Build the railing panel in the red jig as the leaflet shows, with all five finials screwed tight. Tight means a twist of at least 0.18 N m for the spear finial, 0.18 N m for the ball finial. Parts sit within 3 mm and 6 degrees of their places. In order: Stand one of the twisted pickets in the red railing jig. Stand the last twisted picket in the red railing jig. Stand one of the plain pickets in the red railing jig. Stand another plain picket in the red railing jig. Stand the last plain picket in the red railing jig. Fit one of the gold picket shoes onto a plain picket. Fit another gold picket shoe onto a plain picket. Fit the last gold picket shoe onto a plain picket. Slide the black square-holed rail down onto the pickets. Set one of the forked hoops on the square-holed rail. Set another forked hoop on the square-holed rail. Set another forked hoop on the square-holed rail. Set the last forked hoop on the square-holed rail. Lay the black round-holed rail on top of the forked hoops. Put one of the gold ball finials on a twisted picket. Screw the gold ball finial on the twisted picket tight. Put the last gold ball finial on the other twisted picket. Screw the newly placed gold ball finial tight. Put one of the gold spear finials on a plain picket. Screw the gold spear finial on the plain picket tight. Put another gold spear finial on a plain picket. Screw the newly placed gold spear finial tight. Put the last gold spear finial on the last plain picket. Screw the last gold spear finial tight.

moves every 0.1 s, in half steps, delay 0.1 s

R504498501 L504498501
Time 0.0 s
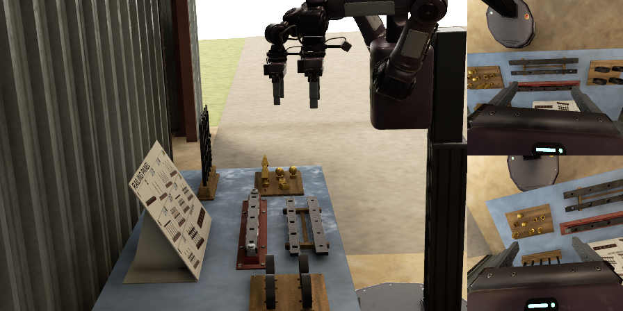C516 R531609790500600500484500401110e599523839 L551595702500600500484500401110e627529695

R504496501 L504496501
R502488501e497490497 L501488503e496488500
R501476503e496478499 L501476503e494476498
R503464503e496468499 L504464501e496466499
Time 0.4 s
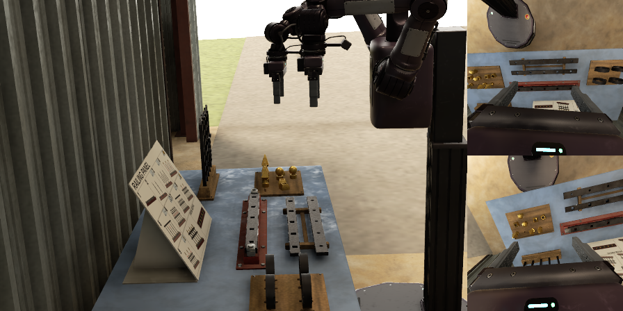C516 R531607789500600500484500401110e599522839 L551593702500600500484500401110e627528695

R504458501e499464497 L504456501e497460501
R504448501e501460496 L504448501e496454505
R503450503e499460497 L504450501e496454505
R501456503e497462497 L503456503e496458500
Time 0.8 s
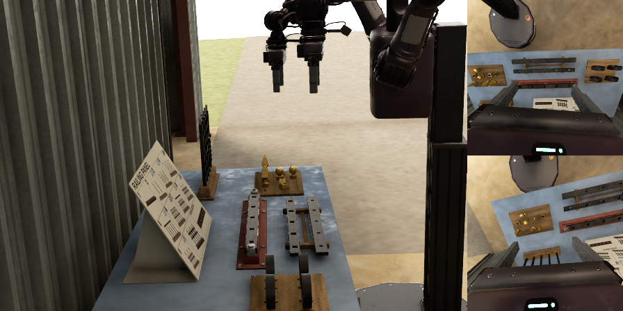C516 R531599790500600500484500401110e599513839 L552584702500600500484500401110e627519695

R502460501e497462497 L501460503e494460498
R502460501e497462497 L502460501e496460499
R504458501e497462497 L504456501e496458500
R504456501e496462499 L503456503e497458501
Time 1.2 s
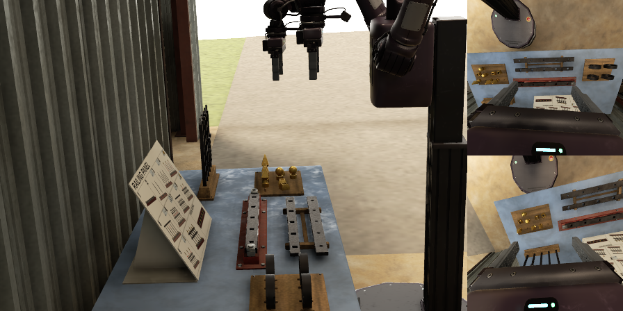C516 R531588790500600500484500401110e599504839 L551574702500600500484500401110e627510696

R503458503e496462499 L503458503e496460499
R503460503e497462497 L504458501e496460499
R504460501e497462497 L504458501e496458500
R502458501e497462497 L504458501e496458500
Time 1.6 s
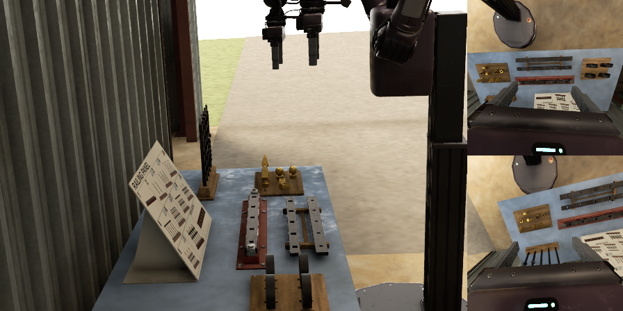C516 R531579790500600500484500401110e599495839 L551565702500600500484500401110e627501696

R502458501e497462497 L503460503e496460499
R503460503e496462499 L501460503e494460498
R503460503e496462499 L502460501e494460498
R504460501e497462497 L504458501e496460499
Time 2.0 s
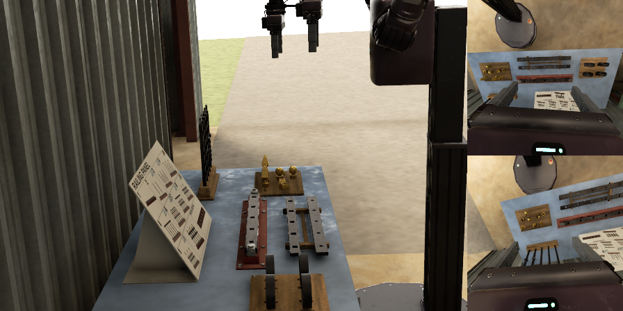C516 R531570790500600500484500401110e599486839 L551556702500600500484500401110e627492696

R504460501e497462497 L503458503e496460500
R504460501e497462497 L503460503e496460499
R503466503e493464497 L504468501e496462494
R503478503e492472499 L504478501e497472492
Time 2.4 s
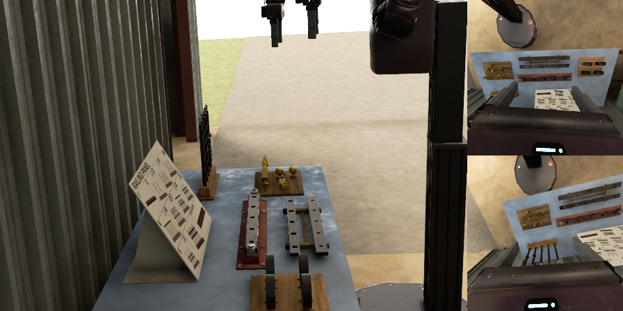C516 R531563789500600500484500401110e599477839 L551548702500600500484500401110e627483696

Le495488496
L503496503
hold
hold
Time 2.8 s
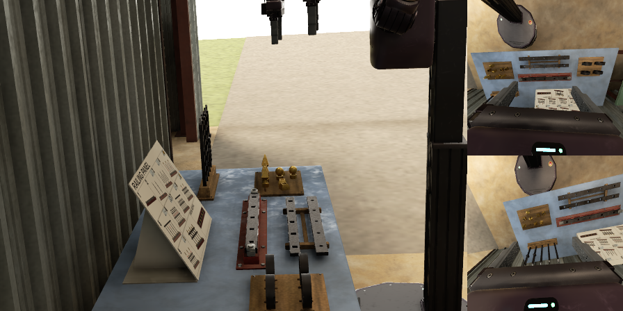C516 R531560790500600500484500401110e599474840 L551546702500600500484500401110e627480695

L504496501
R504496501
B500503501
B499508504
B498515507
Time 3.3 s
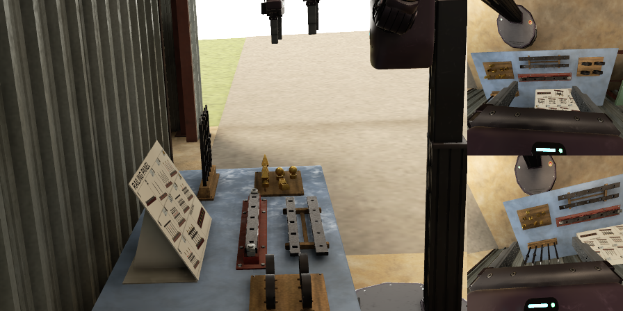C516 R531560789500600500484500401110e599474839 L552546702500600500484500401110e627480694

B497522510
B497529512
B496535515
B495540517
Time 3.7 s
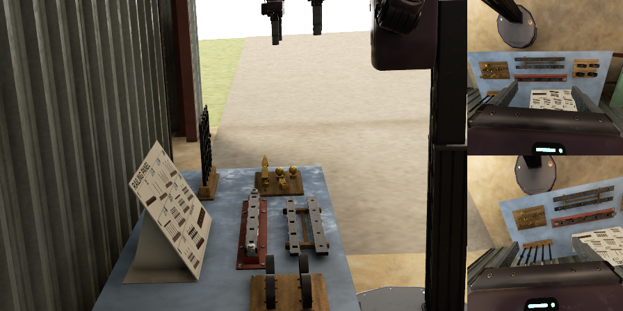C516 R531560780500600500486500401110e597474828 L553545693500600500486500401110e630480685

B495544519
B494548521
B493551522
B493553523
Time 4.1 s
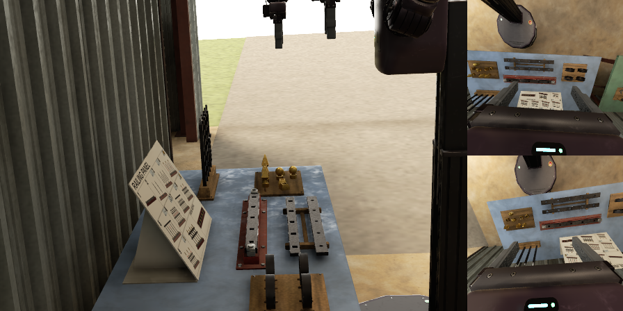C516 R531560751500600500493500400110e594474806 L559546665500600500493500400110e635480665

B494554524
R503498503 B493555524
B493554523
B493553523
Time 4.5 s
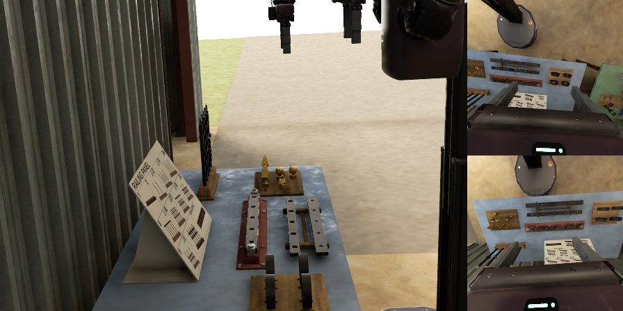C516 R534560719500600500500500400110e593474779 L568546635500600500500500400110e644480641

B494551523
B494548521
B495544519
B495539517
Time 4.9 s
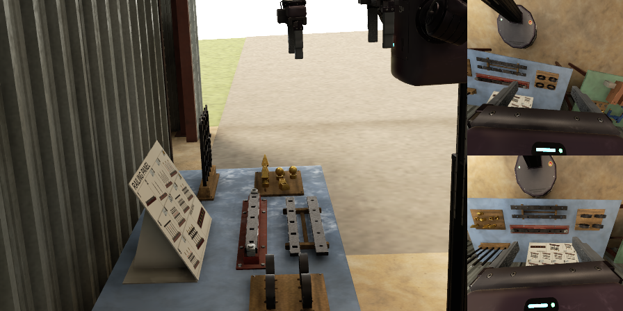C516 R539560689500600500507500400110e594474753 L579546608500600500507500400110e654480619

B496534515
B497528512
B498522509
B498515507
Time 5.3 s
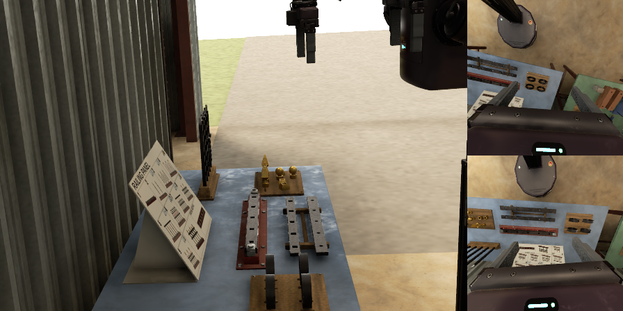C516 R543560669500600500511500401110e595473736 L587546590500600500511500401110e661480604

B499508504
hold
hold
hold
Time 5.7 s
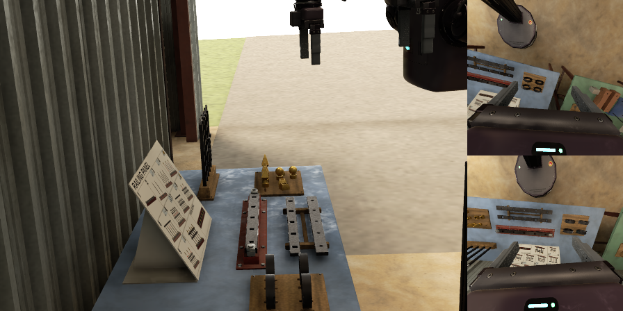C516 R545560663500600500513500401110e595473731 L589546585500600500513500401110e664480600

hold
hold
hold
hold
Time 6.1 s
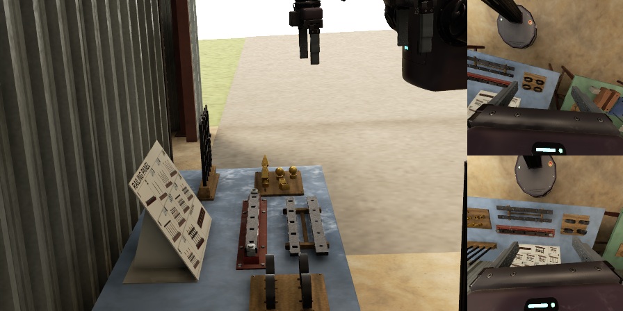C516 R544560664500600500513500401110e595474731 L589546586500600500513500401110e663480600

L502498505500504500500
L503500503502508501500
L502504501501510503500
L501506496503514503500
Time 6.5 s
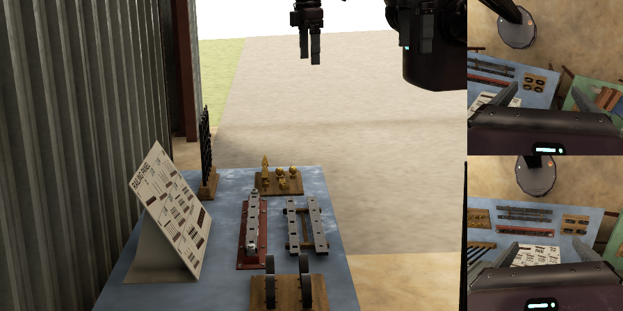C516 R544560664500600500513500401110e595474731 L589546585500600501510501400110e664480600

L503508493505518504500
L503510493505522504500
L501512492504526506500e502516479
L501514492506530507500e503520475
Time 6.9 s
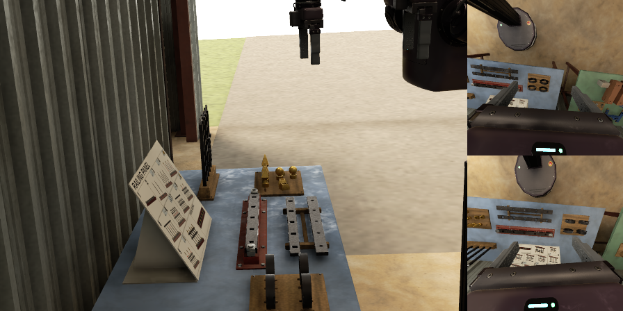C516 R545560663500600500513500401110e595474731 L589548583498600504496504400110e665482598

L501516492506534507500e502520477
L502520490505536509500
L500524489506540511500
L499526491506544511500e503524475
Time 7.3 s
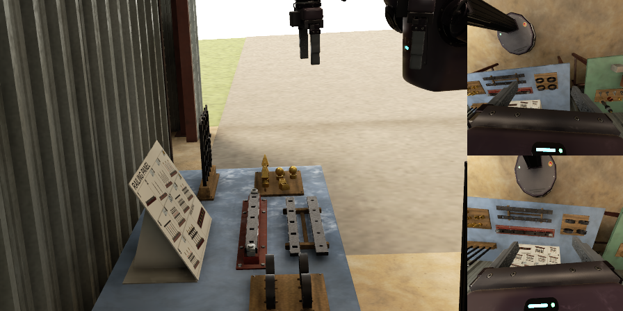C516 R544560664500600500513500401110e595474731 L589552580494599510471508405110e667486593

L499528491506546513500e503528471
L497530492505548515500e502530473
L494532493506552517500e500532472
L493536495506554517500e500534472
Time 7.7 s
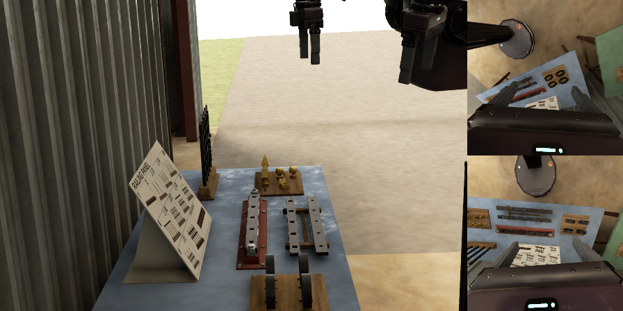C516 R545560664500600500513500401110e595474731 L588559578489598518439508421110e669492588

L494540498503556519500e498536471
L494542500502558522500e498538471
L490542503501560524500e498538473
L489544506501562526500e493540474
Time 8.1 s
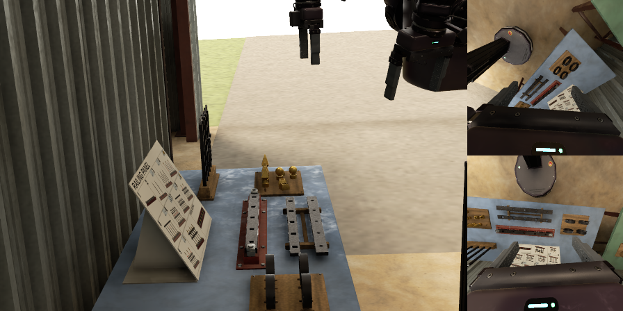C516 R544560664500600500513500401110e595473731 L586568576484595528411499454110e669500582

L486548509500564528500e491542473
L485548511502564529500e487540473
L483548515499564530500e487544473
L482550519498564533500e486546475
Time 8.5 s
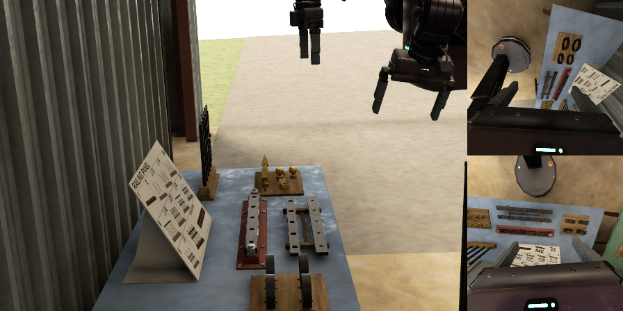C516 R545560664500600500513500401110e595474731 L582578578481591537402479501110e668509577

L480550522498566533500e482542476
L482550525497566535500e478542479
L480548529496566537500e478542480
L479546532494564536500e473542481
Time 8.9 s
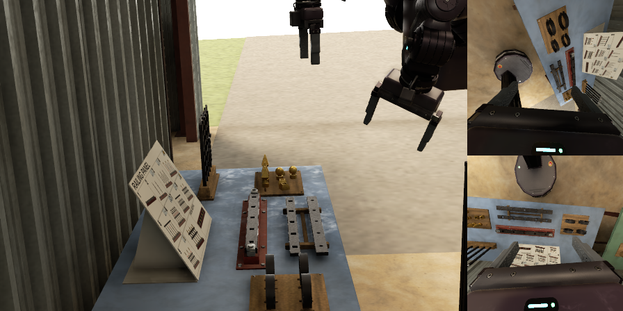C516 R544560664500600500513500401110e595474731 L578590582479586546423457546110e665518572

L480546535494564536500e471540482
L481546538494564538500e469538486
L481544538495562539500e471538486
L480540539495560539500e468536489
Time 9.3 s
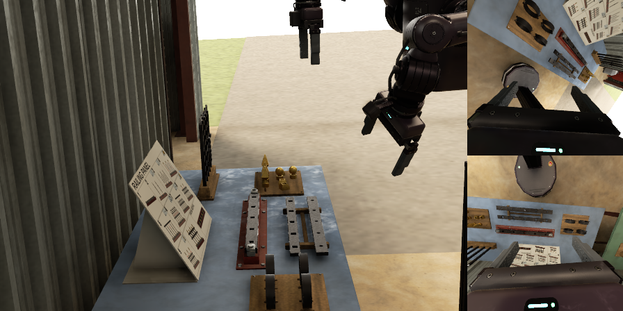C516 R544560664500600500513500401110e595474731 L573601589480582553469443576110e660527568

L482538540494558538500e469534490
L482538540494556538500e469532492
L482534540494556536500
L486534542495554535500
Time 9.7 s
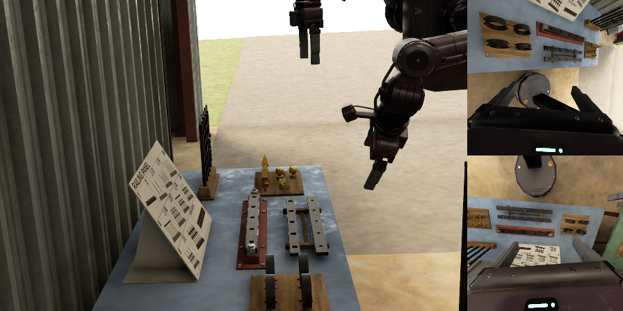C516 R544560664500600500513500401110e595473731 L568610597482579558522445581110e654534566

L487530540495550535500
L489528539493548534500
L490526537494546532500
L491524533495544530500
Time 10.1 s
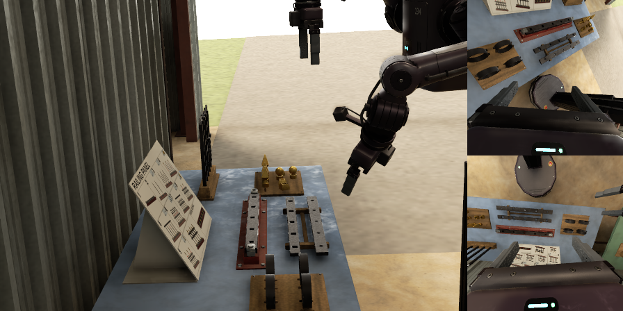C516 R544560664500600500513500401110e595474731 L565617604485577561559457568110e647539565

L492522531495540528500
L493518529496536526500e475512499
L493516528497534525500e477508499
L496514526496532520500e474510501
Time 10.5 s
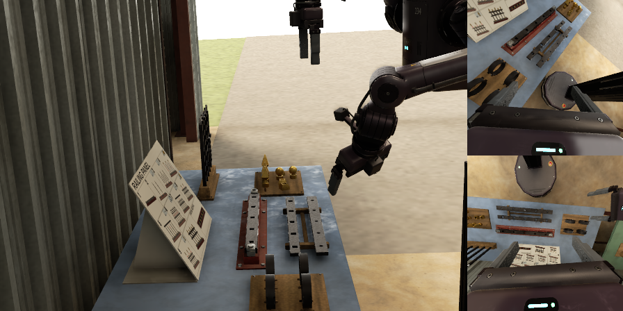C516 R544560664500600500513500401110e595473731 L562623612488577563588478543110e642542565

L498512523497528518500
L497510518498522516500
L500510517499520514500
L499508514497516512500
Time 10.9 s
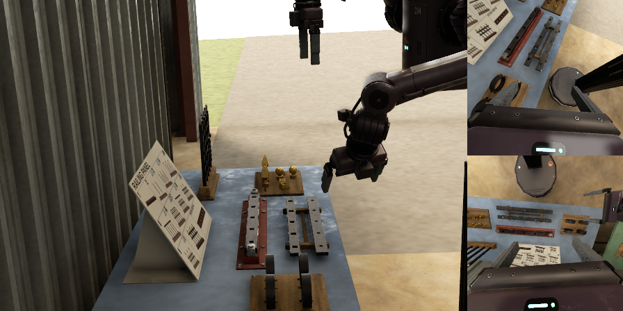C516 R544560664500600500513500401110e595473731 L561626616491576564597493523110e638544565

L500506511497512507500
L501502509498508506500
hold
hold
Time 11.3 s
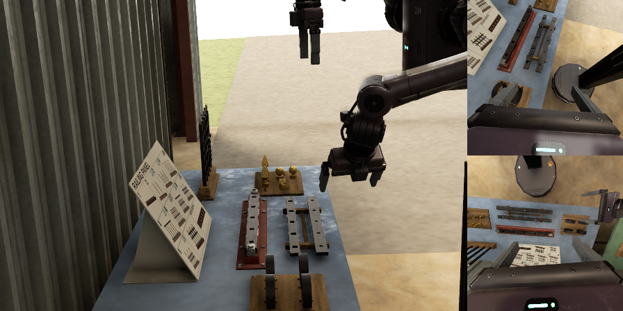C516 R544560664500600500513500401110e595473731 L560627618492577564599500513110e636545565

L501498503500500500500
hold
R502500507500502500460 L503502503500500500460
R496506522499510502460 L503518503500500500460
R488514536496520505460 L505538504502500501460
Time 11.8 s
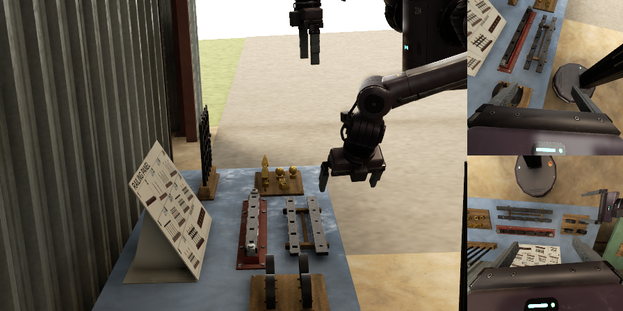C516 R544560664500600500512500401110e595473731 L560628619492577564599500513110e636545565

R482520551495528507460 L505562504
R478524560496532509460 L502576505e468520505
R478524562496534509460 L503576503498500499460
R478524562494536509466e469508550 L502562501497500501464
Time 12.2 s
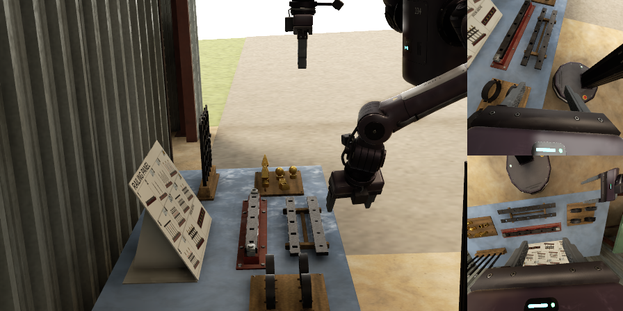C516 R540564674495600498493498400070e594472739 L561641619492576565599499512080e632549566

R480526563494536509500e456518558 L504548501
R480526563497534507500e456524558 L501528503
R480524563497536507500e459526555 L504512501500500500500
R480524563496536509500e464528554 L502502501
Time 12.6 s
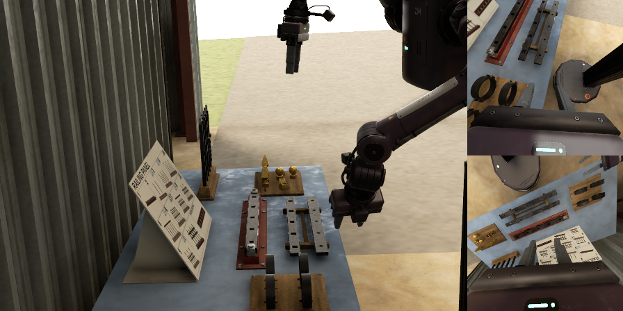C516 R534571688488599497463492407036e586475752 L561652619492576564599500512044e628552567

R479526565496534509500e474524550
R480524563494534509500e477526547
R478524562494536509500e477528547
R478526562497536507500e475534548
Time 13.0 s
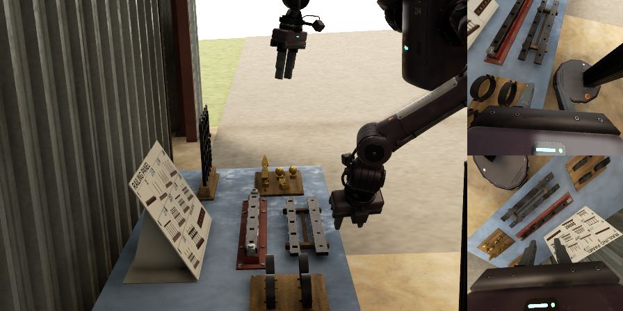C516 R529577702480598497440486421036e581481765 L561652619492576564599500512044e627553567

R479524565497534507500e477536547 L501500503
R479524565494534509500e480540550
R480524563494534509500e484542552
R480526563493534508500e485548554
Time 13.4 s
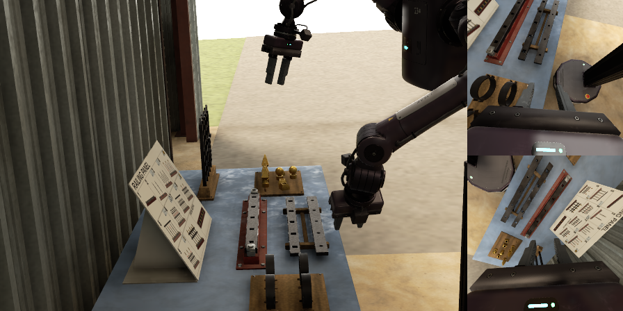C516 R524582716474597500423479440036e576488777 L560652619492576564599500512044e627553567

R478524562488534508500e492550559
R478524562487534510500
R480526561487532510500e509542553
R478524560486532509500e510554558
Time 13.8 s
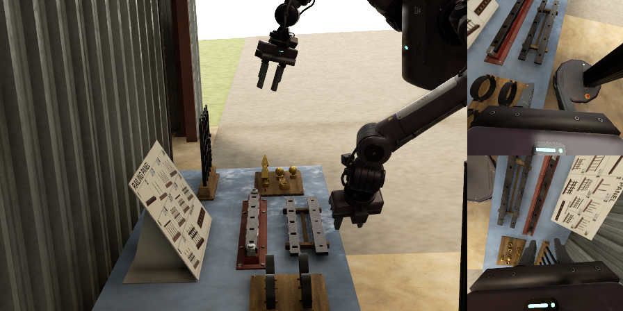C516 R519587727469595499413471461036e575498790 L560652619492576564599500512044e627553567

R478524562486532509500e513552555
R478524562486532509500e515550549
R480526563486532508500e517554545
R478524562486534508500e519558544
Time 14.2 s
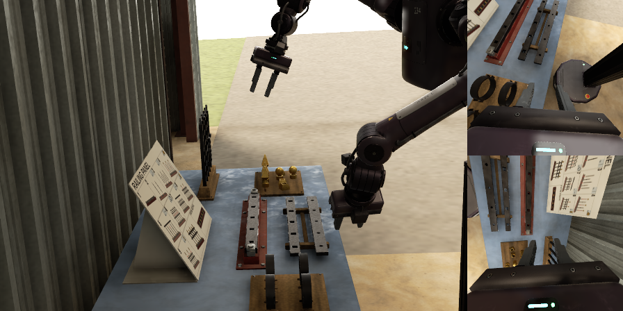C516 R514593740462593497408462487036e579510802 L561652619492576564599500512044e627553567

R478524562487534510500e521554538
R478524562487532510500
R478524560486532509500
R480524561486532509500
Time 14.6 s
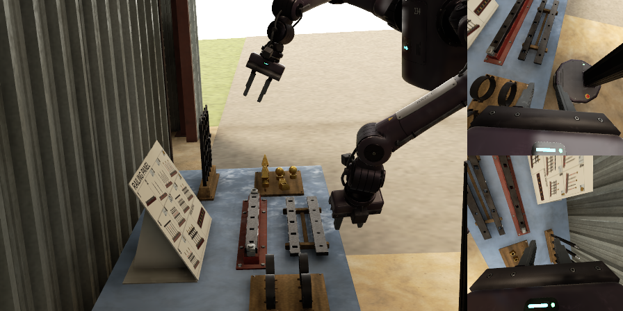C516 R508600756455589499412456517036e585521811 L561652619492576564599500512044e627553567

R480524561487532510500
R478524562486532509500e524534520
R478524562484532509500e523534518
R478524562484530509500
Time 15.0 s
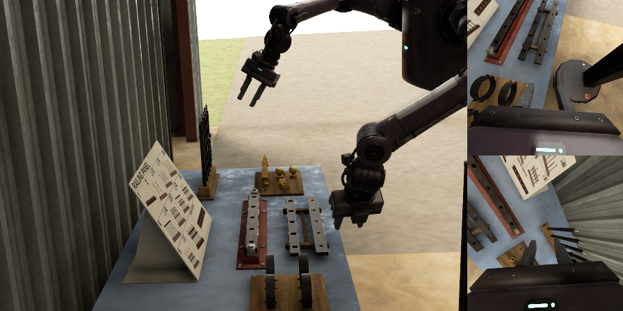C516 R502605769449586501422454543036e591528817 L561652619492576564599500512044e627553567

R478522560481528510500
R479522558479528509500
R479522558479528509500
R478524560477528510500
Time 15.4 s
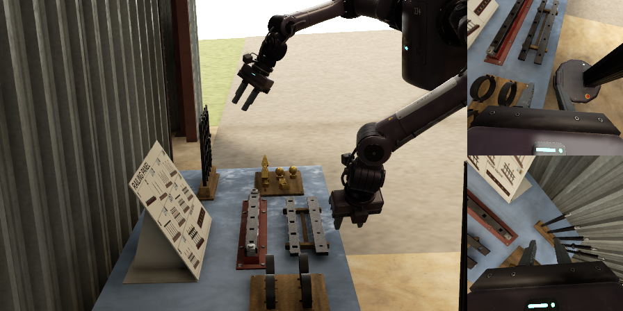C516 R497611783444583500437458565036e597534821 L561652619492576564599500512044e627553567

R478524560477528510500
R480524561479528511500
R479522558479526509500
R478522560477526508500
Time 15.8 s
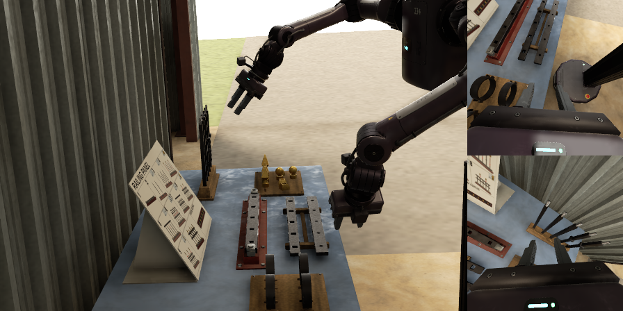C516 R492617796438579499456467584036e602538822 L561652619492576564599500512044e627553567

R478522560477528510500
R481524559479528511500
R481524559479528509500
R478522560479528509500
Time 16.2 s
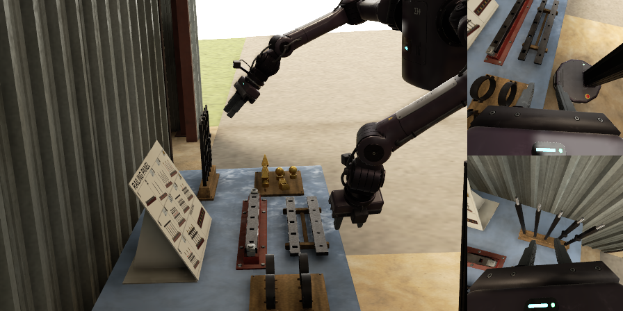C516 R487622809433574500477480595036e602539823 L561652619492576564599500512044e627553567

R478522560479526511500
R481520553479524509500
R492510531
R499500508497504501500
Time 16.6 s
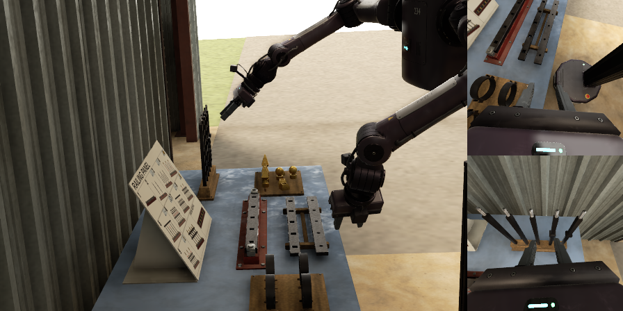C516 R482627822429570501496494600036e599541821 L560652619492577564599500512044e627553567

R503496499
hold
hold
hold
L502498501
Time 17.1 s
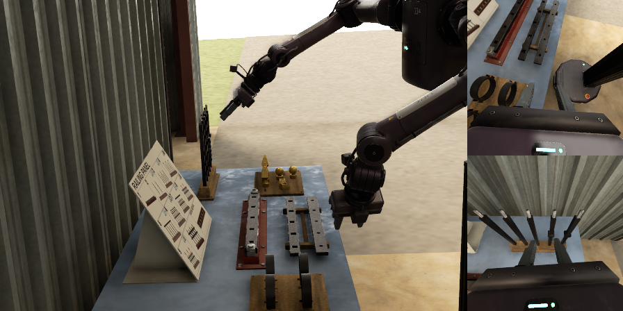C516 R482627822429570502497494600036e598541821 L561652619492576564599500512044e627553567

R504496500 L504498500
hold
hold
hold
R499500502499502502500
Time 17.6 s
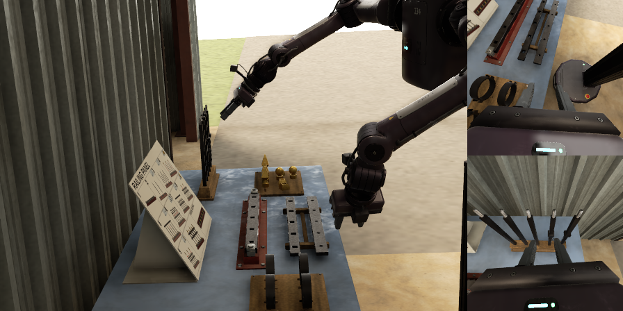C516 R482627822429570502497494600036e599541821 L561652619492576564599500512044e628553567

R490506515494508504500
R478510530490514505500
R472508523492510503500
R470502510497504501500
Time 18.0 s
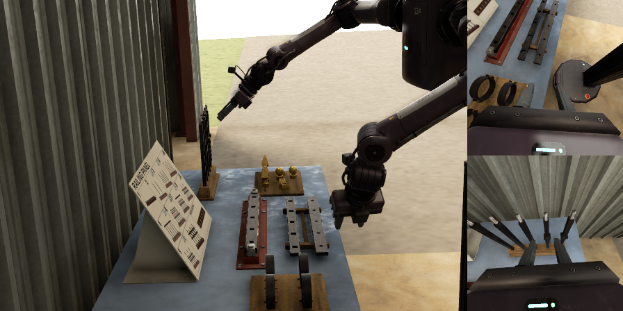C516 R478629826427568503504499600036e596542820 L561652619492576564599500512044e628553567

R482498502
R496496499
hold
hold
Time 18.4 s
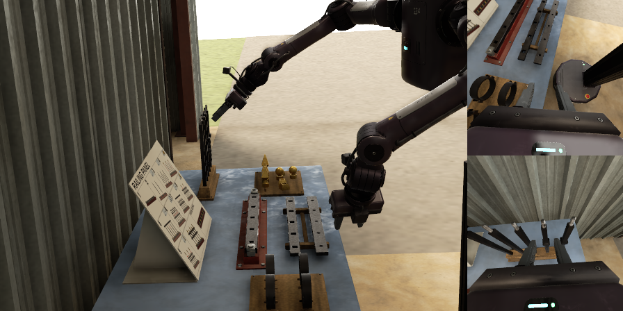C516 R475629827427568503504500600036e591543818 L561652619492576564599500512044e628553567

hold
hold
R489504500
R476508501
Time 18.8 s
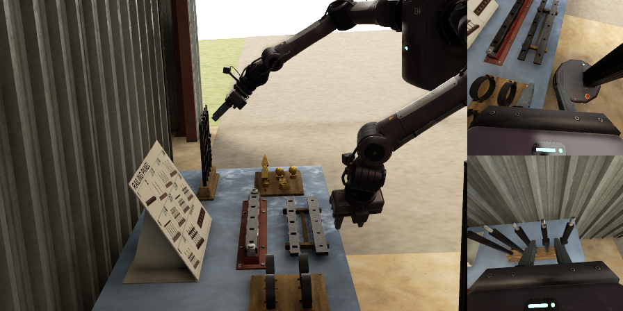C516 R475629827427568503504500600036e591543818 L561652619492576564599500512044e628553567

R468512500
R465512501
R471508502
R480506501
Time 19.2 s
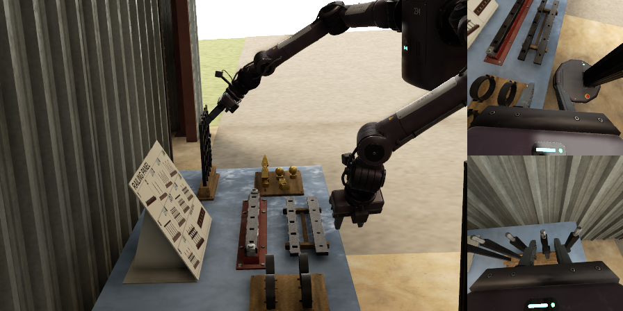C516 R467632827427568503504500600036e584545813 L561652619492576564599500512044e628553567

R491502501499502502500
R500498500
R503496499500500500500
R503496499500500500464
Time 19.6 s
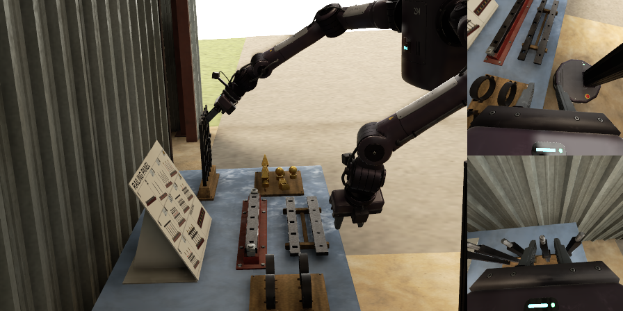C516 R465633828427568503505500600036e581547811 L561652619492576564599500512044e628553567

hold
hold
hold
hold
hold
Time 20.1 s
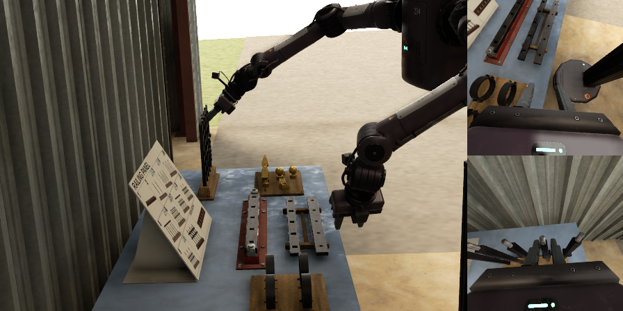C516 R465633827427568503505500600015e581547811 L561652619492576564599500512044e628553567

hold
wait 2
R503474499
R503450499
R505430498
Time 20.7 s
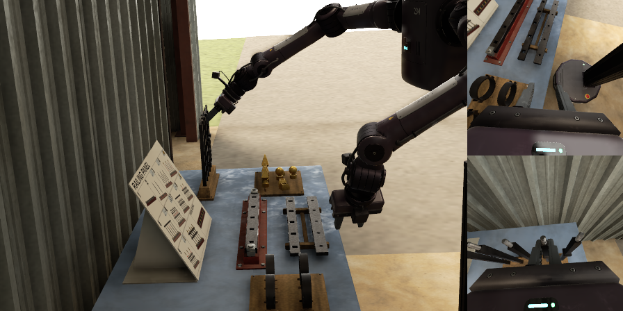C516 R465632827427568503505500600012e581546811 L561652619492576564599500512044e628553567

R517424496e523464518 Le493502502
R544430492
R570440480
R581458457
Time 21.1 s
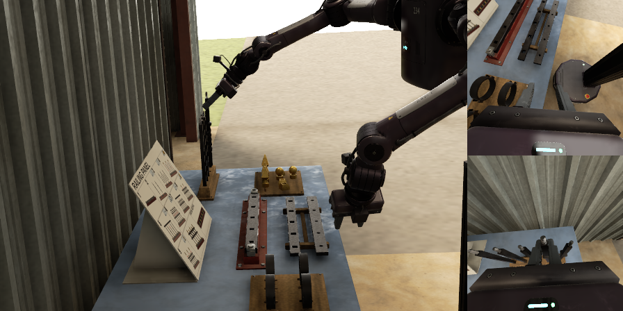C516 R469617827427568504505500600012e590539817 L561652619492576564599500512044e628552567

R573468434
R559482416
R545492402
R540498398
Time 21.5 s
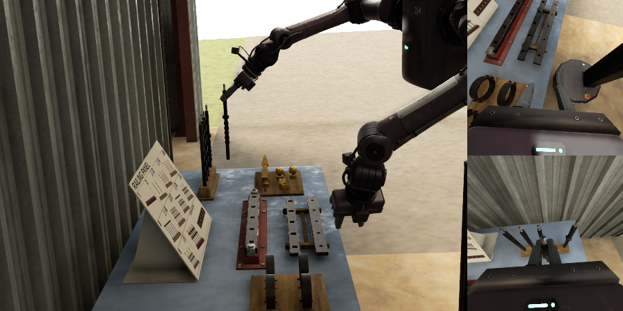C516 R483611817427568504505500600012e606539824 L561652619492577564599500512044e628553567

R540498398
R541496400
R541498400
R539498401
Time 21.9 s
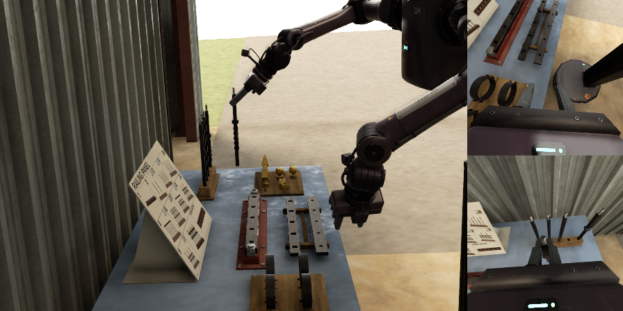C516 R493611792427568504505500600012e608540824 L561652619492576564599500512044e628553567

R533498399500498500500
R526500396e439484480
R519500396
R512500397
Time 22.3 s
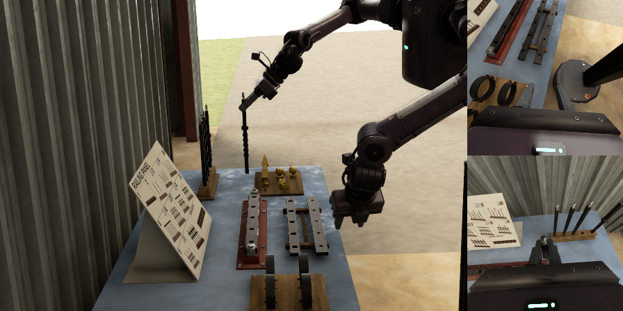C516 R500611770427568503504500600012e600538822 L561652619492576564599500512044e628553567

R509506394
R505504394e399486435 L502498501
R502504396e401488423
R500504397e405496413
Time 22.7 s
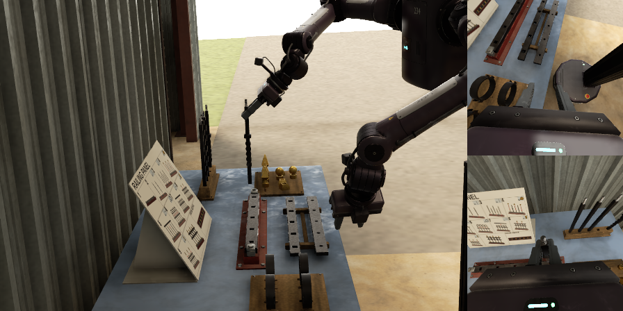C516 R501612750427568503504500600012e581535811 L561652619492576564599500512044e628553567

R500504395e415502404
R500502395
R502502397
R502504397
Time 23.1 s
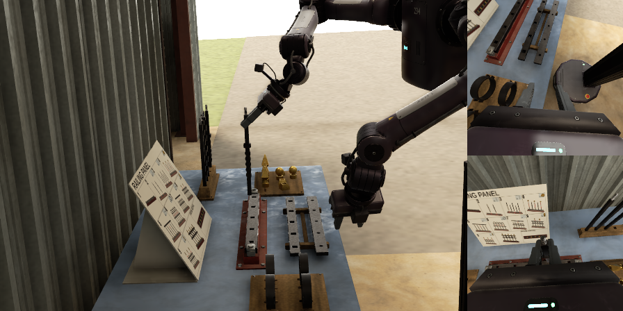C516 R500614724427568503504500600012e562535791 L561652619492576564599500512044e628553567

R502504397
R502504397
R501504399e474514395
R501502415e486506409
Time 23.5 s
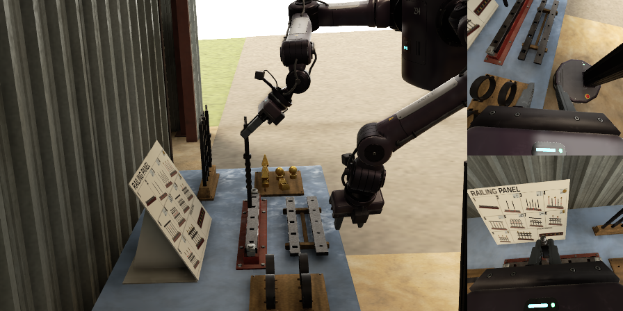C516 R500616700427568504504500600012e553540768 L561652619492576564599500512044e628553567

R503504432e494510429
R502510458
R502518479
R502522494
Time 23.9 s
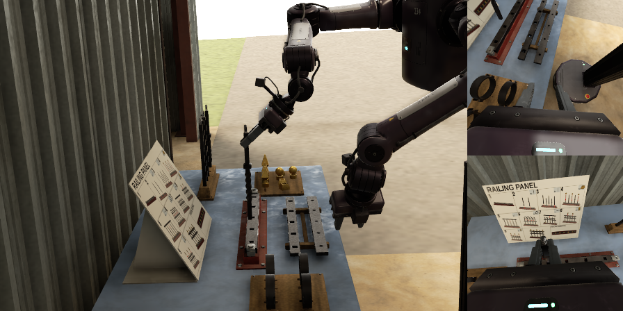C516 R500618684427568503504500600012e551542752 L561652619492576564599500512044e628553567

R504520501
R503510503
R504502501
hold
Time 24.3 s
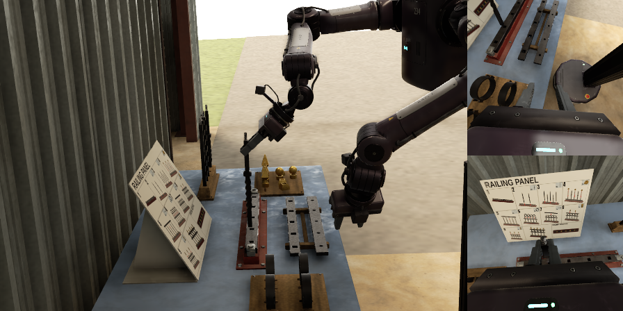C516 R500622683427568503504500600012e551545751 L561652619492576564599500512044e628553567

hold
hold
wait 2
R502496505
R502496507500500500500
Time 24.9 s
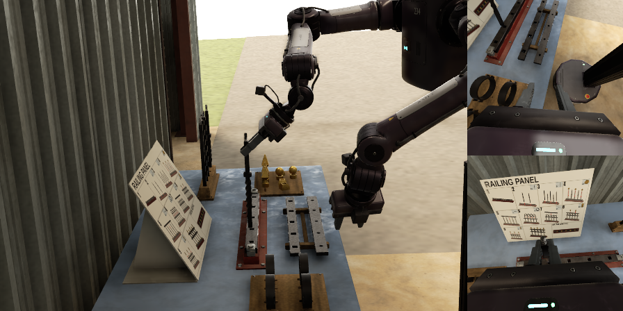C516 R500623683427568503504500600012e551545751 L561652619492576564599500512044e628553567

hold
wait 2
R506498502
R509500504
R510502506
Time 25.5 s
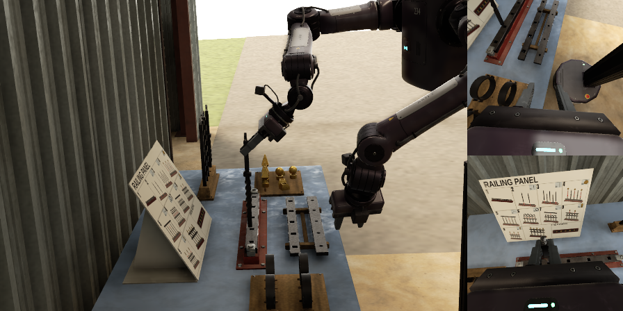C516 R500623684427568503504500600012e551545751 L561652619492576564599500512044e628553567

R510504506
R507506505
R505508504
R503508503
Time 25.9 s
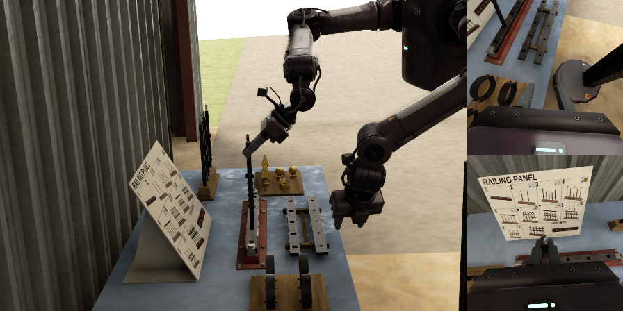C516 R501624684427568503504500600012e551545752 L561652619492576564599500512044e628553567

R503506503
R503508503
R503508503
R503508503
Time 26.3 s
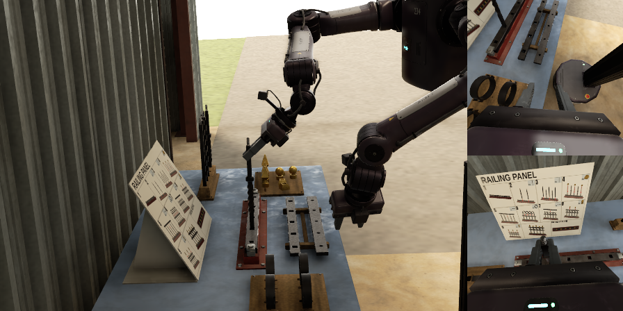C516 R501627684427568503504500600012e551546752 L561652619492576564599500512044e628553567

R503508503
R503508503
R503506503
R503506503
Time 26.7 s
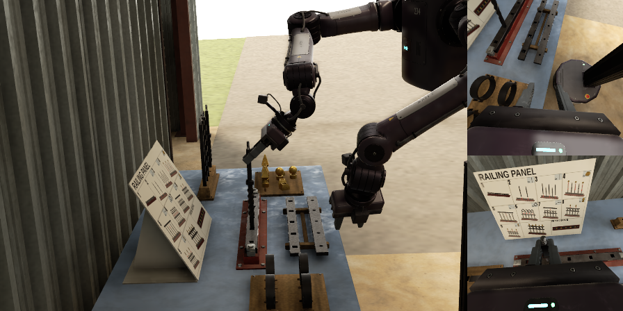C516 R501629684427568503504500600012e551548751 L561652619492576564599500512044e628553567

R503508503
R503508503
R503508503
R503508503
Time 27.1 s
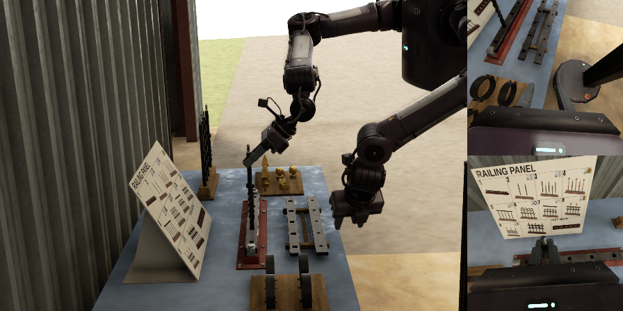C516 R501631684427568503504500600012e551549751 L561652619492576564599500512044e628553567

R503508503
R503504503
hold
R503498503
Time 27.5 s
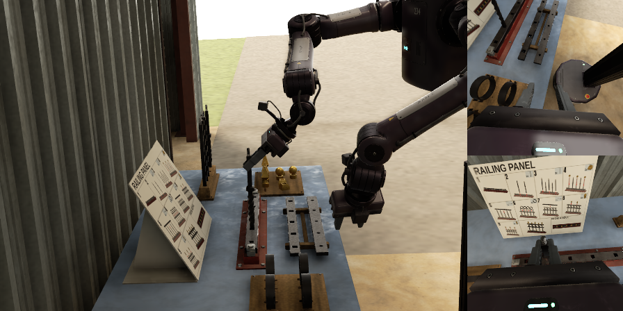C516 R501634684427568503504500600012e551549751 L561652619492576564599500512044e628553567

hold
hold
R503498503500500500524
hold
hold
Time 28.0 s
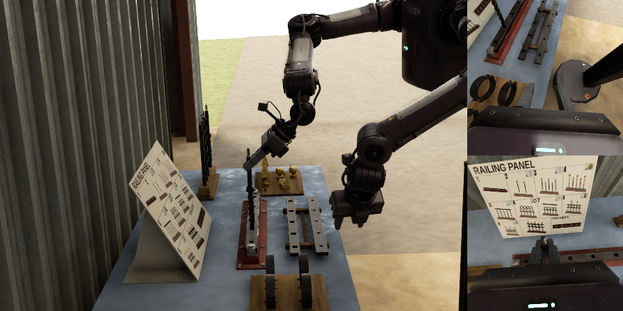C516 R501634685427568503504501600012e551550751 L561652619492576564599500512044e628553567

hold
hold
hold
R513496501
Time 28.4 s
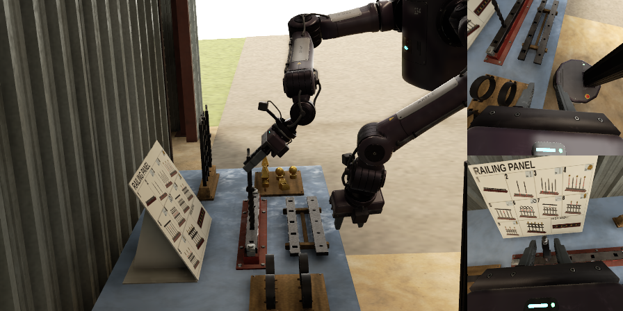C516 R501634685427568503504500600036e551550751 L561652619492576564599500512044e628553567

R534488501
R551480512
R557476535
R549480562
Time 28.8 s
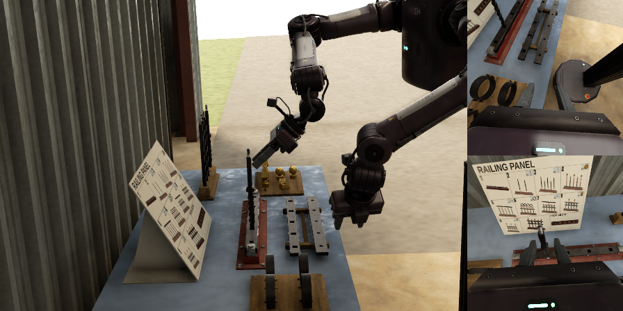C516 R509631686427568503504500600036e551550752 L561652619492576564599500512044e628553567

R525490589e506480573
R506496605
R501498612
R502498610
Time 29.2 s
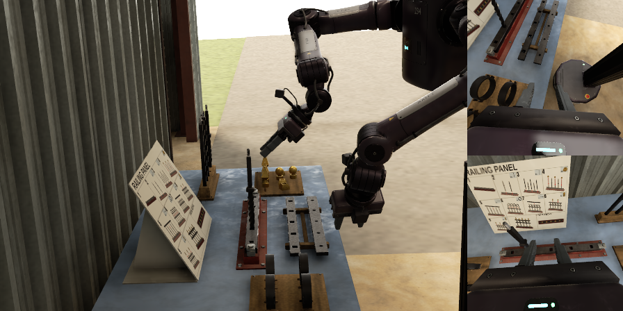C516 R513629705427568503504500600036e553547768 L561652619492576564599500512044e628553567

R503496607
R503496607e548452596
R505498607501500498500e563462598
R503498607e587490607
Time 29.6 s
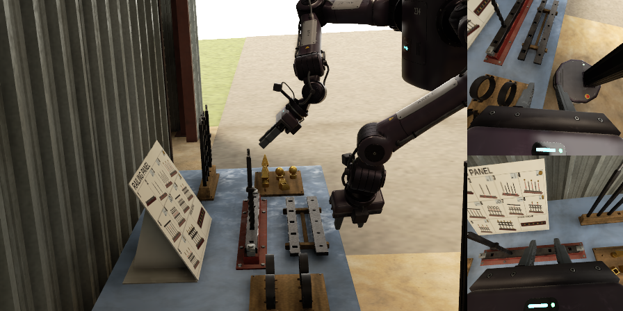C516 R513628729427568503504500600036e562538791 L561652619492576564599500512044e628553567

R503498608500500500500e608512609
R501498608e617524597
R497496606e616524576
R493496607e611522556
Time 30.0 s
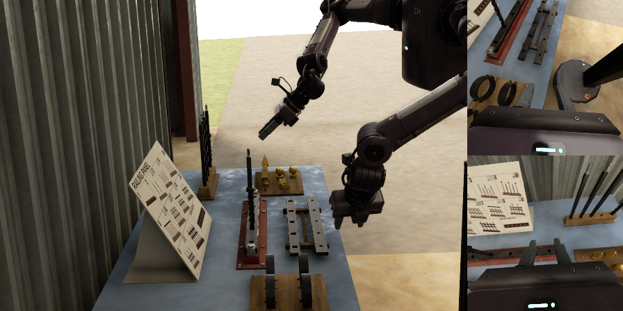C516 R514628752428569503505500600036e584539814 L561652619492576564599500512044e628553567

R486498606e594514539
R482500607
R476498605
R472498603
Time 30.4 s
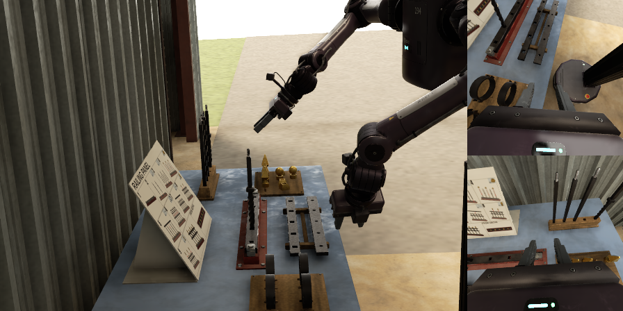C516 R510628776428569503504500600036e606542824 L561652619492576564599500512044e627553567

R469500602
R464500598
R460500596
R458500595
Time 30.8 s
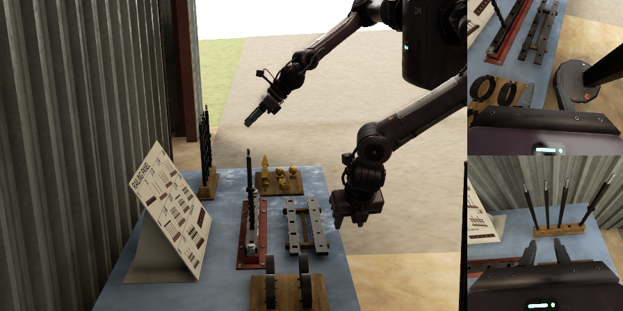C516 R503628795428569503504500600036e612542825 L561652619492576564599500512044e627553567

R458500595
R458500595
R458498595
R459498593
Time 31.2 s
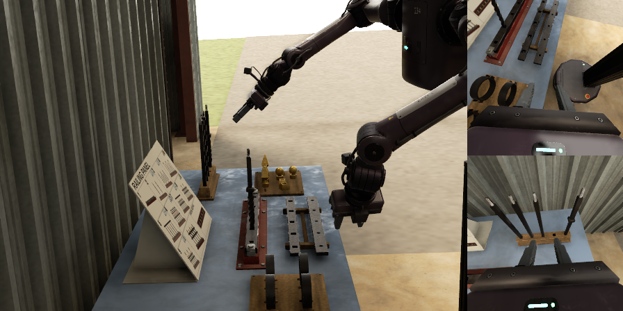C516 R492629819428569503504500600036e609542824 L561652619492576564599500512044e627553567

R460500592e449500487
R462500580
R463494561
R470500538
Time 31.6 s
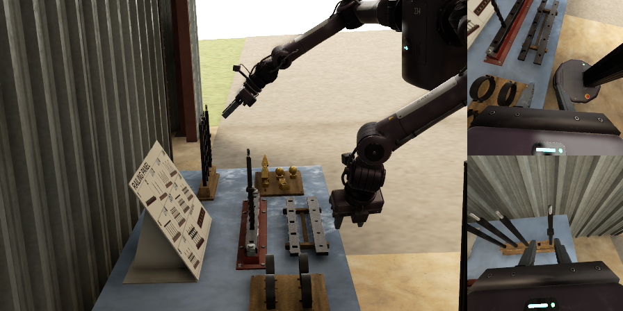C516 R484629836427569503504500600036e599542821 L561652619492577564599500512044e628553567

R470496516
R477498504
R489496500
R498496499
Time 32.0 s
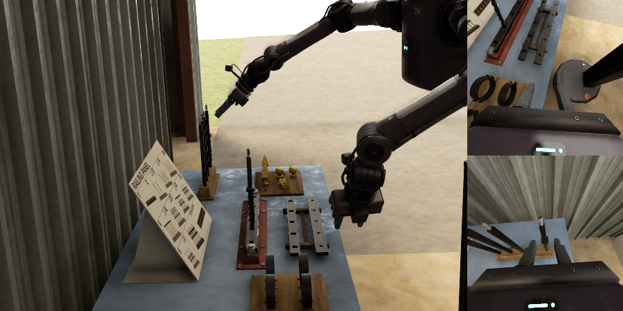C516 R476629841428569503504500600036e591544818 L561652619492577564599500512044e628553567

hold
R503498499
hold
R503498499502500501500
hold
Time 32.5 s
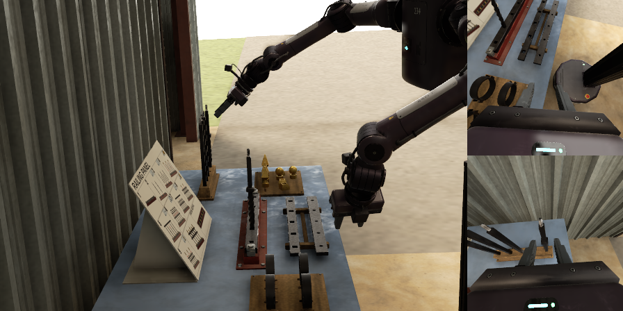C516 R476629842427569503504500600036e591544818 L561652619492576564599500512044e628553567

hold
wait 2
R504498495
hold
R503496497
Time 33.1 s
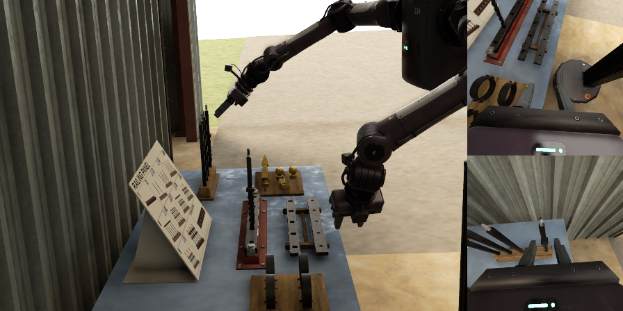C516 R476629841427569504504499600036e591544818 L561652619492576564599500512044e628553567

hold
hold
R488502497
R473506498
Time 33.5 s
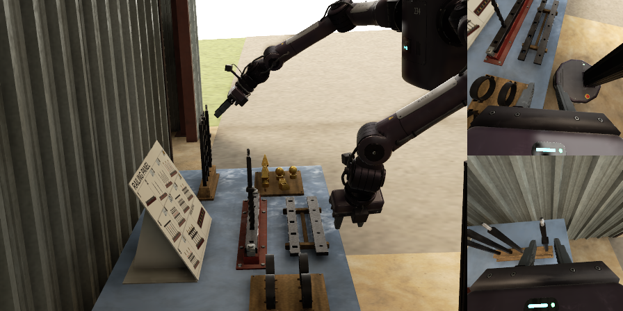C516 R476629841427569504504499600036e591544818 L561652619492576564599500512044e628553567

R463510496
R462510498499500502500
R468508498
R479506498
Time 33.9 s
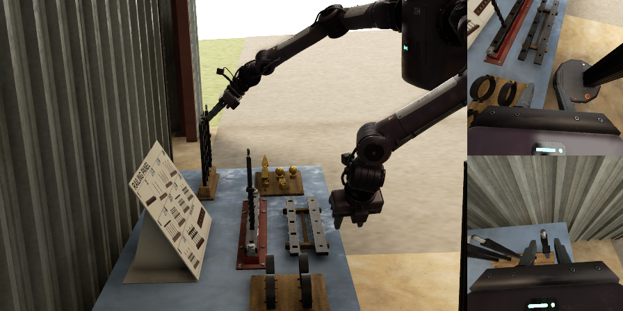C516 R468632841427568503504500600036e583548812 L561652619492576564599500512044e628553567

R490500498
R498496499500502500500
hold
R503496499500500500464
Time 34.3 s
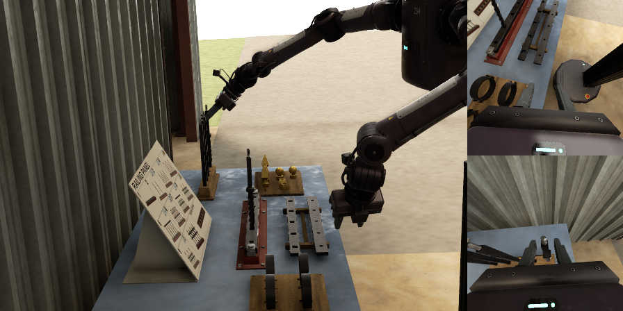C516 R465633841427568503505500600036e579550809 L561652619492576564599500512044e628553567

hold
hold
hold
hold
hold
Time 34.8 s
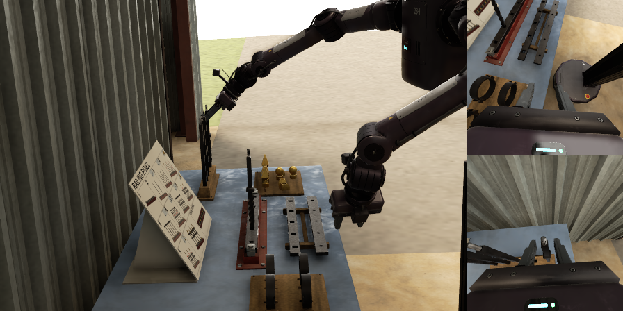C516 R465633841427568503504500600033e579550809 L561652619492576564599500512044e628553567

hold
hold
hold
hold
R503474499
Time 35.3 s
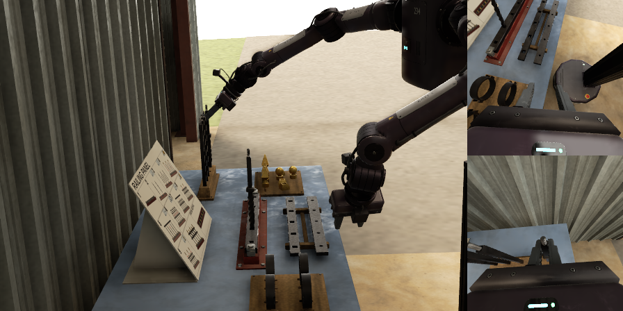C516 R465633841427568503505500600012e579550809 L561652619492576564599500512044e628553567

R505450498
R507428498
R517422496
R547428490
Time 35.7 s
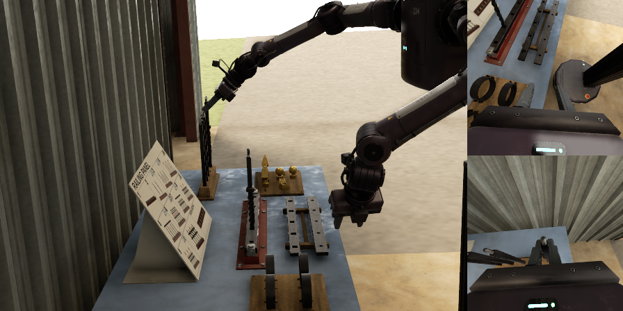C516 R466622841427569504505500600012e582545812 L561652620492577564599500512044e628553567

R573442477
R580458454
R571468429
R555482410
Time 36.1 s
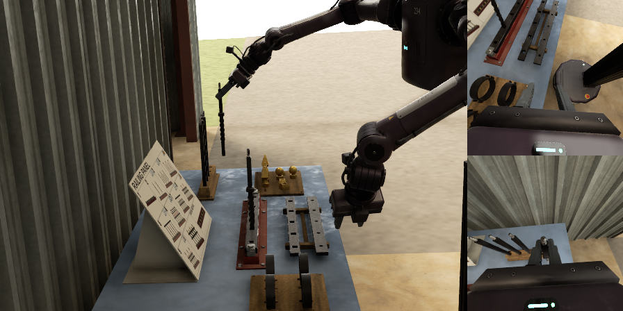C516 R480612834427569504505500600012e600539822 L561652620492576564599500512044e628553567

R538492397
R532496392
R533496395
R536496396
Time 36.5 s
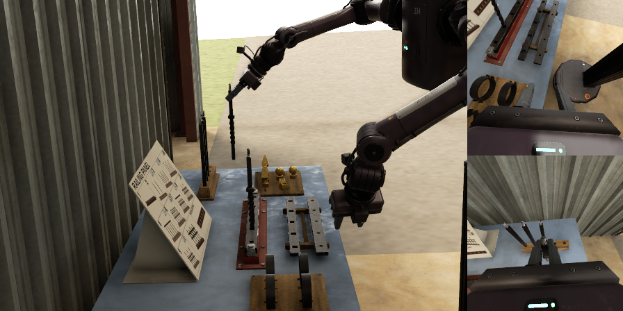C516 R489611813427569504505500600012e610540825 L561652619492576564599500512044e628553567

R538496397
R538498399
R534498397
R528498395
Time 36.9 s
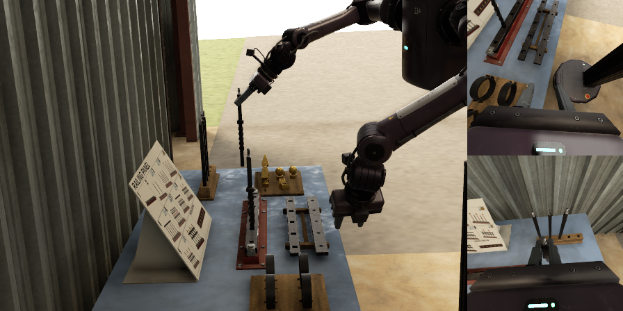C516 R496610793427568504505500600012e611541825 L561652619492576564599500512044e628553567

R526500394e448488486
R524504395e433480480
R518504395
R513508396
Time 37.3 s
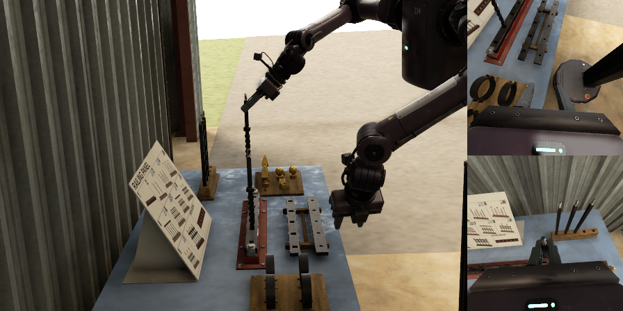C516 R501612767427568504505500600012e601538822 L561652619492576564599500512044e627553567

R509510394
R505512394
R503512398
R503510411
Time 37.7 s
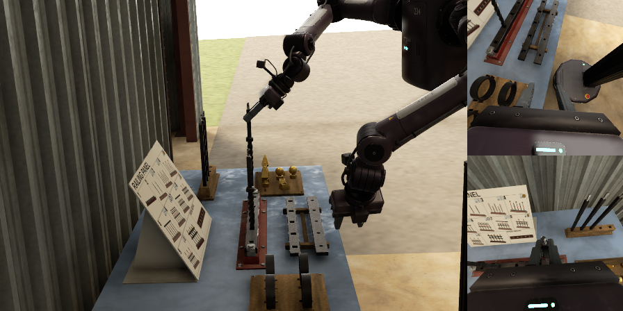C516 R503614744427568503504500600012e581536811 L561652619492576564599500512044e628553567

R504510429e435504436
R505514455e459502452
R502518477
R502522494
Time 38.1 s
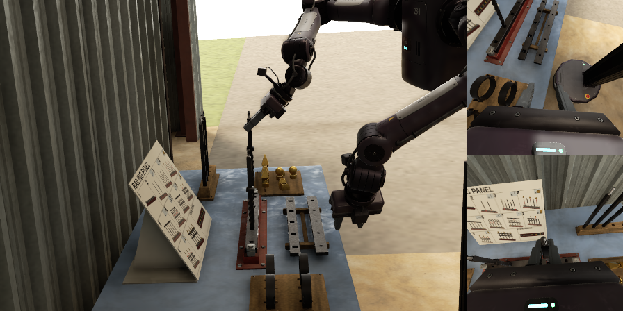C516 R503618730427568504505500600012e567536798 L561652619492576564599500512044e628553567

R504520501
R503512503
R504504501
hold
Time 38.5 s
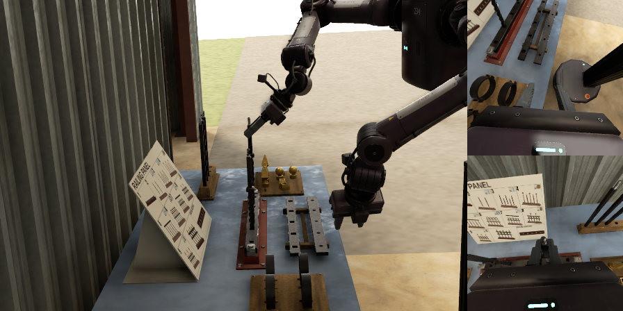C516 R503622729427568503505500600012e565538796 L561652619492576564599500512044e628553567

hold
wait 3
R501498503
R500498504
hold
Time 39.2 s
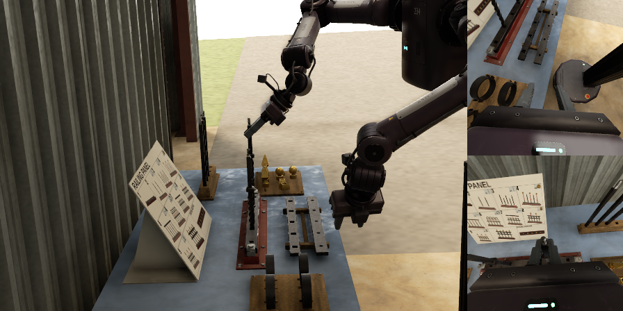C516 R502622729427568503505500600012e565538796 L561652619492576564599500512044e628553567

hold
hold
R504500501
R506504502
R506506500
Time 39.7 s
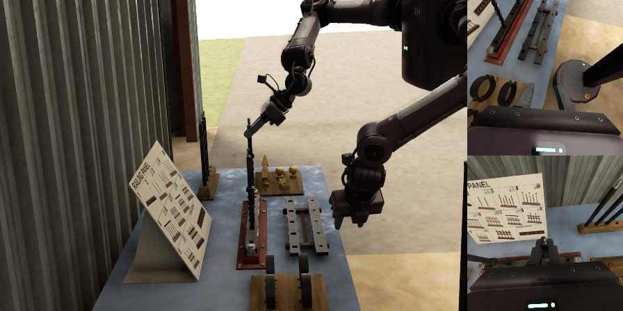C516 R502623730427568503505500600012e566538796 L561652619492576564599500512044e628553567

R504508500
R504508501
R503508503
R503508503
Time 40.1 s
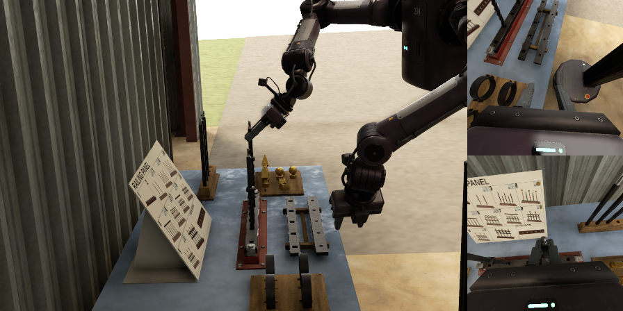C516 R503625730427568503505500600012e565539796 L561652619492576564599500512044e628553567

R503510503
R502510501502500501500
R501510503
R503508503
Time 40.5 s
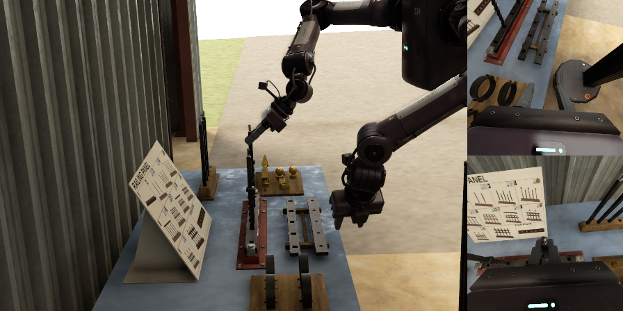C516 R503628729427568503505500600012e565540796 L561652619492576564599500512044e628553567

R503508503
R503508503
R503508503
R503508503
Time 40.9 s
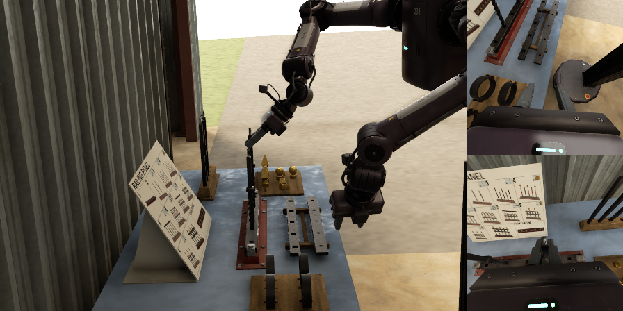C516 R503630730427568503505500600012e565541795 L561652619492576564599500512044e628553567

R501508503
R501510503
R503510503
R503506503
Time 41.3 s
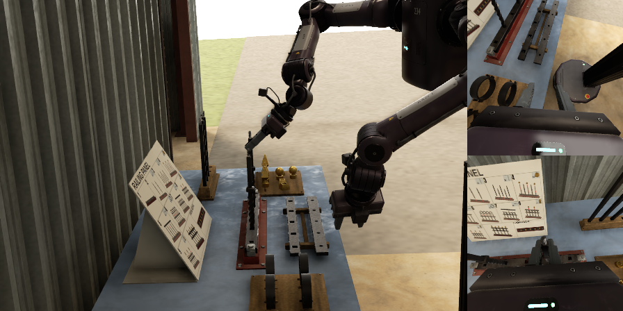C516 R503633729427568503505500600012e564542795 L561652619492576564599500512044e628553567

hold
hold
hold
R503498503502500501524
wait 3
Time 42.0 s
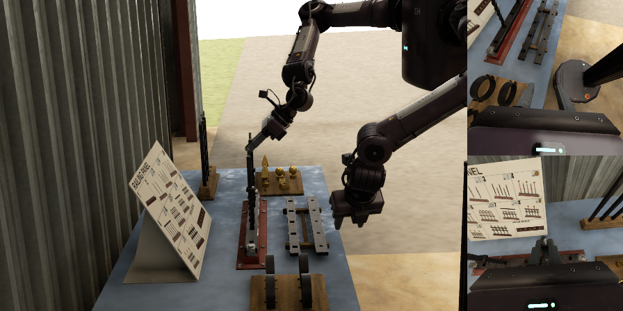C516 R503634729427568503504500600012e564542794 L561652619492576564599500512044e628553567

R502500501500500500500
R502500501
R513494501
R534486501
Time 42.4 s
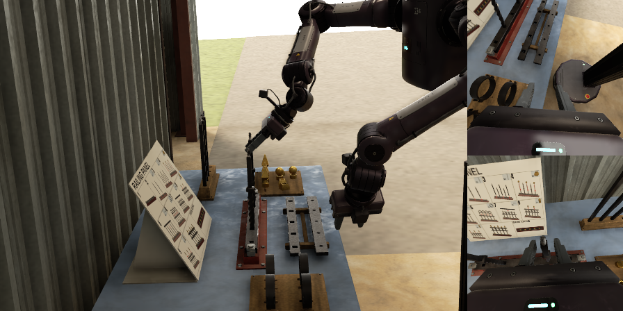C516 R503633730427568503505500600036e564542794 L561652619492576564599500512044e628553567

R551480512
R559478532
R545482561
R520490585e573484576
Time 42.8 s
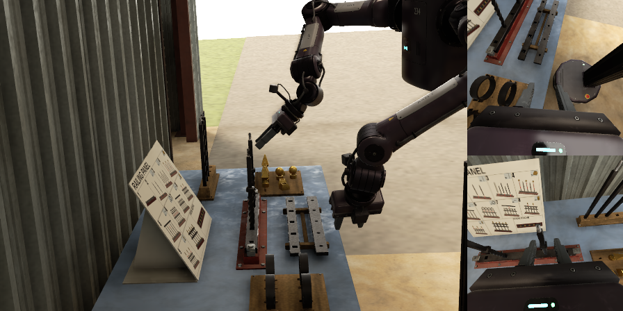C516 R512630732427568503504500600036e568541800 L561652619492576564599500512044e628553567

R502496600e599502582
R495498606e611516578
R487498604e605520556
R476496600
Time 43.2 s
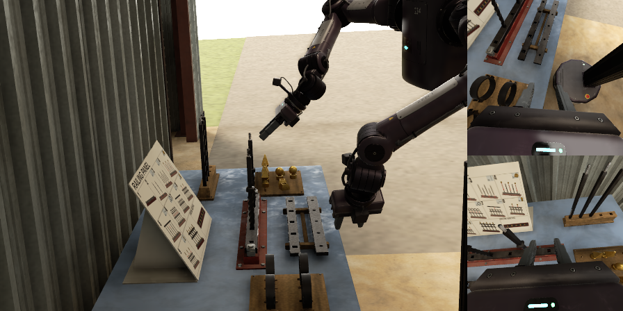C516 R514629753427569503505500600036e589541817 L561652619492576564599500512044e628553567

R462498592
R443496581
R428500568
R417502553
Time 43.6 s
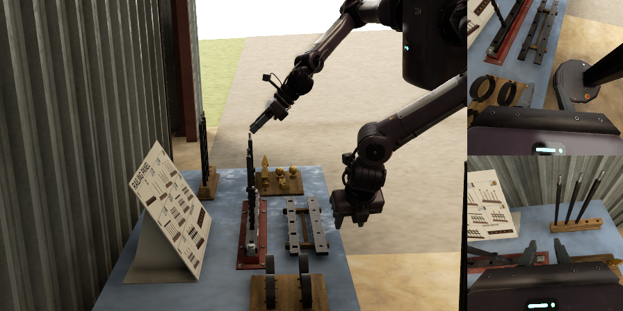C516 R505628773427568503504500600036e601542822 L561652619492576564599500512044e628553567

R415502542
R417500536502500501500
R428498530
R443498519e452494475
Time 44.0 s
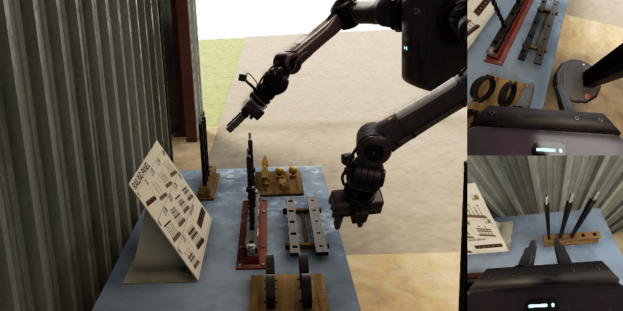C516 R488629782427568503504500600036e592542819 L561652619492576564599500512044e628553567

R457498511e461496478
R465496506
R480500503
R491498501
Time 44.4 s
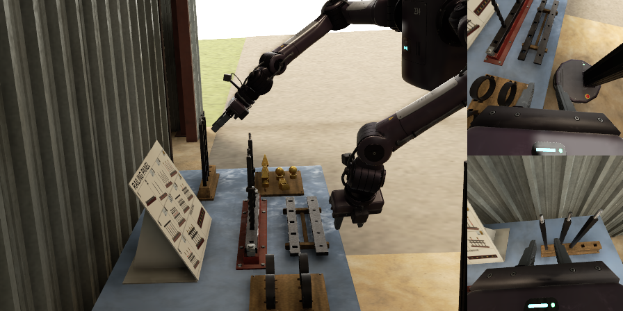C516 R475629786427568504504499600036e585542814 L561652619492576564599500512044e628553567

R499498502
hold
hold
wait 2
R501498498
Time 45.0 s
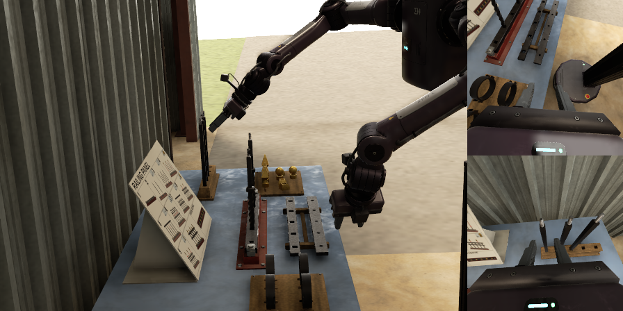C516 R474629786427568504504499600036e584542813 L561652619492576564599500512044e628553567

hold
hold
hold
R489502500
R477508499
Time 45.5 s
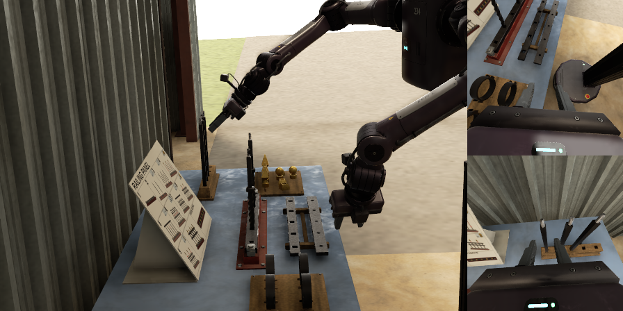C516 R473629786427568504504499600036e583542813 L561652619492576564599500512044e628553567

R466512499498500499500
R464512499
R468508498
R478504500
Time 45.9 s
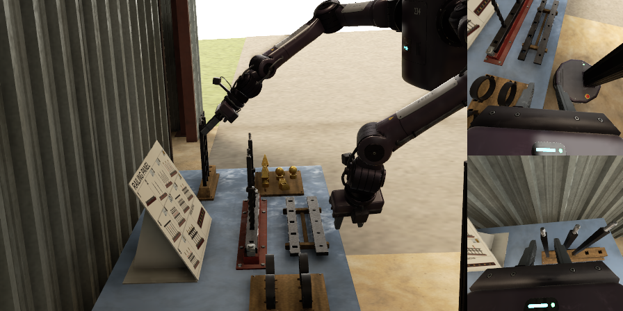C516 R467631786427568503504500600036e578544809 L561652619492576564599500512044e628553567

R491502501
hold
hold
R502498501499500502464
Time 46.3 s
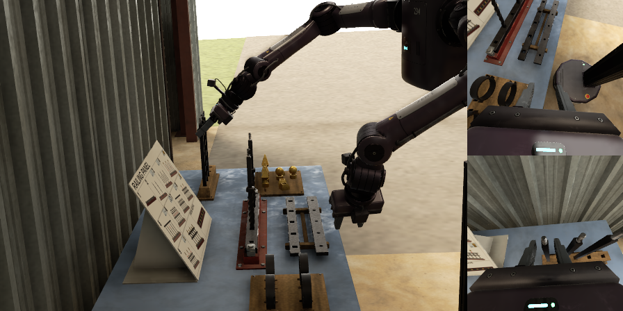C516 R463633786427569503504500600036e575545806 L561652619492576564599500512044e628553567

R502498501
R502498501500500500500
hold
hold
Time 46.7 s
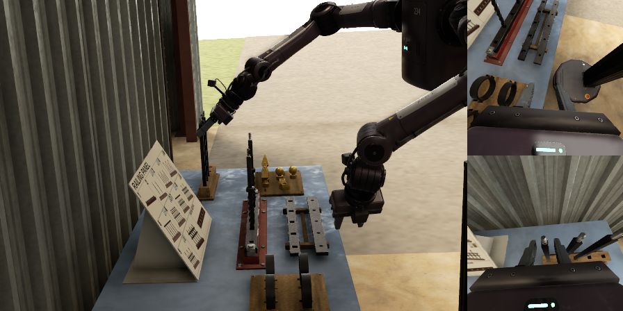C516 R463633786427568503504500600036e575545807 L561652619492576564599500512044e628553567

hold
hold
hold
hold
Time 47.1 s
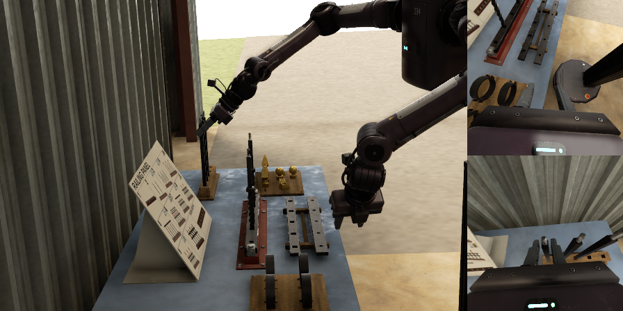C516 R463633786427568503504500600016e575545807 L561652619492576564599500512044e628553567

hold
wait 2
R504476500
R504452500
R504430500
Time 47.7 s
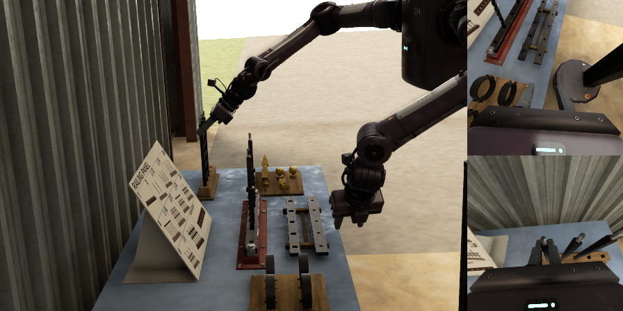C516 R463632786427568503504500600012e576544807 L561652619492576564599500512044e628553567

R516424498
R546430492
R575444484e552478538
R591458476
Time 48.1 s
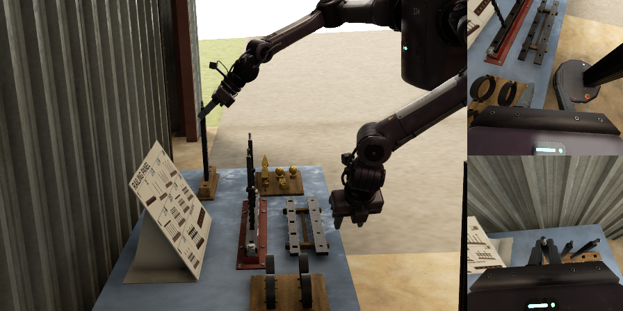C516 R467617785427568503504500600012e582539813 L561652619492576564599500512044e628553567

R599472468
R599486461
R597494456
R596500452
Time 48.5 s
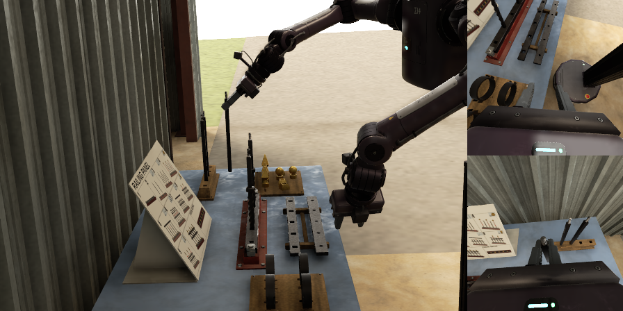C516 R485611780427568503504500600012e597538821 L561652619492576564599500512044e628553567

R594500447
R584500434
R570500420
R550502406e430488475
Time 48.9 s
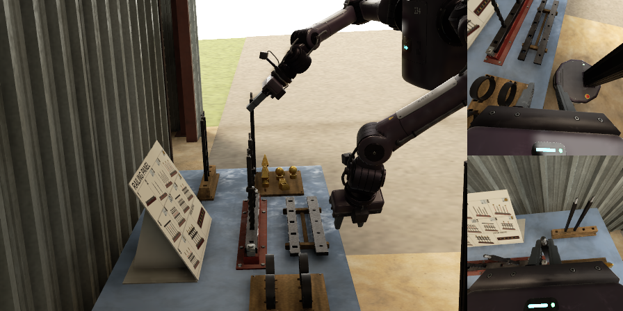C516 R507610767427568503504500600012e605540823 L561652619492576564599500512044e628553567

R528502397
R509502394
R501502393
R499500394e378492394
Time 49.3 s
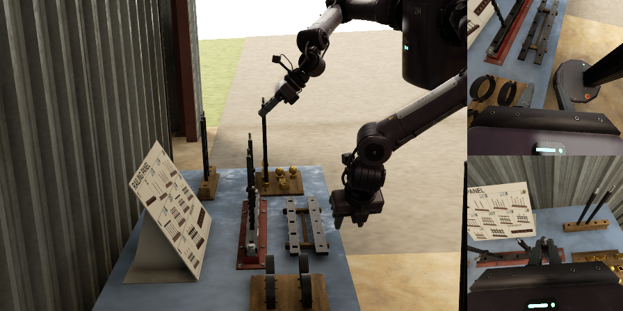C516 R514611745427568503504500600012e585537814 L561652619492576564599500512044e627553567

R500500395
R500500395e409500376
R501500393e422482364
R499498394e442460359
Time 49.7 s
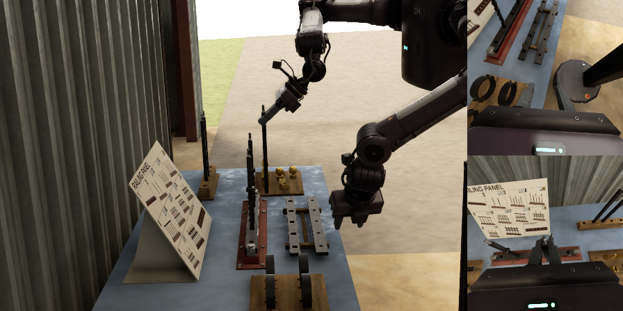C516 R513612722427568503504500600012e561536790 L561652619492576564599500512044e628553567

R499498394500500500500e461452358
R500500397e478454358
R500500397e496454363
R498500396e509462368
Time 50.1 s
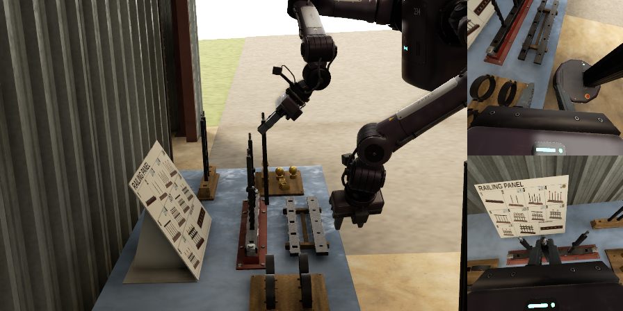C516 R512613701427568503504500600012e552527758 L561652619492576564599500512044e628553567

R495500397e514486387
R480502404
R463510413
R454512430e508542447
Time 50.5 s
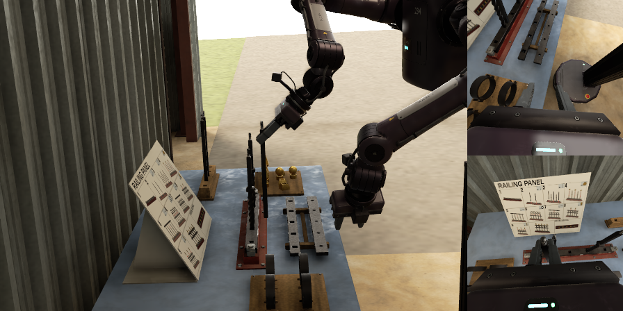C516 R510614675427568504505500600012e554524733 L561652619492576564599500512044e628553567

R457514451
R470518473
R485520488
R498520499
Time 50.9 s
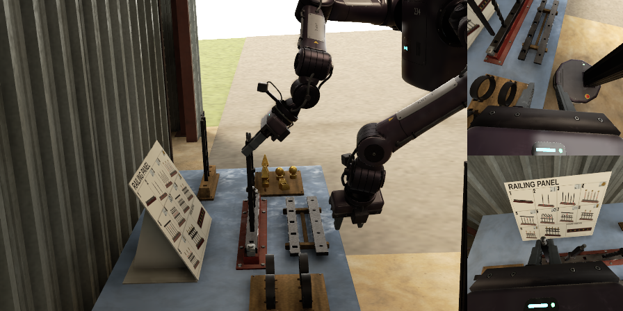C516 R500618662427569503505500600012e556531724 L561652619492576564599500512044e628553567

R503520503e497528497
R503512503e497526503
R500504504e499516504
Re498508499
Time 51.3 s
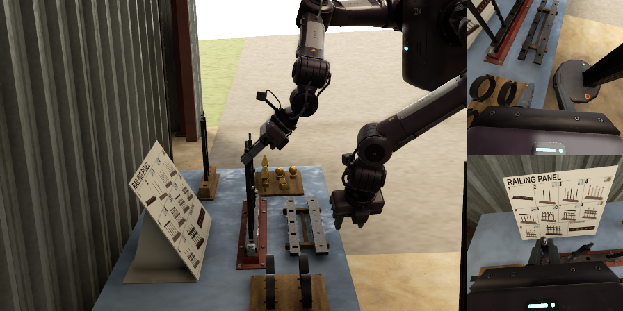C516 R500622662427568503504500600012e556536724 L561652619492576564599500512044e628553567

hold
hold
hold
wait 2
R504496506
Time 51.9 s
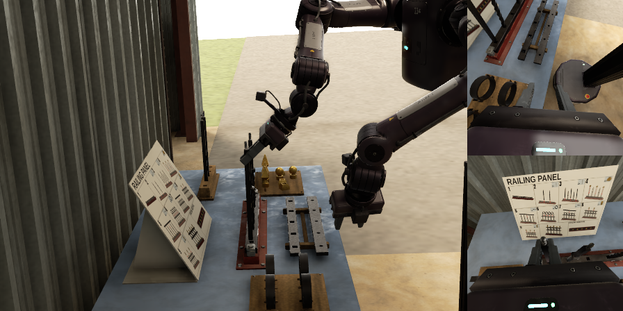C516 R500622662427568503504500600012e556536724 L561652619492576564599500512044e628553567

hold
R502496505
hold
hold
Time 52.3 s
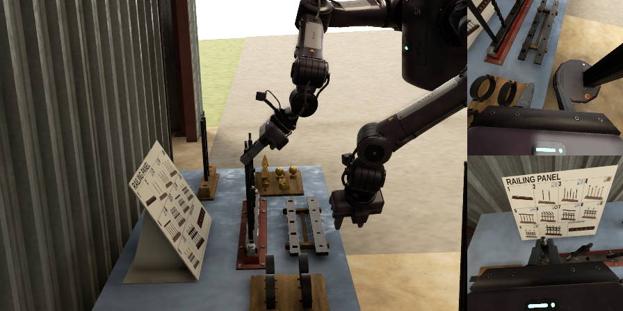C516 R500622662427568503504500600012e555536725 L561652619492576564599500512044e628553567

R504498501
R504500500
R504504500
R504506500
R504506501
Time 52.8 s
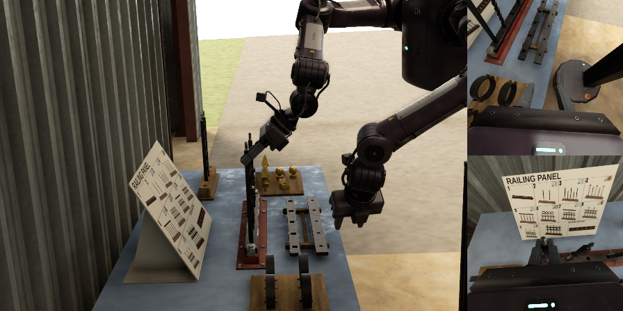C516 R500623662427568503504500600012e556537724 L561652619492576564599500512044e628553567

R503506503
R503506503
R503508503
R503508503
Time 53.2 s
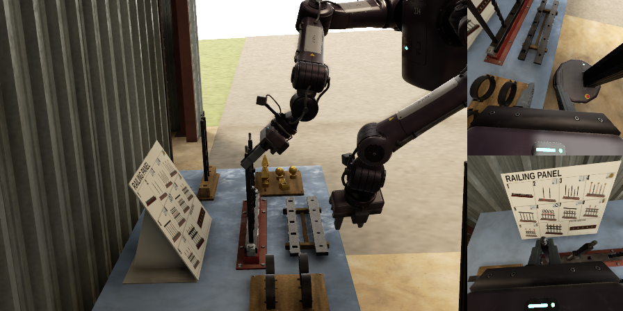C516 R500625662427568503504500600012e556538724 L561652619492576564599500512044e628553567

R503508503
R503508503
R503506503
R503506503e500518500
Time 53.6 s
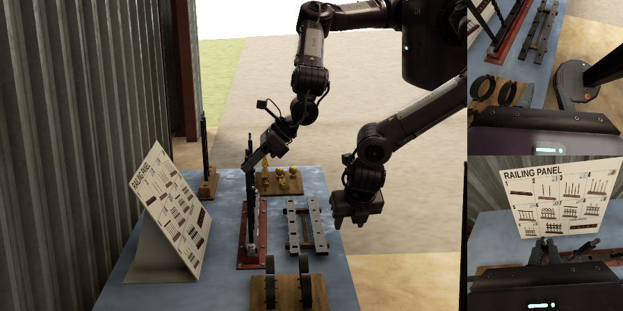C516 R500628662427568503504500600012e556540724 L561652619492576564599500512044e628553567

R501506503e501524503
R501508503e501524503
R503508503e501514498
R503508503
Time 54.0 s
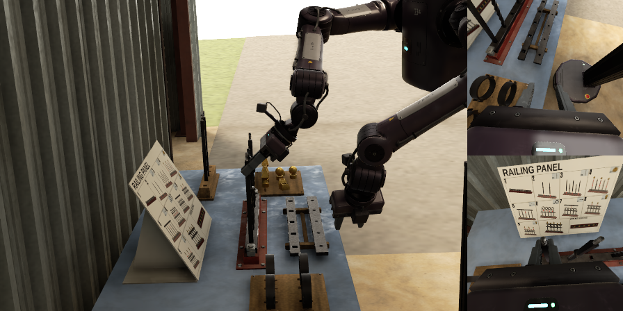C516 R500630662427569503504500600012e556544725 L561652619492576564599500512044e628553567

R503506503
R503506503
hold
hold
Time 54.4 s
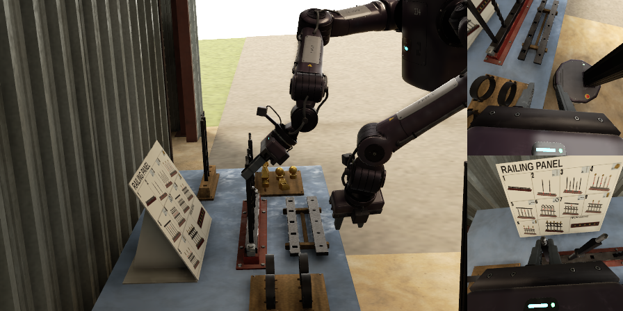C516 R500633662427568503504500600012e556545724 L561652619492576564599500512044e628553567

hold
R503498503500500500524
hold
hold
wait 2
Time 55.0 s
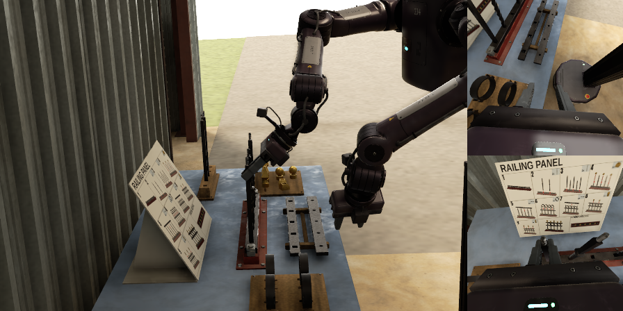C516 R500633662427569503504500600017e556545724 L561652619492576564599500512044e628553567

hold
R502498501
hold
R514494501
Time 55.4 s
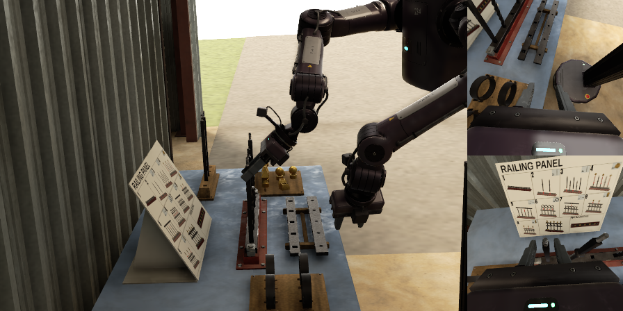C516 R500633662427568503504500600036e556545724 L561652619492576564599500512044e628553567

R538486502
R552478514
R558478538
R545482567
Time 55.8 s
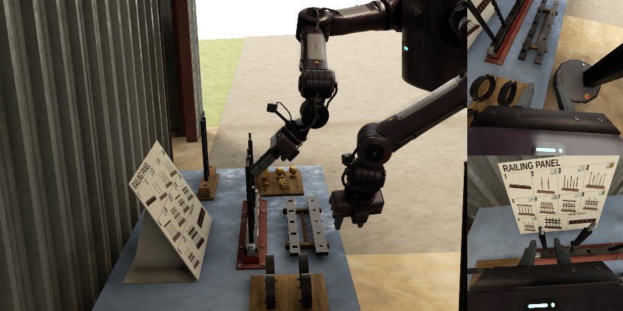C516 R508629663427568503504500600036e555544726 L561652619492576564599500512044e628553567

R522492592
R507498608
R503500613e487474587
R502498610
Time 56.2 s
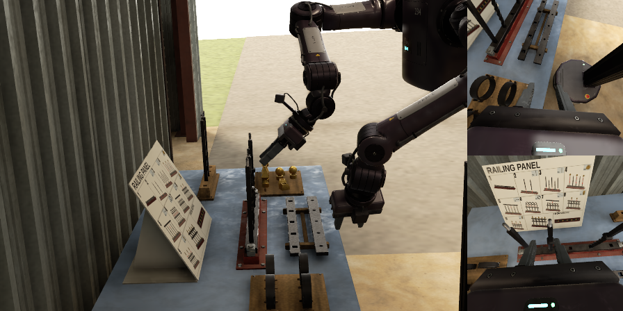C516 R512628683427568503504501600036e551540741 L561652619492576564599500512044e628553567

R505498607
R505498607
R505498607
R503500608
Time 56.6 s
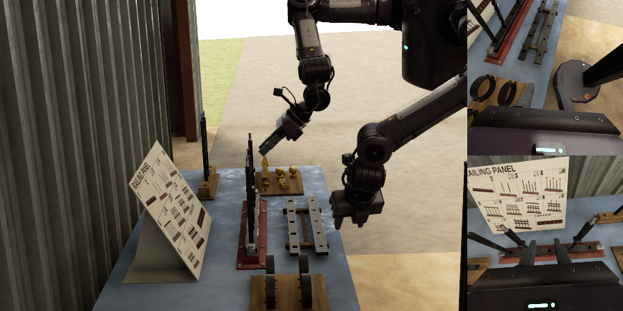C516 R513628707427568503504500600036e551534762 L561652619492576564599500512044e628553567

R503500608e541496621
R503498608e560514637
R504498609e580516637
R505498607e594516627
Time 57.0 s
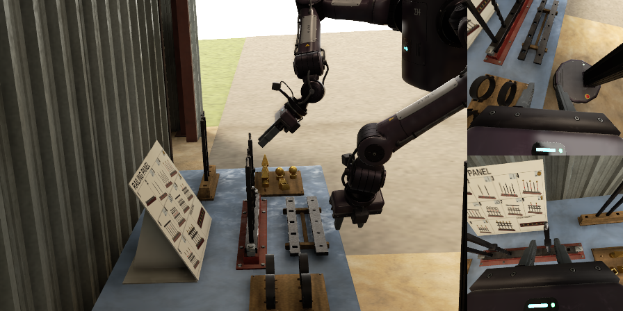C516 R513628727427569503504500600036e561533789 L561652619492576564599500512044e628553567

R503498607e606520613
R499498607e617526595
R491498604e616532576
R482498605e604528554
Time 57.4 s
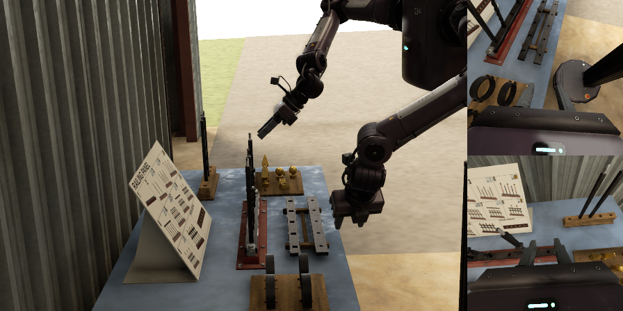C516 R513628751427569503505500600036e585537814 L561652619492576564599500512044e628553567

R472500605e581520534
R459500600502500501500e549512517
R449500592
R437500583
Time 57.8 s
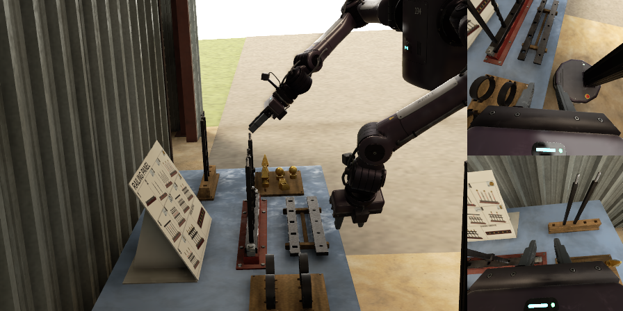C516 R505628776427569504504500600036e603542823 L561652619492576564599500512044e627553567

R428502575
R424502567
R426500563
R435498552
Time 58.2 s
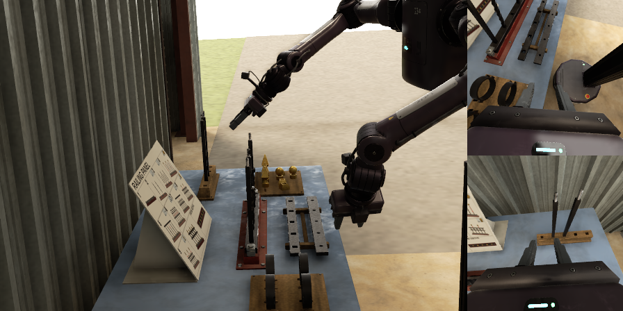C516 R489629792427569503504500600036e599542822 L561652619492576564599500512044e628553567

R447498537
R459498523
R466498510
R477498504e468496483
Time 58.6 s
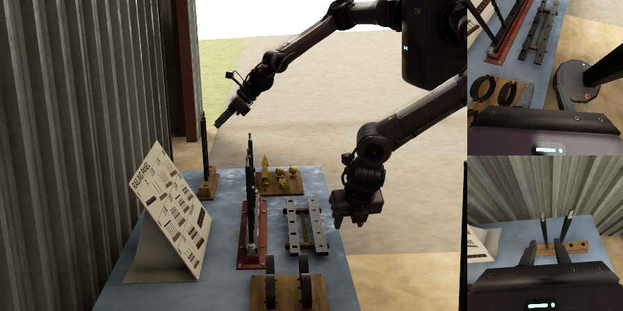C516 R478629799427569503504500600036e591543818 L561652619492576564599500512044e628553567

R489498500e482494491
hold
hold
R502496501
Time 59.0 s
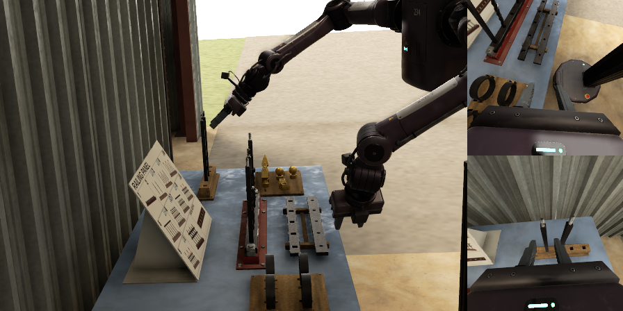C516 R474629800427569503504500600036e588542816 L561652619492576564599500512044e628553567

R502498501
hold
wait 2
R503498497
hold
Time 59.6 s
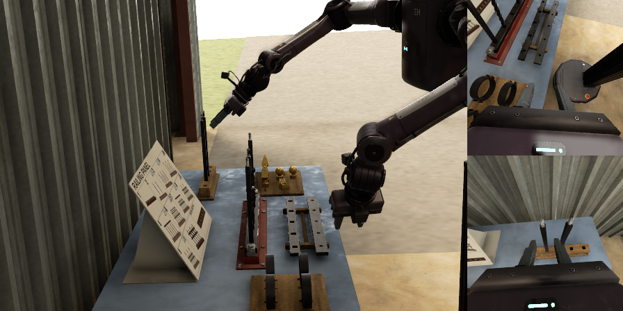C516 R474629800427569504504500600036e588542816 L561652619492576564599500512044e628553567

hold
hold
R488502497
R475508499499500502500
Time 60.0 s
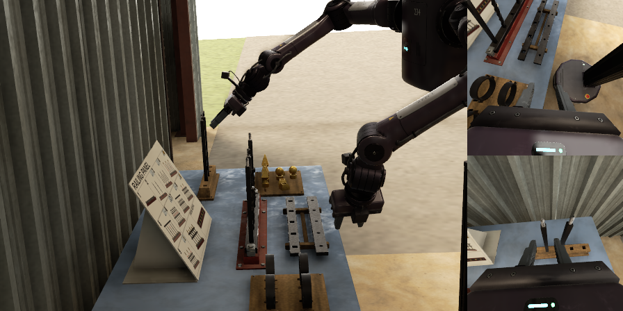C516 R474629799427569504505500600036e588542816 L561652619492576564599500512044e628553567

R466510499
R465512501
R470510501
R478506500
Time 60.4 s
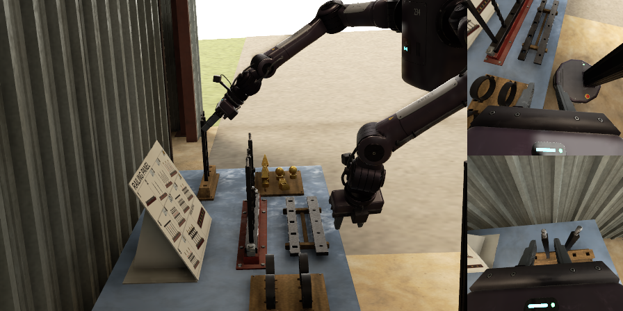C516 R466632799427568503504500600036e581544812 L561652619492576564599500512044e628553567

R491500501
R500496500
hold
R503498499500500500464
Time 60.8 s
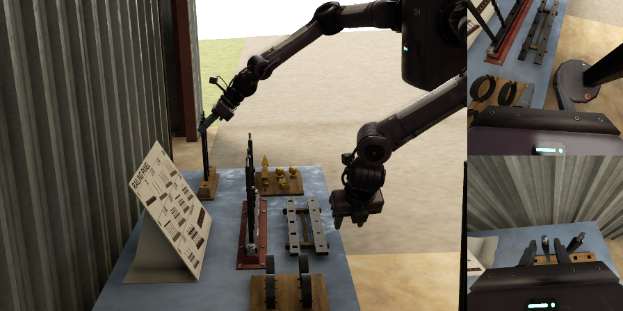C516 R464633799427568503504500600036e579545810 L561652619492576564599500512044e628553567

hold
hold
hold
hold
hold
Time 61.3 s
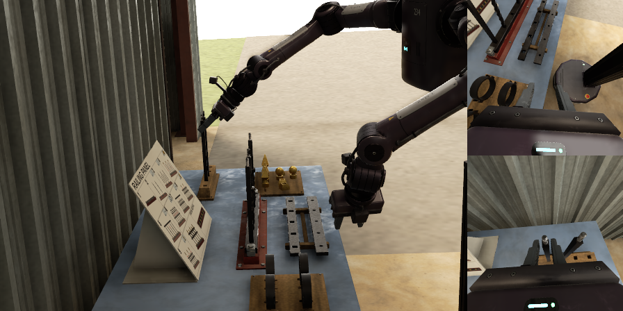C516 R464633799427568503505500600023e579545810 L561652619492576564599500512044e628553567

hold
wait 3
R502474501
R502450501
R504430500
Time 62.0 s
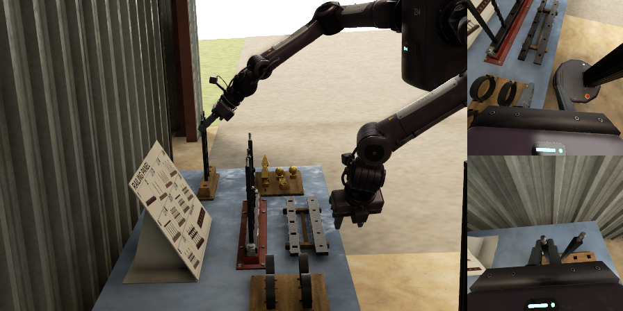C516 R464631799427568503504500600012e579544810 L561652619492576564599500512044e628553567

R516426498
R543430493
R573442484
R589460470
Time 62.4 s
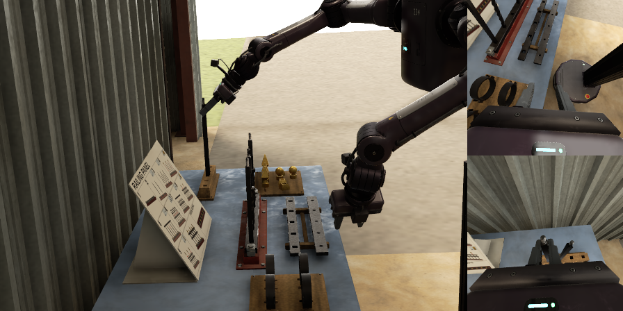C516 R466618799427568504505500600012e587540815 L561652619492576564599500512044e628553567

R592472457
R587484442
R582494433
R582500429
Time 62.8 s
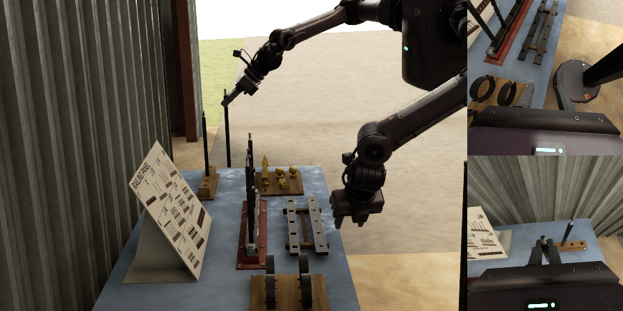C516 R487610790427568504505500600012e602540823 L561652619492576564599500512044e628553567

R582500427
R579500426
R572498421
R560500414e463490490
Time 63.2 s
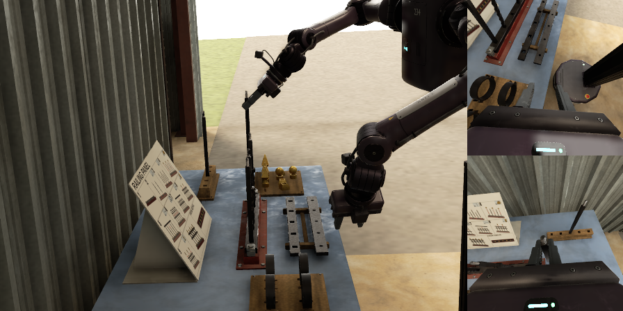C516 R504610774427568504505500600012e608541824 L561652619492576564599500512044e628553567

R544502404
R525502398
R515506396
R505504394
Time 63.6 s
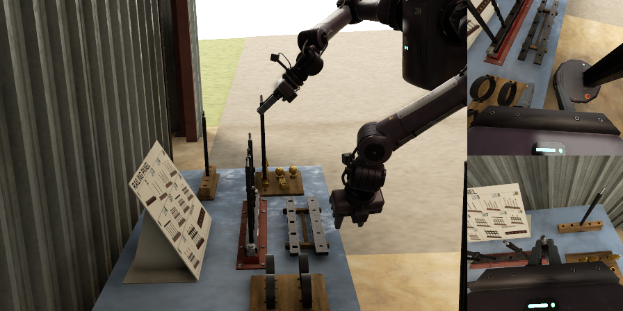C516 R514611754427568503505500600012e595539820 L561652619492576564599500512044e627553567

R500502395e375494404
R499502394e385498388
R493502396e402504384
R479508401
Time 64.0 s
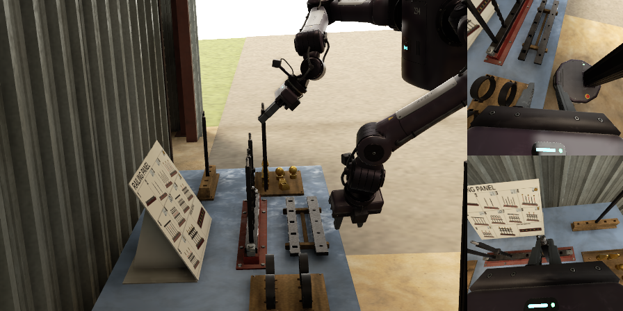C516 R513612731427568503504500600012e568537800 L561652619492576564599500512044e628553567

R463512413
R458514432
R459514452
R472516472
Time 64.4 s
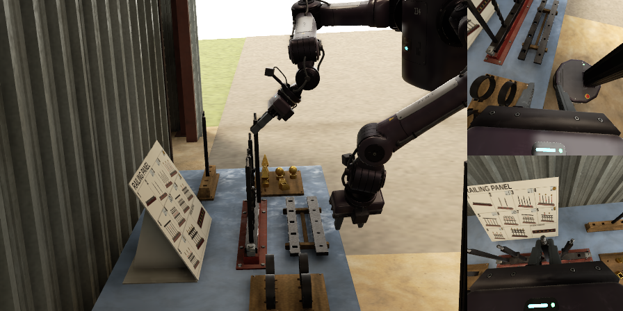C516 R506615711427568504505499600012e556540779 L561652619492576564599500512044e628553567

R487520489
R496522499
R501520503
R503512503
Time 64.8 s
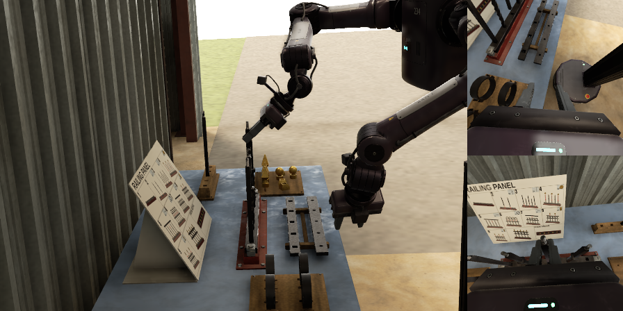C516 R501620707427568504505500600012e554543775 L561652619492576564599500512044e628553567

hold
R501498503
hold
hold
hold
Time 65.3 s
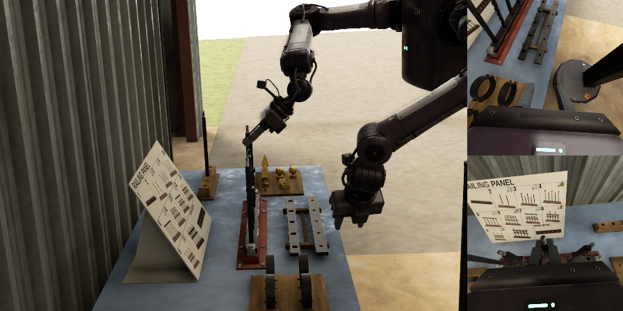C516 R501622707427568503504500600012e554544775 L561652619492576564599500512044e628553567

hold
hold
R505496504
hold
R502496505
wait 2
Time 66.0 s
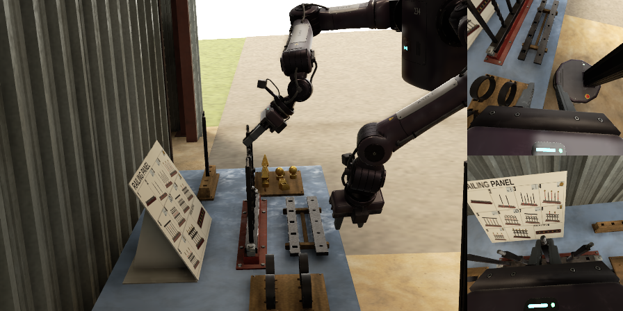C516 R502622707427568503504500600012e555544775 L561652619492576564599500512044e628553567

R504498501
R504500500
R507504498
R506506500
R506508502
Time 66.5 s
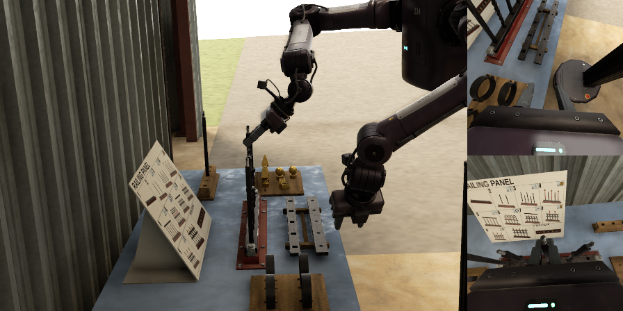C516 R502623707427568503505500600012e555544775 L561652619492576564599500512044e628553567

R504508501
R504508501
R504508501
R503508503
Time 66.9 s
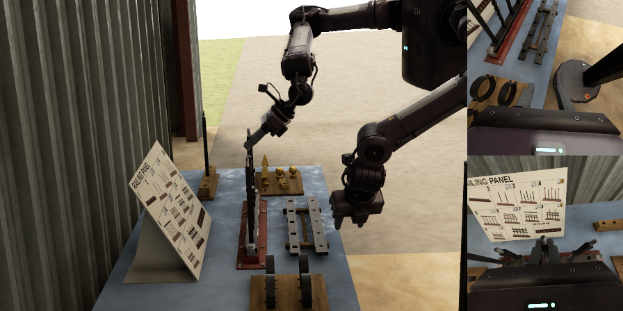C516 R502625707427568503505500600012e554545775 L561652619492576564599500512044e628553567

R503508503
R503506503
R504506501
R501506503
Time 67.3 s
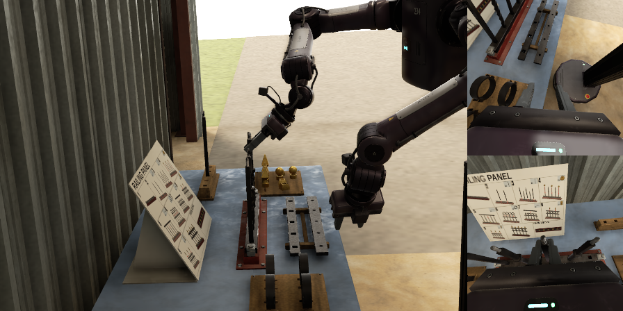C516 R502628707427568503504500600012e555546774 L561652619492576564599500512044e628553567

R501508503
R503508503
R504508501
R504506501
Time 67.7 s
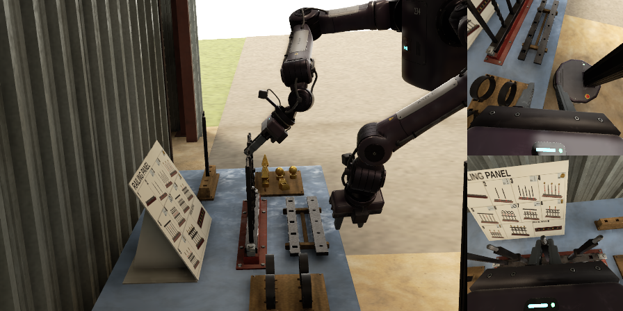C516 R502630707427568503505500600012e555547774 L561652619492576564599500512044e628553567

R503506503
R503508503
R503508503
R504506501
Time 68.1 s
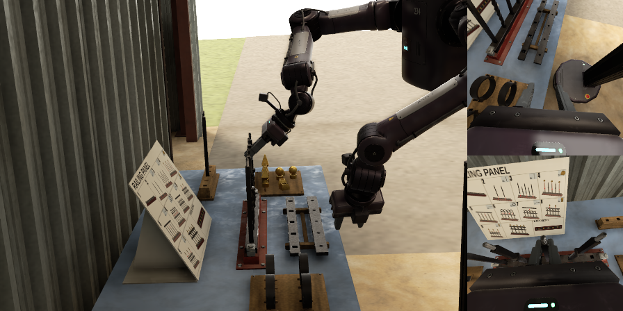C516 R502632707427568503504500600012e554547774 L561652619492576564599500512044e628553567

R502502501
R501500503
hold
R503496503
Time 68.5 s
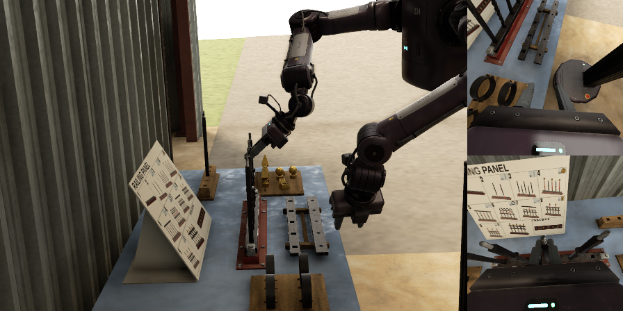C516 R502634707427568503504500600012e554548773 L561652619492576564599500512044e628553567

R503496503500500500524
hold
hold
hold
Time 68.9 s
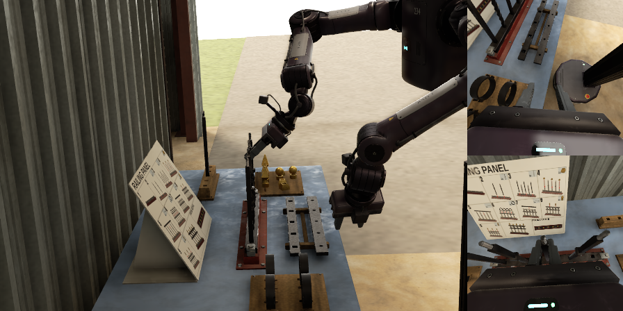C516 R502634707427568503504500600012e554548774 L561652619492576564599500512044e628553567

hold
R502500501
R506500500
R525492501e497496497
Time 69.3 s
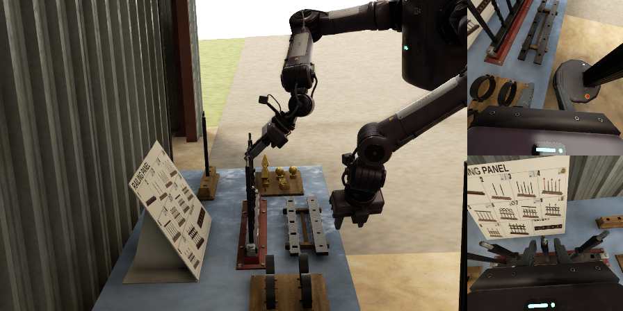C516 R502633707427568503504500600036e554548773 L561652619492576564599500512044e628553567

R545482505
R557476525
R555478552
R532486581
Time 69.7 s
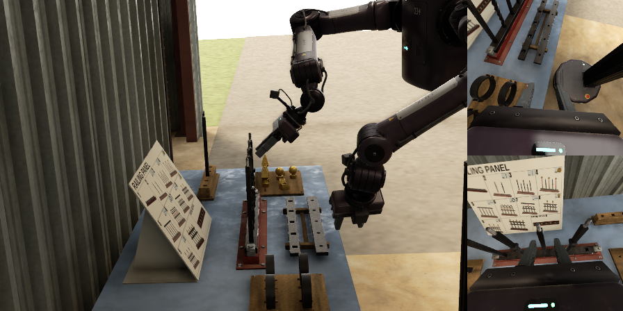C516 R512630710427568503504500600036e555548776 L561652619492576564599500512044e628553567

R509494602
R500498610
R501498608
R501496606e592484599
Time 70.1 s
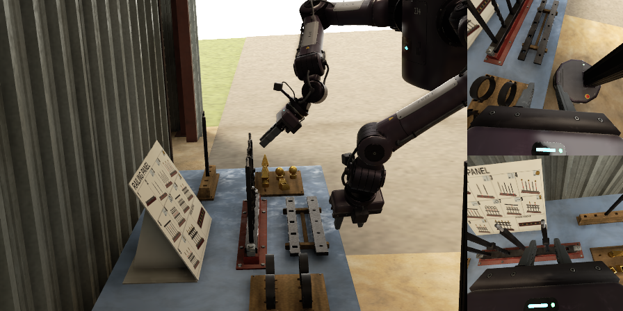C516 R514629732427568504505500600036e565541795 L561652619492576564599500512044e628553567

R501496606e613512600
R498496609e621524586
R490496608e611520563
R481498609e592510540
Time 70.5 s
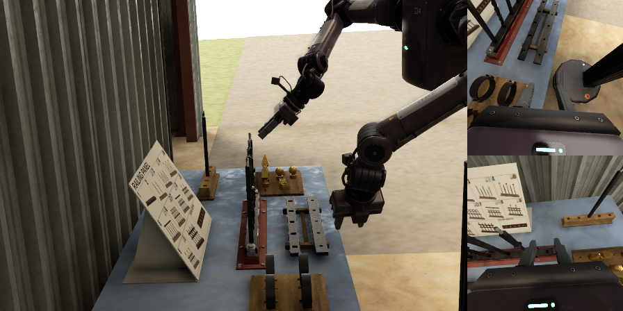C516 R513628755427569503505500600036e588541816 L561652619492576564599500512044e628553567

R474498606
R465498600
R458500597
R453500593
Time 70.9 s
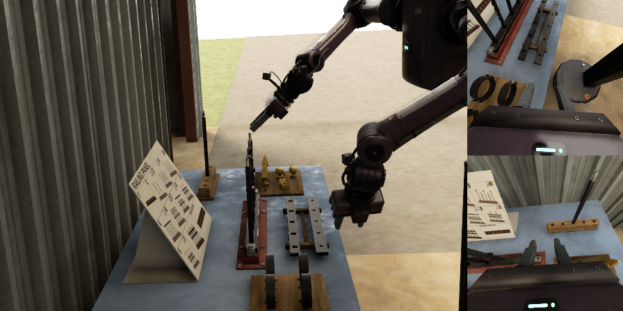C516 R506628778427568503504500600036e605542823 L561652619492576564599500512044e627553567

R447500591
R440500586
R437502583
R437500578
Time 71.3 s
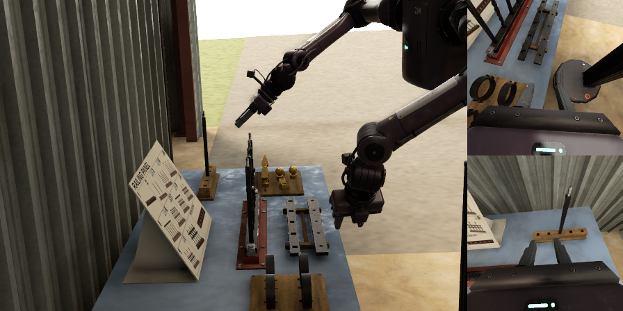C516 R493628797427568503504500600036e605542824 L561652619492576564599500512044e627553567

R441500574
R449498558
R459498540e457498483
R466498521
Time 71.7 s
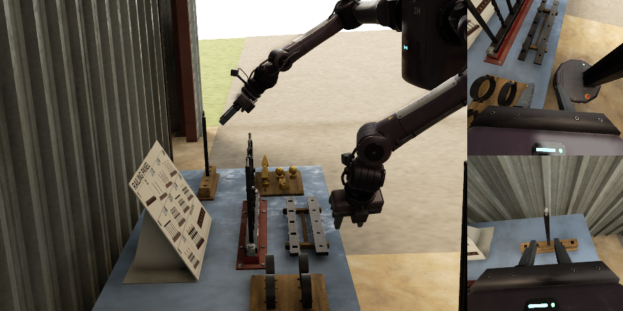C516 R481629812427569503504500600036e597543821 L561652619492576564599500512044e627553567

R469494507
R482498502500500500500
hold
hold
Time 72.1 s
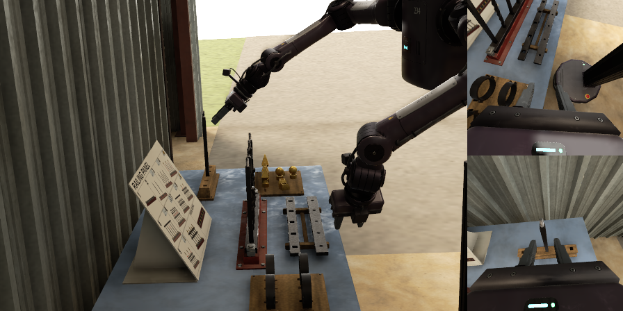C516 R475629814427569503504500600036e591542818 L561652619492576564599500512044e628553567

hold
hold
hold
R501498496
hold
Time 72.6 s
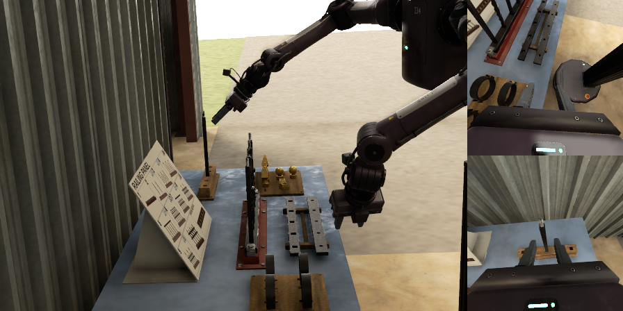C516 R475629814427568503504500600036e591542818 L561652619492576564599500512044e628553567

hold
hold
R489502500
R475508499
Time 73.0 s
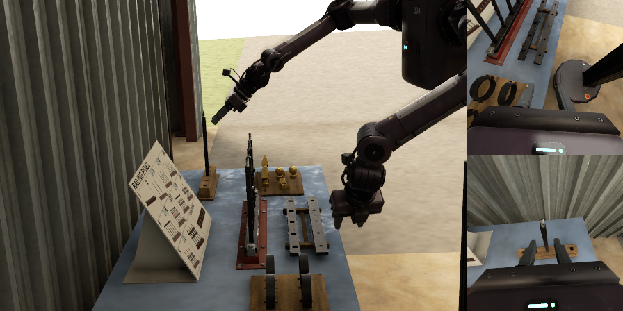C516 R475629813427568503504500600036e591542818 L561652619492576564599500512044e628553567

R465512495
R463512496
R468508498
R478504500
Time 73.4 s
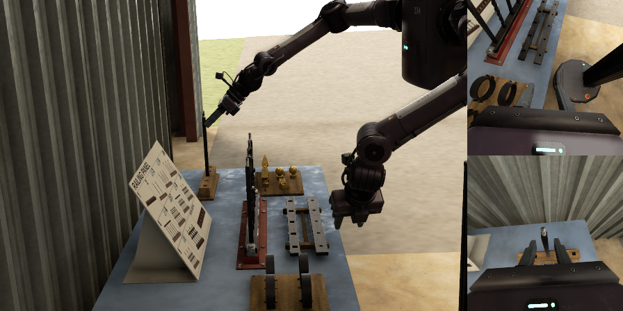C516 R467632813427568503504500600036e584544813 L561652619492576564599500512044e627553567

R491500501
R498498499
R503498499
R503498499500500500464
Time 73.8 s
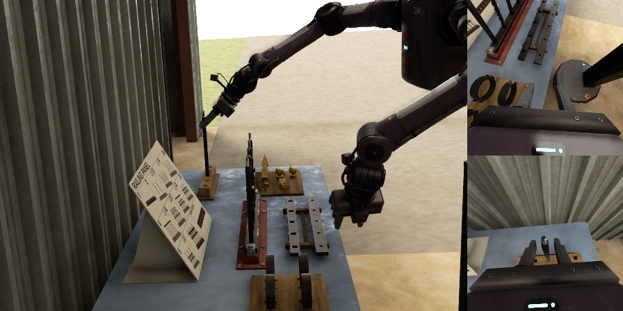C516 R464633813427568503504500600036e581546811 L561652619492576564599500512044e628552567

hold
hold
hold
hold
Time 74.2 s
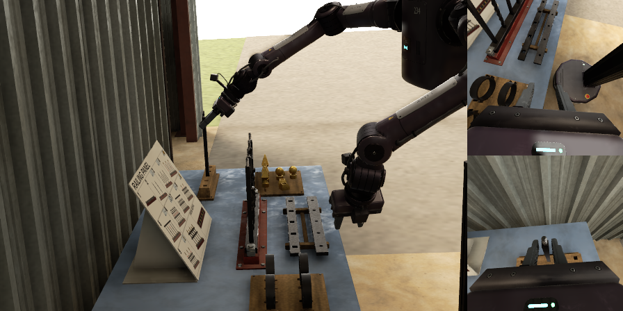C516 R464633813427568503504500600026e580546811 L561652619492576564599500512044e628553567

hold
hold
hold
R503474499
R504450500
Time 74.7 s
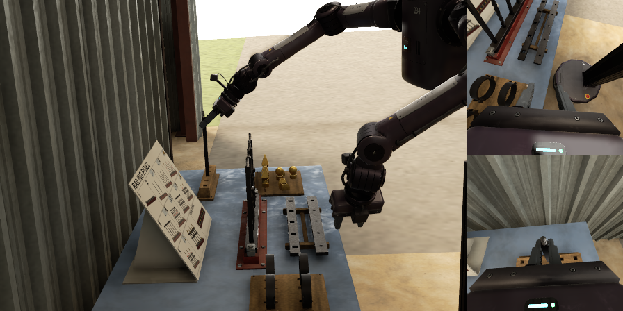C516 R464632813427569503504500600012e581546811 L561652619492576564599500512044e628552567

R507428498
R517422496
R547430490
R575444480
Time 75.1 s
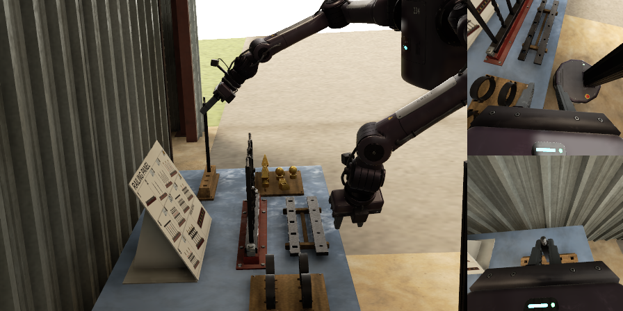C516 R466618813427569503504500600012e586541815 L561652619492576564599500512044e628552567

R586460461
R580470439499500502500
R568484419
R560494408
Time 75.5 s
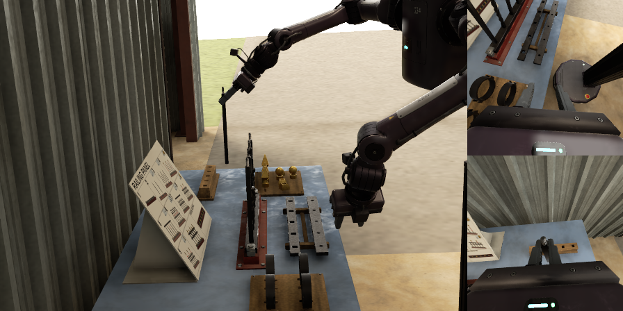C516 R484611803427568504505500600012e602539823 L561652620492576564599500512044e628552567

R555498403
R555500403
R552500405
R549504403e468494489
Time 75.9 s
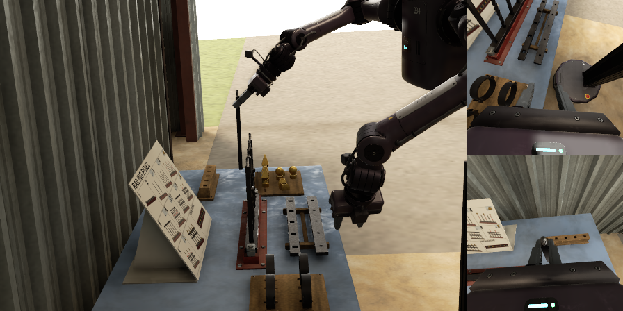C516 R496611782427568504505500600012e606540824 L561652619492576564599500512044e627553567

R539510399e446488483
R526514401
R517522412
R508522430
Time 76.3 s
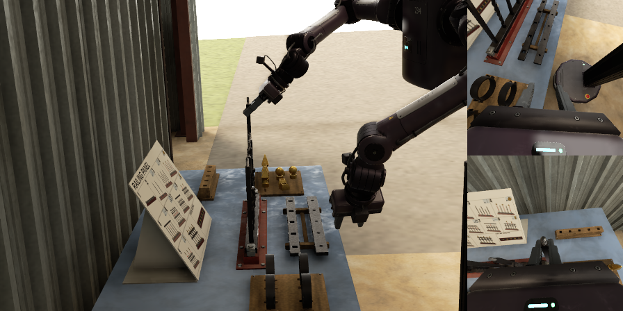C516 R503614761427568503505500600012e596538820 L561652619492576564599500512044e627553567

R507524455
R506524479
R505522493
R504520501
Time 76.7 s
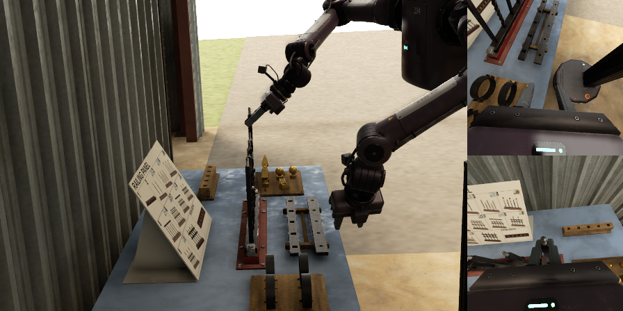C516 R503619752427568503505500600012e586539815 L561652619492576564599500512044e628553567

R503514503
R502504501
hold
hold
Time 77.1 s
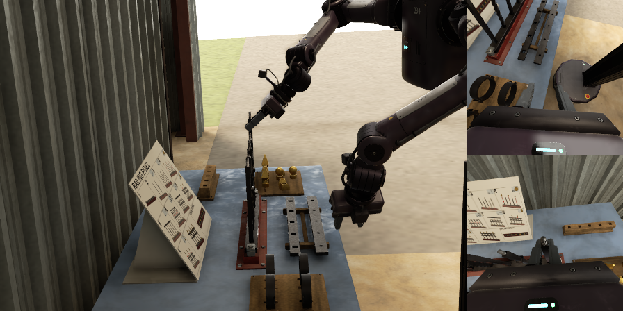C516 R504622752427568503505500600012e585540815 L561652619492576564599500512044e628553567

hold
R504500501
R504504500
R504508500
R504508501
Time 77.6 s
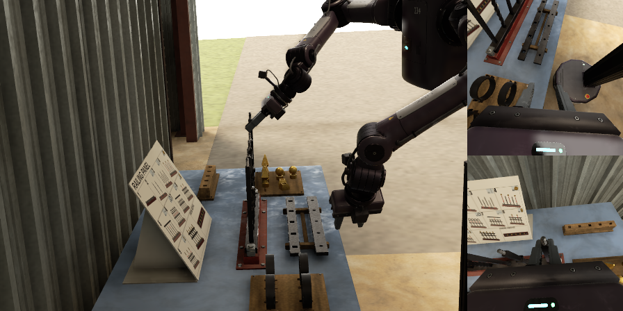C516 R504623752427568503504500600012e585540815 L561652619492576564599500512044e628553567

R504508501
R504508501
R502508501
R502508501
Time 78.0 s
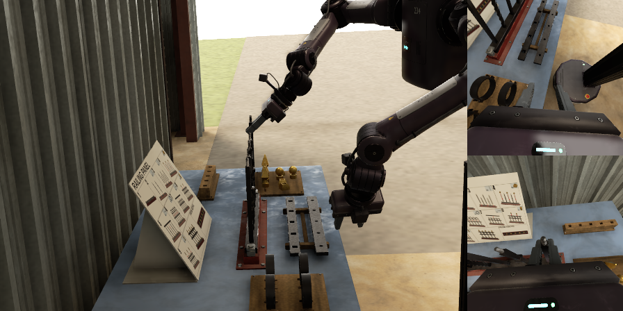C516 R504625752427568503505500600012e585541814 L561652619492576564599500512044e628553567

R502508501
R502508501
R502508501
R502508501
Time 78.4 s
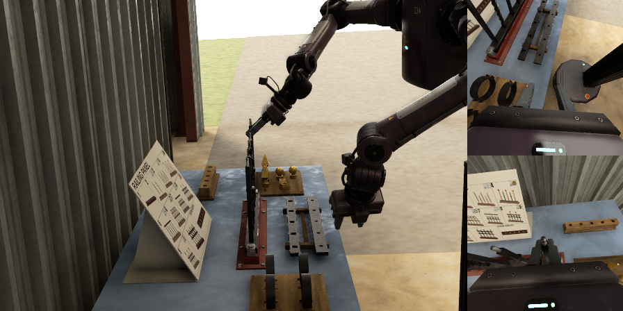C516 R504628752427568503504500600012e584542814 L561652619492576564599500512044e628553567

R502508501
R502508501e488496491
R504508501e490496492
R502506501e491500494
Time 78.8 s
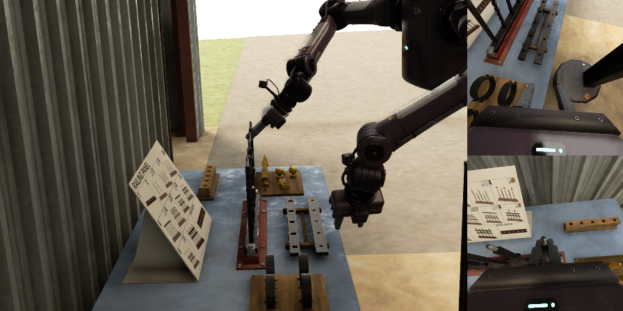C516 R504630752427568503505500600012e583542813 L561652619492576564599500512044e628553567

R504508501e493504495
R502508501e494506493
R502506501
hold
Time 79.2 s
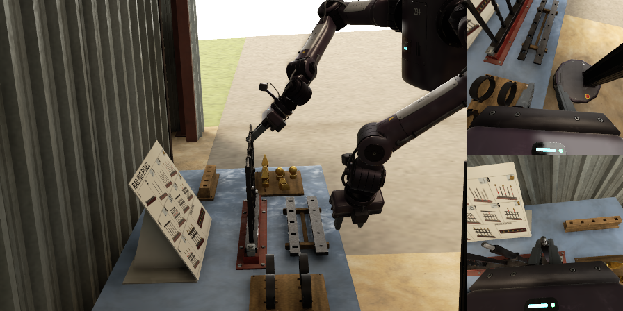C516 R504633752427568503504500600012e582542812 L561652619492576564599500512044e628553567

hold
hold
hold
R504498501500500500524
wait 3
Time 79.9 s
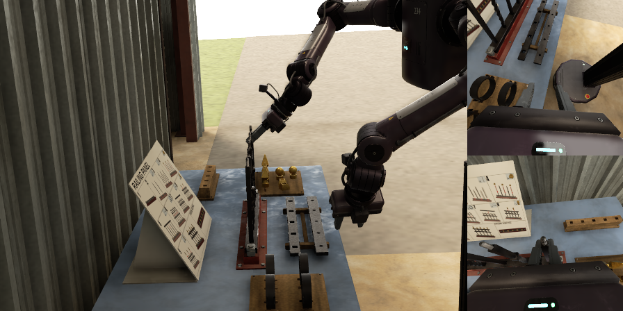C516 R504633752427569503504500600012e582542812 L561652619492576564599500512044e628553567

hold
hold
R513496501
R535488499
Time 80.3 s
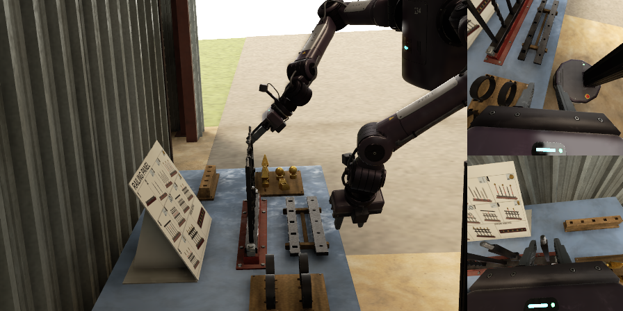C516 R504633752427568503504500600036e582542812 L561652619492576564599500512044e628553567

R555488509
R567496526e563512537
R561516548500498500500e577518539
R541540570500496500500e572514530
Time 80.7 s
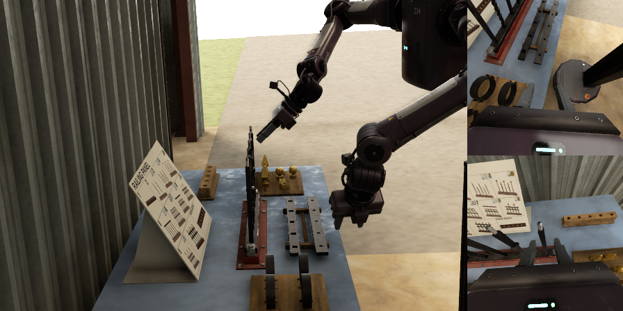C516 R514631754427569503504500600036e591543818 L561652619492576564599500512044e628553567

R525550585500494500500e562506522
R520548592e555500517
R519542593500496500500
R519538593500494500500
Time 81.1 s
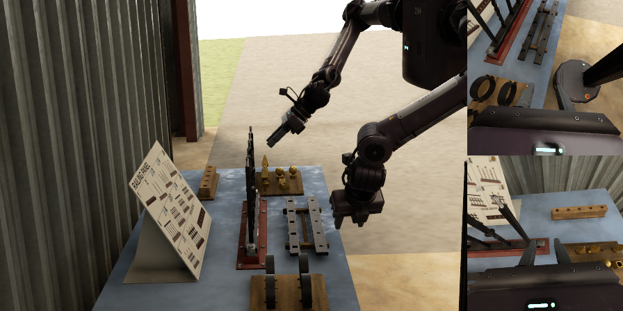C516 R521641771428569501501500600036e605545823 L561652619492576564599500512044e627553567

R518536595
R518534595500496500500
R518532595501496498500
R518532595501496498500
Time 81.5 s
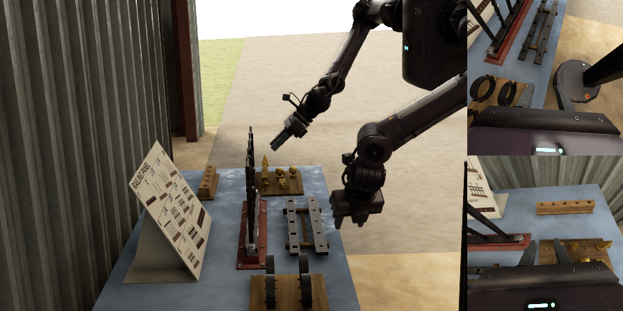C516 R525649792428569499498500600036e614543825 L561652619492576564599500512044e628553567

R518532597500496500500
R518532597498496499500
R517532595499496497500
R517530593501496498500
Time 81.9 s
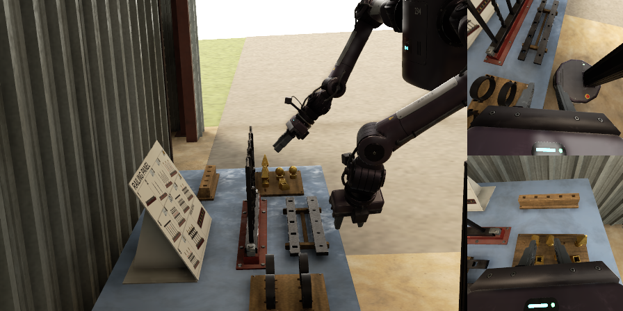C516 R528657814429570496494500600036e616543826 L561652619492576564599500512044e627553567

R515530581502496501500
R512530563
R508530540500498500500
R506530517e476528490
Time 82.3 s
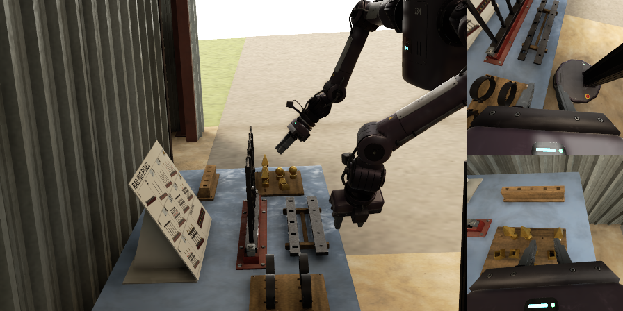C516 R531664831429570494491500600036e610546825 L561652619492577564599500512044e627553567

R505524504e488522493
R504512500
R500502500
hold
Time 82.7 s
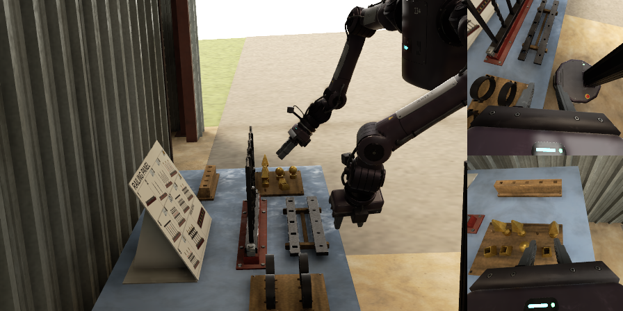C516 R531669834429570493491500600036e607551823 L561652619492576564599500512044e627553567

hold
R503498499
hold
R503506499
R503524499
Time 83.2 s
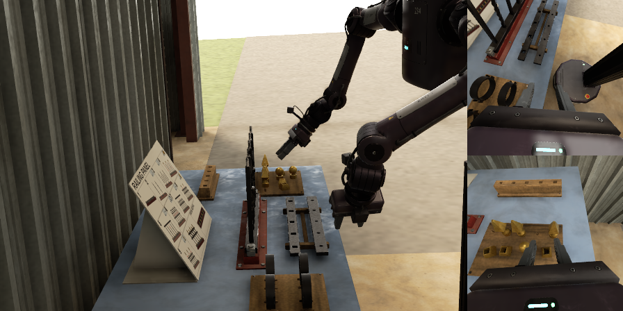C516 R531669834429570494491500600036e607551823 L561652619492576564599500512044e627553567

R503536499501500498500
R500538500
R502534501
R503530499
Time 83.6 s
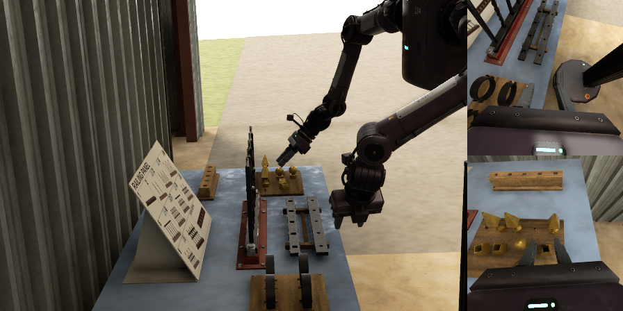C516 R531677834430571494491500600036e603557821 L561652619492576564599500512044e627553567

R503526499
R503524499
R503516499
R503506499
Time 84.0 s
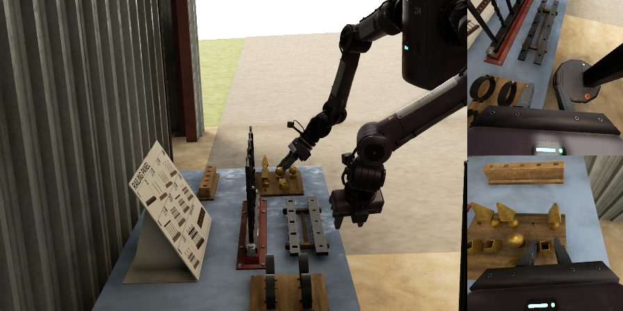C516 R532683834430571494491500600036e601564818 L561652619492576564599500512044e627553567

hold
hold
R502498501500500500464
hold
R501498498
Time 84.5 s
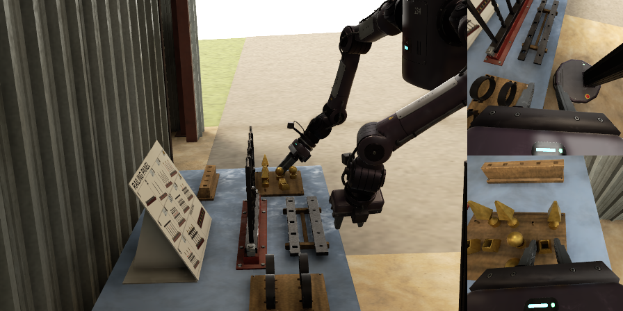C516 R531684834430571494491500600036e600565817 L561652619492576564599500512044e627553567

hold
hold
hold
hold
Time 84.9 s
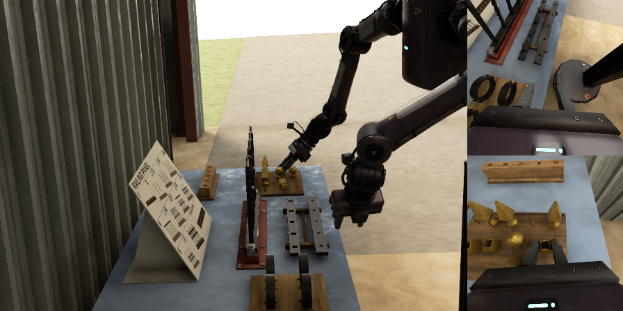C516 R531684834430571494491500600027e600565817 L561652619492576564599500512044e627553567

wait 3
R503472499
R501444498
R500418489
R498404473500500500500
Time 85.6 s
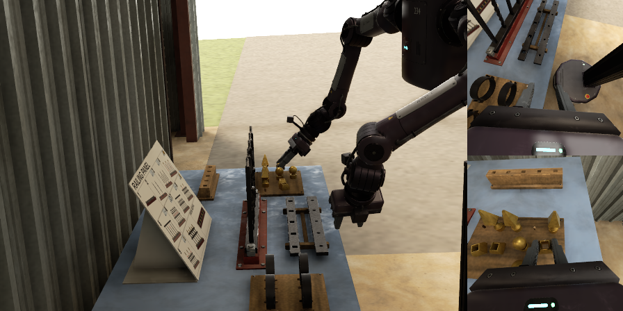C516 R531676834430571494491499600027e602559820 L561652619492576564599500512044e627553567

R493404452
R488412433
R483420422500502500500
R483426418
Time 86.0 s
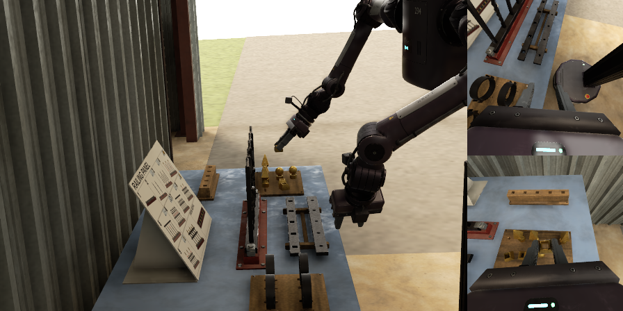C516 R530659824430571495491499600027e615543826 L561652619492576564599500512044e627553567

R485428417499502502500
R485428419
R485428419498502499500
R485428419
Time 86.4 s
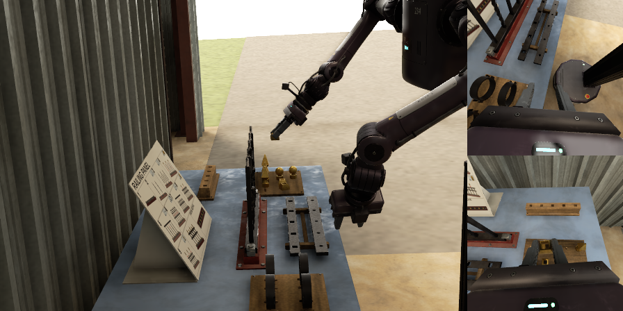C516 R525641804430571496494499600027e623537826 L561652619492576564599500512044e627553567

R485430419500502500500
R485430419
R485430417500502500500
R485430417
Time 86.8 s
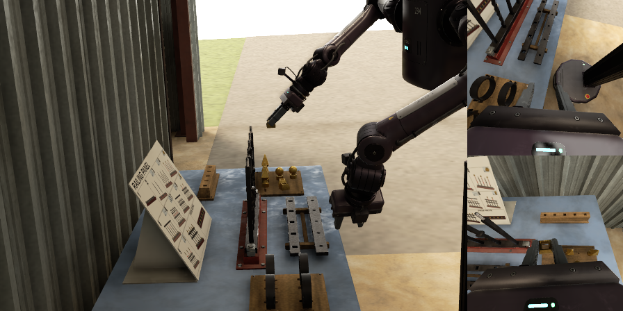C516 R522625786430571497495500600027e625536826 L561652619492576564599500512044e627553567

R485438412500502500500
R485448408500504500500
R483460401
R484472399500502500500
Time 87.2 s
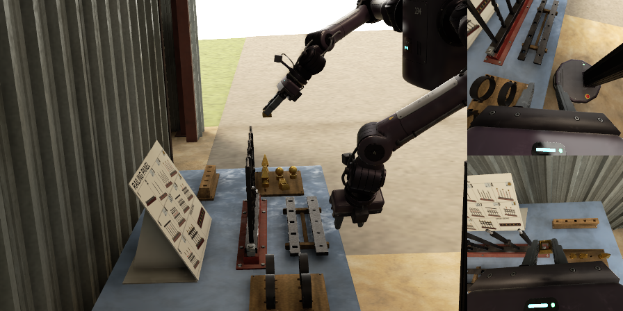C516 R518613766430571498497500600027e616539826 L561652619492576564599500512044e627553567

R485484395500502500500e378528461
R486492393500502500500
R485496395
R486498393500504500500
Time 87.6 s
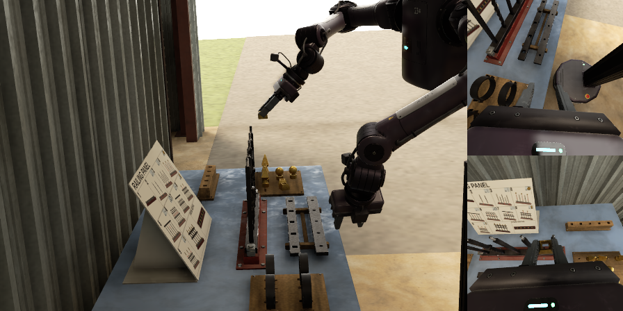C516 R514610743430571499498500600027e591545818 L561652619492576564599500512044e627553567

R486498393
R489498392e400518388
R489498392500502500500e409492382
R489498392e420462374
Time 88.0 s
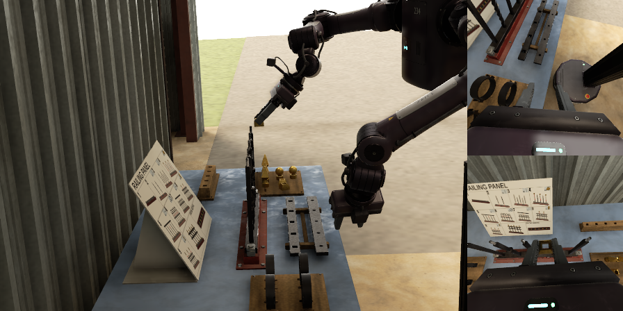C516 R511610722430571500500500600027e567551796 L561652619492576564599500512044e628553567

R488498394500502500500e436448374
R487496396500504500500e452444370
R488496394e468444369
R488498394e484444371
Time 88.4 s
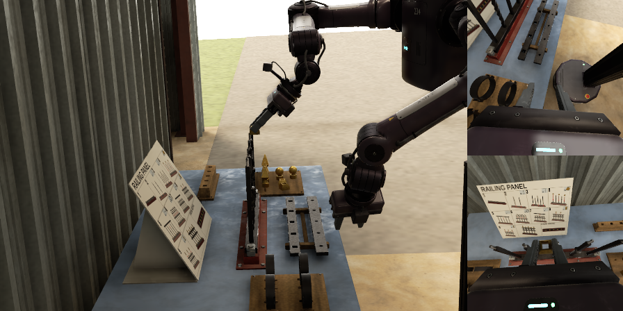C516 R507610696430571502503499600027e553541768 L561652619492576564599500512044e628553567

R487498396498502499500e500446373
R488496399e511458378
R489496408e516484394
R492498422499500502500
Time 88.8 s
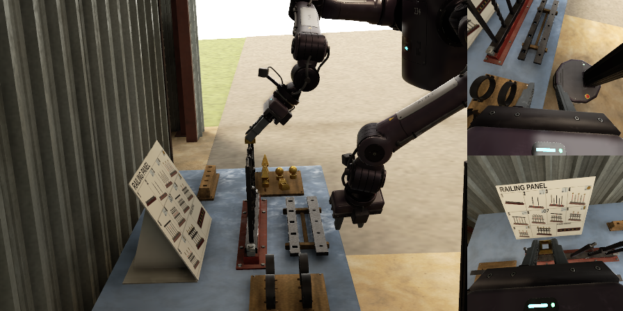C516 R503610672430571503504499600027e552530740 L561652619492576564599500512044e628553567

R494506448
R496514473
R495520491
R498520499
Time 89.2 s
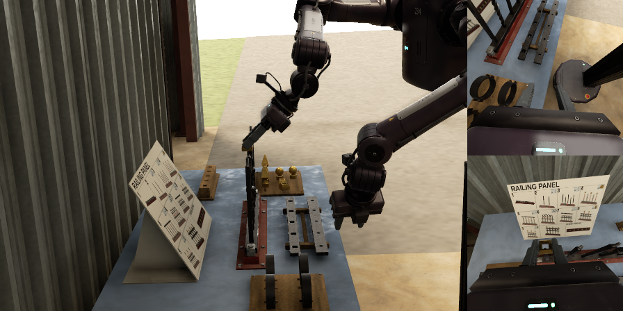C516 R501612662429571503504499600027e555532728 L561652619492576564599500512044e628553567

R501512503
R501504503
hold
hold
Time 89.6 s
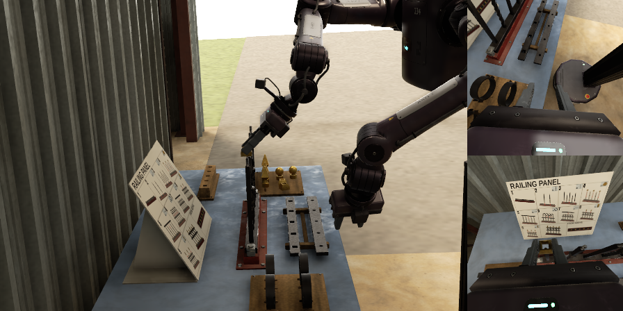C516 R501615661429571503504500600027e555534727 L561652619492576564599500512044e628553567

R503498503
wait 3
R502498505
hold
R502498505
hold
R503498503
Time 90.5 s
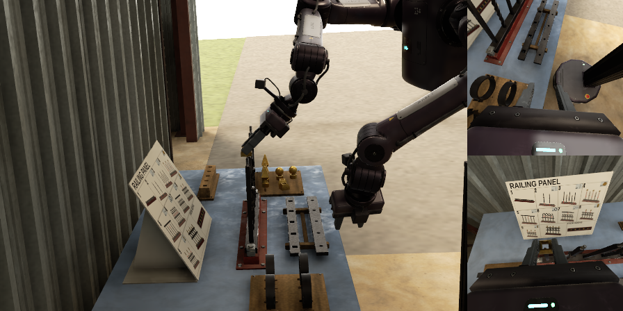C516 R501615662429571503504500600027e555534727 L561652619492576564599500512044e628553567

hold
R504500501500502500506
R504506500
R504514500
R504522501
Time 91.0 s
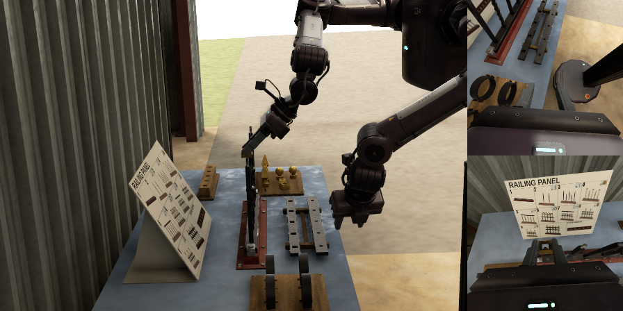C516 R501616662430571504505499600027e555534726 L561652619492576564599500512044e628553567

R504526501497500501500
R504524501
R503524503
R503524503
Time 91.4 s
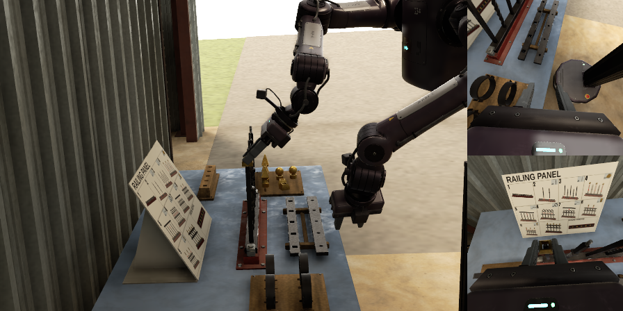C516 R501622661429571503505500600027e555538726 L561652619492576564599500512044e628553567

R503538503
R503558503
R501574503
R502582501e513568490
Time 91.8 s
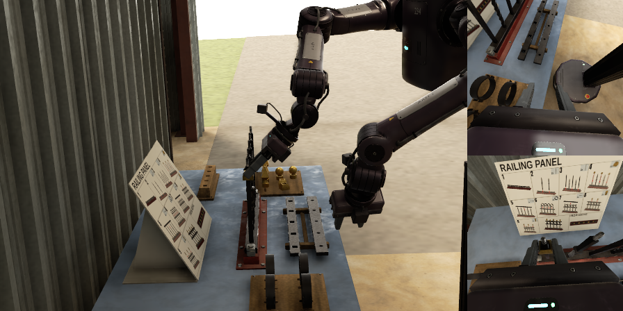C516 R501633662429571503505500600027e556543724 L561652619492576564599500512044e628553567

R504584501e514578497
R503584503e518576498
R503584503e524574494
R503584503e529572492
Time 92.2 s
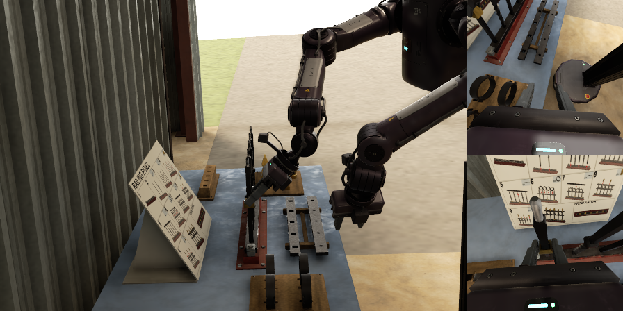C516 R501652661429571504505500600027e559558723 L561652619492576564599500512044e628553567

R504578501e532564489
R502564501e532556489
R502548501e529544492
R503534503e523532492
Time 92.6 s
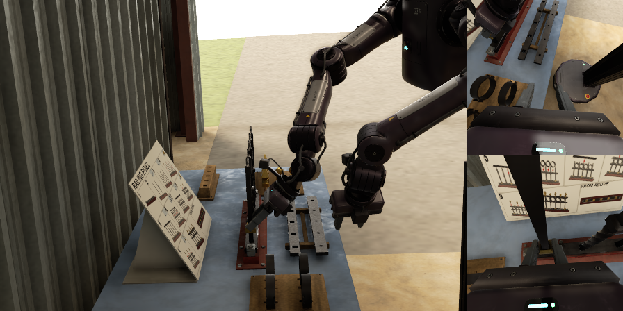C516 R501667661429571504505500600027e565572722 L561652619492576564599500512044e628553567

R503524503e520526488
R503522503e520522486
R504514501e516516487
R504504501e510508491
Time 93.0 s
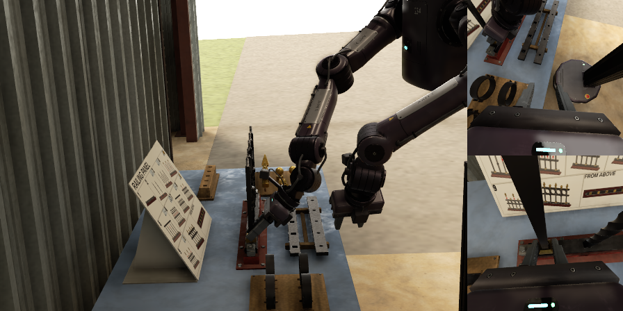C516 R501675662429571504505500600027e569578720 L561652619492576564599500512044e628553567

R501498503e507504494
Re505504493
hold
hold
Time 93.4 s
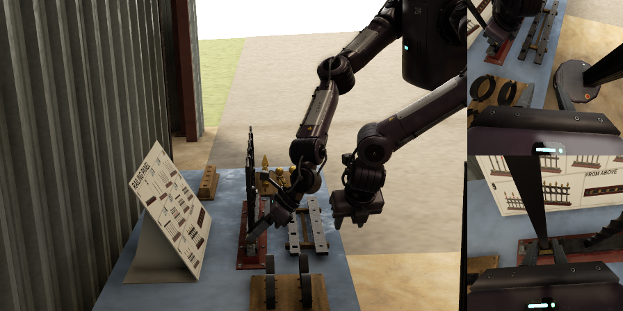C516 R501675661429571503505500600027e570578720 L561652619492576564599500512044e628553567

R503498503500500500510
R503498503500500500508
hold
hold
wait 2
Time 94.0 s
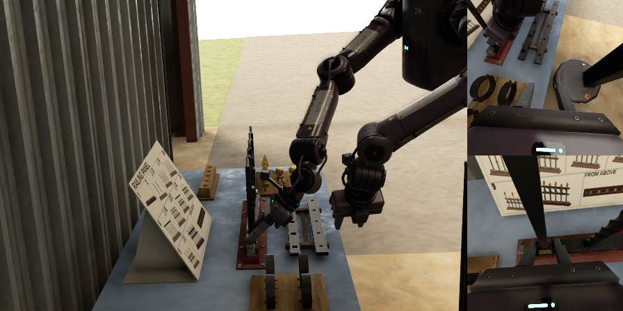C516 R501675662429571504505500600035e570578720 L561652619492576564599500512044e628553567

R512490503
R532476502
R546464514
R556460537
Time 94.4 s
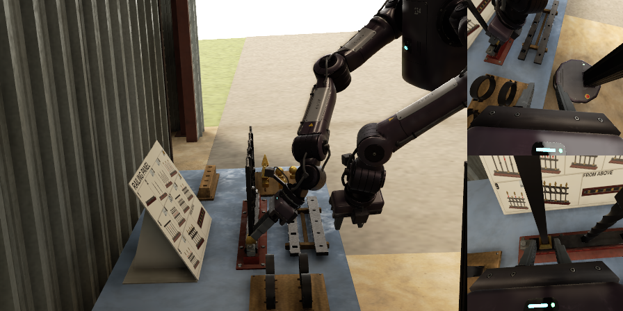C516 R506672661429571503505500600035e568577723 L561652619492576564599500512044e628553567

R547464566
R526478592
R511488608
R509492613
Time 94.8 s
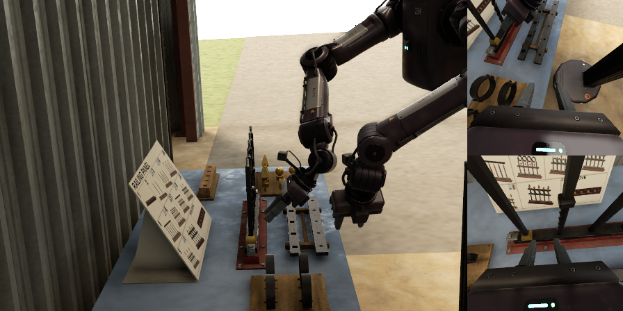C516 R514666677429571503505500600035e560573740 L561652619492576564599500512044e628553567

R509494613
R510494611
R511492609
R511492609
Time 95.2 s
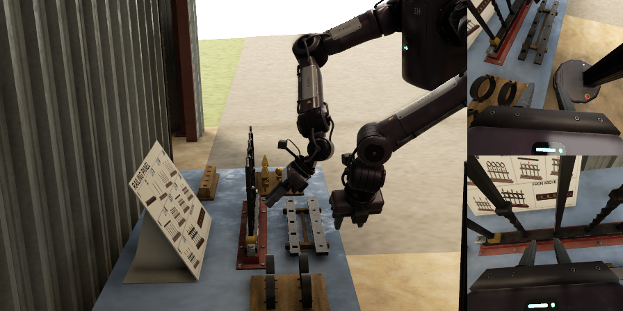C516 R516665701429571503505500600035e556566760 L561652619492576564599500512044e628553567

R508494611
R510494611e511454571
R511492609e524464582
R511492609e534472584
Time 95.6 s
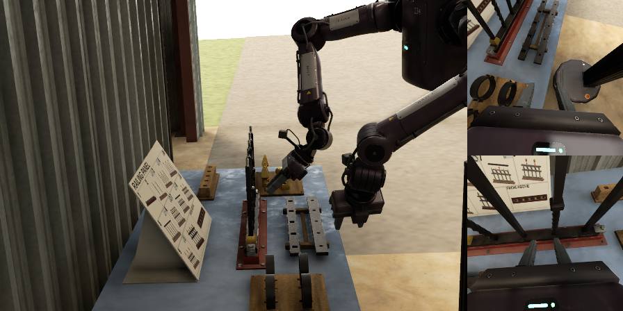C516 R518663725429571503505500600035e557555776 L561652619492576564599500512044e628553567

R509492609e541476583
R511494609e551480584
R511494609500500500500e563490585
R511494608e575500583
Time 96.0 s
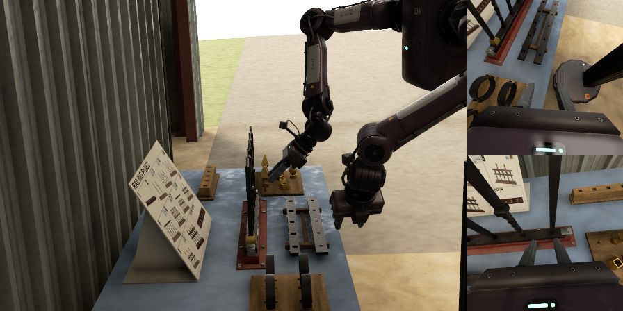C516 R520662749430571504505500600035e566549795 L561652619492576564599500512044e628553567

R515496609e583502578
R518498608e587502569
R520502607e592504560
R523504606e591506548
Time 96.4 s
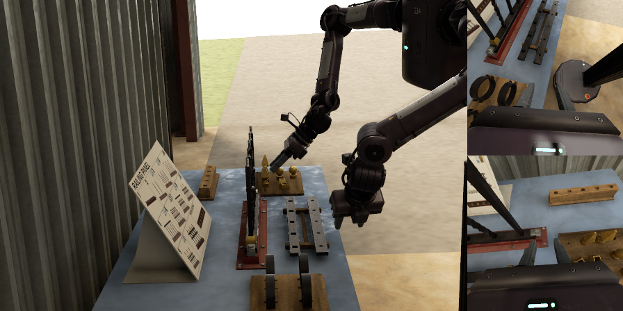C516 R523661772430571504505500600035e584548813 L561652619492576564599500512044e628553567

R525506606e580498538
R526506605e567494526
R524510593e555498517
R521514577e533500509
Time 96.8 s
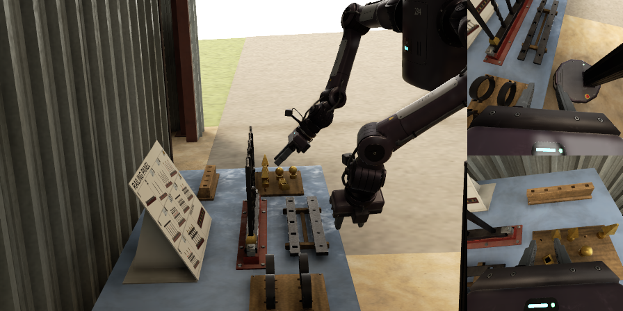C516 R528663796430571504505500600035e603548822 L561652619492576564599500512044e628553567

R516522552e508508501
R506526522e493520495
R502524505e488522493
R504514500e487510495
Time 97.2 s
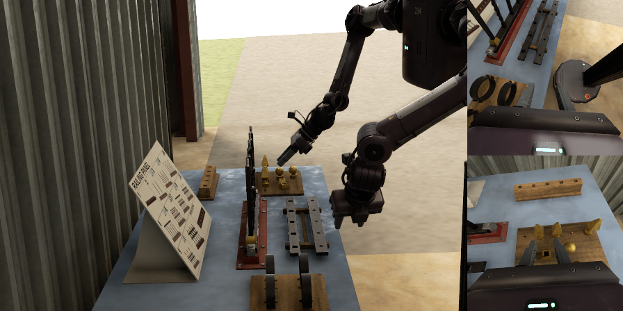C516 R530668805430571503505500600035e606550823 L561652619492576564599500512044e627553567

R501502498e494506498
Re498502499
hold
hold
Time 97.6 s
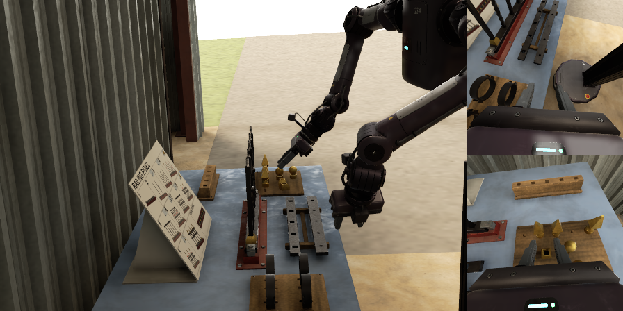C516 R530669805430571504505500600035e605551823 L561652619492576564599500512044e627553567

hold
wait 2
R501498498
R501498496
hold
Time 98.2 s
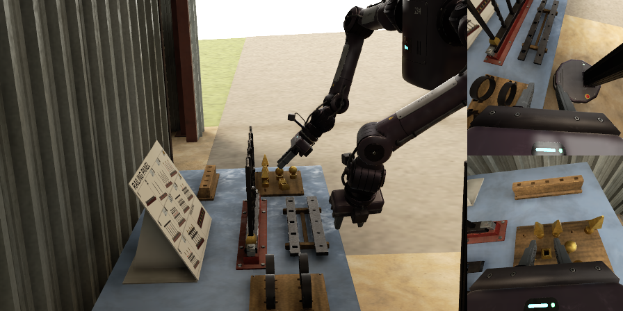C516 R530669805430571504505500600035e605551823 L561652619492576564599500512044e627553567

hold
hold
R500516500
R498534499
R501542498
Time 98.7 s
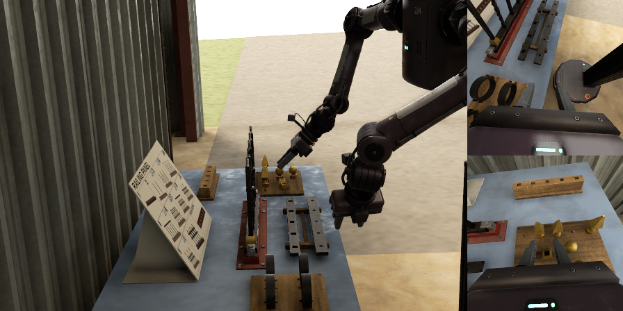C516 R530671804429571504505500600035e604552822 L561652619492576564599500512044e627553567

R500538500
R502532501
R503526499
R503524499
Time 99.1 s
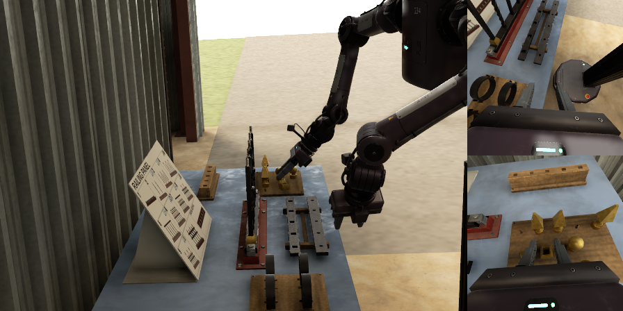C516 R529679804430571504505500600035e599559819 L561652619492576564599500512044e627553567

R503522499
R502512501
hold
hold
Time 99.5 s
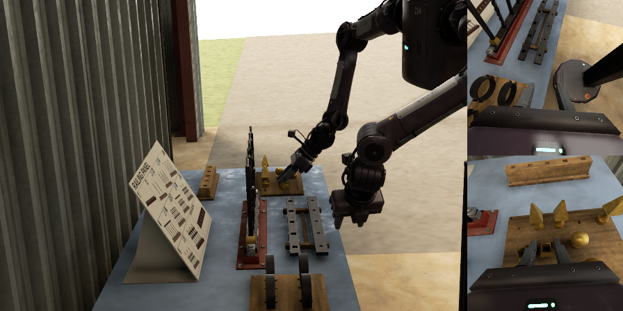C516 R529684804430571504505500600035e597562817 L561652619492576564599500512044e627553567

R503498499500502500465
hold
hold
hold
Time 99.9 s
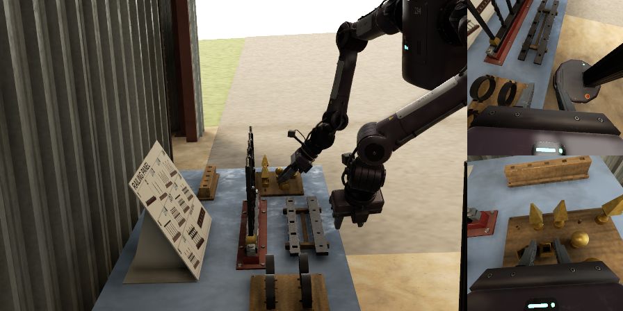C516 R529684804430571504506500600035e597562817 L561652619492576564599500512044e627553567

hold
hold
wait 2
R500476500
R500448500
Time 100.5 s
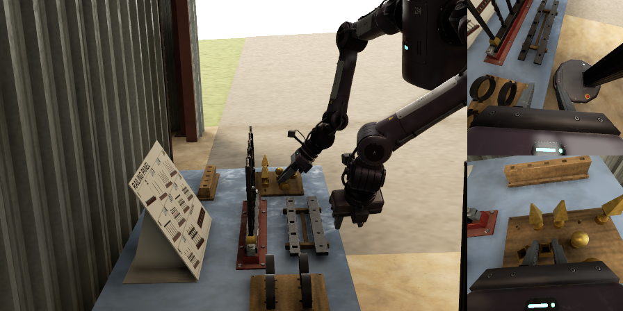C516 R530683804430571504506500600027e597562817 L561652619492576564599500512044e627553567

R498420493
R498404484
R492398471
R486402460
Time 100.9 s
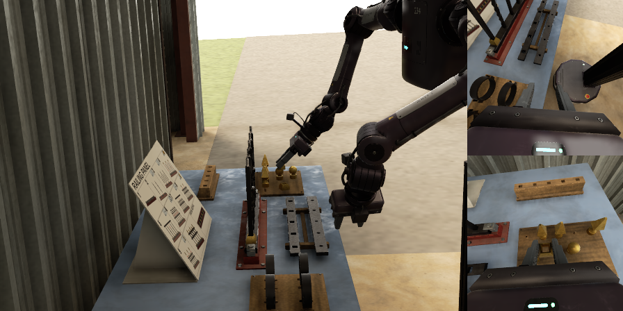C516 R529666802430571505506500600027e605551823 L561652619492576564599500512044e627553567

R483406450499498502500
R480410447
R481412445
R481410445
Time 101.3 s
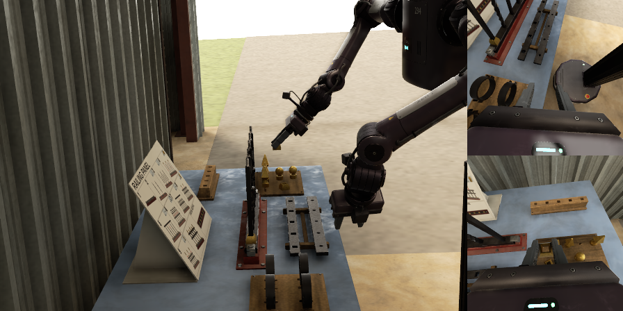C516 R525648793429571504505500600027e614542825 L561652619492576564599500512044e627553567

R483410446
R481412443
R480414441
R480420436
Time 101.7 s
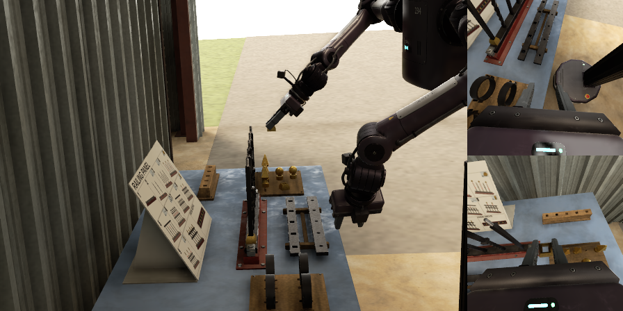C516 R520626778429570504505500600027e618539826 L561652619492576564599500512044e627553567

R479430427501498498500
R477444416
R476464407e390514468
R477478401
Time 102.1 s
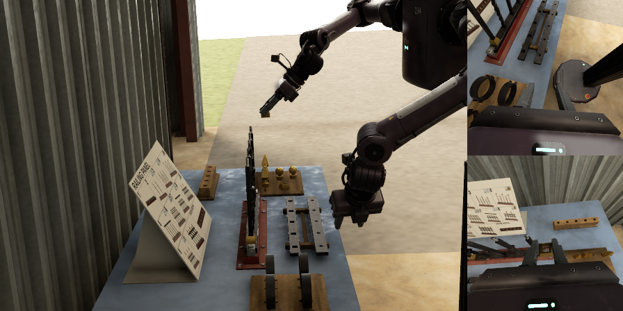C516 R516613764430571503504500600027e607542824 L561652619492576564599500512044e627553567

R477488401
R480498398500500500500
R480498398
R480496398e398510404
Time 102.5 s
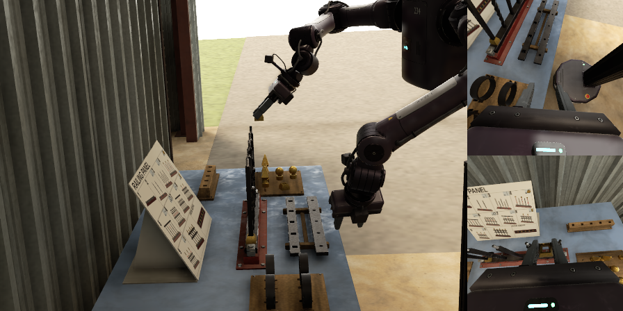C516 R510610742430571503504500600027e582545812 L561652619492576564599500512044e627553567

R480498398e409506398
R479498399
R483498412e443504409
R487500428e456486425
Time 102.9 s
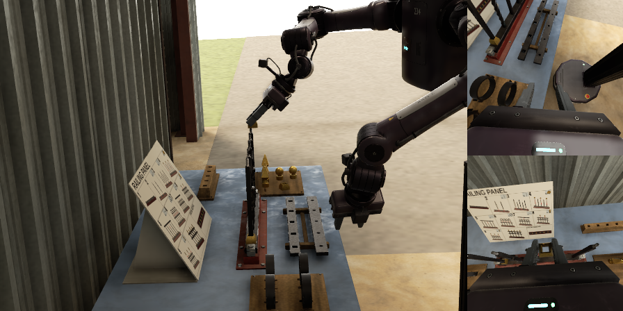C516 R504610716430571503504500600027e562547790 L561652619492576564599500512044e628553567

R490506453e474486447
R492512476
R497520492
R498520499
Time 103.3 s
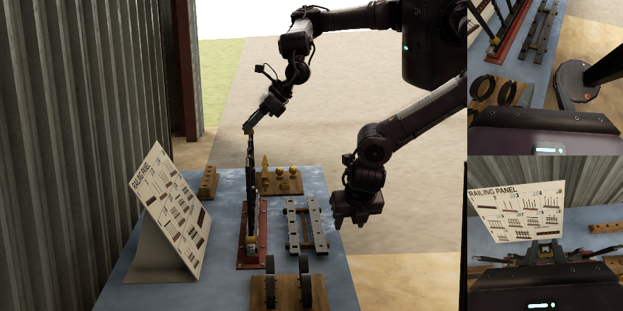C516 R502612707429571503504500600027e556545778 L561652619492576564599500512044e628553567

R501512503
R501504503
hold
hold
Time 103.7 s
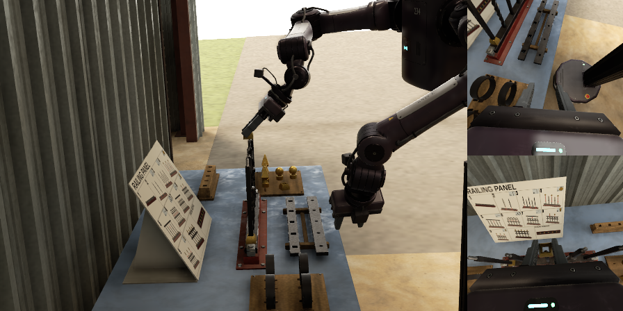C516 R501615707430571503504500600027e556547778 L561652619492576564599500512044e628553567

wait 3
R505498504
R504498506
hold
hold
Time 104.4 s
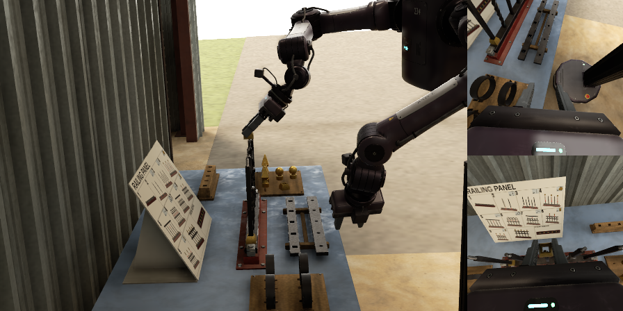C516 R501615707429571503504500600027e556547778 L561652619492576564599500512044e628553567

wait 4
R503502499499500502506
R504508495
R505518498
R504524501
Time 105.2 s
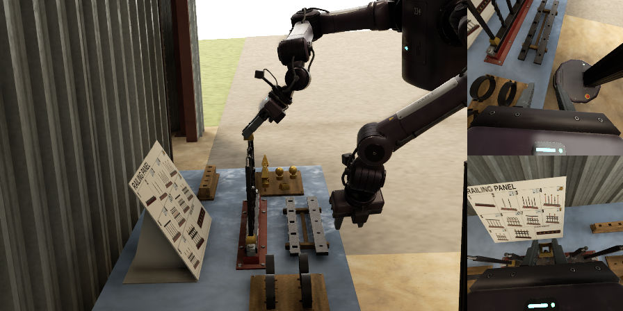C516 R502616707429570503504500600027e556548778 L561652619492576564599500512044e628553567

R501526503
R501526503
R504524501
R504528501
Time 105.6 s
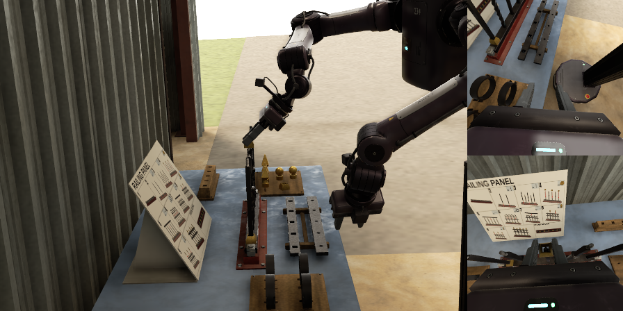C516 R501622706429570503505500600027e556550777 L561652619492576564599500512044e628553567

R503548503
R503568503
R504580501498500499500e498516482
R502584501
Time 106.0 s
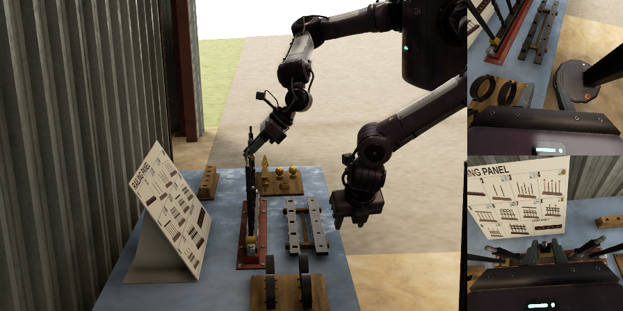C516 R502631707429570503505500600027e556554777 L561652619492576564599500512044e628553567

R502584501
R504586501
R504586501
R504584501
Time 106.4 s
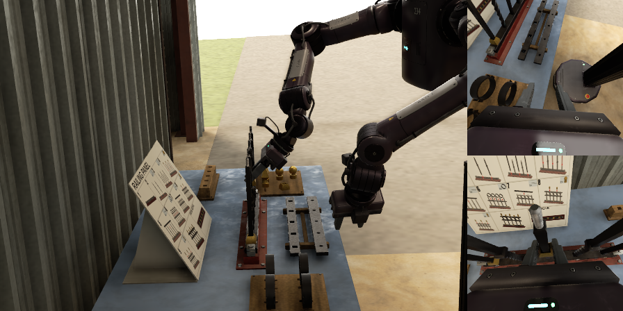C516 R501652706429571503505500600027e556559771 L561652619492576564599500512044e628553567

R504572501
R504558501
R504542501
R501528503
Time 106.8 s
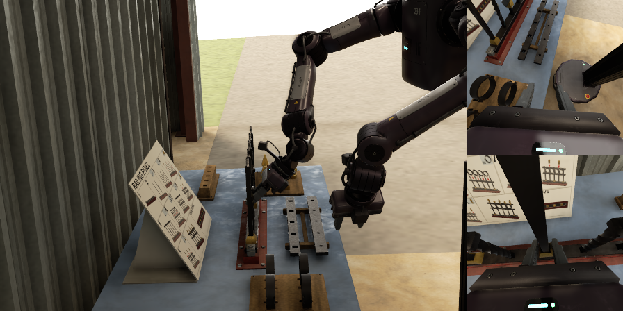C516 R502669706429571503505500600027e557565765 L561652619492576564599500512044e628553567

R504524501
R502520501
R501512503
hold
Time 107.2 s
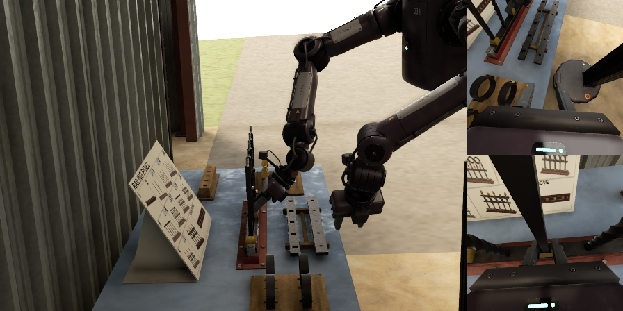C516 R502675706429571503505500600027e557568762 L561652619492576564599500512044e628553567

hold
R502498501500500500510
R502498501500500500508
hold
hold
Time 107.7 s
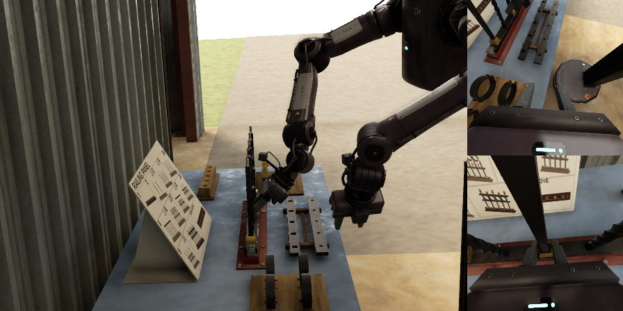C516 R502675706429571503505500600027e557569762 L561652619492576564599500512044e628553567

hold
hold
R505496504
R521484502
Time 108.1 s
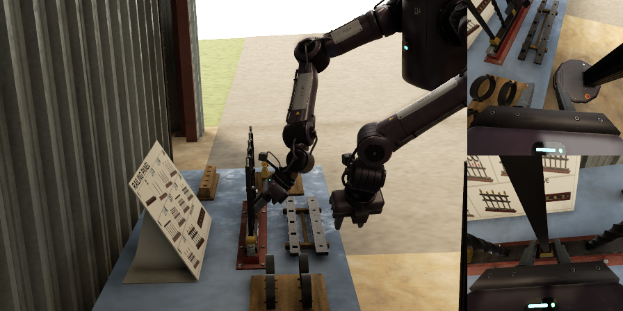C516 R502675706429571503505500600035e557569761 L561652619492576564599500512044e628553567

R539472505
R553462519500498500500e496474533
R556460539500496500500
R542470568500492500500
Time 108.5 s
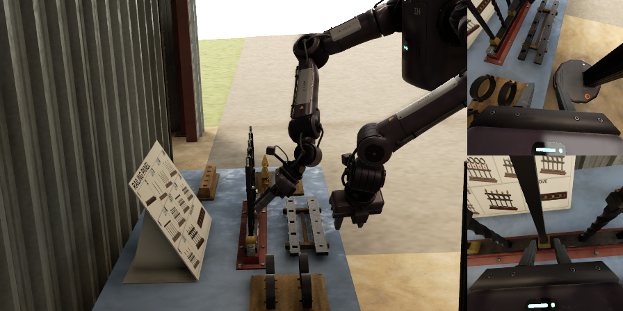C516 R509670708429571502504500600035e557565767 L561652619492576564599500512044e628553567

R524484593500490500500e509450570
R516488603500488500500e523456584
R516488603500488500500e536468589
R514488602500488500500e548474592
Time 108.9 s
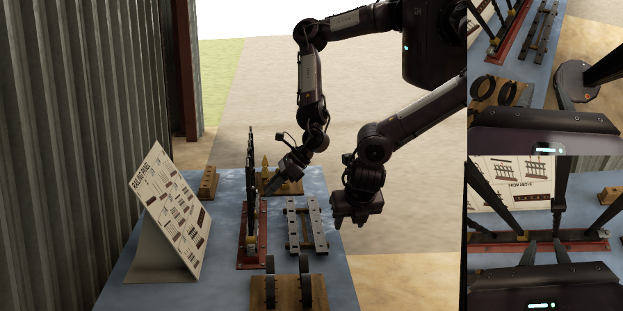C516 R515665725430571498497500600035e559555782 L561652619492576564599500512044e628553567

R514488600500486500500e562486593
R517488599500486500500e576494592
R519490600499488502500e588496588
R519492600499488502500e594498578
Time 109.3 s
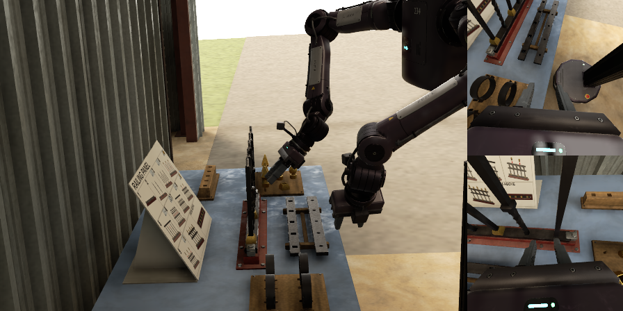C516 R518663747431571491487500599035e573551803 L561652619492576564599500512044e628553567

R521494601500486500500e595498565
R525498600500486500500e593494554
R530502598499488502500e587496541
R534504593499488502500e574496529
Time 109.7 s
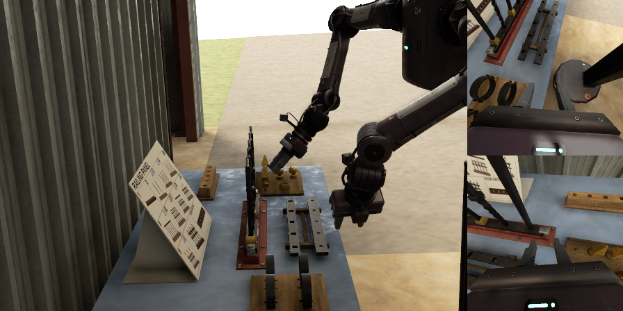C516 R522662767431571485479500598035e594549819 L561652619492576564599500512044e628553567

R537508587500488500500e555490519
R532514573500490500500e535500509
R524520554500494500500
R516528530500496500500
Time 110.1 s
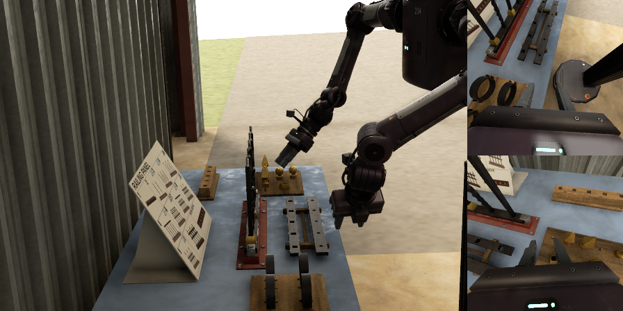C516 R530664788433571478469500595035e607548824 L561652619492576564599500512044e627553567

R505526510
R502518501
R503506499
hold
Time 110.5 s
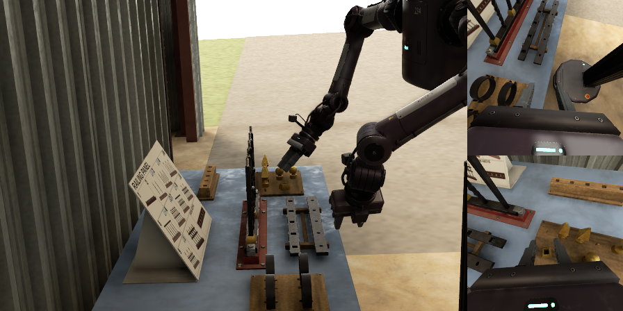C516 R532669792433571477467500595035e605551823 L561652619492576564599500512044e627553567

R503500499
hold
hold
hold
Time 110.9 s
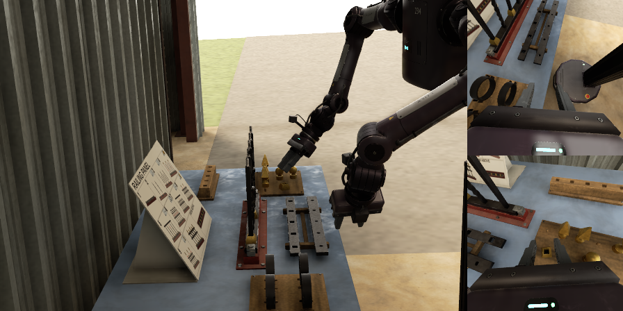C516 R532669792433571477468500595035e605551823 L561652619492576564599500512044e627553567

hold
R501498498
R501498496
hold
hold
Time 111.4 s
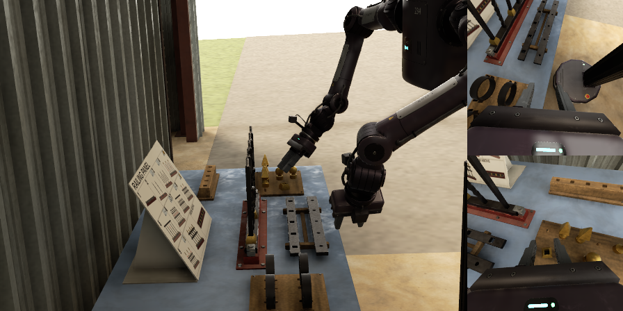C516 R532669792433571477468500595035e605551823 L561652619492576564599500512044e627553567

hold
R503516499
R503534499502500501500
R502540501
R502536501
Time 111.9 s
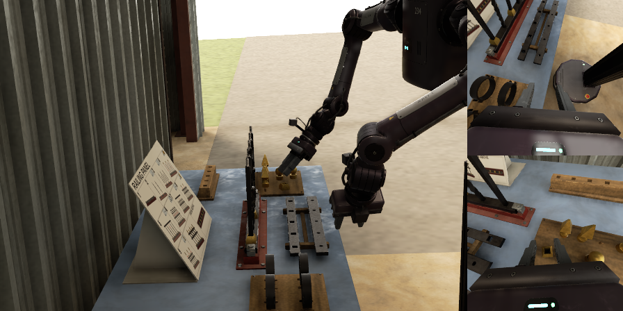C516 R532673792433571477468500595035e603554821 L561652619492576564599500512044e627553567

R502532501
R504528501
R503524499
R503520499
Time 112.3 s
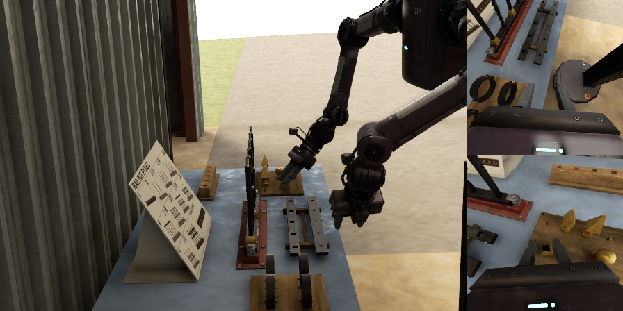C516 R532681792433571477468500595035e599560818 L561652619492576564599500512044e627553567

R503512499
hold
hold
R502498501500498500465
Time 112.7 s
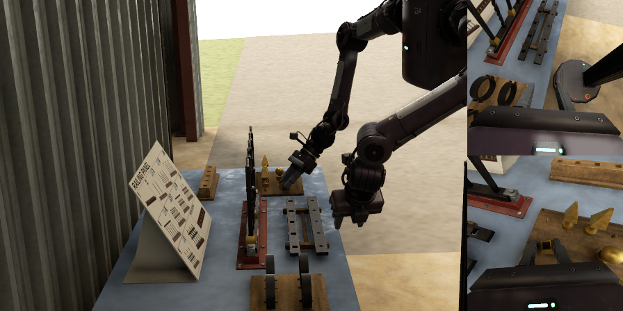C516 R532684792433571477468500595035e597562817 L561652619492576564599500512044e627553567

hold
hold
hold
hold
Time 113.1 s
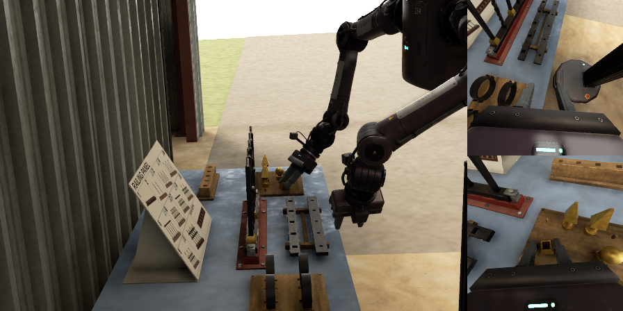C516 R532684792433571477467500594035e597562817 L561652619492576564599500512044e627553567

hold
hold
hold
R502474501
R500448500
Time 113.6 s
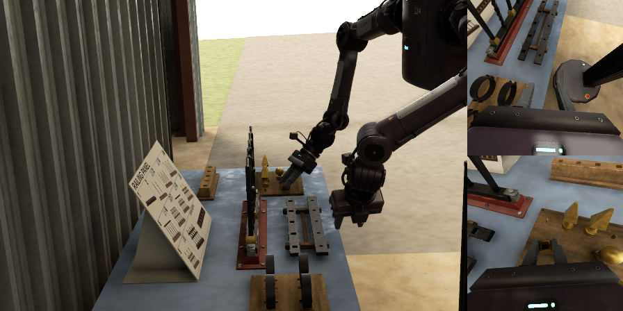C516 R532683792434571477467500594027e597562817 L561652619492576564599500512044e627553567

R498420495500502500500
R496402488500504500500
R490396481500508500500
R485398473499510502500
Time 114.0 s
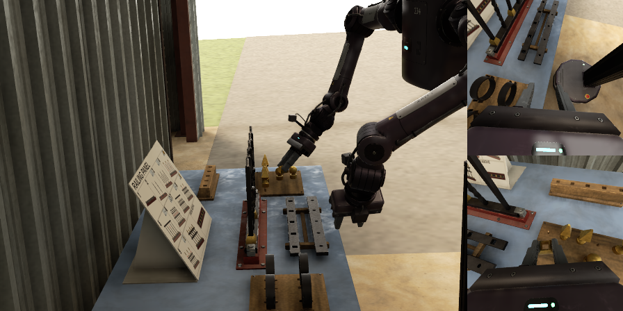C516 R531665790433571479469499595027e606550823 L561652619492576564599500512044e627553567

R480402464499510502500
R477404461500512500500
R477404459498514499500
R479404460500514500500
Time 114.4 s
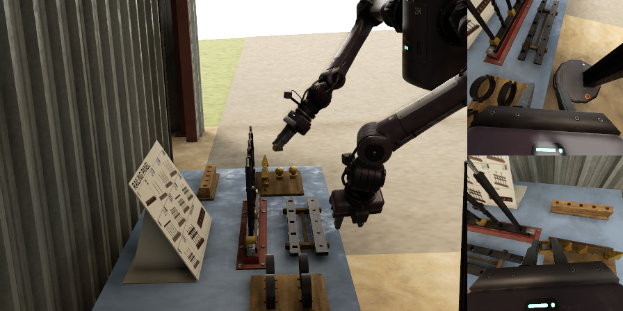C516 R526644782431571485478499598027e617541826 L561652619492576564599500512044e627553567

R479404462500514500500
R477406461500514500500
R474410456500514500500
R469416447500514500500
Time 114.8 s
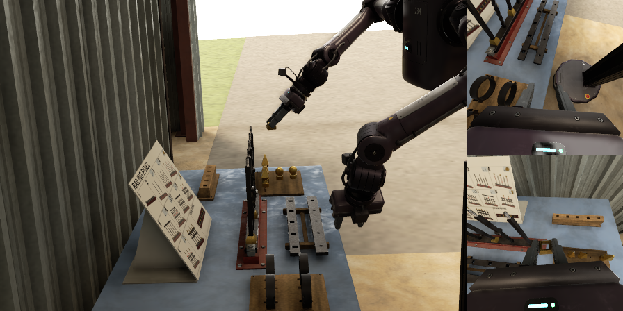C516 R521623774430571493489499599027e621538826 L561652619492576564599500512044e627553567

R459432439500516500500
R452452432500516500500e386518473
R451476433500514500500
R456492442500510500500
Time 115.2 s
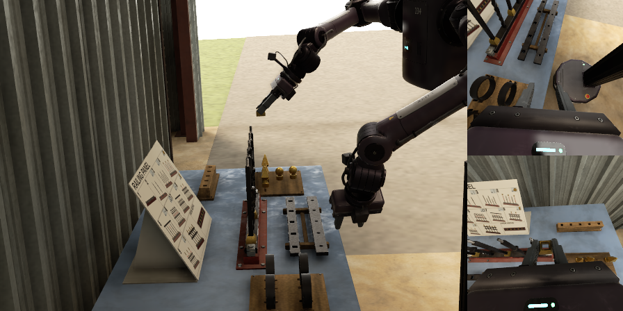C516 R512610760429571500500500600027e606542824 L561652619492576564599500512044e627553567

R473508459500506500500
R485514477500504500500
R494518493
R498520499
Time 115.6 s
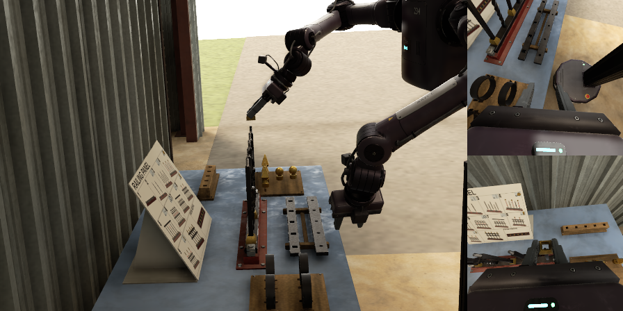C516 R505612752430571504505500600027e589543817 L561652619492576564599500512044e628553567

R499514502
R500506500
hold
hold
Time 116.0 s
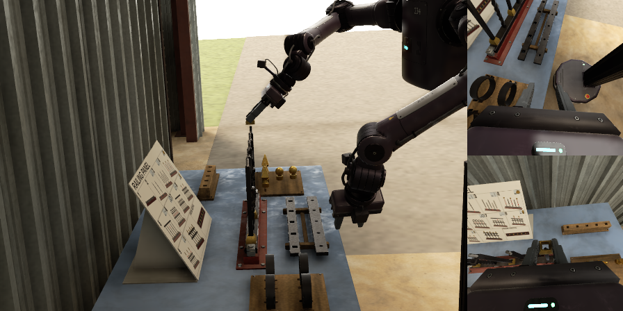C516 R505615752430571504505500600027e589544816 L561652619492576564599500512044e628553567

hold
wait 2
R503498503
hold
hold
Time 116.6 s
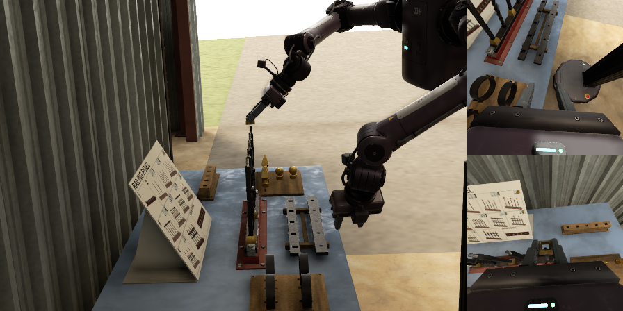C516 R505615752430571504505500600027e589544816 L561652619492576564599500512044e628553567

hold
R502504501499500502506
R502510501
R504518501499500502500
R504526501
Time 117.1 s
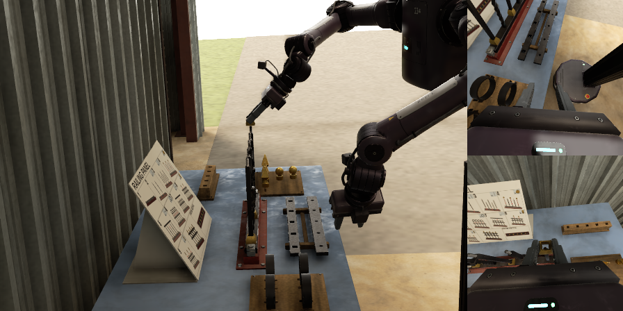C516 R505616752429571503505500600027e589545817 L561652619492576564599500512044e628553567

R502528501
R502524501
R504524501
R502530501
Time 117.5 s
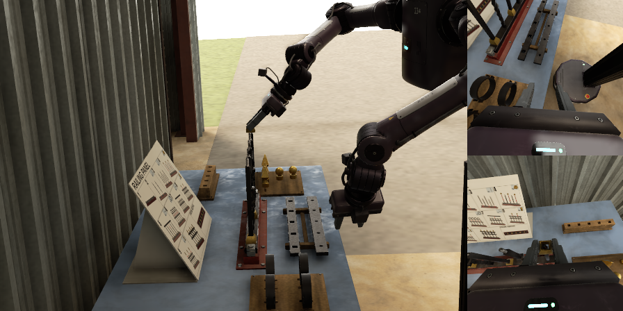C516 R505622752429570503505500600027e589547816 L561652619492576564599500512044e628553567

R502548501
R502568501
R502580501
R502584501
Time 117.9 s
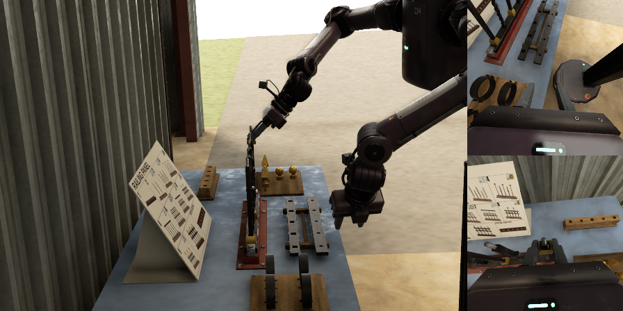C516 R505631752429570503505500600027e587550815 L561652619492576564599500512044e628553567

R504586500e470528473
R504586500
R502586501
R504584501
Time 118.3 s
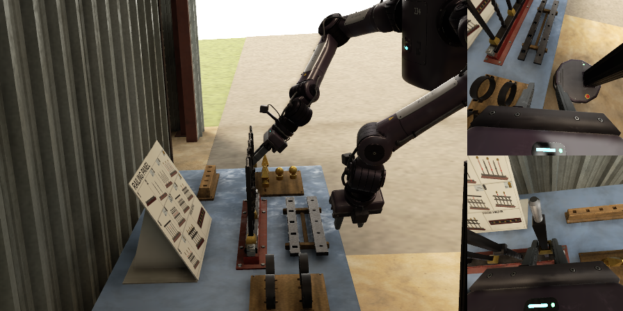C516 R505652752429570503505500600027e582556810 L561652619492576564599500512044e628553567

R504572501
R502558501
R504542501
R504530501
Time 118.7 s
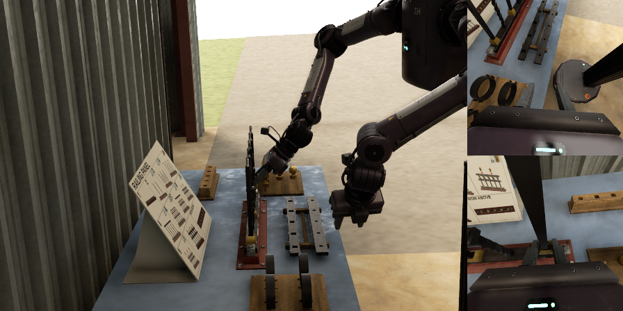C516 R505667752429570503504500600027e578564803 L561652619492576564599500512044e628553567

R502524501
R504522501
R502512501
hold
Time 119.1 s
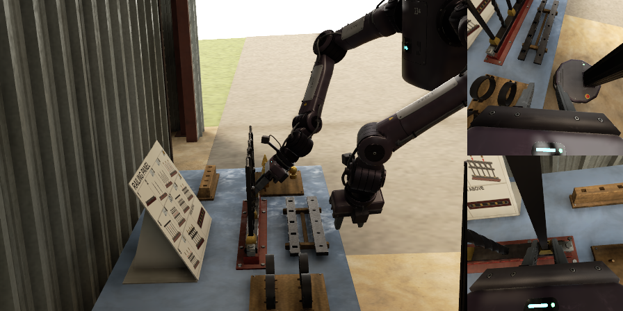C516 R505675752429570503505500600027e577568800 L561652619492576564599500512044e628553567

hold
hold
hold
R502500501500500500510
R502500501500500500508
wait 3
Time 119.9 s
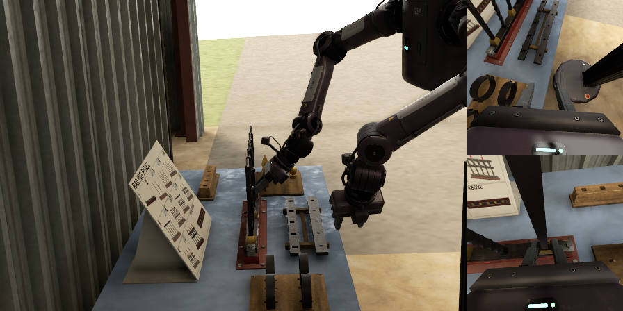C516 R505675752429570503505500600031e576568800 L561652619492576564599500512044e628553567

hold
R512490503
R531478504
R548466497500496500509
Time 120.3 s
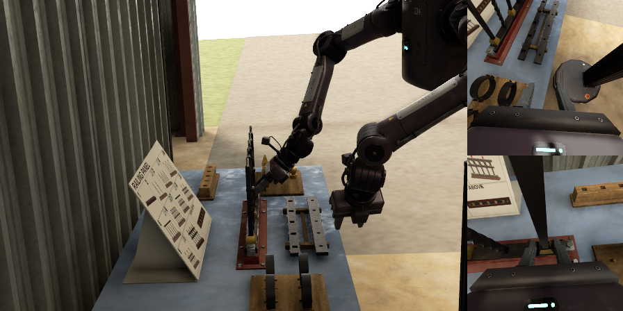C516 R506675752429570503505500600035e577568800 L561652619492576564599500512044e628553567

R559458491500490500500
R553462484500480500500e514470525
R536476480500470500500e512474520
R522486476501466498500e517488517
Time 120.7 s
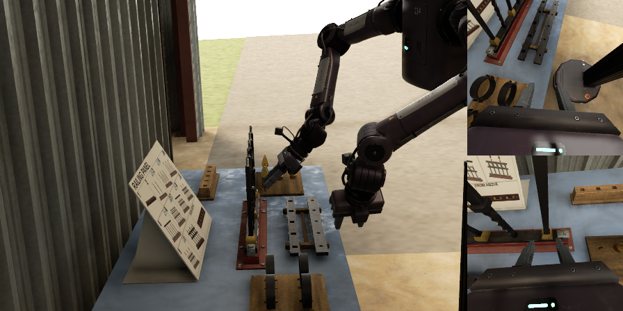C516 R517667750429571498497500600044e581562807 L561652619492576564599500512044e628553567

R520490478503464499500e519494516
R522488476502464501500
R522488476501464498500
R522488476501464498500e516488515
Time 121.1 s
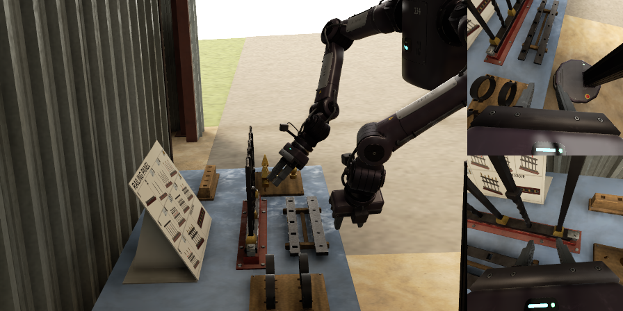C516 R521664745433571480470498595044e585559811 L561652619492576564599500512044e627553567

R521488478501464498500e516492513
R523488479501466498500
R524486477501466498500
R523488479503464499500
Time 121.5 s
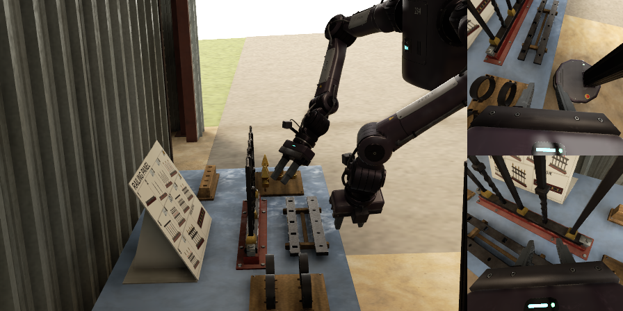C516 R526662740441572464446498584044e588556814 L561652619492576564599500512044e628553567

R523488479503464499500
R525488480501464498500
R526490478501464498500
R526488478501464498500
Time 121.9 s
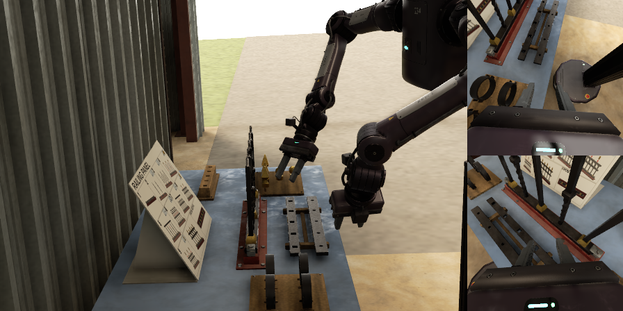C516 R530660735452574452427498569044e589553815 L561652619492576564599500512044e627553567

R525488480501466498500
R525488480501466498500
R525488480501464498500
R524488482503464499500
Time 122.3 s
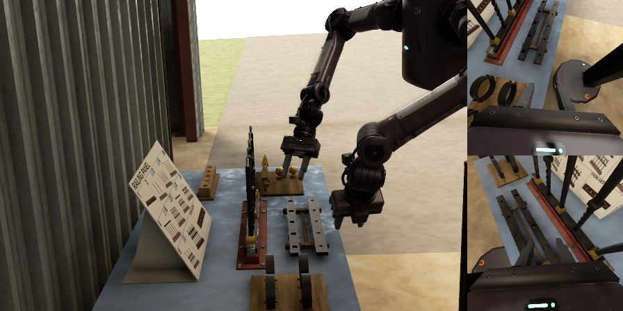C516 R536657730470575441410498544044e588551815 L561652619492576564599500512044e627553567

R524488482503464499500
R526488482501464498500
R526488482501466498500e483500489
R526488482503466499500
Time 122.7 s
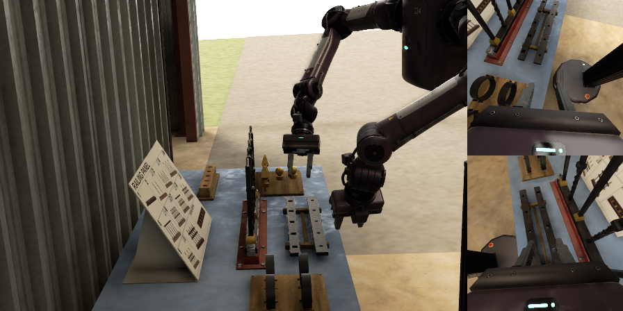C516 R542655726488576436402499518044e585550814 L561652619492576564599500512044e628553567

R526490484503466499500
R520490486501472498500
R514492491501478498500
R510496495500486500500
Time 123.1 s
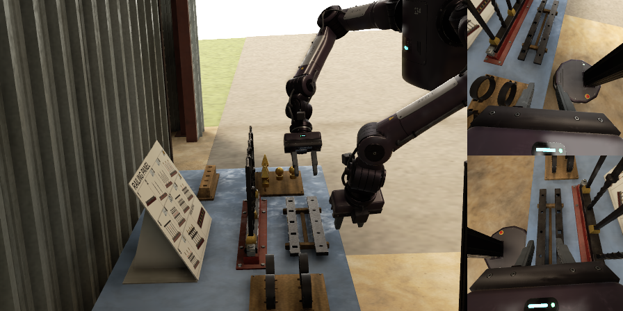C516 R546653722504576436400500494044e581549811 L561652619492576564599500512044e628553567

hold
R504498501500500500500
R502498501
hold
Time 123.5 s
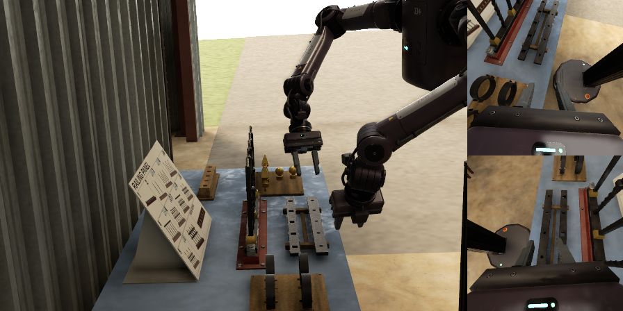C516 R548652721508576436401500487044e580548810 L561652619492576564599500512044e628553567

hold
hold
R500500500
hold
hold
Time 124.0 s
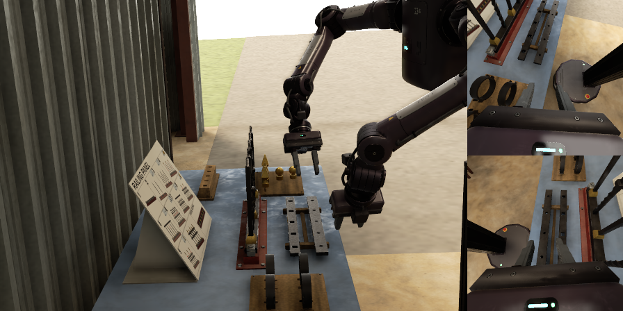C516 R547652721508577436401500488044e580549810 L561652619492576564599500512044e628553567

hold
B503496495
B509486482
B518474467
B524464455
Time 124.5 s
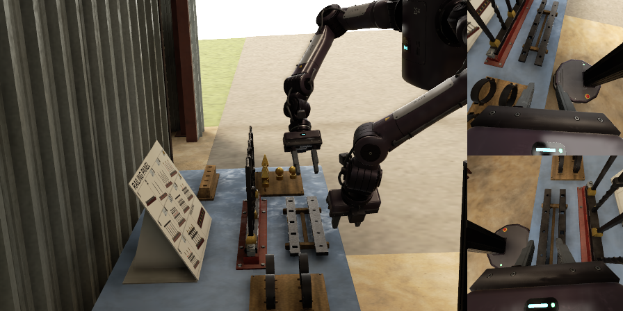C516 R547652724506577436401500490044e580549814 L558652622493576565599500510044e623553570

B526462452
B522467458
B514478473
B505492490
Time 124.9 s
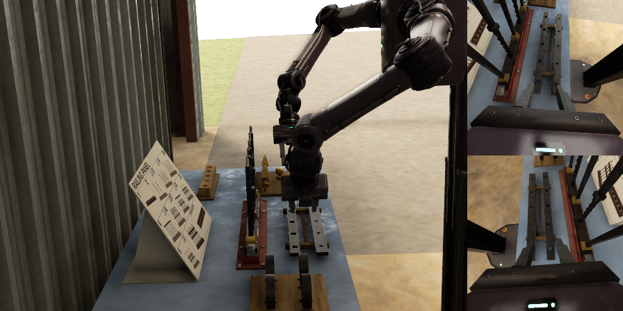C516 R537653755498576435400501503044e585549836 L535652653503577564600499496044e594553589

hold
R506494485
hold
hold
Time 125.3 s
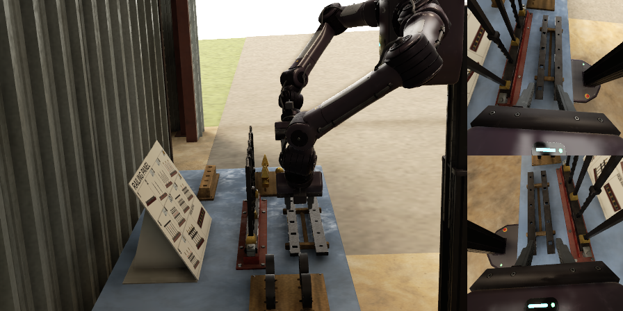C516 R540651756497577436400500505044e586548839 L535652653503576565600500495044e591552591

hold
hold
hold
hold
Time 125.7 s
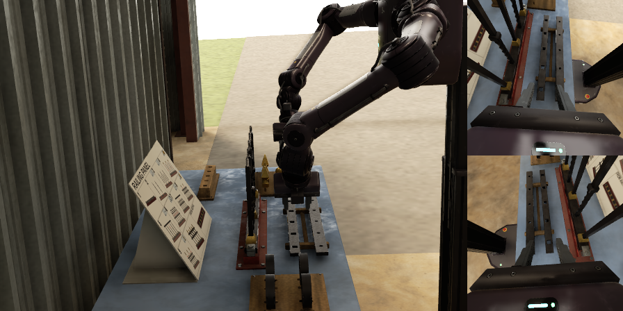C516 R538653758497576435400500505044e585549839 L533652655504577564600500495044e590553591

hold
R500516496 L499516502
R496534494 L495534507
R495548490 L494548510
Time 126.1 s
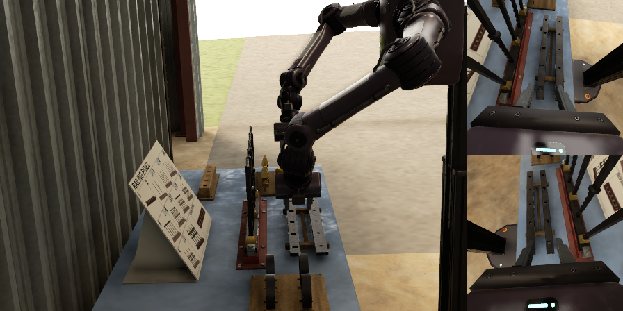C516 R538652757497577436400500505044e585549838 L534652654503576564600500495044e590553592

R492554486 L494554509
R495554485 L497556507
R496550488 L497552507
R497540490 L498540506
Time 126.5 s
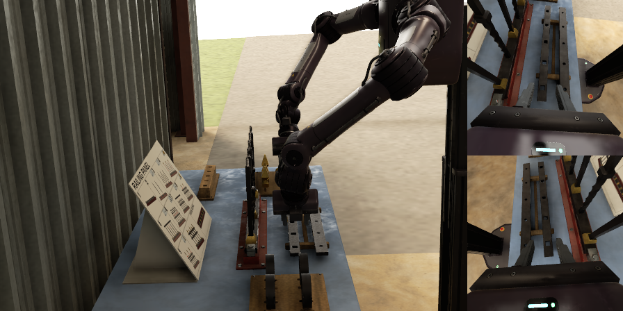C516 R537665754497576436400500505044e579556833 L532665656504576565600499495044e585560595

R498526493 L499526504
R499512497 L501512503
R502504501 L501504503
hold
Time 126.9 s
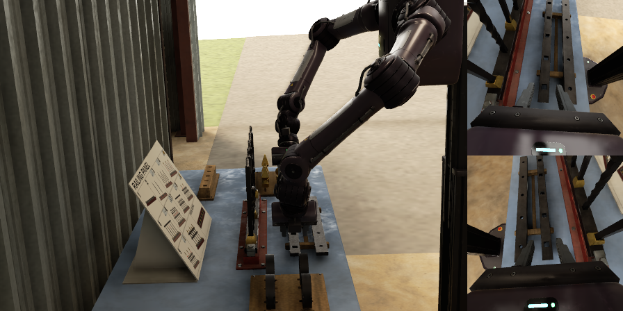C516 R536671752497576436400500505044e576560830 L531672657504576565600499495044e582564598

R502500501
hold
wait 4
L501498503
hold
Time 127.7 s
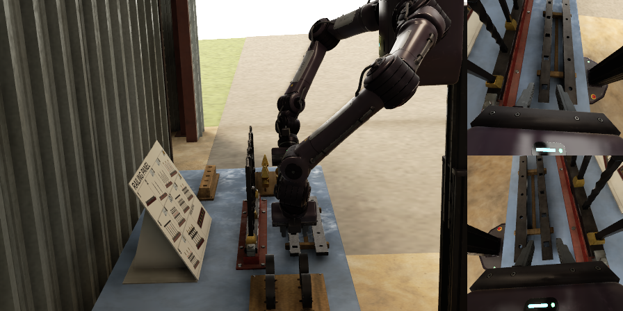C516 R536672752497577436400500505044e576560830 L531672657504576564600500495044e582564598

hold
hold
R500518504 L504518501499498502500
R500538506502498501500 L504536501
R500542504 L504542501
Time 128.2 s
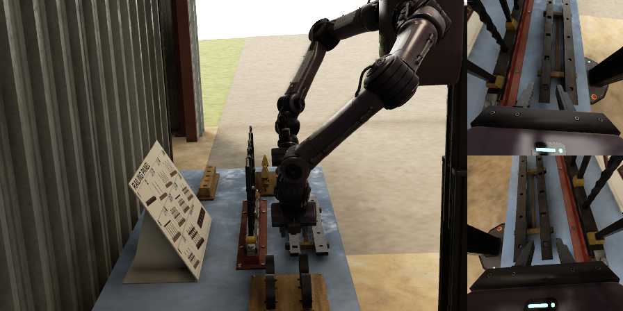C516 R536673752497577436400500505044e576561829 L531674657503577564600500496044e582564599

R499538502 L501538503
R501534503 L501534503
R504526501 L502526501
R502514501 L504514501
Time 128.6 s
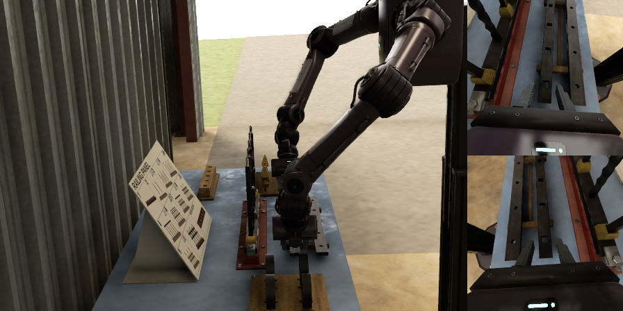C516 R535682753497577436400500504044e574567825 L531683658503576564600500496044e579570602

hold
L502498501
R502500501500500500460 L502498501500498500460
R502500501500500500460 L502498501500498500460
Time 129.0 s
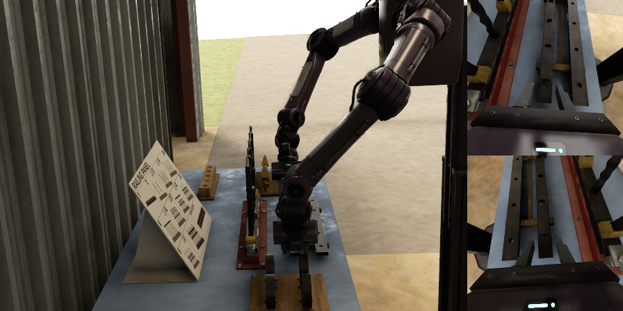C516 R535684753497577436400500504044e574568824 L531685658502577564600500496044e579571603

R502498501500500500460 L502498501500500500460
L500498500500500500462
R501498503500500500464
hold
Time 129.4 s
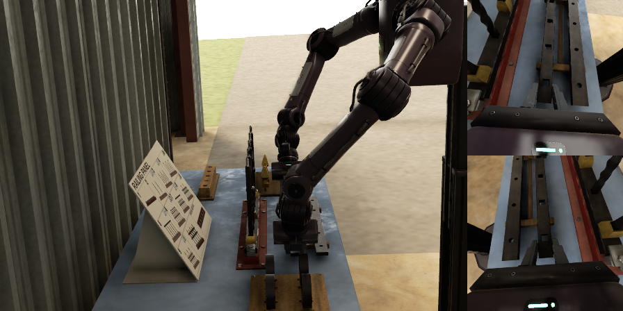C516 R535684753497577436400500504028e574568824 L531684658502577564600500496028e579571603

hold
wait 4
R502474501 L502474501
R501446503 L500446500
R497416501 L496416500
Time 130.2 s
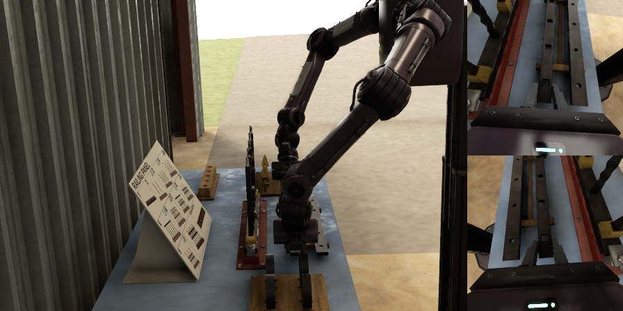C516 R536683753498577436400500504028e574567825 L532683658502577564600500496028e580570602

R497398501 L496396499500500500500
R488388502 L489388500
R482390502e512440524 L483388500
R478394502 L477392499
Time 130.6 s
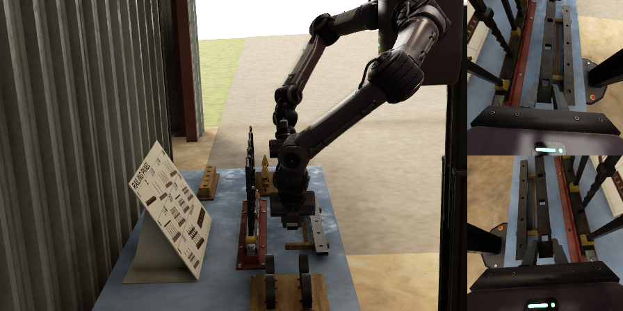C516 R534663753497578437400500504028e578555833 L530663658502577564600500496028e584559595

R475394503 L474392501
R477392504 L476392501
R478394502 L477390499
R475398503 L474396501
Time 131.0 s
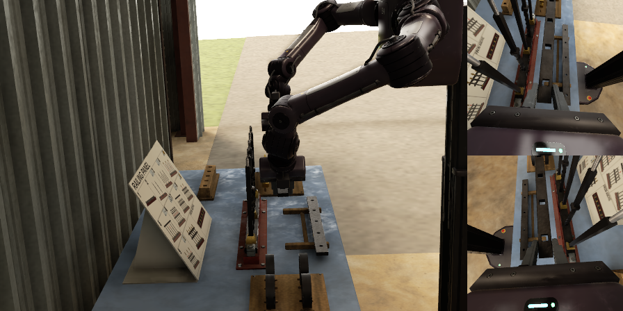C516 R528640753497578437400500504028e581544837 L524640658502577564600500496028e588551592

R471408504 L470406501
R466426504 L465424501
R464444503 L463442501
R468466505 L468464500e473490513
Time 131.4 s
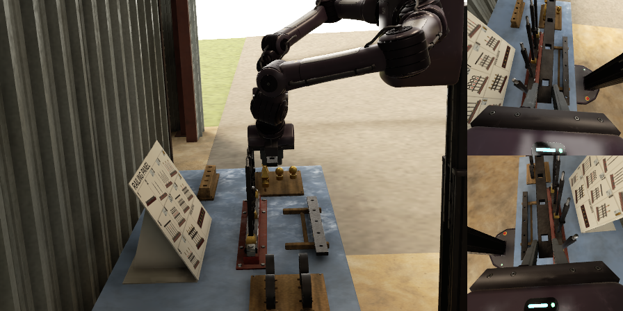C516 R522621754497578437400500505028e582538838 L518621658503577564600500496028e586547592

R477484504 L478482500
R490494503 L489492500
R499494502 L498494499
hold
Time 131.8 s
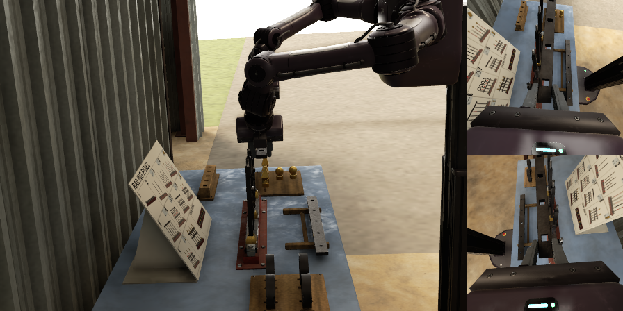C516 R516617754497578437400500504028e580536836 L512617659503577564600500496028e582546594

R502496501
hold
hold
R486498503 L487496499
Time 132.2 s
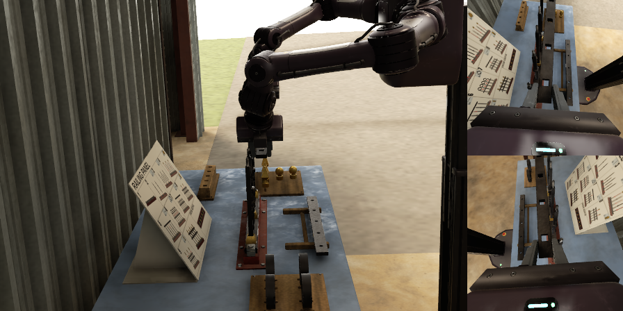C516 R516617754497578437400500504028e580536836 L512617659503577564600500496028e582546594

R473498504 L474496501
R464500505e469492479 L465498501
R464500505e470494478 L463500501
R474500505 L474500501
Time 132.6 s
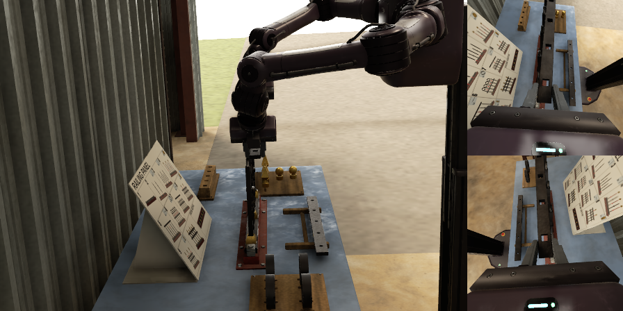C516 R511617754498577436400500504028e576535834 L507617659503577564600500496028e577546597

R488502502 L489500500
hold
R504498501 L503494499
hold
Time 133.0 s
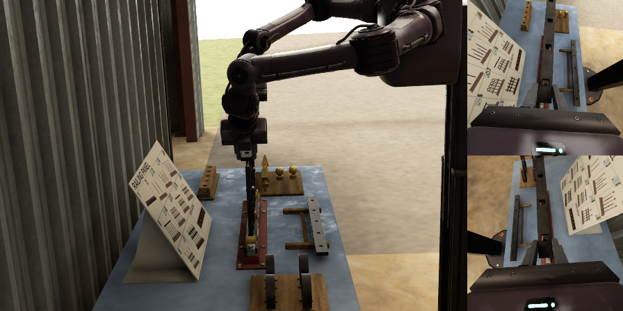C516 R506618754498577436400500504028e574535832 L503618659503577564600500496028e574547599

R501498503 L502496501
L502498501
R501500503 L502500501
R502504505500500500500 L504504501
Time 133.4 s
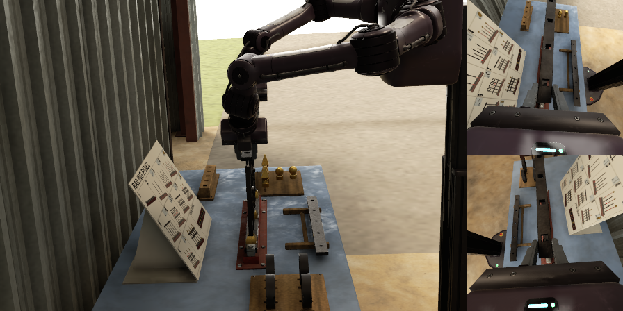C516 R506618754498577436400500504028e573536832 L503618659503577564600500496028e574547599

R503506503 L506506500
R503506499 L505506498
R503506499 L504506495
R503506499 L502506494
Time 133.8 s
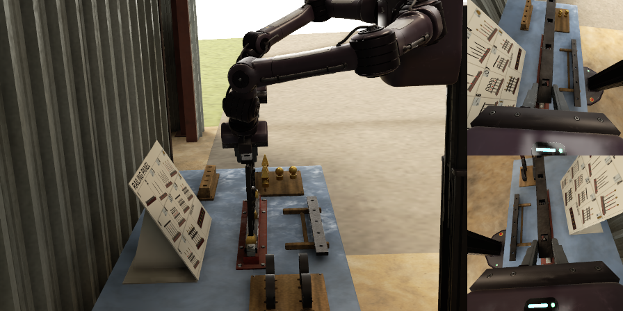C516 R506620754498577437400500504028e573536831 L503620659502577564600500496028e574548599

R502506501 L503506497
R503506503 L504506501
R504506506 L503506503
R504506506 L503504503
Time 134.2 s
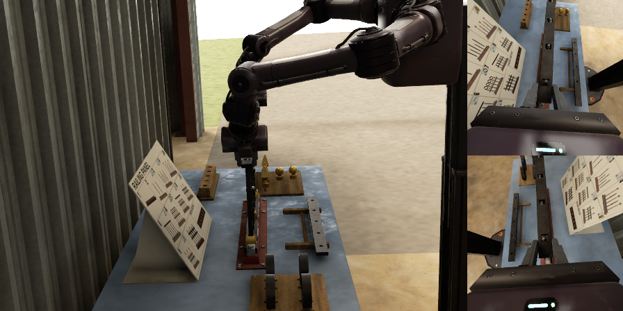C516 R506622754498577437400500504028e572537831 L503623658502577564600500496028e574548599

R502506505 L504506501
R503508503 L504508500
R503508503 L504508500
R503508503 L504506500
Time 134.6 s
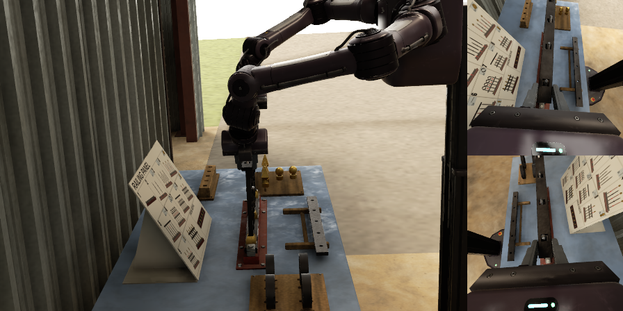C516 R506624754498577437400500504028e572538830 L503625659502577564600500496028e573549600

L504502500
R503498503
hold
hold
R504514501 L504514500
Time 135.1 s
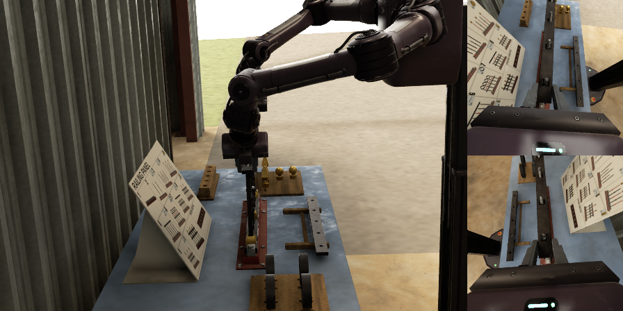C516 R506626754498577437400500504028e571539830 L503627659502577564600500496028e573550600

R506534502502502501500 L504532500
R506546502 L504544500
R503548503 L502546501499500502500
R503546503 L504546500
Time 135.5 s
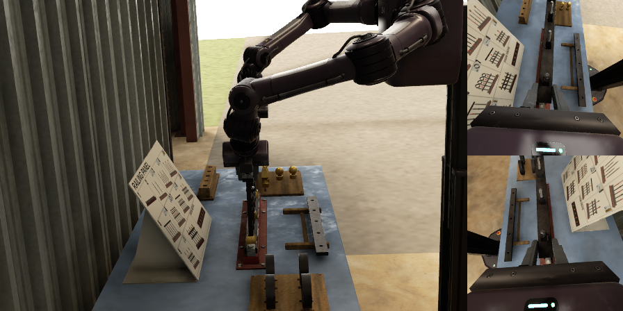C516 R506633754498577437400500504028e570542829 L503633659503577564600500496028e572552601

R504540501 L504538500
R504528501 L504528500
R505520504 L504518500
R503514503 L504514500
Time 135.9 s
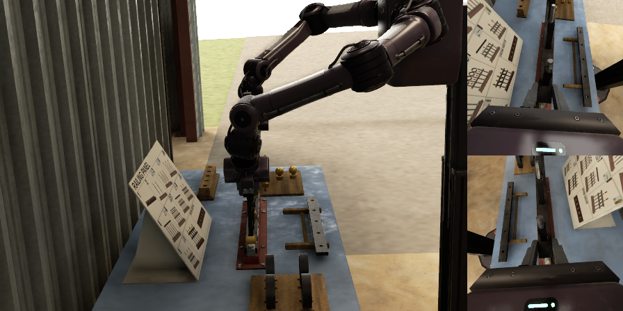C516 R507643754497577437400500504028e569547827 L503643659502577564600500496028e570556603

R503512503 L504512500
R501506503
L503498499
hold
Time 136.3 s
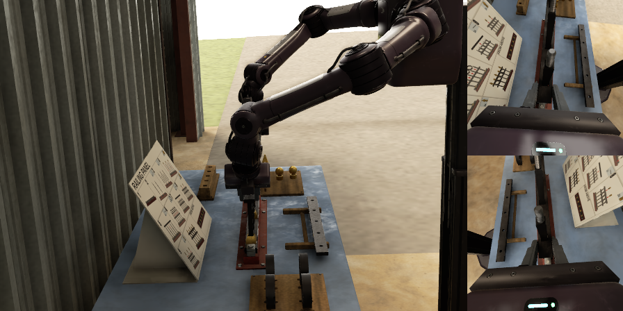C516 R507646754497577437400500504028e568548826 L503646659502577564600500496028e570557604

hold
R504498501500502500518 L504498501500500500518
hold
hold
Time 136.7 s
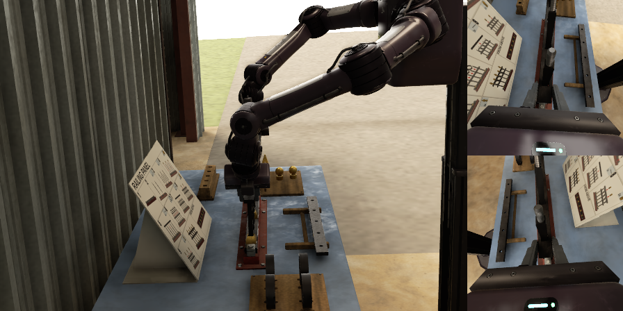C516 R507646754497577437400500504028e568548826 L503647659502577564600500496028e570557604

hold
hold
hold
R504498506 L503496497
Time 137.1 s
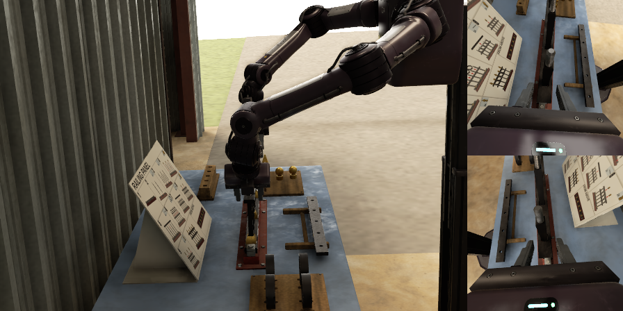C516 R507646754497577437400500505046e568548826 L503646659502577564600500496046e570557604

R505490521 L502488479
R508480540 L502480458497500501492
R524476554 L505478438491500501500
R545478561 L510484426483500500500
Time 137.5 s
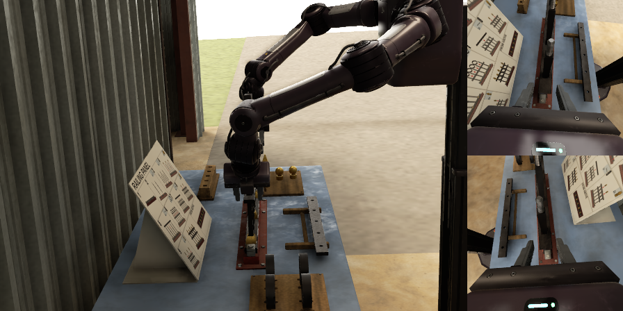C516 R508643760497577437400500505046e570547828 L503644652502578563600501496046e571556603

R573490550 L516498431474502501500
R590502533 L520512439467502502500
R597508525 L520518443463500501500
R596510523 L520518443463500501500
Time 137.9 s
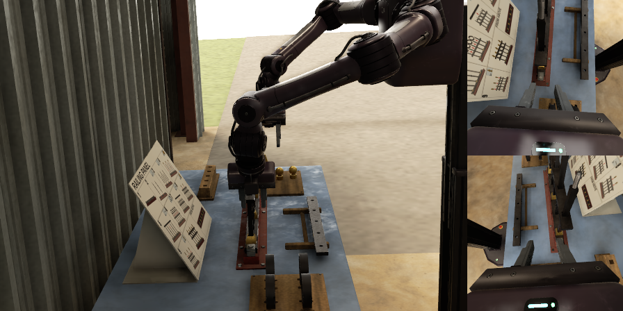C516 R524642770497577437400500505046e583544838 L506645637502589545600500496038e573551600

R590508522 L520518443465500501500
R583506520 L520516443465500501500
R561506515 L520516443465500501500
R539504509 L519520445465500501500
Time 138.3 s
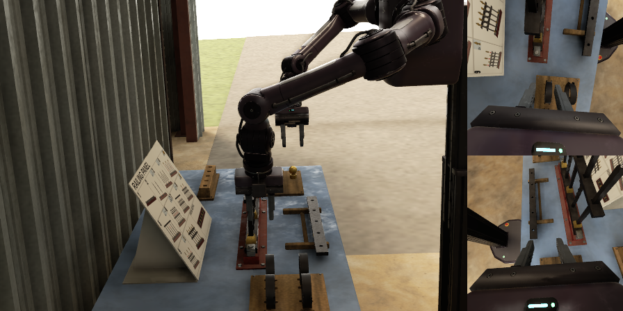C516 R542644774497577437400500505046e599543845 L510649625501598520600500496038e576549598

R520502504 L516532453470500501500
R508500501 L512542464478500502500
L507542481487500499500
R502498501 L504534495
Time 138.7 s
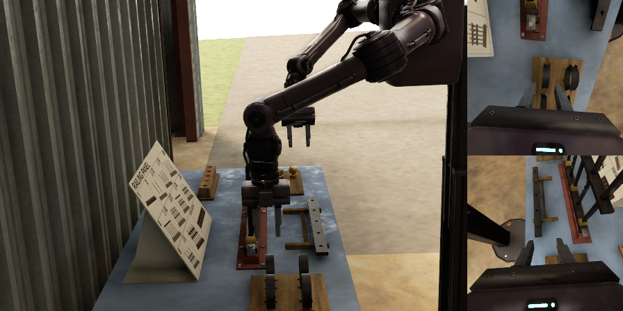C516 R546645775497577437400500505046e603544846 L513656615501600501600500496038e576550598

L502520501
hold
hold
hold
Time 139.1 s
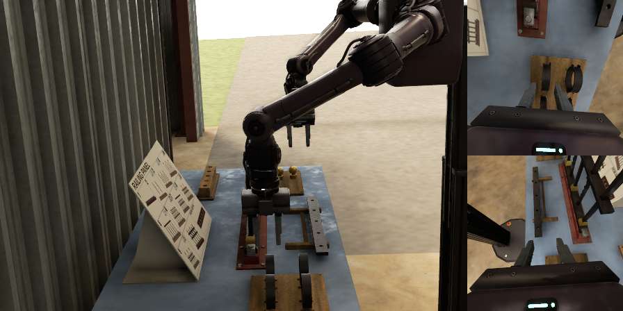C516 R546644775497577437400500505046e603543846 L513660615501600500600499496038e574552600

hold
L504516500501500503500
L505534498
L506542496
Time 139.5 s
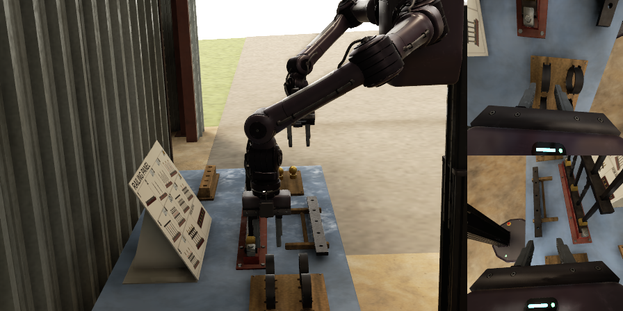C516 R546644775497577437400500505046e603543846 L513663615500600500600500496038e574553600

L503540499
L504538500
L502530501
L502516501
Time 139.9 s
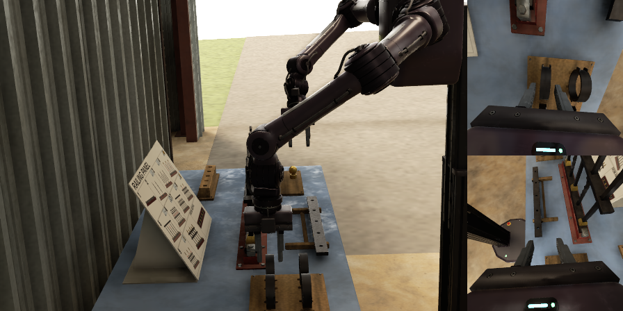C516 R546644775497577437400500505046e603543846 L514672614500600500600500496038e572557602

L502502501
hold
L503498499499500502462
L502498501
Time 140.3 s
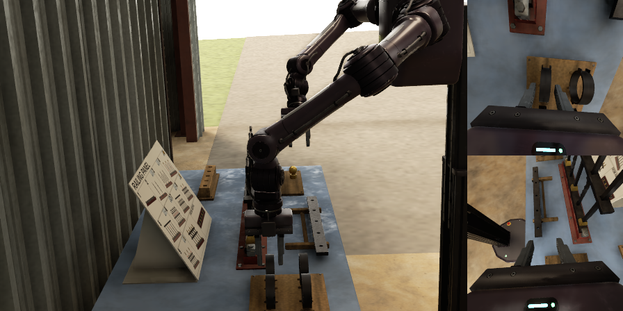C516 R546644775497577437400500505046e603543846 L514673615500600500600500496038e572558603

L502498501500500500500
hold
hold
hold
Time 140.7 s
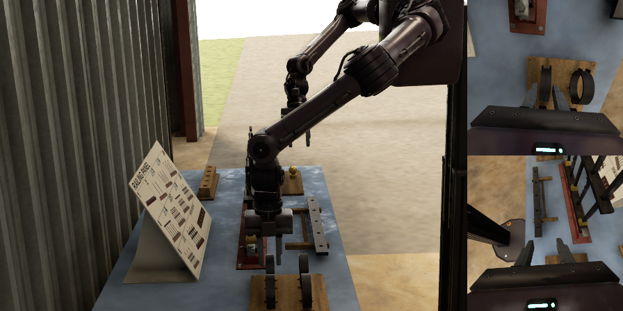C516 R546644775497577437400500505046e603543846 L513673615500600500600500496029e572558603

hold
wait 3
L502474501
L502446501
L501418503
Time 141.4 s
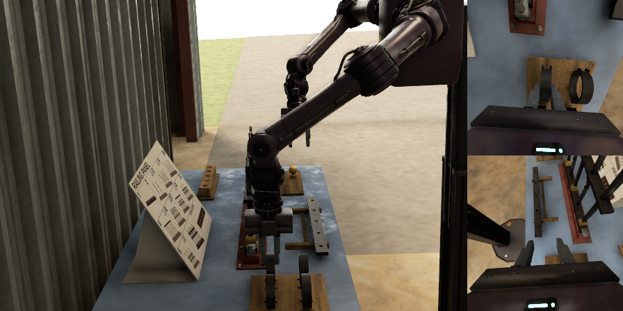C516 R546645775497577437400500505046e603544846 L514671615500600500600500496020e572557602

L502400505
L499392513
L498394523
L496398533
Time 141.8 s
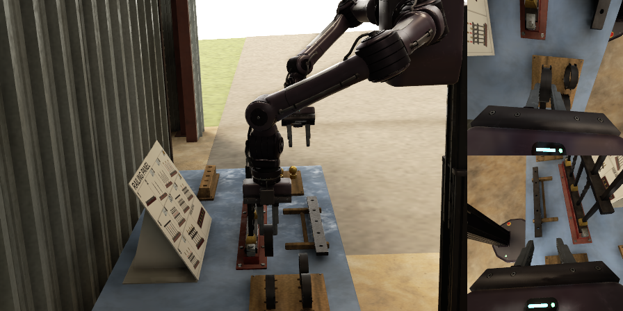C516 R546644775497577437400500505046e603543846 L513651616499600500600501496020e578549597

L494400543e490462503
L493404551e477452508
L491408557e474448518
Re490496498 L492408559e469440524
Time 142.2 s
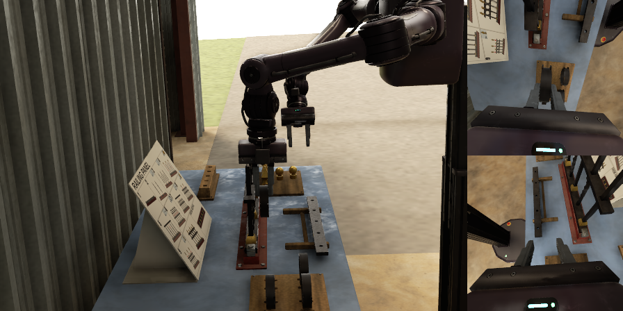C516 R546644775497577437400500505046e603543846 L512630625499600500600501496020e577540596

L492410559e471438525
L492416565e468436533
L494426575e464432542
L496440587e462430552
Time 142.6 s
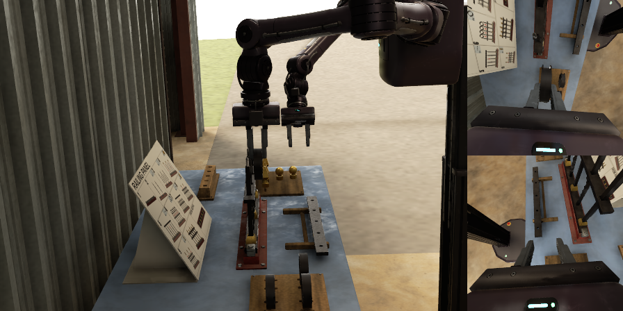C516 R546644775497577437400500505046e602543846 L509611638499600500600501496020e572527601

L496458597e461432562
L498476603e457450567
L500488603e455474564
L502496604e453490565
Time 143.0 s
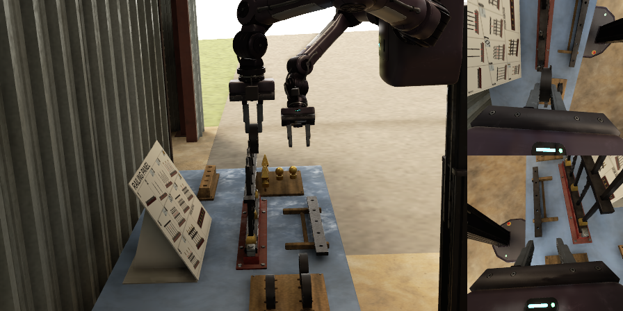C516 R546644775497577437400500505046e602543846 L508601659500600500600500496020e564513613

L501498606e453496570
L501498606e457494576
L501498606e465484585
L500498605e468486588
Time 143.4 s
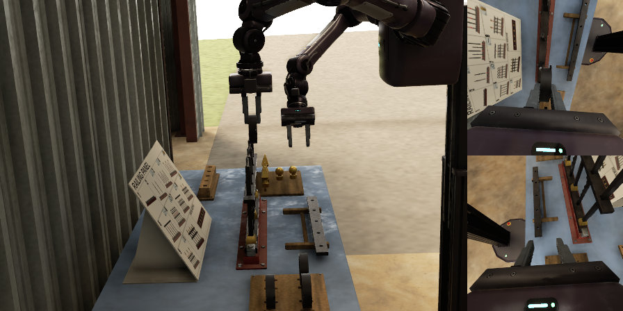C516 R546645775497577437400500505046e602543846 L508601679500600500600500496020e554511628

L500496603e470498587
L502498604e474506589
L503498602e479508593
L501498601
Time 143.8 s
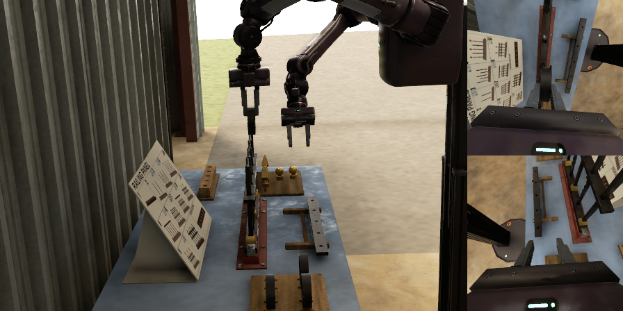C516 R546645776497577437400500505046e602543846 L507601706500600500600500496020e548509647

L501498601
L502498600
L503500591
L502508572
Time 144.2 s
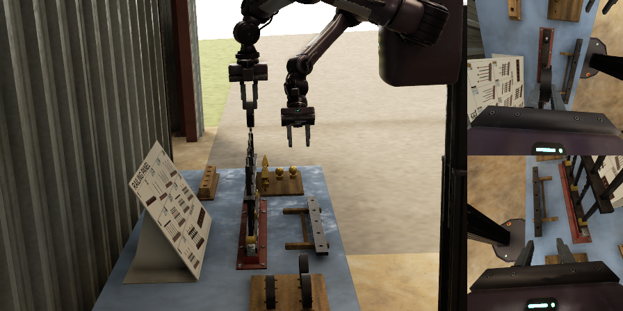C516 R546645776497577437400500505046e602543846 L507601729500600500600500496020e546512668

L501518546
L501526520
L501526503
L501516496
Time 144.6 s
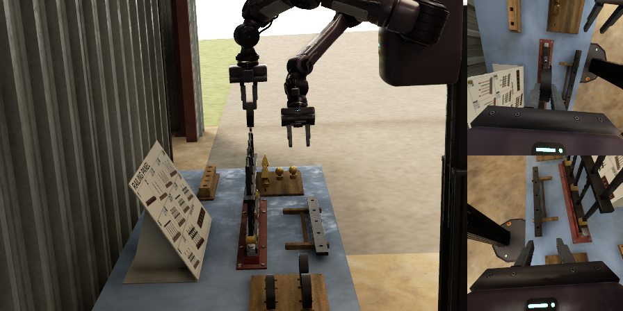C516 R546645776497577437400500505046e602543846 L506605741500600500600500496020e546516679

L504506495
hold
hold
hold
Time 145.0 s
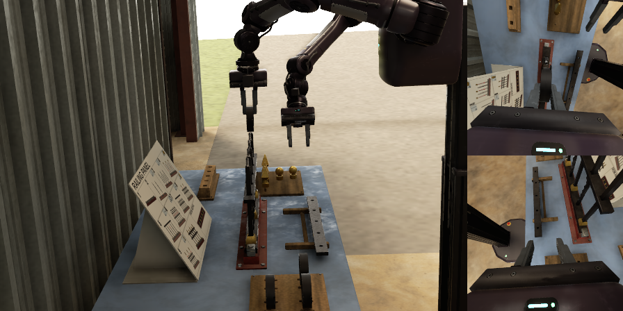C516 R546644775497577437400500505046e602543846 L506608741500600500600500496020e546517679

hold
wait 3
L502498494
hold
L504498495
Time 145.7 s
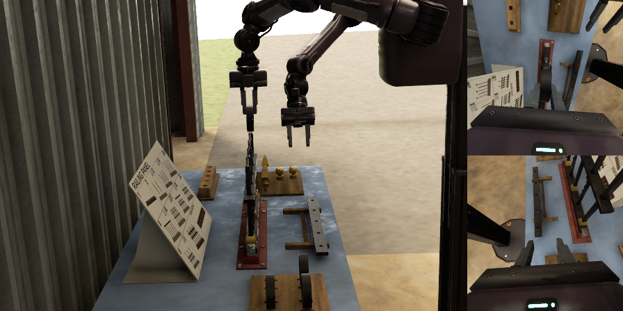C516 R546645775497577437400500505046e602543846 L506608741500600500600500496020e546517679

hold
hold
L501510496501502498506
L500526494
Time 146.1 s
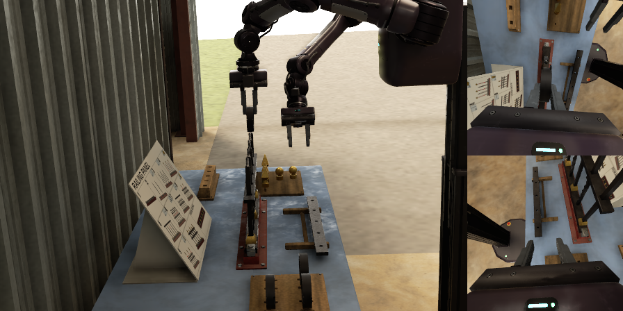C516 R546645775497577437400500505046e602543846 L506608740500600500600500496020e546517679

L500532494
L501530496
L503528497
L503530497
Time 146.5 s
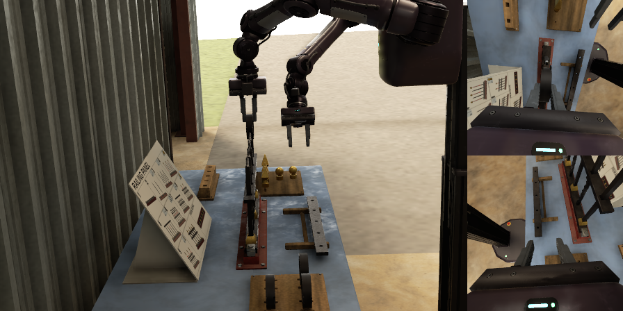C516 R546645775497577437400500505046e602543846 L506614740501600500600499495020e545521679

L503528497
L503530497
L503530497
L503532497
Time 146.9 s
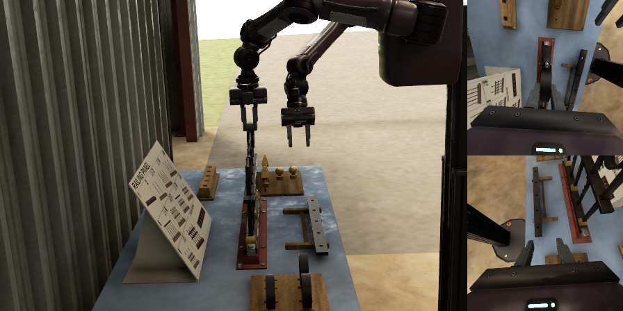C516 R546645775497577437400500505046e602543846 L506621740501600500600499495020e544525680

L503528497
L503526497
L503522497
L503514497
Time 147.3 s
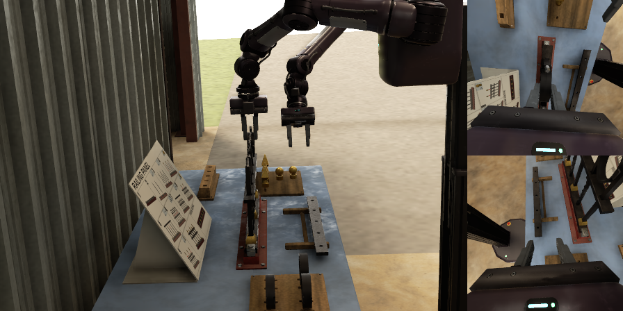C516 R546645775497577437400500505046e602543846 L506629740501600500600499495020e544529681

L503506497
hold
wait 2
L501498496500500500518
hold
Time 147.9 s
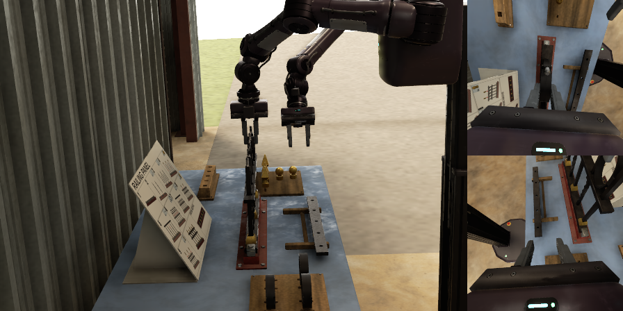C516 R546645775497577437400500505046e602543846 L506631740501600500600499495020e544531681

L503498497
hold
hold
hold
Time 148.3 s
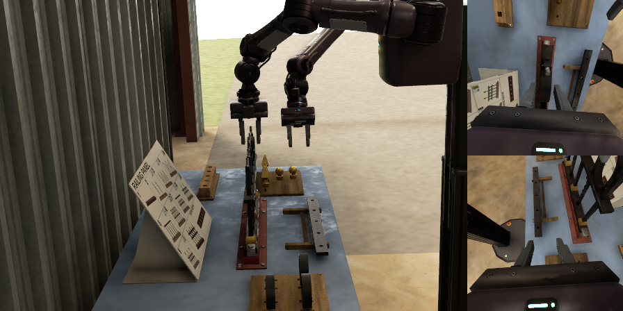C516 R546645775497577437400500505046e602543846 L506631740501600500600499495038e544531682

L503486499
L503464499
L504438491
L504418480
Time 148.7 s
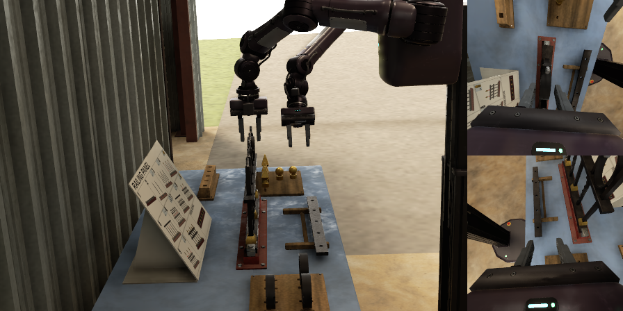C516 R546645775497577437400500505046e602543846 L506629740501600500600499495038e544528681

L504428457
L507462421
L508490398
L506498391
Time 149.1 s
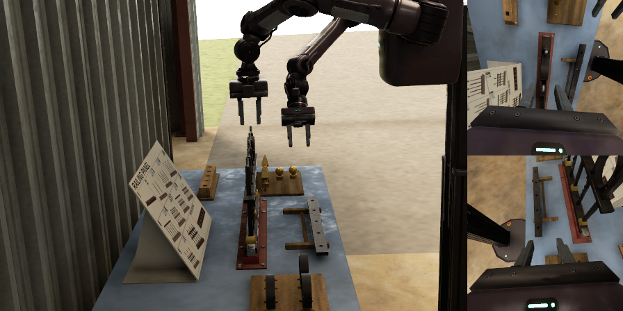C516 R546645776497577437400500505046e602543846 L507614731500600500600500495038e544519669

L506498391
L509500394
L509498396
L509498394
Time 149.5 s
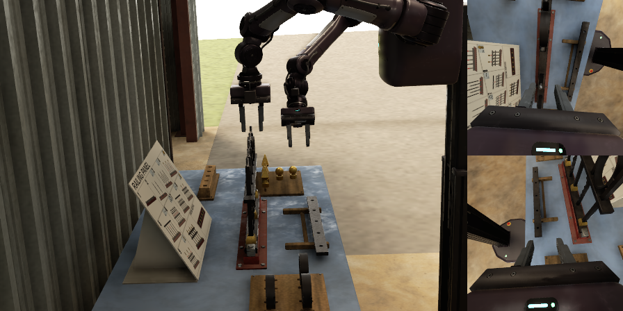C516 R546644775497577437400500505046e602543846 L508614707500600500600500495038e545516648

L507500393e527492427
L507500393e531490431
L507498393
L507500393
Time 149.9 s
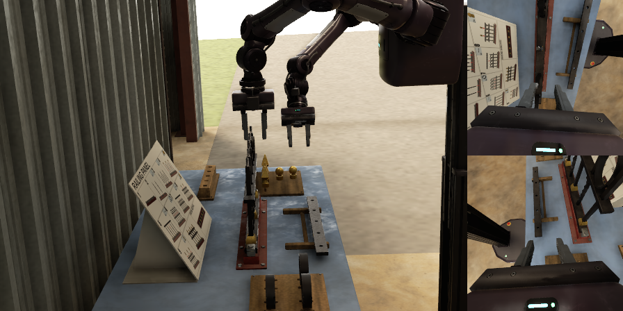C516 R546644775497577437400500505046e602543846 L509614687500600500600500495038e552514630

L511504395e537518433
L515512396500498500500e540530432
L519522398e540528441
L524530402e542524448
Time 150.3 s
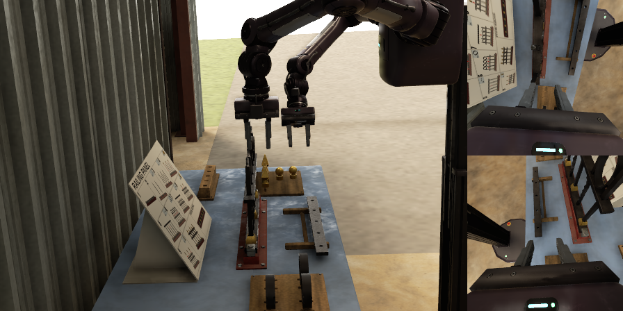C516 R546645775497577437400500505046e602543846 L511615661501600501600500495038e561517614

L529540408e541540450
L533550416e542546452
L537560422e543552457
L539564427e542546463
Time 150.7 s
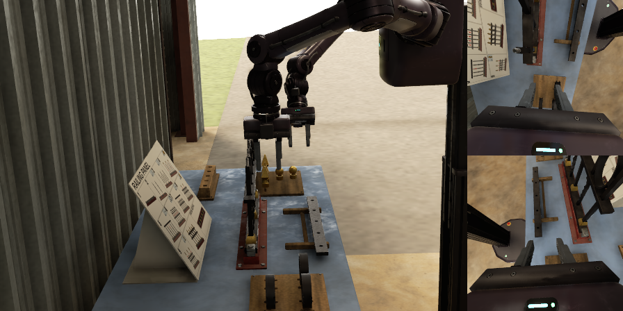C516 R546644775497577437400500505046e602543846 L517624641501600501600499495038e572525601

L540568430e540546470
L542568433e543546472
L543568435e542540476
L539566438
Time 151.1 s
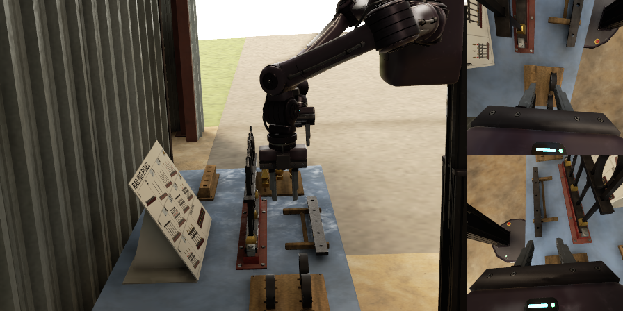C516 R546644775497577437400500505046e602542846 L525639626501600501600499495038e583536593

L531562450
L522558466
L514552482e494520504
L505542493
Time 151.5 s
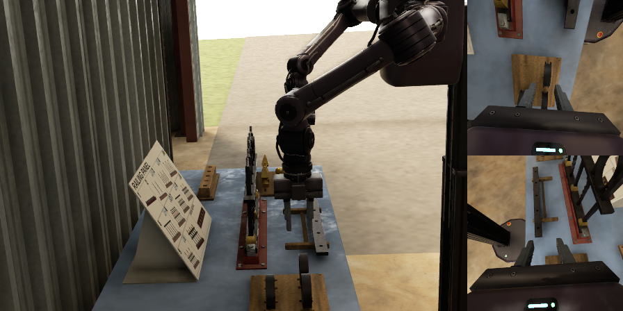C516 R546644775497577437400500505046e602543846 L532654614501600501600499496038e588541591

L502528501
L501512503
hold
hold
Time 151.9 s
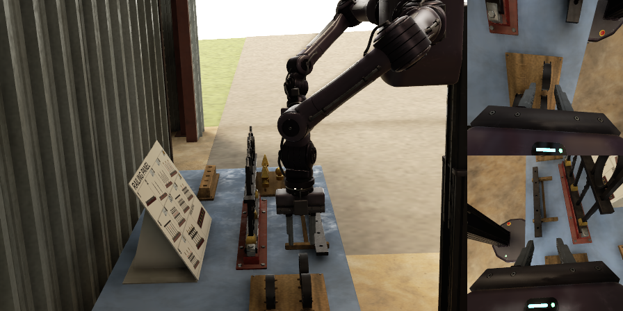C516 R546644775497577437400500505046e602543846 L532661614501600500600499495038e586543592

hold
hold
L501498503
L500498504
hold
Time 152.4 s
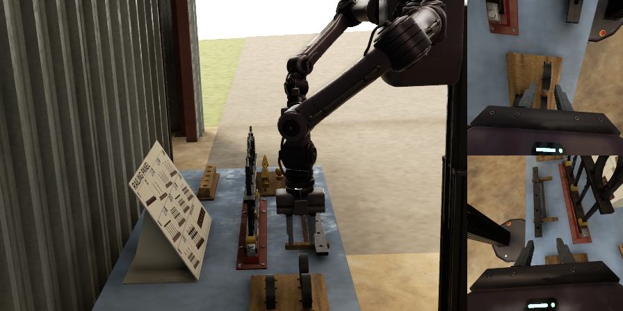C516 R546644775497577437400500505046e602543846 L532660614501600500600499496038e586543592

hold
hold
L506516500
L508534501497498501500
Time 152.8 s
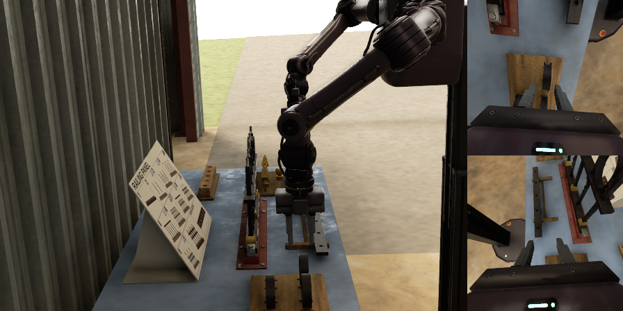C516 R546644775497577437400500505046e602543846 L532661614500600501600500496038e585543592

L506542500
L503540499
L504536501
L504528501
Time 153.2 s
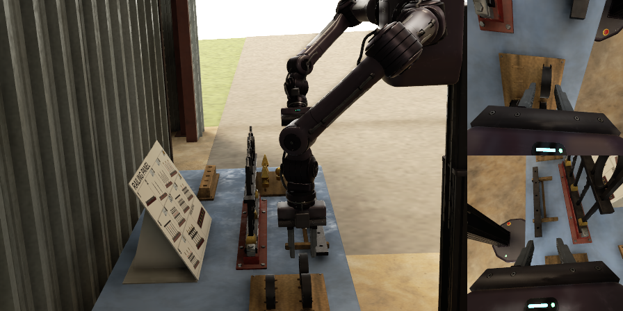C516 R546644775497577437400500505046e602543846 L533670614500600499600500496038e582546594

L502514501
hold
L502500501
L502500501500500500462
hold
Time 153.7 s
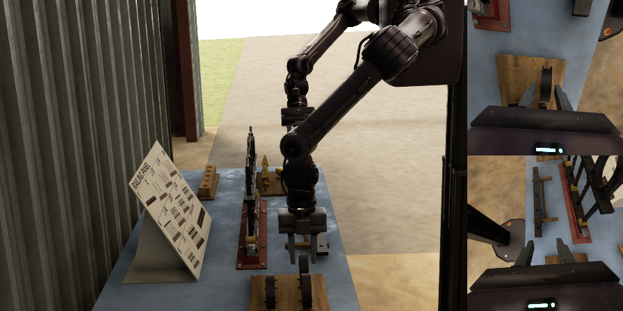C516 R546644775497577437400500505046e602543846 L533673614500600499600500496038e580548595

hold
hold
hold
hold
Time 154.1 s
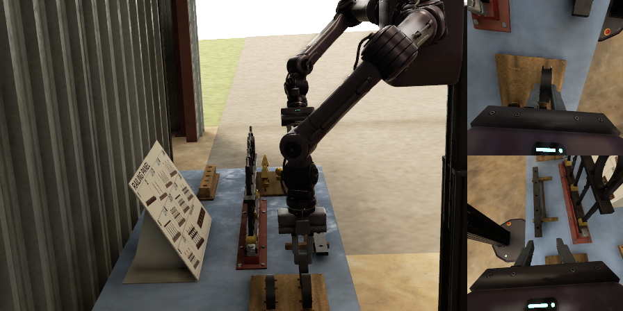C516 R546644775497577437400500505046e602543846 L533673614500600499600500496020e580548595

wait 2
L503474499
L502448501
L499422502
L499404504
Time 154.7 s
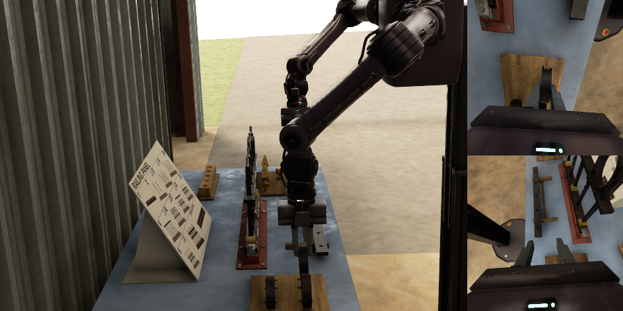C516 R546644775497577437400500505046e602543846 L533666614500600499600500496020e583546594

L494396510
L486398520500500500500
L476404529
L468408537
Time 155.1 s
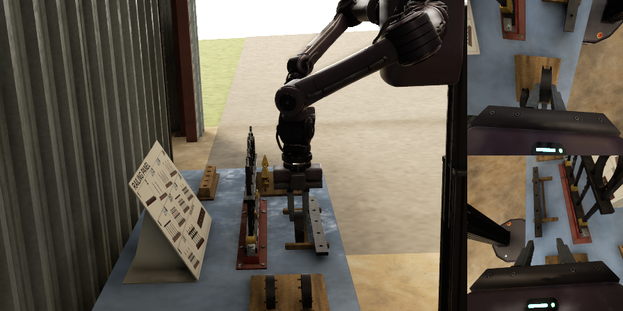C516 R546644775497577437400500505046e602543846 L531644617500600500600500496020e590541590

L464412544e466472515
L461416549
L459418550500502500500
L458420552e446452533
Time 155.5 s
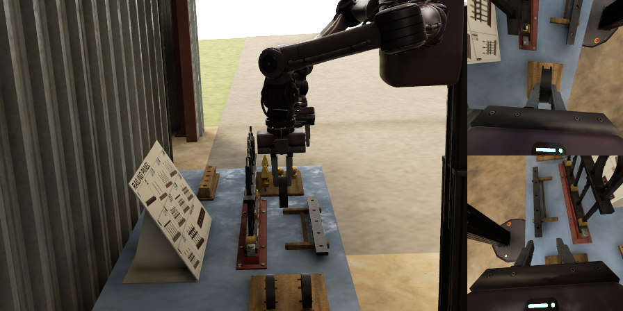C516 R546645775497577437400500505046e602543846 L523628625500600499600500496020e585535592

L459422555e446438539
L460422557e452440541
L466432566e451440549
L470442576e449442558
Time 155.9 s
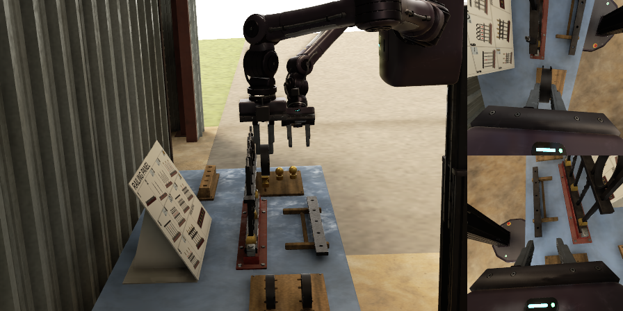C516 R546644775497577437400500505046e602543846 L513609639500600500600500496020e575524600

L476458587e449460559
L485474597e452468561
L492486602e455468566
L498494603e455480566
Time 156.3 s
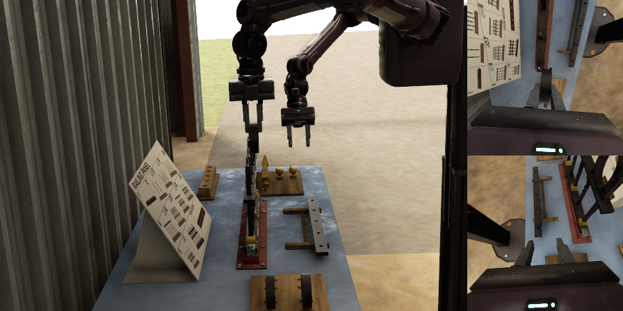C516 R546645775497577437400500505046e602543846 L508601659500600499600500496020e564514612

L501498601e455494564
L499498601502500501500e458496567
L498498603e461498573
L498498603e463500578
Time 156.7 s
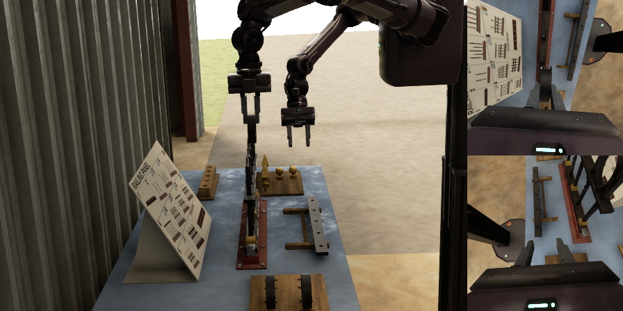C516 R546644775497577437400500505046e602543846 L507601679500600499600500496020e555511626

L499498601e468500582
L499496601e478488590
L499498594e482492590
L501500586502502501500e486502580
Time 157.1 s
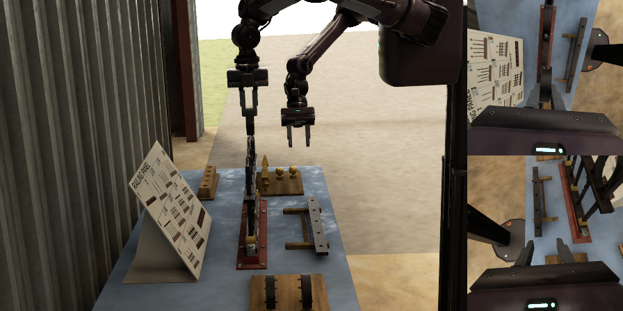C516 R546645776497577437400500505046e602543846 L506601705500600500600500496020e548510644

L502510565
L501520541
L500526517
L501526503
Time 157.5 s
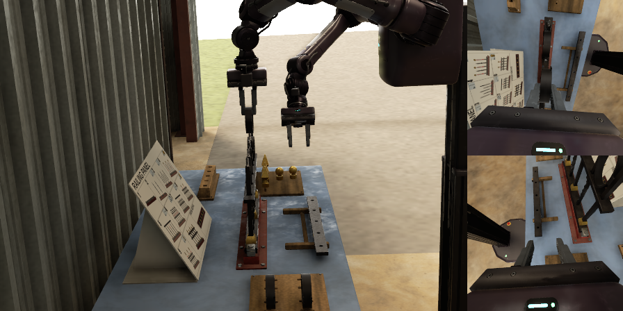C516 R546645776497577437400500505046e602543846 L505604718500600500600500495020e546511657

L501516496
L503504497
hold
hold
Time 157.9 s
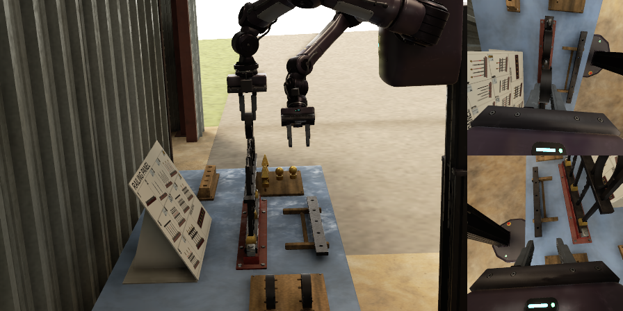C516 R546644775497577437400500505046e602543846 L505608718500600500600500495020e545513658

hold
hold
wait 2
L504498495
L505498493
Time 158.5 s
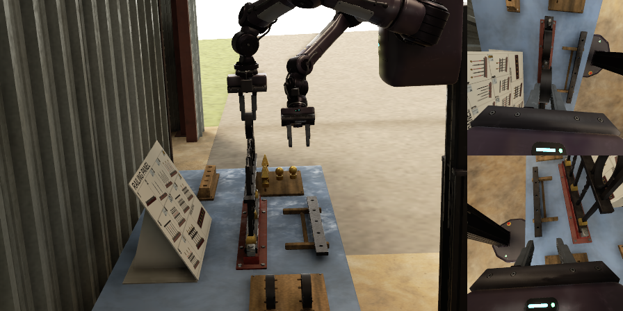C516 R546645775497577437400500505046e602543846 L505608718500600500600500495020e545513658

hold
hold
hold
L501514498499500502506
L499528497499498502500
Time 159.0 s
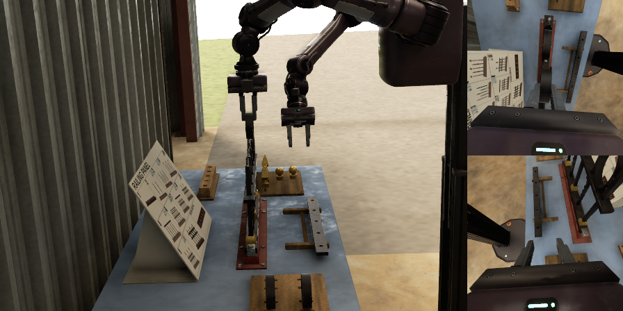C516 R546645775497577437400500505046e602543846 L506608718500600500600500495020e545513658

L500532496499498502500
L501530496
L503530497
L503530497
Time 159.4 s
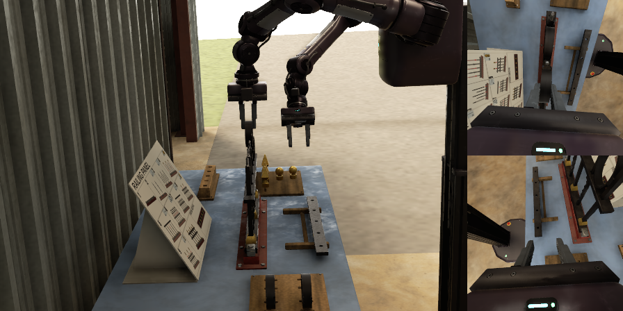C516 R546645776497577437400500505046e602543846 L505615718499600500600501496020e544517659

L503530497
L503530497
L503530499
L503532499
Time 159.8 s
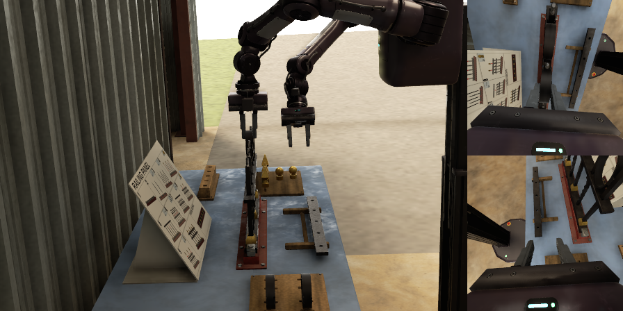C516 R546645775497577437400500505046e602543846 L505622718499600500600501496020e543521659

L501528496
L503526497
L503520497
L503516497
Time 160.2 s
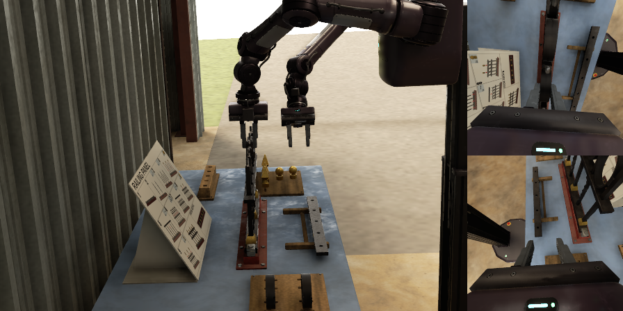C516 R546645775497577437400500505046e602543846 L505629718499600500600501496020e542525661

L501508498
hold
L503504497
hold
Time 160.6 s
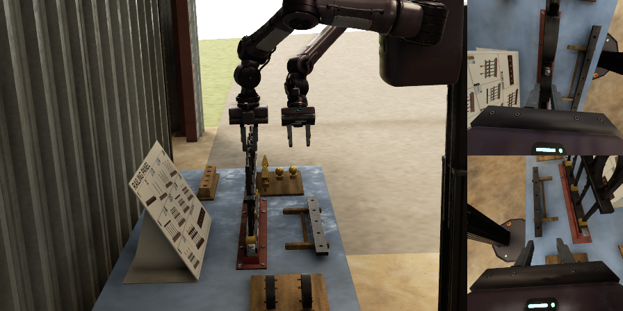C516 R546644775497577437400500505046e602543846 L505630718499600500600501496020e541526661

hold
L501498498
hold
hold
L503498497
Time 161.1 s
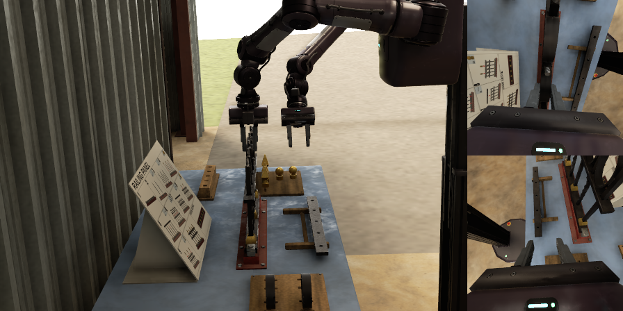C516 R546645775497577437400500505046e602543846 L505630718499600500600501496020e541526661

hold
hold
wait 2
L503498499500500500518
hold
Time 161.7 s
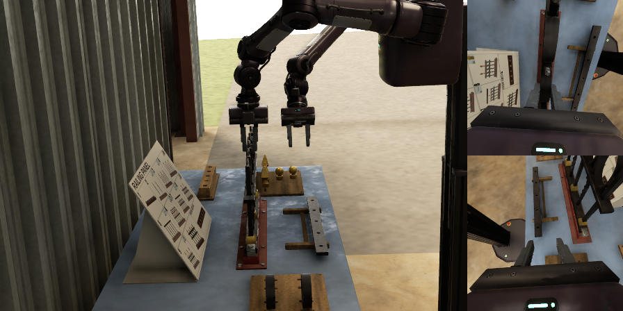C516 R546645775497577437400500505046e602543846 L505630718499600500600501496020e541526661

hold
hold
hold
hold
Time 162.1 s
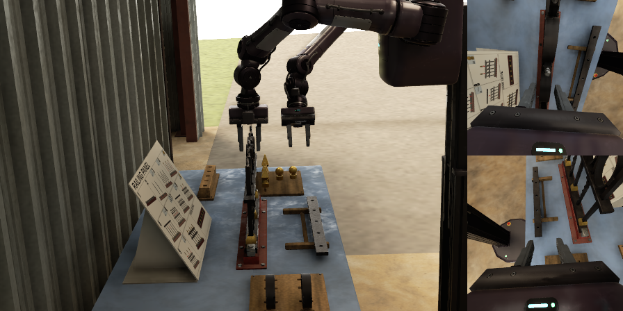C516 R546644775497577437400500505046e602543846 L505630718499600500600501496038e541526661

hold
L501486496
L501464496
L503438488
L507422472
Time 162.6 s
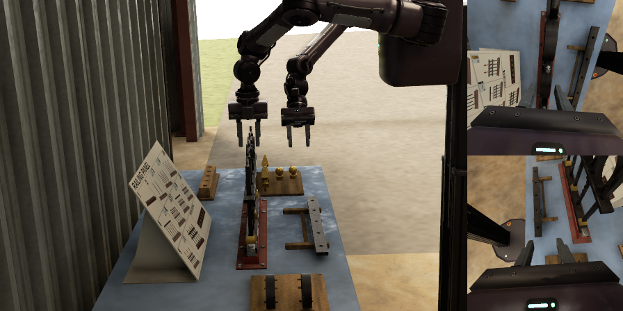C516 R546645776497577437400500505046e602543846 L505625717499600500600501496038e542524660

L507436443
L509470411
L511494390
L512500389
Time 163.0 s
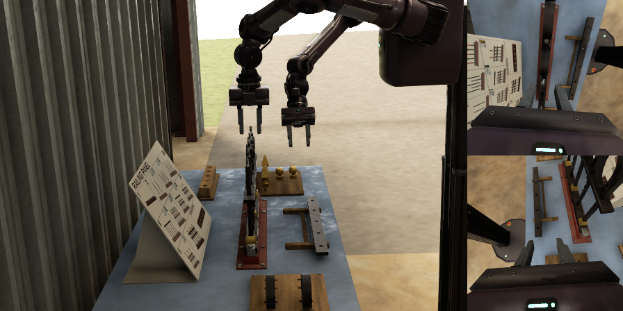C516 R546644776497577437400500505046e602543846 L506615703499600500600501496038e545516648

L512498389
L513498391
L513500391500502500500
L513502391
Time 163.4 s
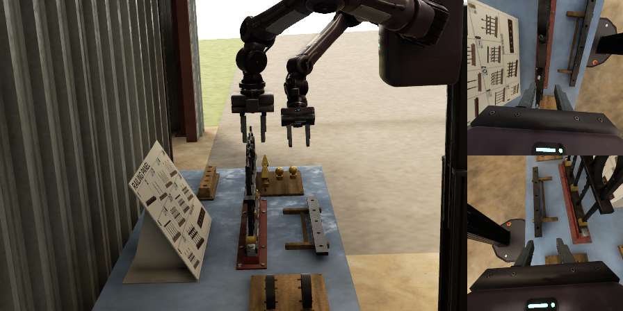C516 R546644775497577437400500505046e602543846 L508615682499600500600501496038e552515628

L509506390e539520434
L509512390499500497500
L508520391
L507526395e539534449
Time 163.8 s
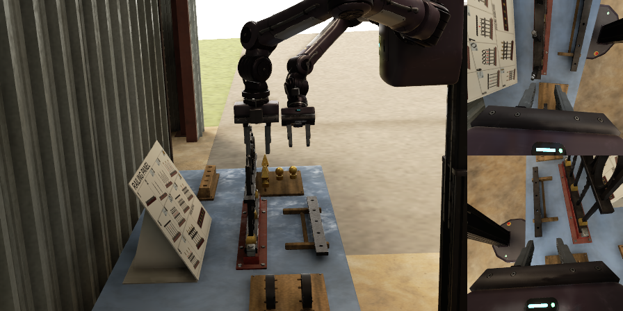C516 R546644775497577437400500505046e602543846 L510617655500600500600500495038e562518612

L506534397
L505542399
L503548405e524536473
L504552407e520538478
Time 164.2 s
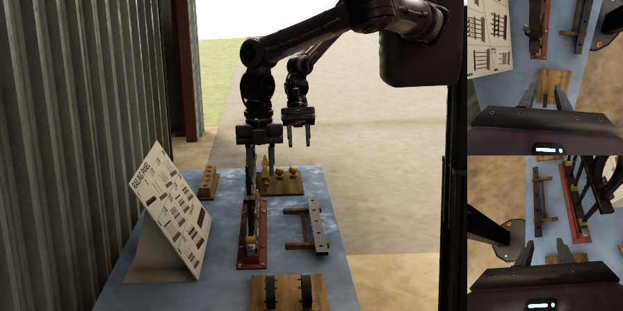C516 R546644775497577437400500505046e602543846 L511625633500600500600500495038e571525602

L504554407500502500500e518538481
L502554406e514536486
L502554406
L504554407
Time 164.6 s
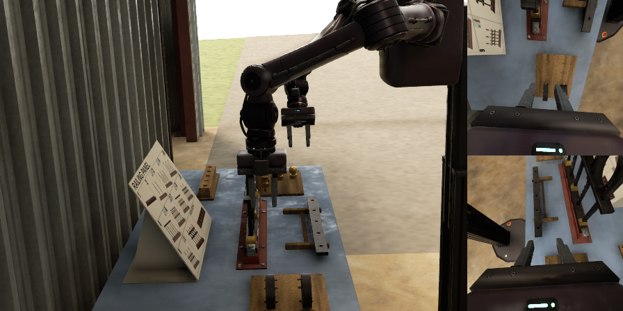C516 R546645775497577437400500505046e602543846 L511638612500600501600500494038e576533597

L503554409
L502552413
L503552428
L503554449
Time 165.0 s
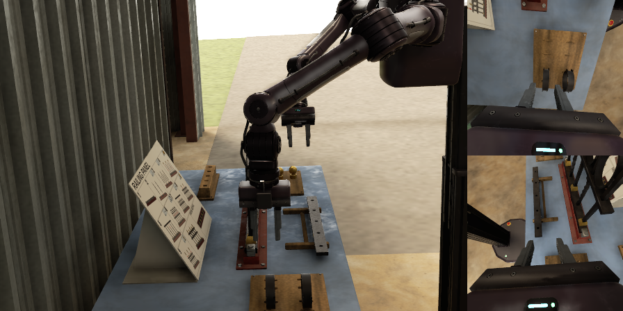C516 R546644775497577437400500505046e602543846 L512650592500600500600500494038e575539598

L502550473
L503540493
L502526501
L501510503
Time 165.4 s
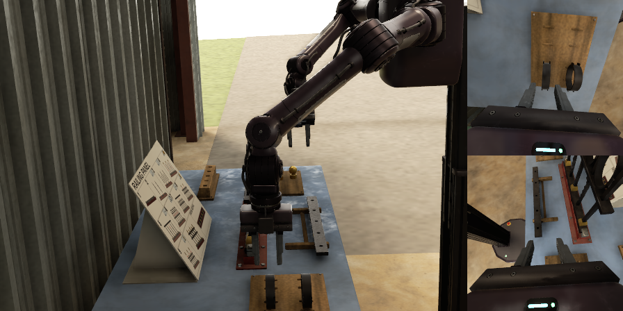C516 R546644775497577437400500505046e602543846 L512660587500600500600500494038e571544600

hold
L504498501
hold
hold
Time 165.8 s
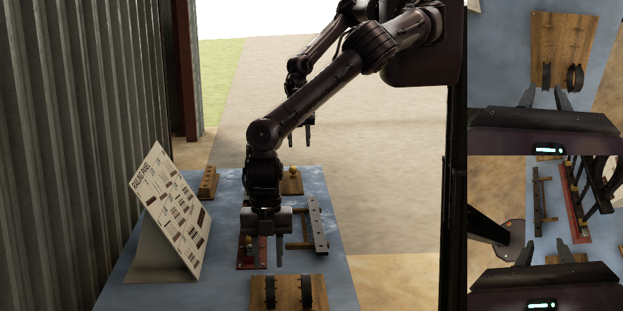C516 R546644775497577437400500505046e602543846 L512661587500600500600500494038e571545601

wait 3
L503498503
hold
hold
L502500501
L504514501500498500500
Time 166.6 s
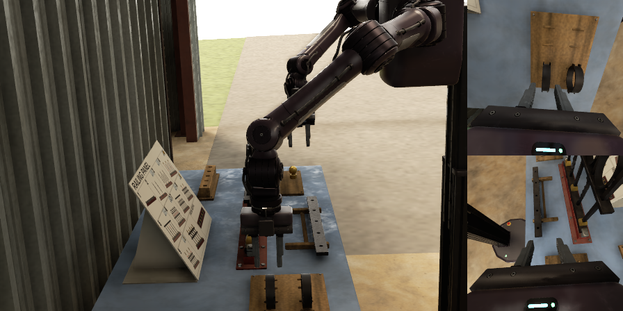C516 R546644775497577437400500505046e602543846 L512661587500600500600500494038e571545601

L506528502501496498500
L504536501
L501536503
L503534503
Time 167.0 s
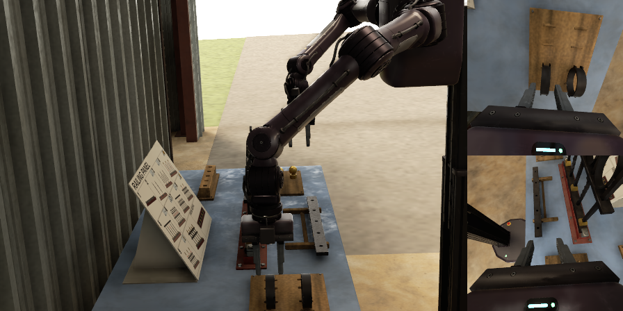C516 R546644775497577437400500505046e602543846 L512667587501600501600499495038e569549603

L504526501
L504514501
L502502501
hold
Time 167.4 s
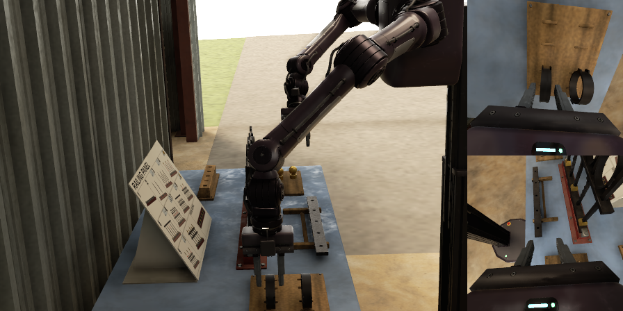C516 R546644775497577437400500505046e602543846 L512673588501600501600499496038e567553605

L502498501499500502462
hold
hold
hold
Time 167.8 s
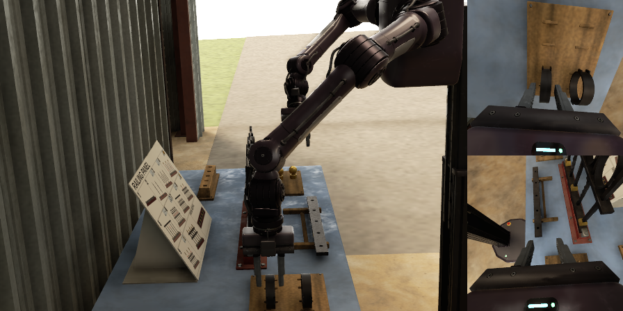C516 R546644775497577437400500505046e602543846 L512673588500600500600500496038e567553605

hold
hold
hold
hold
L502474501
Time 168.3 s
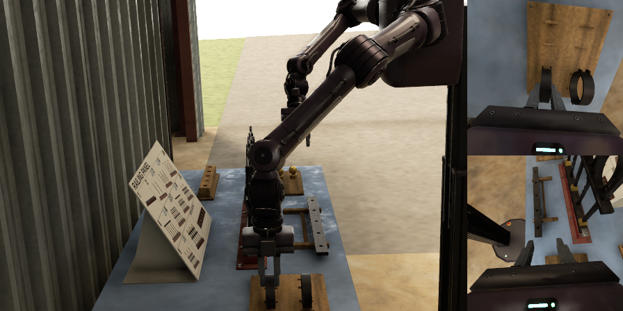C516 R546644775497577437400500505046e602543846 L512673588500600500600500496020e567553605

L502446501
L503418503
L503402508
L503396520
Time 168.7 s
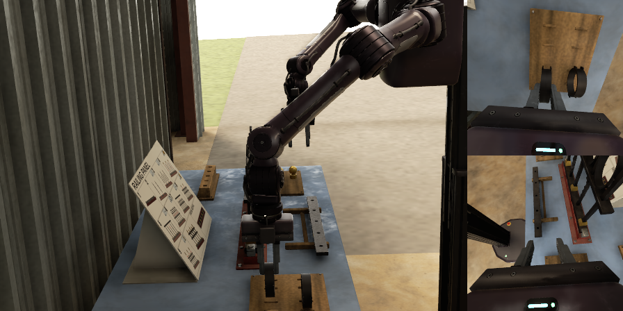C516 R546644775497577437400500505046e602543846 L512663588500600500600500495020e571546601

L499398534
L497406551
L497414563e504464500
L497424574
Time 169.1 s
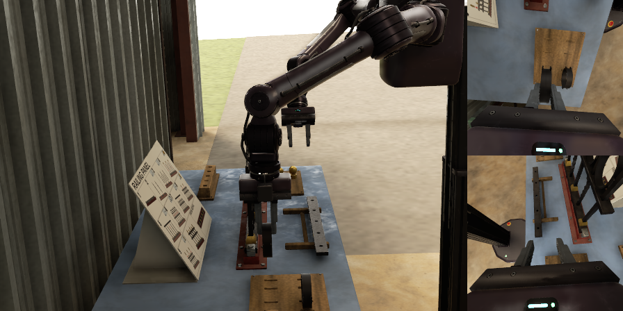C516 R546644775497577437400500505046e602543846 L512644593499600500600501496020e578537596

L496430580
L498432583
L497432585
L498432583
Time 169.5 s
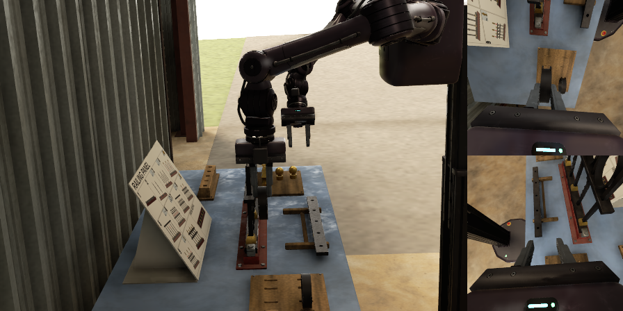C516 R546645775497577437400500505046e602542846 L510626611500600500600500495020e579531596

L496432582
L497434585e469464529
L496438587e464454537
L497444589e462456543
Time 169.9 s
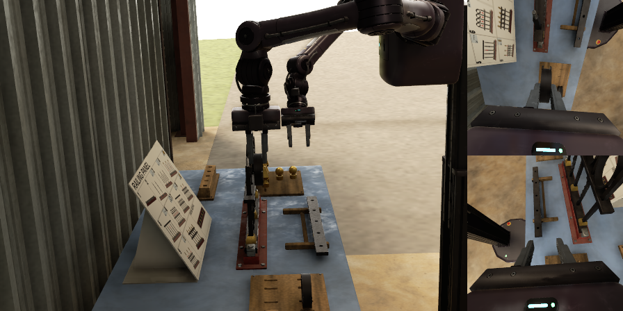C516 R546645775497577437400500505046e602543846 L509612630500600500600500496020e574525600

L495454595500500500500e459454550
L495468599e455462555
L497478602e454474557
L497490602e454478563
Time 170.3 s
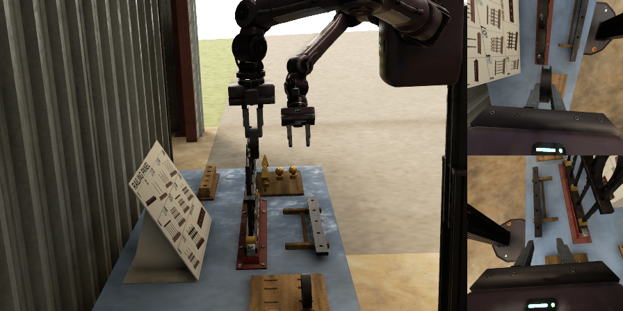C516 R546644775497577437400500505046e602543846 L507602650500600500600500496020e567515609

L494494603e455476570
L496496604e454486574
L497498602500500500500e456494573
L496500597e460498575
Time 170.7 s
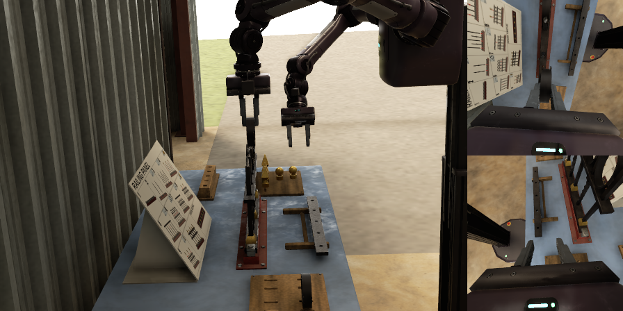C516 R546644775497577437400500505046e602543846 L506601670500600499600500496020e557511623

L495500588
L497508568
L500518545
L501526520
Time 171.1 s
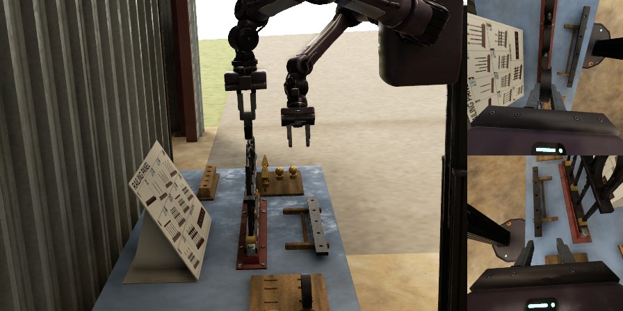C516 R546645776497577437400500505046e602543846 L504602693501600499600499496020e550511638

L503528503
L503518497
hold
L503498497
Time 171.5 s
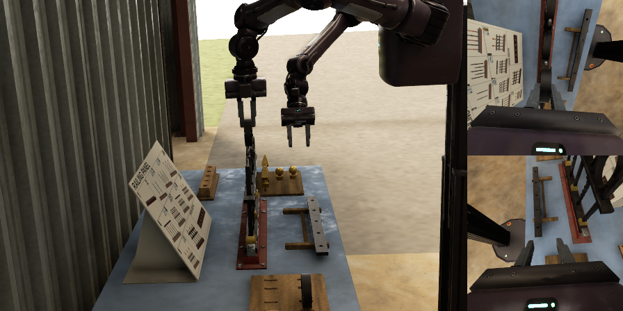C516 R546645775497577437400500505046e602543846 L504607696501600500600499496020e548514640

hold
hold
hold
hold
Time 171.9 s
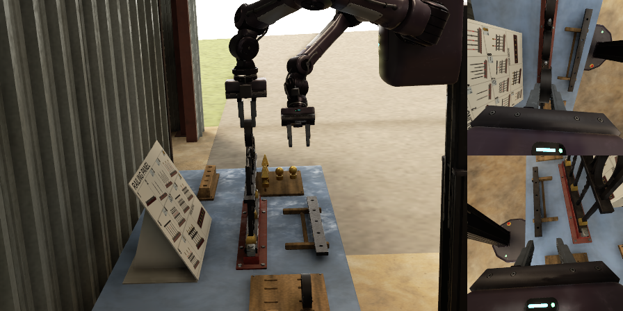C516 R546645776497577437400500505046e602543846 L504607696501600499600499496020e548514640

hold
L501498496
L502498494
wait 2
L503498497
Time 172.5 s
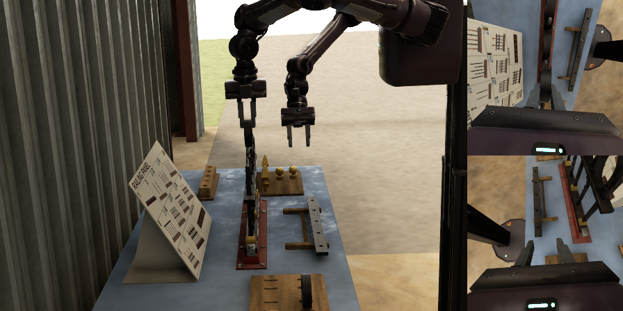C516 R546645775497577437400500505046e602543846 L504608695501600500600499496020e548514640

hold
L503506497500500500506
L501518496501502503500
L501530498
L501532496
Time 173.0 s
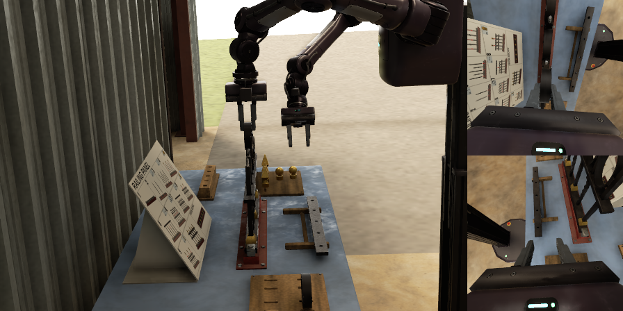C516 R546645776497577437400500505046e602543846 L504610695500600500600500495020e548515639

L501530496
L503530499
L504530500
L503528499
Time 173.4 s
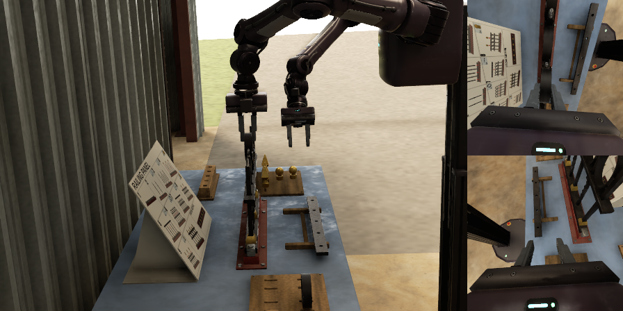C516 R546645775497577437400500505046e602543846 L504618695500600500600500495020e546519640

L503530497
L501532496
L501532496
L503528497
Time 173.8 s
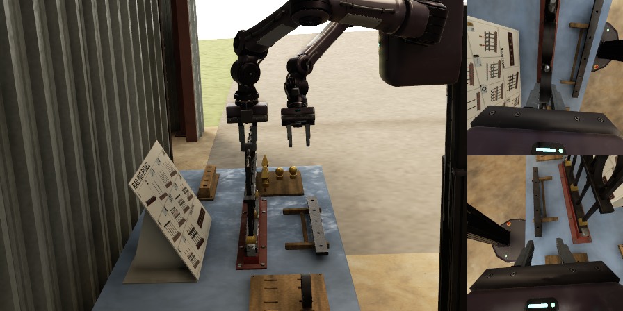C516 R546645776497577437400500505046e602543846 L504625695500600500600500495020e545523641

L503524497
L501520496
L503514497
hold
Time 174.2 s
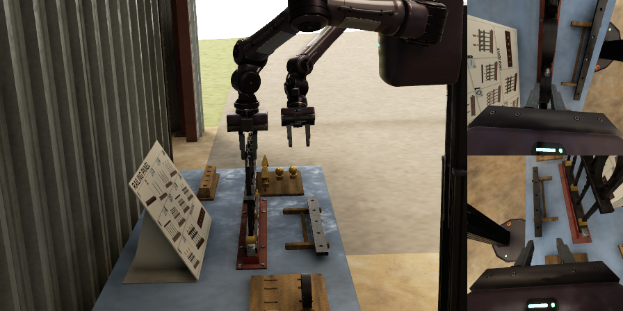C516 R546645775497577437400500505046e602543846 L504631695500600500600500495020e544526642

hold
hold
L501500496500500500518
hold
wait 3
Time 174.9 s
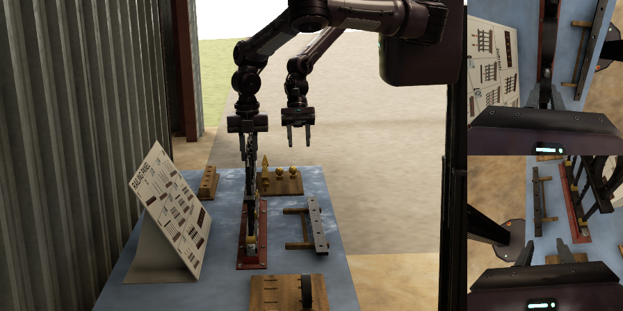C516 R546644775497577437400500505046e602543846 L504631695499600500600501495020e544526642

L503498499
L503486499
L503464499
L502440494
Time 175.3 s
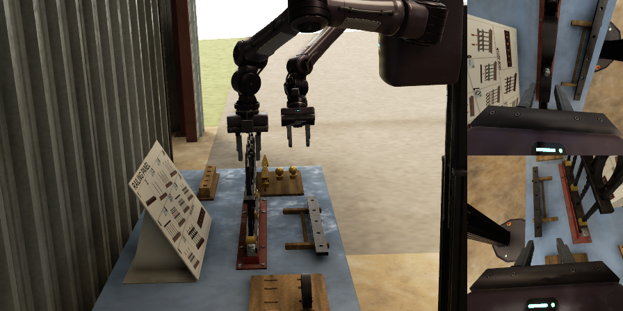C516 R546645775497577437400500505046e602543846 L504630695499600500600501495038e544526641

L504420484
L509426461
L512458425e529472447
L515486401e534486434
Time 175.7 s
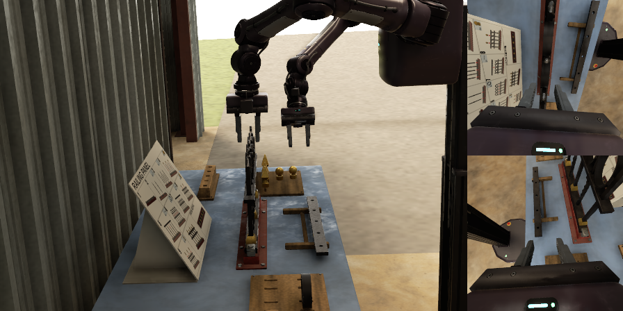C516 R546645776497577437400500505046e602542846 L505616691499600500600501495038e548518636

L516498393e539496429
L518502393
L519506396
L521510397
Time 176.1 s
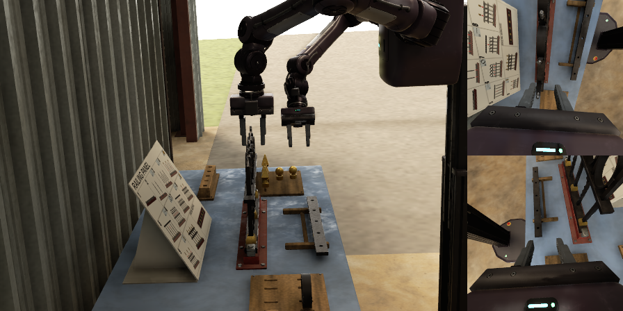C516 R546644775497577437400500505046e602543846 L508614669499600500600501495038e557516620

L523518397
L524524400e545532445
L525532403
L528540406
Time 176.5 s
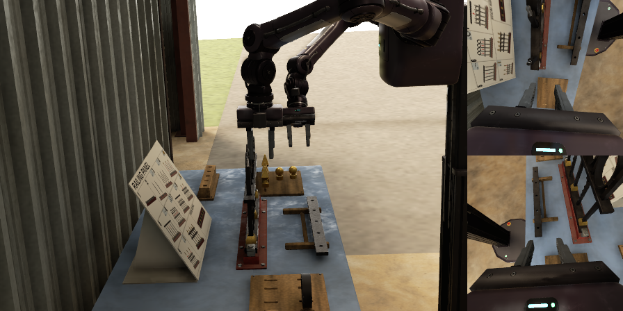C516 R546644775497577437400500505046e602543846 L512618647499600500600501495038e568521605

L529544408e543540461
L531548411e541542467
L531550411e541542471
L530550413500500500500e543538474
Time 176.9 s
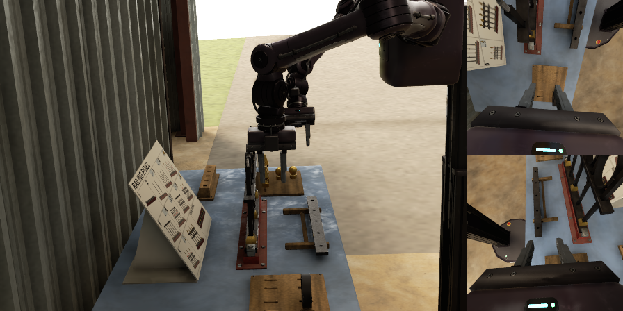C516 R546644775497577437400500505046e602543846 L518628627500600500600500495038e580529596

L530550413e535536482
L530548413e534528483
L530548413
L529546421500500500500
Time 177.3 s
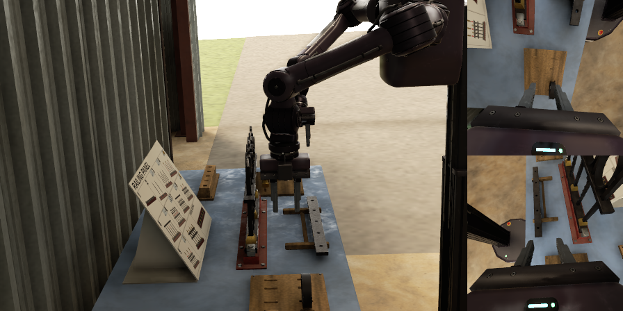C516 R546644775497577437400500505046e602543846 L525639607500600501600500495038e589537590

L524542434
Re496500500 L520536443e495498502
L518538453e484488507
L513544462
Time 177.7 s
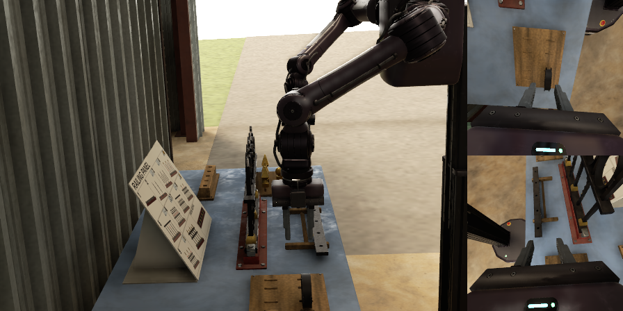C516 R546644775497577437400500505046e602543846 L530649592501600501600499495038e592539589

L511546477
L506540491
L502524501
L501510503
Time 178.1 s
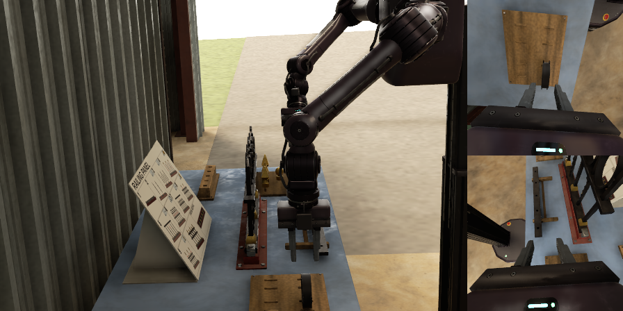C516 R546644775497577437400500505046e602542846 L532659586500600501600500495038e588539591

L502500501
hold
hold
hold
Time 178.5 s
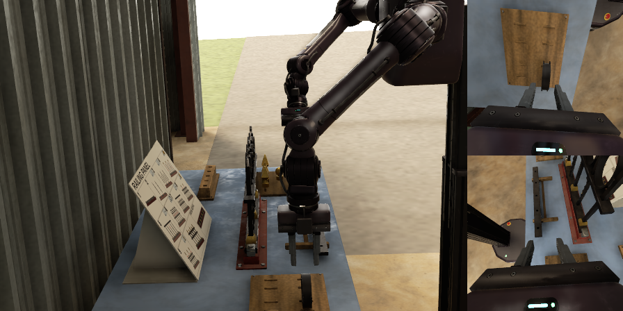C516 R546644775497577437400500505046e602542846 L532661586500600501600500495038e587540591

hold
hold
L502498505
hold
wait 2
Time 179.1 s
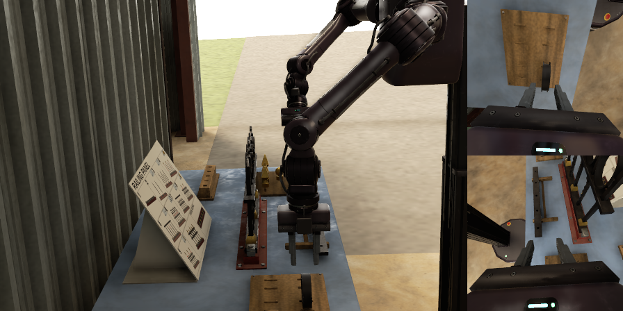C516 R546644775497577437400500505046e602542846 L532661586500600501600500495038e587540591

L503514503e492514503
L503532503498498499500e486526508
L505540504e484530509
L503538503e481526510
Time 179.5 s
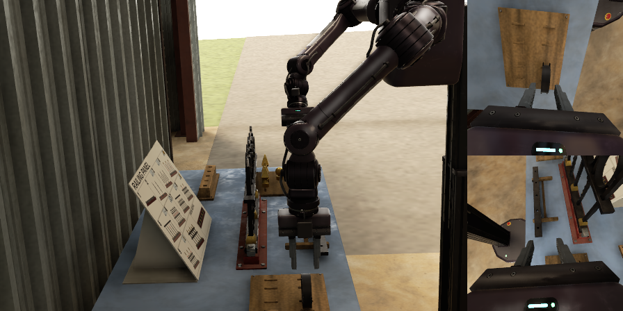C516 R546645775497577437400500505046e602543846 L532664587501600500600499495038e586543592

L502536501
L502528501
L501514503
L502502501
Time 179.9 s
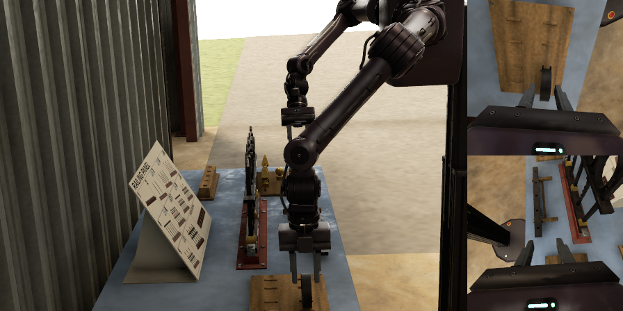C516 R546644775497577437400500505046e602543846 L532672587501600500600499495038e583547594

hold
L504498501500500500462
hold
L502498501
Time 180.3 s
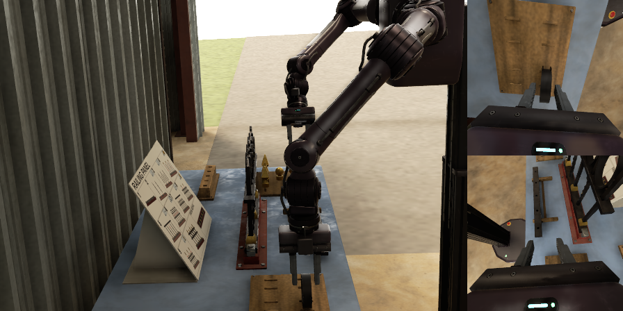C516 R546644775497577437400500505046e602543846 L532673587501600500600499496038e582547594

hold
hold
hold
hold
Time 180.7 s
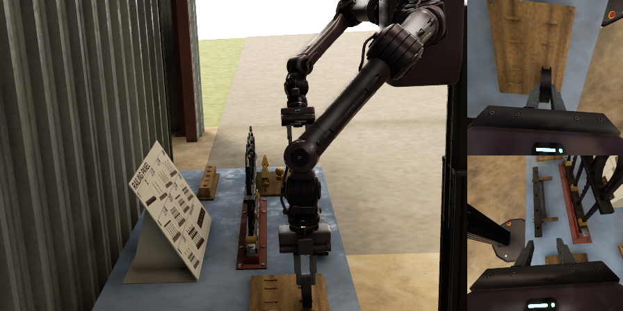C516 R546644775497577437400500505046e602543846 L532673587501600500600499496019e582547594

hold
L502472501
L502444501
L500416504
L499398508e539460483
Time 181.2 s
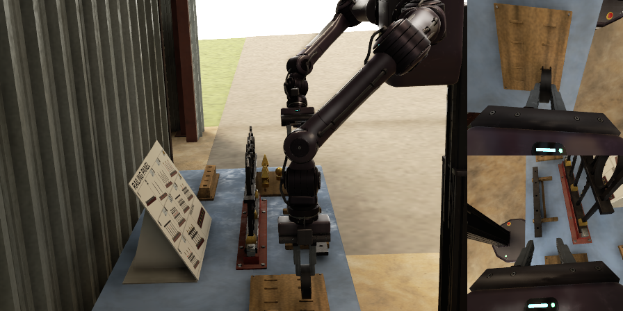C516 R546644775497577437400500505046e602543846 L532667587501600500600499495019e586545592

L493394523500500500500
L487400538
L481410553e508494497
L472418566
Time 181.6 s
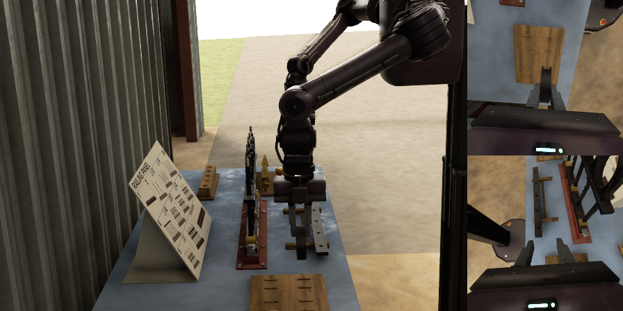C516 R546644775497577437400500505046e602542846 L530643593500600500600500496019e595538589

L470426576
L468430582
L468432582
L468434582e453470520
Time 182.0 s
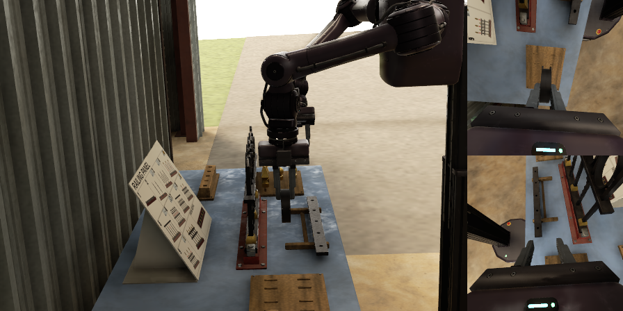C516 R546644775497577437400500505046e602543846 L522627609500600500600500495019e591536590

L468434582e449466525
L468434582e447460531
L470436583e447450537
L469438585e446442545
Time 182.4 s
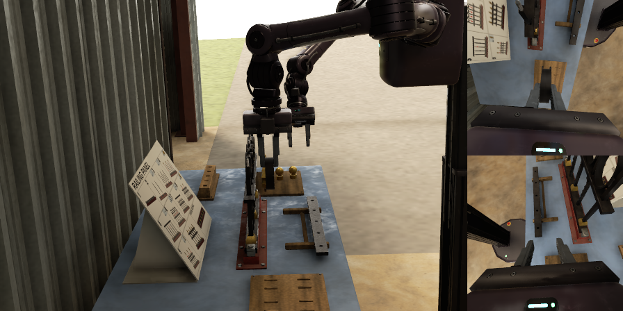C516 R546644775497577437400500505046e602543846 L515613627500600500600500496020e581529595

L470444587e448444550
L472454592e448454555
L476466600e447458563
L479478602501500503500e448466566
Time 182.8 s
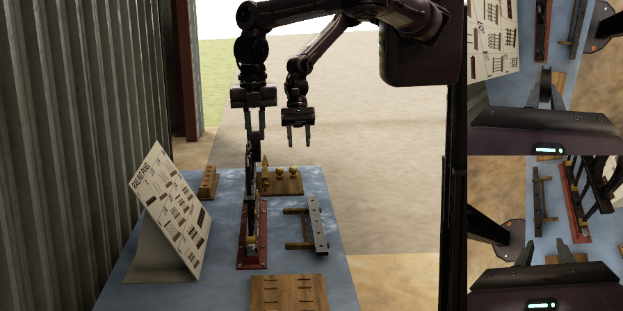C516 R546645775497577437400500505046e602543846 L508603647501600500600499496020e569518606

L485488599e451480565
L489498594
L490508575
L494520549
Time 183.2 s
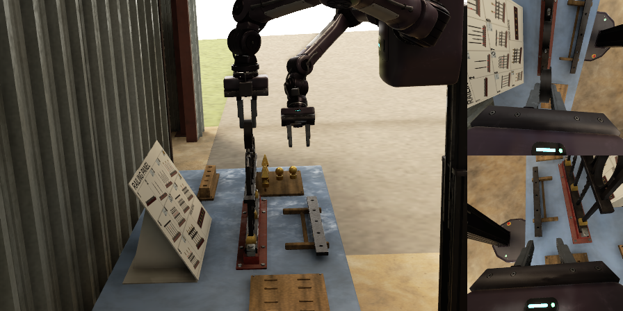C516 R546645775497577437400500505046e602543846 L504601669500600500600500496020e559512619

L499526523
L502528505
L503518497
hold
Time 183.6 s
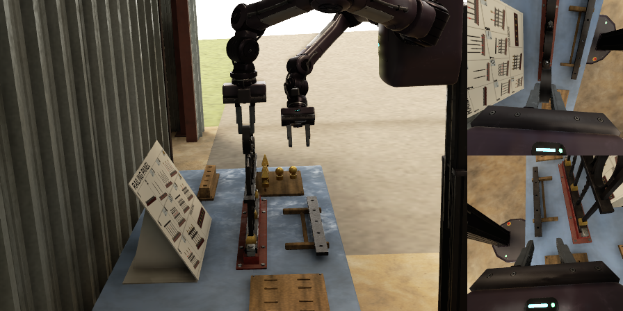C516 R546645775497577437400500505046e602543846 L503607674500600500600500496020e555515624

hold
L503498499
hold
hold
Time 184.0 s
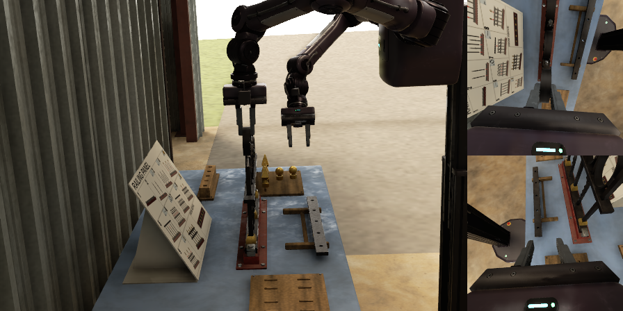C516 R546644775497577437400500505046e602543846 L503607673499600500600501496020e555515624

hold
hold
L503498497
L504498495
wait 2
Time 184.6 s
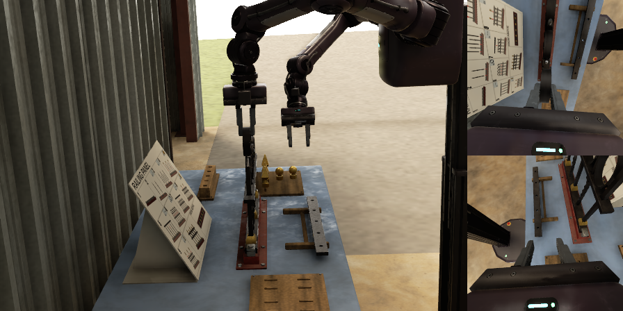C516 R546645775497577437400500505046e602543846 L503607673500600500600500496020e555515623

hold
L503514499498502499506
L503528499499502497500
L503532499
L501530498
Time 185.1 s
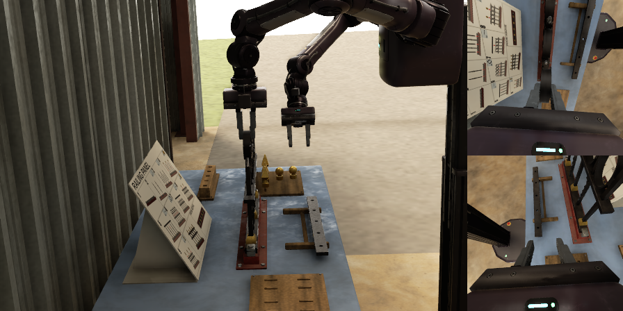C516 R546644775497577437400500505046e602543846 L503610673500600499600500495020e554517624

L503530497
L503530497
L503530497
L503530499
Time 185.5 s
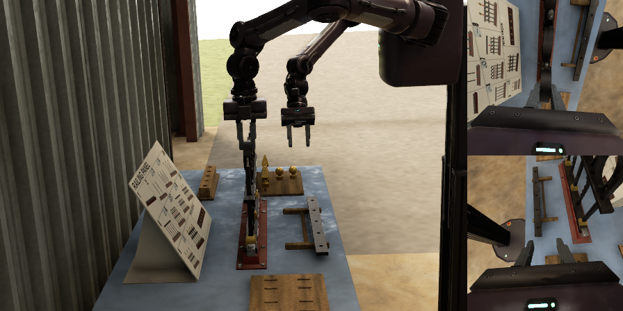C516 R546644775497577437400500505046e602543846 L503618673501600500600499495020e552520625

L503530499
L503532499
L503530499
L503526499
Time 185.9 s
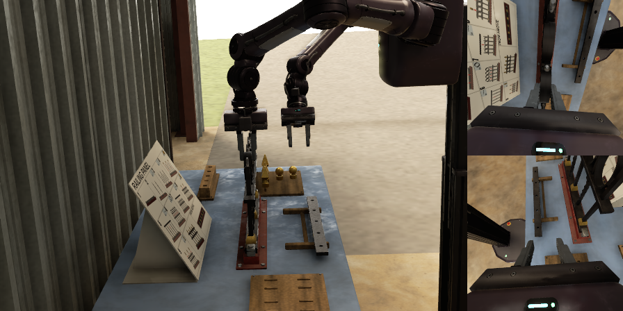C516 R546645775497577437400500505046e602543846 L503625673501600499600499495020e551524626

L503520497
L503516497
L503508499
hold
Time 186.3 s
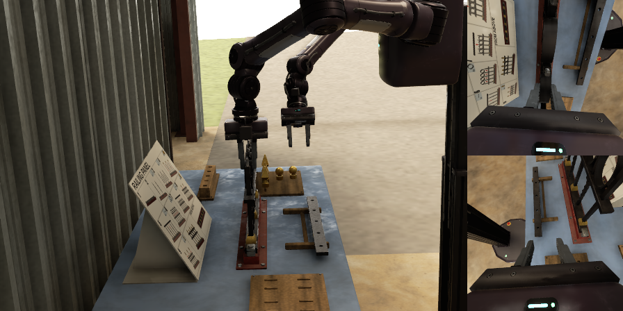C516 R546645775497577437400500505046e602543846 L503631673501600500600499495020e550527626

hold
R507512488 L503500499500500500518
R510528474e481518493 L503496499
R514540465 L503476497
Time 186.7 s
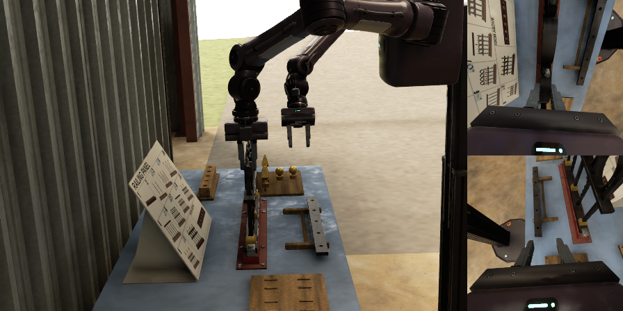C516 R546646775497577437400500505046e602543846 L503631673501600499600499495020e550527626

R513544460 L503450497500500500528
R515546456 L507426492502500501500e518458486
R517546457 L519418479506500500500
R517546457 L539446455513500499500
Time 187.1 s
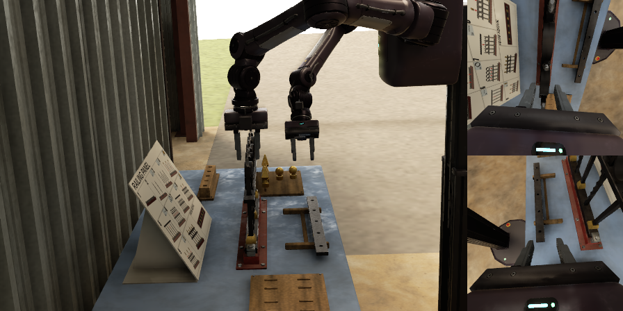C516 R549656766497577437400500505046e595548843 L504621672500600500600500495044e552522624

R515546456 L557484432520500497500
R513544456500500500500 L566508420525500497500
R512542458 L568518426527500498500
R510534469 L570536442529500498500e595558421
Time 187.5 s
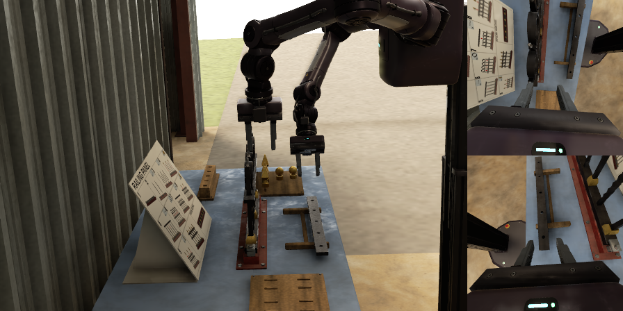C516 R552666757497577436400500504046e588555839 L514615660501599514600499495048e568522605

R509522482 L570552459529500498500e588564440
R505512493 L566566479529500498500e575560456
R503504499 L560576494527500498500
R502500501 L556584505524498499500
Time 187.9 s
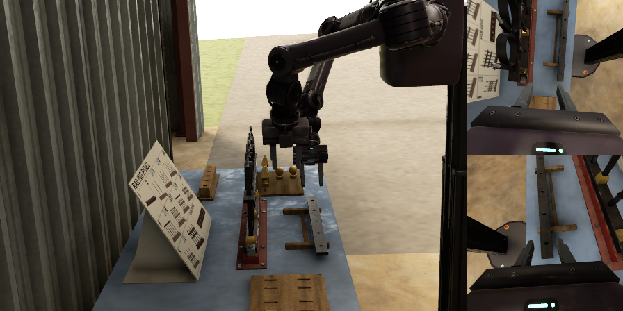C516 R553672752497577437400500505046e585560836 L529626650502594535600500494048e589535591

L551588512526498499500
L551588513526500499500
L549586513524500499500
L544582513522500500500
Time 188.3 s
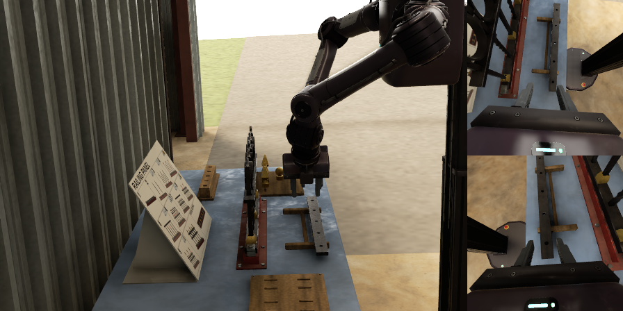C516 R553672752497577437400500505046e584560836 L540645652503585552600500495048e594541589

L537578515517500500500
L526574515513500501500
L516568515
L508552514502498501500
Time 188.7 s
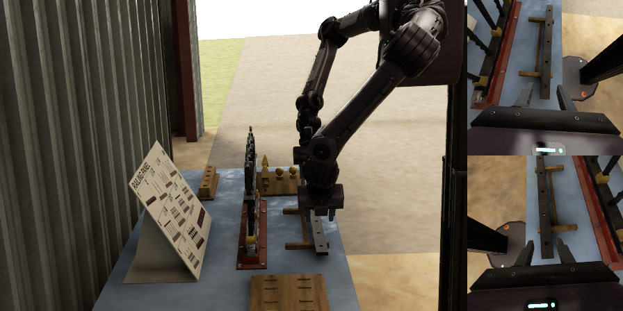C516 R553672752497577437400500505046e584560836 L548663655504577563600500495048e589548591

L503534510
L502518505500500500500
L502506501
hold
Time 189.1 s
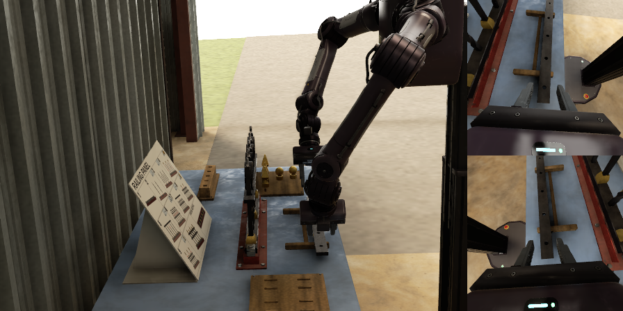C516 R553672752497577437400500505046e584560836 L549672657503576564600500495048e584552594

hold
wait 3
L500498504
hold
hold
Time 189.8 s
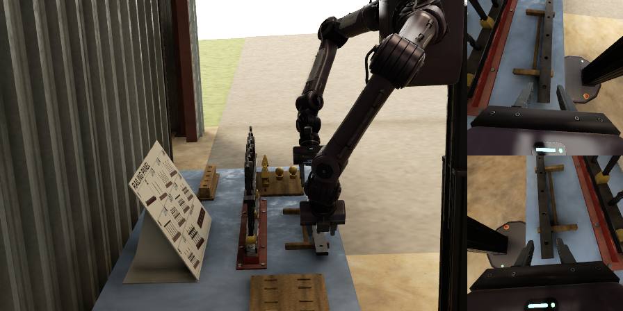C516 R553672752497577437400500505046e584560836 L549672657503577564600500495048e583552594

hold
R499520502498500499500 L504518501
R499538502497500501500 L504538501500498500500
R499542502 L502544501
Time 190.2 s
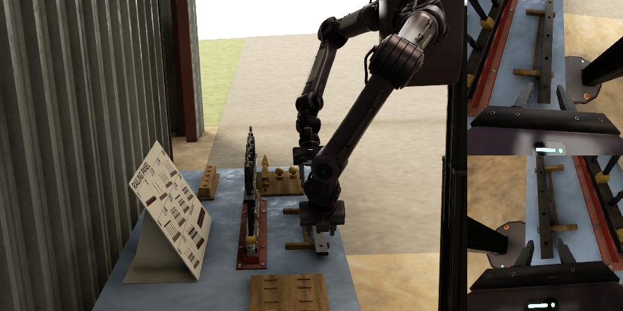C516 R553674752497577436400500505046e584561835 L549674657503577564600500495048e583553595

R499540502 L499538502
R502536501 L502532501
R504528501 L502526501
R502514501 L502516501
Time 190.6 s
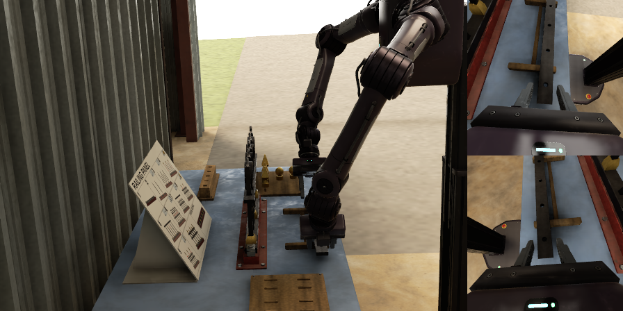C516 R553683752497577436400500504046e582567832 L549683657503576564600499496048e579559598

hold
hold
R502500501500500500460 L503498499499500502460
R502500501500500500460 L503498499499500502460
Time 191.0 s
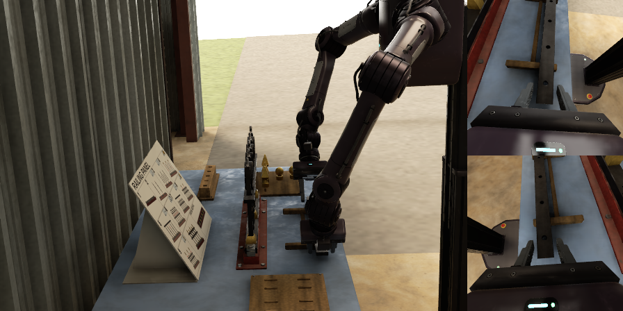C516 R553685752497577436400500504046e581568831 L549685657503576564600500496048e578561599

R502498501500500500460 L502498501500500500460
R502498501500500500461
hold
L500498500500500500463
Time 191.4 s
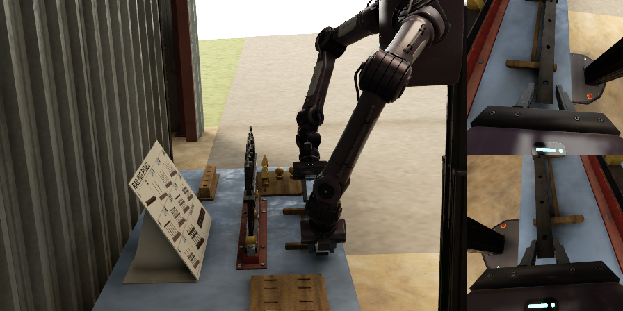C516 R553685752497577436400500504032e581568831 L549685657503576564600500496036e579561599

hold
hold
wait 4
R502476501 L502476501
R499450502 L500450500
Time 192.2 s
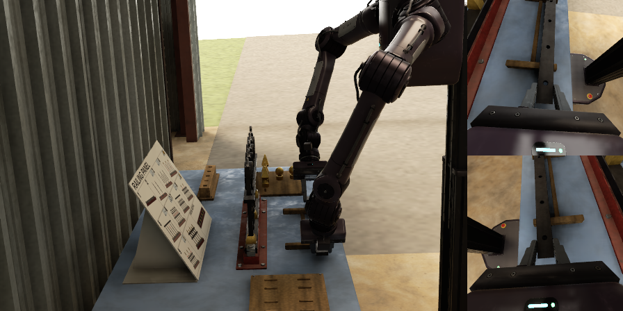C516 R553685752497577436400500505032e581568831 L549685657503576564600500496032e578561599

R493422502e508450524 L494422500
R488404504 L487404499
R473400504 L474400501
R459406505 L461404502
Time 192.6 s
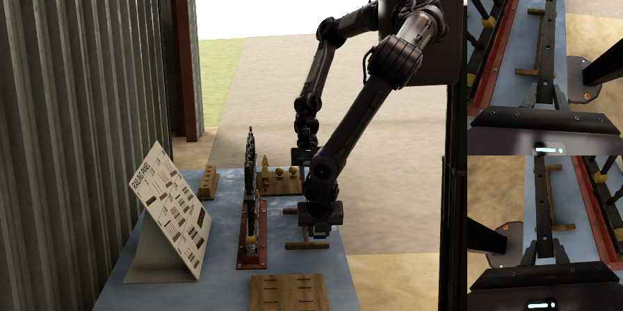C516 R551670752497577436400500505032e584558836 L547670657503577564600500496032e584551594

R449408504 L450408502
R447410505 L445410502
R447410505 L446410500
R448410506 L448408501
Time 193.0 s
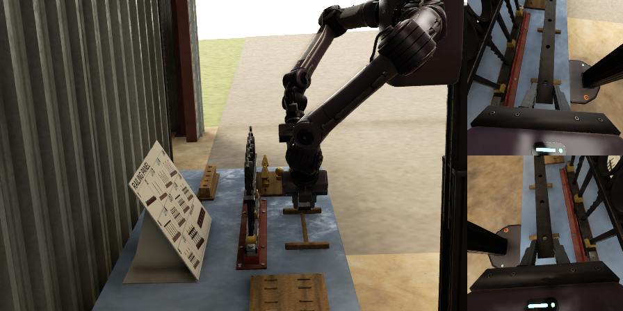C516 R541650753497577436400500505032e586549839 L537650658503577564600500496032e588545591

R448408506 L448408501
R448410506 L448410501
R448416506e483466493 L448414501
R450424506 L450422502
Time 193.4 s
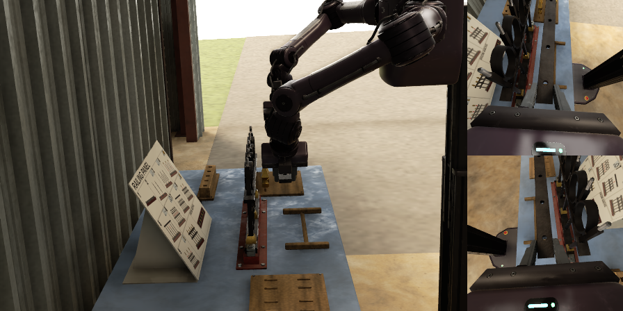C516 R531634753497577436400500505032e585543839 L526634658503577564600500496032e587540591

R455436506 L454436501
R464450505 L463450501e471478512
R473470504 L471468502
R480484503 L480482501
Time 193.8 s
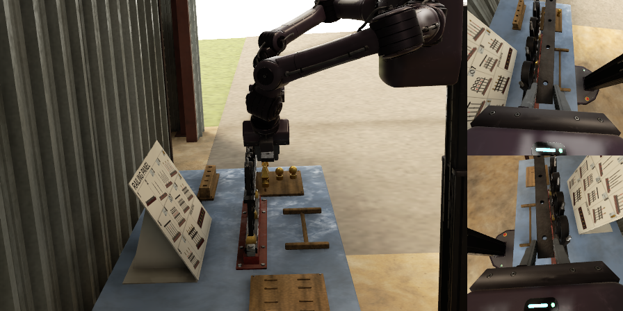C516 R519618753497577436400500505032e582537838 L515619659503577564600500496032e583537593

R490494503 L489494500
R497494503
L500494500
L503494499
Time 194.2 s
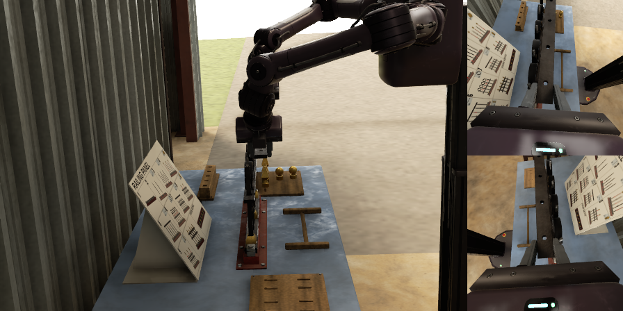C516 R516617754497577436400500505032e580537836 L512617659503577564600500496032e581536594

hold
hold
R488498504 L487496499
R473498504 L474498501
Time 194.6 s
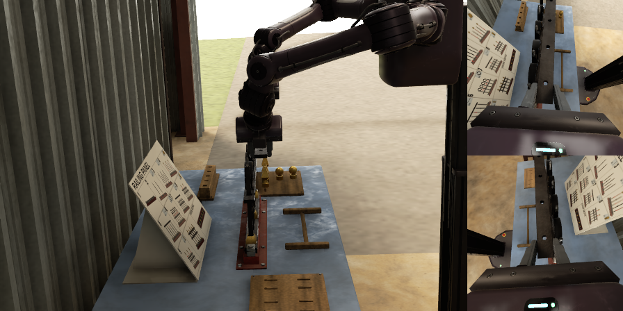C516 R516617754497577436400500505032e580537836 L512617659503577564600500495032e581536594

R464498505 L465498501
R464500505 L463498502
R477500504 L474498501
R490500503 L489500500
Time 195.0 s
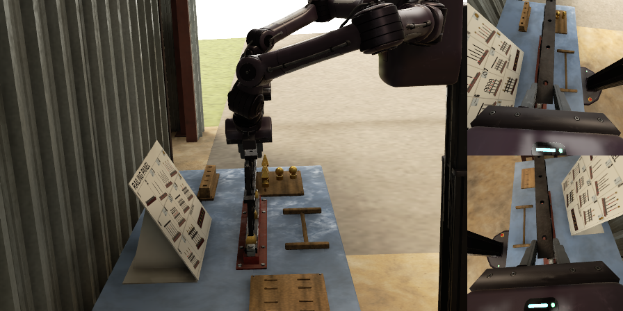C516 R508618754497577436400500505032e575537833 L504618659503577564600499496032e574535598

R499498504 L500498500
hold
hold
hold
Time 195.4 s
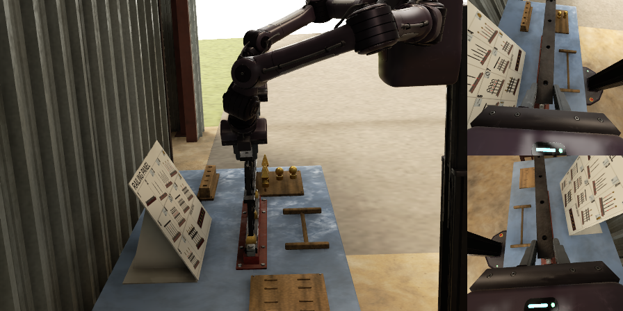C516 R507618754497577436400500505032e574537832 L503618659503577564600500496032e573536599

hold
R501500503 L503498499
R504502501 L503502499
R504504501 L503504499
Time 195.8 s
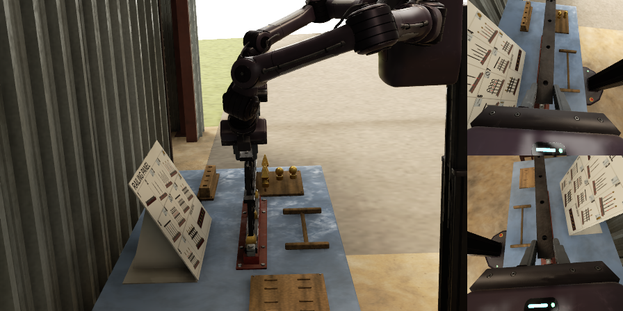C516 R506619754497577436400500505032e574537832 L502619659503577564600500496032e573536599

R503506503 L504506500
R503506503 L504506500
R503506503 L502506501
R501506503 L502504501
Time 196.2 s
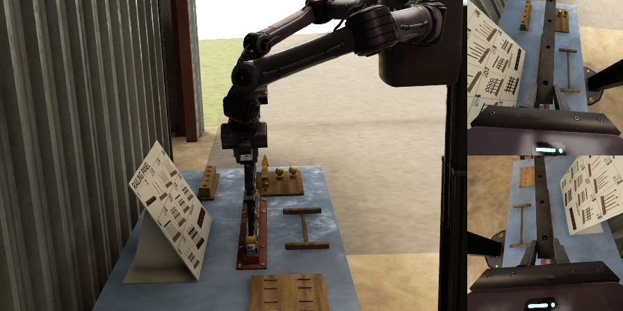C516 R507620754497577436400500504032e573538832 L503621659503577564600500496032e572536599

R501506503 L503504499
R504504501 L504504500
R504504501 L504504500
R504506501 L504504500
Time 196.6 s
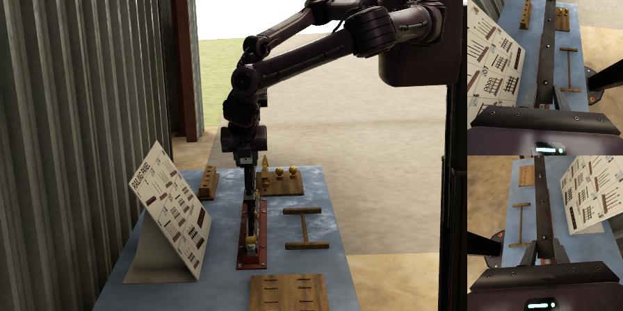C516 R506623754497577436400500504032e573539831 L502623659503577564600500496032e572537600

R504506501 L503504499
L502502501
R503496503
hold
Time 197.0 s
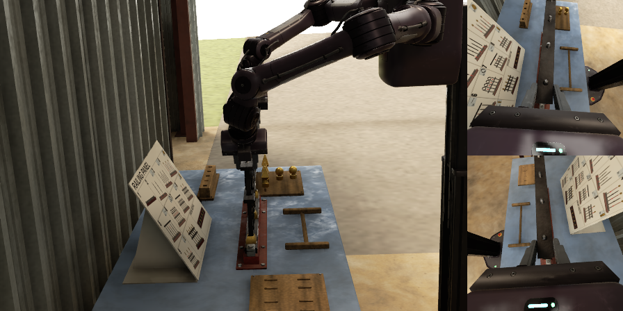C516 R506625754497577436400500505032e573540831 L502625659503577564600500496032e571538600

hold
R504498501500500500514 L504498501500498500514
hold
hold
L502496501
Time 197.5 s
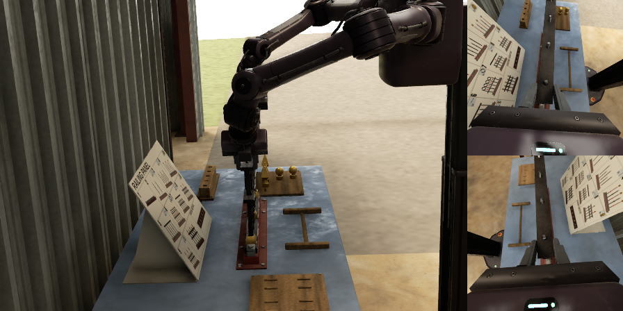C516 R506625754497577436400500504033e572540831 L503625659503577564600500496032e571538600

hold
hold
hold
hold
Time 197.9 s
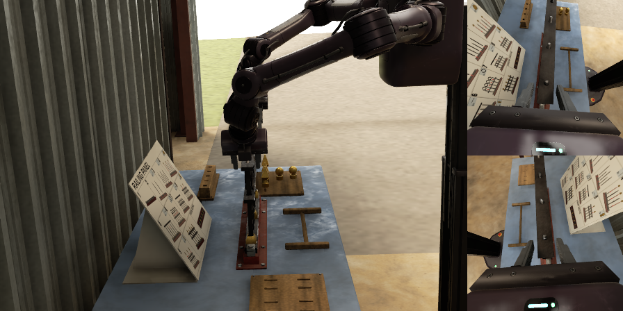C516 R507625754497577436400500505046e573540831 L502625659503577564600500496046e571538600

R504492512 L504492489
R505482532 L502482468
R512478556501504498492 L512476449
R523482578503508497500 L530474434
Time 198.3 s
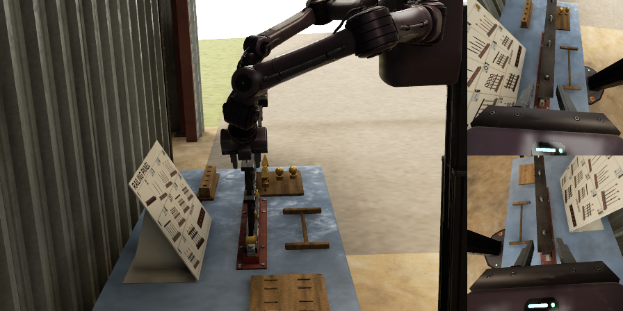C516 R507622759497577436400500505046e574539832 L502622654503576564600500496046e572537599

R537494587509516495500 L554478433
R551510584514524491500 L578488443
R558522581515528489500 L593496450
R557524578515528489500 L596500452
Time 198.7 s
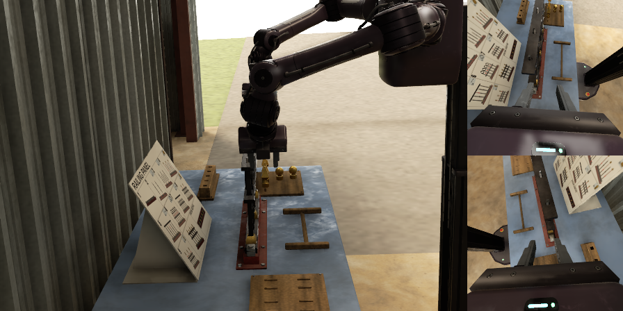C516 R515623777493582443402505520038e586537840 L516619641502577564600500497046e584536593

R557526580518528488500 L591500454
R557526580518530488500 L583500457500502500500
R557526580515530489500 L570500465
R558526581515528489500 L551500475
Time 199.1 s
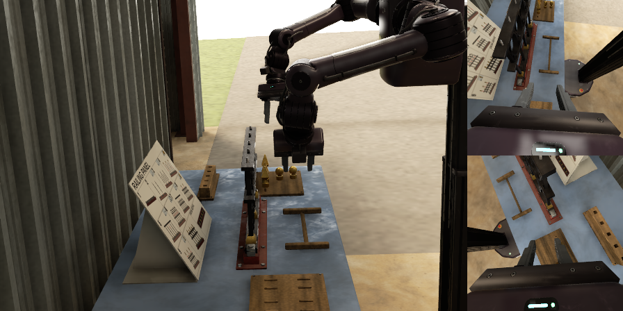C516 R526628792489588454408509539038e601539846 L533619632502576564600500496046e603540587

R560526582516528487500 L529498486
R558524581518528488500 L512498496
R559524579517528489500
R559524579515530489500
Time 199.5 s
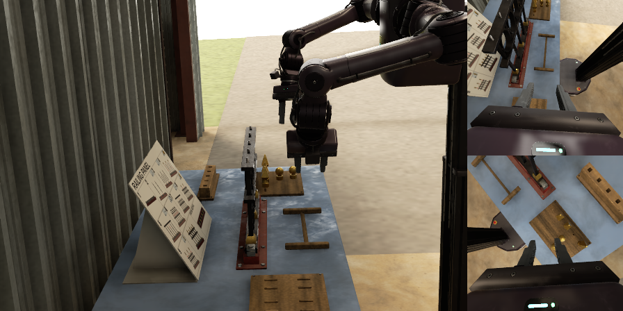C516 R540634813488595470422510562038e615540848 L540619628502576564600500496046e610541586

R561524580516530487500
R561524580518528488500
R560524582517528489500e539510494
R561522580517530489500e536512495
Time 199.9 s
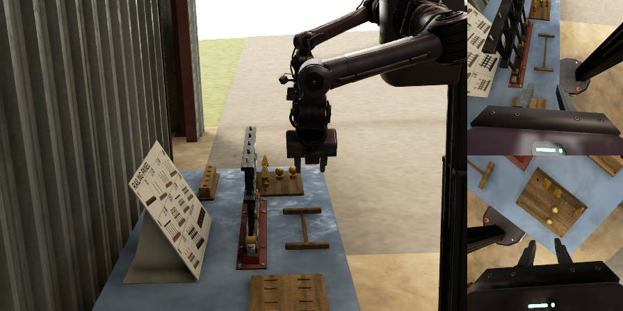C516 R552639828491598482436508577038e626541848 L540619628503577564600500496046e610541586

R560522577515528489500e527510496
R557522574515526489500
R549518562513522490500
R536512544509516493500
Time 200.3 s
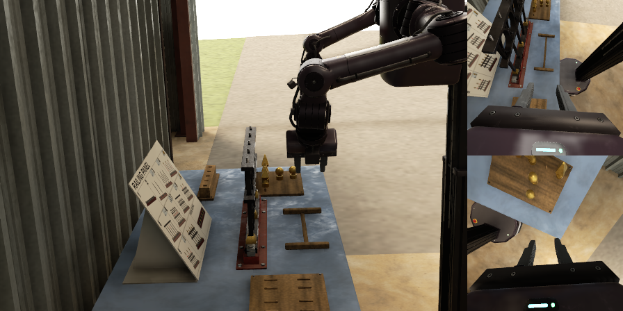C516 R566645847498600496457503590038e633543847 L540619628503577564600500496046e610541586

R522506526508510497500
hold
hold
hold
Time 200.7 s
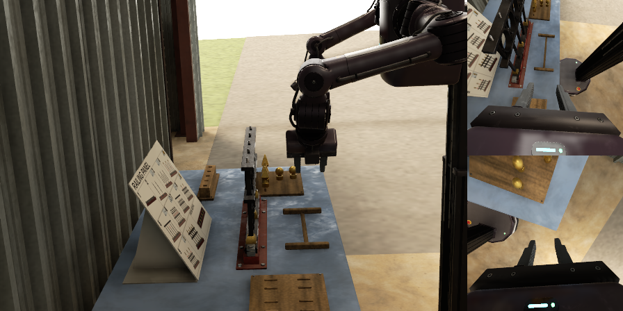C516 R570646852500600500462500593038e635543847 L540619628503577564600500496046e610541586

hold
B500501505
B500505518
B501510536
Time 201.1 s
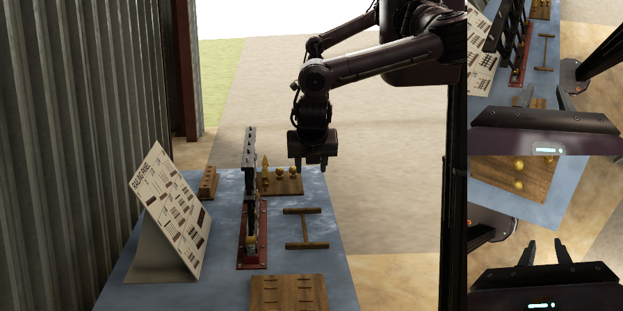C516 R568646851500600500461500592038e635543847 L541619627502577564600500497046e610541586

B501514551
R501494492500500500500 B501517559
R501496496 L502502494500500500500 B501517559
B501515552
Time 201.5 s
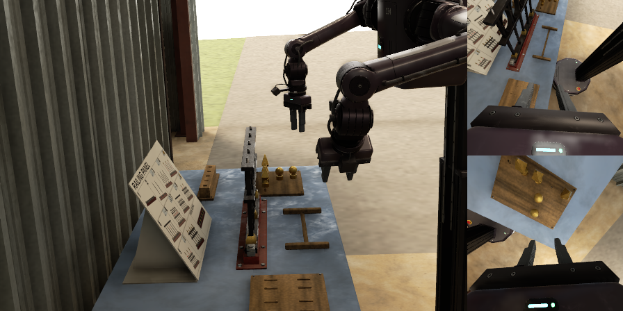C516 R547646832500600500447500585038e616543840 L555619607492577564599500513046e628541578

B501511539
B500505521
hold
hold
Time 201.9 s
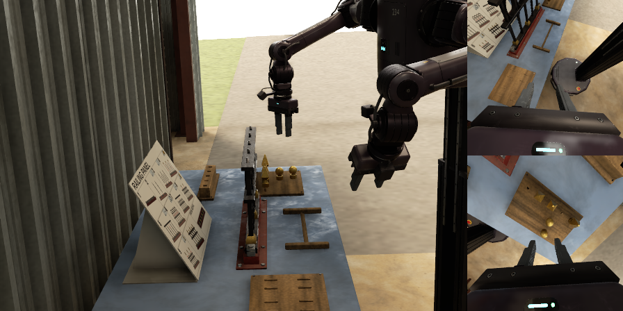C516 R536646818500600500439500579038e601543832 L566620595486576563597500522046e645541573

hold
hold
hold
hold
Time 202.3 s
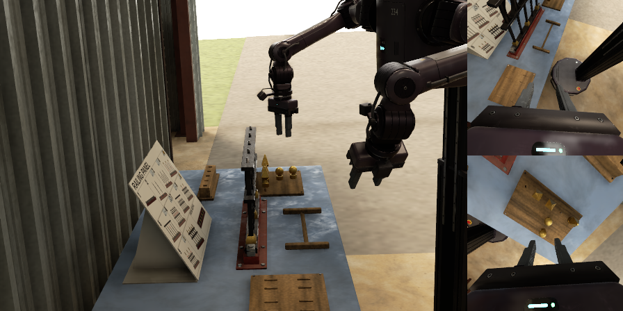C516 R536646820500600500439500580038e601543832 L566619596486577562598500522046e644541573

hold
hold
R501502503
R498516499500498500500
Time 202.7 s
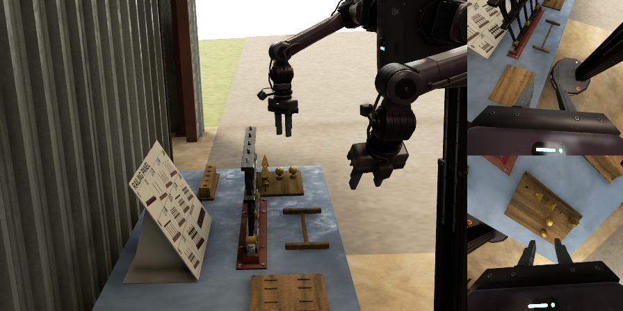C516 R536646819500600500439500580038e601543832 L566619596486577562598500522046e645541573

R496532499500496500500
R492544499500496500500
R492550499500494500500
R490552498500494500500
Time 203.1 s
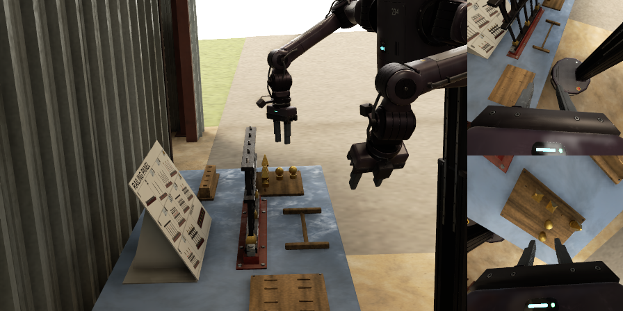C516 R534654819501600500437500578038e596543831 L566619596486577562598500522046e644541573

R490554498499494502500
R490552498501494503500
R493550497500494500500
R494540498500496500500e466514489 Le496498499
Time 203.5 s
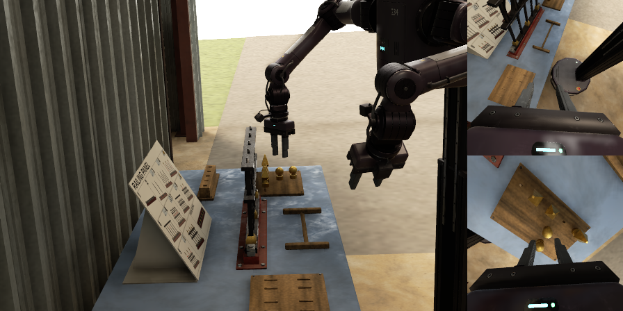C516 R532666819500600500434500575038e585543829 L566619596486577562598500522046e645541573

R496526499
R502514501
R498504499499498502500
hold
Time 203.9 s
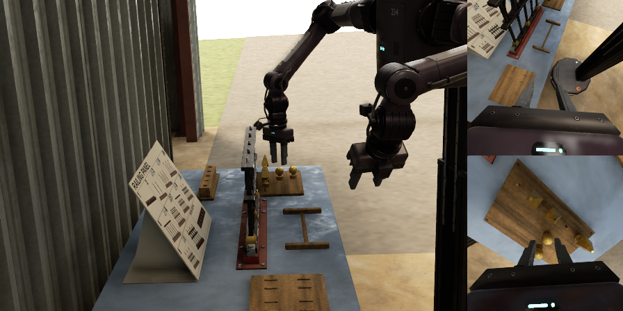C516 R531672818501600500433500574038e579545827 L566619596486577562598500522046e645541573

hold
hold
R500516504
R499534508
R500542506
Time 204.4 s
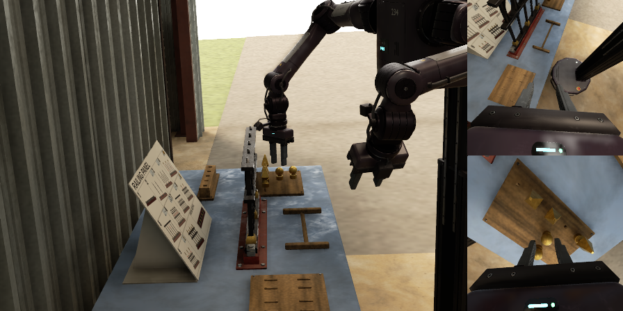C516 R531673819500600500432500573038e578546827 L566619596486577562598500522046e645541573

R500542504
R502536501
R503528499
R502516501
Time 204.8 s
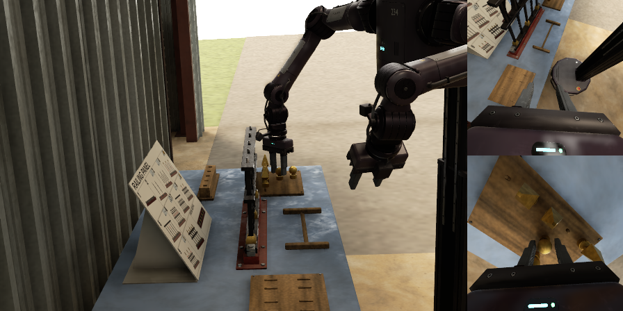C516 R530682820500600500432500573038e572550823 L566619596486577562598500522046e645541573

R502504501
hold
R502498501502500501462
hold
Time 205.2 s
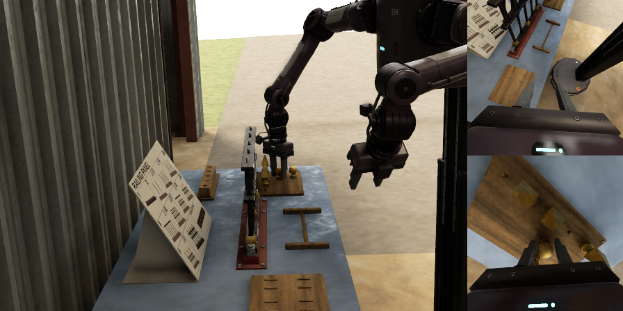C516 R531684820500600500432500573038e571551823 L566619596486577562598500522046e645541573

hold
hold
hold
hold
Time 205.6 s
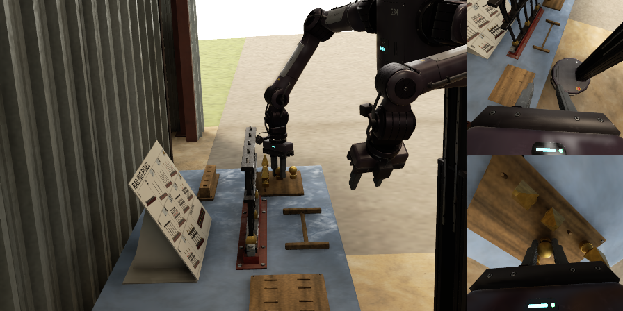C516 R531684820500600501432499573027e571551823 L566619596486577562598500522046e645541573

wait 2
R503476499
R503448499
R500420500
R499404497
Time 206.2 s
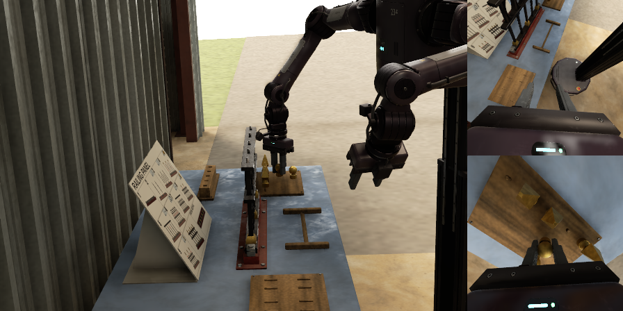C516 R531679820500600501432499573027e575548825 L566619596486577562598500522046e645541573

R491398486498496499500
R481406471498488499500
R465422452500480500500
R450440435501474498500
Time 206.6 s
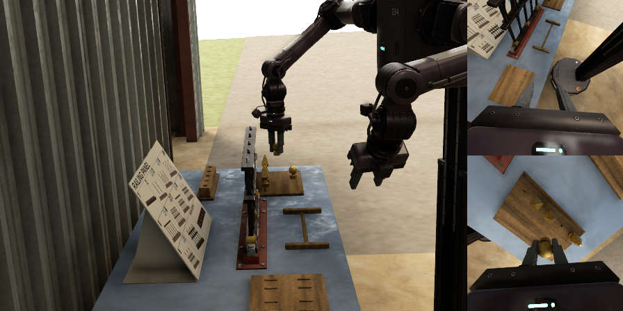C516 R528658817500600500429500570027e586543829 L566619596486577562598500522046e645541573

R441454425501470498500
R443462422500470500500
R448458424500468500500
R456448427500466500500
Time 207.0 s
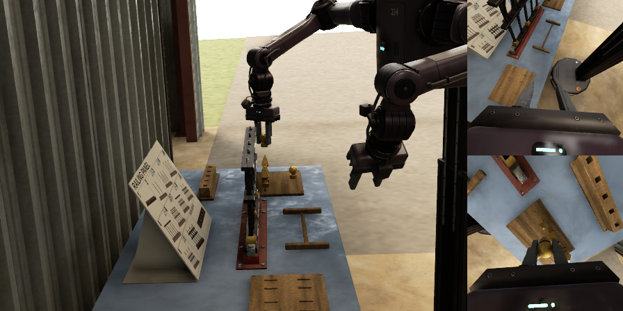C516 R516648801500600500416500554027e576543826 L566619596486577562598500522046e644541573

R463434430500466500500
R472424433500466500500
R480416441500466500500
R489412446500468500500e475472482
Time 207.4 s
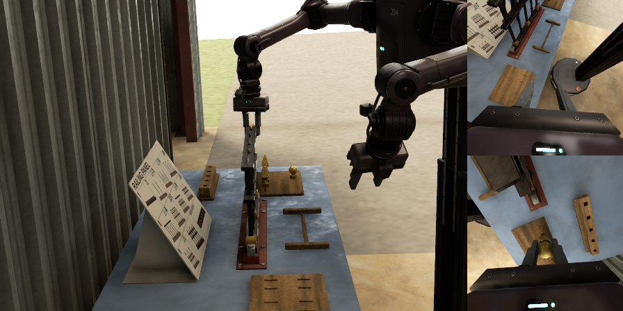C516 R507634786500600500405500530027e567541821 L566619596486577562598500522046e645541573

R494414444498468499500e470458478
R498420439500466500500e466450472
R499434426500466500500e461444463
R499450416500466500500e456440453
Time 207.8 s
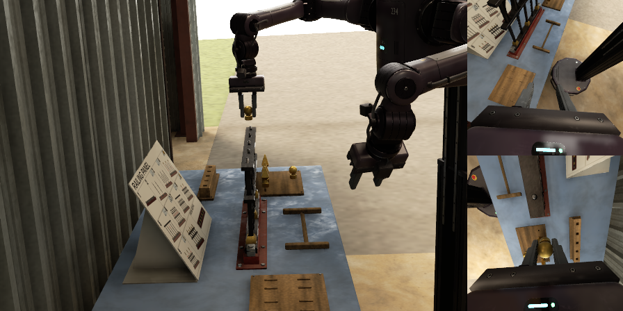C516 R505616773500600500400500505027e562533817 L566619596486577562598500522046e645541573

R499468405500466500500e451438440
R500484401500468500500e449448433
R501492399498468499500e450468431
R501496399498468499500e451480427
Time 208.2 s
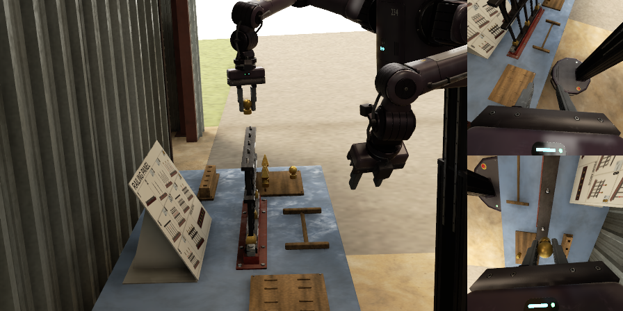C516 R505608752500600501402500480027e552520805 L566619596486577562598500522046e645541573

R502496397500468500500
R502496397500470500500
R501496399498470499500
R501496399497468501500
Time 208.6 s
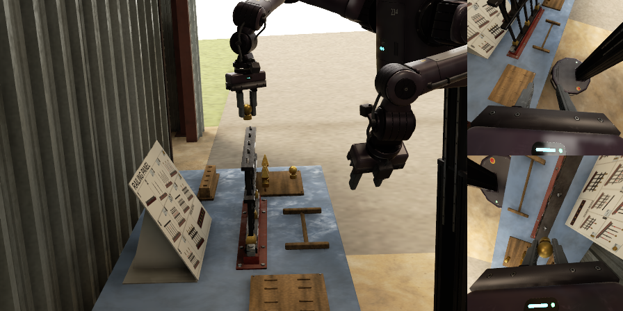C516 R504608729500600501410501457027e542517789 L566619596486577562598500522046e645541573

R501496399497468501500
R501496399500470500500
R501496399500470500500
R502496402499470502500e495486397
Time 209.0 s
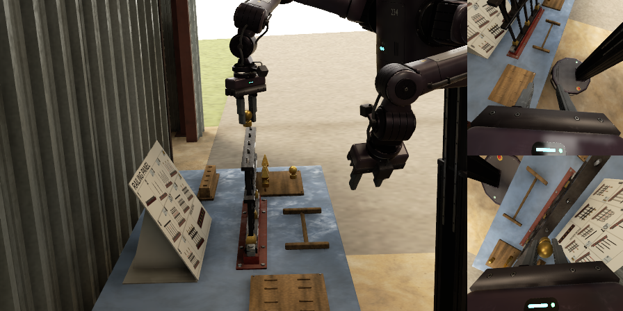C516 R504607706501600500423501436027e536516769 L566619596486577562598500522046e645541573

R501496410497472501500e506478402
R501496427497476501500
R502504456500484500500
R502510479500492500500
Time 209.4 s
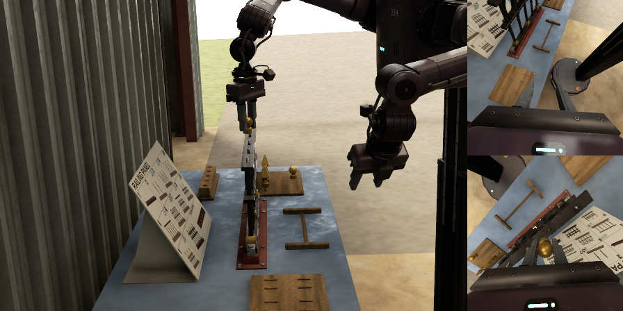C516 R504607686500600500438500422027e536513750 L566620595486577563598500522046e645541573

R500510494
hold
hold
hold
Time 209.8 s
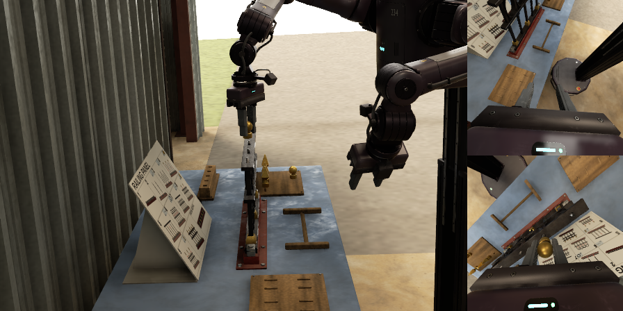C516 R504609682501600500441501419027e536514746 L566619596486577562598500522046e645541573

hold
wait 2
R502498505
hold
hold
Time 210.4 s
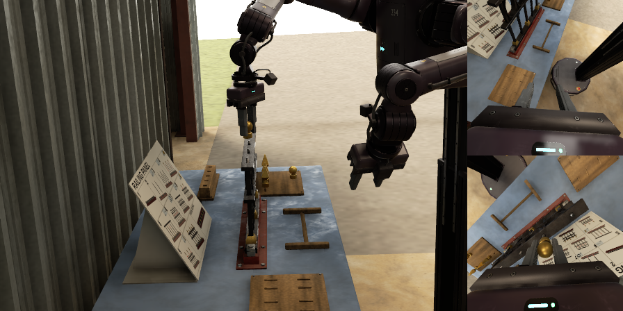C516 R504609682501600500441501419027e536514746 L566620596486577563598500522046e645541573

R503496503
hold
R502506505
R503520508
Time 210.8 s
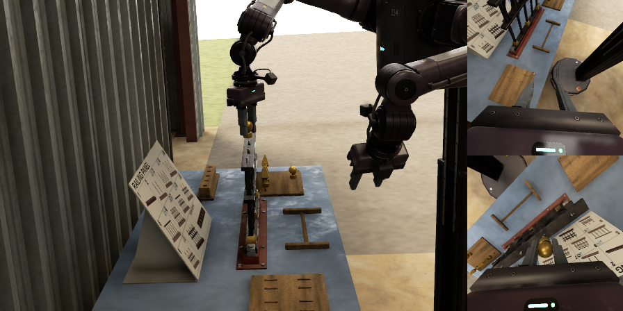C516 R504609683501600500441501420027e536514746 L566620596486577563598500522046e645541573

R503528508
R502528507
R502524505
R503518503
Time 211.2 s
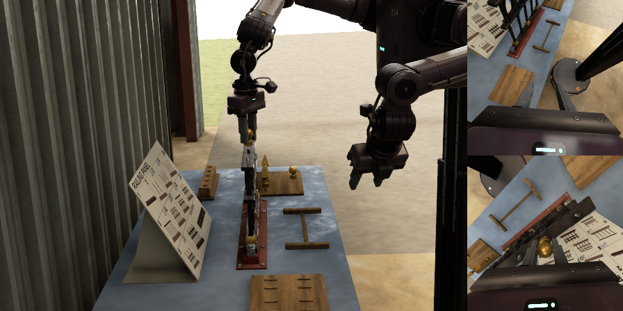C516 R504616684501600500441501420027e535517746 L566620596486577563598500522046e645541573

R503514503
R503512503
R503508503500524500500
R501504503500568500500
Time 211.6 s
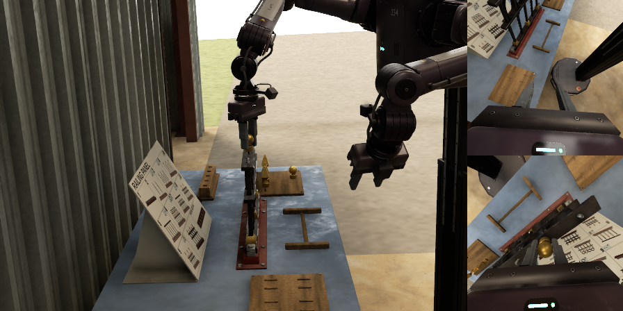C516 R504619684500600500439500421027e535519746 L566620596486577563598500522046e645541573

R501500503500598500500
R503498503500608500500
R503498503500608500500e496522500
R502498505500608500500e498512495
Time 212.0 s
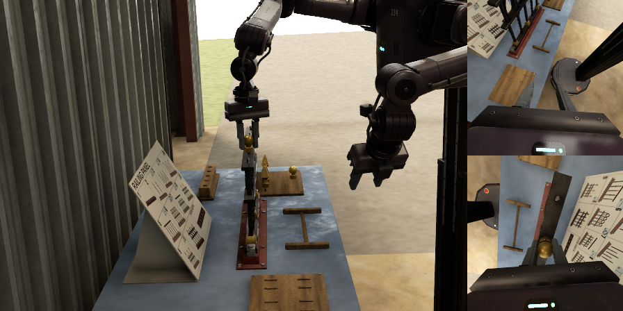C516 R504619683500600500402500482027e533525748 L566620596486577563598500522046e645541573

R505498504502610501500e501500492
R505498504502610501500e501500492
R505498504500608500500e501502487
R503498503500608500500e501502492
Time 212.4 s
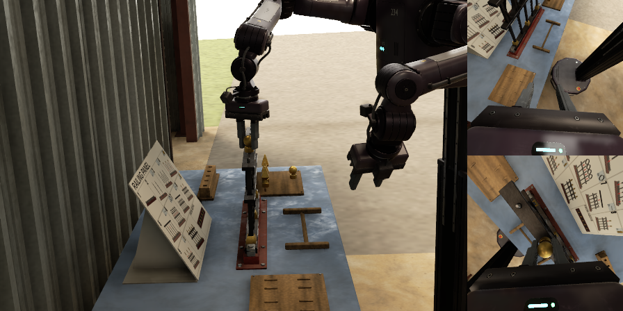C516 R504619684500600500414500551027e533525748 L566620596486577563598500522046e645541573

R503498503500608500500e500504489
R503498503501608498500e501502487
R503498503501608498500e501504487
R503498503500608500500e501500492
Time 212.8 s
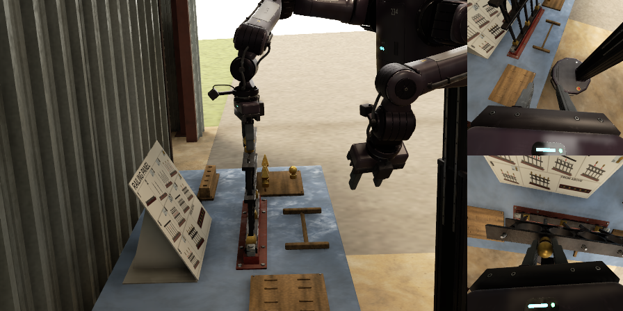C516 R504619684501600500489500599027e533525748 L566619596486577563598500522046e645541573

R503498503502610501500e501502492
R503498503502610501500e500506489
R503498503502608501500e501502487
R503498503501608498500e501502487
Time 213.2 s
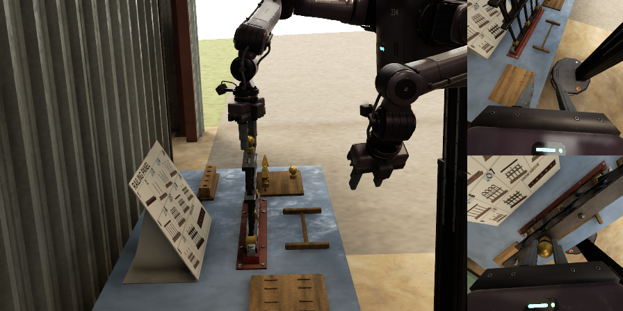C516 R504620684500600500566500575027e533526749 L566619596486577563598500522046e645541573

R503498503503610499500e502500490
R503498503503608499500e502500490
R504498501503608499500e501506487
R504498501501608498500e501502492
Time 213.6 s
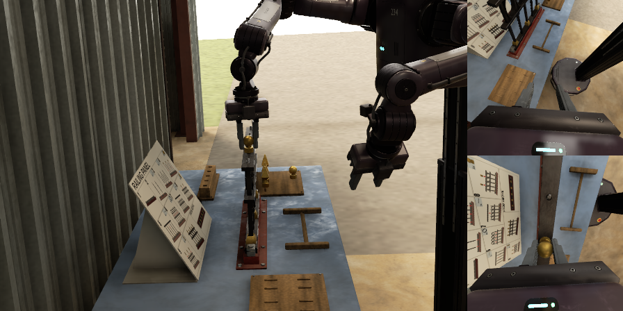C516 R504620684500600500600500503027e533526748 L566620596486577563598500522046e645541573

R504500501501608498500e501502492
R504500501501608498500e501502492
R503500503500584500511
R503500503500540500500
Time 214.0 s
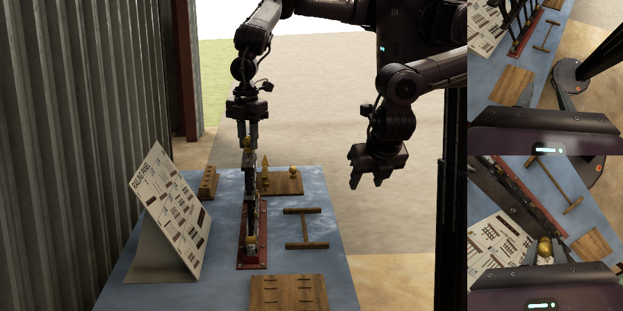C516 R504620684500600500572500430027e533526748 L566619596486577563598500522046e645541573

hold
hold
R503498503500500500500
hold
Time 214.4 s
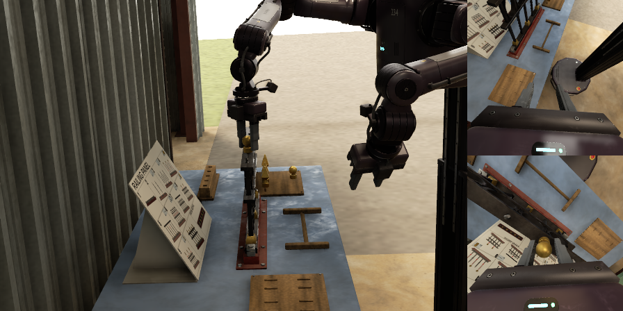C516 R504620684500600500564500423038e533527748 L566620596486577563598500522046e645541573

R503498503
hold
hold
R501500503498454499500e504486491
R501500503498408499500
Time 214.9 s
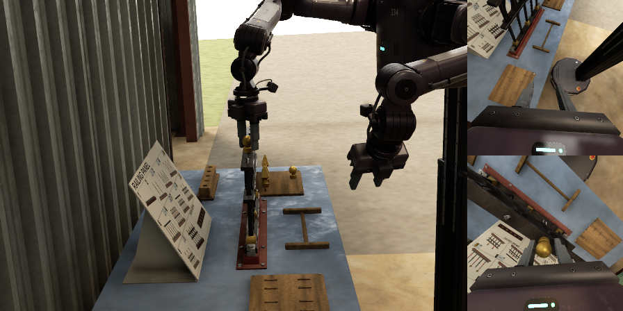C516 R504620684500600500567500426038e533527748 L566619596486577563598500522046e645541573

R503498503500392500500
R503498503500390500500e510472480
R503498503500390500500
R501498503500390500500
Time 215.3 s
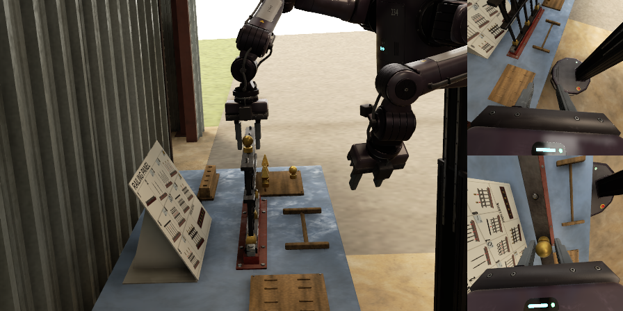C516 R504620684501600500600499499038e534521746 L566620596486577563598500522046e645541573

R501498503500390500500
R503498503498390499500
R503498503498390499500e503494493
R500498504497390501500e500502496
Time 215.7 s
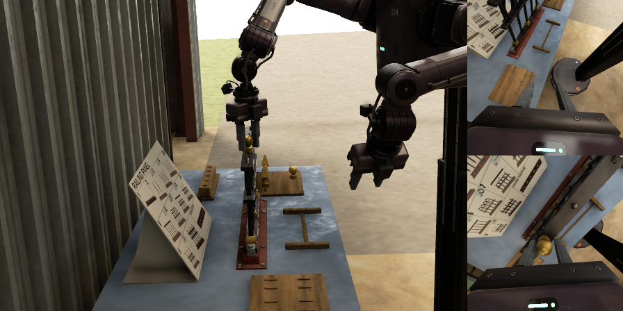C516 R504620684501600500568499574038e536515743 L566619596486577563598500522046e645541573

R500500504499390502500e500502494
R501498503500392500500e500504494
R504498501500390500500e498508493
R503498503500390500500e500502494
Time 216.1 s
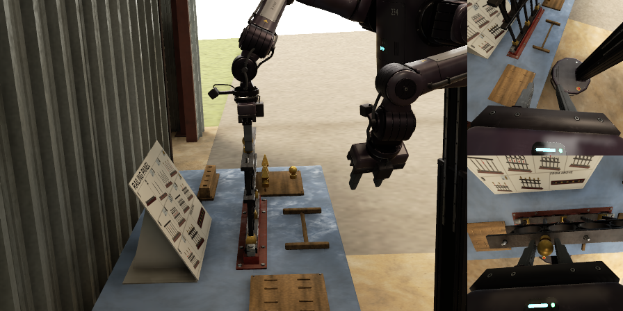C516 R504620684501600500491500600038e536515743 L566619596486577563598500522046e645541573

R503498503498390499500e500500494
R501498503498390499500e500504494
R500500504500390500500e500506494
R501498503500390500500e500502494
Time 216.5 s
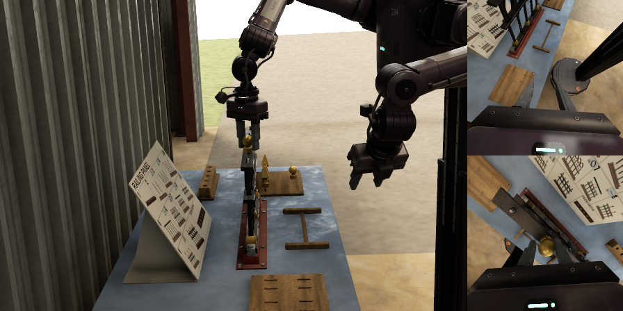C516 R504620684501600500426500568038e537515743 L566620596486577563598500522046e645541573

R502498501498390499500e500500494
R503500503498392499500e500504496
R503500503500390500500e500506496
R501498503500398500500
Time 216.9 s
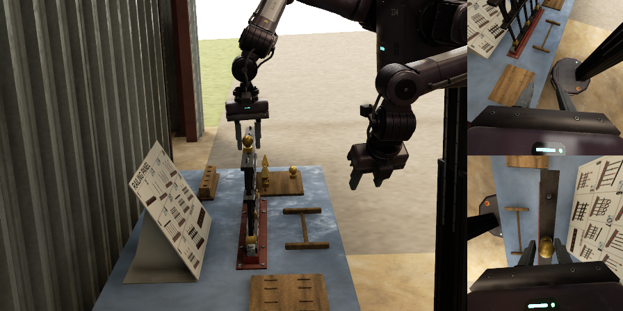C516 R504620684501600500402501481038e537514743 L566620596486577563598500522046e645541573

R501498503500436500500e502500490
hold
hold
R503498503500500500462
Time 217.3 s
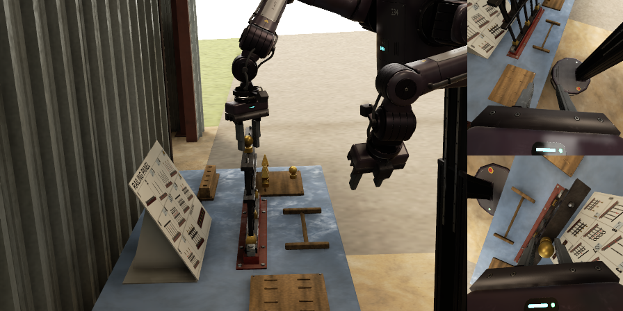C516 R504620684500600501417501445038e537514743 L566619596486577563598500522046e645541573

hold
hold
hold
hold
hold
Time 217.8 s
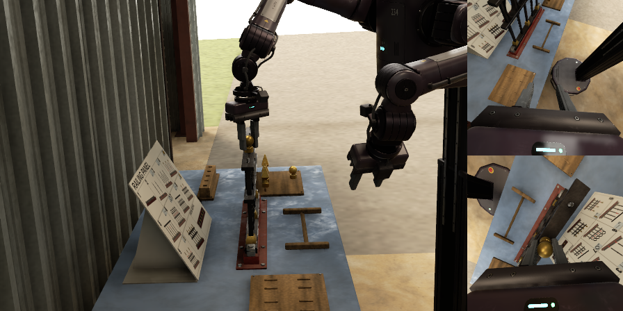C516 R504620684500600501417501445027e537514743 L566620596486577563598500522046e645541573

R501500503498508499500
R501500503499548502500
R503500503499588502500
R501500503500606500500
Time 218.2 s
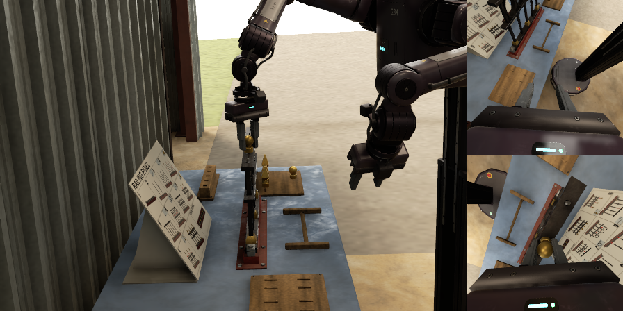C516 R504620684500600500409501458027e536515744 L566619596486577563598500522046e645541573

R500500504500610500500
R502500505500610500500
R503500503500610500500
R503500503502610501500
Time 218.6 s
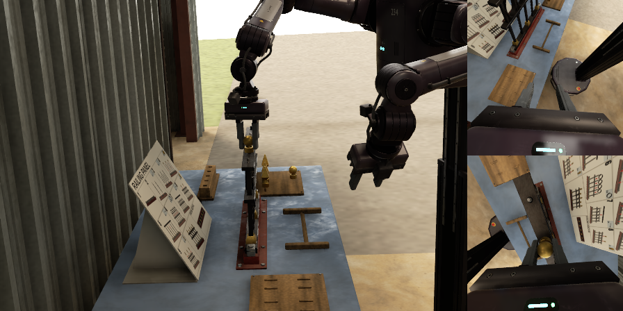C516 R504620684501600500404501528027e534522747 L566620596486577563598500522046e645541573

R503500503502610501500e497520497
R503500503502610501500e500504494
R503500503502610501500e501500486
R503500503502610501500e501504487
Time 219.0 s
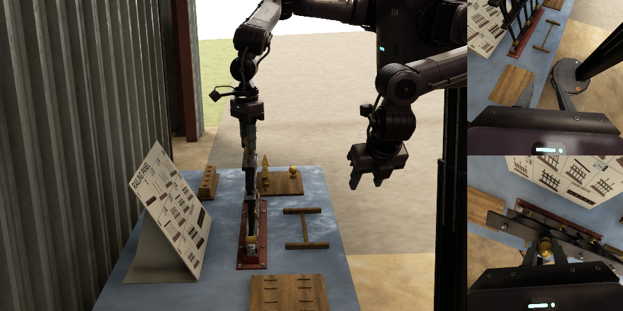C516 R504620684501600499466501594027e533526749 L566619596486577563598500522046e645541573

R503500503503610499500e501502486
R505500504503610499500e501504487
R505500504503610499500e501504487
R503500503501610498500e501502487
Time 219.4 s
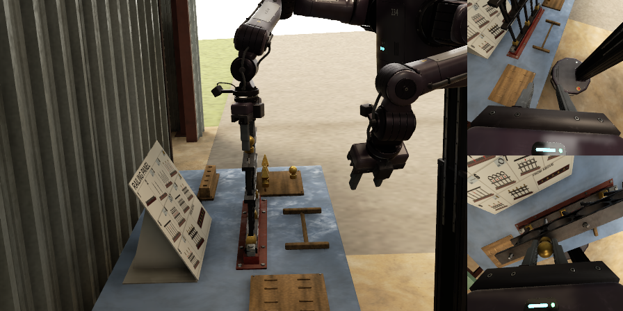C516 R504620684500600499538501593027e533526749 L566619596486577563598500522046e645541573

R503500503501610498500e501504487
R503500503501610498500e501504487
R504500501501610498500e501504492
R504500501501610498500e501502492
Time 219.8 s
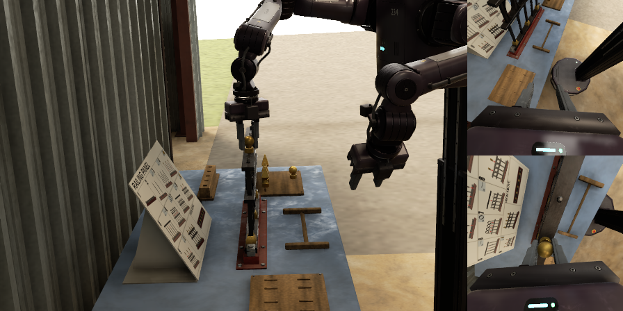C516 R504620684500600500597500524027e533526748 L566620596486577563598500522046e645541573

R504500501501610498500e501502492
R504500501498610499500e500504496
R504500501498602499511e500502496
R502500501498564499500
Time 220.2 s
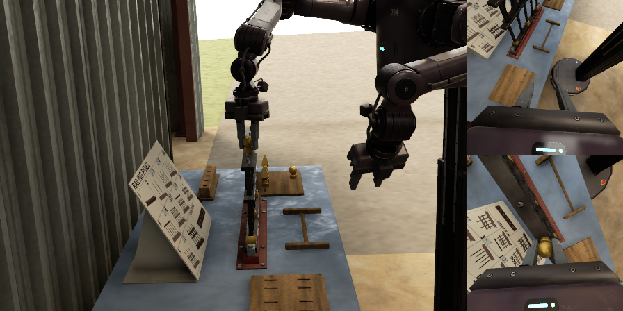C516 R504620684500600501583500444027e533526748 L566620596486577563598500522046e645541573

hold
hold
R503500503500500500500
hold
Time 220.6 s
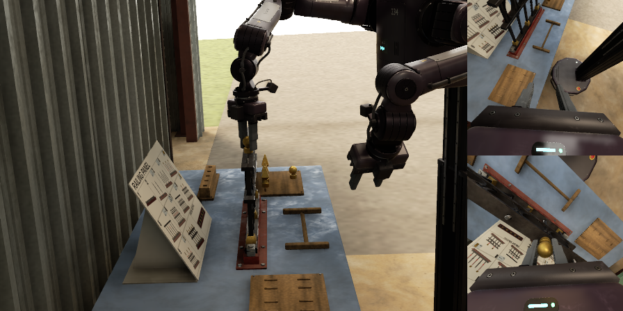C516 R504620684500600500564500423027e533526748 L566619596486577563598500522046e645541573

R501498503
hold
hold
R503498503498454499500e504486489
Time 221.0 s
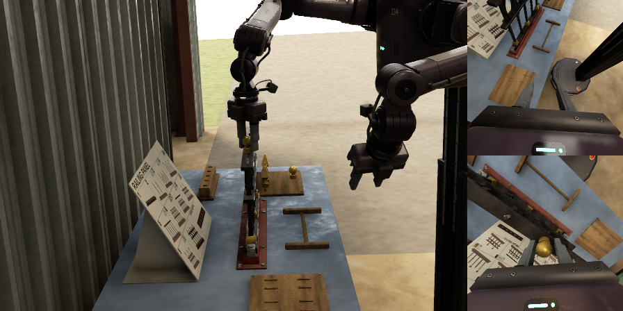C516 R504620684500600500564500423038e533526748 L566620596486577563598500522046e645541573

R503498503498406499500
R503498503500390500500
R503498503500390500500e510472480
R501498503500390500500
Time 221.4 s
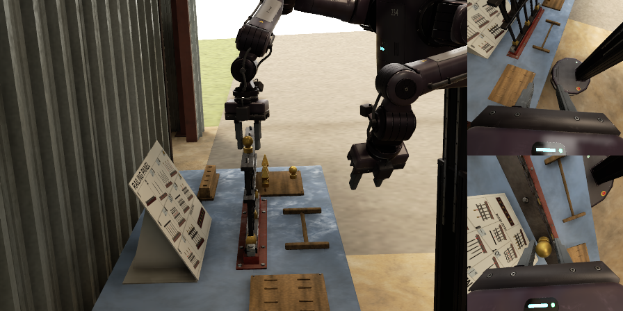C516 R504620684501600500595499468038e534522747 L566619596486577563598500522046e645541573

R501498503498390499500
R501500503498392499500
R503498503499390502500
R503498503499390502500e504494491
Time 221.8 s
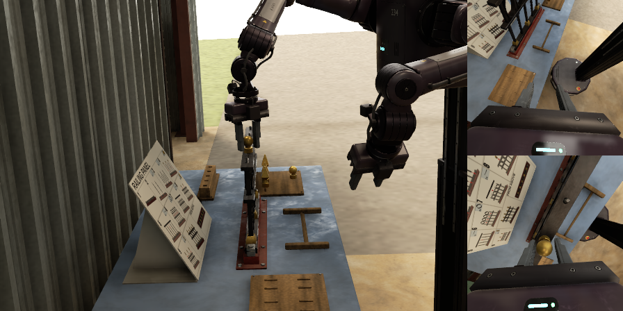C516 R504620684501600500582499558038e536516744 L566619596486577563598500522046e645541573

R501498503500390500500e497510497
R501500503498390499500
R500500504498390499500e500502494
R503498503500390500500e500506496
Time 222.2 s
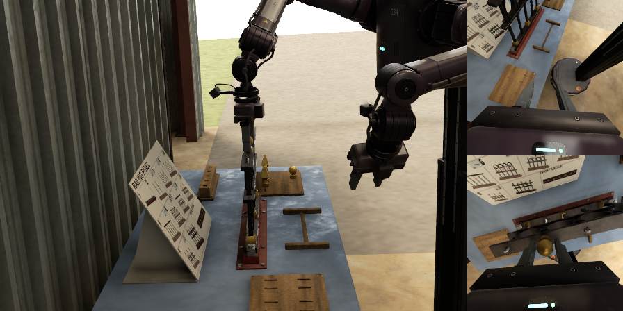C516 R504620684501600500511500599038e537514743 L566619596486577563598500522046e645541573

R503498503500392500500e500506496
R501498503500390500500e500502494
R501498503500390500500e500504496
R503500503498390499500e498506493
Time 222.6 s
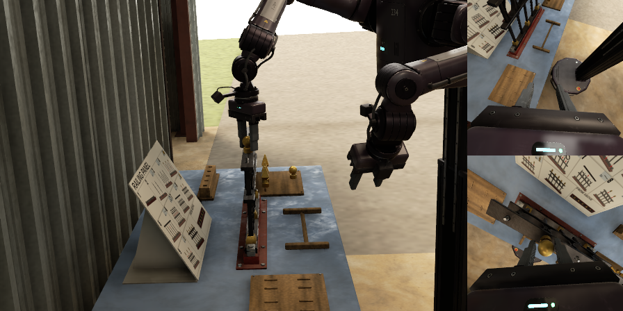C516 R504620684500600501442500582038e537515743 L566619596486577563598500522046e645541573

R503500503498390499500e499506497
R501498503500390500500e500504496
R501498503500392500500e500502494
R501498503498390499500e500502494
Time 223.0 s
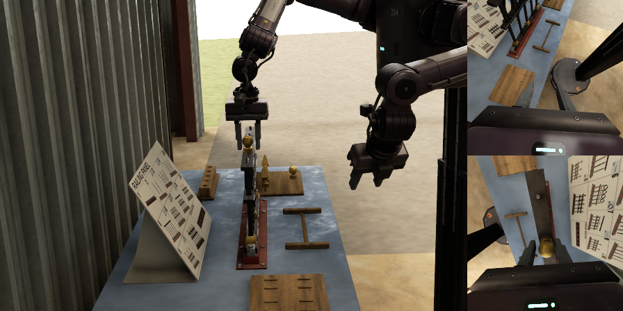C516 R504620684500600501400500501038e536515743 L566619596486577563598500522046e645541573

R503498503498398499500e499506497
R503498503500436500500
hold
hold
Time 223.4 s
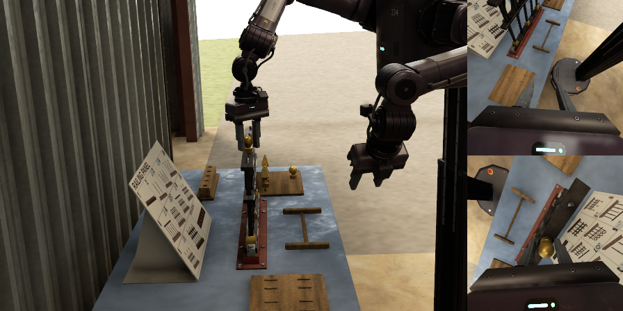C516 R504620684500600500417501445038e536515744 L566619596486577563598500522046e645541573

R501498503500500500462
hold
hold
hold
hold
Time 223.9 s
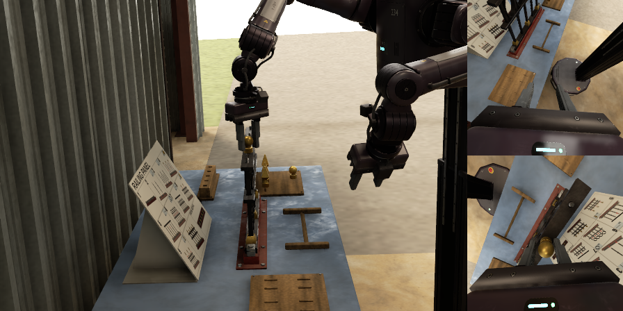C516 R504620684500600500417501445029e537515743 L566620596486577563598500522046e645541573

hold
R503500503500508500500
R503500503500546500500
R503500503499588502500
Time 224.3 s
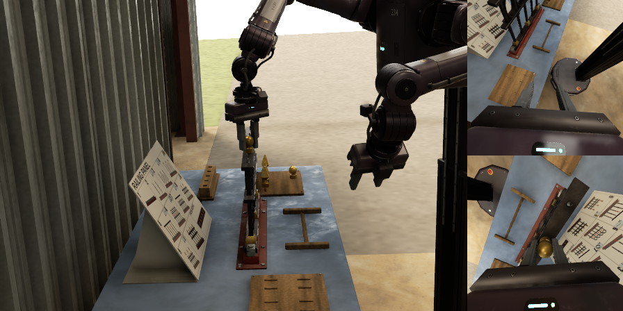C516 R504620684500600501413501451028e537515743 L566619596486577563598500522046e645541573

R503500503500606500500
R501500503500610500500
R501500503500610500500
R503500503500610500500
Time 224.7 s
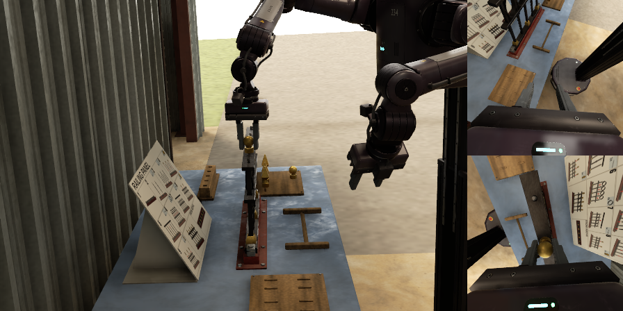C516 R504620684501600500404500528028e534521746 L566619596486577563598500522046e645541573

R503500503500610500500
R503500503500610500500e497516497
R503500503502610501500e500504494
R503500503502610501500e501502492
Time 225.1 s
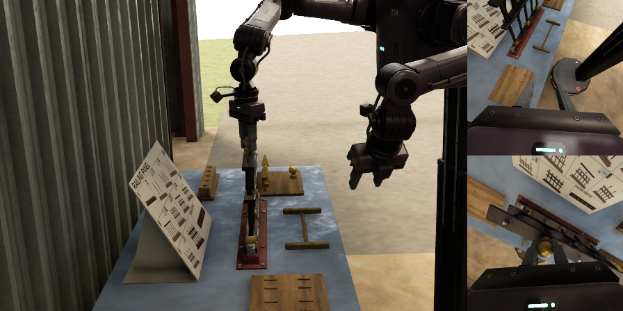C516 R504620684501600500448501585028e533526748 L566619596486577563598500522046e645541573

R503500503502610501500e501502492
R503500503503610499500e501504487
R503500503503610499500e501500486
R503500503503610499500e501502486
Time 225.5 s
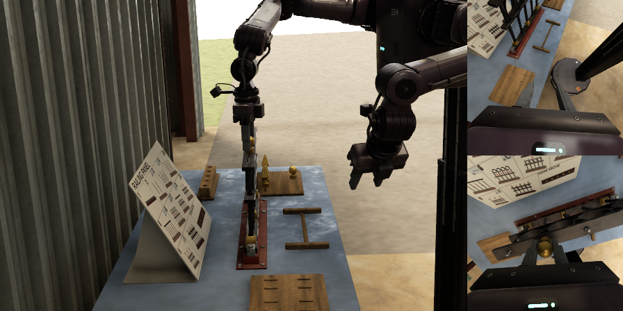C516 R504620684500600499538501593028e533527749 L566619596486577563598500522046e645541573

R505500504503610499500e501506487
R505500504501610498500e501502487
R503500503501610498500e501504487
R503500503501610496500e501504486
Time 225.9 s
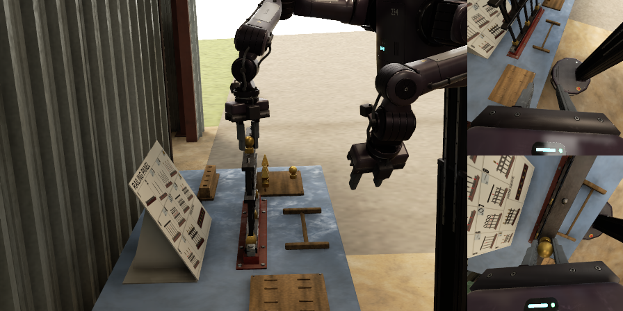C516 R504620684499600500590501544028e533526749 L566619596486577563598500522046e645541573

R504500501499610497500e501504487
R504500500499610497500e500504494
R504500501499610497500e500502494
R504500501498602499510e500504496
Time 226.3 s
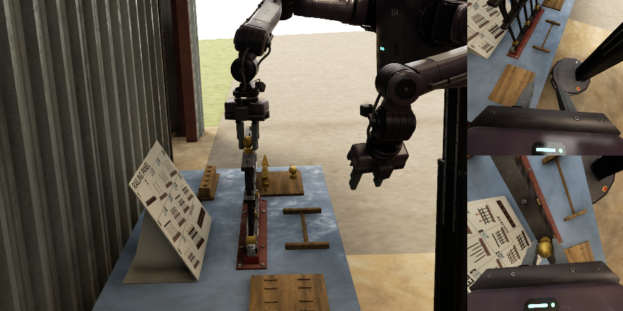C516 R504620684500600501588501453028e533526748 L566619596486577563598500522046e645541573

R504500501498562499500
R504500501498522499500
hold
hold
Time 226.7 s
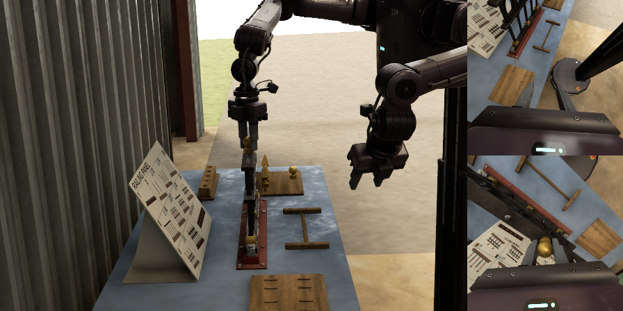C516 R504620684500600501564501423029e533527748 L566619596486577563598500522046e645541573

hold
hold
hold
hold
hold
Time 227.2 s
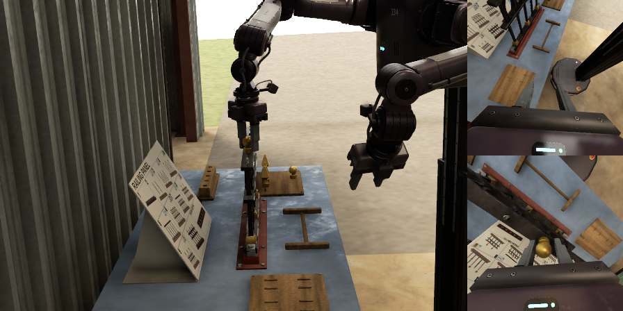C516 R504620684500600500564500423038e533527749 L566620596486577563598500522046e645541573

R501498503500454500500
R501498503500408500500
R503498503500392500500e508472480
R503498503500390500500
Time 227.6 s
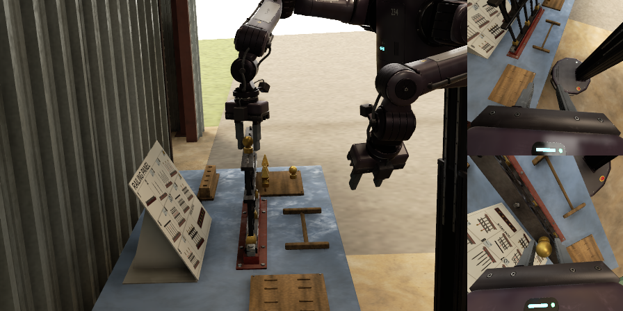C516 R504620684500600500586500449038e533525748 L566619596486577563598500522046e645541573

R503498503500390500500
R501498503500390500500e511474478
R500498504498390499500
R500498504498390499500
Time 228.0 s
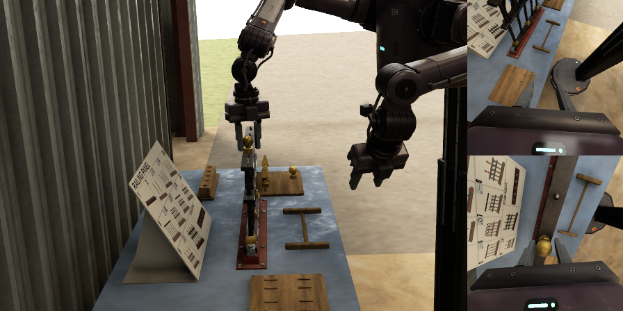C516 R504620684501600500592499540038e535518745 L566619596486577563598500522046e645541573

R503498503500390500500e507488488
R503498503500390500500e502500490
R501498503500390500500e500506496
R501500503498390499500e500506496
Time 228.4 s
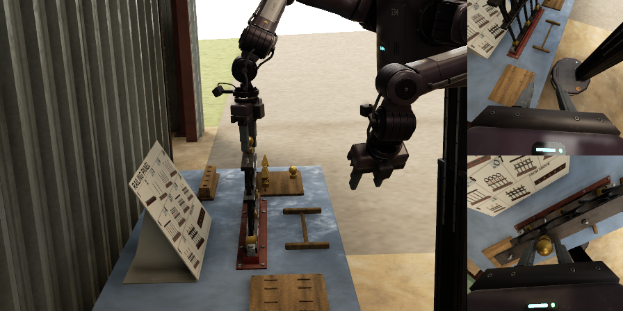C516 R504620684501600501532499595038e536515743 L566619596486577563598500522046e645541573

R501500503498392499500e500504496
R503498503499392502500e500500494
R503498503499390502500e500502494
R503498503500390500500e500504494
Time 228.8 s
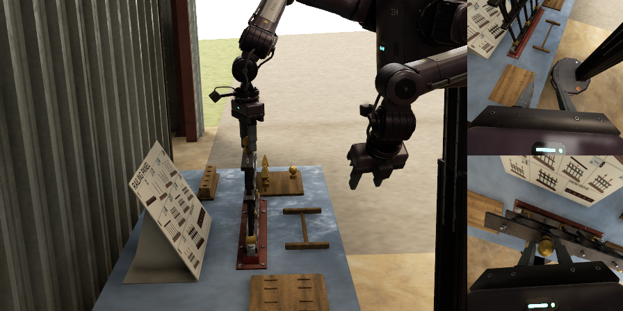C516 R504620684500600501451500587038e536515743 L566619596486577563598500522046e645541573

R501498503498390499500e500502494
R501498503498390499500e500502494
R503500503500390500500e498506493
R503500503500390500500e498506493
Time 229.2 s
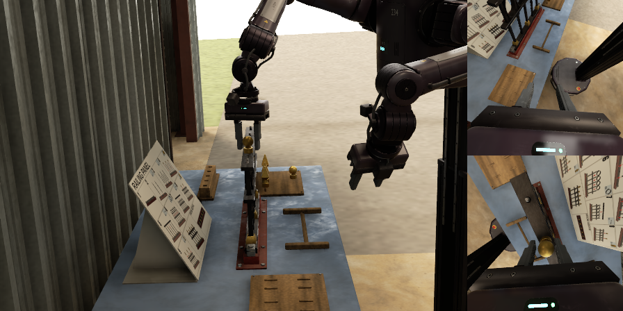C516 R504620684500600500405500532038e537514743 L566619596486577563598500522046e645541573

R501498503500390500500e501502492
R501498503500398500500e500504494
R504498501498436499500
hold
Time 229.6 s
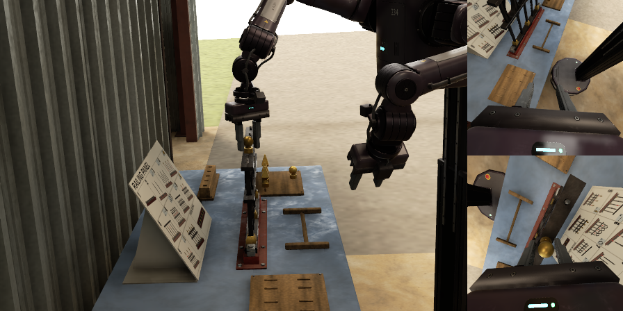C516 R504620684500600500414500448038e537515743 L566620596486577563598500522046e645541573

R501498503500496500500
R501498503500500500462
hold
hold
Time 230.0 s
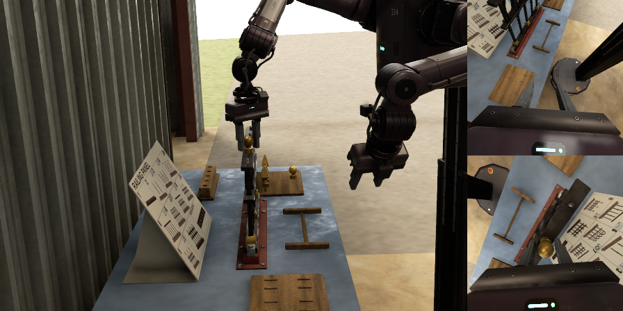C516 R504620684500600500417500445038e537514743 L566619596486577563598500522046e645541573

R503500503
hold
hold
R503500503500508500500
R503500503500546500500
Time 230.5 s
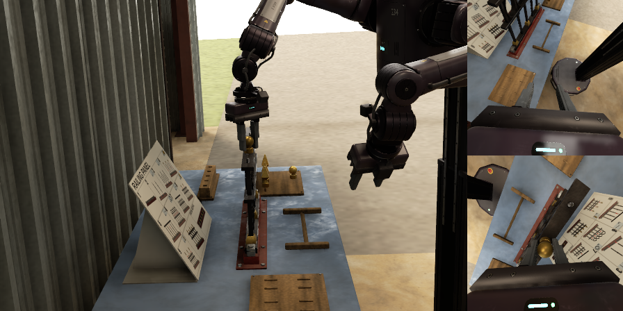C516 R504620684500600500417500445028e537514743 L566619596486577563598500522046e645541573

R503500503500588500500
R500500504500606500500
R500500504501610498500
R502500505501610498500
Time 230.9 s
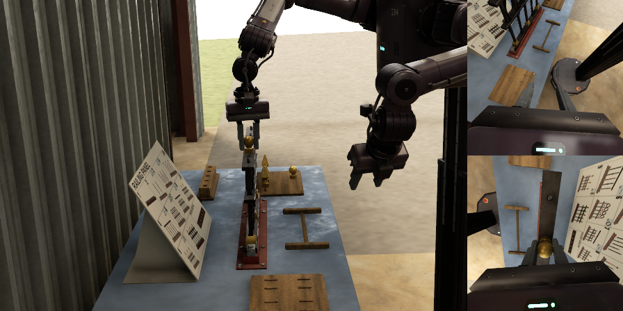C516 R504620683500600500400500497028e535519746 L566620596486577563598500522046e645541573

R503500503500610500500
R503500503500610500500
R503500503500610500500e497518497
R503500503500610500500e499510491
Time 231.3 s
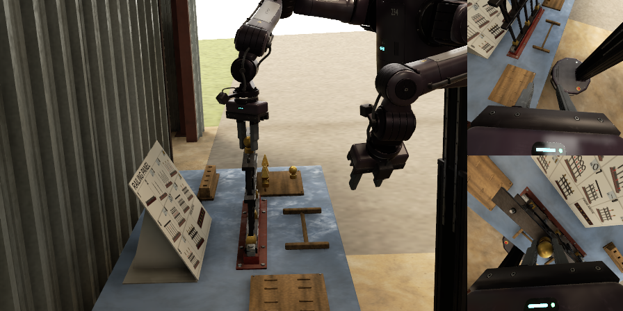C516 R504620684500600500431500572028e533526748 L566620596486577563598500522046e645541573

R503500503500610500500e501502487
R503500503501610498500e501500492
R504500501503610499500e501502486
R503500503503610499500e501502486
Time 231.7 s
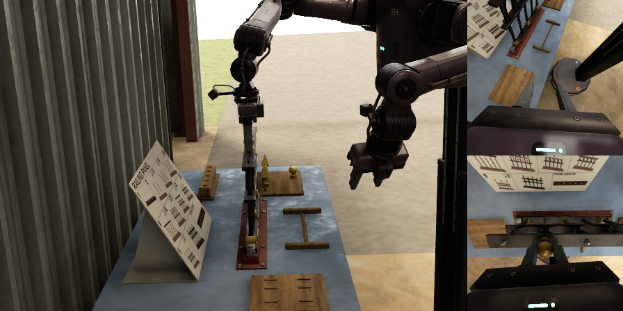C516 R504620684500600499507501600028e533526749 L566619596486577563598500522046e645541573

R503500503503610499500e501506487
R505500504503610499500e502500490
R505500504503610499500e501506487
R505500504501610498500e500506489
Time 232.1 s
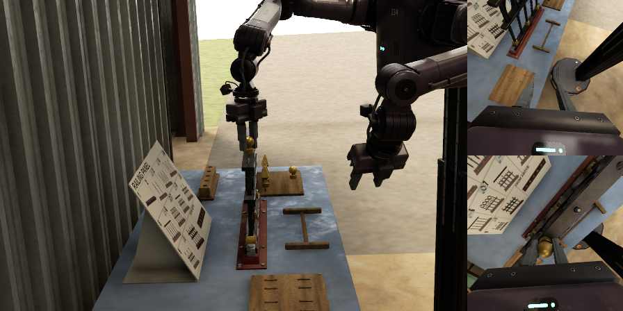C516 R504620684500600500579500562028e533526749 L566620596486577563598500522046e645541573

R503500503501610498500e501502487
R503500503501610498500e500506489
R504500501501610498500e501504492
R504500501499610497500e500504494
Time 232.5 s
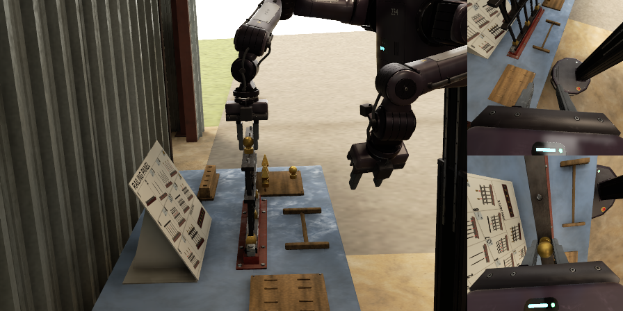C516 R504620684500600500600500493028e533527748 L566619596486577563598500522046e645541573

R504500501498604499510e501498492
R504500501498564499500
R502500501498522499500
hold
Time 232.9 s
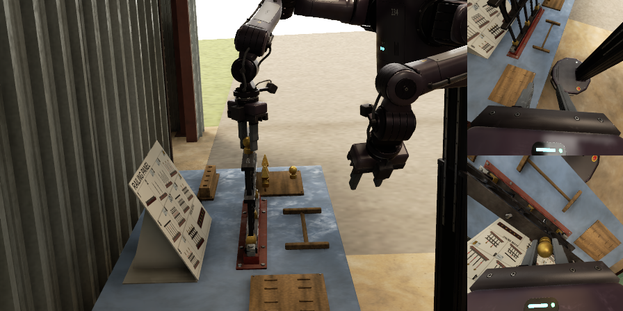C516 R504620684500600500565500424028e533526748 L566619596486577563598500522046e645541573

hold
hold
R502498505500500500500
hold
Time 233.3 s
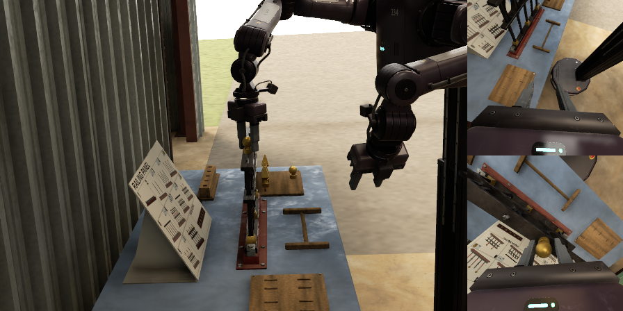C516 R504621683500600500564500423038e533526748 L566620596486577563598500522046e645541573

hold
hold
hold
R501498503500454500500
R501498503500406500500
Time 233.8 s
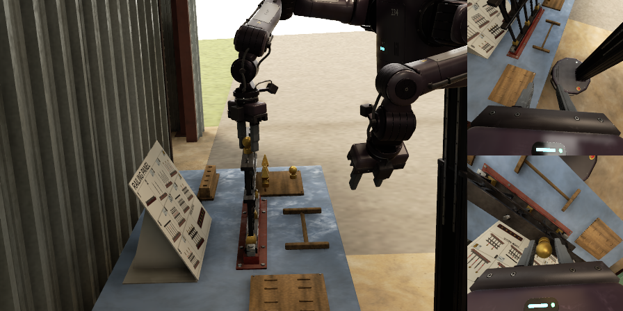C516 R504621684500600500564500423038e533526748 L566619596486577563598500522046e645541573

R504498501500390500500e508474480
R503498503500390500500
R503498503498390499500
R503498503498390499500e511472477
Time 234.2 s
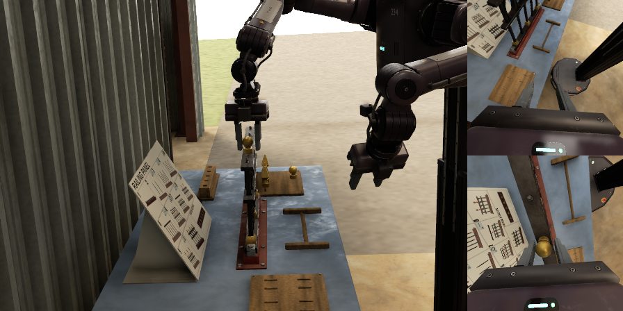C516 R504620684500600500599500489038e534521746 L566619596486577563598500522046e645541573

R501498503500390500500
R501498503500392500500e508486484
R503500503498392499500e501500492
R502498505498390499500e500500494
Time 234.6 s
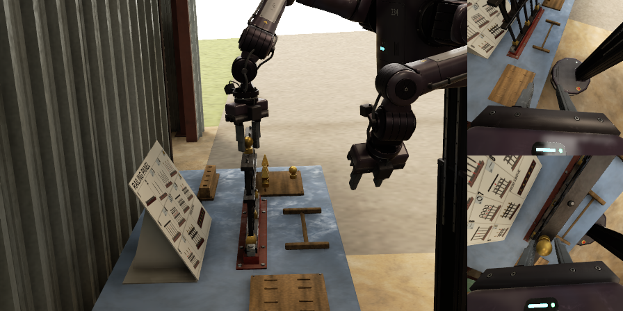C516 R504620684501600501575499566038e536515743 L566620596486577563598500522046e645541573

R500498504499390502500e500502494
R501498503499390502500e500504494
R504498501500390500500e500504494
R504498501498390499500e498508495
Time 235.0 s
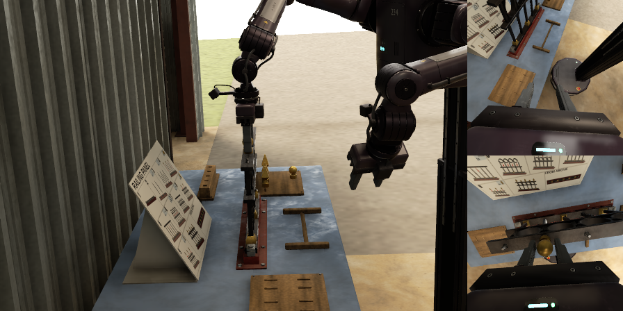C516 R504620684500600501501499600038e536515743 L566620596486577563598500522046e645541573

R501500503498390499500e498508495
R500500504500390500500e500504494
R501498503500390500500e500504494
R503498503500390500500e500504496
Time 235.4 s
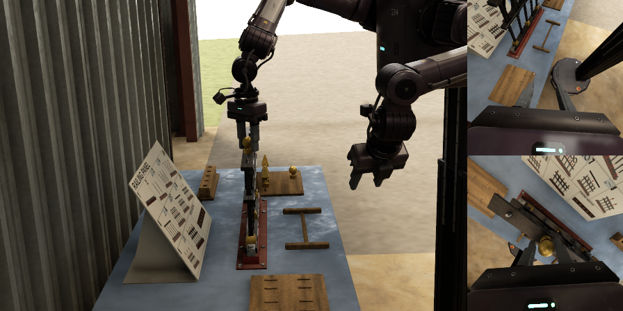C516 R504621684500600500427500568038e536515743 L566620596486577563598500522046e645541573

R503498503498390499500e500502494
R501500503498390499500e500502494
R501498503500390500500e500504494
R503498503500398500500e500504494
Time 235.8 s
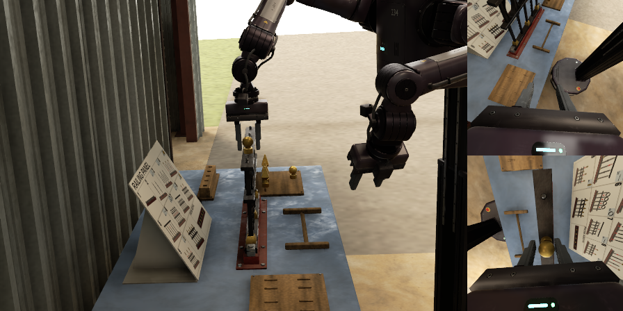C516 R504620684500600500400500491038e536515743 L566619596486577563598500522046e645541573

R503498503500436500500
hold
hold
R502500501498500499462
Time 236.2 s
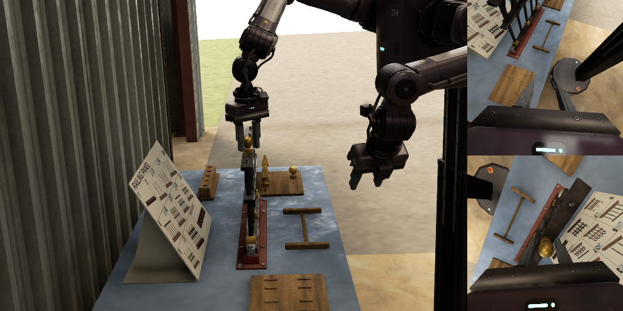C516 R504620684500600501417500445038e537515743 L566619596486577563598500522046e645542573

hold
hold
hold
R503498503
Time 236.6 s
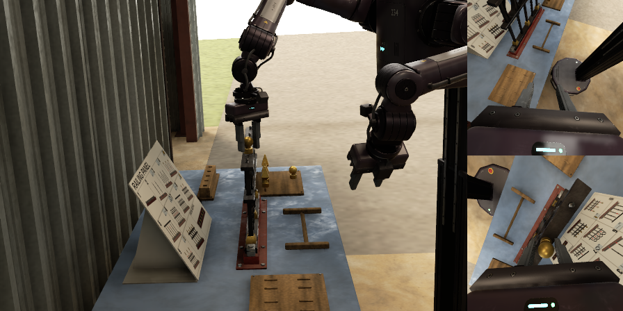C516 R504620684501600500417500445038e537515743 L566619596486577563598500522046e645542573

hold
R503498503500508500500
R503498503500546500500
R502498505500588500500
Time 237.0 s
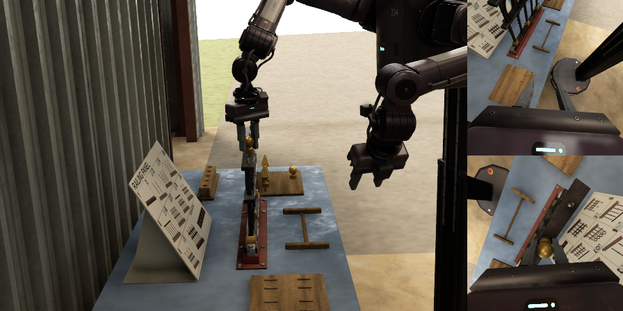C516 R504620683500600500415500447029e536515744 L566620596486577563598500522046e645542573

R502498505500606500500
R503498503500610500500
R503498503501610498500
R503498503501610498500
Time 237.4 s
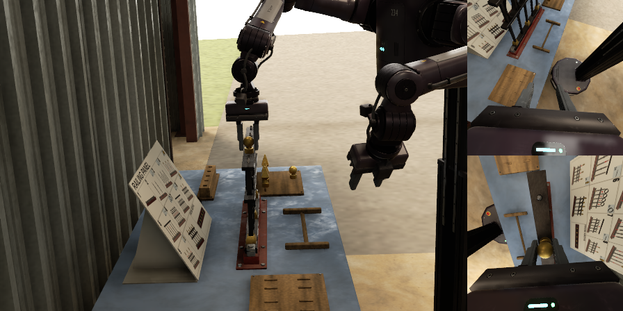C516 R504621684500600500402500518029e534521747 L566620596486577563598500522046e645542573

R503498503500610500500
R503498503500610500500e497518492
R503498503500610500500e499508491
R503498503500610500500e501502487
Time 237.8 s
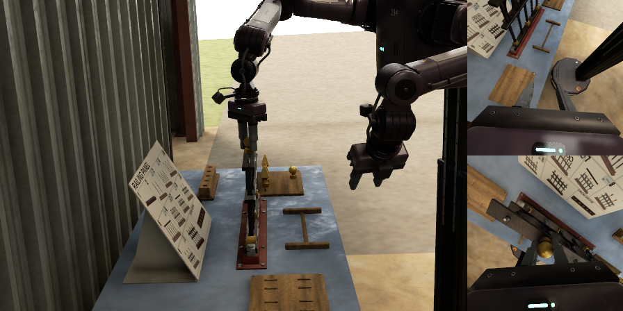C516 R504621684500600500447500585029e533527748 L566619596486577563598500522046e645541574

R503498503501610498500e501504487
R503498503503610499500e501502486
R503498503503610499500e501502486
R505498504503610499500e501504487
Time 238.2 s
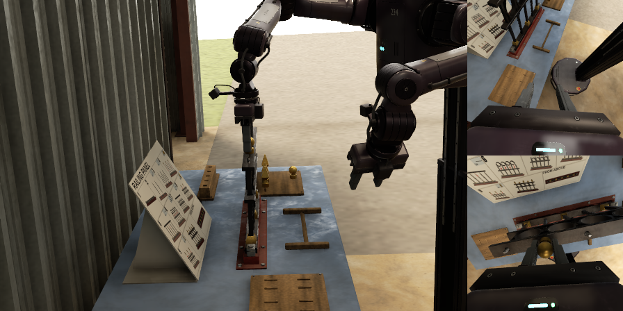C516 R504621684500600500528500596029e533527749 L566619596486577563598500522046e645541573

R505498504503610499500e502498490
R505498504503610499500e501502486
R503498503501610498500e501504487
R504498501501610498500e501504487
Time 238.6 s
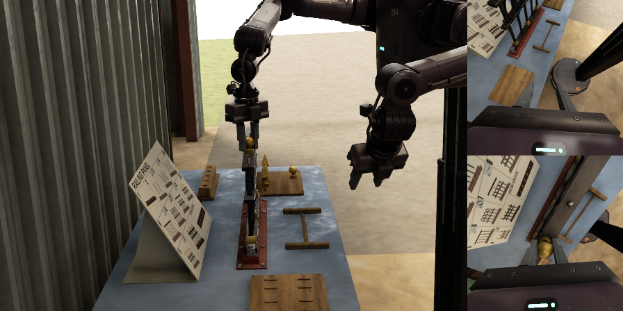C516 R504621684500600500585500553029e533527749 L566619596486577563598500522046e645541573

R504498501501610498500e501504487
R506498502501610498500e502498490
R503498503501610498500e500504494
R503498503501602498510e500504494
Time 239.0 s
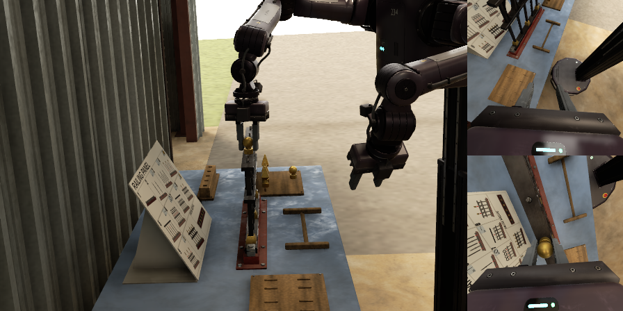C516 R504621684500600500593500462029e533526748 L566620596486577563598500522046e645541573

R503498503498564499500
R504498501498522499500
hold
hold
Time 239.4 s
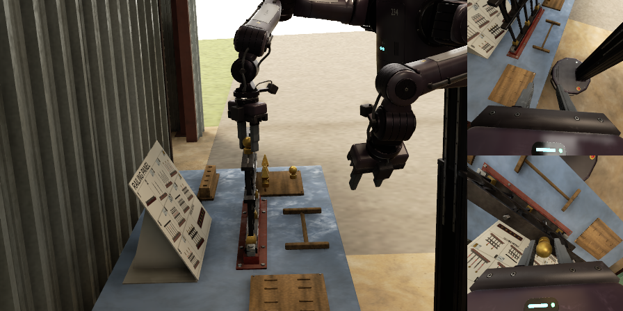C516 R504621684500600500564500423039e532527749 L566619596486577563598500522046e645541573

hold
hold
hold
R502498505500454500500
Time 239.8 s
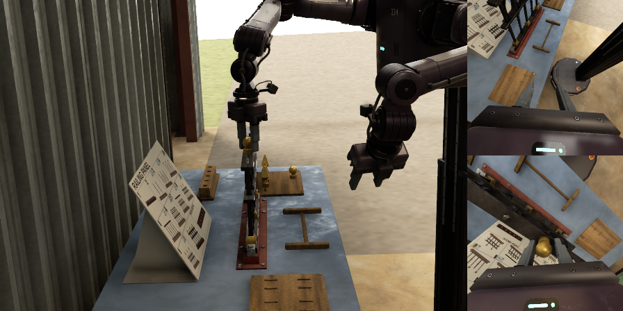C516 R504621684500600500564500423039e532527749 L566620596486577563598500522046e645541573

R503498503500406500500e507474481
R501498503500392500500
R501498503500392500500
R503498503500390500500e510472480
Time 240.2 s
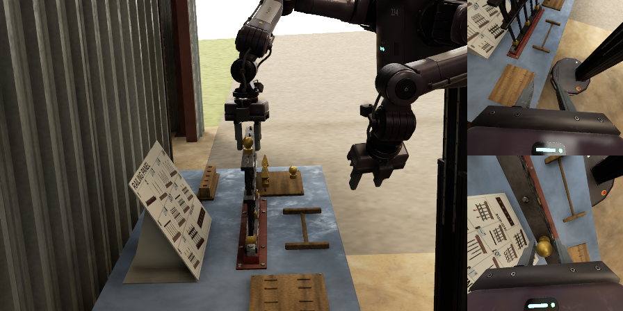C516 R504621684501600500598499478039e534523747 L566620596486577563598500522046e645541573

R503498503500390500500
R503498503498390499500
R503500503498390499500
R501498503499390502500e504496491
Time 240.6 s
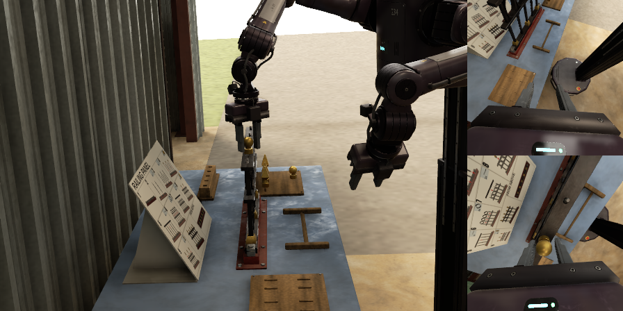C516 R504621684501600500582499558039e536517744 L566620596486577563598500522046e645541573

R501498503500390500500e500504494
R500498504500390500500e500502494
R500498504498392499500e500502496
R503500503498392499500e500504496
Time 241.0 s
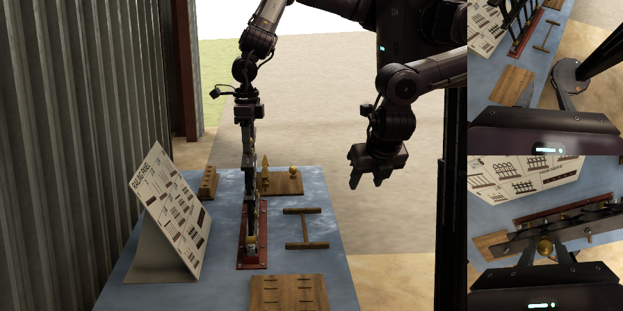C516 R504621684500600501511499599039e536515743 L566619596486577563598500522046e645541573

R503500503500390500500e500504494
R501498503500388500500e501502492
R502498501498390499500e500504494
R501498503498390499500e500504496
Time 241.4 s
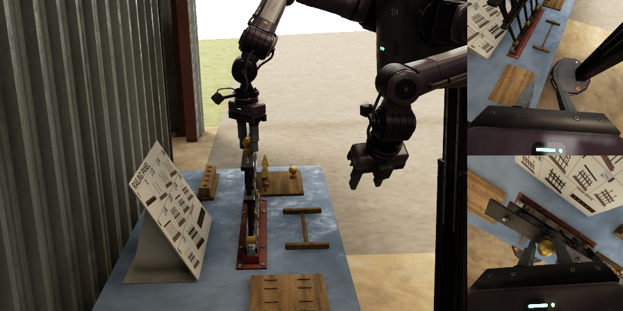C516 R504621684501600501434500575039e536515743 L566619596486577563598500522046e645541573

R503498503500390500500e500502494
R503498503499390502500e500500494
R503500503498390499500e500504496
R501498503498390499500e500506496
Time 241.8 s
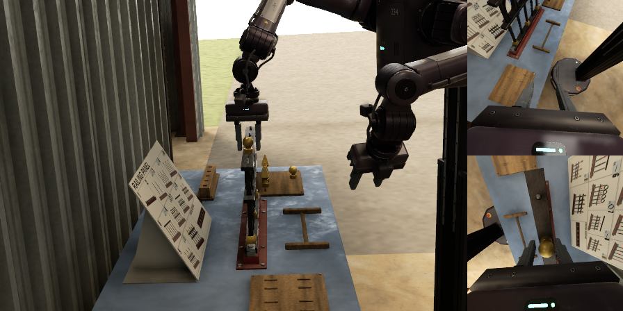C516 R504621684500600500400500501039e536515743 L566619596486577563598500522046e645541573

R501498503500390500500e501502492
R501498503500390500500e501500492
R504500501500398500500
R503500503500438500500
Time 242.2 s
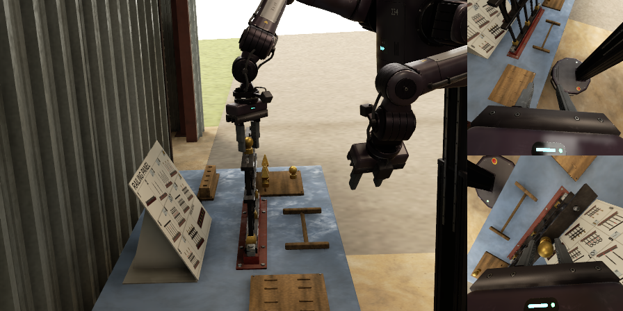C516 R504621684500600500432500427039e537515743 L566619596486577563598500522046e645541573

R503498503500478500500
hold
R501498503500500500461
hold
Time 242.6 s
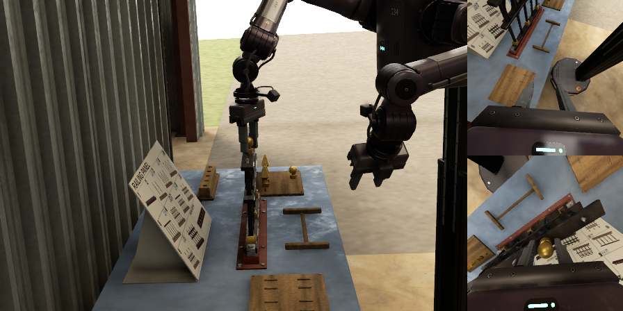C516 R504621684500600500447500415039e537513742 L566620596486577563598500522046e645541573

hold
hold
hold
hold
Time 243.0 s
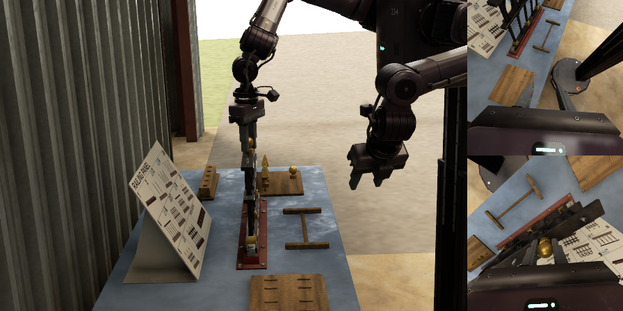C516 R504621684500600500447500415027e537513742 L566620596486577563598500522046e645541573

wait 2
R503500503500546500500
R503500503500592500500
R501500503498608499500
R500500504498608499500
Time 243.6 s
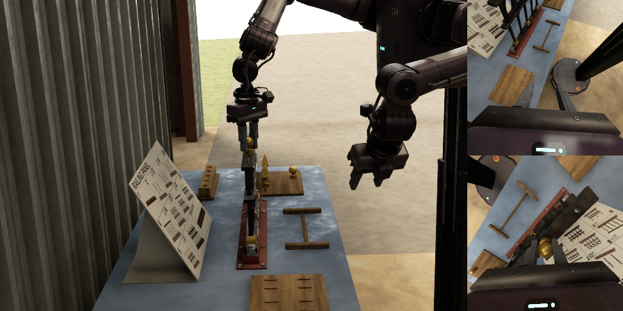C516 R504621683500600501421500438027e536516743 L566620596486577563598500522046e645541573

R503500503499608502500
R503500503499608502500
R503498503500606500500
R500498504500608500500
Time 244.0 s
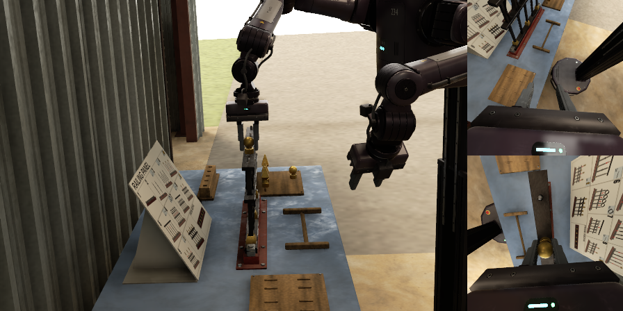C516 R504621684500600500401500516027e534522747 L566619596486577563598500522046e645541573

R501498503500608500500e497520497
R503498503500608500500e500508496
R505498504502608501500e501502492
R503498503502608501500e501506487
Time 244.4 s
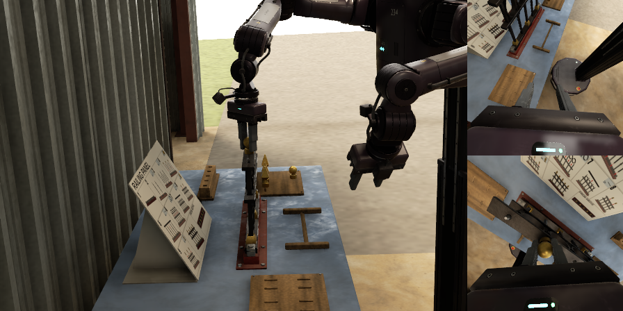C516 R504621684500600500444500583027e533526748 L566620596486577563598500522046e645541573

R503500503502608501500e501502486
R503500503502610501500e501500486
R503500503503610499500e501502486
R504500501503612499500e501504486
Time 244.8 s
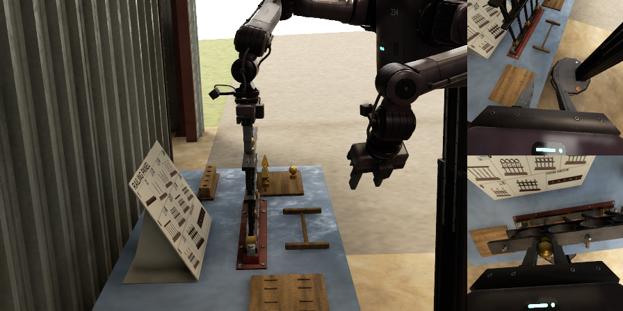C516 R504621684499600500511501599027e533526749 L566619596486577562598500522046e645541573

R504500501503612499500e501504486
R504500501501610498500e501500486
R504500501501610498500e501504487
R504500500501610498500e501504487
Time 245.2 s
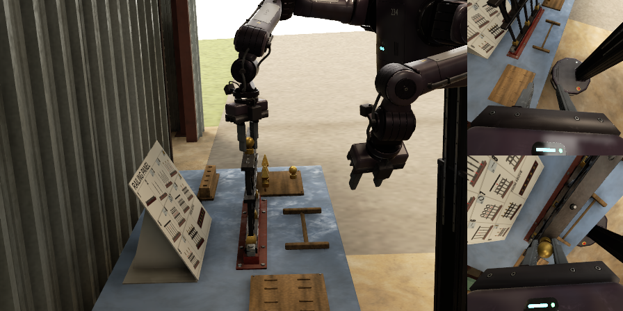C516 R504621684500600500586500551027e533526748 L566619596486577563598500522046e645541573

R504500500500610500500e501504487
R504500500500612500500e500508489
R504500500500612500500e501504487
R503500499500612500500e500504494
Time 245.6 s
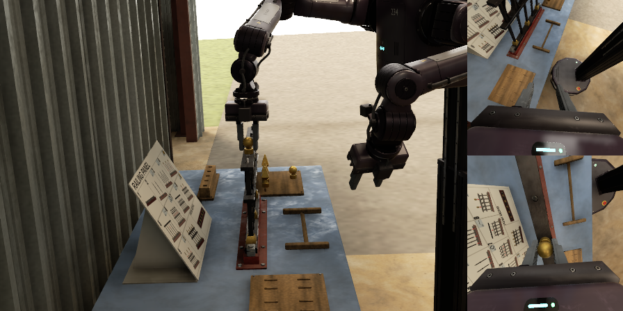C516 R504621684500600501596500473027e533527748 L566620596486577563598500522046e645541573

R503500499500612500500e500504494
R504500500500606500500
R504500501500566500500
R504500501500524500500
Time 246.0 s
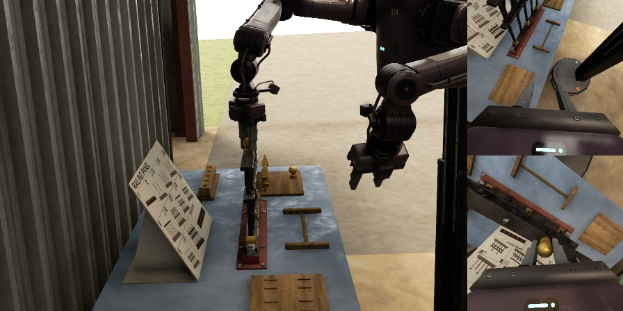C516 R504621684500600501547501412027e532527748 L566620596486577563598500522046e645541573

hold
hold
R502500501500504500511
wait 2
R504500501
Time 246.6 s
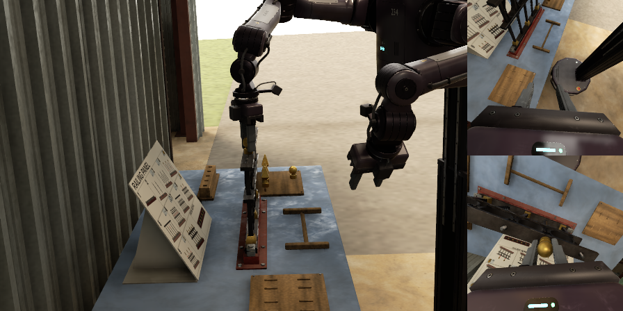C516 R504621684500600501539501408027e532528748 L566619596486577563598500522046e645541573

hold
hold
R501494503
R503476503e504482495
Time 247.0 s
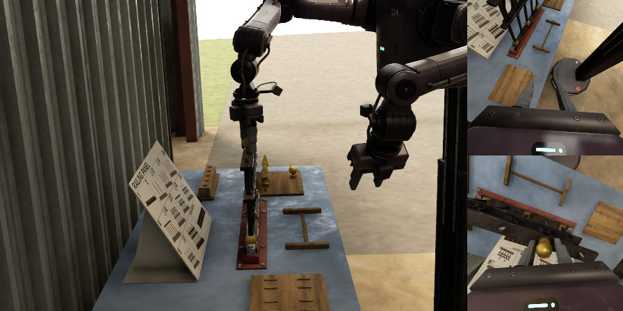C516 R504621684500600501538501407038e532528748 L566620596486577563598500522046e645541573

R503452503e508460497
R514428503500496500500e513442501
R532422502500492500500e520428504
R564448501500484500500e516448508
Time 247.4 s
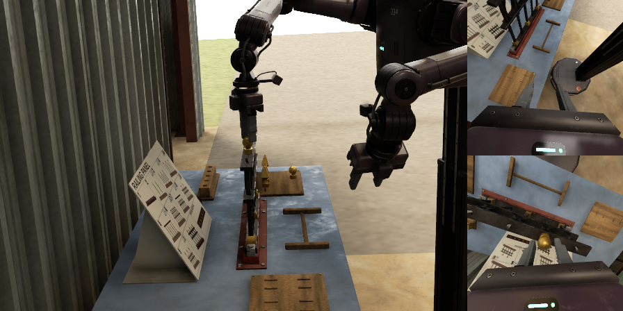C516 R505611684500600501539500408038e534520749 L566619596486577563598500522046e645541573

R591482503500474500500e507476516
R596504514498468499500e501492524
R587512530499466497500e501496530
R566520556501466498500
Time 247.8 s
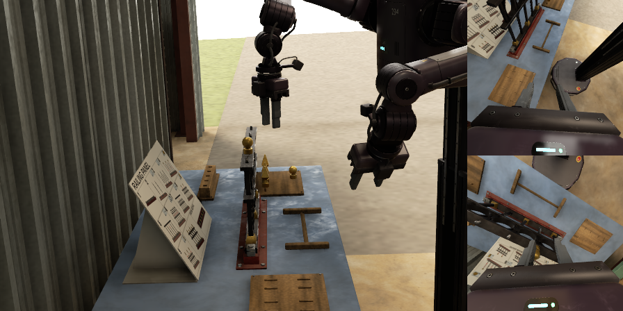C516 R522605684500600500554500416038e536512754 L566619596486577563598500522046e645541573

R545526576500466500500
R527532590500468500500
R518534597501470498500
R513534599501470498500
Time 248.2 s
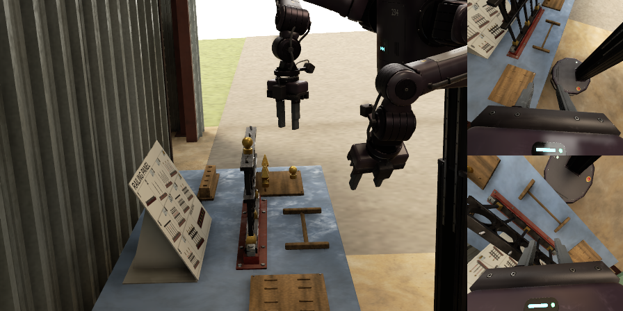C516 R532610696500600500572500430038e537513768 L566619596486577563598500522046e645541573

R511534599500470500500
R511536599500470500500
R511536599500470500500
R511534599500470500500
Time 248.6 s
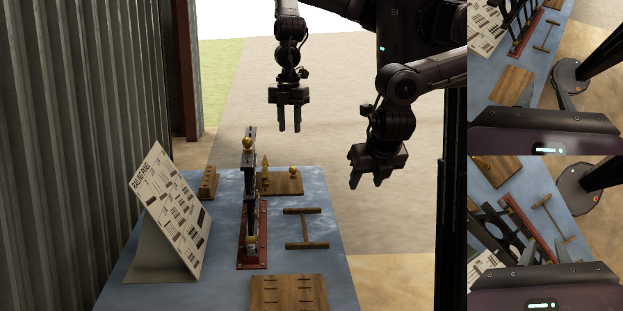C516 R535619721500600500587500451038e541517787 L566619596486577563598500522046e645541573

R509534598500470500500
R509536598500470500500e553546583
R509536598500470500500e563562585
R510534601502470501500e573560578
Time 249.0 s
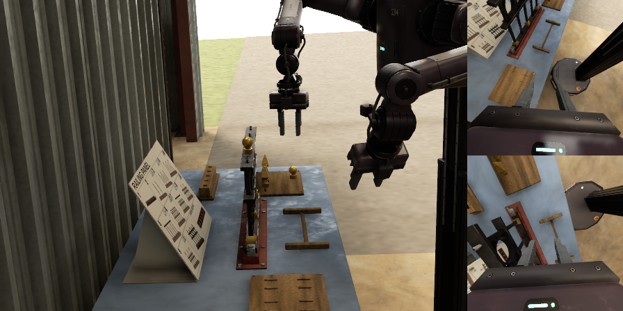C516 R536627742500600500596499472038e552525806 L566620596486577563598500522046e645541573

R510534601502470501500e582548571
R511536599500470500500e589544563
R509536598500470500500e587538551
R509534598502470501500
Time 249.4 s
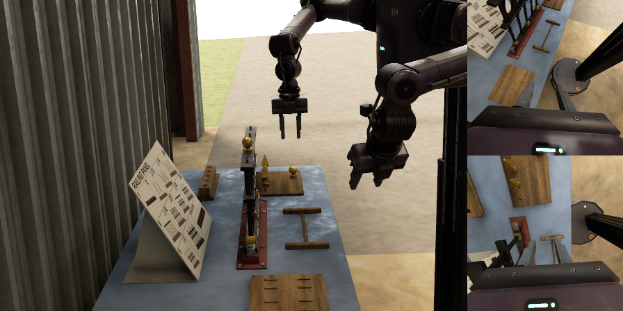C516 R538635763501600500600499495038e570537823 L566619596486577563598500522046e645541573

R509536598502470501500
R509536598500470500500
R509534598500470500500
R509534598499470502500e554504510
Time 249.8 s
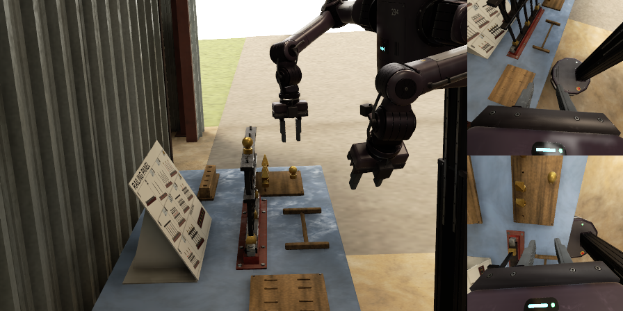C516 R540643785501600500599499517038e589542830 L566619596486577563598500522046e645541573

R509536598499470502500e543498506
R510536596502470501500
R508536594502468501500
R509546587500468500500
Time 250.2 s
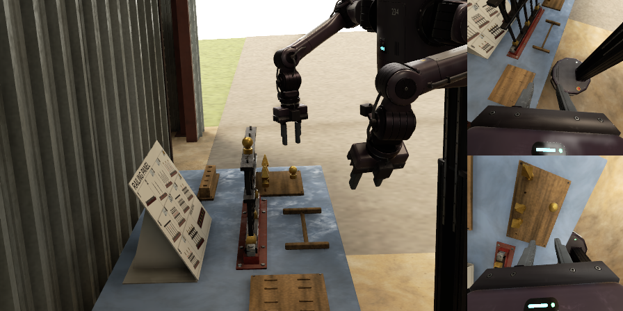C516 R542651807501600500592499539038e599543832 L566619596486577562598500522046e645541573

R508554574500470500500
R505560543501472503500
R503562514501478503500
R503552499500484500500
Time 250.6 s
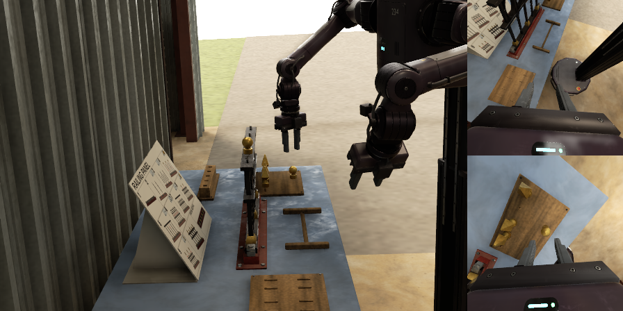C516 R543663822501600500581499559038e596542831 L566619596486577562598500522046e644541573

R501536496500488500500
R503518499
R503506499499498502500
hold
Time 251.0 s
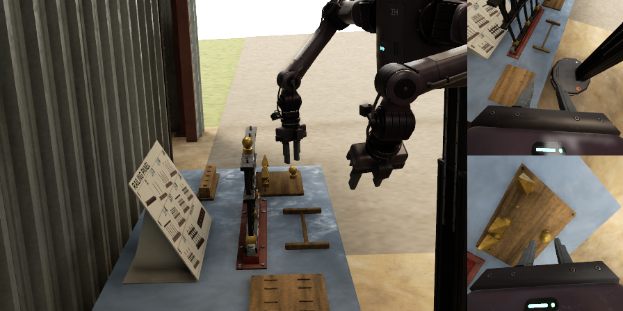C516 R543672822501600501575499566038e588543830 L566619596486577562598500522046e645541573

hold
hold
hold
hold
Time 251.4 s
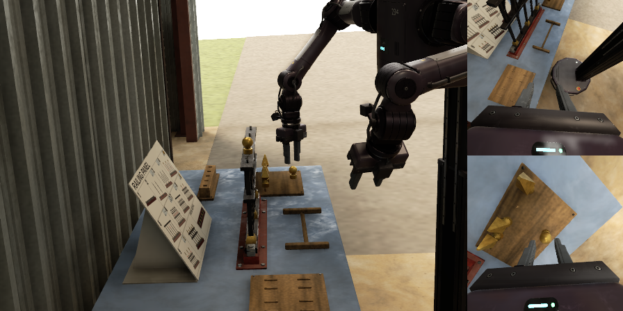C516 R543672822500600500575500566038e588543830 L566619596486577562598500522046e645541573

hold
R501498498
hold
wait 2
R504518501500498500500
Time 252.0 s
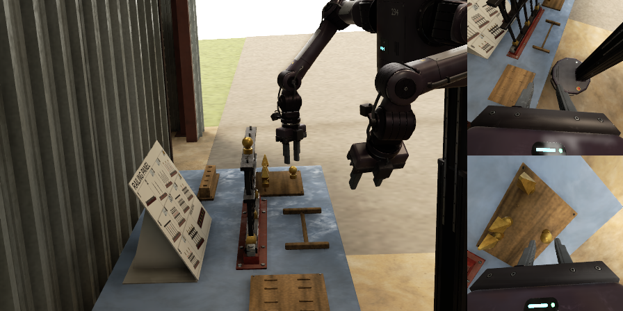C516 R543672821500600500575500566038e588543830 L566619596486577562598500522046e645541573

R506536502500496500500
R504542501
R502542501500498500500e467518485
R503538499e475522488
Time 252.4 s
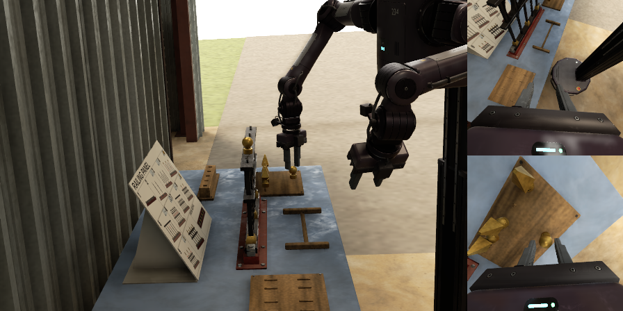C516 R543678822500600500574500568038e582545828 L566619596486577562598500522046e645541573

R504530500e482520491
R502514501
R502504501
hold
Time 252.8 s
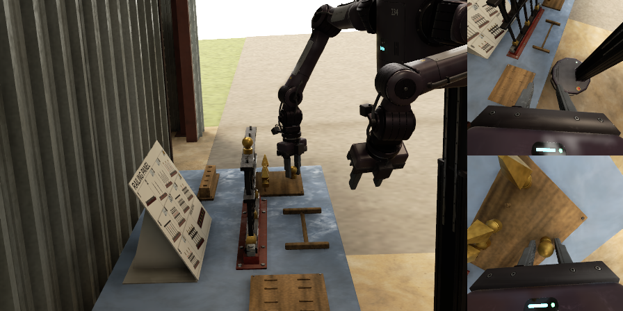C516 R543685822500600500573500568038e579549826 L566619596486577562598500522046e645541573

R502498501500500500462
hold
hold
hold
hold
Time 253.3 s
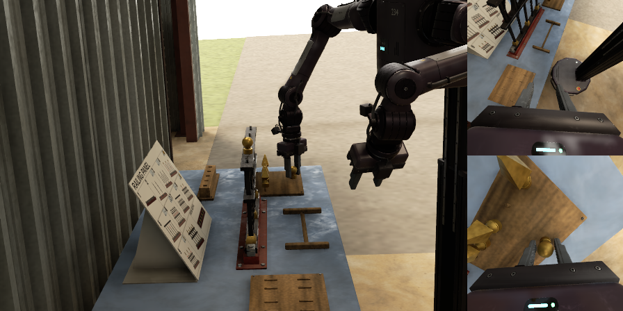C516 R543685822500600500573500568030e579549826 L566619596486577562598500522046e645541573

hold
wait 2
R501474498
R501446498
R502418501
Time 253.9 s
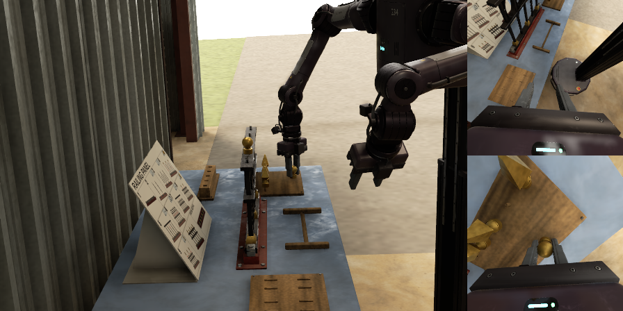C516 R543683822501600500573500568027e580547827 L566619596486577562598500522046e645541573

R501400498500498500500
R491396490500490500500
R479406481500480500500
R470434473500472500500
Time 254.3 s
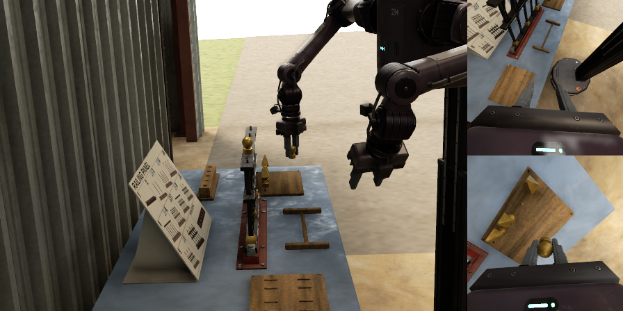C516 R542663821500600500571500570027e594540831 L566619596486577562598500522046e645541573

R463462468501466498500
R462478466501464498500
R462484466500464500500
R464486466499464502500
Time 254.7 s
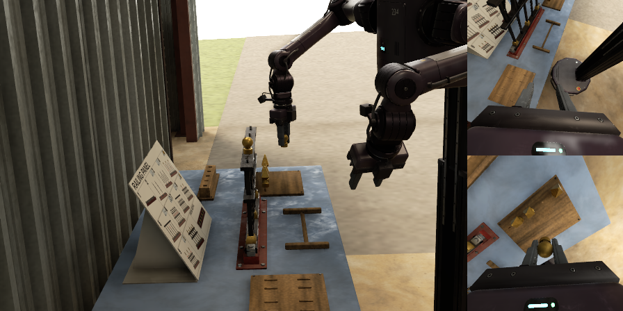C516 R535652814501600501552499585027e593540831 L566619596486577562598500522046e644541573

R464486466499464502500
R462486466500464500500
R464486466500464500500
R462486466500464500500
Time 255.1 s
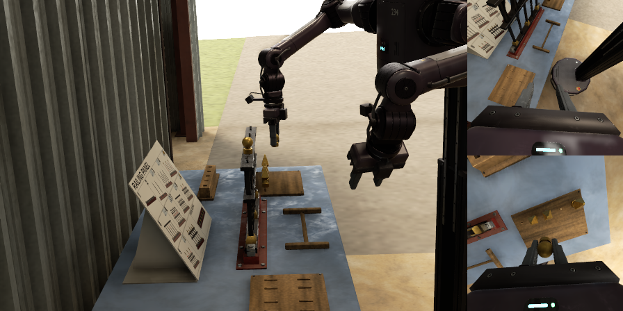C516 R526650807500600500527499596027e585542829 L566619596486577562598500522046e645541573

R464486466500464500500
R464486466500464500500
R463484468499464502500
R466482467500464500500e460500482
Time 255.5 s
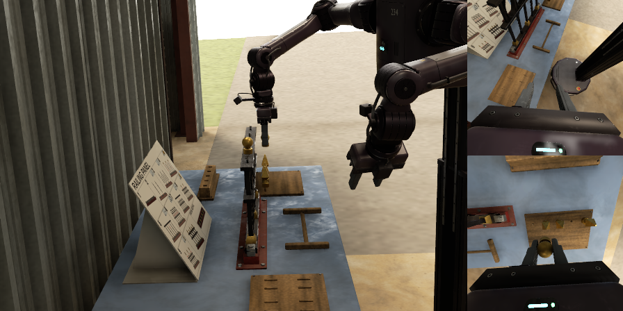C516 R518647799500600500499500600027e577544826 L566619596486577562598500522046e645541573

R469482469500464500500e460494482
R473478470500464500500e466494482
R478472470500464500500e472496485
R483468472500466500500e477496487
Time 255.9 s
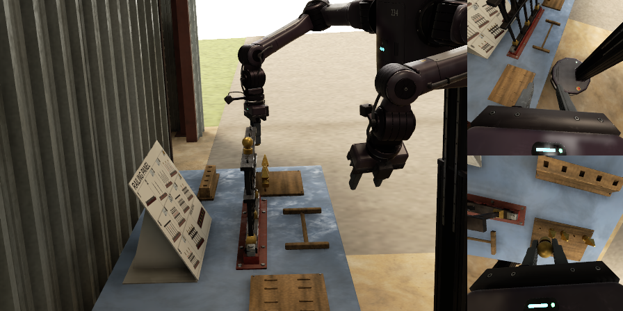C516 R510643792500600500471500596027e570543823 L566620596486577562598500522046e645542573

R487464473500466500500
R491458473499464502500
R495456474500464500500
R499452476500464500500
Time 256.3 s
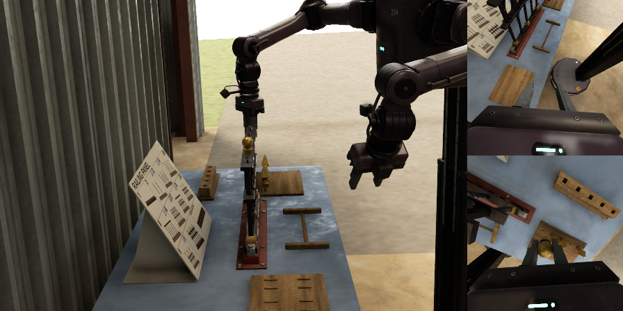C516 R507636786500600500447500585027e567542821 L566619596486577562598500522046e645541573

R499452476500464500500
R501452477500464500500
R501452477500464500500
R498452478500464500500e487478490
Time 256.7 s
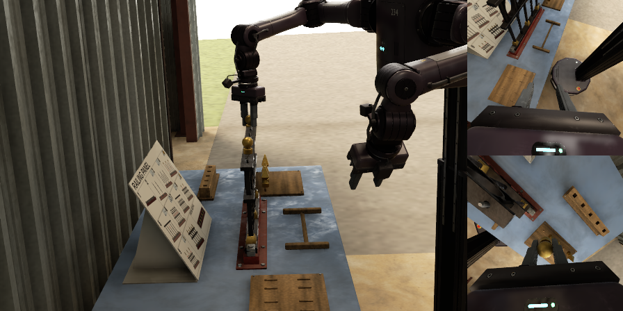C516 R506627781500600500428500569027e565540820 L566619596486577562598500522046e645541573

R499452476500464500500e484472487
R499456474500464500500e484472487
R500460472500464500500e482470485
R502464468500464500500e481466482
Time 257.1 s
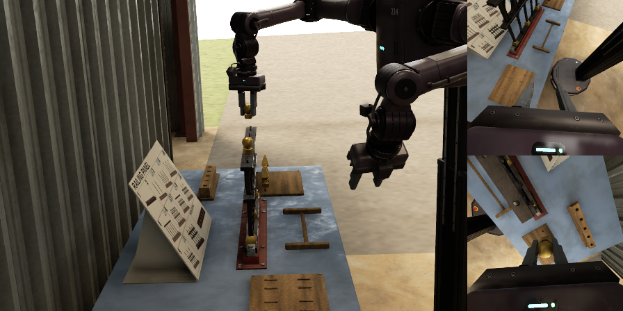C516 R505616775499600500410499543027e563535818 L566620596486577562598500522046e645541573

R501470464500464500500e478468479
R503478460500464500500e475472475
R502484456500464500500e474470473
R501490453498464499500e472470467
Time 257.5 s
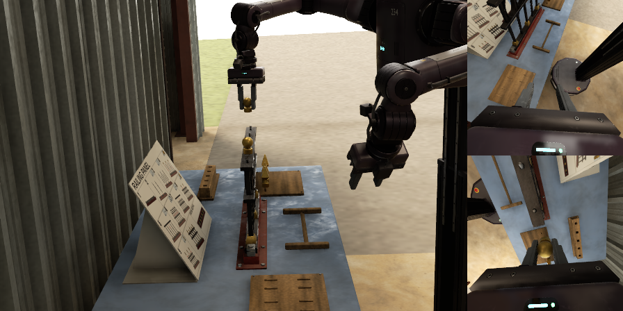C516 R505610767499600500401499517027e559528815 L566619596486577562598500522046e645541573

R502494451498464499500e473468466
R503496449500464500500e473468464
R505496448500464500500e472474461
R505496448500466500500
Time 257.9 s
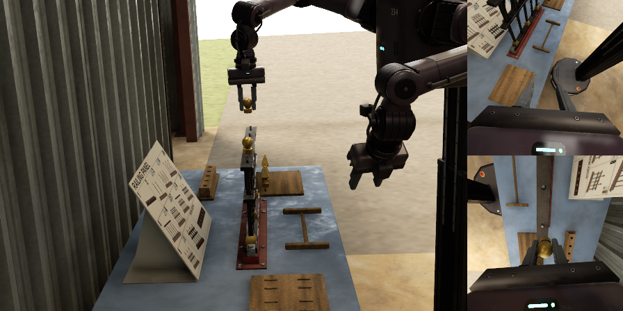C516 R505608757500600500400500493027e554521808 L566619596486577562598500522046e645541573

R503496449500464500500
R503496449498464499500
R503496449497464501500
R503496449499464502500
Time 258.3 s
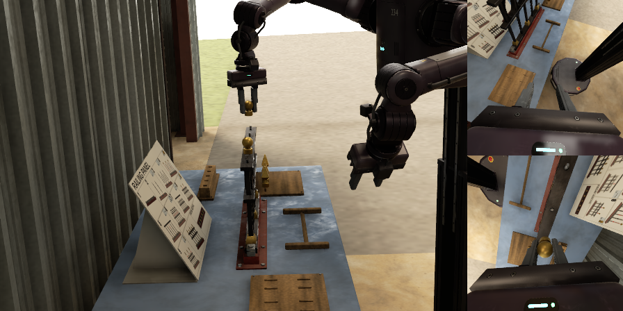C516 R505608744501600500407500462027e549518800 L566619596486577563598500522046e645541573

R503496454500466500500
R502498473500480500500
R503498493
hold
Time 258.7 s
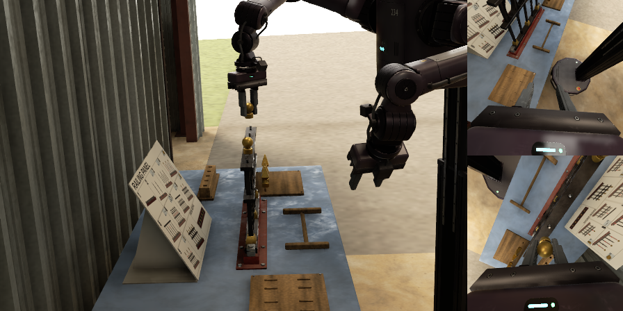C516 R506608734500600500418500442027e545516794 L566620595486577563598500522046e645541573

hold
hold
hold
R501498503
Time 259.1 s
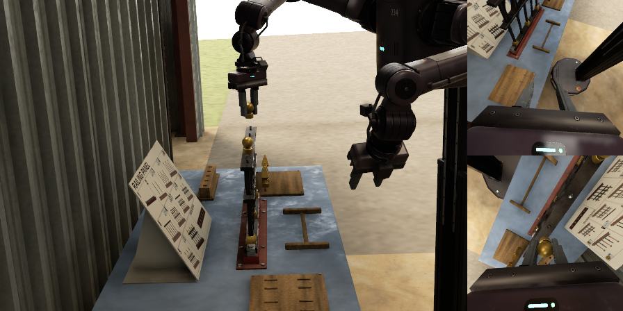C516 R506608734500600500418500442027e545516794 L566619596486577562598500522046e645541573

hold
R502500505
hold
hold
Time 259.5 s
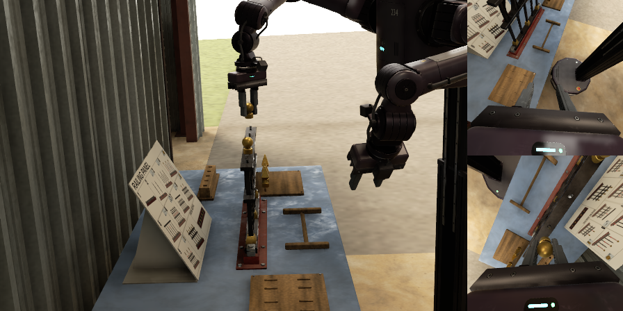C516 R506608734500600500418500443027e545516794 L566620596486577563598500522046e645541573

hold
R503496482500484500500
R504498463500472500500
R502504467500478500500
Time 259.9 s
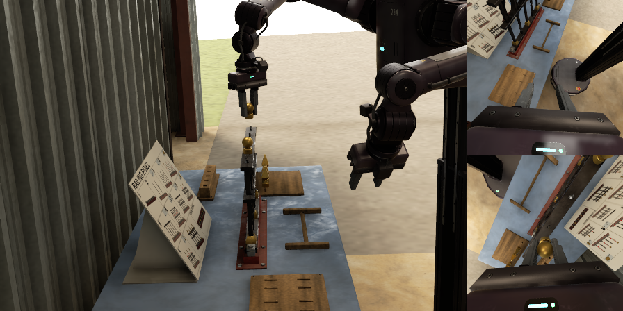C516 R506608733500600500421500439027e544516793 L566619596486577562598500522046e645541573

R500510483500488500500
R501508496
R504504501498498499500
hold
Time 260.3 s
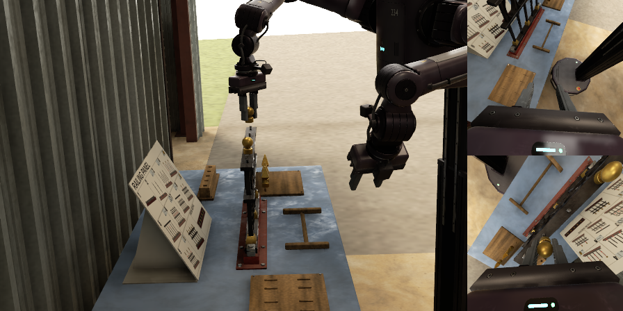C516 R506609728500600500428500430027e542516788 L566620595486577563598500522046e645541573

hold
hold
hold
hold
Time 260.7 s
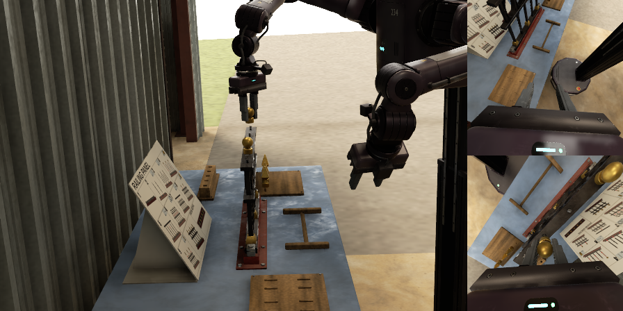C516 R506610728501600499429500430027e542516788 L566619596486577562598500522046e645541573

R502514507
R500528511
R501530509
R500526504e494506493
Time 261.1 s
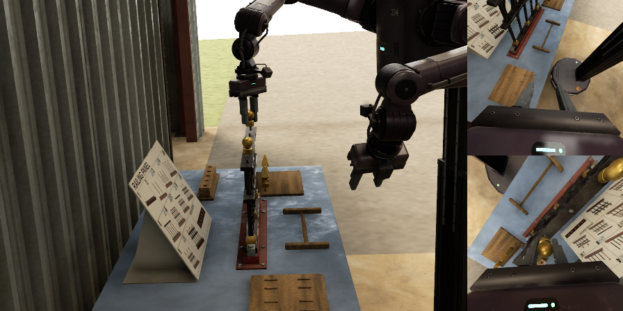C516 R506613728501600500429500430027e541518789 L566620596486577563598500522046e645541573

R501520503
R503516503
R503514503
R503512503499506502500
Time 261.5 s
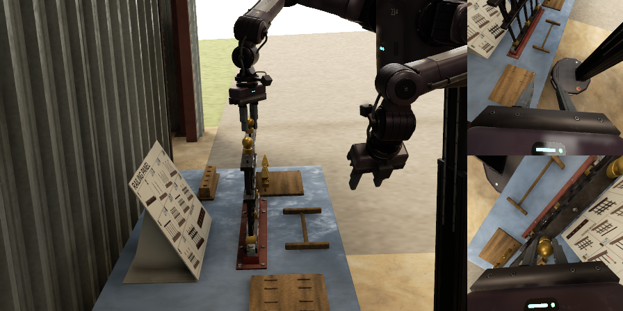C516 R506618729501600500429500430027e541519788 L566620596486577563598500522046e645541573

R501506503500546500500
R502500501500588500500
R501500503500606500500
R503500503500608500500
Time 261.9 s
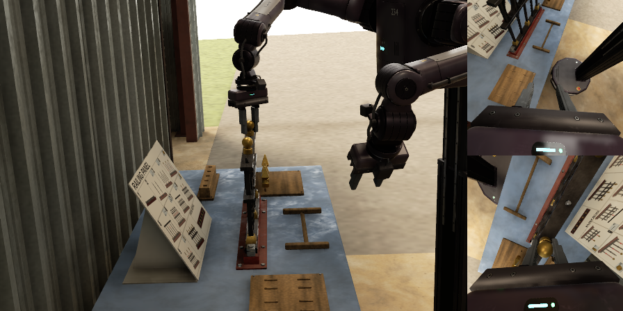C516 R505620729500600500409500458027e540522788 L566619596486577563598500522046e645541573

R503500503501610498500e495514496
R504500501501610498500
R504500501501610498500e497500492
R504500501499610497500
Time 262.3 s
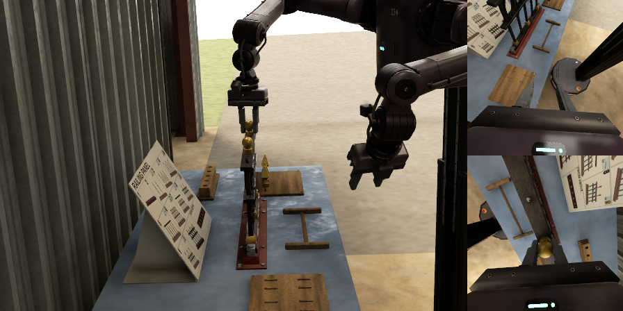C516 R505620729500600500408500539027e540526790 L566620596486577563598500522046e645541573

R504500501499608497500e497500492
R504500501499610497500e497496492
R504500501499610497500
R504500501499610497500e497508497
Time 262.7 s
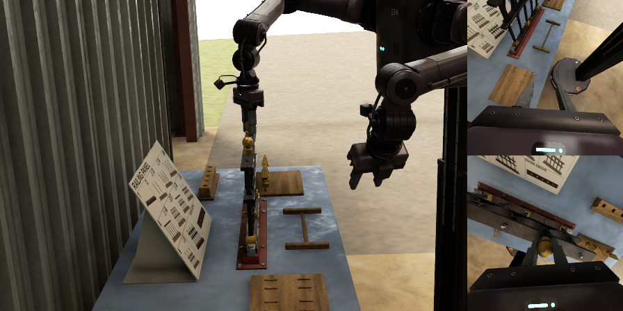C516 R505620729500600500466500594027e540525789 L566619596486577563598500522046e645541573

R502500501499610497500e499498497
R502500501498610499500
R502500501498608499500e499504497
R502500501498608499500e498496493
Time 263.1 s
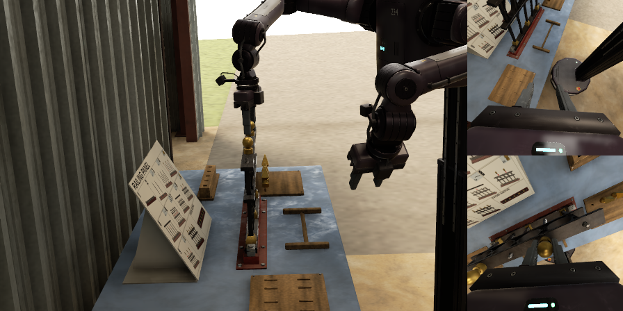C516 R506620729501600500548500588027e540526790 L566620596486577563598500522046e645541573

R502500501500610500500
R502500501500610500500e497504497
R502500501499610497500e498500495
R502500501499610497500
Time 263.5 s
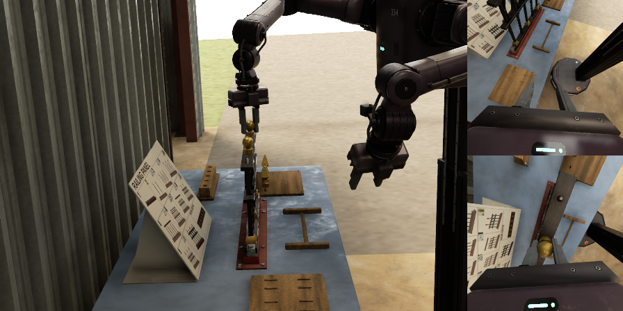C516 R506620729500600499597500525027e540526790 L566619596486577563598500522046e645541573

R502500501501610498500e498498495
R502500501501610498500
R502500501499610497500e497504497
R502502501499602497511e498496495
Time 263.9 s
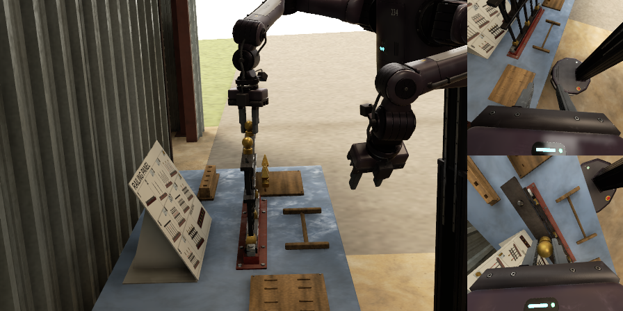C516 R505620729500600499583500445027e540526790 L566619596486577563598500522046e645541573

R504502501498564499500
hold
R502502501
R501500503501500498500
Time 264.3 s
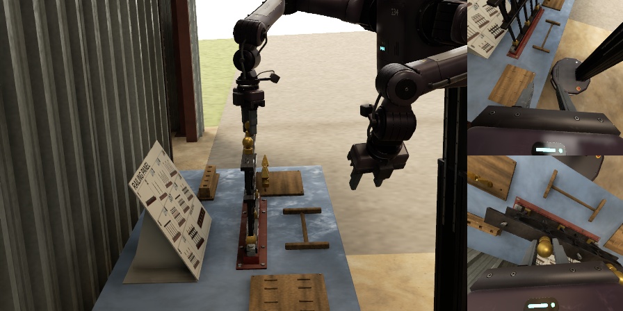C516 R506620729499600499547499412037e540526790 L566620596486577563598500522046e645541573

hold
hold
hold
hold
R501498503497454501500
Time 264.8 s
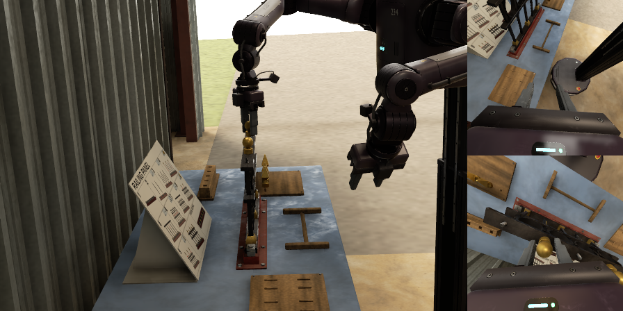C516 R506620729500600499547499412038e540526790 L566619596486577563598500522046e645541573

R501500503497406501500e500480489
R501500503499390502500
R502498501499390502500
R504498501500390500500
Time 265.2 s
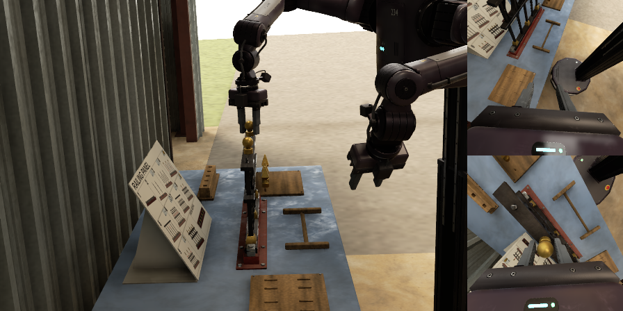C516 R505620729500600499581499441038e540523789 L566619596486577563598500522046e645541573

R503498503500390500500e498476482
R503500503499390502500
R501498503499390502500e498498495
R501498503499390502500
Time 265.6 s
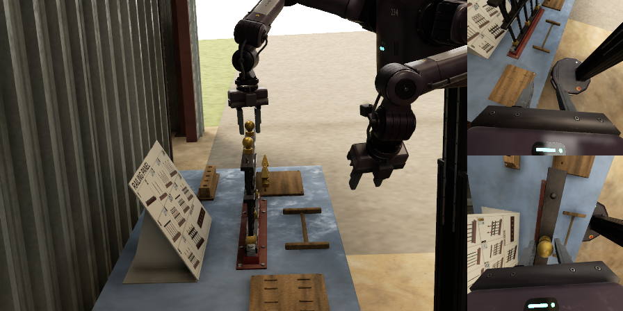C516 R506620728501600499598499521038e541518787 L566619596486577563598500522046e645541573

R500500504499392502500e497504497
R503500503499390502500
R503500503500390500500e498500495
R501498503500390500500e496504494
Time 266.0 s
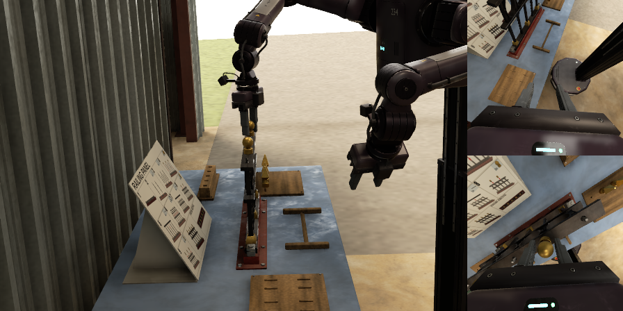C516 R506620729501600499541500591038e540519787 L566619596486577563598500522046e645541573

R501498503499390502500
R501500503497390501500e498502495
R501500503500390500500
R501498503500390500500e497504497
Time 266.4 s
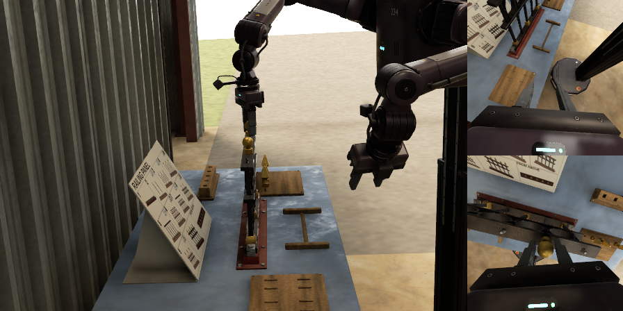C516 R506620729501600500470500595038e540518787 L566619596486577563598500522046e645541573

R502498501497390501500
R503500503497390501500e500500500
R503498503499390502500e499500497
R501498503499390502500e497506497
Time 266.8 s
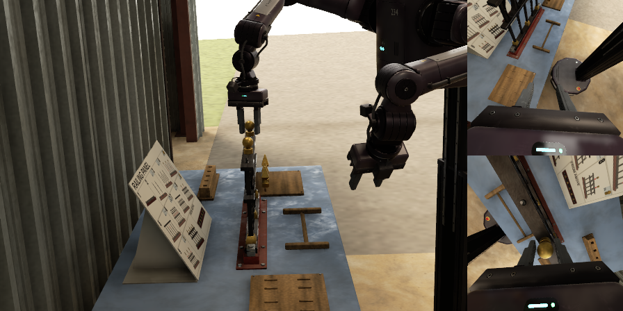C516 R506620729501600500405501532038e540518787 L566620596486577563598500522046e645541573

R501500503500398500500e496508499
R501500503500436500500
hold
hold
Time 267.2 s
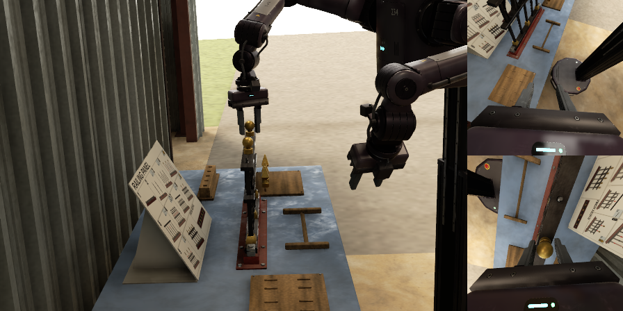C516 R505620729500600500407500464038e540519787 L566619596486577563598500522046e645541573

R503498503500500500462
hold
hold
hold
R501500503
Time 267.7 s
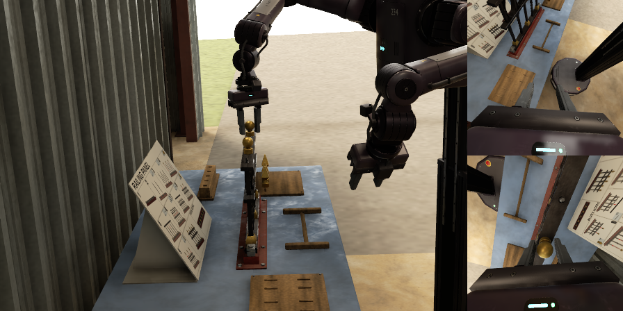C516 R506620729500600500407500463032e540519787 L566619596486577563598500522046e645541573

hold
R501500503500508500500
R501500503500546500500
R503500503500588500500
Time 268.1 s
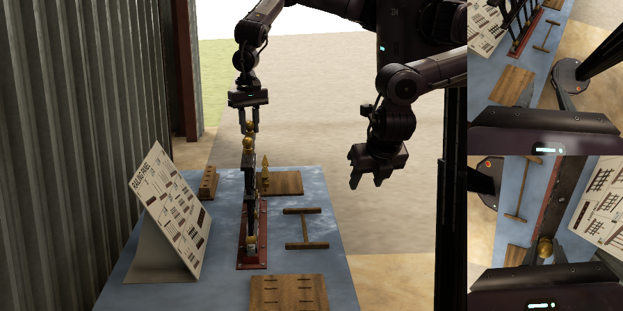C516 R505620729501600500406500465028e540519787 L566619596486577563598500522046e645541573

R503500503500608500500
R503500503500610500500
R502500501501610498500e496518500
R502500501501610498500
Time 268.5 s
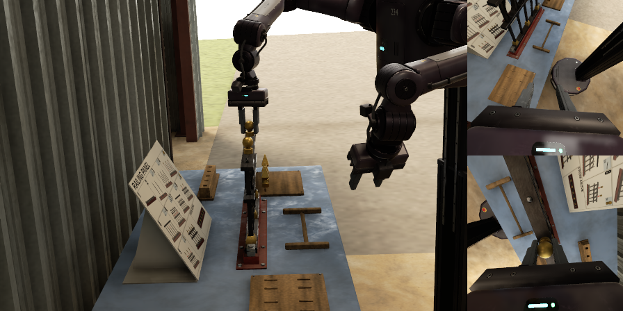C516 R506620729500600500407500537028e540524789 L566620596486577563598500522046e645541573

R502500501500610500500
R504500501500610500500e499500497
R504500501500610500500
R502500501500608500500e498500495
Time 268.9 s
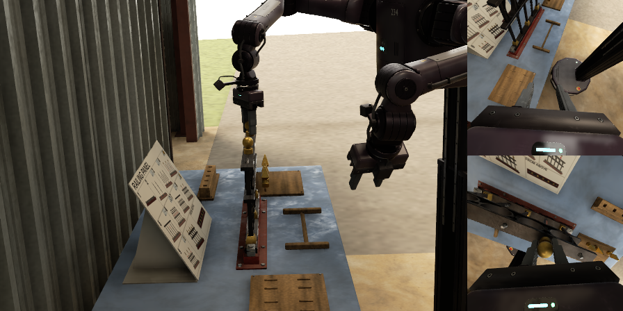C516 R506620729501600500466500594028e540526789 L566619596486577563598500522046e645541573

R501500503501610498500e498496495
R502500501501610498500
R502500501501610498500e497506497
R502500501501610498500e498496495
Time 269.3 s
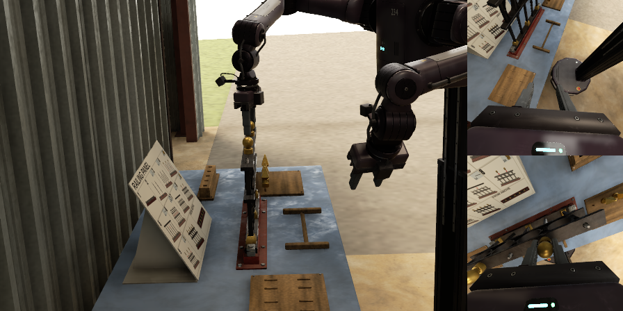C516 R506620729501600499546500589028e540526790 L566619596486577563598500522046e645541573

R504500501501610498500
R504500501501610498500e498500495
R504500501501610498500e497492490
R502500501501610498500
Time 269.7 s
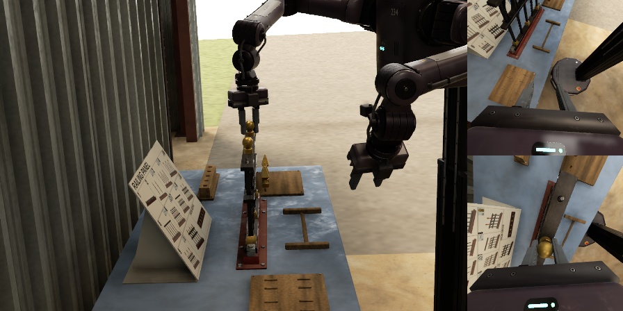C516 R505620729500600499597500525028e540526790 L566620596486577563598500522046e645541573

R503500499499610497500e497504497
R502500501499610497500e498496495
R502500501499610497500
R503500499498602499510e498500495
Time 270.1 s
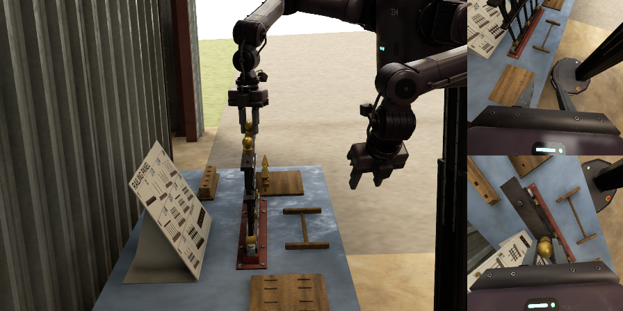C516 R505620729500600499589500454028e540526790 L566619596486577562598500522046e645541573

R502500501498564499500
R502500501498522499500
R502500501498504499500
hold
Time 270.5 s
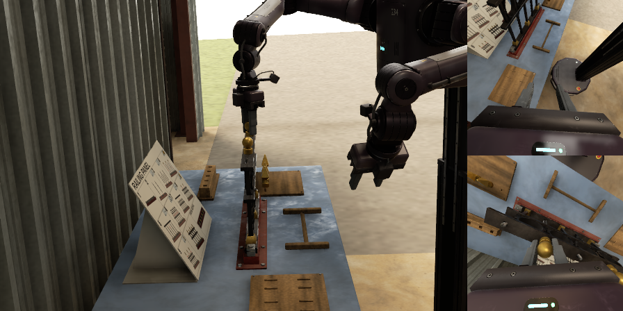C516 R506620729500600500547500412030e540526790 L566619596486577563598500522046e645541573

hold
hold
hold
hold
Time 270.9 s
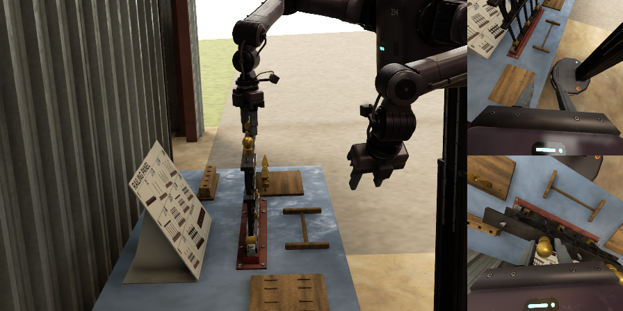C516 R506621729500600499547499412038e540526790 L566620596486577563598500522046e645541573

R501498503500454500500e497490490
R501498503500408500500
R501498503499392502500e499480487
R504500501499390502500
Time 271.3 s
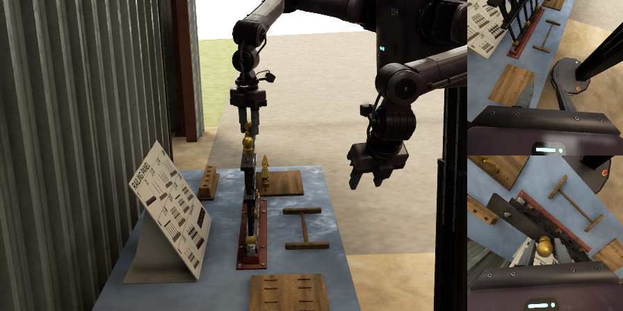C516 R505620729500600499567499425038e540524789 L566619596486577563598500522046e645541573

R503500503499390502500
R503500503500390500500e500478485
R503500503500390500500e497488486
R501498503499390502500
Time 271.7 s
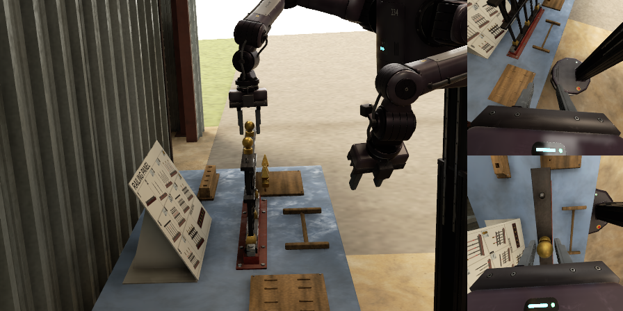C516 R506621729501600499600499510038e540520787 L566619596486577563598500522046e645541573

R501498503497390501500e498498495
R501498503500390500500e497504497
R501500503499390502500
R503500503499390502500e499500497
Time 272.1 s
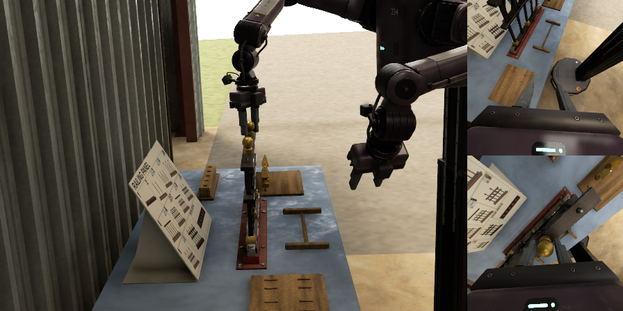C516 R506620729501600499559500580038e540519787 L566620596486577563598500522046e645541573

R503498503499390502500
R501498503500390500500e496502494
R501498503500390500500
R501500503500390500500e498500495
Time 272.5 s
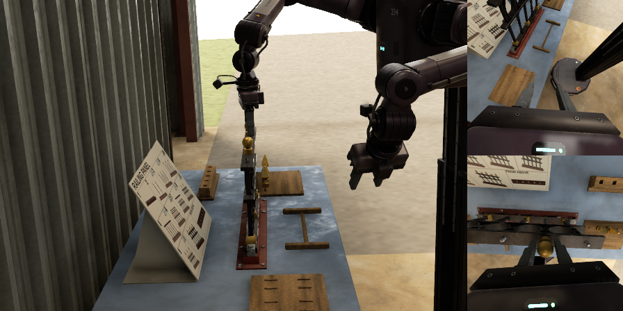C516 R506620729501600500480500598038e540519786 L566619596486577563598500522046e645541573

R501500503497390501500e498506499
R501500503497390501500
R503498503499390502500e497506497
R504498501499390502500
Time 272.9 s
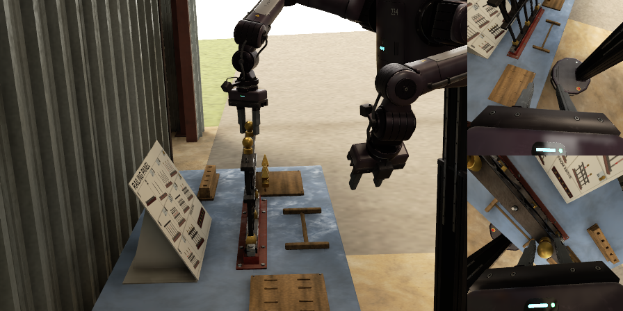C516 R505620729501600500420501560038e540518786 L566619596486577563598500522046e645541573

R501500503500390500500e497506497
R501498503500398500500
R501500503500436500500
hold
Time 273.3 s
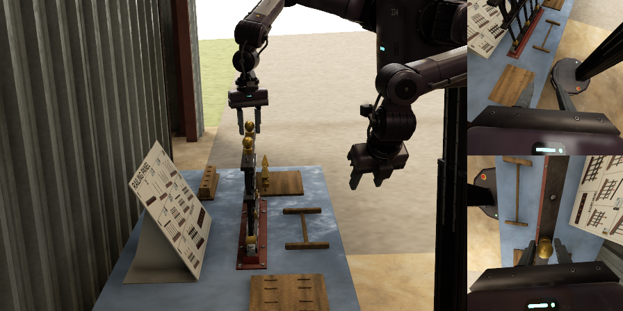C516 R506620729500600500404500472038e540519787 L566620596486577563598500522046e645541573

hold
R503498503500500500462
hold
hold
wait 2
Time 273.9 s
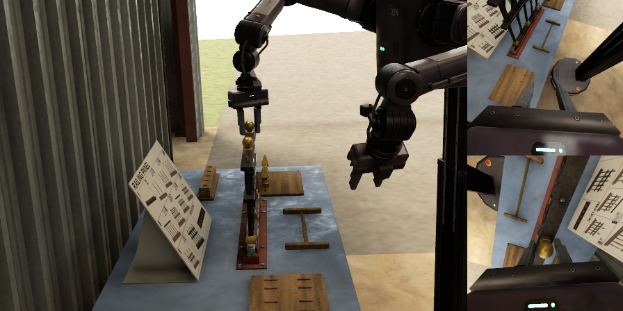C516 R506620729500600500407500463038e540518786 L566619596486577563598500522046e645541573

hold
R501500503500508500500
R501500503500546500500
R501500503500588500500
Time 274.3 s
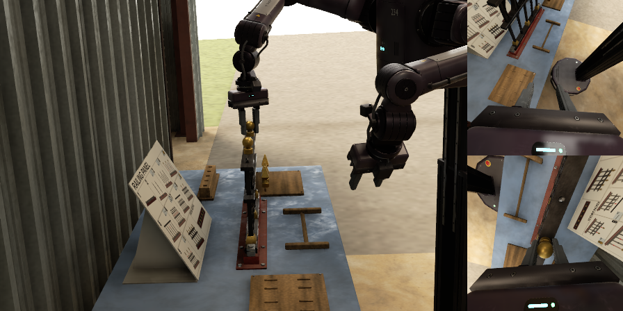C516 R506620729500600500406501465028e540518786 L566619596486577563598500522046e645541573

R501500503500608500500
R503500503500610500500
R503500503500610500500
R504500501500610500500e497514501
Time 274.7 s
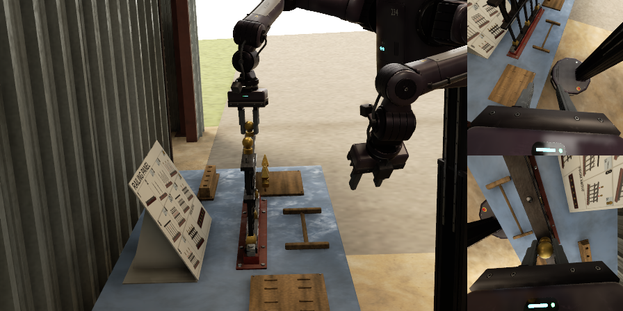C516 R505621729501600500407501537028e540523788 L566619596486577563598500522046e645541573

R502500501500610500500
R502500501501610498500e496510499
R501500503499610497500e498498495
R504500501500610500500
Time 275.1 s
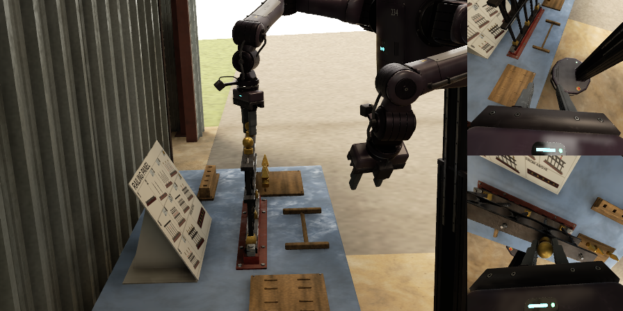C516 R505621729501600500466500594028e540526789 L566619596486577563598500522046e645541573

R504500501500610500500e499500497
R502500501501610498500
R502500501501610498500e497506497
R504500501501610498500e498498495
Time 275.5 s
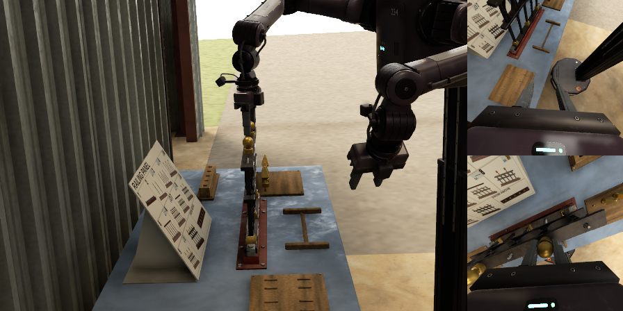C516 R505621729501600499547500589028e540526790 L566619596486577563598500522046e645541573

R504500501501610498500
R504500501501610498500e497508497
R502500501499610497500e497498492
R503500499499610497500
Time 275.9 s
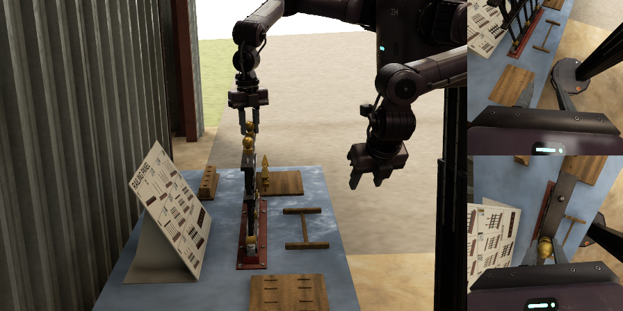C516 R505621729500600499597501525028e540527790 L566620596486577563598500522046e645541573

R503500499499610497500e497506497
R503500499499610497500e498492493
R503500499499610497500
R504500500499602497510e498504499
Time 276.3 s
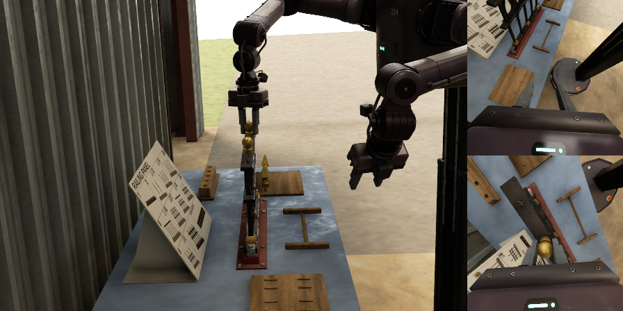C516 R505621729499600499589500454028e540526790 L566619596486577562598500522046e645541573

R502500501497564497500
R502498501496522499500
R503498499498504499500
hold
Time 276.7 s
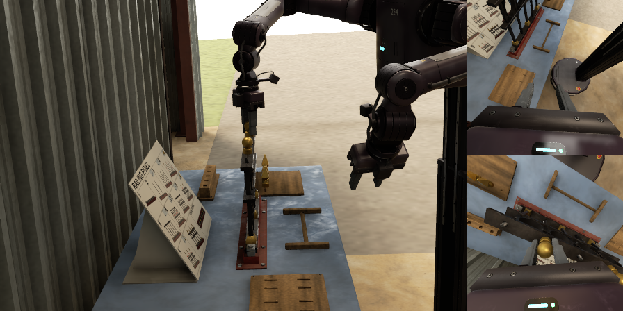C516 R505621729500600500547500412032e540527790 L566619596486577563598500522046e645541573

R503500503
hold
hold
hold
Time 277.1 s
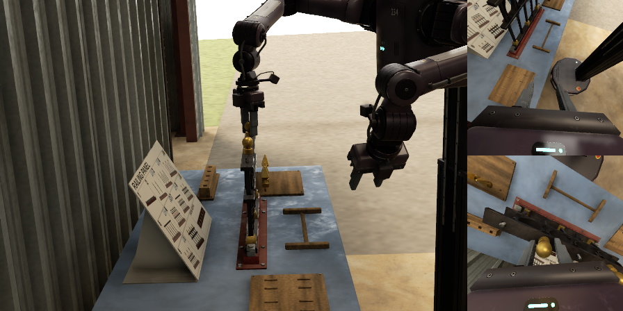C516 R506621728500600500547500412038e540527790 L566620596486577563598500522046e645541573

hold
hold
R501498503500454500500
R501498503499408502500e499482491
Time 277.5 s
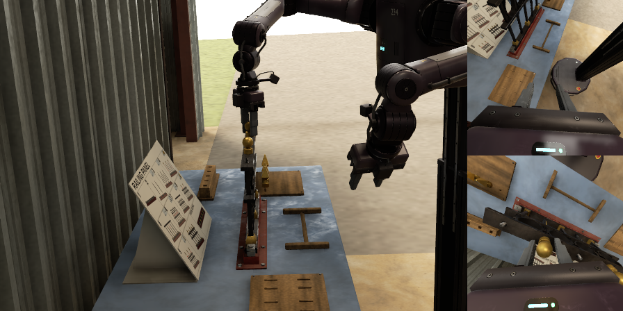C516 R506621729500600499547499412038e540527790 L566619596486577563598500522046e645541573

R501500503497392501500
R504500501498390499500
R503498503500388500500e499480487
R501498503499390502500
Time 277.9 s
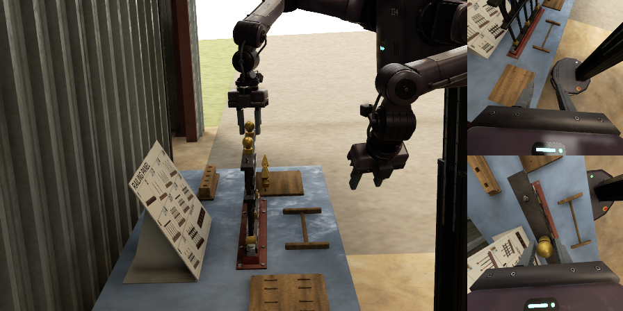C516 R506621728501600499595499468038e540524789 L566619596486577563598500522046e645541573

R501498503499390502500e500478485
R503500503499390502500e498488488
R503498503499390502500
R503500503500390500500e497500492
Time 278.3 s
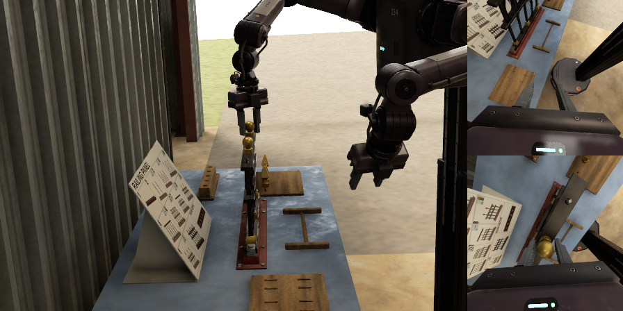C516 R506621729501600499581500558038e540519787 L566619596486577563598500522046e645541573

R501500503500390500500e495508496
R501500503499390502500
R501498503499390502500e499500497
R501498503499390502500
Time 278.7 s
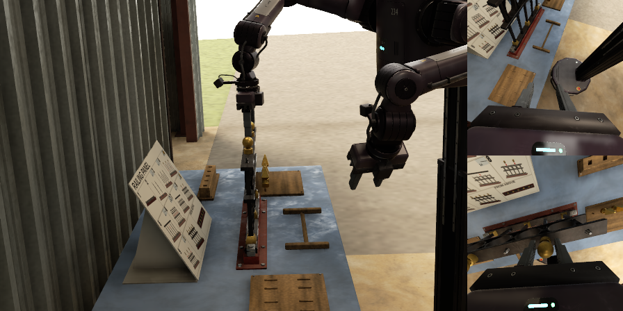C516 R506621729501600500511500599038e540519787 L566619596486577563598500522046e645541573

R503500503498390499500e498502495
R502498501498390499500e497504497
R501498503499392502500
R501500503499392502500e497502497
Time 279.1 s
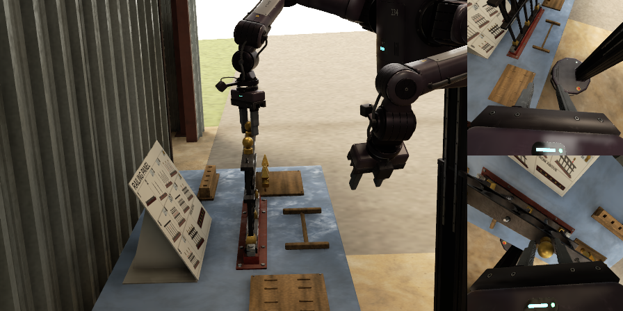C516 R506621728501600500434501575038e540519786 L566619596486577563598500522046e645541573

R501500503499390502500
R501500503500390500500e498506499
R503498503500390500500
R503498503500398500500e498506499
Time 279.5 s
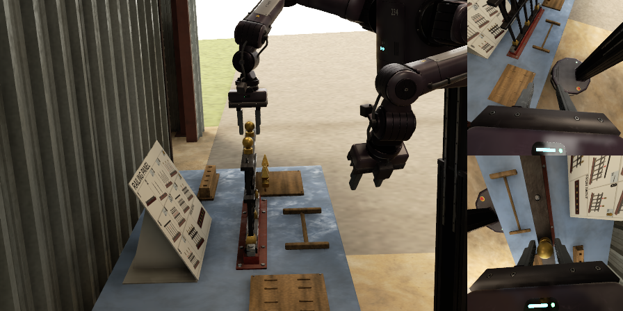C516 R505621729500600500401500511038e540519786 L566620596486577563598500522046e645541573

R501498503499436502500
R501500503500478500500
hold
R503500503500500500462
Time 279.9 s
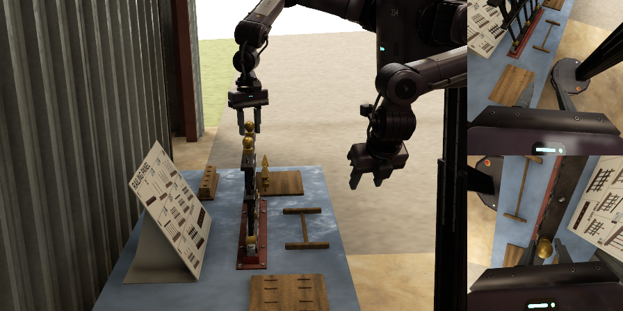C516 R505621729500600500407500463038e540519787 L566619596486577563598500522046e645541573

R503500503
hold
hold
hold
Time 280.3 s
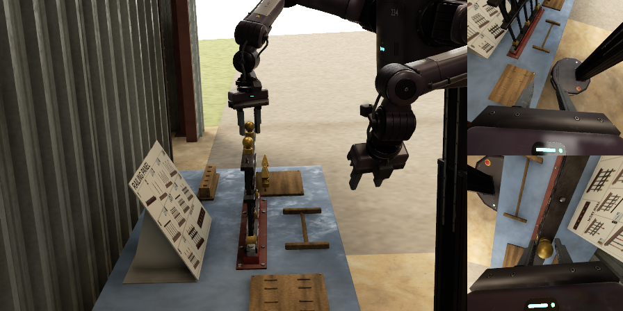C516 R506621729500600500407500463033e540519787 L566619596486577563598500522046e645541573

hold
R502498501498508499500
R502498501498546499500
R501498503500588500500
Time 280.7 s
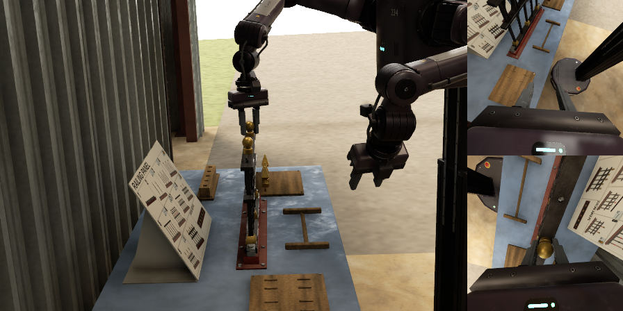C516 R506621729500600500405500469029e540520787 L566620596486577563598500522046e645541573

R503498503500606500500
R503498503501610498500
R504498501501610498500
R504498501501610498500
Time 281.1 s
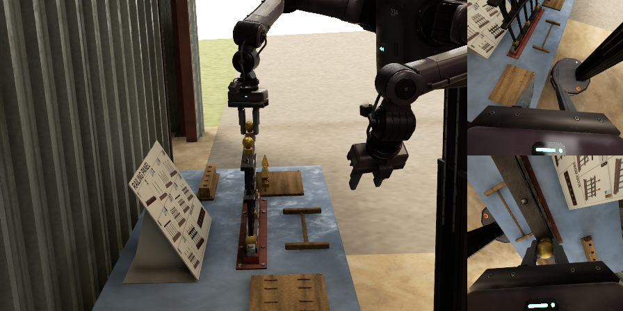C516 R505621729500600500407500537029e540524789 L566619596486577563598500522046e645542573

R504498501499610497500e497504497
R502498501498610499500e498492493
R502498501498610499500
R502498501498610499500e499502497
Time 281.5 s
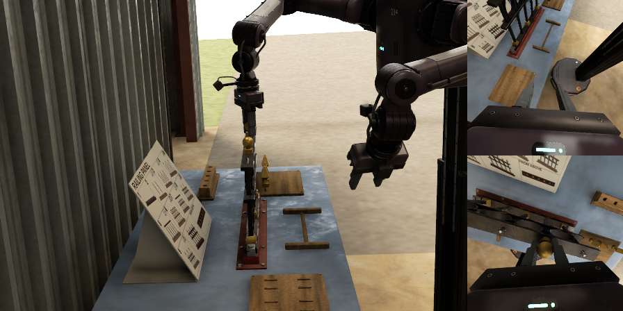C516 R506621729501600500475500597029e540526789 L566620596486577563598500522046e645541573

R502498501498610499500
R502498501500610500500e498508499
R502498501500610500500e498498495
R502498501501610498500e498496495
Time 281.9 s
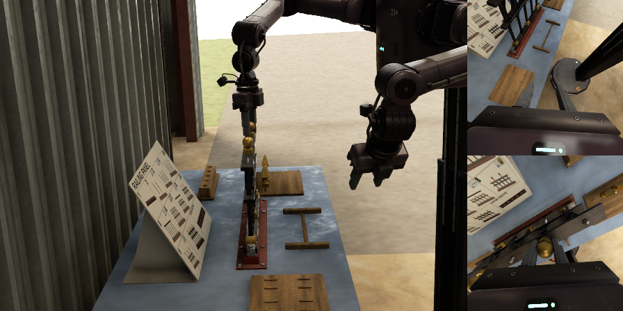C516 R505621729501600499555500583029e540527790 L566619596486577562598500522046e645541573

R504498501501610498500e498504499
R504498501501610498500e498498495
R504498500501610498500
R503498499499610497500e497508497
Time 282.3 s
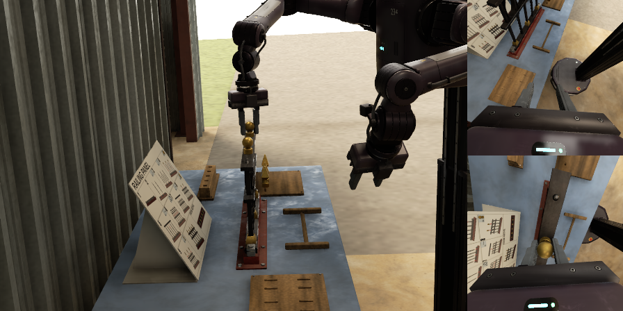C516 R505621729500600499597500525029e540526790 L566619596486577563598500522046e645541573

R502498501499610497500e498498495
R502498501499610497500
R504498500499610497500e498500495
R504498500499604497510e497492490
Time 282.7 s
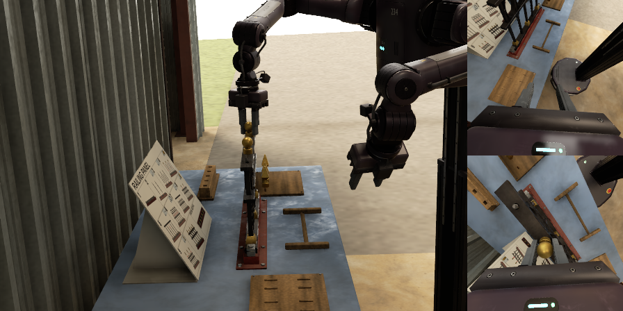C516 R505621729499600499577500436029e540527790 L566619596486577563598500522046e645541573

R504498500499564497509
R502498501498522499500
hold
hold
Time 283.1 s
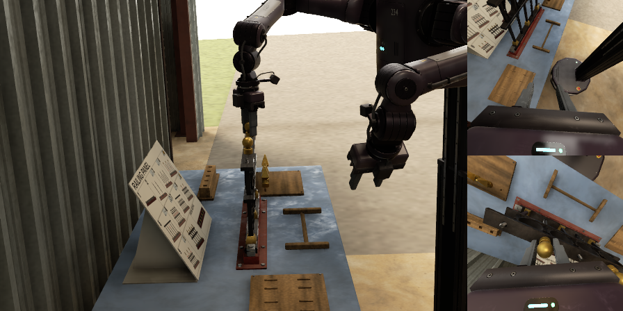C516 R506621729499600500547500412032e540526790 L566619596486577563598500522046e645541573

R503500503
hold
hold
hold
R501500503500454500500
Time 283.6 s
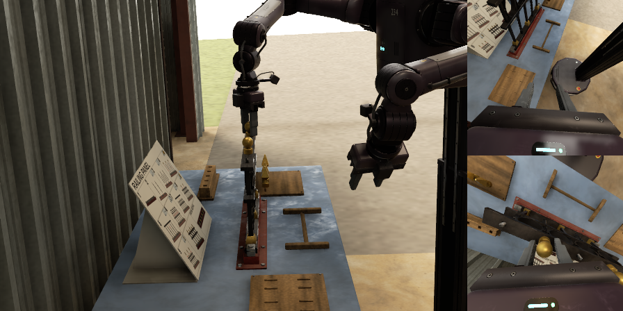C516 R506621729500600499547499412038e540526790 L566619596486577563598500522046e645541573

R501500503500406500500e498484488
R502498501500390500500
R504498501499390502500
R503498503499392502500e500480489
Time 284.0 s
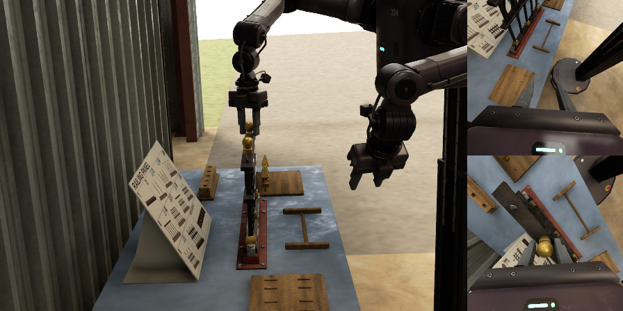C516 R505621728500600499587499450038e540524789 L566620596486577563598500522046e645542573

R503498503500390500500
R501498503500390500500
R501500503499390502500
R501500503499390502500e498496495
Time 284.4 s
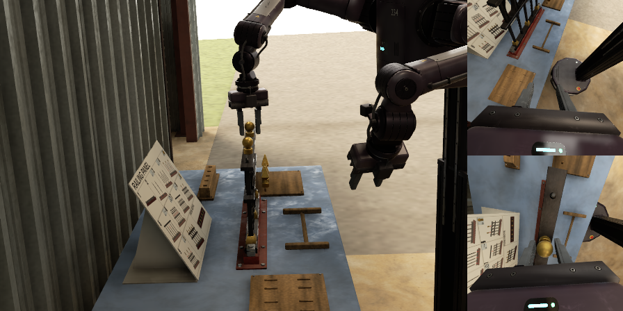C516 R506621728501600499595499530038e540520787 L566619596486577563598500522046e645541573

R503498503500390500500e497504497
R502498505500390500500
R503500503497390501500e500496496
R502498501497390501500e497504497
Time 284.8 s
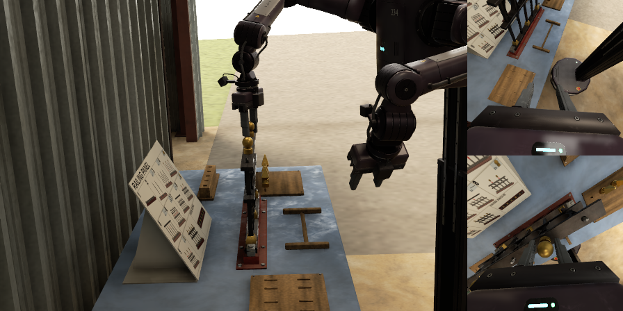C516 R506621729501600500541500591038e540519787 L566620596486577563598500522046e645541573

R501498503499390502500
R501500503499390502500e496506494
R501500503500390500500
R501500503500392500500e497504497
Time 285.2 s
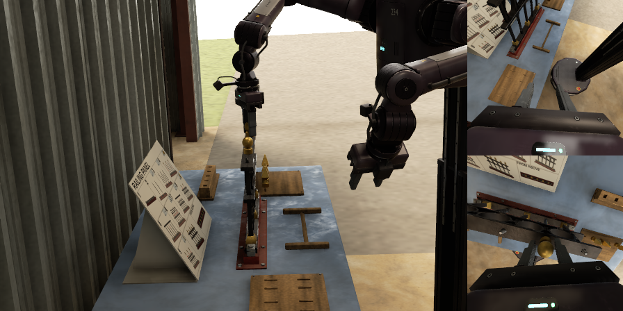C516 R506621729501600500460501591038e540519787 L566619596486577563598500522046e645541573

R501498503499390502500
R503500503499390502500e499500497
R503498503500390500500e497504497
R503498503500390500500
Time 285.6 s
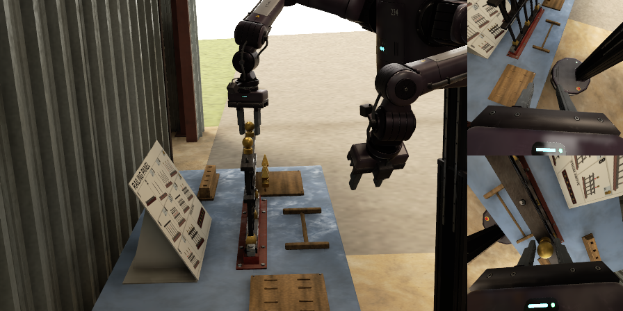C516 R506621729500600500405500532038e540519786 L566620596486577563598500522046e645541573

R501498503498398499500e498506499
R502500501498436499500
R501500503
hold
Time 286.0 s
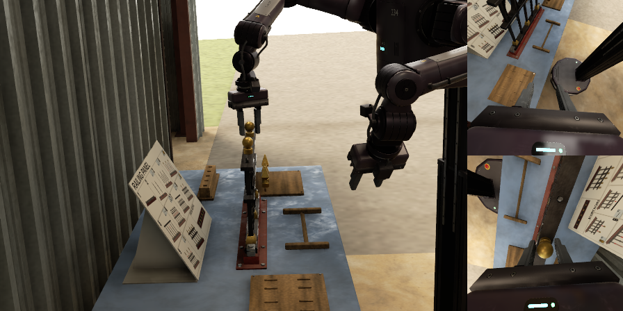C516 R506621729501600500407501464038e540520787 L566620596486577563598500522046e645541573

R501498503499500502462
hold
R503500503500500500500
hold
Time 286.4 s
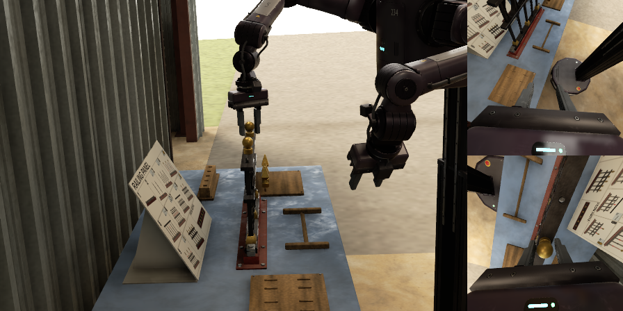C516 R505621729500600500407500463038e540519787 L566619596486577563598500522046e645541573

hold
hold
R501498503500508500500
R501500503500548500500
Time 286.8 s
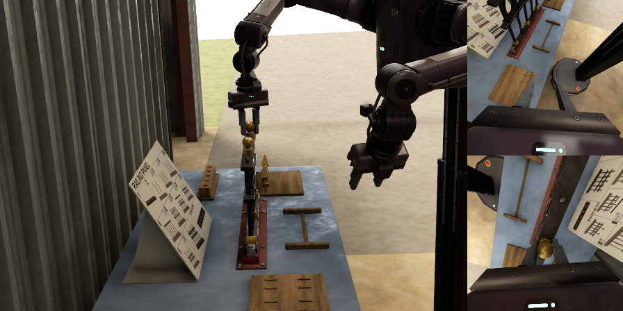C516 R506621729500600500407500463029e540520787 L566619596486577563598500522046e645541573

R501500503500588500500
R503500503501606498500
R503500503501610498500
R504500501501610498500
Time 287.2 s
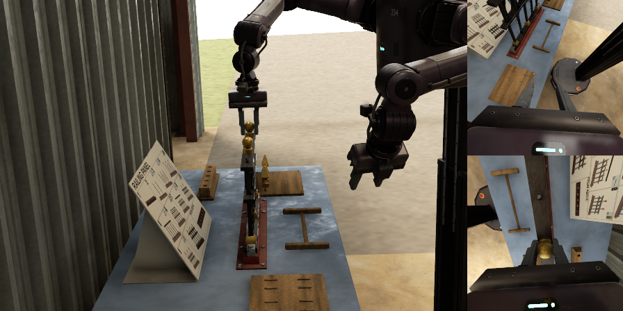C516 R505621729500600500400500507029e540523788 L566619596486577563598500522046e645541573

R504500501501610498500e496518500
R504500501499610497500e497506497
R504500501499610497500e499498497
R504498501499610497500
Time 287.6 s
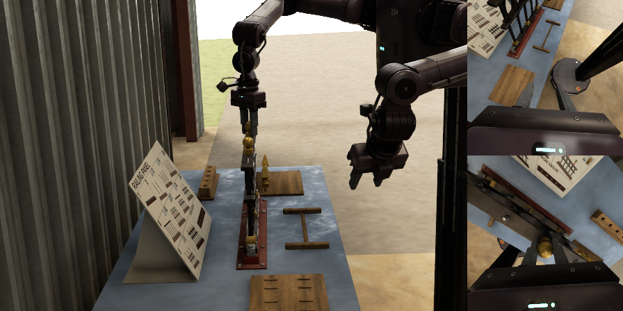C516 R505621729500600500447500585029e539526789 L566619596486577563598500522046e645541573

R502500501498610499500e499502497
R502500501498610499500e499498497
R502500501498610499500
R502500501500610500500e499500497
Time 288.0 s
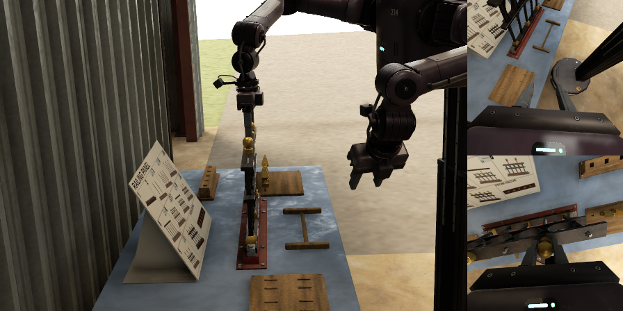C516 R506621729501600500527500596029e540526789 L566619596486577563598500522046e645541573

R502500501500610500500
R502500501500610500500e498508499
R502500501500610500500e498498495
R502500501501610498500e498496495
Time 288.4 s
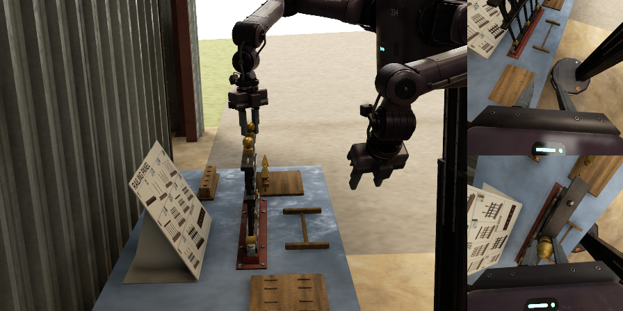C516 R506621729501600499590500544029e540527790 L566619596486577563598500522046e645541573

R502500501501610498500
R502500501501610498500e498498495
R502500501501610498500
R503500499499610497500e497506497
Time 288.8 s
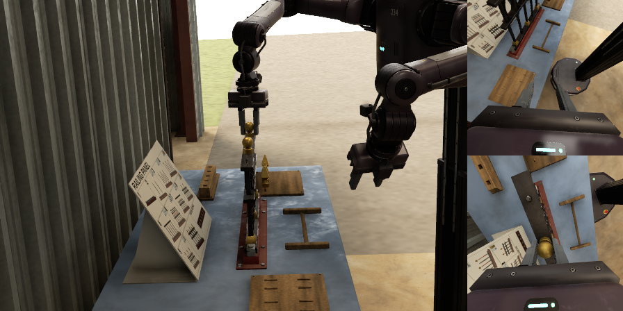C516 R505621729500600499596500473029e540527790 L566619596486577563598500522046e645541573

R503500499498602499510e498496495
R502498501498562499509
R502498501498522499500
hold
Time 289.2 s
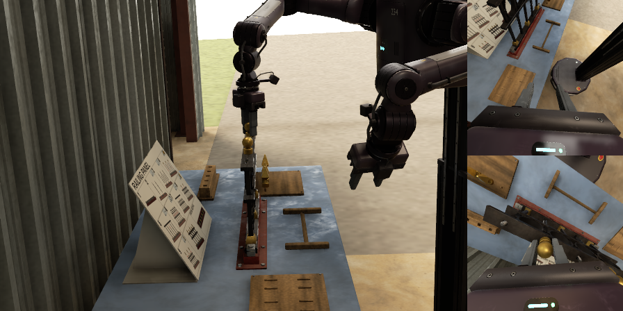C516 R506621729499600499549500413029e540526790 L566619596486577563598500522046e645541573

hold
R503500503
hold
hold
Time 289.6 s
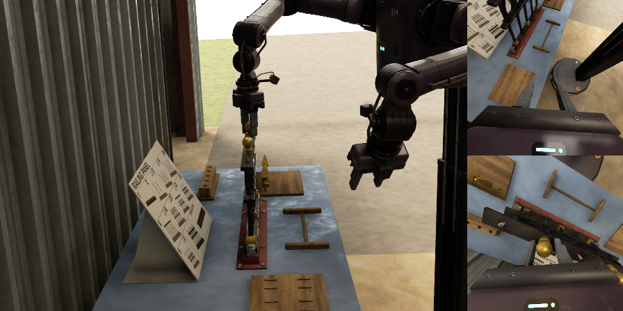C516 R505621728500600499547499412038e540527790 L566620596486577563598500522046e645541573

hold
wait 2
R501500503500454500500e497488490
R501500503500408500500
R501498503500392500500
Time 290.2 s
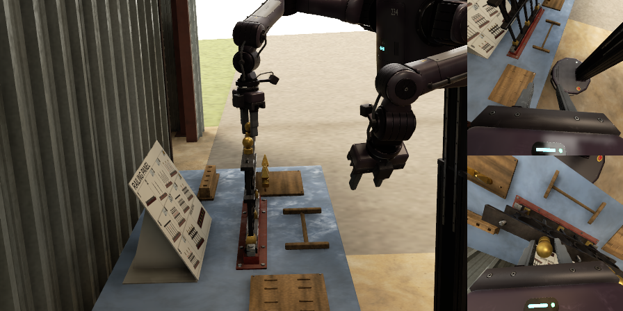C516 R506621729500600499559499419038e540526790 L566619596486577563598500522046e645541573

R503498503499390502500e500480489
R503498503499390502500
R504498501499390502500
R501498503500390500500
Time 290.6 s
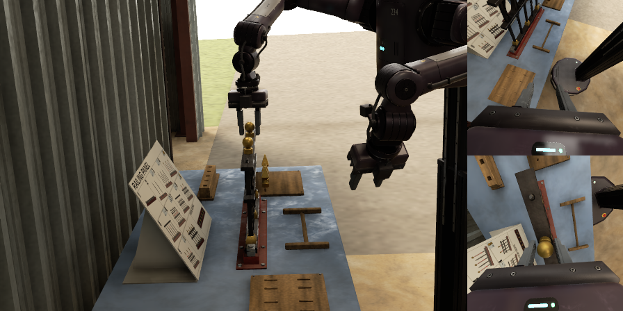C516 R506621729501600499599499489038e540521788 L566620596486577563598500522046e645541573

R501498503500390500500
R501500503499390502500e498494493
R503500503499390502500e498506499
R503500503500390500500
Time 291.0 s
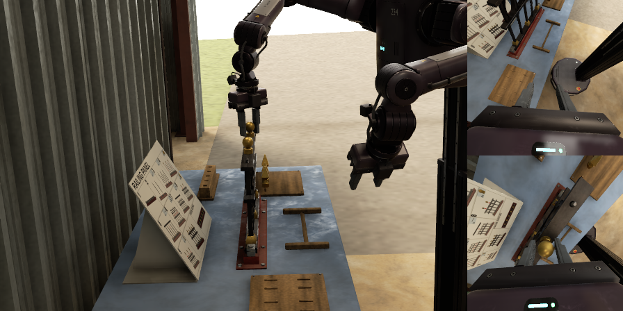C516 R505621728501600499575500566038e540519787 L566620596486577563598500522046e645541573

R501498503498390499500e498500495
R501498503497390501500e497506497
R503500503499390502500
R503500503499390502500e498502495
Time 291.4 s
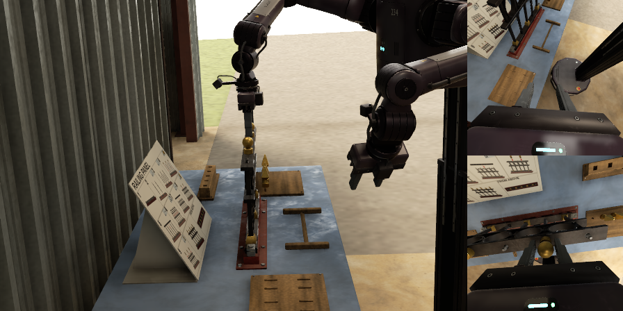C516 R505621729501600499511501599038e540519787 L566619596486577563598500522046e645541573

R502498501499390502500
R501498503500390500500e497504497
R501498503500390500500
R501500503499390502500e498504499
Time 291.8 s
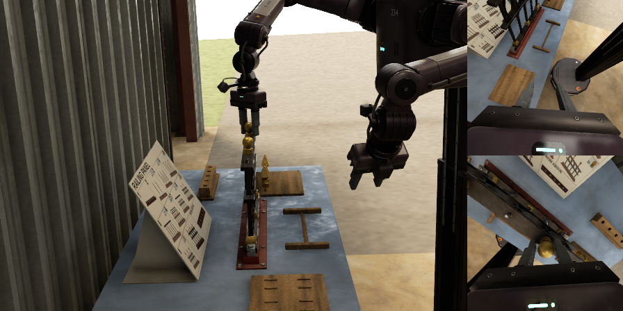C516 R506621729501600500426500567038e540519786 L566619596486577563598500522046e645541573

R501500503497390501500
R503500503498390499500e498504499
R501498503500390500500
R501500503499390502500
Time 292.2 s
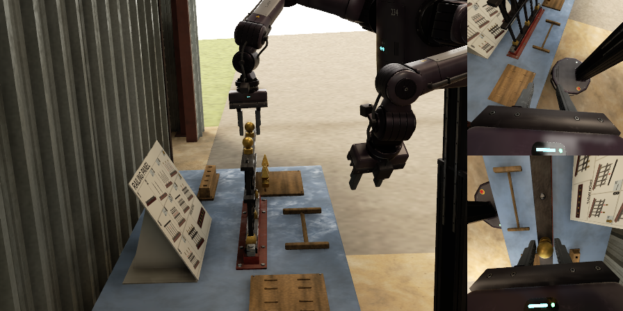C516 R506621729500600500400500490038e540519787 L566619596486577563598500522046e645541573

R502498501499398502500
R503498503500438500500
R503498503500478500500
hold
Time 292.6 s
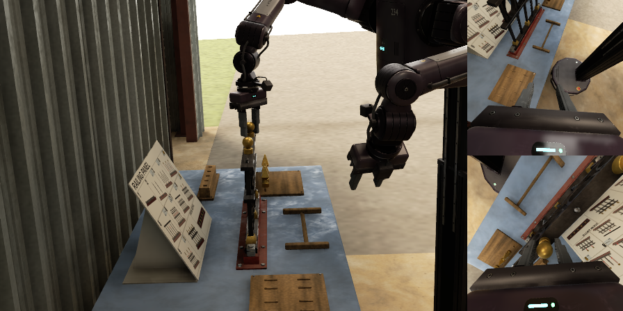C516 R506621729500600500429500429038e540517785 L566620596486577563598500522046e645541573

R501500503500500500462
hold
hold
hold
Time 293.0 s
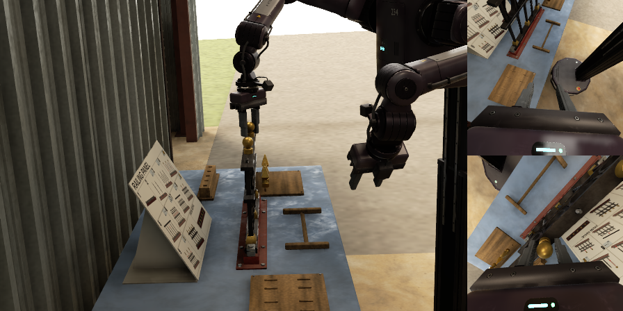C516 R506621728500600500431500428038e540516785 L566620596486577563598500522046e645541573

hold
hold
hold
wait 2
R501498503
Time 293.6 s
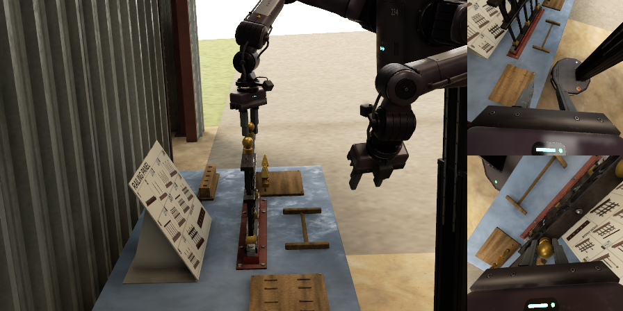C516 R506621729500600500430500428028e540516785 L566619596486577563598500522046e645541573

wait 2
R501498503500546500500
R501498503500592500500
R501498503500608500500
R503498503500608500500
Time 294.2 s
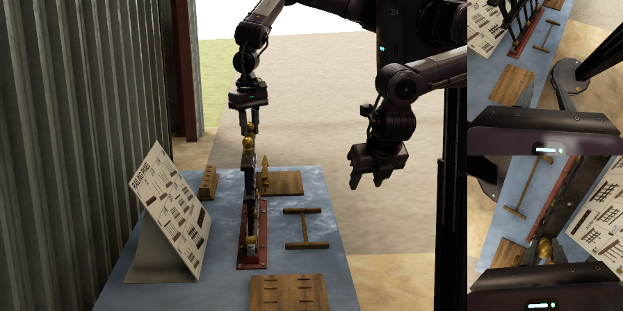C516 R505621729500600500410500456028e540519786 L566620596486577563598500522046e645541573

R503498503500606500500
R504498501500606500500
R502498501500608500500
R501498503500608500500e497514501
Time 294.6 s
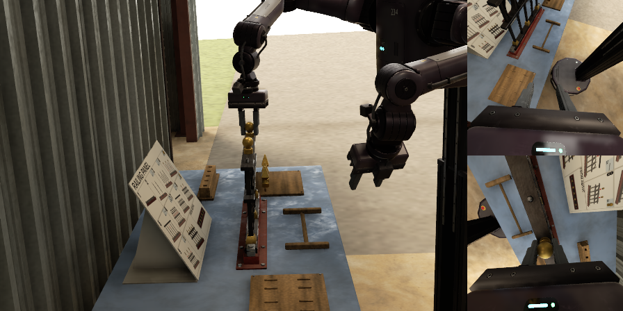C516 R506621729500600500406500535028e540524788 L566619596486577563598500522046e645541573

R501498503497608501500
R504498501499608502500e498506499
R504498501500608500500e498498495
R501498503500608500500
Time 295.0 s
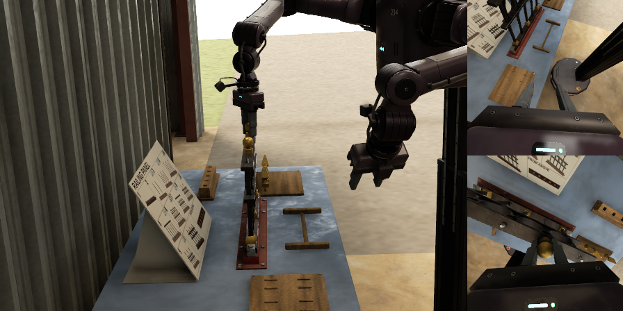C516 R505621729500600500461500592028e540527790 L566619596486577563598500522046e645541573

R502498501500610500500e498498495
R502498501500610500500
R502498501500610500500e497506497
R502498501500610500500e498496495
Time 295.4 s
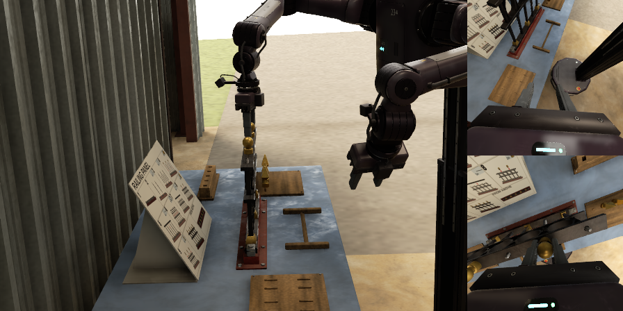C516 R505621729500600500540500591028e540527790 L566619596486577563598500522046e645541573

R502498501500610500500e498496495
R503498499500610500500e497504497
R503498499500610500500e498498495
R503498499498612499500
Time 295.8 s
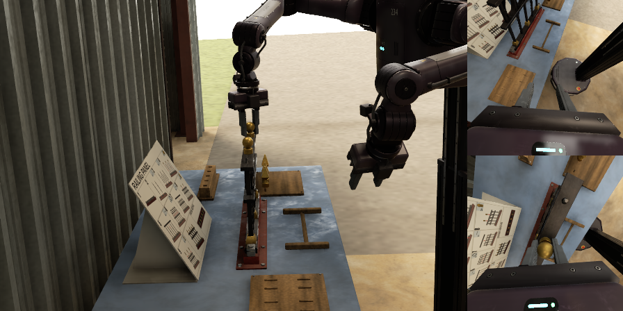C516 R506621729500600500594500533028e540527790 L566619596486577563598500522046e645541573

R503498499500612500500e498500495
R500498500500612500500e498496495
R500498500500610500500
R501498498500612500500e498504499
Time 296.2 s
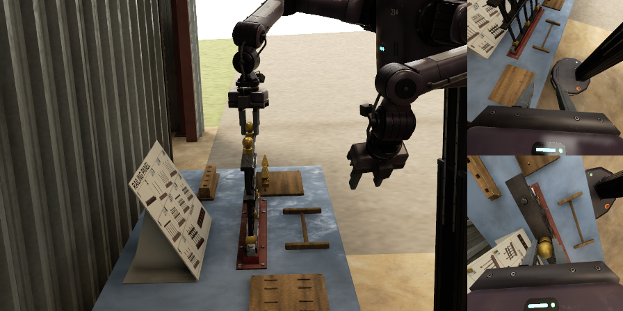C516 R506621729500600500589500454028e540526789 L566619596486577562598500522046e645541573

R502498501500614500500e498492493
R502500501499606502500
R503500503500566500500
R503500503500524500500
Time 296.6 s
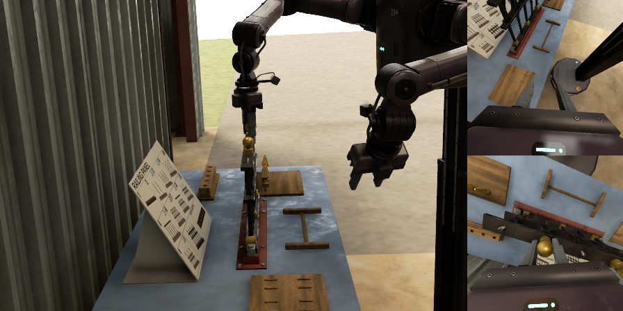C516 R505621729500600500528500404028e540527790 L566620596486577563598500522046e645541573

R501500503
hold
R501500503500504500511
hold
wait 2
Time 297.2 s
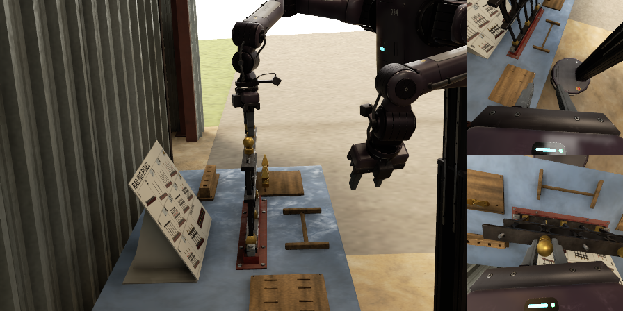C516 R505621729501600500519500402027e540528790 L566620596486577563598500522046e645541573

hold
hold
R503494503
R503474503e501482496
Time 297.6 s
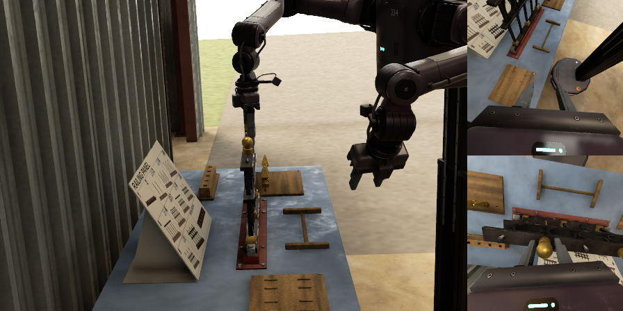C516 R505621729500600500518500402038e540528790 L566620596486577563598500522046e645541573

R504448501e507456494
R517428500500496500500e514450503
R539424500500490500500e520446508
R570450502500482500500e524458516
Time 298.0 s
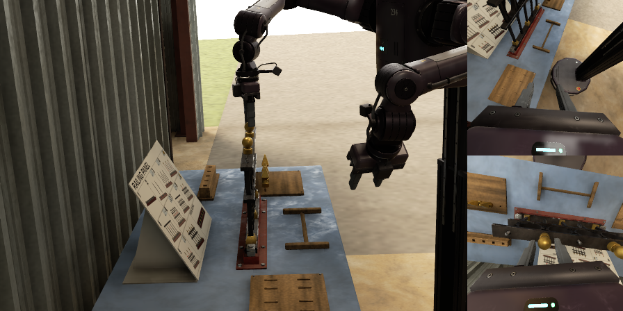C516 R506614729500600500518500402038e542520791 L566619596486577563598500522046e645541573

R595486505500474500500e522484526
R598508519500468500500e522502537
R585516540500466500500
R562526567501464498500
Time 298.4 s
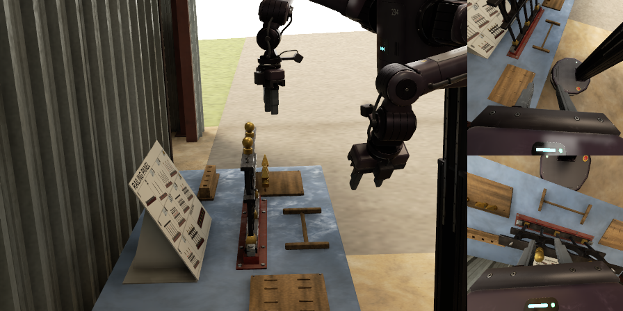C516 R522606729500600500534500406038e547515797 L566620596486577563598500522046e645541573

R539534586501466498500
R520536598500468500500
R510538601500470500500
R507538602500470500500
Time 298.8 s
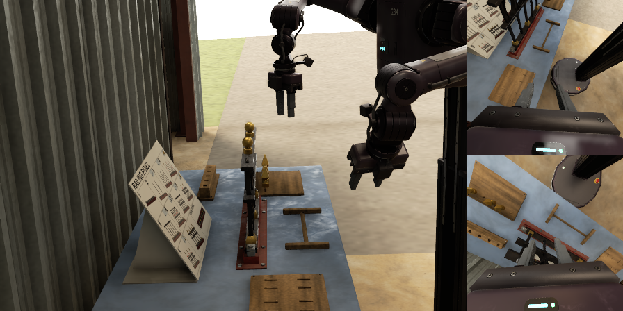C516 R534613747500600500559500419038e559523813 L566619596486577563598500522046e645541573

R507538604500470500500
R505538603500470500500
R505540601502470501500
R505540601502470501500
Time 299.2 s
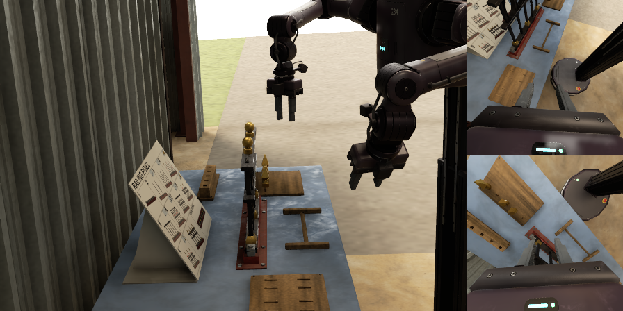C516 R535621769500600499576499435038e578535826 L566619596486577563598500522046e645541573

R504540600502470501500e568530518 Le496502499
R494546597502468501500
R484558590502466501500
R465568568501466503500
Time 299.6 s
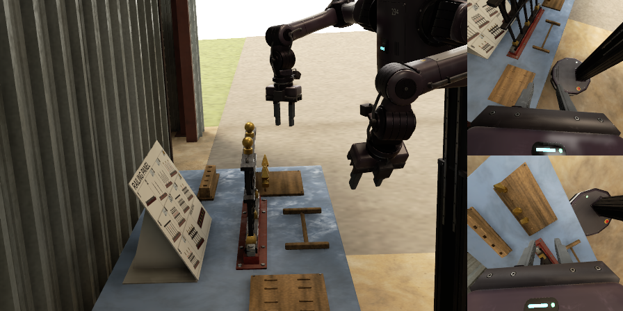C516 R535631791501600500589499454038e592543831 L566619596486577562598500522046e645541573

R448576544502466501500
R438578521500468500500
R438576504499470502500
R453568499501476503500
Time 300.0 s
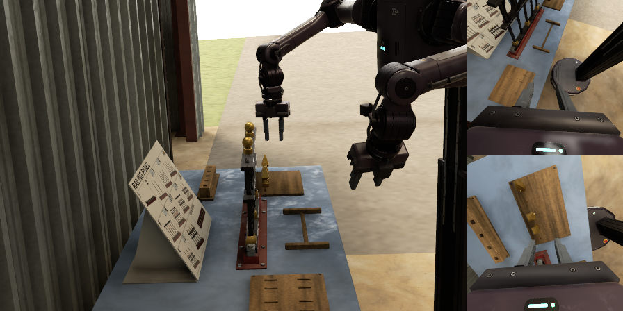C516 R525647802501600500597499477038e583541828 L566619596486577562598500522046e644541573

R471560497501480503500e448518473
R489550496499486502500
R499538497499490502500
R499520497
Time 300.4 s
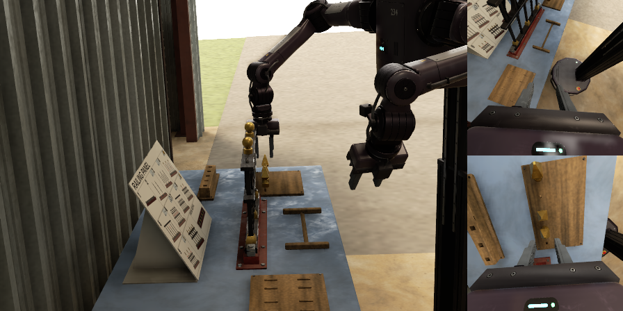C516 R518662802501600500600499492038e571544823 L566619596486577562598500522046e645542573

R501508498
hold
hold
hold
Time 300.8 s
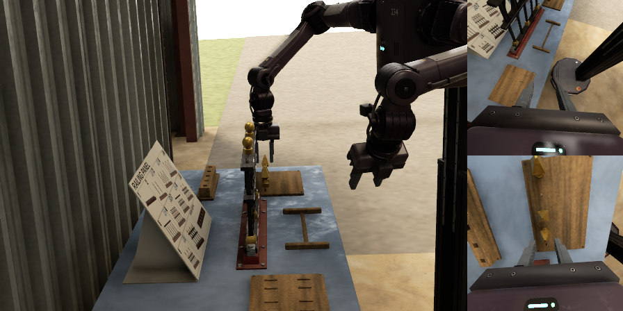C516 R517664801500600500600500495038e569545822 L566619596486577562598500522046e645542573

hold
hold
hold
R503498499
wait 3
R502518501498498499500
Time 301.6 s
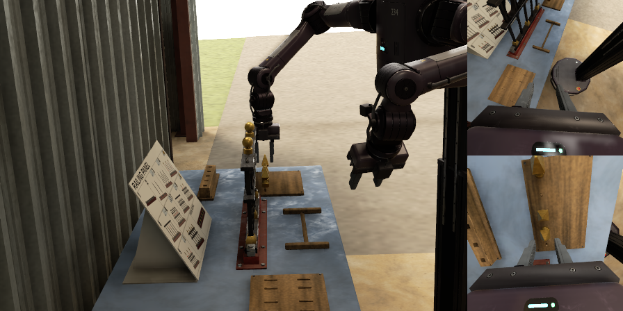C516 R518664801500600500600500495038e569545822 L566619596486577562598500522046e645541573

R502540501
R502552501
R502554501500498500500
R502552501
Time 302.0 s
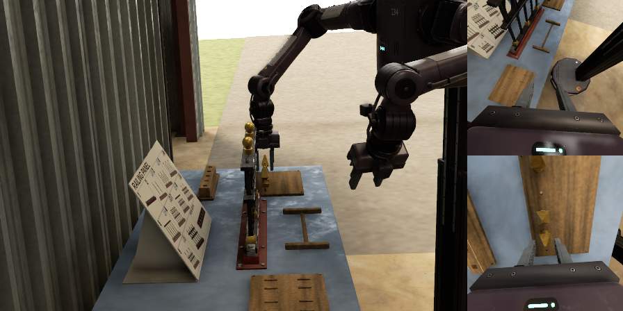C516 R517673801500600499600500496038e566548820 L566619596486577562598500522046e645541573

R502546501
R504538500
R504528500
R502516501
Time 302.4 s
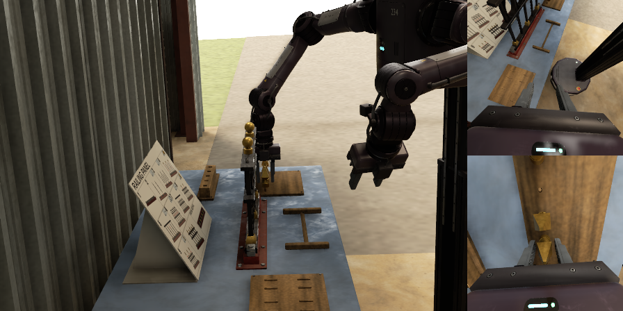C516 R518682801501600499600499496038e561553816 L566619596486577562598500522046e645542573

hold
hold
R500498500500500500462
hold
hold
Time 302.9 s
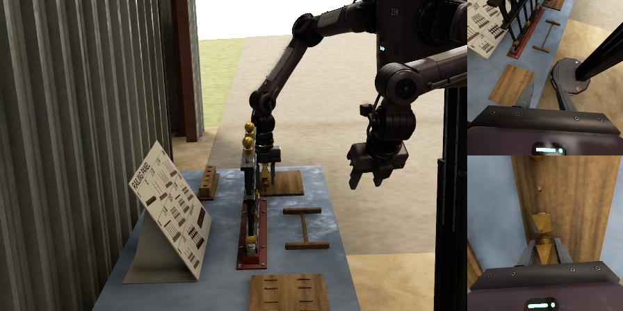C516 R518685801500600500600500496038e560554815 L566619596486577562598500522046e645542573

hold
hold
hold
hold
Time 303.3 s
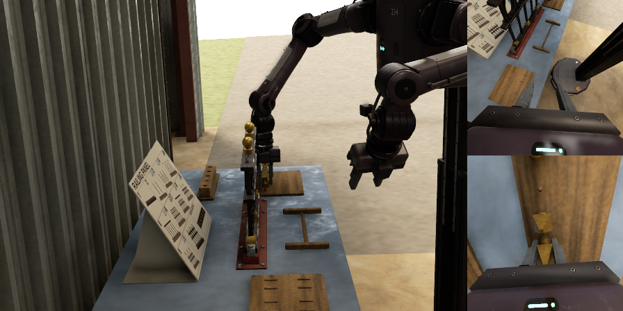C516 R518685801501600500600499496027e560554815 L566619596486577562598500522046e645542573

hold
R502474501
R502448501e514470518
R502422501e525456525
R501402498e536456529
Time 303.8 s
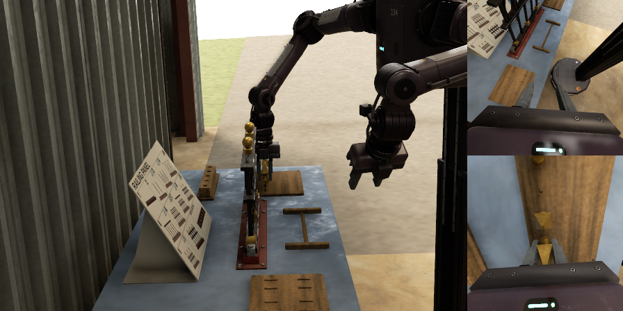C516 R517679801500600500600500496026e562551817 L566619596486577562598500522046e645542573

R495396490500496500500e533466526
R488402476500492500500
R476414456501486498500
R465424441501480498500
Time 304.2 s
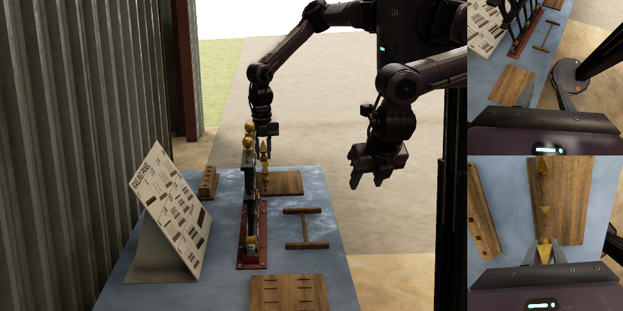C516 R516658799500600499600500499026e570543823 L566619596486577562598500522046e645542573

R464428432500476500500
R468424434500474500500
R477416444500472500500
R485406456500472500500
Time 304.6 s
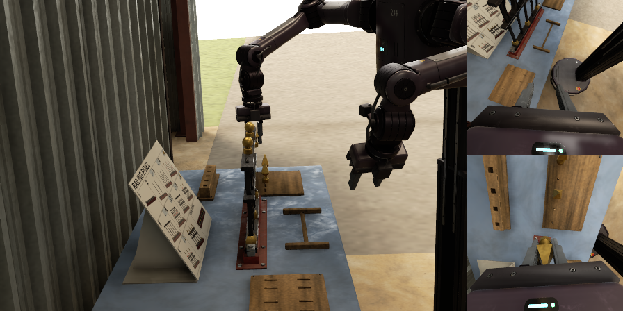C516 R508642785500600500599500516026e565540820 L566620596486577562598500522046e645542573

R492402465500474500500e485470488
R495402468500474500500e487460489
R496406473500476500500e488454487
R498414478500478500500e491450486
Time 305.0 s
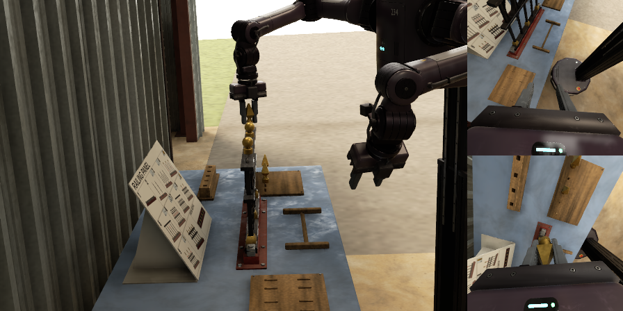C516 R506621776500600500593500537026e563533818 L566619596486577562598500522046e645542573

R498434482500484500500e492454486
R500456489500482500500
R501478496500450500500
R502492501500414500500
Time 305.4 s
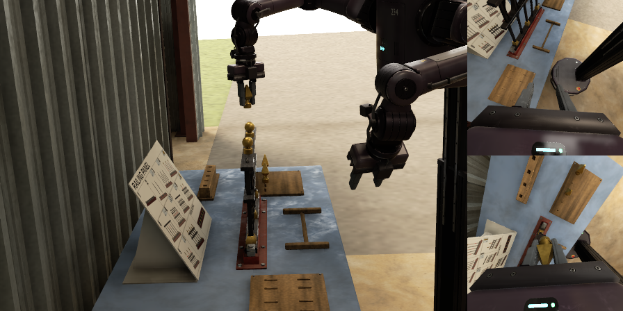C516 R505607772500600500587500550026e562525816 L566619596486577563598500522046e645542573

R502500501500398500500e496490494
R502500501500394500500
R502496501500394500500
R504496501500394500500
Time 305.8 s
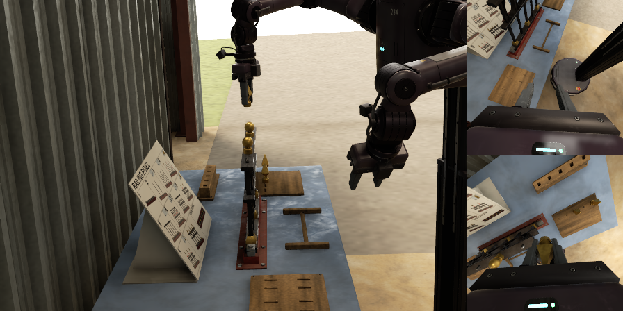C516 R505606772500600500532500595026e562524816 L566619596486577562598500522046e645542573

R504498501499394502500e501490498
R501500503499394502500
R501498503500392500500
R502498501500394500500
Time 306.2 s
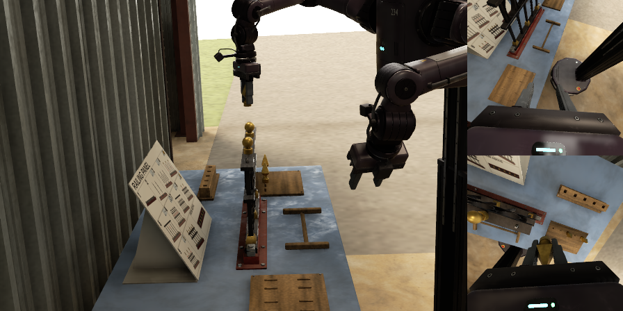C516 R505606772500600500453500589026e563522816 L566619596486577562598500522046e645542573

R502498501498394499500e496490494
R503498497500400500500
R502496477500434500500
R503496454500468500500
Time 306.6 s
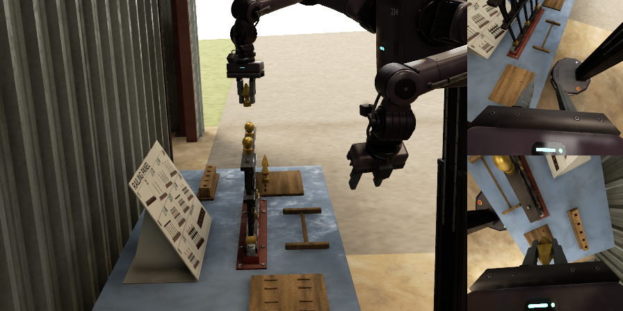C516 R505606771500600500404500529026e562521815 L566619596486577562598500522046e645541573

R501496427500478500500
R500496408500476500500e453474445
R501496399500476500500e451474438
R501496399499476502500e452480432
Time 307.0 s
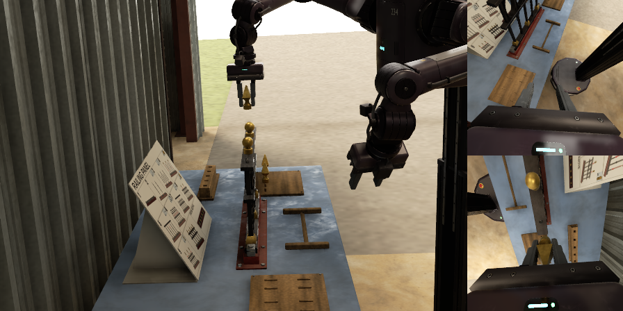C516 R505606756501600500400501507026e555517807 L566619596486577562598500522046e645541573

R501496399497474501500e455484429
R500496401498474499500e457486423
R500496401498476499500e459488417
R501496399499476502500
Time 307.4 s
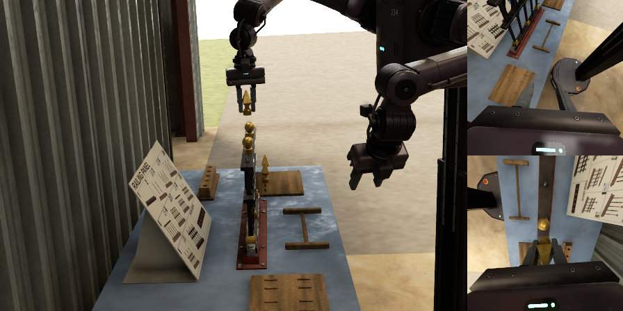C516 R504605734501600500401501487026e545513792 L566620596486577563598500522046e645542573

R501496399499474502500
R500498401500474500500
R500496401498476499500
R500496401497476501500
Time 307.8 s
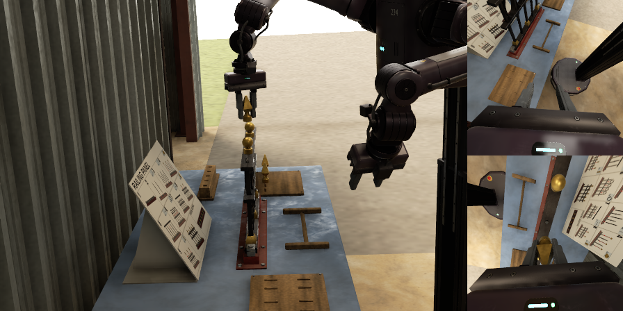C516 R504605711501600500405501469026e538511773 L566620596486577563598500522046e645542573

R500496401499474502500
R500496401500474500500
R498496400500476500500
R500496408499478502500
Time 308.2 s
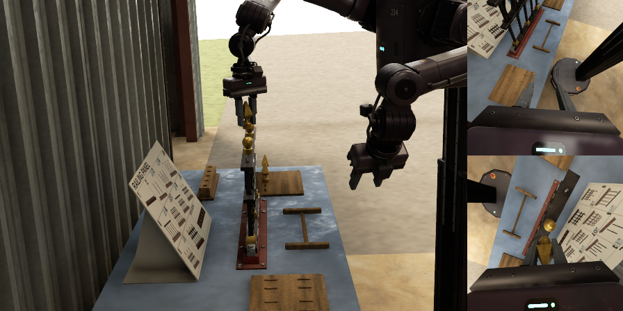C516 R504605691501600500412501453026e536512752 L566620596486577562598500522046e645542573

R502496445499486502500
R503496486497494501500
hold
hold
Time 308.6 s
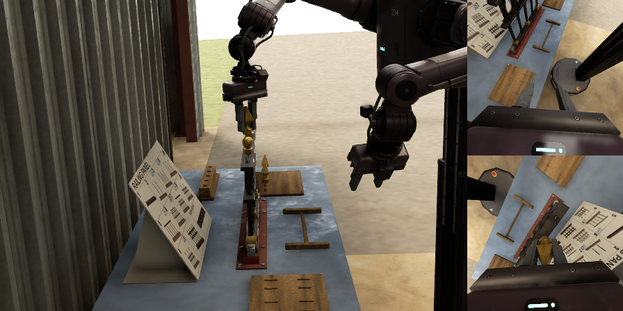C516 R504605674500600500419500441026e538513739 L566620595486577563598500522046e645542574

hold
hold
R501498460502490501500
R501498427502482501500
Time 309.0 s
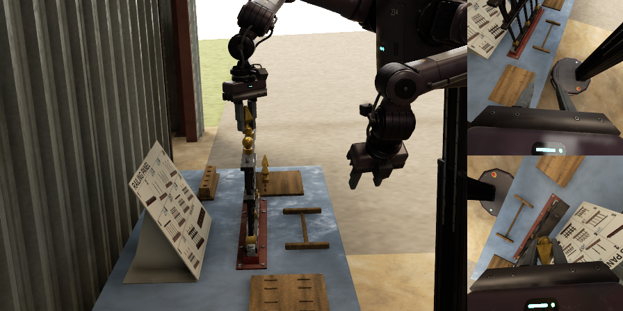C516 R503605675500600499419500441026e538513740 L566619596486577562598500522046e645542574

R503502428500482500500
R502510451499488502500
R502516479499494502500
R502520501
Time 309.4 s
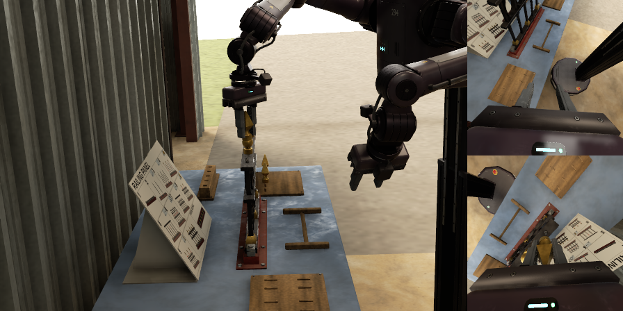C516 R503605662501600500426501433026e543517724 L566620595486577563598500522046e645542573

R502514507
R502506505
hold
hold
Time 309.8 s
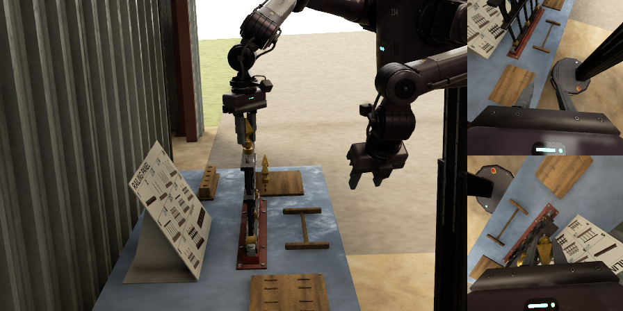C516 R503609660500600500427500432026e543519723 L566619596486577562598500522046e645542574

hold
hold
hold
hold
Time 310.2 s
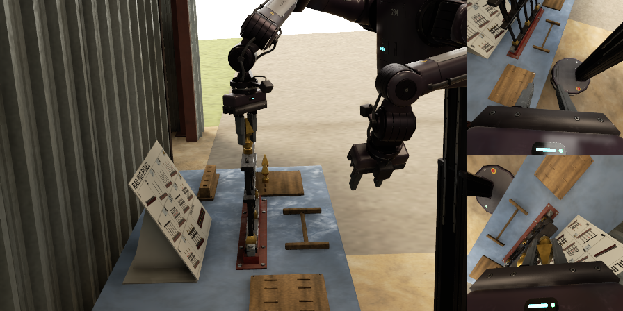C516 R503610660500600500427500432026e543519722 L566620595486577563598500522046e645542574

R502496505
R503496508
hold
hold
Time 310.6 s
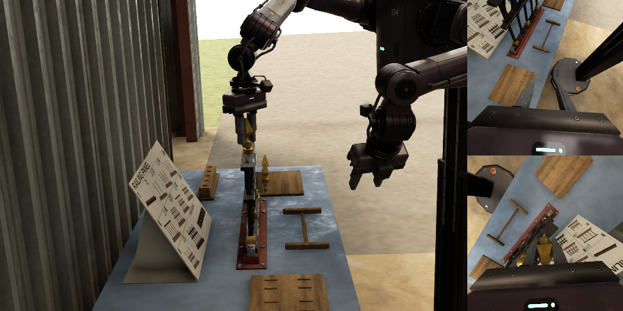C516 R503609660500600500427500432026e543519723 L566620596486577563598500522046e645542574

hold
R502512507
R500526511
R500532511
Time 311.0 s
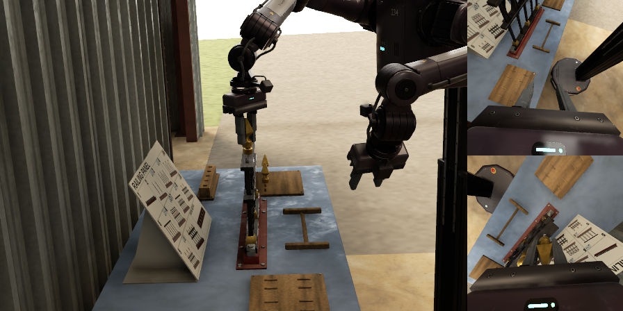C516 R503610661500600500427500432026e542519723 L566619596486577563598500522046e645542574

R503526508
R504520506
R503516503
R503514503
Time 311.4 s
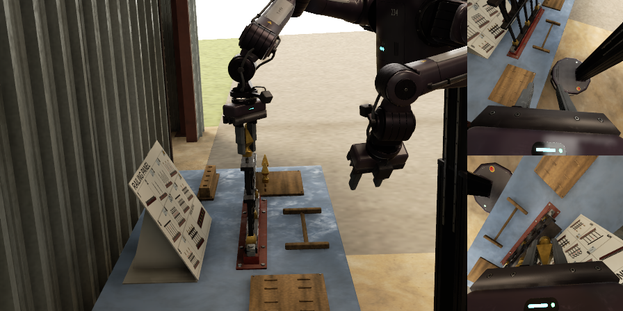C516 R503617662500600500427500432026e541522724 L566620596486577563598500522046e645542573

R502512505500506500500
R502506505500544500500
R502500505500584500500
R502500505500602500500
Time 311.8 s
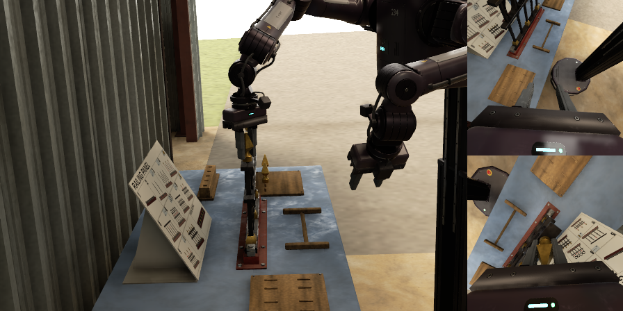C516 R503620661500600500418500443026e540525724 L566620595486577563598500522046e645542574

R502500505500604500500
R502500505500604500500
R502500505499604502500e498516499
R502500505499604502500e501502496
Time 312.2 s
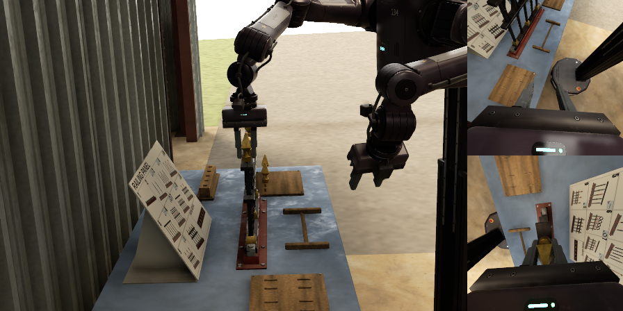C516 R503620662500600500401500517026e539531724 L566620596486577563598500522046e645542573

R502500507499606502500e502500494
R502500507499606502500e502504494
R502500507499604502500e503506493
R502500507499604502500e506500490
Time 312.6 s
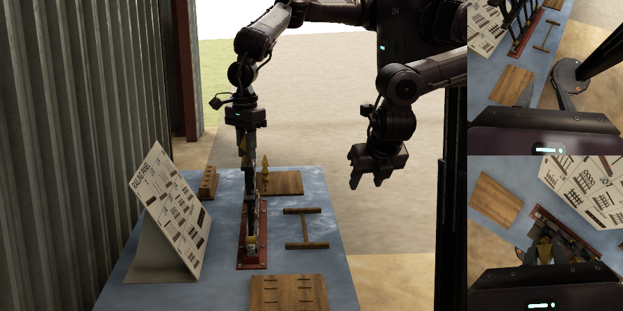C516 R503620662500600500444500583026e539531725 L566620595486577563598500522046e645541573

R502500507499604502500e506498490 Le492498499
R502500507501604503500e504504489
R500500506499604502500e504502489
R502500507502606501500e504506489
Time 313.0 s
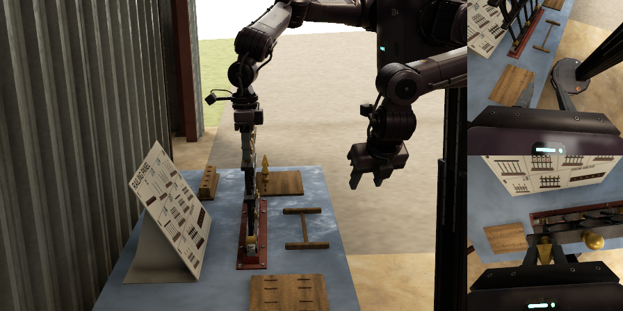C516 R503620662500600500519500598026e539530725 L566619595486577563598500522046e645541573

R502500507502606501500e504506489
R502500507501604503500e507500488
R502500507502604501500e508502486 Le492500499
R502500507502604501500e504506489
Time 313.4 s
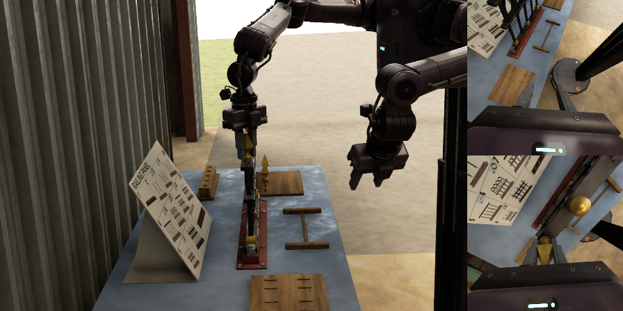C516 R503620661500600500584500555026e539530725 L566620596486577563598500522046e645542573

R503500508502604501500e504504489
R503500508502606501500e504506489
R503500508502606501500e504506489
R502500507500604500500e508502484
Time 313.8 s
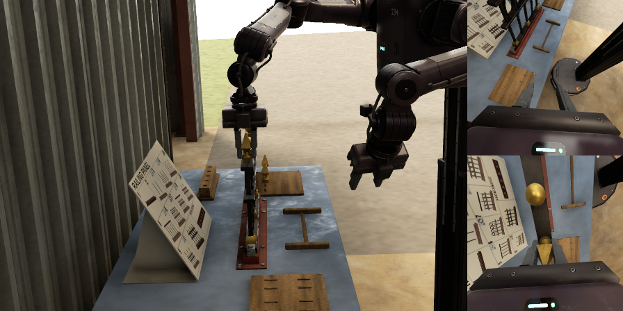C516 R503620662500600500598500479026e539531725 L566620596486577563598500522046e645541573

R503502508500596500520
R503502508502560501500
R502502507502522501500
hold
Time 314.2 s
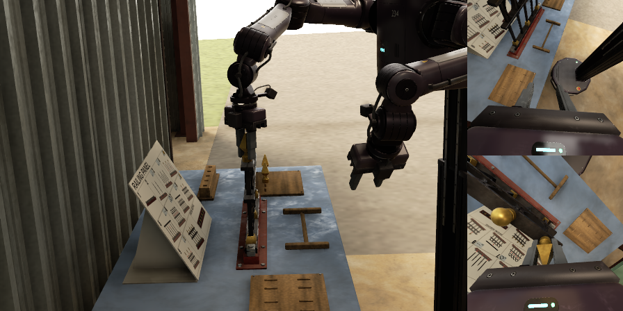C516 R503620662500600500564500424026e539532725 L566619595486577563598500522046e645542574

R502502507500500500500
R503498503
hold
hold
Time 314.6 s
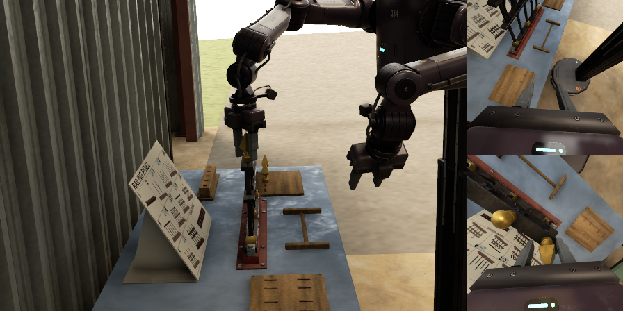C516 R502620662500600500563500422046e539532725 L566619596486577563598500522046e645542574

hold
hold
hold
R503498503500454500500e507488488
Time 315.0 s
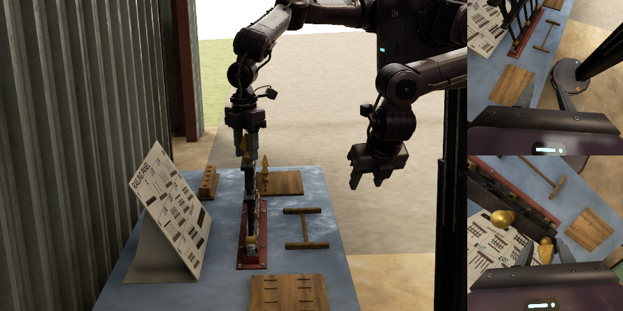C516 R503620662500600500563500422046e539532725 L566620596486577563598500522046e645542574

R503498503500406500500
R503498503500390500500
R505500504500390500500
R503498503500390500500
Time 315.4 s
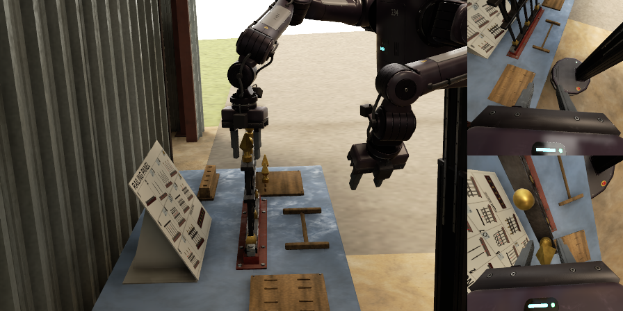C516 R502620662500600501595500467046e540528724 L566620596486577563598500522046e645542574

R502498505500392500500
R502500505500390500500e505496493
R503498503500390500500e502504494
R503500503500392500500e502506494
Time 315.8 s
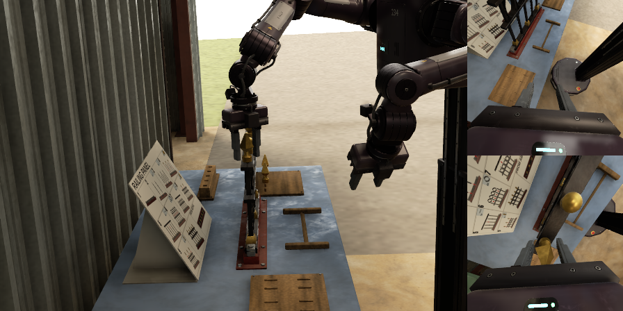C516 R503620662500600500582500557046e541524723 L566620596486577563598500522046e645542573

R503498503500390500500e502506494
R503498503500390500500e500510494
R503498503500390500500e500508494
R502500505500390500500e503504493
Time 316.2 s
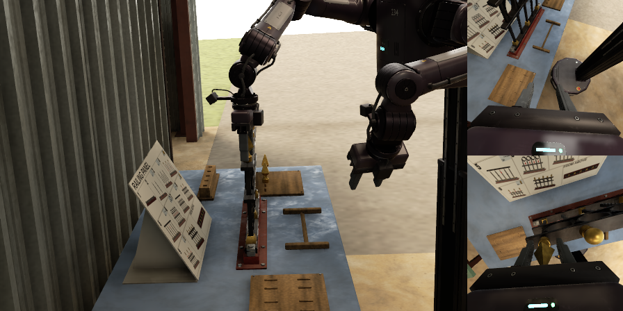C516 R503620662500600500512500599046e541524723 L566619596486577563598500522046e645542573

R500500504500390500500e505500493
R501498503500390500500e505500493
R504498501500390500500e503504493
R503498503500390500500e503504493
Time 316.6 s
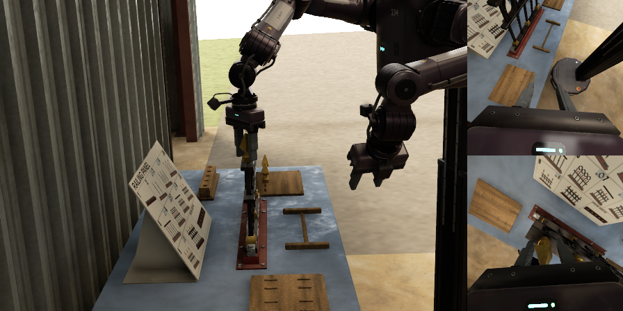C516 R502620662500600500443500582046e541524723 L566619596486577563598500522046e645542573

R503498503500390500500e502504494
R503498503500390500500e502506494
R502498505500392500500e501510492
R502498505501390498500e504506491
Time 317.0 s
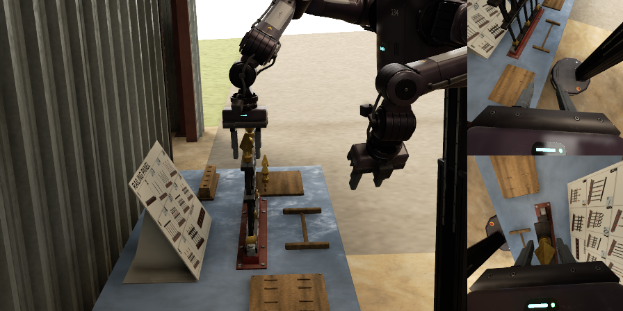C516 R503620662500600500400500502046e541524723 L566620596486577563598500522046e645542573

R503500503500398500500e504504489
R504500501500436500500
R503498503
hold
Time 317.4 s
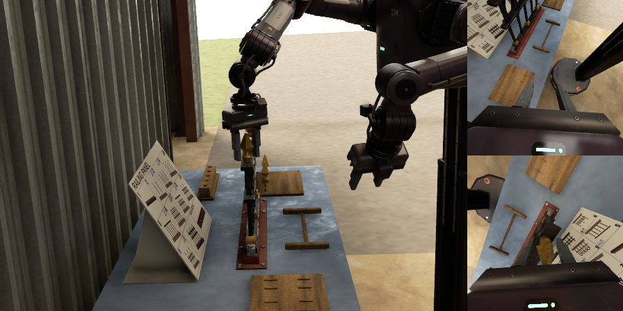C516 R503620662500600500416500446046e541524723 L566620596486577563598500522046e645542573

R502498505500500500460
R502498505500500500460
R503498503500500500460
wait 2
R503498503498500499467
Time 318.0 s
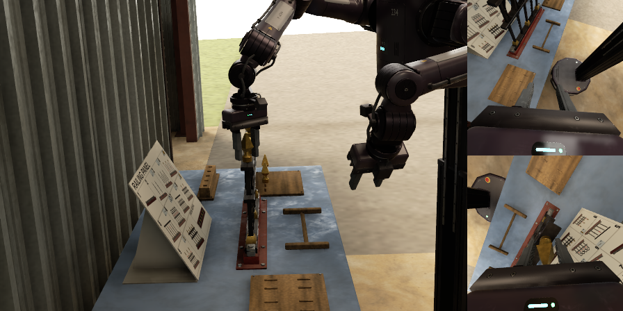C516 R503620662500600500416500445033e541523723 L566619596486577563598500522046e645542573

hold
hold
R503498503500508500500
R503498503499548502500
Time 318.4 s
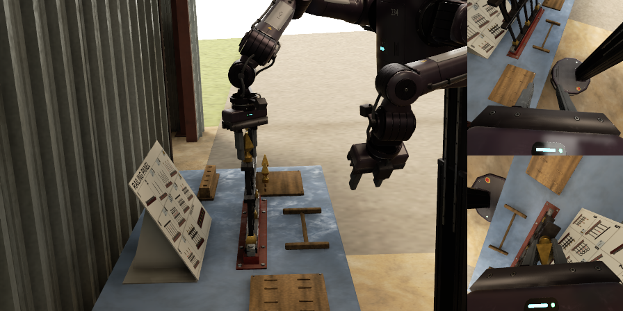C516 R503620662500600500416500445026e541523723 L566620596486577563598500522046e645542573

R503498503499588502500
R500498504500606500500
R500498504499610502500
R501498503499610502500
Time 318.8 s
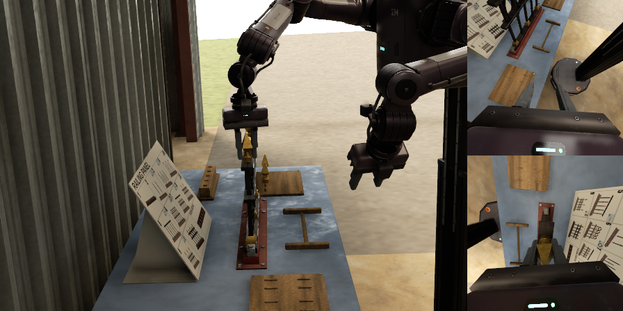C516 R503620662501600500400501498026e540528724 L566619596486577563598500522046e645542574

R500498504499610502500e500518496
R500498504501610503500e503506493
R500498504501608503500e504502491
R500498504501610503500e504502491
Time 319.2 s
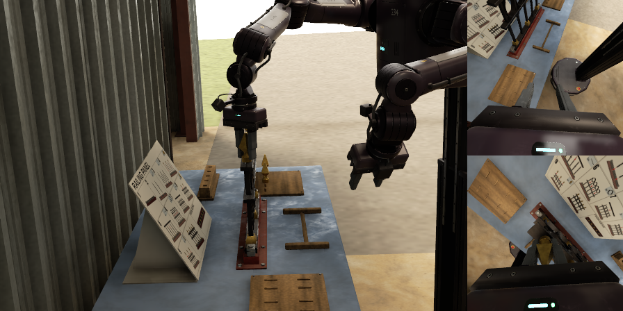C516 R503620662501600500432501573026e539531725 L566620596486577563598500522046e645542573

R500498504501610503500e506500490
R502498505501610503500e507500488
R502498507501610503500e504504489
R502498507502610501500e505504487
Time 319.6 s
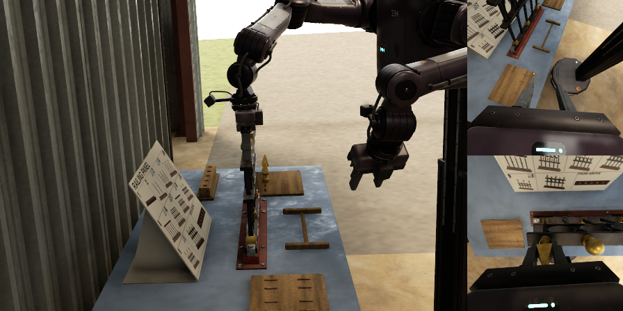C516 R503620661500600499508501600026e539531725 L566620595486577563598500522046e645542574

R502498507502610501500e505506487
R503498508502610501500e507500488
R503498510502610501500e508498484
R503498510502610501500e504504489
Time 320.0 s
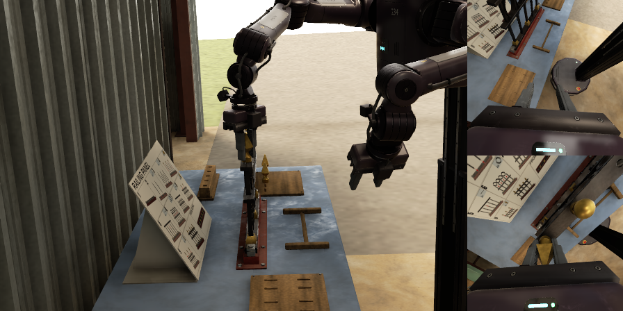C516 R503620661500600499572500569026e539531725 L566620595486577563598500522046e645542573

R503500510502612501500e504506489
R503500510502610501500e504506489
R505498510502610501500e504506491
R503498510501610498500e504504489
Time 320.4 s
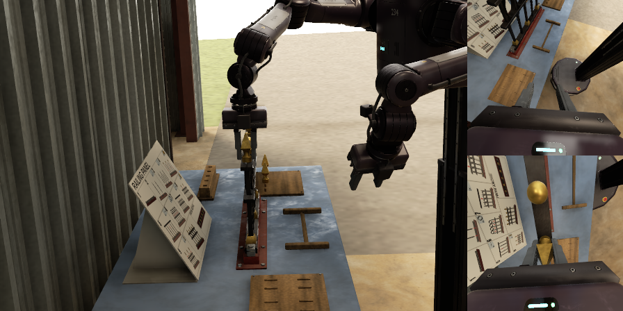C516 R502620661500600500598500482026e539531724 L566620595486577563598500522046e645541573

R503498510501602498520e508500486
R505498509500564500500
R507498509500524500500
hold
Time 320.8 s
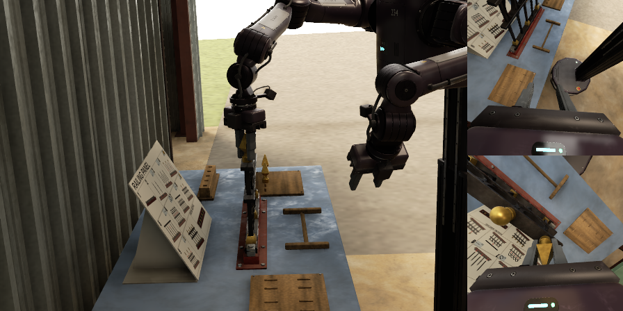C516 R502620661500600500565500424026e539531724 L566620595486577563598500522046e645542574

hold
hold
hold
hold
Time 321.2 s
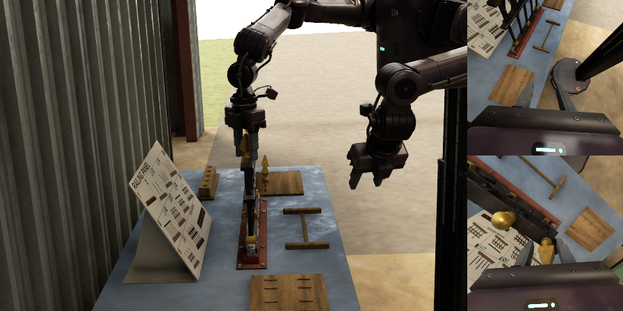C516 R502620662500600500563500422046e539531725 L566619596486577562598500522046e645542574

hold
hold
R503500503
hold
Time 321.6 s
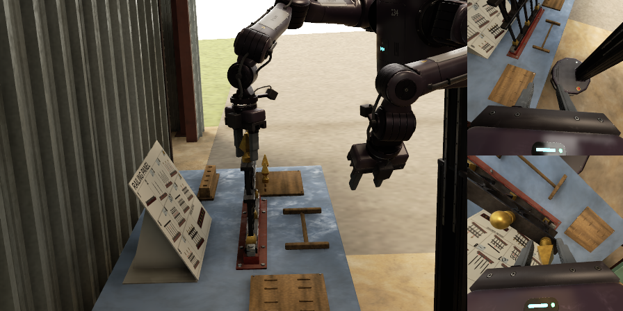C516 R503620662500600500563500422046e539531725 L566620596486577563598500522046e645542574

R504498501
hold
hold
hold
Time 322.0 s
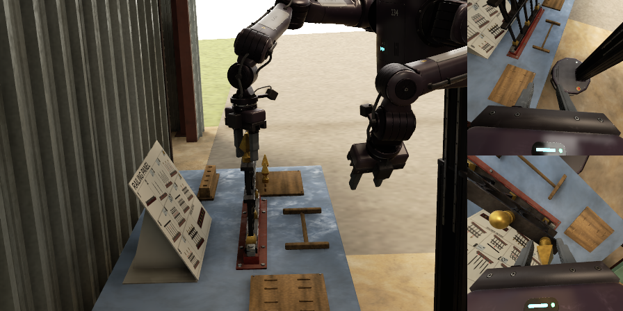C516 R503620662500600500563500422046e539531724 L566619596486577563598500522046e645542574

R502498505500454500500
R502498505500406500500
R503500503500390500500
R503500503500390500500e512476485
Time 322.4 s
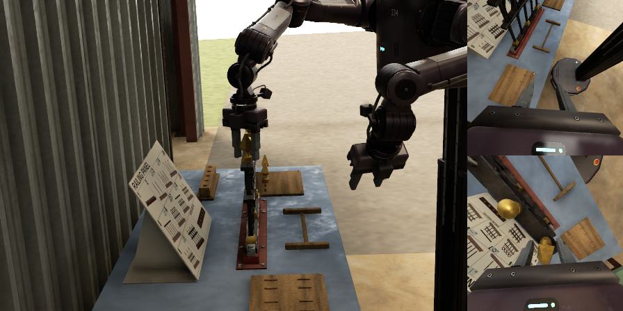C516 R503620662500600500586500449046e540529724 L566620596486577563598500522046e645542573

R505498504500390500500e510482487
R502496505500390500500e506494491
R502500505500392500500e503504493
R502500505500392500500e502506494
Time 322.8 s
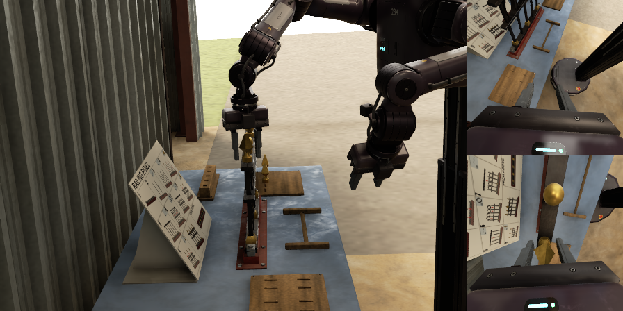C516 R503620662500600500596500529046e541525723 L566619596486577563598500522046e645541573

R503498503500390500500e503504493
R501498503500390500500e505500493
R501498503500390500500e505500493
R503498503500390500500e502506494
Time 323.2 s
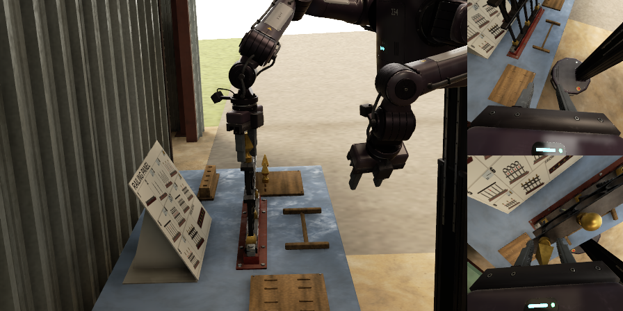C516 R503621662500600500543500590046e541524723 L566620596486577563598500522046e645542573

R503498503500390500500e500510494
R503500503500390500500e501506496
R503498503500390500500e503504493
R503498503500390500500e502504494
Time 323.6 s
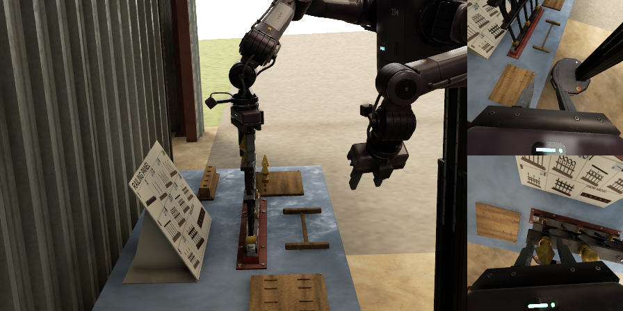C516 R503620662500600500471500596046e541525723 L566619596486577563598500522046e645542573

R503498503498390499500e503502493
R502498505500390500500e503504493
R503498503500392500500e503506493
R503500503500390500500e504506491
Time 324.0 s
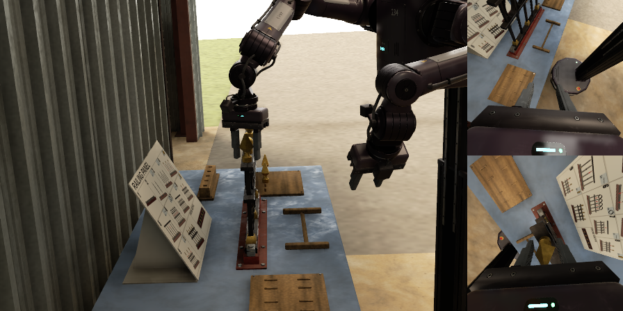C516 R503620662500600500406500533046e541524723 L566620596486577563598500522046e645542573

R503500503500390500500e504504491
R503498503500398500500e502510490
R503498503500436500500
hold
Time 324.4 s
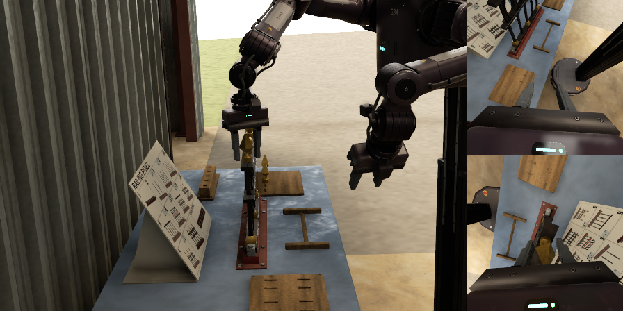C516 R503620662500600500411500454046e541524723 L566619596486577563598500522046e645541573

hold
R503498503500500500460
R503498503500500500460
R503498503500500500460
hold
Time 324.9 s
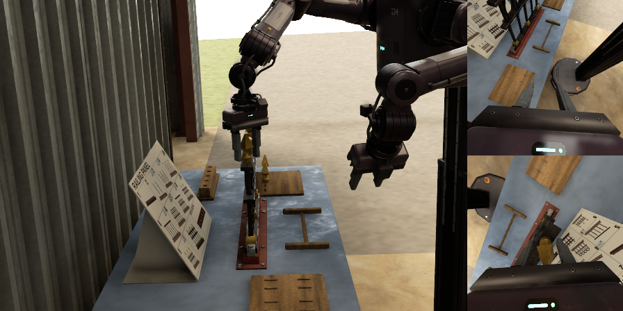C516 R503620662500600500416500445046e541524723 L566620596486577563598500522046e645541573

hold
R502498505500500500468
hold
hold
R502498505500508500500
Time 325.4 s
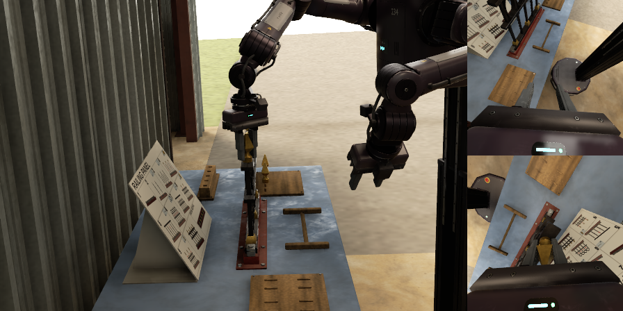C516 R503620661500600500416500445026e541524723 L566620596486577563598500522046e645541573

R502498505500548500500
R503498503500588500500
R503498503500606500500
R503498503499610502500
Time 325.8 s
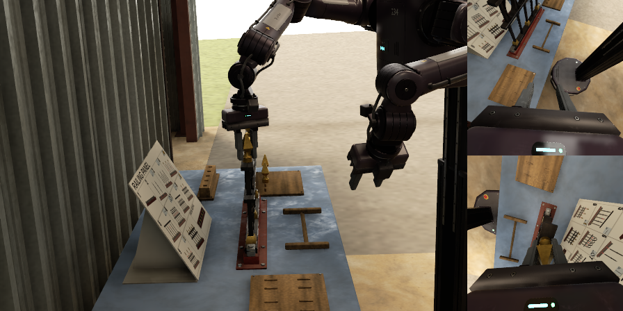C516 R503620661500600500403500477026e540527724 L566620596486577563598500522046e645541573

R502498505499610502500
R502498505499610502500e503512493
R502498505499610502500e502506494
R502498505499610502500e502502494
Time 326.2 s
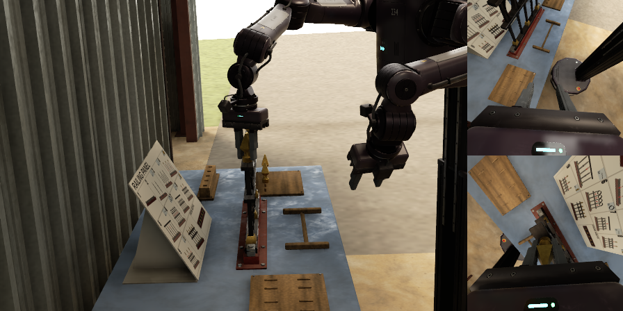C516 R503620662500600500418500557026e539531724 L566620596486577563598500522046e645542574

R500498504499610502500e506496490
R502498505499610502500e506498490 Le490498498
R502498505499610502500e504504491
R502498505499610502500e504506489
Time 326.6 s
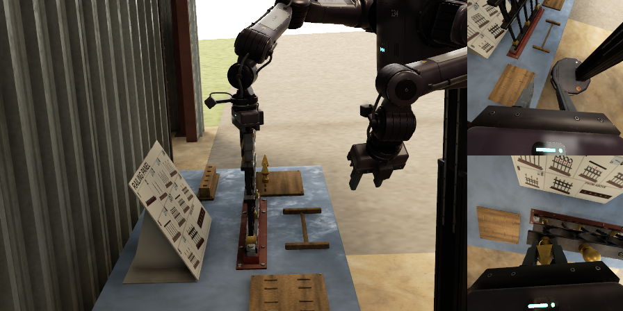C516 R503621662500600500487500599026e539531725 L566620596486577563598500522046e645542574

R502498505502610501500e504506489
R502498505502610501500e505504487
R502498505502610501500e508502484
R502498505502610501500e508502484
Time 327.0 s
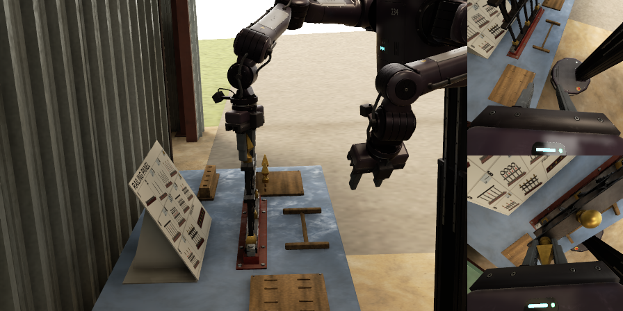C516 R503621662500600500565500576026e539531725 L566619596486577563598500522046e645541573

R505498504502610501500e505506487
R504498506502610501500e505506487
R502498505502610501500e508498484
R502498505502610501500e508500484
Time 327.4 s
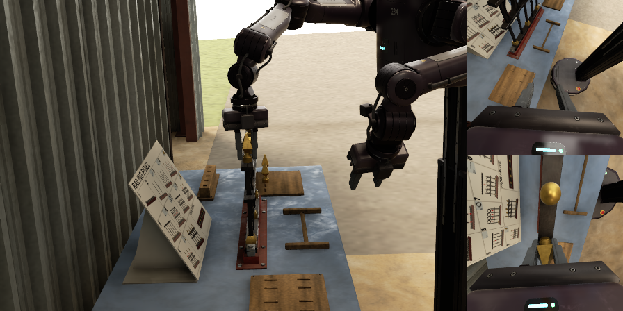C516 R503621661500600500600500502026e539531725 L566619596486577563598500522046e645541573

R505498504502610501500e504508489
R504498506500602500520e504506491
R502498505500564500500
hold
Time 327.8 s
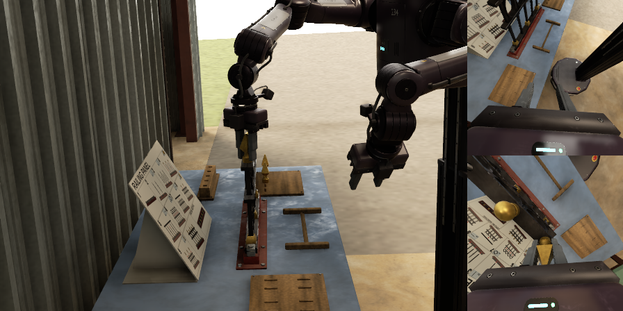C516 R503621661500600500577500436026e539531724 L566619596486577563598500522046e645541574

hold
R502498505500500500500
hold
hold
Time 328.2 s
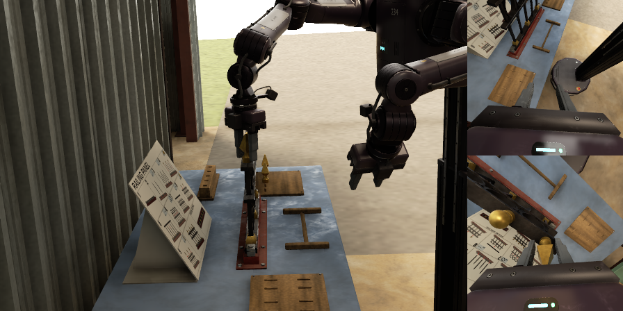C516 R503621662500600500563500422046e539531724 L566620596486577563598500522046e645541573

hold
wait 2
R505500504500454500500e510486485
R505498504500406500500
R503496503500390500500
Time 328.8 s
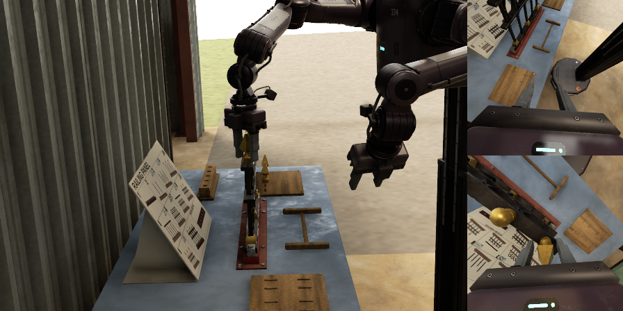C516 R503621662500600500573500432046e540530724 L566620596486577563598500522046e645542574

R503498503500390500500
R503500503500390500500e506492490
R502498505500390500500e503500493
R502498505500392500500e503504493
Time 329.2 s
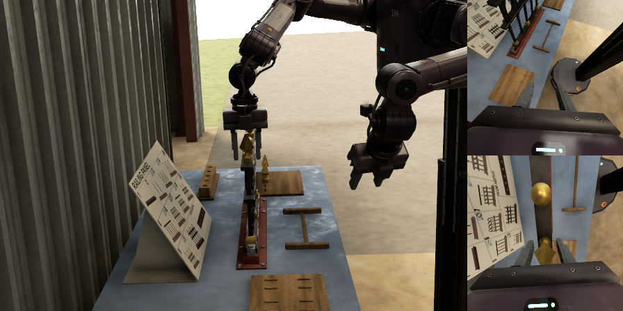C516 R503621662500600501600500509046e541525723 L566619596486577563598500522046e645542574

R503498503500392500500e502506494
R501498503500390500500e502506494
R501498503500390500500e502504494
R503500503500390500500e502504494
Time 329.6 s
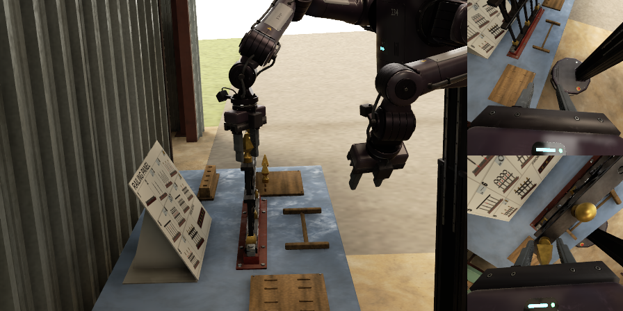C516 R503621662500600501560500580046e541525723 L566619596486577563598500522046e645542573

R503498503500390500500e502504494
R502498505500390500500e502506494
R503498503500390500500
R503498503500390500500e503504493
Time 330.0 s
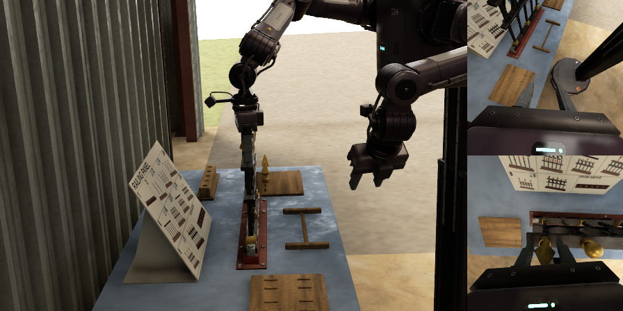C516 R503621662500600500491500600046e541525723 L566620596486577563598500522046e645542573

R503498503498390499500e500510496
R503500503498392499500e500510494
R501498503500390500500e504506491
R503498503500390500500e504506491
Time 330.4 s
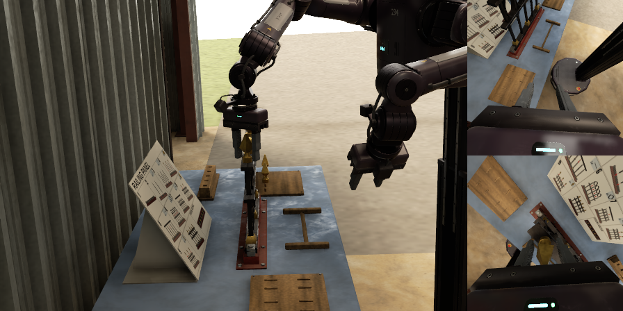C516 R503621662500600500415500552046e541525723 L566620596486577563598500522046e645542573

R503500503500390500500e503506493
R503498503500390500500e506500491
R502498505500398500500e506498491
R503498503500436500500
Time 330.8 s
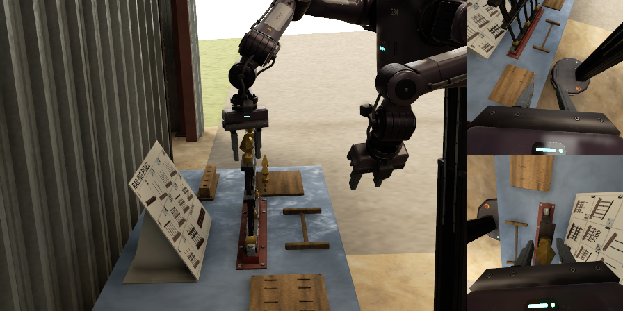C516 R503621661500600500402500482046e541524723 L566619596486577563598500522046e645542573

R502498505500478500500
hold
R503498503500500500460
R503500503500500500460
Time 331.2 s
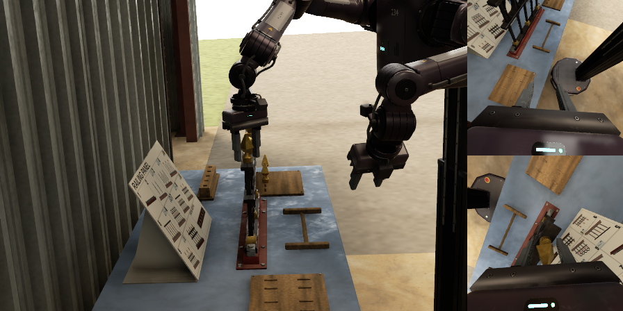C516 R503621662500600500416500445046e541524723 L566619596486577563598500522046e645542573

R503500503500502500460
hold
R503498503500500500461
hold
R503498503500508500500
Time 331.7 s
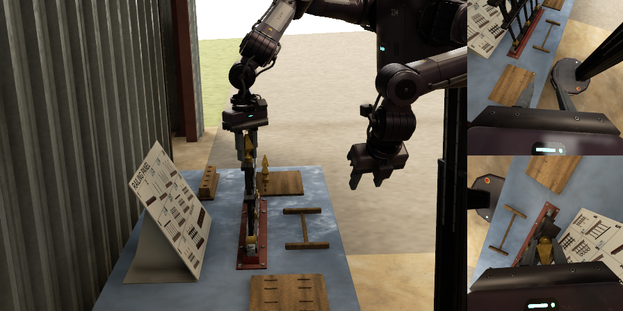C516 R503621662500600500416500446026e541524723 L566620596486577563598500522046e645542573

R503498503500546500500
R503498503499588502500
R503498503497606501500
R501498503497610501500
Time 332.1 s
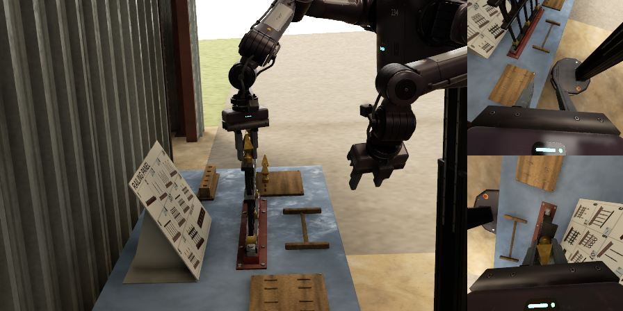C516 R503621662500600500403500477026e540526723 L566620596486577563598500522046e645542574

R501498503499610502500
R501498503499610502500e500520496
R500498504499610502500e502504494
R500498504499610502500e502502494
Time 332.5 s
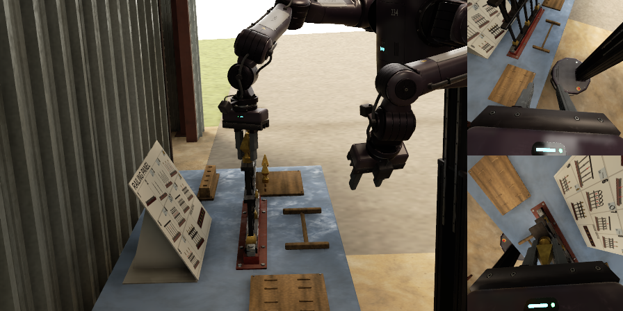C516 R503621662500600500412500548026e539531724 L566619596486577563598500522046e645542574

R501498503499610502500e503506493
R500498504501610503500e504506491
R500498504501610503500e504504491
R502498505501610503500e506496490
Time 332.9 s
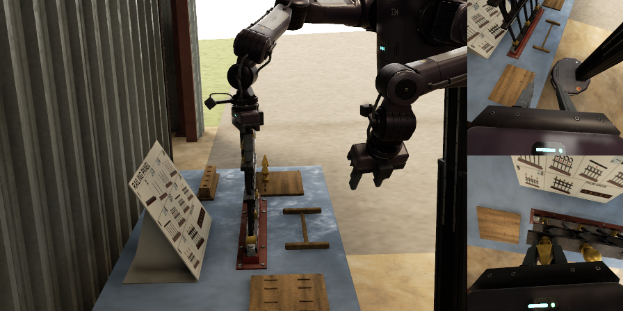C516 R503621661501600500487500599026e539532724 L566620596486577563598500522046e645541573

R502498505501610503500e508496486
R502498505501610503500e504506489
R502498505502610501500e504506489
R502498505502610501500e508500484
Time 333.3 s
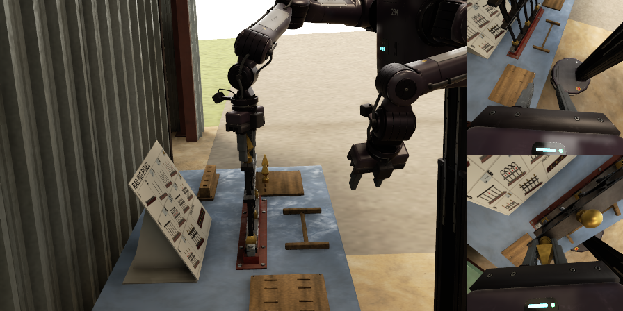C516 R503621661500600500565500576026e539531724 L566619596486577563598500522046e645541573

R504498506502610501500e508500486
R504498506502610501500
R504498506500610500500e504508489
R504498506500610500500e504502489
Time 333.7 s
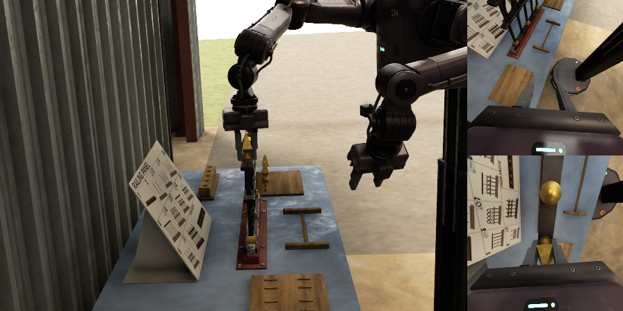C516 R503621661500600500600500503026e539532724 L566620596486577563598500522046e645542574

R504498506500610500500e508502486
R504498506500602500520e507500488 Le492502499
R504498506500564500500
hold
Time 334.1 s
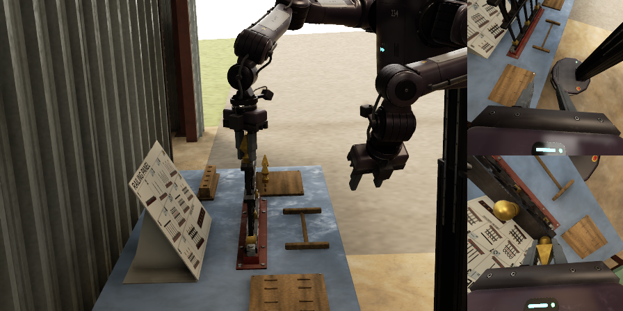C516 R503621661500600501571500429026e539531724 L566620596486577563598500522046e645542574

R502498505500504500500
hold
hold
hold
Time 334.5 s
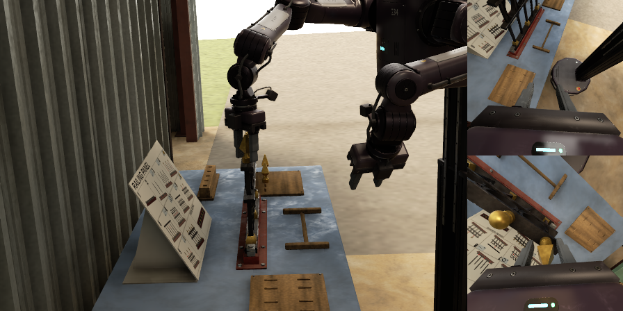C516 R502621662500600501563501422046e539531724 L566619596486577563598500522046e645542573

hold
hold
R505498504500452500500
R505498504500406500500
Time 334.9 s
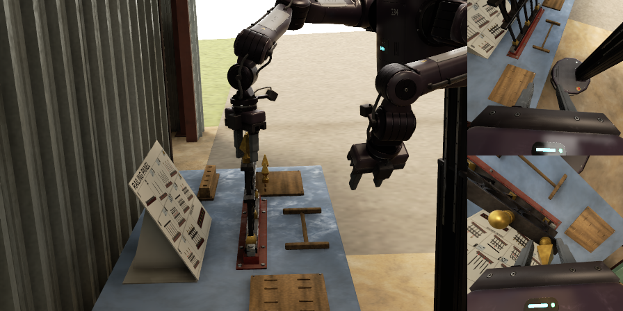C516 R503621662500600501563501422046e539531724 L566620596486577563598500522046e645542573

R502498505500392500500e512472485
R503498503500390500500
R503496503500390500500e509486488
R503498503500392500500e503502493
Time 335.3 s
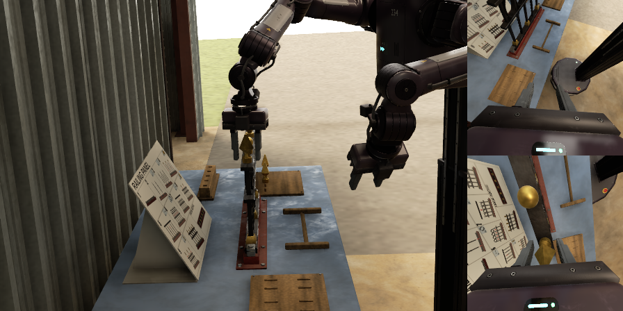C516 R503621662500600501599500488046e541526723 L566620596486577563598500522046e645542574

R500500504500392500500e502506494
R500500504500390500500e503506493
R502498505500390500500e503504493
R503496503500390500500e503502493
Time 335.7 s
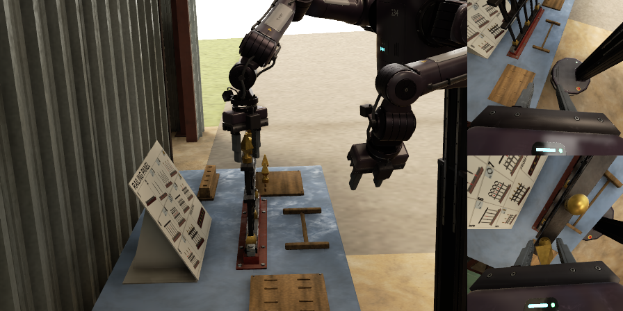C516 R503621662500600500575500566046e541525723 L566620596486577563598500522046e645542573

R503498503500390500500e503504493
R503498503500390500500e502506494
R503500503500390500500e502506494
R503498503500392500500e503504493
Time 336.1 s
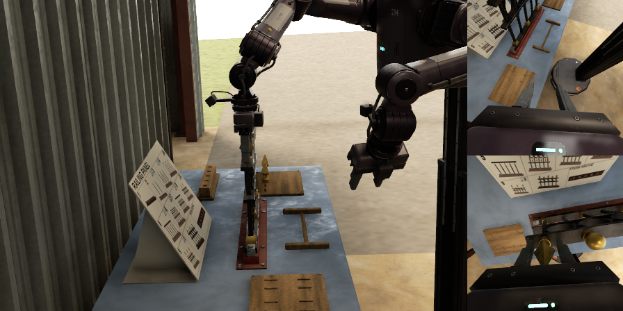C516 R503621662500600500512500599046e541525723 L566620596486577563598500522046e645542573

R503498503500390500500e503504493
R503498503500390500500e503504493
R503498503500390500500e503504493
R503498503500390500500e502506494
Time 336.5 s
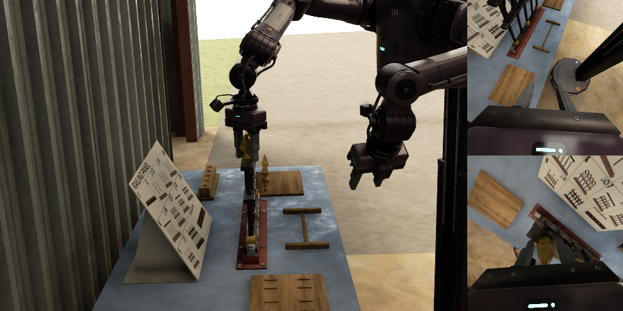C516 R503621662500600500435500576046e541525723 L566619596486577563598500522046e645542573

R503500503500390500500e503506493
R503500503500390500500e504504491
R503498503500390500500e504504491
R502498505501398498500e504506491
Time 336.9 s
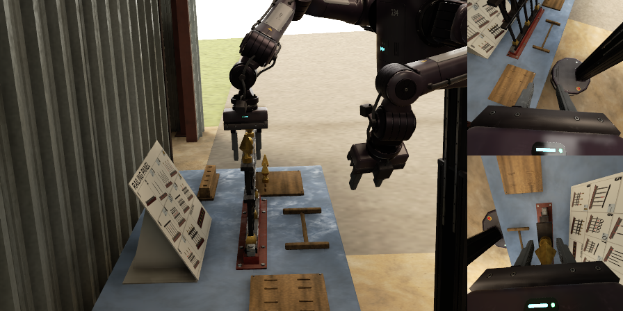C516 R503621662500600500400500502046e541524723 L566620596486577563598500522046e645542574

R502498505501436498500
hold
hold
R503498503500500500460
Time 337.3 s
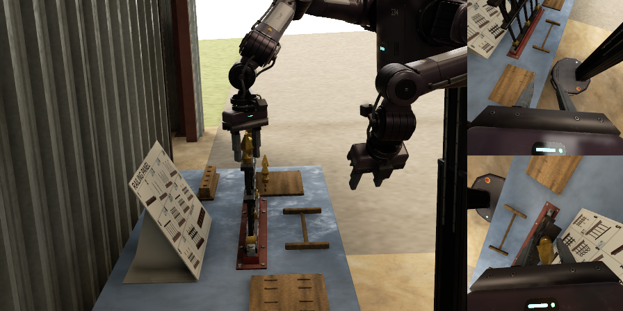C516 R503621662500600500416501445046e541524723 L566620596486577563598500522046e645542573

R503498503500500500460
R501498503499500502460
R501500503499502502460
R503500503500502500472
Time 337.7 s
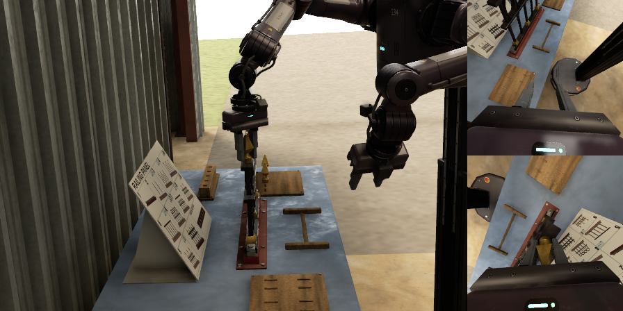C516 R503621661500600500416500445027e541524723 L566620596486577563598500522046e645542573

hold
R504500506498506499500
R503500503498546499500
R503500503500588500500
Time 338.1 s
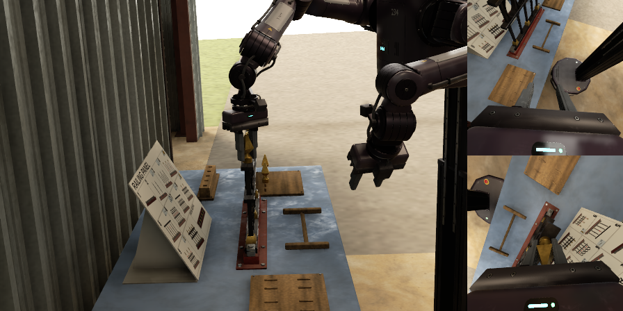C516 R503621662500600500413500451026e541524723 L566620596486577563598500522046e645542573

R503500503500606500500
R502500505498610499500
R502500505498610499500
R503500503500610500500e500518496
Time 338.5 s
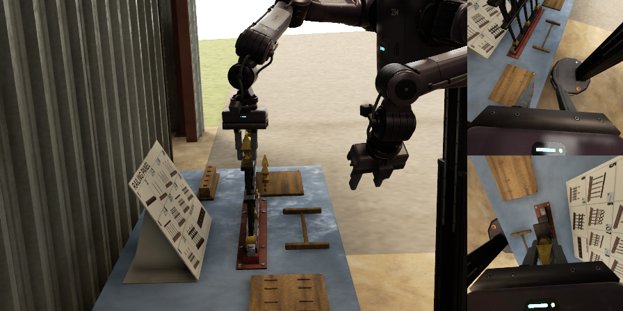C516 R503621662500600500404500529026e539530724 L566620596486577563598500522046e645542573

R503500503500610500500e503506493
R503500503499610502500e503504493
R503500503499610502500e503504493
R500500504500610500500e504506491
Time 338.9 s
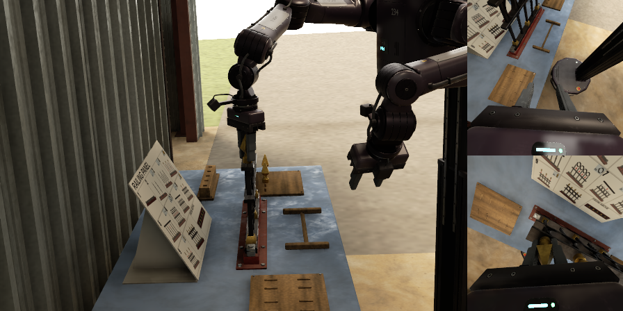C516 R503621662500600500457500590026e539531724 L566619596486577563598500522046e645541573

R500500504500610500500e504506491
R502500505499610502500e507502488
R502500505501610503500e507498488
R502500505502610501500
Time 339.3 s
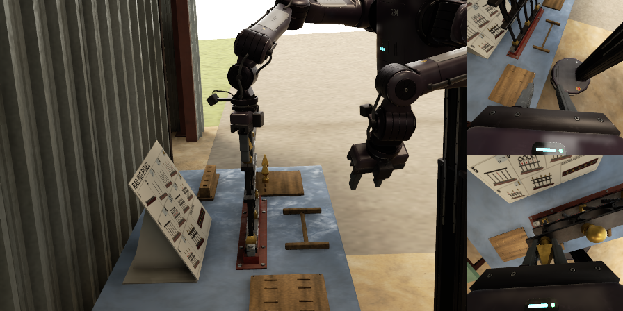C516 R503621661500600500538500592026e539531724 L566620596486577563598500522046e645542573

R502500505502610501500e504504489
R502500505502610501500e504498489
R502500505502610501500e504502489
R502500505502610501500e504504489
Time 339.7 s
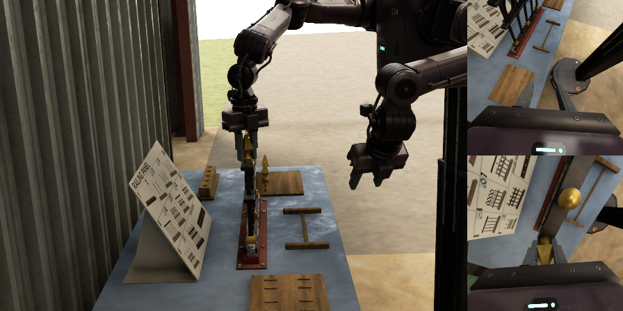C516 R503621661500600500594500534026e539531724 L566619596486577563598500522046e645541573

R502500505502610501500e508502486
R502500505502610501500e504506489
R504500506502610501500e504506491
R502500505502604501520e504506489
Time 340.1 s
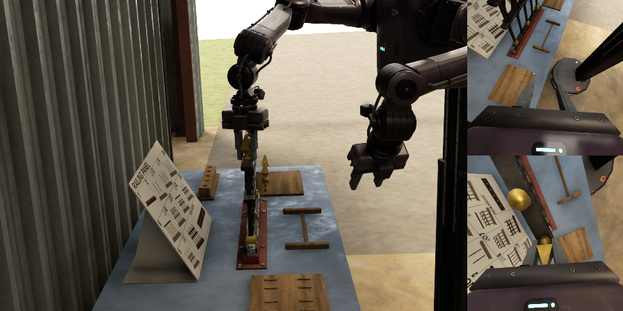C516 R503621661500600500588500453026e539532724 L566619596486577563598500522046e645542574

R502498505502564501500
R504498506502522501500
hold
hold
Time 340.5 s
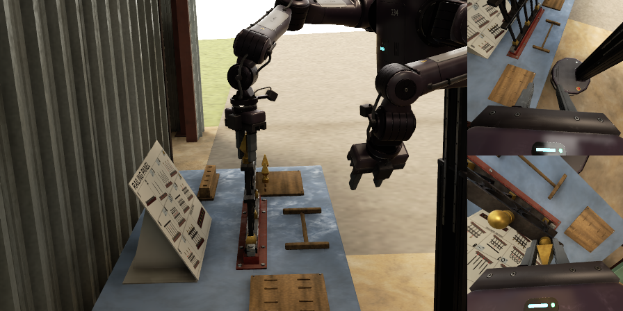C516 R503621662500600500563500422037e539532724 L566620596486577563598500522046e645542573

R503498503
hold
hold
R503500503500454500500
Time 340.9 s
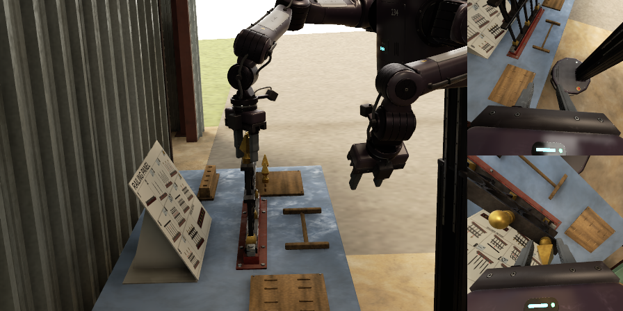C516 R503621662500600501563501423046e539532724 L566619596486577563598500522046e645542574

R503500503500408500500e509478488
R503498503498390499500
R505496504500390500500
R503498503500390500500
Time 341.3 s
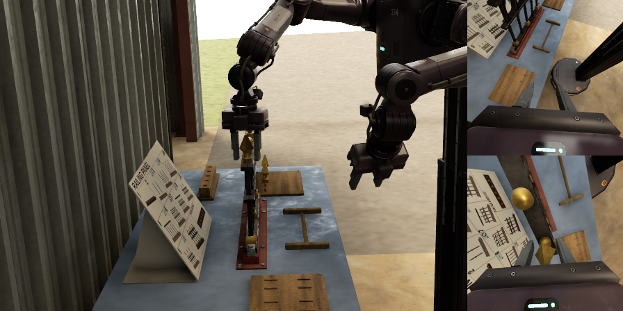C516 R503621662500600500597500478046e540528723 L566619596486577563598500522046e645542574

R501498503500390500500e507496488
R503498503500392500500e503504493
R502498505500392500500e502506494
R502498505500390500500e503504493
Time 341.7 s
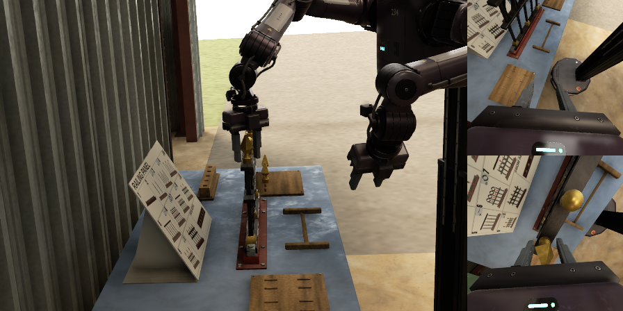C516 R503621662500600500582500557046e541525723 L566620596486577563598500522046e645542573

R503498503500390500500e503504493
R501498503500390500500e503506493
R503500503500390500500e503506493
R503498503500390500500e502504494
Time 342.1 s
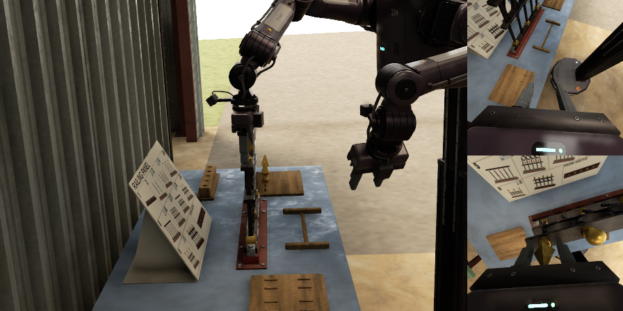C516 R503621662500600500513500599046e541525723 L566620596486577563598500522046e645542573

R503498503500390500500e502504494
R501498503500390500500e503506493
R503500503500390500500e502506494
R503498503500390500500e503504493
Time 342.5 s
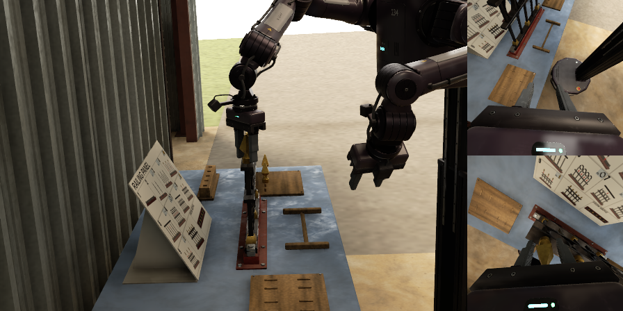C516 R503621662500600500435500576046e541525723 L566620596486577563598500522046e645542573

R503498503500390500500e503504493
R503498503500390500500e504504491
R503500503500390500500e504504491
R503498503500390500500e504504491
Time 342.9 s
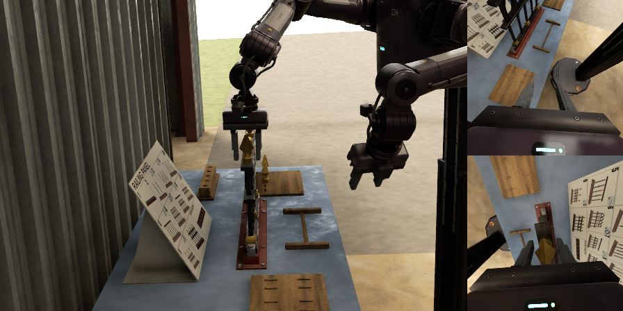C516 R503621662500600500400500502046e541525723 L566619596486577563598500522046e645542573

R503498503501398498500e503508493
R502498505501436498500
hold
hold
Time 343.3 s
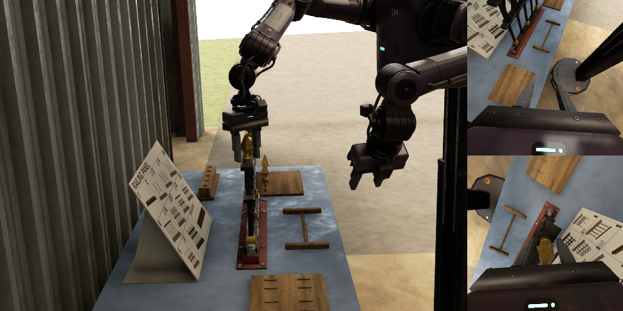C516 R503621662500600500416501445046e541525723 L566620596486577563598500522046e645542573

R503498503498500499460
R503500503498500499460
R503500503499500502460
R503498503
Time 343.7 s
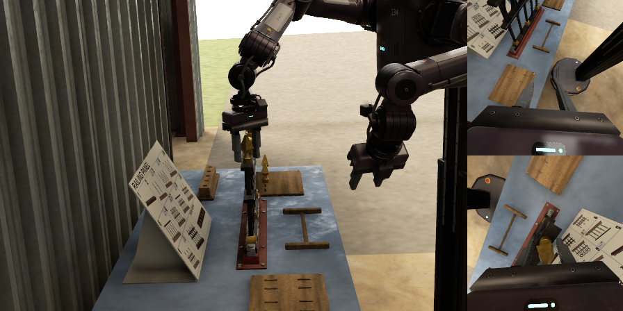C516 R503621662501600500416500445046e541525723 L566619596486577563598500522046e645542573

R501498503500502500464
hold
R502498505500506500500
R505498504500542500500
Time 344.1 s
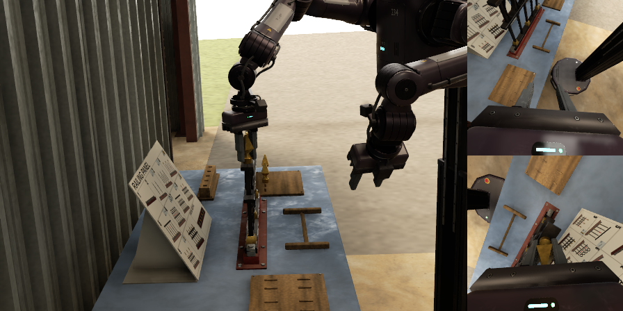C516 R503621661500600500416500446026e541525723 L566620596486577563598500522046e645542573

R503498503500582500500
R503498503500600500500
R502498505500602500500
R502498505500602500500
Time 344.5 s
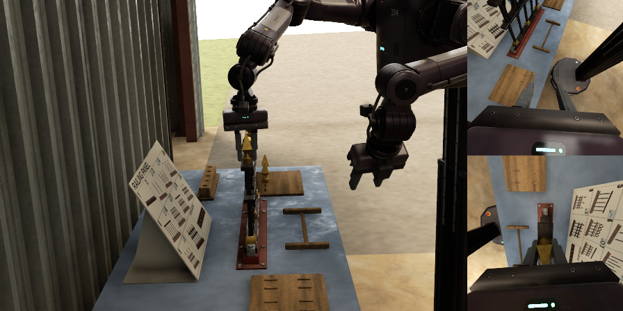C516 R503621661500600500400500494026e540529724 L566620596486577563598500522046e645542574

R502498505500602500500e500518496
R502498505500600500500e503504493
R503498503500600500500e504502491
R503498503501602503500e504504491
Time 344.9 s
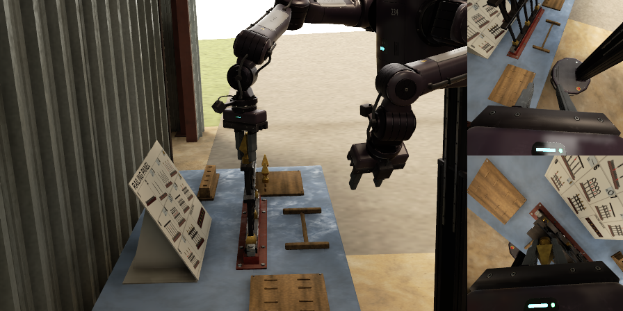C516 R503621662500600500431501572026e539531725 L566619596486577563598500522046e645542574

R503498503499602502500e506500490
R502498505500602500500 Le492500499
R502498505500604500500e504506491
R502498505500604500500e504504491
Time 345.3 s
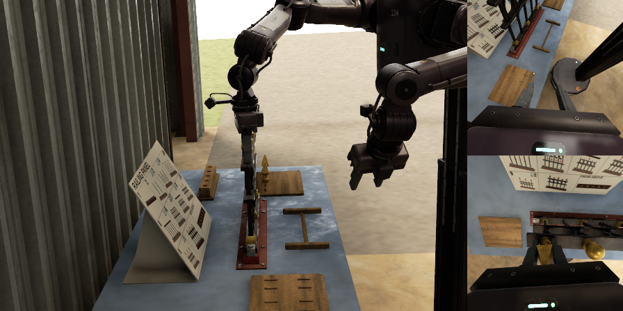C516 R503621661500600500501500600026e539532724 L566619596486577563598500522046e645542574

R502498505500604500500e504504491
R504498506500604500500e504504491
R502498505500604500500e508500486
R502498505500604500500
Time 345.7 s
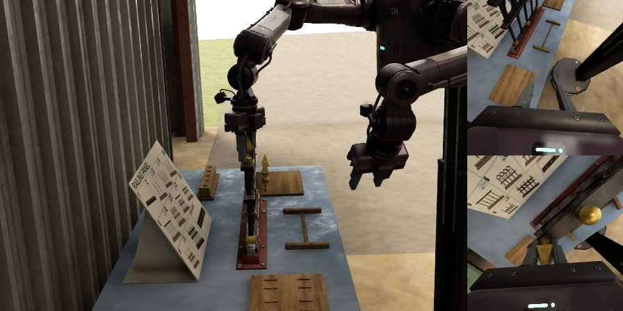C516 R503621661500600500563500577026e539532724 L566619596486577563598500522046e645541573

R504498506500600500500e504506491
R504498506500586500500
R504498506500568500500e508498486
R504498506500546500500
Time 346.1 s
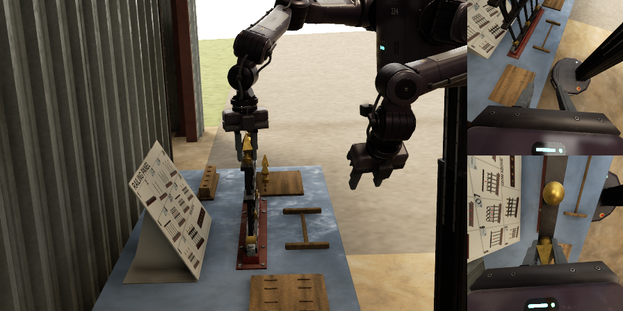C516 R503621661500600500599500511026e539532724 L566620596486577563598500522046e645541573

R504498506500530500500
hold
hold
R502498505500504500500
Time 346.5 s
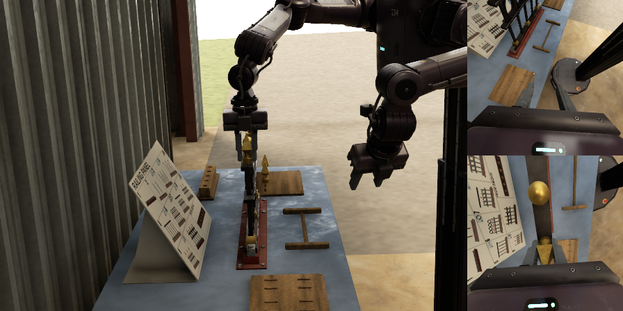C516 R503621661500600500600500494026e539531724 L566620595486577563598500522046e645542574

hold
R502498505500504500520
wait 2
R504498506
hold
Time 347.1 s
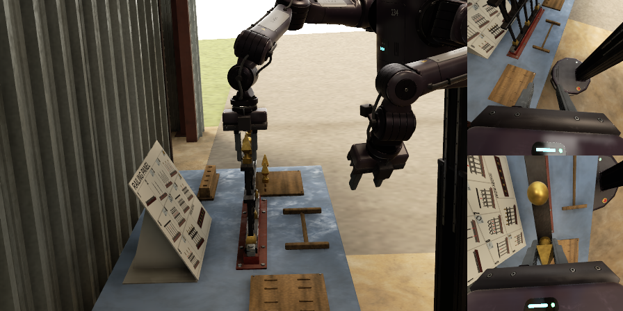C516 R503621662500600501600500493034e539532724 L566620596486577563598500522046e645542574

R503498503500500500500
R503494503
R504474501
R503450503e509462493
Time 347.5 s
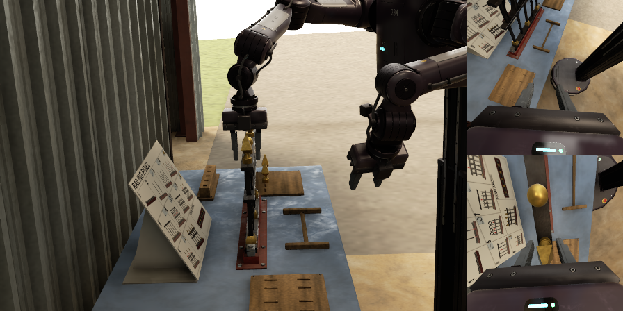C516 R503620662500600501600500493046e539531724 L566620596486577563598500522046e645542574

R504424506e515436495
R505410515500498500491e516432504
R504432549500490500500e498444542
R505466586500480500500
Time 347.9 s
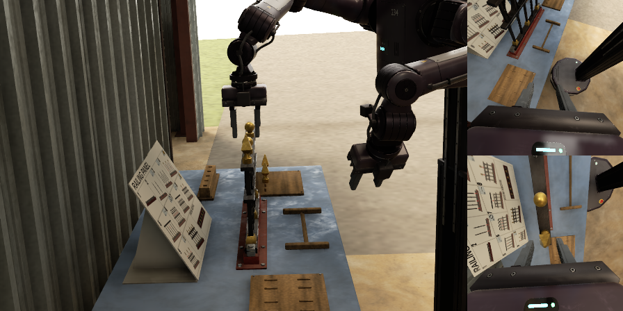C516 R503606662500600501600500493046e541519726 L566620596486577563598500522046e645542574

R506488605500476500500
R506496610501474498500
R507498608501474498500
R508498604501474498500e502482587
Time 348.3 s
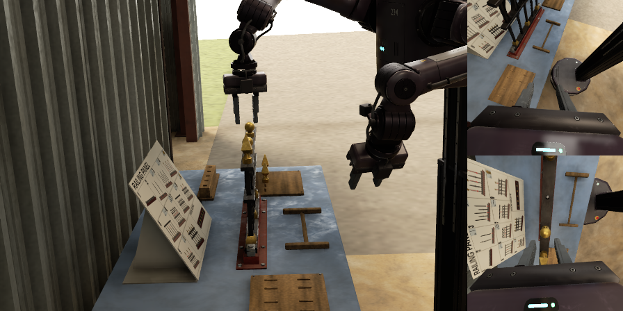C516 R503602686500600500599500513037e537512747 L566619596486577562598500522046e645542573

R510500605500474500500e509482585
R508500604500476500500
R507498608500476500500
R504498609500474500500
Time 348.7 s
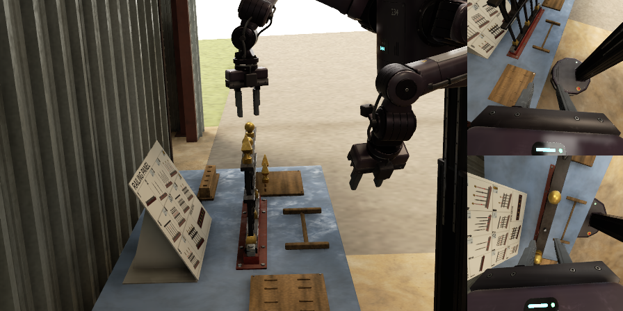C516 R505602708499600500595500532037e539508769 L566620596486577563598500522046e645542573

R507500608501474498500
R508500606503476499500e532494571
R506498605502476501500e538496568
R506498605500474500500e540502567
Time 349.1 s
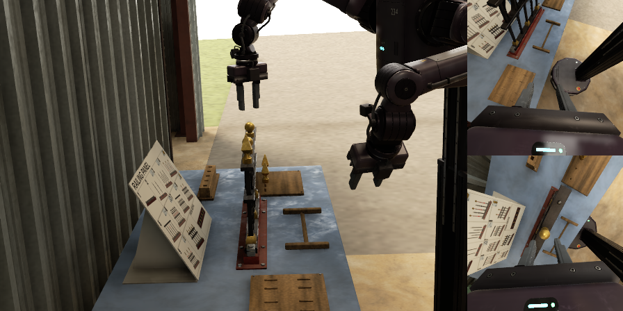C516 R506602729500600500588500547037e545507788 L566619596486577563598500522046e645541573

R508502606500474500500
R508508606500474500500
R510518605500474500500e538536562
R512526601502472501500e538542558
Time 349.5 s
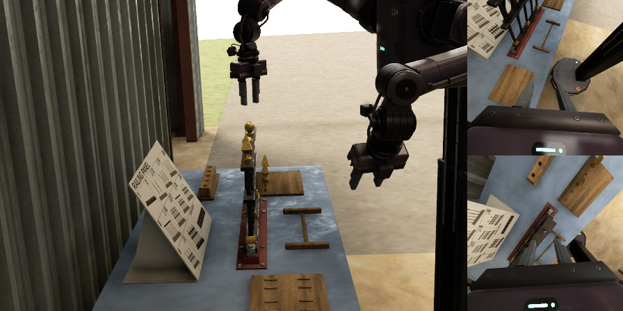C516 R507603755500600500575501566037e556509804 L566619596486577563598500522046e645542573

R513538598502472501500e537550553
R514546591500472500500e537558549
R514558585500472500500e536564544
R516566579502474501500e532564534
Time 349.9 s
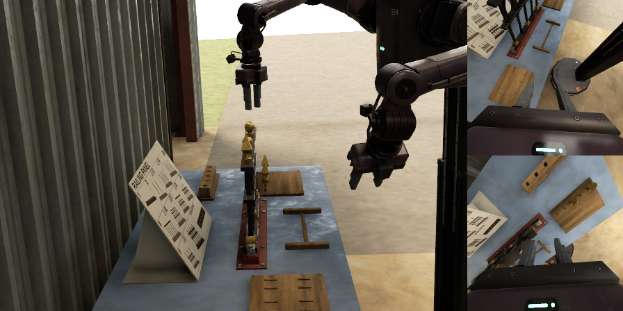C516 R510612775500600500560500580037e565521817 L566619596486577563598500522046e645542573

R518572576502474501500e530556527
R518574569500474500500e528550522
R517576567500474500500e525544518
R517578567500474500500e522534515
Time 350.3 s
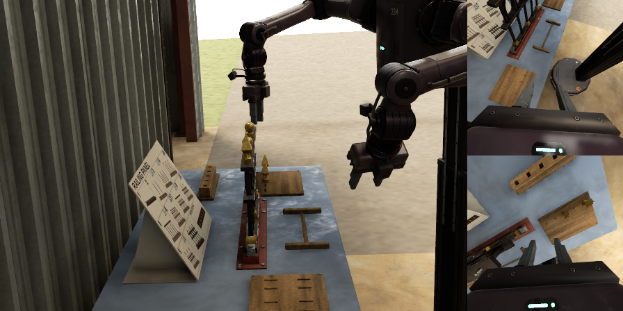C516 R513629791500600500542500591037e573534824 L566619596486577562598500522046e645541573

R517576567501476503500e518524509
R517576567501476503500e515520506 Le496498499
R518574565500476500500
R516572558500476500500
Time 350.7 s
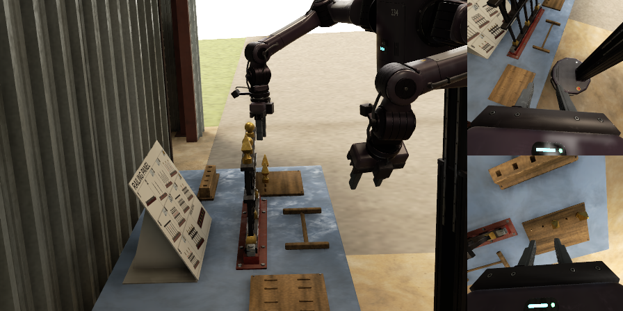C516 R516644804500600500527500596037e578540827 L566619596486577562598500522046e645542573

R510566540499478502500
R509560525499482502500
R504546512499486502500
R503534503500490500500
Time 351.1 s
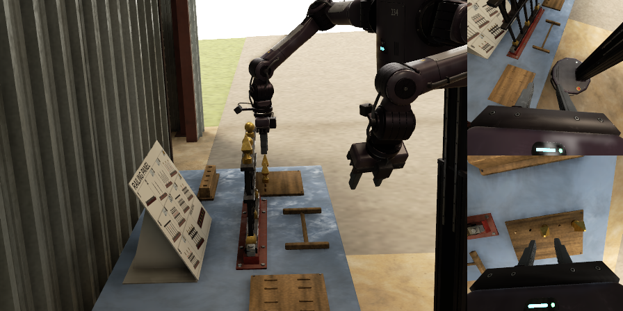C516 R518660814500600500509500600037e575543825 L566619596486577562598500522046e645542573

R503518499
R503506499501498503500
R502500501
R502498501500500500500
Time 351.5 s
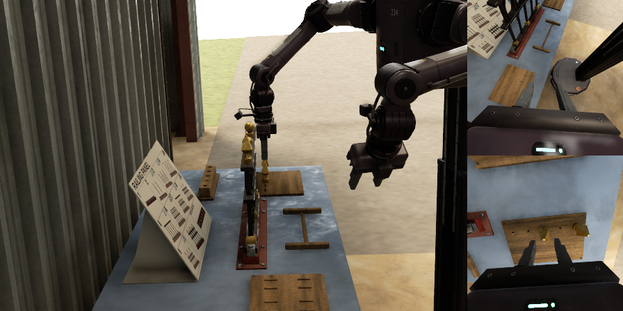C516 R518664814500600500506500600037e573544824 L566619596486577562598500522046e645542573

hold
hold
hold
hold
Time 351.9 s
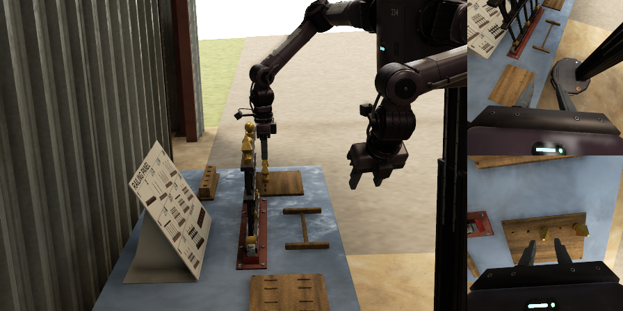C516 R518664814500600500506500600037e573544824 L566619596486577562598500522046e645542573

R503500499
R501500498
R501498498
hold
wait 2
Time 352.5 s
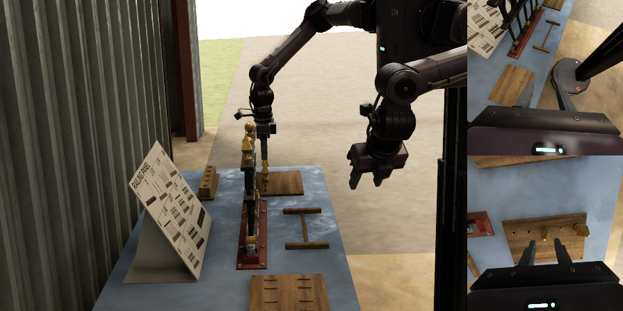C516 R518664814500600500506500600037e572544824 L566619596486577562598500522046e645542573

R502518501
R501540498
R501554498500498500500
R500556500e473536481
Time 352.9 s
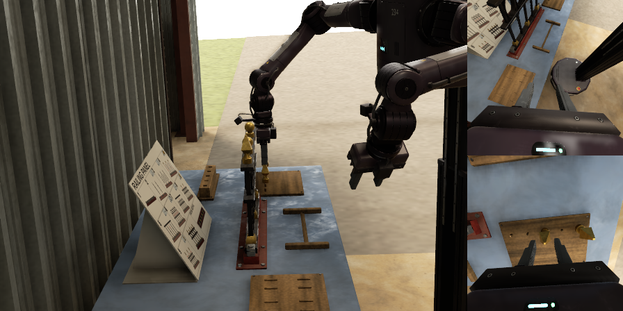C516 R518670814500600500505500600037e570545822 L566619596486577562598500522046e645542573

R500552500500498500500e481538482
R504546500
R501538498
R502530501
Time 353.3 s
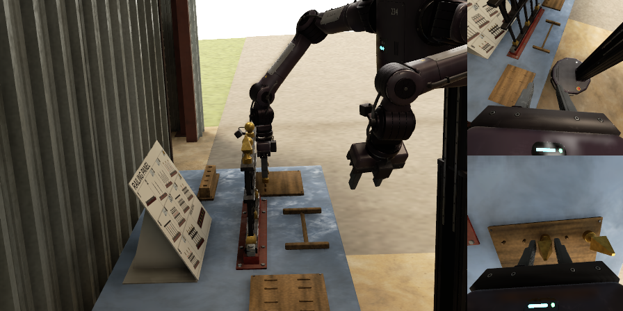C516 R518680814501600500504500600037e565552818 L566619596486577562598500522046e645541573

R502516501
hold
hold
R502498501500500500463
hold
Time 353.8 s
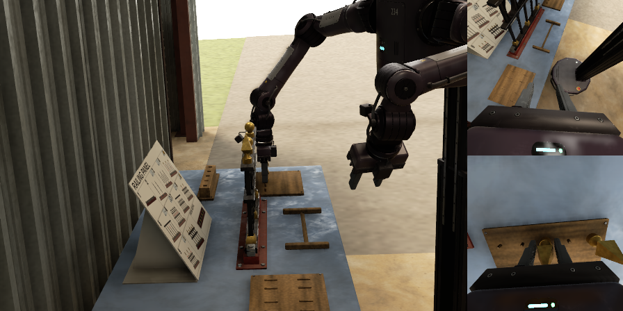C516 R518685814500600500504500600037e563555817 L566619596486577562598500522046e645541573

hold
hold
hold
hold
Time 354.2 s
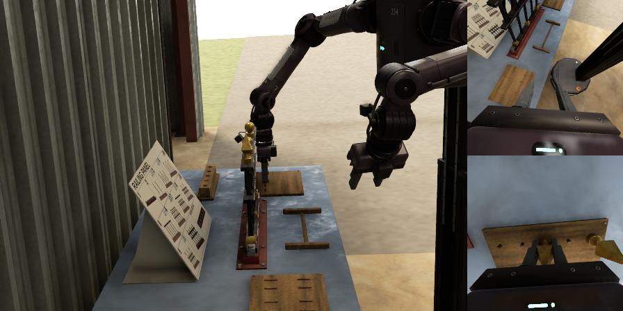C516 R518685814500600500504500600026e563555817 L566619596486577562598500522046e645541573

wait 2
R502474501
R502446501
R502418501
R501398496500498500500
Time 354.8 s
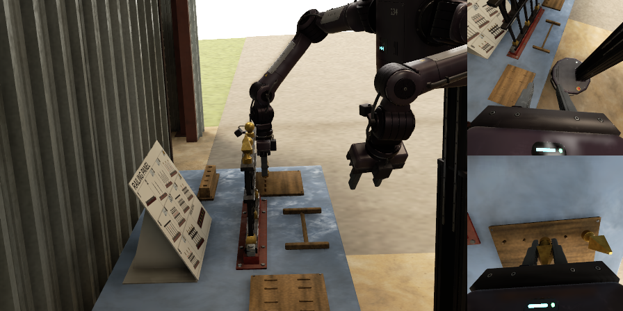C516 R518677814500600500504500600026e566552819 L566619596486577562598500522046e645541573

R495392485500490500500
R488400470500482500500
R482422452500474500500
R478444442500468500500
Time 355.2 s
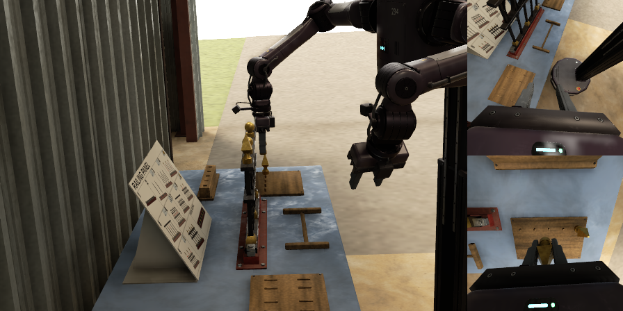C516 R516655809499600500495500600026e575544825 L566619596486577562598500522046e645541573

R475460439500464500500
R475466439498464499500
R480464441499464497500
R484458447500464500500e468486483 Le498500499
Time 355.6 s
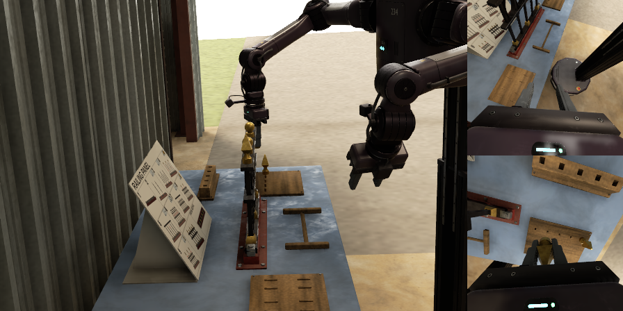C516 R511648797500600500471500596026e571543823 L566619596486577562598500522046e645541573

R487454452500464500500
R487450456500464500500
R491444462500464500500
R494440465500464500500
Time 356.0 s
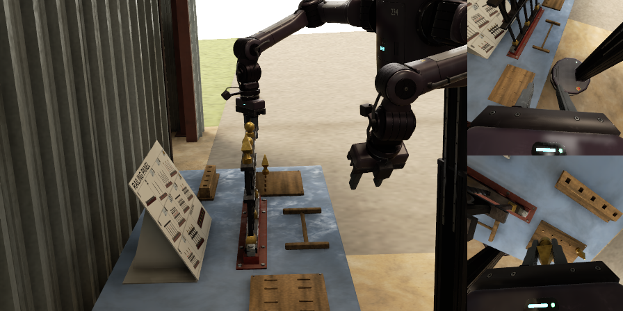C516 R507637785500600500443500582026e566540821 L566619596486577562598500522046e645541573

R496434471500466500500
R498432471500466500500
R498432471500464500500e488474491
R500434472500464500500e484462485
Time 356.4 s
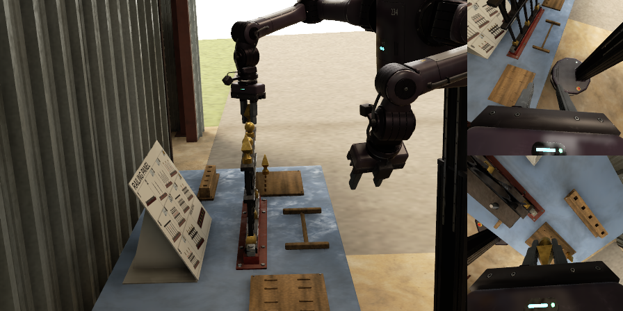C516 R506623778500600500423500564026e565537820 L566619596486577562598500522046e645541573

R499438470500464500500e483456483
R499446463500464500500e479454477
R500456457500464500500e478454474
R500464451500464500500e475460471
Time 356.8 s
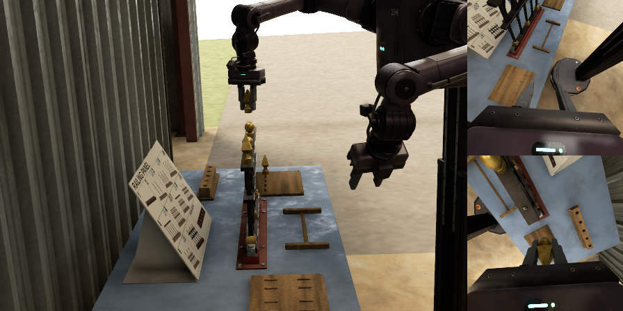C516 R505610771500600500408500540026e562528817 L566619596486577562598500522046e645541573

R501474442500464500500e470470467
R501484436498464499500
R503492432498464499500
R502496430500466500500
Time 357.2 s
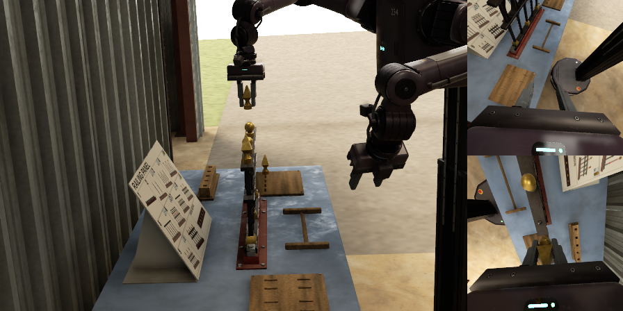C516 R505606757500600500401500514026e556521810 L566619596486577562598500522046e645541573

R502496430500466500500
R503496428500464500500
R503496428500464500500
R503496428498464499500e467484442
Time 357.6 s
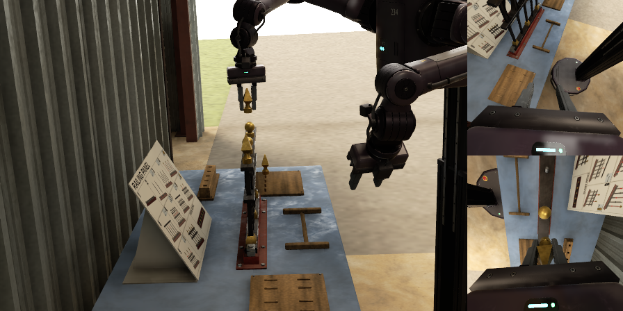C516 R505605741500600500401500487026e548518800 L566620596486577562598500522046e645541573

R502496430498464499500e471484442
R501496432499464502500e472490440
R502496430499464502500e475490439
R502496430500464500500
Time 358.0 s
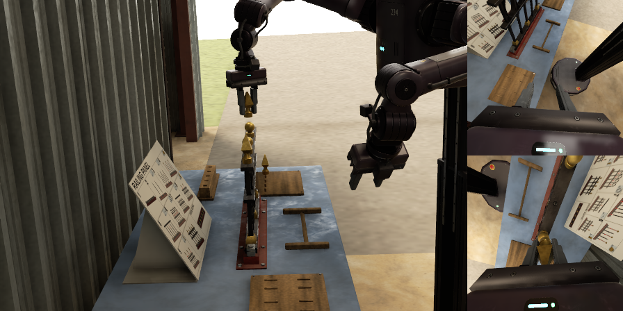C516 R505605725500600500408500460026e542515788 L566620596486577563598500522046e645541573

R502496430500464500500
R502496434498466499500
R502502445498472499500
R501508460499480502500
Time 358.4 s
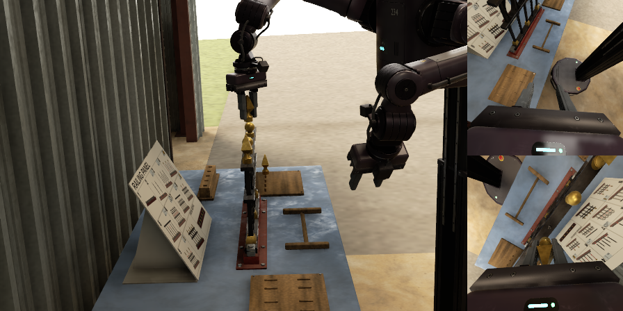C516 R505605709501600500422501437026e538513774 L566620595486577563598500522046e645541573

R502516479499488502500
R503522497
R502516505
R500506504
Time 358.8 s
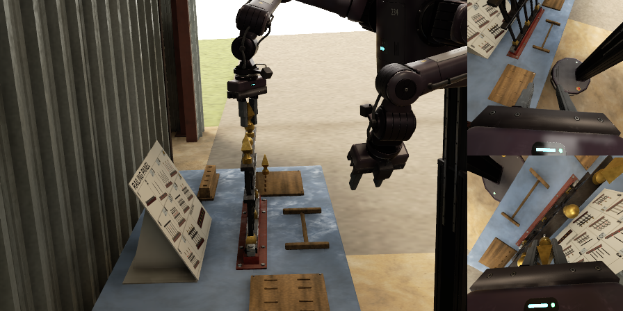C516 R505609705500600500427501431026e536515768 L566620596486577563598500522046e645541573

hold
hold
hold
hold
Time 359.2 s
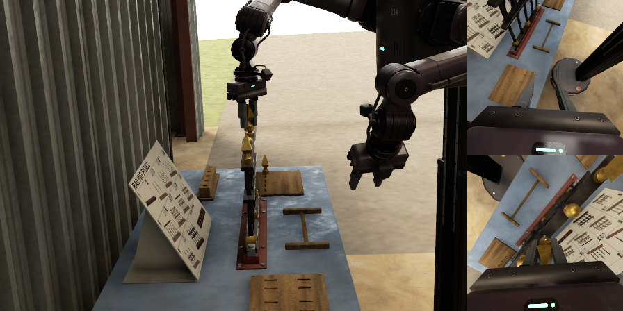C516 R505610705500600500427500432026e536515768 L566619596486577563598500522046e645541573

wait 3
R502498505
hold
hold
R503496503
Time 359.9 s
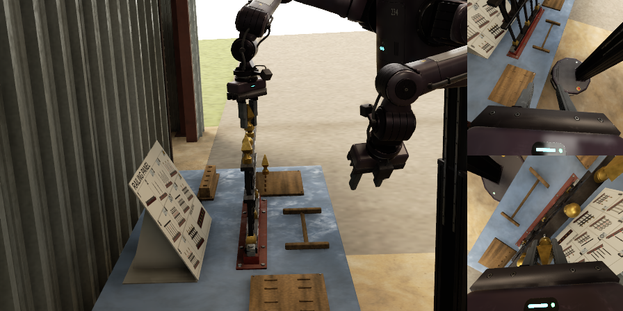C516 R505610705500600500427500432026e536515769 L566620596486577563598500522046e645541573

hold
R503506503
R502520507
R501528509
R502526507
R502522505
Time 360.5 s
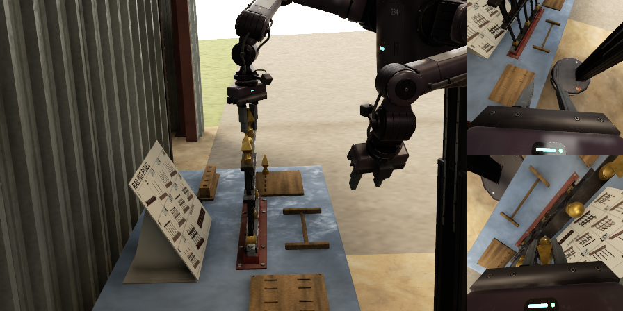C516 R505613706500600500427500432026e535517769 L566620596486577563598500522046e645541573

R503518503
R501516503
R501514503
R501508503500524500500
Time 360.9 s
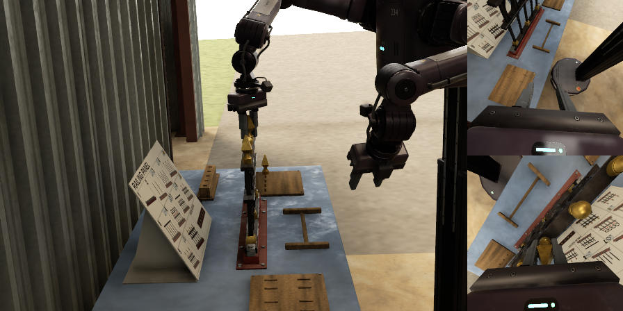C516 R505618706500600500427500432026e535520768 L566619596486577563598500522046e645541573

R503502503500566500500
R503498503500596500500
R503498503500606500500
R502498505500606500500e496518499
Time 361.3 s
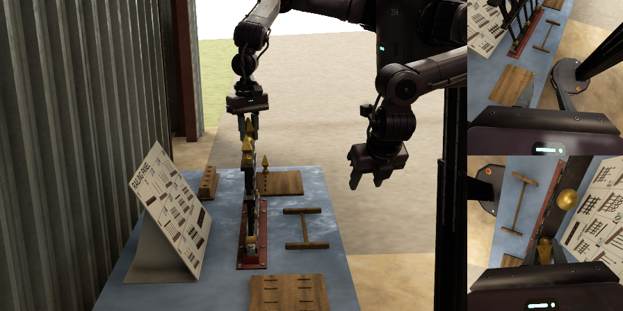C516 R505620706500600500405500468026e534523769 L566620596486577563598500522046e645541573

R502498505500606500500e500500496
R503498503500606500500
R503498503500606500500e498500493
R502498505500606500500e498498493
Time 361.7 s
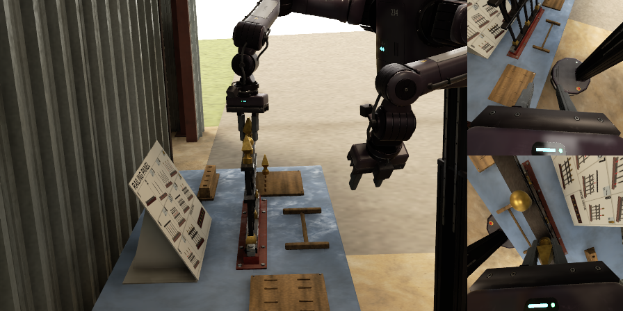C516 R505620706500600500411500546026e534526770 L566620595486577563598500522046e645542573

R503498503500606500500e499496491
R503498503501608498500e498502493
R503498503501606498500e499498491
R503498503501606498500e498500493
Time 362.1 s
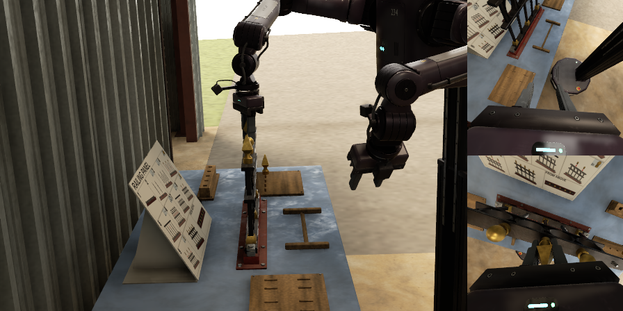C516 R505620706500600500473500596026e534525770 L566620596486577563598500522046e645541573

R504498501501606498500e498506495
R504498501501606498500e498502493
R504498501501606498500e498502493
R504498501501606498500e498500493
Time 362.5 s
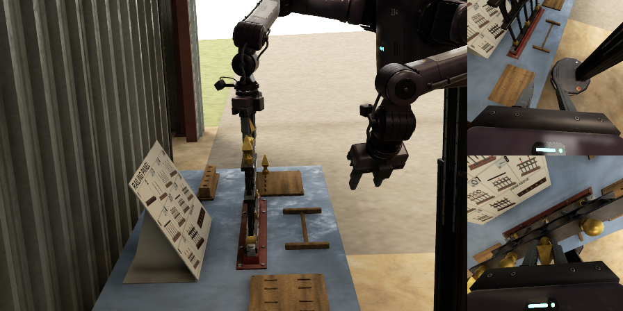C516 R504620706500600500551500586026e534525770 L566620596486577563598500522046e645542573

R504498501499608497500e498502493
R504498501499606497500e499498491
R504498501498606499500
R504498501498606499500e498502493
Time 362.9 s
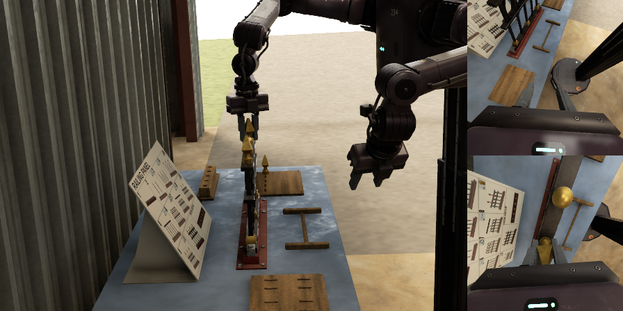C516 R505620707500600500597500523026e534525770 L566620596486577563598500522046e645542573

R502498501499606497500e498498488
R502498501498606499500e498500493
R504498501498606499500e499504497
R502500501498582499520
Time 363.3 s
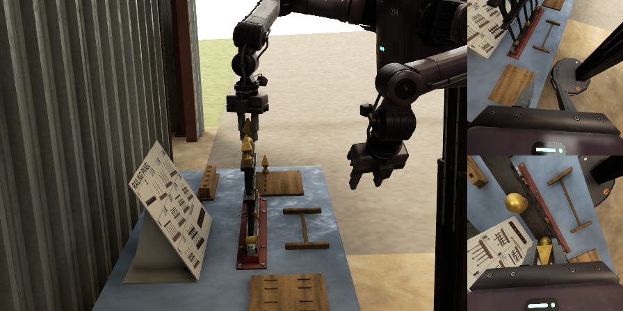C516 R505620706500600500584500446026e534525770 L566619596486577563598500522046e645541573

R502500501498540499500
hold
hold
hold
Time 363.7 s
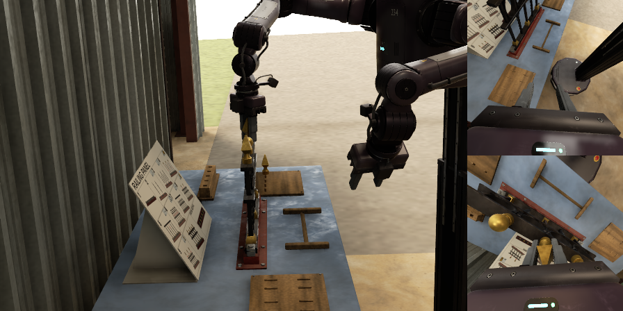C516 R505620706500600501558500418026e533526770 L566619596486577563598500522046e645542573

hold
R502498505500500500500
hold
hold
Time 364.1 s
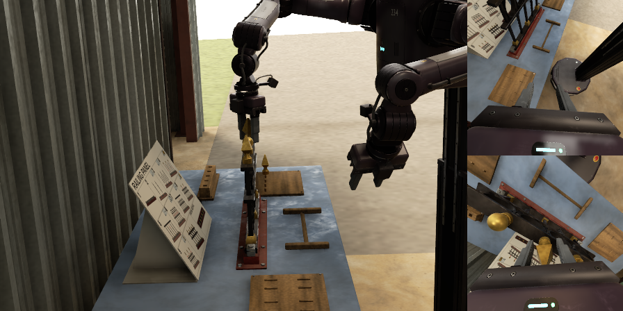C516 R505620706500600500558500419046e533526770 L566620596486577563598500522046e645542573

hold
R501500503500454500500
R501500503500408500500e501478486
R502498501500392500500
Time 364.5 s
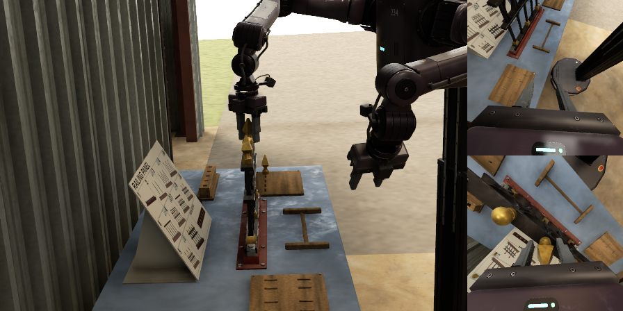C516 R505620706500600500576500435046e533526770 L566619596486577563598500522046e645542573

R504498501500390500500
R503498503498390499500e505476487
R501498503498390499500
R501498503499390502500
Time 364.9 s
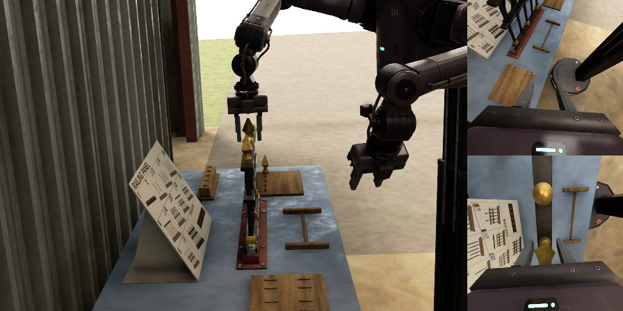C516 R505620706501600500599499512046e534520768 L566620596486577563598500522046e645542573

R503498503499390502500e505474481
R503498503500390500500e501488486
R501498503500390500500
R501500503498390499500e498502493
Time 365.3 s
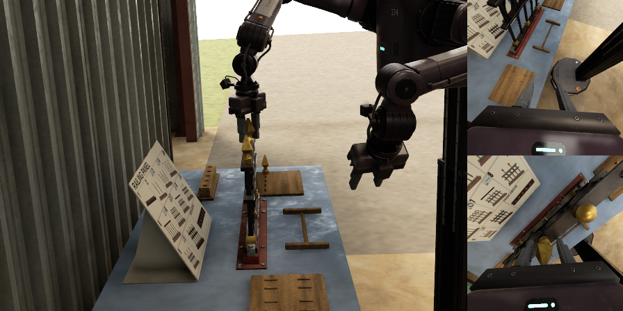C516 R505620706500600500557500582046e536515766 L566619596486577563598500522046e645541573

R501500503498390499500e498506499
R503500503500390500500e499504497
R503498503499390502500e498504495
R502498501499390502500e498504495
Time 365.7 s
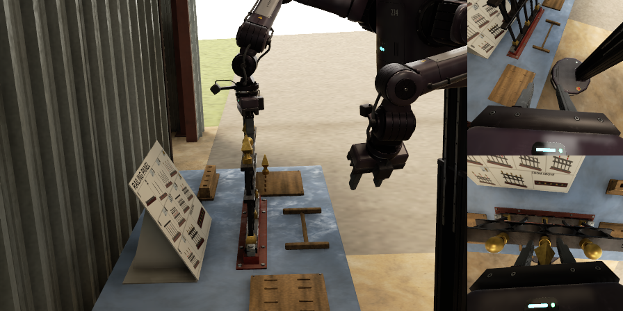C516 R505620706501600500478500597046e536515765 L566620596486577563598500522046e645542573

R501498503500390500500e498504495
R503498503500390500500
R501500503498390499500e500498494
R501498503498390499500e497506497
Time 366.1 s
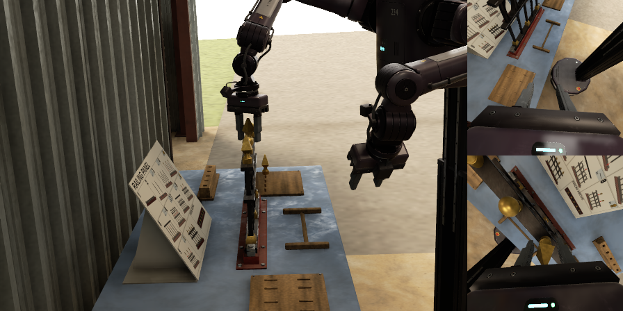C516 R505620706500600500412500548046e536514765 L566620596486577563598500522046e645541573

R503500503500392500500e498504495
R501498503500392500500e498504495
R503498503500398500500
R501498503500436500500
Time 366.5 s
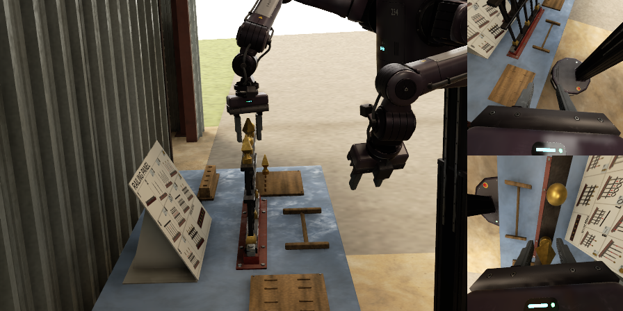C516 R505620706501600500405501469046e536515765 L566619596486577563598500522046e645541573

R502498501500478500500
R503500503
R503500503498500499460
R501500503500500500460
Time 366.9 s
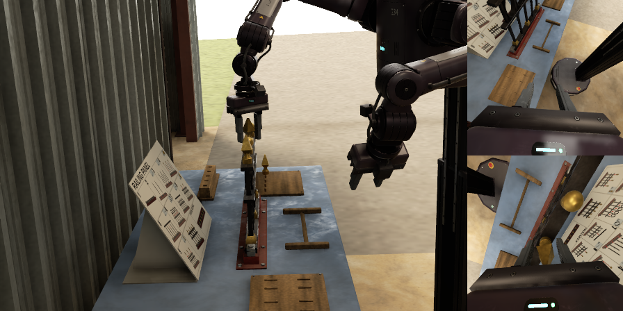C516 R505620706501600500413501451046e536514764 L566620596486577563598500522046e645541573

R501498503500500500460
hold
hold
R503500503499500502463
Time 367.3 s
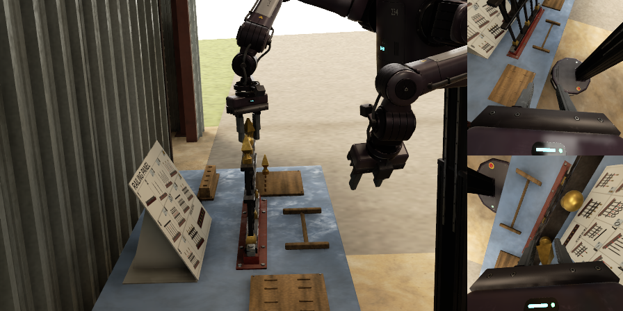C516 R505620706501600500413501451031e536514765 L566620596486577563598500522046e645541573

hold
hold
R501500503500508500500
R501500503500546500500
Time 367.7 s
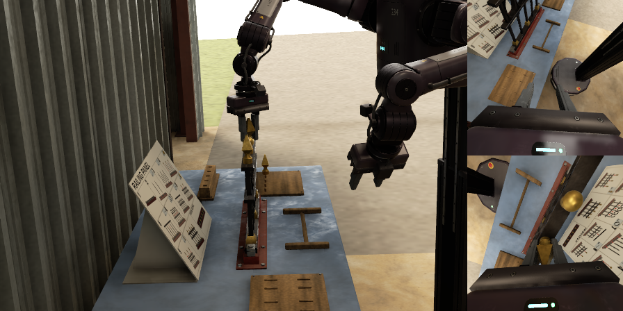C516 R505620706500600500412500452026e536514765 L566619596486577563598500522046e645541573

R501500503500588500500
R501500503500606500500
R503500503500610500500
R503500503500610500500
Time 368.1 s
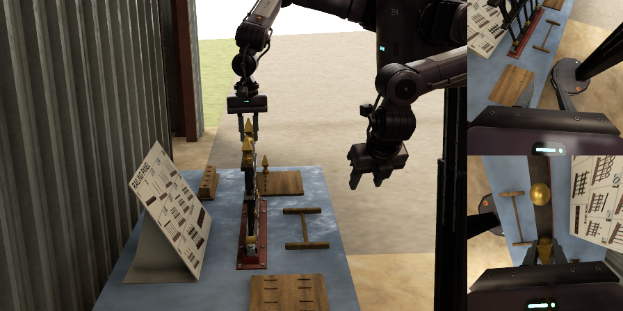C516 R505620706500600500401500515026e535518767 L566620596486577563598500522046e645541573

R503500503500610500500
R501500503500610500500
R501500503500610500500e496522500
R503500503500610500500e498508495
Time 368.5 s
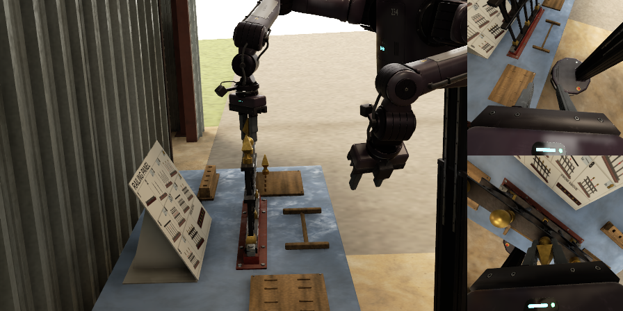C516 R505620706500600500445500583026e534524770 L566619596486577563598500522046e645541573

R503500503500610500500e498502493
R503500503501610498500e498500488
R503500503501610498500e498502493
R503500503500610500500e498500493
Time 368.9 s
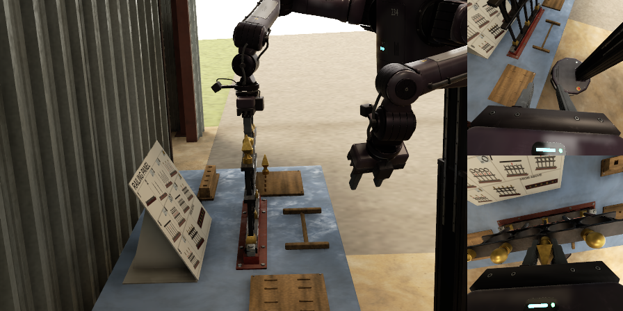C516 R505620706500600500525500597026e534525770 L566620596486577563598500522046e645541573

R503500503500610500500e498502493
R501500503501610498500e498506495
R501500503501610498500e498506495
R503500503501610498500e498502493
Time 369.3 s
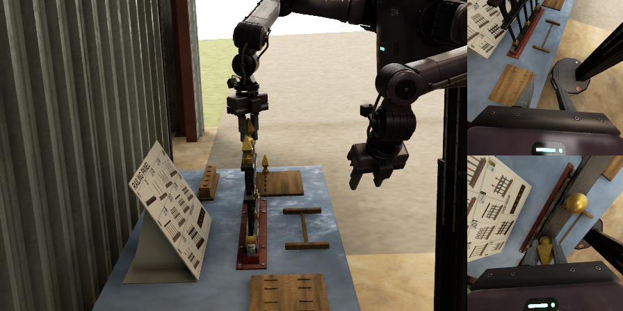C516 R505620706500600500583500556026e534525770 L566620596486577563598500522046e645542573

R504500501500610500500e499498491
R504500501500610500500e498500493
R503500503501610498500e498500493
R501500503499610497500
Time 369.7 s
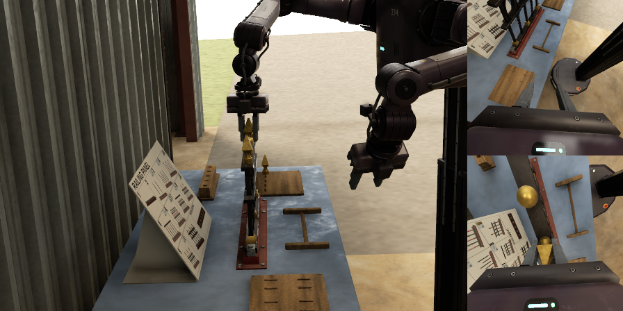C516 R505620706499600500594501465026e534525770 L566619596486577563598500522046e645541573

R503500503499604497520e498502493
R503500503501564498500
R504500501500522500500
hold
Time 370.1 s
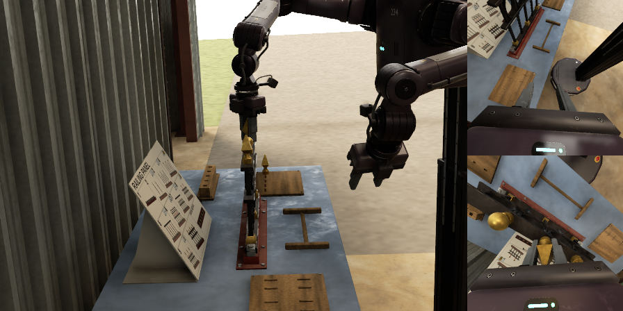C516 R505620706500600501558501419033e533525770 L566619596486577563598500522046e645541573

hold
hold
hold
hold
R503498503500454500500e501488492
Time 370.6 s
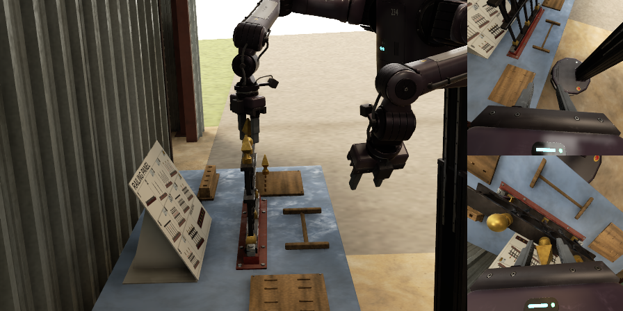C516 R505620706500600500558500418046e533525770 L566619596486577563598500522046e645541573

R503498503500406500500
R501498503500390500500e504472484
R501498503500390500500
R501498503500390500500
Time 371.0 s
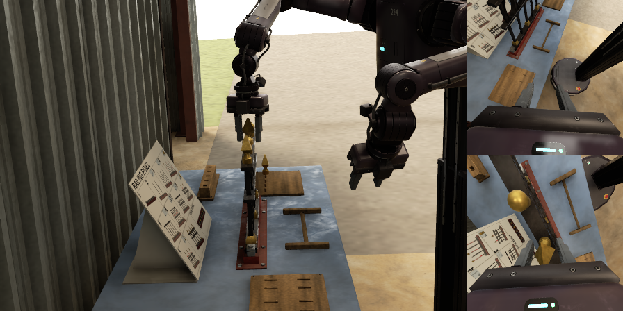C516 R505620706500600500596500471046e534521768 L566619596486577563598500522046e645541573

R503500503500390500500e505474483
R504498501498390499500
R501498503498390499500e502490490
R501498503500392500500e498504493
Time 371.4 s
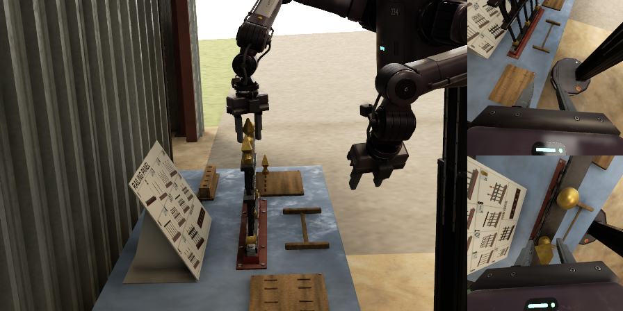C516 R505620706500600500585500552046e535515766 L566619596486577563598500522046e645541573

R501498503500392500500
R503500503499390502500e500500496
R503498503499390502500e499502497
R503498503500390500500e497506497
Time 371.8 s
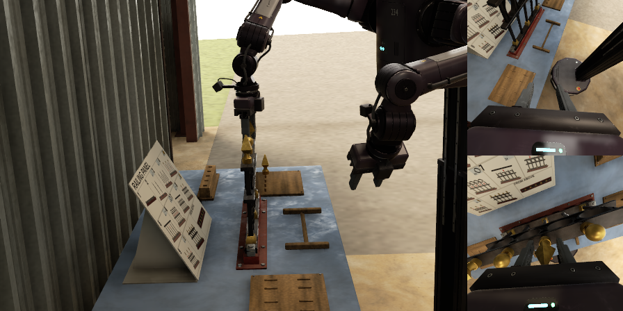C516 R505620706500600500519500598046e536515765 L566620596486577563598500522046e645541573

R501498503500390500500
R501500503498390499500e498504495
R502500501498390499500e496512499
R501500503500390500500
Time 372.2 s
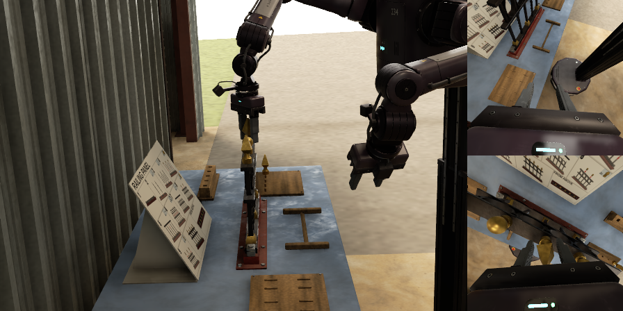C516 R505620706501600500440501580046e536515765 L566620596486577563598500522046e645541573

R503498503500390500500e500502496
R504498501500390500500e498506499
R503500503500390500500e498506499
R501498503498390499500
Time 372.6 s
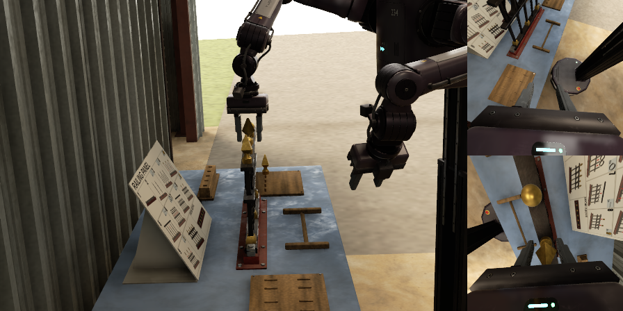C516 R505620706500600500400500509046e536515765 L566619596486577563598500522046e645542573

R501498503498398499500e500498496
R501498503499436502500
R502500505500478500500
hold
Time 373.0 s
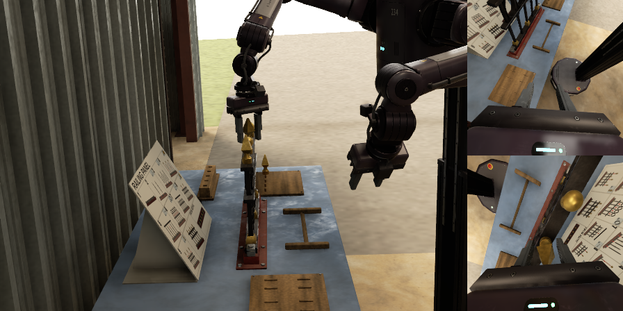C516 R505620706500600500413500451046e536515765 L566619596486577563598500522046e645541573

R501498503500502500460
R502498501500502500460
R502500501500500500460
R501500503500500500460
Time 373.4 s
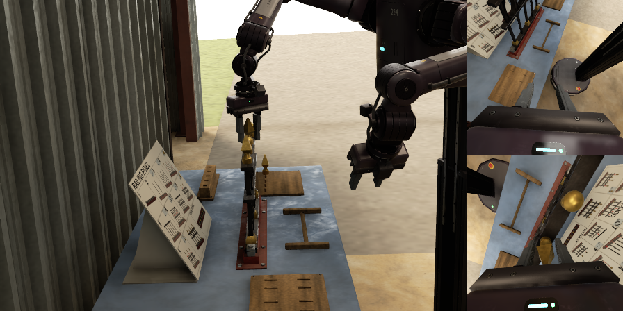C516 R505620706501600500413501451033e536515765 L566620596486577563598500522046e645541573

hold
hold
R503500503500508500500
R503500503500546500500
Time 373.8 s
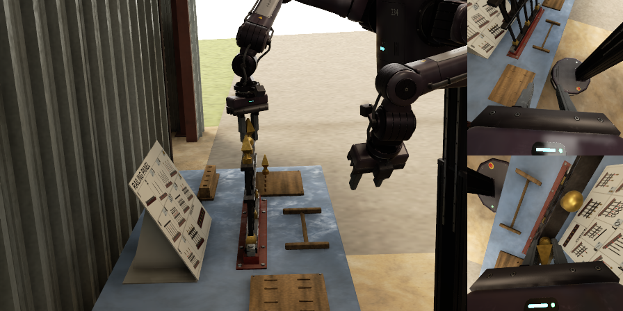C516 R505620706501600500412501452026e536515765 L566620596486577563598500522046e645541573

R503500503500588500500
R501500503500606500500
R501500503500610500500
R503500503500610500500
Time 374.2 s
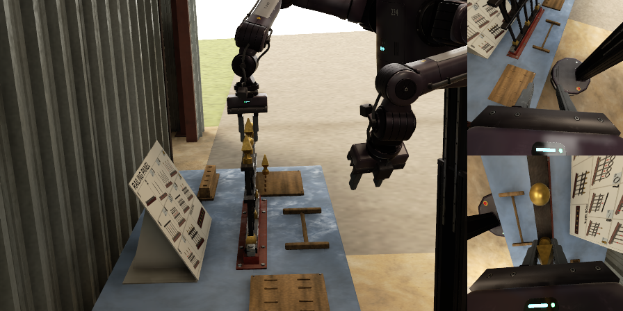C516 R505620706500600500401500515026e535519767 L566619596486577563598500522046e645541573

R503500503500610500500
R503500503500610500500
R503500503500610500500e496516499
R503500503501610498500e498500493
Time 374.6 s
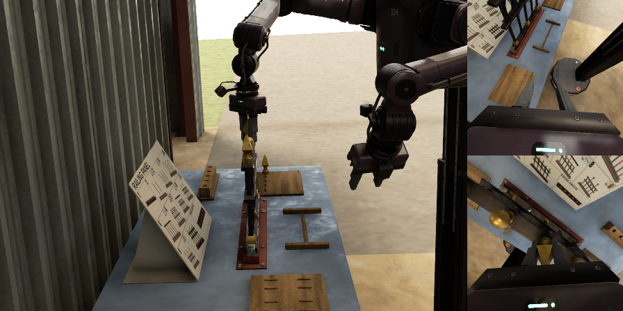C516 R505620706500600500445500583026e534525770 L566619596486577563598500522046e645541573

R503500503501610498500e498500488
R503500503501610498500e499500491
R503500503501610498500e498502493
R503500503501610498500e498500493
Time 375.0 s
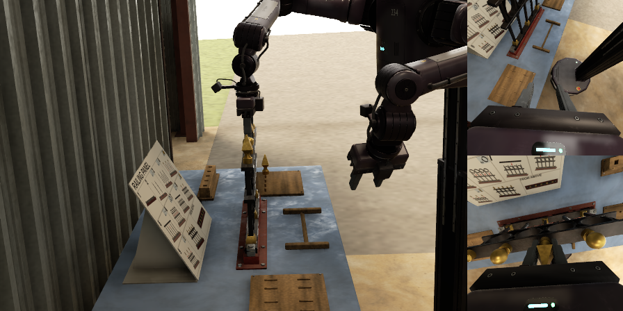C516 R505620706500600500525500597026e534525770 L566620596486577563598500522046e645542573

R503500503501610498500
R504500501501610498500e498502493
R504500501501610498500
R504500501501610498500e498500493
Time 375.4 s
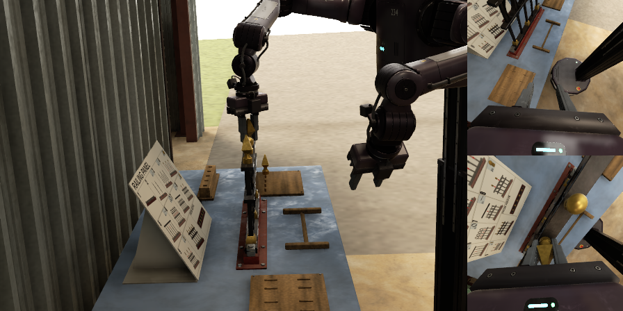C516 R505620706500600500589500546026e534526770 L566620596486577563598500522046e645542573

R503500503501610498500e498500493
R504500501501610498500e499494487
R503500503501610498500
R504500501501610498500e498506495
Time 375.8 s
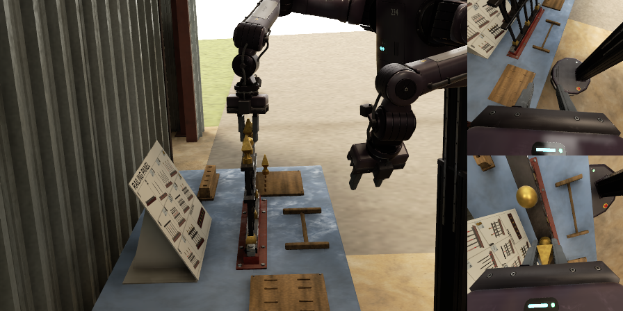C516 R505620706500600500594500465026e534525770 L566620596486577563598500522046e645541573

R501500503499604497520e499496491
R503498503499564497500
hold
hold
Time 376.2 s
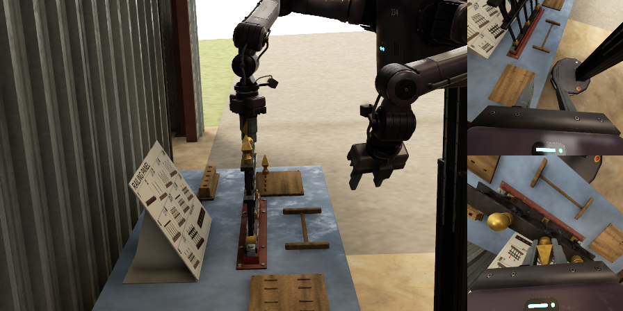C516 R505620706500600500558500418027e534525770 L566620596486577563598500522046e645541573

R501498503500500500500
hold
hold
hold
R503500503500454500500
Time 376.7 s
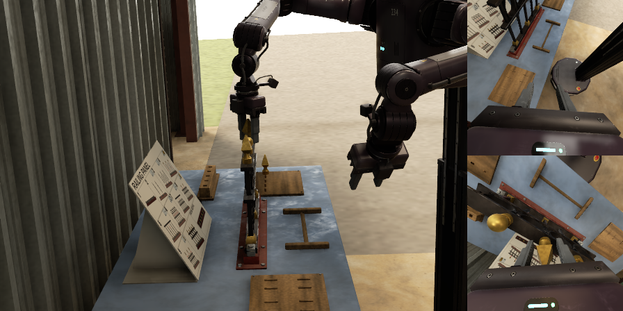C516 R505620706500600500558500418046e533525770 L566619596486577563598500522046e645541573

R503500503500406500500
R502498501500390500500e502476484
R502498501500390500500
R501498503500390500500
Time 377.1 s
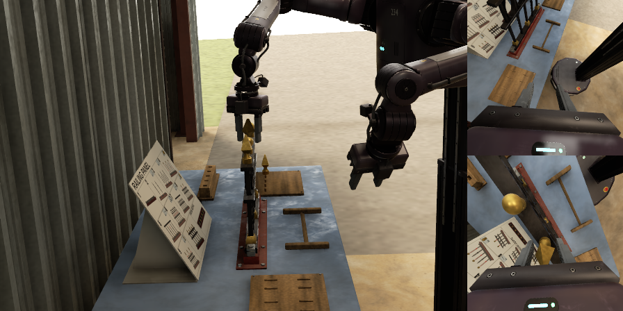C516 R505621706500600500592500461046e534522769 L566619596486577563598500522046e645541573

R503500503500390500500e506474485
R503498503498390499500
R503498503500392500500
R501498503500392500500e502492490
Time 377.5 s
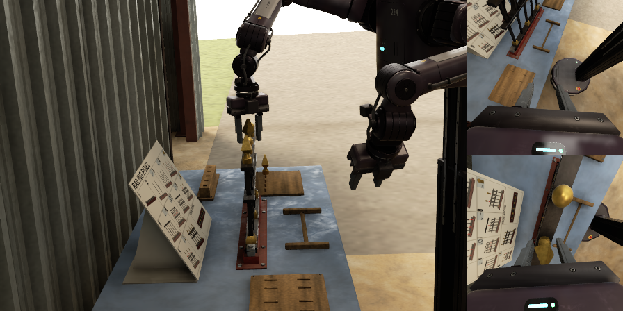C516 R505621706500600500590500543046e535517766 L566620596486577563598500522046e645542573

R501500503500390500500e497506497
R501500503498390499500
R500500504498390499500e500500496
R503498503499390502500e500502496
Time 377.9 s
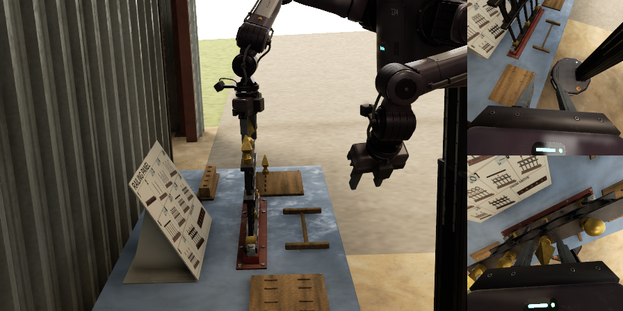C516 R505621706501600500530500596046e535515765 L566619596486577563598500522046e645541573

R503498503499390502500e499502497
R501498503500390500500e498504495
R501498503500390500500e498502493
R502500501498390499500e499504497
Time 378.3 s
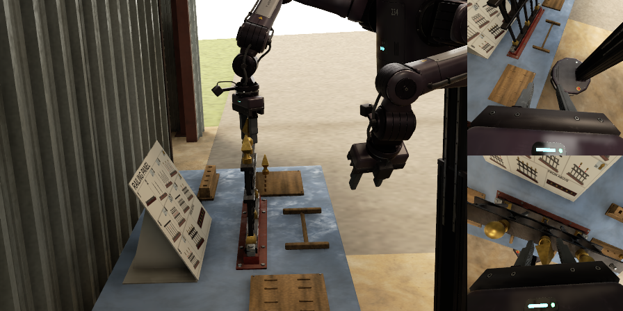C516 R505620706500600500449500586046e535515765 L566619596486577563598500522046e645541573

R504498501498390499500e499502497
R503498503500390500500e498504495
R501498503499390502500e498504495
R501500503500390500500e498502493
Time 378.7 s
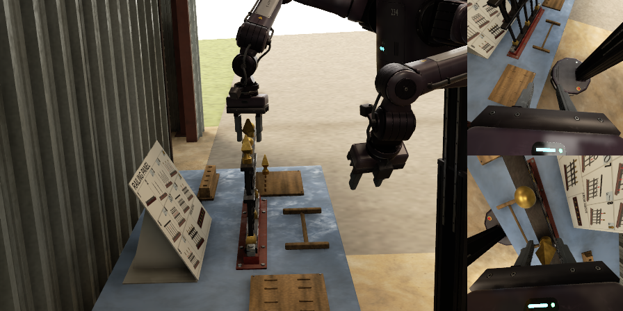C516 R505620706501600500404501529046e535515766 L566619596486577563598500522046e645541573

R503500503500398500500e497506497
R503500503500436500500
hold
R501498503
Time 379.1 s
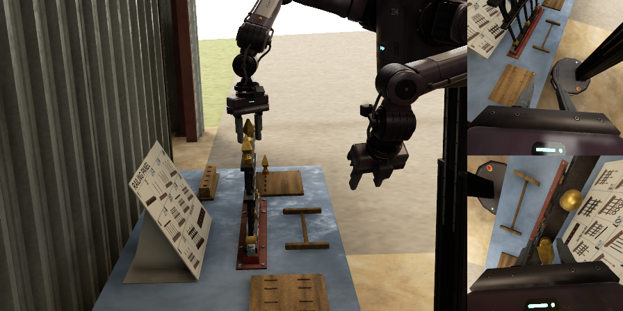C516 R505621706500600500412500453046e535516766 L566619596486577563598500522046e645541573

R501498503500500500460
R501498503500500500460
R501498503500500500460
R501498503498500499460
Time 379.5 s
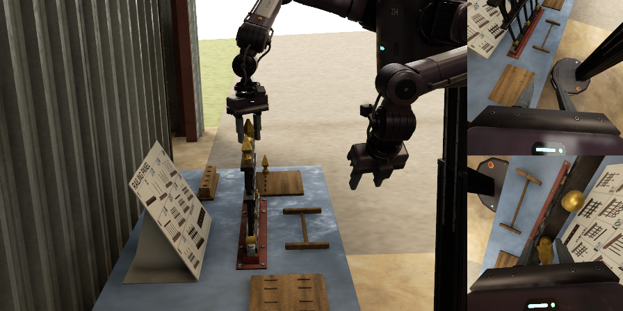C516 R505620706500600500413501451035e535516765 L566620596486577563598500522046e645541573

R503500503498500499472
hold
R503500503500508500500
R503500503500548500500
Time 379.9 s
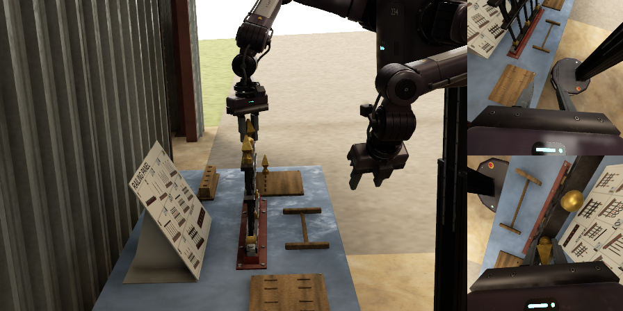C516 R505620706501600500412501452026e535516766 L566619596486577563598500522046e645541573

R501500503500588500500
R501500503500606500500
R501500503500610500500
R503500503500610500500
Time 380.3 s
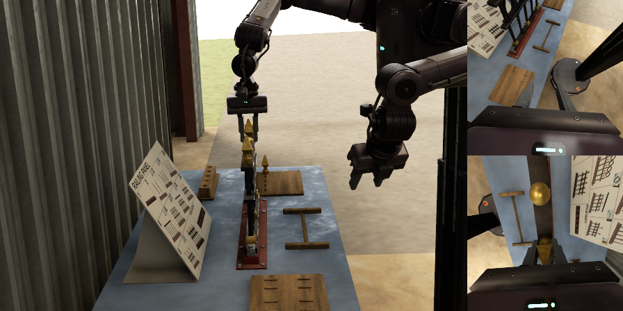C516 R505621706501600500401501515026e534520768 L566619596486577563598500522046e645541573

R503500503500610500500
R503500503500610500500
R503500503500610500500e498504493
R501500503501610498500
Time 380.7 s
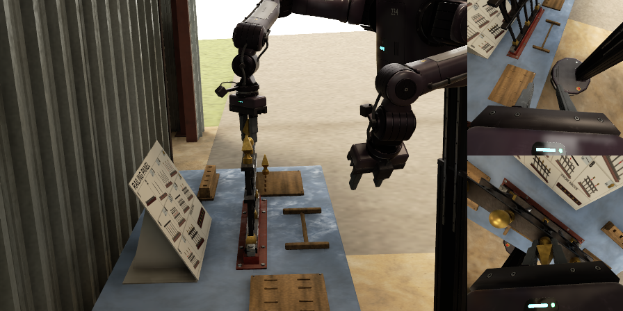C516 R505621706500600499445500584026e533526771 L566620596486577563598500522046e645541573

R503500503501610498500e498500488
R503500503501610498500e498500493
R504500501501610498500e499496491
R503500503501610498500
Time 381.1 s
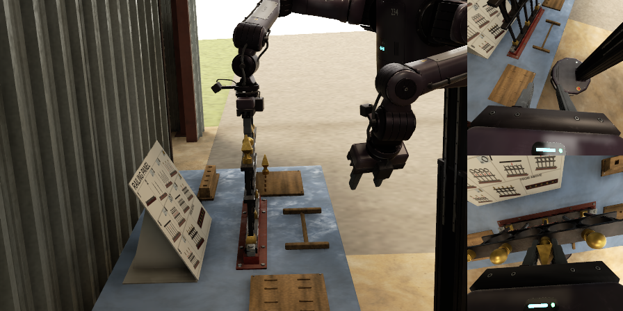C516 R505621706500600500525500597026e534526770 L566619596486577563598500522046e645541573

R504500501501610498500e498506495
R503500503501610498500e498500493
R504500501501610498500e499496491
R504500501499610497500e498502493
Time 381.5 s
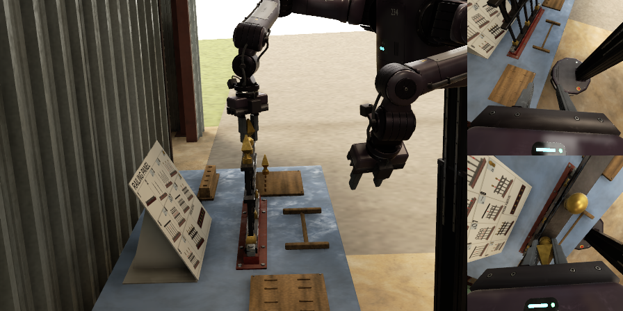C516 R505621706499600500589501546026e533526770 L566619596486577563598500522046e645541573

R504500501499610497500e498500493
R503500503499610497500e498502493
R503500503499610497500e499504497
R504500501499610497500e499504497
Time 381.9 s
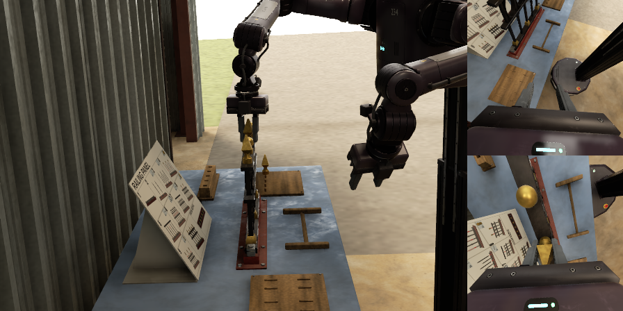C516 R505621706499600500594501465026e533525770 L566620596486577563598500522046e645541573

R504500501499602497520
R504500501498564499500
hold
hold
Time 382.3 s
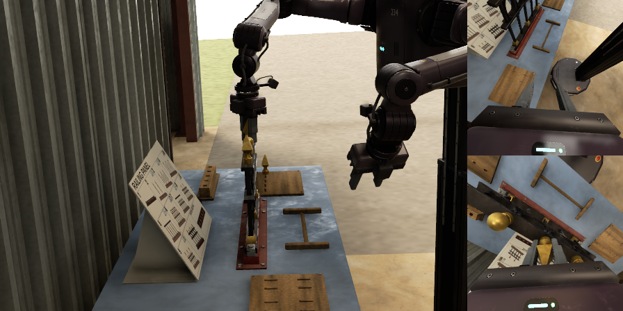C516 R505621706499600501559501419026e533527770 L566619596486577563598500522046e645541573

R501498503
hold
hold
hold
R501498503500454500500e501484487
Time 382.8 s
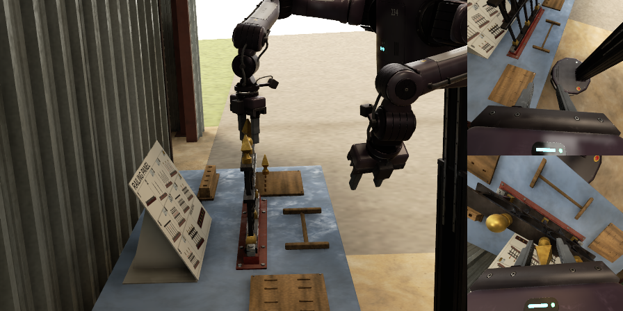C516 R505621706500600500558500419046e533527771 L566620596486577563598500522046e645541573

R501498503500408500500
R502498501500392500500
R504500501500390500500e503476486
R503500503500390500500
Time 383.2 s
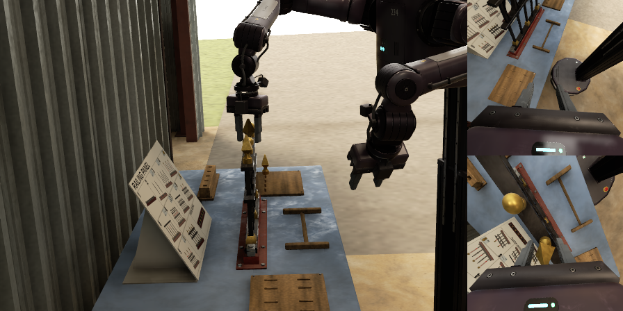C516 R505621706500600500592500461046e534523769 L566619596486577563598500522046e645541573

R501498503500390500500
R501498503498390499500e505474483
R503498503498390499500
R501498503499390502500e502490490
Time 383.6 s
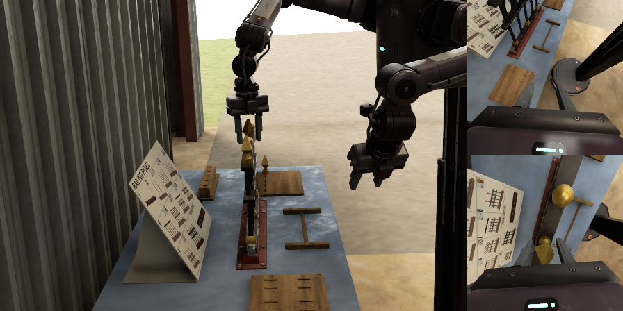C516 R505621706501600500591499542046e535518766 L566619596486577563598500522046e645541573

R501500503499390502500
R503500503500390500500e500500496
R501498503500390500500
R501498503500392500500e498504495
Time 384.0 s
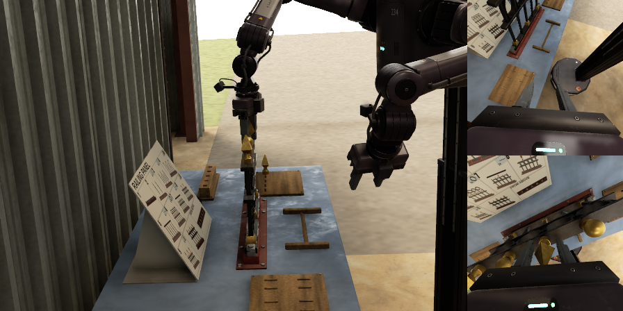C516 R505621706500600500539500592046e536515765 L566620596486577563598500522046e645541573

R502498501500392500500e496510499
R503500503498390499500
R503500503498390499500e499502497
R501498503500390500500e499504497
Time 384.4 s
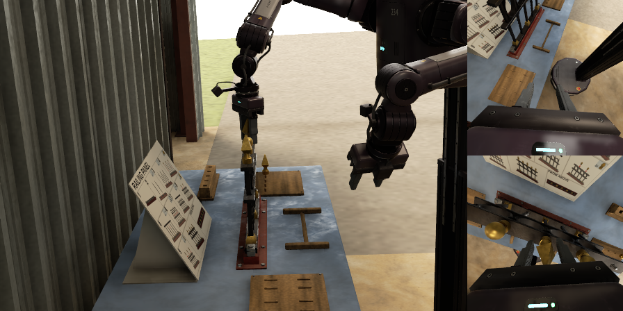C516 R505621706501600500449500586046e536515765 L566620596486577563598500522046e645541573

R501498503499390502500e498504495
R501498503500390500500e499502497
R503500503500390500500e498502493
R503500503500390500500e498506499
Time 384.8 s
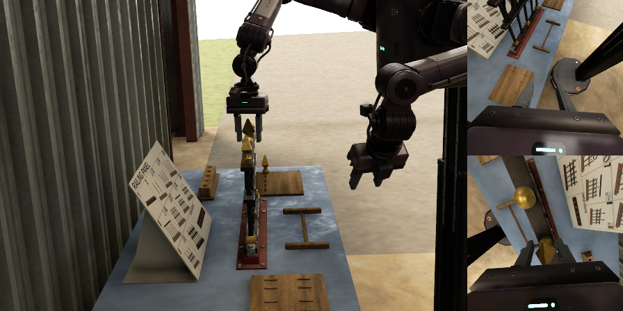C516 R505621706500600500402500520046e535515765 L566619596486577563598500522046e645541573

R501498503498398499500
R501500503498436499500
hold
R503498503
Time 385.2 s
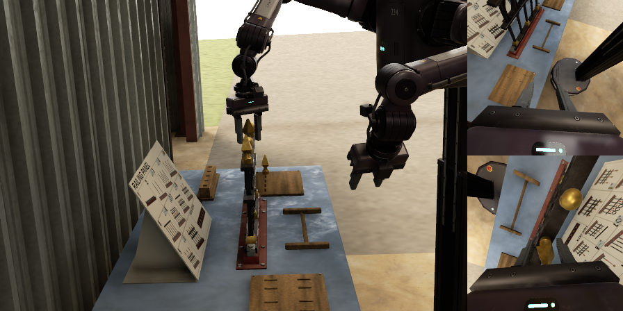C516 R505621706501600500411500455046e536515765 L566619596486577563598500522046e645541573

R503498503500500500460
R503498503500500500460
R501498503500500500460
R501498503500500500460
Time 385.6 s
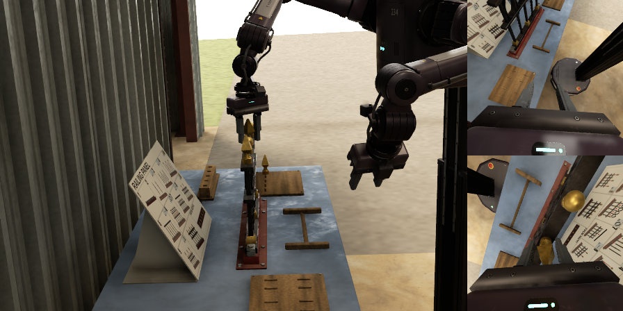C516 R505621706501600500413500451040e536515765 L566619596486577563598500522046e645541573

hold
hold
R503498503500508500500
R501498503500546500500
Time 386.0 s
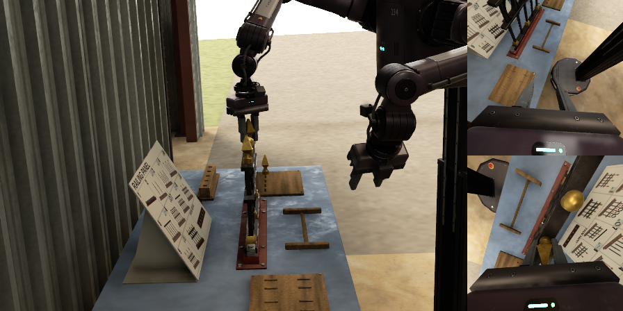C516 R505621706501600500412501452026e536515765 L566620596486577563598500522046e645541573

R501500503500588500500
R501500503502608501500
R503500503502610501500
R503500503500610500500
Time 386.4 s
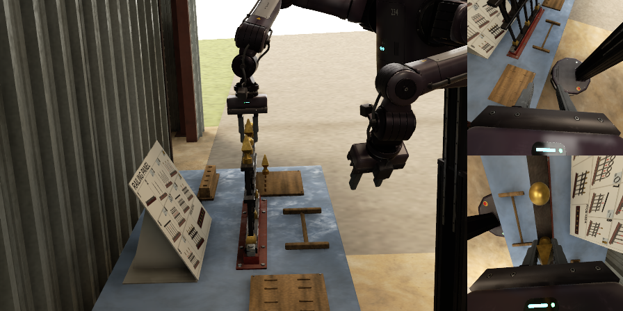C516 R505621706500600500401500515026e535519767 L566619596486577563598500522046e645541573

R503500503500610500500
R503498503501610498500
R503498503501610498500e495520496
R503498503501610498500e498500488
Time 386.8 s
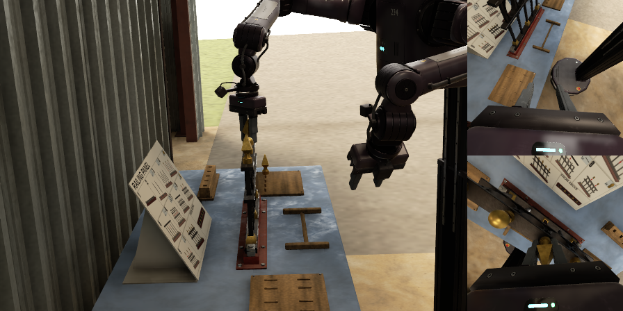C516 R505621706500600500445500584026e534525770 L566620596486577563598500522046e645541573

R503498503501610498500
R504498501501610498500e498502493
R503498503501610498500e498500493
R504498501501608498500e499496491
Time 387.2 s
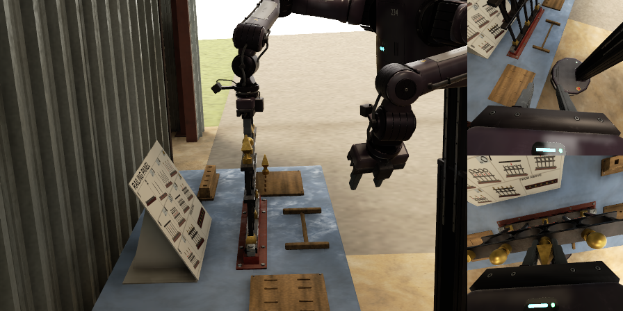C516 R505621706500600500525500597026e533526770 L566619596486577563598500522046e645542573

R504498501501610498500e498502493
R504498501501610498500e498502493
R503498503498610499500e498502493
R503498503498610499500e498500493
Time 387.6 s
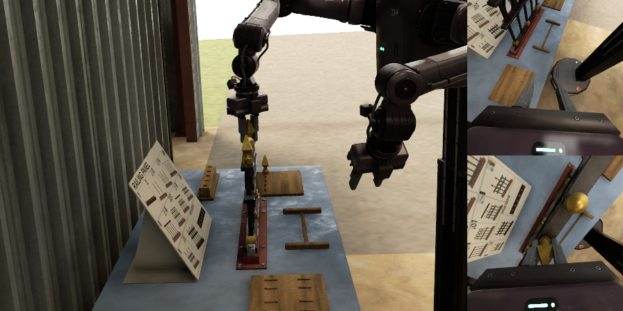C516 R505621706500600500589500547026e533526770 L566619596486577563598500522046e645542573

R503498503499610497500e498502493
R503500503499610497500e498502493
R504500501500610500500e498502493
R504498501500610500500e498506495
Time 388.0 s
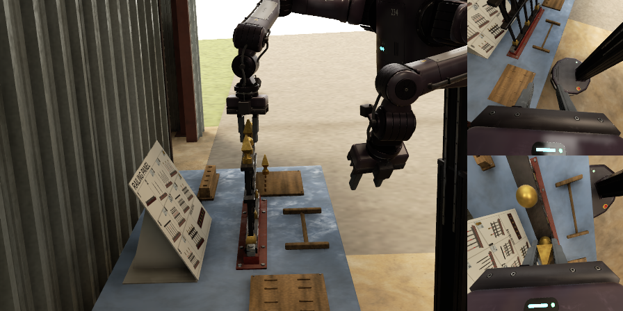C516 R505621706500600500594500466026e533525770 L566619596486577563598500522046e645541573

R503498503498604499520e498502493
R501498503499564497500
R501498503501522498500
hold
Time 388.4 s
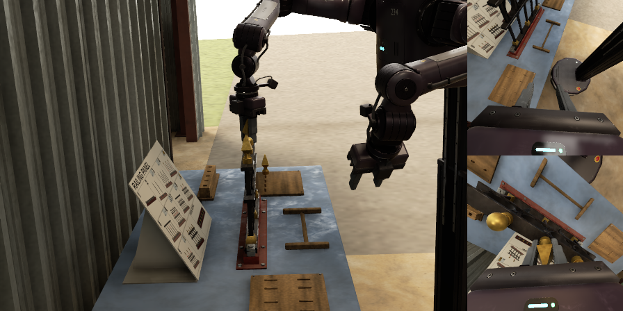C516 R505621706500600500558500419026e533526770 L566620596486577563598500522046e645541573

hold
hold
hold
hold
R503500503498454499500
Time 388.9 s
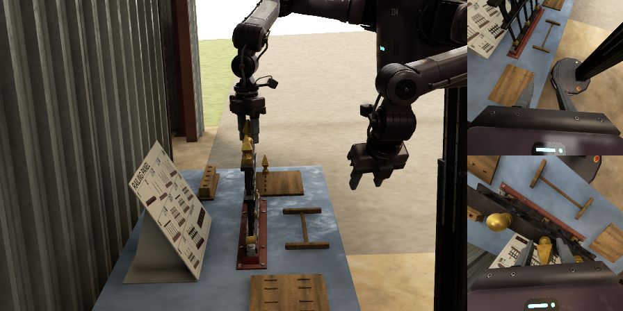C516 R505621706500600501558500418046e533526770 L566620596486577563598500522046e645541573

R504500501498406499500e503480493
R503498503499392502500
R501498503499390502500e504474484
R501498503500390500500
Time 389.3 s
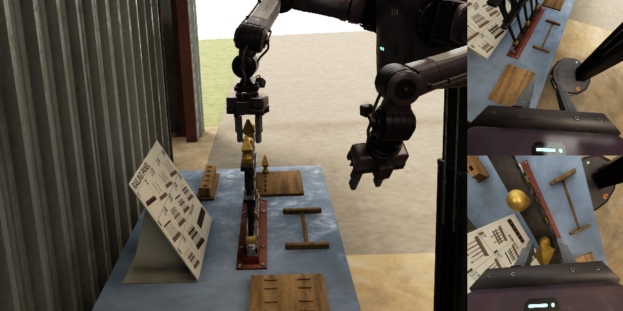C516 R505621706500600500592500461046e534522769 L566620596486577563598500522046e645541573

R501498503500390500500
R504498501500390500500e505474481
R501498503500390500500e503486488
R501498503498392499500
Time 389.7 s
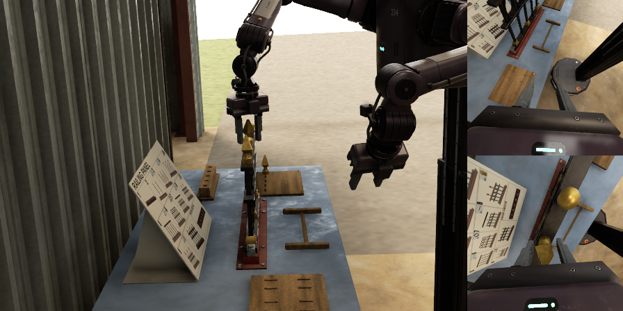C516 R505621706500600500585499552046e535516766 L566619596486577563598500522046e645542573

R503500503498392499500e499502497
R503500503499390502500e498506499
R501500503499390502500
R501498503500390500500e498500493
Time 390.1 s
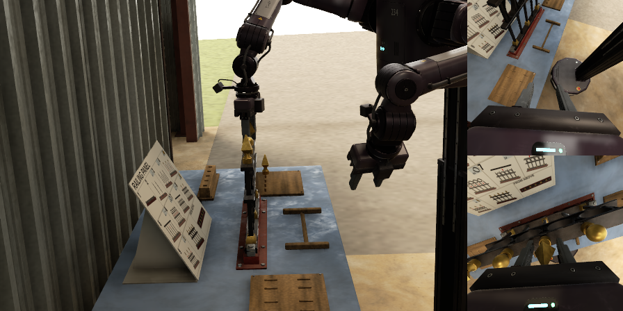C516 R505621706500600500519500598046e535516766 L566620596486577563598500522046e645541573

R502498501500390500500
R501500503500390500500e498506499
R503498503498390499500
R502498505498390499500e499504497
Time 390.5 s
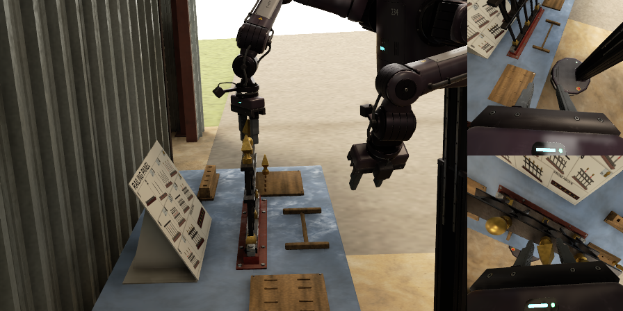C516 R505621706500600500440500580046e535515765 L566620596486577563598500522046e645541573

R501498503499390502500e497506497
R501500503500390500500e498504495
R502498501500390500500e498504495
R502498501500390500500e500502496
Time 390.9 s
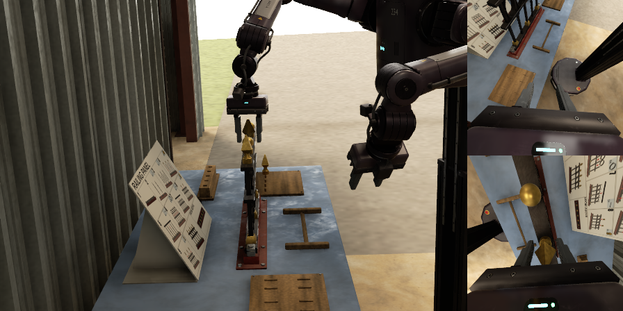C516 R505621706500600500400500509046e535516765 L566619596486577563598500522046e645541573

R503500503500398500500e499504497
R503500503500436500500
hold
hold
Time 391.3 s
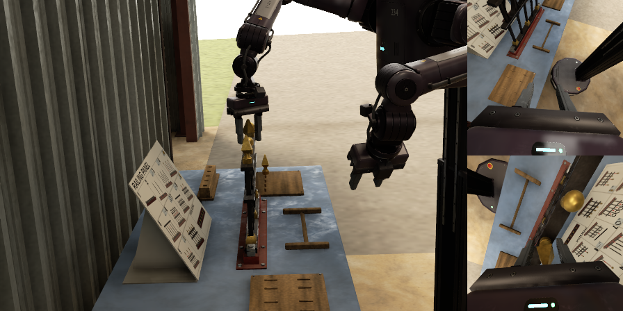C516 R505621706500600500413500451046e535516765 L566619596486577563598500522046e645542573

R501498503500500500460
R501498503500500500460
R501498503500500500460
hold
hold
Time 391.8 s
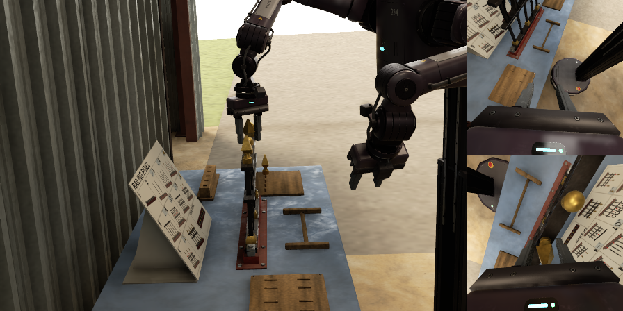C516 R505621706500600501413501451038e535516765 L566620596486577563598500522046e645542573

R503500503498502499470
R503500503498508499500
R503500503500542500500
R503500503500580500500
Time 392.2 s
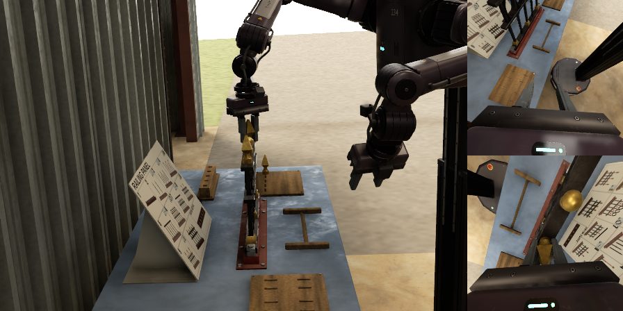C516 R505621706501600500412501453026e535516765 L566620596486577563598500522046e645542573

R500500504500598500500
R500500504500600500500
R503500503500600500500
R503500503500600500500
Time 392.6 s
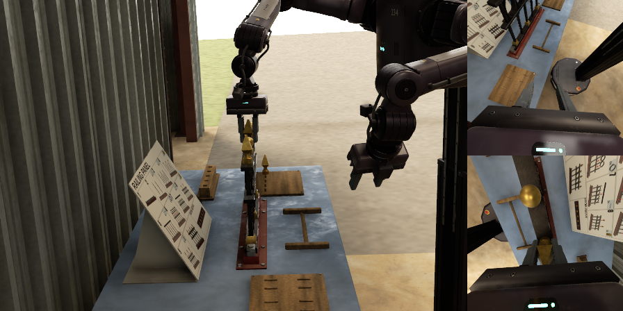C516 R505621706500600500404500528026e534521768 L566620596486577563598500522046e645542573

R503500503500600500500
R503500503500598500500e496518499
R503500503500600500500e498500493
R503500503501600498500
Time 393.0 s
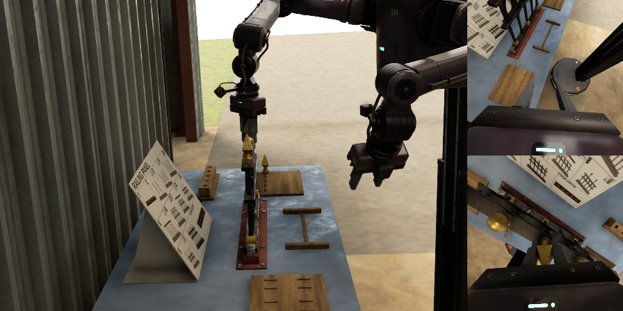C516 R505621706500600500449500586026e533526770 L566619596486577563598500522046e645542573

R503500503501600498500e498502493
R503500503501600498500e499498491
R503500503501600498500e498502493
R503500503500602500500e498500493
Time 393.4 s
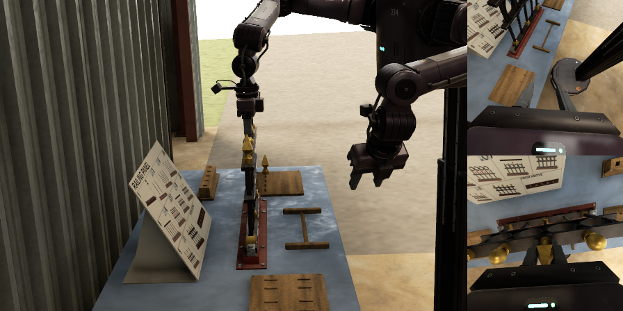C516 R505621706500600500522500598026e534526770 L566620596486577563598500522046e645542573

R502500501500602500500
R502500501501602498500e498502493
R501500503501602498500
R504500501501598498500e498500488
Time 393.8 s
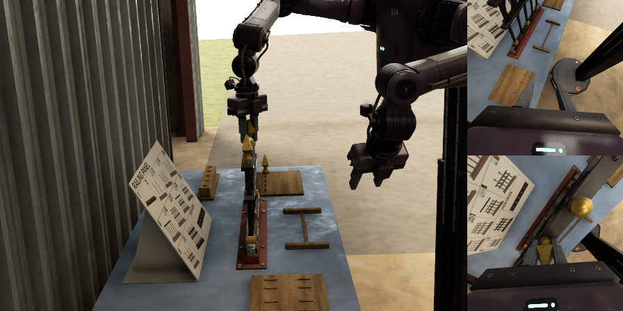C516 R505621706500600500578500563026e533526770 L566620596486577563598500522046e645541573

R504500501500584500500e500490489
R504500501500566500500
R502500501501546498500
R502500501501530498500
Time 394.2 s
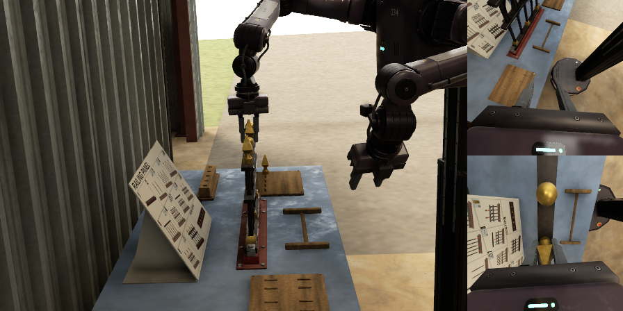C516 R505621706500600500600500503026e534525770 L566619596486577563598500522046e645542573

R502500501501518498500
hold
hold
R504500501500502500500
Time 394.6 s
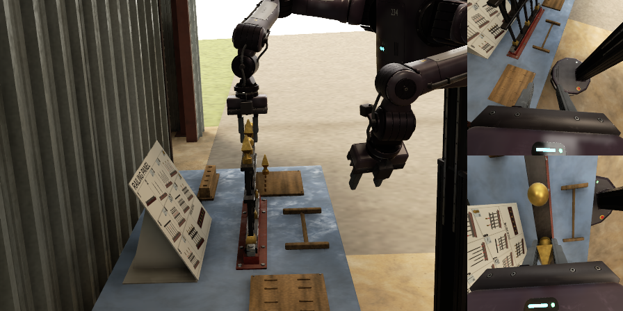C516 R505621707500600500600500493026e533526770 L566619596486577563598500522046e645541573

hold
hold
R502500501500502500520
hold
hold
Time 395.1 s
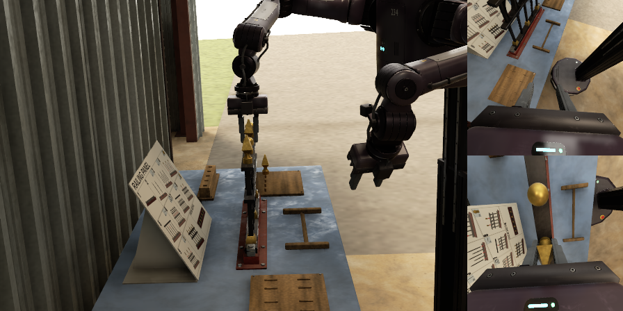C516 R505621706500600500600500493026e533526770 L566619596486577563598500522046e645541573

hold
hold
hold
R500494504
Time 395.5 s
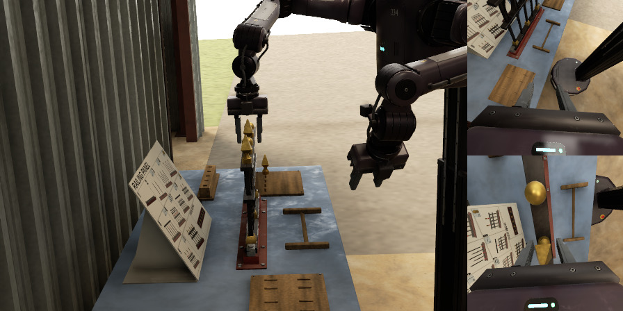C516 R505621706500600500600500492046e533527770 L566620595486577563598500522046e645542573

R501474503e503478493
R503452503e507458492
R503426503e515440495
R504412512500496500491e521434502
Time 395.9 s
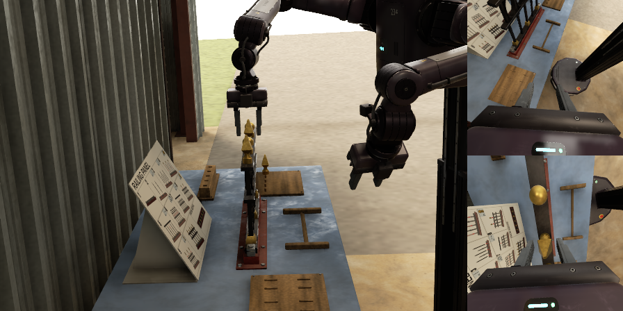C516 R505614706500600500600500492046e534522770 L566619596486577563598500522046e645541573

R504432545501488498500e524452531
R505462581501478498500e526476560
R505486603500472500500e529490574
R505496607500470500500e532496577
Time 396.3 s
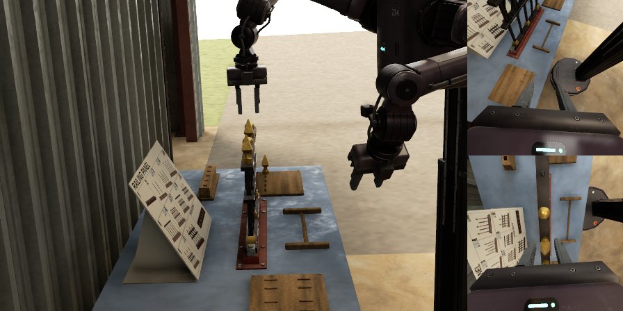C516 R505601718500600500600500504037e540511778 L566620595486577563598500522046e645542573

R506500605500470500500e534502571
R507500604500470500500e538504568
R507500602500470500500
R507504604502470501500
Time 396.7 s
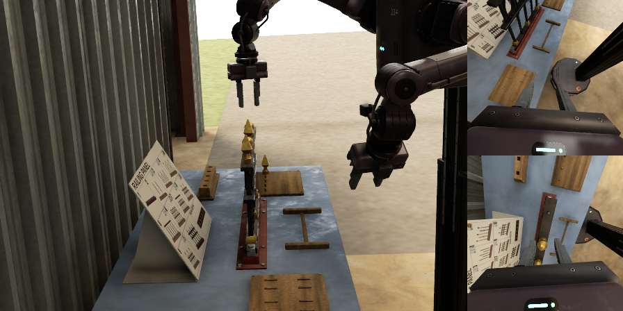C516 R506602741500600500596500527037e548511796 L566619596486577563598500522046e645541573

R508512604503470499500
R508516604501470498500
R509524602500470500500e545524550
R513532599500468500500e544526545
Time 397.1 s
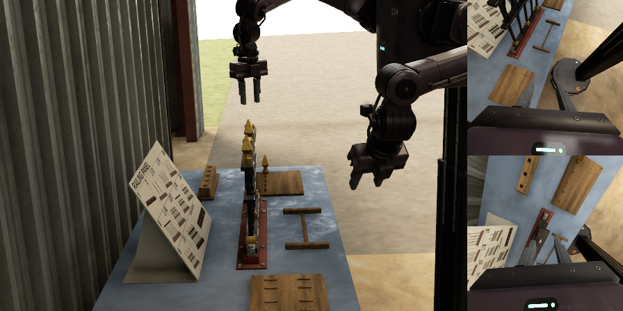C516 R507604763501600500588500548037e558516810 L566620596486577563598500522046e645541573

R512540595502468501500e540536541
R514548591502470501500e537550538
R513554587500470500500e537562536
R514558585500470500500e539560532
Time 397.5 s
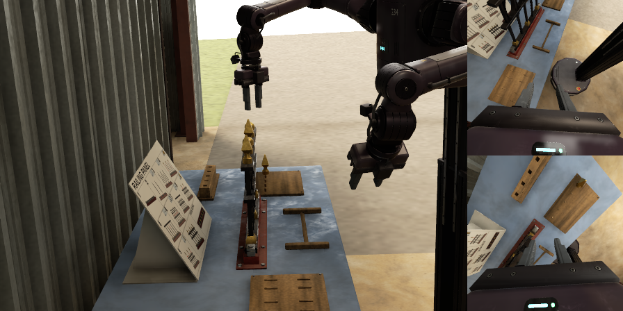C516 R510614783501600500574500568037e569524820 L566619596486577563598500522046e645541573

R515560583502470501500e535548525
R515560581501470503500e532538517
R515560581500470500500e528528515
R514558581500470500500e522522511
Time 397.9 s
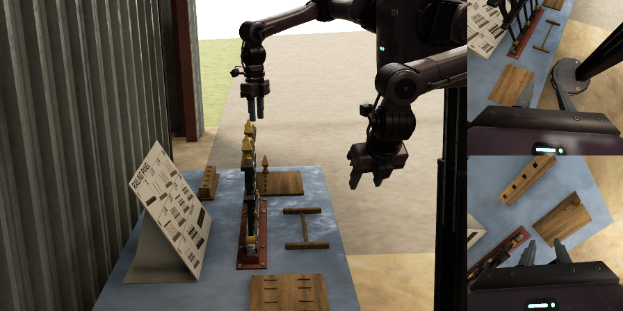C516 R513628802500600500557500583037e577536826 L566619596486577562598500522046e645541573

R514560581502470501500
R515560581501470503500
R515560581499470502500
R516560579500470500500
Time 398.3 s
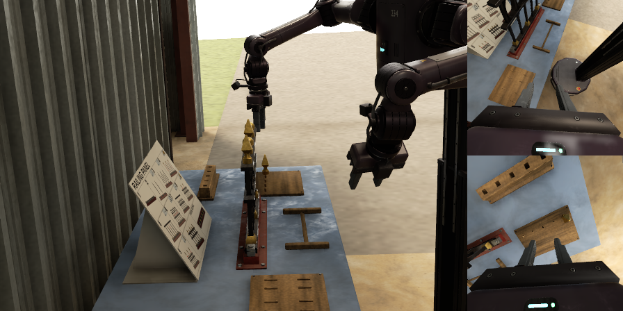C516 R515640818500600500539500592037e582540828 L566619596486577562598500522046e645542573

R513558576502472501500
R513558570502472501500e481510493 Le496496499
R510556551499476502500e478516489
R509554532499480502500e475518488
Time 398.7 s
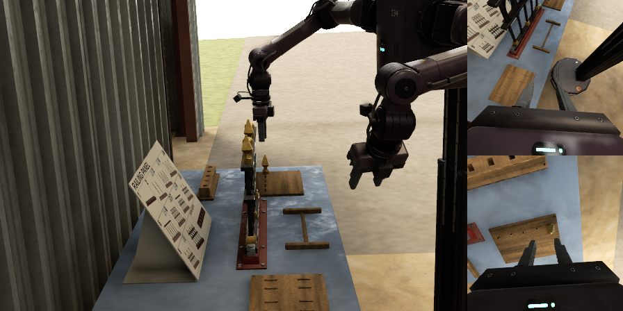C516 R518655836501600501515499599037e579542827 L566619596486577562598500522046e645542573

R503544514501486503500
R504534501502490501500
R501518498
R503506499500498500500
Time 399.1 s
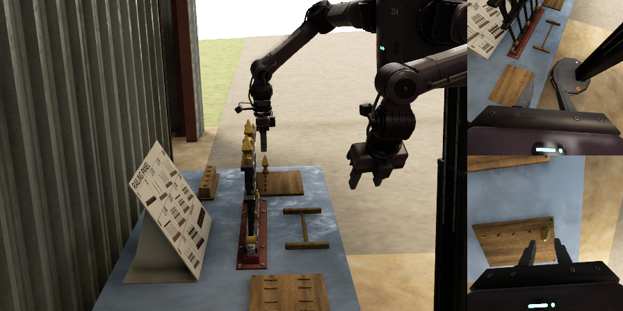C516 R519663839500600501506499600037e574545825 L566619596486577562598500522046e645541573

hold
hold
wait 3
R501498496
hold
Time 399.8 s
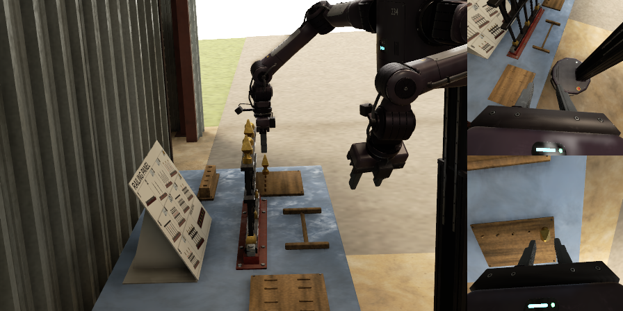C516 R519664839500600501505499600037e574545825 L566619596486577562598500522046e645541573

hold
R503498499
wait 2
R502518501
R502538501
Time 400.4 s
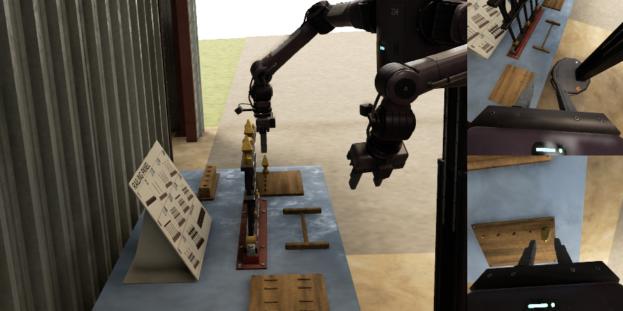C516 R519664838500600501505499600037e574545825 L566619596486577562598500522046e645541573

R504552501499498502500
R504556501
R504552501
R502544501
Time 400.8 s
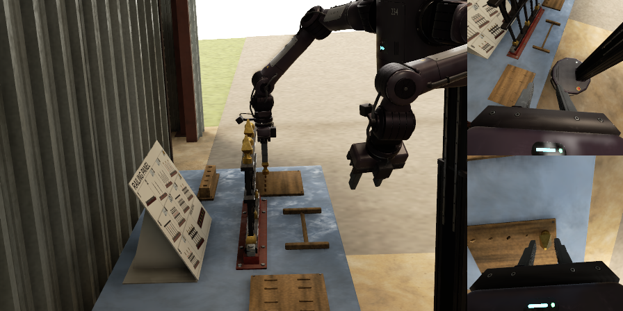C516 R519675839500600500504500600037e569550821 L566619596486577562598500522046e645541573

R502536501500500500500
R502530501
R501516498
hold
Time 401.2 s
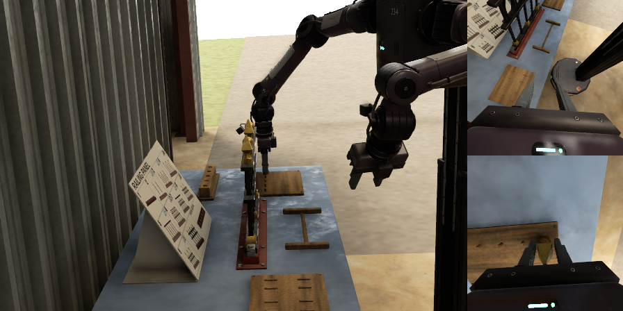C516 R519684839500600500504500600037e565556817 L566619596486577562598500522046e645541573

R502498501
R502498501500500500463
hold
hold
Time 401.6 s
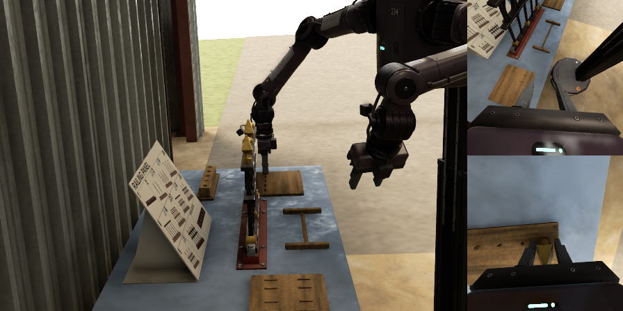C516 R519685839500600500504500600037e564557817 L566619596486577562598500522046e645541573

hold
hold
hold
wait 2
R502474501
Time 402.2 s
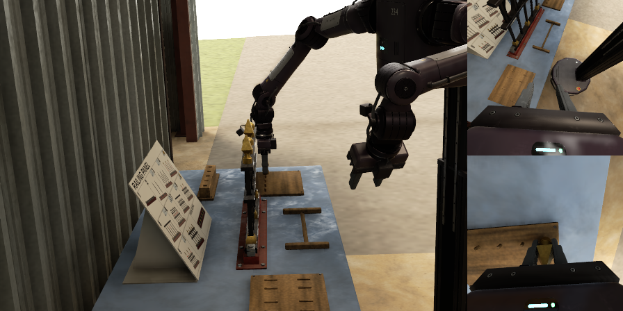C516 R519685839500600500504500600026e564557817 L566619596486577562598500522046e645541573

R502448501
R504420501
R503402497500498500500
R499396487500492500500
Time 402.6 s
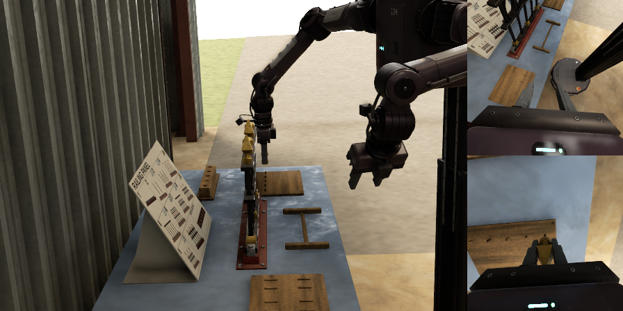C516 R519672839500600500504500600026e569550821 L566619596486577562598500522046e645541573

R495404474500484500500
R490428460500474500500
R487452450500468500500
R486470447501466498500
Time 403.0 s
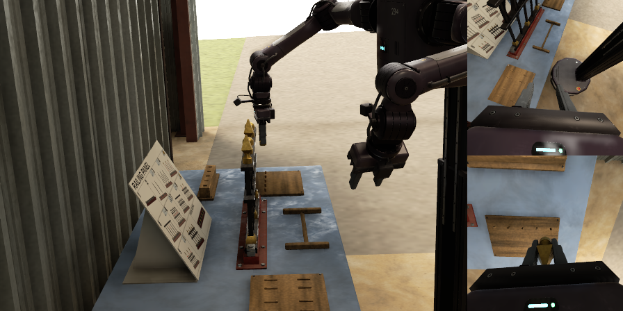C516 R517654832499600500489500599026e579543827 L566619596486577562598500522046e645541573

R488480448501464498500
R489484446500464500500
R489484446499466502500
R489484446498466499500
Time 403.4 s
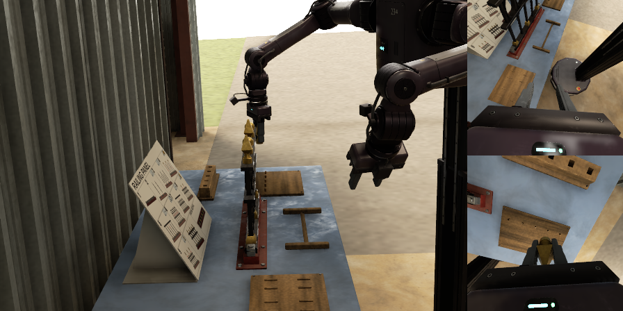C516 R514650820500600500463499593026e578542827 L566619596486577562598500522046e645541573

R486484447498466499500
R486484447500466500500
R488482448500466500500
R488480448500464500500
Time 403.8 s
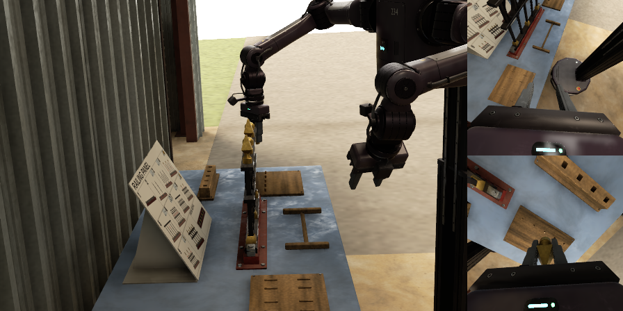C516 R511647809500600500440500580026e574542825 L566619596486577562598500522046e645541573

R489478451500466500500
R490476453500466500500
R493472457500466500500
R493466458499466502500
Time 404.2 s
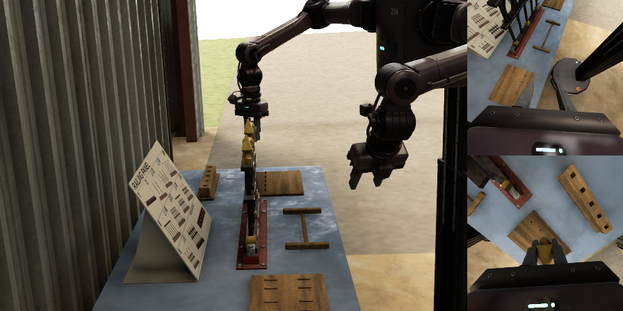C516 R508643799500600500423500564026e570541823 L566619596486577562598500522046e645541573

R496462462500466500500
R497460464500466500500
R499456465500464500500
R498454467500464500500
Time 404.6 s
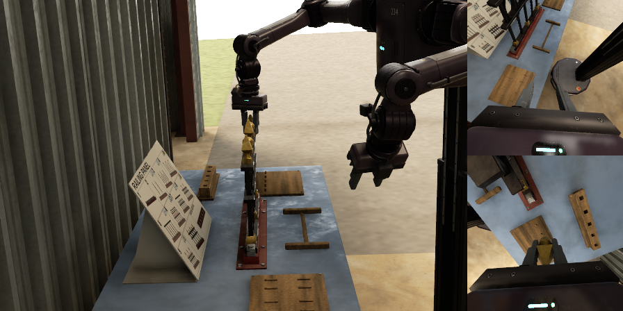C516 R507635790500600500408500538026e568540822 L566619596486577562598500522046e645541573

R500452468500466500500
R499450470500466500500e487482490
R499452470500466500500e485482490
R499452470500466500500e482480486
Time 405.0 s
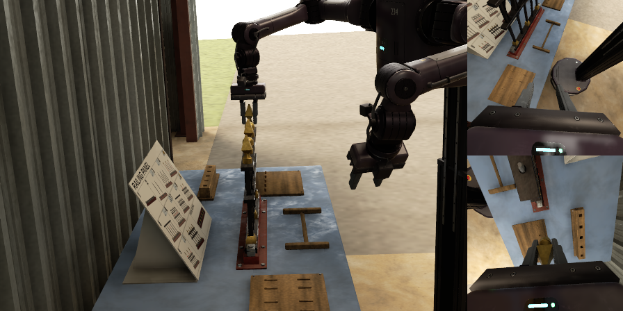C516 R506624782499600500401499512026e567537821 L566619596486577562598500522046e645541573

R502452468501466498500e482474486
R500454468500466500500e481472484
R501460466500464500500e479470481
R502464462500464500500e478466479
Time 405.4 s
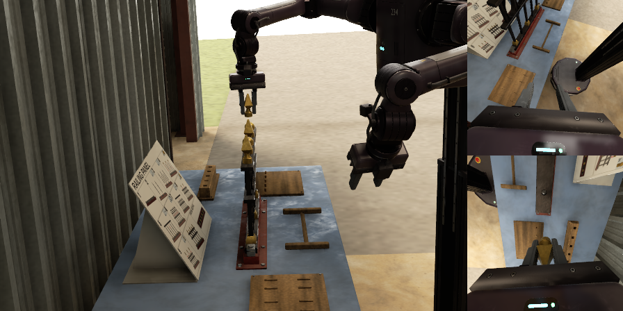C516 R505615775500600500401500485026e564532819 L566619596486577562598500522046e645541573

R503470458498466499500e477466476
R503476454498466499500e476466473
R504482452500466500500e475468471
R505488450500466500500e473476470
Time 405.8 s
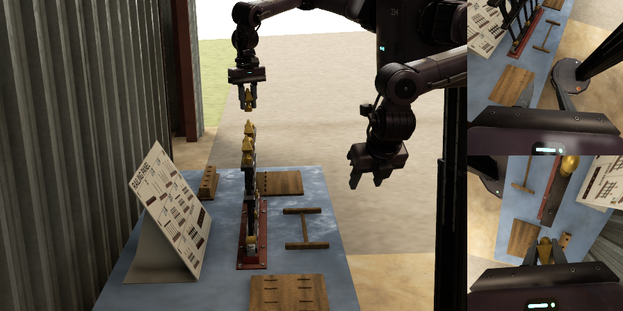C516 R505609765500600499409500460026e560525814 L566619596486577562598500522046e645541573

R505492448500466500500e473480470
R505492448500466500500
R507494454500470500500
R506504468499480502500
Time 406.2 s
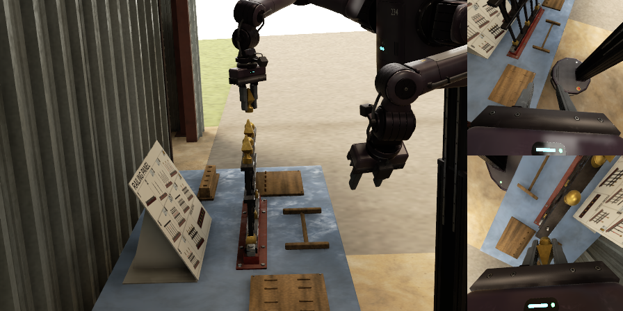C516 R506607754500600500422500437026e554520808 L566619596486577562598500522046e645541573

R505512483497488501500
R502508494
R502502501500498500500
hold
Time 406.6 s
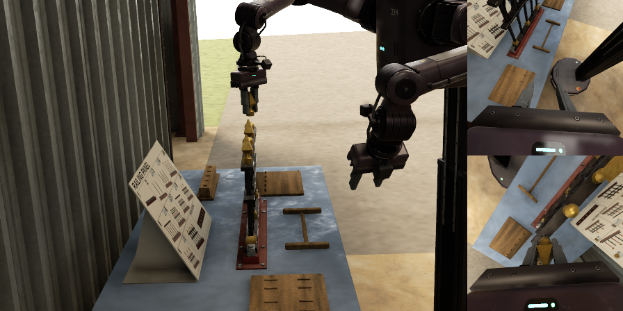C516 R507609750500600499427499431026e552520806 L566619596486577563598500522046e645541573

hold
hold
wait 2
R502498505
hold
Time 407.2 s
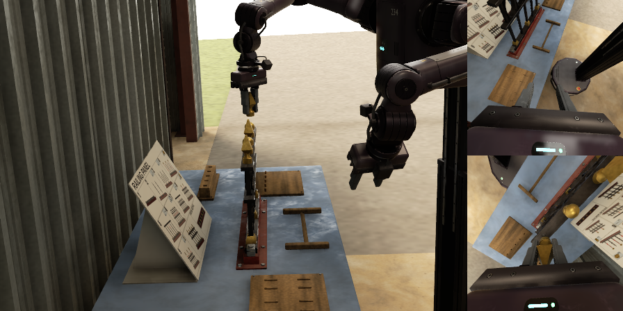C516 R507609750500600500427500431026e552520805 L566619596486577563598500522046e645541573

hold
hold
R502512507
R501526509
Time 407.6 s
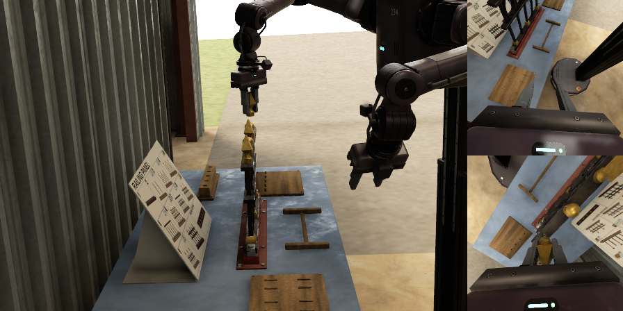C516 R507610750500600500428500431026e552520806 L566619596486577563598500522046e645541573

R501532509
R502528507
R503522503
R504516501
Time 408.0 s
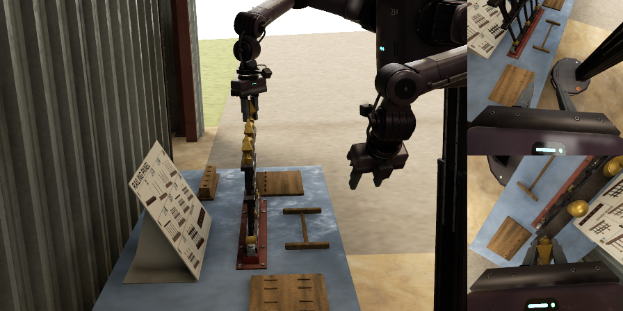C516 R507617752500600500427500431026e551523806 L566619596486577562598500522046e645541573

R502512501
R501512503500508500500
R501508503500544500500
R501500503500584500500
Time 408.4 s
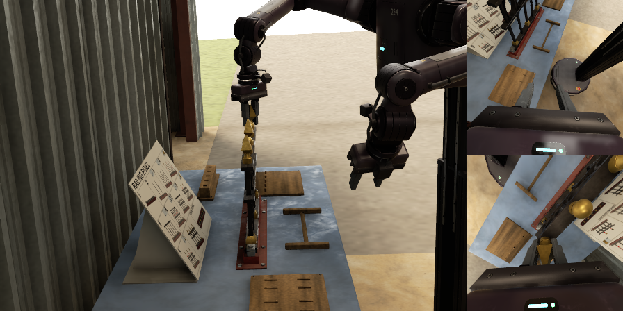C516 R507620751500600500426500433026e551524805 L566619596486577563598500522046e645541573

R502500505500602500500e498506499
R502500505500604500500
R502500505500604500500
R502500505500606500500
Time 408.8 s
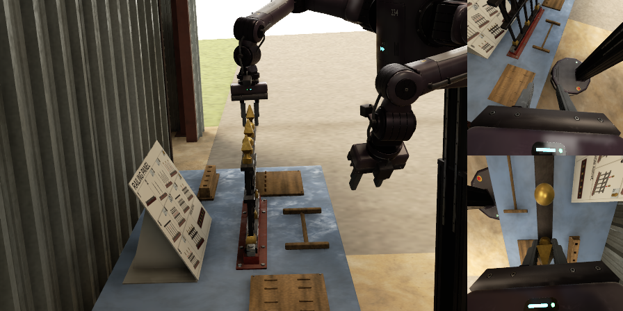C516 R506620751500600500400500497026e551526806 L566620596486577563598500522046e645541573

R502500505498606499500
R503500503498604499500e498504499
R503500503498604499500
R503500503498604499500e499494497
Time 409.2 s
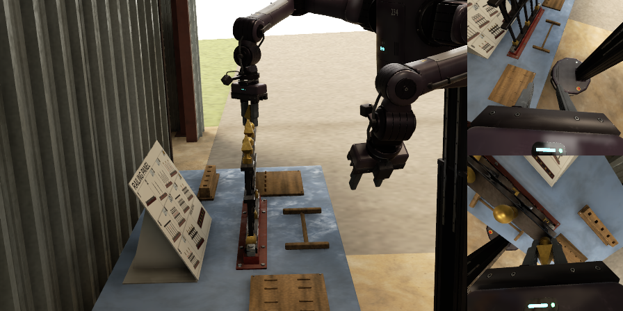C516 R506620751500600500435500576026e551528807 L566619596486577563598500522046e645541573

R503500503498606499500
R503500503498606499500
R503500503498604499500e498504499
R503500503498604499500e495492491
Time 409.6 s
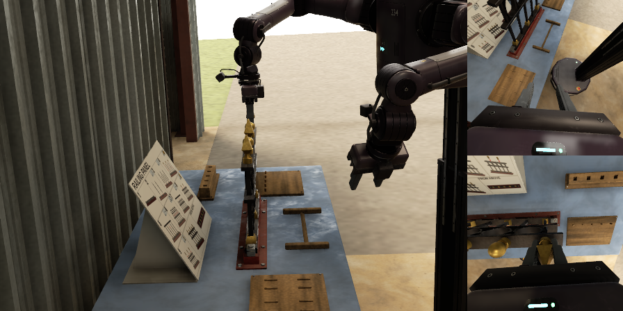C516 R507620751499600500510500600026e551529807 L566620596486577563598500522046e645541573

R503500503498606499500
R503500503498606499500e497504497
R501500503498604499500
R501500503498604499500e497498497
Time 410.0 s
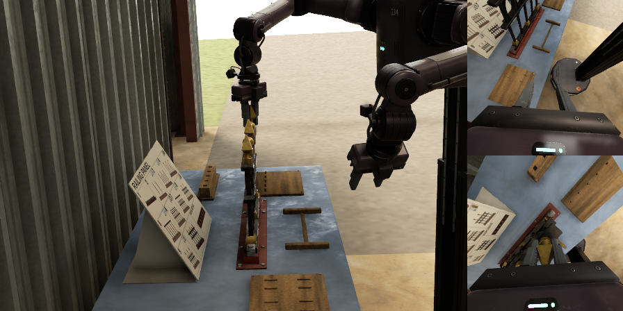C516 R507620752500600500578500563026e551529807 L566620596486577563598500522046e645541573

R501500503498606499500e496494494
R502500501498604499500
R502500501498604499500
R501500503497606501500e499498497
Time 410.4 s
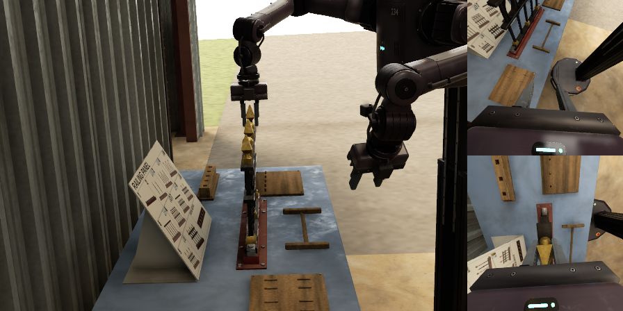C516 R507620752500600500600500498026e551529806 L566619596486577563598500522046e645541573

R501500503497606501500e501488498
R501500503497604501500
R501500503497604501500
R501500503498598499520e497502497
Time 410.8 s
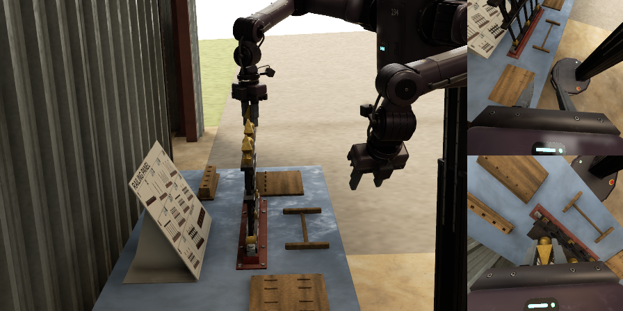C516 R507620752500600500561500421026e551528806 L566620596486577563598500522046e645541573

R501500503500562500500
hold
hold
R501500503499500502500
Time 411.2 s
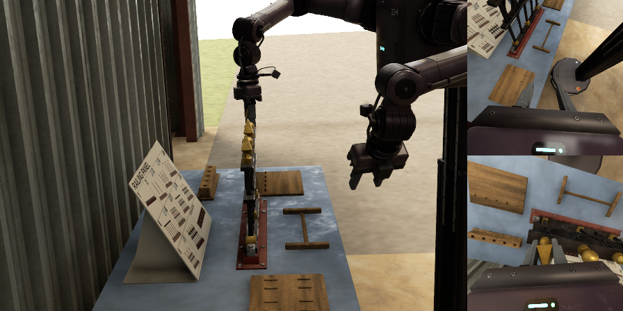C516 R507620751500600500528500404026e551529806 L566619596486577563598500522046e645541573

hold
hold
hold
R504500501500454500500
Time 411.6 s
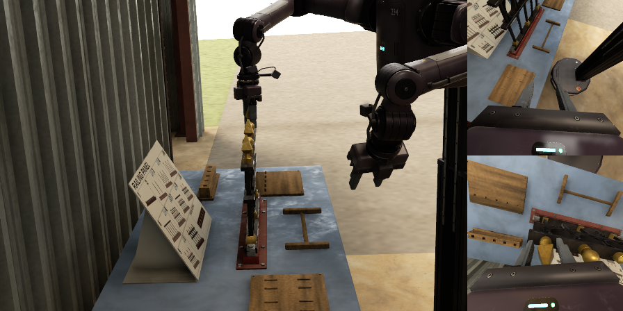C516 R506620752500600500528500404046e551529807 L566619596486577563598500522046e645541573

R504500501500406500500e497486492
R502498501500390500500
R501498503500390500500
R501498503500390500500
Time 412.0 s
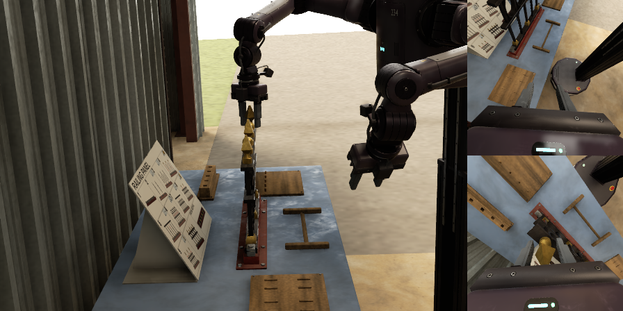C516 R507620751500600500574500433046e551527806 L566620596486577563598500522046e645541573

R501500503499390502500e497486492
R501500503499390502500
R501498503499392502500
R503498503500392500500e495486490
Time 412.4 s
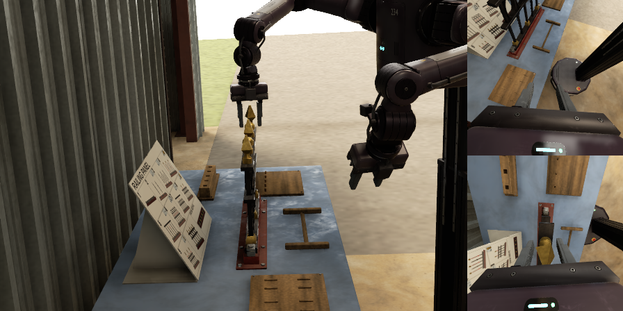C516 R506620752500600499598500521046e551524806 L566619596486577563598500522046e645541573

R504498501500390500500
R502500501499390502500
R501500503499390502500
R501500503499390502500
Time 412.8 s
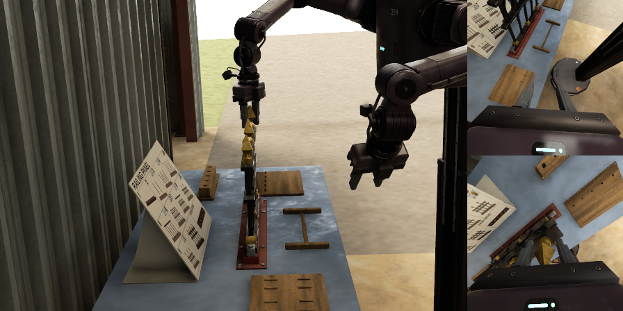C516 R507620752500600499550501586046e551522805 L566620596486577563598500522046e645541573

R501498503499390502500
R503498503502390501500e496508499
R504498501502390501500
R501500503500390500500
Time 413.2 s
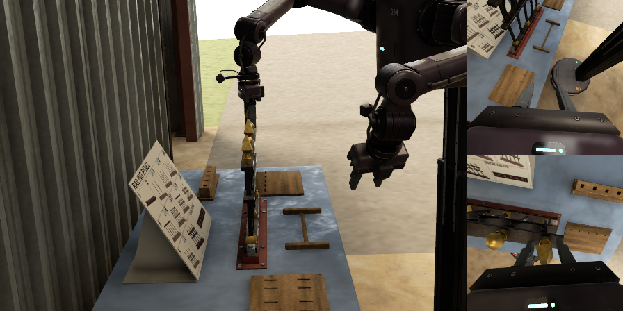C516 R507620752500600500469500595046e551522804 L566620596486577563598500522046e645541573

R501500503499390502500e498502499
R502500501499392502500
R504500501500390500500
R501498503500390500500e496500494
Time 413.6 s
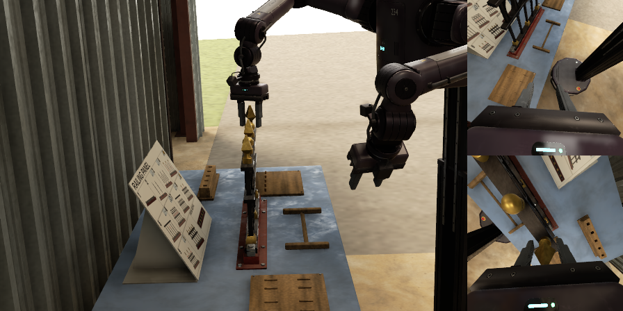C516 R507620752500600500409500542046e551522804 L566619596486577563598500522046e645541573

R501498503500398500500
R501500503500436500500
hold
hold
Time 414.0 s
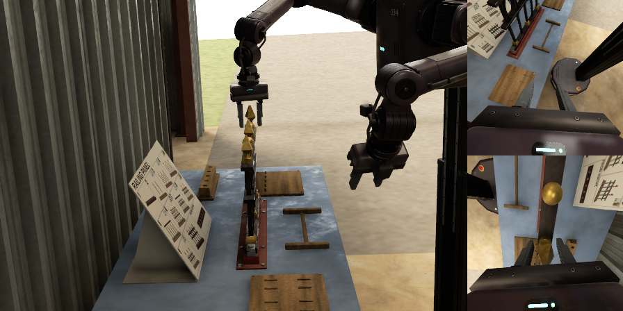C516 R506620752500600500401500483046e550521804 L566619596486577563598500522046e645541573

R503498503500500500460
R503498503500500500460
R502498501500500500460
R502500501
hold
R503500503500500500465
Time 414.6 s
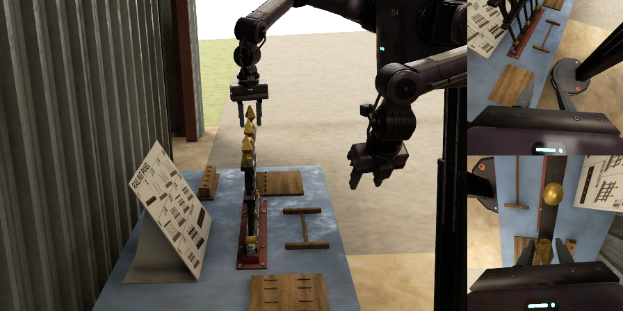C516 R507620751500600500402500483035e550521804 L566619596486577563598500522046e645541573

hold
hold
R501498503500508500500
R501498503498546499500
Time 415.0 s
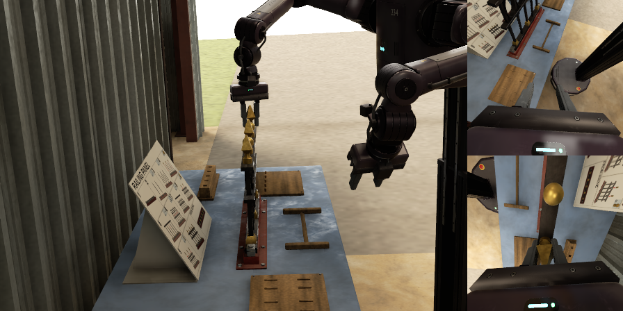C516 R507620751500600500401500483026e550521804 L566620596486577563598500522046e645541573

R501500503498588499500
R503500503500606500500
R503500503500610500500
R503500503498610499500
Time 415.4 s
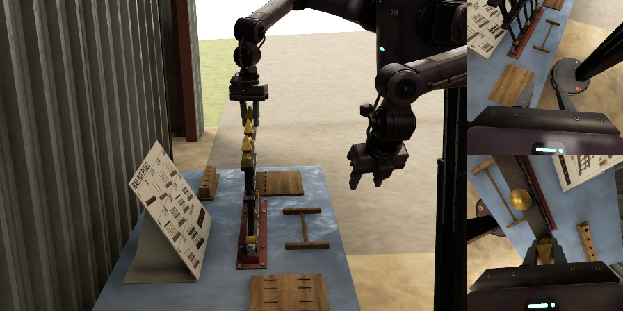C516 R507620751500600500411500546026e550524805 L566619596486577563598500522046e645541573

R501500503498610499500
R501498503500610500500e496508499
R503498503500610500500
R503498503498610499500
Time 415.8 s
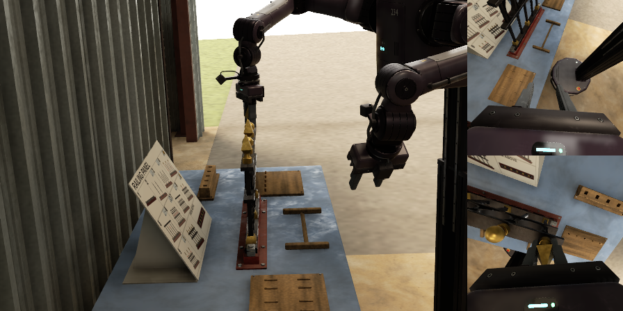C516 R506620751500600500475500597026e551527806 L566619596486577563598500522046e645541573

R503498503498610499500e498508499
R503498503498610499500
R503498503498610499500e496500494
R501498503498610499500e495494491
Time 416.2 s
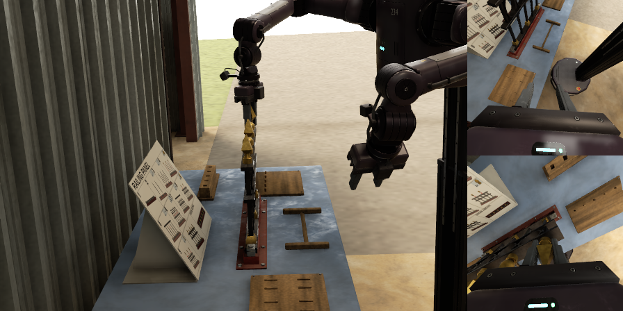C516 R507620751500600500555500583026e551529807 L566620596486577563598500522046e645541573

R501498503498610499500
R503500503498610499500
R503500503498610499500e499494497
R503500503498610499500
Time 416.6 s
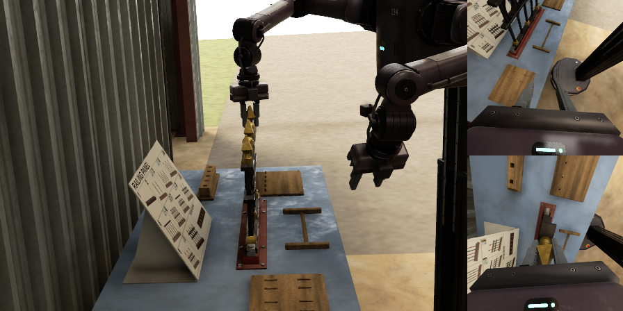C516 R507620751500600500599500515026e551530807 L566620596486577563598500522046e645541573

R503500503498610499500e496500494
R501500503498610499500
R501500503498610499500e496496494
R503498503498610499500
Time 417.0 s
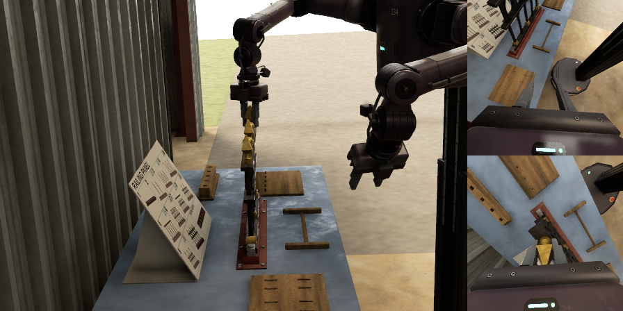C516 R507620751500600500583500445026e551529807 L566619596486577563598500522046e645541573

R503498503498602499520e500500500
R503498503498562499500
R503498503498522499500
hold
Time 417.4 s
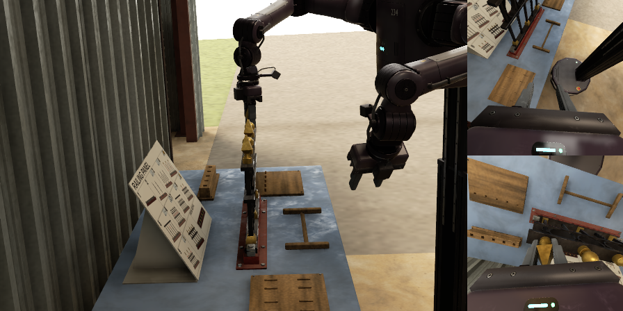C516 R507620751500600500529500404027e551529806 L566620596486577563598500522046e645541573

hold
hold
hold
hold
hold
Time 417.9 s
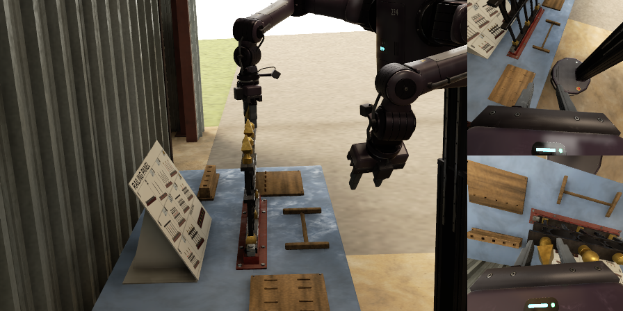C516 R507620752500600499528499404046e551529807 L566619596486577563598500522046e645541573

R501500503499454502500
R501500503499408502500
R501500503502392501500e496488494
R502498501502390501500
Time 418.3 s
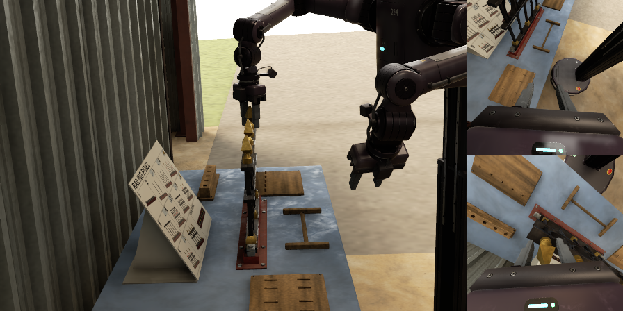C516 R507620752500600499559499419046e551529807 L566619596486577563598500522046e645541573

R502498501500390500500
R502498501500390500500e497484492
R502498501499390502500
R504500501499388502500
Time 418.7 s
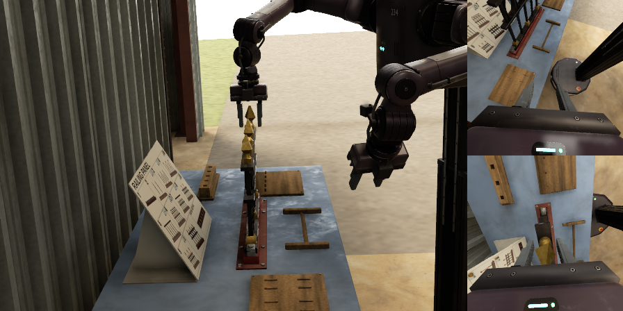C516 R506620751500600500600500500046e551526806 L566620596486577563598500522046e645541573

R503500503500390500500e497486492
R501498503500392500500
R499498502499390502500
R501500503499390502500
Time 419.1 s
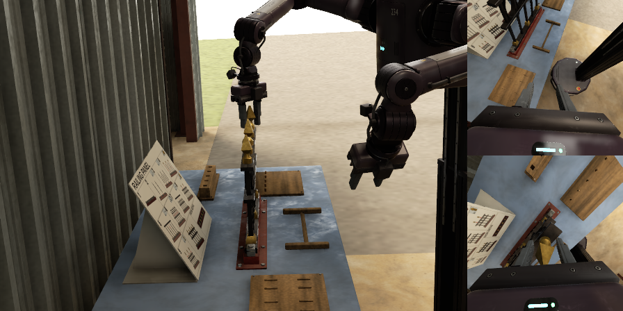C516 R507620751500600499567500574046e550523805 L566619596486577563598500522046e645541573

R503500503499390502500
R504500501500390500500
R502498501500390500500e496496494
R501498503499390502500e499506502
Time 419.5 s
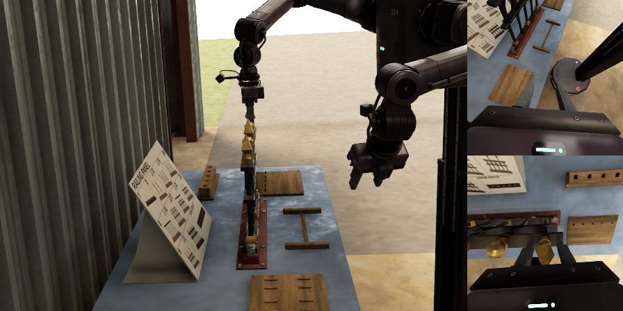C516 R507621752500600499500501600046e550521804 L566619596486577563598500522046e645541573

R501498503499390502500
R503500503500390500500
R501500503500390500500e496506499
R501498503499390502500
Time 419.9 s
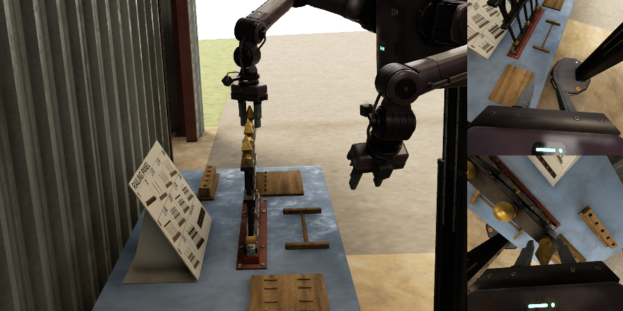C516 R507620752501600500419501559046e550521804 L566619596486577563598500522046e645541573

R501500503499390502500
R502500501499398502500e495506496
R504498501500436500500
hold
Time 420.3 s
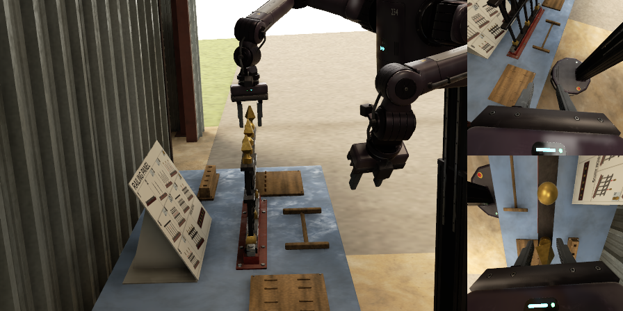C516 R506620751500600499400500492046e551522805 L566619596486577563598500522046e645541573

hold
R501500503500500500460
R501500503500500500460
R501500503500500500460
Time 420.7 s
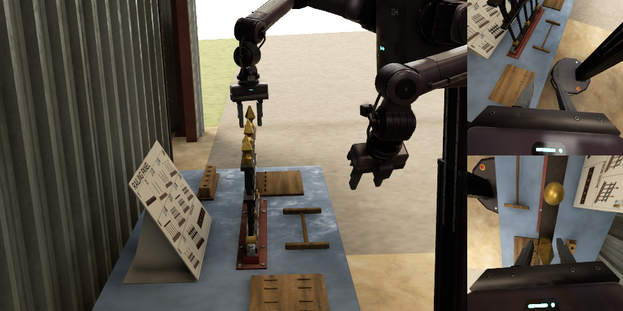C516 R507620752500600499402500482045e551522805 L566619596486577563598500522046e645541573

R501500503500500500461
hold
R504498501
R504498501500508500500
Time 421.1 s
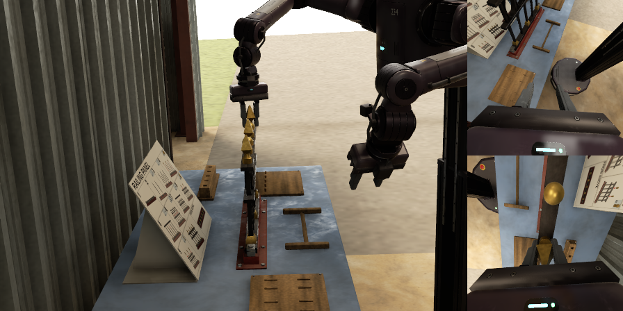C516 R506620752500600499402500482026e550522805 L566619596486577563598500522046e645541573

R502498501500548500500
R501498503500588500500
R501500503500606500500
R504500501500610500500
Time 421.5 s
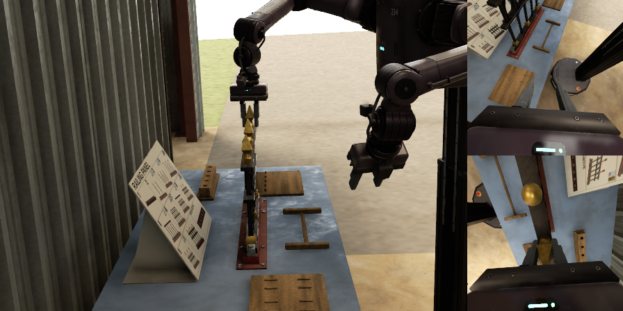C516 R507620752500600499404500527026e551524805 L566619596486577563598500522046e645541573

R504500501500610500500e498506499
R501500503500610500500
R501498503500610500500
R501498503500610500500
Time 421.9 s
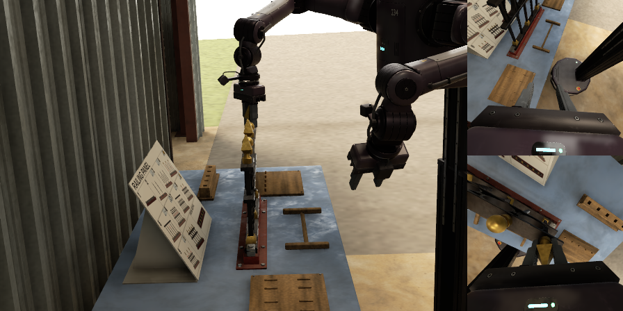C516 R507621751500600500455500590026e551527806 L566620596486577563598500522046e645541573

R501498503498610499500
R503498503498610499500e498506499
R503498503498610499500
R503498503498610499500e496496494
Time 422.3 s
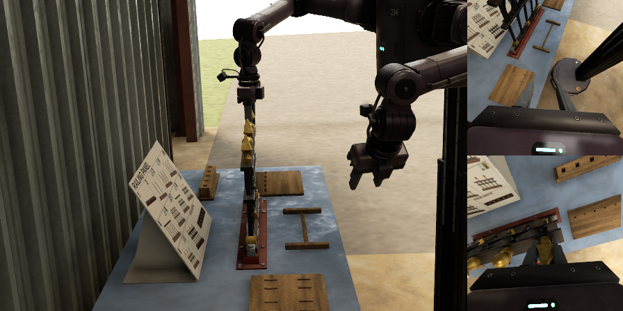C516 R507621751500600500536500593026e551529807 L566619596486577563598500522046e645541573

R503498503498610499500
R503498503498610499500e497504497
R502498505498610499500e499498497
R502498505498610499500e498490495
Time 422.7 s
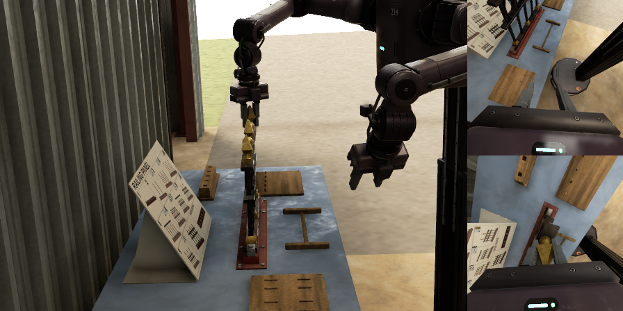C516 R507621751500600500593500535026e551529807 L566620596486577563598500522046e645541573

R502500505498610499500
R502500505498610499500
R502500505498610499500e501498503
R502500505497612501500e501488498
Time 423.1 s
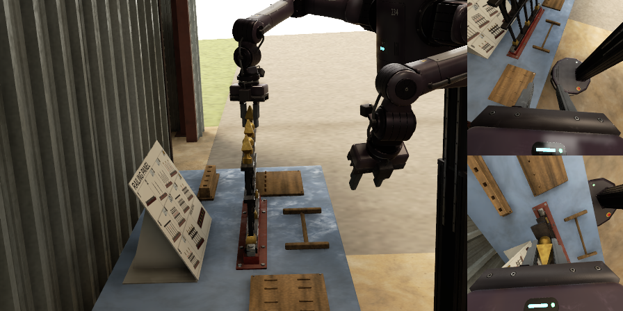C516 R506621751500600501589500455026e550530806 L566619596486577563598500522046e645541573

R503498503497610501500
R503498503497602501520
R500498504498564499500
R500498504498522499500
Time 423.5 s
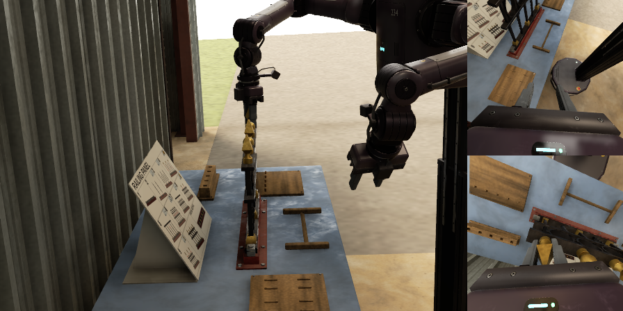C516 R507621751500600500532500405026e551530807 L566619596486577563598500522046e645541573

hold
hold
hold
hold
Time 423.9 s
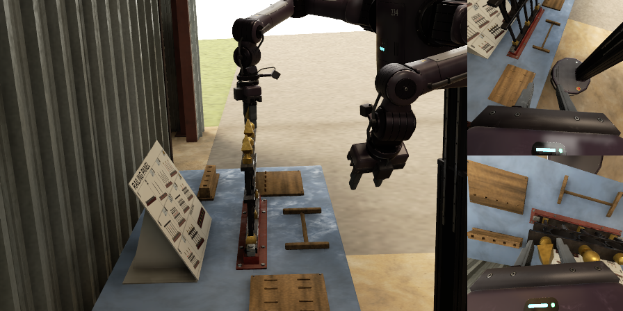C516 R507621752500600500528500404046e551530807 L566619596486577563598500522046e645541573

R502500501
hold
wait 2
R504500501499454502500e499490497
R502500501499408502500
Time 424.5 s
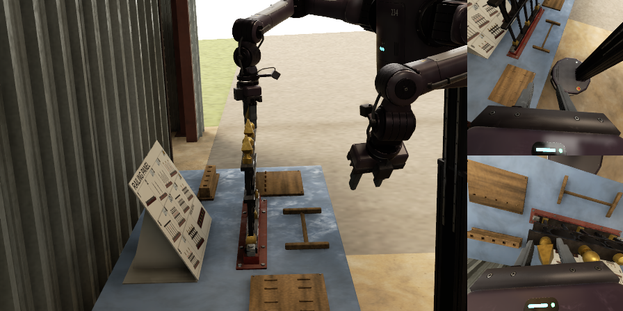C516 R507621752500600500529500404046e551530807 L566620596486577563598500522046e645541573

R501498503500392500500
R501498503500390500500
R501498503499390502500e497486492
R502500501501390503500
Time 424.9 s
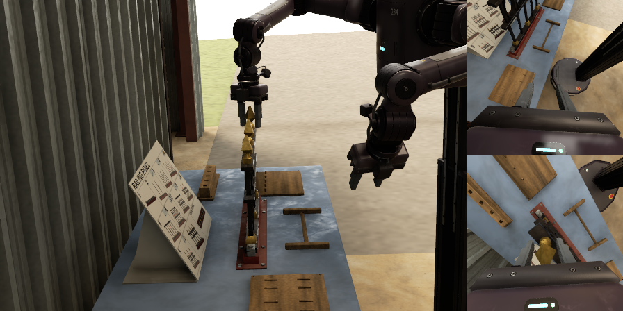C516 R507621752500600499587499450046e551528806 L566619596486577563598500522046e645541573

R504500501502390501500
R504500501500390500500e497486492
R501498503500390500500
R501498503499390502500
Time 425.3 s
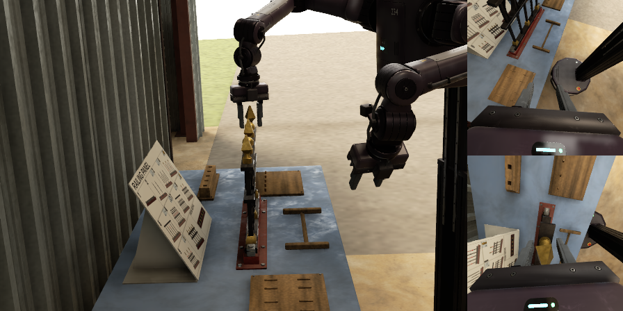C516 R507621751500600500595500531046e550525805 L566620596486577563598500522046e645541573

R501498503499390502500e498486493
R503498503500390500500
R501498503500390500500e496498494
R502500501499390502500
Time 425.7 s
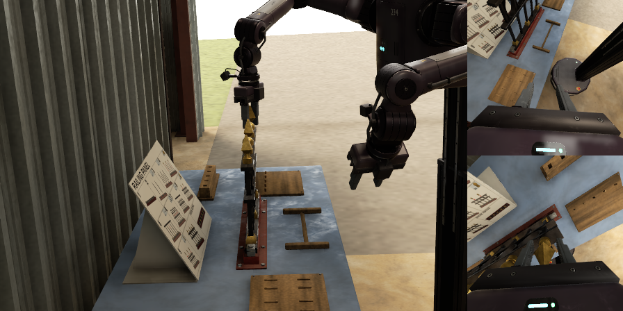C516 R507621752500600500540500591046e551522804 L566619596486577563598500522046e645541573

R501500503499390502500
R501498503500390500500e495500496
R501498503500392500500
R503500503499390502500
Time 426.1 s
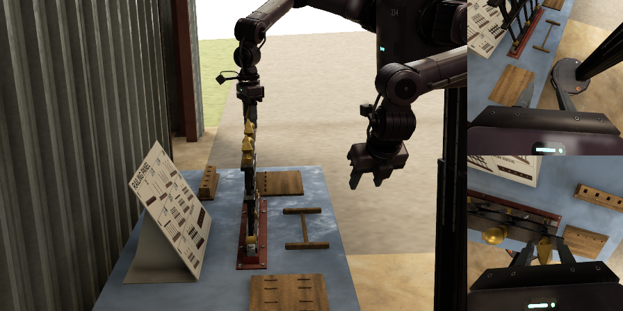C516 R507620752500600500459501591046e550522804 L566619596486577563598500522046e645541573

R502500501499390502500e497502497
R502500501500390500500
R503500503500390500500
R501498503499398502500e499500497
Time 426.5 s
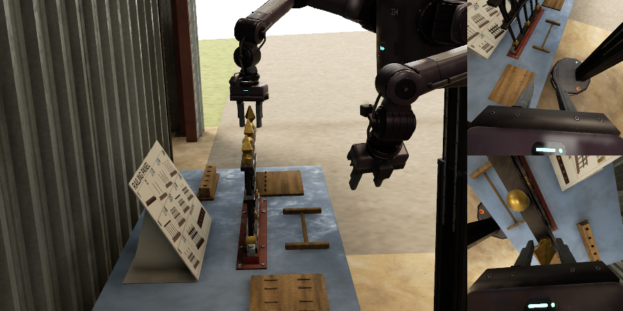C516 R507621751500600500405501531046e550522804 L566619596486577563598500522046e645541573

R503498503500436500500
R503498503500478500500
hold
R501500503500500500460
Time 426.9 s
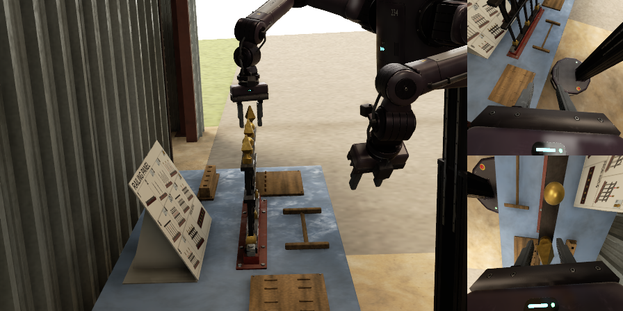C516 R507621752500600500402500482046e551521804 L566619596486577563598500522046e645541573

R501500503500500500460
R502500501500502500460
hold
R503498503500500500461
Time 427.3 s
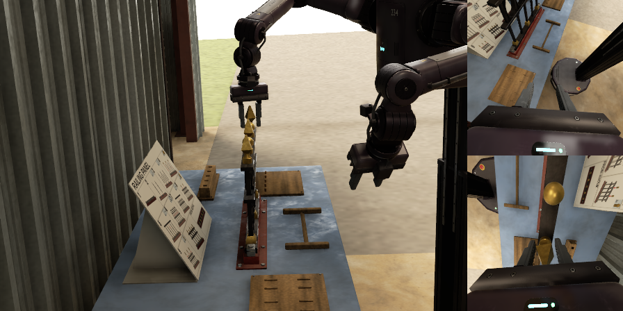C516 R507621751500600500402500483032e550521804 L566619596486577563598500522046e645541573

R503498503
R503498503500508500500
R503498503500546500500
R501498503500588500500
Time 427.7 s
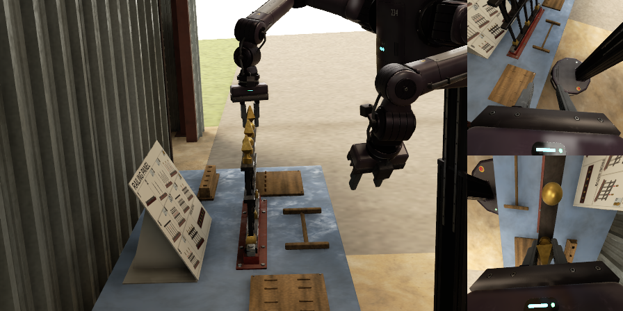C516 R507621751500600500401500485026e551522804 L566620596486577563598500522046e645541573

R501498503500606500500
R501498503500610500500
R503498503500610500500
R503498503500610500500e496510499
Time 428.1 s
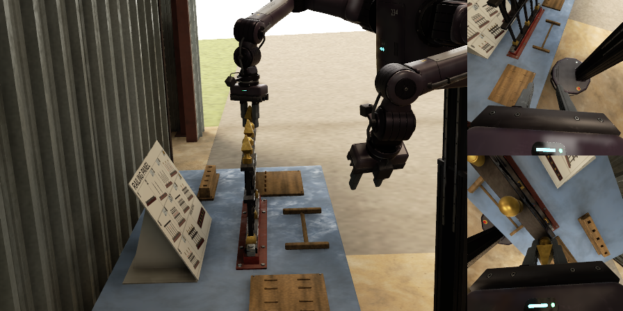C516 R506621751500600500423500564026e551525805 L566619596486577563598500522046e645541573

R503498503500610500500
R503498503498610499500
R503498503498610499500e498508499
R501498503498610499500
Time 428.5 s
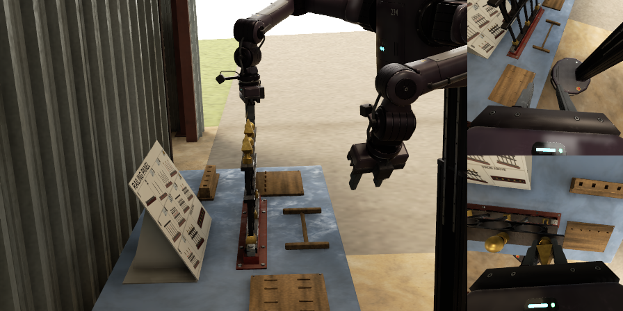C516 R507621751500600500495500600026e551528807 L566620596486577563598500522046e645541573

R501498503498610499500
R503498503498610499500e497504497
R503498503498610499500e499492497
R503498503498610499500
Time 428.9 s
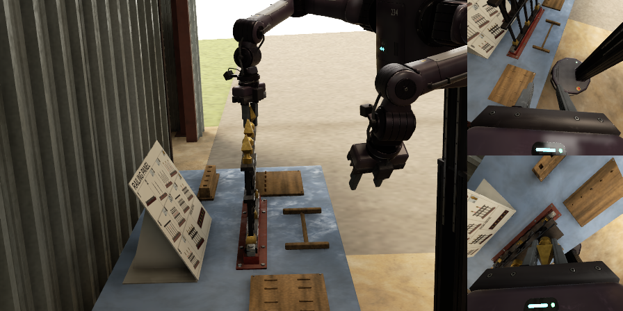C516 R507621751500600500571500570026e551529807 L566620596486577563598500522046e645541573

R503498503498610499500
R503498503498610499500e498502499
R501498503498610499500e499488497
R501498503498610499500
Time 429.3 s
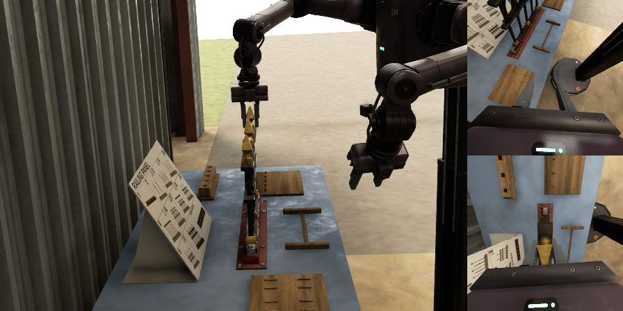C516 R507621751500600500600500494026e551530807 L566619596486577563598500522046e645541573

R503498503498610499500e497504497
R503498503498610499500e497498497
R503498503498610499500e499492497
R503498503497602501520
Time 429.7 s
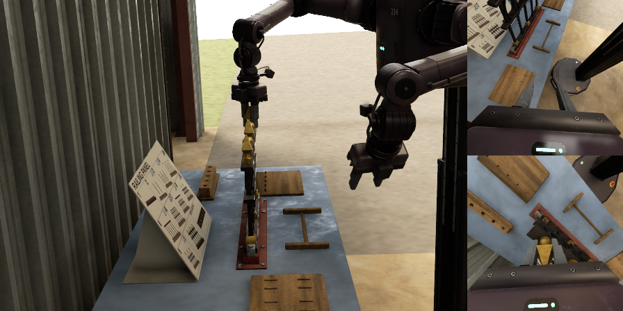C516 R507621751500600500563500422026e550529806 L566619596486577563598500522046e645541573

R503498503497564501500
hold
hold
R501500503498500499500
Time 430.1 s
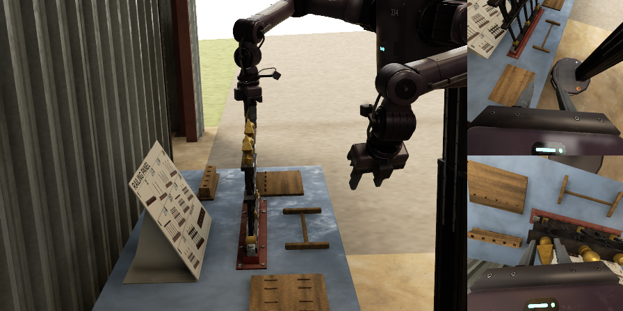C516 R507621752500600500528500404036e551530807 L566619596486577563598500522046e645541573

R502500501
hold
hold
hold
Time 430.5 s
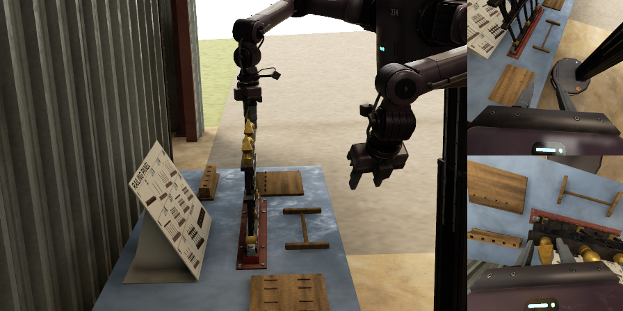C516 R507621752500600500528499404046e551530807 L566619596486577563598500522046e645541573

hold
R501500503500454500500
R501500503499406502500e498486495
R501498503499390502500
R502498501502390501500
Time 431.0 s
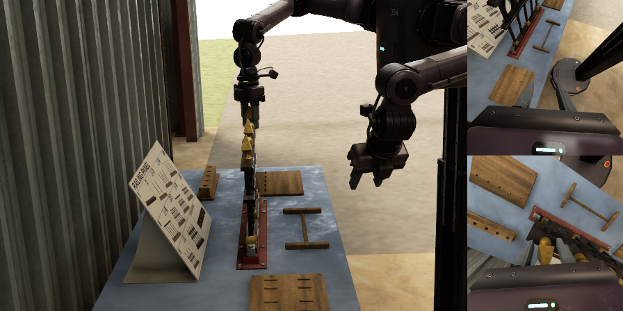C516 R507621752500600499559499419046e551528807 L566619596486577563598500522046e645541573

R504500501502390501500
R501498503499390502500e497488492
R501498503499390502500
R502500501500390500500e495482490
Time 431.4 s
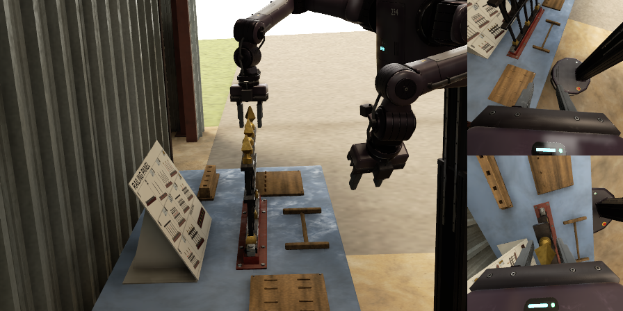C516 R507621752500600500599500490046e551526806 L566619596486577563598500522046e645541573

R503500503500390500500
R501498503499390502500
R504498501499390502500
R501498503500390500500
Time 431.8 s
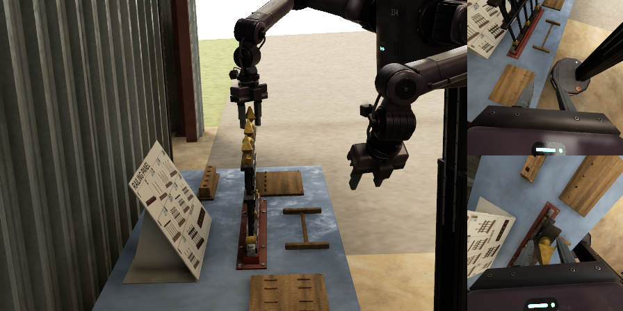C516 R507621752500600499574501567046e551523805 L566620596486577563598500522046e645541573

R501500503500390500500
R501500503499392502500
R504500501499390502500e498504499
R503498503499390502500
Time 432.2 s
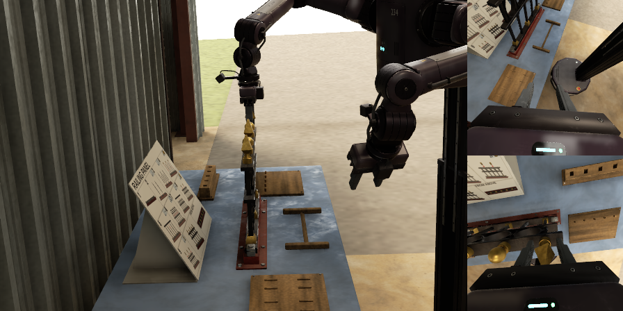C516 R506621752500600499500501600046e551521804 L566619596486577563598500522046e645541573

R501498503500390500500
R501498503502390501500e495502496
R501500503499390502500
R501500503499390502500
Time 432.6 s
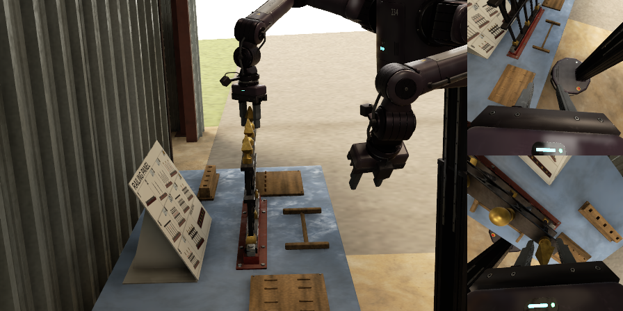C516 R507621752500600500426500567046e550522804 L566619596486577563598500522046e645541573

R502498501500390500500e495502496
R504500501500398500500
R503500503500436500500
R501498503
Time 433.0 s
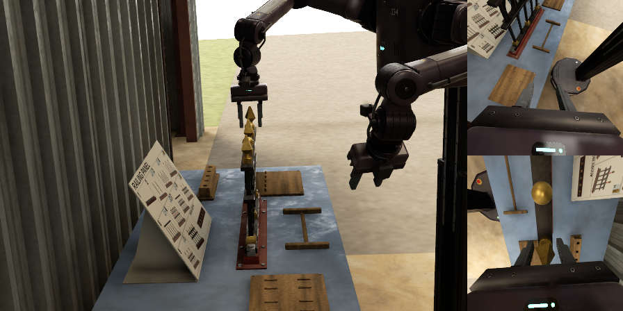C516 R507621752500600500400500492046e550522804 L566619596486577563598500522046e645541573

hold
R502500501500500500460
R502500501500500500460
R501500503500500500460
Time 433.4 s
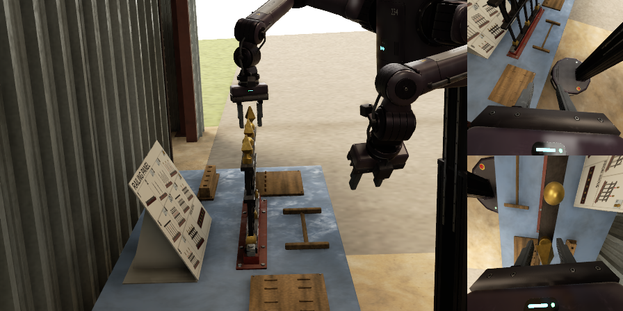C516 R507621752500600500402500482046e550522804 L566619596486577563598500522046e645541573

hold
hold
R503498503499500502467
hold
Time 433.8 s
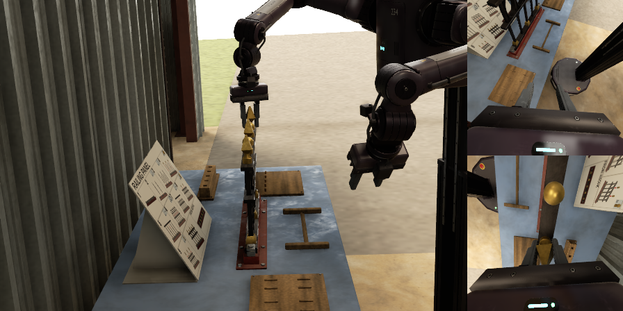C516 R506621752500600500402500482026e550522804 L566619596486577563598500522046e645541573

hold
R501498503500508500500
R501498503500548500500
R502498501500588500500
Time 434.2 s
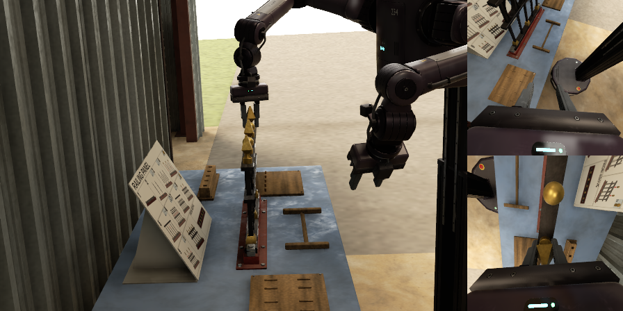C516 R507621752500600500402500483026e550522804 L566619596486577563598500522046e645541573

R502498501500606500500
R501498503500610500500
R501498503500610500500
R504498501500610500500
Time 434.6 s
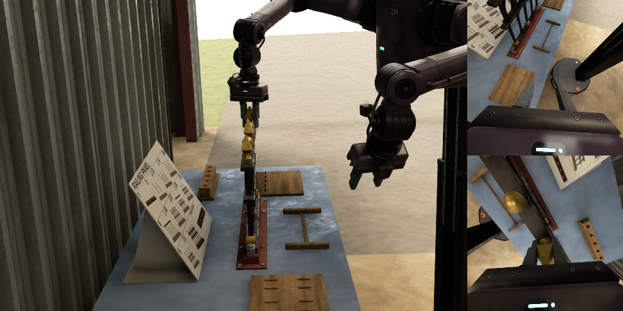C516 R506621752501600500417501555026e550526805 L566619596486577562598500522046e645541573

R504498501500610500500e498506499
R503498503500610500500
R501498503500610500500
R501498503500610500500
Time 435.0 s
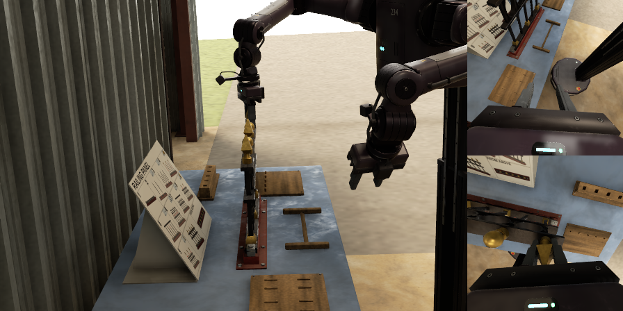C516 R507621751500600500485500599026e551528806 L566620596486577563598500522046e645541573

R501498503500610500500e499506502
R503498503500610500500e496494494
R503498503500610500500e496494494
R503498503498610499500
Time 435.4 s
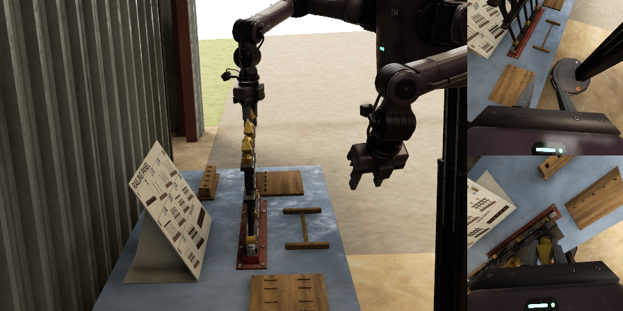C516 R506621751500600500563500577026e551529807 L566619596486577563598500522046e645541573

R502498505498610499500e500504500
R502498505498610499500e498492495
R502498505498610499500
R502498505498610499500e498506499
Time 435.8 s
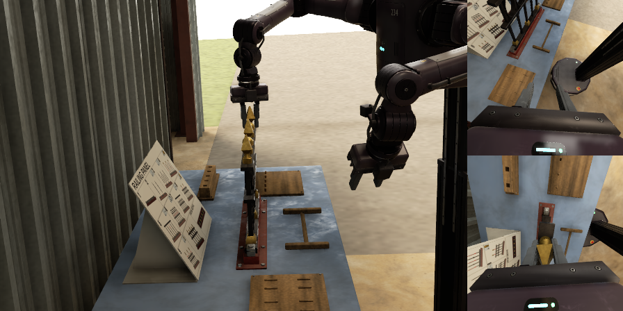C516 R506621751500600500600500505026e551529806 L566620595486577563598500522046e645541573

R502498505498610499500
R503498503498612499500e496496494
R503498503498612499500e499490497
R503498503498602499520
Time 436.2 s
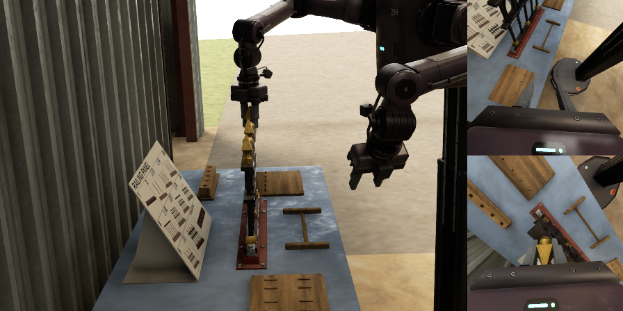C516 R506621751500600500570500429026e550530807 L566619596486577563598500522046e645541573

R503498503498562499500
R503498503498522499500
hold
hold
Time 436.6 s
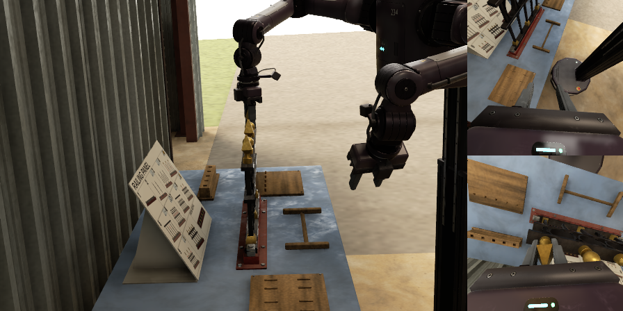C516 R506621751500600500528500404026e551530807 L566620596486577563598500522046e645541573

hold
hold
hold
hold
hold
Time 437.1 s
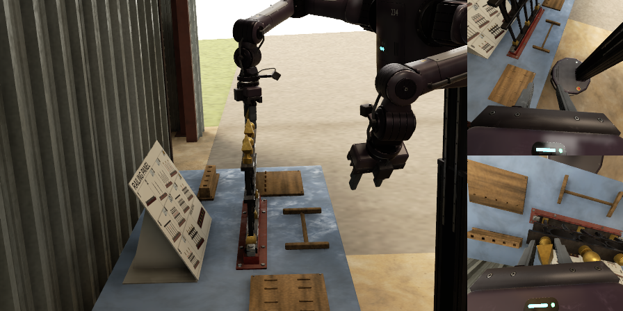C516 R507621752500600500528500404045e551530807 L566619596486577563598500522046e645541573

hold
hold
hold
hold
R503500503500454500500
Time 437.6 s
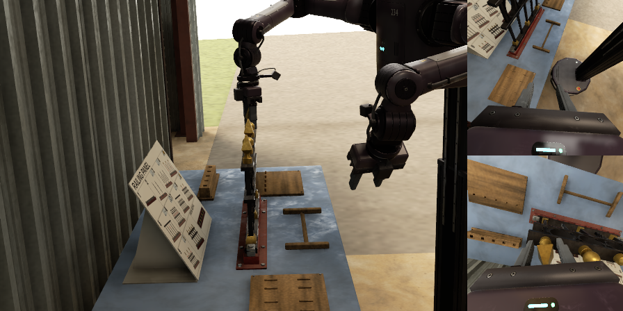C516 R507621752500600500528500404046e551530807 L566620596486577563598500522046e645541573

R501500503500408500500e496488494
R502498501499392502500
R502498501499390502500
R503500503500390500500e497486492
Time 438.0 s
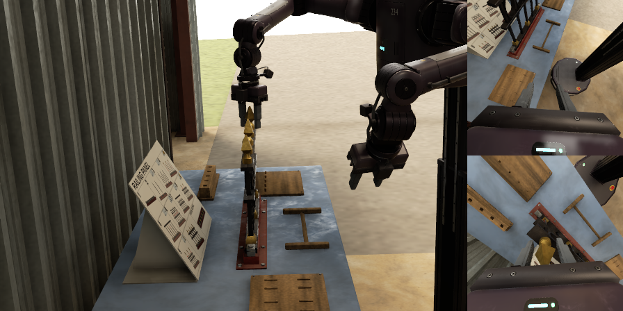C516 R507621751500600499574500433046e551528806 L566619596486577563598500522046e645541573

R501498503502390501500
R501498503501390503500
R502500501499390502500e497486492
R503500503500390500500
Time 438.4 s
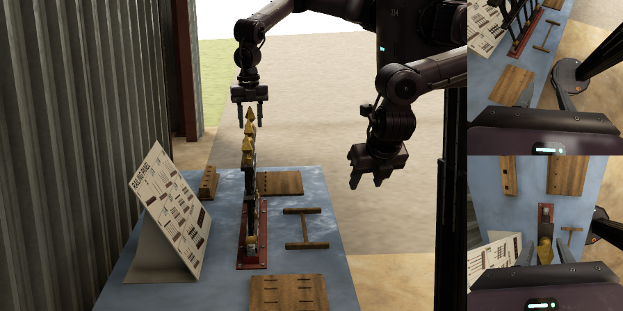C516 R507621752500600500598500521046e551526806 L566619596486577563598500522046e645541573

R501498503500390500500
R501498503500390500500
R501498503499390502500
R504500501499390502500
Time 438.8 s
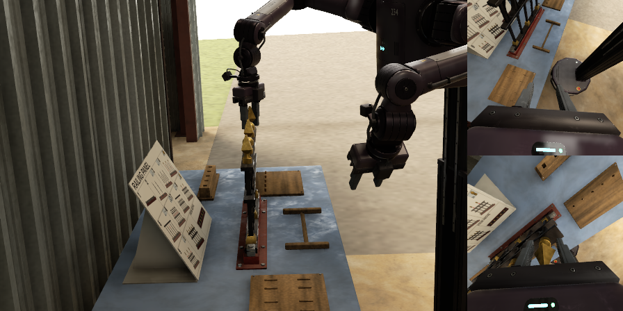C516 R506621752500600500550500587046e550523805 L566619596486577563598500522046e645541573

R504500501500390500500
R502498501500390500500
R501498503499390502500e498506499
R501500503499390502500
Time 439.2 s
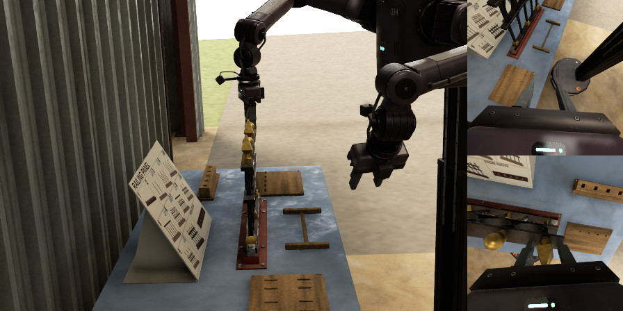C516 R507621751500600500469501595046e550521804 L566619596486577563598500522046e645541573

R503500503500390500500
R501498503500390500500e495502496
R501498503500390500500
R501500503499390502500
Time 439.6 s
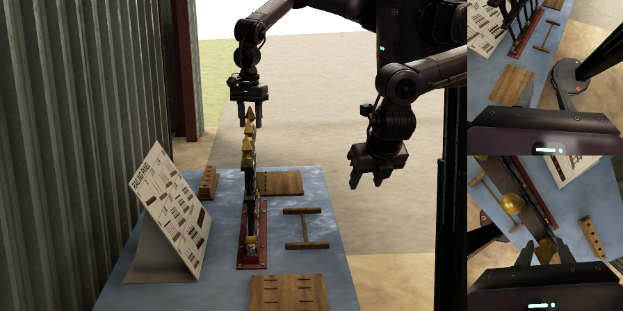C516 R507621752500600500409501541046e550522804 L566619596486577563598500522046e645541573

R502500501499398502500e498504499
R504498501500438500500
R503498503500478500500
hold
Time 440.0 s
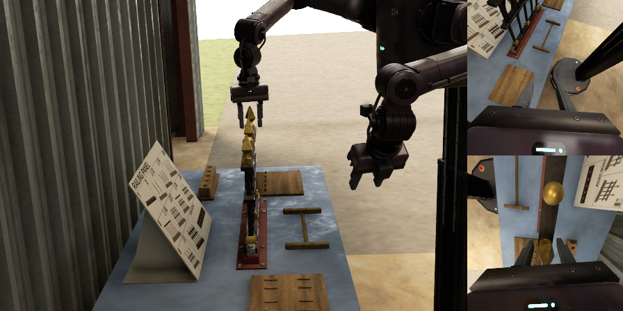C516 R507621752500600500402500483046e550523805 L566619596486577563598500522046e645541573

R501500503500500500460
R501500503500500500460
R502500501500500500460
hold
R502498501500502500463
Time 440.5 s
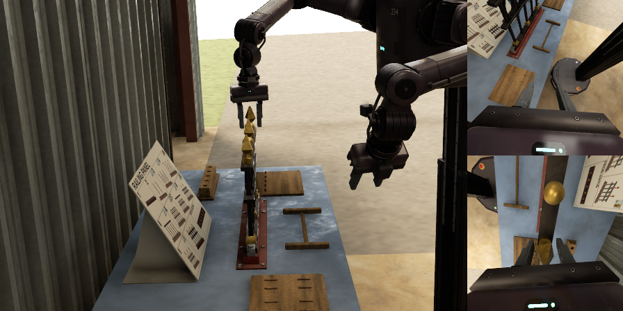C516 R507621752500600500402500482038e550523804 L566619596486577563598500522046e645541573

R503498503
R503498503500506500500
R503498503500542500500
R503498503500582500500
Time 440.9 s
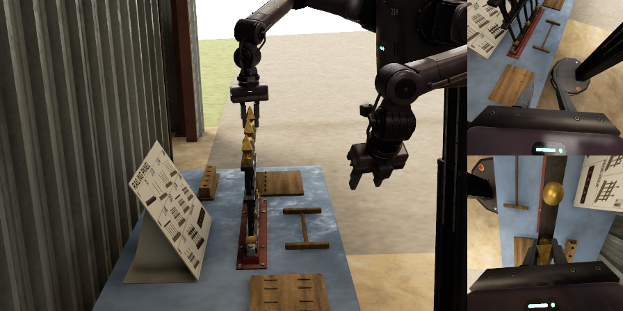C516 R507621751500600500401500484026e550523805 L566620596486577563598500522046e645541573

R501498503500598500500
R501498503498600499500
R501498503498602499500
R503498503500602500500
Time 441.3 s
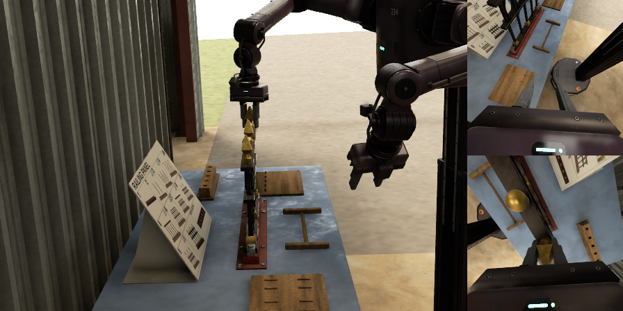C516 R506621751500600500413500550026e550526806 L566619596486577563598500522046e645541573

R503498503498602499500e497506497
R503498503498602499500
R503498503498602499500
R503498503498602499500
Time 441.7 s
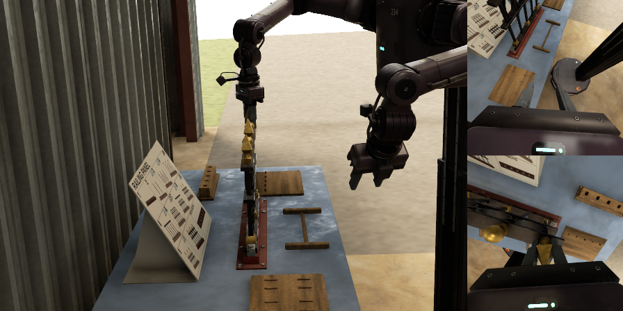C516 R506621751500600500473500596026e551528806 L566620596486577563598500522046e645541573

R501498503498602499500
R501498503498602499500e496498494
R503498503498604499500e498488495
R503498503498604499500
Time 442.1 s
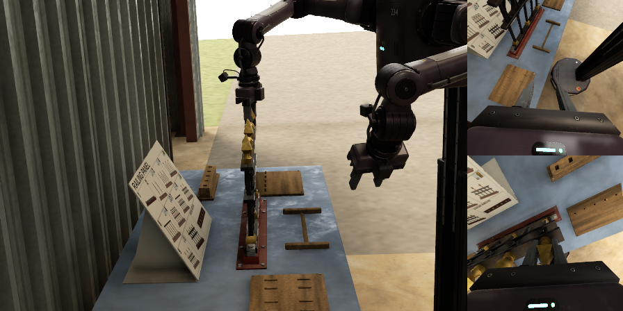C516 R506621751500600500547500588026e551530807 L566619596486577563598500522046e645541573

R503498503498602499500
R503498503498600499500e497504497
R501498503498586499500e498486495
R501498503498566499500
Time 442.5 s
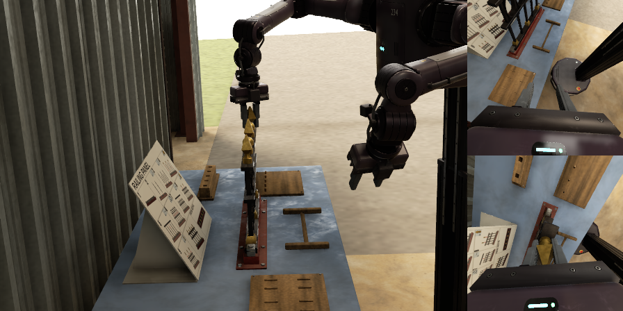C516 R507621751500600500595500531026e551530807 L566619596486577563598500522046e645541573

R503498503498546499500
R503498503498530499500
hold
hold
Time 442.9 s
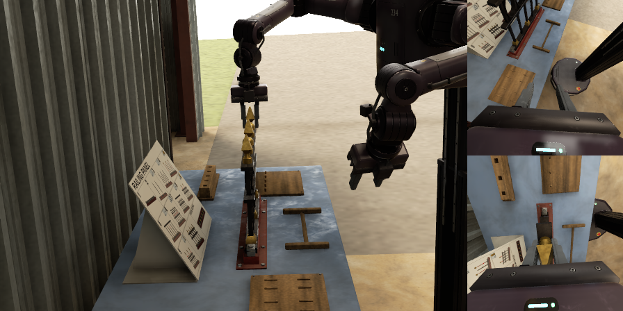C516 R507621751500600500600500496026e551529807 L566619596486577563598500522046e645541573

R503498503498504499500
hold
R503498503498504499520
hold
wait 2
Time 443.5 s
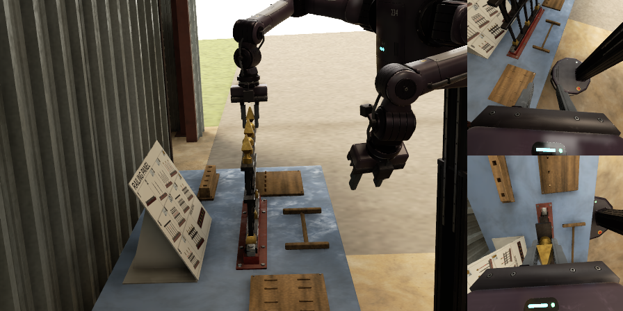C516 R507621751500600500600500494026e551529807 L566620596486577563598500522046e645541573

hold
hold
R502496501
R502476501500500500500
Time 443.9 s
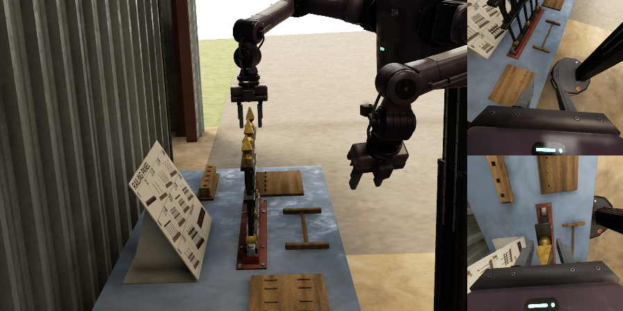C516 R507621752500600499600500493046e551529807 L566619596486577563598500522046e645541573

R501452503e503470497
R501424503e510444495
R505412510499500502500e518442498
R510442545500500504500
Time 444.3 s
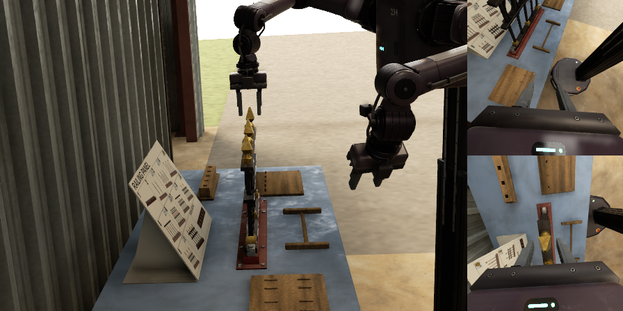C516 R506609752500600499600500493046e552523807 L566620596486577563598500522046e645541573

R516484579502500507500
R527518595500500511500
R540536591500500515500
R550544580502500518500
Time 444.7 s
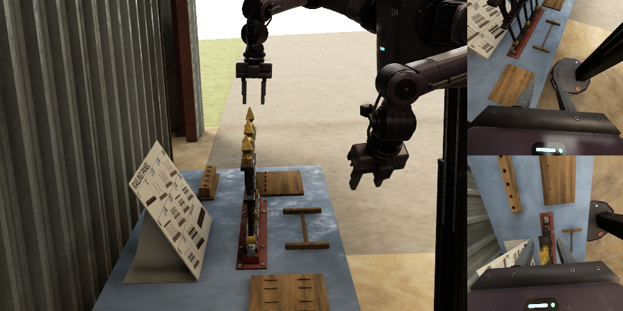C516 R511607768493600499600507493046e565524818 L566619596486577563598500522046e645541573

R556546571502500518500
R557546568501500520500
R557548568501500520500e630568525
R557548569502500518500e639538514
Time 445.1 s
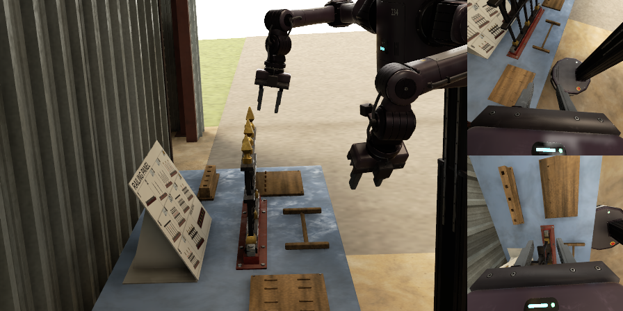C516 R522617783478598499597522494046e589543830 L566619596486577562598500522046e645541573

R557546574502500518500e645524497
R553542568502500518500e642526483
R548536559502500516500e625524472
R536528544501500513500
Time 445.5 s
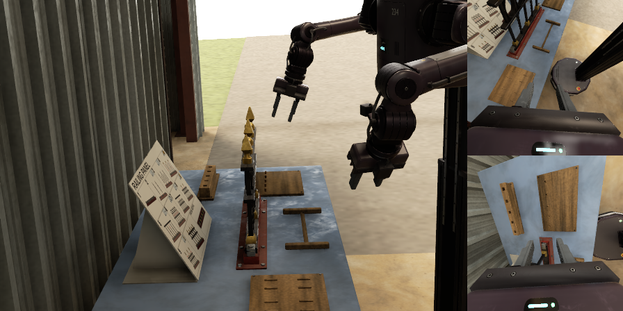C516 R534627799466594501594534494046e621550830 L566619596486577562598500522046e644541573

R523518528499500508500
R511510515500500504500
hold
R502500501
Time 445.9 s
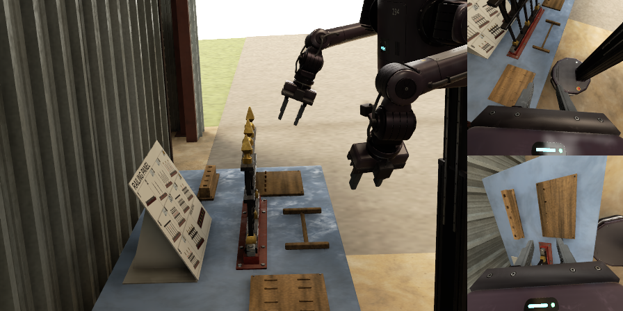C516 R538631804461592501592539494046e635552825 L566619596486577562598500522046e644541573

hold
hold
hold
hold
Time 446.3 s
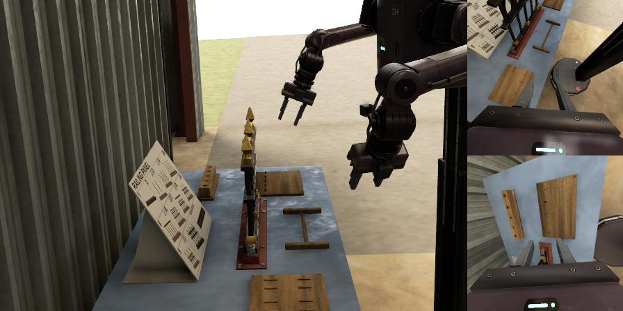C516 R539631804461592501592539494046e636552825 L566619596486577562598500522046e644541573

hold
hold
hold
hold
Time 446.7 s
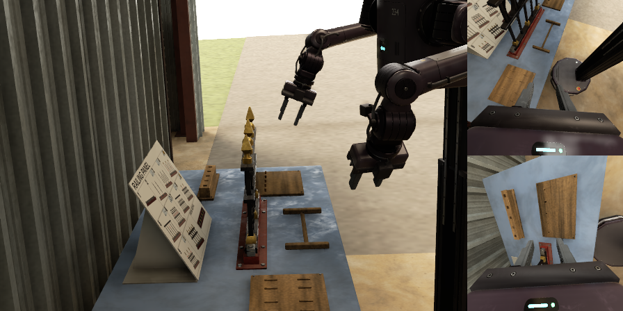C516 R538631804461592501592539494046e636552825 L566619596486577562598500522046e644541573

hold
hold
hold
hold
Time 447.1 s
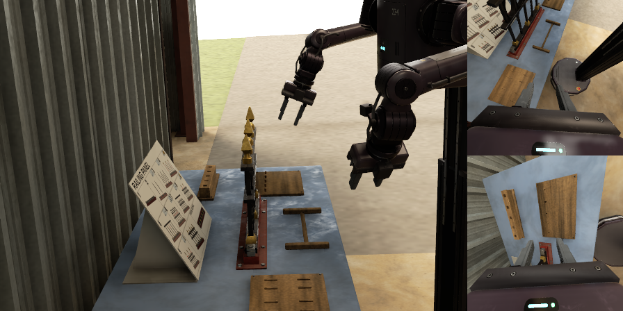C516 R538631804461592501592539494046e636552825 L566619596486577562598500522046e644541573

done
